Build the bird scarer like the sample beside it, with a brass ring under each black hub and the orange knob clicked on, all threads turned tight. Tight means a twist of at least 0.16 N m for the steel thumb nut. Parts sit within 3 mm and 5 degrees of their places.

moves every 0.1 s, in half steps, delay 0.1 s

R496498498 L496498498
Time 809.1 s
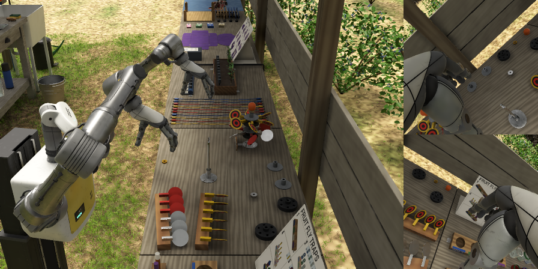C529 R464690574500600500598500482104t509490633i525612635m507613635r489613631e425651493 L496696688500600500402500518104t509510633i525388635m507387635r489387631e414702729

Li499500500m500502500
Li497500500m499521498r499511501
Li494500500m498547484r499545493
Li493500500m500558458r500563468
Lm501542454r501554444
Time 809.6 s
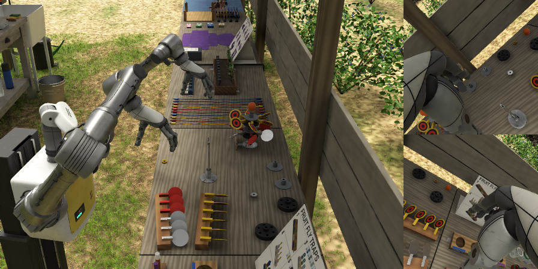C529 R464690574500600500598500482104t509490633i525612635m507613635r489613631e425651493 L496696688500600500402500518083t509510633i519388634m505435618r487432623e414702729

Li497500500m502518467r502525450
hold
Lm500501493
Lm500500495r500500497
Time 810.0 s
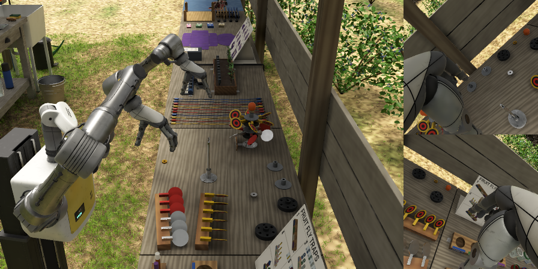C529 R464690574500600500598500482104t509490633i525612635m507613635r489613631e425651493 L496696688500600500402500518074t509510633i516388634m507453584r489457573e414702729

hold
Rr500489501
Rr499455493
Ri501500500r499437468
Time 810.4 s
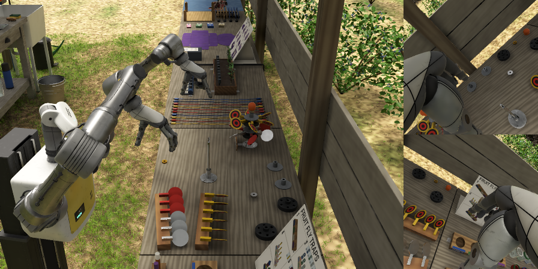C529 R464690574500600500598500482104t509490633i525612635m507613635r488596632e425651493 L496696688500600500402500518074t509510633i516388634m507453581r489457571e414702729

Rr500446443
Rr501475449
Rr501495472
hold
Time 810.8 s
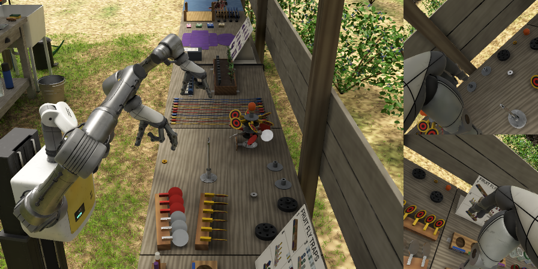C529 R464690574500600500598500482104t509490633i526612635m507613635r488543575e425651493 L496696688500600500402500518074t509510633i516388634m507453581r489457571e414702729

hold
hold
R496500502504500500500
R494504508508502502500
R490508516514506506500e504502500
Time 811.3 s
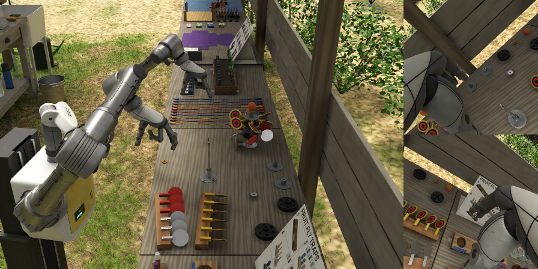C529 R464691575499600503598501481104t509490633i526612635m507613635r489543572e426652492 L496696688500600500402500518074t509510633i516388634m507453581r489457571e414702729

R484512524522508510500e502502498
R478512534530512512500e502504496
R474512542538516516500e504506494
R470512548544520522500e506506494
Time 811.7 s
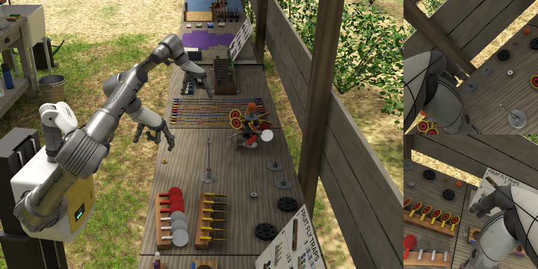C529 R460693583492597523596514475104t509490633i526612635m507613635r489543572e426652492 L496696688500600500402500518074t509510633i516388634m507453581r489457571e414702729

R466510554550524530500e506508492
R464504560554532536500e506510492
R462494562558538542500e506510490
R462486564562546550500e506510488
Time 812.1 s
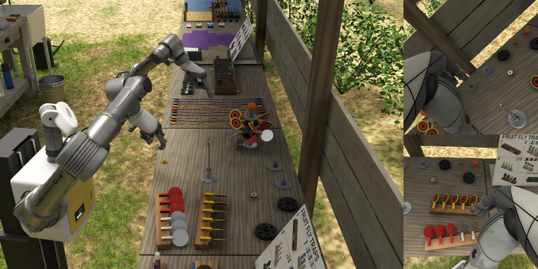C529 R454694595480582554584542467104t509490633i526612635m507613635r489543572e426653491 L496696688500600500402500518074t509510633i516388634m507453581r489457571e414702729

R466476564566554560500e508512486
R476466562566560570500e508514486
R488456556564566580500e508514486
R502450548564572590500e510516486
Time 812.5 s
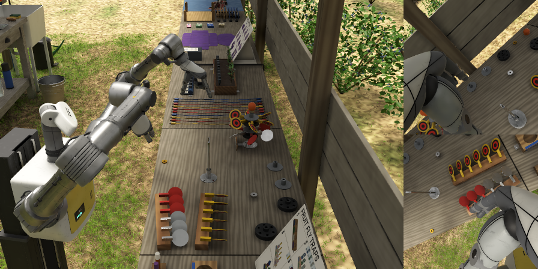C529 R448686612486533594533591473104t509490633i526612635m507613635r489543572e427655488 L496696688500600500402500518074t509510633i516388634m507453581r489457571e414702729

R520446538562578600500e510516484
R538448526560582608500e508516484
R556454514558584616500e508516484
R572464502558586622500e510518484
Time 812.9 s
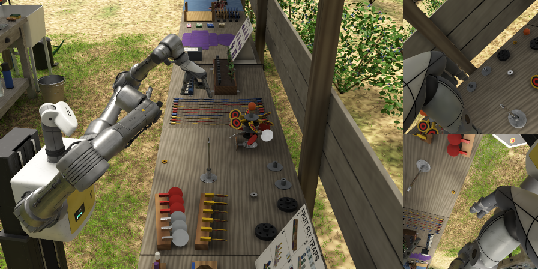C529 R458674619535498594455587518104t509490633i526612635m506613635r489543572e428657485 L496696688500600500402500518074t509510633i516388634m507453581r489457571e414702729

R586472490562586630500e512520484
R590482486564584636500
R580492490562578630500
R556500502556566614500
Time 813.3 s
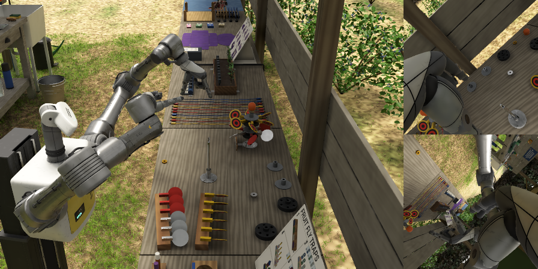C529 R478671616577522560437506577104t509490633i526612635m506613635r489543572e429660484 L496696688500600500402500518074t509510633i516388634m507453581r489457571e414702729

R538506506548560598500e528514514
R534506494540564592500e520508516
R534504474536572588500e506498514
R528504454534576584500e494488512
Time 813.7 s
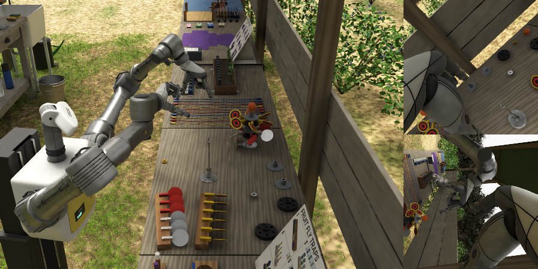C529 R486674614571560537494453588104t509490633i526612635m506613635r489543572e432660487 L496696688500600500402500518074t509510633i516388634m507453581r489457571e414702729

R518504440532580578500e486482510
R504512434528580570500e484480510
R490522434522576564500e482480512
R478526434516572558500e480478512
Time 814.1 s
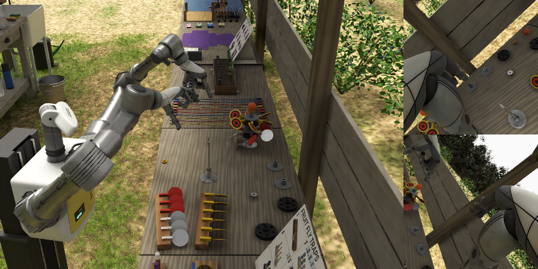C529 R488678601546587520564452560104t509490633i526612635m506613635r489543572e429657488 L496696688500600500402500518074t509510633i516388634m507453581r489457571e414702729

R466530434510568552500e482478512
R456530434506564546500e484480512
R450526438502558540500e484482512
R448524442498552534500e486484512
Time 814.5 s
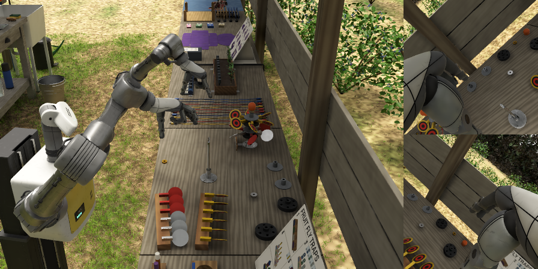C529 R480685589523597511593474525104t509490633i526612635m506613635r489543572e426654488 L496696688500600500402500518074t509510633i516388634m507453581r489457571e414702729

R448518448494546528500e488486512
R452516454492540524500e492488512
R458510462492532520500e494490510
R464506468492526516500e494492508
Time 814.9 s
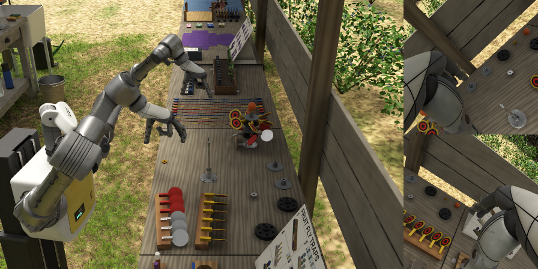C529 R469689578505600504600495492104t509490633i526612635m506613635r489543572e422651490 L496696688500600500402500518074t509510633i516388634m507453581r489457571e414702729

R470504474494518510500e496494506
R478502482496512506500e498498506
R488500490496506504500
hold
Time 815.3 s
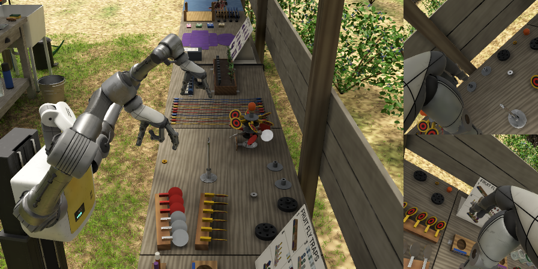C529 R465690574500600500598500482104t509490633i526612635m506613635r489543572e421650490 L496696688500600500402500518074t509510633i516388634m507453581r489457571e414702729

R496498498
hold
hold
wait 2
R496498496
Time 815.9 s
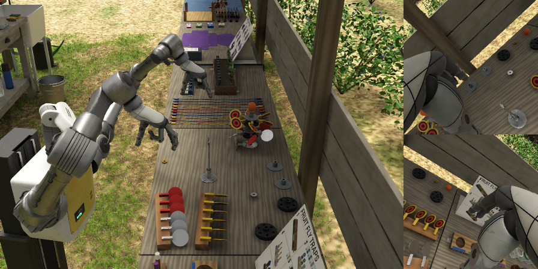C529 R465690574500600500598500482104t509490633i526612635m506613635r489543572e421650490 L496696688500600500402500518074t509510633i516388634m507453581r489457571e414702729

hold
hold
R496498498
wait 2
Rt500503501i500498501m500499500 L492512504498502500500t500497500i500505501
Rt501506501i500495501m500495500 L484528512t501494501i500508501
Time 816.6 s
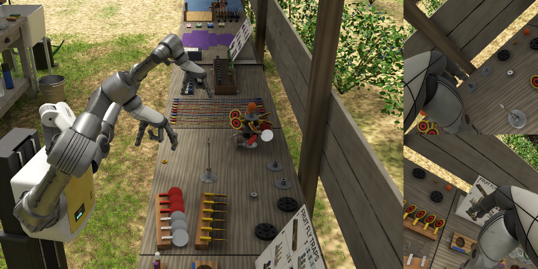C529 R464690574500600500598500482104t509490633i526612635m506613635r489543572e421650490 L496696688500600500402500518074t509510633i516388634m507453581r489457571e415704730

Rt501509501i500492501m500492500 L474554522494504502500t501491501i500511501
R498498500t502510500i500492499m500490500 L466572530492506504500t502490500i500510500e510616520
Rt502509500m500490500 L460588536490508504500t502489500i500510499e478608520
Rt501509500i500498498m500489500 L454592538490508506500t502490498i500510495e450596520
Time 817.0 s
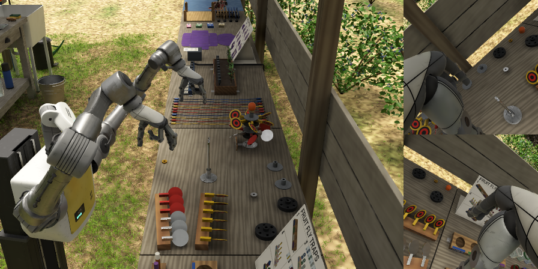C529 R465690574499600500598500482085t510501634i525600637m506603635r489543572e421649490 L491709693499600495402500522055t511499634i516402635m507453581r489457571e417727734

Rt501509500i500497499m500489500 L452594538490508506500t502491495i500510492e436586516
Rt502510500i500493500m500489500 L452596540490508504500t502490492i500510490e424578512
Rt502509500i500490500m500489500 L454596540490508504500t502490490i500510493e416574508
Rt502509500i500489500m500489500 L456596540490508506500t502490493i500504496e426574500
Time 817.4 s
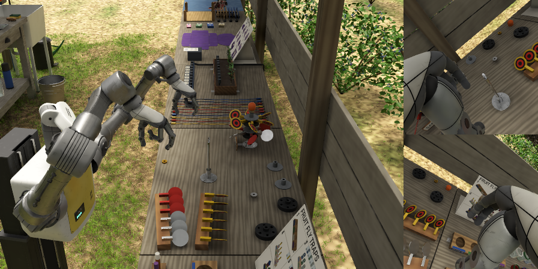C529 R464690573500600500598500482064t512512634i526595635m506589635r489543572e421650490 L482729702496599487404500527035t513485628i516416626m507453581r489457571e402745736

Rt502509500i500489500m500489500 L456596540490510506500t501493496i500504499e432572494
Rt501509500i500489500m500489500 L456596540490510504500t500500499i500503500e428564490
Rt501509500i500489500m500489500 L454594540490508504500e428558486
Rt502509500i500489500m500495500 L454594540490508504500t500501500e438562480
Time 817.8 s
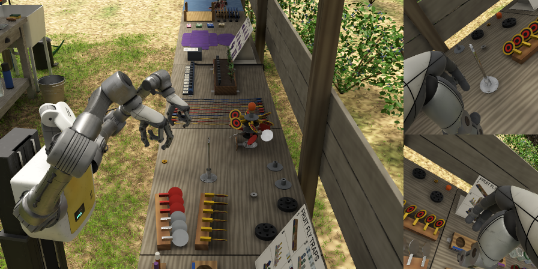C529 R465690574499600500598500482042t514522634i526583636m506577635r489543572e421650490 L474747709492598480406499533026t515478622i517421624m507453581r489457571e390757735

Rt501505500m500496500 L456596540490508504500t500497500
Rt501513497i499493499m500492498r500501498 L458596538490508504500
Rt500499500i500499500m500499500r501500500 L458594538490508504500t500499500e440528482
Rt500501500i500497500m501500500 L456592538490508504500t500498500i501504499m500500499r500500499e442516484
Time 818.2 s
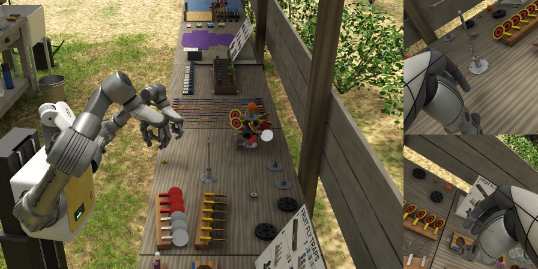C529 R465690574500600500598500482019t516534633i525571635m506567635r489544571e421650490 L464770718488595472408500539024t515478622i517422624m507453581r489457571e375771729

Rt500511497i500493498m500495498r500500499 L462580528492506504500i500500499r500499500
Rt500499500i500499500m500501500r500501500 L472568514496504502500i500499500
Rt500502500i500498500m500499500 L484546502
Rt499493502i500503501m500504501r500500501 L492528494m500500501
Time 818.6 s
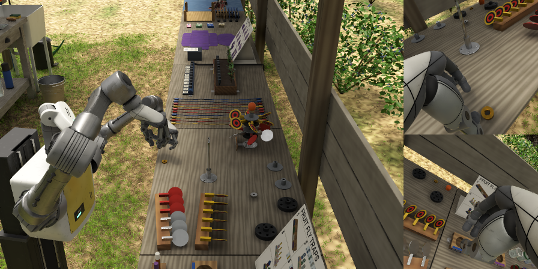C529 R464690574500600500598500482014t516537633i525567635m507566634r489544571e421650490 L457787723485593467410500543023t515476622i517422623m507453580r489456571e368776725

Rm500502501 L496510494
L498502496500500500500
L498498498r500501500
hold
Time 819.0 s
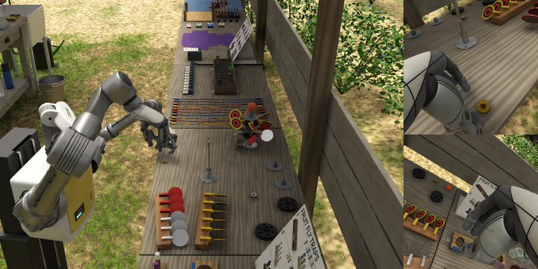C529 R464690573500600500598500482021t516532634i525569635m507569635r489544572e421650490 L456789723485593468410500543023t515476622i517422624m507453581r489456571e368777725

hold
hold
L496496498
L496494498
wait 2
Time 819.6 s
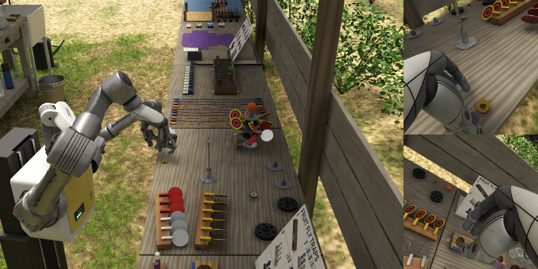C529 R464690574500600500598500482021t516532634i525569635m507569635r489544572e421650490 L456789723485593468410500543023t515476622i517422624m507453581r489457571e367777725

hold
L498512492
L498526484
L498530482
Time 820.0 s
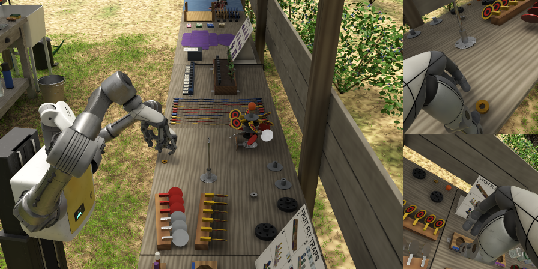C529 R464690574500600500598500482021t516532634i525569635m507569635r489544572e421650490 L456792721485593468410500543023t515476622i517422624m507453581r489457571e367778724

L498524484
L496520488
L496516490
L496514492
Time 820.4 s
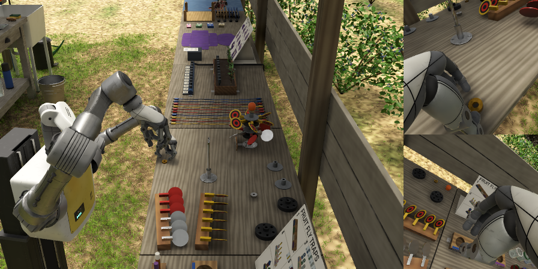C529 R464690574500600500598500482021t516532634i525569635m507569635r489544572e421650490 L456796719485593468410500543023t515476622i517422624m507453581r489457571e365781722

L496512494
L496506496
hold
hold
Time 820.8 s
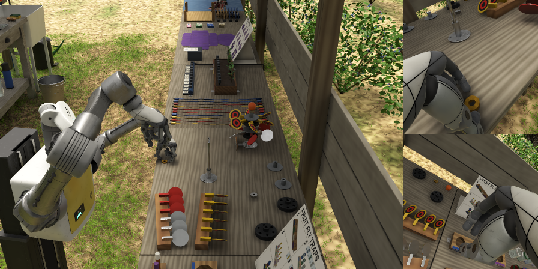C529 R464690574500600500598500482021t516532634i525569635m507569635r489544572e421650490 L456798718485593468410500543023t515476622i517422624m507453581r489457571e365782721

Lt500496500i500504500
Lt501495500i501505500
Lt501495500i501505500
Lt501495500i501505500
Lt501495500i500505500
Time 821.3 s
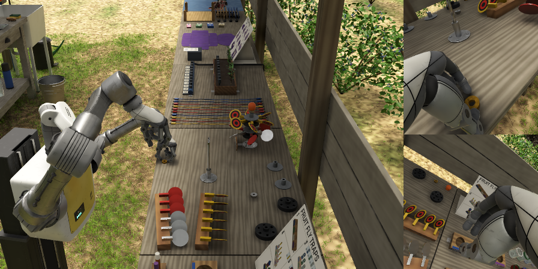C529 R464690574500600500598500482021t516532634i525569635m507569635r489544572e421650490 L456798718485593468410500543015t516471622i518428624m507453581r489457571e365782721

Lt501495500i500505500
Lt501495500i500505500
Lt501495500i501505500
Lt500499500i500501500
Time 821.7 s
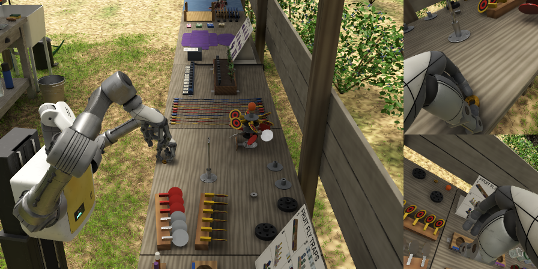C529 R464690574500600500598500482021t516532634i525569635m507569635r489544572e421650490 L456798718485593468410500543008t517466623i518432624m507453580r489457571e365782721

Lt500496499i500504498m500500499r500500499
Lt501493497i501507496m500500497r500500497
Lt501492497i502509496m500500496
L498494498t501492497r500500497
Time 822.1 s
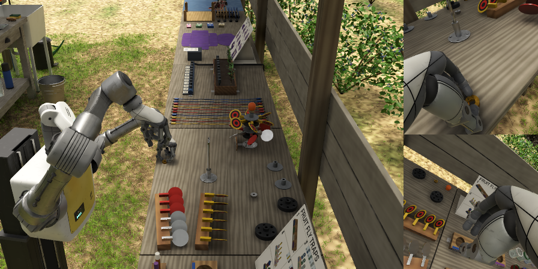C529 R465690574500600500598500482021t516532634i525569635m507569635r489544572e421650490 L456798718485593468410500543008t517466622i518432624m507453578r489457569e365782721

L498486498t501491497m500500497r500500497
L498480498t501491497m500500497r500500497
L498480498t501491497m500500497r500499497
L498486498t501491497m500500497r500499497
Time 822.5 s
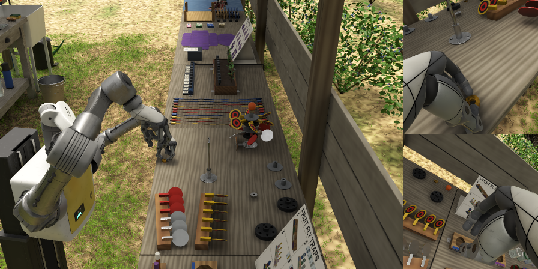C529 R464690574500600500598500482021t516532634i525569635m507569635r489544572e421650490 L456795718485593468410500543008t517466622i519432624m507453574r489457565e365781722

hold
Lt501491497m500500497r500499497
hold
Lt501491497m500500497r500499498
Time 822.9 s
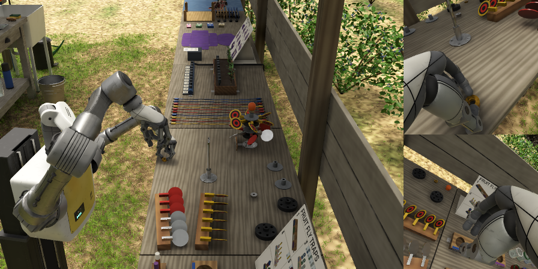C529 R464690574500600500598500482021t516532634i525569635m507569635r489544572e421650490 L456795718485593468410500543008t517466622i519432624m507453571r489455562e365781722

L500486498
L504468496t501491497m500499498r500498499
L516448490
L536432478
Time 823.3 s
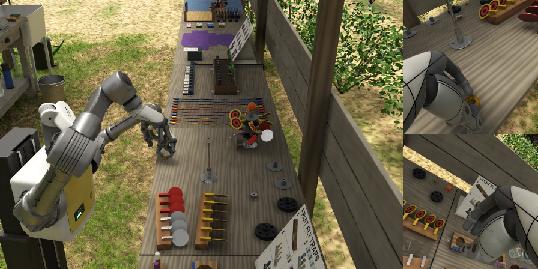C529 R464690574500600500598500482021t516532634i525569635m507569635r489544572e421650490 L457789717485593468410500543008t517466622i519432624m507452568r489453561e367778724

L554420470
L564412466
L566408464
L564408464
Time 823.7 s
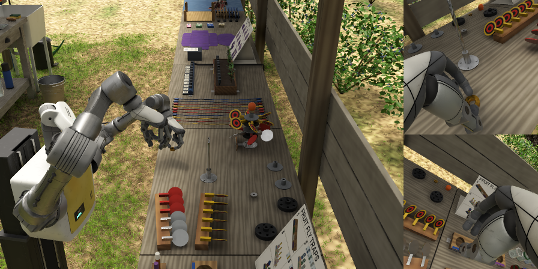C529 R465690574500600500598500482021t516532634i525569635m507569635r489544572e421650490 L470772711484593468410500543008t517466622i519432624m507452568r489453560e381768731

L562410466
L562410466
L566410464
L566410462
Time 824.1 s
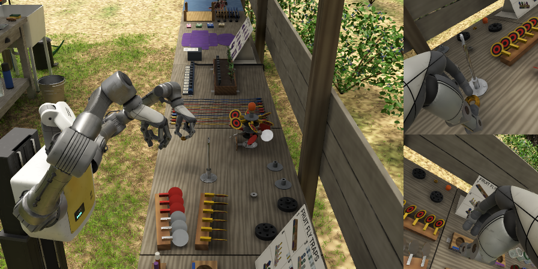C529 R464690574500600500598500482021t516532634i525569635m507569635r489544572e421649490 L484754704484593468410499543008t517466622i519432624m507452568r489453560e396753735

L570420460
L578434458
L578454458
L566474464
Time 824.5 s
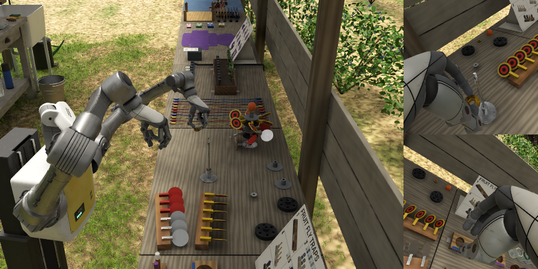C529 R465690573500600500598500482021t516532634i525569635m507569635r489544572e421649490 L500740695484593468410499543008t517466622i519432624m507452568r489453560e410734735

L548488472
L530496482
L516498490e510478496
hold
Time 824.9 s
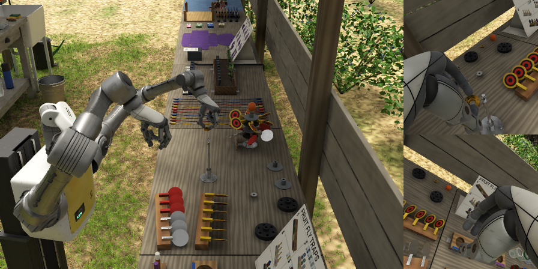C529 R464690574500600500598500482021t516532634i525569635m507569635r489544572e421649490 L508738691484593468410500543008t517466622i519432624m507452568r489453560e415725734

hold
hold
hold
hold
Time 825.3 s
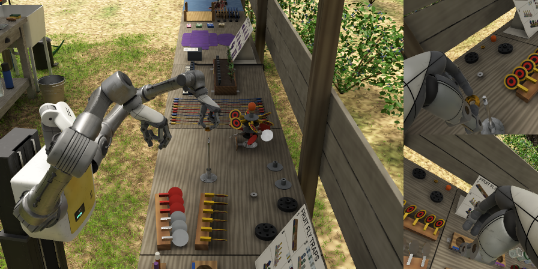C529 R464690574500600500598500482021t516532634i525569635m507569635r489544572e421650490 L509738691485593468410500543008t517466622i519432624m507452568r489453560e415725734

L496500498
hold
hold
hold
L498502478
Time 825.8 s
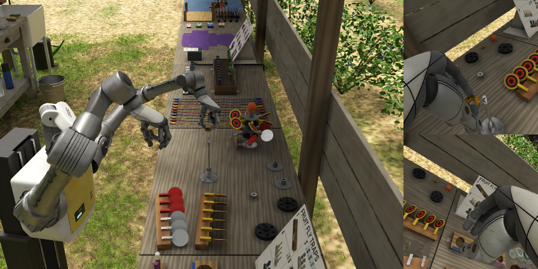C529 R464690574500600500598500482021t516532634i525569635m507569635r489544572e421650490 L509739691485593468410500543008t517466622i519432624m507452568r489453560e414726734

L500508460
L500512460
L500514474
L498518486
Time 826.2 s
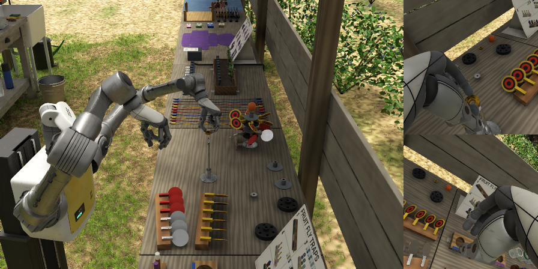C529 R465690573500600500598500482021t516532634i525569635m507569635r489544572e421650490 L509741686485593468410500543008t517466622i519432624m507452568r489453560e415725734

L498520494
L498522498
L498526500
L496528498
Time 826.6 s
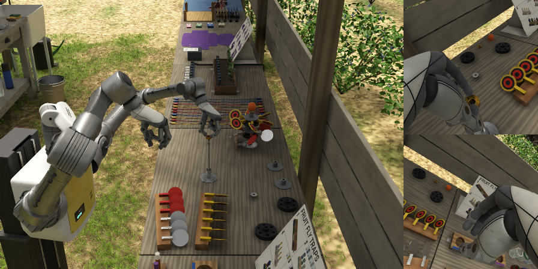C529 R464690574500600500598500482021t516532634i525569635m507569635r489544572e421650490 L509746684485593468410500543008t517466622i519432624m507452568r489453560e415728734

L496530498
L496536498
L496544498e492518502
L496550500
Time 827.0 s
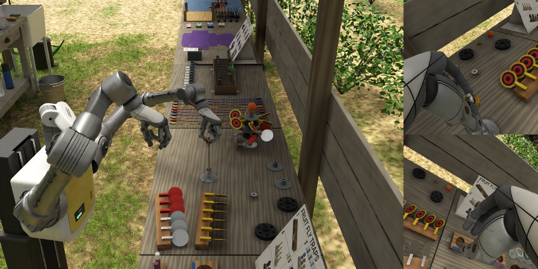C529 R465690573500600500598500482021t516532634i525569635m507569635r489544572e421650490 L509753684485593468410500543008t517466622i519431624m507452568r489453560e413732735

L496550500
L496552498
L496554498
L496552498
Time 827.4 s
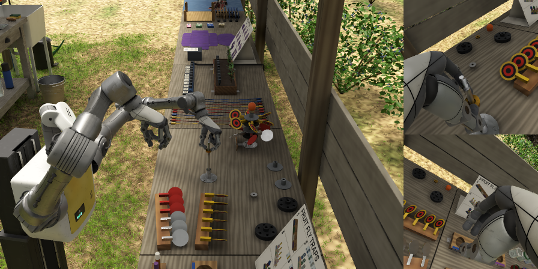C529 R464690574500600500598500482021t516532634i525569635m507569635r489544572e421650490 L509765684485593468410500543008t517465622i519431624m507452568r489453560e412738735

L496552498
L496552498t503492498i501510496m500499500
L496552498
L496550498
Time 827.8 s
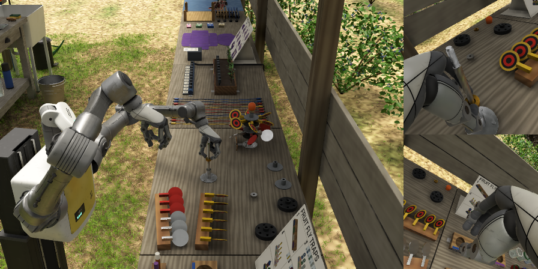C529 R465690574500600500598500482021t516532634i525569635m507569635r489544572e421650490 L509775684485593468410500543008t517465622i519431624m507452568r489453560e411742735

L498546498t503492498
L498534500t503492498
L496522500t503492497
L496510498t503492497
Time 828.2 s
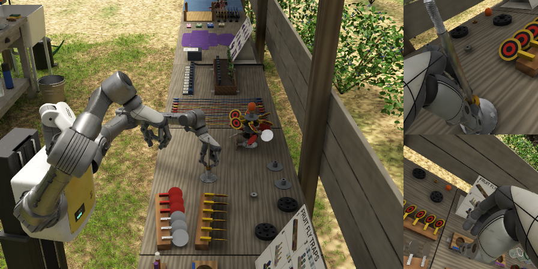C529 R465690574500600500598500482021t516532634i525569635m507569635r489544572e421650490 L509785684485593468410500543008t517465623i518431624m507451568r489453560e410747734

Lt503492497
Lt503492498
Lt503492498
Lt502494498i501508497
Lt501498499i500503499
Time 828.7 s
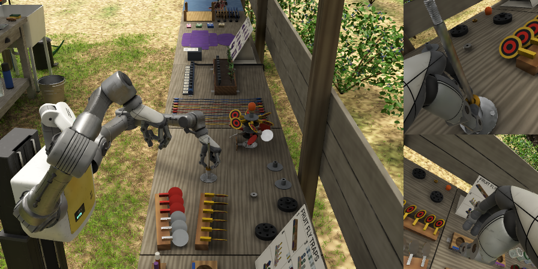C529 R464690574500600500598500482021t516532634i525569635m507569635r489544572e421650490 L509786684485593468410500543008t517465623i518431624m507451568r489453560e410748734

Lt500500499i500499500
Lt500501500
Li500498500
Lt500502500
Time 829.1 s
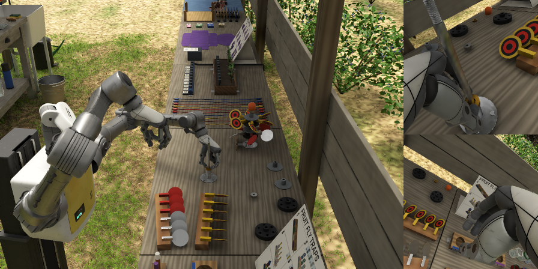C529 R464690574500600500598500482021t516532634i525569635m507569635r489544572e421650490 L509786684485593468410500543009t517466622i518430624m507451568r489453560e410748734

Lt499504500i499496500
Lt499507500i499493500m500501503r500501503
Lt499509500i499490500m500501506r500503506
Li500495500m500500506r500503507
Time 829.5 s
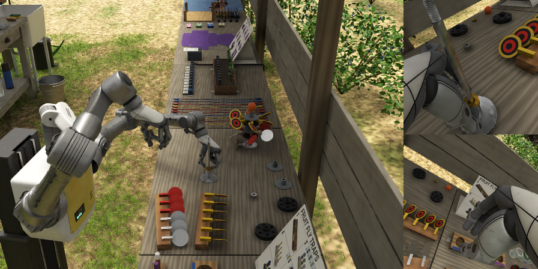C529 R465690574500600500598500482021t516532634i525569635m507569635r489544572e421650490 L509786684485593468410500543017t516471622i517425624m507452570r489454562e410748734

Li500499500m500500507r500502507
Lm500501506
L498494500m500501505r500500503
L502474506
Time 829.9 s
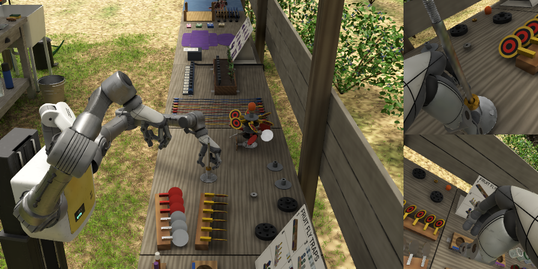C529 R464690574500600500598500482021t516532634i525569635m507569635r489544572e421650490 L509786684485593468410500543023t515476622i517422624m507453579r489457570e410748734

L506452514
L512436516e518464500
L520430516
L536420510
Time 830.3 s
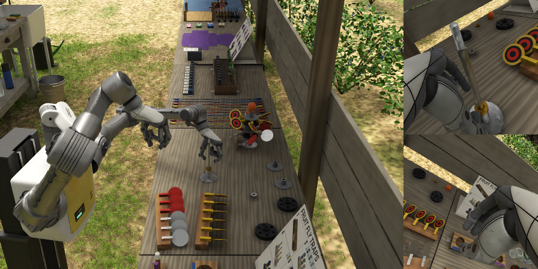C529 R464690574500600500598500482021t516532634i525569635m507569635r489544572e421649490 L512775688485593468410500543023t515476622i517422624m507453580r489456571e413741734

L552414504
L566410496
L572414486
L574424464
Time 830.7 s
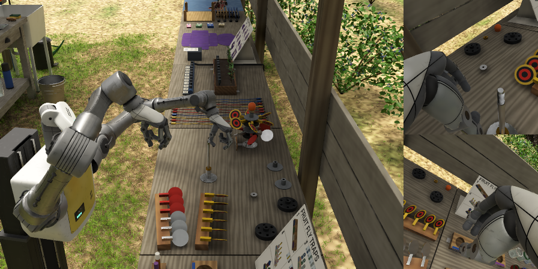C529 R465690574500600500598500482021t516532634i525569635m507569635r489544572e421649490 L525757687484593468410500543023t515476622i517422624m507453580r489456571e428735730

L574438444
L570458422
L564478408
L558492400
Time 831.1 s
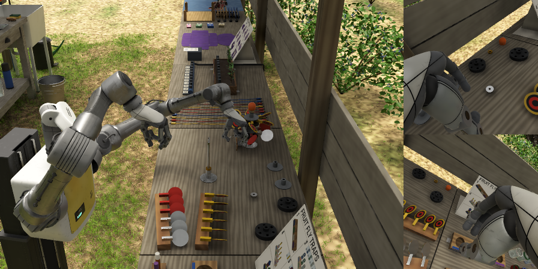C529 R465690574500600500598500482021t516532634i525569635m507569635r489544572e421649490 L541748673484593468410499543023t515476622i517422624m507453580r489456571e448736720

L556496398
L556498396
L556498396
L554500396
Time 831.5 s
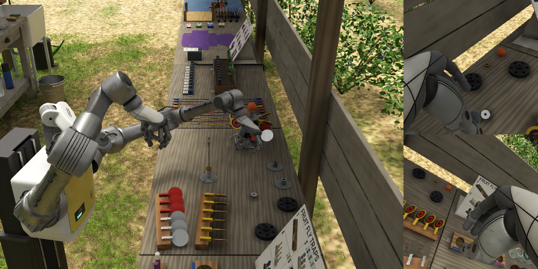C529 R465690574500600500598500482021t516532634i525569635m507569635r489544572e421649490 L553748652484593468410499543023t515476622i517422624m507453580r489456571e463738707

L554500394
L556498396
L556498396
L552506394
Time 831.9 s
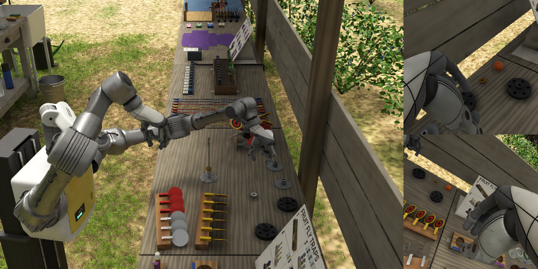C529 R465690574500600500598500482021t516532634i525569635m507569635r489544572e421649490 L565748631484593468410499543023t515476622i517422624m507453580r489456571e477738689

L546514394
L534532396
L518552402
L500574414
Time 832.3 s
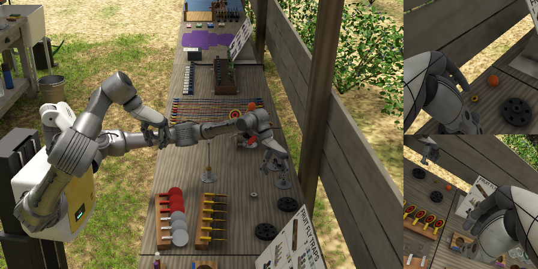C529 R465690573500600500598500482021t516532634i525569635m507569635r489544572e421649491 L573754611484593468410499543023t515476622i517422624m507453580r489456571e484740674

L484588424
L474594434e492564488
L470592442e490558492
L472580454
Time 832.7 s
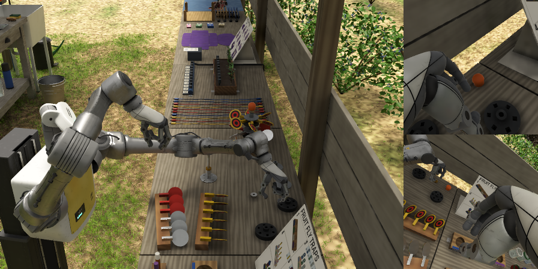C529 R464690574500600500598500482021t516532634i525569635m507569635r489544572e421649491 L569773597485594468410500543023t515476622i517422624m507453580r489456571e483752671

L478564464
L486544478
L492528488
L494512494
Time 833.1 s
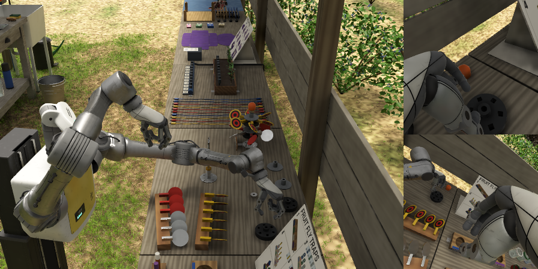C529 R465690573500600500598500482021t516532634i525569635m507569635r489544572e421649491 L566784591485593468410500543023t515476622i517422624m507453580r489456571e482759670

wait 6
L498496500
hold
hold
L498498498
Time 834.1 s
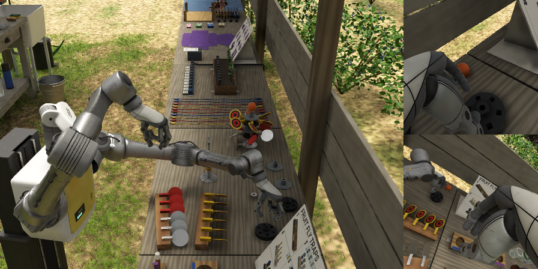C529 R464690573500600500598500482021t516532634i525569635m507569635r489544572e421649491 L566784591485593468410500543023t515476622i517422624m507453580r489456571e481759670

L498500498
L496514494
L494528490
L492534486
L494530488
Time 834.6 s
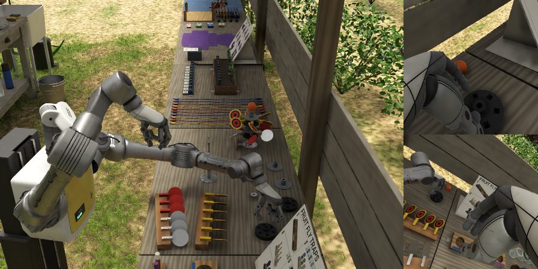C529 R465690573500600500598500482021t516532634i525569635m507569635r489544572e421649491 L566789590485593468410500543023t515476622i517422624m507453580r489456571e481762669

L494524490
L494518492
L494514494
L496512494
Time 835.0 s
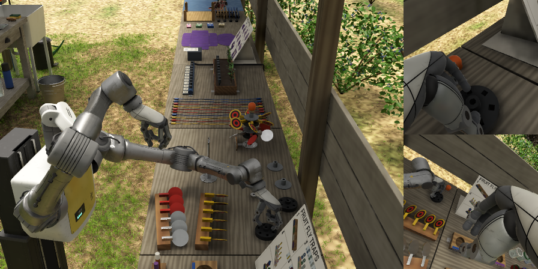C529 R464690573500600500598500482021t516532634i525569635m507569635r489544572e421649491 L565794588485593468410500543023t515476622i517422624m507453580r489456571e480764668

L496506496
hold
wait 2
Lt500496500i500504500
Lt501495500i501505500
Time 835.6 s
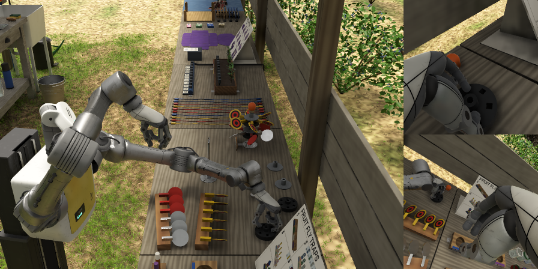C529 R464690573500600500598500482021t516532634i525569635m507569635r489544572e421649491 L565795588485593468410500543023t515476622i517422624m507453580r489456571e480765668

Lt501495500i501505500
Lt501495500i501506500
Lt501495500i500505500
Lt501495500i500505500
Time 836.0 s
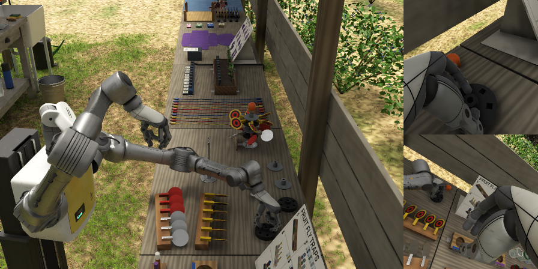C529 R464690573500600500598500482021t516532634i525569635m507569635r489544572e421649491 L565795588485593468410500543013t516470622i518429624m507453580r489456571e480765668

Lt501495500i500505500
Lt500498500i500502499
Lt500495498i501506497m500500498r500500499
Lt501492497i502509495m500500496r500500497
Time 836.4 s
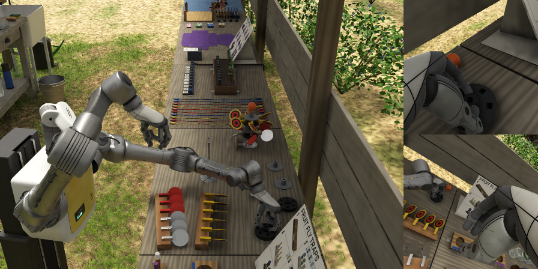C529 R464690573500600500598500482021t516532634i525569635m507569635r489544572e421649491 L565795588485593468410500543010t517468623i518431624m507453580r489456571e480765668

L498488500t501490497i502510496
L498470500t501490497m500500497r500500497
L492456506t500490497m500500497r500500497
L484448514t500491497m500500497r500500497
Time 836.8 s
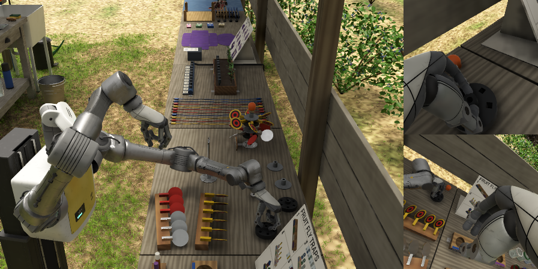C529 R465690573500600500598500482021t516532634i525569635m507569635r489544572e421649491 L565792588485593468410500543008t517467622i519432623m507453575r489456567e480763669

L474444534t500491497i501510496m500500497r500499497
L460440556t500491497m500500497r500499497
L448440570
L442438578t501491497m500500497r500499497
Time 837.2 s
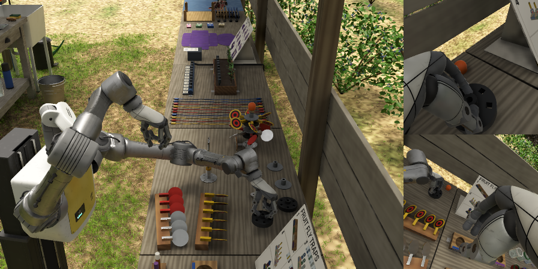C529 R465690573500600500598500482021t516532634i525569635m507569635r489544572e421649491 L560782595485594468410501543008t517467622i518432623m507453572r489455564e478760676

L442438578t501491497
L442438578t501491497m500499498r500499498
L444438576t501491498m500499498r500499499e462460572
L442436578t501491498
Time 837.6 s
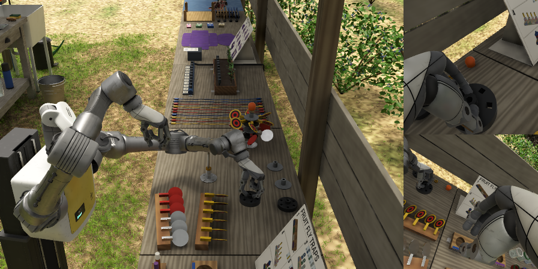C529 R464690574500600500598500482021t516532634i525569635m507569635r489544572e421649490 L547768613486594468409501542008t517467622i518432623m507452569r489454561e468754697

L442436578t501491497m500499499
L442436578t501491497
L444438578t501491497
L444436578t501491497
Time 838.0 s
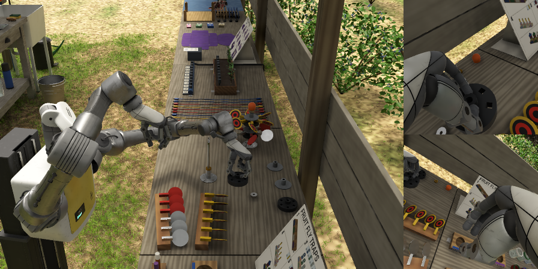C529 R464690574500600500598500482021t516532634i525569635m507569635r489544572e421649490 L537757627486594468409501542009t517467622i518432623m507451567r489454560e460747708

L446440582t500491497
L450442586t500491497
L456446592t500491498
L464452598t500491498
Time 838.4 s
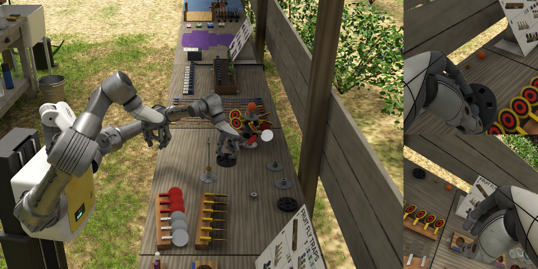C529 R464690574500600500598500482021t516532634i525569635m507569635r489544572e421649490 L525744647486594468409501542009t517467622i518432623m507451567r489454560e444735722

L474460604t500491497
L484468608t500491497
L494476608t500491497
L500484604t500491497
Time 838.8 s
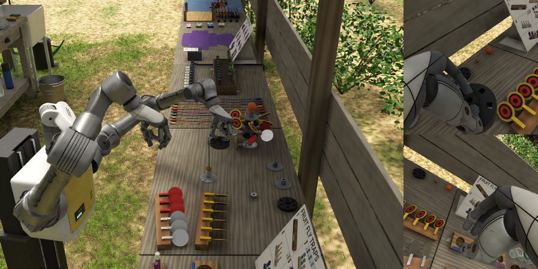C529 R464690574500600500598500482021t516532634i525569635m507569635r489544572e421649490 L521737668485593467410501543009t517467622i518432623m507451567r489454560e433729728

L504490588t500491497
L506494566t500491497
L504496542t500491497
L502498524t500491498
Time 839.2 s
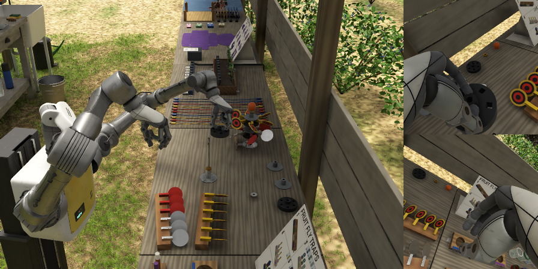C529 R465690574500600500598500482021t516532634i525569635m507569635r489544572e421649490 L522735685485593467410500543009t517467622i518432623m507451567r489454560e431728729

L498498512t500491498
Lt500491497
Lt500491497
Lt500490497
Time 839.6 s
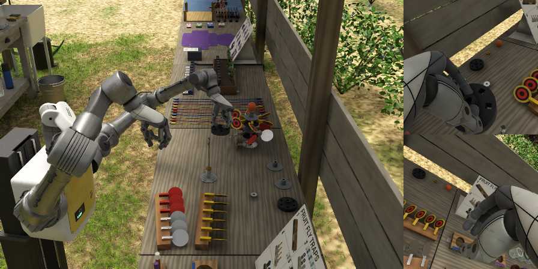C529 R464690574500600500598500482021t516532634i525569635m507569635r489544572e421649490 L523735688485593468410500543009t517467622i518433623m507451567r489454560e431728729

Lt500491497
L498496498t500491497
L494496496t500491497
L478500492502500500500t500491497
L458502486504500498500t500491497
L444504482504500498500t500491497
L442504480504500498500t500491497
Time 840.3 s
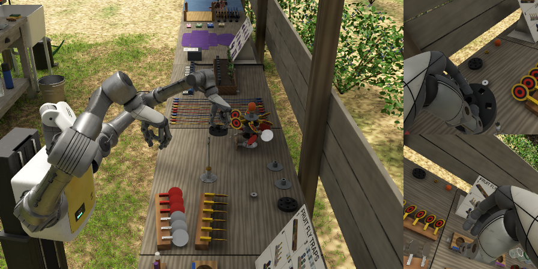C529 R465690574499600500598500482021t516532634i525569635m507569635r489544572e421649490 L518736686486594469410500543009t517467622i518433623m507451567r489454560e424727731

L456510484504500500500t500491497
L472512490t500491497
L486516494t500491497
L494520496t500491497
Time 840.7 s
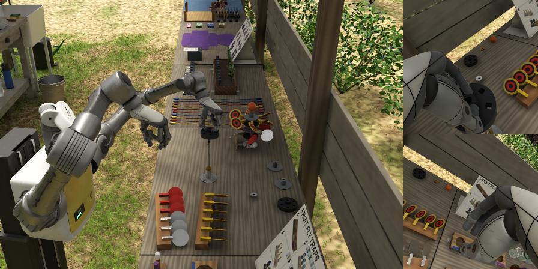C529 R464690573500600500598500482021t516532634i525569635m507569635r489544572e421649490 L510738683486595471409500542009t517467622i518433623m507451567r489454560e419730733

L496520498t500491497
L496522498t500491497
L496522498t500490497
L498522498t500490497
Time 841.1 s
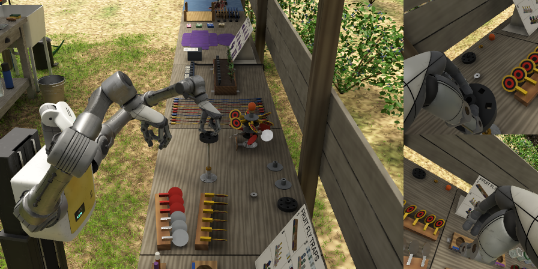C529 R464690574500600500598500482021t516532634i525569635m507569635r489544572e421649490 L510744683486595471410500543009t517467622i518433623m507451567r489454560e418733733

L498520500t500491497
L496516500t500491497
L496508498t500491497
Lt500490497
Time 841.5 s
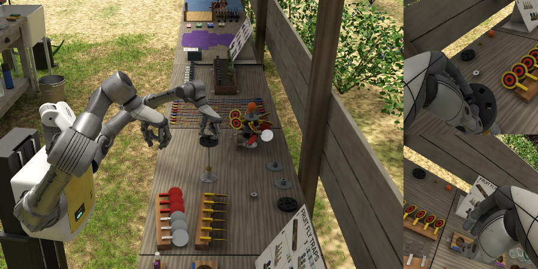C529 R465690574500600500598500482021t516532634i525569635m507569635r489544572e421649490 L510748683486595471410499543009t517467622i518433623m507451567r489454560e418736734

Lt500490497
Lt500491497
L498500498t500491497
L498514498t500490497
L496530498t500490497
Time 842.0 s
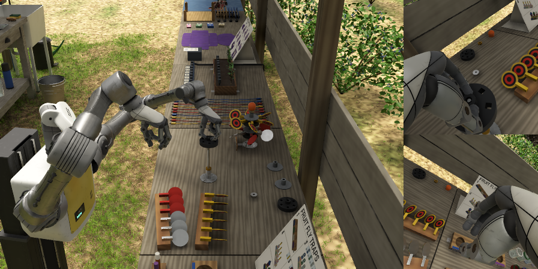C529 R464690574500600500598500482021t516532634i525569635m507569635r489544572e421649490 L510749683486595471410499543009t517467622i518433623m507451567r489454560e418736734

L496544500t500490497i502509497
L498552500t500491497
L498560498t500491497
L498566498t500490497
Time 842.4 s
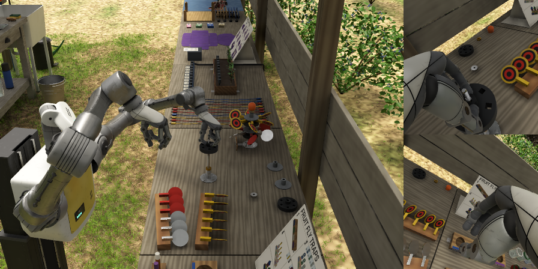C529 R464690574500600500598500482021t516532634i525569635m507569635r489544572e421649490 L510757683486595471410499543009t517467622i519433624m507451567r489454560e416741734

L498568498t500490497
L496566498t500490497
L496560498t500490497
L498550498t500490497
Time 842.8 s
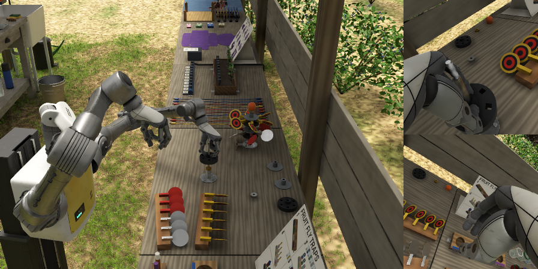C529 R464690574500600500598500482021t516532634i525569635m507569635r489544572e421649490 L510773683486595471410499543009t517467622i519433624m507451567r489454560e413751733

L498534498t500490497e498512498
L498520498t500490497
L496508498t500490497
Lt500490497
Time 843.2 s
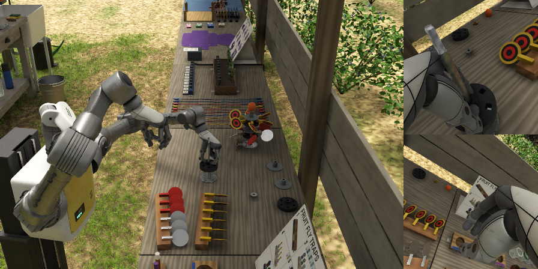C529 R464690574500600500598500482021t516532634i525569635m507569635r489544572e421649490 L510780683486595471410499543009t517467622i519433624m507451567r489454560e412753733

L498498500t500491497
Lt500491497
R498500498 Lt500493498i500507497
R498510496500492500500 Lt500498499i500502499
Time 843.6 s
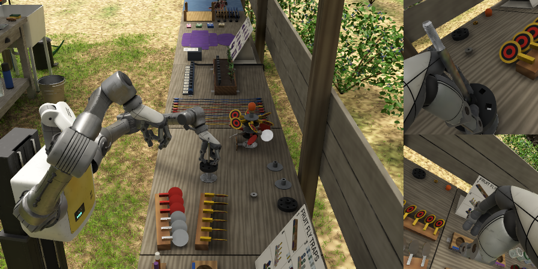C529 R465690574500600500598500482021t516532634i525569635m507569635r489544572e421650490 L510781683486595471410499543009t517467622i519433624m507451567r489454560e412753733

R500524494500482500500 Lt500501500i501500500
R502540490502470500500 Li501499500
R504550490502462500500 Lt500501500i500499500
R504556490500456500500
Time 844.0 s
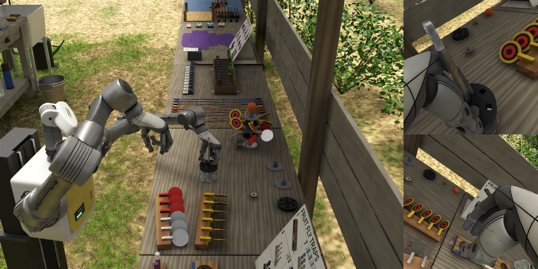C529 R465698572500600500600500501021t516532634i525569635m507569635r489544572e424656483 L510781683486595471410499543011t517468622i519431624m507451567r489454560e412753733

R504556490500456500500 Lt499503500i499497500
R504558490502456500500 Lt499507500i499493500m500501504r500501503
R504558490502456500500 Lt499508500i499492500m500502507r500502506
R506558488500456500500 Lt499505500i499494500m500502508r500503507
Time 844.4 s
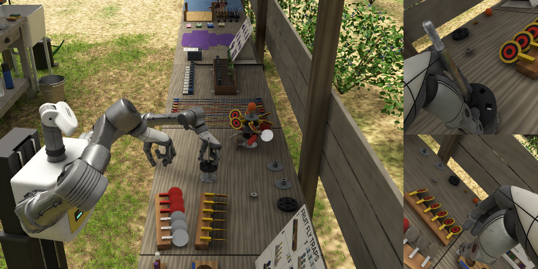C529 R467710571500600500594500533021t516532634i525569635m507569635r489544572e429667473 L510781683486595471410499543020t516474622i518425624m507452571r489455563e412753733

R506558490500456500500 Lm500501508r500502507
R506556490502456500500
R504558490502456502500e512560464 Lm500500504r500500503
R504558490502456502500
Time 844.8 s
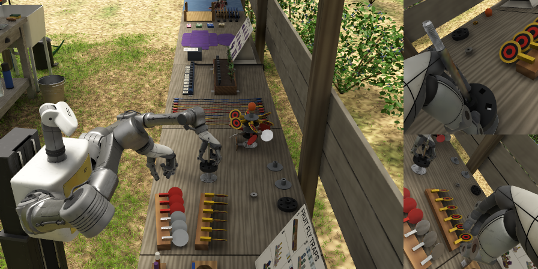C529 R469722569500600500579500561021t516532634i525569635m507569635r489544572e433680465 L510781683486595471410499543022t515476622i517422624m507453579r489457570e412753733

R504556490500456500500 L498494500
R506556490500456500500 L500476504
R506558490502456500500 L504456510
R506558490502456500500 L510440516
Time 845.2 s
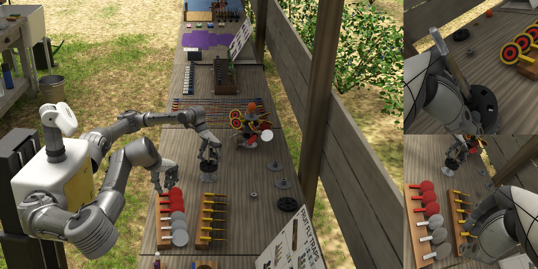C529 R470735568500600500555500583021t516532634i525569635m507569635r489544572e435692460 L510776684486595471410500543022t515476622i517422624m507453580r489457571e413751733

R504556488500456500500 L518432518500498500500
R504556490500456500500 L532426520500486500500
R506558490500458500500 L548422522500474500500
R506558490500456500500e518548498 L560420524500466498500
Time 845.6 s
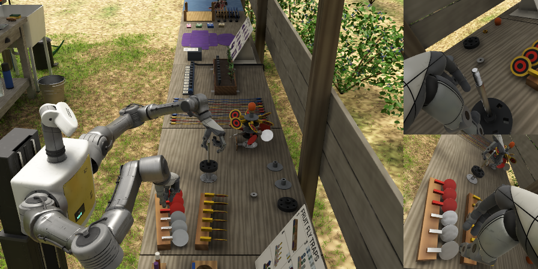C529 R472747566500600500527500596021t516532634i525569635m507569635r489544572e438704458 L517762689488595470406499534023t515476622i517422624m507453580r489457571e419742733

R506556490500456500500 L566418520500462498500
R504556492500456500500 L572422512498460498500
R504556492500456500500 L580428502498458498500
R506552490500460500500 L586442486500456498500
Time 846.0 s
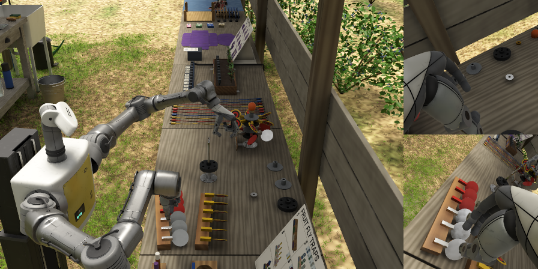C529 R473759564499600500495500600021t516532634i525569635m507569635r489544572e443714459 L533746692497594466400499507023t515476622i517422624m507453580r489457571e429732730

R504544492500466500500 L590456470500456498500
R502530494500476500500 L588472452500458498500
R500518496500484498500 L588484438500460496500
R498510496500490498500 L586492430500460496500
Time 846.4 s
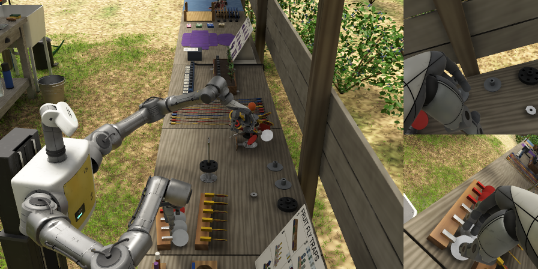C529 R475767563500600500476500597021t516532634i525569635m507569635r489544572e446720461 L553740684507594467403499477023t515476622i517422624m507453580r489457571e448732720

R498506496500494500500 L584498424500462498500
R498504498500496500500 L584498422500462498500
R498504498500496500500 L582500424500462496500
L580500426500462496500
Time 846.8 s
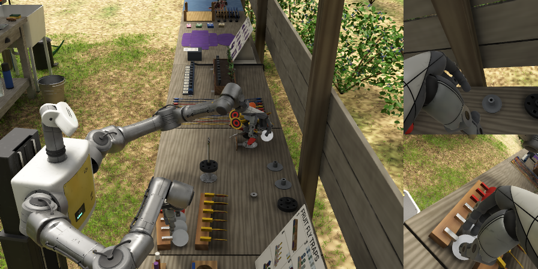C529 R475768563500600500472500596021t516532634i525569635m507569635r489544572e446722462 L571739670517594469413499451023t515476622i517422624m507453580r489457571e467735703

R498500498 L578500428500466498500
L564498438500472498500
L548500452502478498500
R496498500 L528500470502484498500
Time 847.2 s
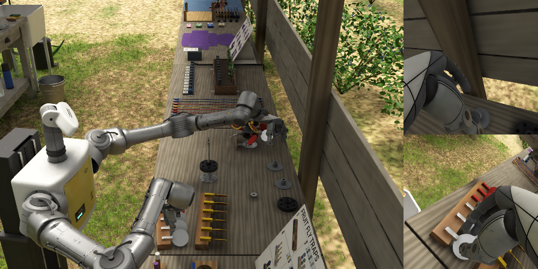C529 R475768563499600500471500596021t516532634i525569635m507569635r489544572e446722462 L585739658523593473425499434023t515476622i517422624m507453580r489457571e480733685

L516500480502490498500
L508498488
L504498490500498498500
L502498494
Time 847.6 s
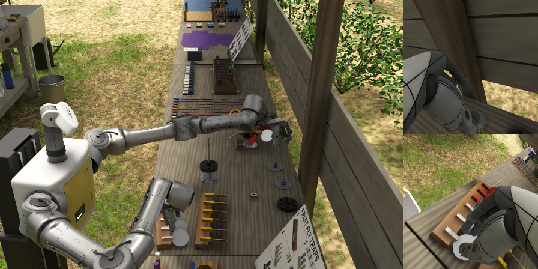C529 R475768563500600500472500596021t516532634i525569635m507569635r489544572e446722462 L588740655525593474428500431023t515476622i517422624m507453580r489457571e482733680

hold
hold
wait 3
B498505499
B495514496
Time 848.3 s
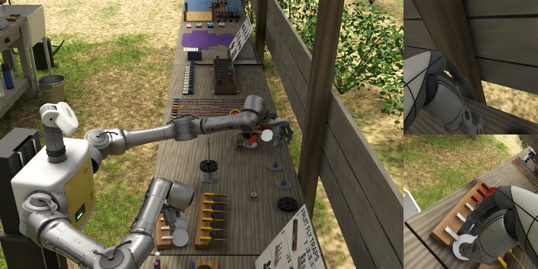C529 R475768563500600500472500596021t516532634i525569635m507569635r489544572e446722462 L589740655525593474428500430023t515476622i517422624m507453580r489457571e482733681

B491524493
B488533491
B484542489
B482550487
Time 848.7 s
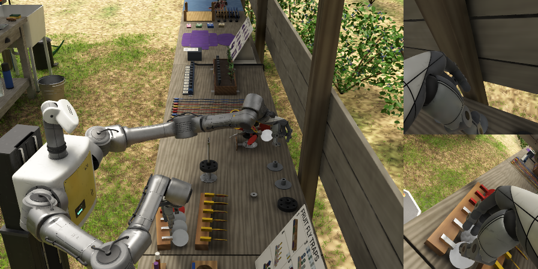C529 R472768571500600500474500596021t516532634i525569635m507569635r489544572e441722474 L588739661525593474427501432023t515476622i517422624m507453580r489457571e482733691

B479556485
B478561484
B477564483
B477566482
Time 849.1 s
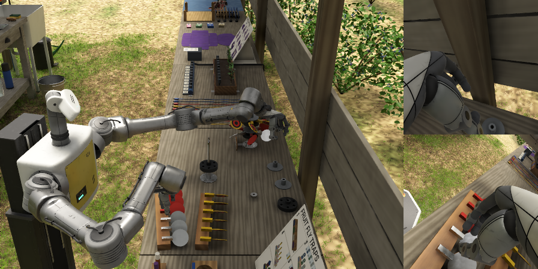C529 R467768592500600500478500598021t516532634i525569635m507569635r489544572e431722496 L587740677523593473424500435023t515476622i517422624m507453580r489457571e483733712

B476566482
B476565482
B478561484
B480557485
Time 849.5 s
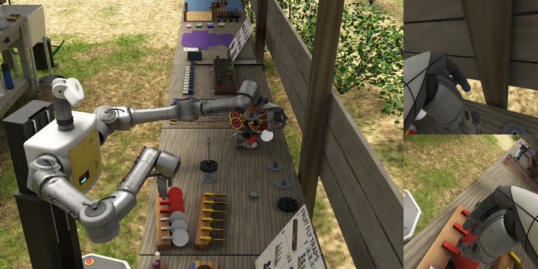C529 R463768616500600500483500599021t516532634i525569635m507569635r489544572e422722521 L587740694522593472420500439023t515476622i517422624m507453580r489457571e485733734

B481551486
B484544488
B487535491
B490526493
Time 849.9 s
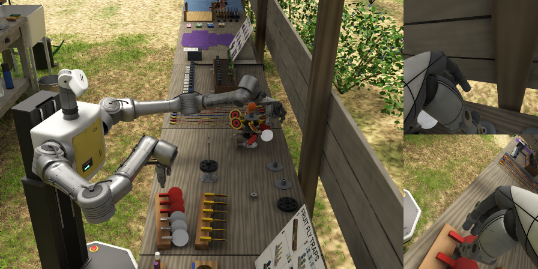C529 R461768633500600500487500599021t516532634i525569635m507569635r489544572e417722539 L588740707521593471418500442023t515476622i517422624m507453580r489457571e487733749

B494516495
hold
hold
hold
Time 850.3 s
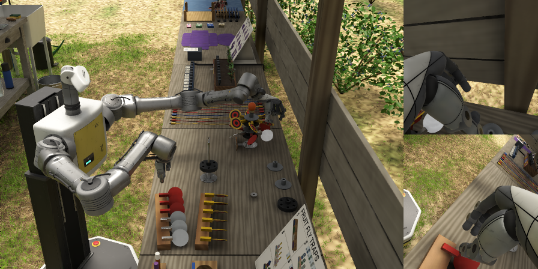C529 R460768638500600500488500599021t516532634i525569635m507569635r489544572e415722543 L588740710521593471418500443023t515476622i517422624m507453580r489457571e487733752

hold
hold
hold
hold
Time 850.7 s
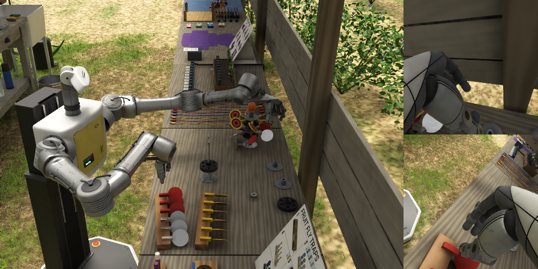C529 R460768638500600500488500599021t516532634i525569635m507569635r489544572e416722543 L588740710521593471418500443023t515476622i517422624m507453580r489457571e487733752

hold
hold
hold
R496502500
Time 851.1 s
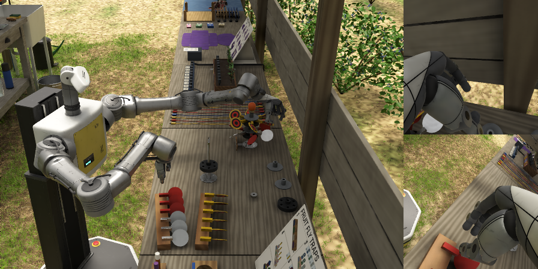C529 R460768638499600500488500599021t516532634i525569635m507569635r489544572e416722543 L588740710521593471418500443023t515476622i517422624m507453580r489457571e487733752

R496516498
R496530498
R496538498
R496536498
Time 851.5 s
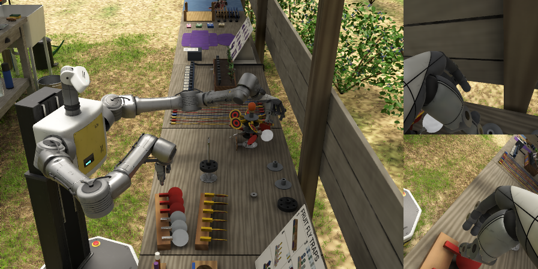C529 R460773638499600500488500599021t516532634i525569635m507569635r489544572e415725542 L588740710521593471418500443023t515476622i517422624m507453580r489457571e487733752

R496528498500500498500
R496520500
hold
hold
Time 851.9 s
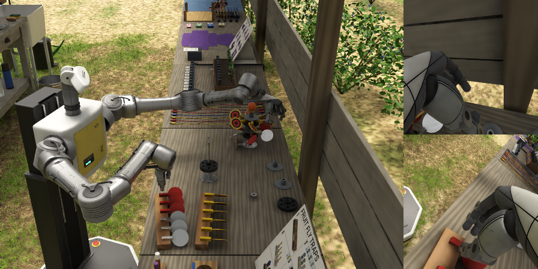C529 R460779638500600500488500599021t516532634i525569635m507569635r489544572e415728542 L588740710521593471418500443023t515476622i517422624m507453580r489457571e487733752

hold
R498498498
R498502500
R500518502
R500536506
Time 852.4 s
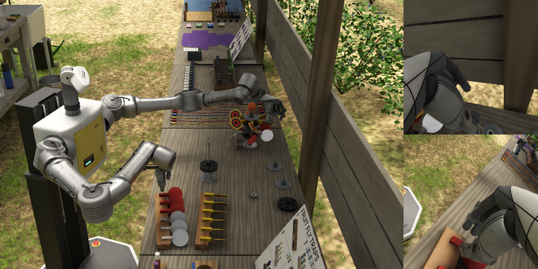C529 R460779638500600500488500599021t516532634i525569635m507569635r489544572e415729542 L588740710521593471418500443023t515476622i517422624m507453580r489457571e487733752

R500540506
R500534504
R498526500e502510502
R496522500e500510500
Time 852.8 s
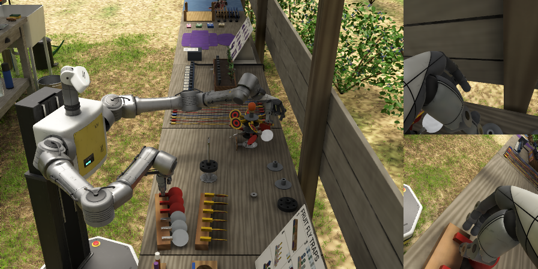C529 R461786639500600500488500599021t516532634i525569635m507569635r489544572e416733543 L588740710520593471418500443023t515476622i517422624m507453580r489457571e487733752

hold
R498504500
hold
hold
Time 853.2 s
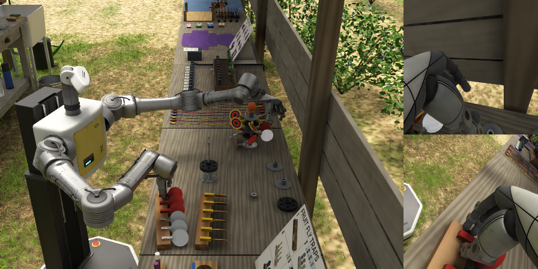C529 R461789639500600500488500599021t516532634i525569635m507569635r489544572e416734543 L588740710521593471418500443023t515476622i517422624m507453580r489457571e487733752

Rt500501500i500499500m500498500
Rt501505500i500496500m500495500
Rm500495500
Ri500496500m500495500
Rt501504500i500496500m500495500
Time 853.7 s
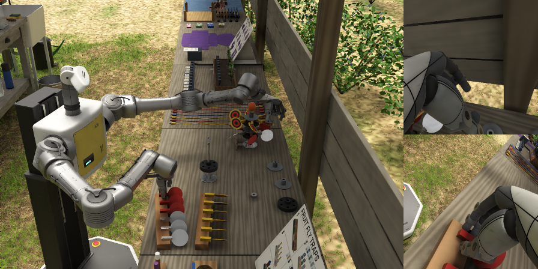C529 R461789639500600500488500599013t516536634i525565635m507564636r489544572e416734543 L588740710521593471418500443023t515476622i517422624m507453580r489457571e487733752

Rt501504500i500496500m500497500
Rt501504500i500495500m500500499
Rt500504499i500499500m500498499
R498500498t501512496i499495498m500493497r500500497
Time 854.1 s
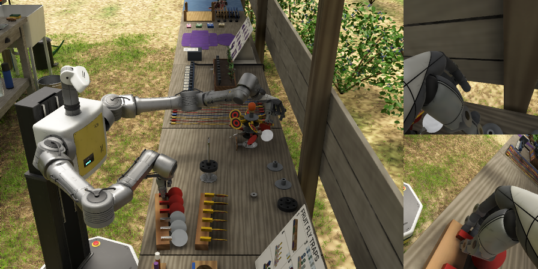C529 R461789639500600500488500599010t516537635i526563636m507563635r489544572e416734543 L588740710521593471418500443023t515476622i517422624m507453580r489457571e487733752

Rt502519493i498492497m499489496
R498496498t502521492i498490496m499489495r500500497
R496480500t502521492i498489496m499489495r500500497
R498462500t502520492r500500497
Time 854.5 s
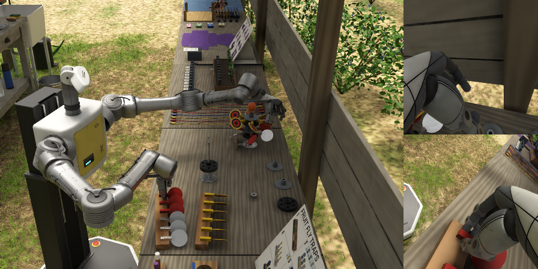C529 R461788639500600500488500599007t517539634i525562635m506561635r489544568e416733543 L588740710520593471418500443023t515476622i517422624m507453580r489457571e487733752

R504450502t502520492r500500497
R514450504500502500500t502520492r500500497
R538454510500508500500t502520493r500501497
R562462516500516500500t501520493r500501497
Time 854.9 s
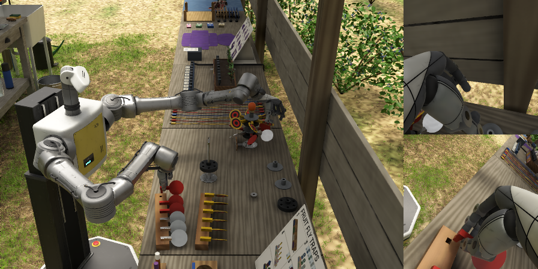C529 R465778640500600500490500600007t517539634i525562635m506561635r489544564e418728545 L588740710521593471418500443023t515476622i517422624m507453580r489457571e487733752

R582468524500520500500t501520493r500501497e546482544
R594470528500522500500t501520492r500501498e550482552
R598472530500522498500t501521492e550486556
R596474528500522498500t501521492r500502499e550490560
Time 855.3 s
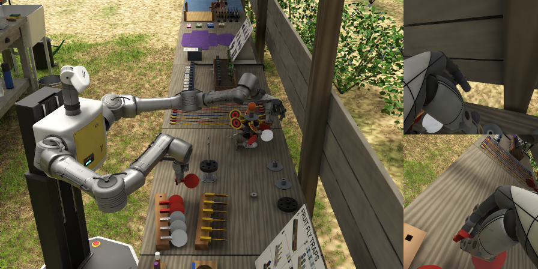C529 R481773644499600500503500600007t517539634i525562635m506561635r489545561e425725552 L588740710521593471418500443023t515476622i517422624m507453580r489457571e487733752

R598472526500520498500t501520492e546486562
R598474528500522498500t501520492
R594474536500522496500t501520493
R588476548500524496500t501520493
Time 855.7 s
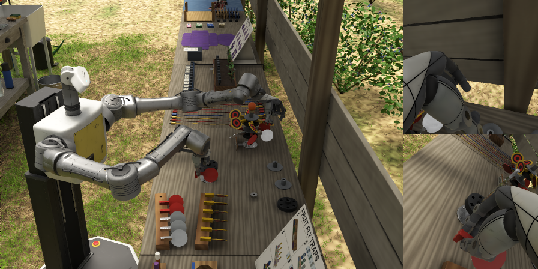C529 R504767652499600500520500598007t517539634i525562635m506561635r489547560e437721568 L588740710521593471418500443023t515476622i517422624m507453580r489457571e487733752

R572482566500524496500t501520493
R554488582500524498500t501520493e538482588
R536492592500522498500t501521492
R522498590500520496500t501521492
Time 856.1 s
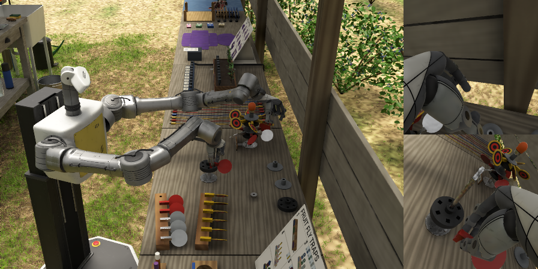C529 R517764668498600500536501593007t517539634i525562635m506561635r489547560e445718586 L588740710521593471418500443023t515476622i517422624m507453580r489457571e487733752

R510510568500514496500t501520492
R504522542500508498500t501520493
R500526518500504498500t501520493
R498522506t501520493
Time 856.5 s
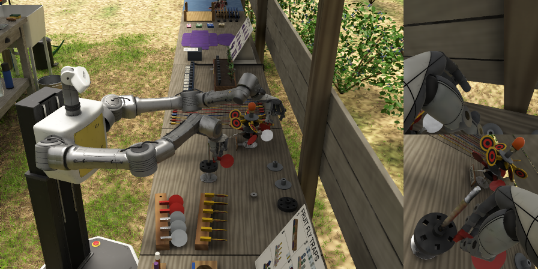C529 R519768678499600499542501591007t517539634i525562635m506561635r489547560e447719593 L588740710521593471418500443023t515476622i517422624m507453580r489457571e487733752

R496512500t500520493
Rt500520493
Rt500520492
Rt500521492m500490496
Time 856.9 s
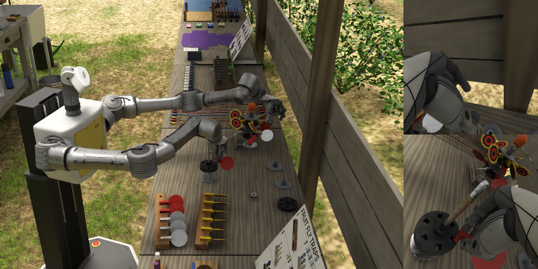C529 R519770678500600500543500591007t517539634i525562635m506561635r489547560e447720593 L588740710521593471418500443023t515476622i517422624m507453580r489457571e487733752

R498500500t500520492
R498508502502500496500t500520493
R496516504504498494500t500520493
R496516502t500520493
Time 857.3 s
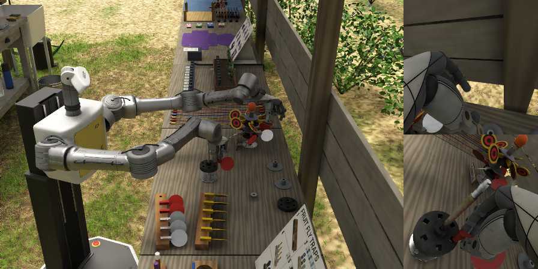C529 R519772679502600501542498591007t517539634i525562635m507561636r489547560e447721592 L588740710521593471418500443023t515476622i517422624m507453580r489457571e487733752

R496512502t500520492
R496510500t500520492
R496510500t500520492
Rt500520493
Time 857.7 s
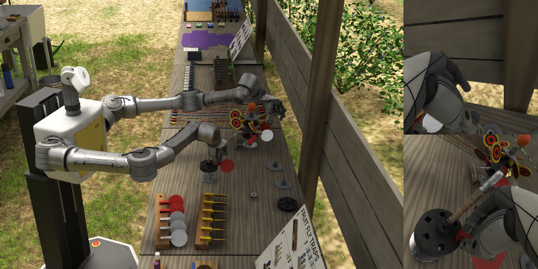C529 R519774679502600501542498591007t517539634i525562635m507561636r489547560e447723592 L588740710521593471418500443023t515476622i517422624m507453580r489457571e487733752

Rt500520493m499489495
Rt500520493
Rt500520493
R498498498t500521492
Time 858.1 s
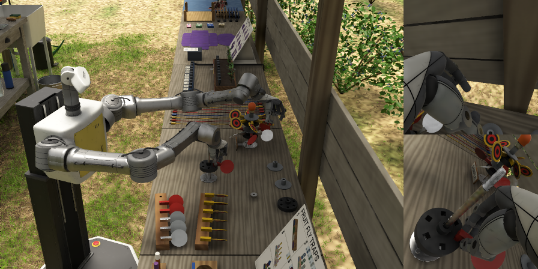C529 R519775679502600501542498591007t517538634i525562635m508561636r489547560e447723592 L588740710521593471418500443023t515476622i517422624m507453580r489457571e487733752

R496506498500502500500t500521492
R494514498500508500500t500521492
R490514492500522500500t500520492e494494484
R488510486500538498500t500520492
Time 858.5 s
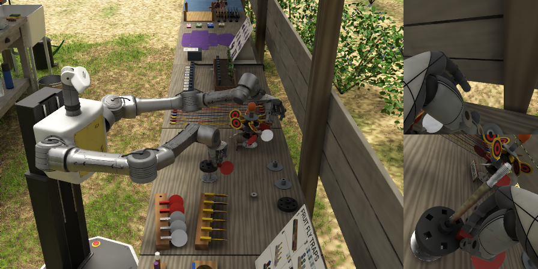C529 R519777679502600501546498589007t517538634i525562635m508561636r489547560e447724592 L588740710520593471418500443023t515476622i517422624m507453580r489457571e487733752

R484502484500552498500t500520492
R482500484500558500500t500520493
R480500486500560500500t500520493
R480500488502560500500t500520493
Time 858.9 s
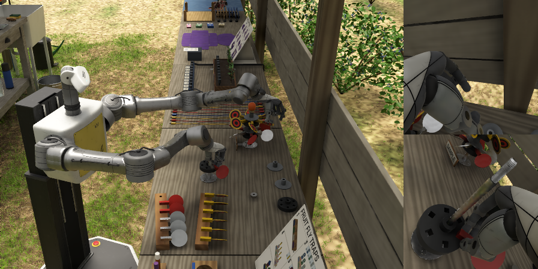C529 R516778676503600500578498562007t517538634i525562635m508561636r489547560e445720586 L588740710521593471418500443023t515476622i517422624m507453580r489457571e487733752

R480500490502554500500t500520493
R482500492500546500500t500520492
R486500496500532500500t500520492
R490500498500520500500t500520492
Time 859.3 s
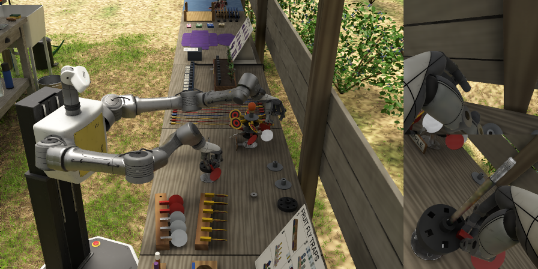C529 R513778674503600500594497533007t517538634i525562635m508561636r489547560e445721586 L588740710521593471418500443023t515476622i517422624m507453580r489457571e487733752

R494500498500510500500t500520493
Rt500520493
Rt500520493
Rt500520493
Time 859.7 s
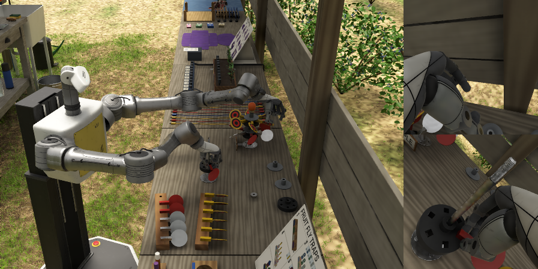C529 R512778674503600500596497529007t517538634i525562635m508561636r489547560e446721586 L588740710521593471418500443023t515476622i517422624m507453580r489457571e487733752

Rt500515495i499493497m499492496
R496500498500504502500t500505499i500497499m500497499
R494500498500506502500t500499500i500501500m500501500
R494500498500508500500
R494498500500508498500i500501500m500501500
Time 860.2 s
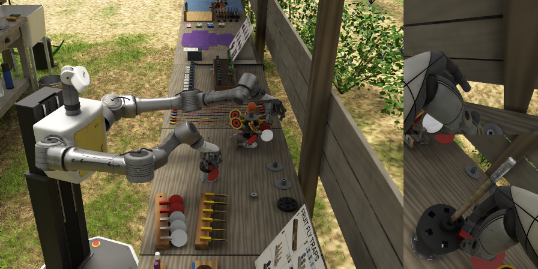C529 R512778674502600500597498526010t516537634i525563635m508562636r489547560e446721587 L588740710521593471418500443023t515476622i517422624m507453580r489457571e487733752

R494498500500510500500t500500499i500501500m500501500
R494498498500510500500t500498500i500503500m500503500
R494498498500510500500t499494500i500507500m500508499r500499503
R494494498498508500500i500507500m499506499r500497506
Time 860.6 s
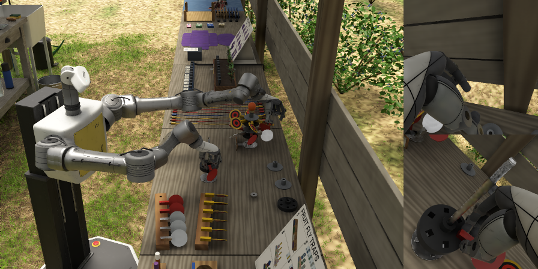C529 R511778674503600500598498519013t516535634i525565635m508564636r489547560e446721588 L588740710521593471418500443023t515476622i517422624m507453580r489457571e487733752

R494474498t500497500i500506500r500497507e500478506
R494452496500500500500i500501500r500498507e496466498
R488440482500490500500t500501500i500499500r500499505e488466476
R476442464500480500500i500498500e480468456
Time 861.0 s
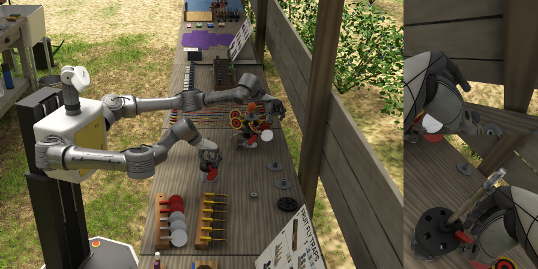C529 R511772673502600499598498517023t515531634i525571635m507570635r489544569e445715586 L588740710521593471418500443023t515476622i517422624m507453580r489457571e487733752

R466450444500468500500
R456462428500460502500r500500501
R452474422500456502500
R452484420500454502500
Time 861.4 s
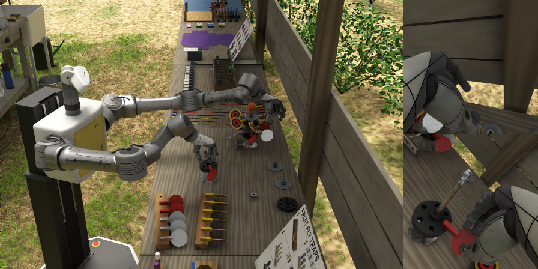C529 R504763661503600499592498540022t515532634i525569635m507570635r489543571e436711569 L588740710520593471418500443023t515476622i517422624m507453580r489457571e487733752

R452496422500454502500
R450504420500454502500e438500420
R450512420500454502500e438500428
R450516420500454502500
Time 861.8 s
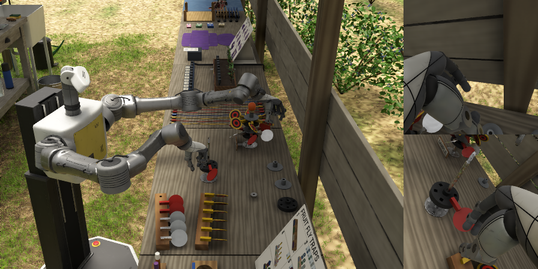C529 R494762645503600500574498568022t515532634i525569635m507570635r489543571e423711552 L588740710520593471418500443023t515476622i517422624m507453580r489457571e487733752

R450520420500454502500
R450522420500454502500
R452520420500454504500
R452520420500454504500
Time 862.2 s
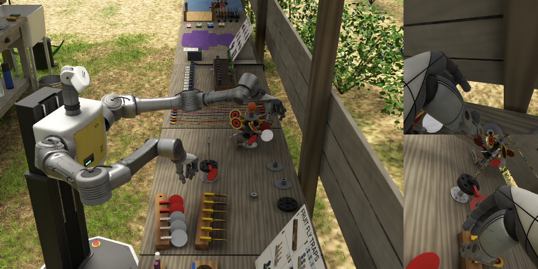C529 R484767629502600500548499588022t515532634i525569635m507570635r489543571e411714540 L588740710520593471418500443023t515476622i517422624m507453580r489457571e487733752

R450520420498454502500
R450522418498454502500
R450520418500454502500
R450520422500454504500e468520480
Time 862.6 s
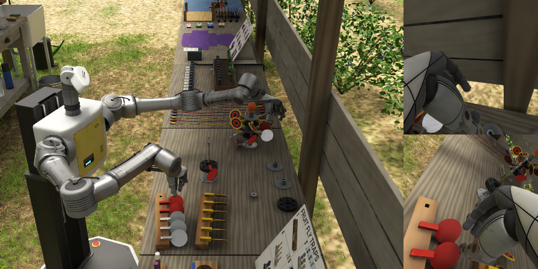C529 R474771612502600500517500598022t515532634i525569635m507570635r489543571e401719533 L588740710521593471418500443023t515476622i517422624m507453580r489457571e487733752

R456524428498458504500
R464526440498464502500
R476526464498478502500
R488524486
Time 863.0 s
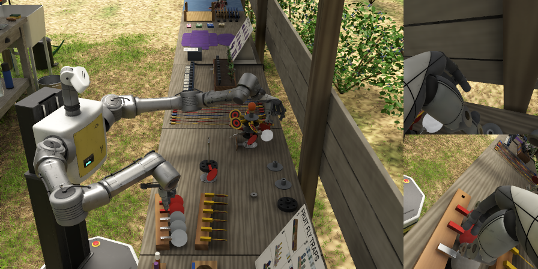C529 R466776599501600500490500599022t515532634i525569635m507570635r489543571e396723530 L588740710521593471418500443023t515476622i517422624m507453580r489457571e487733752

R496514498
hold
R498500500
hold
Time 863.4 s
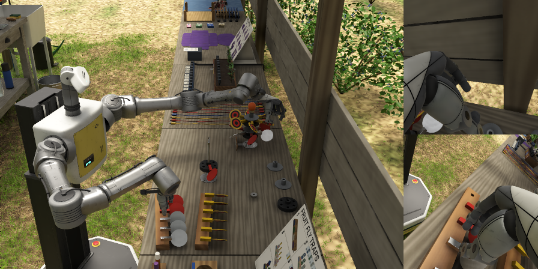C529 R465778598500600500488500599022t515532634i525569635m507570635r489543571e396723530 L588740710521593471418500443023t515476622i517422624m507453580r489457571e487733752

hold
hold
hold
R500500502
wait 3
R496518498
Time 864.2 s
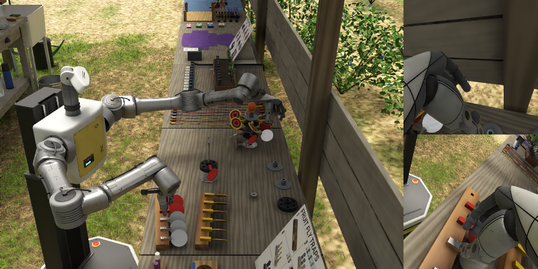C529 R466779598500600500488500599022t515532634i525569635m507570635r489543571e397724531 L588740710521593471418500443023t515476622i517422624m507453580r489457571e487733752

R494536498
R494542498502502500500
R496534498
R496526500e506508502
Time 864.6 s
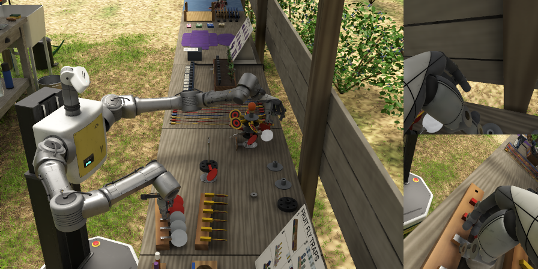C529 R465786598500600500489500599022t515532634i525569635m507570635r489543571e396728530 L588740710521593471418500443023t515476622i517422624m507453580r489457571e487733752

R498520502e508508502
R498510500
hold
hold
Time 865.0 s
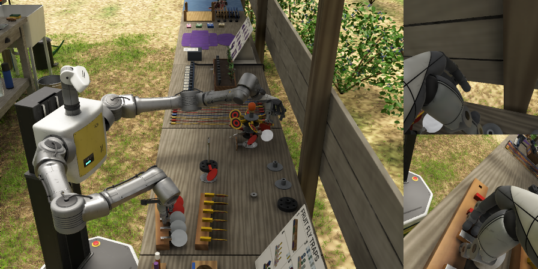C529 R465789598500600500489500599022t516532634i525569635m507570635r489543571e396729530 L588740710521593471418500443023t515476622i517422624m507453580r489457571e487732752

hold
Rt500502500i500497500m500497500
Rt501504500i500496500m500495500
Ri500495500
Rt501504500i500495500m500495500
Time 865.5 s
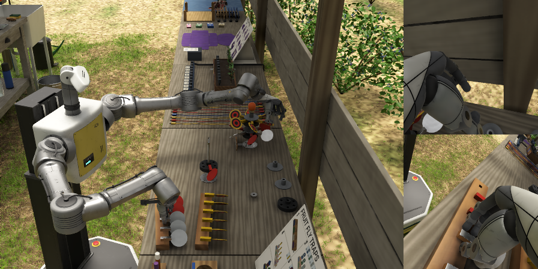C529 R465789597500600500489500599018t516533634i525567635m507567635r489543571e396729530 L588740710521593471418500443023t515476622i517422624m507453580r489457571e487733752

Rt501504500i500495500m500495500
Ri500497500m500495500
Rt500499500i500499500m500499500
R498500500t501508497i499496498m500497498r500500499
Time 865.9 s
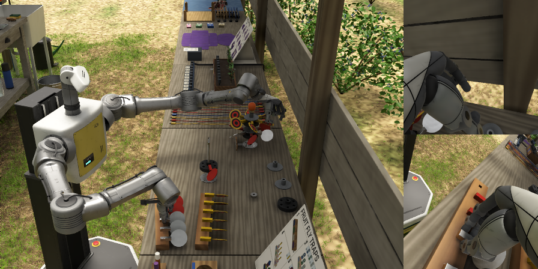C529 R465789598500600500489500599010t516537634i526563636m507562636r489543571e396729530 L588740710521593471418500443023t515476622i517422624m507453580r489457571e487733752

Rt502516494i499492497m500494496r500500497
Rt502522492i498490496m499491495
R498488500t502520493r500500497
R498468500t502519494m499491496r500500497
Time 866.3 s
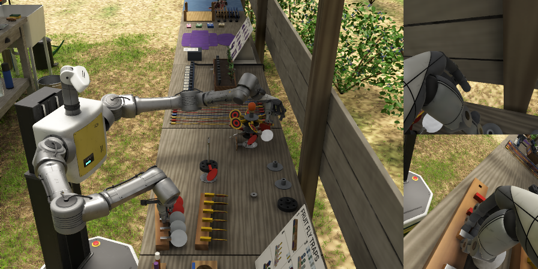C529 R465789598500600500489500599007t517539633i526562635m507562635r489543569e396728530 L588740710521593471418500443023t515476622i517422624m507453580r489457571e487733752

R502450500t501518493r500500497
R506442500t501518493r500500497
R520436500500504500500t501518493r500501497
R540430498500508500500t501518493r500501497e530466518
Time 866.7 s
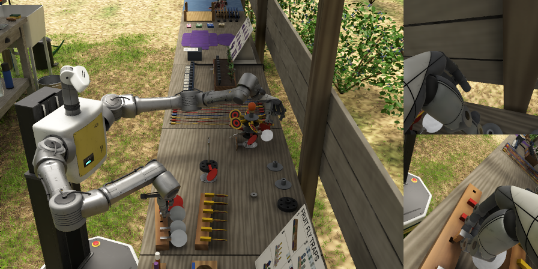C529 R466779597500600500489500599007t517539633i525562635m506562635r489543565e397724531 L588740710521593471418500443023t515476622i517422624m507453580r489457571e487733752

R558422500500510500500t501518493r500501497
R572420506500512500500t501518493r500501498
R580428520498512500500t501518493r500501498
R582442544498514500500t501518493r500501499
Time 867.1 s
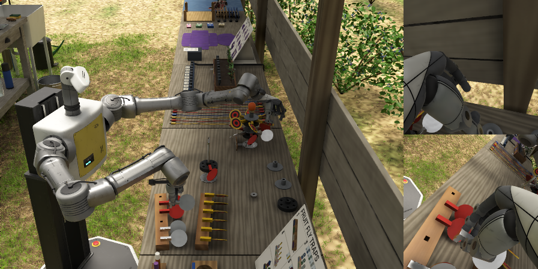C529 R477766597500600501496499600007t517539633i525562635m506562635r489545562e404718535 L588740710521593471418500443023t515476622i517422624m507453580r489457571e487733752

R578460568500514498500t501518493r500502499e576482560
R570480586500512498500t501518493e574488564
R564492596500512498500t501518494e572494568
R562500598500512498500t501518494e570500572
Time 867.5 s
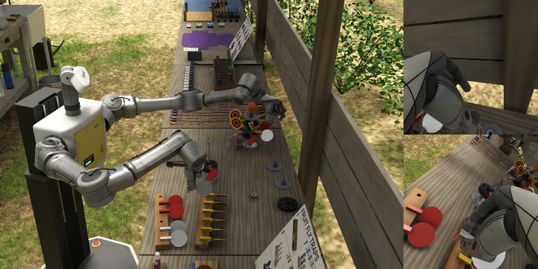C529 R496757612499600500506500600007t517539633i525562635m506562635r489547560e422713550 L588740710521593471418500443023t515476622i517422624m507453580r489457571e487733752

R562500600500512498500t501518493e564502576
R560500600500512498500t501518493e566500584
R560500600500512496500t500518493e562500588
R560500600500514496500t500518493e556500592
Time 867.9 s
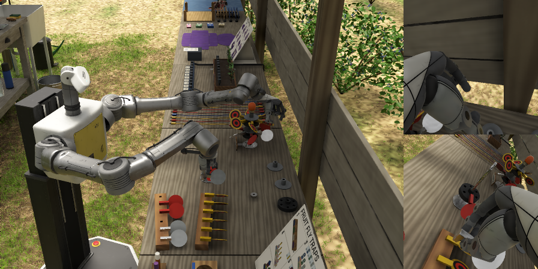C529 R509757633499600500515500599007t517539633i525562635m506562635r489547560e435712567 L588740710521593471418500443023t515476622i517422624m507453580r489457571e487733752

R560500598500514496500t500518493e552500598
R560502600500512498500t500518493e548502610
R550506602500512498500t500518493e540504608
R532512608500514496500t500518493e530506594
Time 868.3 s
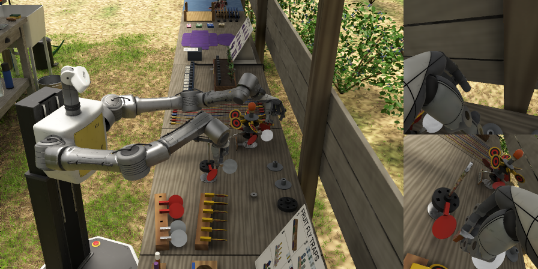C529 R522757654499600500523500597007t517539633i525562635m506562635r489547560e445712588 L588740710521593471418500443023t515476622i517422624m507453580r489457571e487733752

R504522604500514496500t500518493e520510566
R476530600502512496500t500518493e510506538
R464536582502510498500t500518494
R468538556500506498500t500518494
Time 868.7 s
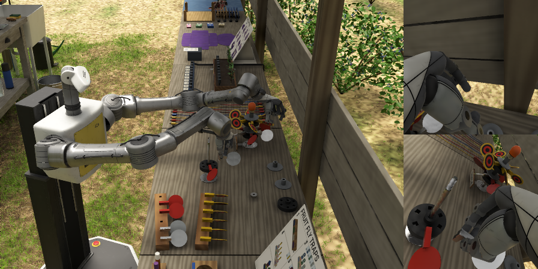C529 R523762675500600500532500595007t517539633i525562635m506562635r489547560e447712597 L588740710521593471418500443023t515476622i517422624m507453580r489457571e487733752

R478538530500504498500t500518493
R488534512t500518493
R494520502t500518493
R496508498t500518493
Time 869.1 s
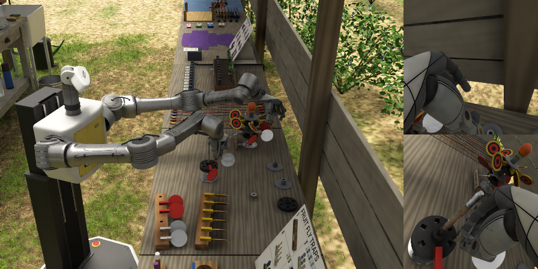C529 R520769681500600499535500594007t517539633i525562635m506562635r489547560e448714598 L588740710520593471418500443023t515476622i517422624m507453580r489457571e487733752

Rt499518493
Rt499518493
Rt499518493
Rt499518493
Rt499518493
Rt499518493
Rt499518493
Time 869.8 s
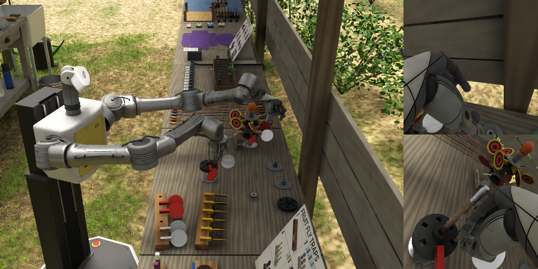C529 R520770681500600500535500594007t517539633i525562635m506562635r489547560e448714597 L588740710521593471418500443023t515476622i517422624m507453580r489457571e487733752

R496498498t499518493
Rt499518493
Rt499518493
R496498498502500498500t499518493
R496506496504500494500t499518493
R494516494506498490500t499518493
R494516494506498492500t498518494
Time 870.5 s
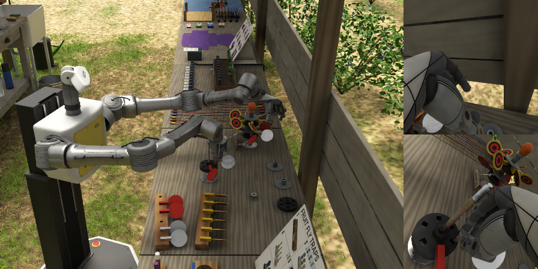C529 R519772680504600502534497594007t517539633i525562635m506562635r489547560e447716594 L588740710521593471418500443023t515476622i517422624m507453580r489457571e487733752

R496514496t498518494
R496510498t498518493
R496508500t498518493
R496504500t498518493
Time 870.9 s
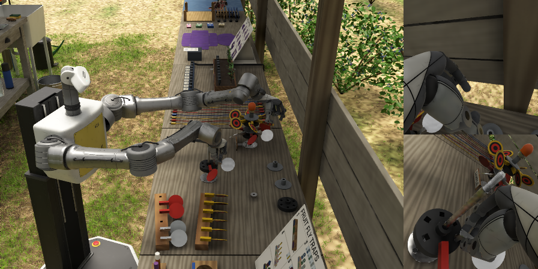C529 R519774680505600504534495594007t517539633i525562635m506562635r489547560e447718593 L588740710521593471418500443023t515476622i517422624m507453580r489457571e487733752

Rt498518493
Rt498518493
Rt498518493
R496500498t498518493
R496506498500502498500t498518493
R494512496500506498500t498518493
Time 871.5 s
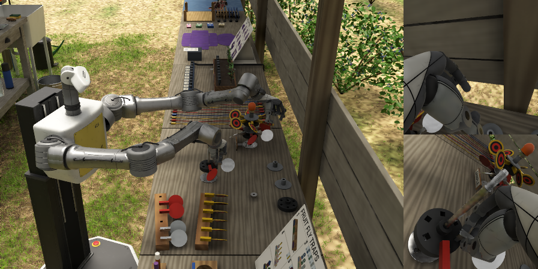C529 R519775680505600504534495594007t517539633i525562635m506562635r489547560e447718593 L588740710521593471418500443023t515476622i517422624m507453580r489457571e487733752

R492512492500520500500t498518493e496486492
R492508488500534500500t498518493
R488502486500546500500t498518493
R484502484500554500500t497518493
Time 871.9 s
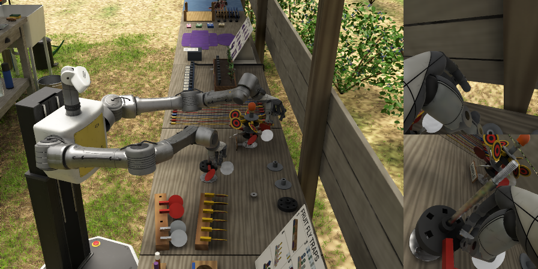C529 R519778679506600502550495587007t517539633i525562635m506562635r489547560e445712590 L588740710520593471418500443023t515476622i517422624m507453580r489457571e487733752

R482500484500556500500t497518493
R480500486502556500500t497518493
R480500488502558500500t497518493
R480500490500556500500t497518493
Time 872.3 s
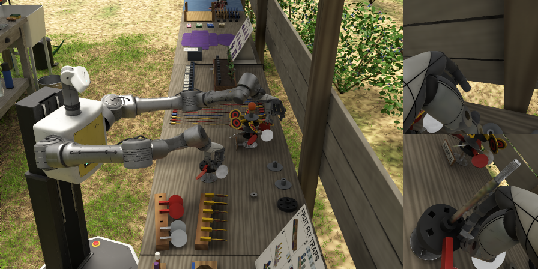C529 R515778675506600500580495560007t517539633i525562635m506562635r489547560e444709587 L588740710521593471418500443023t515476622i517422624m507453580r489457571e487733752

R482498492500550500500t497518493
R484498496500540500500t497518493
R488498498500528500500t497518493
R492498498500518500500t497518493e504496514
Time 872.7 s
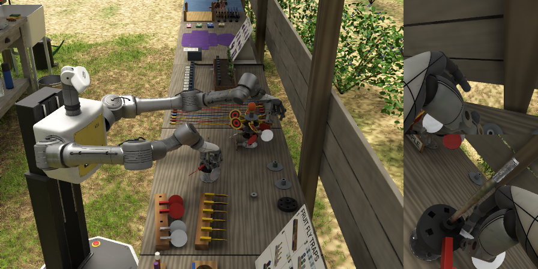C529 R513778674506600498594495533007t517539633i525562635m506562635r489547560e445710588 L588740710521593471418500443023t515476622i517422624m507453580r489457571e487733752

Rt497518493
R496498498t497518493
Rt497518493
Rt497517493
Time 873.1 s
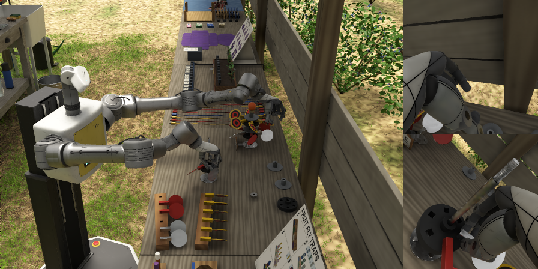C529 R512778674506600498597495525007t517539633i525562635m506562635r489547560e445709589 L588740710521593471418500443023t515476622i517422624m507453580r489457571e487733752

Rt497513495i499492497m500494497
R496498498500504500500t499505499i500497499m500498499
R494498498500508500500t500500501i500501500m500501500
R494498498500508500500t500499500
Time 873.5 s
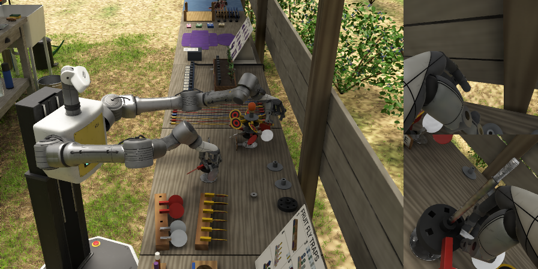C529 R512778674506600498597495524008t516538634i526562635m507562635r489547560e445709590 L588740710521593471418500443023t515476622i517422624m507453580r489457571e487733752

R494498498500508500500i499501500m500501500
R494498500500510500500t500499499i500501500m500501500
R494498500500510500500t500498500i500503500m500503500
R494498500500508500500t499497500i500504500m500503500
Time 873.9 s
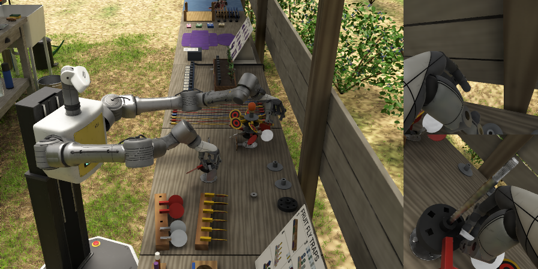C529 R511778674506600497598495517012t516536633i525564635m507564635r489547560e445709591 L588740710521593471418500443023t515476622i517422624m507453580r489457571e487733752

R494494498500508500500t500498500i500504500
R494472498m500503500r500499503
R492450496t500499500r500499505
R486440488498490500500r500499506
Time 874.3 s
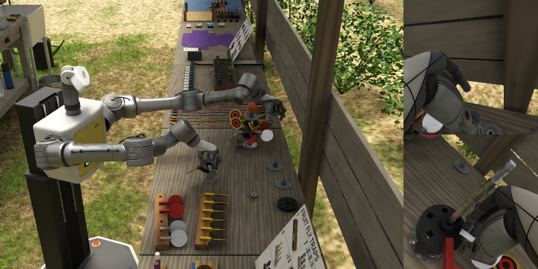C529 R510774674505600497599495513018t516534633i525568635m507568635r489546562e445706591 L588740710520593471418500443023t515476622i517422624m507453580r489457571e487733752

R476442476498480500500t500498501m500501500r500499506e478462464
R464452464500468502500r500498505e470468442
R454464454500458502500r500498504e462478424
R450476450500454502500e460488422
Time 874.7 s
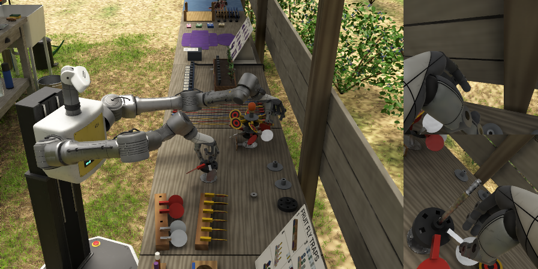C529 R505764668505600497595496529021t516532634i525569635m507569635r489544569e438699579 L588740710521593471418500443023t515476622i517422624m507453580r489457571e487733752

R450484450500454504500e458492426
R450494450500454504500r500500501e458496430
R448504450500454504500e456498434
R448514448500454504500e458504440
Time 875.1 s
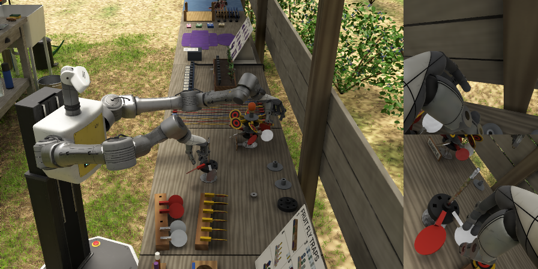C529 R495761658505600499581497559021t516532634i525569635m507569635r489544571e429697564 L588740710520593471418500443023t515476622i517422624m507453580r489457571e487733752

R448518446500454504500e458502446
R448520446500454504500
R446522448500454504500
R448522448500454502500
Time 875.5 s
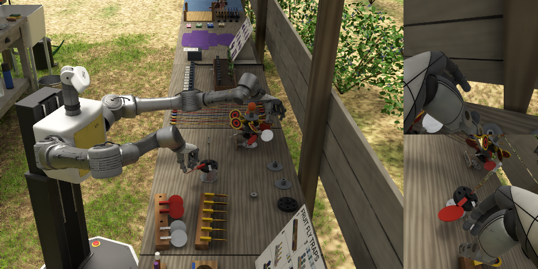C529 R485765648504600500557498582021t515532634i525569635m507569635r489544571e420697553 L588740710520593471418500443023t515476622i517422624m507453580r489457571e487733752

R448520448500454502500
R448522448498452504500
R446520450498452504500
R446520450500454504500
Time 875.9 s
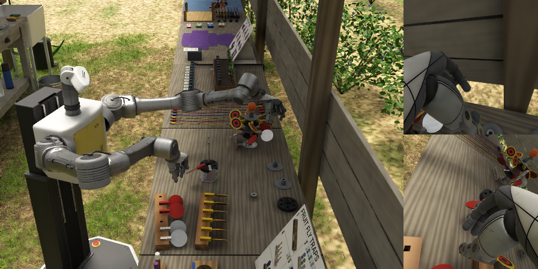C529 R474770637503600500527499596021t515532634i525569635m507569635r489544571e413703545 L588740710521593471418500443023t515476622i517422624m507453580r489457571e487733752

R448522448500454504500
R452524452498456504500e486536480
R458526460498462504500e492528488
R474526476498478504500
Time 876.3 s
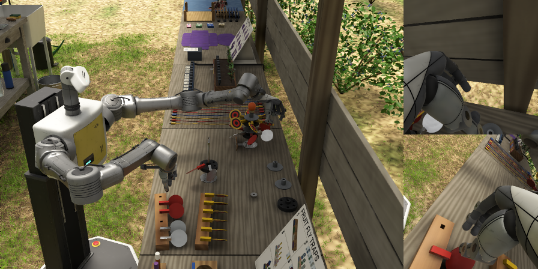C529 R464774627502600500496500600021t515532634i525569635m507569635r489544571e408710539 L588740710521593471418500443023t515476622i517422624m507453580r489457571e487733752

R488526490
R496516498500498502500
hold
hold
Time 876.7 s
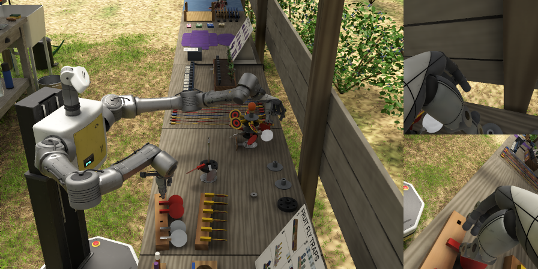C529 R462779625500600500489500599021t515532634i525569635m507569635r489544571e408712539 L588740710521593471418500443023t515476622i517422624m507453580r489457571e487733752

hold
Re504522498
Re504552494
Re504582492
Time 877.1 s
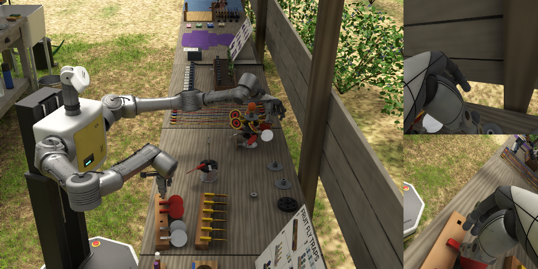C529 R462778625500600500489500599021t515532634i525569635m507569635r489544571e408717538 L588740710521593471418500443023t515476622i517422624m507453580r489457571e487733752

Re502592494
Re504594500 Le502502490
Re506600508
Re508596514
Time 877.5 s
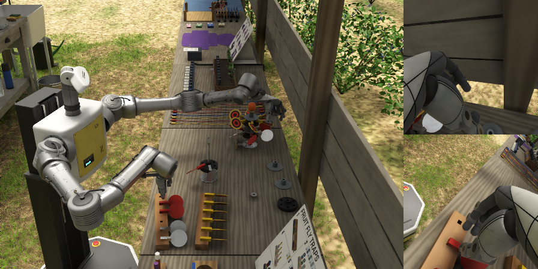C529 R462778625500600500489500599021t515532634i525569635m507569635r489544571e408736537 L588739710521593471418500443023t515476622i517422624m507453580r489457571e487733752

Re508596520
Re508564518
hold
hold
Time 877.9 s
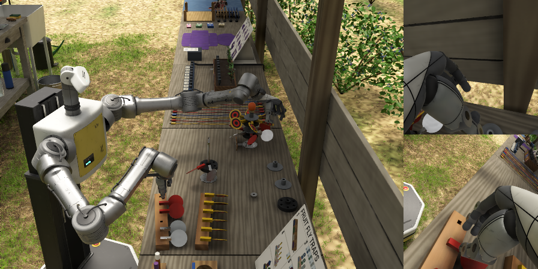C529 R462779625500600500489500599021t515532634i525569635m507569635r489544571e409749540 L588740710521593471418500443023t515476622i517422624m507453580r489457571e487733752

hold
R496518498
R496538498
R496542498
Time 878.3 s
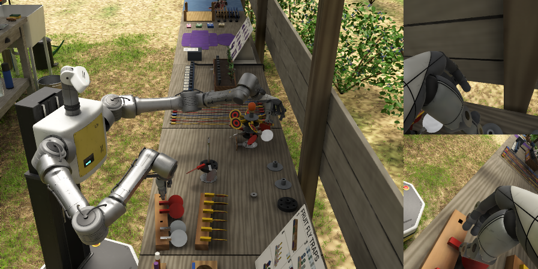C529 R462783625500600500489500599021t515532634i525569635m507569635r489544571e408751540 L588740710521593471418500443023t515476622i517422624m507453580r489457571e487733752

R498532500498502498500
R496526500
R496522500500500500500
hold
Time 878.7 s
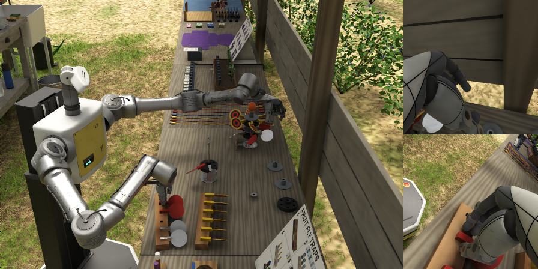C529 R462789625500600500489500599021t515532634i525569635m507569635r489544571e407754540 L588740710521593471418500443023t515476622i517422624m507453580r489457571e487733752

hold
R498500498
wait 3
R498500500
hold
R500502500t500499500
hold
hold
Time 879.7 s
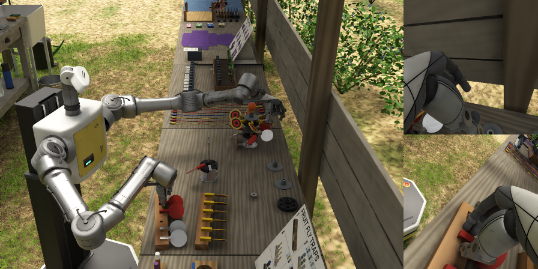C529 R462789625500600500489500599021t516532634i525569635m507569635r489544571e407755540 L588740710521593471418500443023t515476622i517422624m507453580r489457571e487733752

R498500500
Rt500503500i500497500m500497500
Rt501504500i500496500m500495500
Ri500495500
Rt501505500i500495500m500495500
Rt501505500i500495500m500495500
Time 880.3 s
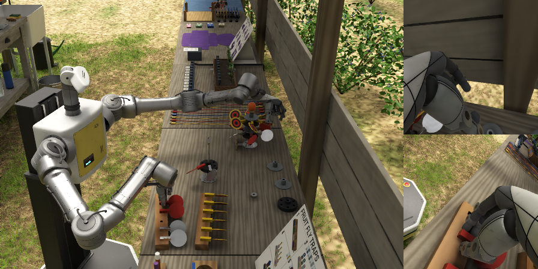C529 R462789625500600500489500599014t516535634i525565635m507565635r489544571e407755540 L588740710521593471418500443023t515476622i517422624m507453580r489457571e487733752

Ri500501500m500495500
Rt500501500i500499500m500499500
Rt501509497i499495498m500497498r500500499
Rt502517494i499491497m500493496r500500497
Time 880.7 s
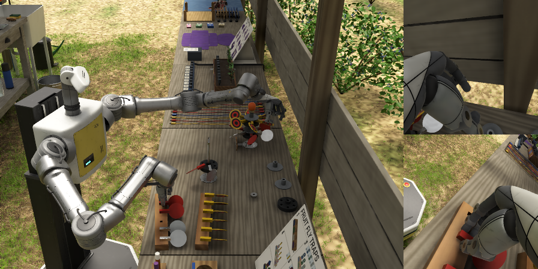C529 R462789625500600500489500599010t516537635i525563636m507562636r489544571e407755540 L588740710521593471418500443023t515476622i517422624m507453580r489457571e487733752

Rt502522492i498489496m499490495
R498490500t502520492r500500497
R498470500t502520492i498489496m499490495r500500497
R500454502t502520492r500500497
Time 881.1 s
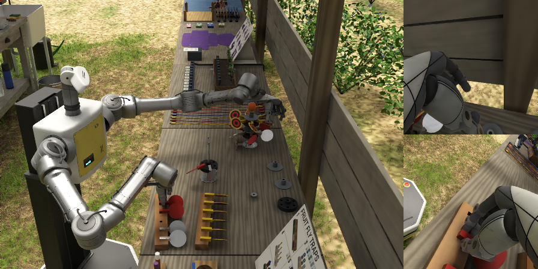C529 R462789625500600500489500599007t517539634i525562635m506562635r489544568e407755540 L588740710521593471418500443023t515476622i517422624m507453580r489457571e487733752

R506446504t502520493r500500497
R524446514500504500500t502520493r500501497
R548446526500508500500t502520493r500501497
R568450536500512500500t502520492r500501497
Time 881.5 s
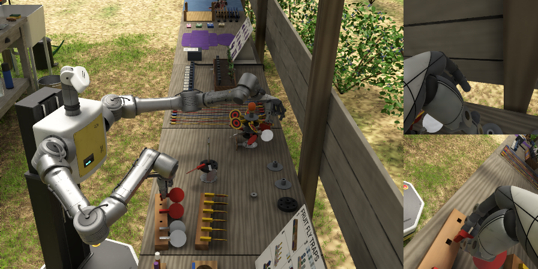C529 R464779626500600500490500600007t517539634i526562635m507561635r489544564e411749541 L588740710521593471418500443023t515476622i517422624m507453580r489457571e487733752

R580452544500514500500t502520492
R586452548500516498500t502520492r500501498
R588450548500516498500t501520493
R588450548500516498500t501520493r500502499
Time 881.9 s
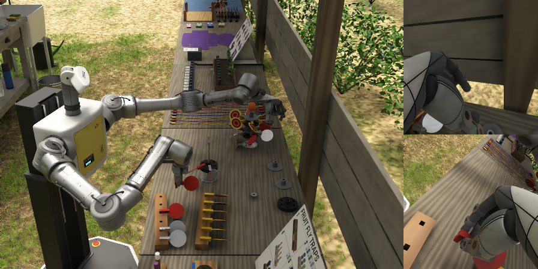C529 R483767636499600500501500600007t517539634i526562635m507561635r489545561e427741555 L588740710521593471418500443023t515476622i517422624m507453580r489457571e487733752

R588452548500516498500t501520493
R586454548500516498500t501520492
R586452548500516496500t501520492
R584460556500516496500t501520492
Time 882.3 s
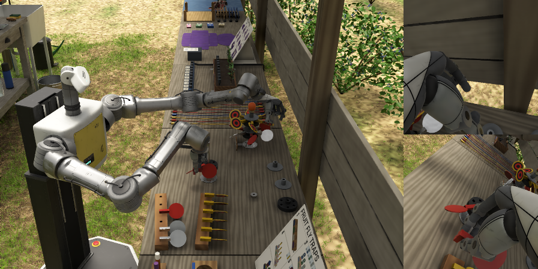C529 R502758646498600499512501599007t517539634i526562635m507561635r489547560e439732571 L588740710521593471418500443023t515476622i517422624m507453580r489457571e487733752

R576476570500518498500t501520493
R560500582500518498500t501520493e536480590
R540522592500518496500t501520493e528496578
R522538594500516496500t501520492e520512568
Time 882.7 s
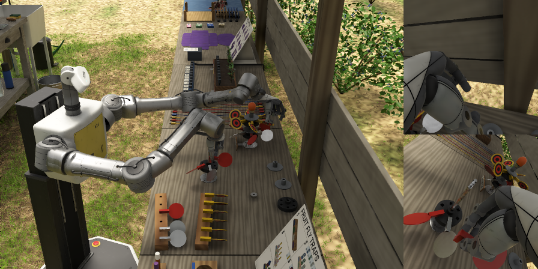C529 R517755661498600499524501597007t517539634i526562635m507561635r489547560e447727589 L588740710521593471418500443023t515476622i517422624m507453580r489457571e487733752

R510546590500516496500t501520492
R504548574500512496500t501520492
R500544550500508498500t501520493
R498538524t501520493
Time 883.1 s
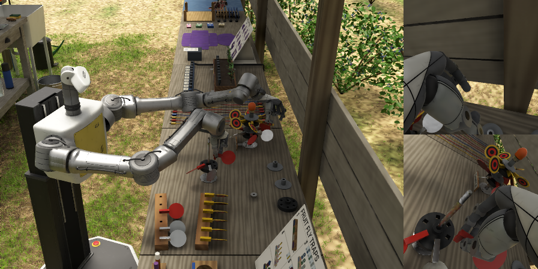C529 R520764679499600499533501594007t517539634i526562635m507561635r489547560e449731599 L588740710521593471418500443023t515476622i517422624m507453580r489457571e487733752

R496532508t501520493
R496520500t501520492
Rt501520492
Rt501520492
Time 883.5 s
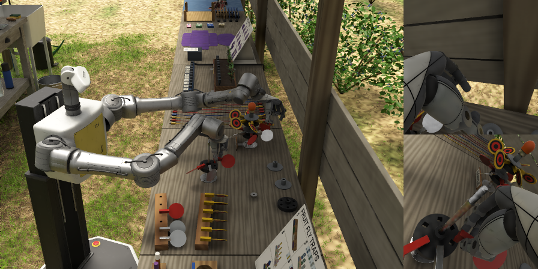C529 R520770681499600499534501594007t517539634i526562635m507561635r489547560e449734599 L588740710521593471418500443023t515476622i517422624m507453580r489457571e487733752

Rt501520493
Rt501520493
Rt501520493
Rt501520492
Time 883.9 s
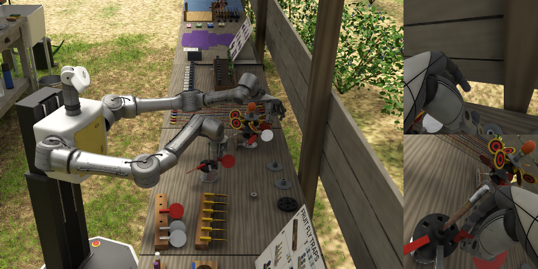C529 R520770681499600499534501594007t517539634i526562635m507561635r489547560e449734599 L588740710521593471418500443023t515476622i517422624m507453580r489457571e487733752

R496496498t501520492
Rt501520492
Rt501520493
Rt501520493
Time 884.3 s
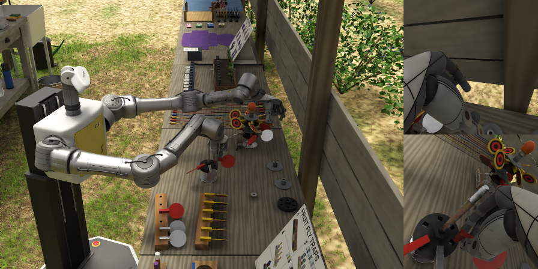C529 R520770681499600499534501594007t517539634i526562635m507561635r489547560e449734599 L588740710521593471418500443023t515476622i517422624m507453580r489457571e487733752

Rt501520493
R496500498500502498500t501520492
R496508496504504496500t501520492
R494516492506506494500t501520492
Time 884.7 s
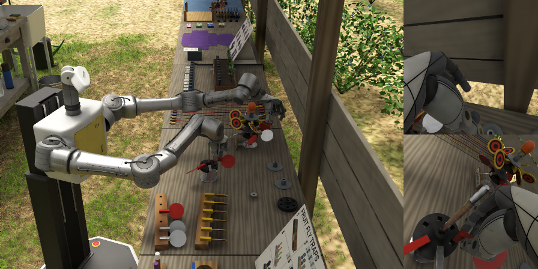C529 R519771681501600500536500593007t517539634i526562635m507561635r489547560e449735598 L588740710521593471418500443023t515476622i517422624m507453580r489457571e487733752

R494516492t501520493
R494512496502502498500t501520493
R496512500t501520493
R498510500t501520492
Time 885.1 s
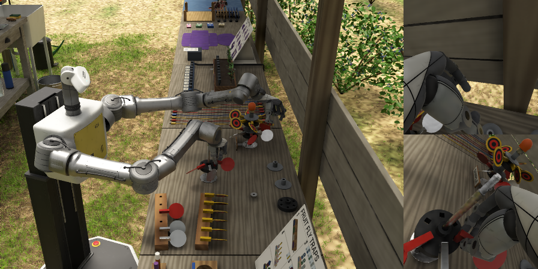C529 R519774680503600502538497593007t517539634i526562635m507561635r489547560e448739595 L588740710521593471418500443023t515476622i517422624m507453580r489457571e487733752

Rt501520492
R496500498t501520492
R496498498t501520493
Rt501520493
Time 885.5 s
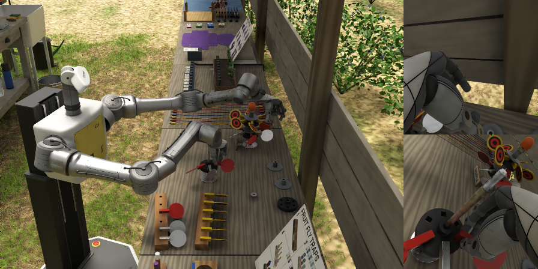C529 R519775680502600502538497593007t517539634i526562635m507561635r489547560e448739595 L588740710521593471418500443023t515476622i517422624m507453580r489457571e487733752

Rt501520493
R496502498500502498500t501520493
R496510498500504498500t501520492
R494514496500512500500t501520492
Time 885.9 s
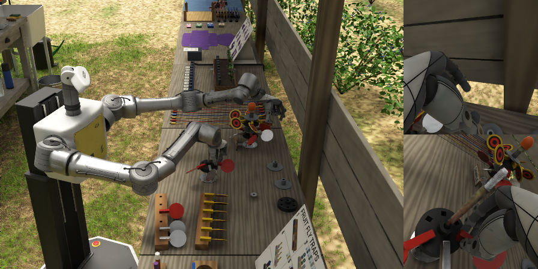C529 R519776680503600502538497592007t517539634i526562635m507561635r489547560e448740595 L588740710521593471418500443023t515476622i517422624m507453580r489457571e487733752

R492510492500526500500t501520492
R490506486500540500500t500520493
R486502484502548500500t500519493
R484500484502554500500t500519493e494508480
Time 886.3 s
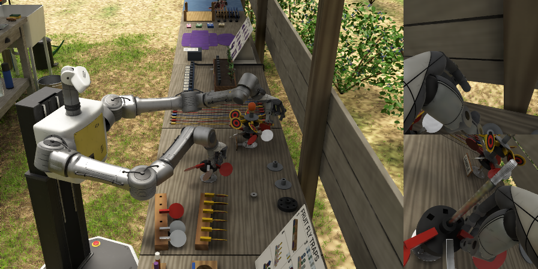C529 R518778678503600502561497579007t517539634i526562635m507561635r489547560e446743589 L588740710520593471418500443023t515476622i517422624m507453580r489457571e487733752

R484500484500556500500t500520493
R482500488500556500500t500520493
R482500490500556500500t500520493
R482500492500550500500t500520493
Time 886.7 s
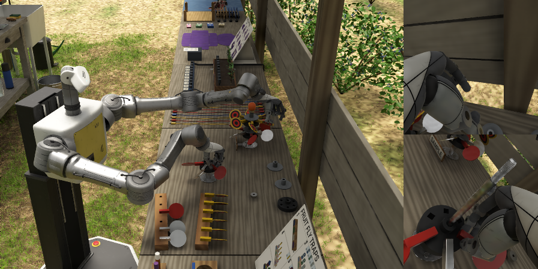C529 R515778675504600501587497549007t517539634i526562635m507561635r489547560e445745587 L588740710520593471418500443023t515476622i517422624m507453580r489457571e487733752

R484500492498542500500t500520492
R486500494498530500500t500520493
R490500496500520500500t500519493
R494500498500510500500t500519493
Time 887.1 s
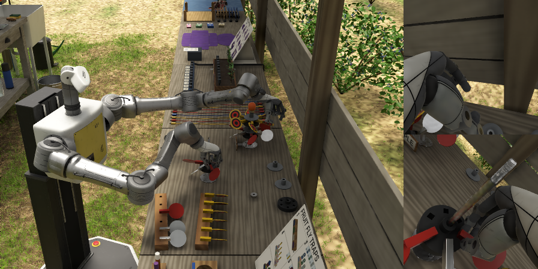C529 R512778674504600500596496527007t517539634i526562635m507561635r489547560e445746589 L588740710521593471418500443023t515476622i517422624m507453580r489457571e487733752

R496500498t500519493
Rt500520493
Rt500520493
Rt500519493i498490496
R496500498500502500500t500509497i499495498m500495498
R496500498500506500500t500499500i500500501m500500501
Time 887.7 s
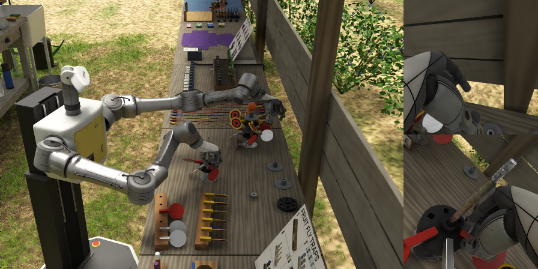C529 R512778674504600500597497525007t517539634i526562635m507562635r489547560e445746590 L588740710521593471418500443023t515476622i517422624m507453580r489457571e487733752

R494500498500508500500i500501500m500501500
R494500498500510500500
R494500498500510500500t500499500i500501499m500501499
R494498498500508500500i500502500m500501500
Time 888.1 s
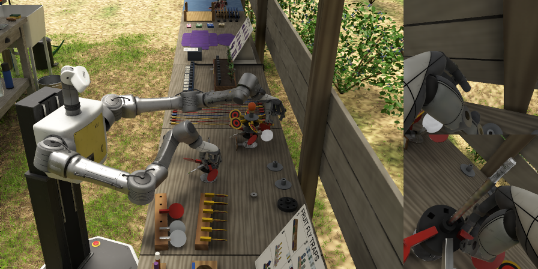C529 R512778674503600500598497519010t516537634i526564635m507563636r489547560e445747591 L588740710521593471418500443023t515476622i517422624m507453580r489457571e487733752

R494498498500508500500t499494500i500506500m500506500r500499501
R494498500500510500500t499493500r500498505
R494484500t499495500r500497507
R496460498t500499500m500501500r500497507e506470502
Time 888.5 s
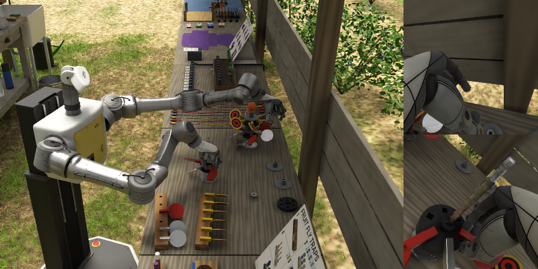C529 R511778674503600499599497513021t515532634i526569635m507569636r489545563e446747592 L588740710521593471418500443023t515476622i517422624m507453580r489457571e487733752

R490442484500494500500r500499506
R480436466500484500500
R468446442500472500500i500499500
R460458422500462502500r500500501
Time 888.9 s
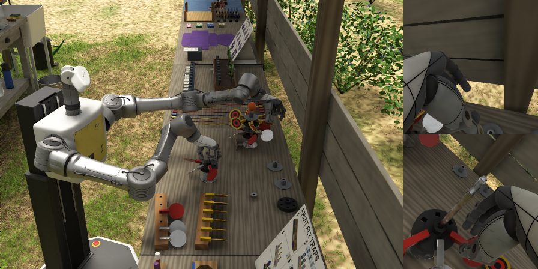C529 R509768671503600499598497517022t515532634i526570635m507569636r489544570e445741588 L588740710520593471418500443023t515476622i517422624m507453580r489457571e487733752

R456472410498456502500
R452482406498452502500
R452492406500452502500
R452500406500454502500
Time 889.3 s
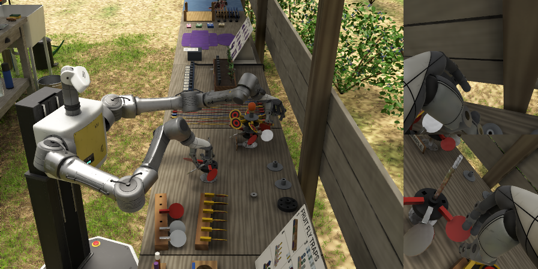C529 R501762654503600499589498546021t515532634i526569635m507569636r489544571e436739567 L588740710520593471418500443023t515476622i517422624m507453580r489457571e487733752

R452510406500454502500
R452516404500454502500
R452518404500452504500
R452520404500452504500
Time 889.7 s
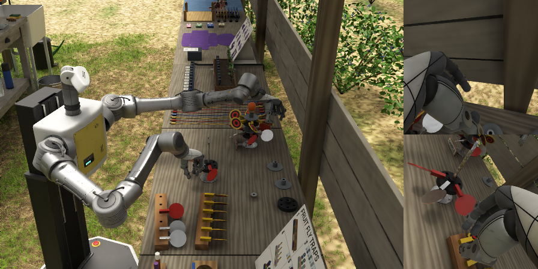C529 R490764632503600500566498575021t515532634i526569635m507569636r489544571e418741546 L588740710520593471418500443023t515476622i517422624m507453580r489457571e487733752

R452520404500454502500
R452520404500454502500
R452520404498452502500
R452520406498454504500
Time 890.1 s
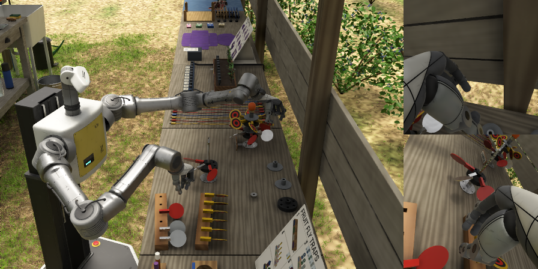C529 R480768612502600500537499593021t515532634i526569635m507569636r489544571e404743536 L588740710521593471418500443023t515476622i517422624m507453580r489457571e487733752

R452520406498454504500
R452520406498454502500
R456522412500456502500
R460524422500460504500
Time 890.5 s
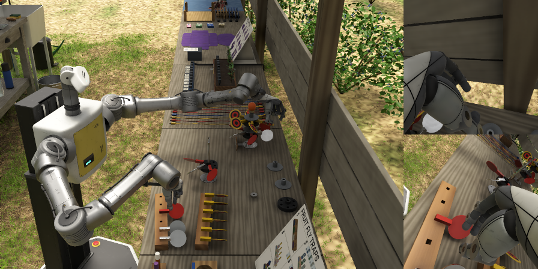C529 R471773593502600500505500600021t515532634i526569635m507569636r489544571e395744531 L588740710521593471418500443023t515476622i517422624m507453580r489457571e487733752

R472526446498472504500
R486526474
R494520494498496502500
R498508500
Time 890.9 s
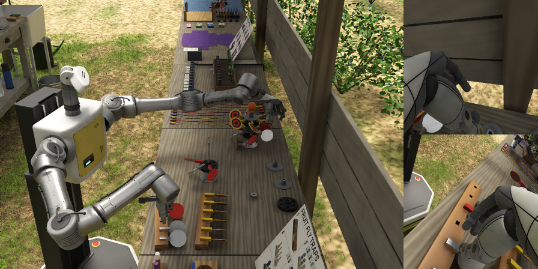C529 R466778583500600500489500599021t515532634i526569635m507569636r489544571e393745530 L588740710521593471418500443023t515476622i517422624m507453580r489457571e487733752

hold
hold
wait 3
R498500502
hold
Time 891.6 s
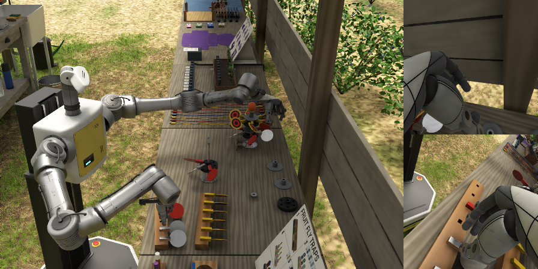C529 R466779584500600499489501599021t515532634i526569635m507569636r489544571e393745530 L588740710521593471418500443023t515476622i517422624m507453580r489457571e487733752

hold
R498502502
R498518502500502500500
R496534500
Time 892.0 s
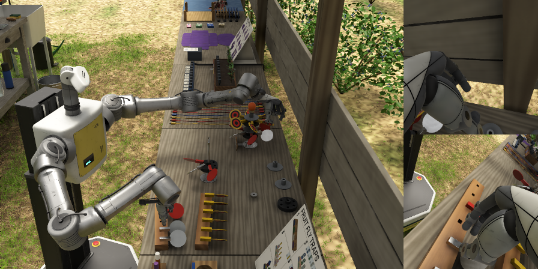C529 R466780584500600500489500599021t515532634i526569635m507569636r489544571e393746530 L588740710521593471418500443023t515476622i517422624m507453580r489457571e487733752

R494540498500502500500e494516500
R496534500500502498500
R498526500500502498500
R498520502
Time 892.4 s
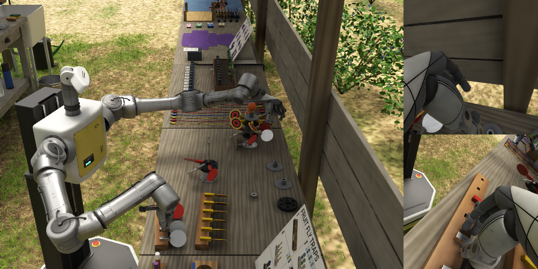C529 R466788584500600500490501600021t515532634i526569635m507569636r489544571e391749530 L588740710521593471418500443023t515476622i517422624m507453580r489457571e487733752

R498512502
hold
hold
Rt500503500i500497500m500496500
Rt501504500i500495500m500495500
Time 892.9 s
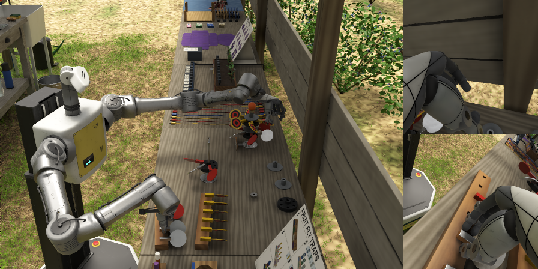C529 R466789584500600500491500600020t515532634i526568635m507568635r489544571e391750530 L588740710521593471418500443023t515476622i517422624m507453580r489457571e487733752

Rm500495500
R498500498t501504500i499494500m500495500
Rt500499500i499494500m500495500
Ri499494500m500495500
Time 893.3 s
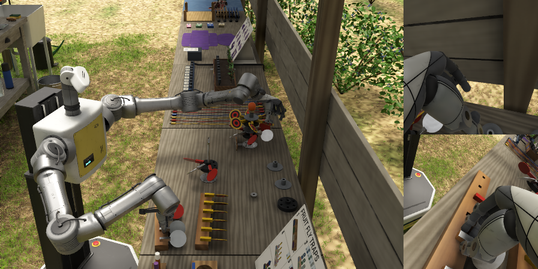C529 R466789584500600500491500600011t516535634i526563636m507562636r489544571e391750530 L588740710521593471418500443023t515476622i517422624m507453580r489457571e487733752

Ri500493500m500494500
Rt500502499i500496499m500499499
Rt501511498i499496498m499497498r500500499
Rt502520494i498495497m499494496r500500497
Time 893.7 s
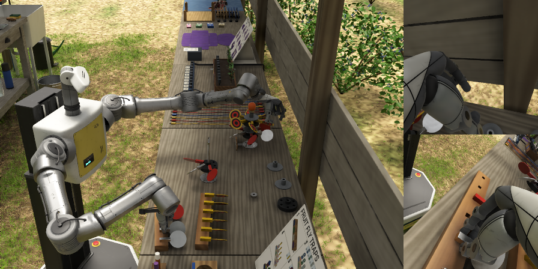C529 R466789584500600500491500600009t516533634i526558636m507559635r489544571e391750530 L588740710521593471418500443023t515476622i517422624m507453580r489457571e487733752

Rt503524492i498492496m499491495
Rt502522492i498491496r500500497
R496488500t502521493i498490496m499490495r500500497
R498468500t502521493r500500497
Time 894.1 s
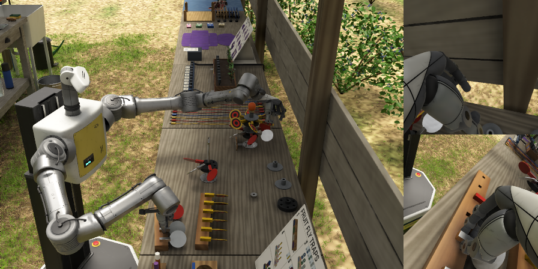C529 R466789584500600500491500600007t516536634i525559635m507559635r489544567e391750530 L588740710521593471418500443023t515476622i517422624m507453580r489457571e487733752

R502452504t502521493r500500497
R506446512t502521493i498489496r500501497
R520448528500504500500t501521493r500501497
R540452548500508500500t501521493r500501497
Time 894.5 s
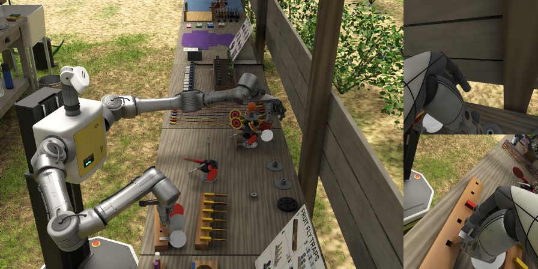C529 R467780585500600499491501600007t516536634i525559635m506559635r489544563e393747530 L588740710521593471418500443023t515476622i517422624m507453580r489457571e487733752

R556456566500510500500t501521493r500501498
R564460578500510500500t501521493
R568462582500512500500t501521493r499502499
R568460582500512498500t501521492e578476554
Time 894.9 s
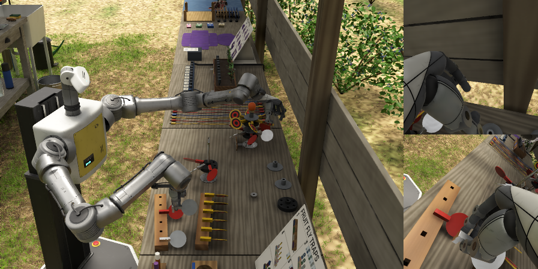C529 R479771599500600499498501600007t516536634i526559636m506559635r489545561e406743537 L588740710521593471418500443023t515476622i517422624m507453580r489457571e487733752

R568460582500512498500t501521492
R568462582500512498500t501521493
R568464582500512498500t501521493
R568462582500512496500t501521493
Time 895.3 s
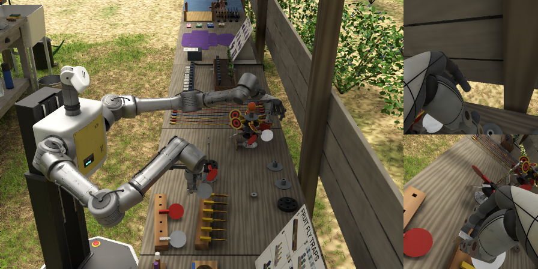C529 R496763618499600499508501600007t516536634i526559636m506559635r488547560e425737552 L588740710521593471418500443023t515476622i517422624m507453580r489457571e487733752

R568462582500512496500t501521493
R568462580500512498500t501521492
R566464582500512498500t500521492
R562470588500514498500t500521492e550464590 Le502500492
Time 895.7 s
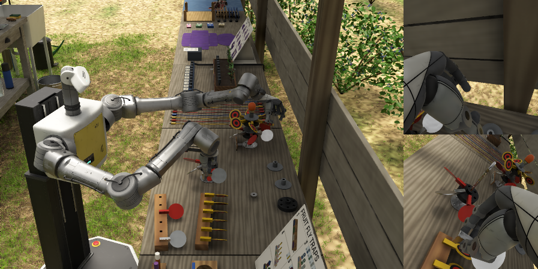C529 R511755636499600499516501599007t516536634i526559636m506559635r488547560e438730569 L588740710521593471418500443023t515476622i517422624m507453580r489457571e487733752

R554482594500514496500t500521493e542472588
R542496600500514496500t500521493e536484586
R524512604500514496500t500521493e528502576
R510528604502512498500t500521493e522514566 Le502504490
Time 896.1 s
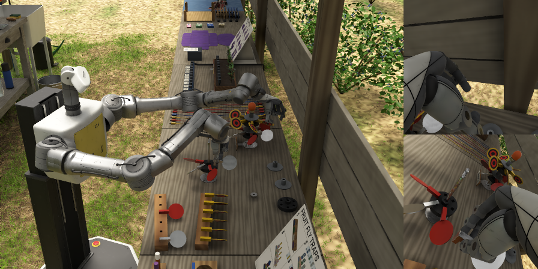C529 R520754657499600498526502597007t516536634i526559636m506559635r488547560e446726587 L588740710521593471418500443023t515476622i517422624m507453580r489457571e487733752

R500538600502512498500t500521493e518520558
R494542598500512496500t500521492
R492544582500510496500t500521492
R494542556502506498500t500521492
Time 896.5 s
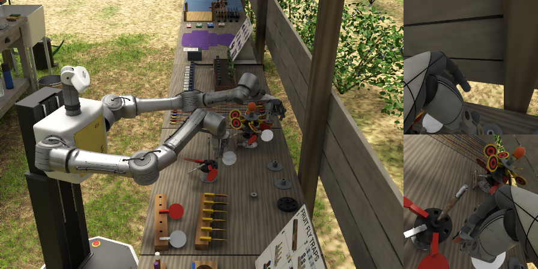C529 R520763677500600498533502594007t516536634i526559636m506559635r488547560e449729598 L588740710521593471418500443023t515476622i517422624m507453580r489457571e487733752

R494538528t500521493
R496532508t499521493
R496520500t499521493
Rt499521493
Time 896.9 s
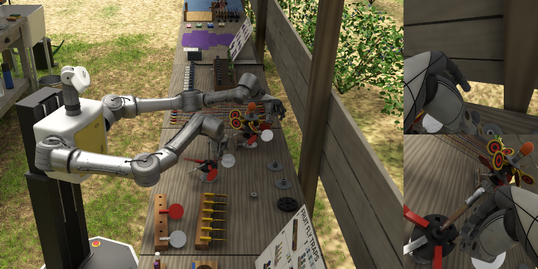C529 R520770681500600499534501594007t516536634i526559636m506559635r488547560e449734599 L588740710521593471418500443023t515476622i517422624m507453580r489457571e487733752

Rt499521493
Rt499521492
Rt499521492
Rt499521492
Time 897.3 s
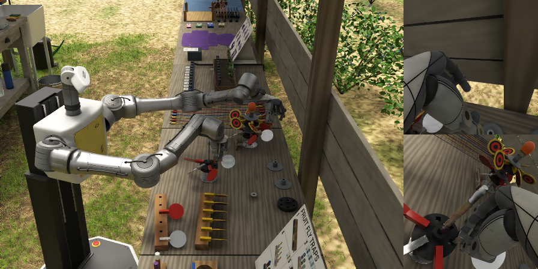C529 R520770681500600499534501594007t516536634i526559636m506559635r488547560e449734599 L588740710521593471418500443023t515476622i517422624m507453580r489457571e487733752

Rt499521493m500490496
R496498496t499521493
Rt499521492
Rt499521492
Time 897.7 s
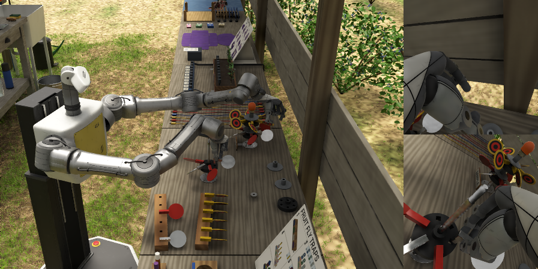C529 R520770681500600499534501594007t516536634i526559636m507559636r488547560e449734599 L588740710521593471418500443023t515476622i517422624m507453580r489457571e487733752

Rt499521492
Rt499521493
R496500498500502498500t499521493
R496506498502504492500t498521493m499490495
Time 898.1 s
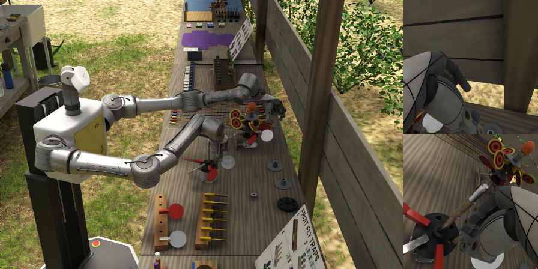C529 R520770681501600499535501594007t516536634i526559636m507559636r488547560e449734599 L588740710521593471418500443023t515476622i517422624m507453580r489457571e487733752

R494514500504504488500t498521492
R494516500504502490500t498521492
R496512500504500494500t498521492
R496510500t498521492
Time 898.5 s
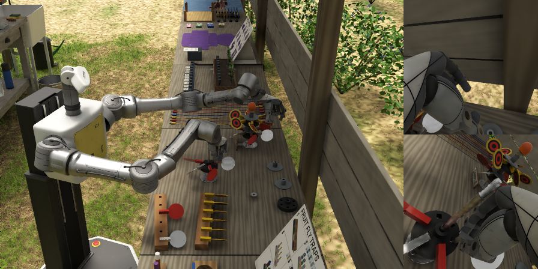C529 R520773681507600502536496593007t516536634i526559636m507559636r488547560e448738595 L588740710521593471418500443023t515476622i517422624m507453580r489457571e487733752

R498508500t498521493
R498504498t498521493
R496500498t498521493
Rt498521492
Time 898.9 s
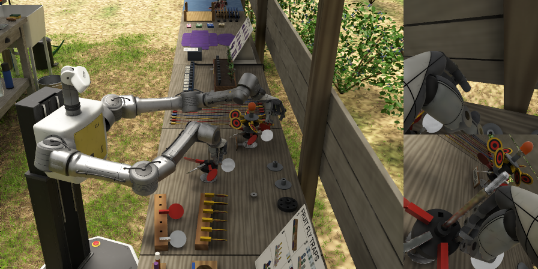C529 R520775681507600502536496593007t516536634i526559636m507559636r488547560e448739595 L588740710521593471418500443023t515476622i517422624m507453580r489457571e487733752

Rt498521492i498490496
R498500498500502500500t498521492
R496506498t498521493
R494512498500506500500t498521493
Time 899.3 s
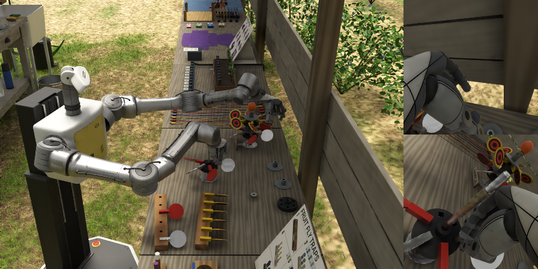C529 R520775681507600502537496593007t516536634i526559636m507559636r488547560e447740594 L588740710521593471418500443023t515476622i517422624m507453580r489457571e487733752

R494512492500520500500t498521492
R492510488500534498500t498521492
R488504484500546498500t498521492e492506474
R486500484500554500500t498521492
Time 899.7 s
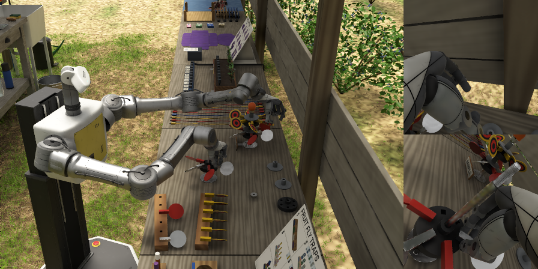C529 R519778679508600500556495583007t516536634i526559636m507559636r488547560e446742590 L588740710520593471418500443023t515476622i517422624m507453580r489457571e487733752

R484500482500556500500t498521493
R482500486500556500500t498521492
R482500486500558500500t498521492
R482498488500556500500t498521492
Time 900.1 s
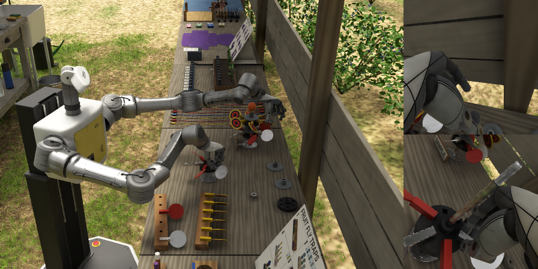C529 R516778675507600497585495553007t516536634i526559635m507559636r488547560e445744588 L588740710520593471418500443023t515476622i517422624m507453580r489457571e487733752

R482498492500548500500t498521492m499490494
R484498494500540500500t498521492
R488500496498528500500t498521493
R492500496498518500500t498521493m498490495
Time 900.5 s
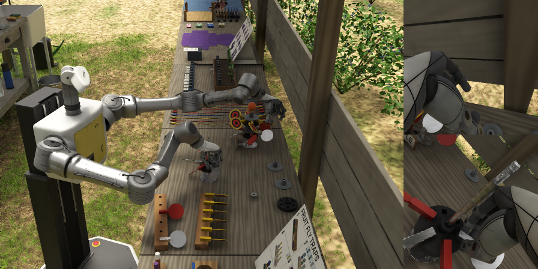C529 R513778674506600496596495526007t516536634i526559635m508559635r488547560e445746591 L588740710521593471418500443023t515476622i517422624m507453580r489457571e487733752

R494498498t498521493
Rt498521492
Rt498521492
Rt498521492
R498498498500502500500t498516495i498493497m500492496
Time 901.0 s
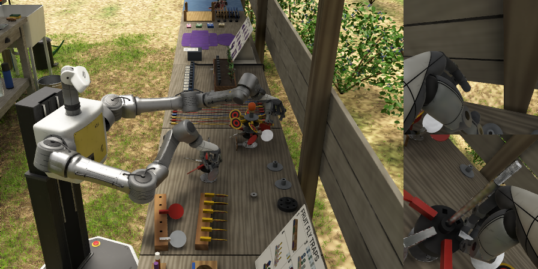C529 R513778674506600495597495523007t516536634i526559635m506559635r488547560e446746592 L588740710521593471418500443023t515476622i517422624m507453580r489457571e487733752

R496498498500504500500t499505499i499497499m500497499
R494498498500506500500t500499500i500501500m500501500
R494498498500508500500
R494498498500510500500i500501500m500501500
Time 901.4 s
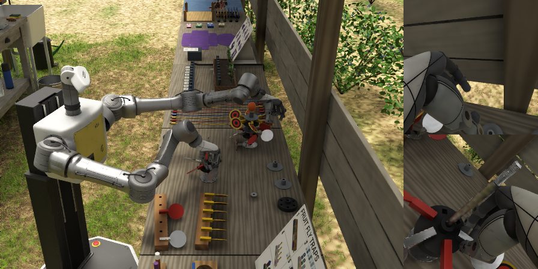C529 R512778674506600495598495519010t516534634i526560636m507561636r488547560e446747592 L588740710521593471418500443023t515476622i517422624m507453580r489457571e487733752

R494498498500510500500t500499500i500501500m500501500
R494498498500508500500t500498500i500503500m500503500
R494498498500508500500t499494500i500509500m500508500r500499503
R494494498500508500500t499496500i500510500r501497507
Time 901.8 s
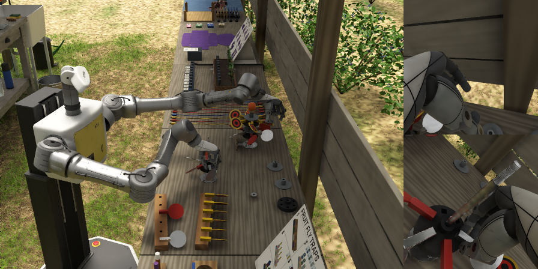C529 R512778673505600495599496512016t515532634i526564636m507564636r488547561e446747593 L588740710521593471418500443023t515476622i517422624m507453580r489457571e487733752

R494474498500506500500t500498500i500506500r501497507
R494450498500500500500t500501500r500498507e506468502
R486440486500490500500t500503500i499499500e502462482
R476440470500480502500r500500503
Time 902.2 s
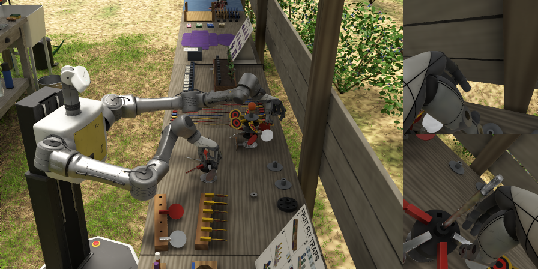C529 R510770673505600495599496512023t515531634i526570636m507569636r489543570e447742592 L588740710521593471418500443023t515476622i517422624m507453580r489457571e487733752

R464452452500468502500
R456462440500458502500
R450476436500454502500
R448484436500452504500
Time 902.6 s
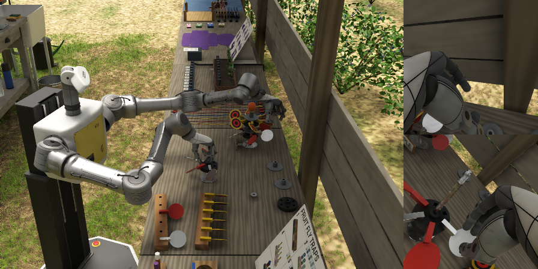C529 R502762661506600496592497539021t516532634i525569636m507569636r489544571e441740576 L588740710520593471418500443023t515476622i517422624m507453580r489457571e487733752

R448496436500452504500
R450504434500454504500
R448512434502454504500
R448518434502454504500
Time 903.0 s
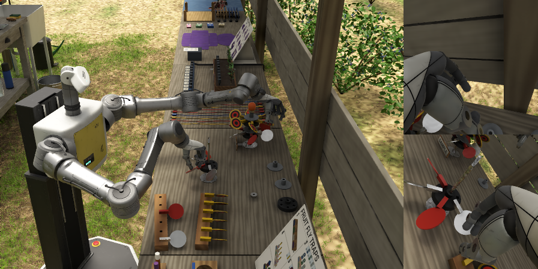C529 R492762649505600497574498567021t516532634i525569636m507569636r489544571e431742559 L588740710520593471418500443023t515476622i517422624m507453580r489457571e487733752

R448520432500452504500
R448520432500452504500
R448520434500454504500
R448522434500454504500
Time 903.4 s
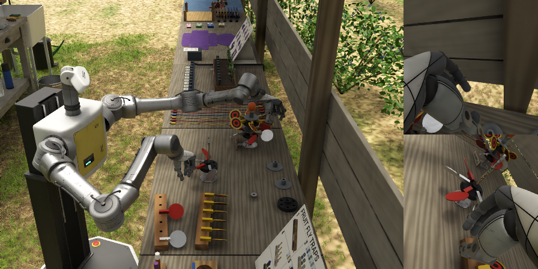C529 R483766637504600498552499586021t516532634i525569636m507569636r489544571e422743549 L588740710520593471418500443023t515476622i517422624m507453580r489457571e487733752

R448520434500454506500
R448520434500452506500
R450520434500452504500
R450522434500454504500
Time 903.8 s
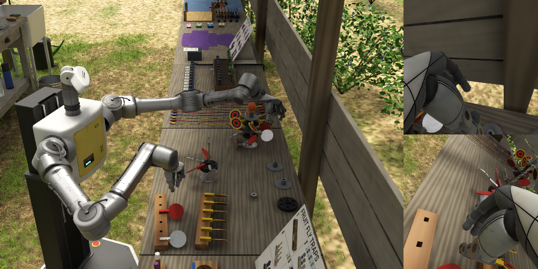C529 R472771623502600499520500598021t516532634i525569636m507569636r489544571e411745540 L588740710521593471418500443023t515476622i517422624m507453580r489457571e487733752

R452522440500458504500
R458526448500462504500
R474528468500476504500
R490524486
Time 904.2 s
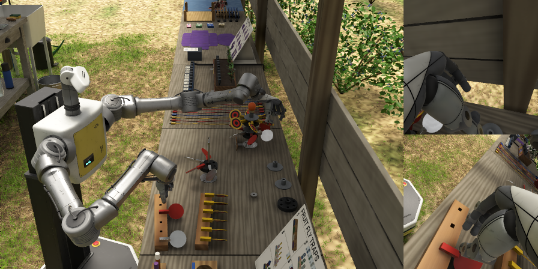C529 R463776611501600500491500600021t516532634i525569636m507569636r489544571e402748535 L588740710521593471418500443023t515476622i517422624m507453580r489457571e487733752

R496516498498498502500
hold
hold
hold
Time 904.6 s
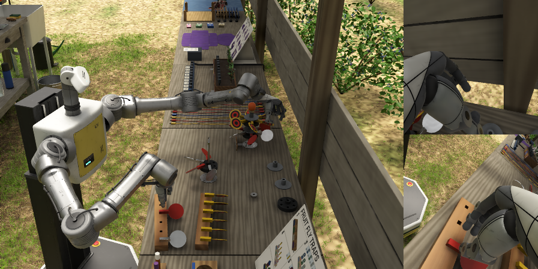C529 R463779611500600500490500600021t516532634i525569636m507569636r489544571e402748535 L588740710521593471418500443023t515476622i517422624m507453580r489457571e487733752

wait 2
R500500500
hold
R498498502
hold
R498498500
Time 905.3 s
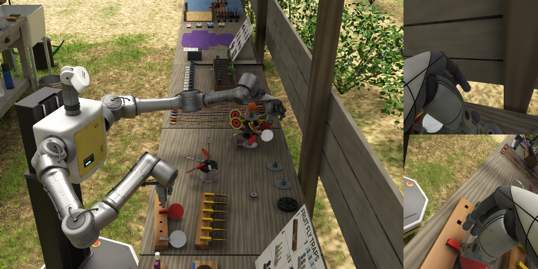C529 R463779611500600499490501600021t516532634i525569636m507569636r489544571e402749535 L588740710521593471418500443023t515476622i517422624m507453580r489457571e487733752

R498502498
R496518498
R496536496
R496540496
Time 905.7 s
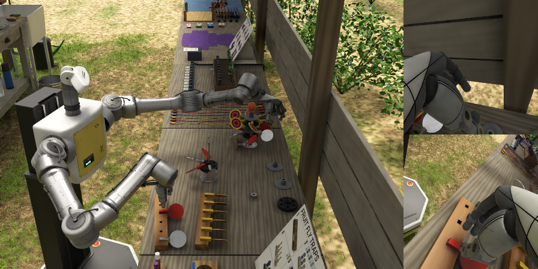C529 R463781611500600499490501600021t516532634i525569636m507569636r489544571e401751535 L588740710521593471418500443023t515476622i517422624m507453580r489457571e487733752

R496534498
R496526500
R496522500
hold
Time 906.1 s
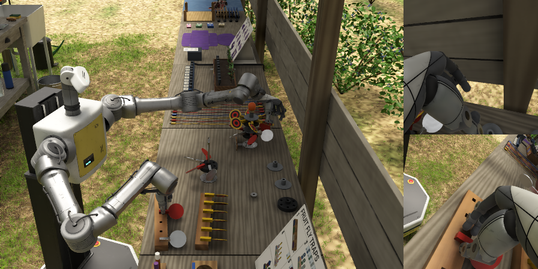C529 R463788610500600500490500600021t516532634i525569636m507569636r489544571e400754535 L588740710521593471418500443023t515476622i517422624m507453580r489457571e487733752

R498502500
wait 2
Rt500503500i500496500m500496500
Rt501505500i500495500m500494500
Ri500494500
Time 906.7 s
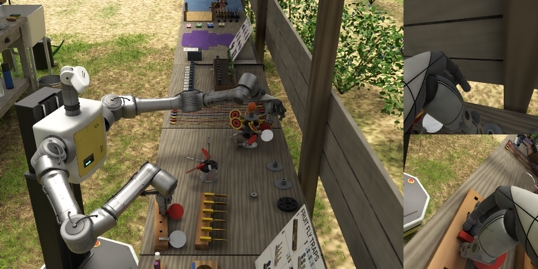C529 R463789610500600500490500600020t516533634i525569636m507568636r489544571e400754535 L588740710521593471418500443023t515476622i517422624m507453580r489457571e487733752

Rt501504500i500494500m500494500
Rt500499500i500494500m500494500
Ri500494500m500494500
Ri500493499m500500499
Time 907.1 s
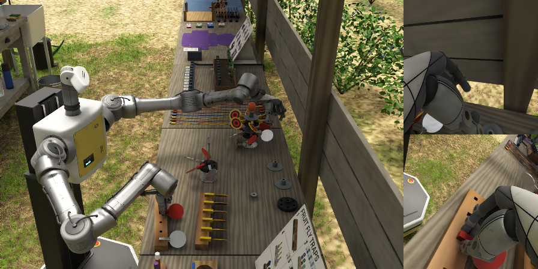C529 R463789610500600500490500600010t516535635i525562636m507561636r489544571e400754535 L588740710521593471418500443023t515476622i517422624m507453580r489457571e487733752

Rt501508498i500498499m500498498
Rt502518495i499496498m500495497r500500498
Rt503525492i498493497m499490496r500500497
R498490500t503524492i498490496m499490495r500500497
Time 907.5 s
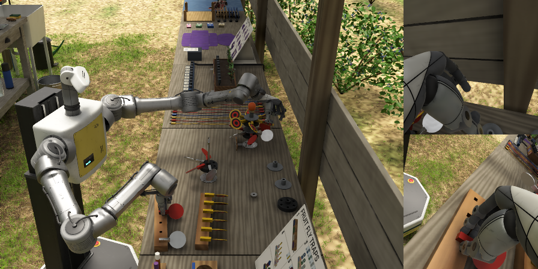C529 R463789610500600500490500600008t516536634i526559636m507560635r489544570e400754535 L588740710521593471418500443023t515476622i517422624m507453580r489457571e487733752

R498472500t502523492m499489495r500500497
R500454502t502522492r500500497
R506446506t502522492r500500497
R520448516500504500500t502522492r500501497
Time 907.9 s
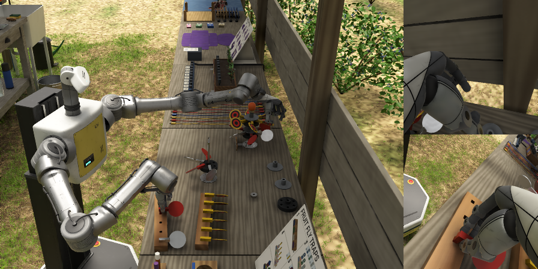C529 R463783611500600499490501600007t516537634i526559636m507560636r489544566e402750535 L588740710521593471418500443023t515476622i517422624m507453580r489457571e487733752

R540450532500508500500t502522492r500501497e550472526
R560454546500512500500t502522492r500501497e564472538
R574454556500512500500t502522492r500501497
R578456560500512500500t503522492
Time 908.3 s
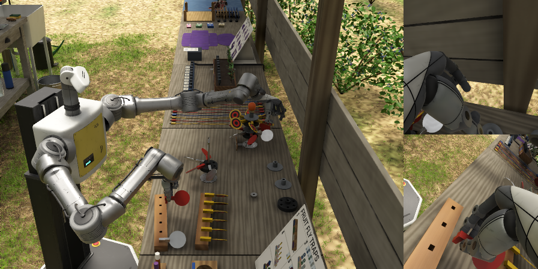C529 R473773618500600499496501600007t516537634i526559636m507560636r489545562e414744543 L588740710521593471418500443023t515476622i517422624m507453580r489457571e487733752

R578456562500514498500t503522492r500501499
R578456560500514498500t503522492m499488494r500501499
R578456560500514498500t503522492
R578458560500514496500t503522492m498488494
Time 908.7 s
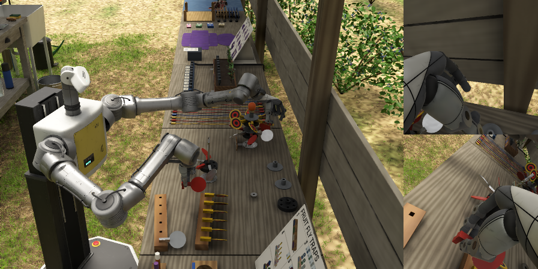C529 R490764631499600499505501600007t516537634i526559636m508560636r489546560e429738556 L588740710521593471418500443023t515476622i517422624m507453580r489457571e487733752

R578458560500514496500t503522492
R578458562500514498500t503522492
R578460566500514498500t503522492
R570472574500514496500t503522492e546464590
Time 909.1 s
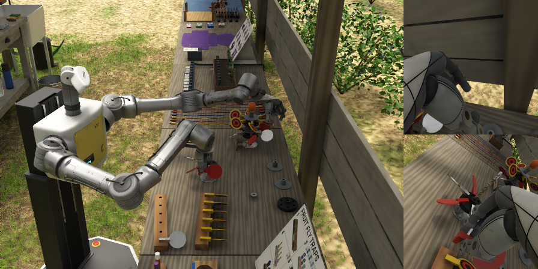C529 R507756644498600499515501599007t516537634i526559636m506559635r489546560e440730573 L588740710521593471418500443023t515476622i517422624m507453580r489457571e487733752

R558488582500514496500t503522492e538472588
R542508592500516496500t503522492
R524528596500516496500t503522492
R510540594502514498500t503522492
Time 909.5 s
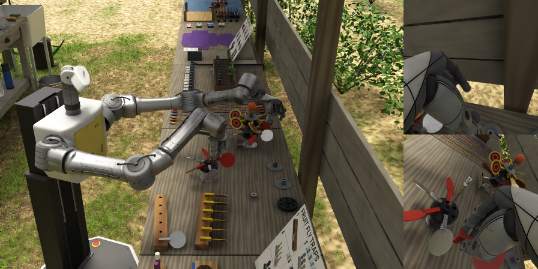C529 R518754659499600499524501597007t516537634i526559636m506559635r489546560e446726586 L588740710521593471418500443023t515476622i517422624m507453580r489457571e487733752

R502544590502512498500t503522492i497489496
R498546574500510498500t503522492
R496544548500508498500t503522492
R496540524t503522492i497489495
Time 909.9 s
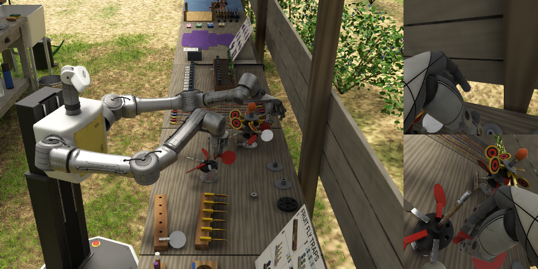C529 R520763678499600499532502595007t516537634i526559636m506559635r489546560e449730598 L588740710521593471418500443023t515476622i517422624m507453580r489457571e487733752

R496530506t503522492
R496518500t503522492
Rt503522492
R496500500t503522492i498489496
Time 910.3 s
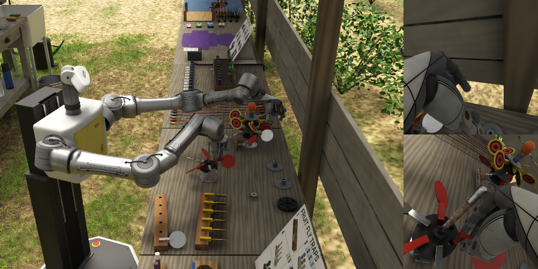C529 R520770681499600499534501594007t516537634i525560635m506559635r489546560e449735600 L588740710521593471418500443023t515476622i517422624m507453580r489457571e487733752

Rt502522492
Rt502522492
Rt502522492
Rt502522492
Rt502522492
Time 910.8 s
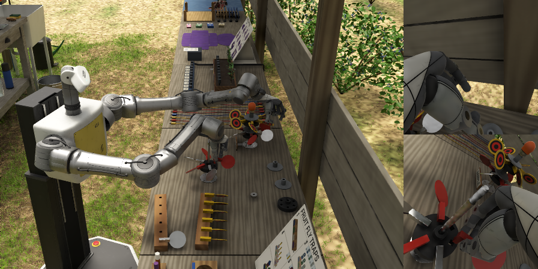C529 R520770681499600499534501594007t516537634i525560636m506559635r489546560e449735600 L588740710521593471418500443023t515476622i517422624m507453580r489457571e487733752

Rt502522492
R496496498t502522492
Rt502522492
Rt502522492
R496500498500500498500t502522492
R496508496504504494500t502522492e496506484
R494516494506506492500t502522492e494518476
R494516494506504494500t501522492
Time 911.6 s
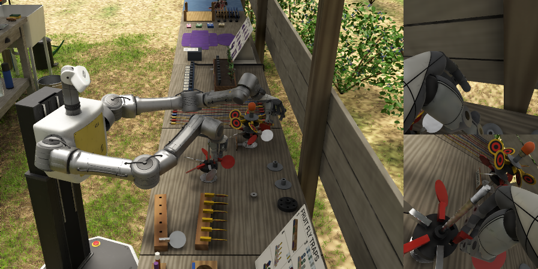C529 R519771681502600501536499593007t516537634i525560636m506559635r489546560e448736596 L588740710521593471418500443023t515476622i517422624m507453580r489457571e487733752

R494512498504502496500t501522492
R498510498t501522492
R496510500t501522492
Rt501522492m500488493
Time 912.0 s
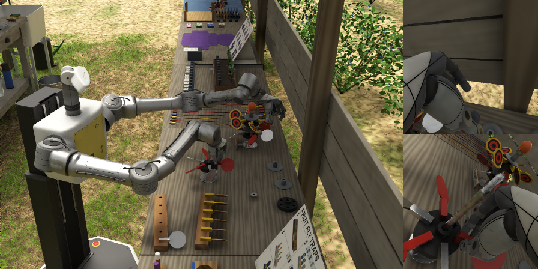C529 R519774680504600503537496593007t516537634i525560636m506559635r489546560e448739594 L588740710521593471418500443023t515476622i517422624m507453580r489457571e487733752

R498502498t501522492
Rt501522493
Rt501522492m498489494
Rt501522492
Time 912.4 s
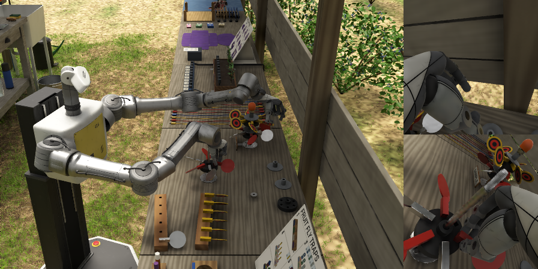C529 R519775680504600503537496593007t516536634i525559636m508559635r489546560e447739594 L588740710521593471418500443023t515476622i517422624m507453580r489457571e487733752

R496506498500502500500t501522492
R494512498500506500500t501522492m500488494
R494514494500518500500t501522492
R492508488500530500500t501522492
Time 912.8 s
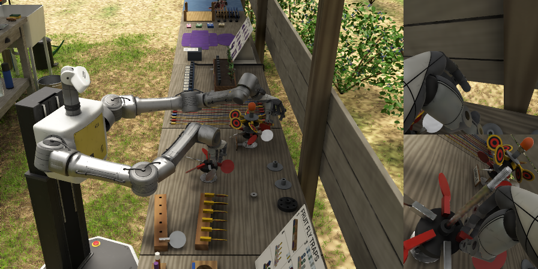C529 R519777680504600503540496592007t516537634i525559636m507559635r489546560e447741593 L588740710521593471418500443023t515476622i517422624m507453580r489457571e487733752

R488504484500542500500t501522492m498489494
R486500484500550498500t501522492
R484500484500556500500t501522492
R484502486500556500500t501522492m499488494
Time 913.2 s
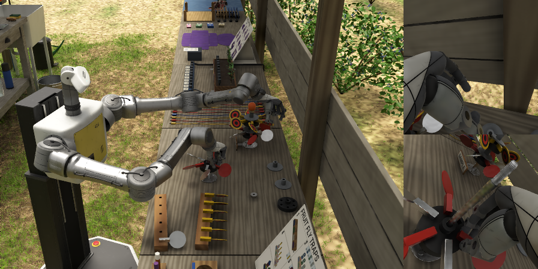C529 R517777677505600501567496574007t516537634i525560636m507559635r489546560e445743588 L588740710521593471418500443023t515476622i517422624m507453580r489457571e487733752

R484500488500556500500t501521492
R482500488500554500500t501521492
R482500490500546500500t501522492
R486500494500536500500t501521493
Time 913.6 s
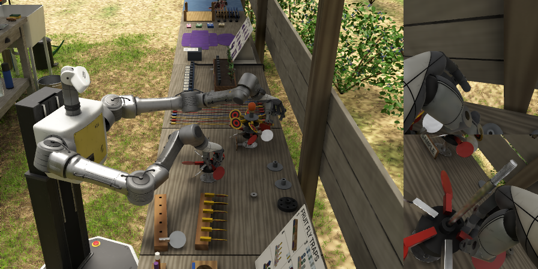C529 R514778675505600500590496543007t516537634i525560636m508559635r489546560e445746588 L588740710520593471418500443023t515476622i517422624m507453580r489457571e487733752

R490500496498524500500t501521493
R492500496498516500500t501521493
Rt501521493i498490496
R496500498t501521493
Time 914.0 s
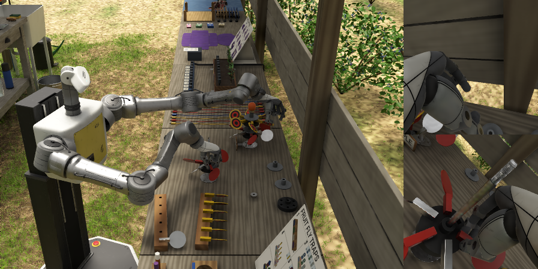C529 R513778674505600499596496527007t516537634i525560636m508559635r489546560e445747590 L588740710521593471418500443023t515476622i517422624m507453580r489457571e487733752

R496500498500500500500t501521493
Rt501521492
Rt501521492
Rt501516495i499492497m498491495
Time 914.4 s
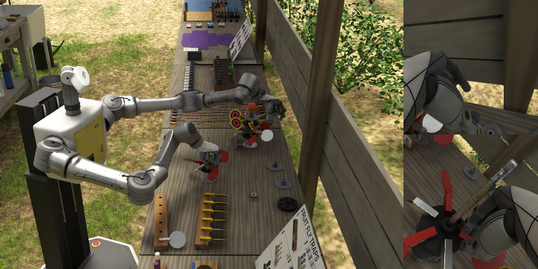C529 R513778674505600499596496526007t516537634i525560636m508559635r489546560e445747590 L588740710521593471418500443023t515476622i517422624m507453580r489457571e487733752

R496500498500504500500t500505499i500497499m499497499
R494500498500506500500t500499500i499500500m501500500
R494500498500508500500i499501500m501500500
R494500498500508500500t500499500m500501500
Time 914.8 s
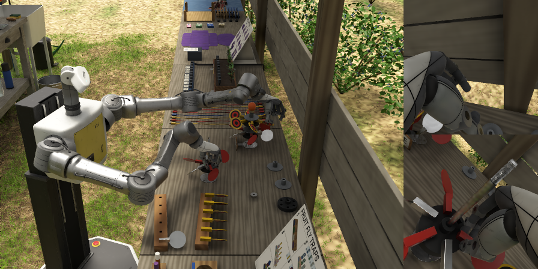C529 R512778674504600499597496523009t516535635i526561636m508560636r489546560e445747591 L588740710521593471418500443023t515476622i517422624m507453580r489457571e487733752

R494498498500508500500i500501500
R494498498500508500500t500498500i500503500m500503500
R494498498500510500500t499494499i500509499m500508499r500499503e502496506
R494494498500510500500i500510499r500499506
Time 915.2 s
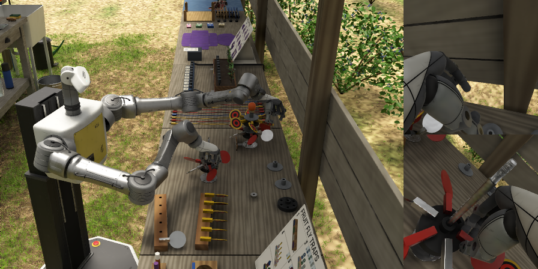C529 R512778674504600499598496517013t516534635i525563636m508563636r489546560e445747591 L588740710521593471418500443023t515476622i517422624m507453580r489457571e487733752

R496474498t500498500m499505500r500499507
R496454496498500500500t500501500i500501500r500499506
R490442480498492500500t500503500r500499505
R480442462500484500500r500499504
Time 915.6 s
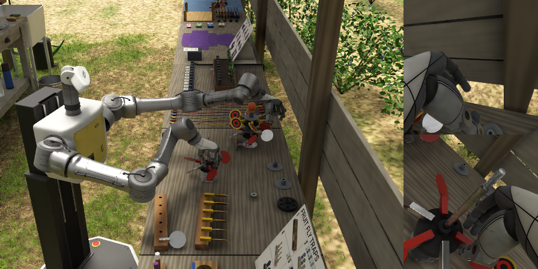C529 R511772673504600498599496514024t515531634i525571635m507569636r489545568e446743591 L588740710521593471418500443023t515476622i517422624m507453580r489457571e487733752

R468452434500472502500i500499500
R460464412500462502500
R458474400500458502500e450490390
R456482398500458502500
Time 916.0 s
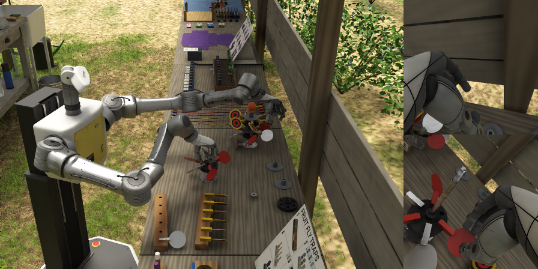C529 R505763659504600498593497535021t516532634i525570635m507569636r489544571e439740571 L588740710520593471418500443023t515476622i517422624m507453580r489457571e487733752

R456490398500458504500
R456498398500458504500
R456508398500456502500
R456514398500458502500
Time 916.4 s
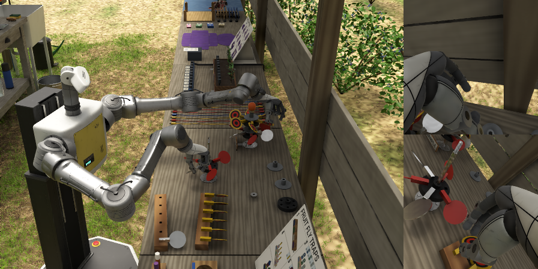C529 R497761641503600499581498559021t516532634i525570635m507569636r489544571e428740556 L588740710520593471418500443023t515476622i517422624m507453580r489457571e487733752

R454518398500458504500
R456518398500458504500
R456518398500458502500
R456518400500458502500
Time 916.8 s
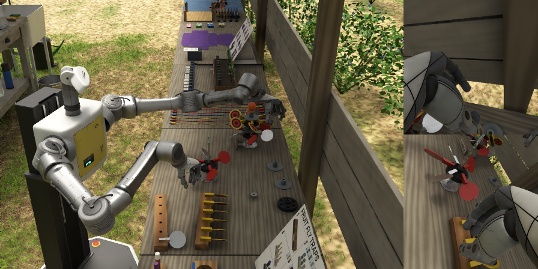C529 R488765620503600500560499580021t516532634i525570635m507569636r489544571e413741541 L588740710521593471418500443023t515476622i517422624m507453580r489457571e487733752

R456520400498458502500
R458520400498458504500
R456518398498458504500
R456518398500458504500
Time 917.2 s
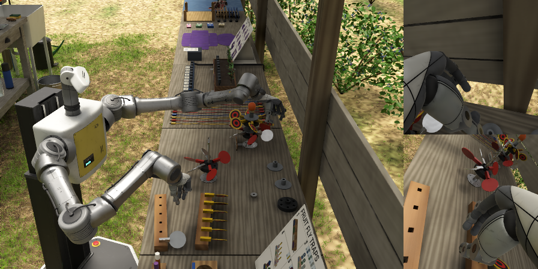C529 R480769599502600500533499594021t516532634i525570635m507569636r489544571e400742533 L588740710521593471418500443023t515476622i517422624m507453580r489457571e487733752

R456518400500458504500
R458520404498458504500
R462522416498462502500
R470524432498472502500
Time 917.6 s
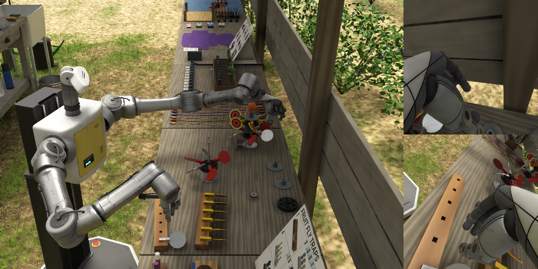C529 R471773579501600500504500600021t516532634i525570635m507569636r489544571e392743529 L588740710521593471418500443023t515476622i517422624m507453580r489457571e487733752

R482524460498484502500
R492522484
R498514498
hold
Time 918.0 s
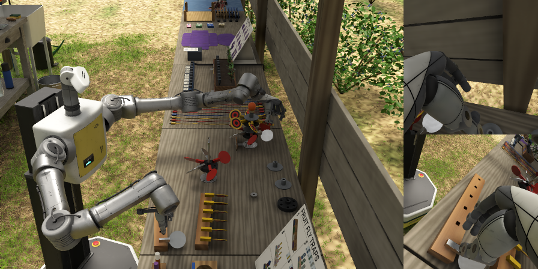C529 R467778569501600500490500600021t516532634i525570635m507569636r489544571e390745528 L588740710521593471418500443023t515476622i517422624m507453580r489457571e487733752

R498500502
hold
hold
hold
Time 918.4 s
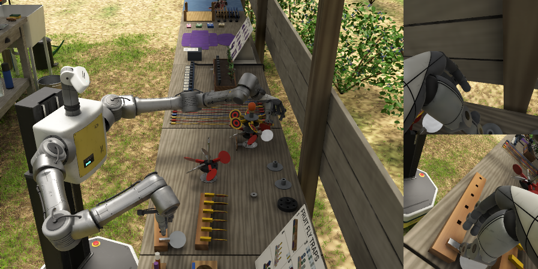C529 R467779569500600499490501600021t516532634i525569635m507569636r489544571e390745528 L588740710521593471418500443023t515476622i517422624m507453580r489457571e487733752

R498498502
hold
R500498502
hold
R498498502
hold
R496510500
R496528496
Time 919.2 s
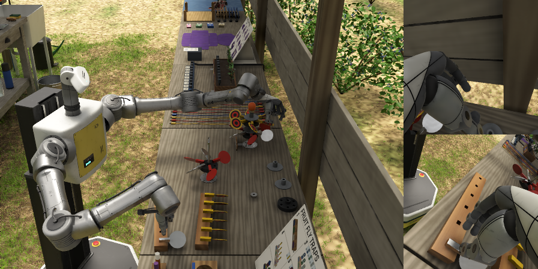C529 R467779570500600499490501600021t516532634i525569635m507569636r489544571e390745528 L588740710521593471418500443023t515476622i517422624m507453580r489457571e487733752

R496540496
R496538496e498514502
R496530498500502500500
R498522500
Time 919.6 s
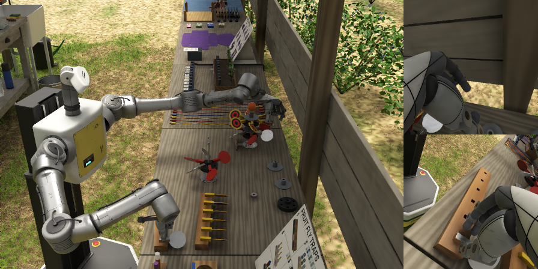C529 R467787569500600499491501600021t516532634i525569635m507569636r489544571e388748528 L588740710521593471418500443023t515476622i517422624m507453580r489457571e487733752

R498516502
hold
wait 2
Rt500507498i500497499m500496498r500500499
Rt501514496i499493498m499493497r500500497
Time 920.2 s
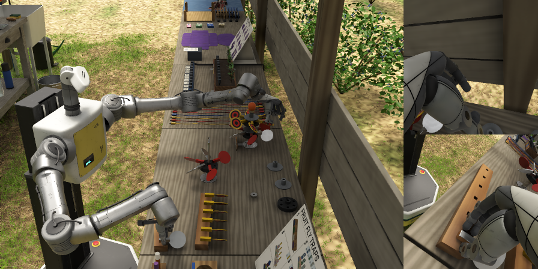C529 R467789569500600500491500600021t516532634i525569635m507569635r489544571e388749528 L588740710521593471418500443023t515476622i517422624m507453580r489457571e487733752

Rt502519494i499491497m499490496
Rt501515495r500500497
Rt500513496i499495499m500493498r500500497
Rt500513496r500500497
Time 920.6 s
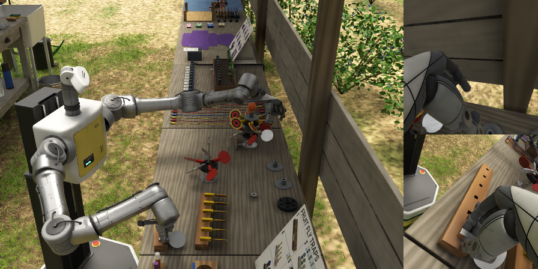C529 R467790569500600500491500600008t517540632i525564633m506564633r489544568e388749528 L588740710521593471418500443023t515476622i517422624m507453580r489457571e487733752

R498486500t500513496i499494499r500500497
R498468500t501514495i500493498m500492497r500501497
R500452504t501515495i500492498m500491497r500501497
R506446512t501515495r500501497
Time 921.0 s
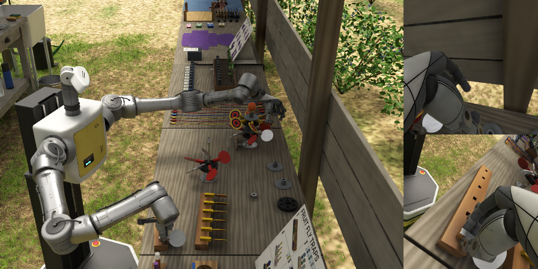C529 R467786569500600500491501600007t517541632i525564634m507564634r489544564e389747528 L588740710521593471418500443023t515476622i517422624m507453580r489457571e487733752

R520448530500502500500t501515494
R536454554500506500500t501516494i498492497m499490496r500501498
R550460572500510500500t501516494
R558462584500510500500t501516494r500501499
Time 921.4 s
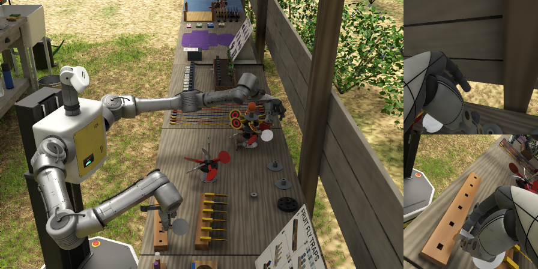C529 R472775576500600499494501600007t517540633i525564634m507563635r489546561e397744532 L588740710521593471418500443023t515476622i517422624m507453580r489457571e487733752

R562464588500510500500t501516494e574486542
R562464590500510498500t501516494e574484546
R560466588500512498500t501516494e572486550
R560466590502512498500t501516494e574486556
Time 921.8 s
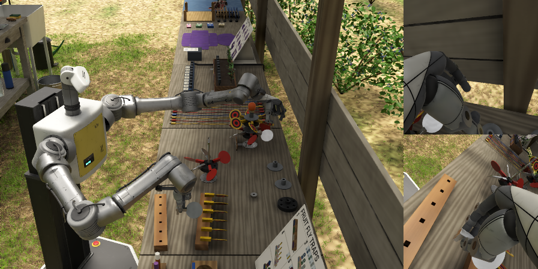C529 R486768595499600499501501600007t517540633i525563634m507563635r489546560e413740541 L588740710521593471418500443023t515476622i517422624m507453580r489457571e487733752

R562466588500510498500t501516494e574480562
R562466588500510498500t501516494e568480564
R560464588500512498500t501516494e566476568
R560464588500512498500t501516494e562472572
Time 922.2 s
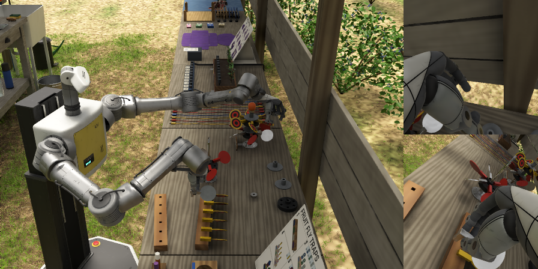C529 R499762613499600499509501600007t517540633i525563634m507563635r489546560e427735554 L588740710521593471418500443023t515476622i517422624m507453580r489457571e487733752

R562464588500510498500t501516494
R562468588500510498500t501516494
R558472590502512496500t501516494
R550478594502512496500t501516494
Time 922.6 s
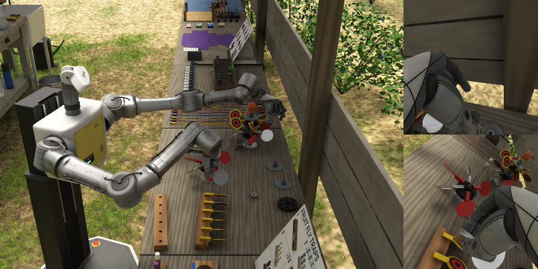C529 R512755632499600499517501599007t517540633i525563634m507563635r489546560e439729571 L588740710521593471418500443023t515476622i517422624m507453580r489457571e487733752

R538490600500512498500t501516494
R528504606500512498500t501516494
R514520606500512496500t501516494e524504566
R504532606500512496500t501516494m499490495e520512558
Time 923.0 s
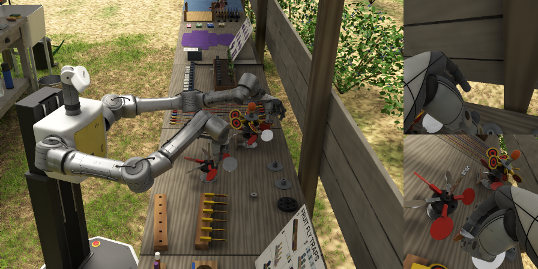C529 R520753651498600499524501597007t517540633i525563634m507563635r489546560e445727584 L588740710521593471418500443023t515476622i517422624m507453580r489457571e487733752

R494538602500512498500t501516494e516516556
R490540598502510498500t501516494
R490540582502508498500t501516494
R492540556502506498500t501516494i500493498
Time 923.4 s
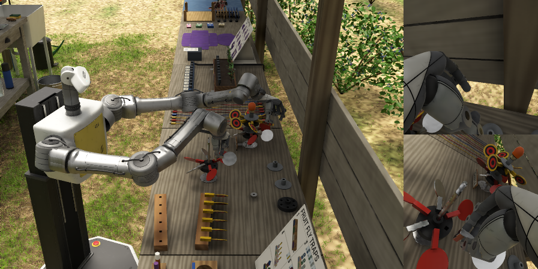C529 R520762675499600499532501595007t517540633i525563634m507563634r489546560e449730597 L588740710521593471418500443023t515476622i517422624m507453580r489457571e487733752

R494536528500504498500t501516494
R496530508t501516494
R496520500t501516494
Rt501516494
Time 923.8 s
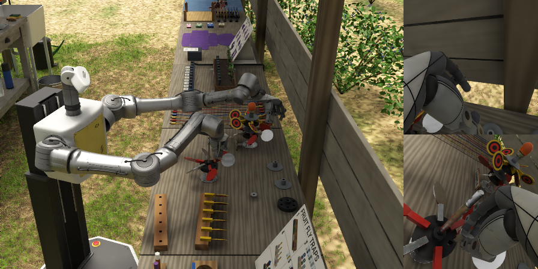C529 R520769681500600499535501594007t517540633i526563635m507563634r489546560e449734599 L588740710521593471418500443023t515476622i517422624m507453580r489457571e487733752

Rt501516494
Rt501516494
Rt501516494
Rt501516494
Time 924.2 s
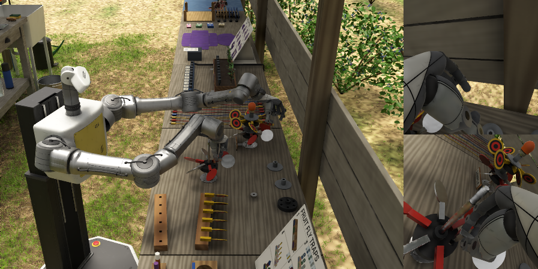C529 R520770681500600499535501594007t517540633i526563635m507563634r489546560e449734599 L588740710521593471418500443023t515476622i517422624m507453580r489457571e487733752

Rt501516494
R496498496t501516494
Rt501516494
Rt501516494
Rt501516494
Rt501516494
R496500498502500500500t501516494
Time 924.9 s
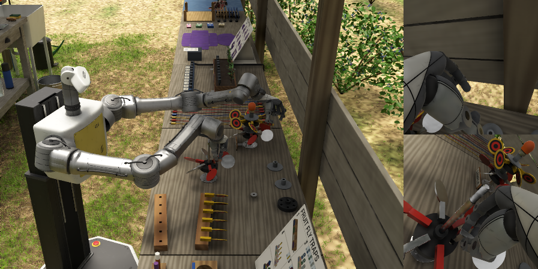C529 R520770680500600499535501594007t517540633i526563635m507563634r489546560e449734599 L588740710521593471418500443023t515476622i517422624m507453580r489457571e487733752

R496508494506502496500t501516494
R496516492510502492500t501516494
R496516492508502492500t501516494
R496512496t501516494
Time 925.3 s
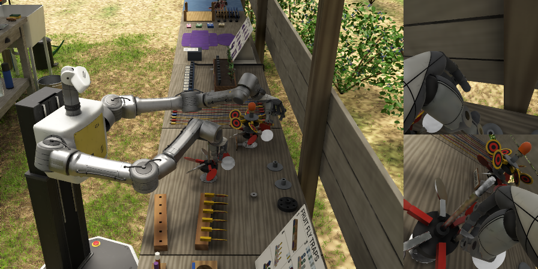C529 R519773680504600504536495593007t517540633i526563635m507563634r489546560e448739594 L588740710520593471418500443023t515476622i517422624m507453580r489457571e487733752

R496510498t501516494
R496510500t501516494i498492497
Rt501516494
Rt501516494
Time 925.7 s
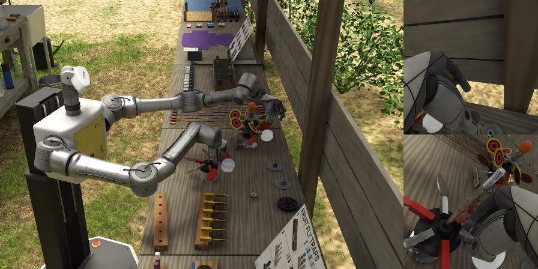C529 R519775680504600504536495593007t517540633i525563635m507563634r489546560e447741594 L588740710521593471418500443023t515476622i517422624m507453580r489457571e487733752

Rt501516494
Rt501516494
R496500498t501516494
R496506498t501516494
R496512498500504498500t501516494
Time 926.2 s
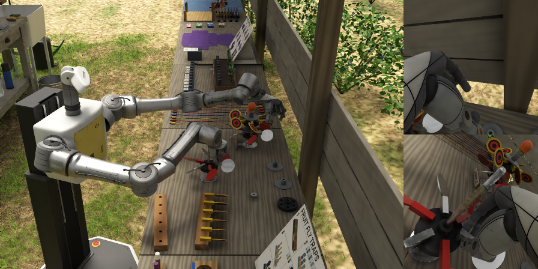C529 R519775680504600504536495593007t517540633i525563635m507563634r489546560e447741594 L588740710521593471418500443023t515476622i517422624m507453580r489457571e487733752

R494512496500512498500t501516494
R494508494500518500500t501516494
R494504492502516500500t501516494
R494502494500512500500t501516494
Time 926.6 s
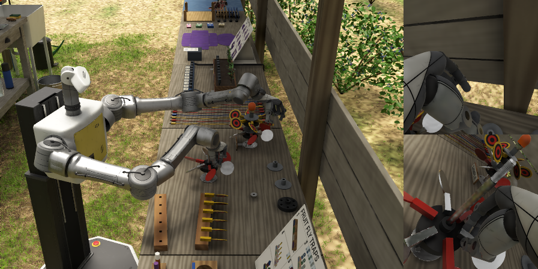C529 R519778679505600504543495590007t517540633i525563635m507563634r489546560e446743592 L588740710520593471418500443023t515476622i517422624m507453580r489457571e487733752

R494500496500506500500t501516494
Rt501516494
Rt501516494
Rt501516494
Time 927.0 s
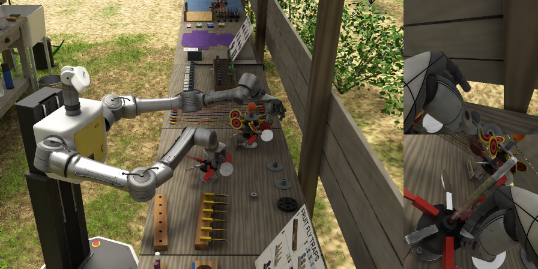C529 R518778678505600504548494588007t517540633i525563635m507563634r489546560e446744591 L588740710521593471418500443023t515476622i517422624m507453580r489457571e487733752

Rt501512496i499494498m500492496
Rt500504499i500498500m500497499
Rt500499500i500501500m500501500
R498500500
Rt500499500i500501500
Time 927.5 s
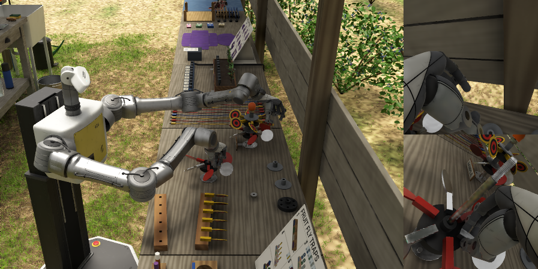C529 R518778678505600504547494588010t517539633i525565635m507564635r489546560e446744591 L588740710521593471418500443023t515476622i517422624m507453580r489457571e487733752

Rt500499500i500501500m500500499
Rt500497500i500503500m500502500
Ri500502500m500502500
Rt499497500i500501500
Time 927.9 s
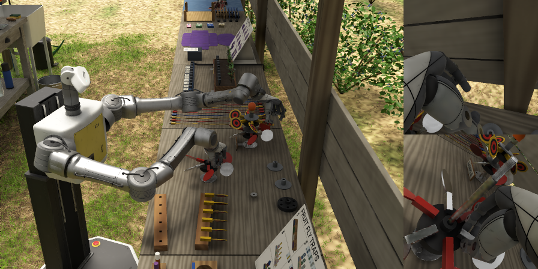C529 R519778678505600504547494588012t517538633i525567635m507566635r489546560e446744591 L588740710521593471418500443023t515476622i517422624m507453580r489457571e487733752

Ri500499500
R496494498 L496498496
R498476498t500498501e502482502 L494498476
R500454494t500498501r500500501e504470502 L490504454
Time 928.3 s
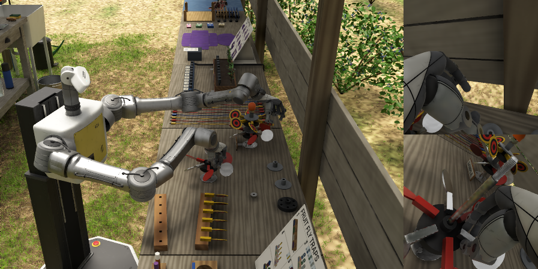C529 R518778678505600504547495588014t516536633i525567635m507567635r489546560e446744591 L588740710521593471418500443023t515476622i517422624m507453580r489457571e487733752

R510444478t500498501i500501500m500502500r500498505e504464500 L488524438
R524450456i501502500r500499506 L488550440
R542466434t500498500r500499506 L492576470
R554484418t500499500r500499506 L496594506e490552520
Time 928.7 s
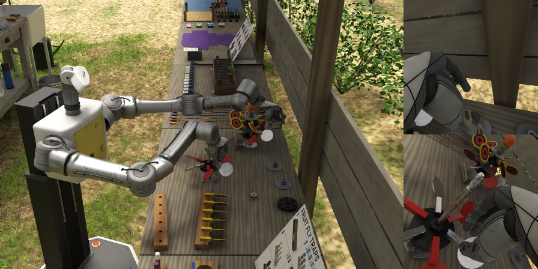C529 R521768674505600504547494588018t516534634i525567635m507568635r489545564e446737589 L587745699521593471418500443023t515476622i517422624m507453580r489457571e488736747

R560490410i500501501 L500602532
R558492410t500499501r500499503 L500598540
R552490416 L500594542
R542492426r500500501 L500590538500502500500
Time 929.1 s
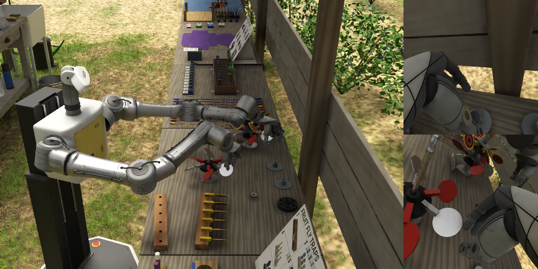C529 R535766654504600504547494588021t516532634i526569636m507569635r489544570e447733590 L587768705521593471418500443023t515476622i517422624m507453580r489457571e484751755

R530494446m500501501 L500578526
R520496464 L502562512
R510496480 L502540500
R504496488 L500524496e502506490
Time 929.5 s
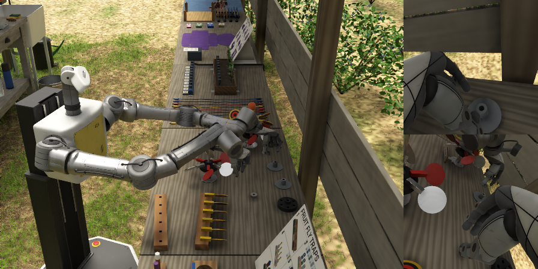C529 R542765644504600504547494588022t515532635i526569636m507570636r489544571e448730593 L588784709520593470417500444023t515476622i517422624m507453580r489457571e482758757

L498508494
L498498498
hold
hold
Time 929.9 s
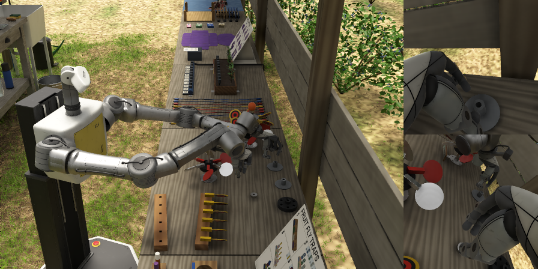C529 R543765643505600504547494588022t515532635i526569636m507570636r489544571e448730593 L588786709520593471417500444023t515476622i517422624m507453580r489457571e482757757

hold
hold
R494498498
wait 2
R494498500
hold
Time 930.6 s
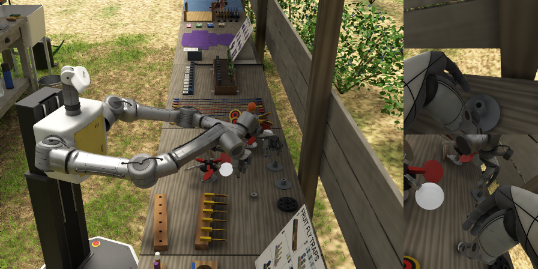C529 R542765643505600504547494588022t515532635i526569636m507570636r489544571e448730593 L588786709520593471417500444023t515476622i517422624m507453580r489457571e482757757

hold
Rt500499500i500502500m500499499
Rt498490501i499513502m499491494
Rt496476502i497528502m499480475
Rt494465499i495536499m499479458
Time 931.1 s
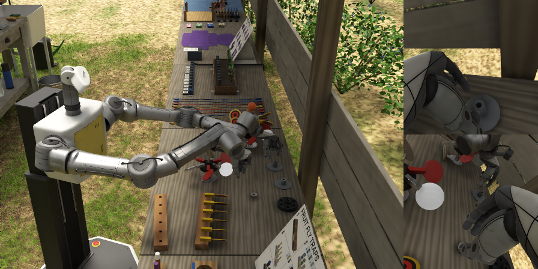C529 R542765643505600504547494588028t515527635i525577637m506564632r489544571e448730593 L588786709520593471417500444023t515476622i517422624m507453580r489457571e482757757

Rt495468497i492529496m502488455
Rm501497474
Ri496506498m500499490
Rm500501496
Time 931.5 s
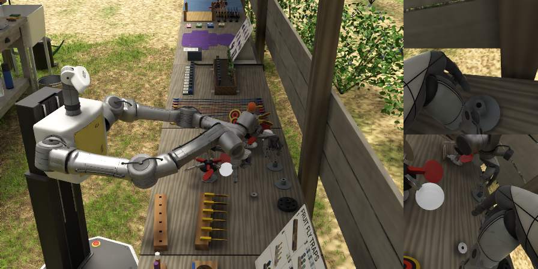C529 R542765643505600504547494588072t509491633i517611634m507546584r489544571e448730593 L588786709520593471417500444023t515476622i517422624m507453580r489457571e482757757

hold
hold
Rm500500499
Rt501504501i500493502 L498502498
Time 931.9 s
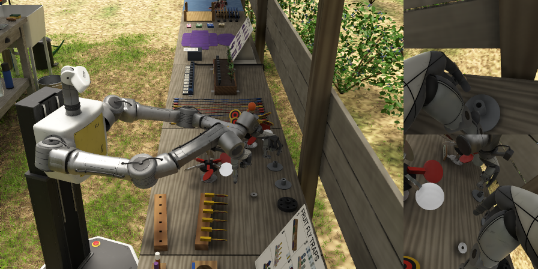C529 R542765643505600504547494588074t509490633i516612634m507547581r489544571e448730593 L588786709520593471417500444023t515476622i517422624m507453580r489457571e482757757

Rt501508501i500489502 L502516498
Rt502510501i500487501 L504530498
Rt502510500i500489500 L506532496
Rt502509500i500491497 L504528494
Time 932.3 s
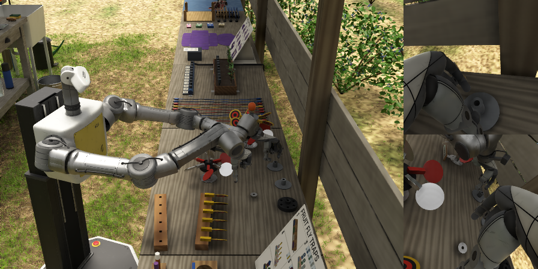C529 R542765643505600504547494588056t510501634i517598636m507547580r489544571e448730593 L590792708520593471417500444023t515476622i517422624m507453580r489457571e482760755

Rt502509497i500491494 L502520494
Rt502510494i500491491 L500516496
Rt503510491i500491491 L500512496
Rt502510491i500490494 L500510494
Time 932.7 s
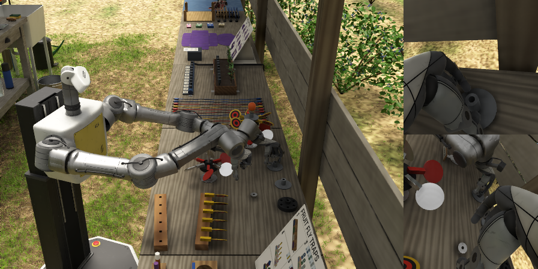C529 R542765643505600504547494588036t513514629i517585627m507547580r489544571e448730593 L591796708520593471417500444023t515476622i517422624m507453580r489457571e482761753

Rt502510494i500496497
Ri500497499 L498500498
Rt500499499i500498500
Rt499497500i500498500
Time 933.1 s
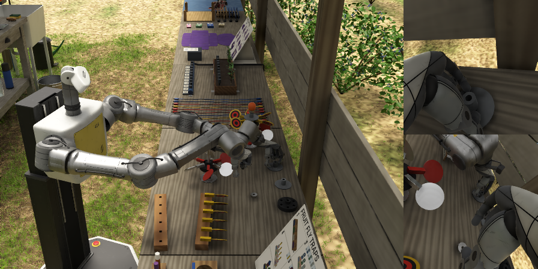C529 R542765643505600504547494588025t515522623i517579624m507547580r489544571e448730593 L591797707520593470417500444023t515476622i517422624m507453580r489457571e482762752

Rt500499500
Rt500503500
Lt500498500i500503499
Rt500501499i500499499 Lt501495500i500505500
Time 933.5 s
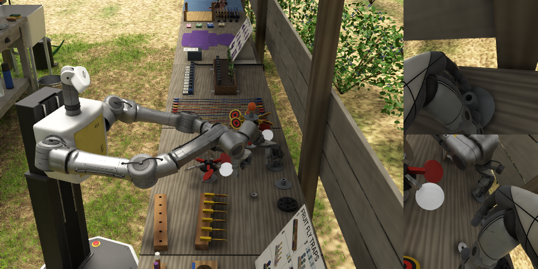C529 R542765643505600504547494588025t515522623i517578624m507547580r489544571e448730593 L591797707520593471417500444022t515476622i517423624m507453580r489457571e482762752

Rt500502500i500500499 Li500505500
Ri500501500 Lt501496500i501505500
Ri500501500 Lt501496500i501505500
Lt501496500i501505500
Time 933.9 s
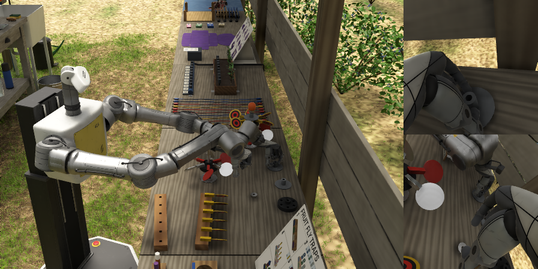C529 R542765643505600504547494588023t515524623i517578623m507547580r489544571e448730593 L591797707520593471417500444013t516471622i518429624m507453580r489457571e482762752

Lt500496500i500505500
Lt500496500i500505500
Lt500499500i500502500
Lt500497499i501503498
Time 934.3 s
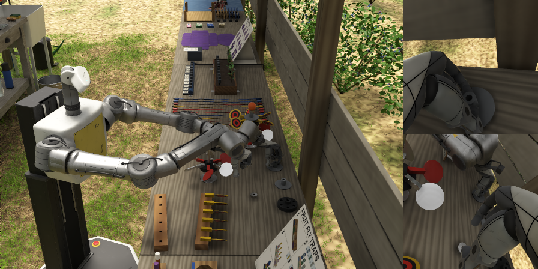C529 R542765643505600504547494588023t515524623i517578623m507547580r489544571e448730593 L591797707520593471417500444008t517468622i518433624m507454580r489457571e482762752

Lt500494498i501506497m500500497r500499497
Lt501491497i502509495r500500497
L496490500t500491497i501509496m500500496r500500497
L496474500t500491498m500500497r500500497
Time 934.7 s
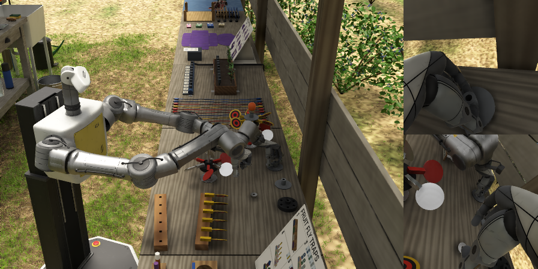C529 R542765643505600504547494588023t515524623i517578623m507547580r489544571e448730593 L591797707520593471417500444007t517467621i519434623m507453577r489457568e482762752

L494458496t500491498i501508497m500500497r500500497
L486450490500506500500t500491498m500500497r500499497
L474444482500514500500t500491497m500500497r500499497
L458436472500526500500t500491498m500500497r500499497e498474530
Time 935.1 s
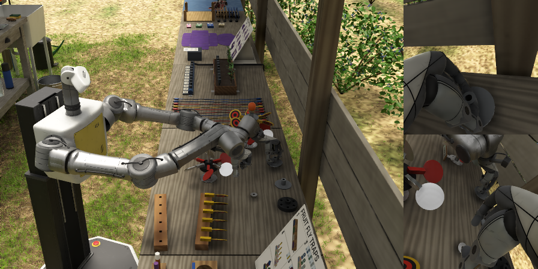C529 R542765643505600504547494588023t515524623i517578623m507547580r489544571e448730593 L589788705519593470415500448007t517466622i518434623m507453573r489456564e482759755

L444430462500534500500t500492498m500500497r500499497
L434424458500538500500t500492498m500500497
L432422454498540502500t500491497m500499497r500499498
L432422454498542502500t500491497r500499499
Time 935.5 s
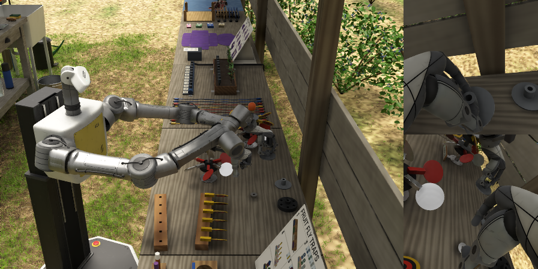C529 R542765643505600504547494588023t515524623i517578623m507547580r489544571e448730593 L578775698512593467405501467007t517466622i518434623m507453570r489455561e481755762

L432422452500542502500t500491497m500498499r500499499
L432424454500542502500t500492498m500499499
L432422452500542502500t500492498
L432422454500542500500t500492498e506462502
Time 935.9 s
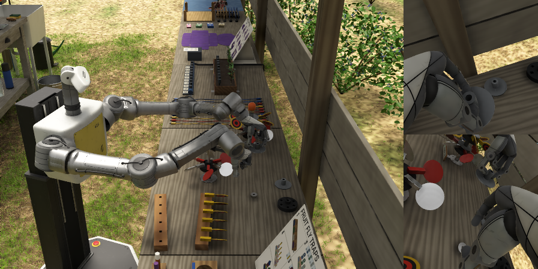C529 R542765643505600504547494588023t515524623i517578623m507547580r489544571e448730593 L562758688500594465400500500008t517466622i518434623m507452568r489454560e480747767

L428424456498544500500t500491497e504464504
L422430464498544502500t500491497e502466506
L418438476500544502500t500491497
L414448490500546502500t500492498
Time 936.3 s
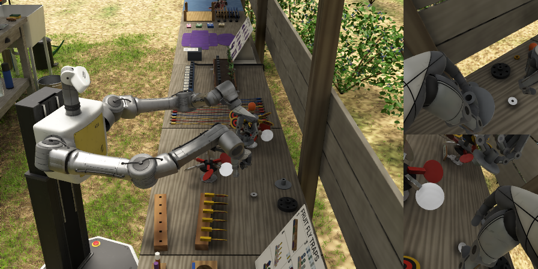C529 R542765643505600504547494588023t515524623i517578623m507547580r489544571e448730593 L547744680490594466405501530007t517466622i518434623m507452567r489454560e480739769

L410458502500546502500t500492498
L408470516500544502500t500491498
L416480524498538502500t500491497
L434488524498530502500t500491497
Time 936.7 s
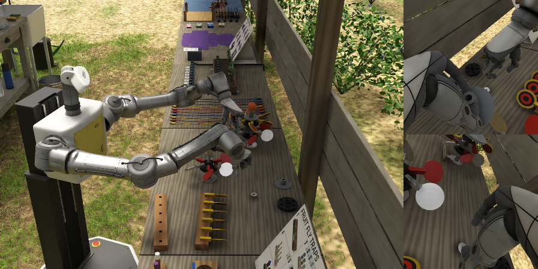C529 R542765643505600504547494588023t515524623i517578623m507547580r489544571e448730593 L528738683480594471418501557007t517466622i518434623m507452567r489454560e476737777

L454494518500520502500t500491497
L470498510500512502500t500492497
L482498506500506502500t500492497
Lt500492498
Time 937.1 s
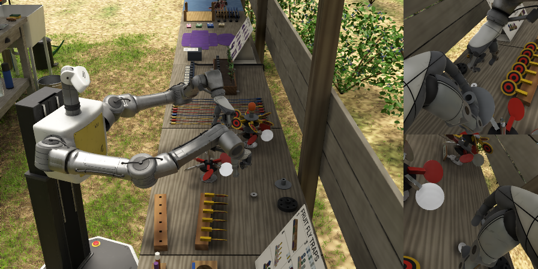C529 R542765643505600504547494588023t515524623i517578623m507547580r489544571e448730593 L521737686477593472424501565007t517466621i518434623m507452567r489454560e473737781

Lt500492498
Lt500492498
Lt500491497
L490498496t500491497
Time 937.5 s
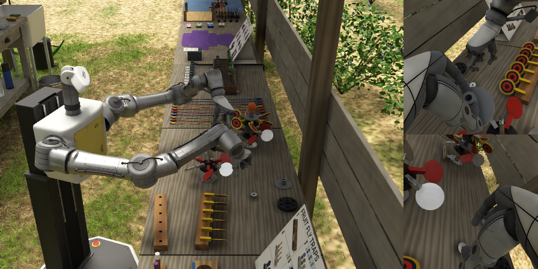C529 R542765643505600504547494588023t515524623i517578623m507547580r489544571e448730593 L521737686477593473424500565007t517466622i518434623m507452567r489454560e473737781

L472502492t500491497
L456504490502502498500t500492498
L448506488t500492498
L452506488t500491498
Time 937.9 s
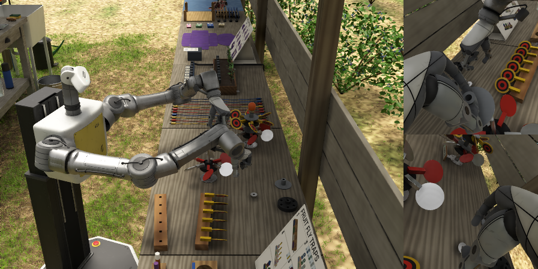C529 R542765643505600504547494588023t515524623i517578623m507547580r489544571e448730593 L514739685477594474425500566007t517466622i518434623m507452567r489454560e472737783

L466510490500500500500t500491497
L480514494t500491497
L490518498500500500500t500491497
L496520500t500491497
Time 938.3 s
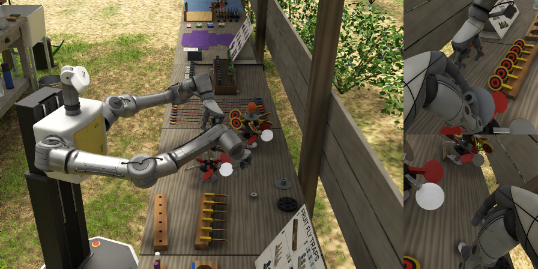C529 R542765643505600504547494588023t515524623i517578623m507547580r489544571e448730593 L510742684478594473425500566007t517466621i518434623m507452567r489454560e471739785

L498522500t500492497
L496522498t500492497
L496522498t499492498
L498522498t499491498
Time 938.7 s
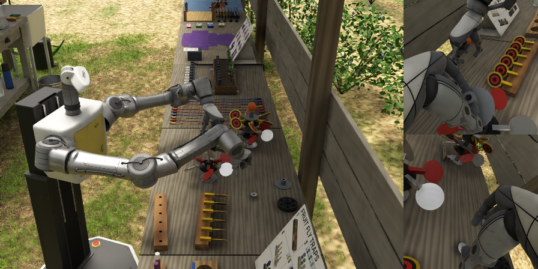C529 R542765643505600504547494588023t515524623i517578623m507547580r489544571e448730593 L510747684477594473425500566007t517466621i518434623m507452567r489454560e470741786

L498518498t499491498
L496514500t499491497
L496506500t499491497
Lt499491497
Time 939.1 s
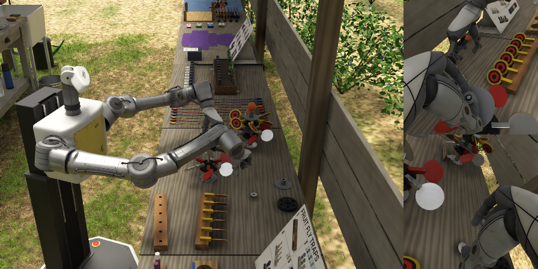C529 R542765643505600504547494588023t515524623i517578623m507547580r489544571e448730593 L510750684477594474425500566007t517466622i518434623m507452567r489454560e469743786

Lt499492497
Lt499491497
L498504498t499491497
L498520498t499492498
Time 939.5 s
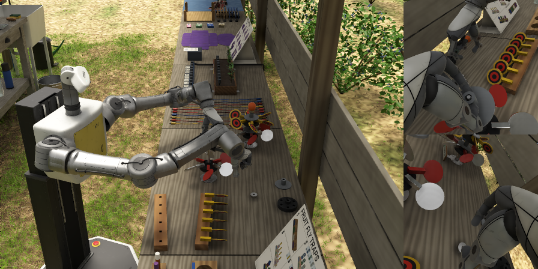C529 R542765643505600504547494588023t515524623i517578623m507547580r489544571e448730593 L510751684477594474425500566007t517466621i518434623m507452567r489454560e469743786

L496536498t499492498
L496548498t499491497
L498556498t499491497
L496564498t499491497
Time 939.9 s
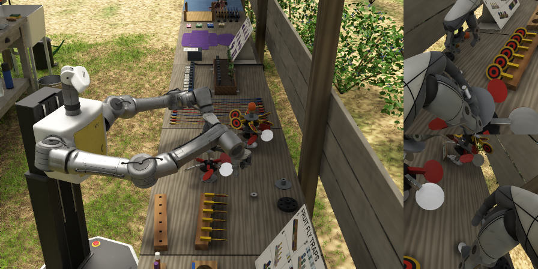C529 R542765643505600504547494588023t515524623i517578623m507547580r489544571e448730593 L510760683477594474425500566007t517466621i518434623m507452567r489454560e467749788

L496562498t499491497
L498554498t499491497
L498542500t499491497
L496530500t499491497
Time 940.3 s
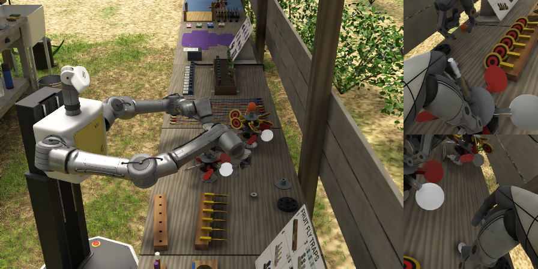C529 R542765643505600504547494588023t515524623i517578623m507547580r489544571e448730593 L510772683477594473425500566007t517466621i518434623m507452567r489454560e464755789

L496518498t499492497
Lt499492498
Lt499492498
Lt499491498
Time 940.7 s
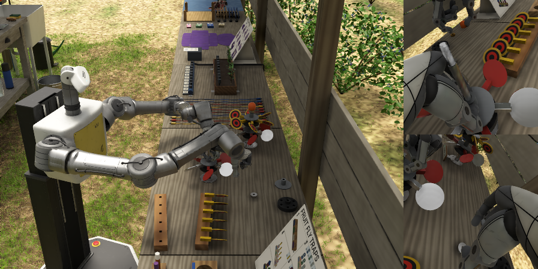C529 R542765643505600504547494588023t515524623i517578623m507547580r489544571e448730593 L510775683477594473425500566007t517466621i518434623m507452567r489454560e464757789

Lt499491497
R496498494500504500500 Lt499495498i501505498
R492498486502512500500 Lt500499500i500501500
R488498474506522500500 Lt500501500i500499500
R482500462508532500500e478520434
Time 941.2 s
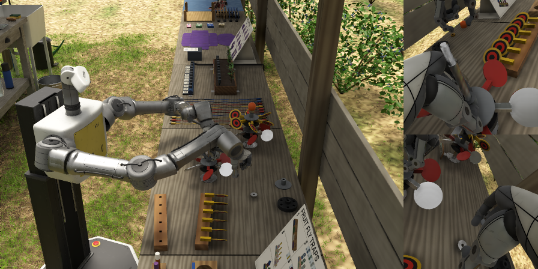C529 R542765642505600504552494585023t515524623i517578623m507547580r489544571e447731590 L510775683477594473425500566009t517467622i518433623m507452567r489454560e464757789

R480500454510540500500e470520424 Lt500501500i500499500
R478500452510542500500 Lt500501500
R478500452510544500500 Lt499504500i499496500
R480502452510544502500 Lt499508500i499492500m500501505r500502504
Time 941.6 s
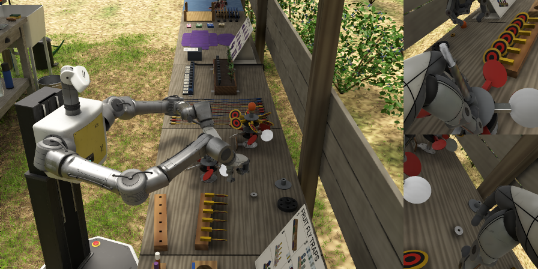C529 R538765631507599510577488563023t515524623i517578623m507547580r489544571e439736571 L510775683477594473425500566012t516469622i518431623m507452567r489454560e463757789

R480502452510544502500 Li499492500m500502508r500503507
R480500452510542502500 L498498500m500502508r500503507
R480500450510542502500 Lm500500507r500501506
R480500450510544502500 Li500499500m500499505r500500504
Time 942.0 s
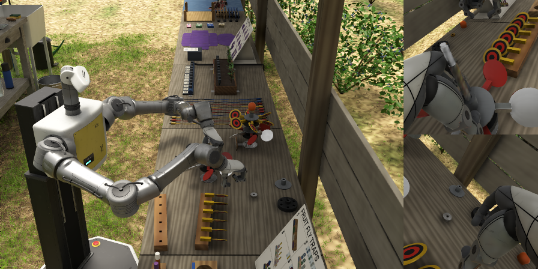C529 R535766621510599514593486535023t515524623i517578623m507547580r489544571e432740561 L510775683477594473425500566022t515476622i517423623m507454576r489457568e463757789

R480500452510544500500 Lr500500503
R478502452510544500500 Lt500500501
R478502452510544502500 L500490500
R480500450510544502500 L504472506
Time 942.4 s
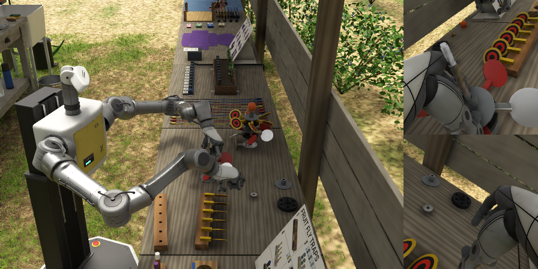C529 R531766612514597518599485503023t515524623i517578623m507547580r489544571e426745554 L510774683477594473425500566023t515476622i517423623m507453580r489457571e463756789

R480500452510544502500 L512452512
R480502452510544502500 L522442512m500500501
R480502452508544502500e486510488 L542448506
R480500452508544500500e488506488 L568464494500498500500
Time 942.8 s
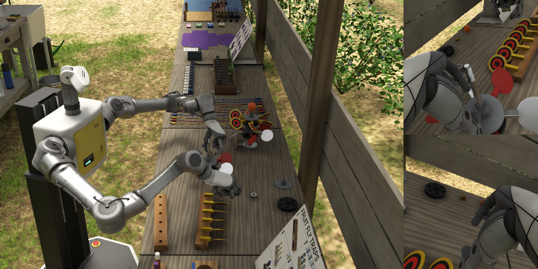C529 R527767601519596519595487470023t515524623i517578623m507547580r489544571e422748551 L515764686478594473425501566023t515476623i517423623m507453580r489457571e466750788

R480502452508542502500 L588480484r500500501
R480502450510542502500 L598492474500498500500
R480500452510544502500 L598498462500496498500
R480500454510544502500 L588502444
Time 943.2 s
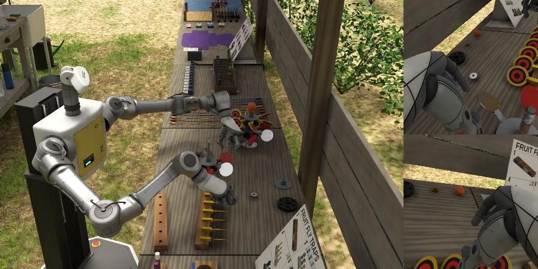C529 R524767591525595520581491442023t515524623i517578623m507547580r489544571e419751549 L535762681477593473424500565023t515476623i517423623m507453580r489457572e476750775

R480502454508544502500 L574504426500496498500
R480500454508544502500 L556506408500496498500
R480500456508542502500 L538508402
R482500462508536502500 L526508402500496496500
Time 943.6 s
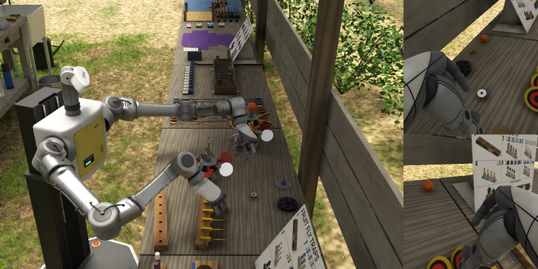C529 R520767582530594517558496419023t515524623i517578623m507547580r489544571e419753549 L548763664477593473423499563023t515476623i517422623m507453581r489457572e485749755

R486500470506528502500e502498502 L518506414
R490500480504518502500 L510506434500498498500
R494498488502510502500 L504504456
R496498494500506500500 L502502476
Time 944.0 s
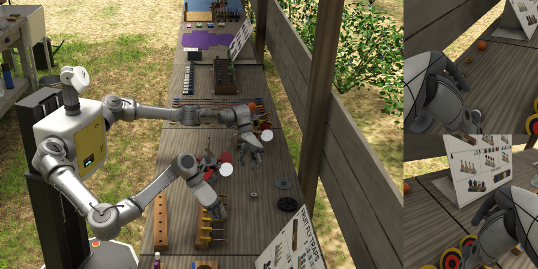C529 R519768577532593516546500411023t515524623i517578623m507547580r489544571e419753549 L551765649478594473422500562023t515476623i517422623m507453581r489457572e488748742

R496498496500506500500 L500498488
R494498498500506500500 L498498494
R496498496
R498498498500502500500
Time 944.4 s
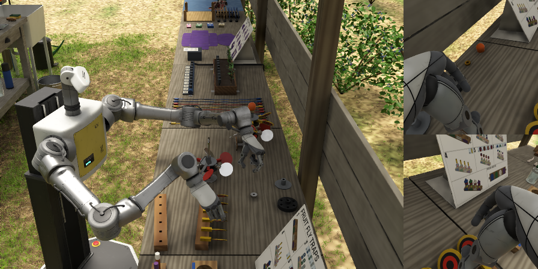C529 R518768576532593515542500409023t515524623i517578623m507547580r489544571e419753549 L552765648478594472422500562023t515476623i517422623m507453581r489457572e488748740

hold
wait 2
R496498500
hold
B504499503
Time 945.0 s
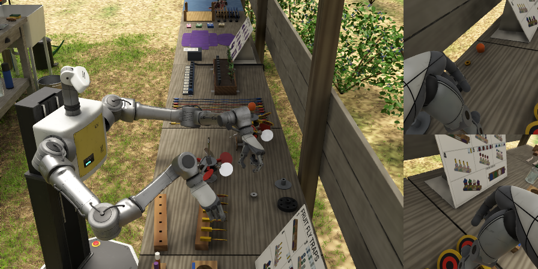C529 R518768576532593515542500409023t515524623i517578623m507547580r489544571e419753549 L552765648478594472422500562023t515476623i517422623m507453581r489457572e488749740

B514497510
B525495518
B535493524
B541491529
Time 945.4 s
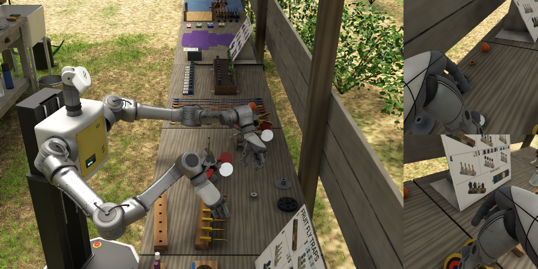C529 R527767578532593516545500411023t515524623i517578623m507547580r489544571e433753548 L559765651480594471420501559023t515476623i517422623m507453581r489457572e493749741

B545490531
B544491532
B541492529
B534493524
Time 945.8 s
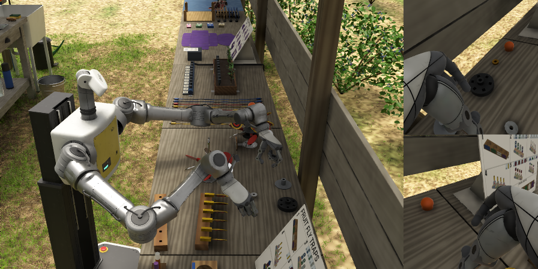C529 R553768584530593519553500415023t515524623i517578623m507547580r489544571e460753545 L577765660482594470414500552023t515476623i517422623m507453581r489457572e503749744

B525495517
B513497510
hold
hold
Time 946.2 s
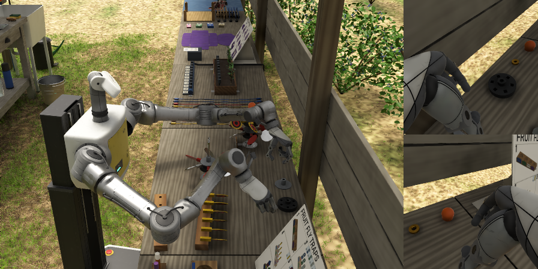C529 R564768588529594520556500417023t515524623i517578623m507547580r489544571e470753545 L586765665483594469412500548023t515476623i517422623m507453581r489457572e506749746

hold
hold
hold
hold
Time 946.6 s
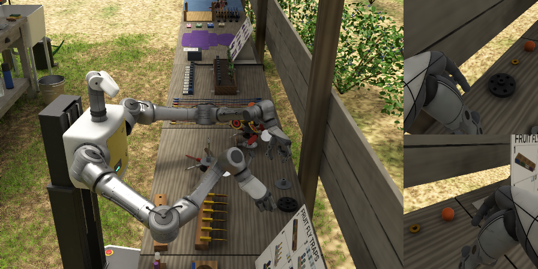C529 R564768588529593520556500417023t515524623i517578623m507547580r489544571e470753545 L585765665483594469412500548023t515476623i517422623m507453581r489457572e506749746

hold
hold
hold
hold
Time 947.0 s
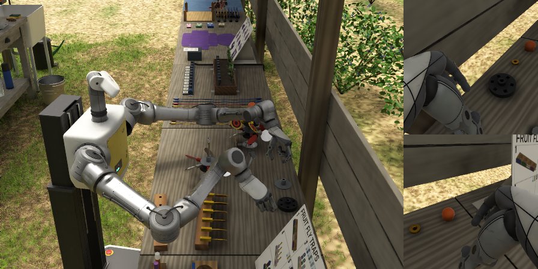C529 R564768588529593520556500417023t515524623i517578623m507547580r489544571e470753545 L585765665483594469412500548023t515476623i517422623m507453581r489457572e506749746

R518508506
R538520512
R564534520
R580544524
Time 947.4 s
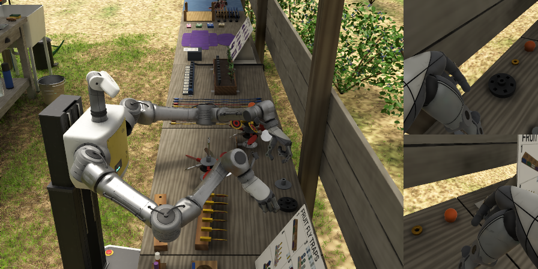C529 R569771590529594520556500417023t515524623i517578623m507547580r489544571e474753551 L585765665483594469412500548023t515476623i517422623m507453581r489457572e506749746

R590548528
R590548526e542496582
R574544522e534496574
R552540518e524500560
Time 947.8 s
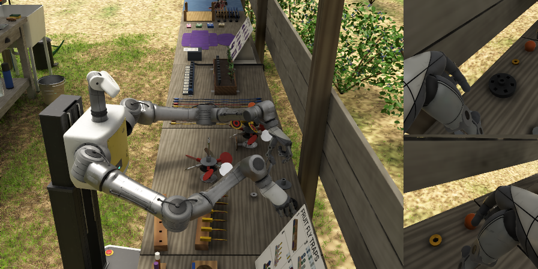C529 R588781595528594520556501417023t515524623i517578623m507547580r489544571e482753566 L585765665483594469412500548023t515476623i517422623m507453581r489457572e506749746

R528532512
R512522506
R502512502
R498504500500502498500
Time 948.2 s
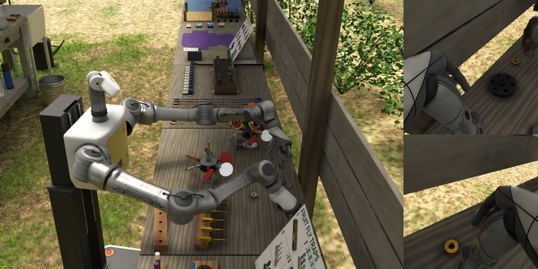C529 R594787597529594520556500417023t515524623i517578623m507547580r489544571e483754571 L585765665483594469412500548023t515476623i517422623m507453581r489457572e506749746

hold
hold
hold
hold
R498498500
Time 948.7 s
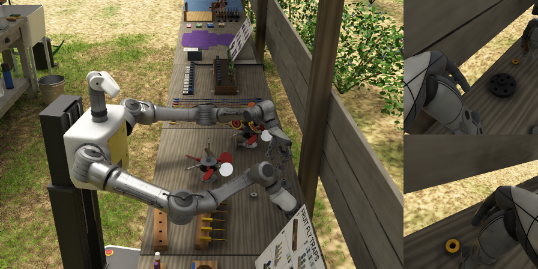C529 R594788597530593520556500417023t515524623i517578623m507547580r489544571e483754571 L585765665483594469412500548023t515476623i517422623m507453581r489457572e506749746

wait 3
R504510508
R510524516
R512532518
R510530516
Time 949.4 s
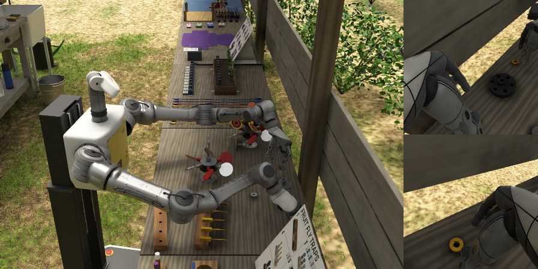C529 R596792600529593520556500417023t515524623i517578623m507547580r489544571e484755575 L585765665483594469412500548023t515476623i517422623m507453581r489457572e506749746

R506522512
R504516508
R502514502
R502514502
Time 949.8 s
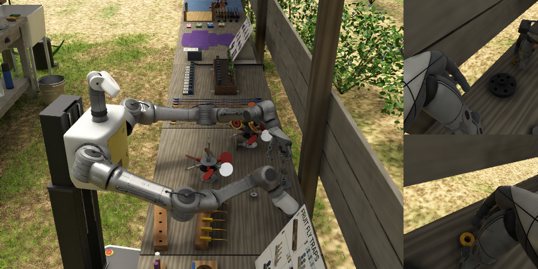C529 R598796602530593520556500417023t515524623i517578623m507547580r489544571e485757579 L585765665483594469412500548023t515476623i517422623m507453581r489457572e506749746

hold
hold
hold
hold
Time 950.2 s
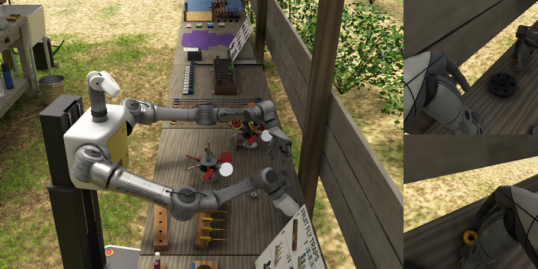C529 R598798602530593520556500417023t515524623i517578623m507547580r489544571e485757580 L585765665483594469412500548023t515476623i517422623m507453581r489457572e506749746

Rt500502500i500499501
Rt501505500i500496501
hold
Rt501505500i501495500
Rt501505500i501494500
Rt501505500i501494500
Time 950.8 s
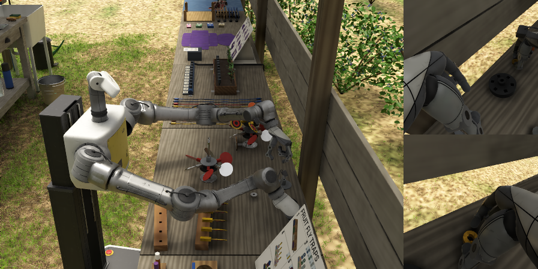C529 R598798602530593520556500417015t516529623i518573624m507547580r489544571e485757580 L585765665483594469412500548023t515476623i517422623m507453581r489457572e506749746

Rt501506500i500494500
Rt501506500i500494500
Rt501506500i501494500
Rt500503499i501496498
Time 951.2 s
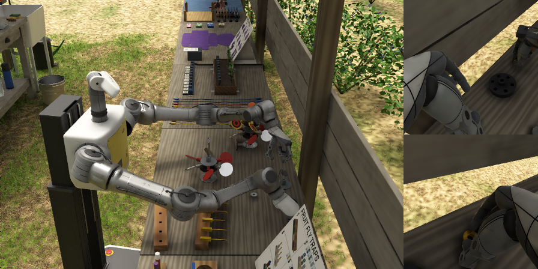C529 R598798602530593520556500417008t517534623i518569625m507547580r489544571e485757580 L585765665483594469412500548023t515476623i517422623m507453581r489457572e506749746

Rt500506497i501493496m500500497r500500498
Rt501509496i501491495r500500497
Rt501509497m500500496r500500497
R496490500t501509497m500500497r500500497
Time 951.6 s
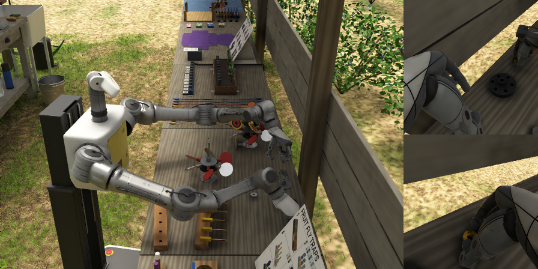C529 R598798602530593520556500417008t517534623i518568624m507547577r489544569e485757580 L585765665483594469412500548023t515476623i517422623m507453581r489457572e506749746

R496482500t501509497m500500497r500500497
R496478498t501509497m500500497r500500497
R496482498
Rt501509497m500500497r500501497
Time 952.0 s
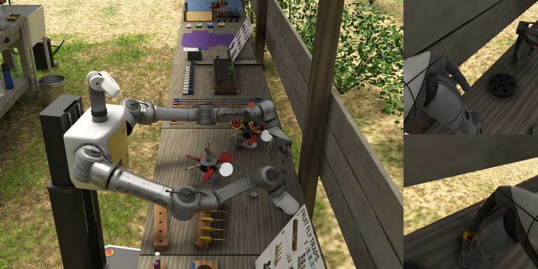C529 R598795602530593520556500417008t517534623i518568624m507547573r489544565e485756579 L585765665483594469412500548023t515476623i517422623m507453581r489457572e506749746

hold
Rt501509497m500500497r500501497
hold
R496494500t501509497m500501497r500501498
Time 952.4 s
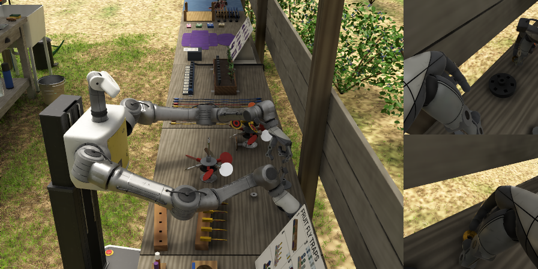C529 R598795602530593520556500417008t517534623i518568624m507547570r489545562e485756580 L585765665483594469412500548023t515476623i517422623m507453581r489457572e506749746

R492480504500498500500
R482462508500494500500e500484484
R460452520500482500500
R438448534500472500500
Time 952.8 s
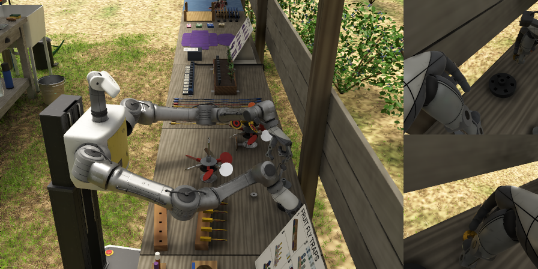C529 R595788605529593521560499420008t517534623i518568624m507548568r489546561e484754574 L585765665483594469412500548023t515476623i517422623m507453581r489457572e506749746

R424446542502466500500
R420442546502464502500e478494442
R418442548500462502500e482488450
R418440550500462502500e484486458
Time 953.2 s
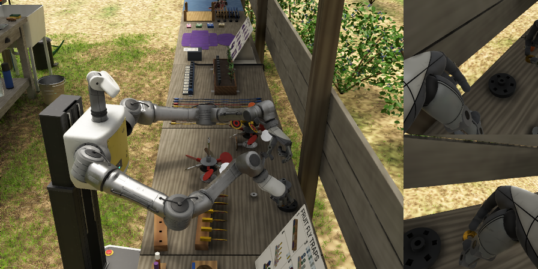C529 R579777614523593527578499437008t517534623i518568624m507548568r489546561e479754561 L585765665483594469412500548023t515476623i517422623m507453581r489457572e506749746

R416442552502462502500e486486464
R416440550502460502500
R418442550500460502500
R418440550500462502500
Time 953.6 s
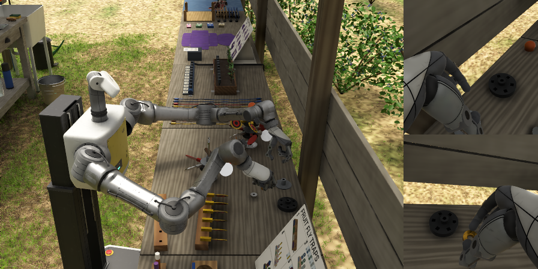C529 R564767624516593532591499458008t517534623i518568624m507548568r489546561e477752555 L585765665483594469412500548023t515476623i517422623m507453581r489457572e506749746

R418442552500462502500
R418440552502460502500
R418440554502460502500e502468492
R418442556500460502500
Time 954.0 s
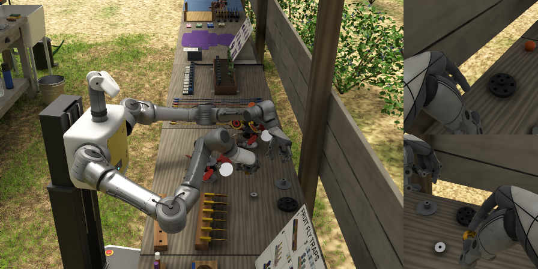C529 R545754636506593535599499487008t517534623i518568624m507548568r489546561e476746551 L585765665483594469412500548023t515476623i517422623m507453581r489457572e506749746

R422446562500460502500
R426452570500460502500
R430458580502458502500
R436462588502458502500t501509497m500501500r500501499
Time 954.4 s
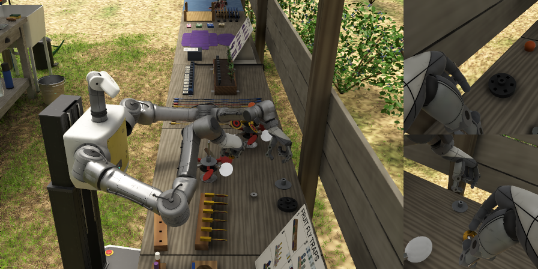C529 R529744650495594535599499515008t517534623i518568624m507548568r489546561e479740555 L585765665483594469412500548023t515476623i517422623m507453581r489457572e506749746

R442468594500458502500t501509497
R448476596500458500500t501509497
R456484596502462500500t501509497
R466490588502468502500t501509497
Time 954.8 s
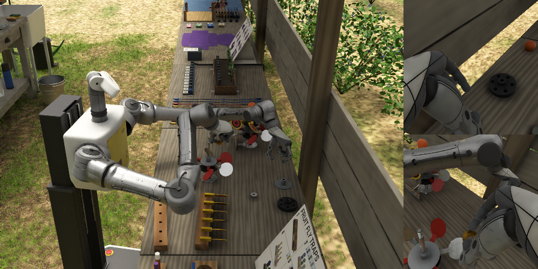C529 R519739670485594532590500543009t517534623i518568624m507549568r489547560e485736567 L585765665483594469412500548023t515476623i517422623m507453581r489457572e506749746

R476494570502474502500t501509497
R484496548502482500500t501509497
R490498526502490500500t501509497
R492498512t501509497
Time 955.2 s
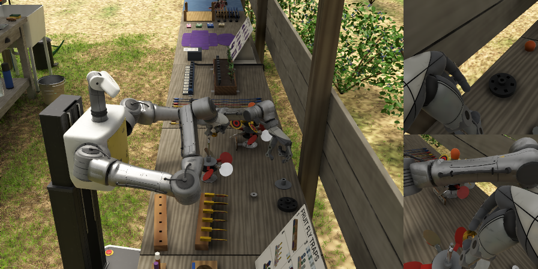C529 R515739681480593530583501555009t517534623i518568624m507549568r489547560e488735575 L585765665483594469412500548023t515476623i517422623m507453581r489457572e506749746

R496498504500498498500t501509497
Rt501509497
Rt501509497
Rt501509497
R494498500t500509497
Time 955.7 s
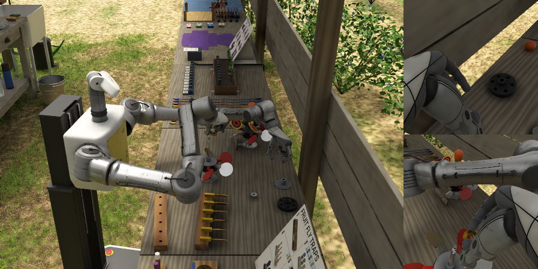C529 R515739682480594529583500556009t517534623i518568624m507549568r489547560e488735576 L585765665483594469412500548023t515476623i517422623m507453581r489457572e506749746

R480502506t500509497
R468508510t500509497
R470514510t500509497
R480516506t500509497
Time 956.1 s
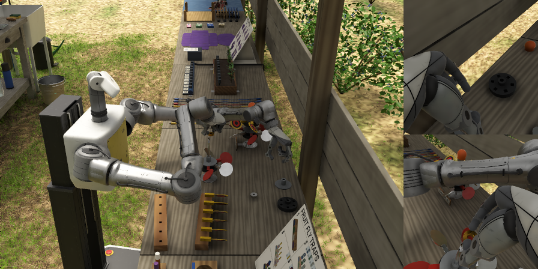C529 R510741684480594529583500556009t517534623i518568624m507549568r489547560e488736577 L585765665483594469412500548023t515476623i517422623m507453581r489457572e506749746

R490518502t500509497
R494522500t500509497
R496524498t500509497
R498526498t500509497
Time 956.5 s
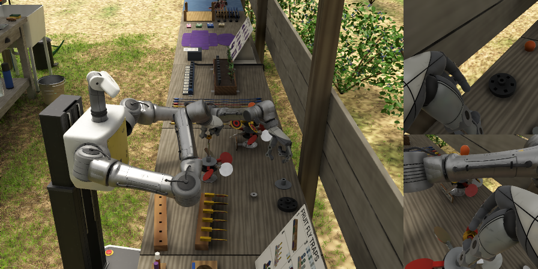C529 R509745684480594529583500556009t517534623i518568624m507549568r489547560e488740576 L585765665483594469412500548023t515476623i517422623m507453581r489457572e506749746

R498528498t500509497
R498532498t500509497
R498536498t500509497
R496542498t500509497
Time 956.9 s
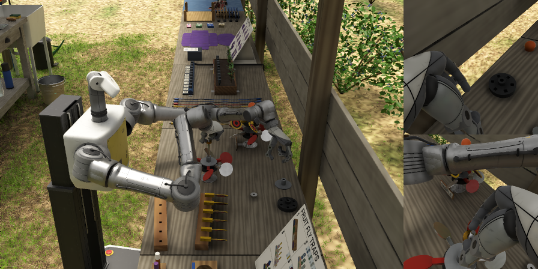C529 R510752684480594529583500556009t517534623i518568624m507549568r489547560e487745576 L585765665483594469412500548023t515476623i517422623m507453581r489457572e506749746

R496548498t500509497
R496550500t500509497
R498548498t500509497
R498544498t500509497
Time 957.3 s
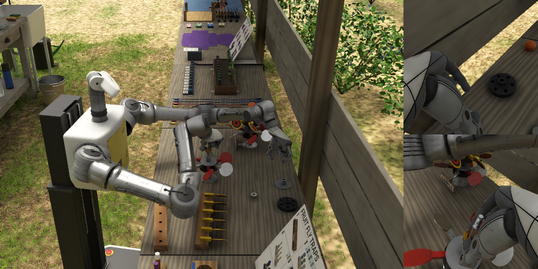C529 R509763684480594529583500556009t517534623i518568624m507549568r489547560e485753575 L585765665483594469412500548023t515476623i517422623m507453581r489457572e506749746

R498532498t500509497
R496522498t500506499i501495499
R498512498t500502500i500498500
Rt500503500i501497500
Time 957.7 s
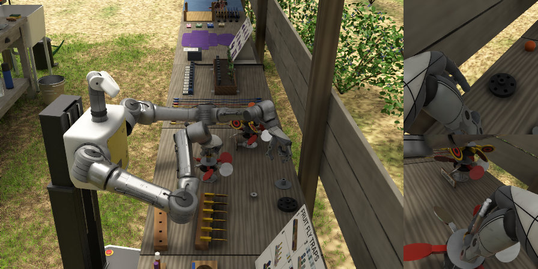C529 R509768684480594529583500556000t518541621i519562622m507549568r489547560e484756574 L585765665483594469412500548023t515476623i517422623m507453581r489457572e506749746

Rt500503499i501497499
Rt500504498i501496498
Rt500504498i500496498
Rt500506498i500495498 Le502476508
Rt500506499 Le502450520
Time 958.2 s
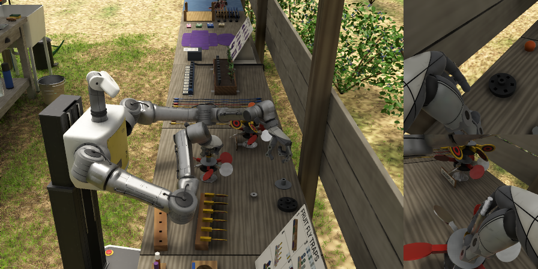C529 R509768685480594529583500556000t518540621i519561622m507549568r489547560e484756574 L585765665483594469412500548023t515476623i517422623m507453581r489457572e506749745

Rt500506499 Le500440524
Rt500506499 Le500436520
Le500436514
Le498442510
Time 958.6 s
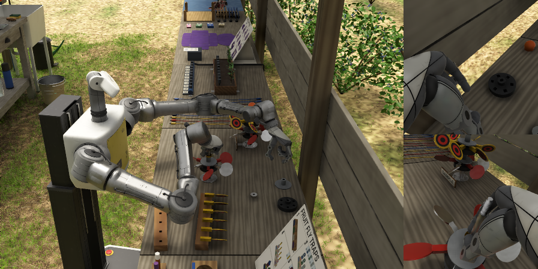C529 R509768685480594529583500556000t518541622i519561622m507549568r489547560e484756574 L585765665483594469412500548023t515476623i517422623m507453581r489457572e506734752

hold
Le502488498
hold
hold
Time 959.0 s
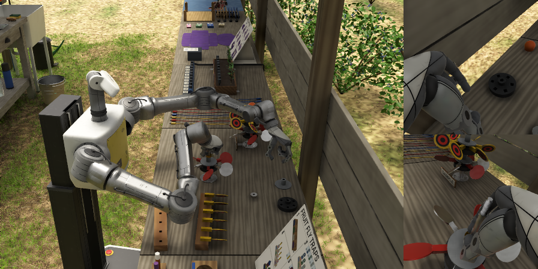C529 R509768685480594529583500556000t518541622i519561622m507549568r489547560e484756574 L585765665483594469412500548023t515476623i517422623m507453581r489457572e505729753

hold
Rt500503499i500497499
Rt500501500i500499500
Rt500499500i500501500
Rt500499500
Rt500499500i500501500
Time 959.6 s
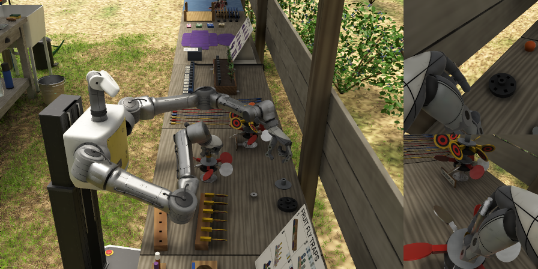C529 R509768685480594529583500556000t518540622i519562623m507549568r489547560e484756574 L585765665483594469412500548023t515476623i517422623m507453581r489457572e505729753

Rt500498500i500501500
Rt499494500i499505500m500500501r500500501
Rt498488500i498511500m500499505r500498505
Rt497483501i497517501m500499506
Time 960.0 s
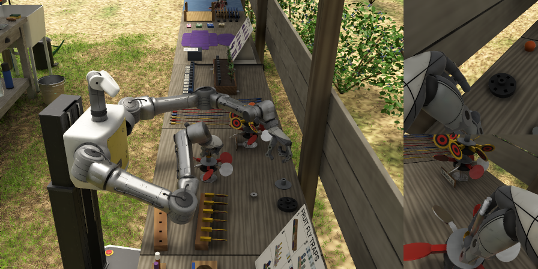C529 R510768684480594529583500556007t517535621i518567622m507549569r489546561e484756574 L585765665483594469412500548023t515476623i517422623m507453581r489457572e506729753

Rt497482501i498518501m500500506r500499506
Rt498489501i499507501m500500506r500499506
Rt500499500i500499500m500499505r500499506
R500484494t501504500m500499504r500499504
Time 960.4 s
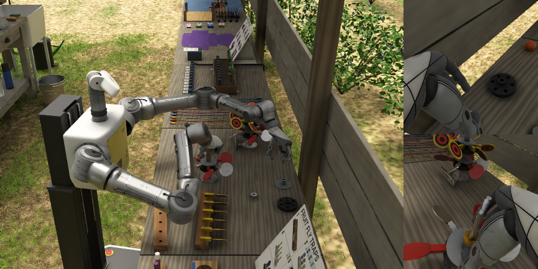C529 R509768684480594529583500556029t515520622i517581623m507548577r489544569e483756574 L585765665483594469412500548023t515476623i517422623m507453581r489457572e505729753

R504462488m500499503
R508446476i500499500
R510440462i500499500
R510448440 L498502488500496500500
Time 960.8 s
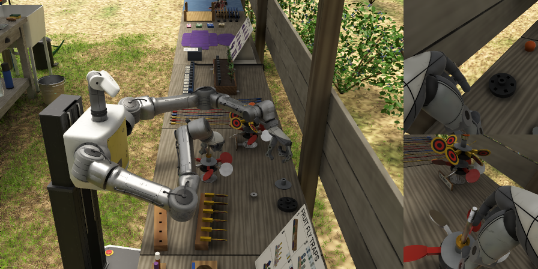C529 R511759680480594529583500556023t515524622i517578623m507547580r489544571e484750571 L585765665483594469412500548023t515476623i517422623m507453581r489457572e505729753

R508462412 L502510472500486500500
R506478392 L506520454500476500500
R504484382 L510526436500468500500
R504488382 L512532426500462500500
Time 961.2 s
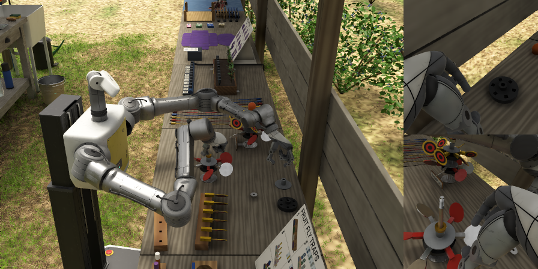C529 R513754659481593530583499556023t515524622i517578623m507547580r489544571e477748554 L587769657487593467406500534023t515476623i517422623m507453581r489457572e508731747

R504490382 L514534424500458498500
R504490384 L514536424500458498500
R504488384 L512536424500458498500e516524412
R504490394 L510536432500464498500
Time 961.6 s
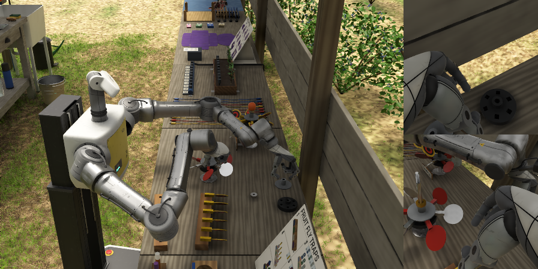C529 R515752635481593530583499556023t515524622i517578623m507547580r489544571e465747537 L591777641498593464400500505023t515476623i517422623m507453581r489457572e511736732

R502490410 L506536448500476498500
R502492436 L504532468500486500500
R500496462 L500524486
R500498482 L498514496
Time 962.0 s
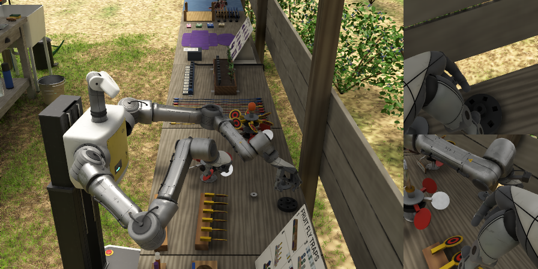C529 R515750620480593530583499556023t515524622i517578623m507547580r489544571e457745529 L592783632502593465400500493023t515476623i517422623m507453581r489457572e512740722

R500496490 L498506500
R498496494
R498498498
hold
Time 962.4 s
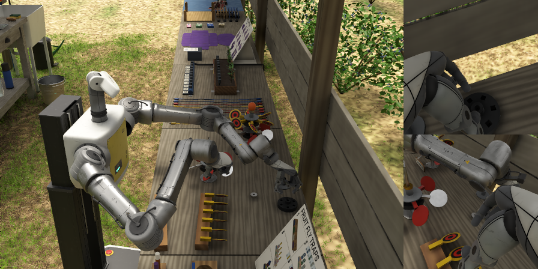C529 R515750618480593530583500556023t515524622i517578623m507547580r489544571e455745528 L592784632502593465400500493023t515476623i517422623m507453581r489457572e512741722

hold
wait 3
R498498504 L498498504
hold
L498500504
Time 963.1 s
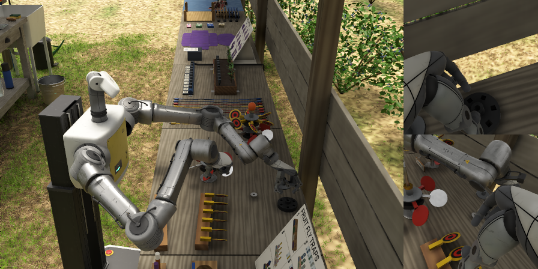C529 R515750618480593530583500556023t515524622i517578623m507547580r489544571e456745528 L592784632502593465400500493023t515476623i517422623m507453581r489457572e512741722

hold
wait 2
Rt499498503i500504505m500500504
Rt497489509i502515511m499505523
Rt495476512i504526512m498530547
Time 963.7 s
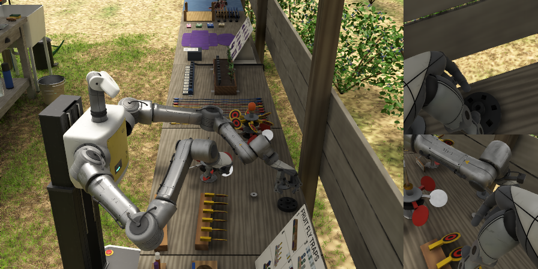C529 R515750618480593530583500556025t515522624i517581627m507546583r489544571e456745528 L592785633502593464400500493023t515476623i517422623m507453581r489457572e512741722

Rt495472508i505525506m499554547
Rt496478501i506517500m500558529
Rt498489498i505508499m502539508
Rt499495499m502517501
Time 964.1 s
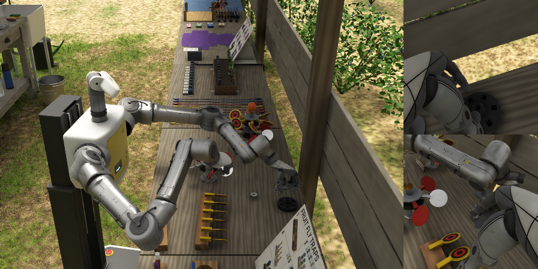C529 R515750618480593530583500556091t509495634i522608636m505595635r489544571e456745528 L592785633502593464400500493023t515476623i517422623m507453581r489457572e512741722

Rm501506500
Rt500502501i501498501m500499500
Rt501507501i500495501m500495500 L498508502
Rt502511501i500492501m500491500 L500524500
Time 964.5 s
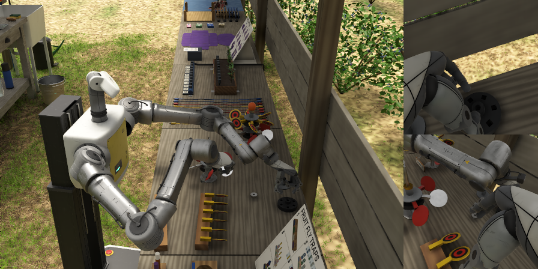C529 R515750618480593530583500556104t509490633i525612635m507612636r489544571e456745528 L592785633502593464400500493023t515476623i517422623m507453581r489457572e512741722

Ri500492499m500490500 L502532498
Rm500489500 L502530498
Ri501499498m500489500 L500524498
Rt500502498i500497499m500489500 L498518498
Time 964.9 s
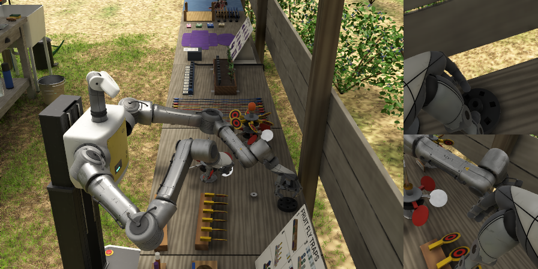C529 R516750618480593530583500556081t511502635i525600636m507598635r489544571e456745528 L593791632502593465400500493023t515476623i517422623m507453581r489457572e511745720

Rt501505499i500493500m500489500 L498514496
Rt501509500i500490500m500489500 L498512496
Rt502510500i500489500m500489500 L498508498
Rt502511500i500489500m500489500
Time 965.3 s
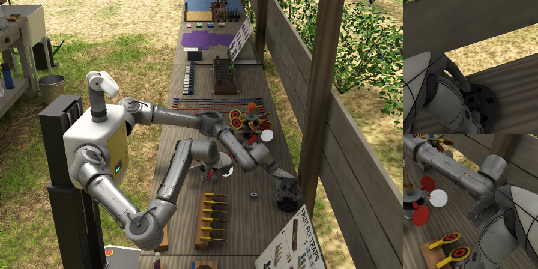C529 R515750618480593529583500556067t511507634i525594636m507586636r489544571e456745528 L593794631502593465400500493023t515476623i517422623m507453581r489457572e511747719

Rt502510500i500489500m500489500 L498498502
Rt502510500i500489500m500495500
Rt502510500i500489500m500494500
Rt502510500
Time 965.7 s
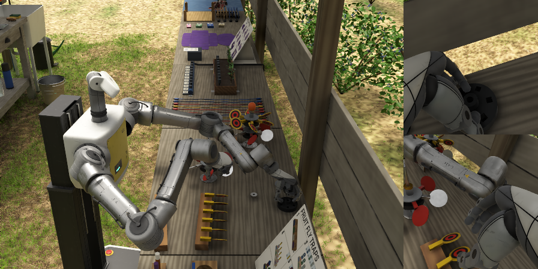C529 R515750618480593530583500556041t513520634i526580636m507573636r489544571e456745528 L593795631502593464400500493023t515476623i517422623m507453581r489457572e511747719

Rt501509501i500494500 Lt500497500i500503500
Rt499500500i500498500m500498500 Lt501495500i501505500
Rt500504499i500495499m500496499r500500499 Lt501495500
Rt500502500i500498500m500499500r500500501 Lt501495500i501505500
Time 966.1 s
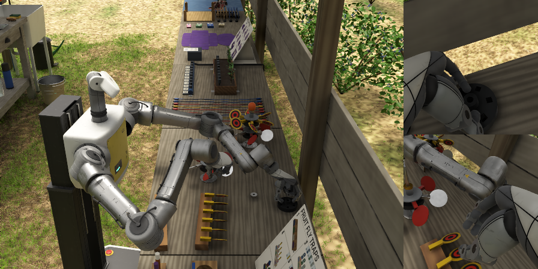C529 R515750618480593530583500556026t515529634i526571636m506569636r489544571e456745528 L593795631502593464400500493018t516473623i518426623m507453581r489457572e511747719

Rt500504499m500499499r500500501 Lt501495500i500505500
Rt500499500m500502500r500500501 Lt501495500i500505500
Rt500501500 Lt501494500i500505500
Lt500498499i500501499
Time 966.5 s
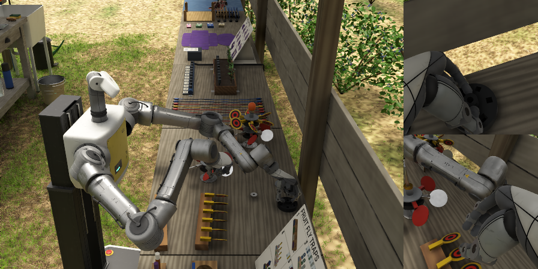C529 R515750618480593530583500556022t515531634i526569636m506569635r489544572e456745528 L593795631502593464400500493010t517467623i518431624m507453580r489457572e511747719

Lt500495498i501505498m500500498r500499498
Lt501492497i502508496m500500496r500500497
L498490502t501490497i502510496r500500497
L496474502t501490497m500500497r500500497
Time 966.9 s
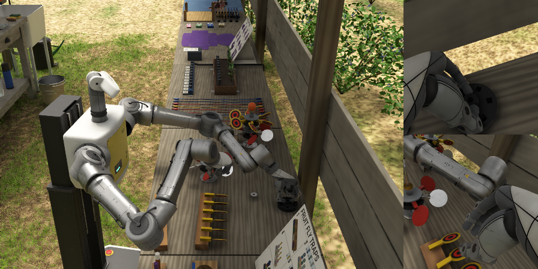C529 R516750618480593530583500556021t516532634i526569636m507569635r489544572e456745528 L593795631502593465400500493008t517466622i519432623m507453577r489457569e511747719

L492458504500502500500t501490497m500500497r500500497e502474506
L482450512500510500500t501491497m500500497r500500497e504468522
L468448522500520500500t500491497m500500497r500499497
L450446536500532500500t500491497m500500497r500499497
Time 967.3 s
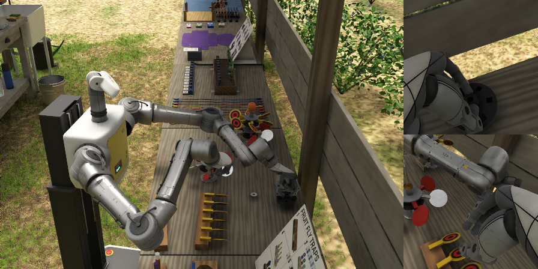C529 R515750618480593530583500556021t516532634i526569636m507569635r489544572e456745528 L590786633500593465400500500008t517466622i519432623m507453574r489456565e512741725

R498498504 L434444544500542500500
L428444548500546500500t500491497m500500497r500499497
L426444548500548502500e480460584
L428444548500548502500t501491498m500500497r500499498e480454574
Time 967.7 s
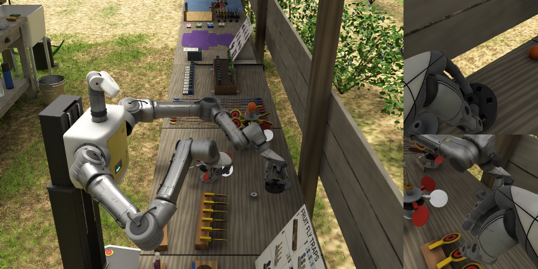C529 R515750619480593530583500556021t516532634i526569636m506569635r489544572e456745528 L576775642490594466405501530008t517466622i519432623m507452570r489455562e509734743

L428444548500548502500
L428444546500546502500t501491497m500499498r500499499
L426446546500546502500
L426444546500548502500
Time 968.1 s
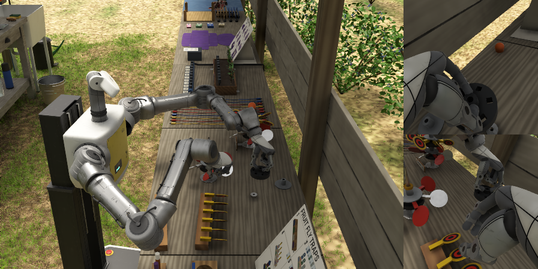C529 R515750619480593530583500556021t516532634i526569636m506569635r489544572e456745528 L560764652480594471419501559008t517466622i519432623m507452568r489454561e503726757

L426444546500548502500
L426444546500548502500
L426446546500548504500
L426444544500548504500
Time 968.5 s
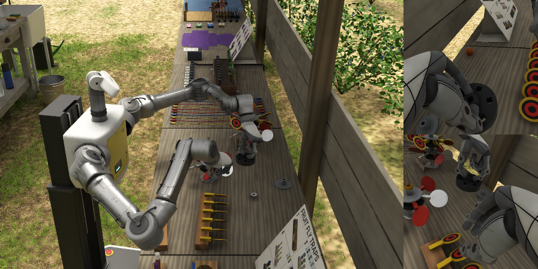C529 R515750619480593530583500556021t516532634i526569636m506569635r489544572e456745528 L545753662472594480443501582008t517466622i519432623m507452568r489454560e498721766

L426444544500546502500
L426444544500548502500
L430446542500546502500e490480510
L438452536500540502500
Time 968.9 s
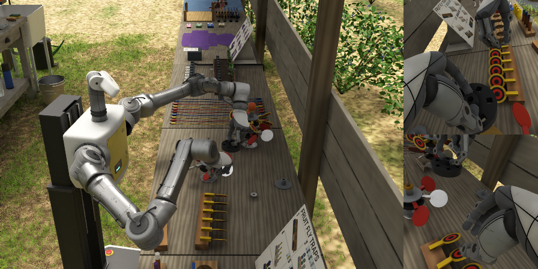C529 R515750619480593530583500556021t516532634i526569636m506569635r489544572e456745528 L532744670467594489469501595008t517466622i519432623m507452568r489454560e495719770

L450462530502532502500
L466474520502522502500
L478482512500514502500
L486488506500508502500
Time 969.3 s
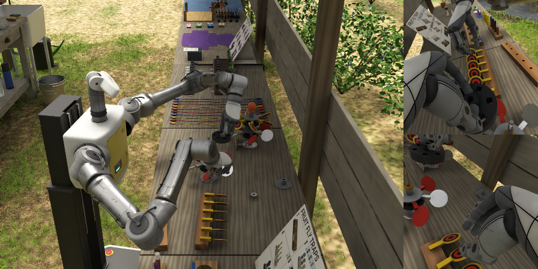C529 R515750619480594529583500556021t516532634i526569636m506569635r489544572e456745528 L523737676465594496488500599008t517466622i519432623m507452568r489454560e493716772

L490492504500506502500
L492494504
L492494504500504500500
hold
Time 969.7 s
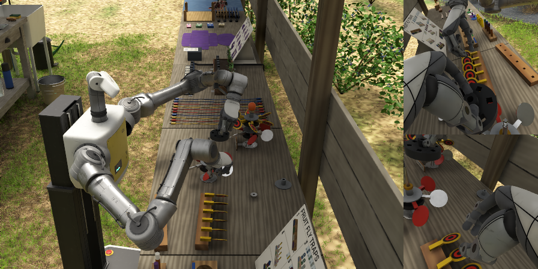C529 R516750619480593529583500556021t516532634i526569636m506569635r489544572e456745528 L521736677464593497493500600008t517466622i519432623m507452568r489454560e493716773

hold
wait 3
L498498498
hold
hold
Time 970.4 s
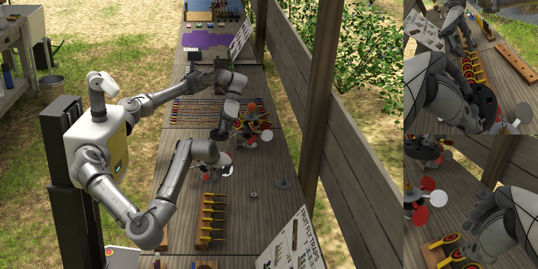C529 R515750619480594529583500556021t516532634i526569636m506569635r489544572e456745528 L521736677464593497493500600008t517466622i519432623m507452568r489454560e493716772

hold
L478500510
L460504522
L452504530
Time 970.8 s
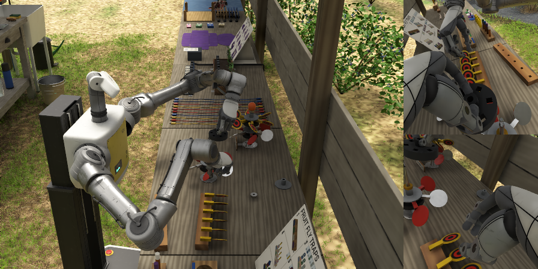C529 R516750619480593530583500556021t516532634i526569636m506569635r489544572e456745528 L519736678464593497493500600008t517466622i519432623m507452568r489454560e492716773

L452504530
L464508522500500500500
L476512512
L488516504
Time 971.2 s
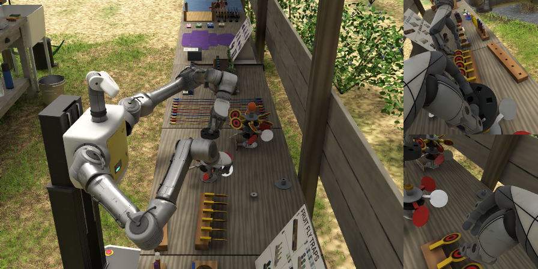C529 R515750619480594529583500556021t516532634i526569636m506569635r489544572e456745528 L510738684465594497493500600008t517466622i519432623m507452568r489454560e485716782

L496518502
L498522500
L496524500
L496522500
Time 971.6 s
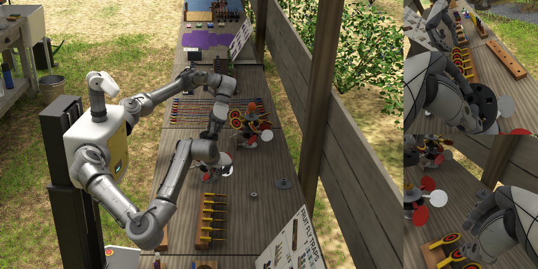C529 R516750619480593529583500556021t516532634i526569636m506569635r489544572e456745528 L510743684465593497493500600008t517466622i519432623m507452568r489454560e485718783

L498522500e500508502
L498520500e500506502
L498518500e500508502
Le502504498
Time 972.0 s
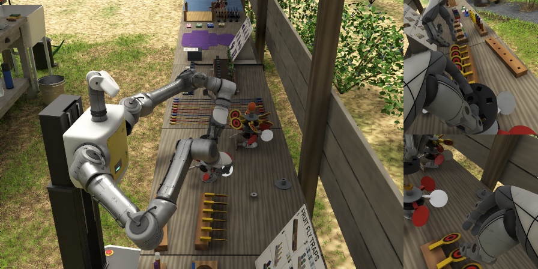C529 R516750619480594529583500556021t516532634i526569636m506569635r489544572e456745528 L510748684465594497493500600008t517466622i519432623m507452568r489454560e484719784

hold
hold
hold
L498514498
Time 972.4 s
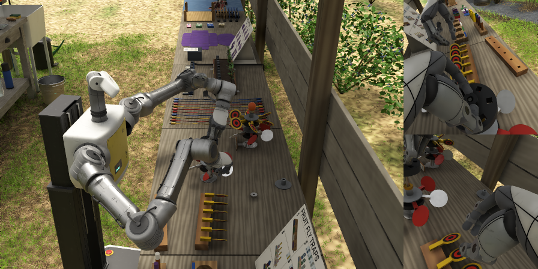C529 R516750619480594529583500556021t516532634i526569636m506569635r489544572e456745528 L510748684465593497493500600008t517466622i519432623m507452568r489454560e484719784

L498530498
L498542500
L498544500
L498542500
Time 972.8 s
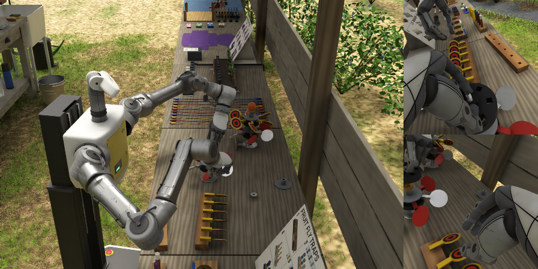C529 R516750619480594529583500556021t516532634i526569636m506569635r489544572e456745528 L510756684465593497493500600008t517466622i519432623m507452568r489454560e484722785

L496536500
L498528500
L498518500
L498508500
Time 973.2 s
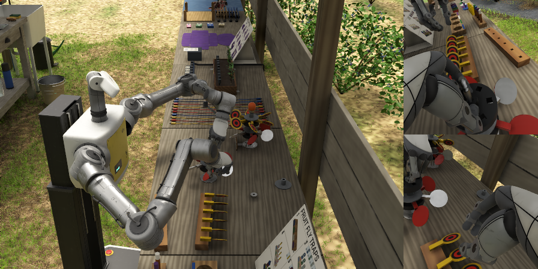C529 R516750619480594529583500556021t516532634i526569636m506569635r489544572e456745528 L510763684464593497493500600008t517466622i519432623m507452568r489454560e484725785

hold
hold
R494502508498490496500 Lt501493498i501507497
R492506518496478492500 Lt500498499i500503499
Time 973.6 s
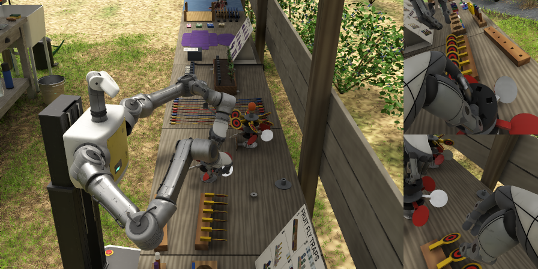C529 R515750619480594528582499558021t516532634i526569636m506569635r489544572e456745528 L510763684465594497493500600009t517466622i519432623m507452568r489454560e484726785

R490508526494468488500 Lt500501500i500499500
R488510530492462486500
R486510534492458486500 Li500499500
R486512534492458486500 Lt500501500i500499500
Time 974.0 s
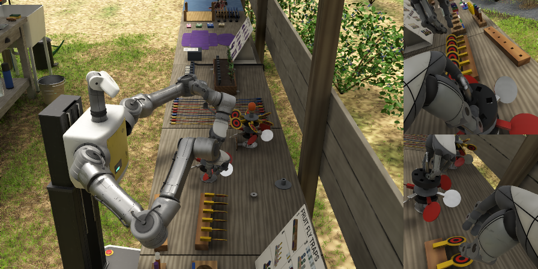C529 R514753624483596520566497575021t516532634i526569636m506569635r489544572e459746531 L510763684465594497493500600011t517468622i518430623m507452568r489454560e484726785

R486512534492460484500 Lt500503500i500497500
R486510532492460484500 Lt499508500i499493500m500501504r500501503
R484510532490460486500 Lt499508500i499493500m500501506r500502506
R484512532492460486500 Lm500500507r500503507
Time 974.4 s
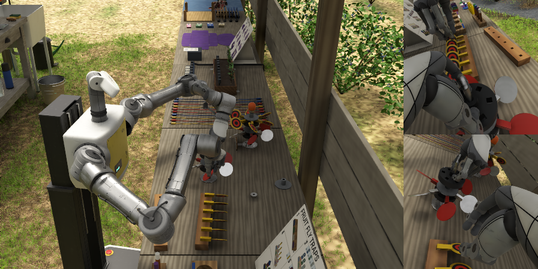C529 R511756632490599508538496593021t516532634i526569636m506569635r489544572e466747538 L510763684465594497493500600020t516474622i518424623m507453571r489455563e484726785

R486510532492460486500 Lm500500507r500502507
R488510528492464486500 Lm500500506
R490508520494472490500 Lr500500503
R490504514498480494500 L498494498m500500503
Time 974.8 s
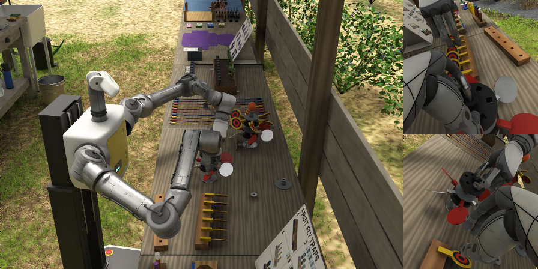C529 R509758637498600501513499599021t516532634i526569636m506569635r489544572e471747544 L510763684465594497493500600023t515477622i517422623m507453579r489457570e484726785

R494500508498488496500 L506476498
R496500504 L514454498
R496500500500498498500 L524436498
L530430498
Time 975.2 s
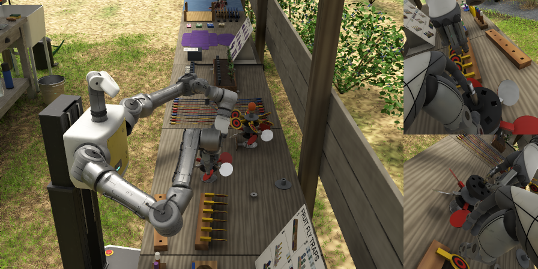C529 R509759639500600500507500600021t516532634i526569636m506569635r489544572e472747545 L513755684465594497493500600023t515477622i517422623m507453580r489457571e485723783

L542420496e526470468
L552410494
L560404492
L564404490
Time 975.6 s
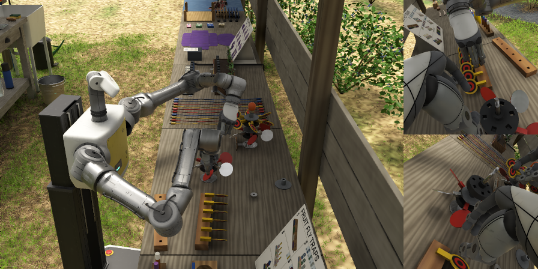C529 R509759639500600500507500600021t516532634i526569636m506569635r489544572e472747545 L524737683465593497493501600023t515477622i517422623m507453580r489457571e491717775

L564404490
L564404490
L564404490e534448422
L564406490
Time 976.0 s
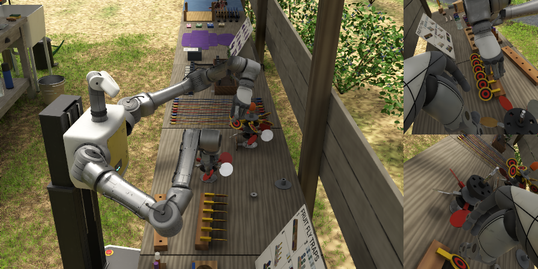C529 R509759639500600500507500600021t516532634i526569636m506569635r489544572e472747545 L538718682464593497493501600023t515477622i517422623m507453580r489457571e499708761

L564404490
L562410488
L552424490
L536444492
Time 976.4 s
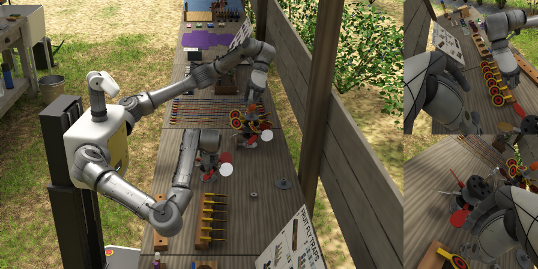C529 R509759638500600500507500600021t516532634i526569636m506569635r489544572e472747545 L551699680464593497493501600023t515477622i517422623m507453580r489457571e503696742

L522464496
L510480500
L506488500
L502492500
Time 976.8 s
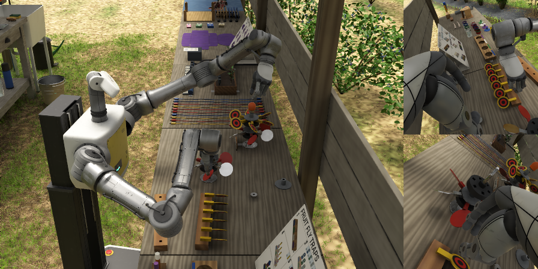C529 R509759639500600500507500600021t516532634i526569636m506569635r489544572e472747545 L555694679464593497493501600023t515477622i517422623m507453580r489457571e503690732

hold
hold
R498498500 L496498500
hold
hold
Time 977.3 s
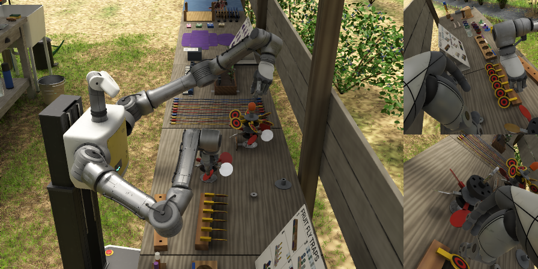C529 R509759638500600500507500600021t516532634i526569636m506569635r489544572e472747545 L556693679465594497493500600023t515477622i517422623m507453580r489457571e503689731

hold
hold
hold
R498498498 L494500500
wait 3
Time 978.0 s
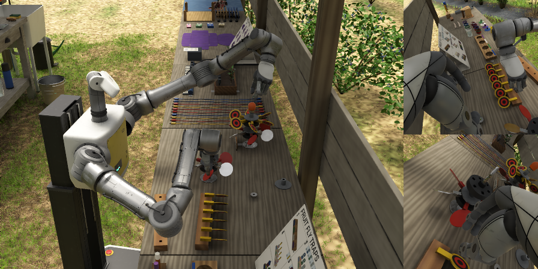C529 R509759638500600500507500600021t516532634i526569636m506569635r489544572e471747545 L555694679465593497493500600023t515477622i517422623m507453580r489457571e503689732

R498496500 L496496500
R498490500e500494502 L496490500e500488492
R496478500e500482502 L494480500e500478494
R496468500e500472502 L494468500e502468494
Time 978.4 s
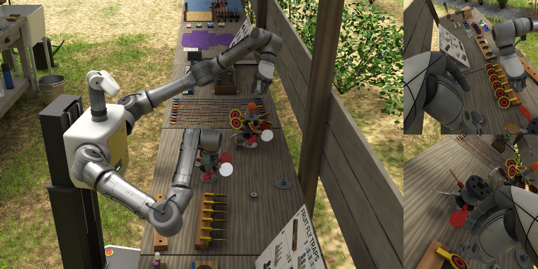C529 R509757638500600500507500600021t516532634i526569636m506569635r489544572e472745545 L556691679465594497493500600023t515477622i517422623m507453580r489457571e503687732

R496460500e500462502 L494460500e502462490
R498450500e502454502 L496450498e502452486
R498444498e502450502 L496444500e500446480
R498442498e504448502 L496442500e500444480
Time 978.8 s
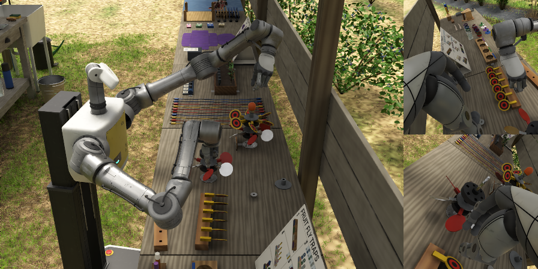C529 R509747638500600500507500600021t516532634i526569636m506569635r489544572e472735545 L556681679465594497493500600023t515477622i517422623m507453580r489457571e503677731

R498446500e502450502 L494446500e500448484
R498450500e502454502 L494452500e500452488
R498454500e502458502 L496454500e500454488
R498454500e502458502 L496454500e502454488
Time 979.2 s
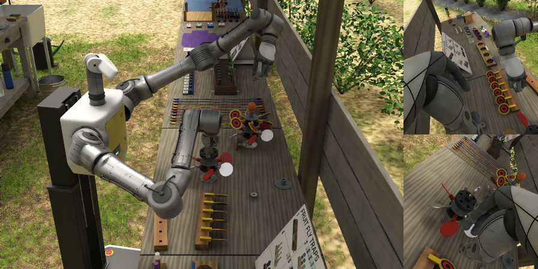C529 R509736638500600500507500600021t516532634i526569636m506569635r489544572e472725545 L556671679465593497493500600023t515477622i517422623m507453580r489457571e503667730

R498452500e502456502 L494454498e502454488
R496456500e500460502 L494458500e502458490
R496456500e500460502 L494456500e502456488
R496454500e502458502 L496454500e502454488
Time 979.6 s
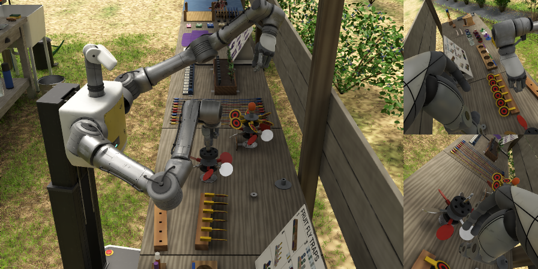C529 R509728638500600500507500600021t516532634i526569636m506569635r489544572e472718545 L555663679465594497493500600023t515477622i517422623m507453580r489457571e503660730

R498454500e502456502 L496454498e502454488
R498452500e502456502 L494452500e502454488
R498454500e502456502 L494454500e502454490
R496454500e500456502 L494454500e502454490
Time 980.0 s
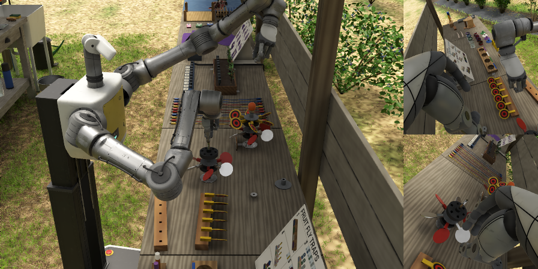C529 R509718638500600500507500600021t516532634i526569636m506569635r489544572e472708545 L556653679465594497493500600023t515477622i517422623m507453580r489457571e503650730

R496452500e500456502 L496454500e502452488
R498450500e502454502 L496452500e500452486
R498452500e502456502 L494454500e502454488
R498458500e500458502 L494458500e502458492
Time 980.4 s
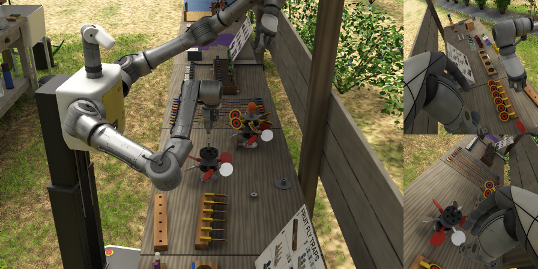C529 R509708638500600500507500600021t516532634i526569636m506569635r489544572e472696545 L556642679465594497493500600023t515477622i517422623m507453580r489457571e503638731

R496464500e498464500 L494464500e504462498
R496474500e498474500 L494474500e504472498
R498484500 L494486500e502484494
hold
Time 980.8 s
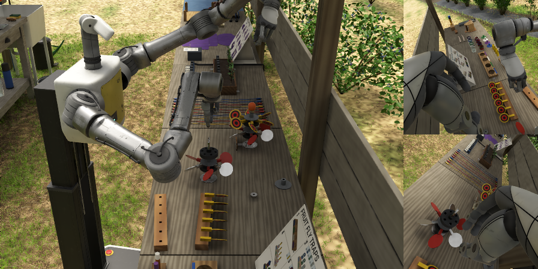C529 R509702638500600500507500600021t516532634i526569636m506569635r489544572e471690545 L555637679465594497493500600023t515477622i517422623m507453580r489457571e503633733

hold
L496496498
hold
hold
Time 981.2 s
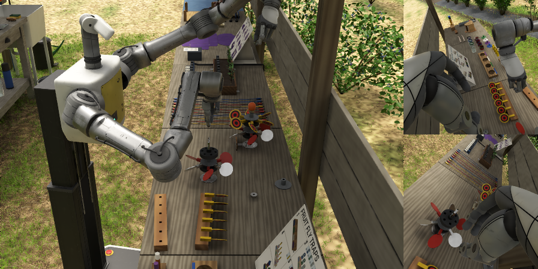C529 R509702638500600500507500600021t516532634i526569636m506569635r489544572e471690545 L556637679465593497493500600023t515477622i517422623m507453580r489457571e503632732

R496516498
R496540498
R496572498
R498592498
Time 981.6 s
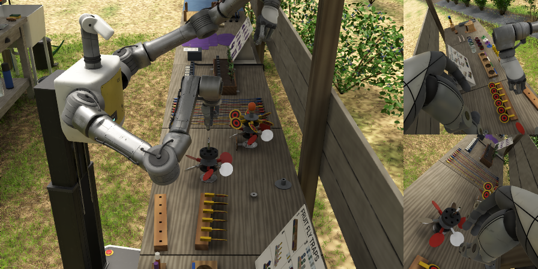C529 R509710638500600500507500600021t516532634i526569636m506569635r489544572e469695544 L556637679465594497493500600023t515477622i517422623m507453580r489457571e503632732

R498606498
R498612496
R496614496
R496614498
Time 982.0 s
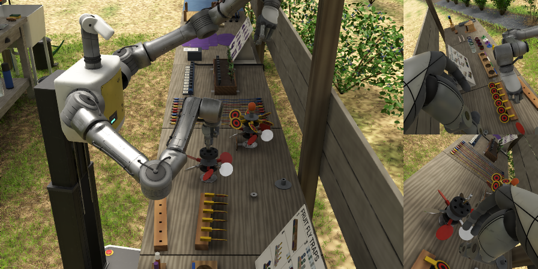C529 R509734637500600500507500600021t516532634i526569636m506569635r489544572e463709543 L556637679465594497493500600023t515477622i517422623m507453580r489457571e503632732

R496614498
R498614498
R498614498
R498612498
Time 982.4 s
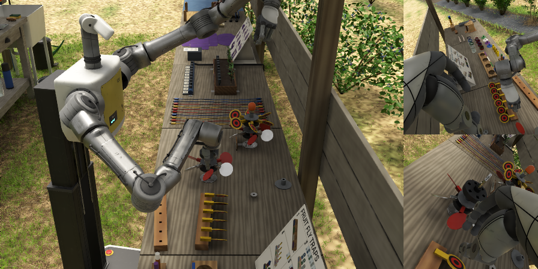C529 R509758637500600500507500600021t516532634i526569636m506569635r489544572e456722545 L556637679465594497493500600023t515477622i517422623m507453580r489457571e503632732

R496600498
R496586498
R496558498
R498534500
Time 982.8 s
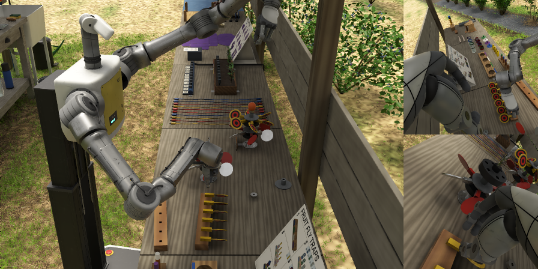C529 R509776637500600500507500600021t516532634i526569636m506569635r489544572e451730547 L556637679465594497493500600023t515477622i517422623m507453580r489457571e503632732

R498514500
hold
hold
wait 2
R500518506
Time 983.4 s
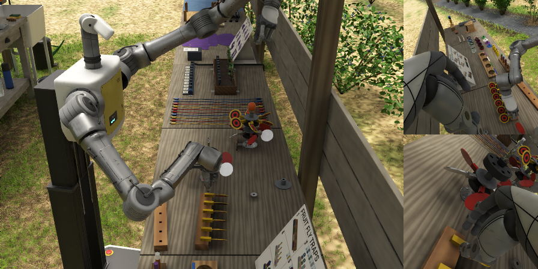C529 R509779637500600500507500600021t516532634i526569636m506569635r489544572e451731547 L556637679465594497493500600023t515477622i517422623m507453580r489457571e503632732

R502536510
R502540510
R500532508500498500500
R498528504
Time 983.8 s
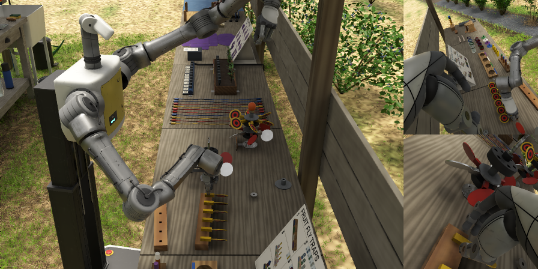C529 R510785638500600500507500600021t516532634i526569636m506569635r489544572e450734550 L556637679465594497493500600023t515477622i517422623m507453580r489457571e503632732

R496520500
R498510498
R498502500
hold
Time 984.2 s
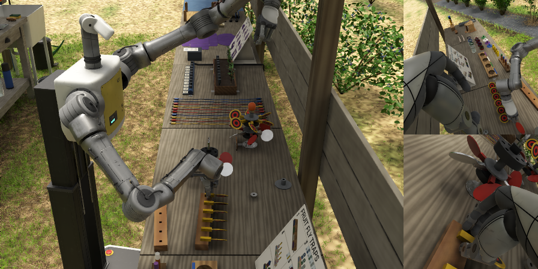C529 R510789639500600500506500600021t516532634i526569636m506569635r489544572e450735551 L556637679465594497493500600023t515477622i517422623m507453580r489457571e503632732

hold
Rt500501500i500498500m500499500
Rt501504500i500494500m500496500
hold
Rt501504500i500494500m500495500
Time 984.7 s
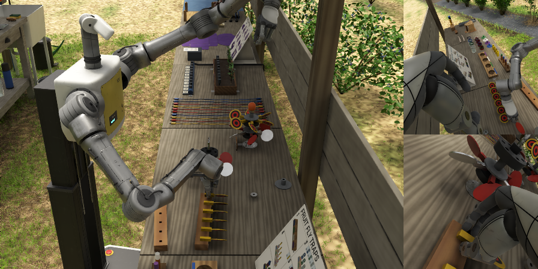C529 R510789639500600500506500600016t516534634i526566636m506567635r489544572e450736551 L556637679465594497493500600023t515477622i517422623m507453580r489457571e503632732

Rt501504500i500494499m500495500
Ri500494499m500495500
Rt500499500i500499499m500495500
Rt500505499i499497499m500499499r500500499
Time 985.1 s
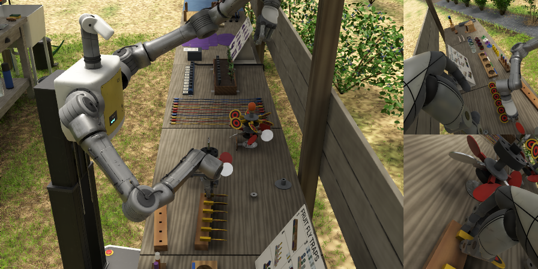C529 R510789639500600500506500600010t516536635i526561636m507562636r489544572e450736551 L556637679465594497493500600023t515477622i517422623m507453580r489457571e503632732

Rt501513496i498493498m500496498r500500497
Rt502522492i498489496m500493495
R498496498t502522492i498489496m499491495r500500497
R498480500t502521492i497488495m499490495r500500497
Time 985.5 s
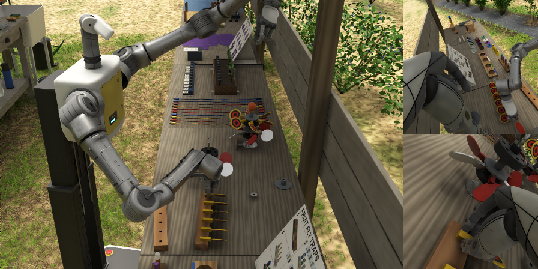C529 R510789639500600500506500600007t517538634i526561636m507562635r489544569e450736551 L556637679465594497493500600023t515477622i517422623m507453580r489457571e503632732

R498460500t502521493r500500497
R498450502t502521493r500500497
R498446506t502521492m500491496r500500497
R502438516500502500500t502521492r500501497
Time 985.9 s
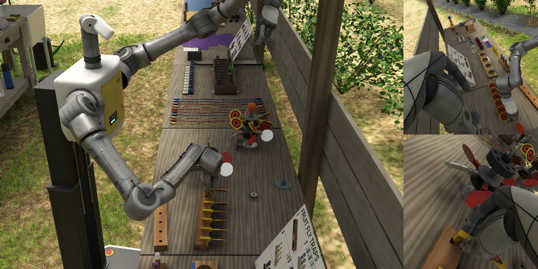C529 R510780639500600500506500600007t517538634i525561636m507561635r489544565e452732550 L556637679465594497493500600023t515477622i517422623m507453580r489457571e503632732

R506428526t502521492r500501497
R506420538500504500500t502521492
R508410548500504500500t502521492r500501498
R510406550500506500500t502521492
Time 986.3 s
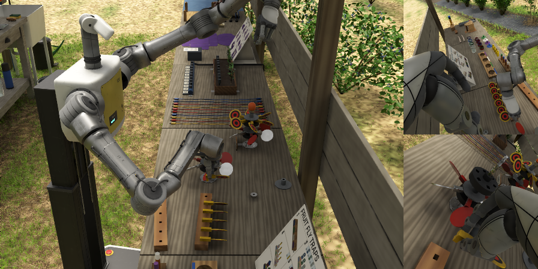C529 R511764647500600500508500600007t517538634i525561636m507561635r489545562e460726553 L556637679465593497493500600023t515477622i517422623m507453580r489457571e503632732

R510406552500506500500t502521492r500501499
R512410556500506500500t501521492r500501499
R512420564500504500500t501521492i498488496
R516446580500504500500t501521492
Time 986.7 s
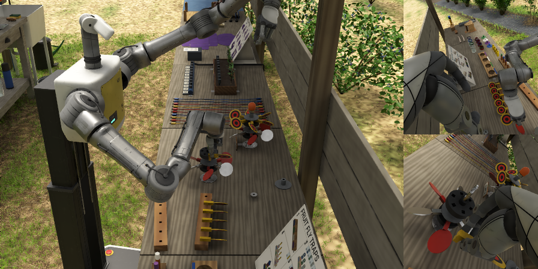C529 R514746659500600500512500599007t517538634i525561636m507561635r489546560e470718561 L556637679465594497493500600023t515477622i517422623m507453580r489457571e503632732

R518478592500506500500t501520493
R520506594502506500500t501520492
R518522584502504500500t501521492
R512532560502504498500t501521492
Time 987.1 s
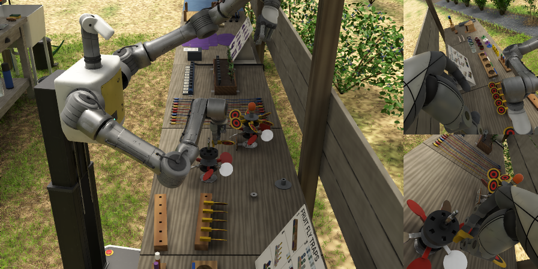C529 R519745678499600500516500599007t517538634i526561636m507561635r489546560e478717578 L556637680465594497493500600023t515477622i517422623m507453580r489457571e503632732

R504534534t501520492
R500532512t501520492
R498524500t501520492
R496514496t501520492
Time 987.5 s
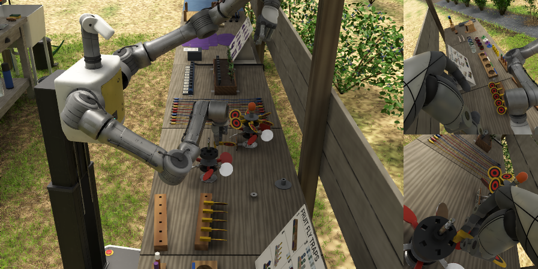C529 R520751682499600500517500599007t517538634i526561636m507561635r489546560e477719582 L556637679465594497493500600023t515477622i517422623m507453580r489457571e503632732

Rt501520493
Rt501520493
Rt501520493
Rt501521493
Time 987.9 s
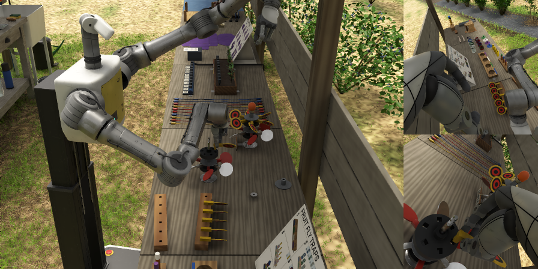C529 R520752682500600500517500599007t517538634i526561636m507561635r489546560e477721582 L556637680465593497493500600023t515477622i517422623m507453580r489457571e503632732

Rt501521493
Rt501521492
R498496496t501521492
Rt501521492
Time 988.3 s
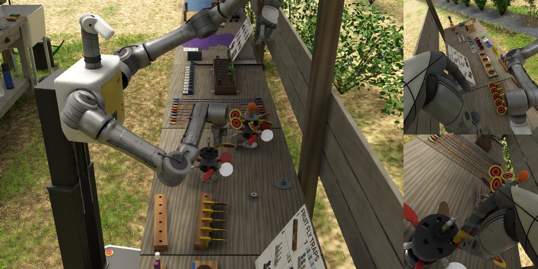C529 R520752682500600500517500599007t517538634i526561636m507561635r489546560e477721582 L556637679465593497493500600023t515477622i517422623m507453580r489457571e503632732

Rt501521492
Rt501521492
Rt501520492
R498504500t501520492
R498514500502502500500t501520492
R500520500t501521493
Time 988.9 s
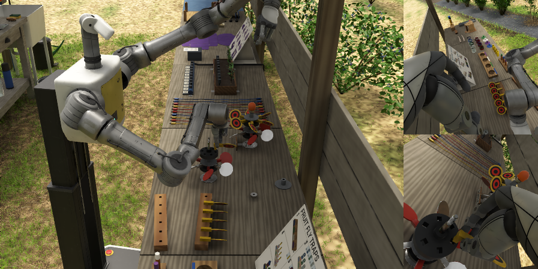C529 R520753682500600501517499598007t517538634i526561636m507561635r489546560e476721582 L556637679465594497493500600023t515477622i517422623m507453580r489457571e503632732

R500518500502502500500t501520493
R498512500t501520493
R496510498t501521492
R496508498t501521492
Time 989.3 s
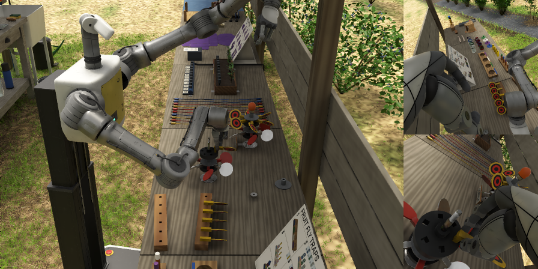C529 R520757682500600502518498598007t517538634i526561636m507561635r489546560e475723582 L556637679465594497493500600023t515477622i517422623m507453580r489457571e503632732

Rt501521492
Rt501521492
Rt501521492
Rt501521492
R496502498t501521492
R496510498500504500500t501520492
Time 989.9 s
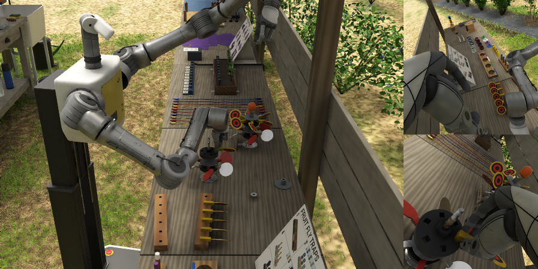C529 R520758682500600502518498598007t517538634i526561636m507561635r489546560e475724582 L556637679465593497493500600023t515477622i517422623m507453580r489457571e503632732

R496514494500512500500t501520492e486524502
R494510490500526500500t501520493e478532496
R492506484500540498500t501520493
R490502482500550498500t501520493
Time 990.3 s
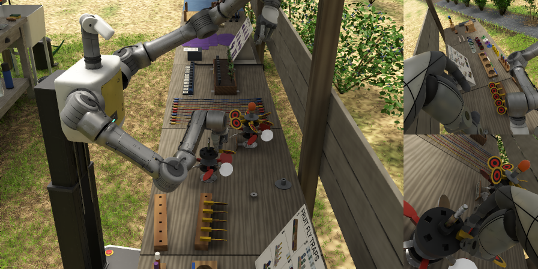C529 R520760681499600502531499595007t517538634i526561636m507561635r489546560e471730581 L556637679465593497493500600023t515477622i517422623m507453580r489457571e503632732

R488502480500556500500t501521492
R486500482500556500500t501521492
R486500482500558498500t501521492
R484500484500558498500t501520493
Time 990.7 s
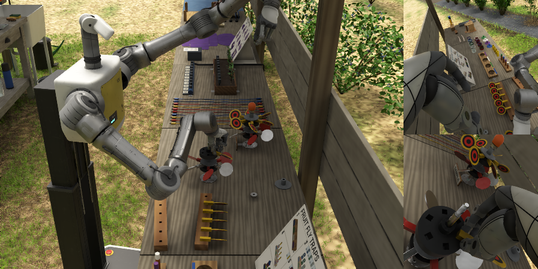C529 R518760677500600502565498576007t517538634i526561636m507561635r489546560e463739582 L556637679465593497493500600023t515477622i517422623m507453580r489457571e503632732

R482500484498556500500t501520493e488516516
R480500486498556500500t501520493e496508518
R482500488498552500500t501521492e492512526
R482500492498544500500t501521492e494512528
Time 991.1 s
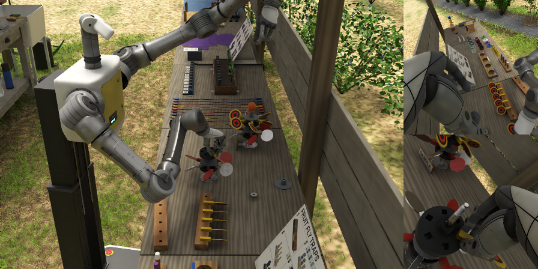C529 R515760675502600502590498543007t517538634i526561636m507561635r489546560e460743587 L556637679465593497493500600023t515477622i517422623m507453580r489457571e503632732

R486500494498532500500t501520493e504498518
R490500496498522500500t501520493e512490506
R494500496500512500500t501520493e512490502
R496500498t500520493
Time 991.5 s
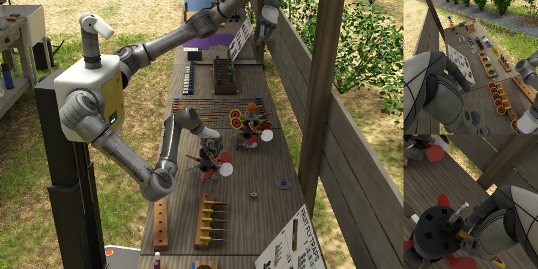C529 R513760674502600501597498523007t517538634i526561636m507561635r489546560e461743589 L556637680465593497493500600023t515477622i517422623m507453580r489457571e503632732

Rt500520493
R496500498498500500500t500520493
Rt500520493
Rt500520493
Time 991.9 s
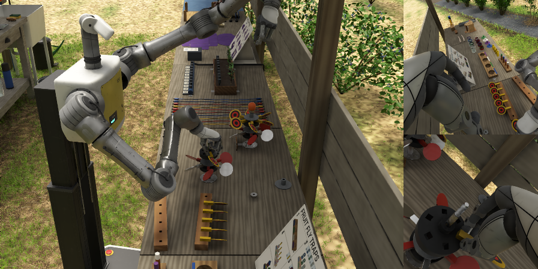C529 R512760674502600501598498521007t517538634i526561636m507561635r489546560e461743589 L556637679465594497493500600023t515477622i517422623m507453580r489457571e503632731

R498500498500502500500t500510497i499494498m499495498
R496500498500504500500t500501500i501500500m500499500e508490498
R494500498500508500500t500499500i500501500m500501500e512484494
R494500498500508500500e512484496
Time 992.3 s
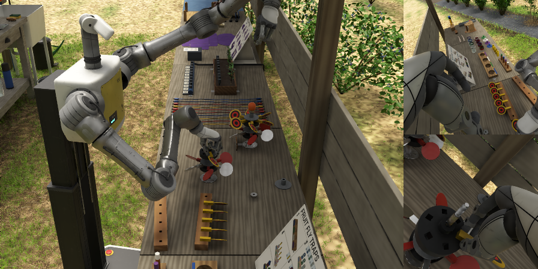C529 R512760674502600501598498519009t516537634i526562636m507562636r489546560e463741589 L556637679465594497493500600023t515477622i517422623m507453580r489457571e503632732

R494500498500508500500t500499500i499501500m500501500e512488498
R494500496500508500500i500502500m500501500e512488498
R494498496500510500500t499495500i500506500m500505500r500500501e512486498
R494498498500510500500t499493499i500509499m500506499r500498505e512484500
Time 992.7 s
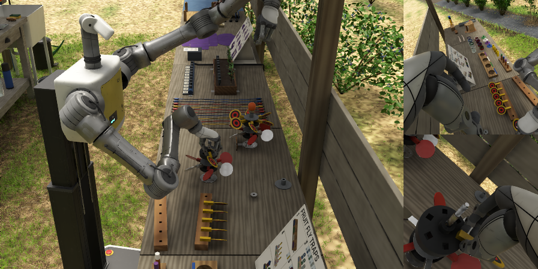C529 R511760674502600501599498513012t516536634i526563636m507564636r489546560e465739588 L556637680465593497493500600023t515477622i517422623m507453580r489457571e503632732

R496486498t499496500i499509499m500504500r500499506e522474496
R496462496500502500500t500499500i500503500r500499506e528466496
R496446486500496500500i500499500r500499506e526466486
R494444470500484502500t500501500e516470464
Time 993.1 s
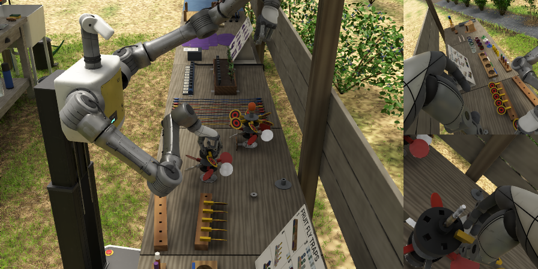C529 R511756673502600501600498509023t515531634i525572635m507569636r489545567e469733587 L556637679465593497493500600023t515477622i517422623m507453580r489457571e503632732

R496454450500470502500r500499503
R494468432500460500500i500499500
R494478420500456500500r500500501
R494482416500454500500
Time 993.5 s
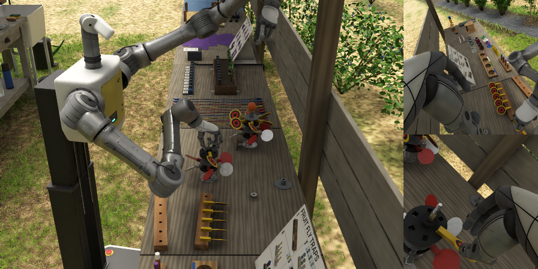C529 R510748662502600501595498531021t515532634i525569635m507569636r489543571e468728569 L556637679465593497493500600023t515477622i517422623m507453580r489457571e503632732

R494486420500452500500
R492492426500454502500
R494502430500454502500
R496514436500454500500
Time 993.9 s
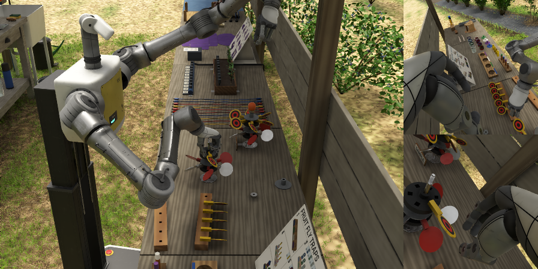C529 R509746648501600501582499558021t515532634i525569635m507569636r489544571e462722552 L556637679465594497493500600023t515477622i517422623m507453580r489457571e503632732

R496526442500454500500
R496538448500454502500
R496550454500454502500
R496560462500454502500
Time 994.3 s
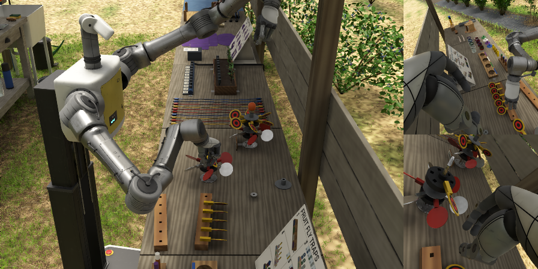C529 R509752635501600500554499584021t515532634i525569635m507569636r489544571e453714535 L556637679465594497493500600023t515477622i517422623m507453580r489457571e503632732

R498566468500454500500
R498572470500452500500
R496572472498454500500
R496570474498460500500
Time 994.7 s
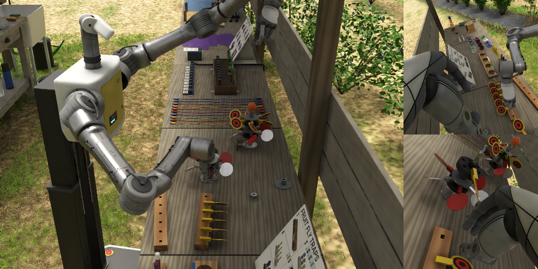C529 R509764628500600501528499596021t515532634i525569635m507569636r489544571e451712533 L556637679465594497493500600023t515477622i517422623m507453580r489457571e503632732

R496558482500472500500
R498542492500486500500
R496524498
hold
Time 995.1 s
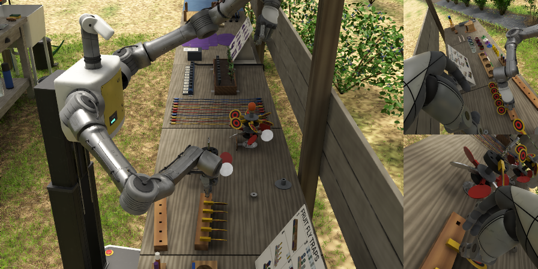C529 R508778624500600500507500600021t515532634i525569635m507569636r489544571e452714534 L556637679465594497493500600023t515477622i517422623m507453580r489457571e503632732

hold
hold
hold
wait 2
R500498504
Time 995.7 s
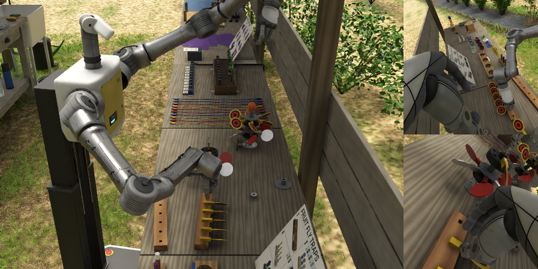C529 R508778624500600500507500600021t515532634i525569635m507569636r489544571e452714534 L556637679465593497493500600023t515477622i517422623m507453580r489457571e503632732

hold
hold
hold
R498520502
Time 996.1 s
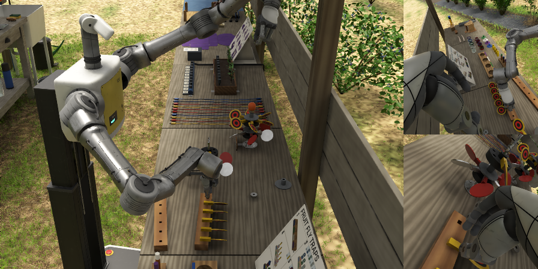C529 R508778625500600500507500600021t515532634i525569635m507569636r489544571e452714535 L556637679465594497493500600023t515477622i517422623m507453580r489457571e503632732

R498538502
R498542502
R498532502
R498526502
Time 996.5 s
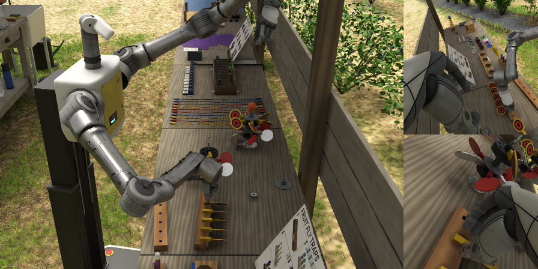C529 R509786625500600500507500600021t515532634i525569635m507569636r489544571e452718537 L556637679465594497493500600023t515477622i517422623m507453580r489457571e503632732

R498520500
R498510498
hold
R498498500
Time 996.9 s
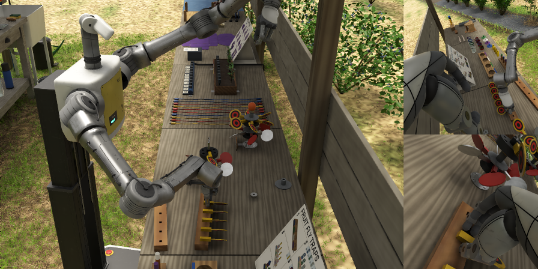C529 R509789625500600500507500600021t515532634i525569635m507569636r489544571e451719537 L556637679465594497493500600023t515477622i517422623m507453580r489457571e503632732

hold
Rt500502500i500499500m500498500
Rt501505500i500496500m500494500
Ri500496500
Rt501504500i500495500m500494500
Rt501504500i500495500m500494500
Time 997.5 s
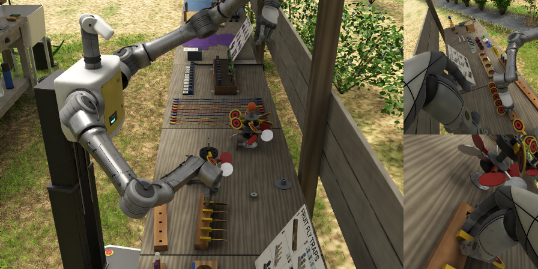C529 R509789625500600500507500600012t516536634i525565635m507563636r489544571e451719538 L556637679465594497493500600023t515477622i517422623m507453580r489457571e503632732

Rt500499500i500495500m500497500
Ri500495500m499500499
Rt501505498i500499499m499496498
Rt502515496i499496498m499493497r500500498
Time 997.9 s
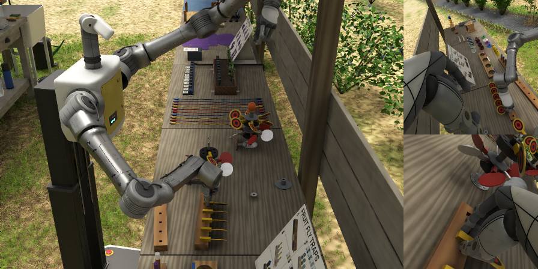C529 R509789625500600500507500600010t516535634i526561636m507561636r489544571e451719538 L556637679465594497493500600023t515477622i517422623m507453580r489457571e503632732

Rt502522493i498493497m499489496r500500497
R498496500t502523492i498490496m499489495r500500497
R498478502t502522492m500488494r500500497
R498458502t502521492r500500497
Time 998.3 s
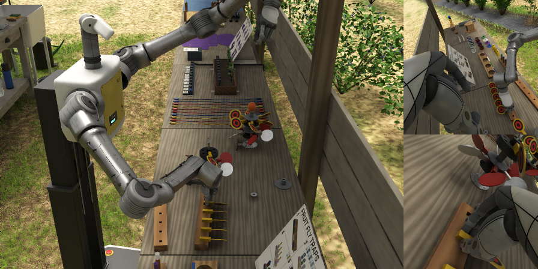C529 R509788625500600500507500600007t516538634i526561635m506560636r489544568e451719537 L556637679465594497493500600023t515477622i517422623m507453580r489457571e503632732

R498446502t502521492r500500497
R498440506t502521492r500500497e516464492
R500428512500502500500t502521493r500501497e520462496
R502414518500506500500t502521493r500501497
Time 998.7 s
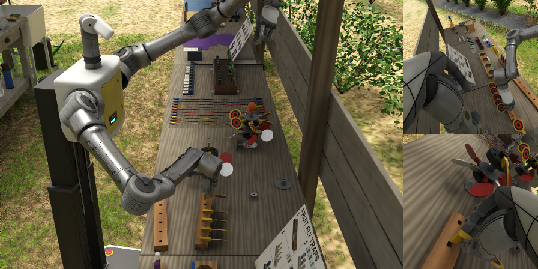C529 R509777626500600500507500600007t516538634i526561635m508560636r489544564e453714535 L556637679465594497493500600023t515477622i517422623m507453580r489457571e503632732

R502402526500510500500t502521492r500501497
R502394532500510502500t502522492r500501498
R504390536500510502500t502522492
R506394542500512500500t502522492r499502499
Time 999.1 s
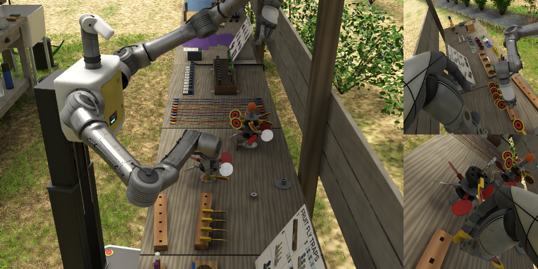C529 R510754632500600500514500599007t516538634i526561635m508560636r489545561e459703535 L556637679465594497493500600023t515477622i517422623m507453580r489457571e503632732

R510404558500512500500t502522492
R512420576500514500500t502522492
R516452594500514500500t502522492
R518484606500514500500t502522492
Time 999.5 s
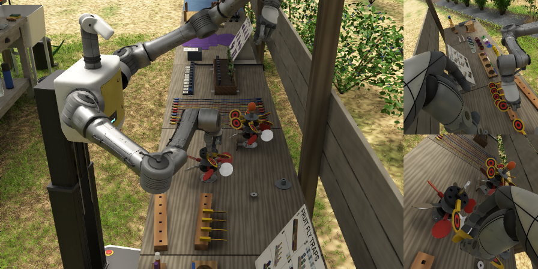C529 R513738647500600499524501597007t516538634i526561635m508560636r488547560e469697545 L556637679465594497493500600023t515477622i517422623m507453580r489457571e503632732

R518512610502512500500t502522492
R518528606502510498500t502522492
R516536602500510498500t502522492
R514536594500510498500t502522492i498491497
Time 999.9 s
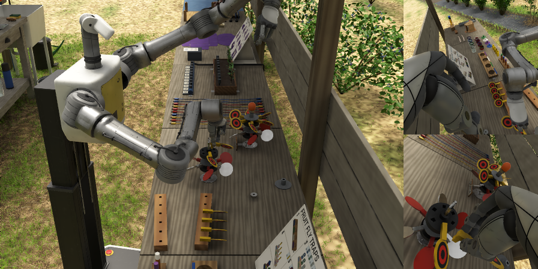C529 R517742670499600499532501595007t516538634i526561635m508560636r488547560e479703565 L556637679465593497493500600023t515477622i517422623m507453580r489457571e503632732

R510536570502508498500t502522492
R506538542t502522492
R500534518t502521492
R498528502t502521492
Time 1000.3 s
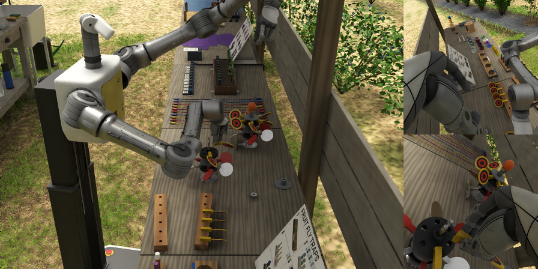C529 R519750681499600500535501594007t516538634i526561635m508560636r488547560e481708575 L556637680465594497493500600023t515477622i517422623m507453580r489457571e503632732

Rt502522492
R498504498t502522492
Rt502521492
R496500498t502521492
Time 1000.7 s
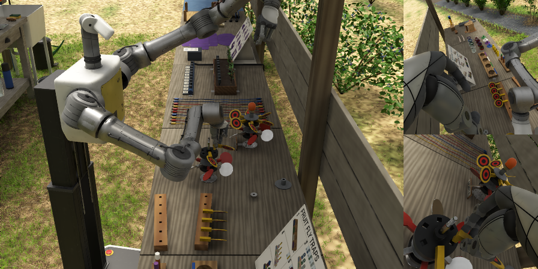C529 R519752681500600500535500594007t516538634i526561635m508560636r488547560e480710575 L556637679465594497493500600023t515477622i517422623m507453580r489457571e503632732

R498500498t502521492
R498508496500502496500t502521492
R498518496502502492500t502521492
R498520498t502521492
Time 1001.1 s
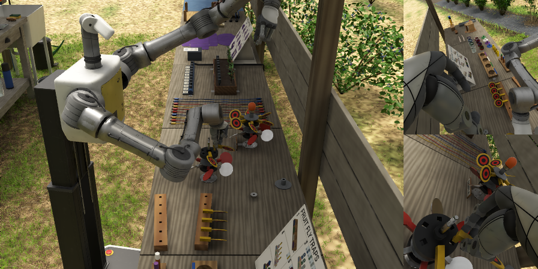C529 R519754681502600500536499593007t516538634i526561635m508560636r488547560e479712574 L556637680465593497493500600023t515477622i517422623m507453580r489457571e503632732

R498514498502500496500t502521492
R498510498t502521492
R496510498t502521492
R496506498t502521492
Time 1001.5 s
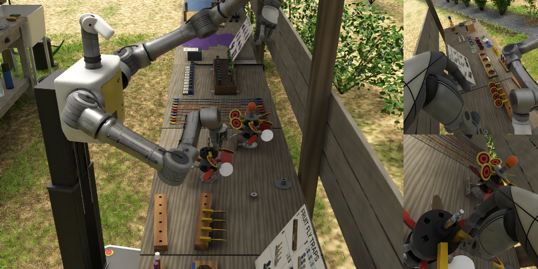C529 R520757680504600501536497593007t516538634i526561635m508560636r488547560e478714574 L556637679465594497493500600023t515477622i517422623m507453580r489457571e503632732

Rt502521492
R498498498t502521492
Rt502521492
Rt502521492
Rt502521492
Rt502521492
R496498496t502521492
Rt502521492
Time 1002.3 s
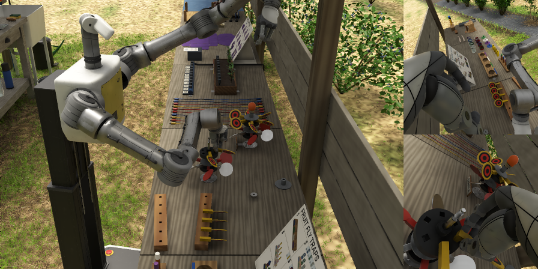C529 R520757680504600501536497593007t516538634i526561635m508560636r488547560e478714574 L556637679465593497493500600023t515477622i517422623m507453580r489457571e503632732

Rt502521492
Rt502521492
Rt502521492
R498502500t502521492
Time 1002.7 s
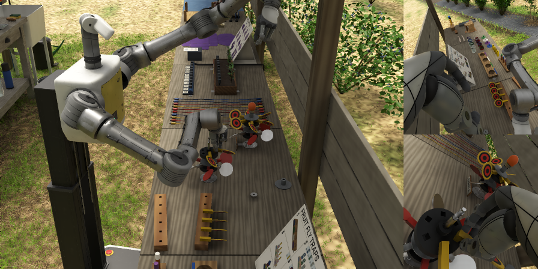C529 R519757680504600501536497593007t516538634i526561635m508560636r488547560e478714574 L556637679465594497493500600023t515477622i517422623m507453580r489457571e503632732

R496510498500504500500t502521492
R494514494500512500500t502521492
R492510490500526500500t502521492
R490506486500540500500t502521492
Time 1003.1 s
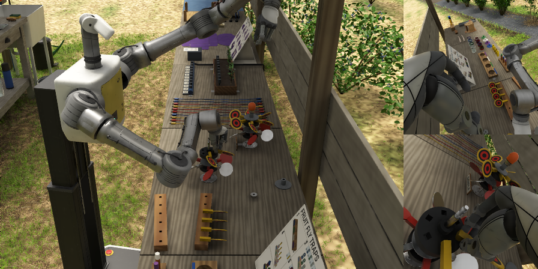C529 R519760680504600501541498591007t516538634i526561635m508560636r488547560e476718574 L556637680465593497493500600023t515477622i517422623m507453580r489457571e503632732

R486502484500550498500t502521492
R484500484500554498500t502521492e478542510
R482500486500556500500t502521492
R482500486500556500500t502521492
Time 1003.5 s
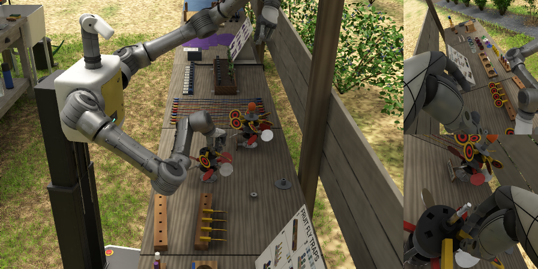C529 R517760677504600500567497574007t516538634i526561635m508560636r488547560e472725575 L556637679465593497493500600023t515477622i517422623m507453580r489457571e503632732

R482500488498556500500t502521492
R480498490498552500500t502521492
R482498492498544500500t502521492
R486500494498534498500t503521492
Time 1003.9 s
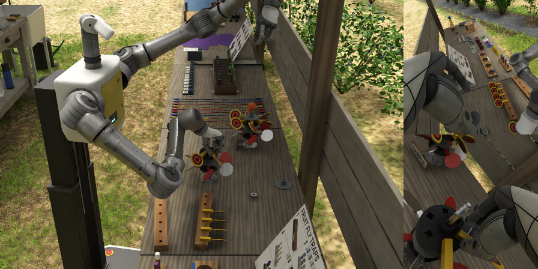C529 R514760674503600499592498539007t516538634i526561635m508560636r488547560e467735583 L556637680465593497493500600023t515477622i517422623m507453580r489457571e503632732

R490500496498522500500t503521492
R492500498500512500500t503521492
R496498498t503521492
Rt503521492
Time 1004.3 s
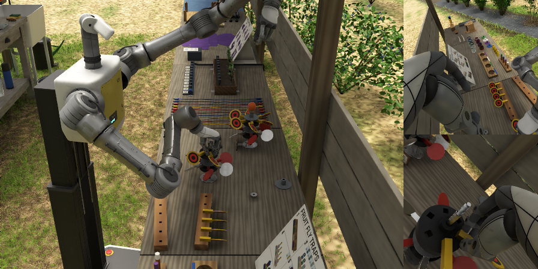C529 R512760674503600498597497525007t516538634i526561635m508560636r488547560e466737586 L556637679465593497493500600023t515477622i517422623m507453580r489457571e503632732

Rt503521492
Rt503521492
R496500498498502500500t501511497i499495499m499494498
R496498498498506500500t500501500i500499500m500499500
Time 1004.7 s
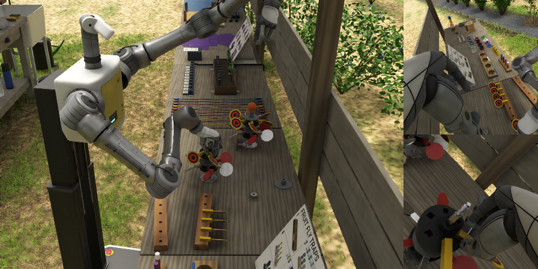C529 R512760674503600498597497525007t516538634i526561635m508560636r488547560e466737586 L556637679465594497493500600023t515477622i517422623m507453580r489457571e503632732

R494498498500508500500t500499500i500501500m500501500
R494498498500508500500
R494498498500508500500t500500499i500501499m500501499
R494498498500510500500t500499499i500501499
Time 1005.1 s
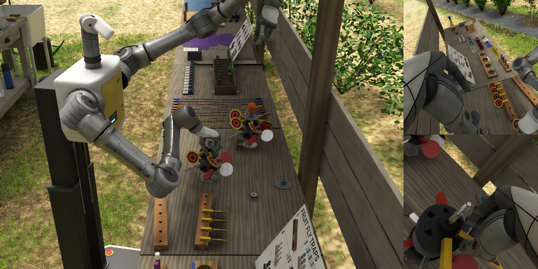C529 R512760674503600497598498519011t516536634i526563636m508562636r488547560e466738588 L556637679465593497493500600023t515477622i517422623m507453580r489457571e503632732

R494498498500510500500t499496500i500505500m500505500e504496504
R494498498500508500500t499494500i500507500m499508499r500498505e510488498
R494486496500506500500t499496500i500505500m499506499r500499505e520476494
R496462496t500499500i500502500m499503500r501499506e532458492
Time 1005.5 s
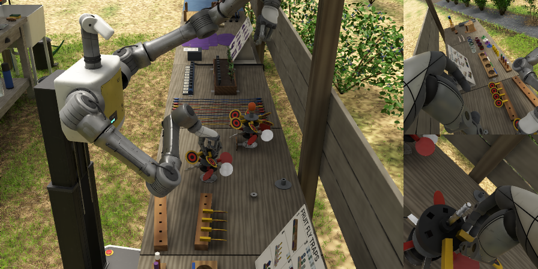C529 R511760674503600497599498513021t515531634i526568635m508568635r488546563e467736588 L556637679465594497493500600023t515477622i517422623m507453580r489457571e503632732

R498444488500496500500t500501500r501499506e540440474
R496442470500484500500e532440450
R494452446500472500500r500498504e512456420
R494466426500462502500e490466396
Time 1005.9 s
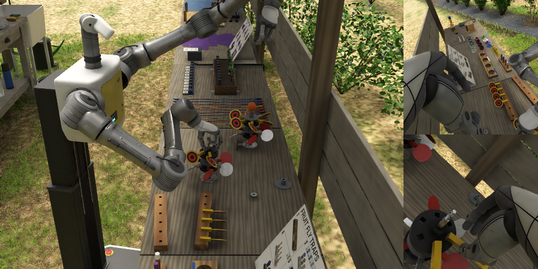C529 R511750670503600497598497520022t515532634i526569635m507570636r489544569e473725579 L556637680465593497493500600023t515477622i517422623m507453580r489457571e503632732

R494476414500456502500
R492482412502454502500e458480384
R492490416502454502500e450482390
R494502420500454502500
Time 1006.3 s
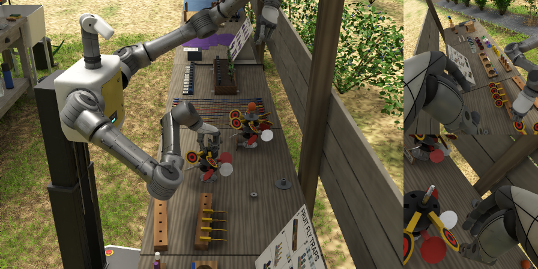C529 R510745653503600499587498549022t515532634i526569635m507570636r489543571e466720555 L556637679465594497493500600023t515477622i517422623m507453580r489457571e503632732

R494512424500454502500
R494526426500456502500
R494538430500456502500
R494550434500454502500
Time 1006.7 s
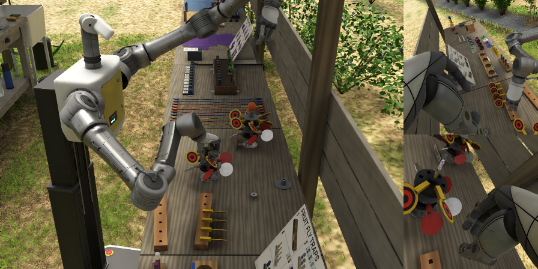C529 R509749637502600499567499575022t515532634i526569635m507570636r489543571e455713537 L556637679465594497493500600023t515477622i517422623m507453580r489457571e503632732

R496556436500454504500
R496560438502454504500
R496562438502454502500
R496564440500456502500
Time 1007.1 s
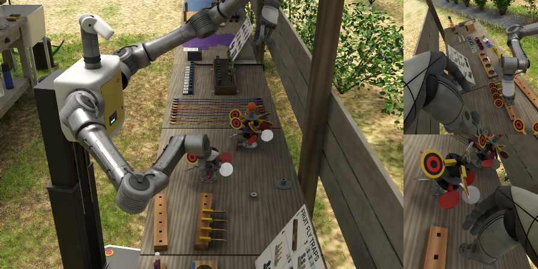C529 R508760625501600500542500591022t515532634i526569635m507570636r489543571e449708529 L556637679465594497493500600023t515477622i517422623m507453580r489457571e503632732

R496560444500458500500
R494558450500460500500
R494548464500470500500
R496536482498486502500
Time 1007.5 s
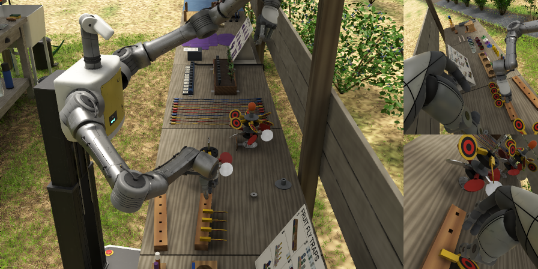C529 R508773613501600501513499599022t515532634i526569635m507570636r489543571e447704526 L556637679465594497493500600023t515477622i517422623m507453580r489457571e503632732

R498522496
hold
R498500502
hold
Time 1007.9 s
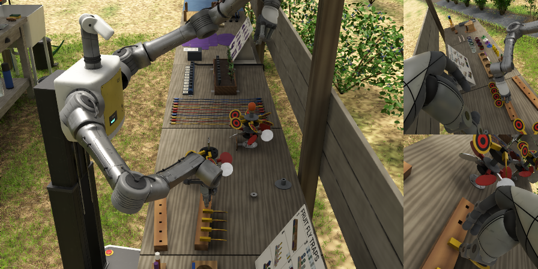C529 R507778611499600500506500600022t515532634i526569635m507570636r489543571e448706527 L556637679465594497493500600023t515477622i517422623m507453580r489457571e503632732

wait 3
R498498502
R498498504
hold
hold
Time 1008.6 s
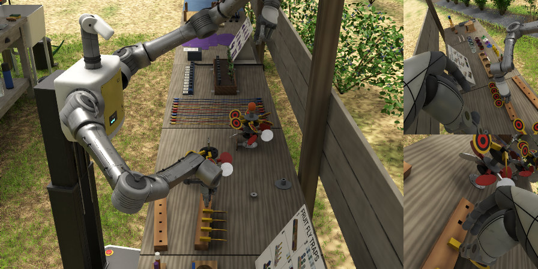C529 R507778611500600500507500600022t515532634i526569635m507570636r489543571e448706527 L556637679465594497493500600023t515477622i517422623m507453580r489457571e503632732

hold
R498518500
R500536498
R500542498
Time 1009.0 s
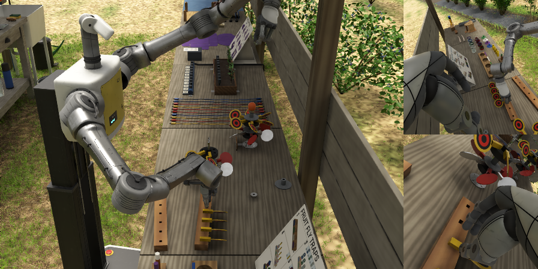C529 R508782611499600500507500600022t515532634i526569635m507570636r489543571e448708528 L556637679465594497493500600023t515477622i517422623m507453580r489457571e503632732

R498534500
R496528502
R498520502
R498510500
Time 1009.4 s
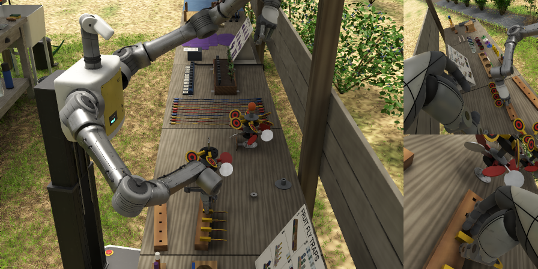C529 R508789611499600500507500600022t515532634i526569635m507570636r489543571e447712530 L556637679465594497493500600023t515477622i517422623m507453580r489457571e503632732

hold
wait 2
Rt500502500i500497500m500496499
Rt501504500i500496500m500494499
Ri500496500m500495500
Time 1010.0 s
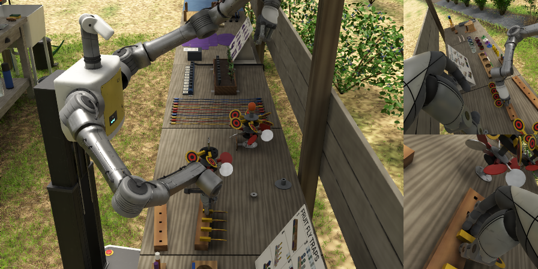C529 R508789611500600500507500600019t516533634i526568635m507568635r489543571e447712530 L556637679465594497493500600023t515477622i517422623m507453580r489457571e503632732

Rt501504500i500496500m500496500
Ri500496500m500496500
Rt500503500i500495500m500495500
Rt500499500i500495500m499500500
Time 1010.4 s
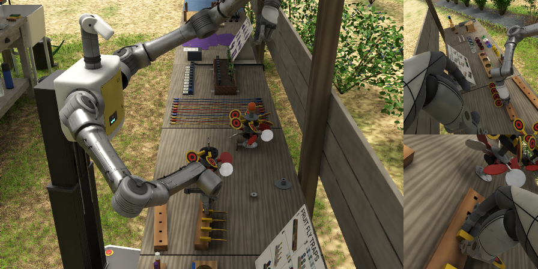C529 R508789611500600500507500600011t516536634i526563635m507563635r489543571e447712530 L556637679465594497493500600023t515477622i517422623m507453580r489457571e503632732

Rt500506498i499497499m499497498
Rt501515495i498494497m499494496r500500497
R498500500t502522492i498492496m499490495
R498488500t502520493i498491496r500500497
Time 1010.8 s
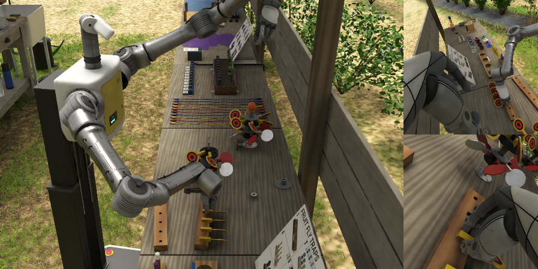C529 R508789611500600500507500600008t517538634i526562635m507562635r489543569e447712530 L556637679465594497493500600023t515477622i517422623m507453580r489457571e503632732

R498468502t501519493i498490496r500500497
R498452504t501518493m500491496r500500497
R498446506t501519493r500500497
R500440516500502500500t501518493r500501497
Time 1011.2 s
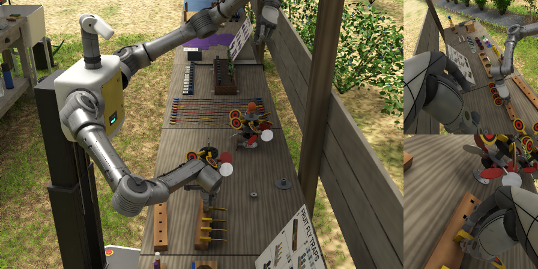C529 R508782611500600500507500600007t517539633i526562635m506561635r489543566e448708528 L556637679465594497493500600023t515477622i517422623m507453580r489457571e503632732

R504434530500504500500t501518493r500501497
R506424544500506500500t501518493r500501497
R508418556500508500500t501518493r500501498e538470518
R510412564500510500500t501518493r500501498e544468524
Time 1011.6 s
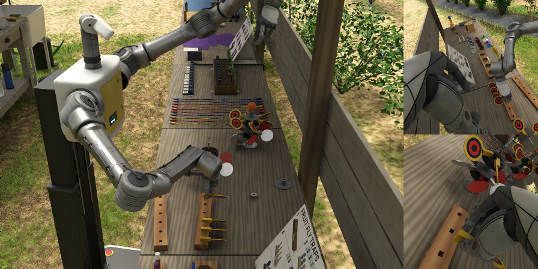C529 R509768618500600500510500600007t517539633i526562635m507561635r489544562e452702529 L556637679465593497493500600023t515477622i517422623m507453580r489457571e503632732

R508410568500510500500t500518493r500501499e546468528
R508410568500510500500t500518493r500502499e546470532
R508412568502510500500t500518493e548468536
R510418572502510500500t500518493
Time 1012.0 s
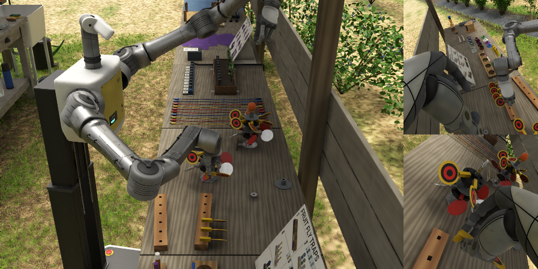C529 R511750632500600499517501598007t517539633i526562635m507561635r489546560e462695535 L556637679465594497493500600023t515477622i517422623m507453580r489457571e503632732

R512428580500510500500t500518493
R514450592500512500500t500518494
R514476602500512500500t500518494
R514500604502512500500t500518493
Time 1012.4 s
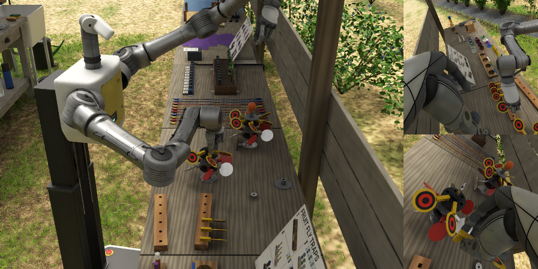C529 R514737650499600499525501597007t517539633i526562635m507561635r489547560e474692549 L556637679465594497493500600023t515477622i517422623m507453580r489457571e503632732

R514522602500510498500t500518493
R512536598500510498500t500518493
R512540594502510498500t500518493
R510540576502508498500t499518493
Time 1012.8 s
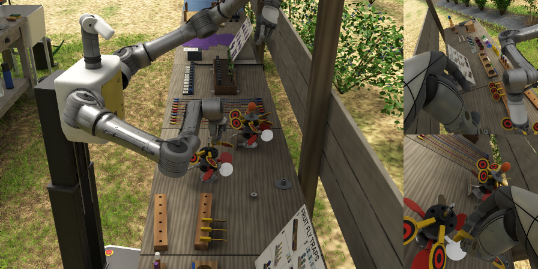C529 R518742671498600499532501595007t517539633i526562635m507561635r489547560e481699567 L556637679465594497493500600023t515477622i517422623m507453580r489457571e503632732

R506540550t499518493
R500538524t499518493
R498532506t499518493
R498520498t499518493
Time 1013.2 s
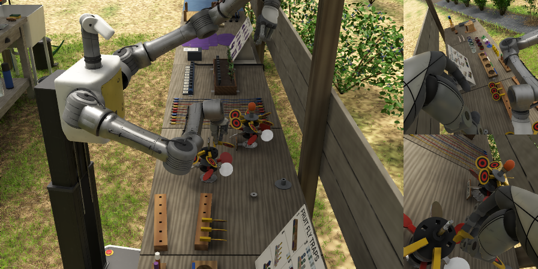C529 R519750681499600500535501594007t517539633i526562635m507561635r489547560e482704574 L556637680465593497493500600023t515477622i517422623m507453580r489457571e503632732

Rt499518494
Rt499518494
Rt499518493
Rt499518493
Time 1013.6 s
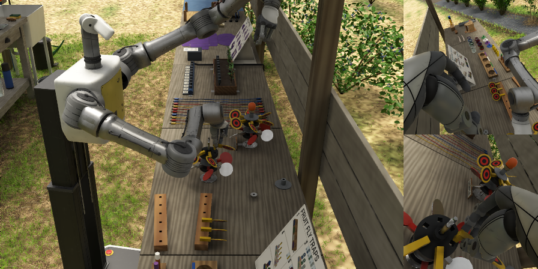C529 R519752681499600500535500594007t517538633i526562635m507561635r489547560e482705574 L556637679465594497493500600023t515477622i517422623m507453580r489457571e503632732

Rt499518493
Rt498518493
R496498494t498518493
R496498494500502500500t498518493
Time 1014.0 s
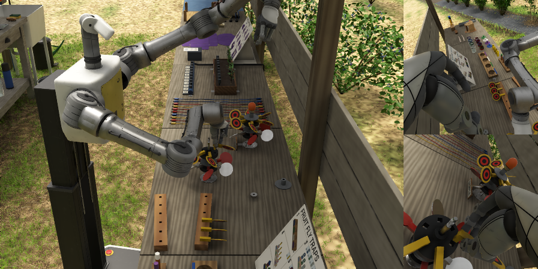C529 R519752681499600500535500594007t517539633i526562635m507561635r489547560e482705574 L556637679465593497493500600023t515477622i517422623m507453580r489457571e503632732

Rt498518493
Rt498518493
Rt498518494
R498500498t498518494
R498510496502502496500t498518493
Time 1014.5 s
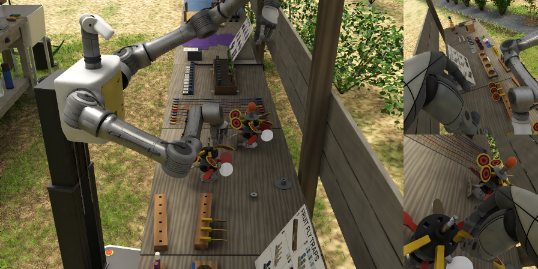C529 R519752680499600500536500593007t517538633i526562635m507561635r489547560e482705574 L556637679465593497493500600023t515477622i517422623m507453580r489457571e503632732

R496518496502504492500t498518493
R496518496t498518493
R496514496t497518493
R498510498t497518493
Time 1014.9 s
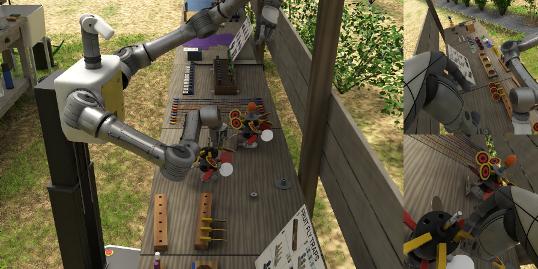C529 R519755680502600501537498593007t517539633i526562635m507561635r489547560e480709573 L556637679465593497493500600023t515477622i517422623m507453580r489457571e503632732

R498510498t497518493
Rt497518494
Rt497518494
Rt497518493
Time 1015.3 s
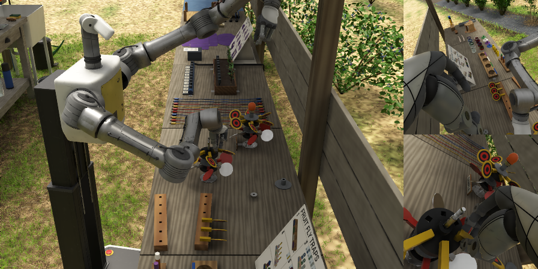C529 R519757680502600501537499593007t517538633i526562635m507561635r489547560e479710573 L556637680465593497493500600023t515477622i517422623m507453580r489457571e503632732

Rt497518493
R496500498t497518493
R496506498500502498500t497518493
R494514498500506498500t497518493
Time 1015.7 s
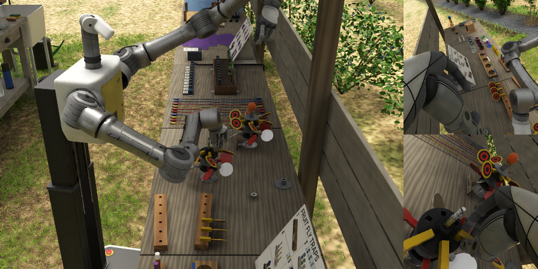C529 R519758680503600501537498593007t517538633i526562635m507561635r489547560e479711573 L556637679465593497493500600023t515477622i517422623m507453580r489457571e503632732

R494514494500518500500t496518493
R492508490502530500500t496518494
R488502486502542500500t496518494
R484502484500550500500t496518494
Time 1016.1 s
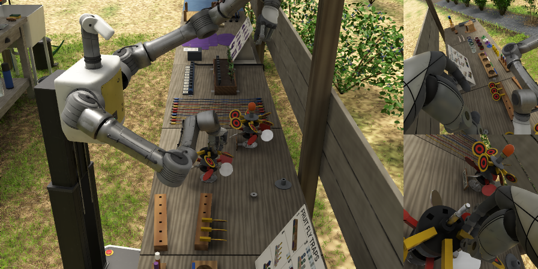C529 R518760678503600501552498586007t517538633i526562635m507561635r489547560e476718572 L556637679465593497493500600023t515477622i517422623m507453580r489457571e503632732

R484500486500556500500t496518493
R482500486498556500500t496518493
R482500488498556500500t496518493e486536526
R482498490498554498500t496518493e488530532
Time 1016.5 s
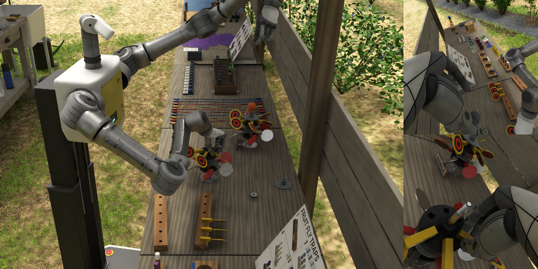C529 R515760675502600500581498559007t517538633i526562635m507561635r489547560e471727576 L556637679465593497493500600023t515477622i517422623m507453580r489457571e503632732

R482498492500546498500t496518493e490526532
R484500494500536500500t496518493
R488500496498526500500t496518493
R492498496498516500500t495518494m500492497
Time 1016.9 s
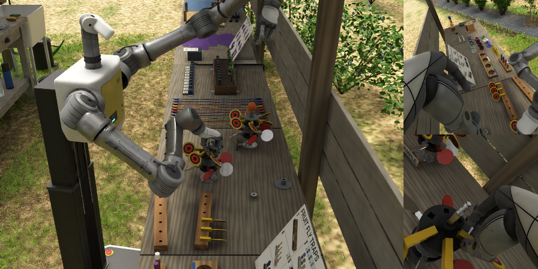C529 R513760674502600500595498532007t517538633i526562635m507561635r489547560e469732582 L556637680465593497493500600023t515477622i517422623m507453580r489457571e503632732

R494498498498508500500t495518494
Rt495518493
Rt495518493m499492496
Rt495518493
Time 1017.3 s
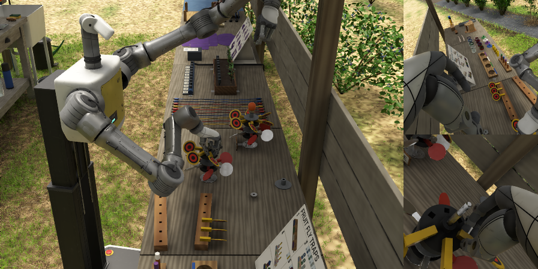C529 R512760674502600498596498526007t517538634i526562635m507561635r489547560e469733583 L556637679465593497493500600023t515477622i517422623m507453580r489457571e503632732

Rt496513495i499493497m499494497
R496500498500504500500t499505499i500498499m500498499
R496498498500508500500t500499500i500501500m501500500
R494498498500508500500m501501500
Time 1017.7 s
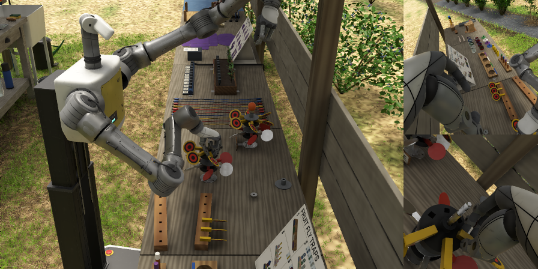C529 R512760674502600498597498525009t516538634i526562635m507562635r489547560e469733584 L556637679465594497493500600023t515477622i517422623m507453580r489457571e503632732

R494498498500508500500i500501500m500501500
R494498498500508500500t500499500i500501500m500501500
R494498498500510500500t500497500i500503500m500503500
R494498498500510500500t499496500i500505500m500504500
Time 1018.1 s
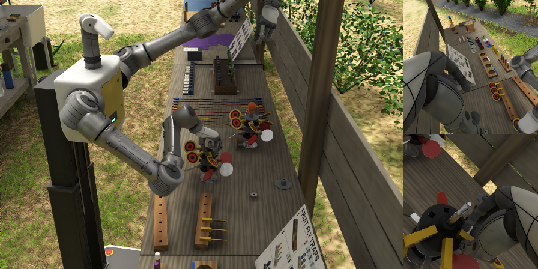C529 R511760674502600498598498519012t516536634i526564635m508564635r489547560e468734586 L556637679465593497493500600023t515477622i517422623m507453580r489457571e503632732

R494494498500508500500t500498500
R496474498i500502500e518476498
R496452494m500502500r500499503e534452488
R496442474500490500500t500499500r500497506e528450462
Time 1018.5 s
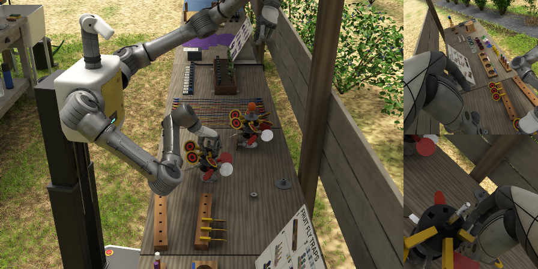C529 R511757674502600498599498514019t516533634i526568635m508567635r489547560e471730586 L556637679465594497493500600023t515477622i517422623m507453580r489457571e503632732

R496446450500478500500i500501500m499502500r500497507e512460434
R494458424500466500500r500498507e492466400
R490472406500460502500r500499505e472474378
R490480398500456502500e454480374
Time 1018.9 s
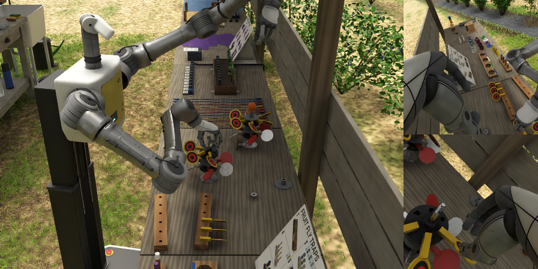C529 R510747662503600498595498531021t516533634i526569635m507569635r489543569e470723567 L556637680465593497493500600023t515477622i517422623m507453580r489457571e503632732

R492486398500454502500
R492494402500454502500r500500501
R492506406502454502500
R494518408502454502500
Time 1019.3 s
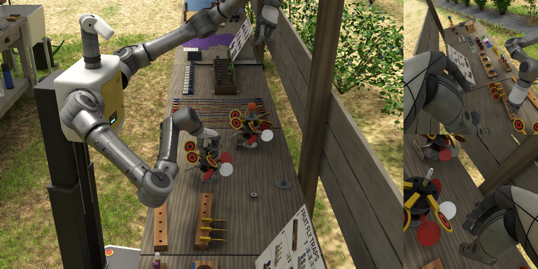C529 R509746642502600499580499561021t516532634i526569635m507569635r489543571e458716542 L556637679465594497493500600023t515477622i517422623m507453580r489457571e503632732

R494530408500456502500t500500501
R494542412500456502500
R494554416500454502500
R494560420500454502500
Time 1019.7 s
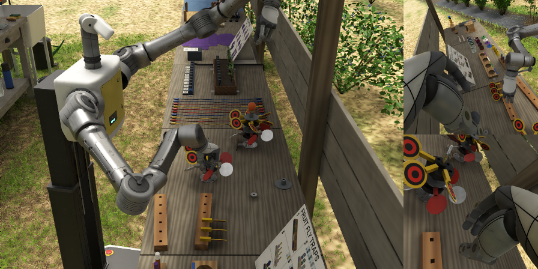C529 R508751625502600499559500581021t516532634i526569635m507569635r489543571e448709529 L556637679465594497493500600023t515477622i517422623m507453580r489457571e503632732

R494564422500456502500
R494564422500456502500
R494564424500456502500
R494558432500460500500
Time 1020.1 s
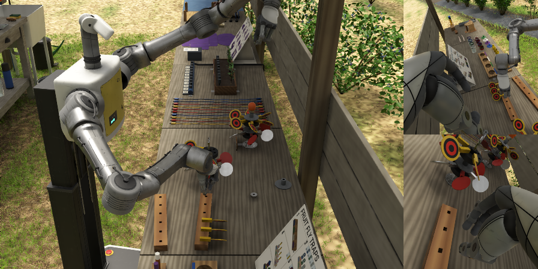C529 R507767606500600500526500597021t516532635i526569635m507569635r489543571e440701521 L556637679465594497493500600023t515477622i517422623m507453580r489457571e503632732

R494554448500466500500
R496542470498480500500
R498528490
R496514500
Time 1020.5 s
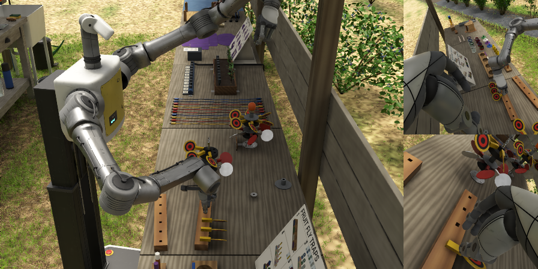C529 R506777597500600500507500600021t516532635i526569635m507569635r489543571e440703521 L556637679465594497493500600023t515477622i517422623m507453580r489457571e503632732

R496504502
hold
hold
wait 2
R500498504
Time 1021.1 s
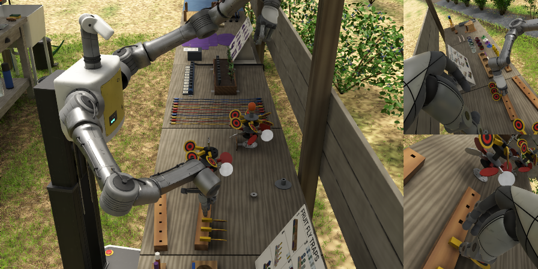C529 R506778597500600500507500600021t516532635i526569635m507569635r489543571e440703521 L556637679465594497493500600023t515477622i517422623m507453580r489457571e503632732

hold
R498498504
hold
hold
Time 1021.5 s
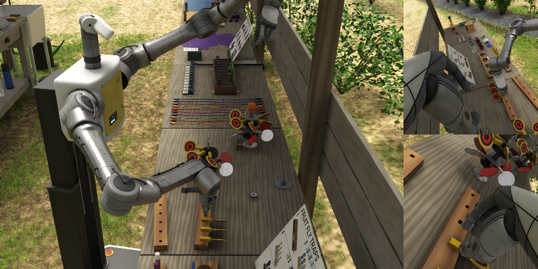C529 R506778597500600500507500600021t516532635i526569635m507569635r489543571e440704521 L556637679465594497493500600023t515477622i517422623m507453580r489457571e503632732

R498518502
R500536502
R500540502
R500534502
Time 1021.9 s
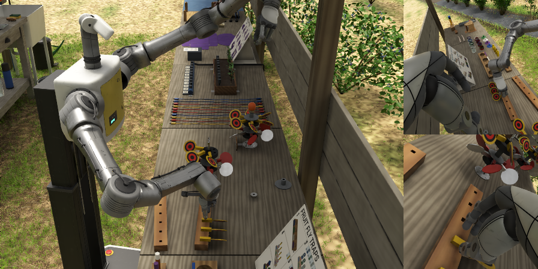C529 R506784598500600500507500600021t516532635i526569635m507569635r489543571e441707523 L556637679465594497493500600023t515477622i517422623m507453580r489457571e503632732

R498526500
R498520500500500500500
R498510502
R498504502
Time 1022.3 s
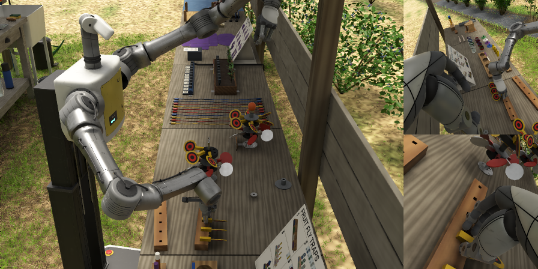C529 R507789598500600500507500600021t516532635i526569635m507569635r489543571e441709524 L556637679465594497493500600023t515477622i517422623m507453580r489457571e503632732

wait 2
Rt500503500m500498500
Rt501506500i500496501m500495500
hold
Rt501506500i500495500m500495500
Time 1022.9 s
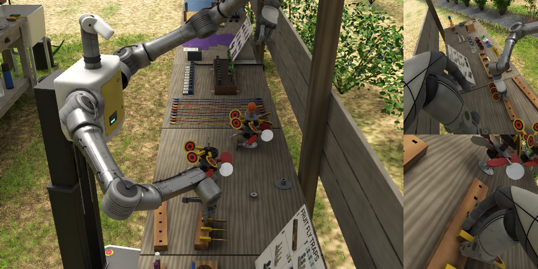C529 R507789598500600500507500600015t516536635i526568636m507566635r489543571e441710524 L556637679465594497493500600023t515477622i517422623m507453580r489457571e503632732

Rt501506500i500494500m500495500
Rt500502500i500493500m500498500
Rt501503499i499498499
Rt501512496i498496497m500495497r500500499
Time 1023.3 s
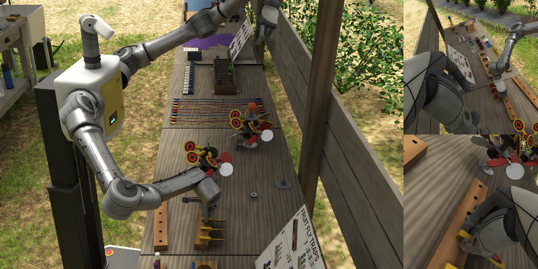C529 R507789598500600500507500600009t516538636i527563637m507563636r489543571e441710524 L556637679465594497493500600023t515477622i517422623m507453580r489457571e503632732

Rt502520493i498493497m500492496r500500497
Rt503524491i498490496m499490495
R498494502t502523491i498489496r500500497
R498476502t502522491m499490495r500500497
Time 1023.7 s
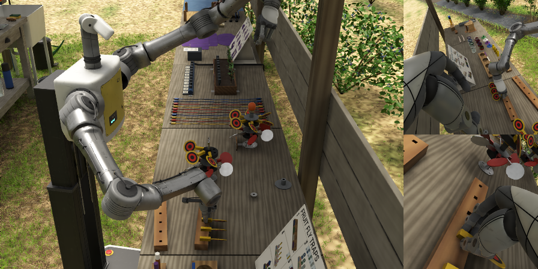C529 R507789597500600500507500600007t517540635i526563636m507563635r489543569e441710524 L556637679465594497493500600023t515477622i517422623m507453580r489457571e503632732

R498456502t502522491r500500497
R498446508t502522491r500500497
R500442518t502522492r500501497
R504436542500504500500t502522492r500501497
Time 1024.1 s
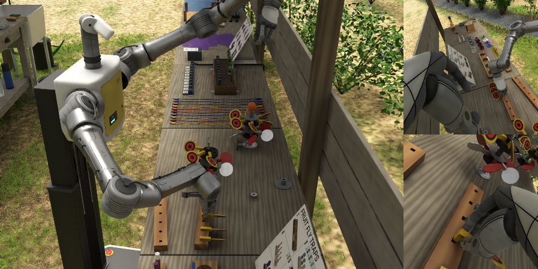C529 R507781598500600500507500600007t517540634i525563635m506563635r489543565e441705522 L556637679465594497493500600023t515477622i517422623m507453580r489457571e503632732

R508432564500506500500t502522492r500501497
R510430584500508500500t502522492r500501498
R512430592500510500500t502522491r500501498e554486532
R512430594500510500500t501522491r500501499
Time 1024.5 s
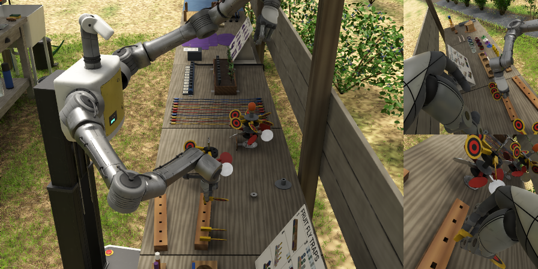C529 R509767612500600500511500599007t517540635i525563635m506563635r489545561e449702527 L556637679465594497493500600023t515477622i517422623m507453580r489457571e503632732

R512428594500510500500t501522491r500502499
R512428594502510500500t501522492
R512428594502510500500t501522492
R510430594500510500500t501522492
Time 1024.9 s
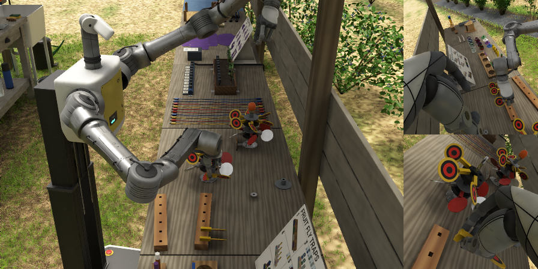C529 R512752632500600500519500598007t517540634i525563635m506563635r489547560e461699536 L556637679465594497493500600023t515477622i517422623m507453580r489457571e503632732

R510430594500510500500t501522492
R512434596502510498500t501522491
R512444600502510498500t501522491
R514472604500510500500t501522491
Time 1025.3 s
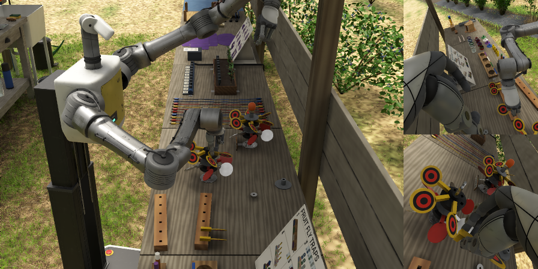C529 R515738652500600500526500597007t517540635i525563635m506563635r489547560e474695550 L556637679465594497493500600023t515477622i517422623m507453580r489457571e503632732

R514504606500510500500t501521492
R512534600502510498500t501521492
R510552588502510498500t500521492
R506558562t500522492
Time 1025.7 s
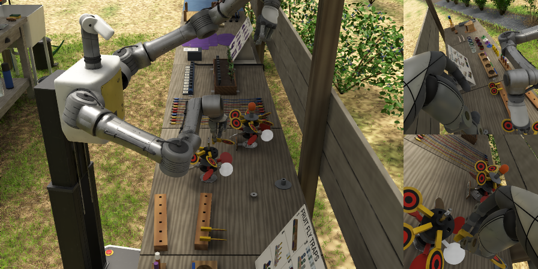C529 R518741673499600499533501594007t517540634i525563635m506563635r489547560e482701569 L556637680465593497493500600023t515477622i517422623m507453580r489457571e503632732

R502550536502504498500t500522492
R500540514t500522492
R498528502t500522492m500490496
R496516498500500498500t500522492
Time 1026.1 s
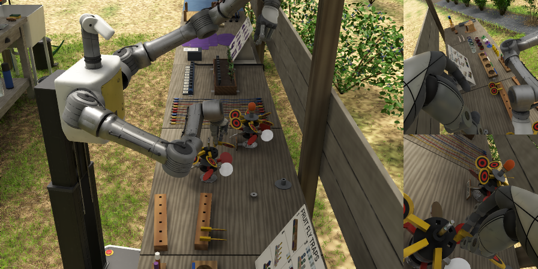C529 R519751681499600500536500593007t517540635i525563635m506563635r489547560e481707574 L556637679465594497493500600023t515477622i517422623m507453580r489457571e503632732

Rt500522491
Rt500521491
R498498498t500521491
Rt500521492
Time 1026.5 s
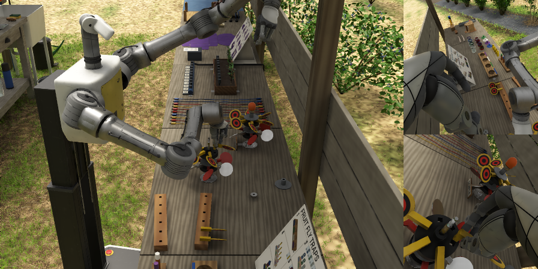C529 R519752681500600500536500593007t517540634i525563635m507563635r489547560e481707574 L556637679465594497493500600023t515477622i517422623m507453580r489457571e503632732

Rt500521492
R498498496t500521492
R498498494t500521492
Rt500521492
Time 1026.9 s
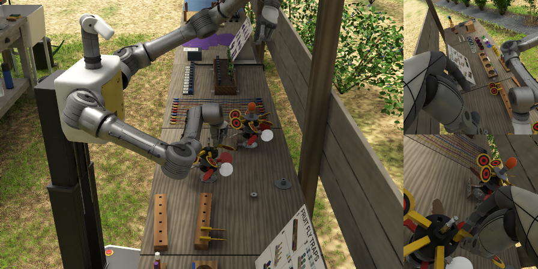C529 R519752680500600500536500593007t517540634i525563635m507563635r489547560e481707574 L556637679465593497493500600023t515477622i517422623m507453580r489457571e503632732

Rt500521492
R496498498t500521492
Rt500521492
R496502496502500498500t499521492
R496512494504502492500t499521492
R496518494504502490500t499521492e488518490
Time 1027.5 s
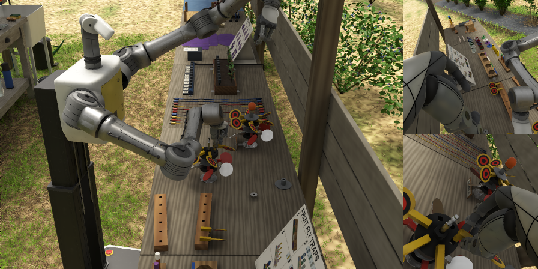C529 R519753680502600501536498593007t517540634i525563635m507563635r489547560e480709573 L556637680465593497493500600023t515477622i517422623m507453580r489457571e503632732

R496516496502502494500t499521492
R496514498t499521492m499489495
R496512498t499521492
R498508498500500498500t499521492
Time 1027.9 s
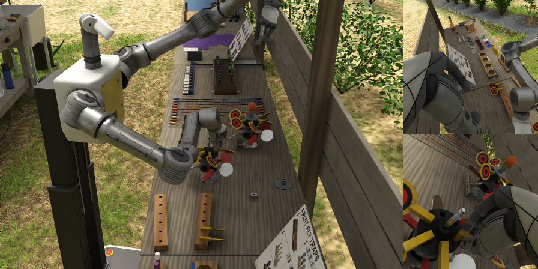C529 R519756680504600502537497593007t517540634i525563635m507563635r489547560e479711572 L556637679465593497493500600023t515477622i517422623m507453580r489457571e503632732

Rt499521492
Rt499521492
Rt499521492
Rt499521492i499490497
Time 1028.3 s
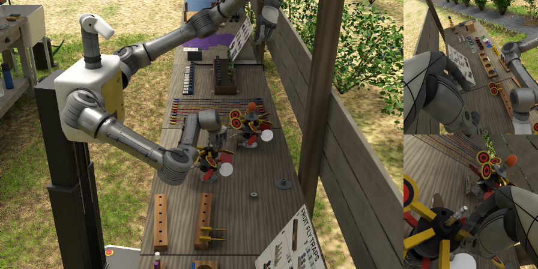C529 R519757679505600502537497593007t517540634i525563635m507563635r489547560e478712572 L556637679465593497493500600023t515477622i517422623m507453580r489457571e503632732

Rt499521492
Rt499521492
R496506498500502500500t499521492
R496512498500504500500t499521492
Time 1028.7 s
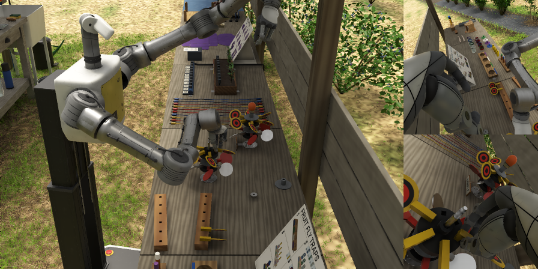C529 R519758679505600502537497593007t517540634i526563636m507563635r489547560e478712572 L556637679465594497493500600023t515477622i517422623m507453580r489457571e503632732

R494514494500516500500t499521492
R492510490500530500500t499521492
R488506486500544500500t499521492
R484502484500552498500t499521492
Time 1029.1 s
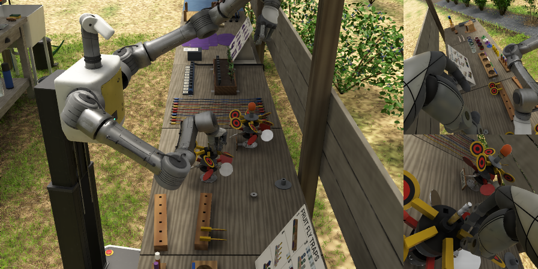C529 R518760678505600501555497584007t517540634i526563636m507563635r489547560e475719572 L556637679465593497493500600023t515477622i517422623m507453580r489457571e503632732

R482500484500556498500t499521492
R482500486500556500500t499521492
R482500488500556500500t499521492
R480500490498556500500t499521492
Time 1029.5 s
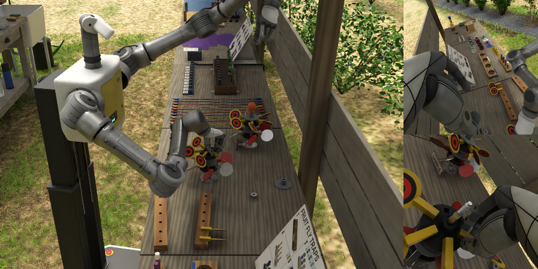C529 R515760675505600500583496555007t517540634i526563636m507563635r489547560e469730577 L556637679465593497493500600023t515477622i517422623m507453580r489457571e503632732

R482500492498548500500t499521492e492526536
R484500494498538500500t499521492
R488500496498526500500t499521492
R490500498498518500500t499521492
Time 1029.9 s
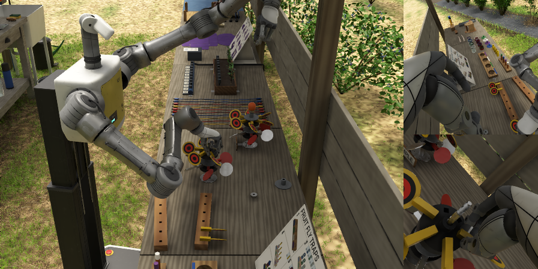C529 R512760674504600498595497530007t517540634i526563636m507563635r489547560e468735583 L556637680465593497493500600023t515477622i517422623m507453580r489457571e503632732

Rt499521492
R496500498t499521492
R498500498500500500500t499521492
Rt499521492
R496500498t499517494i498492497m499491496
R496500498500504500500t500506498i499497499m500497498
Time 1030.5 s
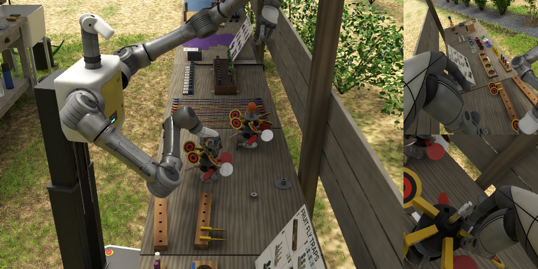C529 R512760674504600498597497526007t517540634i526563636m507563635r489547560e467735585 L556637679465594497493500600023t515477622i517422623m507453580r489457571e503632732

R494500498500508500500t500499500i500501500m500501500
R494500498500508500500
R494498498500508500500t500499500i500501500
R494498496500510498500i500501500m500501500
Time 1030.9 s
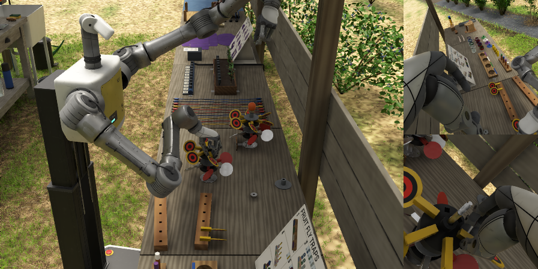C529 R511760674504600498598497521010t517538634i526564636m507564636r489547560e467736587 L556637679465593497493500600023t515477622i517422623m507453580r489457571e503632732

R494498498500510498500t500498500i500503500m500503500
R494498498500508500500t499493500i500506500m500506500r500499503
R494496498500508500500t499494500i499506500m500504500r500499505
R496476498r500499506e518478502
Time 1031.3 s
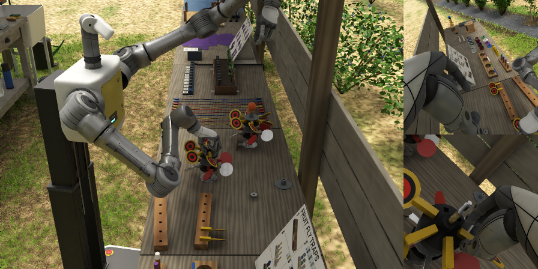C529 R510760674504600498599496514019t516534635i526569636m507569636r489546562e466738588 L556637680465593497493500600023t515477622i517422623m507453580r489457571e503632732

R498452496t500499500i499500500r500499506e528464498
R498438476498492500500i500498500r500499505
R494440454500480502500r500498504
R492450424500468502500m499500500
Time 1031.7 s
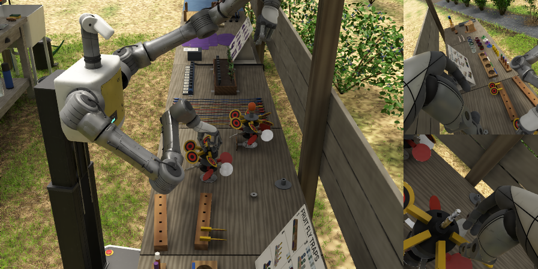C529 R510751671504600497599496517022t515532634i525570636m507569636r489545569e470731583 L556637680465593497493500600023t515477622i517422623m507453580r489457571e503632732

R492462400500460502500r500499502
R492482390500454502500e464466356
R492500390500454502500
R492520392500454502500
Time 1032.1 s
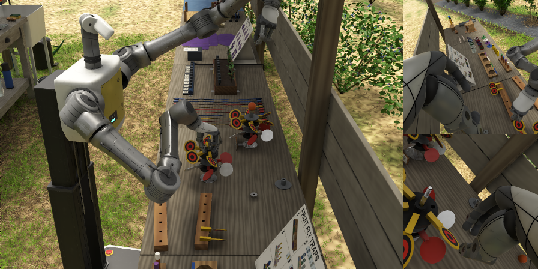C529 R509745651504600498589497545022t515532634i526569636m506569636r489543571e463725556 L556637679465594497493500600023t515477622i517422623m507453580r489457571e503632732

R492536394500454504500
R492546394500454504500
R492548394500454502500
R492548394500454502500
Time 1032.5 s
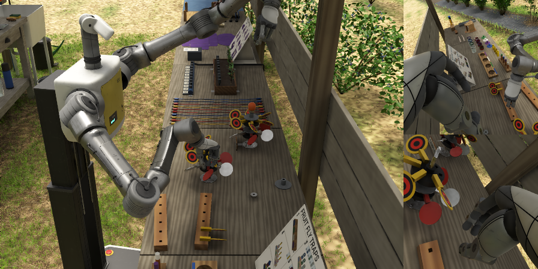C529 R508753629503600499570499572022t515532634i526569636m506570636r489543572e447717532 L556637679465594497493500600023t515477622i517422623m507453580r489457571e503632732

R494550396500454502500
R494550396500454504500
R494550396500454504500
R494548396500454502500
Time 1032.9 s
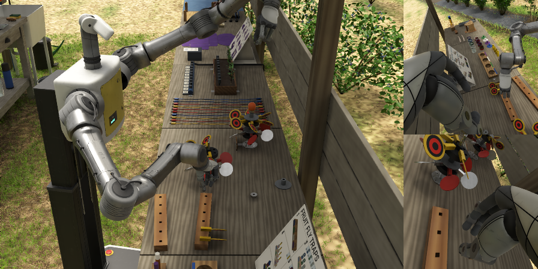C529 R506763607501600499542500591022t515532634i526569636m506570636r489543572e436704519 L556637679465594497493500600023t515477622i517422623m507453580r489457571e503632732

R494548398500454502500
R492544410500460502500
R492542428500466502500
R494536456498478502500
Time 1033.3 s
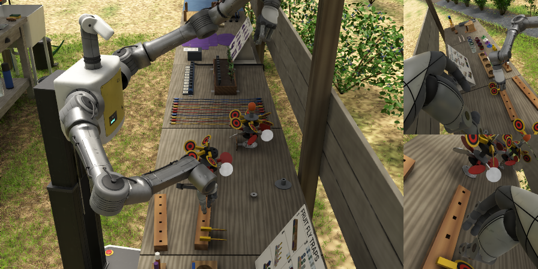C529 R506773587501600500513499599022t515532634i526569636m506569636r489543572e433700516 L556637679465594497493500600023t515477622i517422623m507453580r489457571e503632732

R498528484
R498516498
hold
hold
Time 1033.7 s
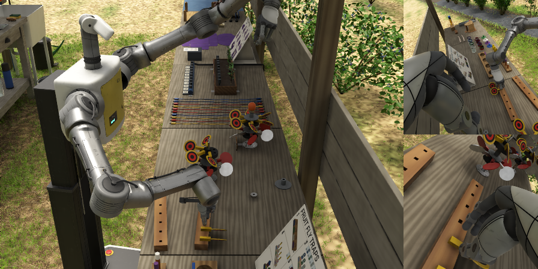C529 R505778583500600500506500600022t515532634i526569636m506569636r489543572e433702517 L556637679465594497493500600023t515477622i517422623m507453580r489457571e503632732

hold
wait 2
R500498504
R500498506
R498498506
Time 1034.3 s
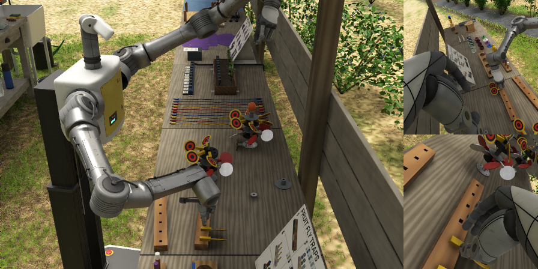C529 R505778583500600500506500600022t515532634i526569636m506569636r489543572e434702517 L556637679465594497493500600023t515477622i517422623m507453580r489457571e503632732

hold
hold
R498518502
R500536504
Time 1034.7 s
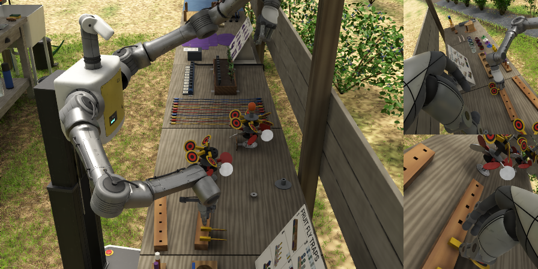C529 R505778584500600500506500600022t515532634i526569636m506569636r489543572e434702517 L556637679465594497493500600023t515477622i517422623m507453580r489457571e503632732

R500542504
R500534504
R498526502
R498518502500500500500
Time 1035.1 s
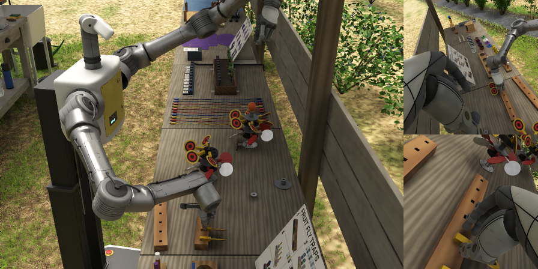C529 R506786584500600500506500600022t515532634i526569636m506569636r489543572e435707520 L556637679465594497493500600023t515477622i517422623m507453580r489457571e503632732

R496510502
hold
hold
hold
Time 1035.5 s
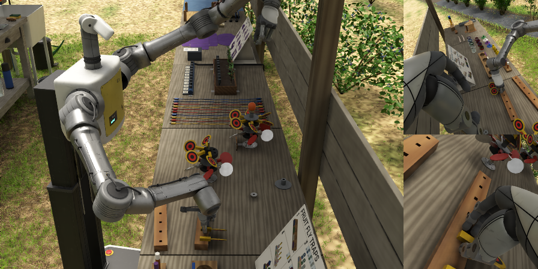C529 R505789584500600500506500600022t515532634i526569636m506569636r489543572e435708520 L556637679465594497493500600023t515477622i517422623m507453580r489457571e503632732

Rt501504500i500495500m500496500
Rt501506500i500494500m500494500
Ri500494500
Rt501505500i500493500m500494500
Rt500501500i500493500m500494500
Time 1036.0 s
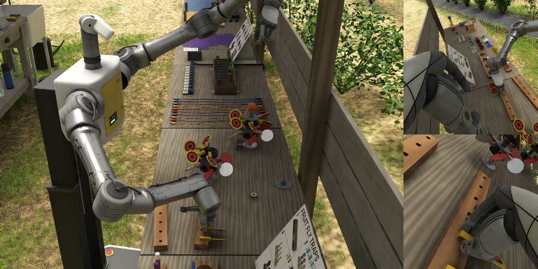C529 R505789584500600500506500600010t516537635i526563636m506563636r489543572e435708520 L556637679465594497493500600023t515477622i517422623m507453580r489457571e503632732

Ri500498499m500497499
Rt501510497i499495498m500497498r500500499
Rt502519493i498493496m500495496r500500497
Rt503525491i497489496m500491495
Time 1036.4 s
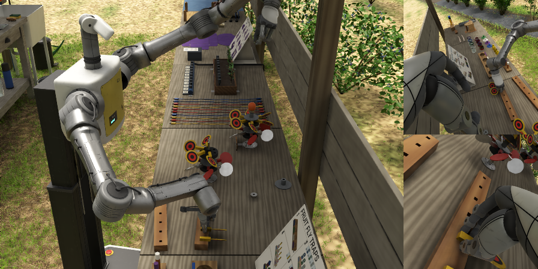C529 R505789584500600500506500600008t516537634i526561636m507562635r489543570e435708520 L556637679465594497493500600023t515477622i517422623m507453580r489457571e503632732

Rt502523491r500500497
R498486502t502521492r500500497
R498466502t502521492i498488495r500500497
R500450506t502521492r500500497
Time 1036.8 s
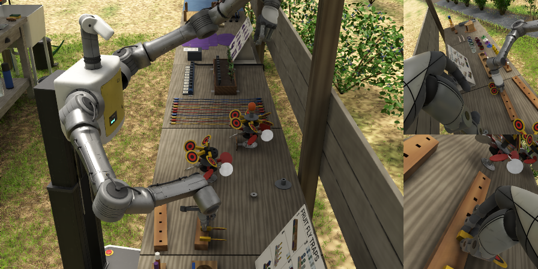C529 R505786584500600500506500600007t517539634i526561636m507562635r489544566e434707519 L556637679465594497493500600023t515477622i517422623m507453580r489457571e503632732

R500444512t502521492r500501497
R504442530500502500500t502521492r500501497
R506440556500506500500t502521492r500501497e528478508
R510436578500508500500t502521492r500501497
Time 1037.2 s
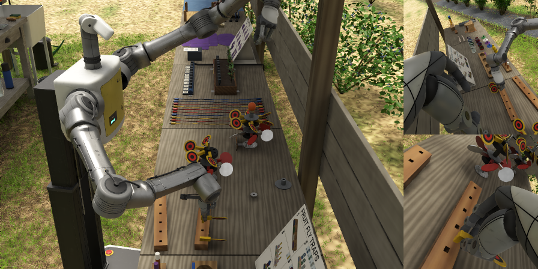C529 R506775590500600500508500600007t517539634i526561636m508562635r489545563e437702519 L555637679465594497493500600023t515477622i517422623m507453580r489457571e503632732

R510434592500508500500t502521492
R510436598500508500500t502521492r500501499
R512436598502508500500t502521492r500501499
R512436598502508500500t502521492
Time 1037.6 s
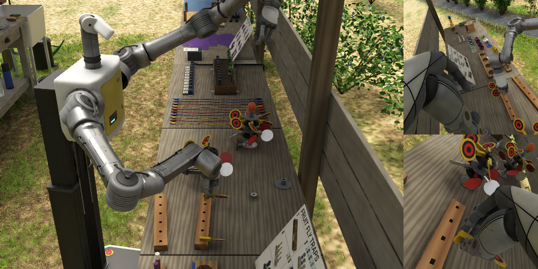C529 R509761610500600499514501599007t517539634i526561636m508562635r489546561e446700524 L556637679465593497493500600023t515477622i517422623m507453580r489457571e503632732

R510436598500508500500t502521492
R510436598500508500500t502521492
R512436598502508498500t502521492
R510436598502510498500t502521492
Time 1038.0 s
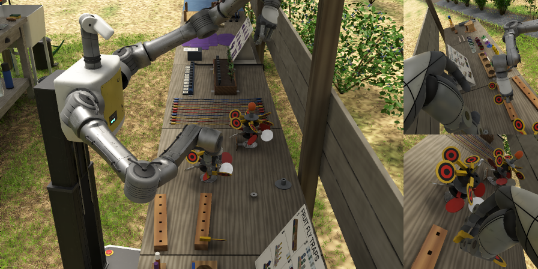C529 R512748630499600500520501598007t517539634i526561636m508562635r489546560e459698534 L556637679465594497493500600023t515477622i517422623m507453580r489457571e503632732

R510436598500510500500t502521492
R512442600500508500500t502521492e566480570
R512454604500508498500t502521492
R510478606502510498500t502521492
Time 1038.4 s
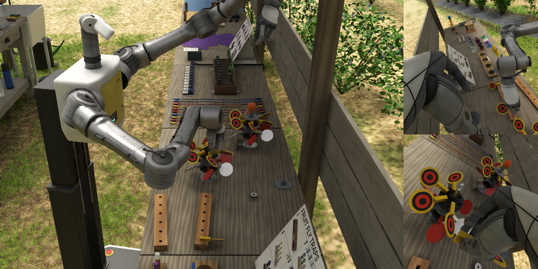C529 R515737651499600499526501596007t517539634i526561636m508562635r489546560e473695548 L556637679465594497493500600023t515477622i517422623m507453580r489457571e503632732

R512506608502510500500t503521492
R512530604502508500500t503521492
R510546598500508498500t503521492m498490495
R508550578500508498500t503521492
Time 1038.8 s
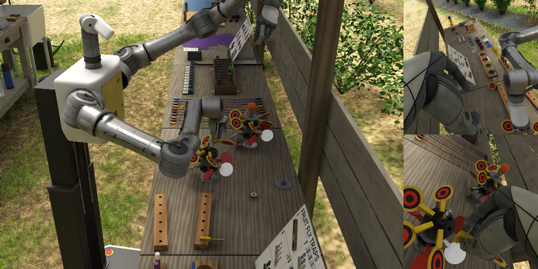C529 R518740671499600499532501595007t517539634i526561636m507562635r489546560e480698563 L556637679465594497493500600023t515477622i517422623m507453580r489457571e503632732

R504550552t503521492
R500544524502502498500t503521492
R498534506t503521492
R498522498t502521492m500491496
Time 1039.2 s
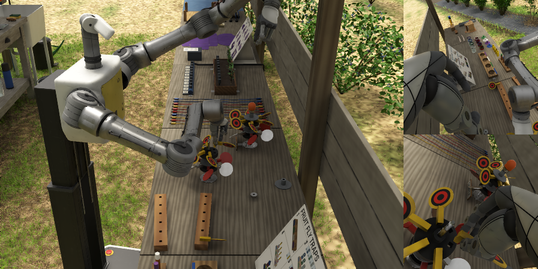C529 R519751681499600499535501594007t517539634i526561636m506562635r489546560e481706575 L556637680465593497493500600023t515477622i517422623m507453580r489457571e503632732

Rt502521492
Rt502521492
Rt502521492
Rt502521492
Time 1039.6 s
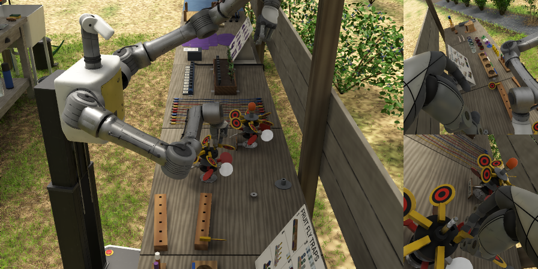C529 R519752681499600500535501594007t517539634i526561636m506562635r489546560e481707575 L556637679465594497493500600023t515477622i517422623m507453580r489457571e503632732

Rt502521492
R496498496t502521492
R496498494t502521492
R496498494t502521492
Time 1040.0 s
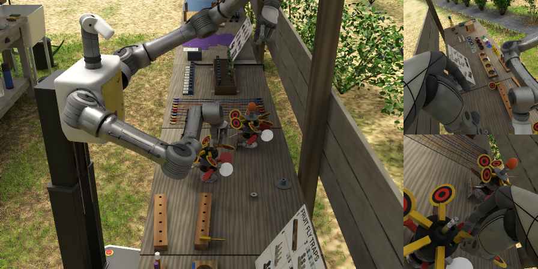C529 R519752681499600500535501594007t517539634i526561636m506562635r489546560e481707574 L556637679465593497493500600023t515477622i517422623m507453580r489457571e503632732

Rt502521492
Rt502521492
Rt502521492
R498500498t502521492
R498508498502506496500t502521492
R498518496506512494500t502521492
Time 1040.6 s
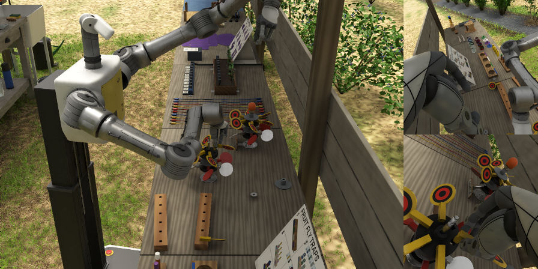C529 R519752680500600500535500594007t517539634i526561636m506562635r489546560e480708574 L556637679465593497493500600023t515477622i517422623m507453580r489457571e503632732

R496518496506510494500t502521492
R496514496504506498500t502521492
R496510498t502521492
R498512500t502521492
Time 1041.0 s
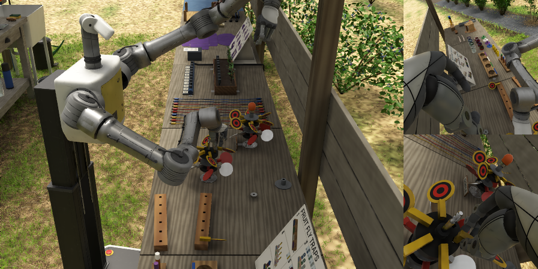C529 R519756680502600503541496591007t517539634i526561636m506562635r489546560e478714573 L556637679465594497493500600023t515477622i517422623m507453580r489457571e503632732

R498506500500500498500t502521492
Rt502521492
Rt502521492
Rt502521492
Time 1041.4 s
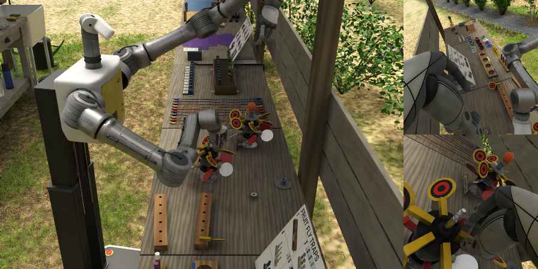C529 R519757680503600503541496591007t517539634i526561636m506562635r489546560e477714573 L556637679465593497493500600023t515477622i517422623m507453580r489457571e503632732

R496500498t502521492
R496506498500502500500t502521492
R496512498500504500500t501521492
R494512494500516500500t501521492
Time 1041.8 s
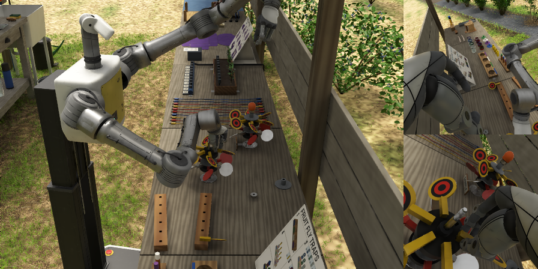C529 R519759680503600503542496590007t517539634i526561636m506562635r489546560e477716573 L556637679465593497493500600023t515477622i517422623m507453580r489457571e503632732

R492510490500530500500t501521492
R488506486500544500500t501521492
R486502484500552500500t501521492
R484500484500556500500t501521492
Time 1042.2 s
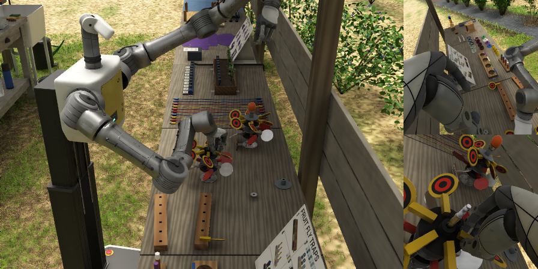C529 R517760678503600502566496575007t517539634i526561636m506562635r489546560e472724574 L556637679465593497493500600023t515477622i517422623m507453580r489457571e503632732

R482500486500556500500t501521492e480540522
R482500488498556498500t501521492
R482500488498554498500t501521492
R482500492498548500500t501521492
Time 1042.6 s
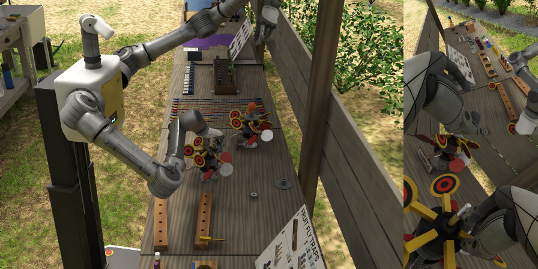C529 R514760675504600501590496543007t517539634i526561636m506562635r489546560e468733580 L556637679465593497493500600023t515477622i517422623m507453580r489457571e503632732

R484500494500538500500t501521492
R488500496498528500500t501521492
R492500496498518500500t501521492
Rt501521492
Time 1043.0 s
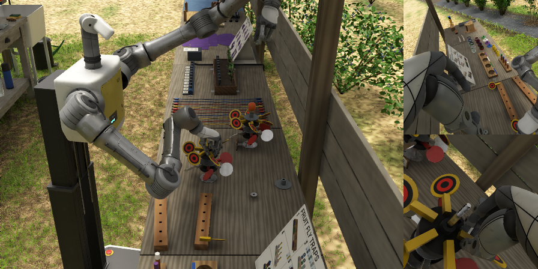C529 R512760674504600500597496524007t517539634i526561636m506562635r489546560e466736585 L556637679465593497493500600023t515477622i517422623m507453580r489457571e503632732

R496500498500502500500t501521492
Rt501521492
Rt501521492
Rt501517494i498490496m500492496
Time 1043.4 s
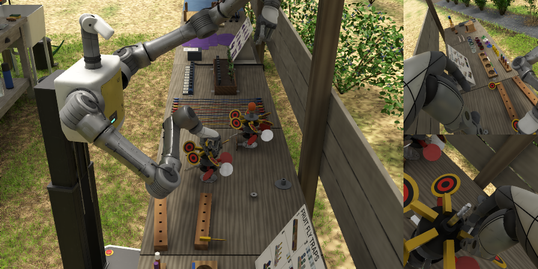C529 R512760674504600500598496522007t517539634i526561636m506562635r489546560e466737586 L556637679465594497493500600023t515477622i517422623m507453580r489457571e503632732

R496500498500504500500t500506498i499496499m500497499
R496500496500508500500t500499500i500501500m500501500
R494498498500508500500
R494498498500508500500i500501500m500501500
R494498498500510500500t500499500i500501500e502498506
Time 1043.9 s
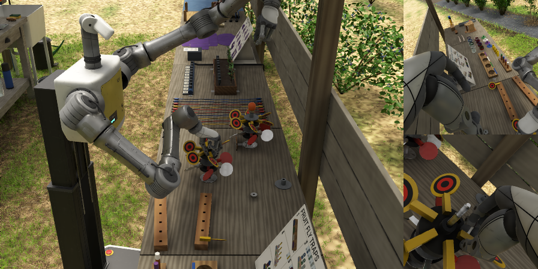C529 R512760674504600500599496517010t516537634i526563636m506563636r489546560e465738588 L556637679465594497493500600023t515477622i517422623m507453580r489457571e503632732

R494498498500510500500t500498500i500503500m500502500
R494498498498508500500t499494500i500508500m500506500r500499503
R494496498500508500500t499493500i499506500r500499506
R496478498500506498500t499493500m500503500r500499506e516484502
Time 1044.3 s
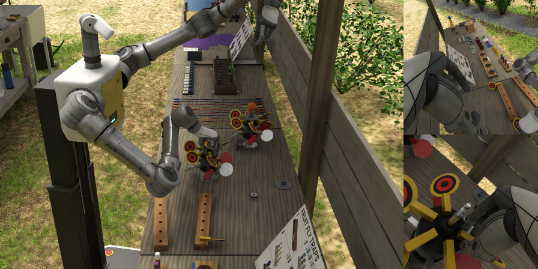C529 R511760674503600499599497510018t516534634i526568636m506567636r489546562e466738589 L556637679465593497493500600023t515477622i517422623m507453580r489457571e503632732

R496454496t500497500i500500499r500499506e526472498
R496440476500492500500t500501500r500499505e522468478
R494440452500482502500t500503500r500499504
R494450422498470502500
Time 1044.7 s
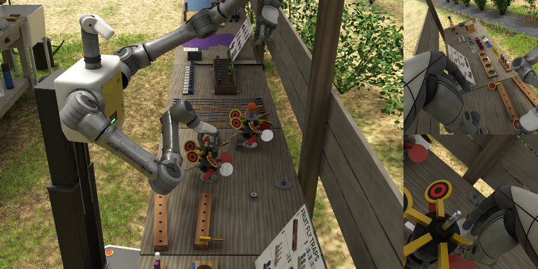C529 R511751671504600500599496512023t515530634i526569635m506569636r489544569e469733584 L556637680465593497493500600023t515477622i517422623m507453580r489457571e503632732

R492464400498462502500
R490480388500458502500r500500501e462470358
R490492384500456502500e448466352
R490508386500456500500e432466358
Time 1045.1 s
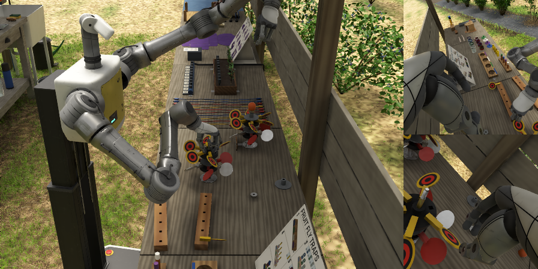C529 R509745651503600500592497538021t515532634i526569635m506569636r489544571e462727557 L556637679465594497493500600023t515477622i517422623m507453580r489457571e503632732

R492524388500456502500
R492536390500458502500
R492542392500458502500
R492544392500458502500
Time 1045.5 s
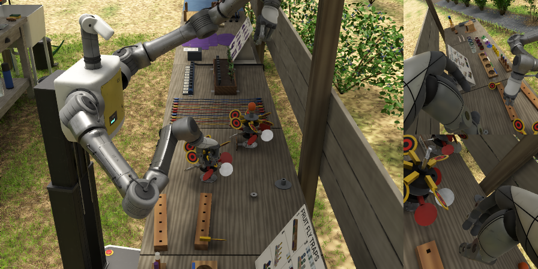C529 R508750628502600500576498565021t515532634i526569635m506569636r489544571e445719532 L556637679465594497493500600023t515477622i517422623m507453580r489457571e503632732

R492544392500458502500
R494542392500460502500
R492542394500460502500
R492542396498458502500
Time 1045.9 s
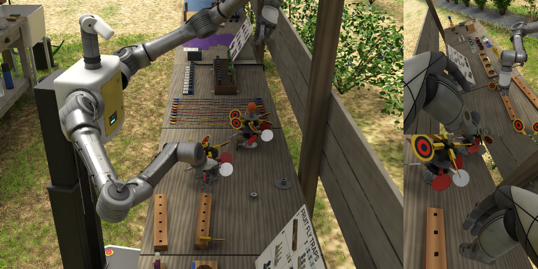C529 R506760605501600500553499585021t515532634i526569635m506569636r489544571e433705518 L556637679465594497493500600023t515477622i517422623m507453580r489457571e503632732

R492544396498458502500
R492542396498458502500
R492540398500458502500
R492538410500462502500
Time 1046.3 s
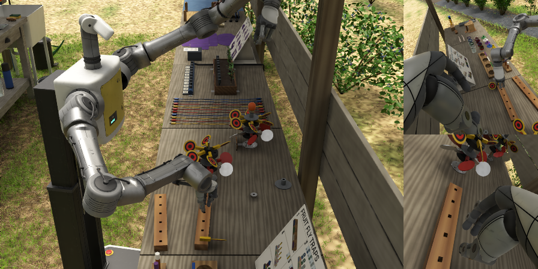C529 R505769583501600500525500597021t515532634i526569635m506569636r489544571e428698514 L556637679465594497493500600023t515477622i517422623m507453580r489457571e503632732

R492538428498468502500
R496534458498480500500
R496528484
R496516500
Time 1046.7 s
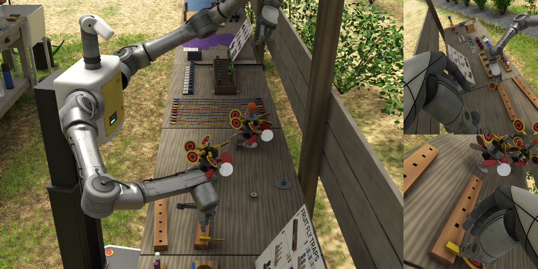C529 R504777570501600501507499600021t515532634i526569635m506569636r489544571e428700514 L556637679465594497493500600023t515477622i517422623m507453580r489457571e503632732

hold
hold
hold
hold
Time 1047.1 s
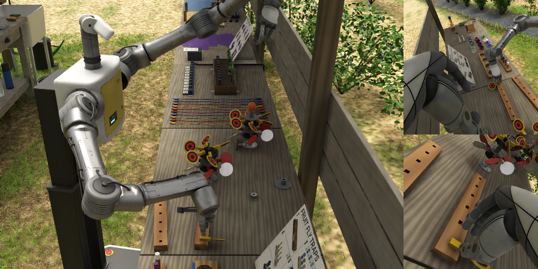C529 R504778570500600500507500600021t515532634i526569635m506569636r489544571e428701515 L555637679465594497493500600023t515477622i517422623m507453580r489457571e503632732

hold
R500498502
R500498506
hold
hold
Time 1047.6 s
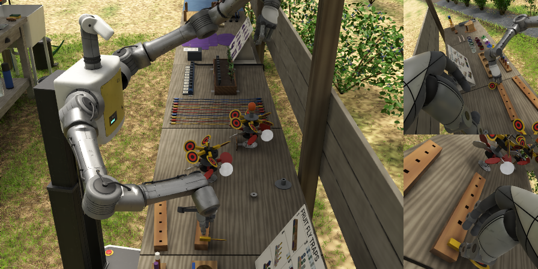C529 R504778571500600500507500600021t515532634i526569635m506569636r489544571e428701515 L556637679465594497493500600023t515477622i517422623m507453580r489457571e503632732

hold
R498518500
R498536500
R498542502
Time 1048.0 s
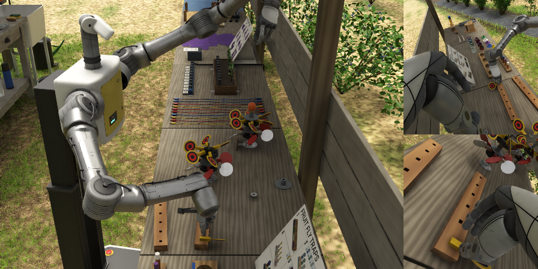C529 R504782570500600500507500600021t515532634i526569635m506569636r489544571e429703516 L555637679465594497493500600023t515477622i517422623m507453580r489457571e503632732

R500534502
R498526500
R498520502
R498510502
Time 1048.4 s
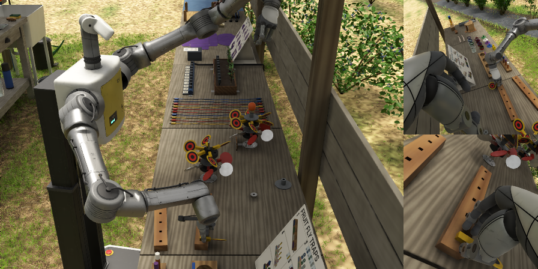C529 R505788570500600500507500600021t515532634i526569635m506569636r489544571e429707517 L556637679465594497493500600023t515477622i517422623m507453580r489457571e503632732

hold
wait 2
Rt500503500i500498500m500496499
Rt501504500i500496500m500494499
Rt501504500m500495500
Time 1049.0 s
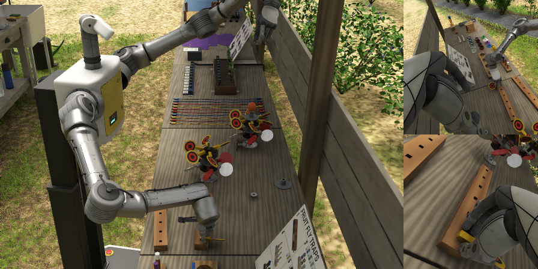C529 R505789570500600500507500600019t516533634i526568635m506567635r489544571e429707517 L556637679465594497493500600023t515477622i517422623m507453580r489457571e503632732

Rt501504500i499496500m500496500
Rt501504500i499496500m500496500
Rm500495500
Rt500499500i500496500m501500500
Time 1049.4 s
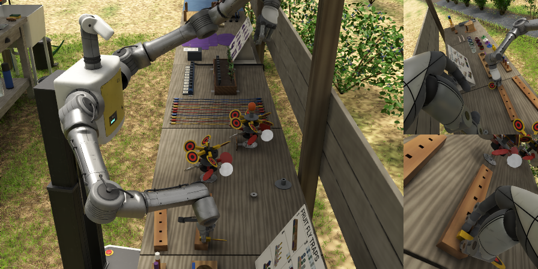C529 R505789570500600500507500600010t516537634i525564635m507562636r489544571e429707517 L556637679465594497493500600023t515477622i517422623m507453580r489457571e503632732

Rt500504499i500499500m500498499
Rt501513496i499496498m500495497r500500498
Rt502521493i499493497m499491496r500500497
R498488502t502522492i498491497m499489495r500500497
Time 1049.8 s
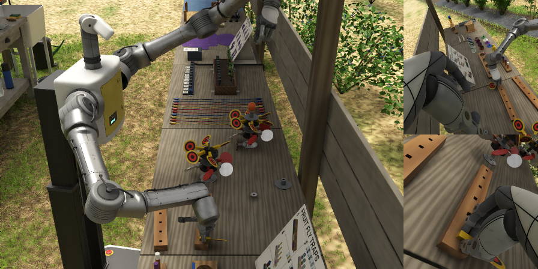C529 R505789570500600500507500600008t516538634i525563635m507562635r489544570e429707517 L556637679465594497493500600023t515477622i517422623m507453580r489457571e503632732

R498466502t502521493r500500497
R498448506t502520493i498491497r500500497
R500442514t502520492r500500497e510470494
R502442534500502500500t502520492i499490496r500500497
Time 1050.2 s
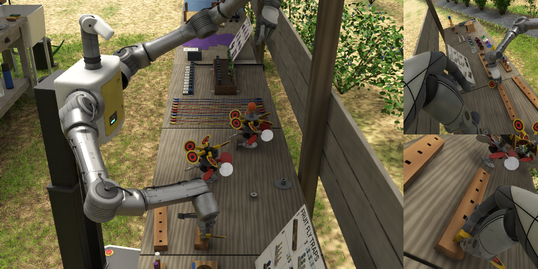C529 R505782571500600500507500600007t517539634i525563635m507562635r489544566e429702515 L556637679465594497493500600023t515477622i517422623m507453580r489457571e503632732

R506442560500504500500t502520493r500501497
R510442582500506500500t502519492r500501497
R512440596500508500500t502520493r500501497
R510442602500508502500t502520493
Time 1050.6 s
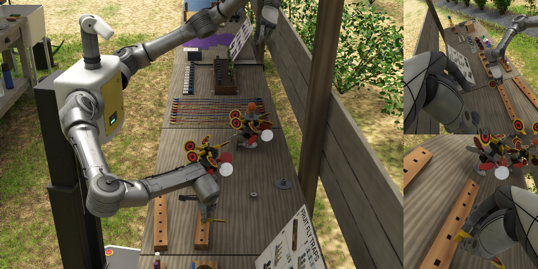C529 R507770584500600500510500599007t517539634i526562635m507562635r489545563e434699517 L556637679465594497493500600023t515477622i517422623m507453580r489457571e503632732

R510442602500508500500t502520493r500501498
R510442602502508500500t502520493
R510440602502508500500t502520493r499501499e560496536
R510442602502508500500t502520493e562496540
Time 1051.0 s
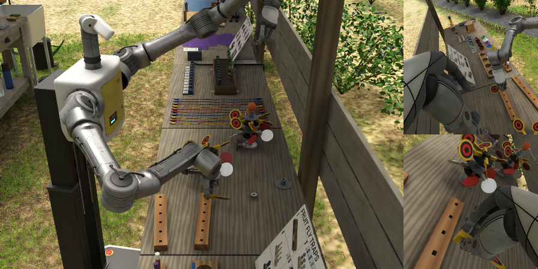C529 R509758605499600500516501599007t517539634i526562635m507561635r489546560e445699523 L556637679465594497493500600023t515477622i517422623m507453580r489457571e503632732

R512442602500508498500t502520493e566494546
R510442602500508498500t502520493
R510442600502506498500t501520493
R510444602502506500500t501520492
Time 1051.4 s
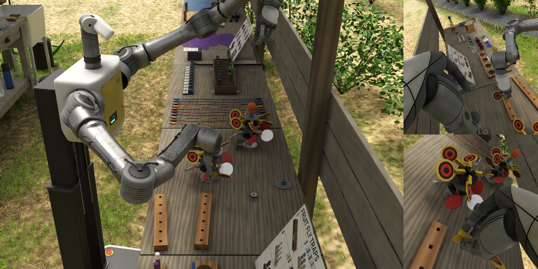C529 R512746626500600499522501598007t517539634i526562635m507561635r488546560e458697532 L556637679465594497493500600023t515477622i517422623m507453580r489457571e503632732

R510444602500508500500t501520492
R512454604500508500500t501520492i498491497
R512470608502508498500t501520492
R512492612502508498500t501520493
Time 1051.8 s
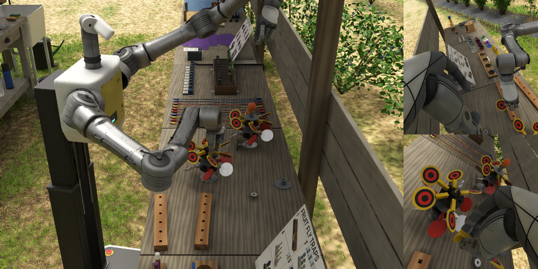C529 R515736648499600499527501596007t517539634i525562635m507561635r488546560e472696548 L556637679465594497493500600023t515477622i517422623m507453580r489457571e503632732

R510514608500508498500t501520493
R510534604500508498500t501520493
R510544598502508498500t501520493
R508548580502506498500t501520492
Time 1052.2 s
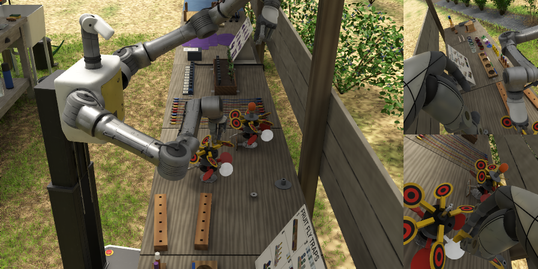C529 R518740670500600499532501595007t517539634i525562635m507561635r488546560e481702567 L556637679465594497493500600023t515477622i517422623m507453580r489457571e503632732

R504548554502504498500t501520492
R500542526502504498500t501520492
R498534508t501520493
R498520498t501520493
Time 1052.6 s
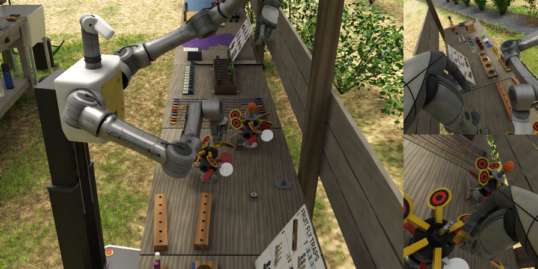C529 R519749681500600499535501594007t517539634i525562635m507561635r488546560e481707575 L556637680465593497493500600023t515477622i517422623m507453580r489457571e503632732

R498510496t501520493
Rt501520493
Rt501520492
Rt501520492
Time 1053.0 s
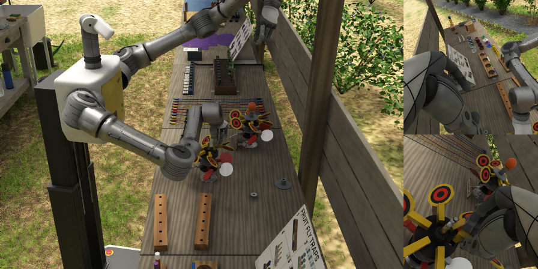C529 R519752681500600500536500593007t517539634i525562635m507561635r488546560e480709575 L556637679465594497493500600023t515477622i517422623m507453580r489457571e503632732

Rt501520492
Rt501520493
R496498494t501520493
Rt501520493
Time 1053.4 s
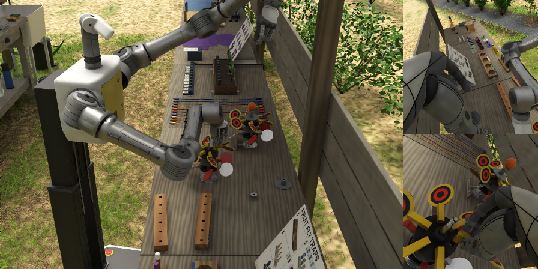C529 R519752681500600500536500593007t517539634i525562635m507561635r488546560e480709574 L556637679465593497493500600023t515477622i517422623m507453580r489457571e503632732

Rt501520493
Rt501520493
Rt500520492
Rt500520492
R496506498502498494500t500520492
R496516496504494490500t500520493
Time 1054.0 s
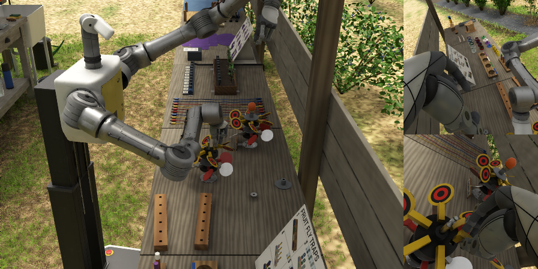C529 R519752680501600500536500593007t517539634i525562635m507561635r488546560e480710574 L556637679465593497493500600023t515477622i517422623m507453580r489457571e503632732

R496520496504496492500t500520493
R496516496502498496500t500520493
R496510498t500520493
R498510500t500520492
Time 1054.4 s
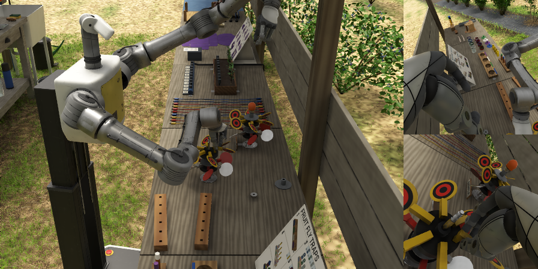C529 R519756680505600502533496594007t517539634i525562635m507561635r488546560e478713573 L556637679465594497493500600023t515477622i517422623m507453580r489457571e503632732

Rt500520492
Rt500520492
Rt500520493
R496498498t500520493
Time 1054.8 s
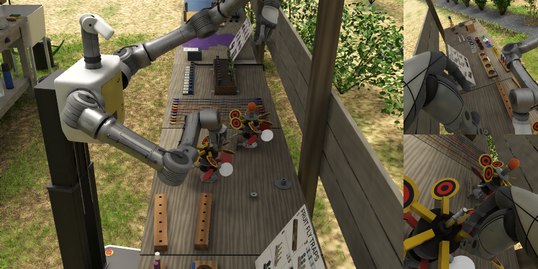C529 R519757680505600502533496594007t517539634i525562635m507561635r488546560e478713573 L556637680465593497493500600023t515477622i517422623m507453580r489457571e503632732

Rt500519493
R496506498t500520493
R496512498500502498500t500520492
R494512496500510498500t500520492
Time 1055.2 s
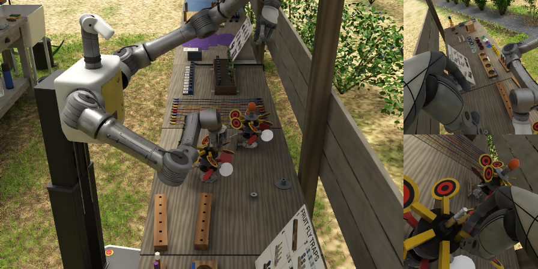C529 R519757680505600502533496594007t517539634i525562635m507561635r488546560e478714573 L556637679465594497493500600023t515477622i517422623m507453580r489457571e503632732

R494508492500518500500t500520492
R494504492502518500500t500519493
R494502494500514500500t500519493
R496500496500508498500t500519493
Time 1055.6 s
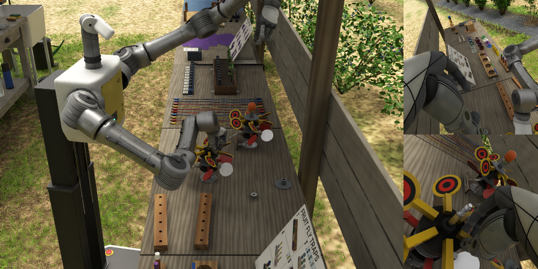C529 R518760679506600502543496590007t517539634i525562635m507561635r488546560e475719573 L556637679465593497493500600023t515477622i517422623m507453580r489457571e503632732

Rt500519493
Rt499519493
Rt499519493
Rt499516494i499493497m500492496 L494500498
Rt500506498i500497499m500497499 L494510498500498500500
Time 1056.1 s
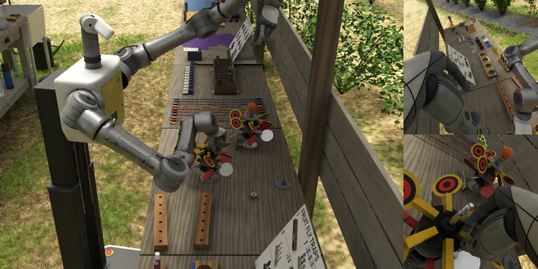C529 R518760679506600502545495589007t517539634i525562635m507561635r488546560e475720573 L556637679465593497493500600023t515477622i517422623m507453580r489457571e503632732

Rt500499500i500501500m499500500 L496524498500494500500
Rm500501500 L500548498500488500500
Ri500501500m500501500 L502570498500482500500
Rt500500499i500501500m500501500 L502590496498478500500
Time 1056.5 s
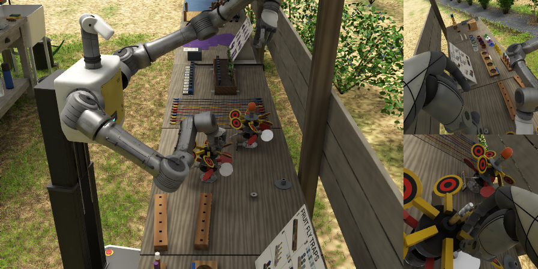C529 R518760679506600502545495589010t516537634i525563635m506563636r488546560e475720573 L556642679465593496489500599023t515477622i517422623m507453580r489457571e504637737

Rt500498500i500503500m500503500 L504602496498476500500
Rt499495500i500505500m500506499r500499503 L504608494498474500500e494562562
Rt499495500r501498506 L504608494500474498500
Rt500497500r501498508 L504608494500474498500
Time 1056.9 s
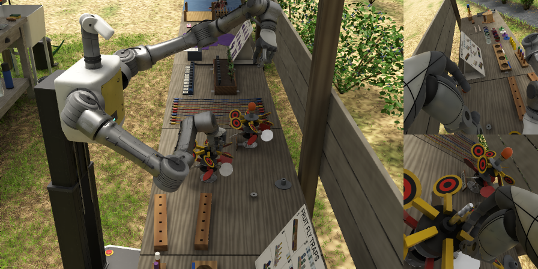C529 R518760679506600502545495589018t516534634i525567635m507567635r488546562e475720573 L558666678466593489470500595023t515477622i517422623m507453580r489457571e502653755

Rr501498507 L504608494500474500500
Rr500499505 L504608494498474500500
L506608494498474500500e486548534
Rr500500502 L506608496500474500500
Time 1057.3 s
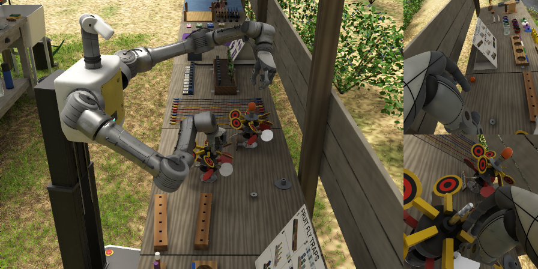C529 R518760679506600502545495589021t515532634i525569635m507569635r489543570e475720573 L559689677469593483453500588023t515477622i517422623m507453580r489457571e499664764

L504608496500474498500
R496480498 L504610494500474498500
R498458496 L504608494500472498500
R506448480500500502500 L504608494500472500500e494546508
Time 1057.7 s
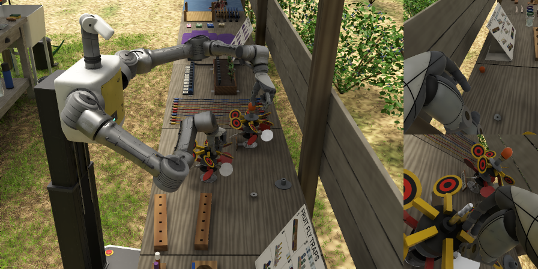C529 R518757679507600502545495589021t515532634i525569635m507569635r490543571e476718572 L561712676472593478437500578023t515477622i517422623m507453580r489457571e497674769

R512452458500498502500 L504608494500474500500e496542504
R522468430500496502500 L506608494500474498500
R530488410498496502500 L506610492500474498500
R538494400498496502500 L506606494500474498500
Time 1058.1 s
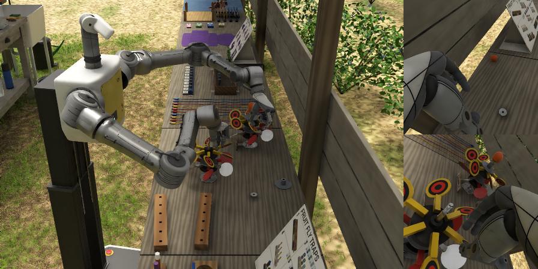C529 R522750669505600502544496590021t515532634i525569635m507569635r490543571e475710562 L563735675477593473424500565023t515477622i517422623m507453580r489457571e495683771

R536500398500496504500e480464436 L504610494500474498500
R534510400500496504500e478470442 L504608496500472498500
R534520404498496502500e478478452 L504606494500474500500
R532536408498496502500 L506594496502476500500
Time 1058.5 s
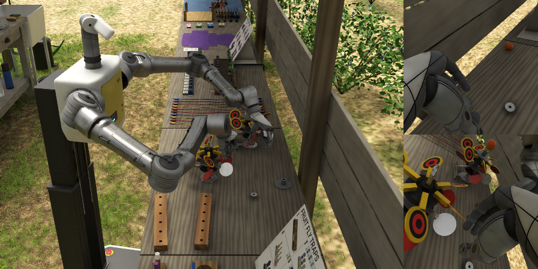C529 R530751648503600501541498591021t515532634i525569635m507569635r490543571e470704549 L565757674482593469413500549023t515477622i517422623m507453580r489457571e493698769

R530548412498496502500 L506580496502480498500
R526564422498496502500 L504554498500486498500
R522574432498496502500 L500532498500492498500
R518576446500496502500 L500514500500494498500
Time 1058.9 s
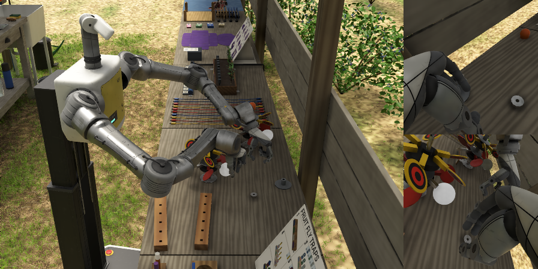C529 R536763631502600500538499592021t516532634i525569635m507569635r490543571e466706544 L566772673486593467408500539023t515477622i517422623m507453580r489457571e491709766

R514574458500496502500 L498510500
R508558470 L500508500
R504542480498498500500 L500508500502498500500
R502524488 L498508500
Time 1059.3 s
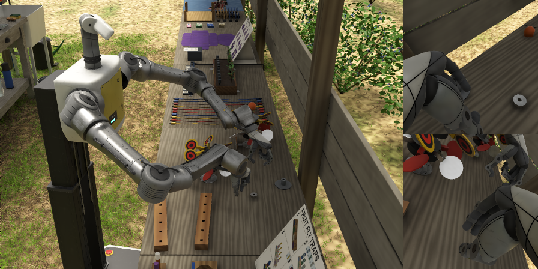C529 R540777622500600500536500593021t515532634i525569635m507569635r490543571e464711545 L566775673487593467407500537023t515477622i517422623m507453580r489457571e491711765

R500512494 L496506498500498500500
hold
hold
L498498500
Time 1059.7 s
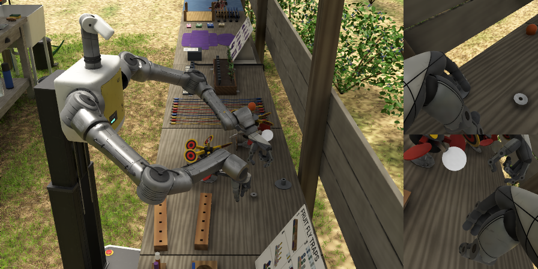C529 R540780621500600500535500593021t515532634i525569635m507569635r490543571e464712546 L566776673487593467407500536023t515477622i517422623m507453580r489457571e490712765

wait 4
R498498502 L498496498
hold
hold
L498498500
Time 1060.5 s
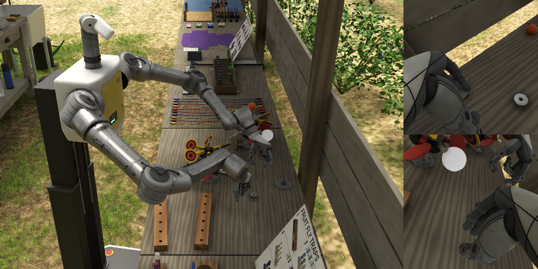C529 R540780622500600500536500593021t516532634i525569635m507569635r490543571e464712546 L567776673487593467407500536023t515477622i517422623m507453580r489457571e491712765

hold
B502497504
B509488517
B518476535
R500502494500500502500 B525467549
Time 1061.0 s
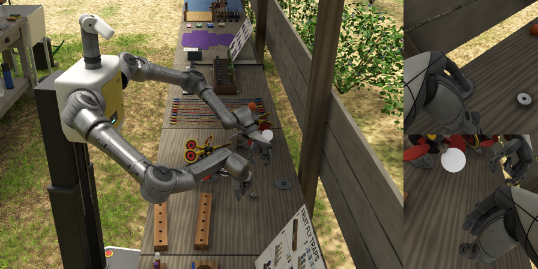C529 R544779625501600499531500595021t515532634i525569635m507569635r490543571e472712545 L568776678489593466405500531023t515477622i517422623m507453580r489457571e488712764

B527465552
R500500496 B523470544
B515480529
hold
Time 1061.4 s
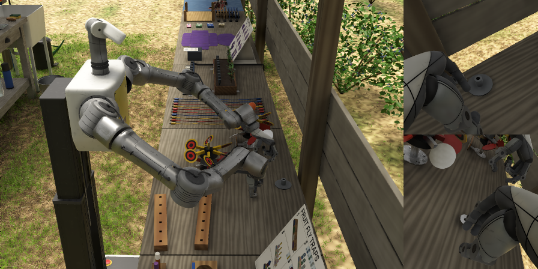C529 R556780630499600500519500598021t515532634i525569635m507569635r490543571e494712543 L574777685493594465402499519023t515477622i517422623m507453580r489457571e482712763

hold
hold
hold
hold
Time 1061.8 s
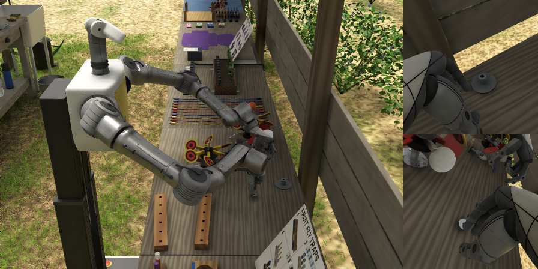C529 R555779632500600499518501598021t515532634i525569635m507569635r490543571e494712544 L572776687494593465402500519023t515477622i517422623m507453580r489457571e481712763

hold
hold
hold
hold
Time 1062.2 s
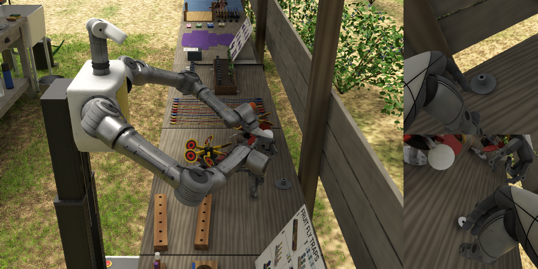C529 R556780631500600500519501598021t515532634i525569635m507569635r490543571e494712544 L573776686493593465402500519023t515477622i517422623m507453580r489457571e482712763

hold
L514502490
L534506478
L554512466
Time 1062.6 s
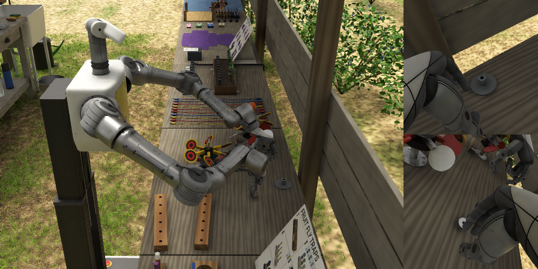C529 R555779631500600499519501598021t515532634i525569635m507569635r490543571e494712544 L576777685493593465402500519023t515477622i517422623m507453580r489457571e484712760

L568514458
L574516454
L572516456
L554520464
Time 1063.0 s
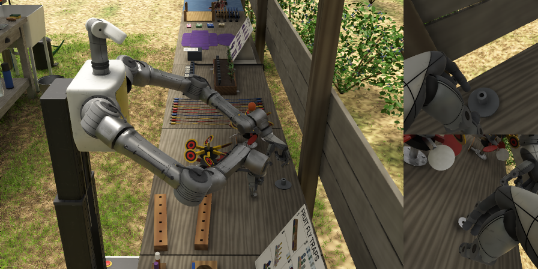C529 R556780631500600499519501598021t515532634i525569635m507569635r490543571e494712544 L591781676492593465402499519023t515477622i517422623m507453580r489457571e495713743

L532522472
L512522484
L500518490
hold
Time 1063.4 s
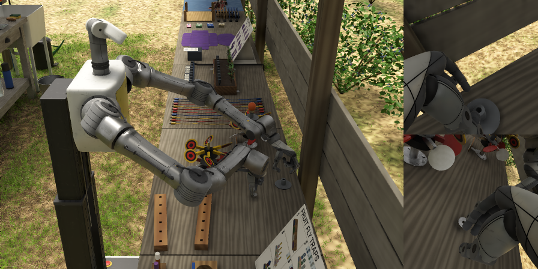C529 R555780631500600500519501598021t515532634i525569635m507569635r490543571e494712543 L596786672493593465402500519023t515477622i517422623m507453580r489457571e498714735

hold
L496498500
hold
L496498500
hold
L496506500
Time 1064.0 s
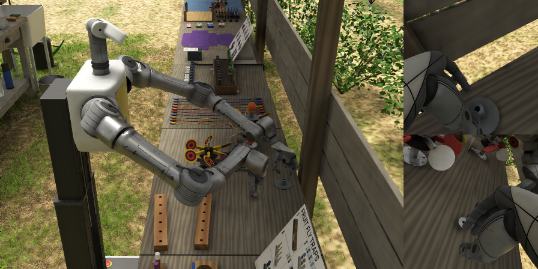C529 R555780631500600500519501598021t516532634i525569635m507569635r490543571e494712543 L595786671493593465402500519023t515477622i517422623m507453580r489457571e498715734

L496522500
L494532498
L494530498
L494524496
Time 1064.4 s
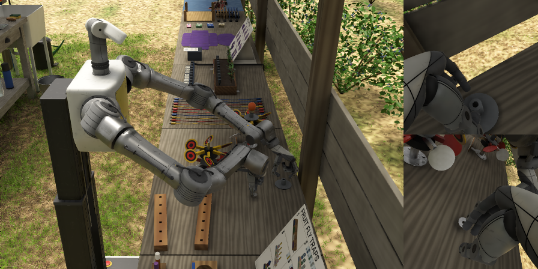C529 R555780631500600500519501598021t515532634i525569635m507569635r490543571e494712544 L595791671493593465402500519023t515477622i517422623m507453580r489457571e498717732

L494520496
L494516496e506500480
L496512496e506500480
L496506496
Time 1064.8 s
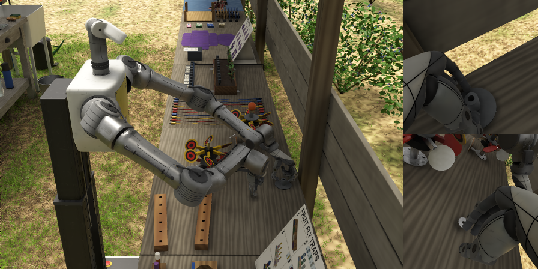C529 R555780631500600500519501598021t515532634i525569635m507569635r490543571e494712544 L595796671493593465402500519023t515477622i517422623m507453580r489457571e498719729

hold
hold
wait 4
L494496500
hold
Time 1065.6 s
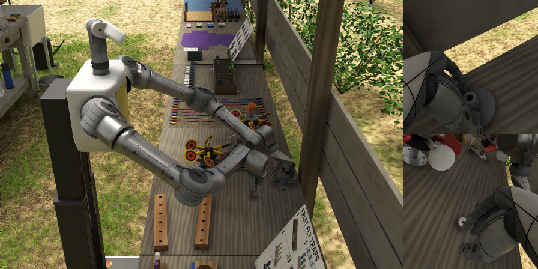C529 R555780631500600500519501598021t515532634i525569635m507569635r490543571e494712543 L595797670493593465402500519023t515477622i517422623m507453580r489457571e498719729

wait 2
Lt501497500i500503500
Lt501495500i500505500
hold
Lt501496500i501505500
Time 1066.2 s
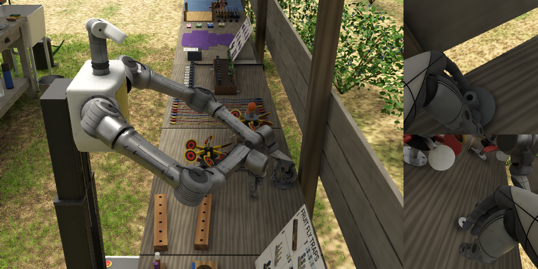C529 R555780631500600500519501598021t515532634i525569635m507569635r490543571e494712543 L595797670493593465402500519018t516473622i517426623m507453580r489457571e497719729

Lt501496500i501505500
Lt501496500
Lt501496500i500505500
Lt501496500i500505500
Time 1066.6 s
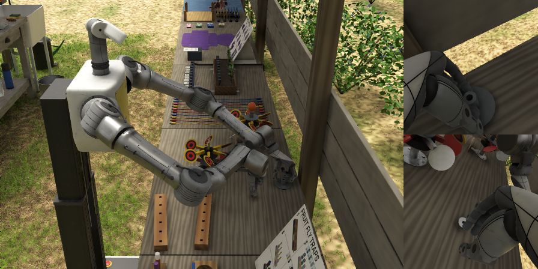C529 R555780631500600500519501598021t515532634i525569635m507569635r490543571e494712543 L595797670493593465402500519011t517469622i518431623m507453580r489457571e497719729

Lt500496500i500505500
Lt500498500i500502499m500500499
Lt500495498i501505497m500500497r500499498
Lt501491497i502508495m500500496r500500497
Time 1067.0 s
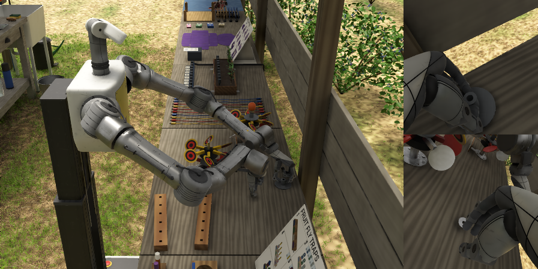C529 R555780631500600500519501598021t515532634i525569635m507569635r490543571e494712543 L595797670493593465402500519009t517467622i518433624m507453580r489457571e497719729

L496488500t501491497r500500497
L494472500t500491498i501509497m500500497r500500497
L492456500500504500500t501491497m500500497r500500497
L486448502500508500500t500491497i501508497m500500497r500499497
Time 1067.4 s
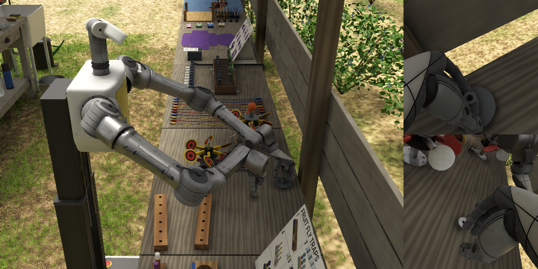C529 R555780631500600500519500598021t515532634i525569635m507569635r490543571e494712543 L595794670493593465402500519007t517466622i518434623m507453575r489456567e497717732

L474438502500516500500t500491498m500500497r500499497
L456426506500526500500t500491498m500500497r500499497
L444414506498536500500
L436408508498540502500t500491497m500500497r500499497e500432556
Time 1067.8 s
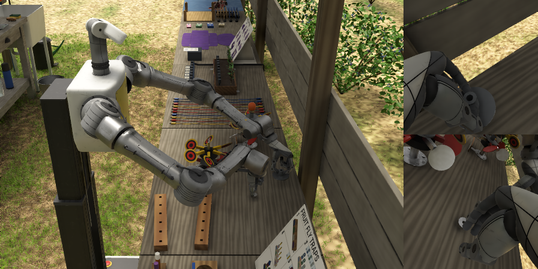C529 R555780631500600500519500598021t515532634i525569635m507569635r490543571e494712543 L588780671489594467405501533007t517466622i518434623m507452572r489455563e496709744

L434404508500544502500t500491497m500500497e498430550
L434404506500544502500t500491497m500499497r500499498e498438540
L432408506500544502500t500491498r500499499
L428412508500544502500t500491498
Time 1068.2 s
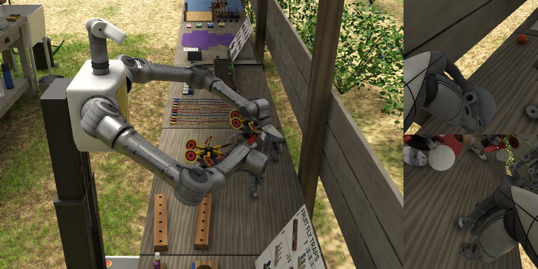C529 R555780631500600500519501598021t515532634i525569635m507569635r490543571e494712544 L575762673480594471419501559007t517466622i518434623m507452568r489454560e494696755

L424418508500546502500t500491497
L418426508498546502500t500491497
L412436508498546504500t500491497
L406448510500546504500t500491497e488474522
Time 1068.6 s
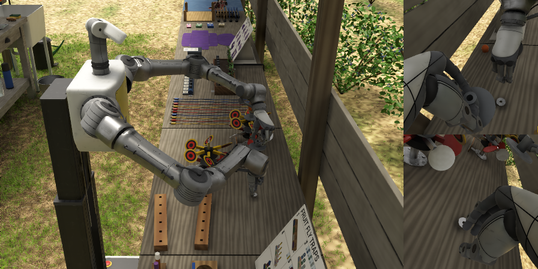C529 R555780631500600500519501598021t515532634i525569635m507569635r490543571e494712544 L559746675472594479442501581007t517466622i518434623m507451568r489453560e491689763

L402458510500546502500t500491497
L396466510500546502500t500491498
L398476510500544502500t500491498
L404488510500540504500t500491498
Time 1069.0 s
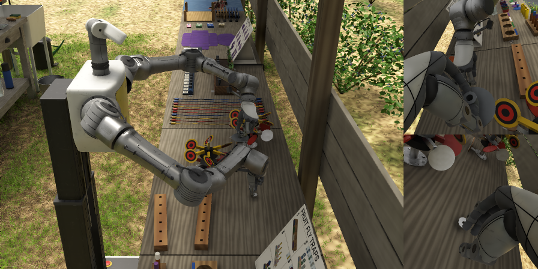C529 R555779631500600500519501598021t515532634i525569635m507569635r490543571e494712543 L538738678467594489470500595007t517466622i518434623m507451568r489453560e486685769

L418494508500532504500t500491497
L440496506500524502500t500491497
L460498502500516502500t500491497e498496502
L478500500500508502500t500491497
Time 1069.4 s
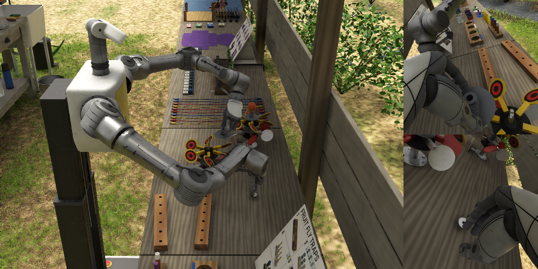C529 R555779631500600499519501598021t515532634i525569635m507569635r490543571e494712544 L523737680465594497491500600007t517466622i518434623m507451568r489453560e483684772

L488500500500504502500t500491497
Lt500491497
Lt500491497
Lt500491498
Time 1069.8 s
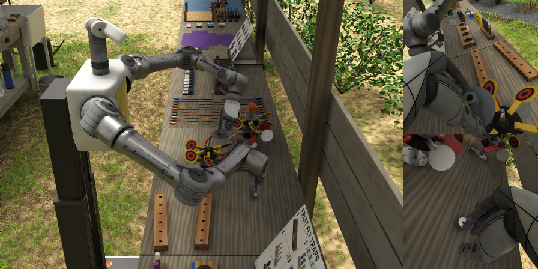C529 R555780631500600499519501598021t515532634i525569635m507569635r490543571e494712544 L522737680464593498493500600007t517466622i518434623m507451568r489453560e483684772

Lt500491498
Lt500491498
L498498498t500491497
L500498496t500491497
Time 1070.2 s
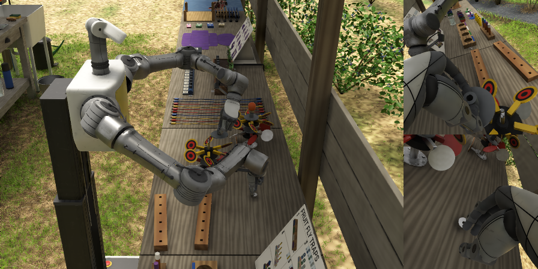C529 R555780631500600499519501598021t515532634i525569635m507569635r490543571e494712544 L521737680464593497493500600007t517466622i518434623m507451568r489453560e483684772

Lt500491497
Lt500491497
Lt500491497
Lt500491497
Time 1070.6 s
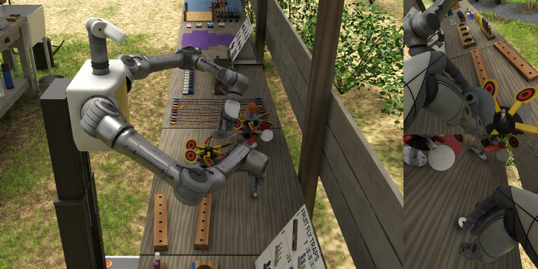C529 R555780631500600499519501598021t515532634i525569635m507569635r490543571e494712544 L522737680464593498493500600007t517466622i518434623m507451568r489453560e483684772

L494498500t500491497
L478502506t500491497
L460504512t500491498
L448506516t500491498
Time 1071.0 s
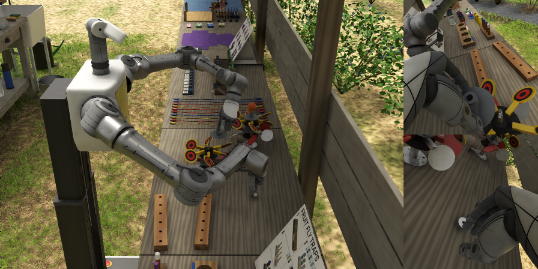C529 R556780631500600500519501598021t515532634i525569635m507569635r490543571e494712544 L518738681464593498493500600007t517466622i518433623m507451568r489453560e480684774

L448504514t500491498
L460510510t500491497
L478514506t500491497
L490518502t500491497
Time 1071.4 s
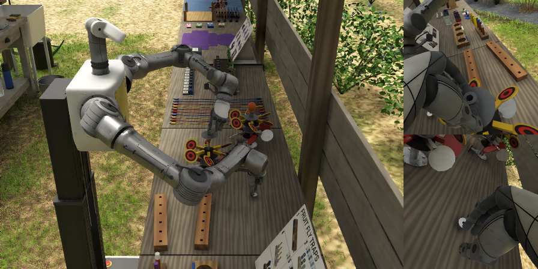C529 R555779631500600499519501598021t515532634i525569635m507569635r490543571e494712544 L510740684464593497493500600007t517466622i518434623m507451568r489453560e475684779

L496518498t500491497
L496520498t500491497
L496522498t500491497
L496524498t500491497
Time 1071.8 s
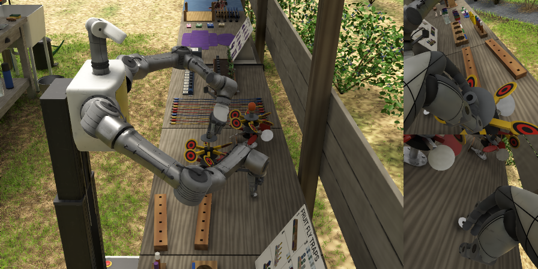C529 R555780631500600499519501598021t515532634i525569635m507569635r490543571e494712544 L510745684464593498493500600007t517466622i518433623m507451568r489453560e475687778

L498522498t500491497
L498520498t500491497
L498516498t500491497
L498510500t500491498
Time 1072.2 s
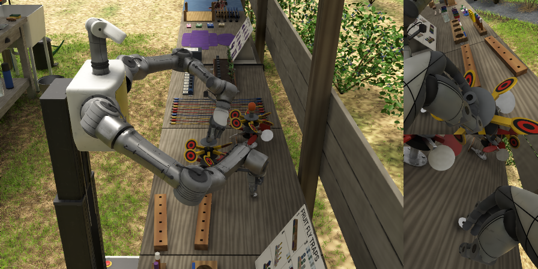C529 R555780631500600499519501598021t515532634i525569635m507569635r490543571e494712544 L510750684464593497493500600007t517466622i518433623m507451568r489453560e475689778

Lt500491498
Lt500491497
Lt500491497
L498500498t500491497
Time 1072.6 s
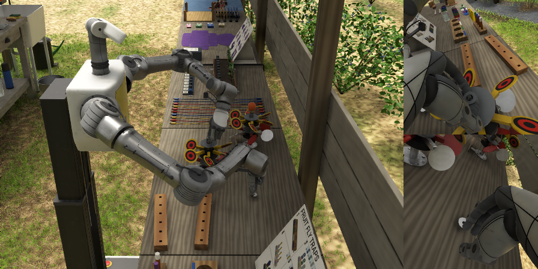C529 R555779631500600499519501598021t515532634i525569635m507569635r490543571e494712544 L510750684464593497493500600007t517466622i518433623m507451568r489453560e475690778

L498510498t500491497e508500494
L496522498t500491497e506508494
L498524498t500491497
L498522498t500491497
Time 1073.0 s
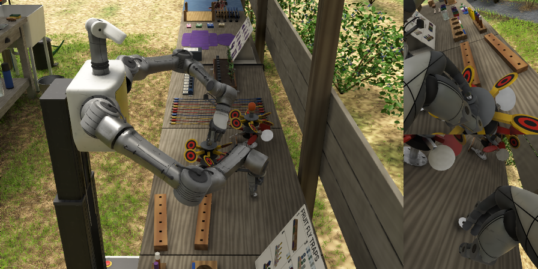C529 R555780631500600499519501598021t515532634i525569635m507569635r490543571e494712544 L510754684464593498493500600007t517466622i518433623m507451568r489453560e475691777

L498518500t500491497
L498512500t499491497
L498506498t499491498
Lt499492498
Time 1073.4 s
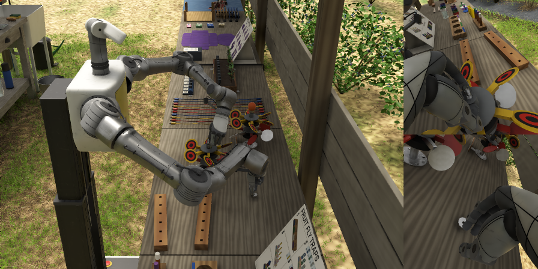C529 R555779631500600499519501598021t515532634i525569635m507569635r490543571e494712544 L510757684464593497493500600007t517466622i518433623m507451568r489453560e475693777

Lt499492497
Lt499491497
R498498502t500498500i500503500m500503500 Lt499493498i501507498
R502498516t499494500i500506500m500506500 Lt500498500i501502500
R506500534t499491500i500509500m500509500 Lt500501500i500499500
R510502554t499492500i500508500m500508500
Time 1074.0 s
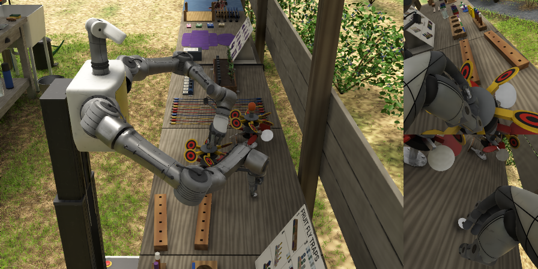C529 R556780633500600500519501598029t515528634i525573635m507573635r490543571e495712547 L510757684464593497493500600008t517466622i519433624m507451568r489453560e475693777

R510504562 Lt500501500
R508514550 Lt500501500i500499500
R504522530502502498500 Lt499503500i499497500
R500522512 Lt499507500i499492500m500501504r500501503
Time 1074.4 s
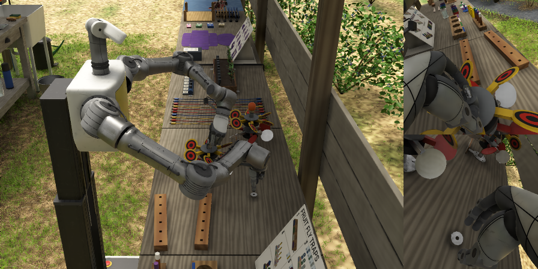C529 R558781644499600499518501598041t514522634i525580635m507580635r490543571e498714555 L510757684464593497493500600010t517468622i518431623m507451568r489453560e475693777

R498516502 Lt499508500i499490499m500501506r500501505
R498508496 Li499494500m500500506r500501506
Lm499500507r500501506
Lm499500506r500501505
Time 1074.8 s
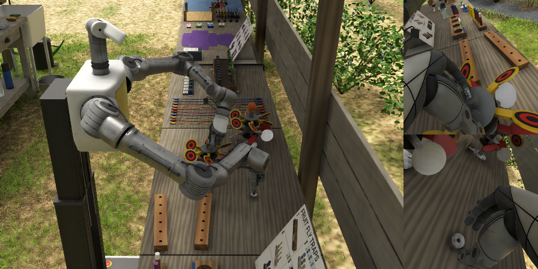C529 R559785645500600500519500598042t514522634i525580635m507580635r490543571e498716557 L510757684464593497493500600022t515475622i517422623m507452573r489455565e475693777

Lm500501505r500502504
Lr500501503
L498494498
L504478498
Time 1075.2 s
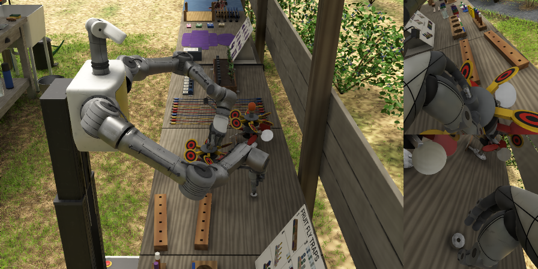C529 R559785645500600500519500598042t514522634i525580635m507580635r490543571e498716557 L510757684464593497493500600023t515476622i517422623m507453580r489457571e475693777

L512458500
L520442500
L520434500
L512428508
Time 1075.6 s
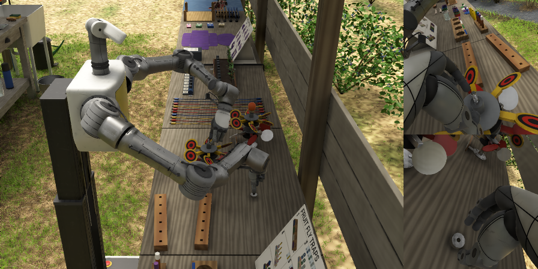C529 R559785645500600500519500598042t514522634i525580635m507580635r490543571e498716557 L512750684464593497493500600023t515476622i517422623m507453580r489456571e476689777

L502430524502500500500
L492452558e472460526
L486480588
R496498500 L484496604
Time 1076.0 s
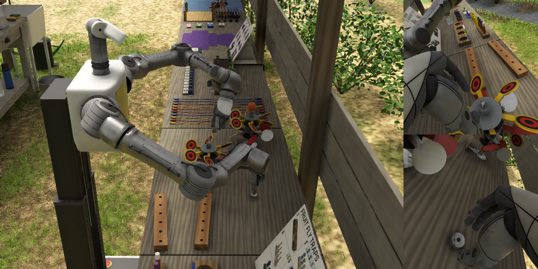C529 R559785645500600500519500598042t514522634i525580635m507580635r490543571e498716557 L514737690465594498493499600023t515476622i517422623m507453580r489456571e474681780

L484502606
L484504604
L484508602
L484514602e456484522
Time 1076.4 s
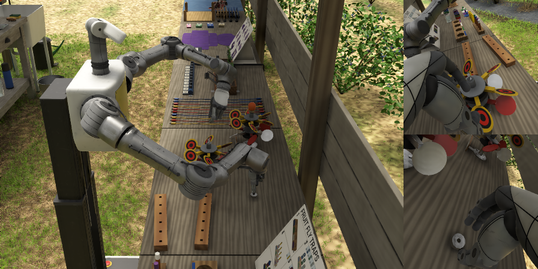C529 R558785645500600500519500598042t514522634i525580635m507580635r490543571e498716557 L511737715465594497493500600023t515476622i517422623m507453580r489456571e457675790

L484520602e460482516
L486528602
L486532598
L486534590
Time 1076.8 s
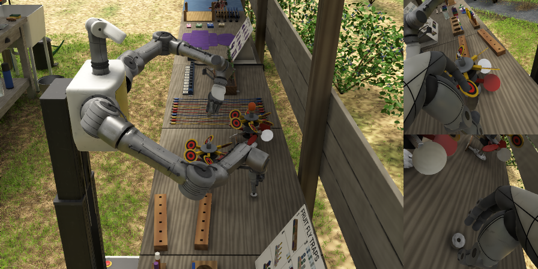C529 R558785645500600500519500598042t514522634i525580635m507580635r490543571e498716557 L508742737465593497493500600023t515476622i517422623m507453580r489456571e449672794

L488534578
L490528560
L492520542
L494510524
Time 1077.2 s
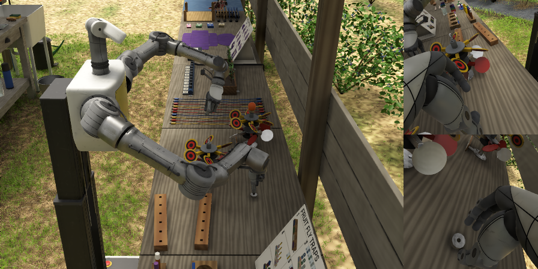C529 R559785645500600500519500598042t514522634i525580635m507580635r490543571e498716557 L506749752464593497493500600023t515476622i517422623m507453580r489456571e445673795

L496504510
L498500502
hold
hold
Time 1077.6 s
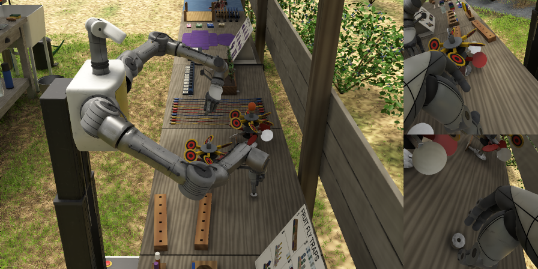C529 R559785645500600500519500598042t514522634i525580635m507580635r490543571e498716557 L506750755464593498493500600023t515476622i517422623m507453580r489456571e445674795

hold
L496498498
R498500500500502500500
R498512502500512500500
R498526506500522500500
R498532508500528500500
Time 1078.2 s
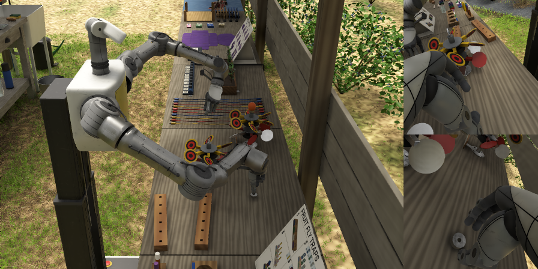C529 R559788646500600500527500596042t514522634i525580635m507580635r490543571e496719558 L506750755464593498493500600023t515476622i517422623m507453580r489456571e445674795

R498530508500526498500
R498526504500518498500
R498522502500510498500
R498518498
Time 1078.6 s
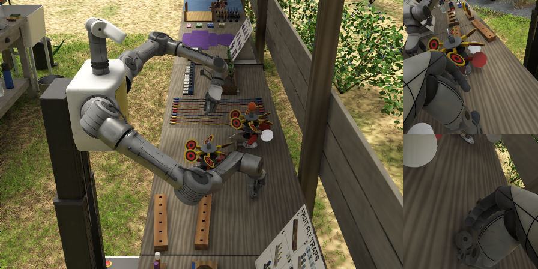C529 R559794647500600500540500592042t514522634i525580635m507580635r490543571e494724559 L506750755464593498493500600023t515476622i517422623m507453580r489456571e445674795

R498514498
R498508498
hold
hold
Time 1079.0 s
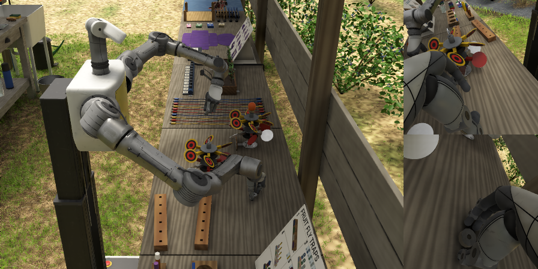C529 R559796648500600500540500591042t514522634i525580635m507580635r490543571e493725560 L506750755464593498493500600023t515476622i517422623m507453580r489456571e445674795

hold
Rt501504500i500497500m500497500
Rt501505500i500496500m500496500
Rt501505500i500496500m500496500
Rt501504500i500496500m500496500
Rt501503500i500496500m500496500
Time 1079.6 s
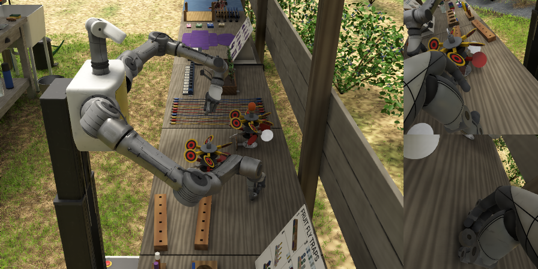C529 R559796648500600500540500591033t515527634i525576635m507576635r490543571e493726560 L506750755464593498493500600023t515476622i517422623m507453580r489456571e445674795

Rt500503500i500496500m500496500
Rt500503500i500496500m500496500
Rt501503500i500496500m500496500
Rt500499500i500496500m500496500
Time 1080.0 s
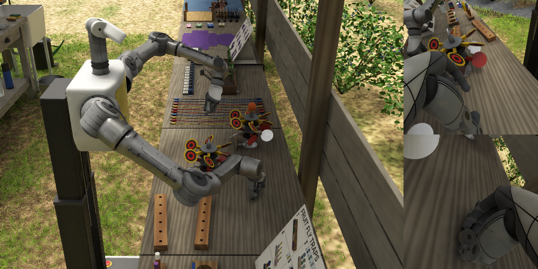C529 R559796647500600500540500591025t515530634i525571635m507571635r490543571e493725560 L506750755464593498493500600023t515476622i517422623m507453580r489456571e445674795

Ri500495500m500501500
Rt500504500i500499500m500499500
Rt501514497i499497499m500496498r500501498
Rt502518495i499495498m500493497r500500497
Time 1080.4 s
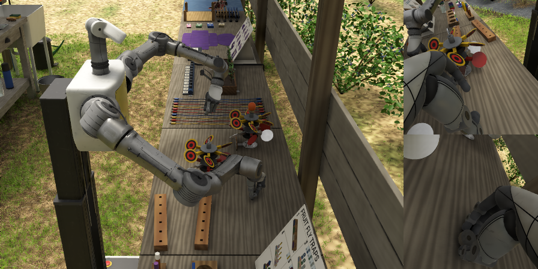C529 R559796648500600500540500591024t515529634i526568636m507571635r490543571e493725560 L506750755464593498493500600023t515476622i517422623m507453580r489456571e445674795

Rt501513496i499495498m500494498r500500497
R496488498t501513496i499493497m500492497r500500497
R496472498t501513497i499493498r500500497
R496456500t501513496r500500497
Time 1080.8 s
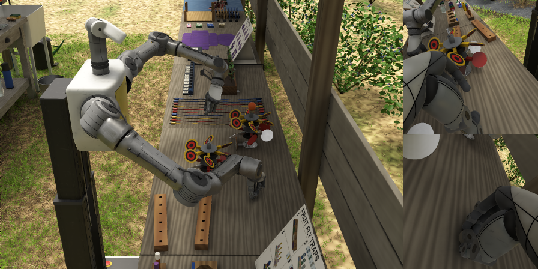C529 R559795647500600500540500591022t516532634i525568635m507570635r489544567e493725559 L506750755464593498493500600023t515476622i517422623m507453580r489456571e445674795

R492446504500498500500t501513497r500500497e516472492
R486434510500496502500t501516495i499493498m499492497r500501497e518466492
R476416518500494502500t501518495i499492498m499491497r500501497e518462490
R468402524500494500500t502520493i499491497m499490496r500501497e518458490
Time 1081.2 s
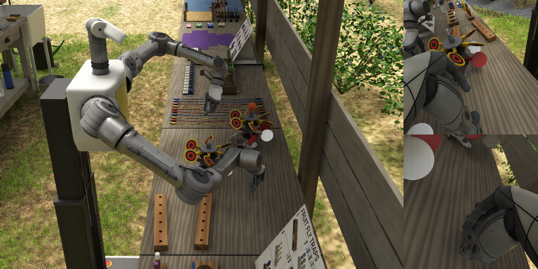C529 R557785649500600500539500592021t515532634i525568635m507570635r490544564e495720557 L506750755464593498493500600023t515476622i517422623m507453580r489456571e445674795

R462396526500492500500t501519494
R462394528500492500500t501519494r499501498
R464394528500492502500t501519494r499502499 L498498498
R462396530500492502500t501519494
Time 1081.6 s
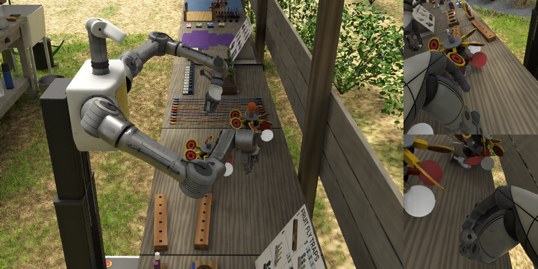C529 R550762655501600500534500594021t516532634i526568635m506570635r489545561e500709554 L505750755464593498493500600023t515476622i517422623m507453580r489456571e445674795

R456398534500490502500t501519494
R446408542500490500500t501519494
R434424550500490500500t501519494
R424446560500490502500t501519494
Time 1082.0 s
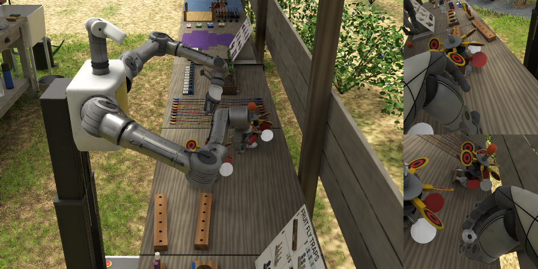C529 R542744662501600500529500596021t516533634i526568635m506570635r489547560e503702556 L506750755464593498493500600023t515476622i517422623m507453580r489456571e445674795

R416470568500490502500t501519494
R416488568500492500500t501519494
R422494562502494500500t501519494
R436498550502494502500t501519494
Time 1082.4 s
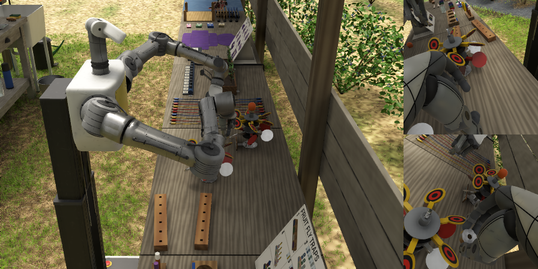C529 R524737677501600499522501598021t516533634i526568635m506570635r489547560e506701568 L506750755464593498493500600023t515476622i517422623m507453580r489456571e445674795

R452498536t501519494
R470498520500498500500t501519494
Rt501519494
Rt501519494
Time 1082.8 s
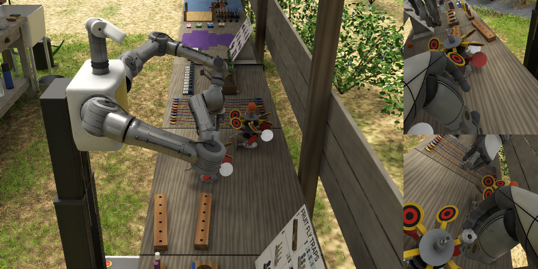C529 R515737684500600500520500598021t516533634i526568635m506570635r489547560e507703573 L506750755464593498493500600023t515476622i517422623m507453580r489456571e445674795

Rt501519494
Rt500519494
Rt500519494
Rt500519494e504490500
Rt500519494e510466496
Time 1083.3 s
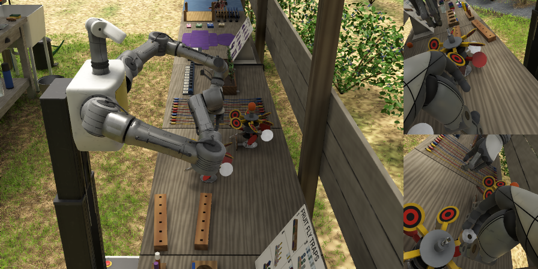C529 R515737684500600500519500598021t516533634i526568635m506570635r489547560e507702572 L506750755464593498493500600023t515476622i517422623m507453580r489456571e445674795

Rt500519494e516440494
R498496498t500519494e516430492
Rt500519494e512444496
Rt500519494
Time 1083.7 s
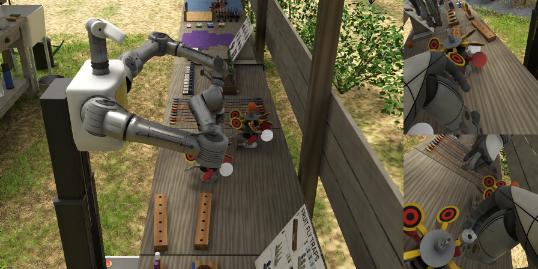C529 R515737684500600500519500598021t516533634i526568635m506570635r489547560e510690571 L506750755464593498493500600023t515476622i517422623m507453580r489456571e445674795

Rt500519494
Rt500519494
Rt500519494i498491497
Rt500519494
R490500496t500519494
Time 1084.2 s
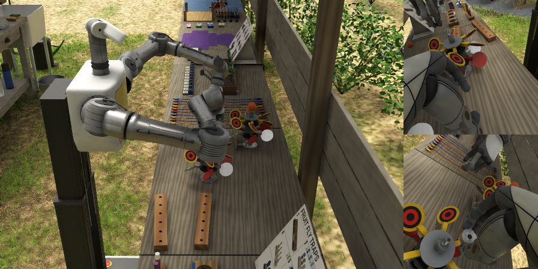C529 R515737684500600500519500598021t516532634i525568635m506570635r489547560e510689571 L506750755464593498493500600023t515476622i517422623m507453580r489456571e445674795

R478504494502500498500t500519494
R470508494502500496500t500519494
R472510494502500496500t500518494
R478514496502498496500t500518494
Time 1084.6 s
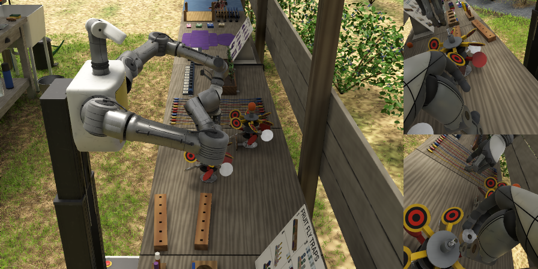C529 R511738684502600501519499598021t516532634i525568635m506570635r489547560e510691570 L506750755464593498493500600023t515476622i517422623m507453580r489456571e445674795

R488514496t500519494
R494510498500500500500t500519494
R498504498t499519494
Rt499519494
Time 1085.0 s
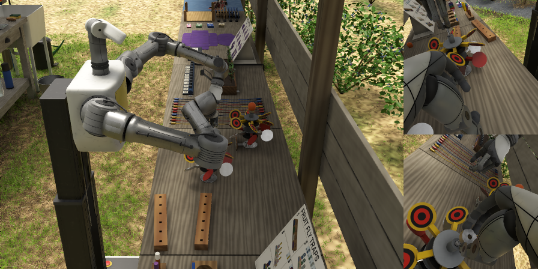C529 R510741684503600501519498598021t516532634i525568635m506570635r489547560e509695569 L506750755464593498493500600023t515476622i517422623m507453580r489456571e445674795

Rt499519494
Rt499519494
Rt499519494
Rt499519494
R498498496t499519494m500490496
Rt499519494
Rt499519494
Rt499519494
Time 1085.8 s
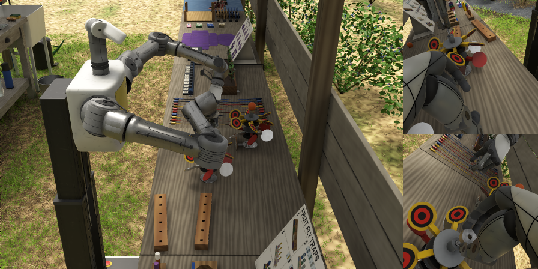C529 R510741683502600501519498598021t516532634i525568635m506570635r489547560e509695569 L506750755464593498493500600023t515476622i517422623m507453580r489456571e445674795

Rt499519494
R498500498t499519494
R498504500t499519494
R498510500t499519494
R496508500t499519494
Rt498519494
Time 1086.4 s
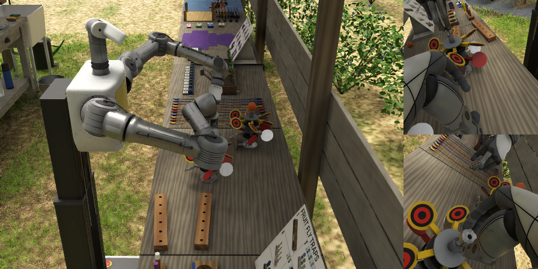C529 R510743684502600501519498598021t516532634i525568635m506570635r489547560e509696570 L506750755464593498493500600023t515476622i517422623m507453580r489456571e445674795

Rt498519494
Rt498519494
R498500498t498519494
R498508498t498519494
R498518498t498519494
R498520496t498518494
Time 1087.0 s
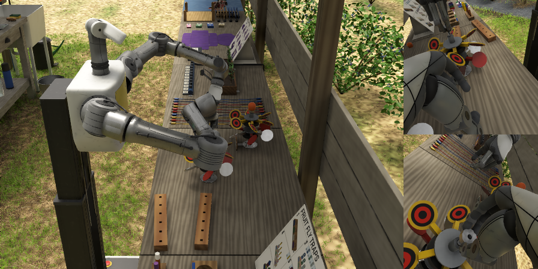C529 R509744684502600501519498598021t516532634i525568635m506570635r489547560e508697570 L506750755464593498493500600023t515476622i517422623m507453580r489456571e445674795

R498516496t498518494
Rt498519494
R498500498t498518494
Rt498518494
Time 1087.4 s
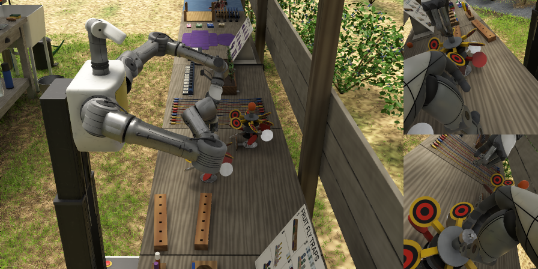C529 R509747684502600501519498598021t516532634i525568635m506570635r489547560e508699569 L506750755464593498493500600023t515476622i517422623m507453580r489456571e445674795

Rt498518494
R498500498502502500500t498519494
R498500498502510500500t498519494
R498498498500522500500t498519494
R498500498500542500500t498519494
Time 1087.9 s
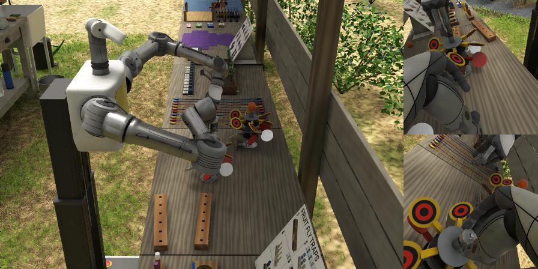C529 R510747684502600502522498598021t516532634i525568635m507570635r489547560e507700569 L506750755464593498493500600023t515476622i517422623m507453580r489456571e445674795

R498500498500560500500t498519494
R496500498500582500500t497519494
R496500498500600498500t497518494
R496500498500592498500t497518494e486542580
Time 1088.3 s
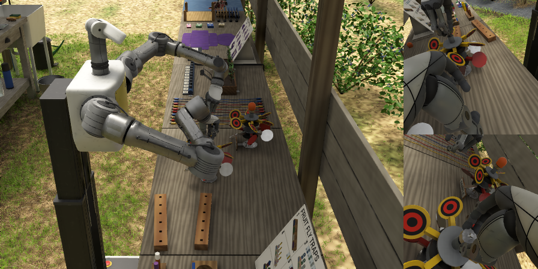C529 R510747684502600501566498575021t516532634i526568635m507570635r489547560e504713579 L506750755464593498493500600023t515476622i517422623m507453580r489456571e445674795

R496500498498570498500t497518494
R496498498498538498500t497518494
Rt497518494
Rt497518494
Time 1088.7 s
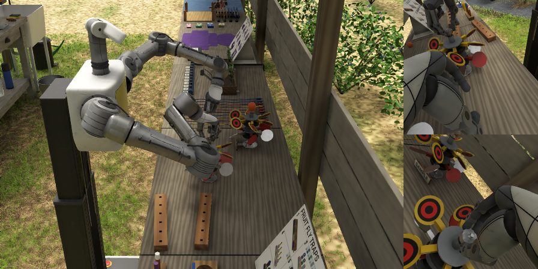C529 R510747684503600499591498541021t516533634i526568635m507570635r489547560e502716588 L506750755464593498493500600023t515476622i517422623m507453580r489456571e445674795

Rt497518494
Rt497514496i499493498m500491497
R498500496500498500500t499505499i500497499m500497499
R498500496500494502500t500499500i500501500m500501500
R498500498496484506500
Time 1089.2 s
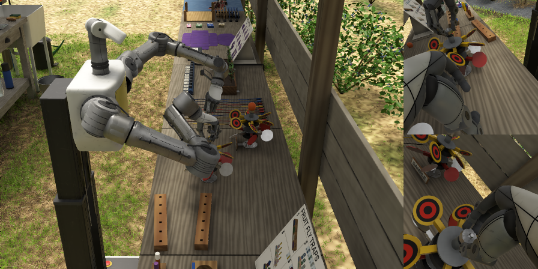C529 R510747684503600499591498541022t516532634i526569635m507571635r489547560e503716588 L506750755464593498493500600023t515476622i517422623m507453580r489456571e445674795

R500500498494470512500t500499500
R502500500490436516500t500499500i500501500m500501500
R502500500488404516500t500498500i500502500m500502500
R500496500488386512500t499494500i500507500m500506500r500499503
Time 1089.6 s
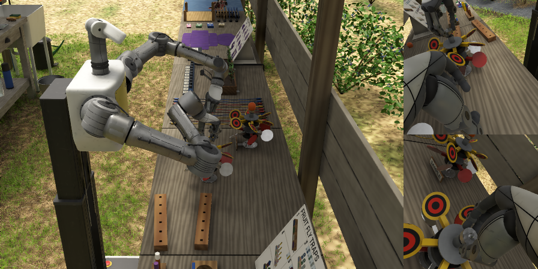C529 R510748684496600494579507561025t515530634i526570635m507572635r489547560e504712584 L506750755464593498493500600023t515476622i517422623m507453580r489456571e445674795

R498496502488382510500t499494500i499508500m500505500r501498506
R496494504486380508500r501497507
R494494504484382504500i500502500r500498507
R492494502490382500500i500499500r500499505
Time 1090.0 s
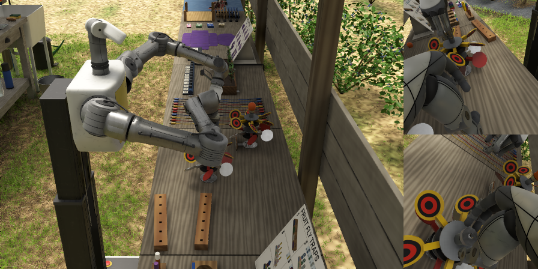C529 R510748684502598479497521598038t514524634i525579635m507578635r489544567e511692584 L506750755464593498493499600023t515476622i517422623m507453580r489456571e445674795

R492496498496382500500
R494496494500380502500i500499500
R494496494500380502500r500500501
R494496494500380502500
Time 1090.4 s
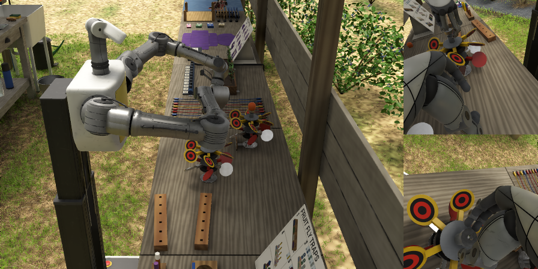C529 R510748684519597485425525562038t514523634i525578635m507578635r489543571e511687594 L506750755464593498493499600023t515476622i517422623m507453580r489456571e445674795

R494496496500380502500
R496498494500380502500
R498498494500382500500
R498498492498382500500e492460556
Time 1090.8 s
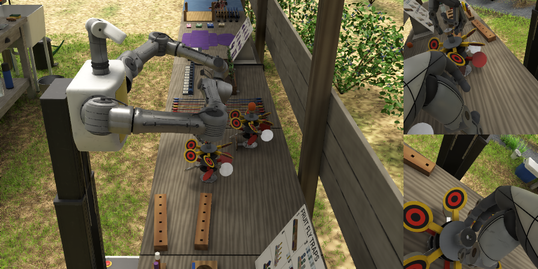C529 R510748684523597505404524484038t514523634i525578635m507578635r489543571e510686605 L506750755464593498493500600023t515476622i517422623m507453580r489456571e445674795

R500498494498380498500e494430552
R502496494498382498500e494432544
R502496494498386500500
R500496496498404500500e496478516
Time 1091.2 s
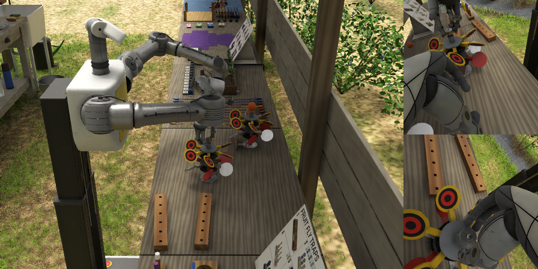C529 R510748684515597520441524423038t514523634i525578635m507578635r489543571e509676612 L506750755464593498493500600023t515476622i517422623m507453580r489456571e445674795

R500498496500430500500 Le510498498
R500498498500462500500
hold
R496500498500498500500
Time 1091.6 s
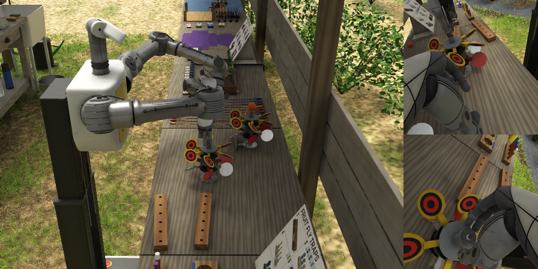C529 R510748684502597524488524404038t514523634i525578635m507578635r489543571e509672613 L506750755464593498493500600023t515476622i517422623m507453580r489456571e446673795

hold
Rt500501500m500499500
R498498498500504500500t501504500i500496500m500495500
hold
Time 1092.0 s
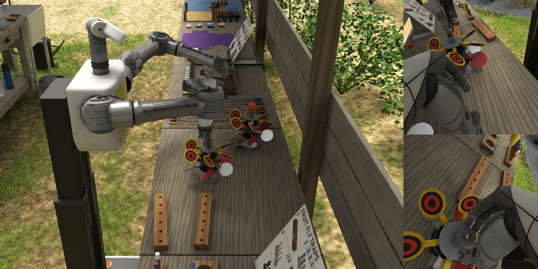C529 R510748684502597524488524404038t514524634i525577635m507577635r489543571e509672613 L506750755464593498493500600023t515476622i517422623m507453580r489456571e445673795

R498498498500506500500t501504500i500496500m500495500
R496498496500506498500t500503500i500496500m500495500
R496498496500508498500t500503500i500496500m500495500
R496498498500510500500t500500501i500496500m500495500
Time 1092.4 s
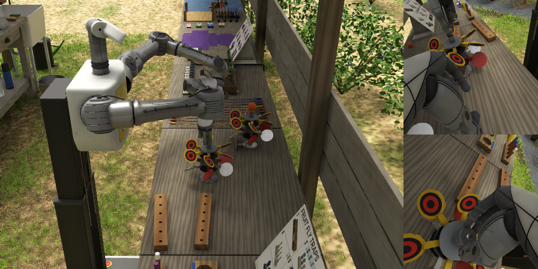C529 R510748684504597523484524404027t515528634i525572635m507571635r489543571e509672613 L506750755464593498493500600023t515476622i517422623m507453580r489456571e445673795

R496500498500522500500t500499500i500496500m501500500
R496500498500538500500t500502500i500499500m500499500
R496498500502568500500t501508498i500499499m500497498r500500499
R494498502502596500500t501511498i499498499m499495498r500500497
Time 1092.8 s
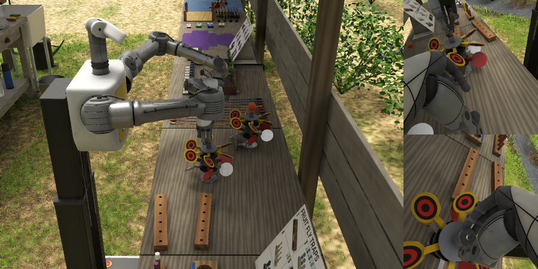C529 R510748683509597522464523410026t515527634i526569635m507570636r489543571e509674613 L506750755464593498493500600023t515476622i517422623m507453580r489456571e445673795

R494498502500612500500t501510498i499496499m499493498e504512482
R494498502500618500500t501510498i499495499m500493498r500500497
R496498502500618500500t501511497m500493497r500500497
R496498502502616500500t501511497i499494498m500492497r500500497e510506454
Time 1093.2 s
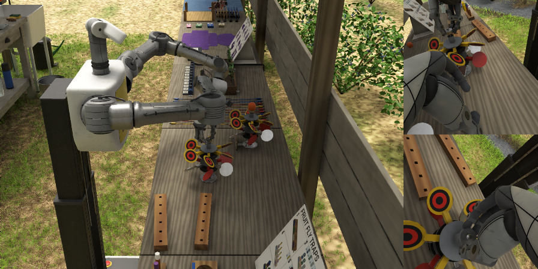C529 R510748684522597508410524463024t515530634i526570635m507570636r489544568e510677607 L506750755464593498493500600023t515476622i517422623m507453580r489456571e445673795

R498498502502616500500t501511497r500500497
R498498502502618500500t501512497i499495499m500493498r500501497e508492446
R500498502502618500500t501512497i499496499r500501497 Le506504498
R500498500502618498500t501512497r500501497
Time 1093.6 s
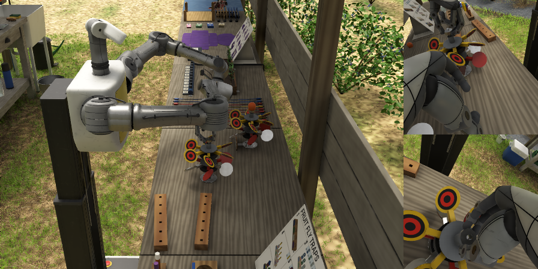C529 R510748684521597489413524543024t515529634i526569635m507569636r489544564e512675596 L506750755464593498493500600023t515476622i517422623m507453580r489456571e446672795

R500498500502618498500t501512497e504476450
R502496500502616498500t501512497r500501498
R502498498502618498500t501512497
R502498496502616498500t501512497r500502499
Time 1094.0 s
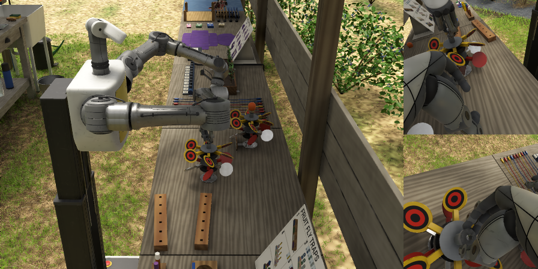C529 R510748684506597476475525594024t515529634i525569635m507569636r489545561e513670588 L506750755464593498493500600023t515476622i517422623m507453580r489456571e445673795

R500498496502616498500t501512497
R500498496502616498500t501511497
R500498494500618498500t500511497
R498498494500614498500t500511497
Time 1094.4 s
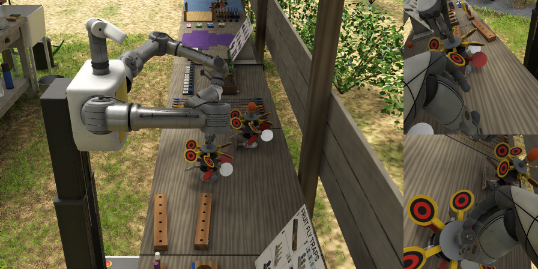C529 R510748684486597480553524581024t515530634i525569635m507569636r489547560e513676586 L506750755464593498493500600023t515476622i517422623m507453580r489456571e445673795

R498498496500596498500t500511497
R496498496498570498500t500511497
R496498498498538498500t500511497m500492497
Rt500511497
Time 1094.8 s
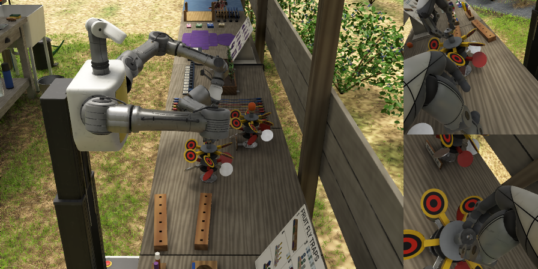C529 R510748684477597492591524534024t515530634i525569635m507570636r489547560e512680591 L506750755464593498493500600023t515476622i517422623m507453580r489456571e445673795

Rt500511497
Rt500511497
Rt500509498i500496499m500494497
Rt500503499i500499500m500498499
R494496498500494500500t500499500i500501500m500501500
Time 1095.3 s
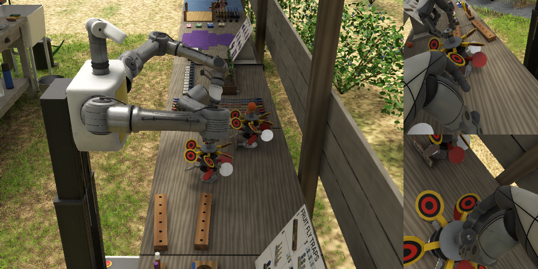C529 R510748684477597492592524532024t515529634i526569635m507570635r489547560e512680591 L506750755464593498493500600023t515476622i517422623m507453580r489456571e445673795

R494496500500482500500
R496498500500468500500t500499500i500501500e500492492
R496498500500438498500t500499500i500501500m500500499
R494498500500406498500t500497500i500503500m500502500
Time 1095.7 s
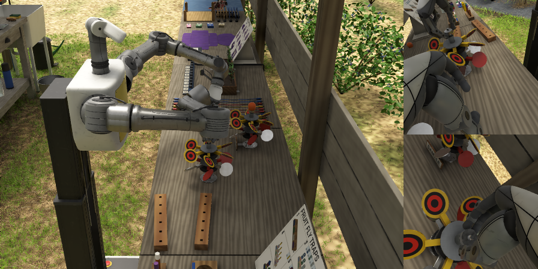C529 R510748685480597487581524554027t515528634i526571635m507571636r489547560e512678589 L506750755464593498493500600023t515476622i517422623m507453580r489456571e446672795

R494500498500390500500t499494500i500506500m500507500r500499503
R496498498500384500500t499495500m500508500r500499505
R494498498500384500500t500498500i500504500m500504499r500499506
R494496500502386500500r500499506
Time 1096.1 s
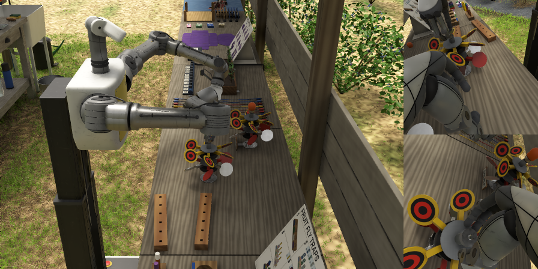C529 R510748684496597475517525595039t514523634i526577635m507579635r489546565e513672586 L506750755464593498493499600023t515476622i517422623m507453580r489456571e446673795

R494496498502386502500m500499500r500499505
R492496496500384502500r500498504
R492498494500384500500
R492498496500384500500
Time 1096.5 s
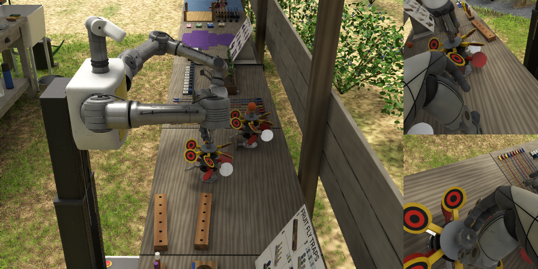C529 R510748684515597481442524578038t514523634i526577635m507578635r489544571e513671591 L506750755464593498493500600023t515476622i517422623m507453580r489456571e446672795

R494498494500384502500r500500501
R494498492498384502500
R494498492498384500500
R496498492498384500500e490504562
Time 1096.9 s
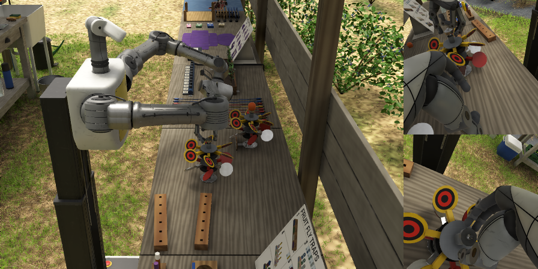C529 R510748684524597498403524510038t514523634i526577635m507578635r489544571e511676602 L506750755464593498493500600023t515476622i517422623m507453580r489456571e446672795

R498498492498384500500e488496562
R498496492498384500500e488496552
R500494492498384498500e488492544
R500500492498388498500e492494536
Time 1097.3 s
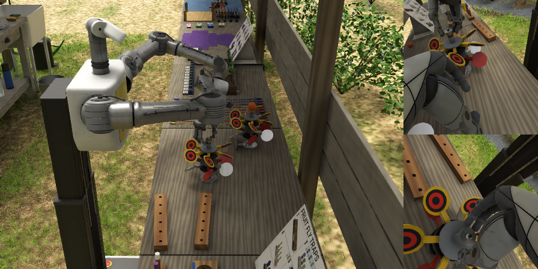C529 R510748684517597517427524436038t514523634i526577635m507578635r489544572e510674611 L506750755464593498493500600023t515476622i517422623m507453580r489456571e446673795

R500498494498406498500e494492526 Le504512500
R500500496498430500500
R500494498498460498500
hold
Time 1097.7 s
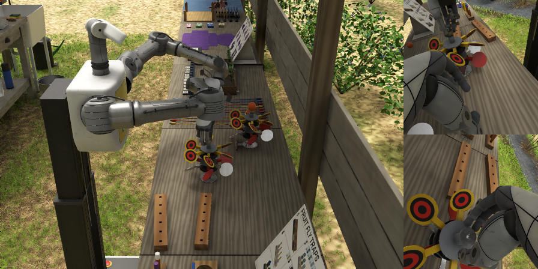C529 R510748684507597523469524408038t514523634i526577635m507578635r489544572e509673613 L506750755464593498493500600023t515476622i517422623m507453580r489456571e445673795

hold
hold
R498498498500502500500t500502500i500498500m500497500
R498498498500504500500t501504500i500496500m500495500
R498498498500506500500m500495500
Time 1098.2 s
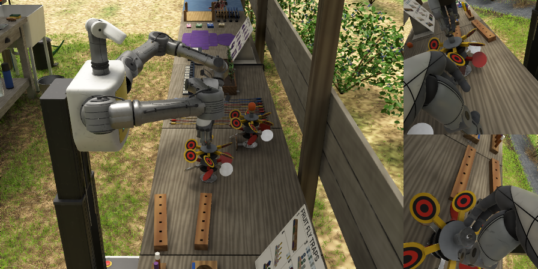C529 R510748684507597522470524408038t514524634i526577635m507577635r489544572e509673614 L506750755464593498493500600023t515476622i517422623m507453580r489456571e445674795

R496498498502506500500t501503500i500496500m500495500
R496498498502508500500t500503500i500496500m500495500
R498498496500512500500i500496500m500495500
R498498498500524500500t500503501i500499501m500500499
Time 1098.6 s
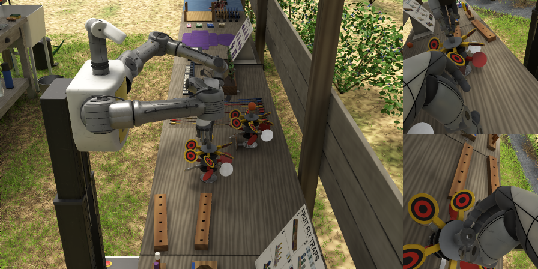C529 R510748684509597523465524410027t515528634i526572635m507571636r489544572e509673613 L506750755464593498493500600023t515476622i517422623m507453580r489456571e445674795

R496498500500540500500t500502500i499500500m500498499
R496500500500570500500t500506498i499498499m500496498r500500498e500508496
R494500500500600500500t501510497i499494498m499493498r500500497
R494498502500616500500t501511497r500500497e508508472
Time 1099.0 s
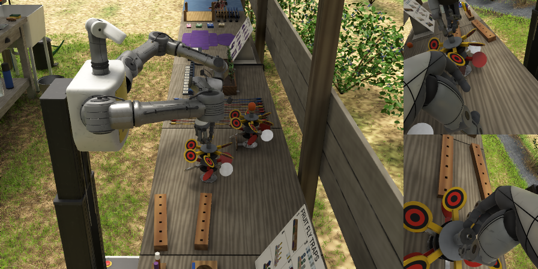C529 R510748684517597517433524430024t515530634i525571635m507569635r489544570e509675611 L506750755464593498493500600023t515476622i517422623m507453580r489456571e446672795

R496500502502618500500t500511498i499494499m500494499r500500497
R498498502502618500500t500512497m500496499r500500497e510504454
R498498502502618500500t500512497r500500497
R500500500502620500500t500511497r500500497e510492446
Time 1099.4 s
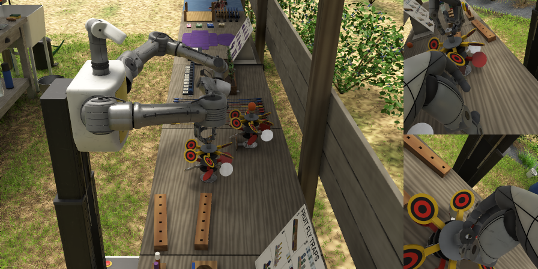C529 R510748684524597501403524494023t515530634i525570635m507568635r489544567e511675605 L506750755464593498493500600023t515476622i517422623m507453580r489456571e445673795

R500500500502620500500t500511497r500501497 Le506512500
R500500500502618500500t500512497r500501497
R502498500502618500500t500512497m500497499r500501497
R502500498502618500500t500512497
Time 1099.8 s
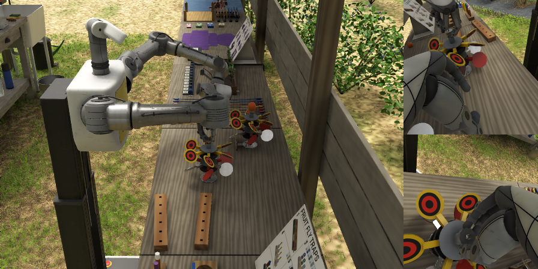C529 R510748684515597480440525576023t515530634i525570635m506567635r489545563e513669592 L506750755464593498493500600023t515476622i517422623m507453580r489456571e445673795

R500500498502618498500t500512497i500495498r500501498e502496466
R500500496502618498500t500511497
R500500496502618498500t499511497r500502499
R500500496502618498500t499511497e502530504
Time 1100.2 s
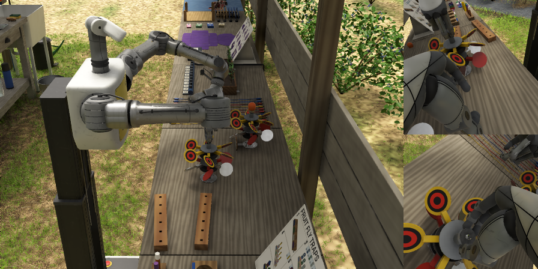C529 R510748684495597475518525595023t515530634i526570635m506568635r489546560e513670586 L506750755464593498493500600023t515476622i517422623m507453580r489456571e446673795

R498500496502618498500t499511497
R498500496500620498500t499511497
R498500496500620498500t499511497e498522546
R496500496498618498500t499511497 Le510502498
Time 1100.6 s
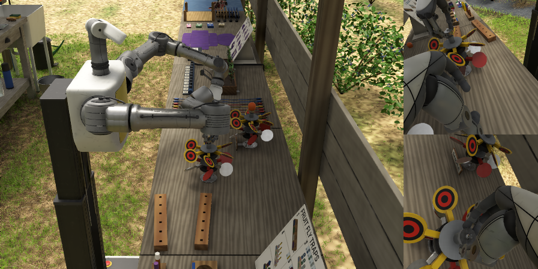C529 R510748684478597488584525549023t515530634i526570635m506568635r489547560e513676591 L506750755464593498493499600023t515476622i517422623m507453580r489456571e445674795

R496498496498618498500t499512497
R496498494498618498500t499512497
R496500494498614500500t499511497e490510560
R496500496498592500500t499511497e492490552
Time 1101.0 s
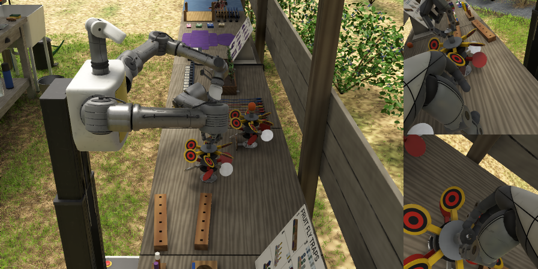C529 R510748683477597508592525469023t515530634i526570635m506568635r489547560e511679601 L506750755464593498493500600023t515476622i517422623m507453580r489456571e446673795

R496500498498566498500t499511497e494478540
R496498498498536498500t499511497
Rt498511497
Rt498511497
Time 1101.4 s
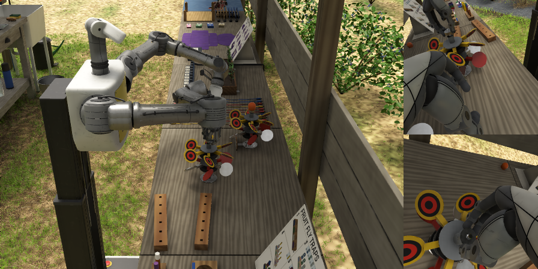C529 R510748683482597516572524434023t515530634i526570635m506568635r489547560e511676606 L506750755464593498493500600023t515476622i517422623m507453580r489456571e446673795

Rt498511497
Rt499508498i499496499m500497499
R498500500500498500500t499503500i500499500m500499500
R498500500500494500500t500499500i500501500m500501500
R500500500500482500500
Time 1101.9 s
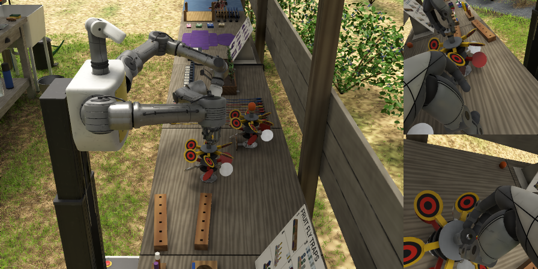C529 R510748683482597516573524435024t515529634i526570635m506569635r489547560e511676606 L506750755464593498493500600023t515476622i517422623m507453580r489456571e446673795

R500500500500466500500t500499500i500501500m500501500
R500498502500436500500i500501500m500501500e504484480
R500498502500406500500t500497500i500503500m500503500 Le504504498
R498498502502390500500t499496500i500505500m500507500r500498503e510478456
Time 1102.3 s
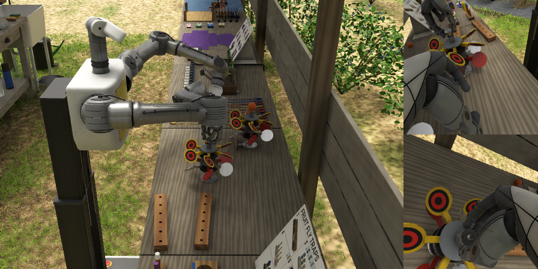C529 R510748684477597506593524472028t515528634i526572635m506572635r489547560e512673602 L506750755464593498493500600023t515476622i517422623m507453580r489456571e446672795

R496500502502390500500t499496500m500508500r500497507
R498494502502388500500m501505500r500497507
R496498502502388500500i500501500r500498507e504486452
R496498500502388502500
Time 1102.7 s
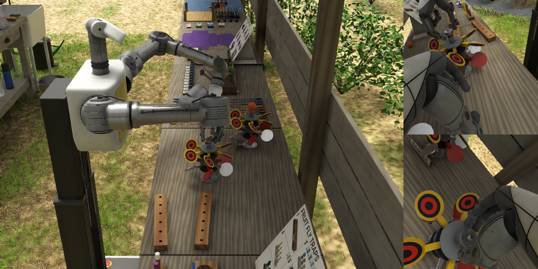C529 R510748684480597487584524548038t514524634i526577635m507578635r489544568e513670592 L506750755464593498493500600023t515476622i517422623m507453580r489456571e445673795

R494496502502390502500i500501500r500500503
R494496500502390500500e498470488
R494498498502388500500r500500501
R494498498502388502500
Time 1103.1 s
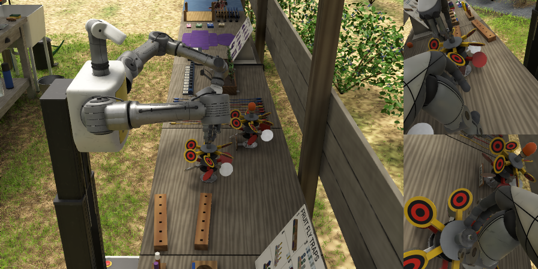C529 R510748684495597476523525594038t514524634i526577635m507578635r489543571e512663588 L506750755464593498493499600023t515476622i517422623m507453580r489456571e445674795

R494496500500390502500
R492496498500390500500
R490496496500388502500
R492498494500388502500
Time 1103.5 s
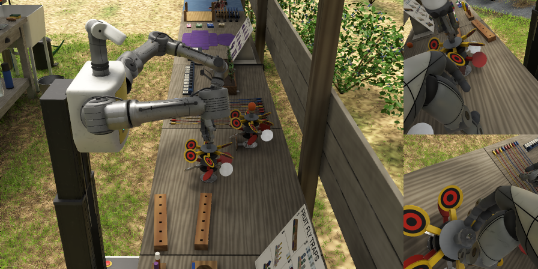C529 R510748684514597480449525582038t514524634i526578635m507578635r489543571e512664592 L506750755464593498493500600023t515476622i517422623m507453580r489456571e445673795

R492498494500388502500e500542550
R492498494498388502500e496532558
R492498494498388502500e494524560
R494500494498388500500e490518560
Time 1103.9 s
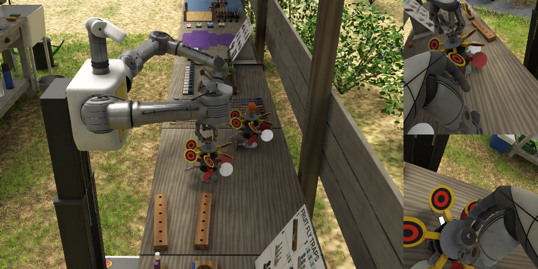C529 R510748684523597494408524529038t514524634i526578635m507578635r489543571e512670599 L506750755464593498493500600023t515476622i517422623m507453580r489456571e446672795

R496496492498388500500
R496496492498388500500
R498498492498388500500e488502548
R500498492498388500500e490494542
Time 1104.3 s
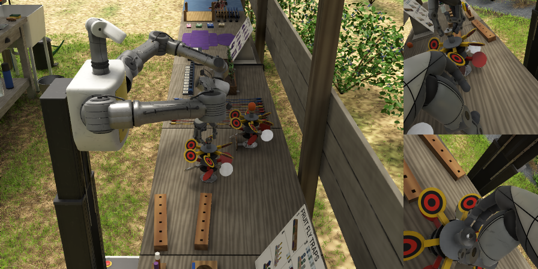C529 R510748684519597515420525445038t514524634i526578635m507578635r489543571e510672610 L506750755464593498493500600023t515476622i517422623m507453580r489456571e446673795

R500498494496392498500e490492534
R498498496496410498500
R500496496498434498500
R498498496500464500500
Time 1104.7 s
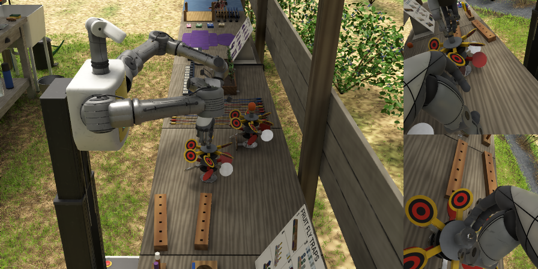C529 R510748684507597523469524408038t514524634i526578635m507578635r489543571e509671614 L506750755464593498493500600023t515476622i517422623m507453580r489456571e446673795

hold
hold
hold
R498498498500504498500t500501500m500498500
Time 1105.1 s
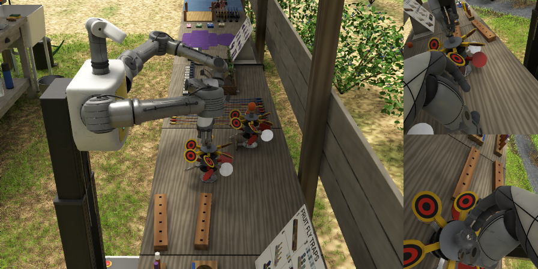C529 R510748684506597523474524406038t514524634i526578635m507578635r489543571e509671614 L506750755464593498493500600023t515476622i517422623m507453580r489456571e446673795

Rt501504500i500496500m500495500
R498498498500506500500
R498498498500506500500t501504500m500495500
R496498498500508500500t501503500i500497500m500495500
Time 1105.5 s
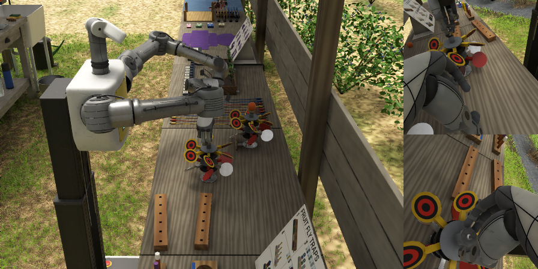C529 R510748684507597523471524407030t515528634i526574635m507573635r489543571e509671614 L506750755464593498493500600023t515476622i517422623m507453580r489456571e446673795

R496498498500512500500t500503500i500497500m500495500
R496498498500524500500t501503500i500497500m499500500
R496498498500540500500t500499500i500497500e500502502
R494498500500570500500t500499500i500501500m500498499
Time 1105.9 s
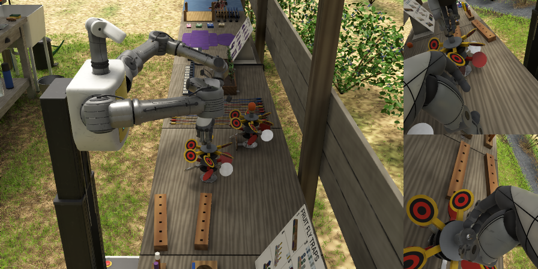C529 R510748684511597521455524414027t515529634i526571635m506572636r489543571e509671614 L506750755464593498493500600023t515476622i517422623m507453580r489456571e446673795

R494498500500598500500t500505499i499499500m500496499e504508486
R494498502500614500500t501510498i499497499m500494498r500500497
R496498502502618500500t501514497i499495499m500494498e508506466 Le506508498
R496500500502618500500t501513497r500500497
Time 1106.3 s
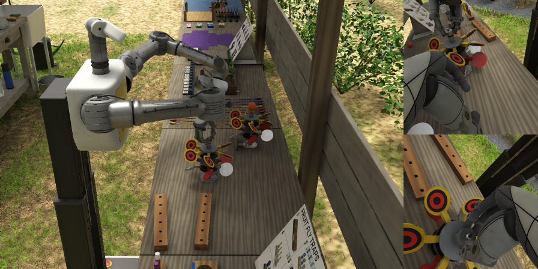C529 R510748684523597507408524469024t515530634i526571635m507569635r489543569e510672609 L506750755464593498493500600023t515476622i517422623m507453580r489456571e446673795

R498498500502618500500t501513497i499495499r500500497e512496448
R498498500502618500500t501513497m500495499r500500497
R498498500502616500500t501513497r500500497e508478452
R500500500502616500500t501513497r500501497
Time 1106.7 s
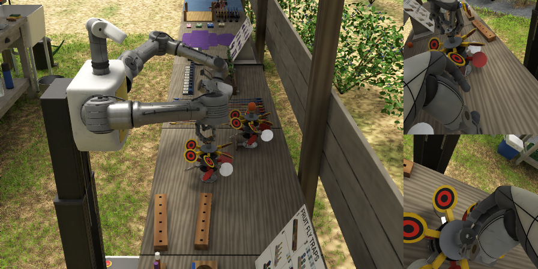C529 R510748684522597490412525539023t515530634i525570635m507568635r489543566e512671600 L506750755464593498493500600023t515476622i517422623m507453580r489456571e445673795

R500500500502618500500t501513497r500501497
R500500500502614500500t501513497r500501497
R500498498502608500500t501513497r500501498
R500500498502610498500t501513496r500501498e502508470
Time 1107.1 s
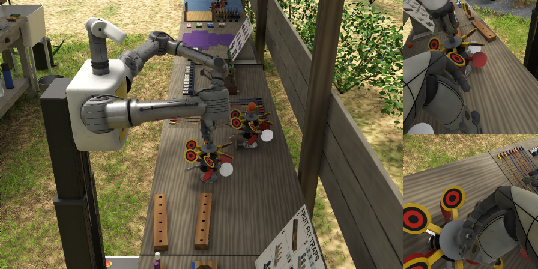C529 R510748684505597476479525594023t515530634i525570635m507568635r489545562e512661591 L506750755464593498493500600023t515476622i517422623m507453580r489456571e446673795

R500500498502614498500t501513496r500501499
R500500496502618498500t501513496r500502499
R498500496500618498500t500513497
R498500498500618498500t500513497
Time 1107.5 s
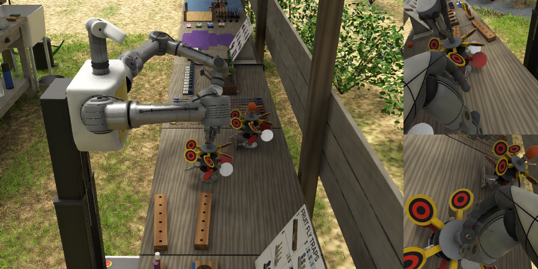C529 R510748684485597480556525579023t515530634i525570635m507568635r489547560e513668588 L506750755464593498493499600023t515476622i517422623m507453580r489456571e446673795

R498500496500616498500t500513497
R498498496500616498500t500513497i500496499e498522548
R498498496498618498500t500513496
R496500496498618498500t500513496e494508564
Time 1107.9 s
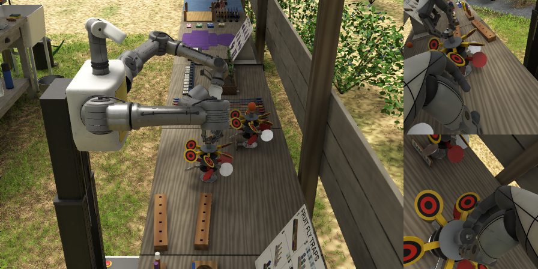C529 R510748684475597498596525510023t515530634i526570635m507568635r489547560e512674595 L506750755464593498493499600023t515476622i517422623m507453580r489456571e446673795

R496500496498616498500t500514496e490504562
R496498496498598498500t500513497
R496498498498572500500t500513497
R498500498498540500500t500513497m500494498
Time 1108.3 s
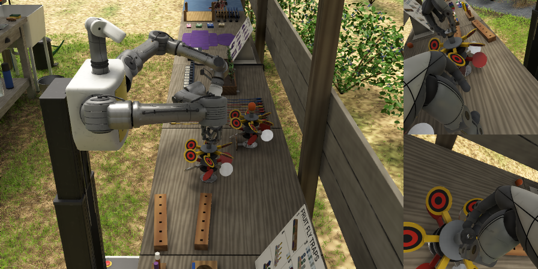C529 R510748683480597514581524446023t515530634i526570635m507569635r489547560e511675604 L505750755464593498493500600023t515476622i517422623m507453580r489456571e446673795

R498498500498516500500t500513497
Rt500512497
Rt500512497
Rt500510497i499497499m500495498
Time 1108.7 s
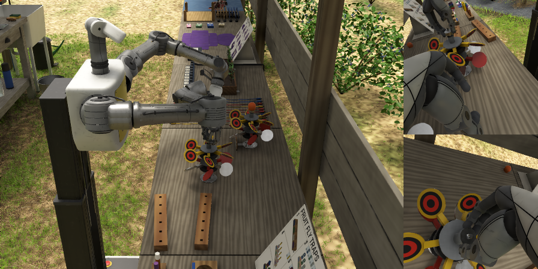C529 R510748683481597514576524440023t515530634i526570635m507569635r489547560e511676606 L506750755464593498493500600023t515476622i517422623m507453580r489456571e446673795

R500500500500496500500t500504499i500499500m500498499
R500500500500494500500t500499500i500501500m500501500
R500498500500484500500
R500498500500472500500i500501500m500501500
R500498500500442500500t500499500i500501500m500501500e504488482
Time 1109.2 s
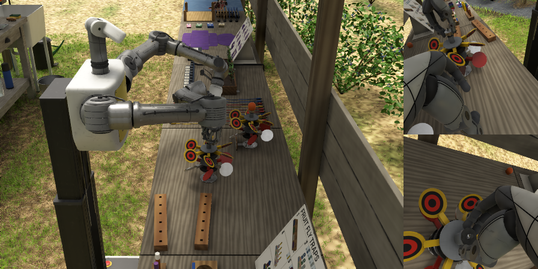C529 R510748684480597513581524446026t515529634i526571635m507571635r489547560e511675604 L506750755464593498493500600023t515476622i517422623m507453580r489456571e446673795

R500498502502410500500t500498500i500502500m500502500 Le506510500
R498498502502392500500t499494500i500506500m500507500r500499502e510478456
R496498500502388500500t499495500i500505500m500507499r500498506
R496494502502388500500t500497500m500505500r500497507
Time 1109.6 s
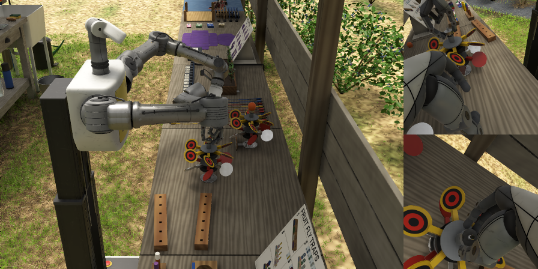C529 R510749684476597498597524505034t514525634i526575635m507575635r489546561e512671596 L506750755464593498493500600023t515476622i517422623m507453580r489456571e445673795

R496498502502388500500m500501500r500498507e502486458
R496498502502388500500r500499505
R494498500502388500500
R492496500502388500500r500500502e498466488
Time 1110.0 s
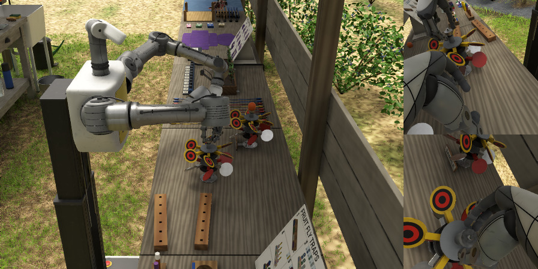C529 R510748684484597481563524573038t514523634i526577635m507578635r489544570e513667588 L506750755464593498493500600023t515476622i517422623m507453580r489456571e445673795

R492498498502388500500e498464502
R494496500500388502500e498472516
R494498498500390502500
R492498498500390502500
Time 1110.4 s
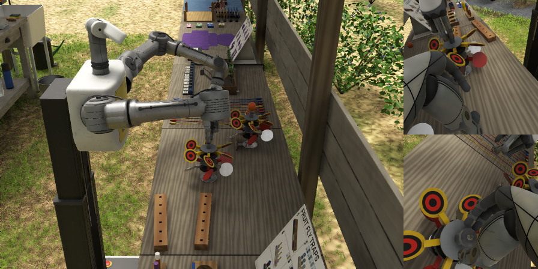C529 R510748684503597475490525596038t514523634i526577635m507578635r489544571e512662590 L506750755464593498493500600023t515476622i517422623m507453580r489456571e446673795

R492498496500390502500
R492498496500388502500
R492498494500386502500e496542548
R492498492500386502500e496530556
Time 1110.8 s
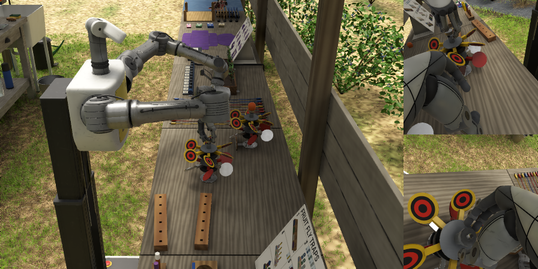C529 R510748684518597484431524568038t514523634i526577635m507578635r489544571e512667594 L506750755464593498493500600023t515476622i517422623m507453580r489456571e446673795

R492498492498388500500e492522558
R494498494498388500500e490518558
R496496492498388500500
R498496492498388500500e488504552
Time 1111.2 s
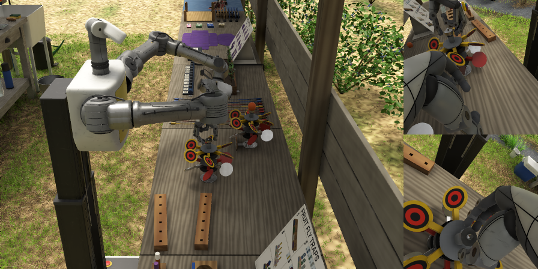C529 R510748684524597505404524486038t514523634i526577635m507578635r489544571e511672606 L506750755464593498493500600023t515476622i517422623m507453580r489456571e445673795

R500498492496390498500e488498548
R500498494496406498500e490498538
R498498494498428498500
R498498496498460500500
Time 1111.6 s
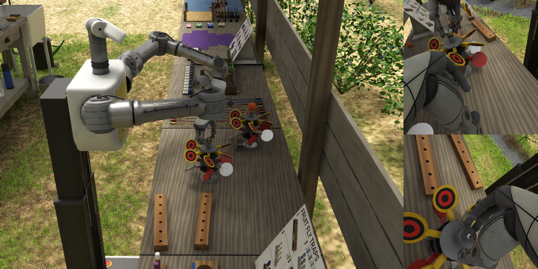C529 R510748684515597519437524426038t514523634i526577635m507578635r489544571e509672612 L506750755464593498493500600023t515476622i517422623m507453580r489456571e445673795

R498498496498484500500
hold
hold
R498498498500504498500t500501500m500499500
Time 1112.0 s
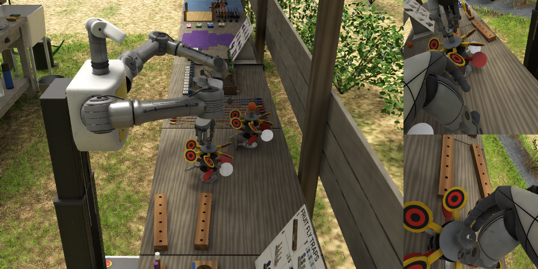C529 R510748684512597520447523419038t514523634i526577635m507578635r489544571e509672613 L506750755464593498493500600023t515476622i517422623m507453580r489456571e445673795

R498498498500506498500t501504500i500496500m500496500
R498498498500506500500t501505500m500495500
R496498498500506500500i500496500m500495500
R496498498500508500500t501504500i500496500m500495500
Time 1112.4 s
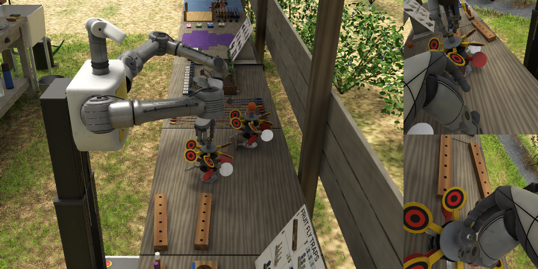C529 R510748684513597519444523421030t515527634i526574635m507574635r489544571e509672613 L506750755464593498493500600023t515476622i517422623m507453580r489456571e445673795

R498498498500512500500i500496500m500495500
R498498498502522500500t500499500i500496500m500495500e500500500
R496498498502538500500t500499500i500501500m500499500
R496500500500570500500t500505499i499499500m500498499
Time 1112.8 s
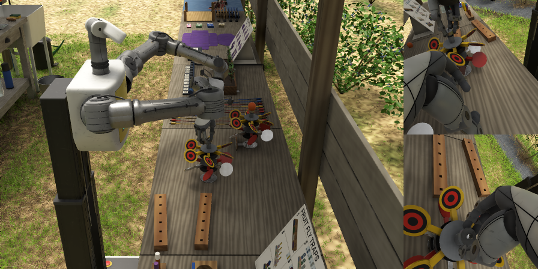C529 R510748684516597518434524428026t515528634i526570635m507570636r489544571e509672612 L506750755464593498493500600023t515476622i517422623m507453580r489456571e446673795

R496500502500598500500t501511498i499496499m500495498r500500497e506506478
R496498502500612500500t501514497i499494498m500493497
R496496502502614500500t501512497r500500497e510496456
R498496502502614500500t501512497i499493498m499493497r500500497
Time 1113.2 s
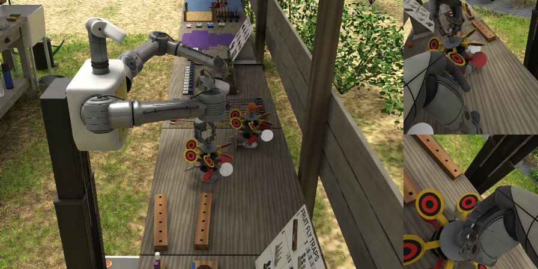C529 R510749684524597503404524487023t515530634i526570635m507569635r489544568e511672605 L506750755464593498493500600023t515476622i517422623m507453580r489456571e445673795

R498496502502616500500t501512497r500500497e510486452
R500496502502616500500t500512497m500494498r500500497
R500496502502614500500t500512497r500501497e504466456
R500496502502614500500t500512497r500501497
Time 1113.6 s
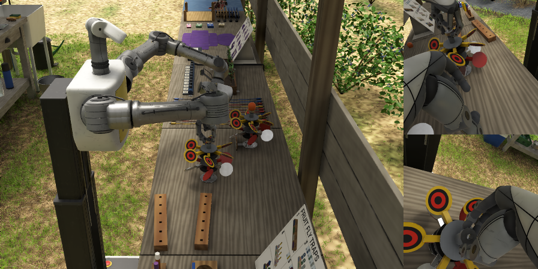C529 R510749684519597484425525562023t515531634i526570635m507569635r489544565e512667595 L506750755464593498493500600023t515476622i517422623m507453580r489456571e445673795

R502496500502614498500t500512497r500501497
R502496500502612498500t500512497
R502496498502610498500t500512497r500501498
R500496498502610498500t500512497
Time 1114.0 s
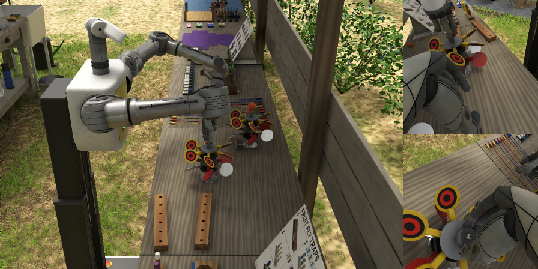C529 R510749684501597475494525597023t515530634i526570635m507568635r489545561e512660590 L506750755464593498493500600023t515476622i517422623m507453580r489456571e445673795

R500498498502614498500t500512497r499502499
R500498496502614498500t500512497
R500496496502614498500t500513497e500526524
R500496496500616498500t500512497
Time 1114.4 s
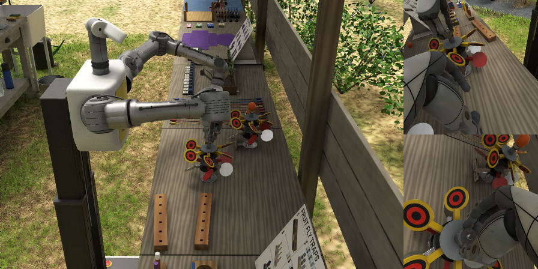C529 R510749684483597482566525571023t515530634i526570635m507568635r489547560e513666590 L506750755464593498493500600023t515476622i517422623m507453580r489456571e445673795

R498496496498614498500t500513497
R498496494498614498500t500513497e496518552
R498496494498614498500t500513497
R496498494498614498500t500513497e492516558
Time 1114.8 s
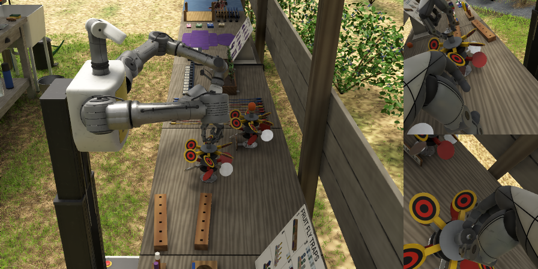C529 R510749684475597501597525499023t515530634i526570635m507568635r488547560e512670599 L506750755464593498493500600023t515476622i517422623m507453580r489456571e445673795

R496498496498612500500t500513497m500495499
R496496496498592500500t500513497
R496496496498568498500t500513496
R496496498498538498500t500512497
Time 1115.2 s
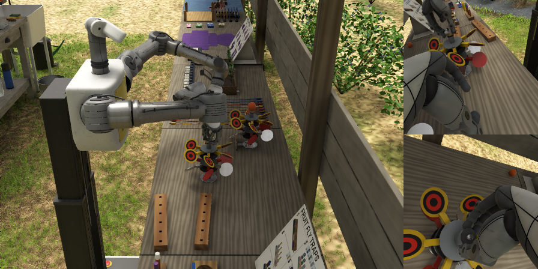C529 R510749683480597515576525440023t515530634i526570635m507569636r488547560e511673606 L506750755464593498493500600023t515476622i517422623m507453580r489456571e446673795

Rt500513497
R498496500500502500500t500512497
Rt500512497
Rt500510497i499495499m500496498
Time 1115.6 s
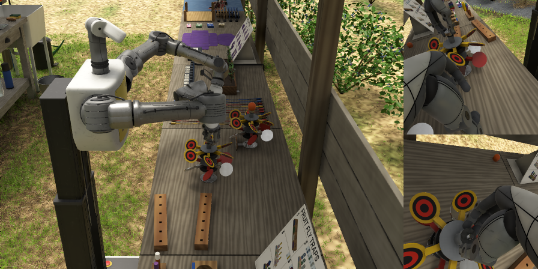C529 R510749683484597518564524427023t515530634i526570635m507569636r488547560e510674608 L506750755464593498493500600023t515476622i517422623m507453580r489456571e446673795

R498498500500498500500t500504499i500498499m500498499
R500498500500494500500t500499500i500501500m500501500
R500496500500484500500
R500496500500470500500t500499500i500501500m500501500
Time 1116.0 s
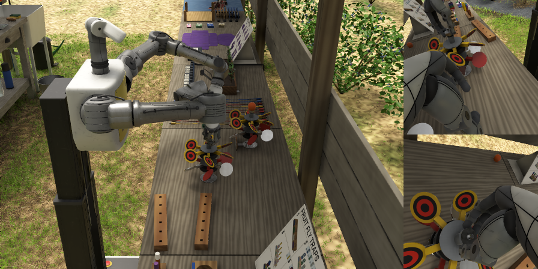C529 R510749684483597517568524430026t515529634i526571635m507570636r488547560e510674607 L506750755464593498493500600023t515476622i517422623m507453580r489456571e446673795

R500498502500438500500t500499500i500501500m500501500e506482486
R500498502500406500500t500498500i500503500m500502500
R498496502500390500500t499495500i500506500m500507499r500499503
R496496500500388500500t499495499r500499505e508486450
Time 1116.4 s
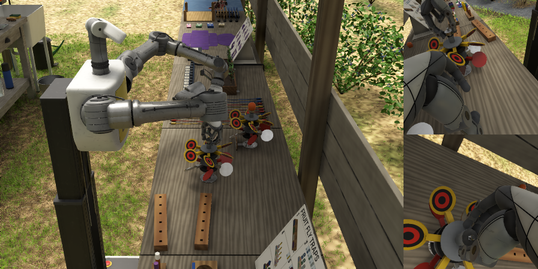C529 R510749684476597504595524479032t515526634i526574635m507574636r488547561e512670601 L506750755464593498493500600023t515476622i517422623m507453580r489456571e445673795

R496498502502386500500t500497500m500504500r500499506e506484450
R496498502502386500500m500501500r501499506
R496496502502386500500r501499505e504484454
R496498500502388500500r501498504
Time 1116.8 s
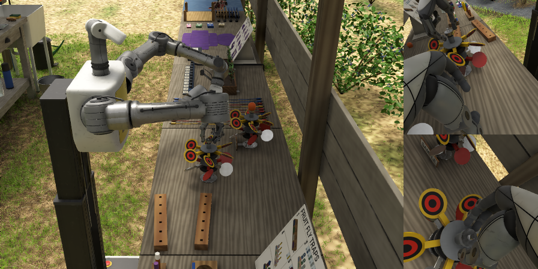C529 R510749684480597485580524555039t514523634i526578635m507578635r489545568e513666592 L506750755464593498493500600023t515476622i517422623m507453580r489456571e445673795

R494498500502386500500
R492500500502388502500
R494496500502388502500r500500501
R494496498502392502500
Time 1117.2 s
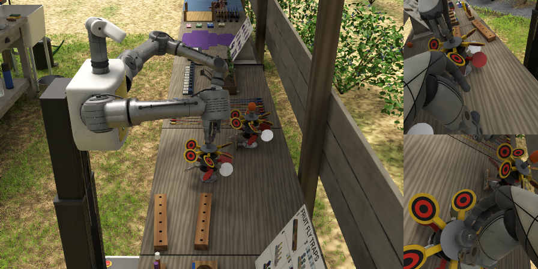C529 R510749684497597476515525596039t514523634i526578635m507578635r490544571e512660590 L506750755464593498493500600023t515476622i517422623m507453580r489456571e446673795

R494496498502394500500
R492498498500392500500
R492498496500390502500
R490498494500388502500
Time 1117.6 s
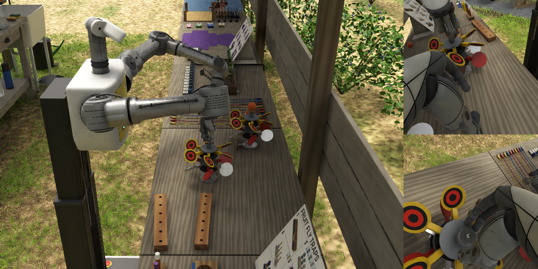C529 R510749684515597481444524579038t514523634i526578635m507578635r490544571e512663594 L506750755464593498493500600023t515476622i517422623m507453580r489456571e446673795

R492498494500386502500
R492498494498386500500e494536558
R494498494498386500500e492520564
R494496494498386500500
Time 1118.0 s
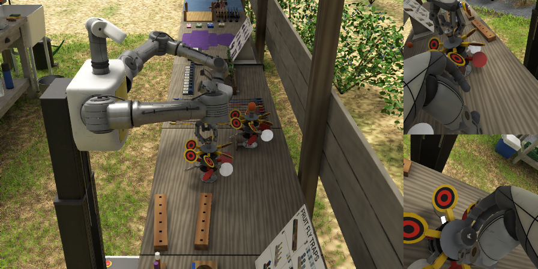C529 R510749684524597498404524513038t514523634i526578635m507578635r490544571e511670602 L506751755464593498493500600023t515476622i517422623m507453580r489456571e445673795

R496496492498386500500
R498498492496386500500e488508554
R500498492496386500500e488496550
R500498494498386500500e490492540
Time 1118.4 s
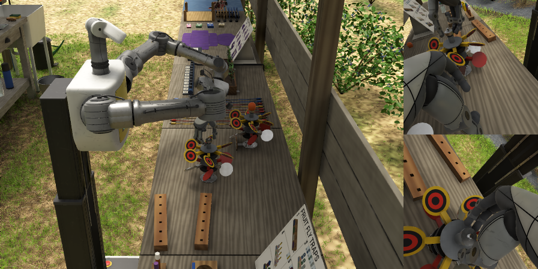C529 R510749684518597516425524438038t514523634i526578635m507578635r490544571e509671611 L506750755464593498493500600023t515476622i517422623m507453580r489456571e445673795

R498498494498404500500
R498498496498428498500
R498498496498456498500
hold
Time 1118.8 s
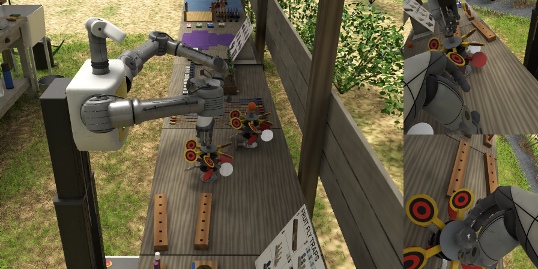C529 R510749684508597523468524408038t514523634i526578635m507578635r490544571e509670614 L506750755464593498493500600023t515476622i517422623m507453580r489456571e446673795

R498498498500496500500
hold
hold
R496498498500502500500t500501500m500499500
R496498498500504500500t501505500i500497500m500496500
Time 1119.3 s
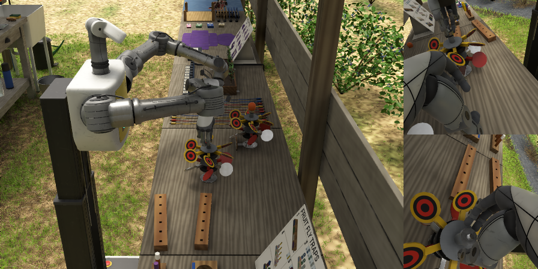C529 R510748684507597523469524408038t514524634i526578635m507578635r490544571e509670614 L506750755464593498493500600023t515476622i517422623m507453580r489456571e446673795

R496498496500506500500i500496500m500495500
R498498496500506500500t501505500i500496500m500495500
R498498498500508500500t501505500i500496500m500495500
R498498498500512500500t500499500i500496500m500495500
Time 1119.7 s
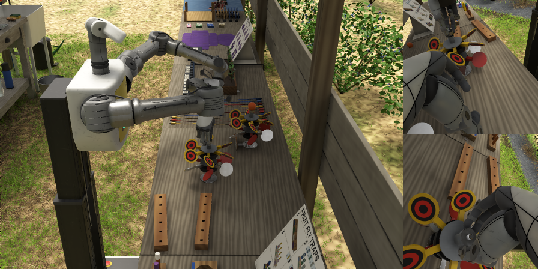C529 R510748684508597522465524409028t515529634i526573635m507572635r490544571e509670614 L506750755464593498493500600023t515476622i517422623m507453580r489456571e446673795

R496498498500524500500t500499500i500496500m500495500
R496498498500540498500i500496501m500500499e500502502
R496498500502572498500i500496500m500501499
R494498502502600500500t500503500i499500500m500498500e506506484
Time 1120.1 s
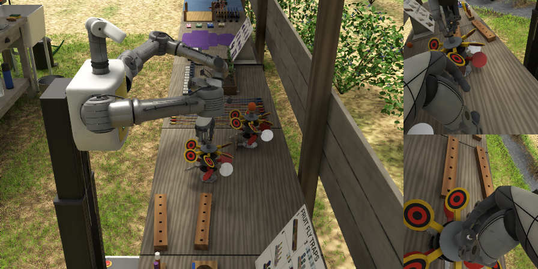C529 R510748683513597520446524419027t515527634i526569636m507571635r490544571e509671614 L506750755464593498493500600023t515476622i517422623m507453580r489456571e446673795

R494500502502614502500t501507499i499498499m500494499r500500499
R496498504500618500500t501512497i498496498m499492498r500500497e510504466
R496498504500620500500t501513496i499493498m499492497
R498498502502618500500t501512497r500500497e512492454
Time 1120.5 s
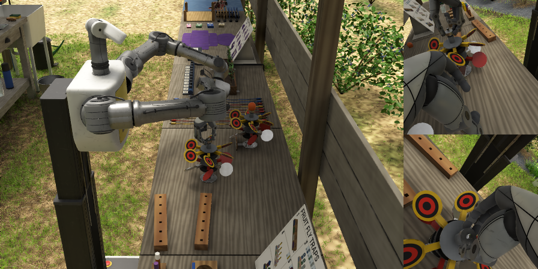C529 R510749684525597500403525495023t515530634i526570635m506568635r490544569e511671606 L506750755464593498493500600023t515476622i517422623m507453580r489456571e445673795

R498498500502618500500t501513497i499492498r500500497
R500496500502618500500t501513497r500500497e506470448
R500496500502618500500t501513496r500500497
R502498500502618498500t501513496r500500497
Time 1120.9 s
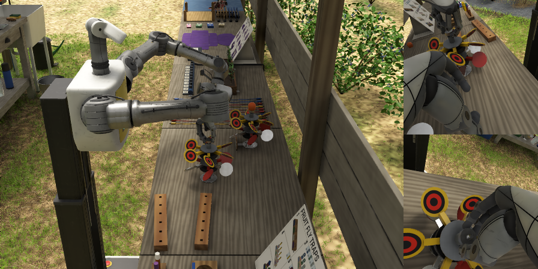C529 R510749684517597482433525570023t515530634i526569635m506568635r490544565e512665596 L506751755464593498493500600023t515476622i517422623m507453580r489456571e445673795

R502498500502612498500t500513496r500501497
R500496498502606498500t500513497r500501497
R500498496502606500500t500513497m500495499e504514472
R500498496502610498500t500513497r499501498
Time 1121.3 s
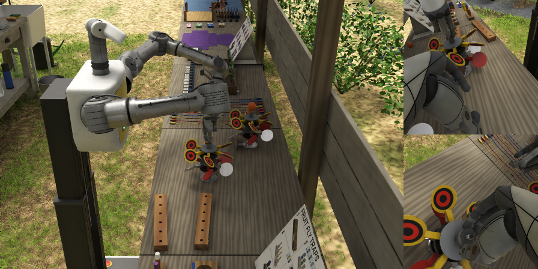C529 R510749684499597475503525597023t515530634i526569635m506568635r490545562e512659590 L506750755464593498493500600023t515476622i517422623m507453580r489456571e445673795

R500498496502614498500t500513497
R498498496500616498500t500513497r499501499
R498498496500618498500t500513497r500501499
R498498496500618498500t500513497m500494498e498526538
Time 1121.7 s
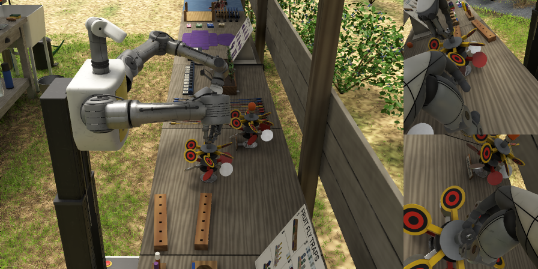C529 R510749684481597484574525563023t515530634i526569635m506568636r489546560e513668590 L506750755464593498493500600023t515476622i517422623m507453580r489456571e446673795

R498498494498620498500t500513497
R496498494498618498500t500513496e496516556
R496498494498618498500t499513497e492504564 Le508504498
R496498496498618498500t499513497e492502566
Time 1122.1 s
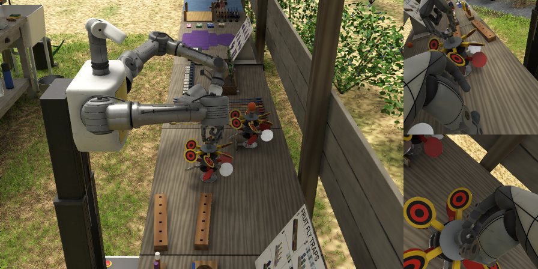C529 R510749684476597505596525486023t515530634i526569635m506568636r489547560e512671599 L506750755464593498493500600023t515476622i517422623m507453580r489456571e445673795

R494496496496604500500t499513497
R494496496498576500500t499514496
R496498498498546500500t499513496
R498498498498520500500t499513496
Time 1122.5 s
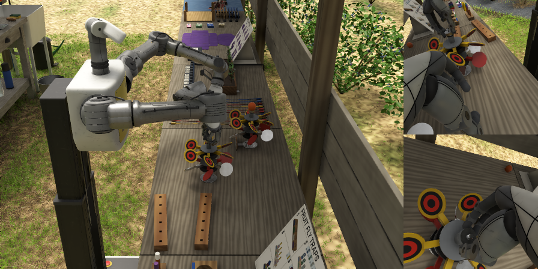C529 R510749683482597517572525435022t515530634i526569635m506568636r489547560e511673606 L506750755464593498493500600023t515476622i517422623m507453580r489456571e445673795

Rt499513497
Rt499513497
Rt499512497i499493498
Rt499506499i499497499m500497499
R498498500500496500500t500500499i500501500m500501500
R498496502498486498500t500499500
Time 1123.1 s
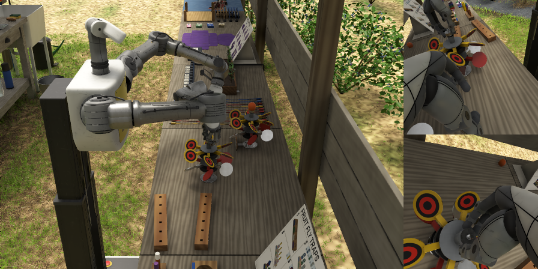C529 R510749683482597516570524433023t515530634i526570635m506568636r489547560e510673607 L506750755464593498493500600023t515476622i517422623m507453580r489456571e445673795

R498496502496474496500i500501500m500501500
R498498502496448494500t500499500m500501500e504482494
R498498502498416492500t500499500i500501500m500501500
R496496502500396492500t499495500i500505500m500505500r500499501
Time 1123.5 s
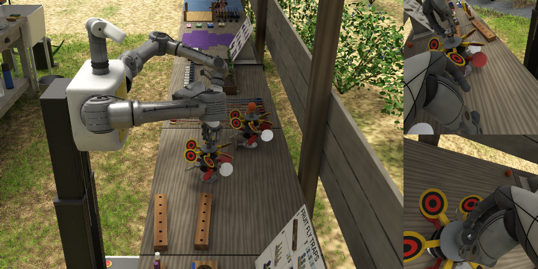C529 R510749684481598509587521454027t515528634i526571636m506571636r489547560e511670605 L506750755464593498493500600023t515476622i517422623m507453580r489456571e445673795

R496496500500390494500t499495500i500506500m500508499r500498505e508476450
R496498498500388494500t499497500i500505500m501508499r500497508
R496498498502388492500m501503499r500498508e506482438
R496498498504388496500r500499506
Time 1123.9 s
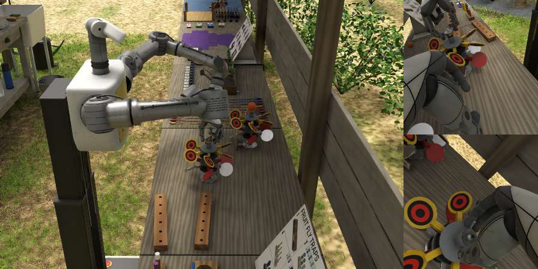C529 R510749684485599494594516530038t514524634i526577636m507579635r489544566e512665594 L506750755464593498493500600023t515476622i517422623m507453580r489456571e445673795

R496498498504388498500e500478446
R496498498502390500500r500500502
R496498498502390502500
R496496500502402502500e488424520
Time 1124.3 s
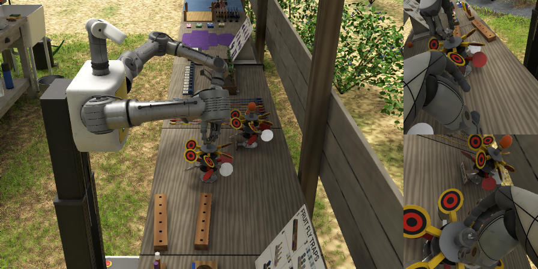C529 R510749684495599486544515589038t514524634i526578636m507578635r489543571e512658587 L506750755464593498493499600023t515476622i517422623m507453580r489456571e445673795

R496496500502422502500
R498496500502438502500e476414562
R500496498502444500500e486460542
R498496498500440498500e512546492
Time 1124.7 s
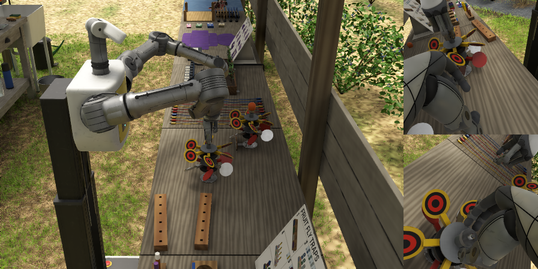C529 R510749684502599486491514599038t514524634i526578636m507578635r489543571e508643596 L506750755464593498493500600023t515476622i517422623m507453580r489456571e445673795

R494498496500428500500e528614464
R496500492500416502500
R496500494500404502500
R492498498498394500500e502574548
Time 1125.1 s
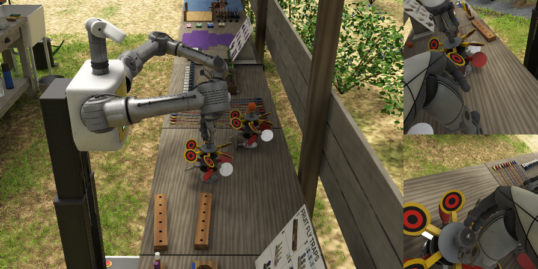C529 R510749684509599490442513580038t514524634i526578636m507578635r489543571e512664591 L506750754464593498493499600023t515476622i517422623m507453580r489456571e445673795

R492498498498388500500e496556568
R494498498498388500500e492540578
R496498494498388500500
R498498492498392498500e484514578
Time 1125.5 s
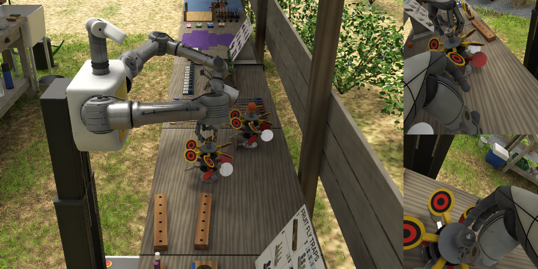C529 R510749684513599500402513515038t514524634i526578636m507578635r489543571e511672604 L505750755464593498493500600023t515476622i517422623m507453580r489456571e445673795

R500498492498410498500
R500498496496434498500
R500498496496464498500
hold
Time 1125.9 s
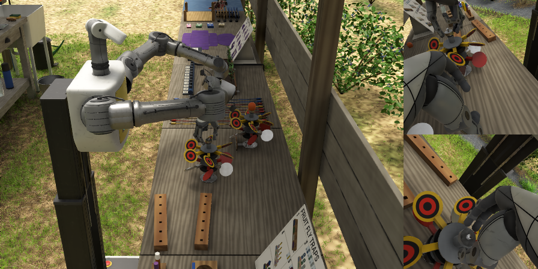C529 R510749684511599507410513459038t514524634i526578636m507578635r489543571e509673613 L506750755464593498493499600023t515476622i517422623m507453580r489456571e445673795

hold
R498498498500500498500
Rt500502500i500498500m500499500
R496498498500502500500t501505500i500494500m500496500
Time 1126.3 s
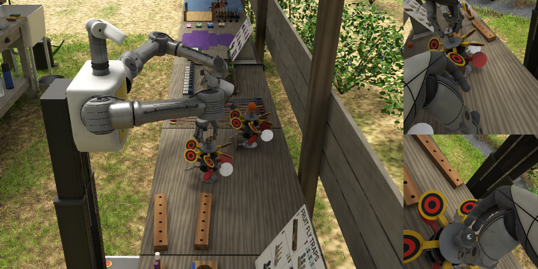C529 R510749684512599506411513457038t514524634i526578636m507578635r489543571e509673613 L506750755464593498493500600023t515476622i517422623m507453580r489456571e445674795

R498500498500504500500t501505500
R498500496500506500500t501505500i500494500m500496500
R498498496500506500500t501504500i500494500m500496500
R498498498500508500500t500501500i500494500m500496500
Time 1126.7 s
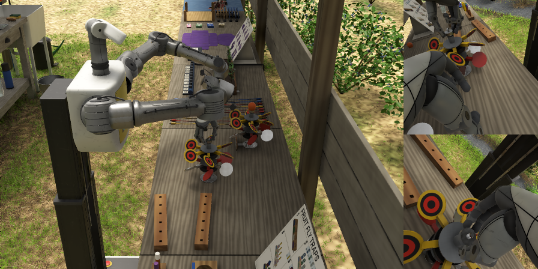C529 R510749684512599506410513459027t515529634i526571636m507574635r489543571e509673613 L506750755464593498493500600023t515476622i517422623m507453580r489456571e445674795

R496498498500512500500t500499500i500499500m500496501
R496498498500524500500m500496500
R498498498500540498500m500495500e504496486
R498498500500568498500t500503499i499497499m500499499
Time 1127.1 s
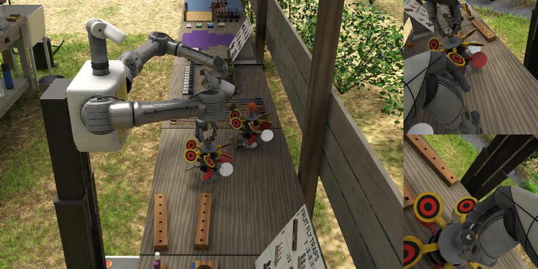C529 R509749684513599504405513472026t515528634i526570636m507570636r489543571e510673610 L506750755464593498493500600023t515476622i517422623m507453580r489456571e445673795

R500498500502596498500t501508499i499494499m500497499r500500499e514490442
R500498500502612500500t501512497i499492498m499496498r500500497
R500498498502618500500t501513497i499492498m499495498e510470426
R500498498502616500500t501513497r500500497
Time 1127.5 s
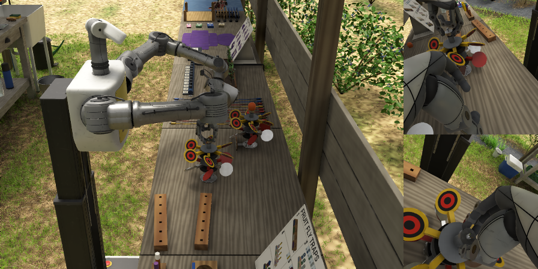C529 R510749684513599494409514538022t515530634i526568636m507568635r489543569e512669597 L506750755464593498493500600023t515476622i517422623m507453580r489456571e445673795

R500498498502612500500t501513497r500500497e500436454
R498498500504596500500t501512497r500500497e492414482
R498498498504578498500t500512497r500501497
R500498498502568498500t500513497r500501497e480410526
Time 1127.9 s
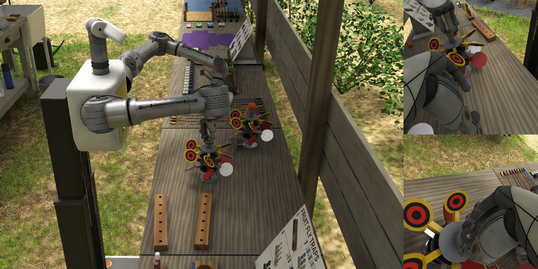C529 R510749684506599487459514590022t515530634i526568636m506567635r489543565e511652592 L506750755464593498493500600023t515476622i517422623m507453580r489456571e445673795

R498498498500564500500t500513497r500501497e484440520
R496498496500564500500t500513497i498492498r500501497e504514480
R496498496502564500500t500513496e522588440
R496498496504568500500t500513496r500501498e522610442
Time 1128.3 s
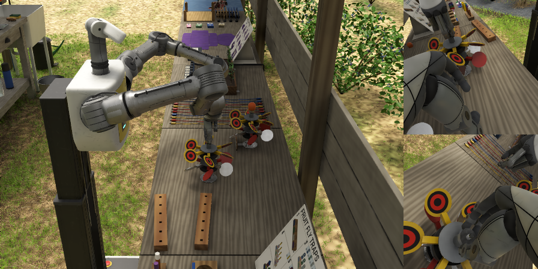C529 R510749684500599485504515599022t515530634i526568636m506567634r489545562e511652589 L506751755464593498493500600023t515476622i517422623m507453580r489456571e445673795

R498498496502584498500t500513496m501497499r500502499
R498498498500602498500t500512497i499491497
R498498500500598498500t500512497
R496498498500582498500t500513497e502530530
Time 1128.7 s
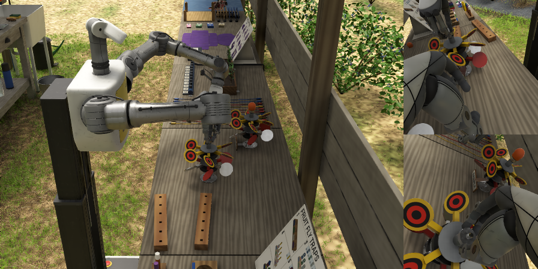C529 R510749684491599489561514578023t515530634i526568636m507569635r489547560e513668586 L506750755464593498493499600023t515476622i517422623m507453580r489456571e445673795

R500498496500560498500t500513497i498494498m499494498
R500500494498542500500t499511497i499497499
R500500494498524500500t500512497i499497499
Rt500513497i499496499m500493498
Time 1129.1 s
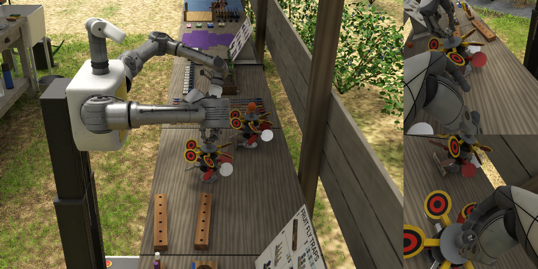C529 R510749684488599493586514549022t515530634i526566635m507570635r489547560e513670590 L506750755464593498493500600023t515476622i517422623m507453580r489456571e445673795

Rt500513497
Rt500513497
Rt500515496i498494498m500492497
Rt501524492i497489497m499487495r500499501
R500498496500502500500t502530488i497487495m499484493
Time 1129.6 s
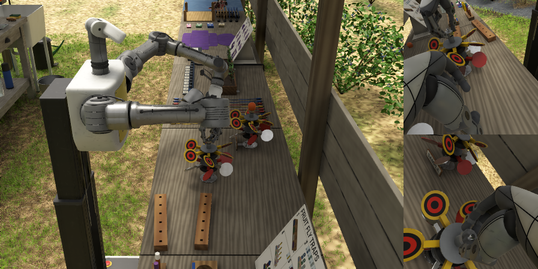C529 R510749684488599494587513547021t515530634i527566635m507569635r489547560e513670590 L506750755464593498493500600023t515476622i517422623m507453580r489456571e445673795

R500498496500506500500t502530488i497487495
R500498494498510500500t502530488r500500499
R500498496498520500500t502530489
R500498496500534500500t501530489i496487495
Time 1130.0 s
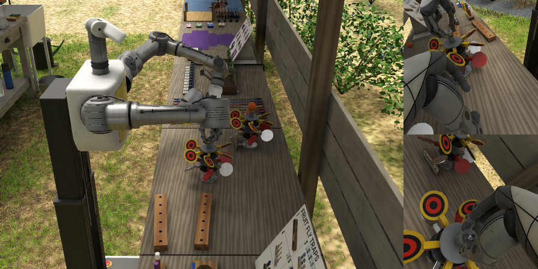C529 R510749684488599494590514541020t515531634i527565635m506569635r489546560e513671592 L506750755464593498493500600023t515476622i517422623m507453580r489456571e445673795

R500498494500552500500t502530489e498510534
R500498494498566500500t502530489
R500498494498560500500t501530489
R500498492498548500500t501530488
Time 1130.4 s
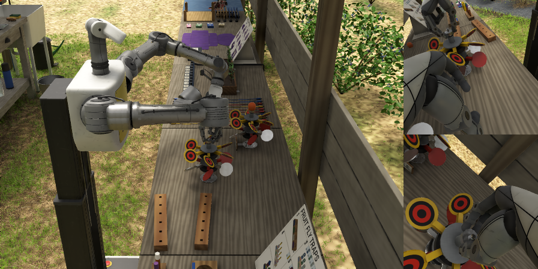C529 R510749685486599500599514503019t516532634i526564634m506570635r489546560e512674599 L506750755464593498493500600023t515476622i517422623m507453580r489456571e445673795

R498498488498528500500t501529489i497489496
R498498488498512500500t501528489m500483493
Rt501528489
Rt501528489
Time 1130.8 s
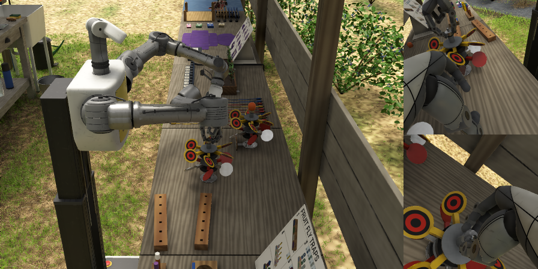C529 R510749685487599502599513491018t516533634i526564635m508570635r489546560e512675601 L506750755464593498493500600023t515476622i517422623m507453580r489456571e445673795

R498498488498502500500t501528489
R498498488498514500500t500528489e498500512
R498498488500528502500t500528489e496504520
R498498488500526502500t500528489e498504516
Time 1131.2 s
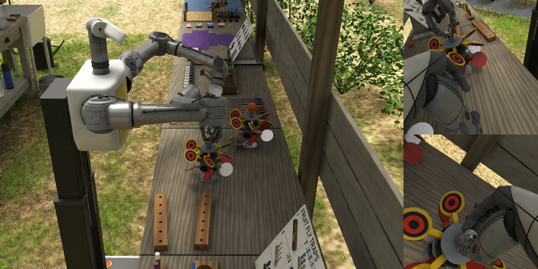C529 R510749685487599503597513481019t516532634i526564635m508570635r489546560e511675603 L506750755464593498493500600023t515476622i517422623m507453580r489456571e446673795

R498500490500516502500t500528489
R496498490498518500500t501529489
R496498490498528500500t501529489i498490496
R496500490498524502500t501529489
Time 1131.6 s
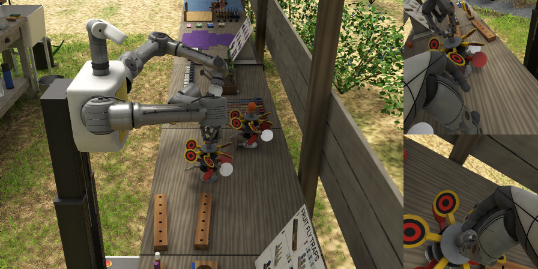C529 R510749685488599505594513470019t516532634i526564635m509570635r489546560e511675604 L506750755464593498493500600023t515476622i517422623m507453580r489456571e445674795

Rt501529489
Rt501529489i497491497
Rt501529489
Rt500524492i498493498m498486494
R496498490t500509498i499497499m499494498
Rt500499500i501500500m500500501
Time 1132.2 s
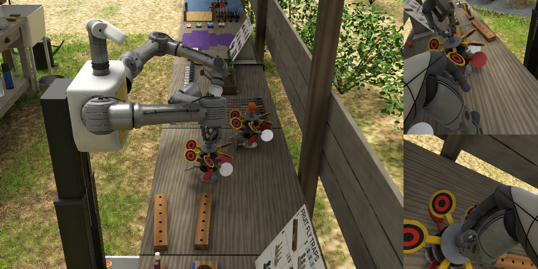C529 R510749685488599505592513463020t515532634i526564635m509571635r489546560e511676606 L506750755464593498493500600023t515476622i517422623m507453580r489456571e445674795

R496496492m500501500
Ri500500499
R496496496t500500499i499500499m500501499
R496494498500500500500t500499499i499501499m500502499
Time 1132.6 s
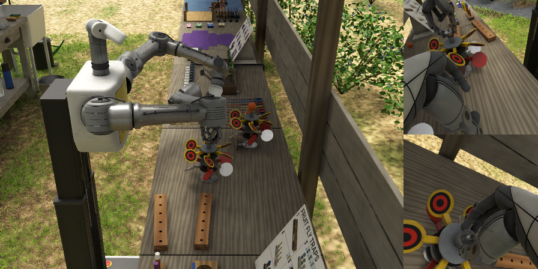C529 R510748684487599505591514462024t515529634i528566635m509572636r489546560e511676606 L506750755464593498493500600023t515476622i517422623m507453580r489456571e445674795

R496480498t499495500i499507500m500506500r500499503
R498464498t499492500i499513500m499508500r500499506e500462502
R502456492t498490500i499518500m499510500r500499506e500438498
R508456484t499491500i499513500m498509500r500499506e500446492
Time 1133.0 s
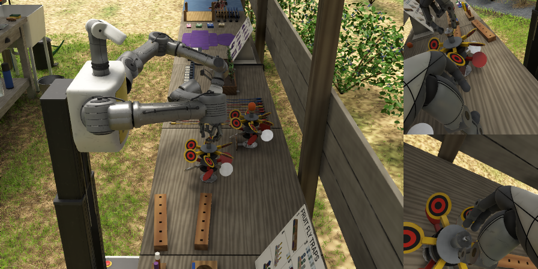C529 R511743683488599505591513462043t514521634i527580635m508580635r489545565e511669605 L506750755464593498493500600023t515476622i517422623m507453580r489456571e445674795

R522468464498504500500r500499505e504466470
R540480442498510498500i499501501m499502500r500499504
R554492424498512498500
R562498414498512498500
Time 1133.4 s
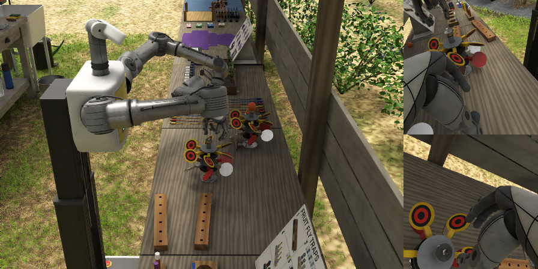C529 R519738673489599505589512457054t513516634i525586636m507586635r489544571e512664595 L506750755464593498493500600023t515476622i517422623m507453580r489456571e445674795

R564504410498512498500r500500501
R564510408498512498500
R564516410498514496500
R564522412498514496500e496510438
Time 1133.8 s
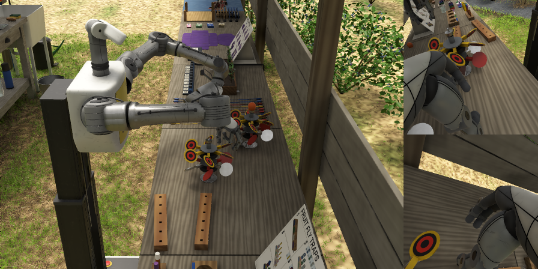C529 R533740655490599504585511449054t513516634i525586636m507586635r489544571e512665579 L506750755464593498493500600023t515476622i517422623m507453580r489456571e445674795

R564528414498512496500e494508442
R562534414498512496500
R560538414498514496500
R560538414498514496500e492538452 Le506506498
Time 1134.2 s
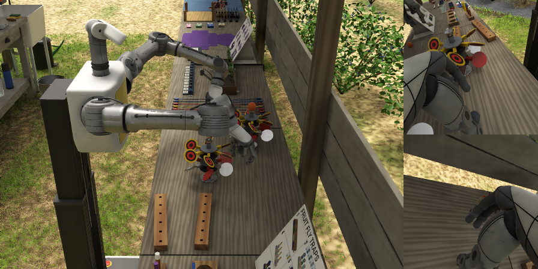C529 R546747637493600504580508441054t513516634i525586636m507586635r489544571e511668566 L506750755464593498493500600023t515476622i517422623m507453580r489456571e445674795

R560538414498512498500
R560538416498512498500
R562538416498514496500
R562538416498514494500
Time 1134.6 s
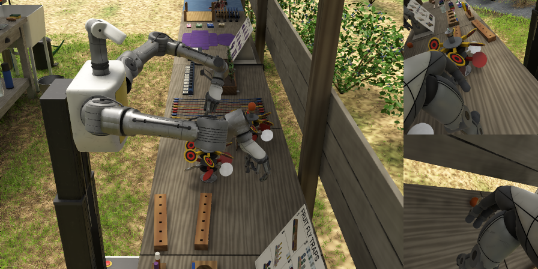C529 R560756619494600503574507433054t513516634i525586636m507586635r489544571e508675557 L506750755464593498493500600023t515476622i517422623m507453580r489456571e445674795

R560538416498512496500
R560538416498512496500e496522488
R560538414498512496500
R560536416498512496500
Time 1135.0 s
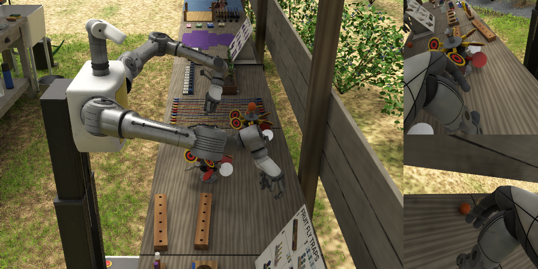C529 R573764602496600502568504427054t513516634i525586636m507586635r489544571e507679553 L506750755464593498493500600023t515476622i517422623m507453580r489456571e445674795

R560538416498514496500
R562538418498514494500
R560538418498512494500e502532516
R560536420498512496500
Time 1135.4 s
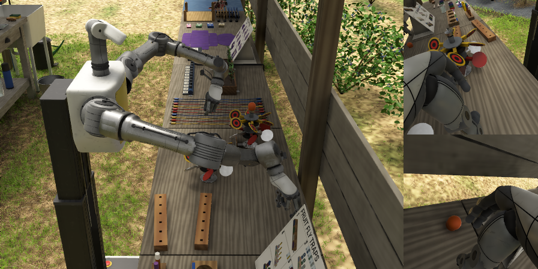C529 R586773584498600501561502421054t513516634i525586636m507586635r489544571e506686553 L506750755464593498493499600023t515476622i517422623m507453580r489456571e445674795

R550538432498510496500
R534540452498508496500
R518534474
R506526492
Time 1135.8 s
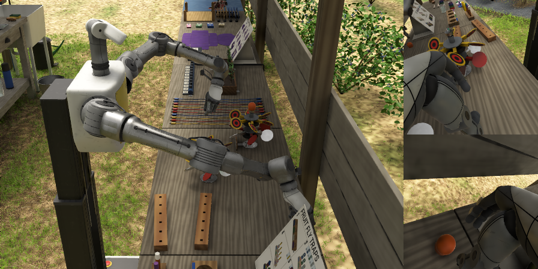C529 R594780574499600500556501417054t513516634i525586636m507586635r489544571e506692556 L506750755464593498493499600023t515476622i517422623m507453580r489456571e445674795

R498514500
hold
hold
hold
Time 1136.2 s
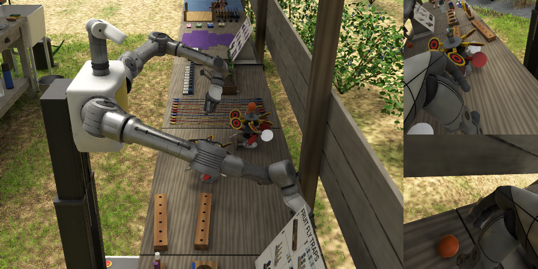C529 R595783573500600499556500417054t513516634i525586636m507586635r489544571e506695558 L506750755464593498493500600023t515476622i517422623m507453580r489456571e445674795

R500512506
R504526514
R504534518
R502530514
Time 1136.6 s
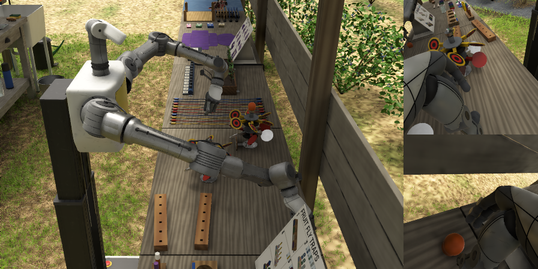C529 R596787576499600500556500417054t513516634i525586636m507586635r489544571e506699563 L506750755464593498493500600023t515476622i517422623m507453580r489456571e445674795

R500526508
R500520502
R498516500
R496514500
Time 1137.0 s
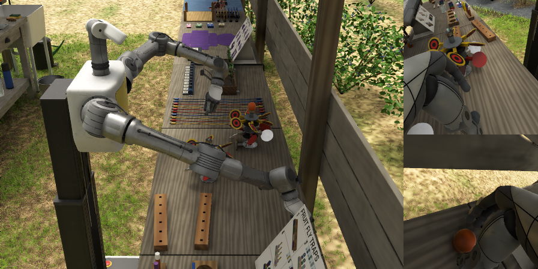C529 R597793577499600500556500417054t513516634i525586636m507586635r489544571e506704567 L506750755464593498493500600023t515476622i517422623m507453580r489456571e445674795

hold
R496502498
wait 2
R496496498t500502500i500498500m500498500
Rt501505501i500495500m500495500
Rt501505500i500495500m500495500
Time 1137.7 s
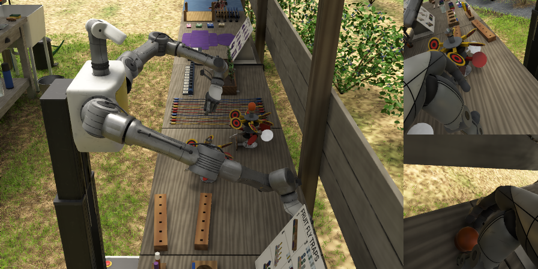C529 R597794577500600499556500417053t513516634i525585636m507585635r489544571e506705568 L506750755464593498493500600023t515476622i517422623m507453580r489456571e445674795

Rt501504500i500494500m500495500
Rt501504500i500494500m500495500
Ri500494500m500495500
Rt501504500i500494500m500495500
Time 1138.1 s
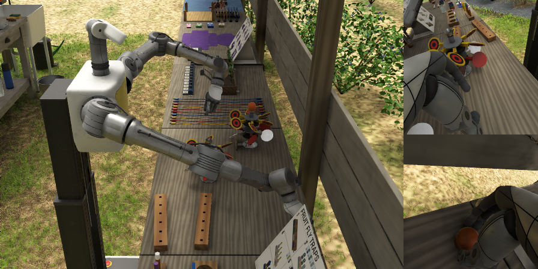C529 R597794577500600499556500417040t514522634i525577636m507578635r489544571e506705568 L506750755464593498493500600023t515476622i517422623m507453580r489456571e445674795

Rt501504500i500494500m500495500
Rt501504500i500494500m500495500
Rt500501500i500498500m500499500
Rt501509498i500496498m500497498r500500499
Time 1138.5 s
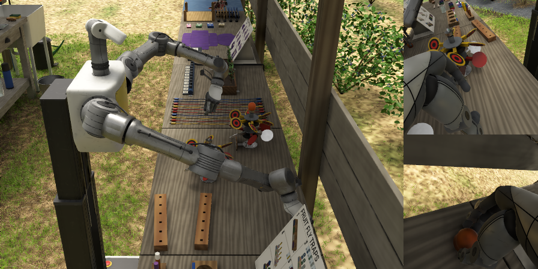C529 R597794577500600499556500417033t514524634i526572636m507573636r489544571e506705568 L506750755464593498493500600023t515476622i517422623m507453580r489456571e445674795

Rt502518496i499493497m500494497r500500497
R496496498t502523494i499490497m500490496
R496480498t502521495r500500497e506486502
R494462500t502521494i498489497m499489496r500500497
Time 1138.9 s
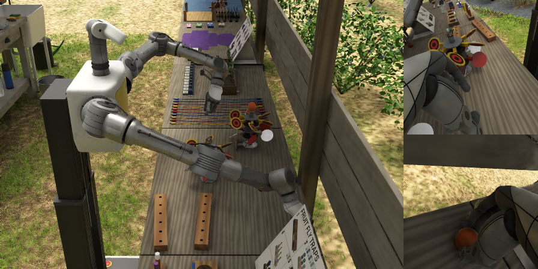C529 R597793577500600500556500417030t515526634i526571635m507573635r489544569e506705568 L506750755464593498493500600023t515476622i517422623m507453580r489456571e445674795

R488452510500494500500t502521495r500500497
R478452522500484500500t502521495r500500497
R460450542500472500500t502521495r500501497
R446448560500462500500t501521494m500490497r500501497e496446450
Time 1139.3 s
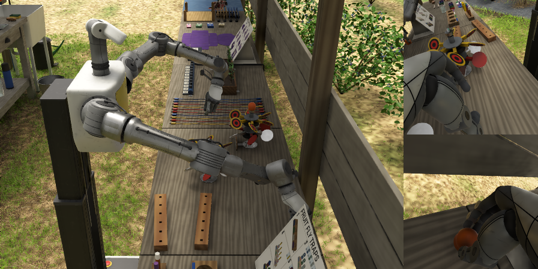C529 R593783582500600499565499424030t515527634i525571635m506573635r489544564e506694558 L506750755464593498493500600023t515476622i517422623m507453580r489456571e445674795

R438448570502456502500t501521494r500501497e496446456
R438450572502454502500t501521494r500501497e494452464
R438450570502454502500t501520494
R438448572502454502500t501520494r500501499
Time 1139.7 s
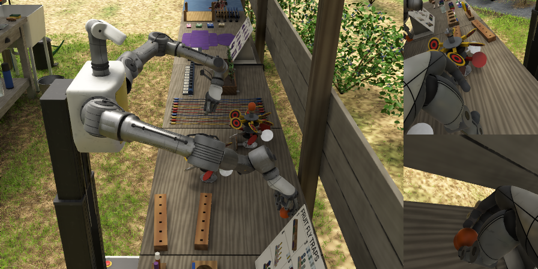C529 R580772597501600499586499448030t515527634i525571635m506573635r489546561e505683548 L506750755464593498493500600023t515476622i517422623m507453580r489456571e445674795

R438450570500456502500t501520494r500501499
R438448572500454502500t501520494e498462490
R438448572502454502500t501520494e500460494
R440448572502454502500t501520494e500462496
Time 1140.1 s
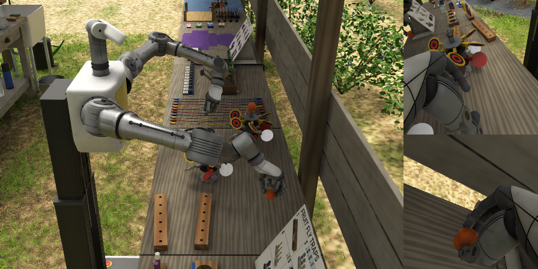C529 R568762612501600499598499478030t515527634i525571635m506573635r489546560e504675545 L506750755464593498493500600023t515476622i517422623m507453580r489456571e445674795

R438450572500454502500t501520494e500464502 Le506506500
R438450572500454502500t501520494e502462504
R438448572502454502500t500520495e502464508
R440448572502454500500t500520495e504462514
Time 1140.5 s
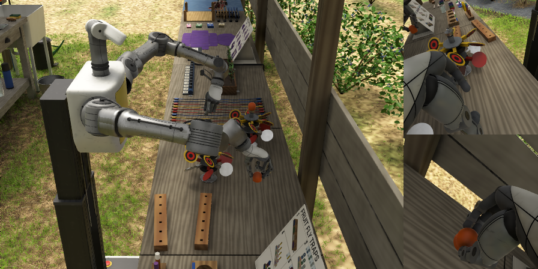C529 R557753626501600499600500507030t515527634i525571635m506573635r489546560e504669545 L506750755464593498493500600023t515476622i517422623m507453580r489456571e445674795

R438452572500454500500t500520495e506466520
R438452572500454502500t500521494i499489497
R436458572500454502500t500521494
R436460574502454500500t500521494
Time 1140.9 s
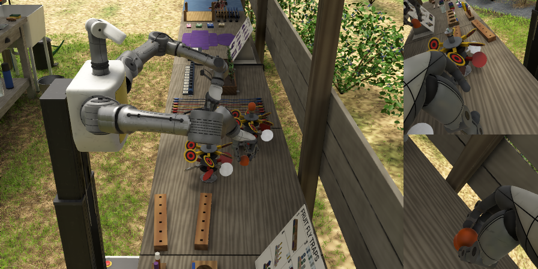C529 R544743641501600499592500539030t515526634i526571635m506573635r489546560e504662548 L506750755464593498493500600023t515476622i517422623m507453580r489456571e445674795

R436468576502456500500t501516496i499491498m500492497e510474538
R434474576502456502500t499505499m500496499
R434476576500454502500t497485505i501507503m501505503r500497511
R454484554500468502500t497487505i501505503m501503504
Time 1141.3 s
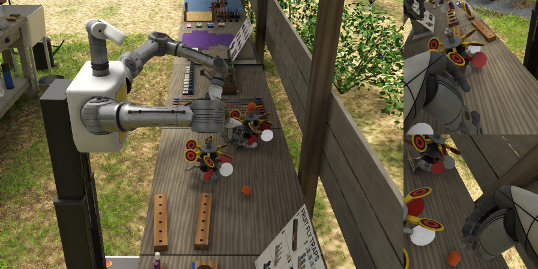C529 R529736659501600499572500569001t518544630i525560633m506562632r489545562e507655557 L506750755464593498493500600023t515476622i517422623m507453580r489456571e445674795

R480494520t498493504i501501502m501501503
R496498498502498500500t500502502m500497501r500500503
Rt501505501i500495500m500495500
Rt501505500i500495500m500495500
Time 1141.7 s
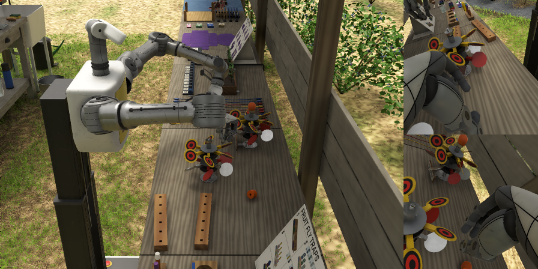C529 R527736662500600500568500574008t516538635i526561635m507562635r489543571e507654559 L506750755464593498493499600023t515476622i517422623m507453580r489456571e445674795

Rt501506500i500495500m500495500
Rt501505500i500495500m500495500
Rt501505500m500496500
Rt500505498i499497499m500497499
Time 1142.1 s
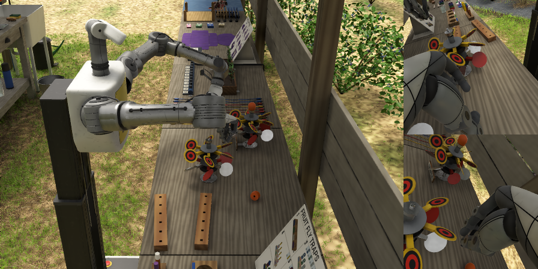C529 R527736662500600500568500573000t517544635i526556636m507556635r489543571e507654559 L506750755464593498493500600023t515476622i517422623m507453580r489456571e445674795

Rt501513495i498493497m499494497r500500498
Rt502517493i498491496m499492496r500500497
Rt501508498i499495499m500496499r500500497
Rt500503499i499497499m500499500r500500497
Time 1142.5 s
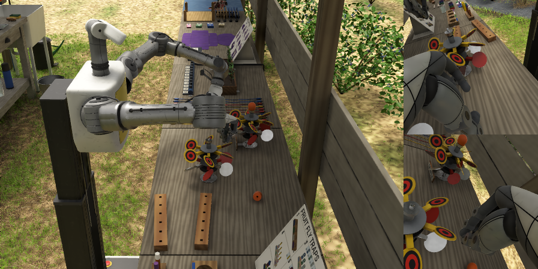C529 R527736662500600500568500573000t518547634i526555636m507553634r489544568e507654559 L506750755464593498493500600023t515476622i517422623m507453580r489456571e445674795

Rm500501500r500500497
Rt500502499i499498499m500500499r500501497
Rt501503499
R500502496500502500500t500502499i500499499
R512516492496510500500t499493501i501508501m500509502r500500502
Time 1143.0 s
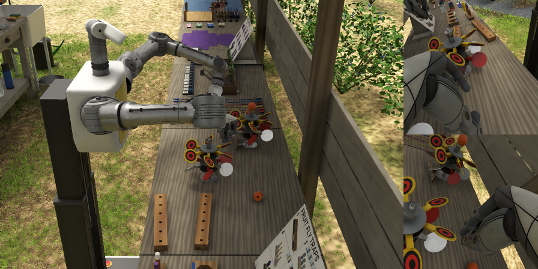C529 R527736662500600500568500573000t518545634i526556636m507554634r489544565e507655559 L506750755464593498493500600023t515476622i517422623m507453580r489456571e445674795

R528532486492520502500t497479501i501521501m501523502r500499505
R546550482490532504500t496473500i501522500m500528501r500499506
R556562478488540504500i499521499m500521499
R560568476486542504500t498489499e516536548
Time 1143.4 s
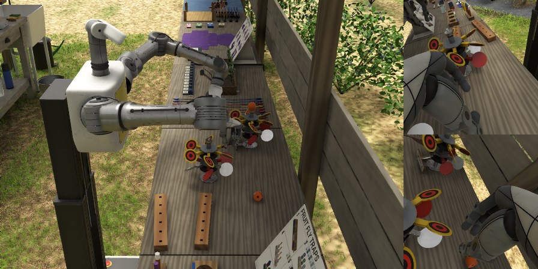C529 R534744659497600494579505561037t514524635i527576636m507578636r489543570e509660564 L506750755464593498493499600023t515476622i517422623m507453580r489456571e445674795

R562568476486544504500e514532550
R562566476486544504500
R562568474486544504500
R562564474486544504500
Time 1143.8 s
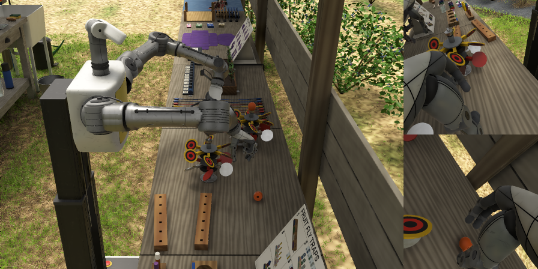C529 R547759654490599486594514532052t513517634i526585635m507584635r489543571e512667574 L506750755464593498493499600023t515476622i517422623m507453580r489456571e445674795

R562568474486544504500
R562568474484542502500
R558568476486540502500e500558574
R546564478488534502500
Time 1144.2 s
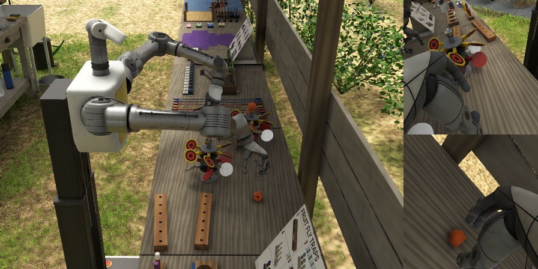C529 R560773649481596480598520500052t513517634i526585635m507584635r489543571e513679586 L506750755464593498493499600023t515476622i517422623m507453580r489456571e445674795

R530554482492524500500
R510540486496512498500
R498524490
R494510494
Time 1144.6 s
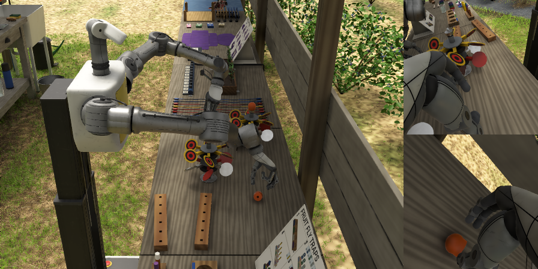C529 R566783646476595479597521485052t513517634i526585635m507585635r489543571e512686592 L506750755464593498493500600023t515476622i517422623m507453580r489456571e445674795

R496502496
L498498498
hold
R498504498
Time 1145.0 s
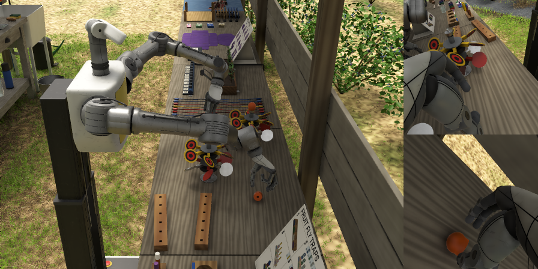C529 R566784646477595479597520485052t513517634i526585635m507585635r489543571e512687591 L506750755464593498493500600023t515476622i517422623m507453580r489456571e445674795

R494522496
R490536494
R490536492
R492528492500498500500
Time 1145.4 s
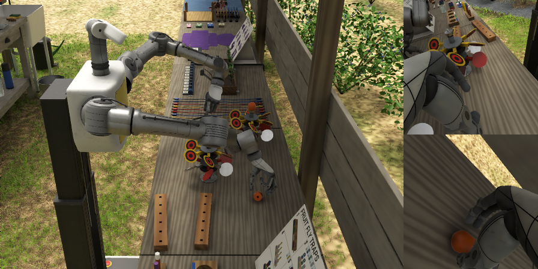C529 R565791645477595479597520485052t513517634i526585635m507585635r489543571e511691592 L506750755464593498493500600023t515476622i517422623m507453580r489456571e445674795

R494520494
R494516496e498510512
R494508496e498504508
hold
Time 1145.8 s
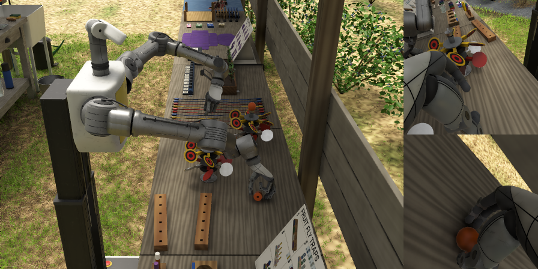C529 R564794644477595479597520486052t513517634i526585635m507585635r489543571e511693592 L506750755464593498493500600023t515476622i517422623m507453580r489456571e445674795

hold
hold
Rt501504500i500498500m500498500
Rt501506500i500495500m500496500
Rm500496500
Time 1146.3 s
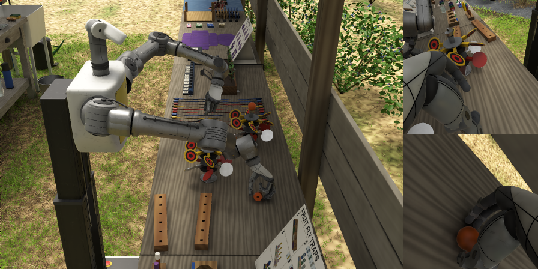C529 R564794644477595479597520486049t513519634i526584635m507584635r489543571e511693592 L506750755464593498493500600023t515476622i517422623m507453580r489456571e445674795

Rt501504500i500495500m500496500
Rt501503500i500495500m500496500
R498498498t500503500i500495500m500496500
Rt500503500i500495500m500496500
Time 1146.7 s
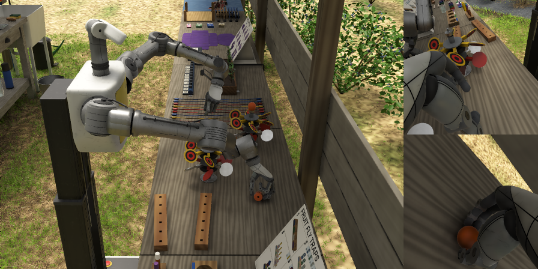C529 R564794644477595479597520486037t514524634i526576635m507578635r489543571e511693592 L506750755464593498493500600023t515476622i517422623m507453580r489456571e445674795

Rt501503500i500495500m500496500
Rt500499500i500499500m499500500
Rt500507499i500498499m500498499r500500499
Rt501514497i499495498m500495498r500500497
Rt502518496i499492498m500493498
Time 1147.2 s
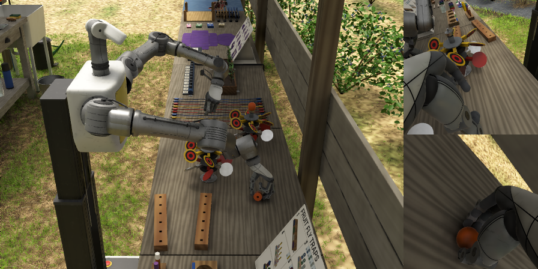C529 R564794644477595479597520486033t514526634i526574635m507576635r489543570e511693592 L506750755464593498493500600023t515476622i517422623m507453580r489456571e445674795

R498494496t501516496r500500497
R498480494t501516496i499491498m499492498r500500497
R502468484504498498500t501516496r500500497
R508472464514490498500t501516496r500501497
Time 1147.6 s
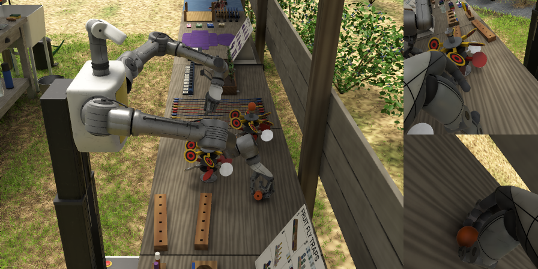C529 R564791643478595479597520487032t515527634i526574635m506575635r489544566e511690589 L506750755464593498493500600023t515476622i517422623m507453580r489456571e445674795

R514484440526482498500t501516496r500501497
R518494424532478498500t501516496r500501497e492494384
R520498418534476498500t501516496r500501497e482498382
R520500418534476498500t501516496e474508388
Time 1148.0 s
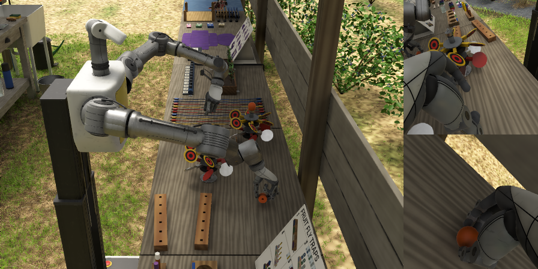C529 R568789630481598495598519505032t515527634i526574635m506575635r489545562e510688567 L506750754464593498493500600023t515476622i517422623m507453580r489456571e445674795

R518500424534478498500t501516496r500501498e472510404
R514502436530482498500t501516496r500501499e476508430
R510506452522486498500t501516496r500501499e482510456
R506512472512492498500t501516496
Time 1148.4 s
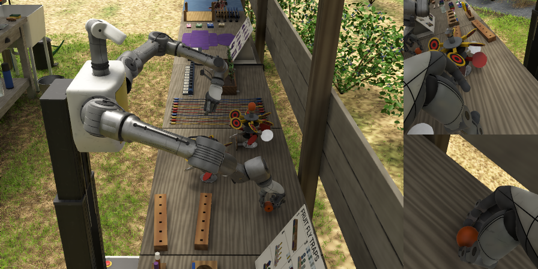C529 R572790618482598512596515522032t515527634i526574635m506575635r489546560e505689551 L506750755464593498493500600023t515476622i517422623m507453580r489456571e445674795

R502516486t501516496
R500516494t501516496
R498514498t501516496
R496508498t500516496
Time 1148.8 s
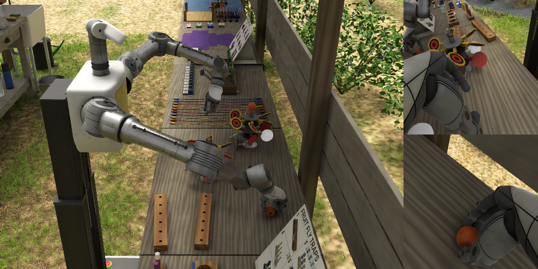C529 R572793617482597514596514524032t515527634i526574635m506575635r489546560e504692550 L506750755464593498493500600023t515476622i517422623m507453580r489456571e445674795

Rt500516496
Rt500516496
Rt500516496m500493498
Rt500510498i499494499m500495499
R498502498t500502500i500499500m500499500
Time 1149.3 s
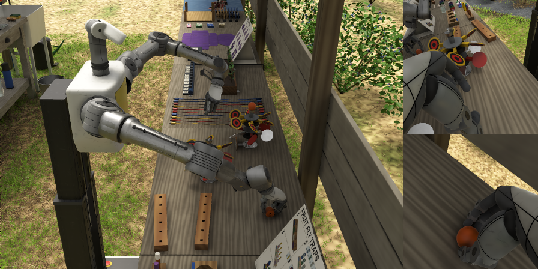C529 R572794617482597514596514523032t515526634i526574635m506575635r489546560e504693550 L506750755464593498493500600023t515476622i517422623m507453580r489456571e445674795

Rt500499500i500501500m500501500
hold
R496502498498500500500i500501500m500501500
R496500500488500496500t500500499i500501500m500501500
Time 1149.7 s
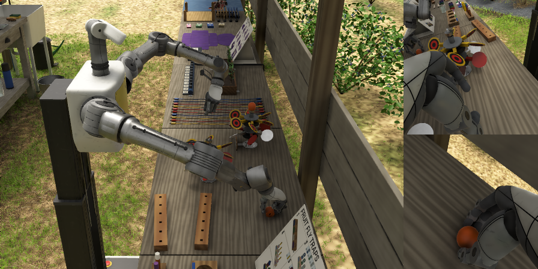C529 R572794617482597513596515523036t514524634i526575635m506576635r489546560e504693550 L506750755464593498493500600023t515476622i517422623m507453580r489456571e445674795

R496498504476502492500t500497500i500504500m500504500
R496498508468504490500t499492500i500508500m500508500r500498504
R494498508462504488500i500508500r500499506
R494498506460504486500r500499506e522494562
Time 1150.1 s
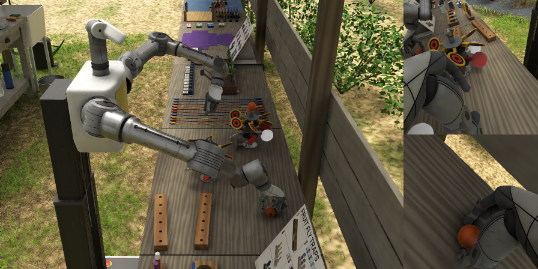C529 R572795617488599493598513518049t513518634i526582635m506583635r489545563e506693556 L506750755464593498493500600023t515476622i517422623m507453580r489456571e445674795

R496498508458504486500t500499500r500499506
R496498508458504488500r500499505
R496500506458504488500r500499504
R496502504458504488500
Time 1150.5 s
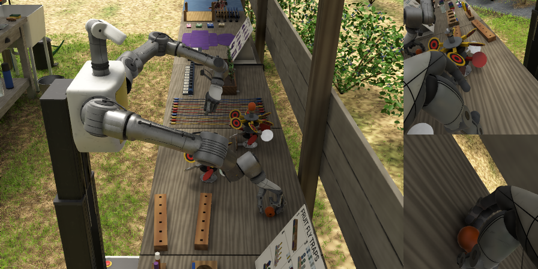C529 R572795617497593465599508512051t513517634i526584635m506584635r489544570e509692570 L506750755464593498493500600023t515476622i517422623m507453580r489456571e445674795

R496502506460504486500
R496500506462504488500
R496502504464502490500e498522578
R498500504472502492500
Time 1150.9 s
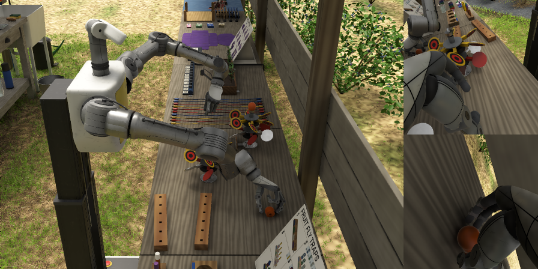C529 R572795618503581441600502508051t513517634i526584635m506585635r489544571e510696584 L506750755464593498493499600023t515476622i517422623m507453580r489456571e445674795

R498500502482502494500
R496500500490502496500
R496500498494500498500
hold
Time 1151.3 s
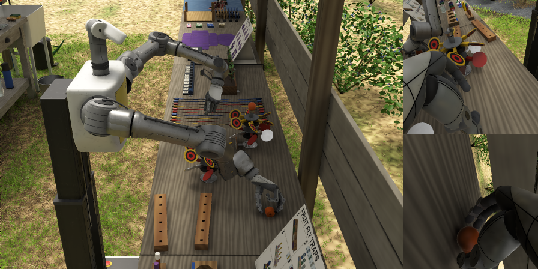C529 R572795618505574433600500507051t513517634i526584635m506585635r489544571e509698590 L506750755464593498493500600023t515476622i517422623m507453580r489456571e445674795

hold
Ri500499500
Rt501504500i500496500m500496500
Ri500495500m500495500
Rt501504500i500495500
Rt501504500i500495500m500496500
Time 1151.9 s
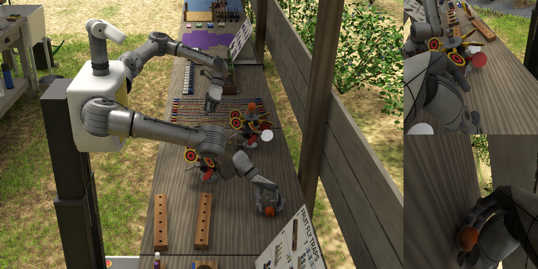C529 R572795618505574433600500507044t514520634i526580635m506581635r489544571e509698590 L506750755464593498493500600023t515476622i517422623m507453580r489456571e445674795

Ri500495500m500496500
Rt500503500i500495500m500496500
Rt500503500i500495500m500496500
Rt501503500i500495500m501499500
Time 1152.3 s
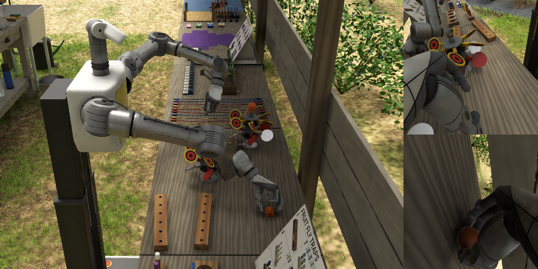C529 R572795618505574433600500507036t514524634i526574635m506576635r489544571e509698590 L506750755464593498493500600023t515476622i517422623m507453580r489456571e445674795

Rt500499500i500495500m501501500
Rt500504499i499498499m500498499
Rt501511498i499496499m500494499r500500498
Rt501513498r500500497
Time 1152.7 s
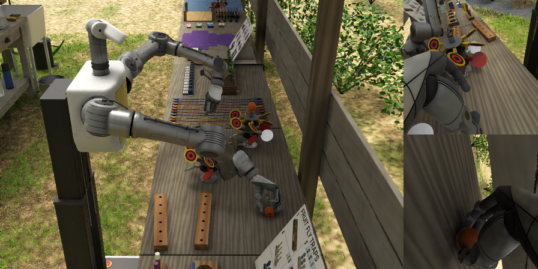C529 R572795618505574433600500507034t514523634i526572635m507576635r489544571e509698590 L506750755464593498493500600023t515476622i517422623m507453580r489456571e445674795

R498490496510504498500t501511498m500496499r500500497
R498478494522508496500t501511498i499495498m499495498r500500497
R498472492534510492500t500510498r500500497
R496478490542512490500t500511498r500500497
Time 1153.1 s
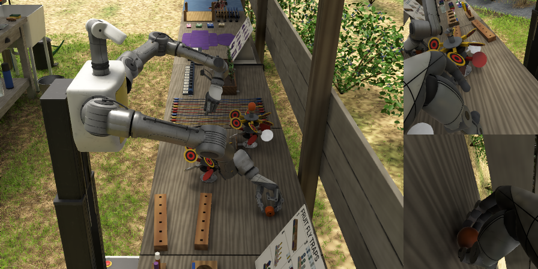C529 R572792618504581441600497504032t514525634i526572635m507575635r489544567e510695583 L506750755464593498493500600023t515476622i517422623m507453580r489456571e445674795

R496486488548514492500t501513497i499494499m500494498r500501497e496488424
R498490488548516492500t501515497m500493498r500501497e492496428
R498492488548516490500t501516497i499493499r500501497e486508426
R496498488550514490500t501516496i499493498r500501497e480518424
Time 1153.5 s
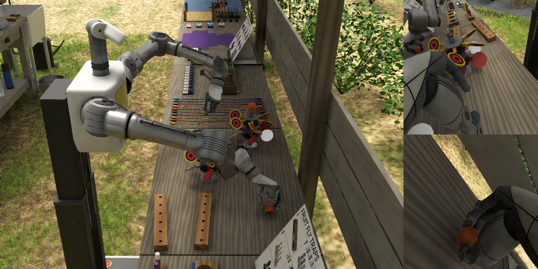C529 R572790617506595470599491491032t514525634i526572635m506575635r489545563e509694566 L506750755464593498493500600023t515476622i517422623m507453580r489456571e445674795

R496498488550514490500t501517496i499491498m500491497e476524428
R496498488550516490500t501517496r500501499e470530430
R494500488548514490500t500517496r500501499e466538434
R494502488548514490500t500517496e462546438
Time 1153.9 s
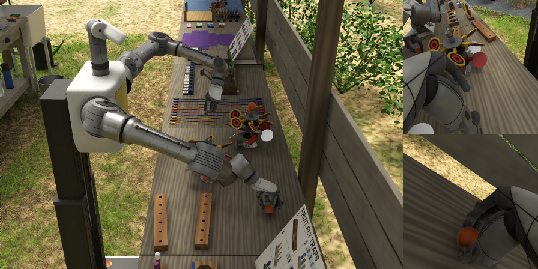C529 R572790617511599504597490477031t515526634i526571635m507575635r489546561e503699551 L506750755464593498493500600023t515476622i517422623m507453580r489456571e445674795

R496502488548514490500t500517496e458550442
R496502490550514490500t500517496e454556448
R494504490548514490500t500517496e450560454
R494508488546514490500t500517496e448566462
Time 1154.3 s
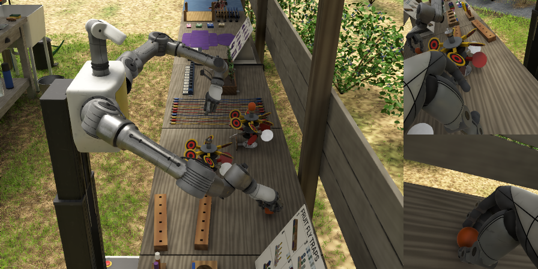C529 R572791617520591536593494464031t514526634i526571635m507575635r489546560e493709539 L506750755464593498493500600023t515476622i517422623m507453580r489456571e445674795

R496514490538512492500t500517496
R496520494528508494500t500517496
R496520498518504496500t500517496e464556500
R496516498t500517496e474546506
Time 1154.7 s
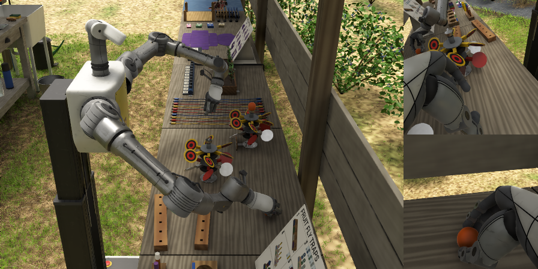C529 R571793616527579554590499457031t514526634i526571635m507575635r489546560e484721535 L506750755464593498493500600023t515476622i517422623m507453580r489456571e445674795

R498510498504502498500t500517496
Rt500517496
R498504498t500517496
Rt500517496
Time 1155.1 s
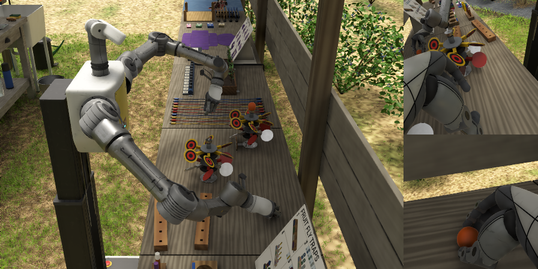C529 R571795616528578557590500456031t515526634i526571635m507575635r489546560e482724535 L505750755464593498493500600023t515476622i517422623m507453580r489456571e445674795

Rt499515497i499493498m500492498
Rt500507499i499497499m500496499
R498502498t500499500i500501500m500501500
hold
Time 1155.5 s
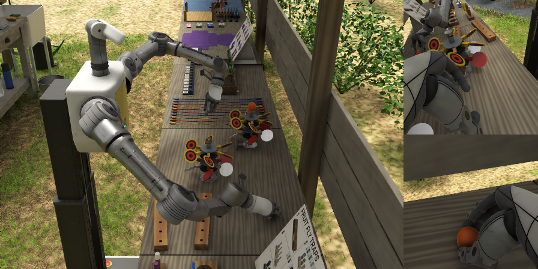C529 R571795616528577557590500456033t514525634i526572635m507576635r489546560e482724535 L506750755464593498493500600023t515476622i517422623m507453580r489456571e445674795

Rt500499500
R498490500496498500500i500501500m500501500
R498474500492498502500t500499500i500502500m500502500
R500464502484494504500t499495500i500507500m500506500r500499502
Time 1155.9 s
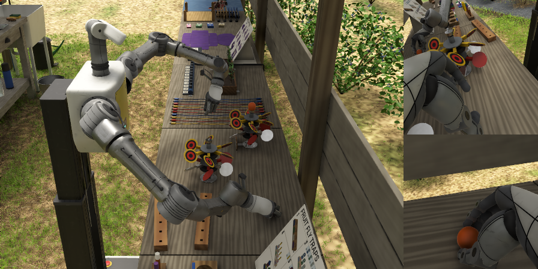C529 R571793616527579555590499457037t514523634i526574636m507577635r489546560e483722535 L506750755464593498493500600023t515476622i517422623m507453580r489456571e445674795

R500464502474490510500t499492500i500511500m500509500r500499505
R502464504466486512500i500510500r500497507
R502466504462486514500m500504500r500498507e560412530
R502468504462486514500t500499500r500499506e558416540
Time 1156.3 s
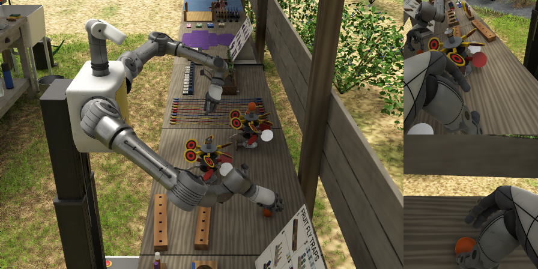C529 R572787616517591538594497465054t513516634i526585636m507586635r489543567e493707538 L506750755464593498493499600023t515476622i517422623m507453580r489456571e445674795

R502466504462486514500e552420544
R500468506462484514500i499500500r500500502e544430546
R500470506462484514500r500500501e542436554
R500480504466488512500e536450556
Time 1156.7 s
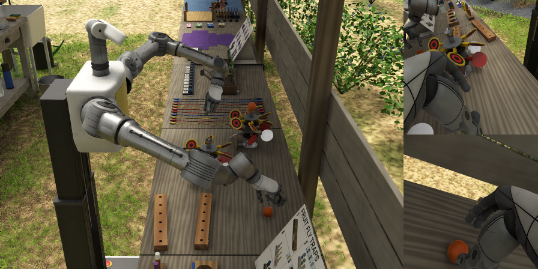C529 R572781616505599514597498476054t513516634i525586636m507586635r489543571e502693546 L506750755464593498493499600023t515476622i517422623m507453580r489456571e445674795

R500492504472490510500
R500506500482494506500
R498514500
R496512498
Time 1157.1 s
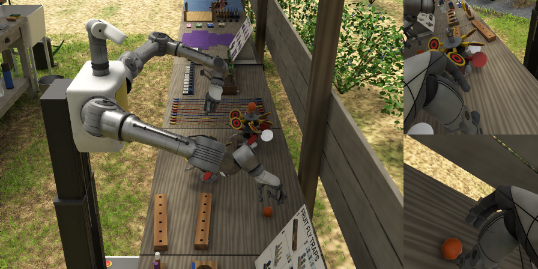C529 R572782617500600500598500480054t513516634i525586636m507586635r489544571e506689553 L506750755464593498493500600023t515476622i517422623m507453580r489456571e445674795

hold
R498500498
hold
hold
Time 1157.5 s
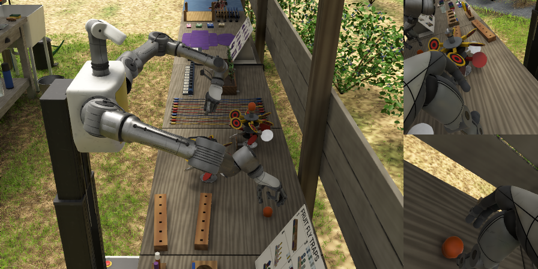C529 R572783617500600500598500480054t513516634i525586636m507586635r489544571e506690553 L506750755464593498493500600023t515476622i517422623m507453580r489456571e445674795

hold
R496514500
R494530502
R492536502
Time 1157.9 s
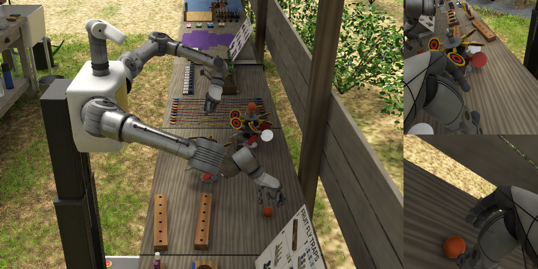C529 R571786617500600500598500480054t513516634i525586636m507586635r489544571e505692554 L506750755464593498493500600023t515476622i517422623m507453580r489456571e445674795

R494530502
R494526502
R496520500e502512514
R498516498
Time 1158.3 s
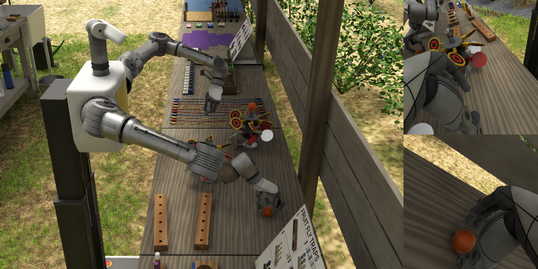C529 R571792618500600500598500480054t513516634i525586636m507586635r489544571e505697556 L506750755464593498493500600023t515476622i517422623m507453580r489456571e445674795

R498512498
hold
hold
hold
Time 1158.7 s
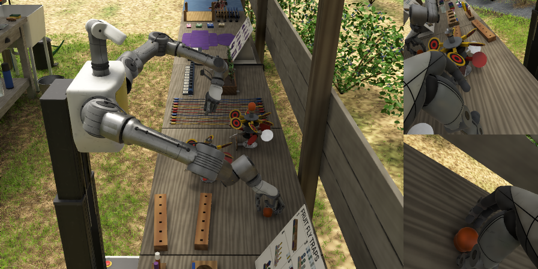C529 R571794618500600500598500480054t513516634i525586636m507586635r489544571e505697556 L506750755464593498493500600023t515476622i517422623m507453580r489456571e445674795

Rt501504500i500496500m500497500
R498500498t501505500i500495500m500495500
Rt501505500i500495500m500495500
Rt501504500i500494500m500495500
Rt501504500i500494500m500495500
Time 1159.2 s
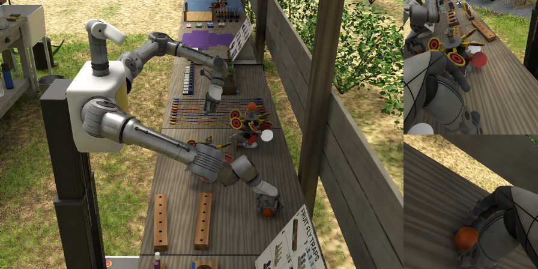C529 R571794618500600500598500480043t514521634i525580636m507580635r489544571e505698556 L506750755464593498493500600023t515476622i517422623m507453580r489456571e445674795

Rt501504500i500494500m500495500
Rt501504500i500494500m500495500
Rt501504500i500494500m500495500
Rt500499500i500499500m500495500
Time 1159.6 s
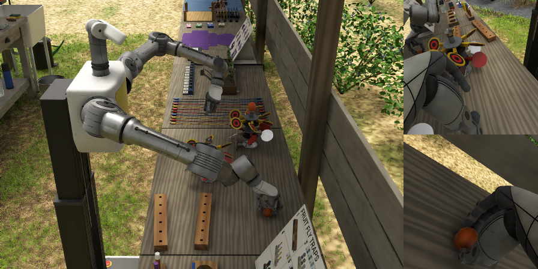C529 R571794618500600500598500480035t514524634i525574636m507575635r489544571e505698556 L506750755464593498493500600023t515476622i517422623m507453580r489456571e445674795

Rt501507499i500496499m500497499
Rt501517497i499493498m500495498r500500497
Rt502521495i499491497m500494497
R498488498t501519495m500493497r500500497
R496472498t502520495i499489497m500490497r500500497
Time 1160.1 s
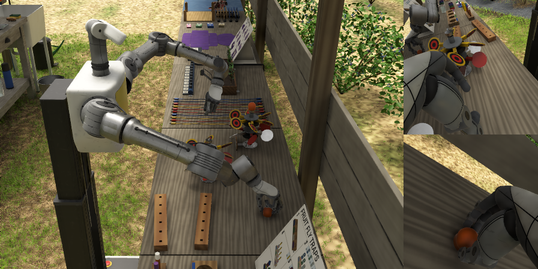C529 R571794618500600500598500480031t515526634i526572635m507574635r489544568e505697556 L506750755464593498493500600023t515476622i517422623m507453580r489456571e445674795

R494458504500496500500t501519495i499488497r500500497
R488452510500492500500t501520495r500500497
R476446522500484500500t502520494r500501497e506460494
R460440538500474500500t502521494m499489496r500501497e506454494
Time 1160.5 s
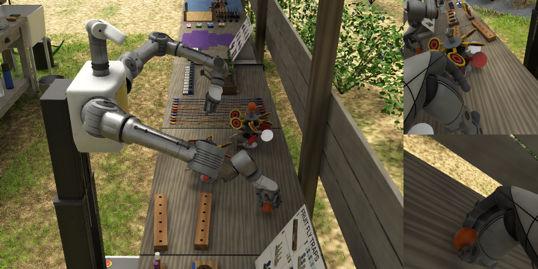C529 R569785619500600500599500484030t515526634i527571635m507574635r489544565e506691553 L506750755464593498493500600023t515476622i517422623m507453580r489456571e445674795

R450432550500466500500t502522494i498488497r500501497e506448494
R444430556500460502500t502522494
R442428558500458502500t502522494r500501498
R442428560500458502500t502522494
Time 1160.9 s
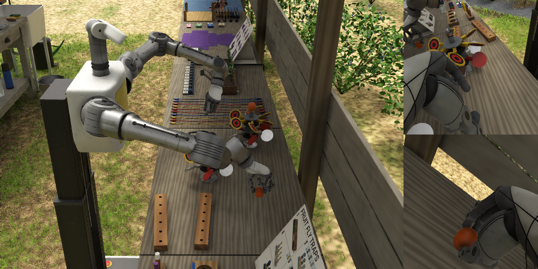C529 R559772630500600500600500509030t515526634i527571636m506573635r489545561e506680552 L506750755464593498493500600023t515476622i517422623m507453580r489456571e445674795

R440428560500460500500t502522494r500502499e506442510
R440428560500460500500t502522494
R442426560502458502500t502522494
R442428560502458502500t502522494
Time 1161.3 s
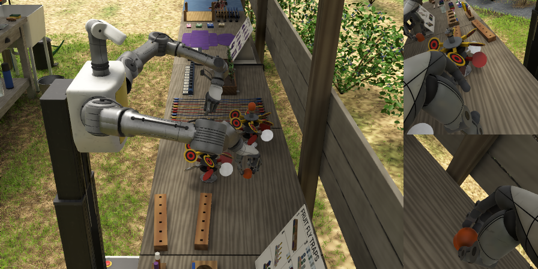C529 R549759641501600499594499534030t515526634i527571636m506573635r489547560e507671553 L506750755464593498493500600023t515476622i517422623m507453580r489456571e445674795

R442428560500460502500t502522494e502434522
R438430560500458502500t502522494e502434532
R436436564500458502500t502522494e502438536
R434446568500458500500t502522494e504448542
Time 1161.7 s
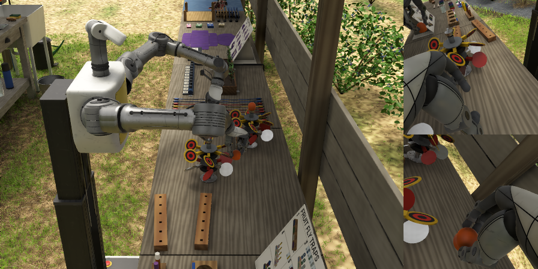C529 R535743656500600500577500564030t515526634i527571636m506573635r489547560e507655559 L506750755464593498493500600023t515476622i517422623m507453580r489456571e445674795

R432458568500458500500t502522494e504458550
R430470570502458502500t502522494i497488496e504464554
R438480560502466502500t502522494
R452490548500474500500t502522494
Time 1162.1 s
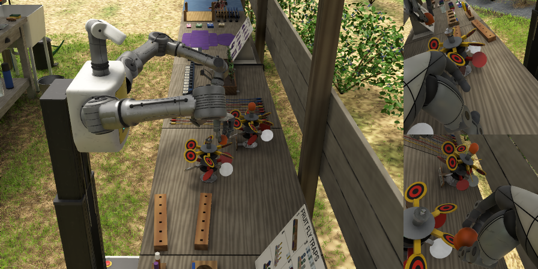C529 R521735671500600500555500584030t515526634i526571636m506573635r489547560e508647569 L506750755464593498493500600023t515476622i517422623m507453580r489456571e445674795

R466496532500482500500t502522494
R478498518502488500500t502522494
R488496508t502522494
Rt502522494
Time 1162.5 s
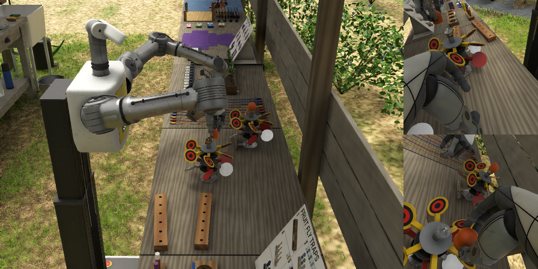C529 R515734677500600500544500590030t515526634i525571635m506573635r489547560e509647573 L506750755464593498493500600023t515476622i517422623m507453580r489456571e445674795

Rt502522494
Rt502522494
Rt502522494
R490502506t502522494
R480504520t502522494
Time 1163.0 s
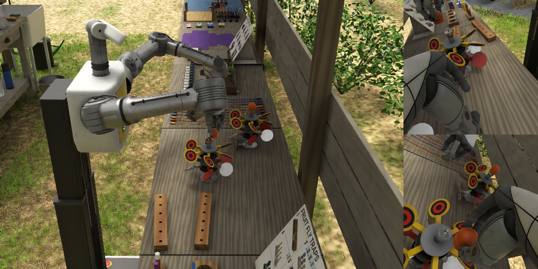C529 R515734678500600500544500590030t515526634i525571635m506573635r489547560e509647574 L506750755464593498493500600023t515476622i517422623m507453580r489456571e445674795

R472508528t502522494
R474510528t502522494
R480512518t502522494
R488516508t501522494
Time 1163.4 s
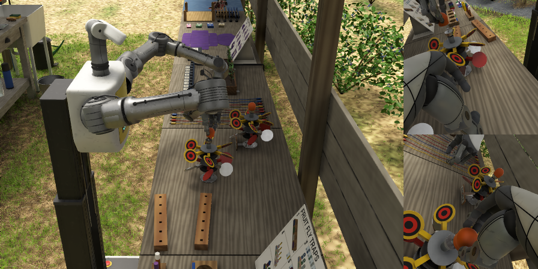C529 R511736683500600500544500590030t515526634i525571635m506573635r489547560e510650579 L506750755464593498493500600023t515476622i517422623m507453580r489456571e445674795

R494516500t501522494
R498516498t501522494
R498512498t501522494
R496506498500498498500t501522494
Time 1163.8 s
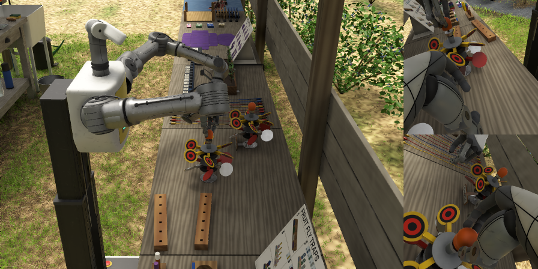C529 R510740684500600500544500590030t515526634i525571635m506573635r489547560e511655580 L506750755464593498493499600023t515476622i517422623m507453580r489456571e445674795

Rt501522494
Rt501522494
Rt501522494
R498502498t501522494
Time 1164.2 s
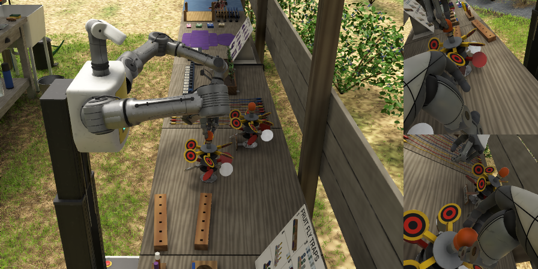C529 R509741684501600500544499590030t515526634i525571635m506573635r489547560e511655580 L506750755464593498493500600023t515476622i517422623m507453580r489456571e445674795

R498510498t501522494
R498516498t501522494
R498518496t501522494
R498526496t501523494i499489497
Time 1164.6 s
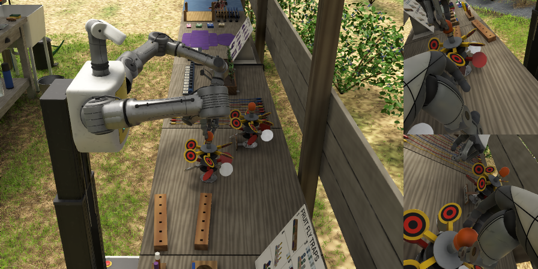C529 R509742684501600500544499590030t514526634i525571635m506573635r489547560e511656580 L505750755464593498493500600023t515476622i517422623m507453580r489456571e445674795

R498532496t502523494e504524506
R498534496t502523494
Rt502523494
Rt502524495
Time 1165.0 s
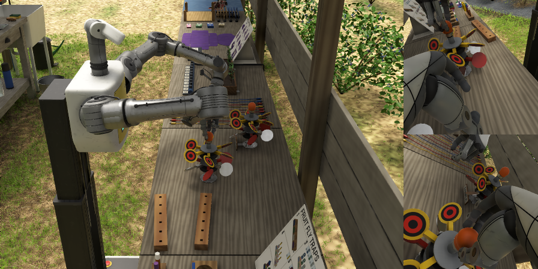C529 R509742684502600501544498590031t514525634i526570635m506572634r489547560e511657581 L505750754464593498493499600023t515476622i517422623m507453580r489456571e446674795

Rt502524495
Rt502524494
Rt502524494
Rt502524494
R498524496t502524494
R498508496t502524494
R498498496t502524495
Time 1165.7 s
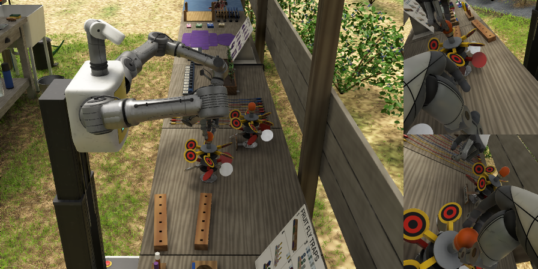C529 R510742684502600500544499590031t514525634i526570635m506572634r489547560e511656581 L505750755464593498493499600023t515476622i517422623m507453580r489456571e446674795

R496492496t502523494
R496490496t502523494
Rt502523494i498489497
Rt502522494
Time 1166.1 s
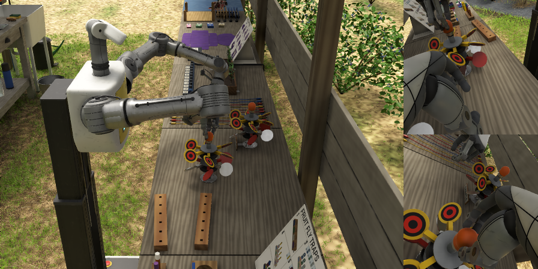C529 R510741684501600500544500590030t515526634i526571635m506572635r489547560e511655580 L506750755464593498493500600023t515476622i517422623m507453580r489456571e445674795

Rt502522494
Rt502521494
R498494498t501511498i499494499m500495499
Rt500499500i500501500m500501500
R498494498
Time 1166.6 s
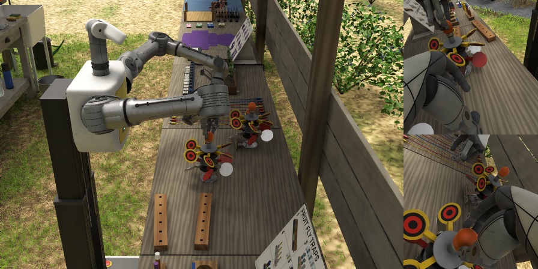C529 R510741684501600500544499590029t515526634i526571636m506573635r489547560e511655580 L506750755464593498493500600023t515476622i517422623m507453580r489456571e445674795

R498494498t500499500i500501500m500501500
Ri500501500m500501500
R498496498t500499500i500502500m500502500
R498488498t499496500i500506500m500505500
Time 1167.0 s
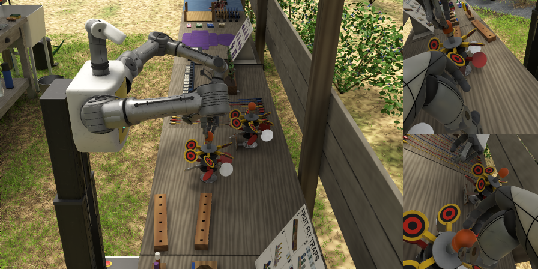C529 R510740684501600500544499590032t514525634i526572635m506574635r489547560e511654580 L506750755464593498493500600023t515476622i517422623m507453580r489456571e445674795

R496470498t499493500i500510500m500508500r500498505
R496458494t499491500i500512500m500510500
R498454490t499494500r500499506e488452494
R504456476r500499506e484450484
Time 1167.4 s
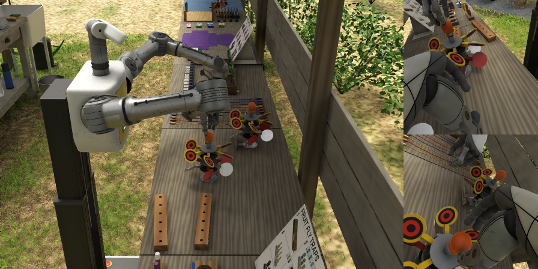C529 R510734684501600500544499590050t513517634i526583635m506583635r489545565e509647579 L506750755464593498493500600023t515476622i517422623m507453580r489456571e445674795

R510460456r500499505
R516464430r500499504
R522470408r500499502
R526474396
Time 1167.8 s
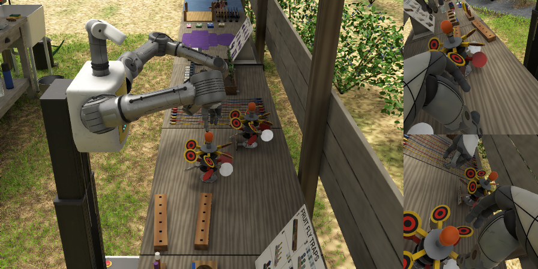C529 R513726674501600500544499590054t513515634i526586635m506586635r489544571e505639566 L506750755464593498493500600023t515476622i517422623m507453580r489456571e445674795

R524476400m501500500e460460420
R518480418
R514484440
R508490462
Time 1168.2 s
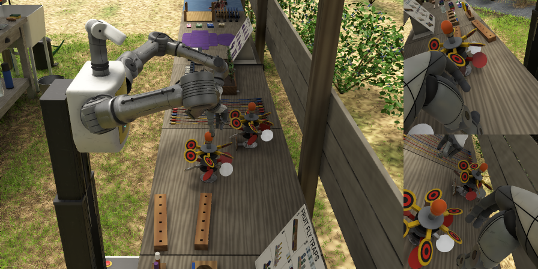C529 R517722655501600501544499590054t513515634i526586635m507586635r489543571e497633551 L506750754464593498493500600023t515476622i517422623m507453580r489456571e445674795

R504494476
R502498486
hold
hold
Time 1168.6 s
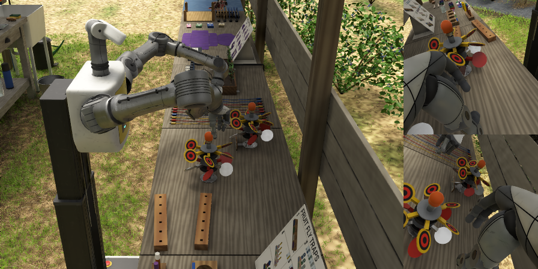C529 R519721650501600500544499590054t513515634i526586635m507586635r489543571e495631548 L506750755464593498493500600023t515476622i517422623m507453580r489456571e445674795

R496498498
hold
hold
hold
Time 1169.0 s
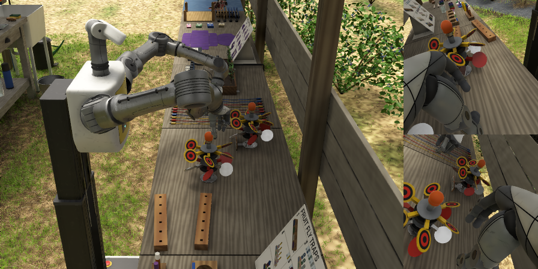C529 R519721650501600500544499590054t513515634i526586635m507586635r489543571e495631548 L506750755464593498493500600023t515476622i517422623m507453580r489456571e445674795

hold
hold
hold
hold
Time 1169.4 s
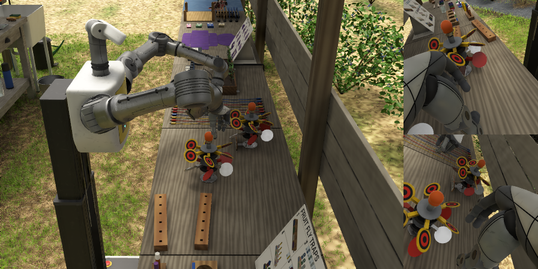C529 R519721650501600500544500590054t513515634i526586635m507586635r489543571e495631548 L506750755464593498493500600023t515476622i517422623m507453580r489456571e445674795

done
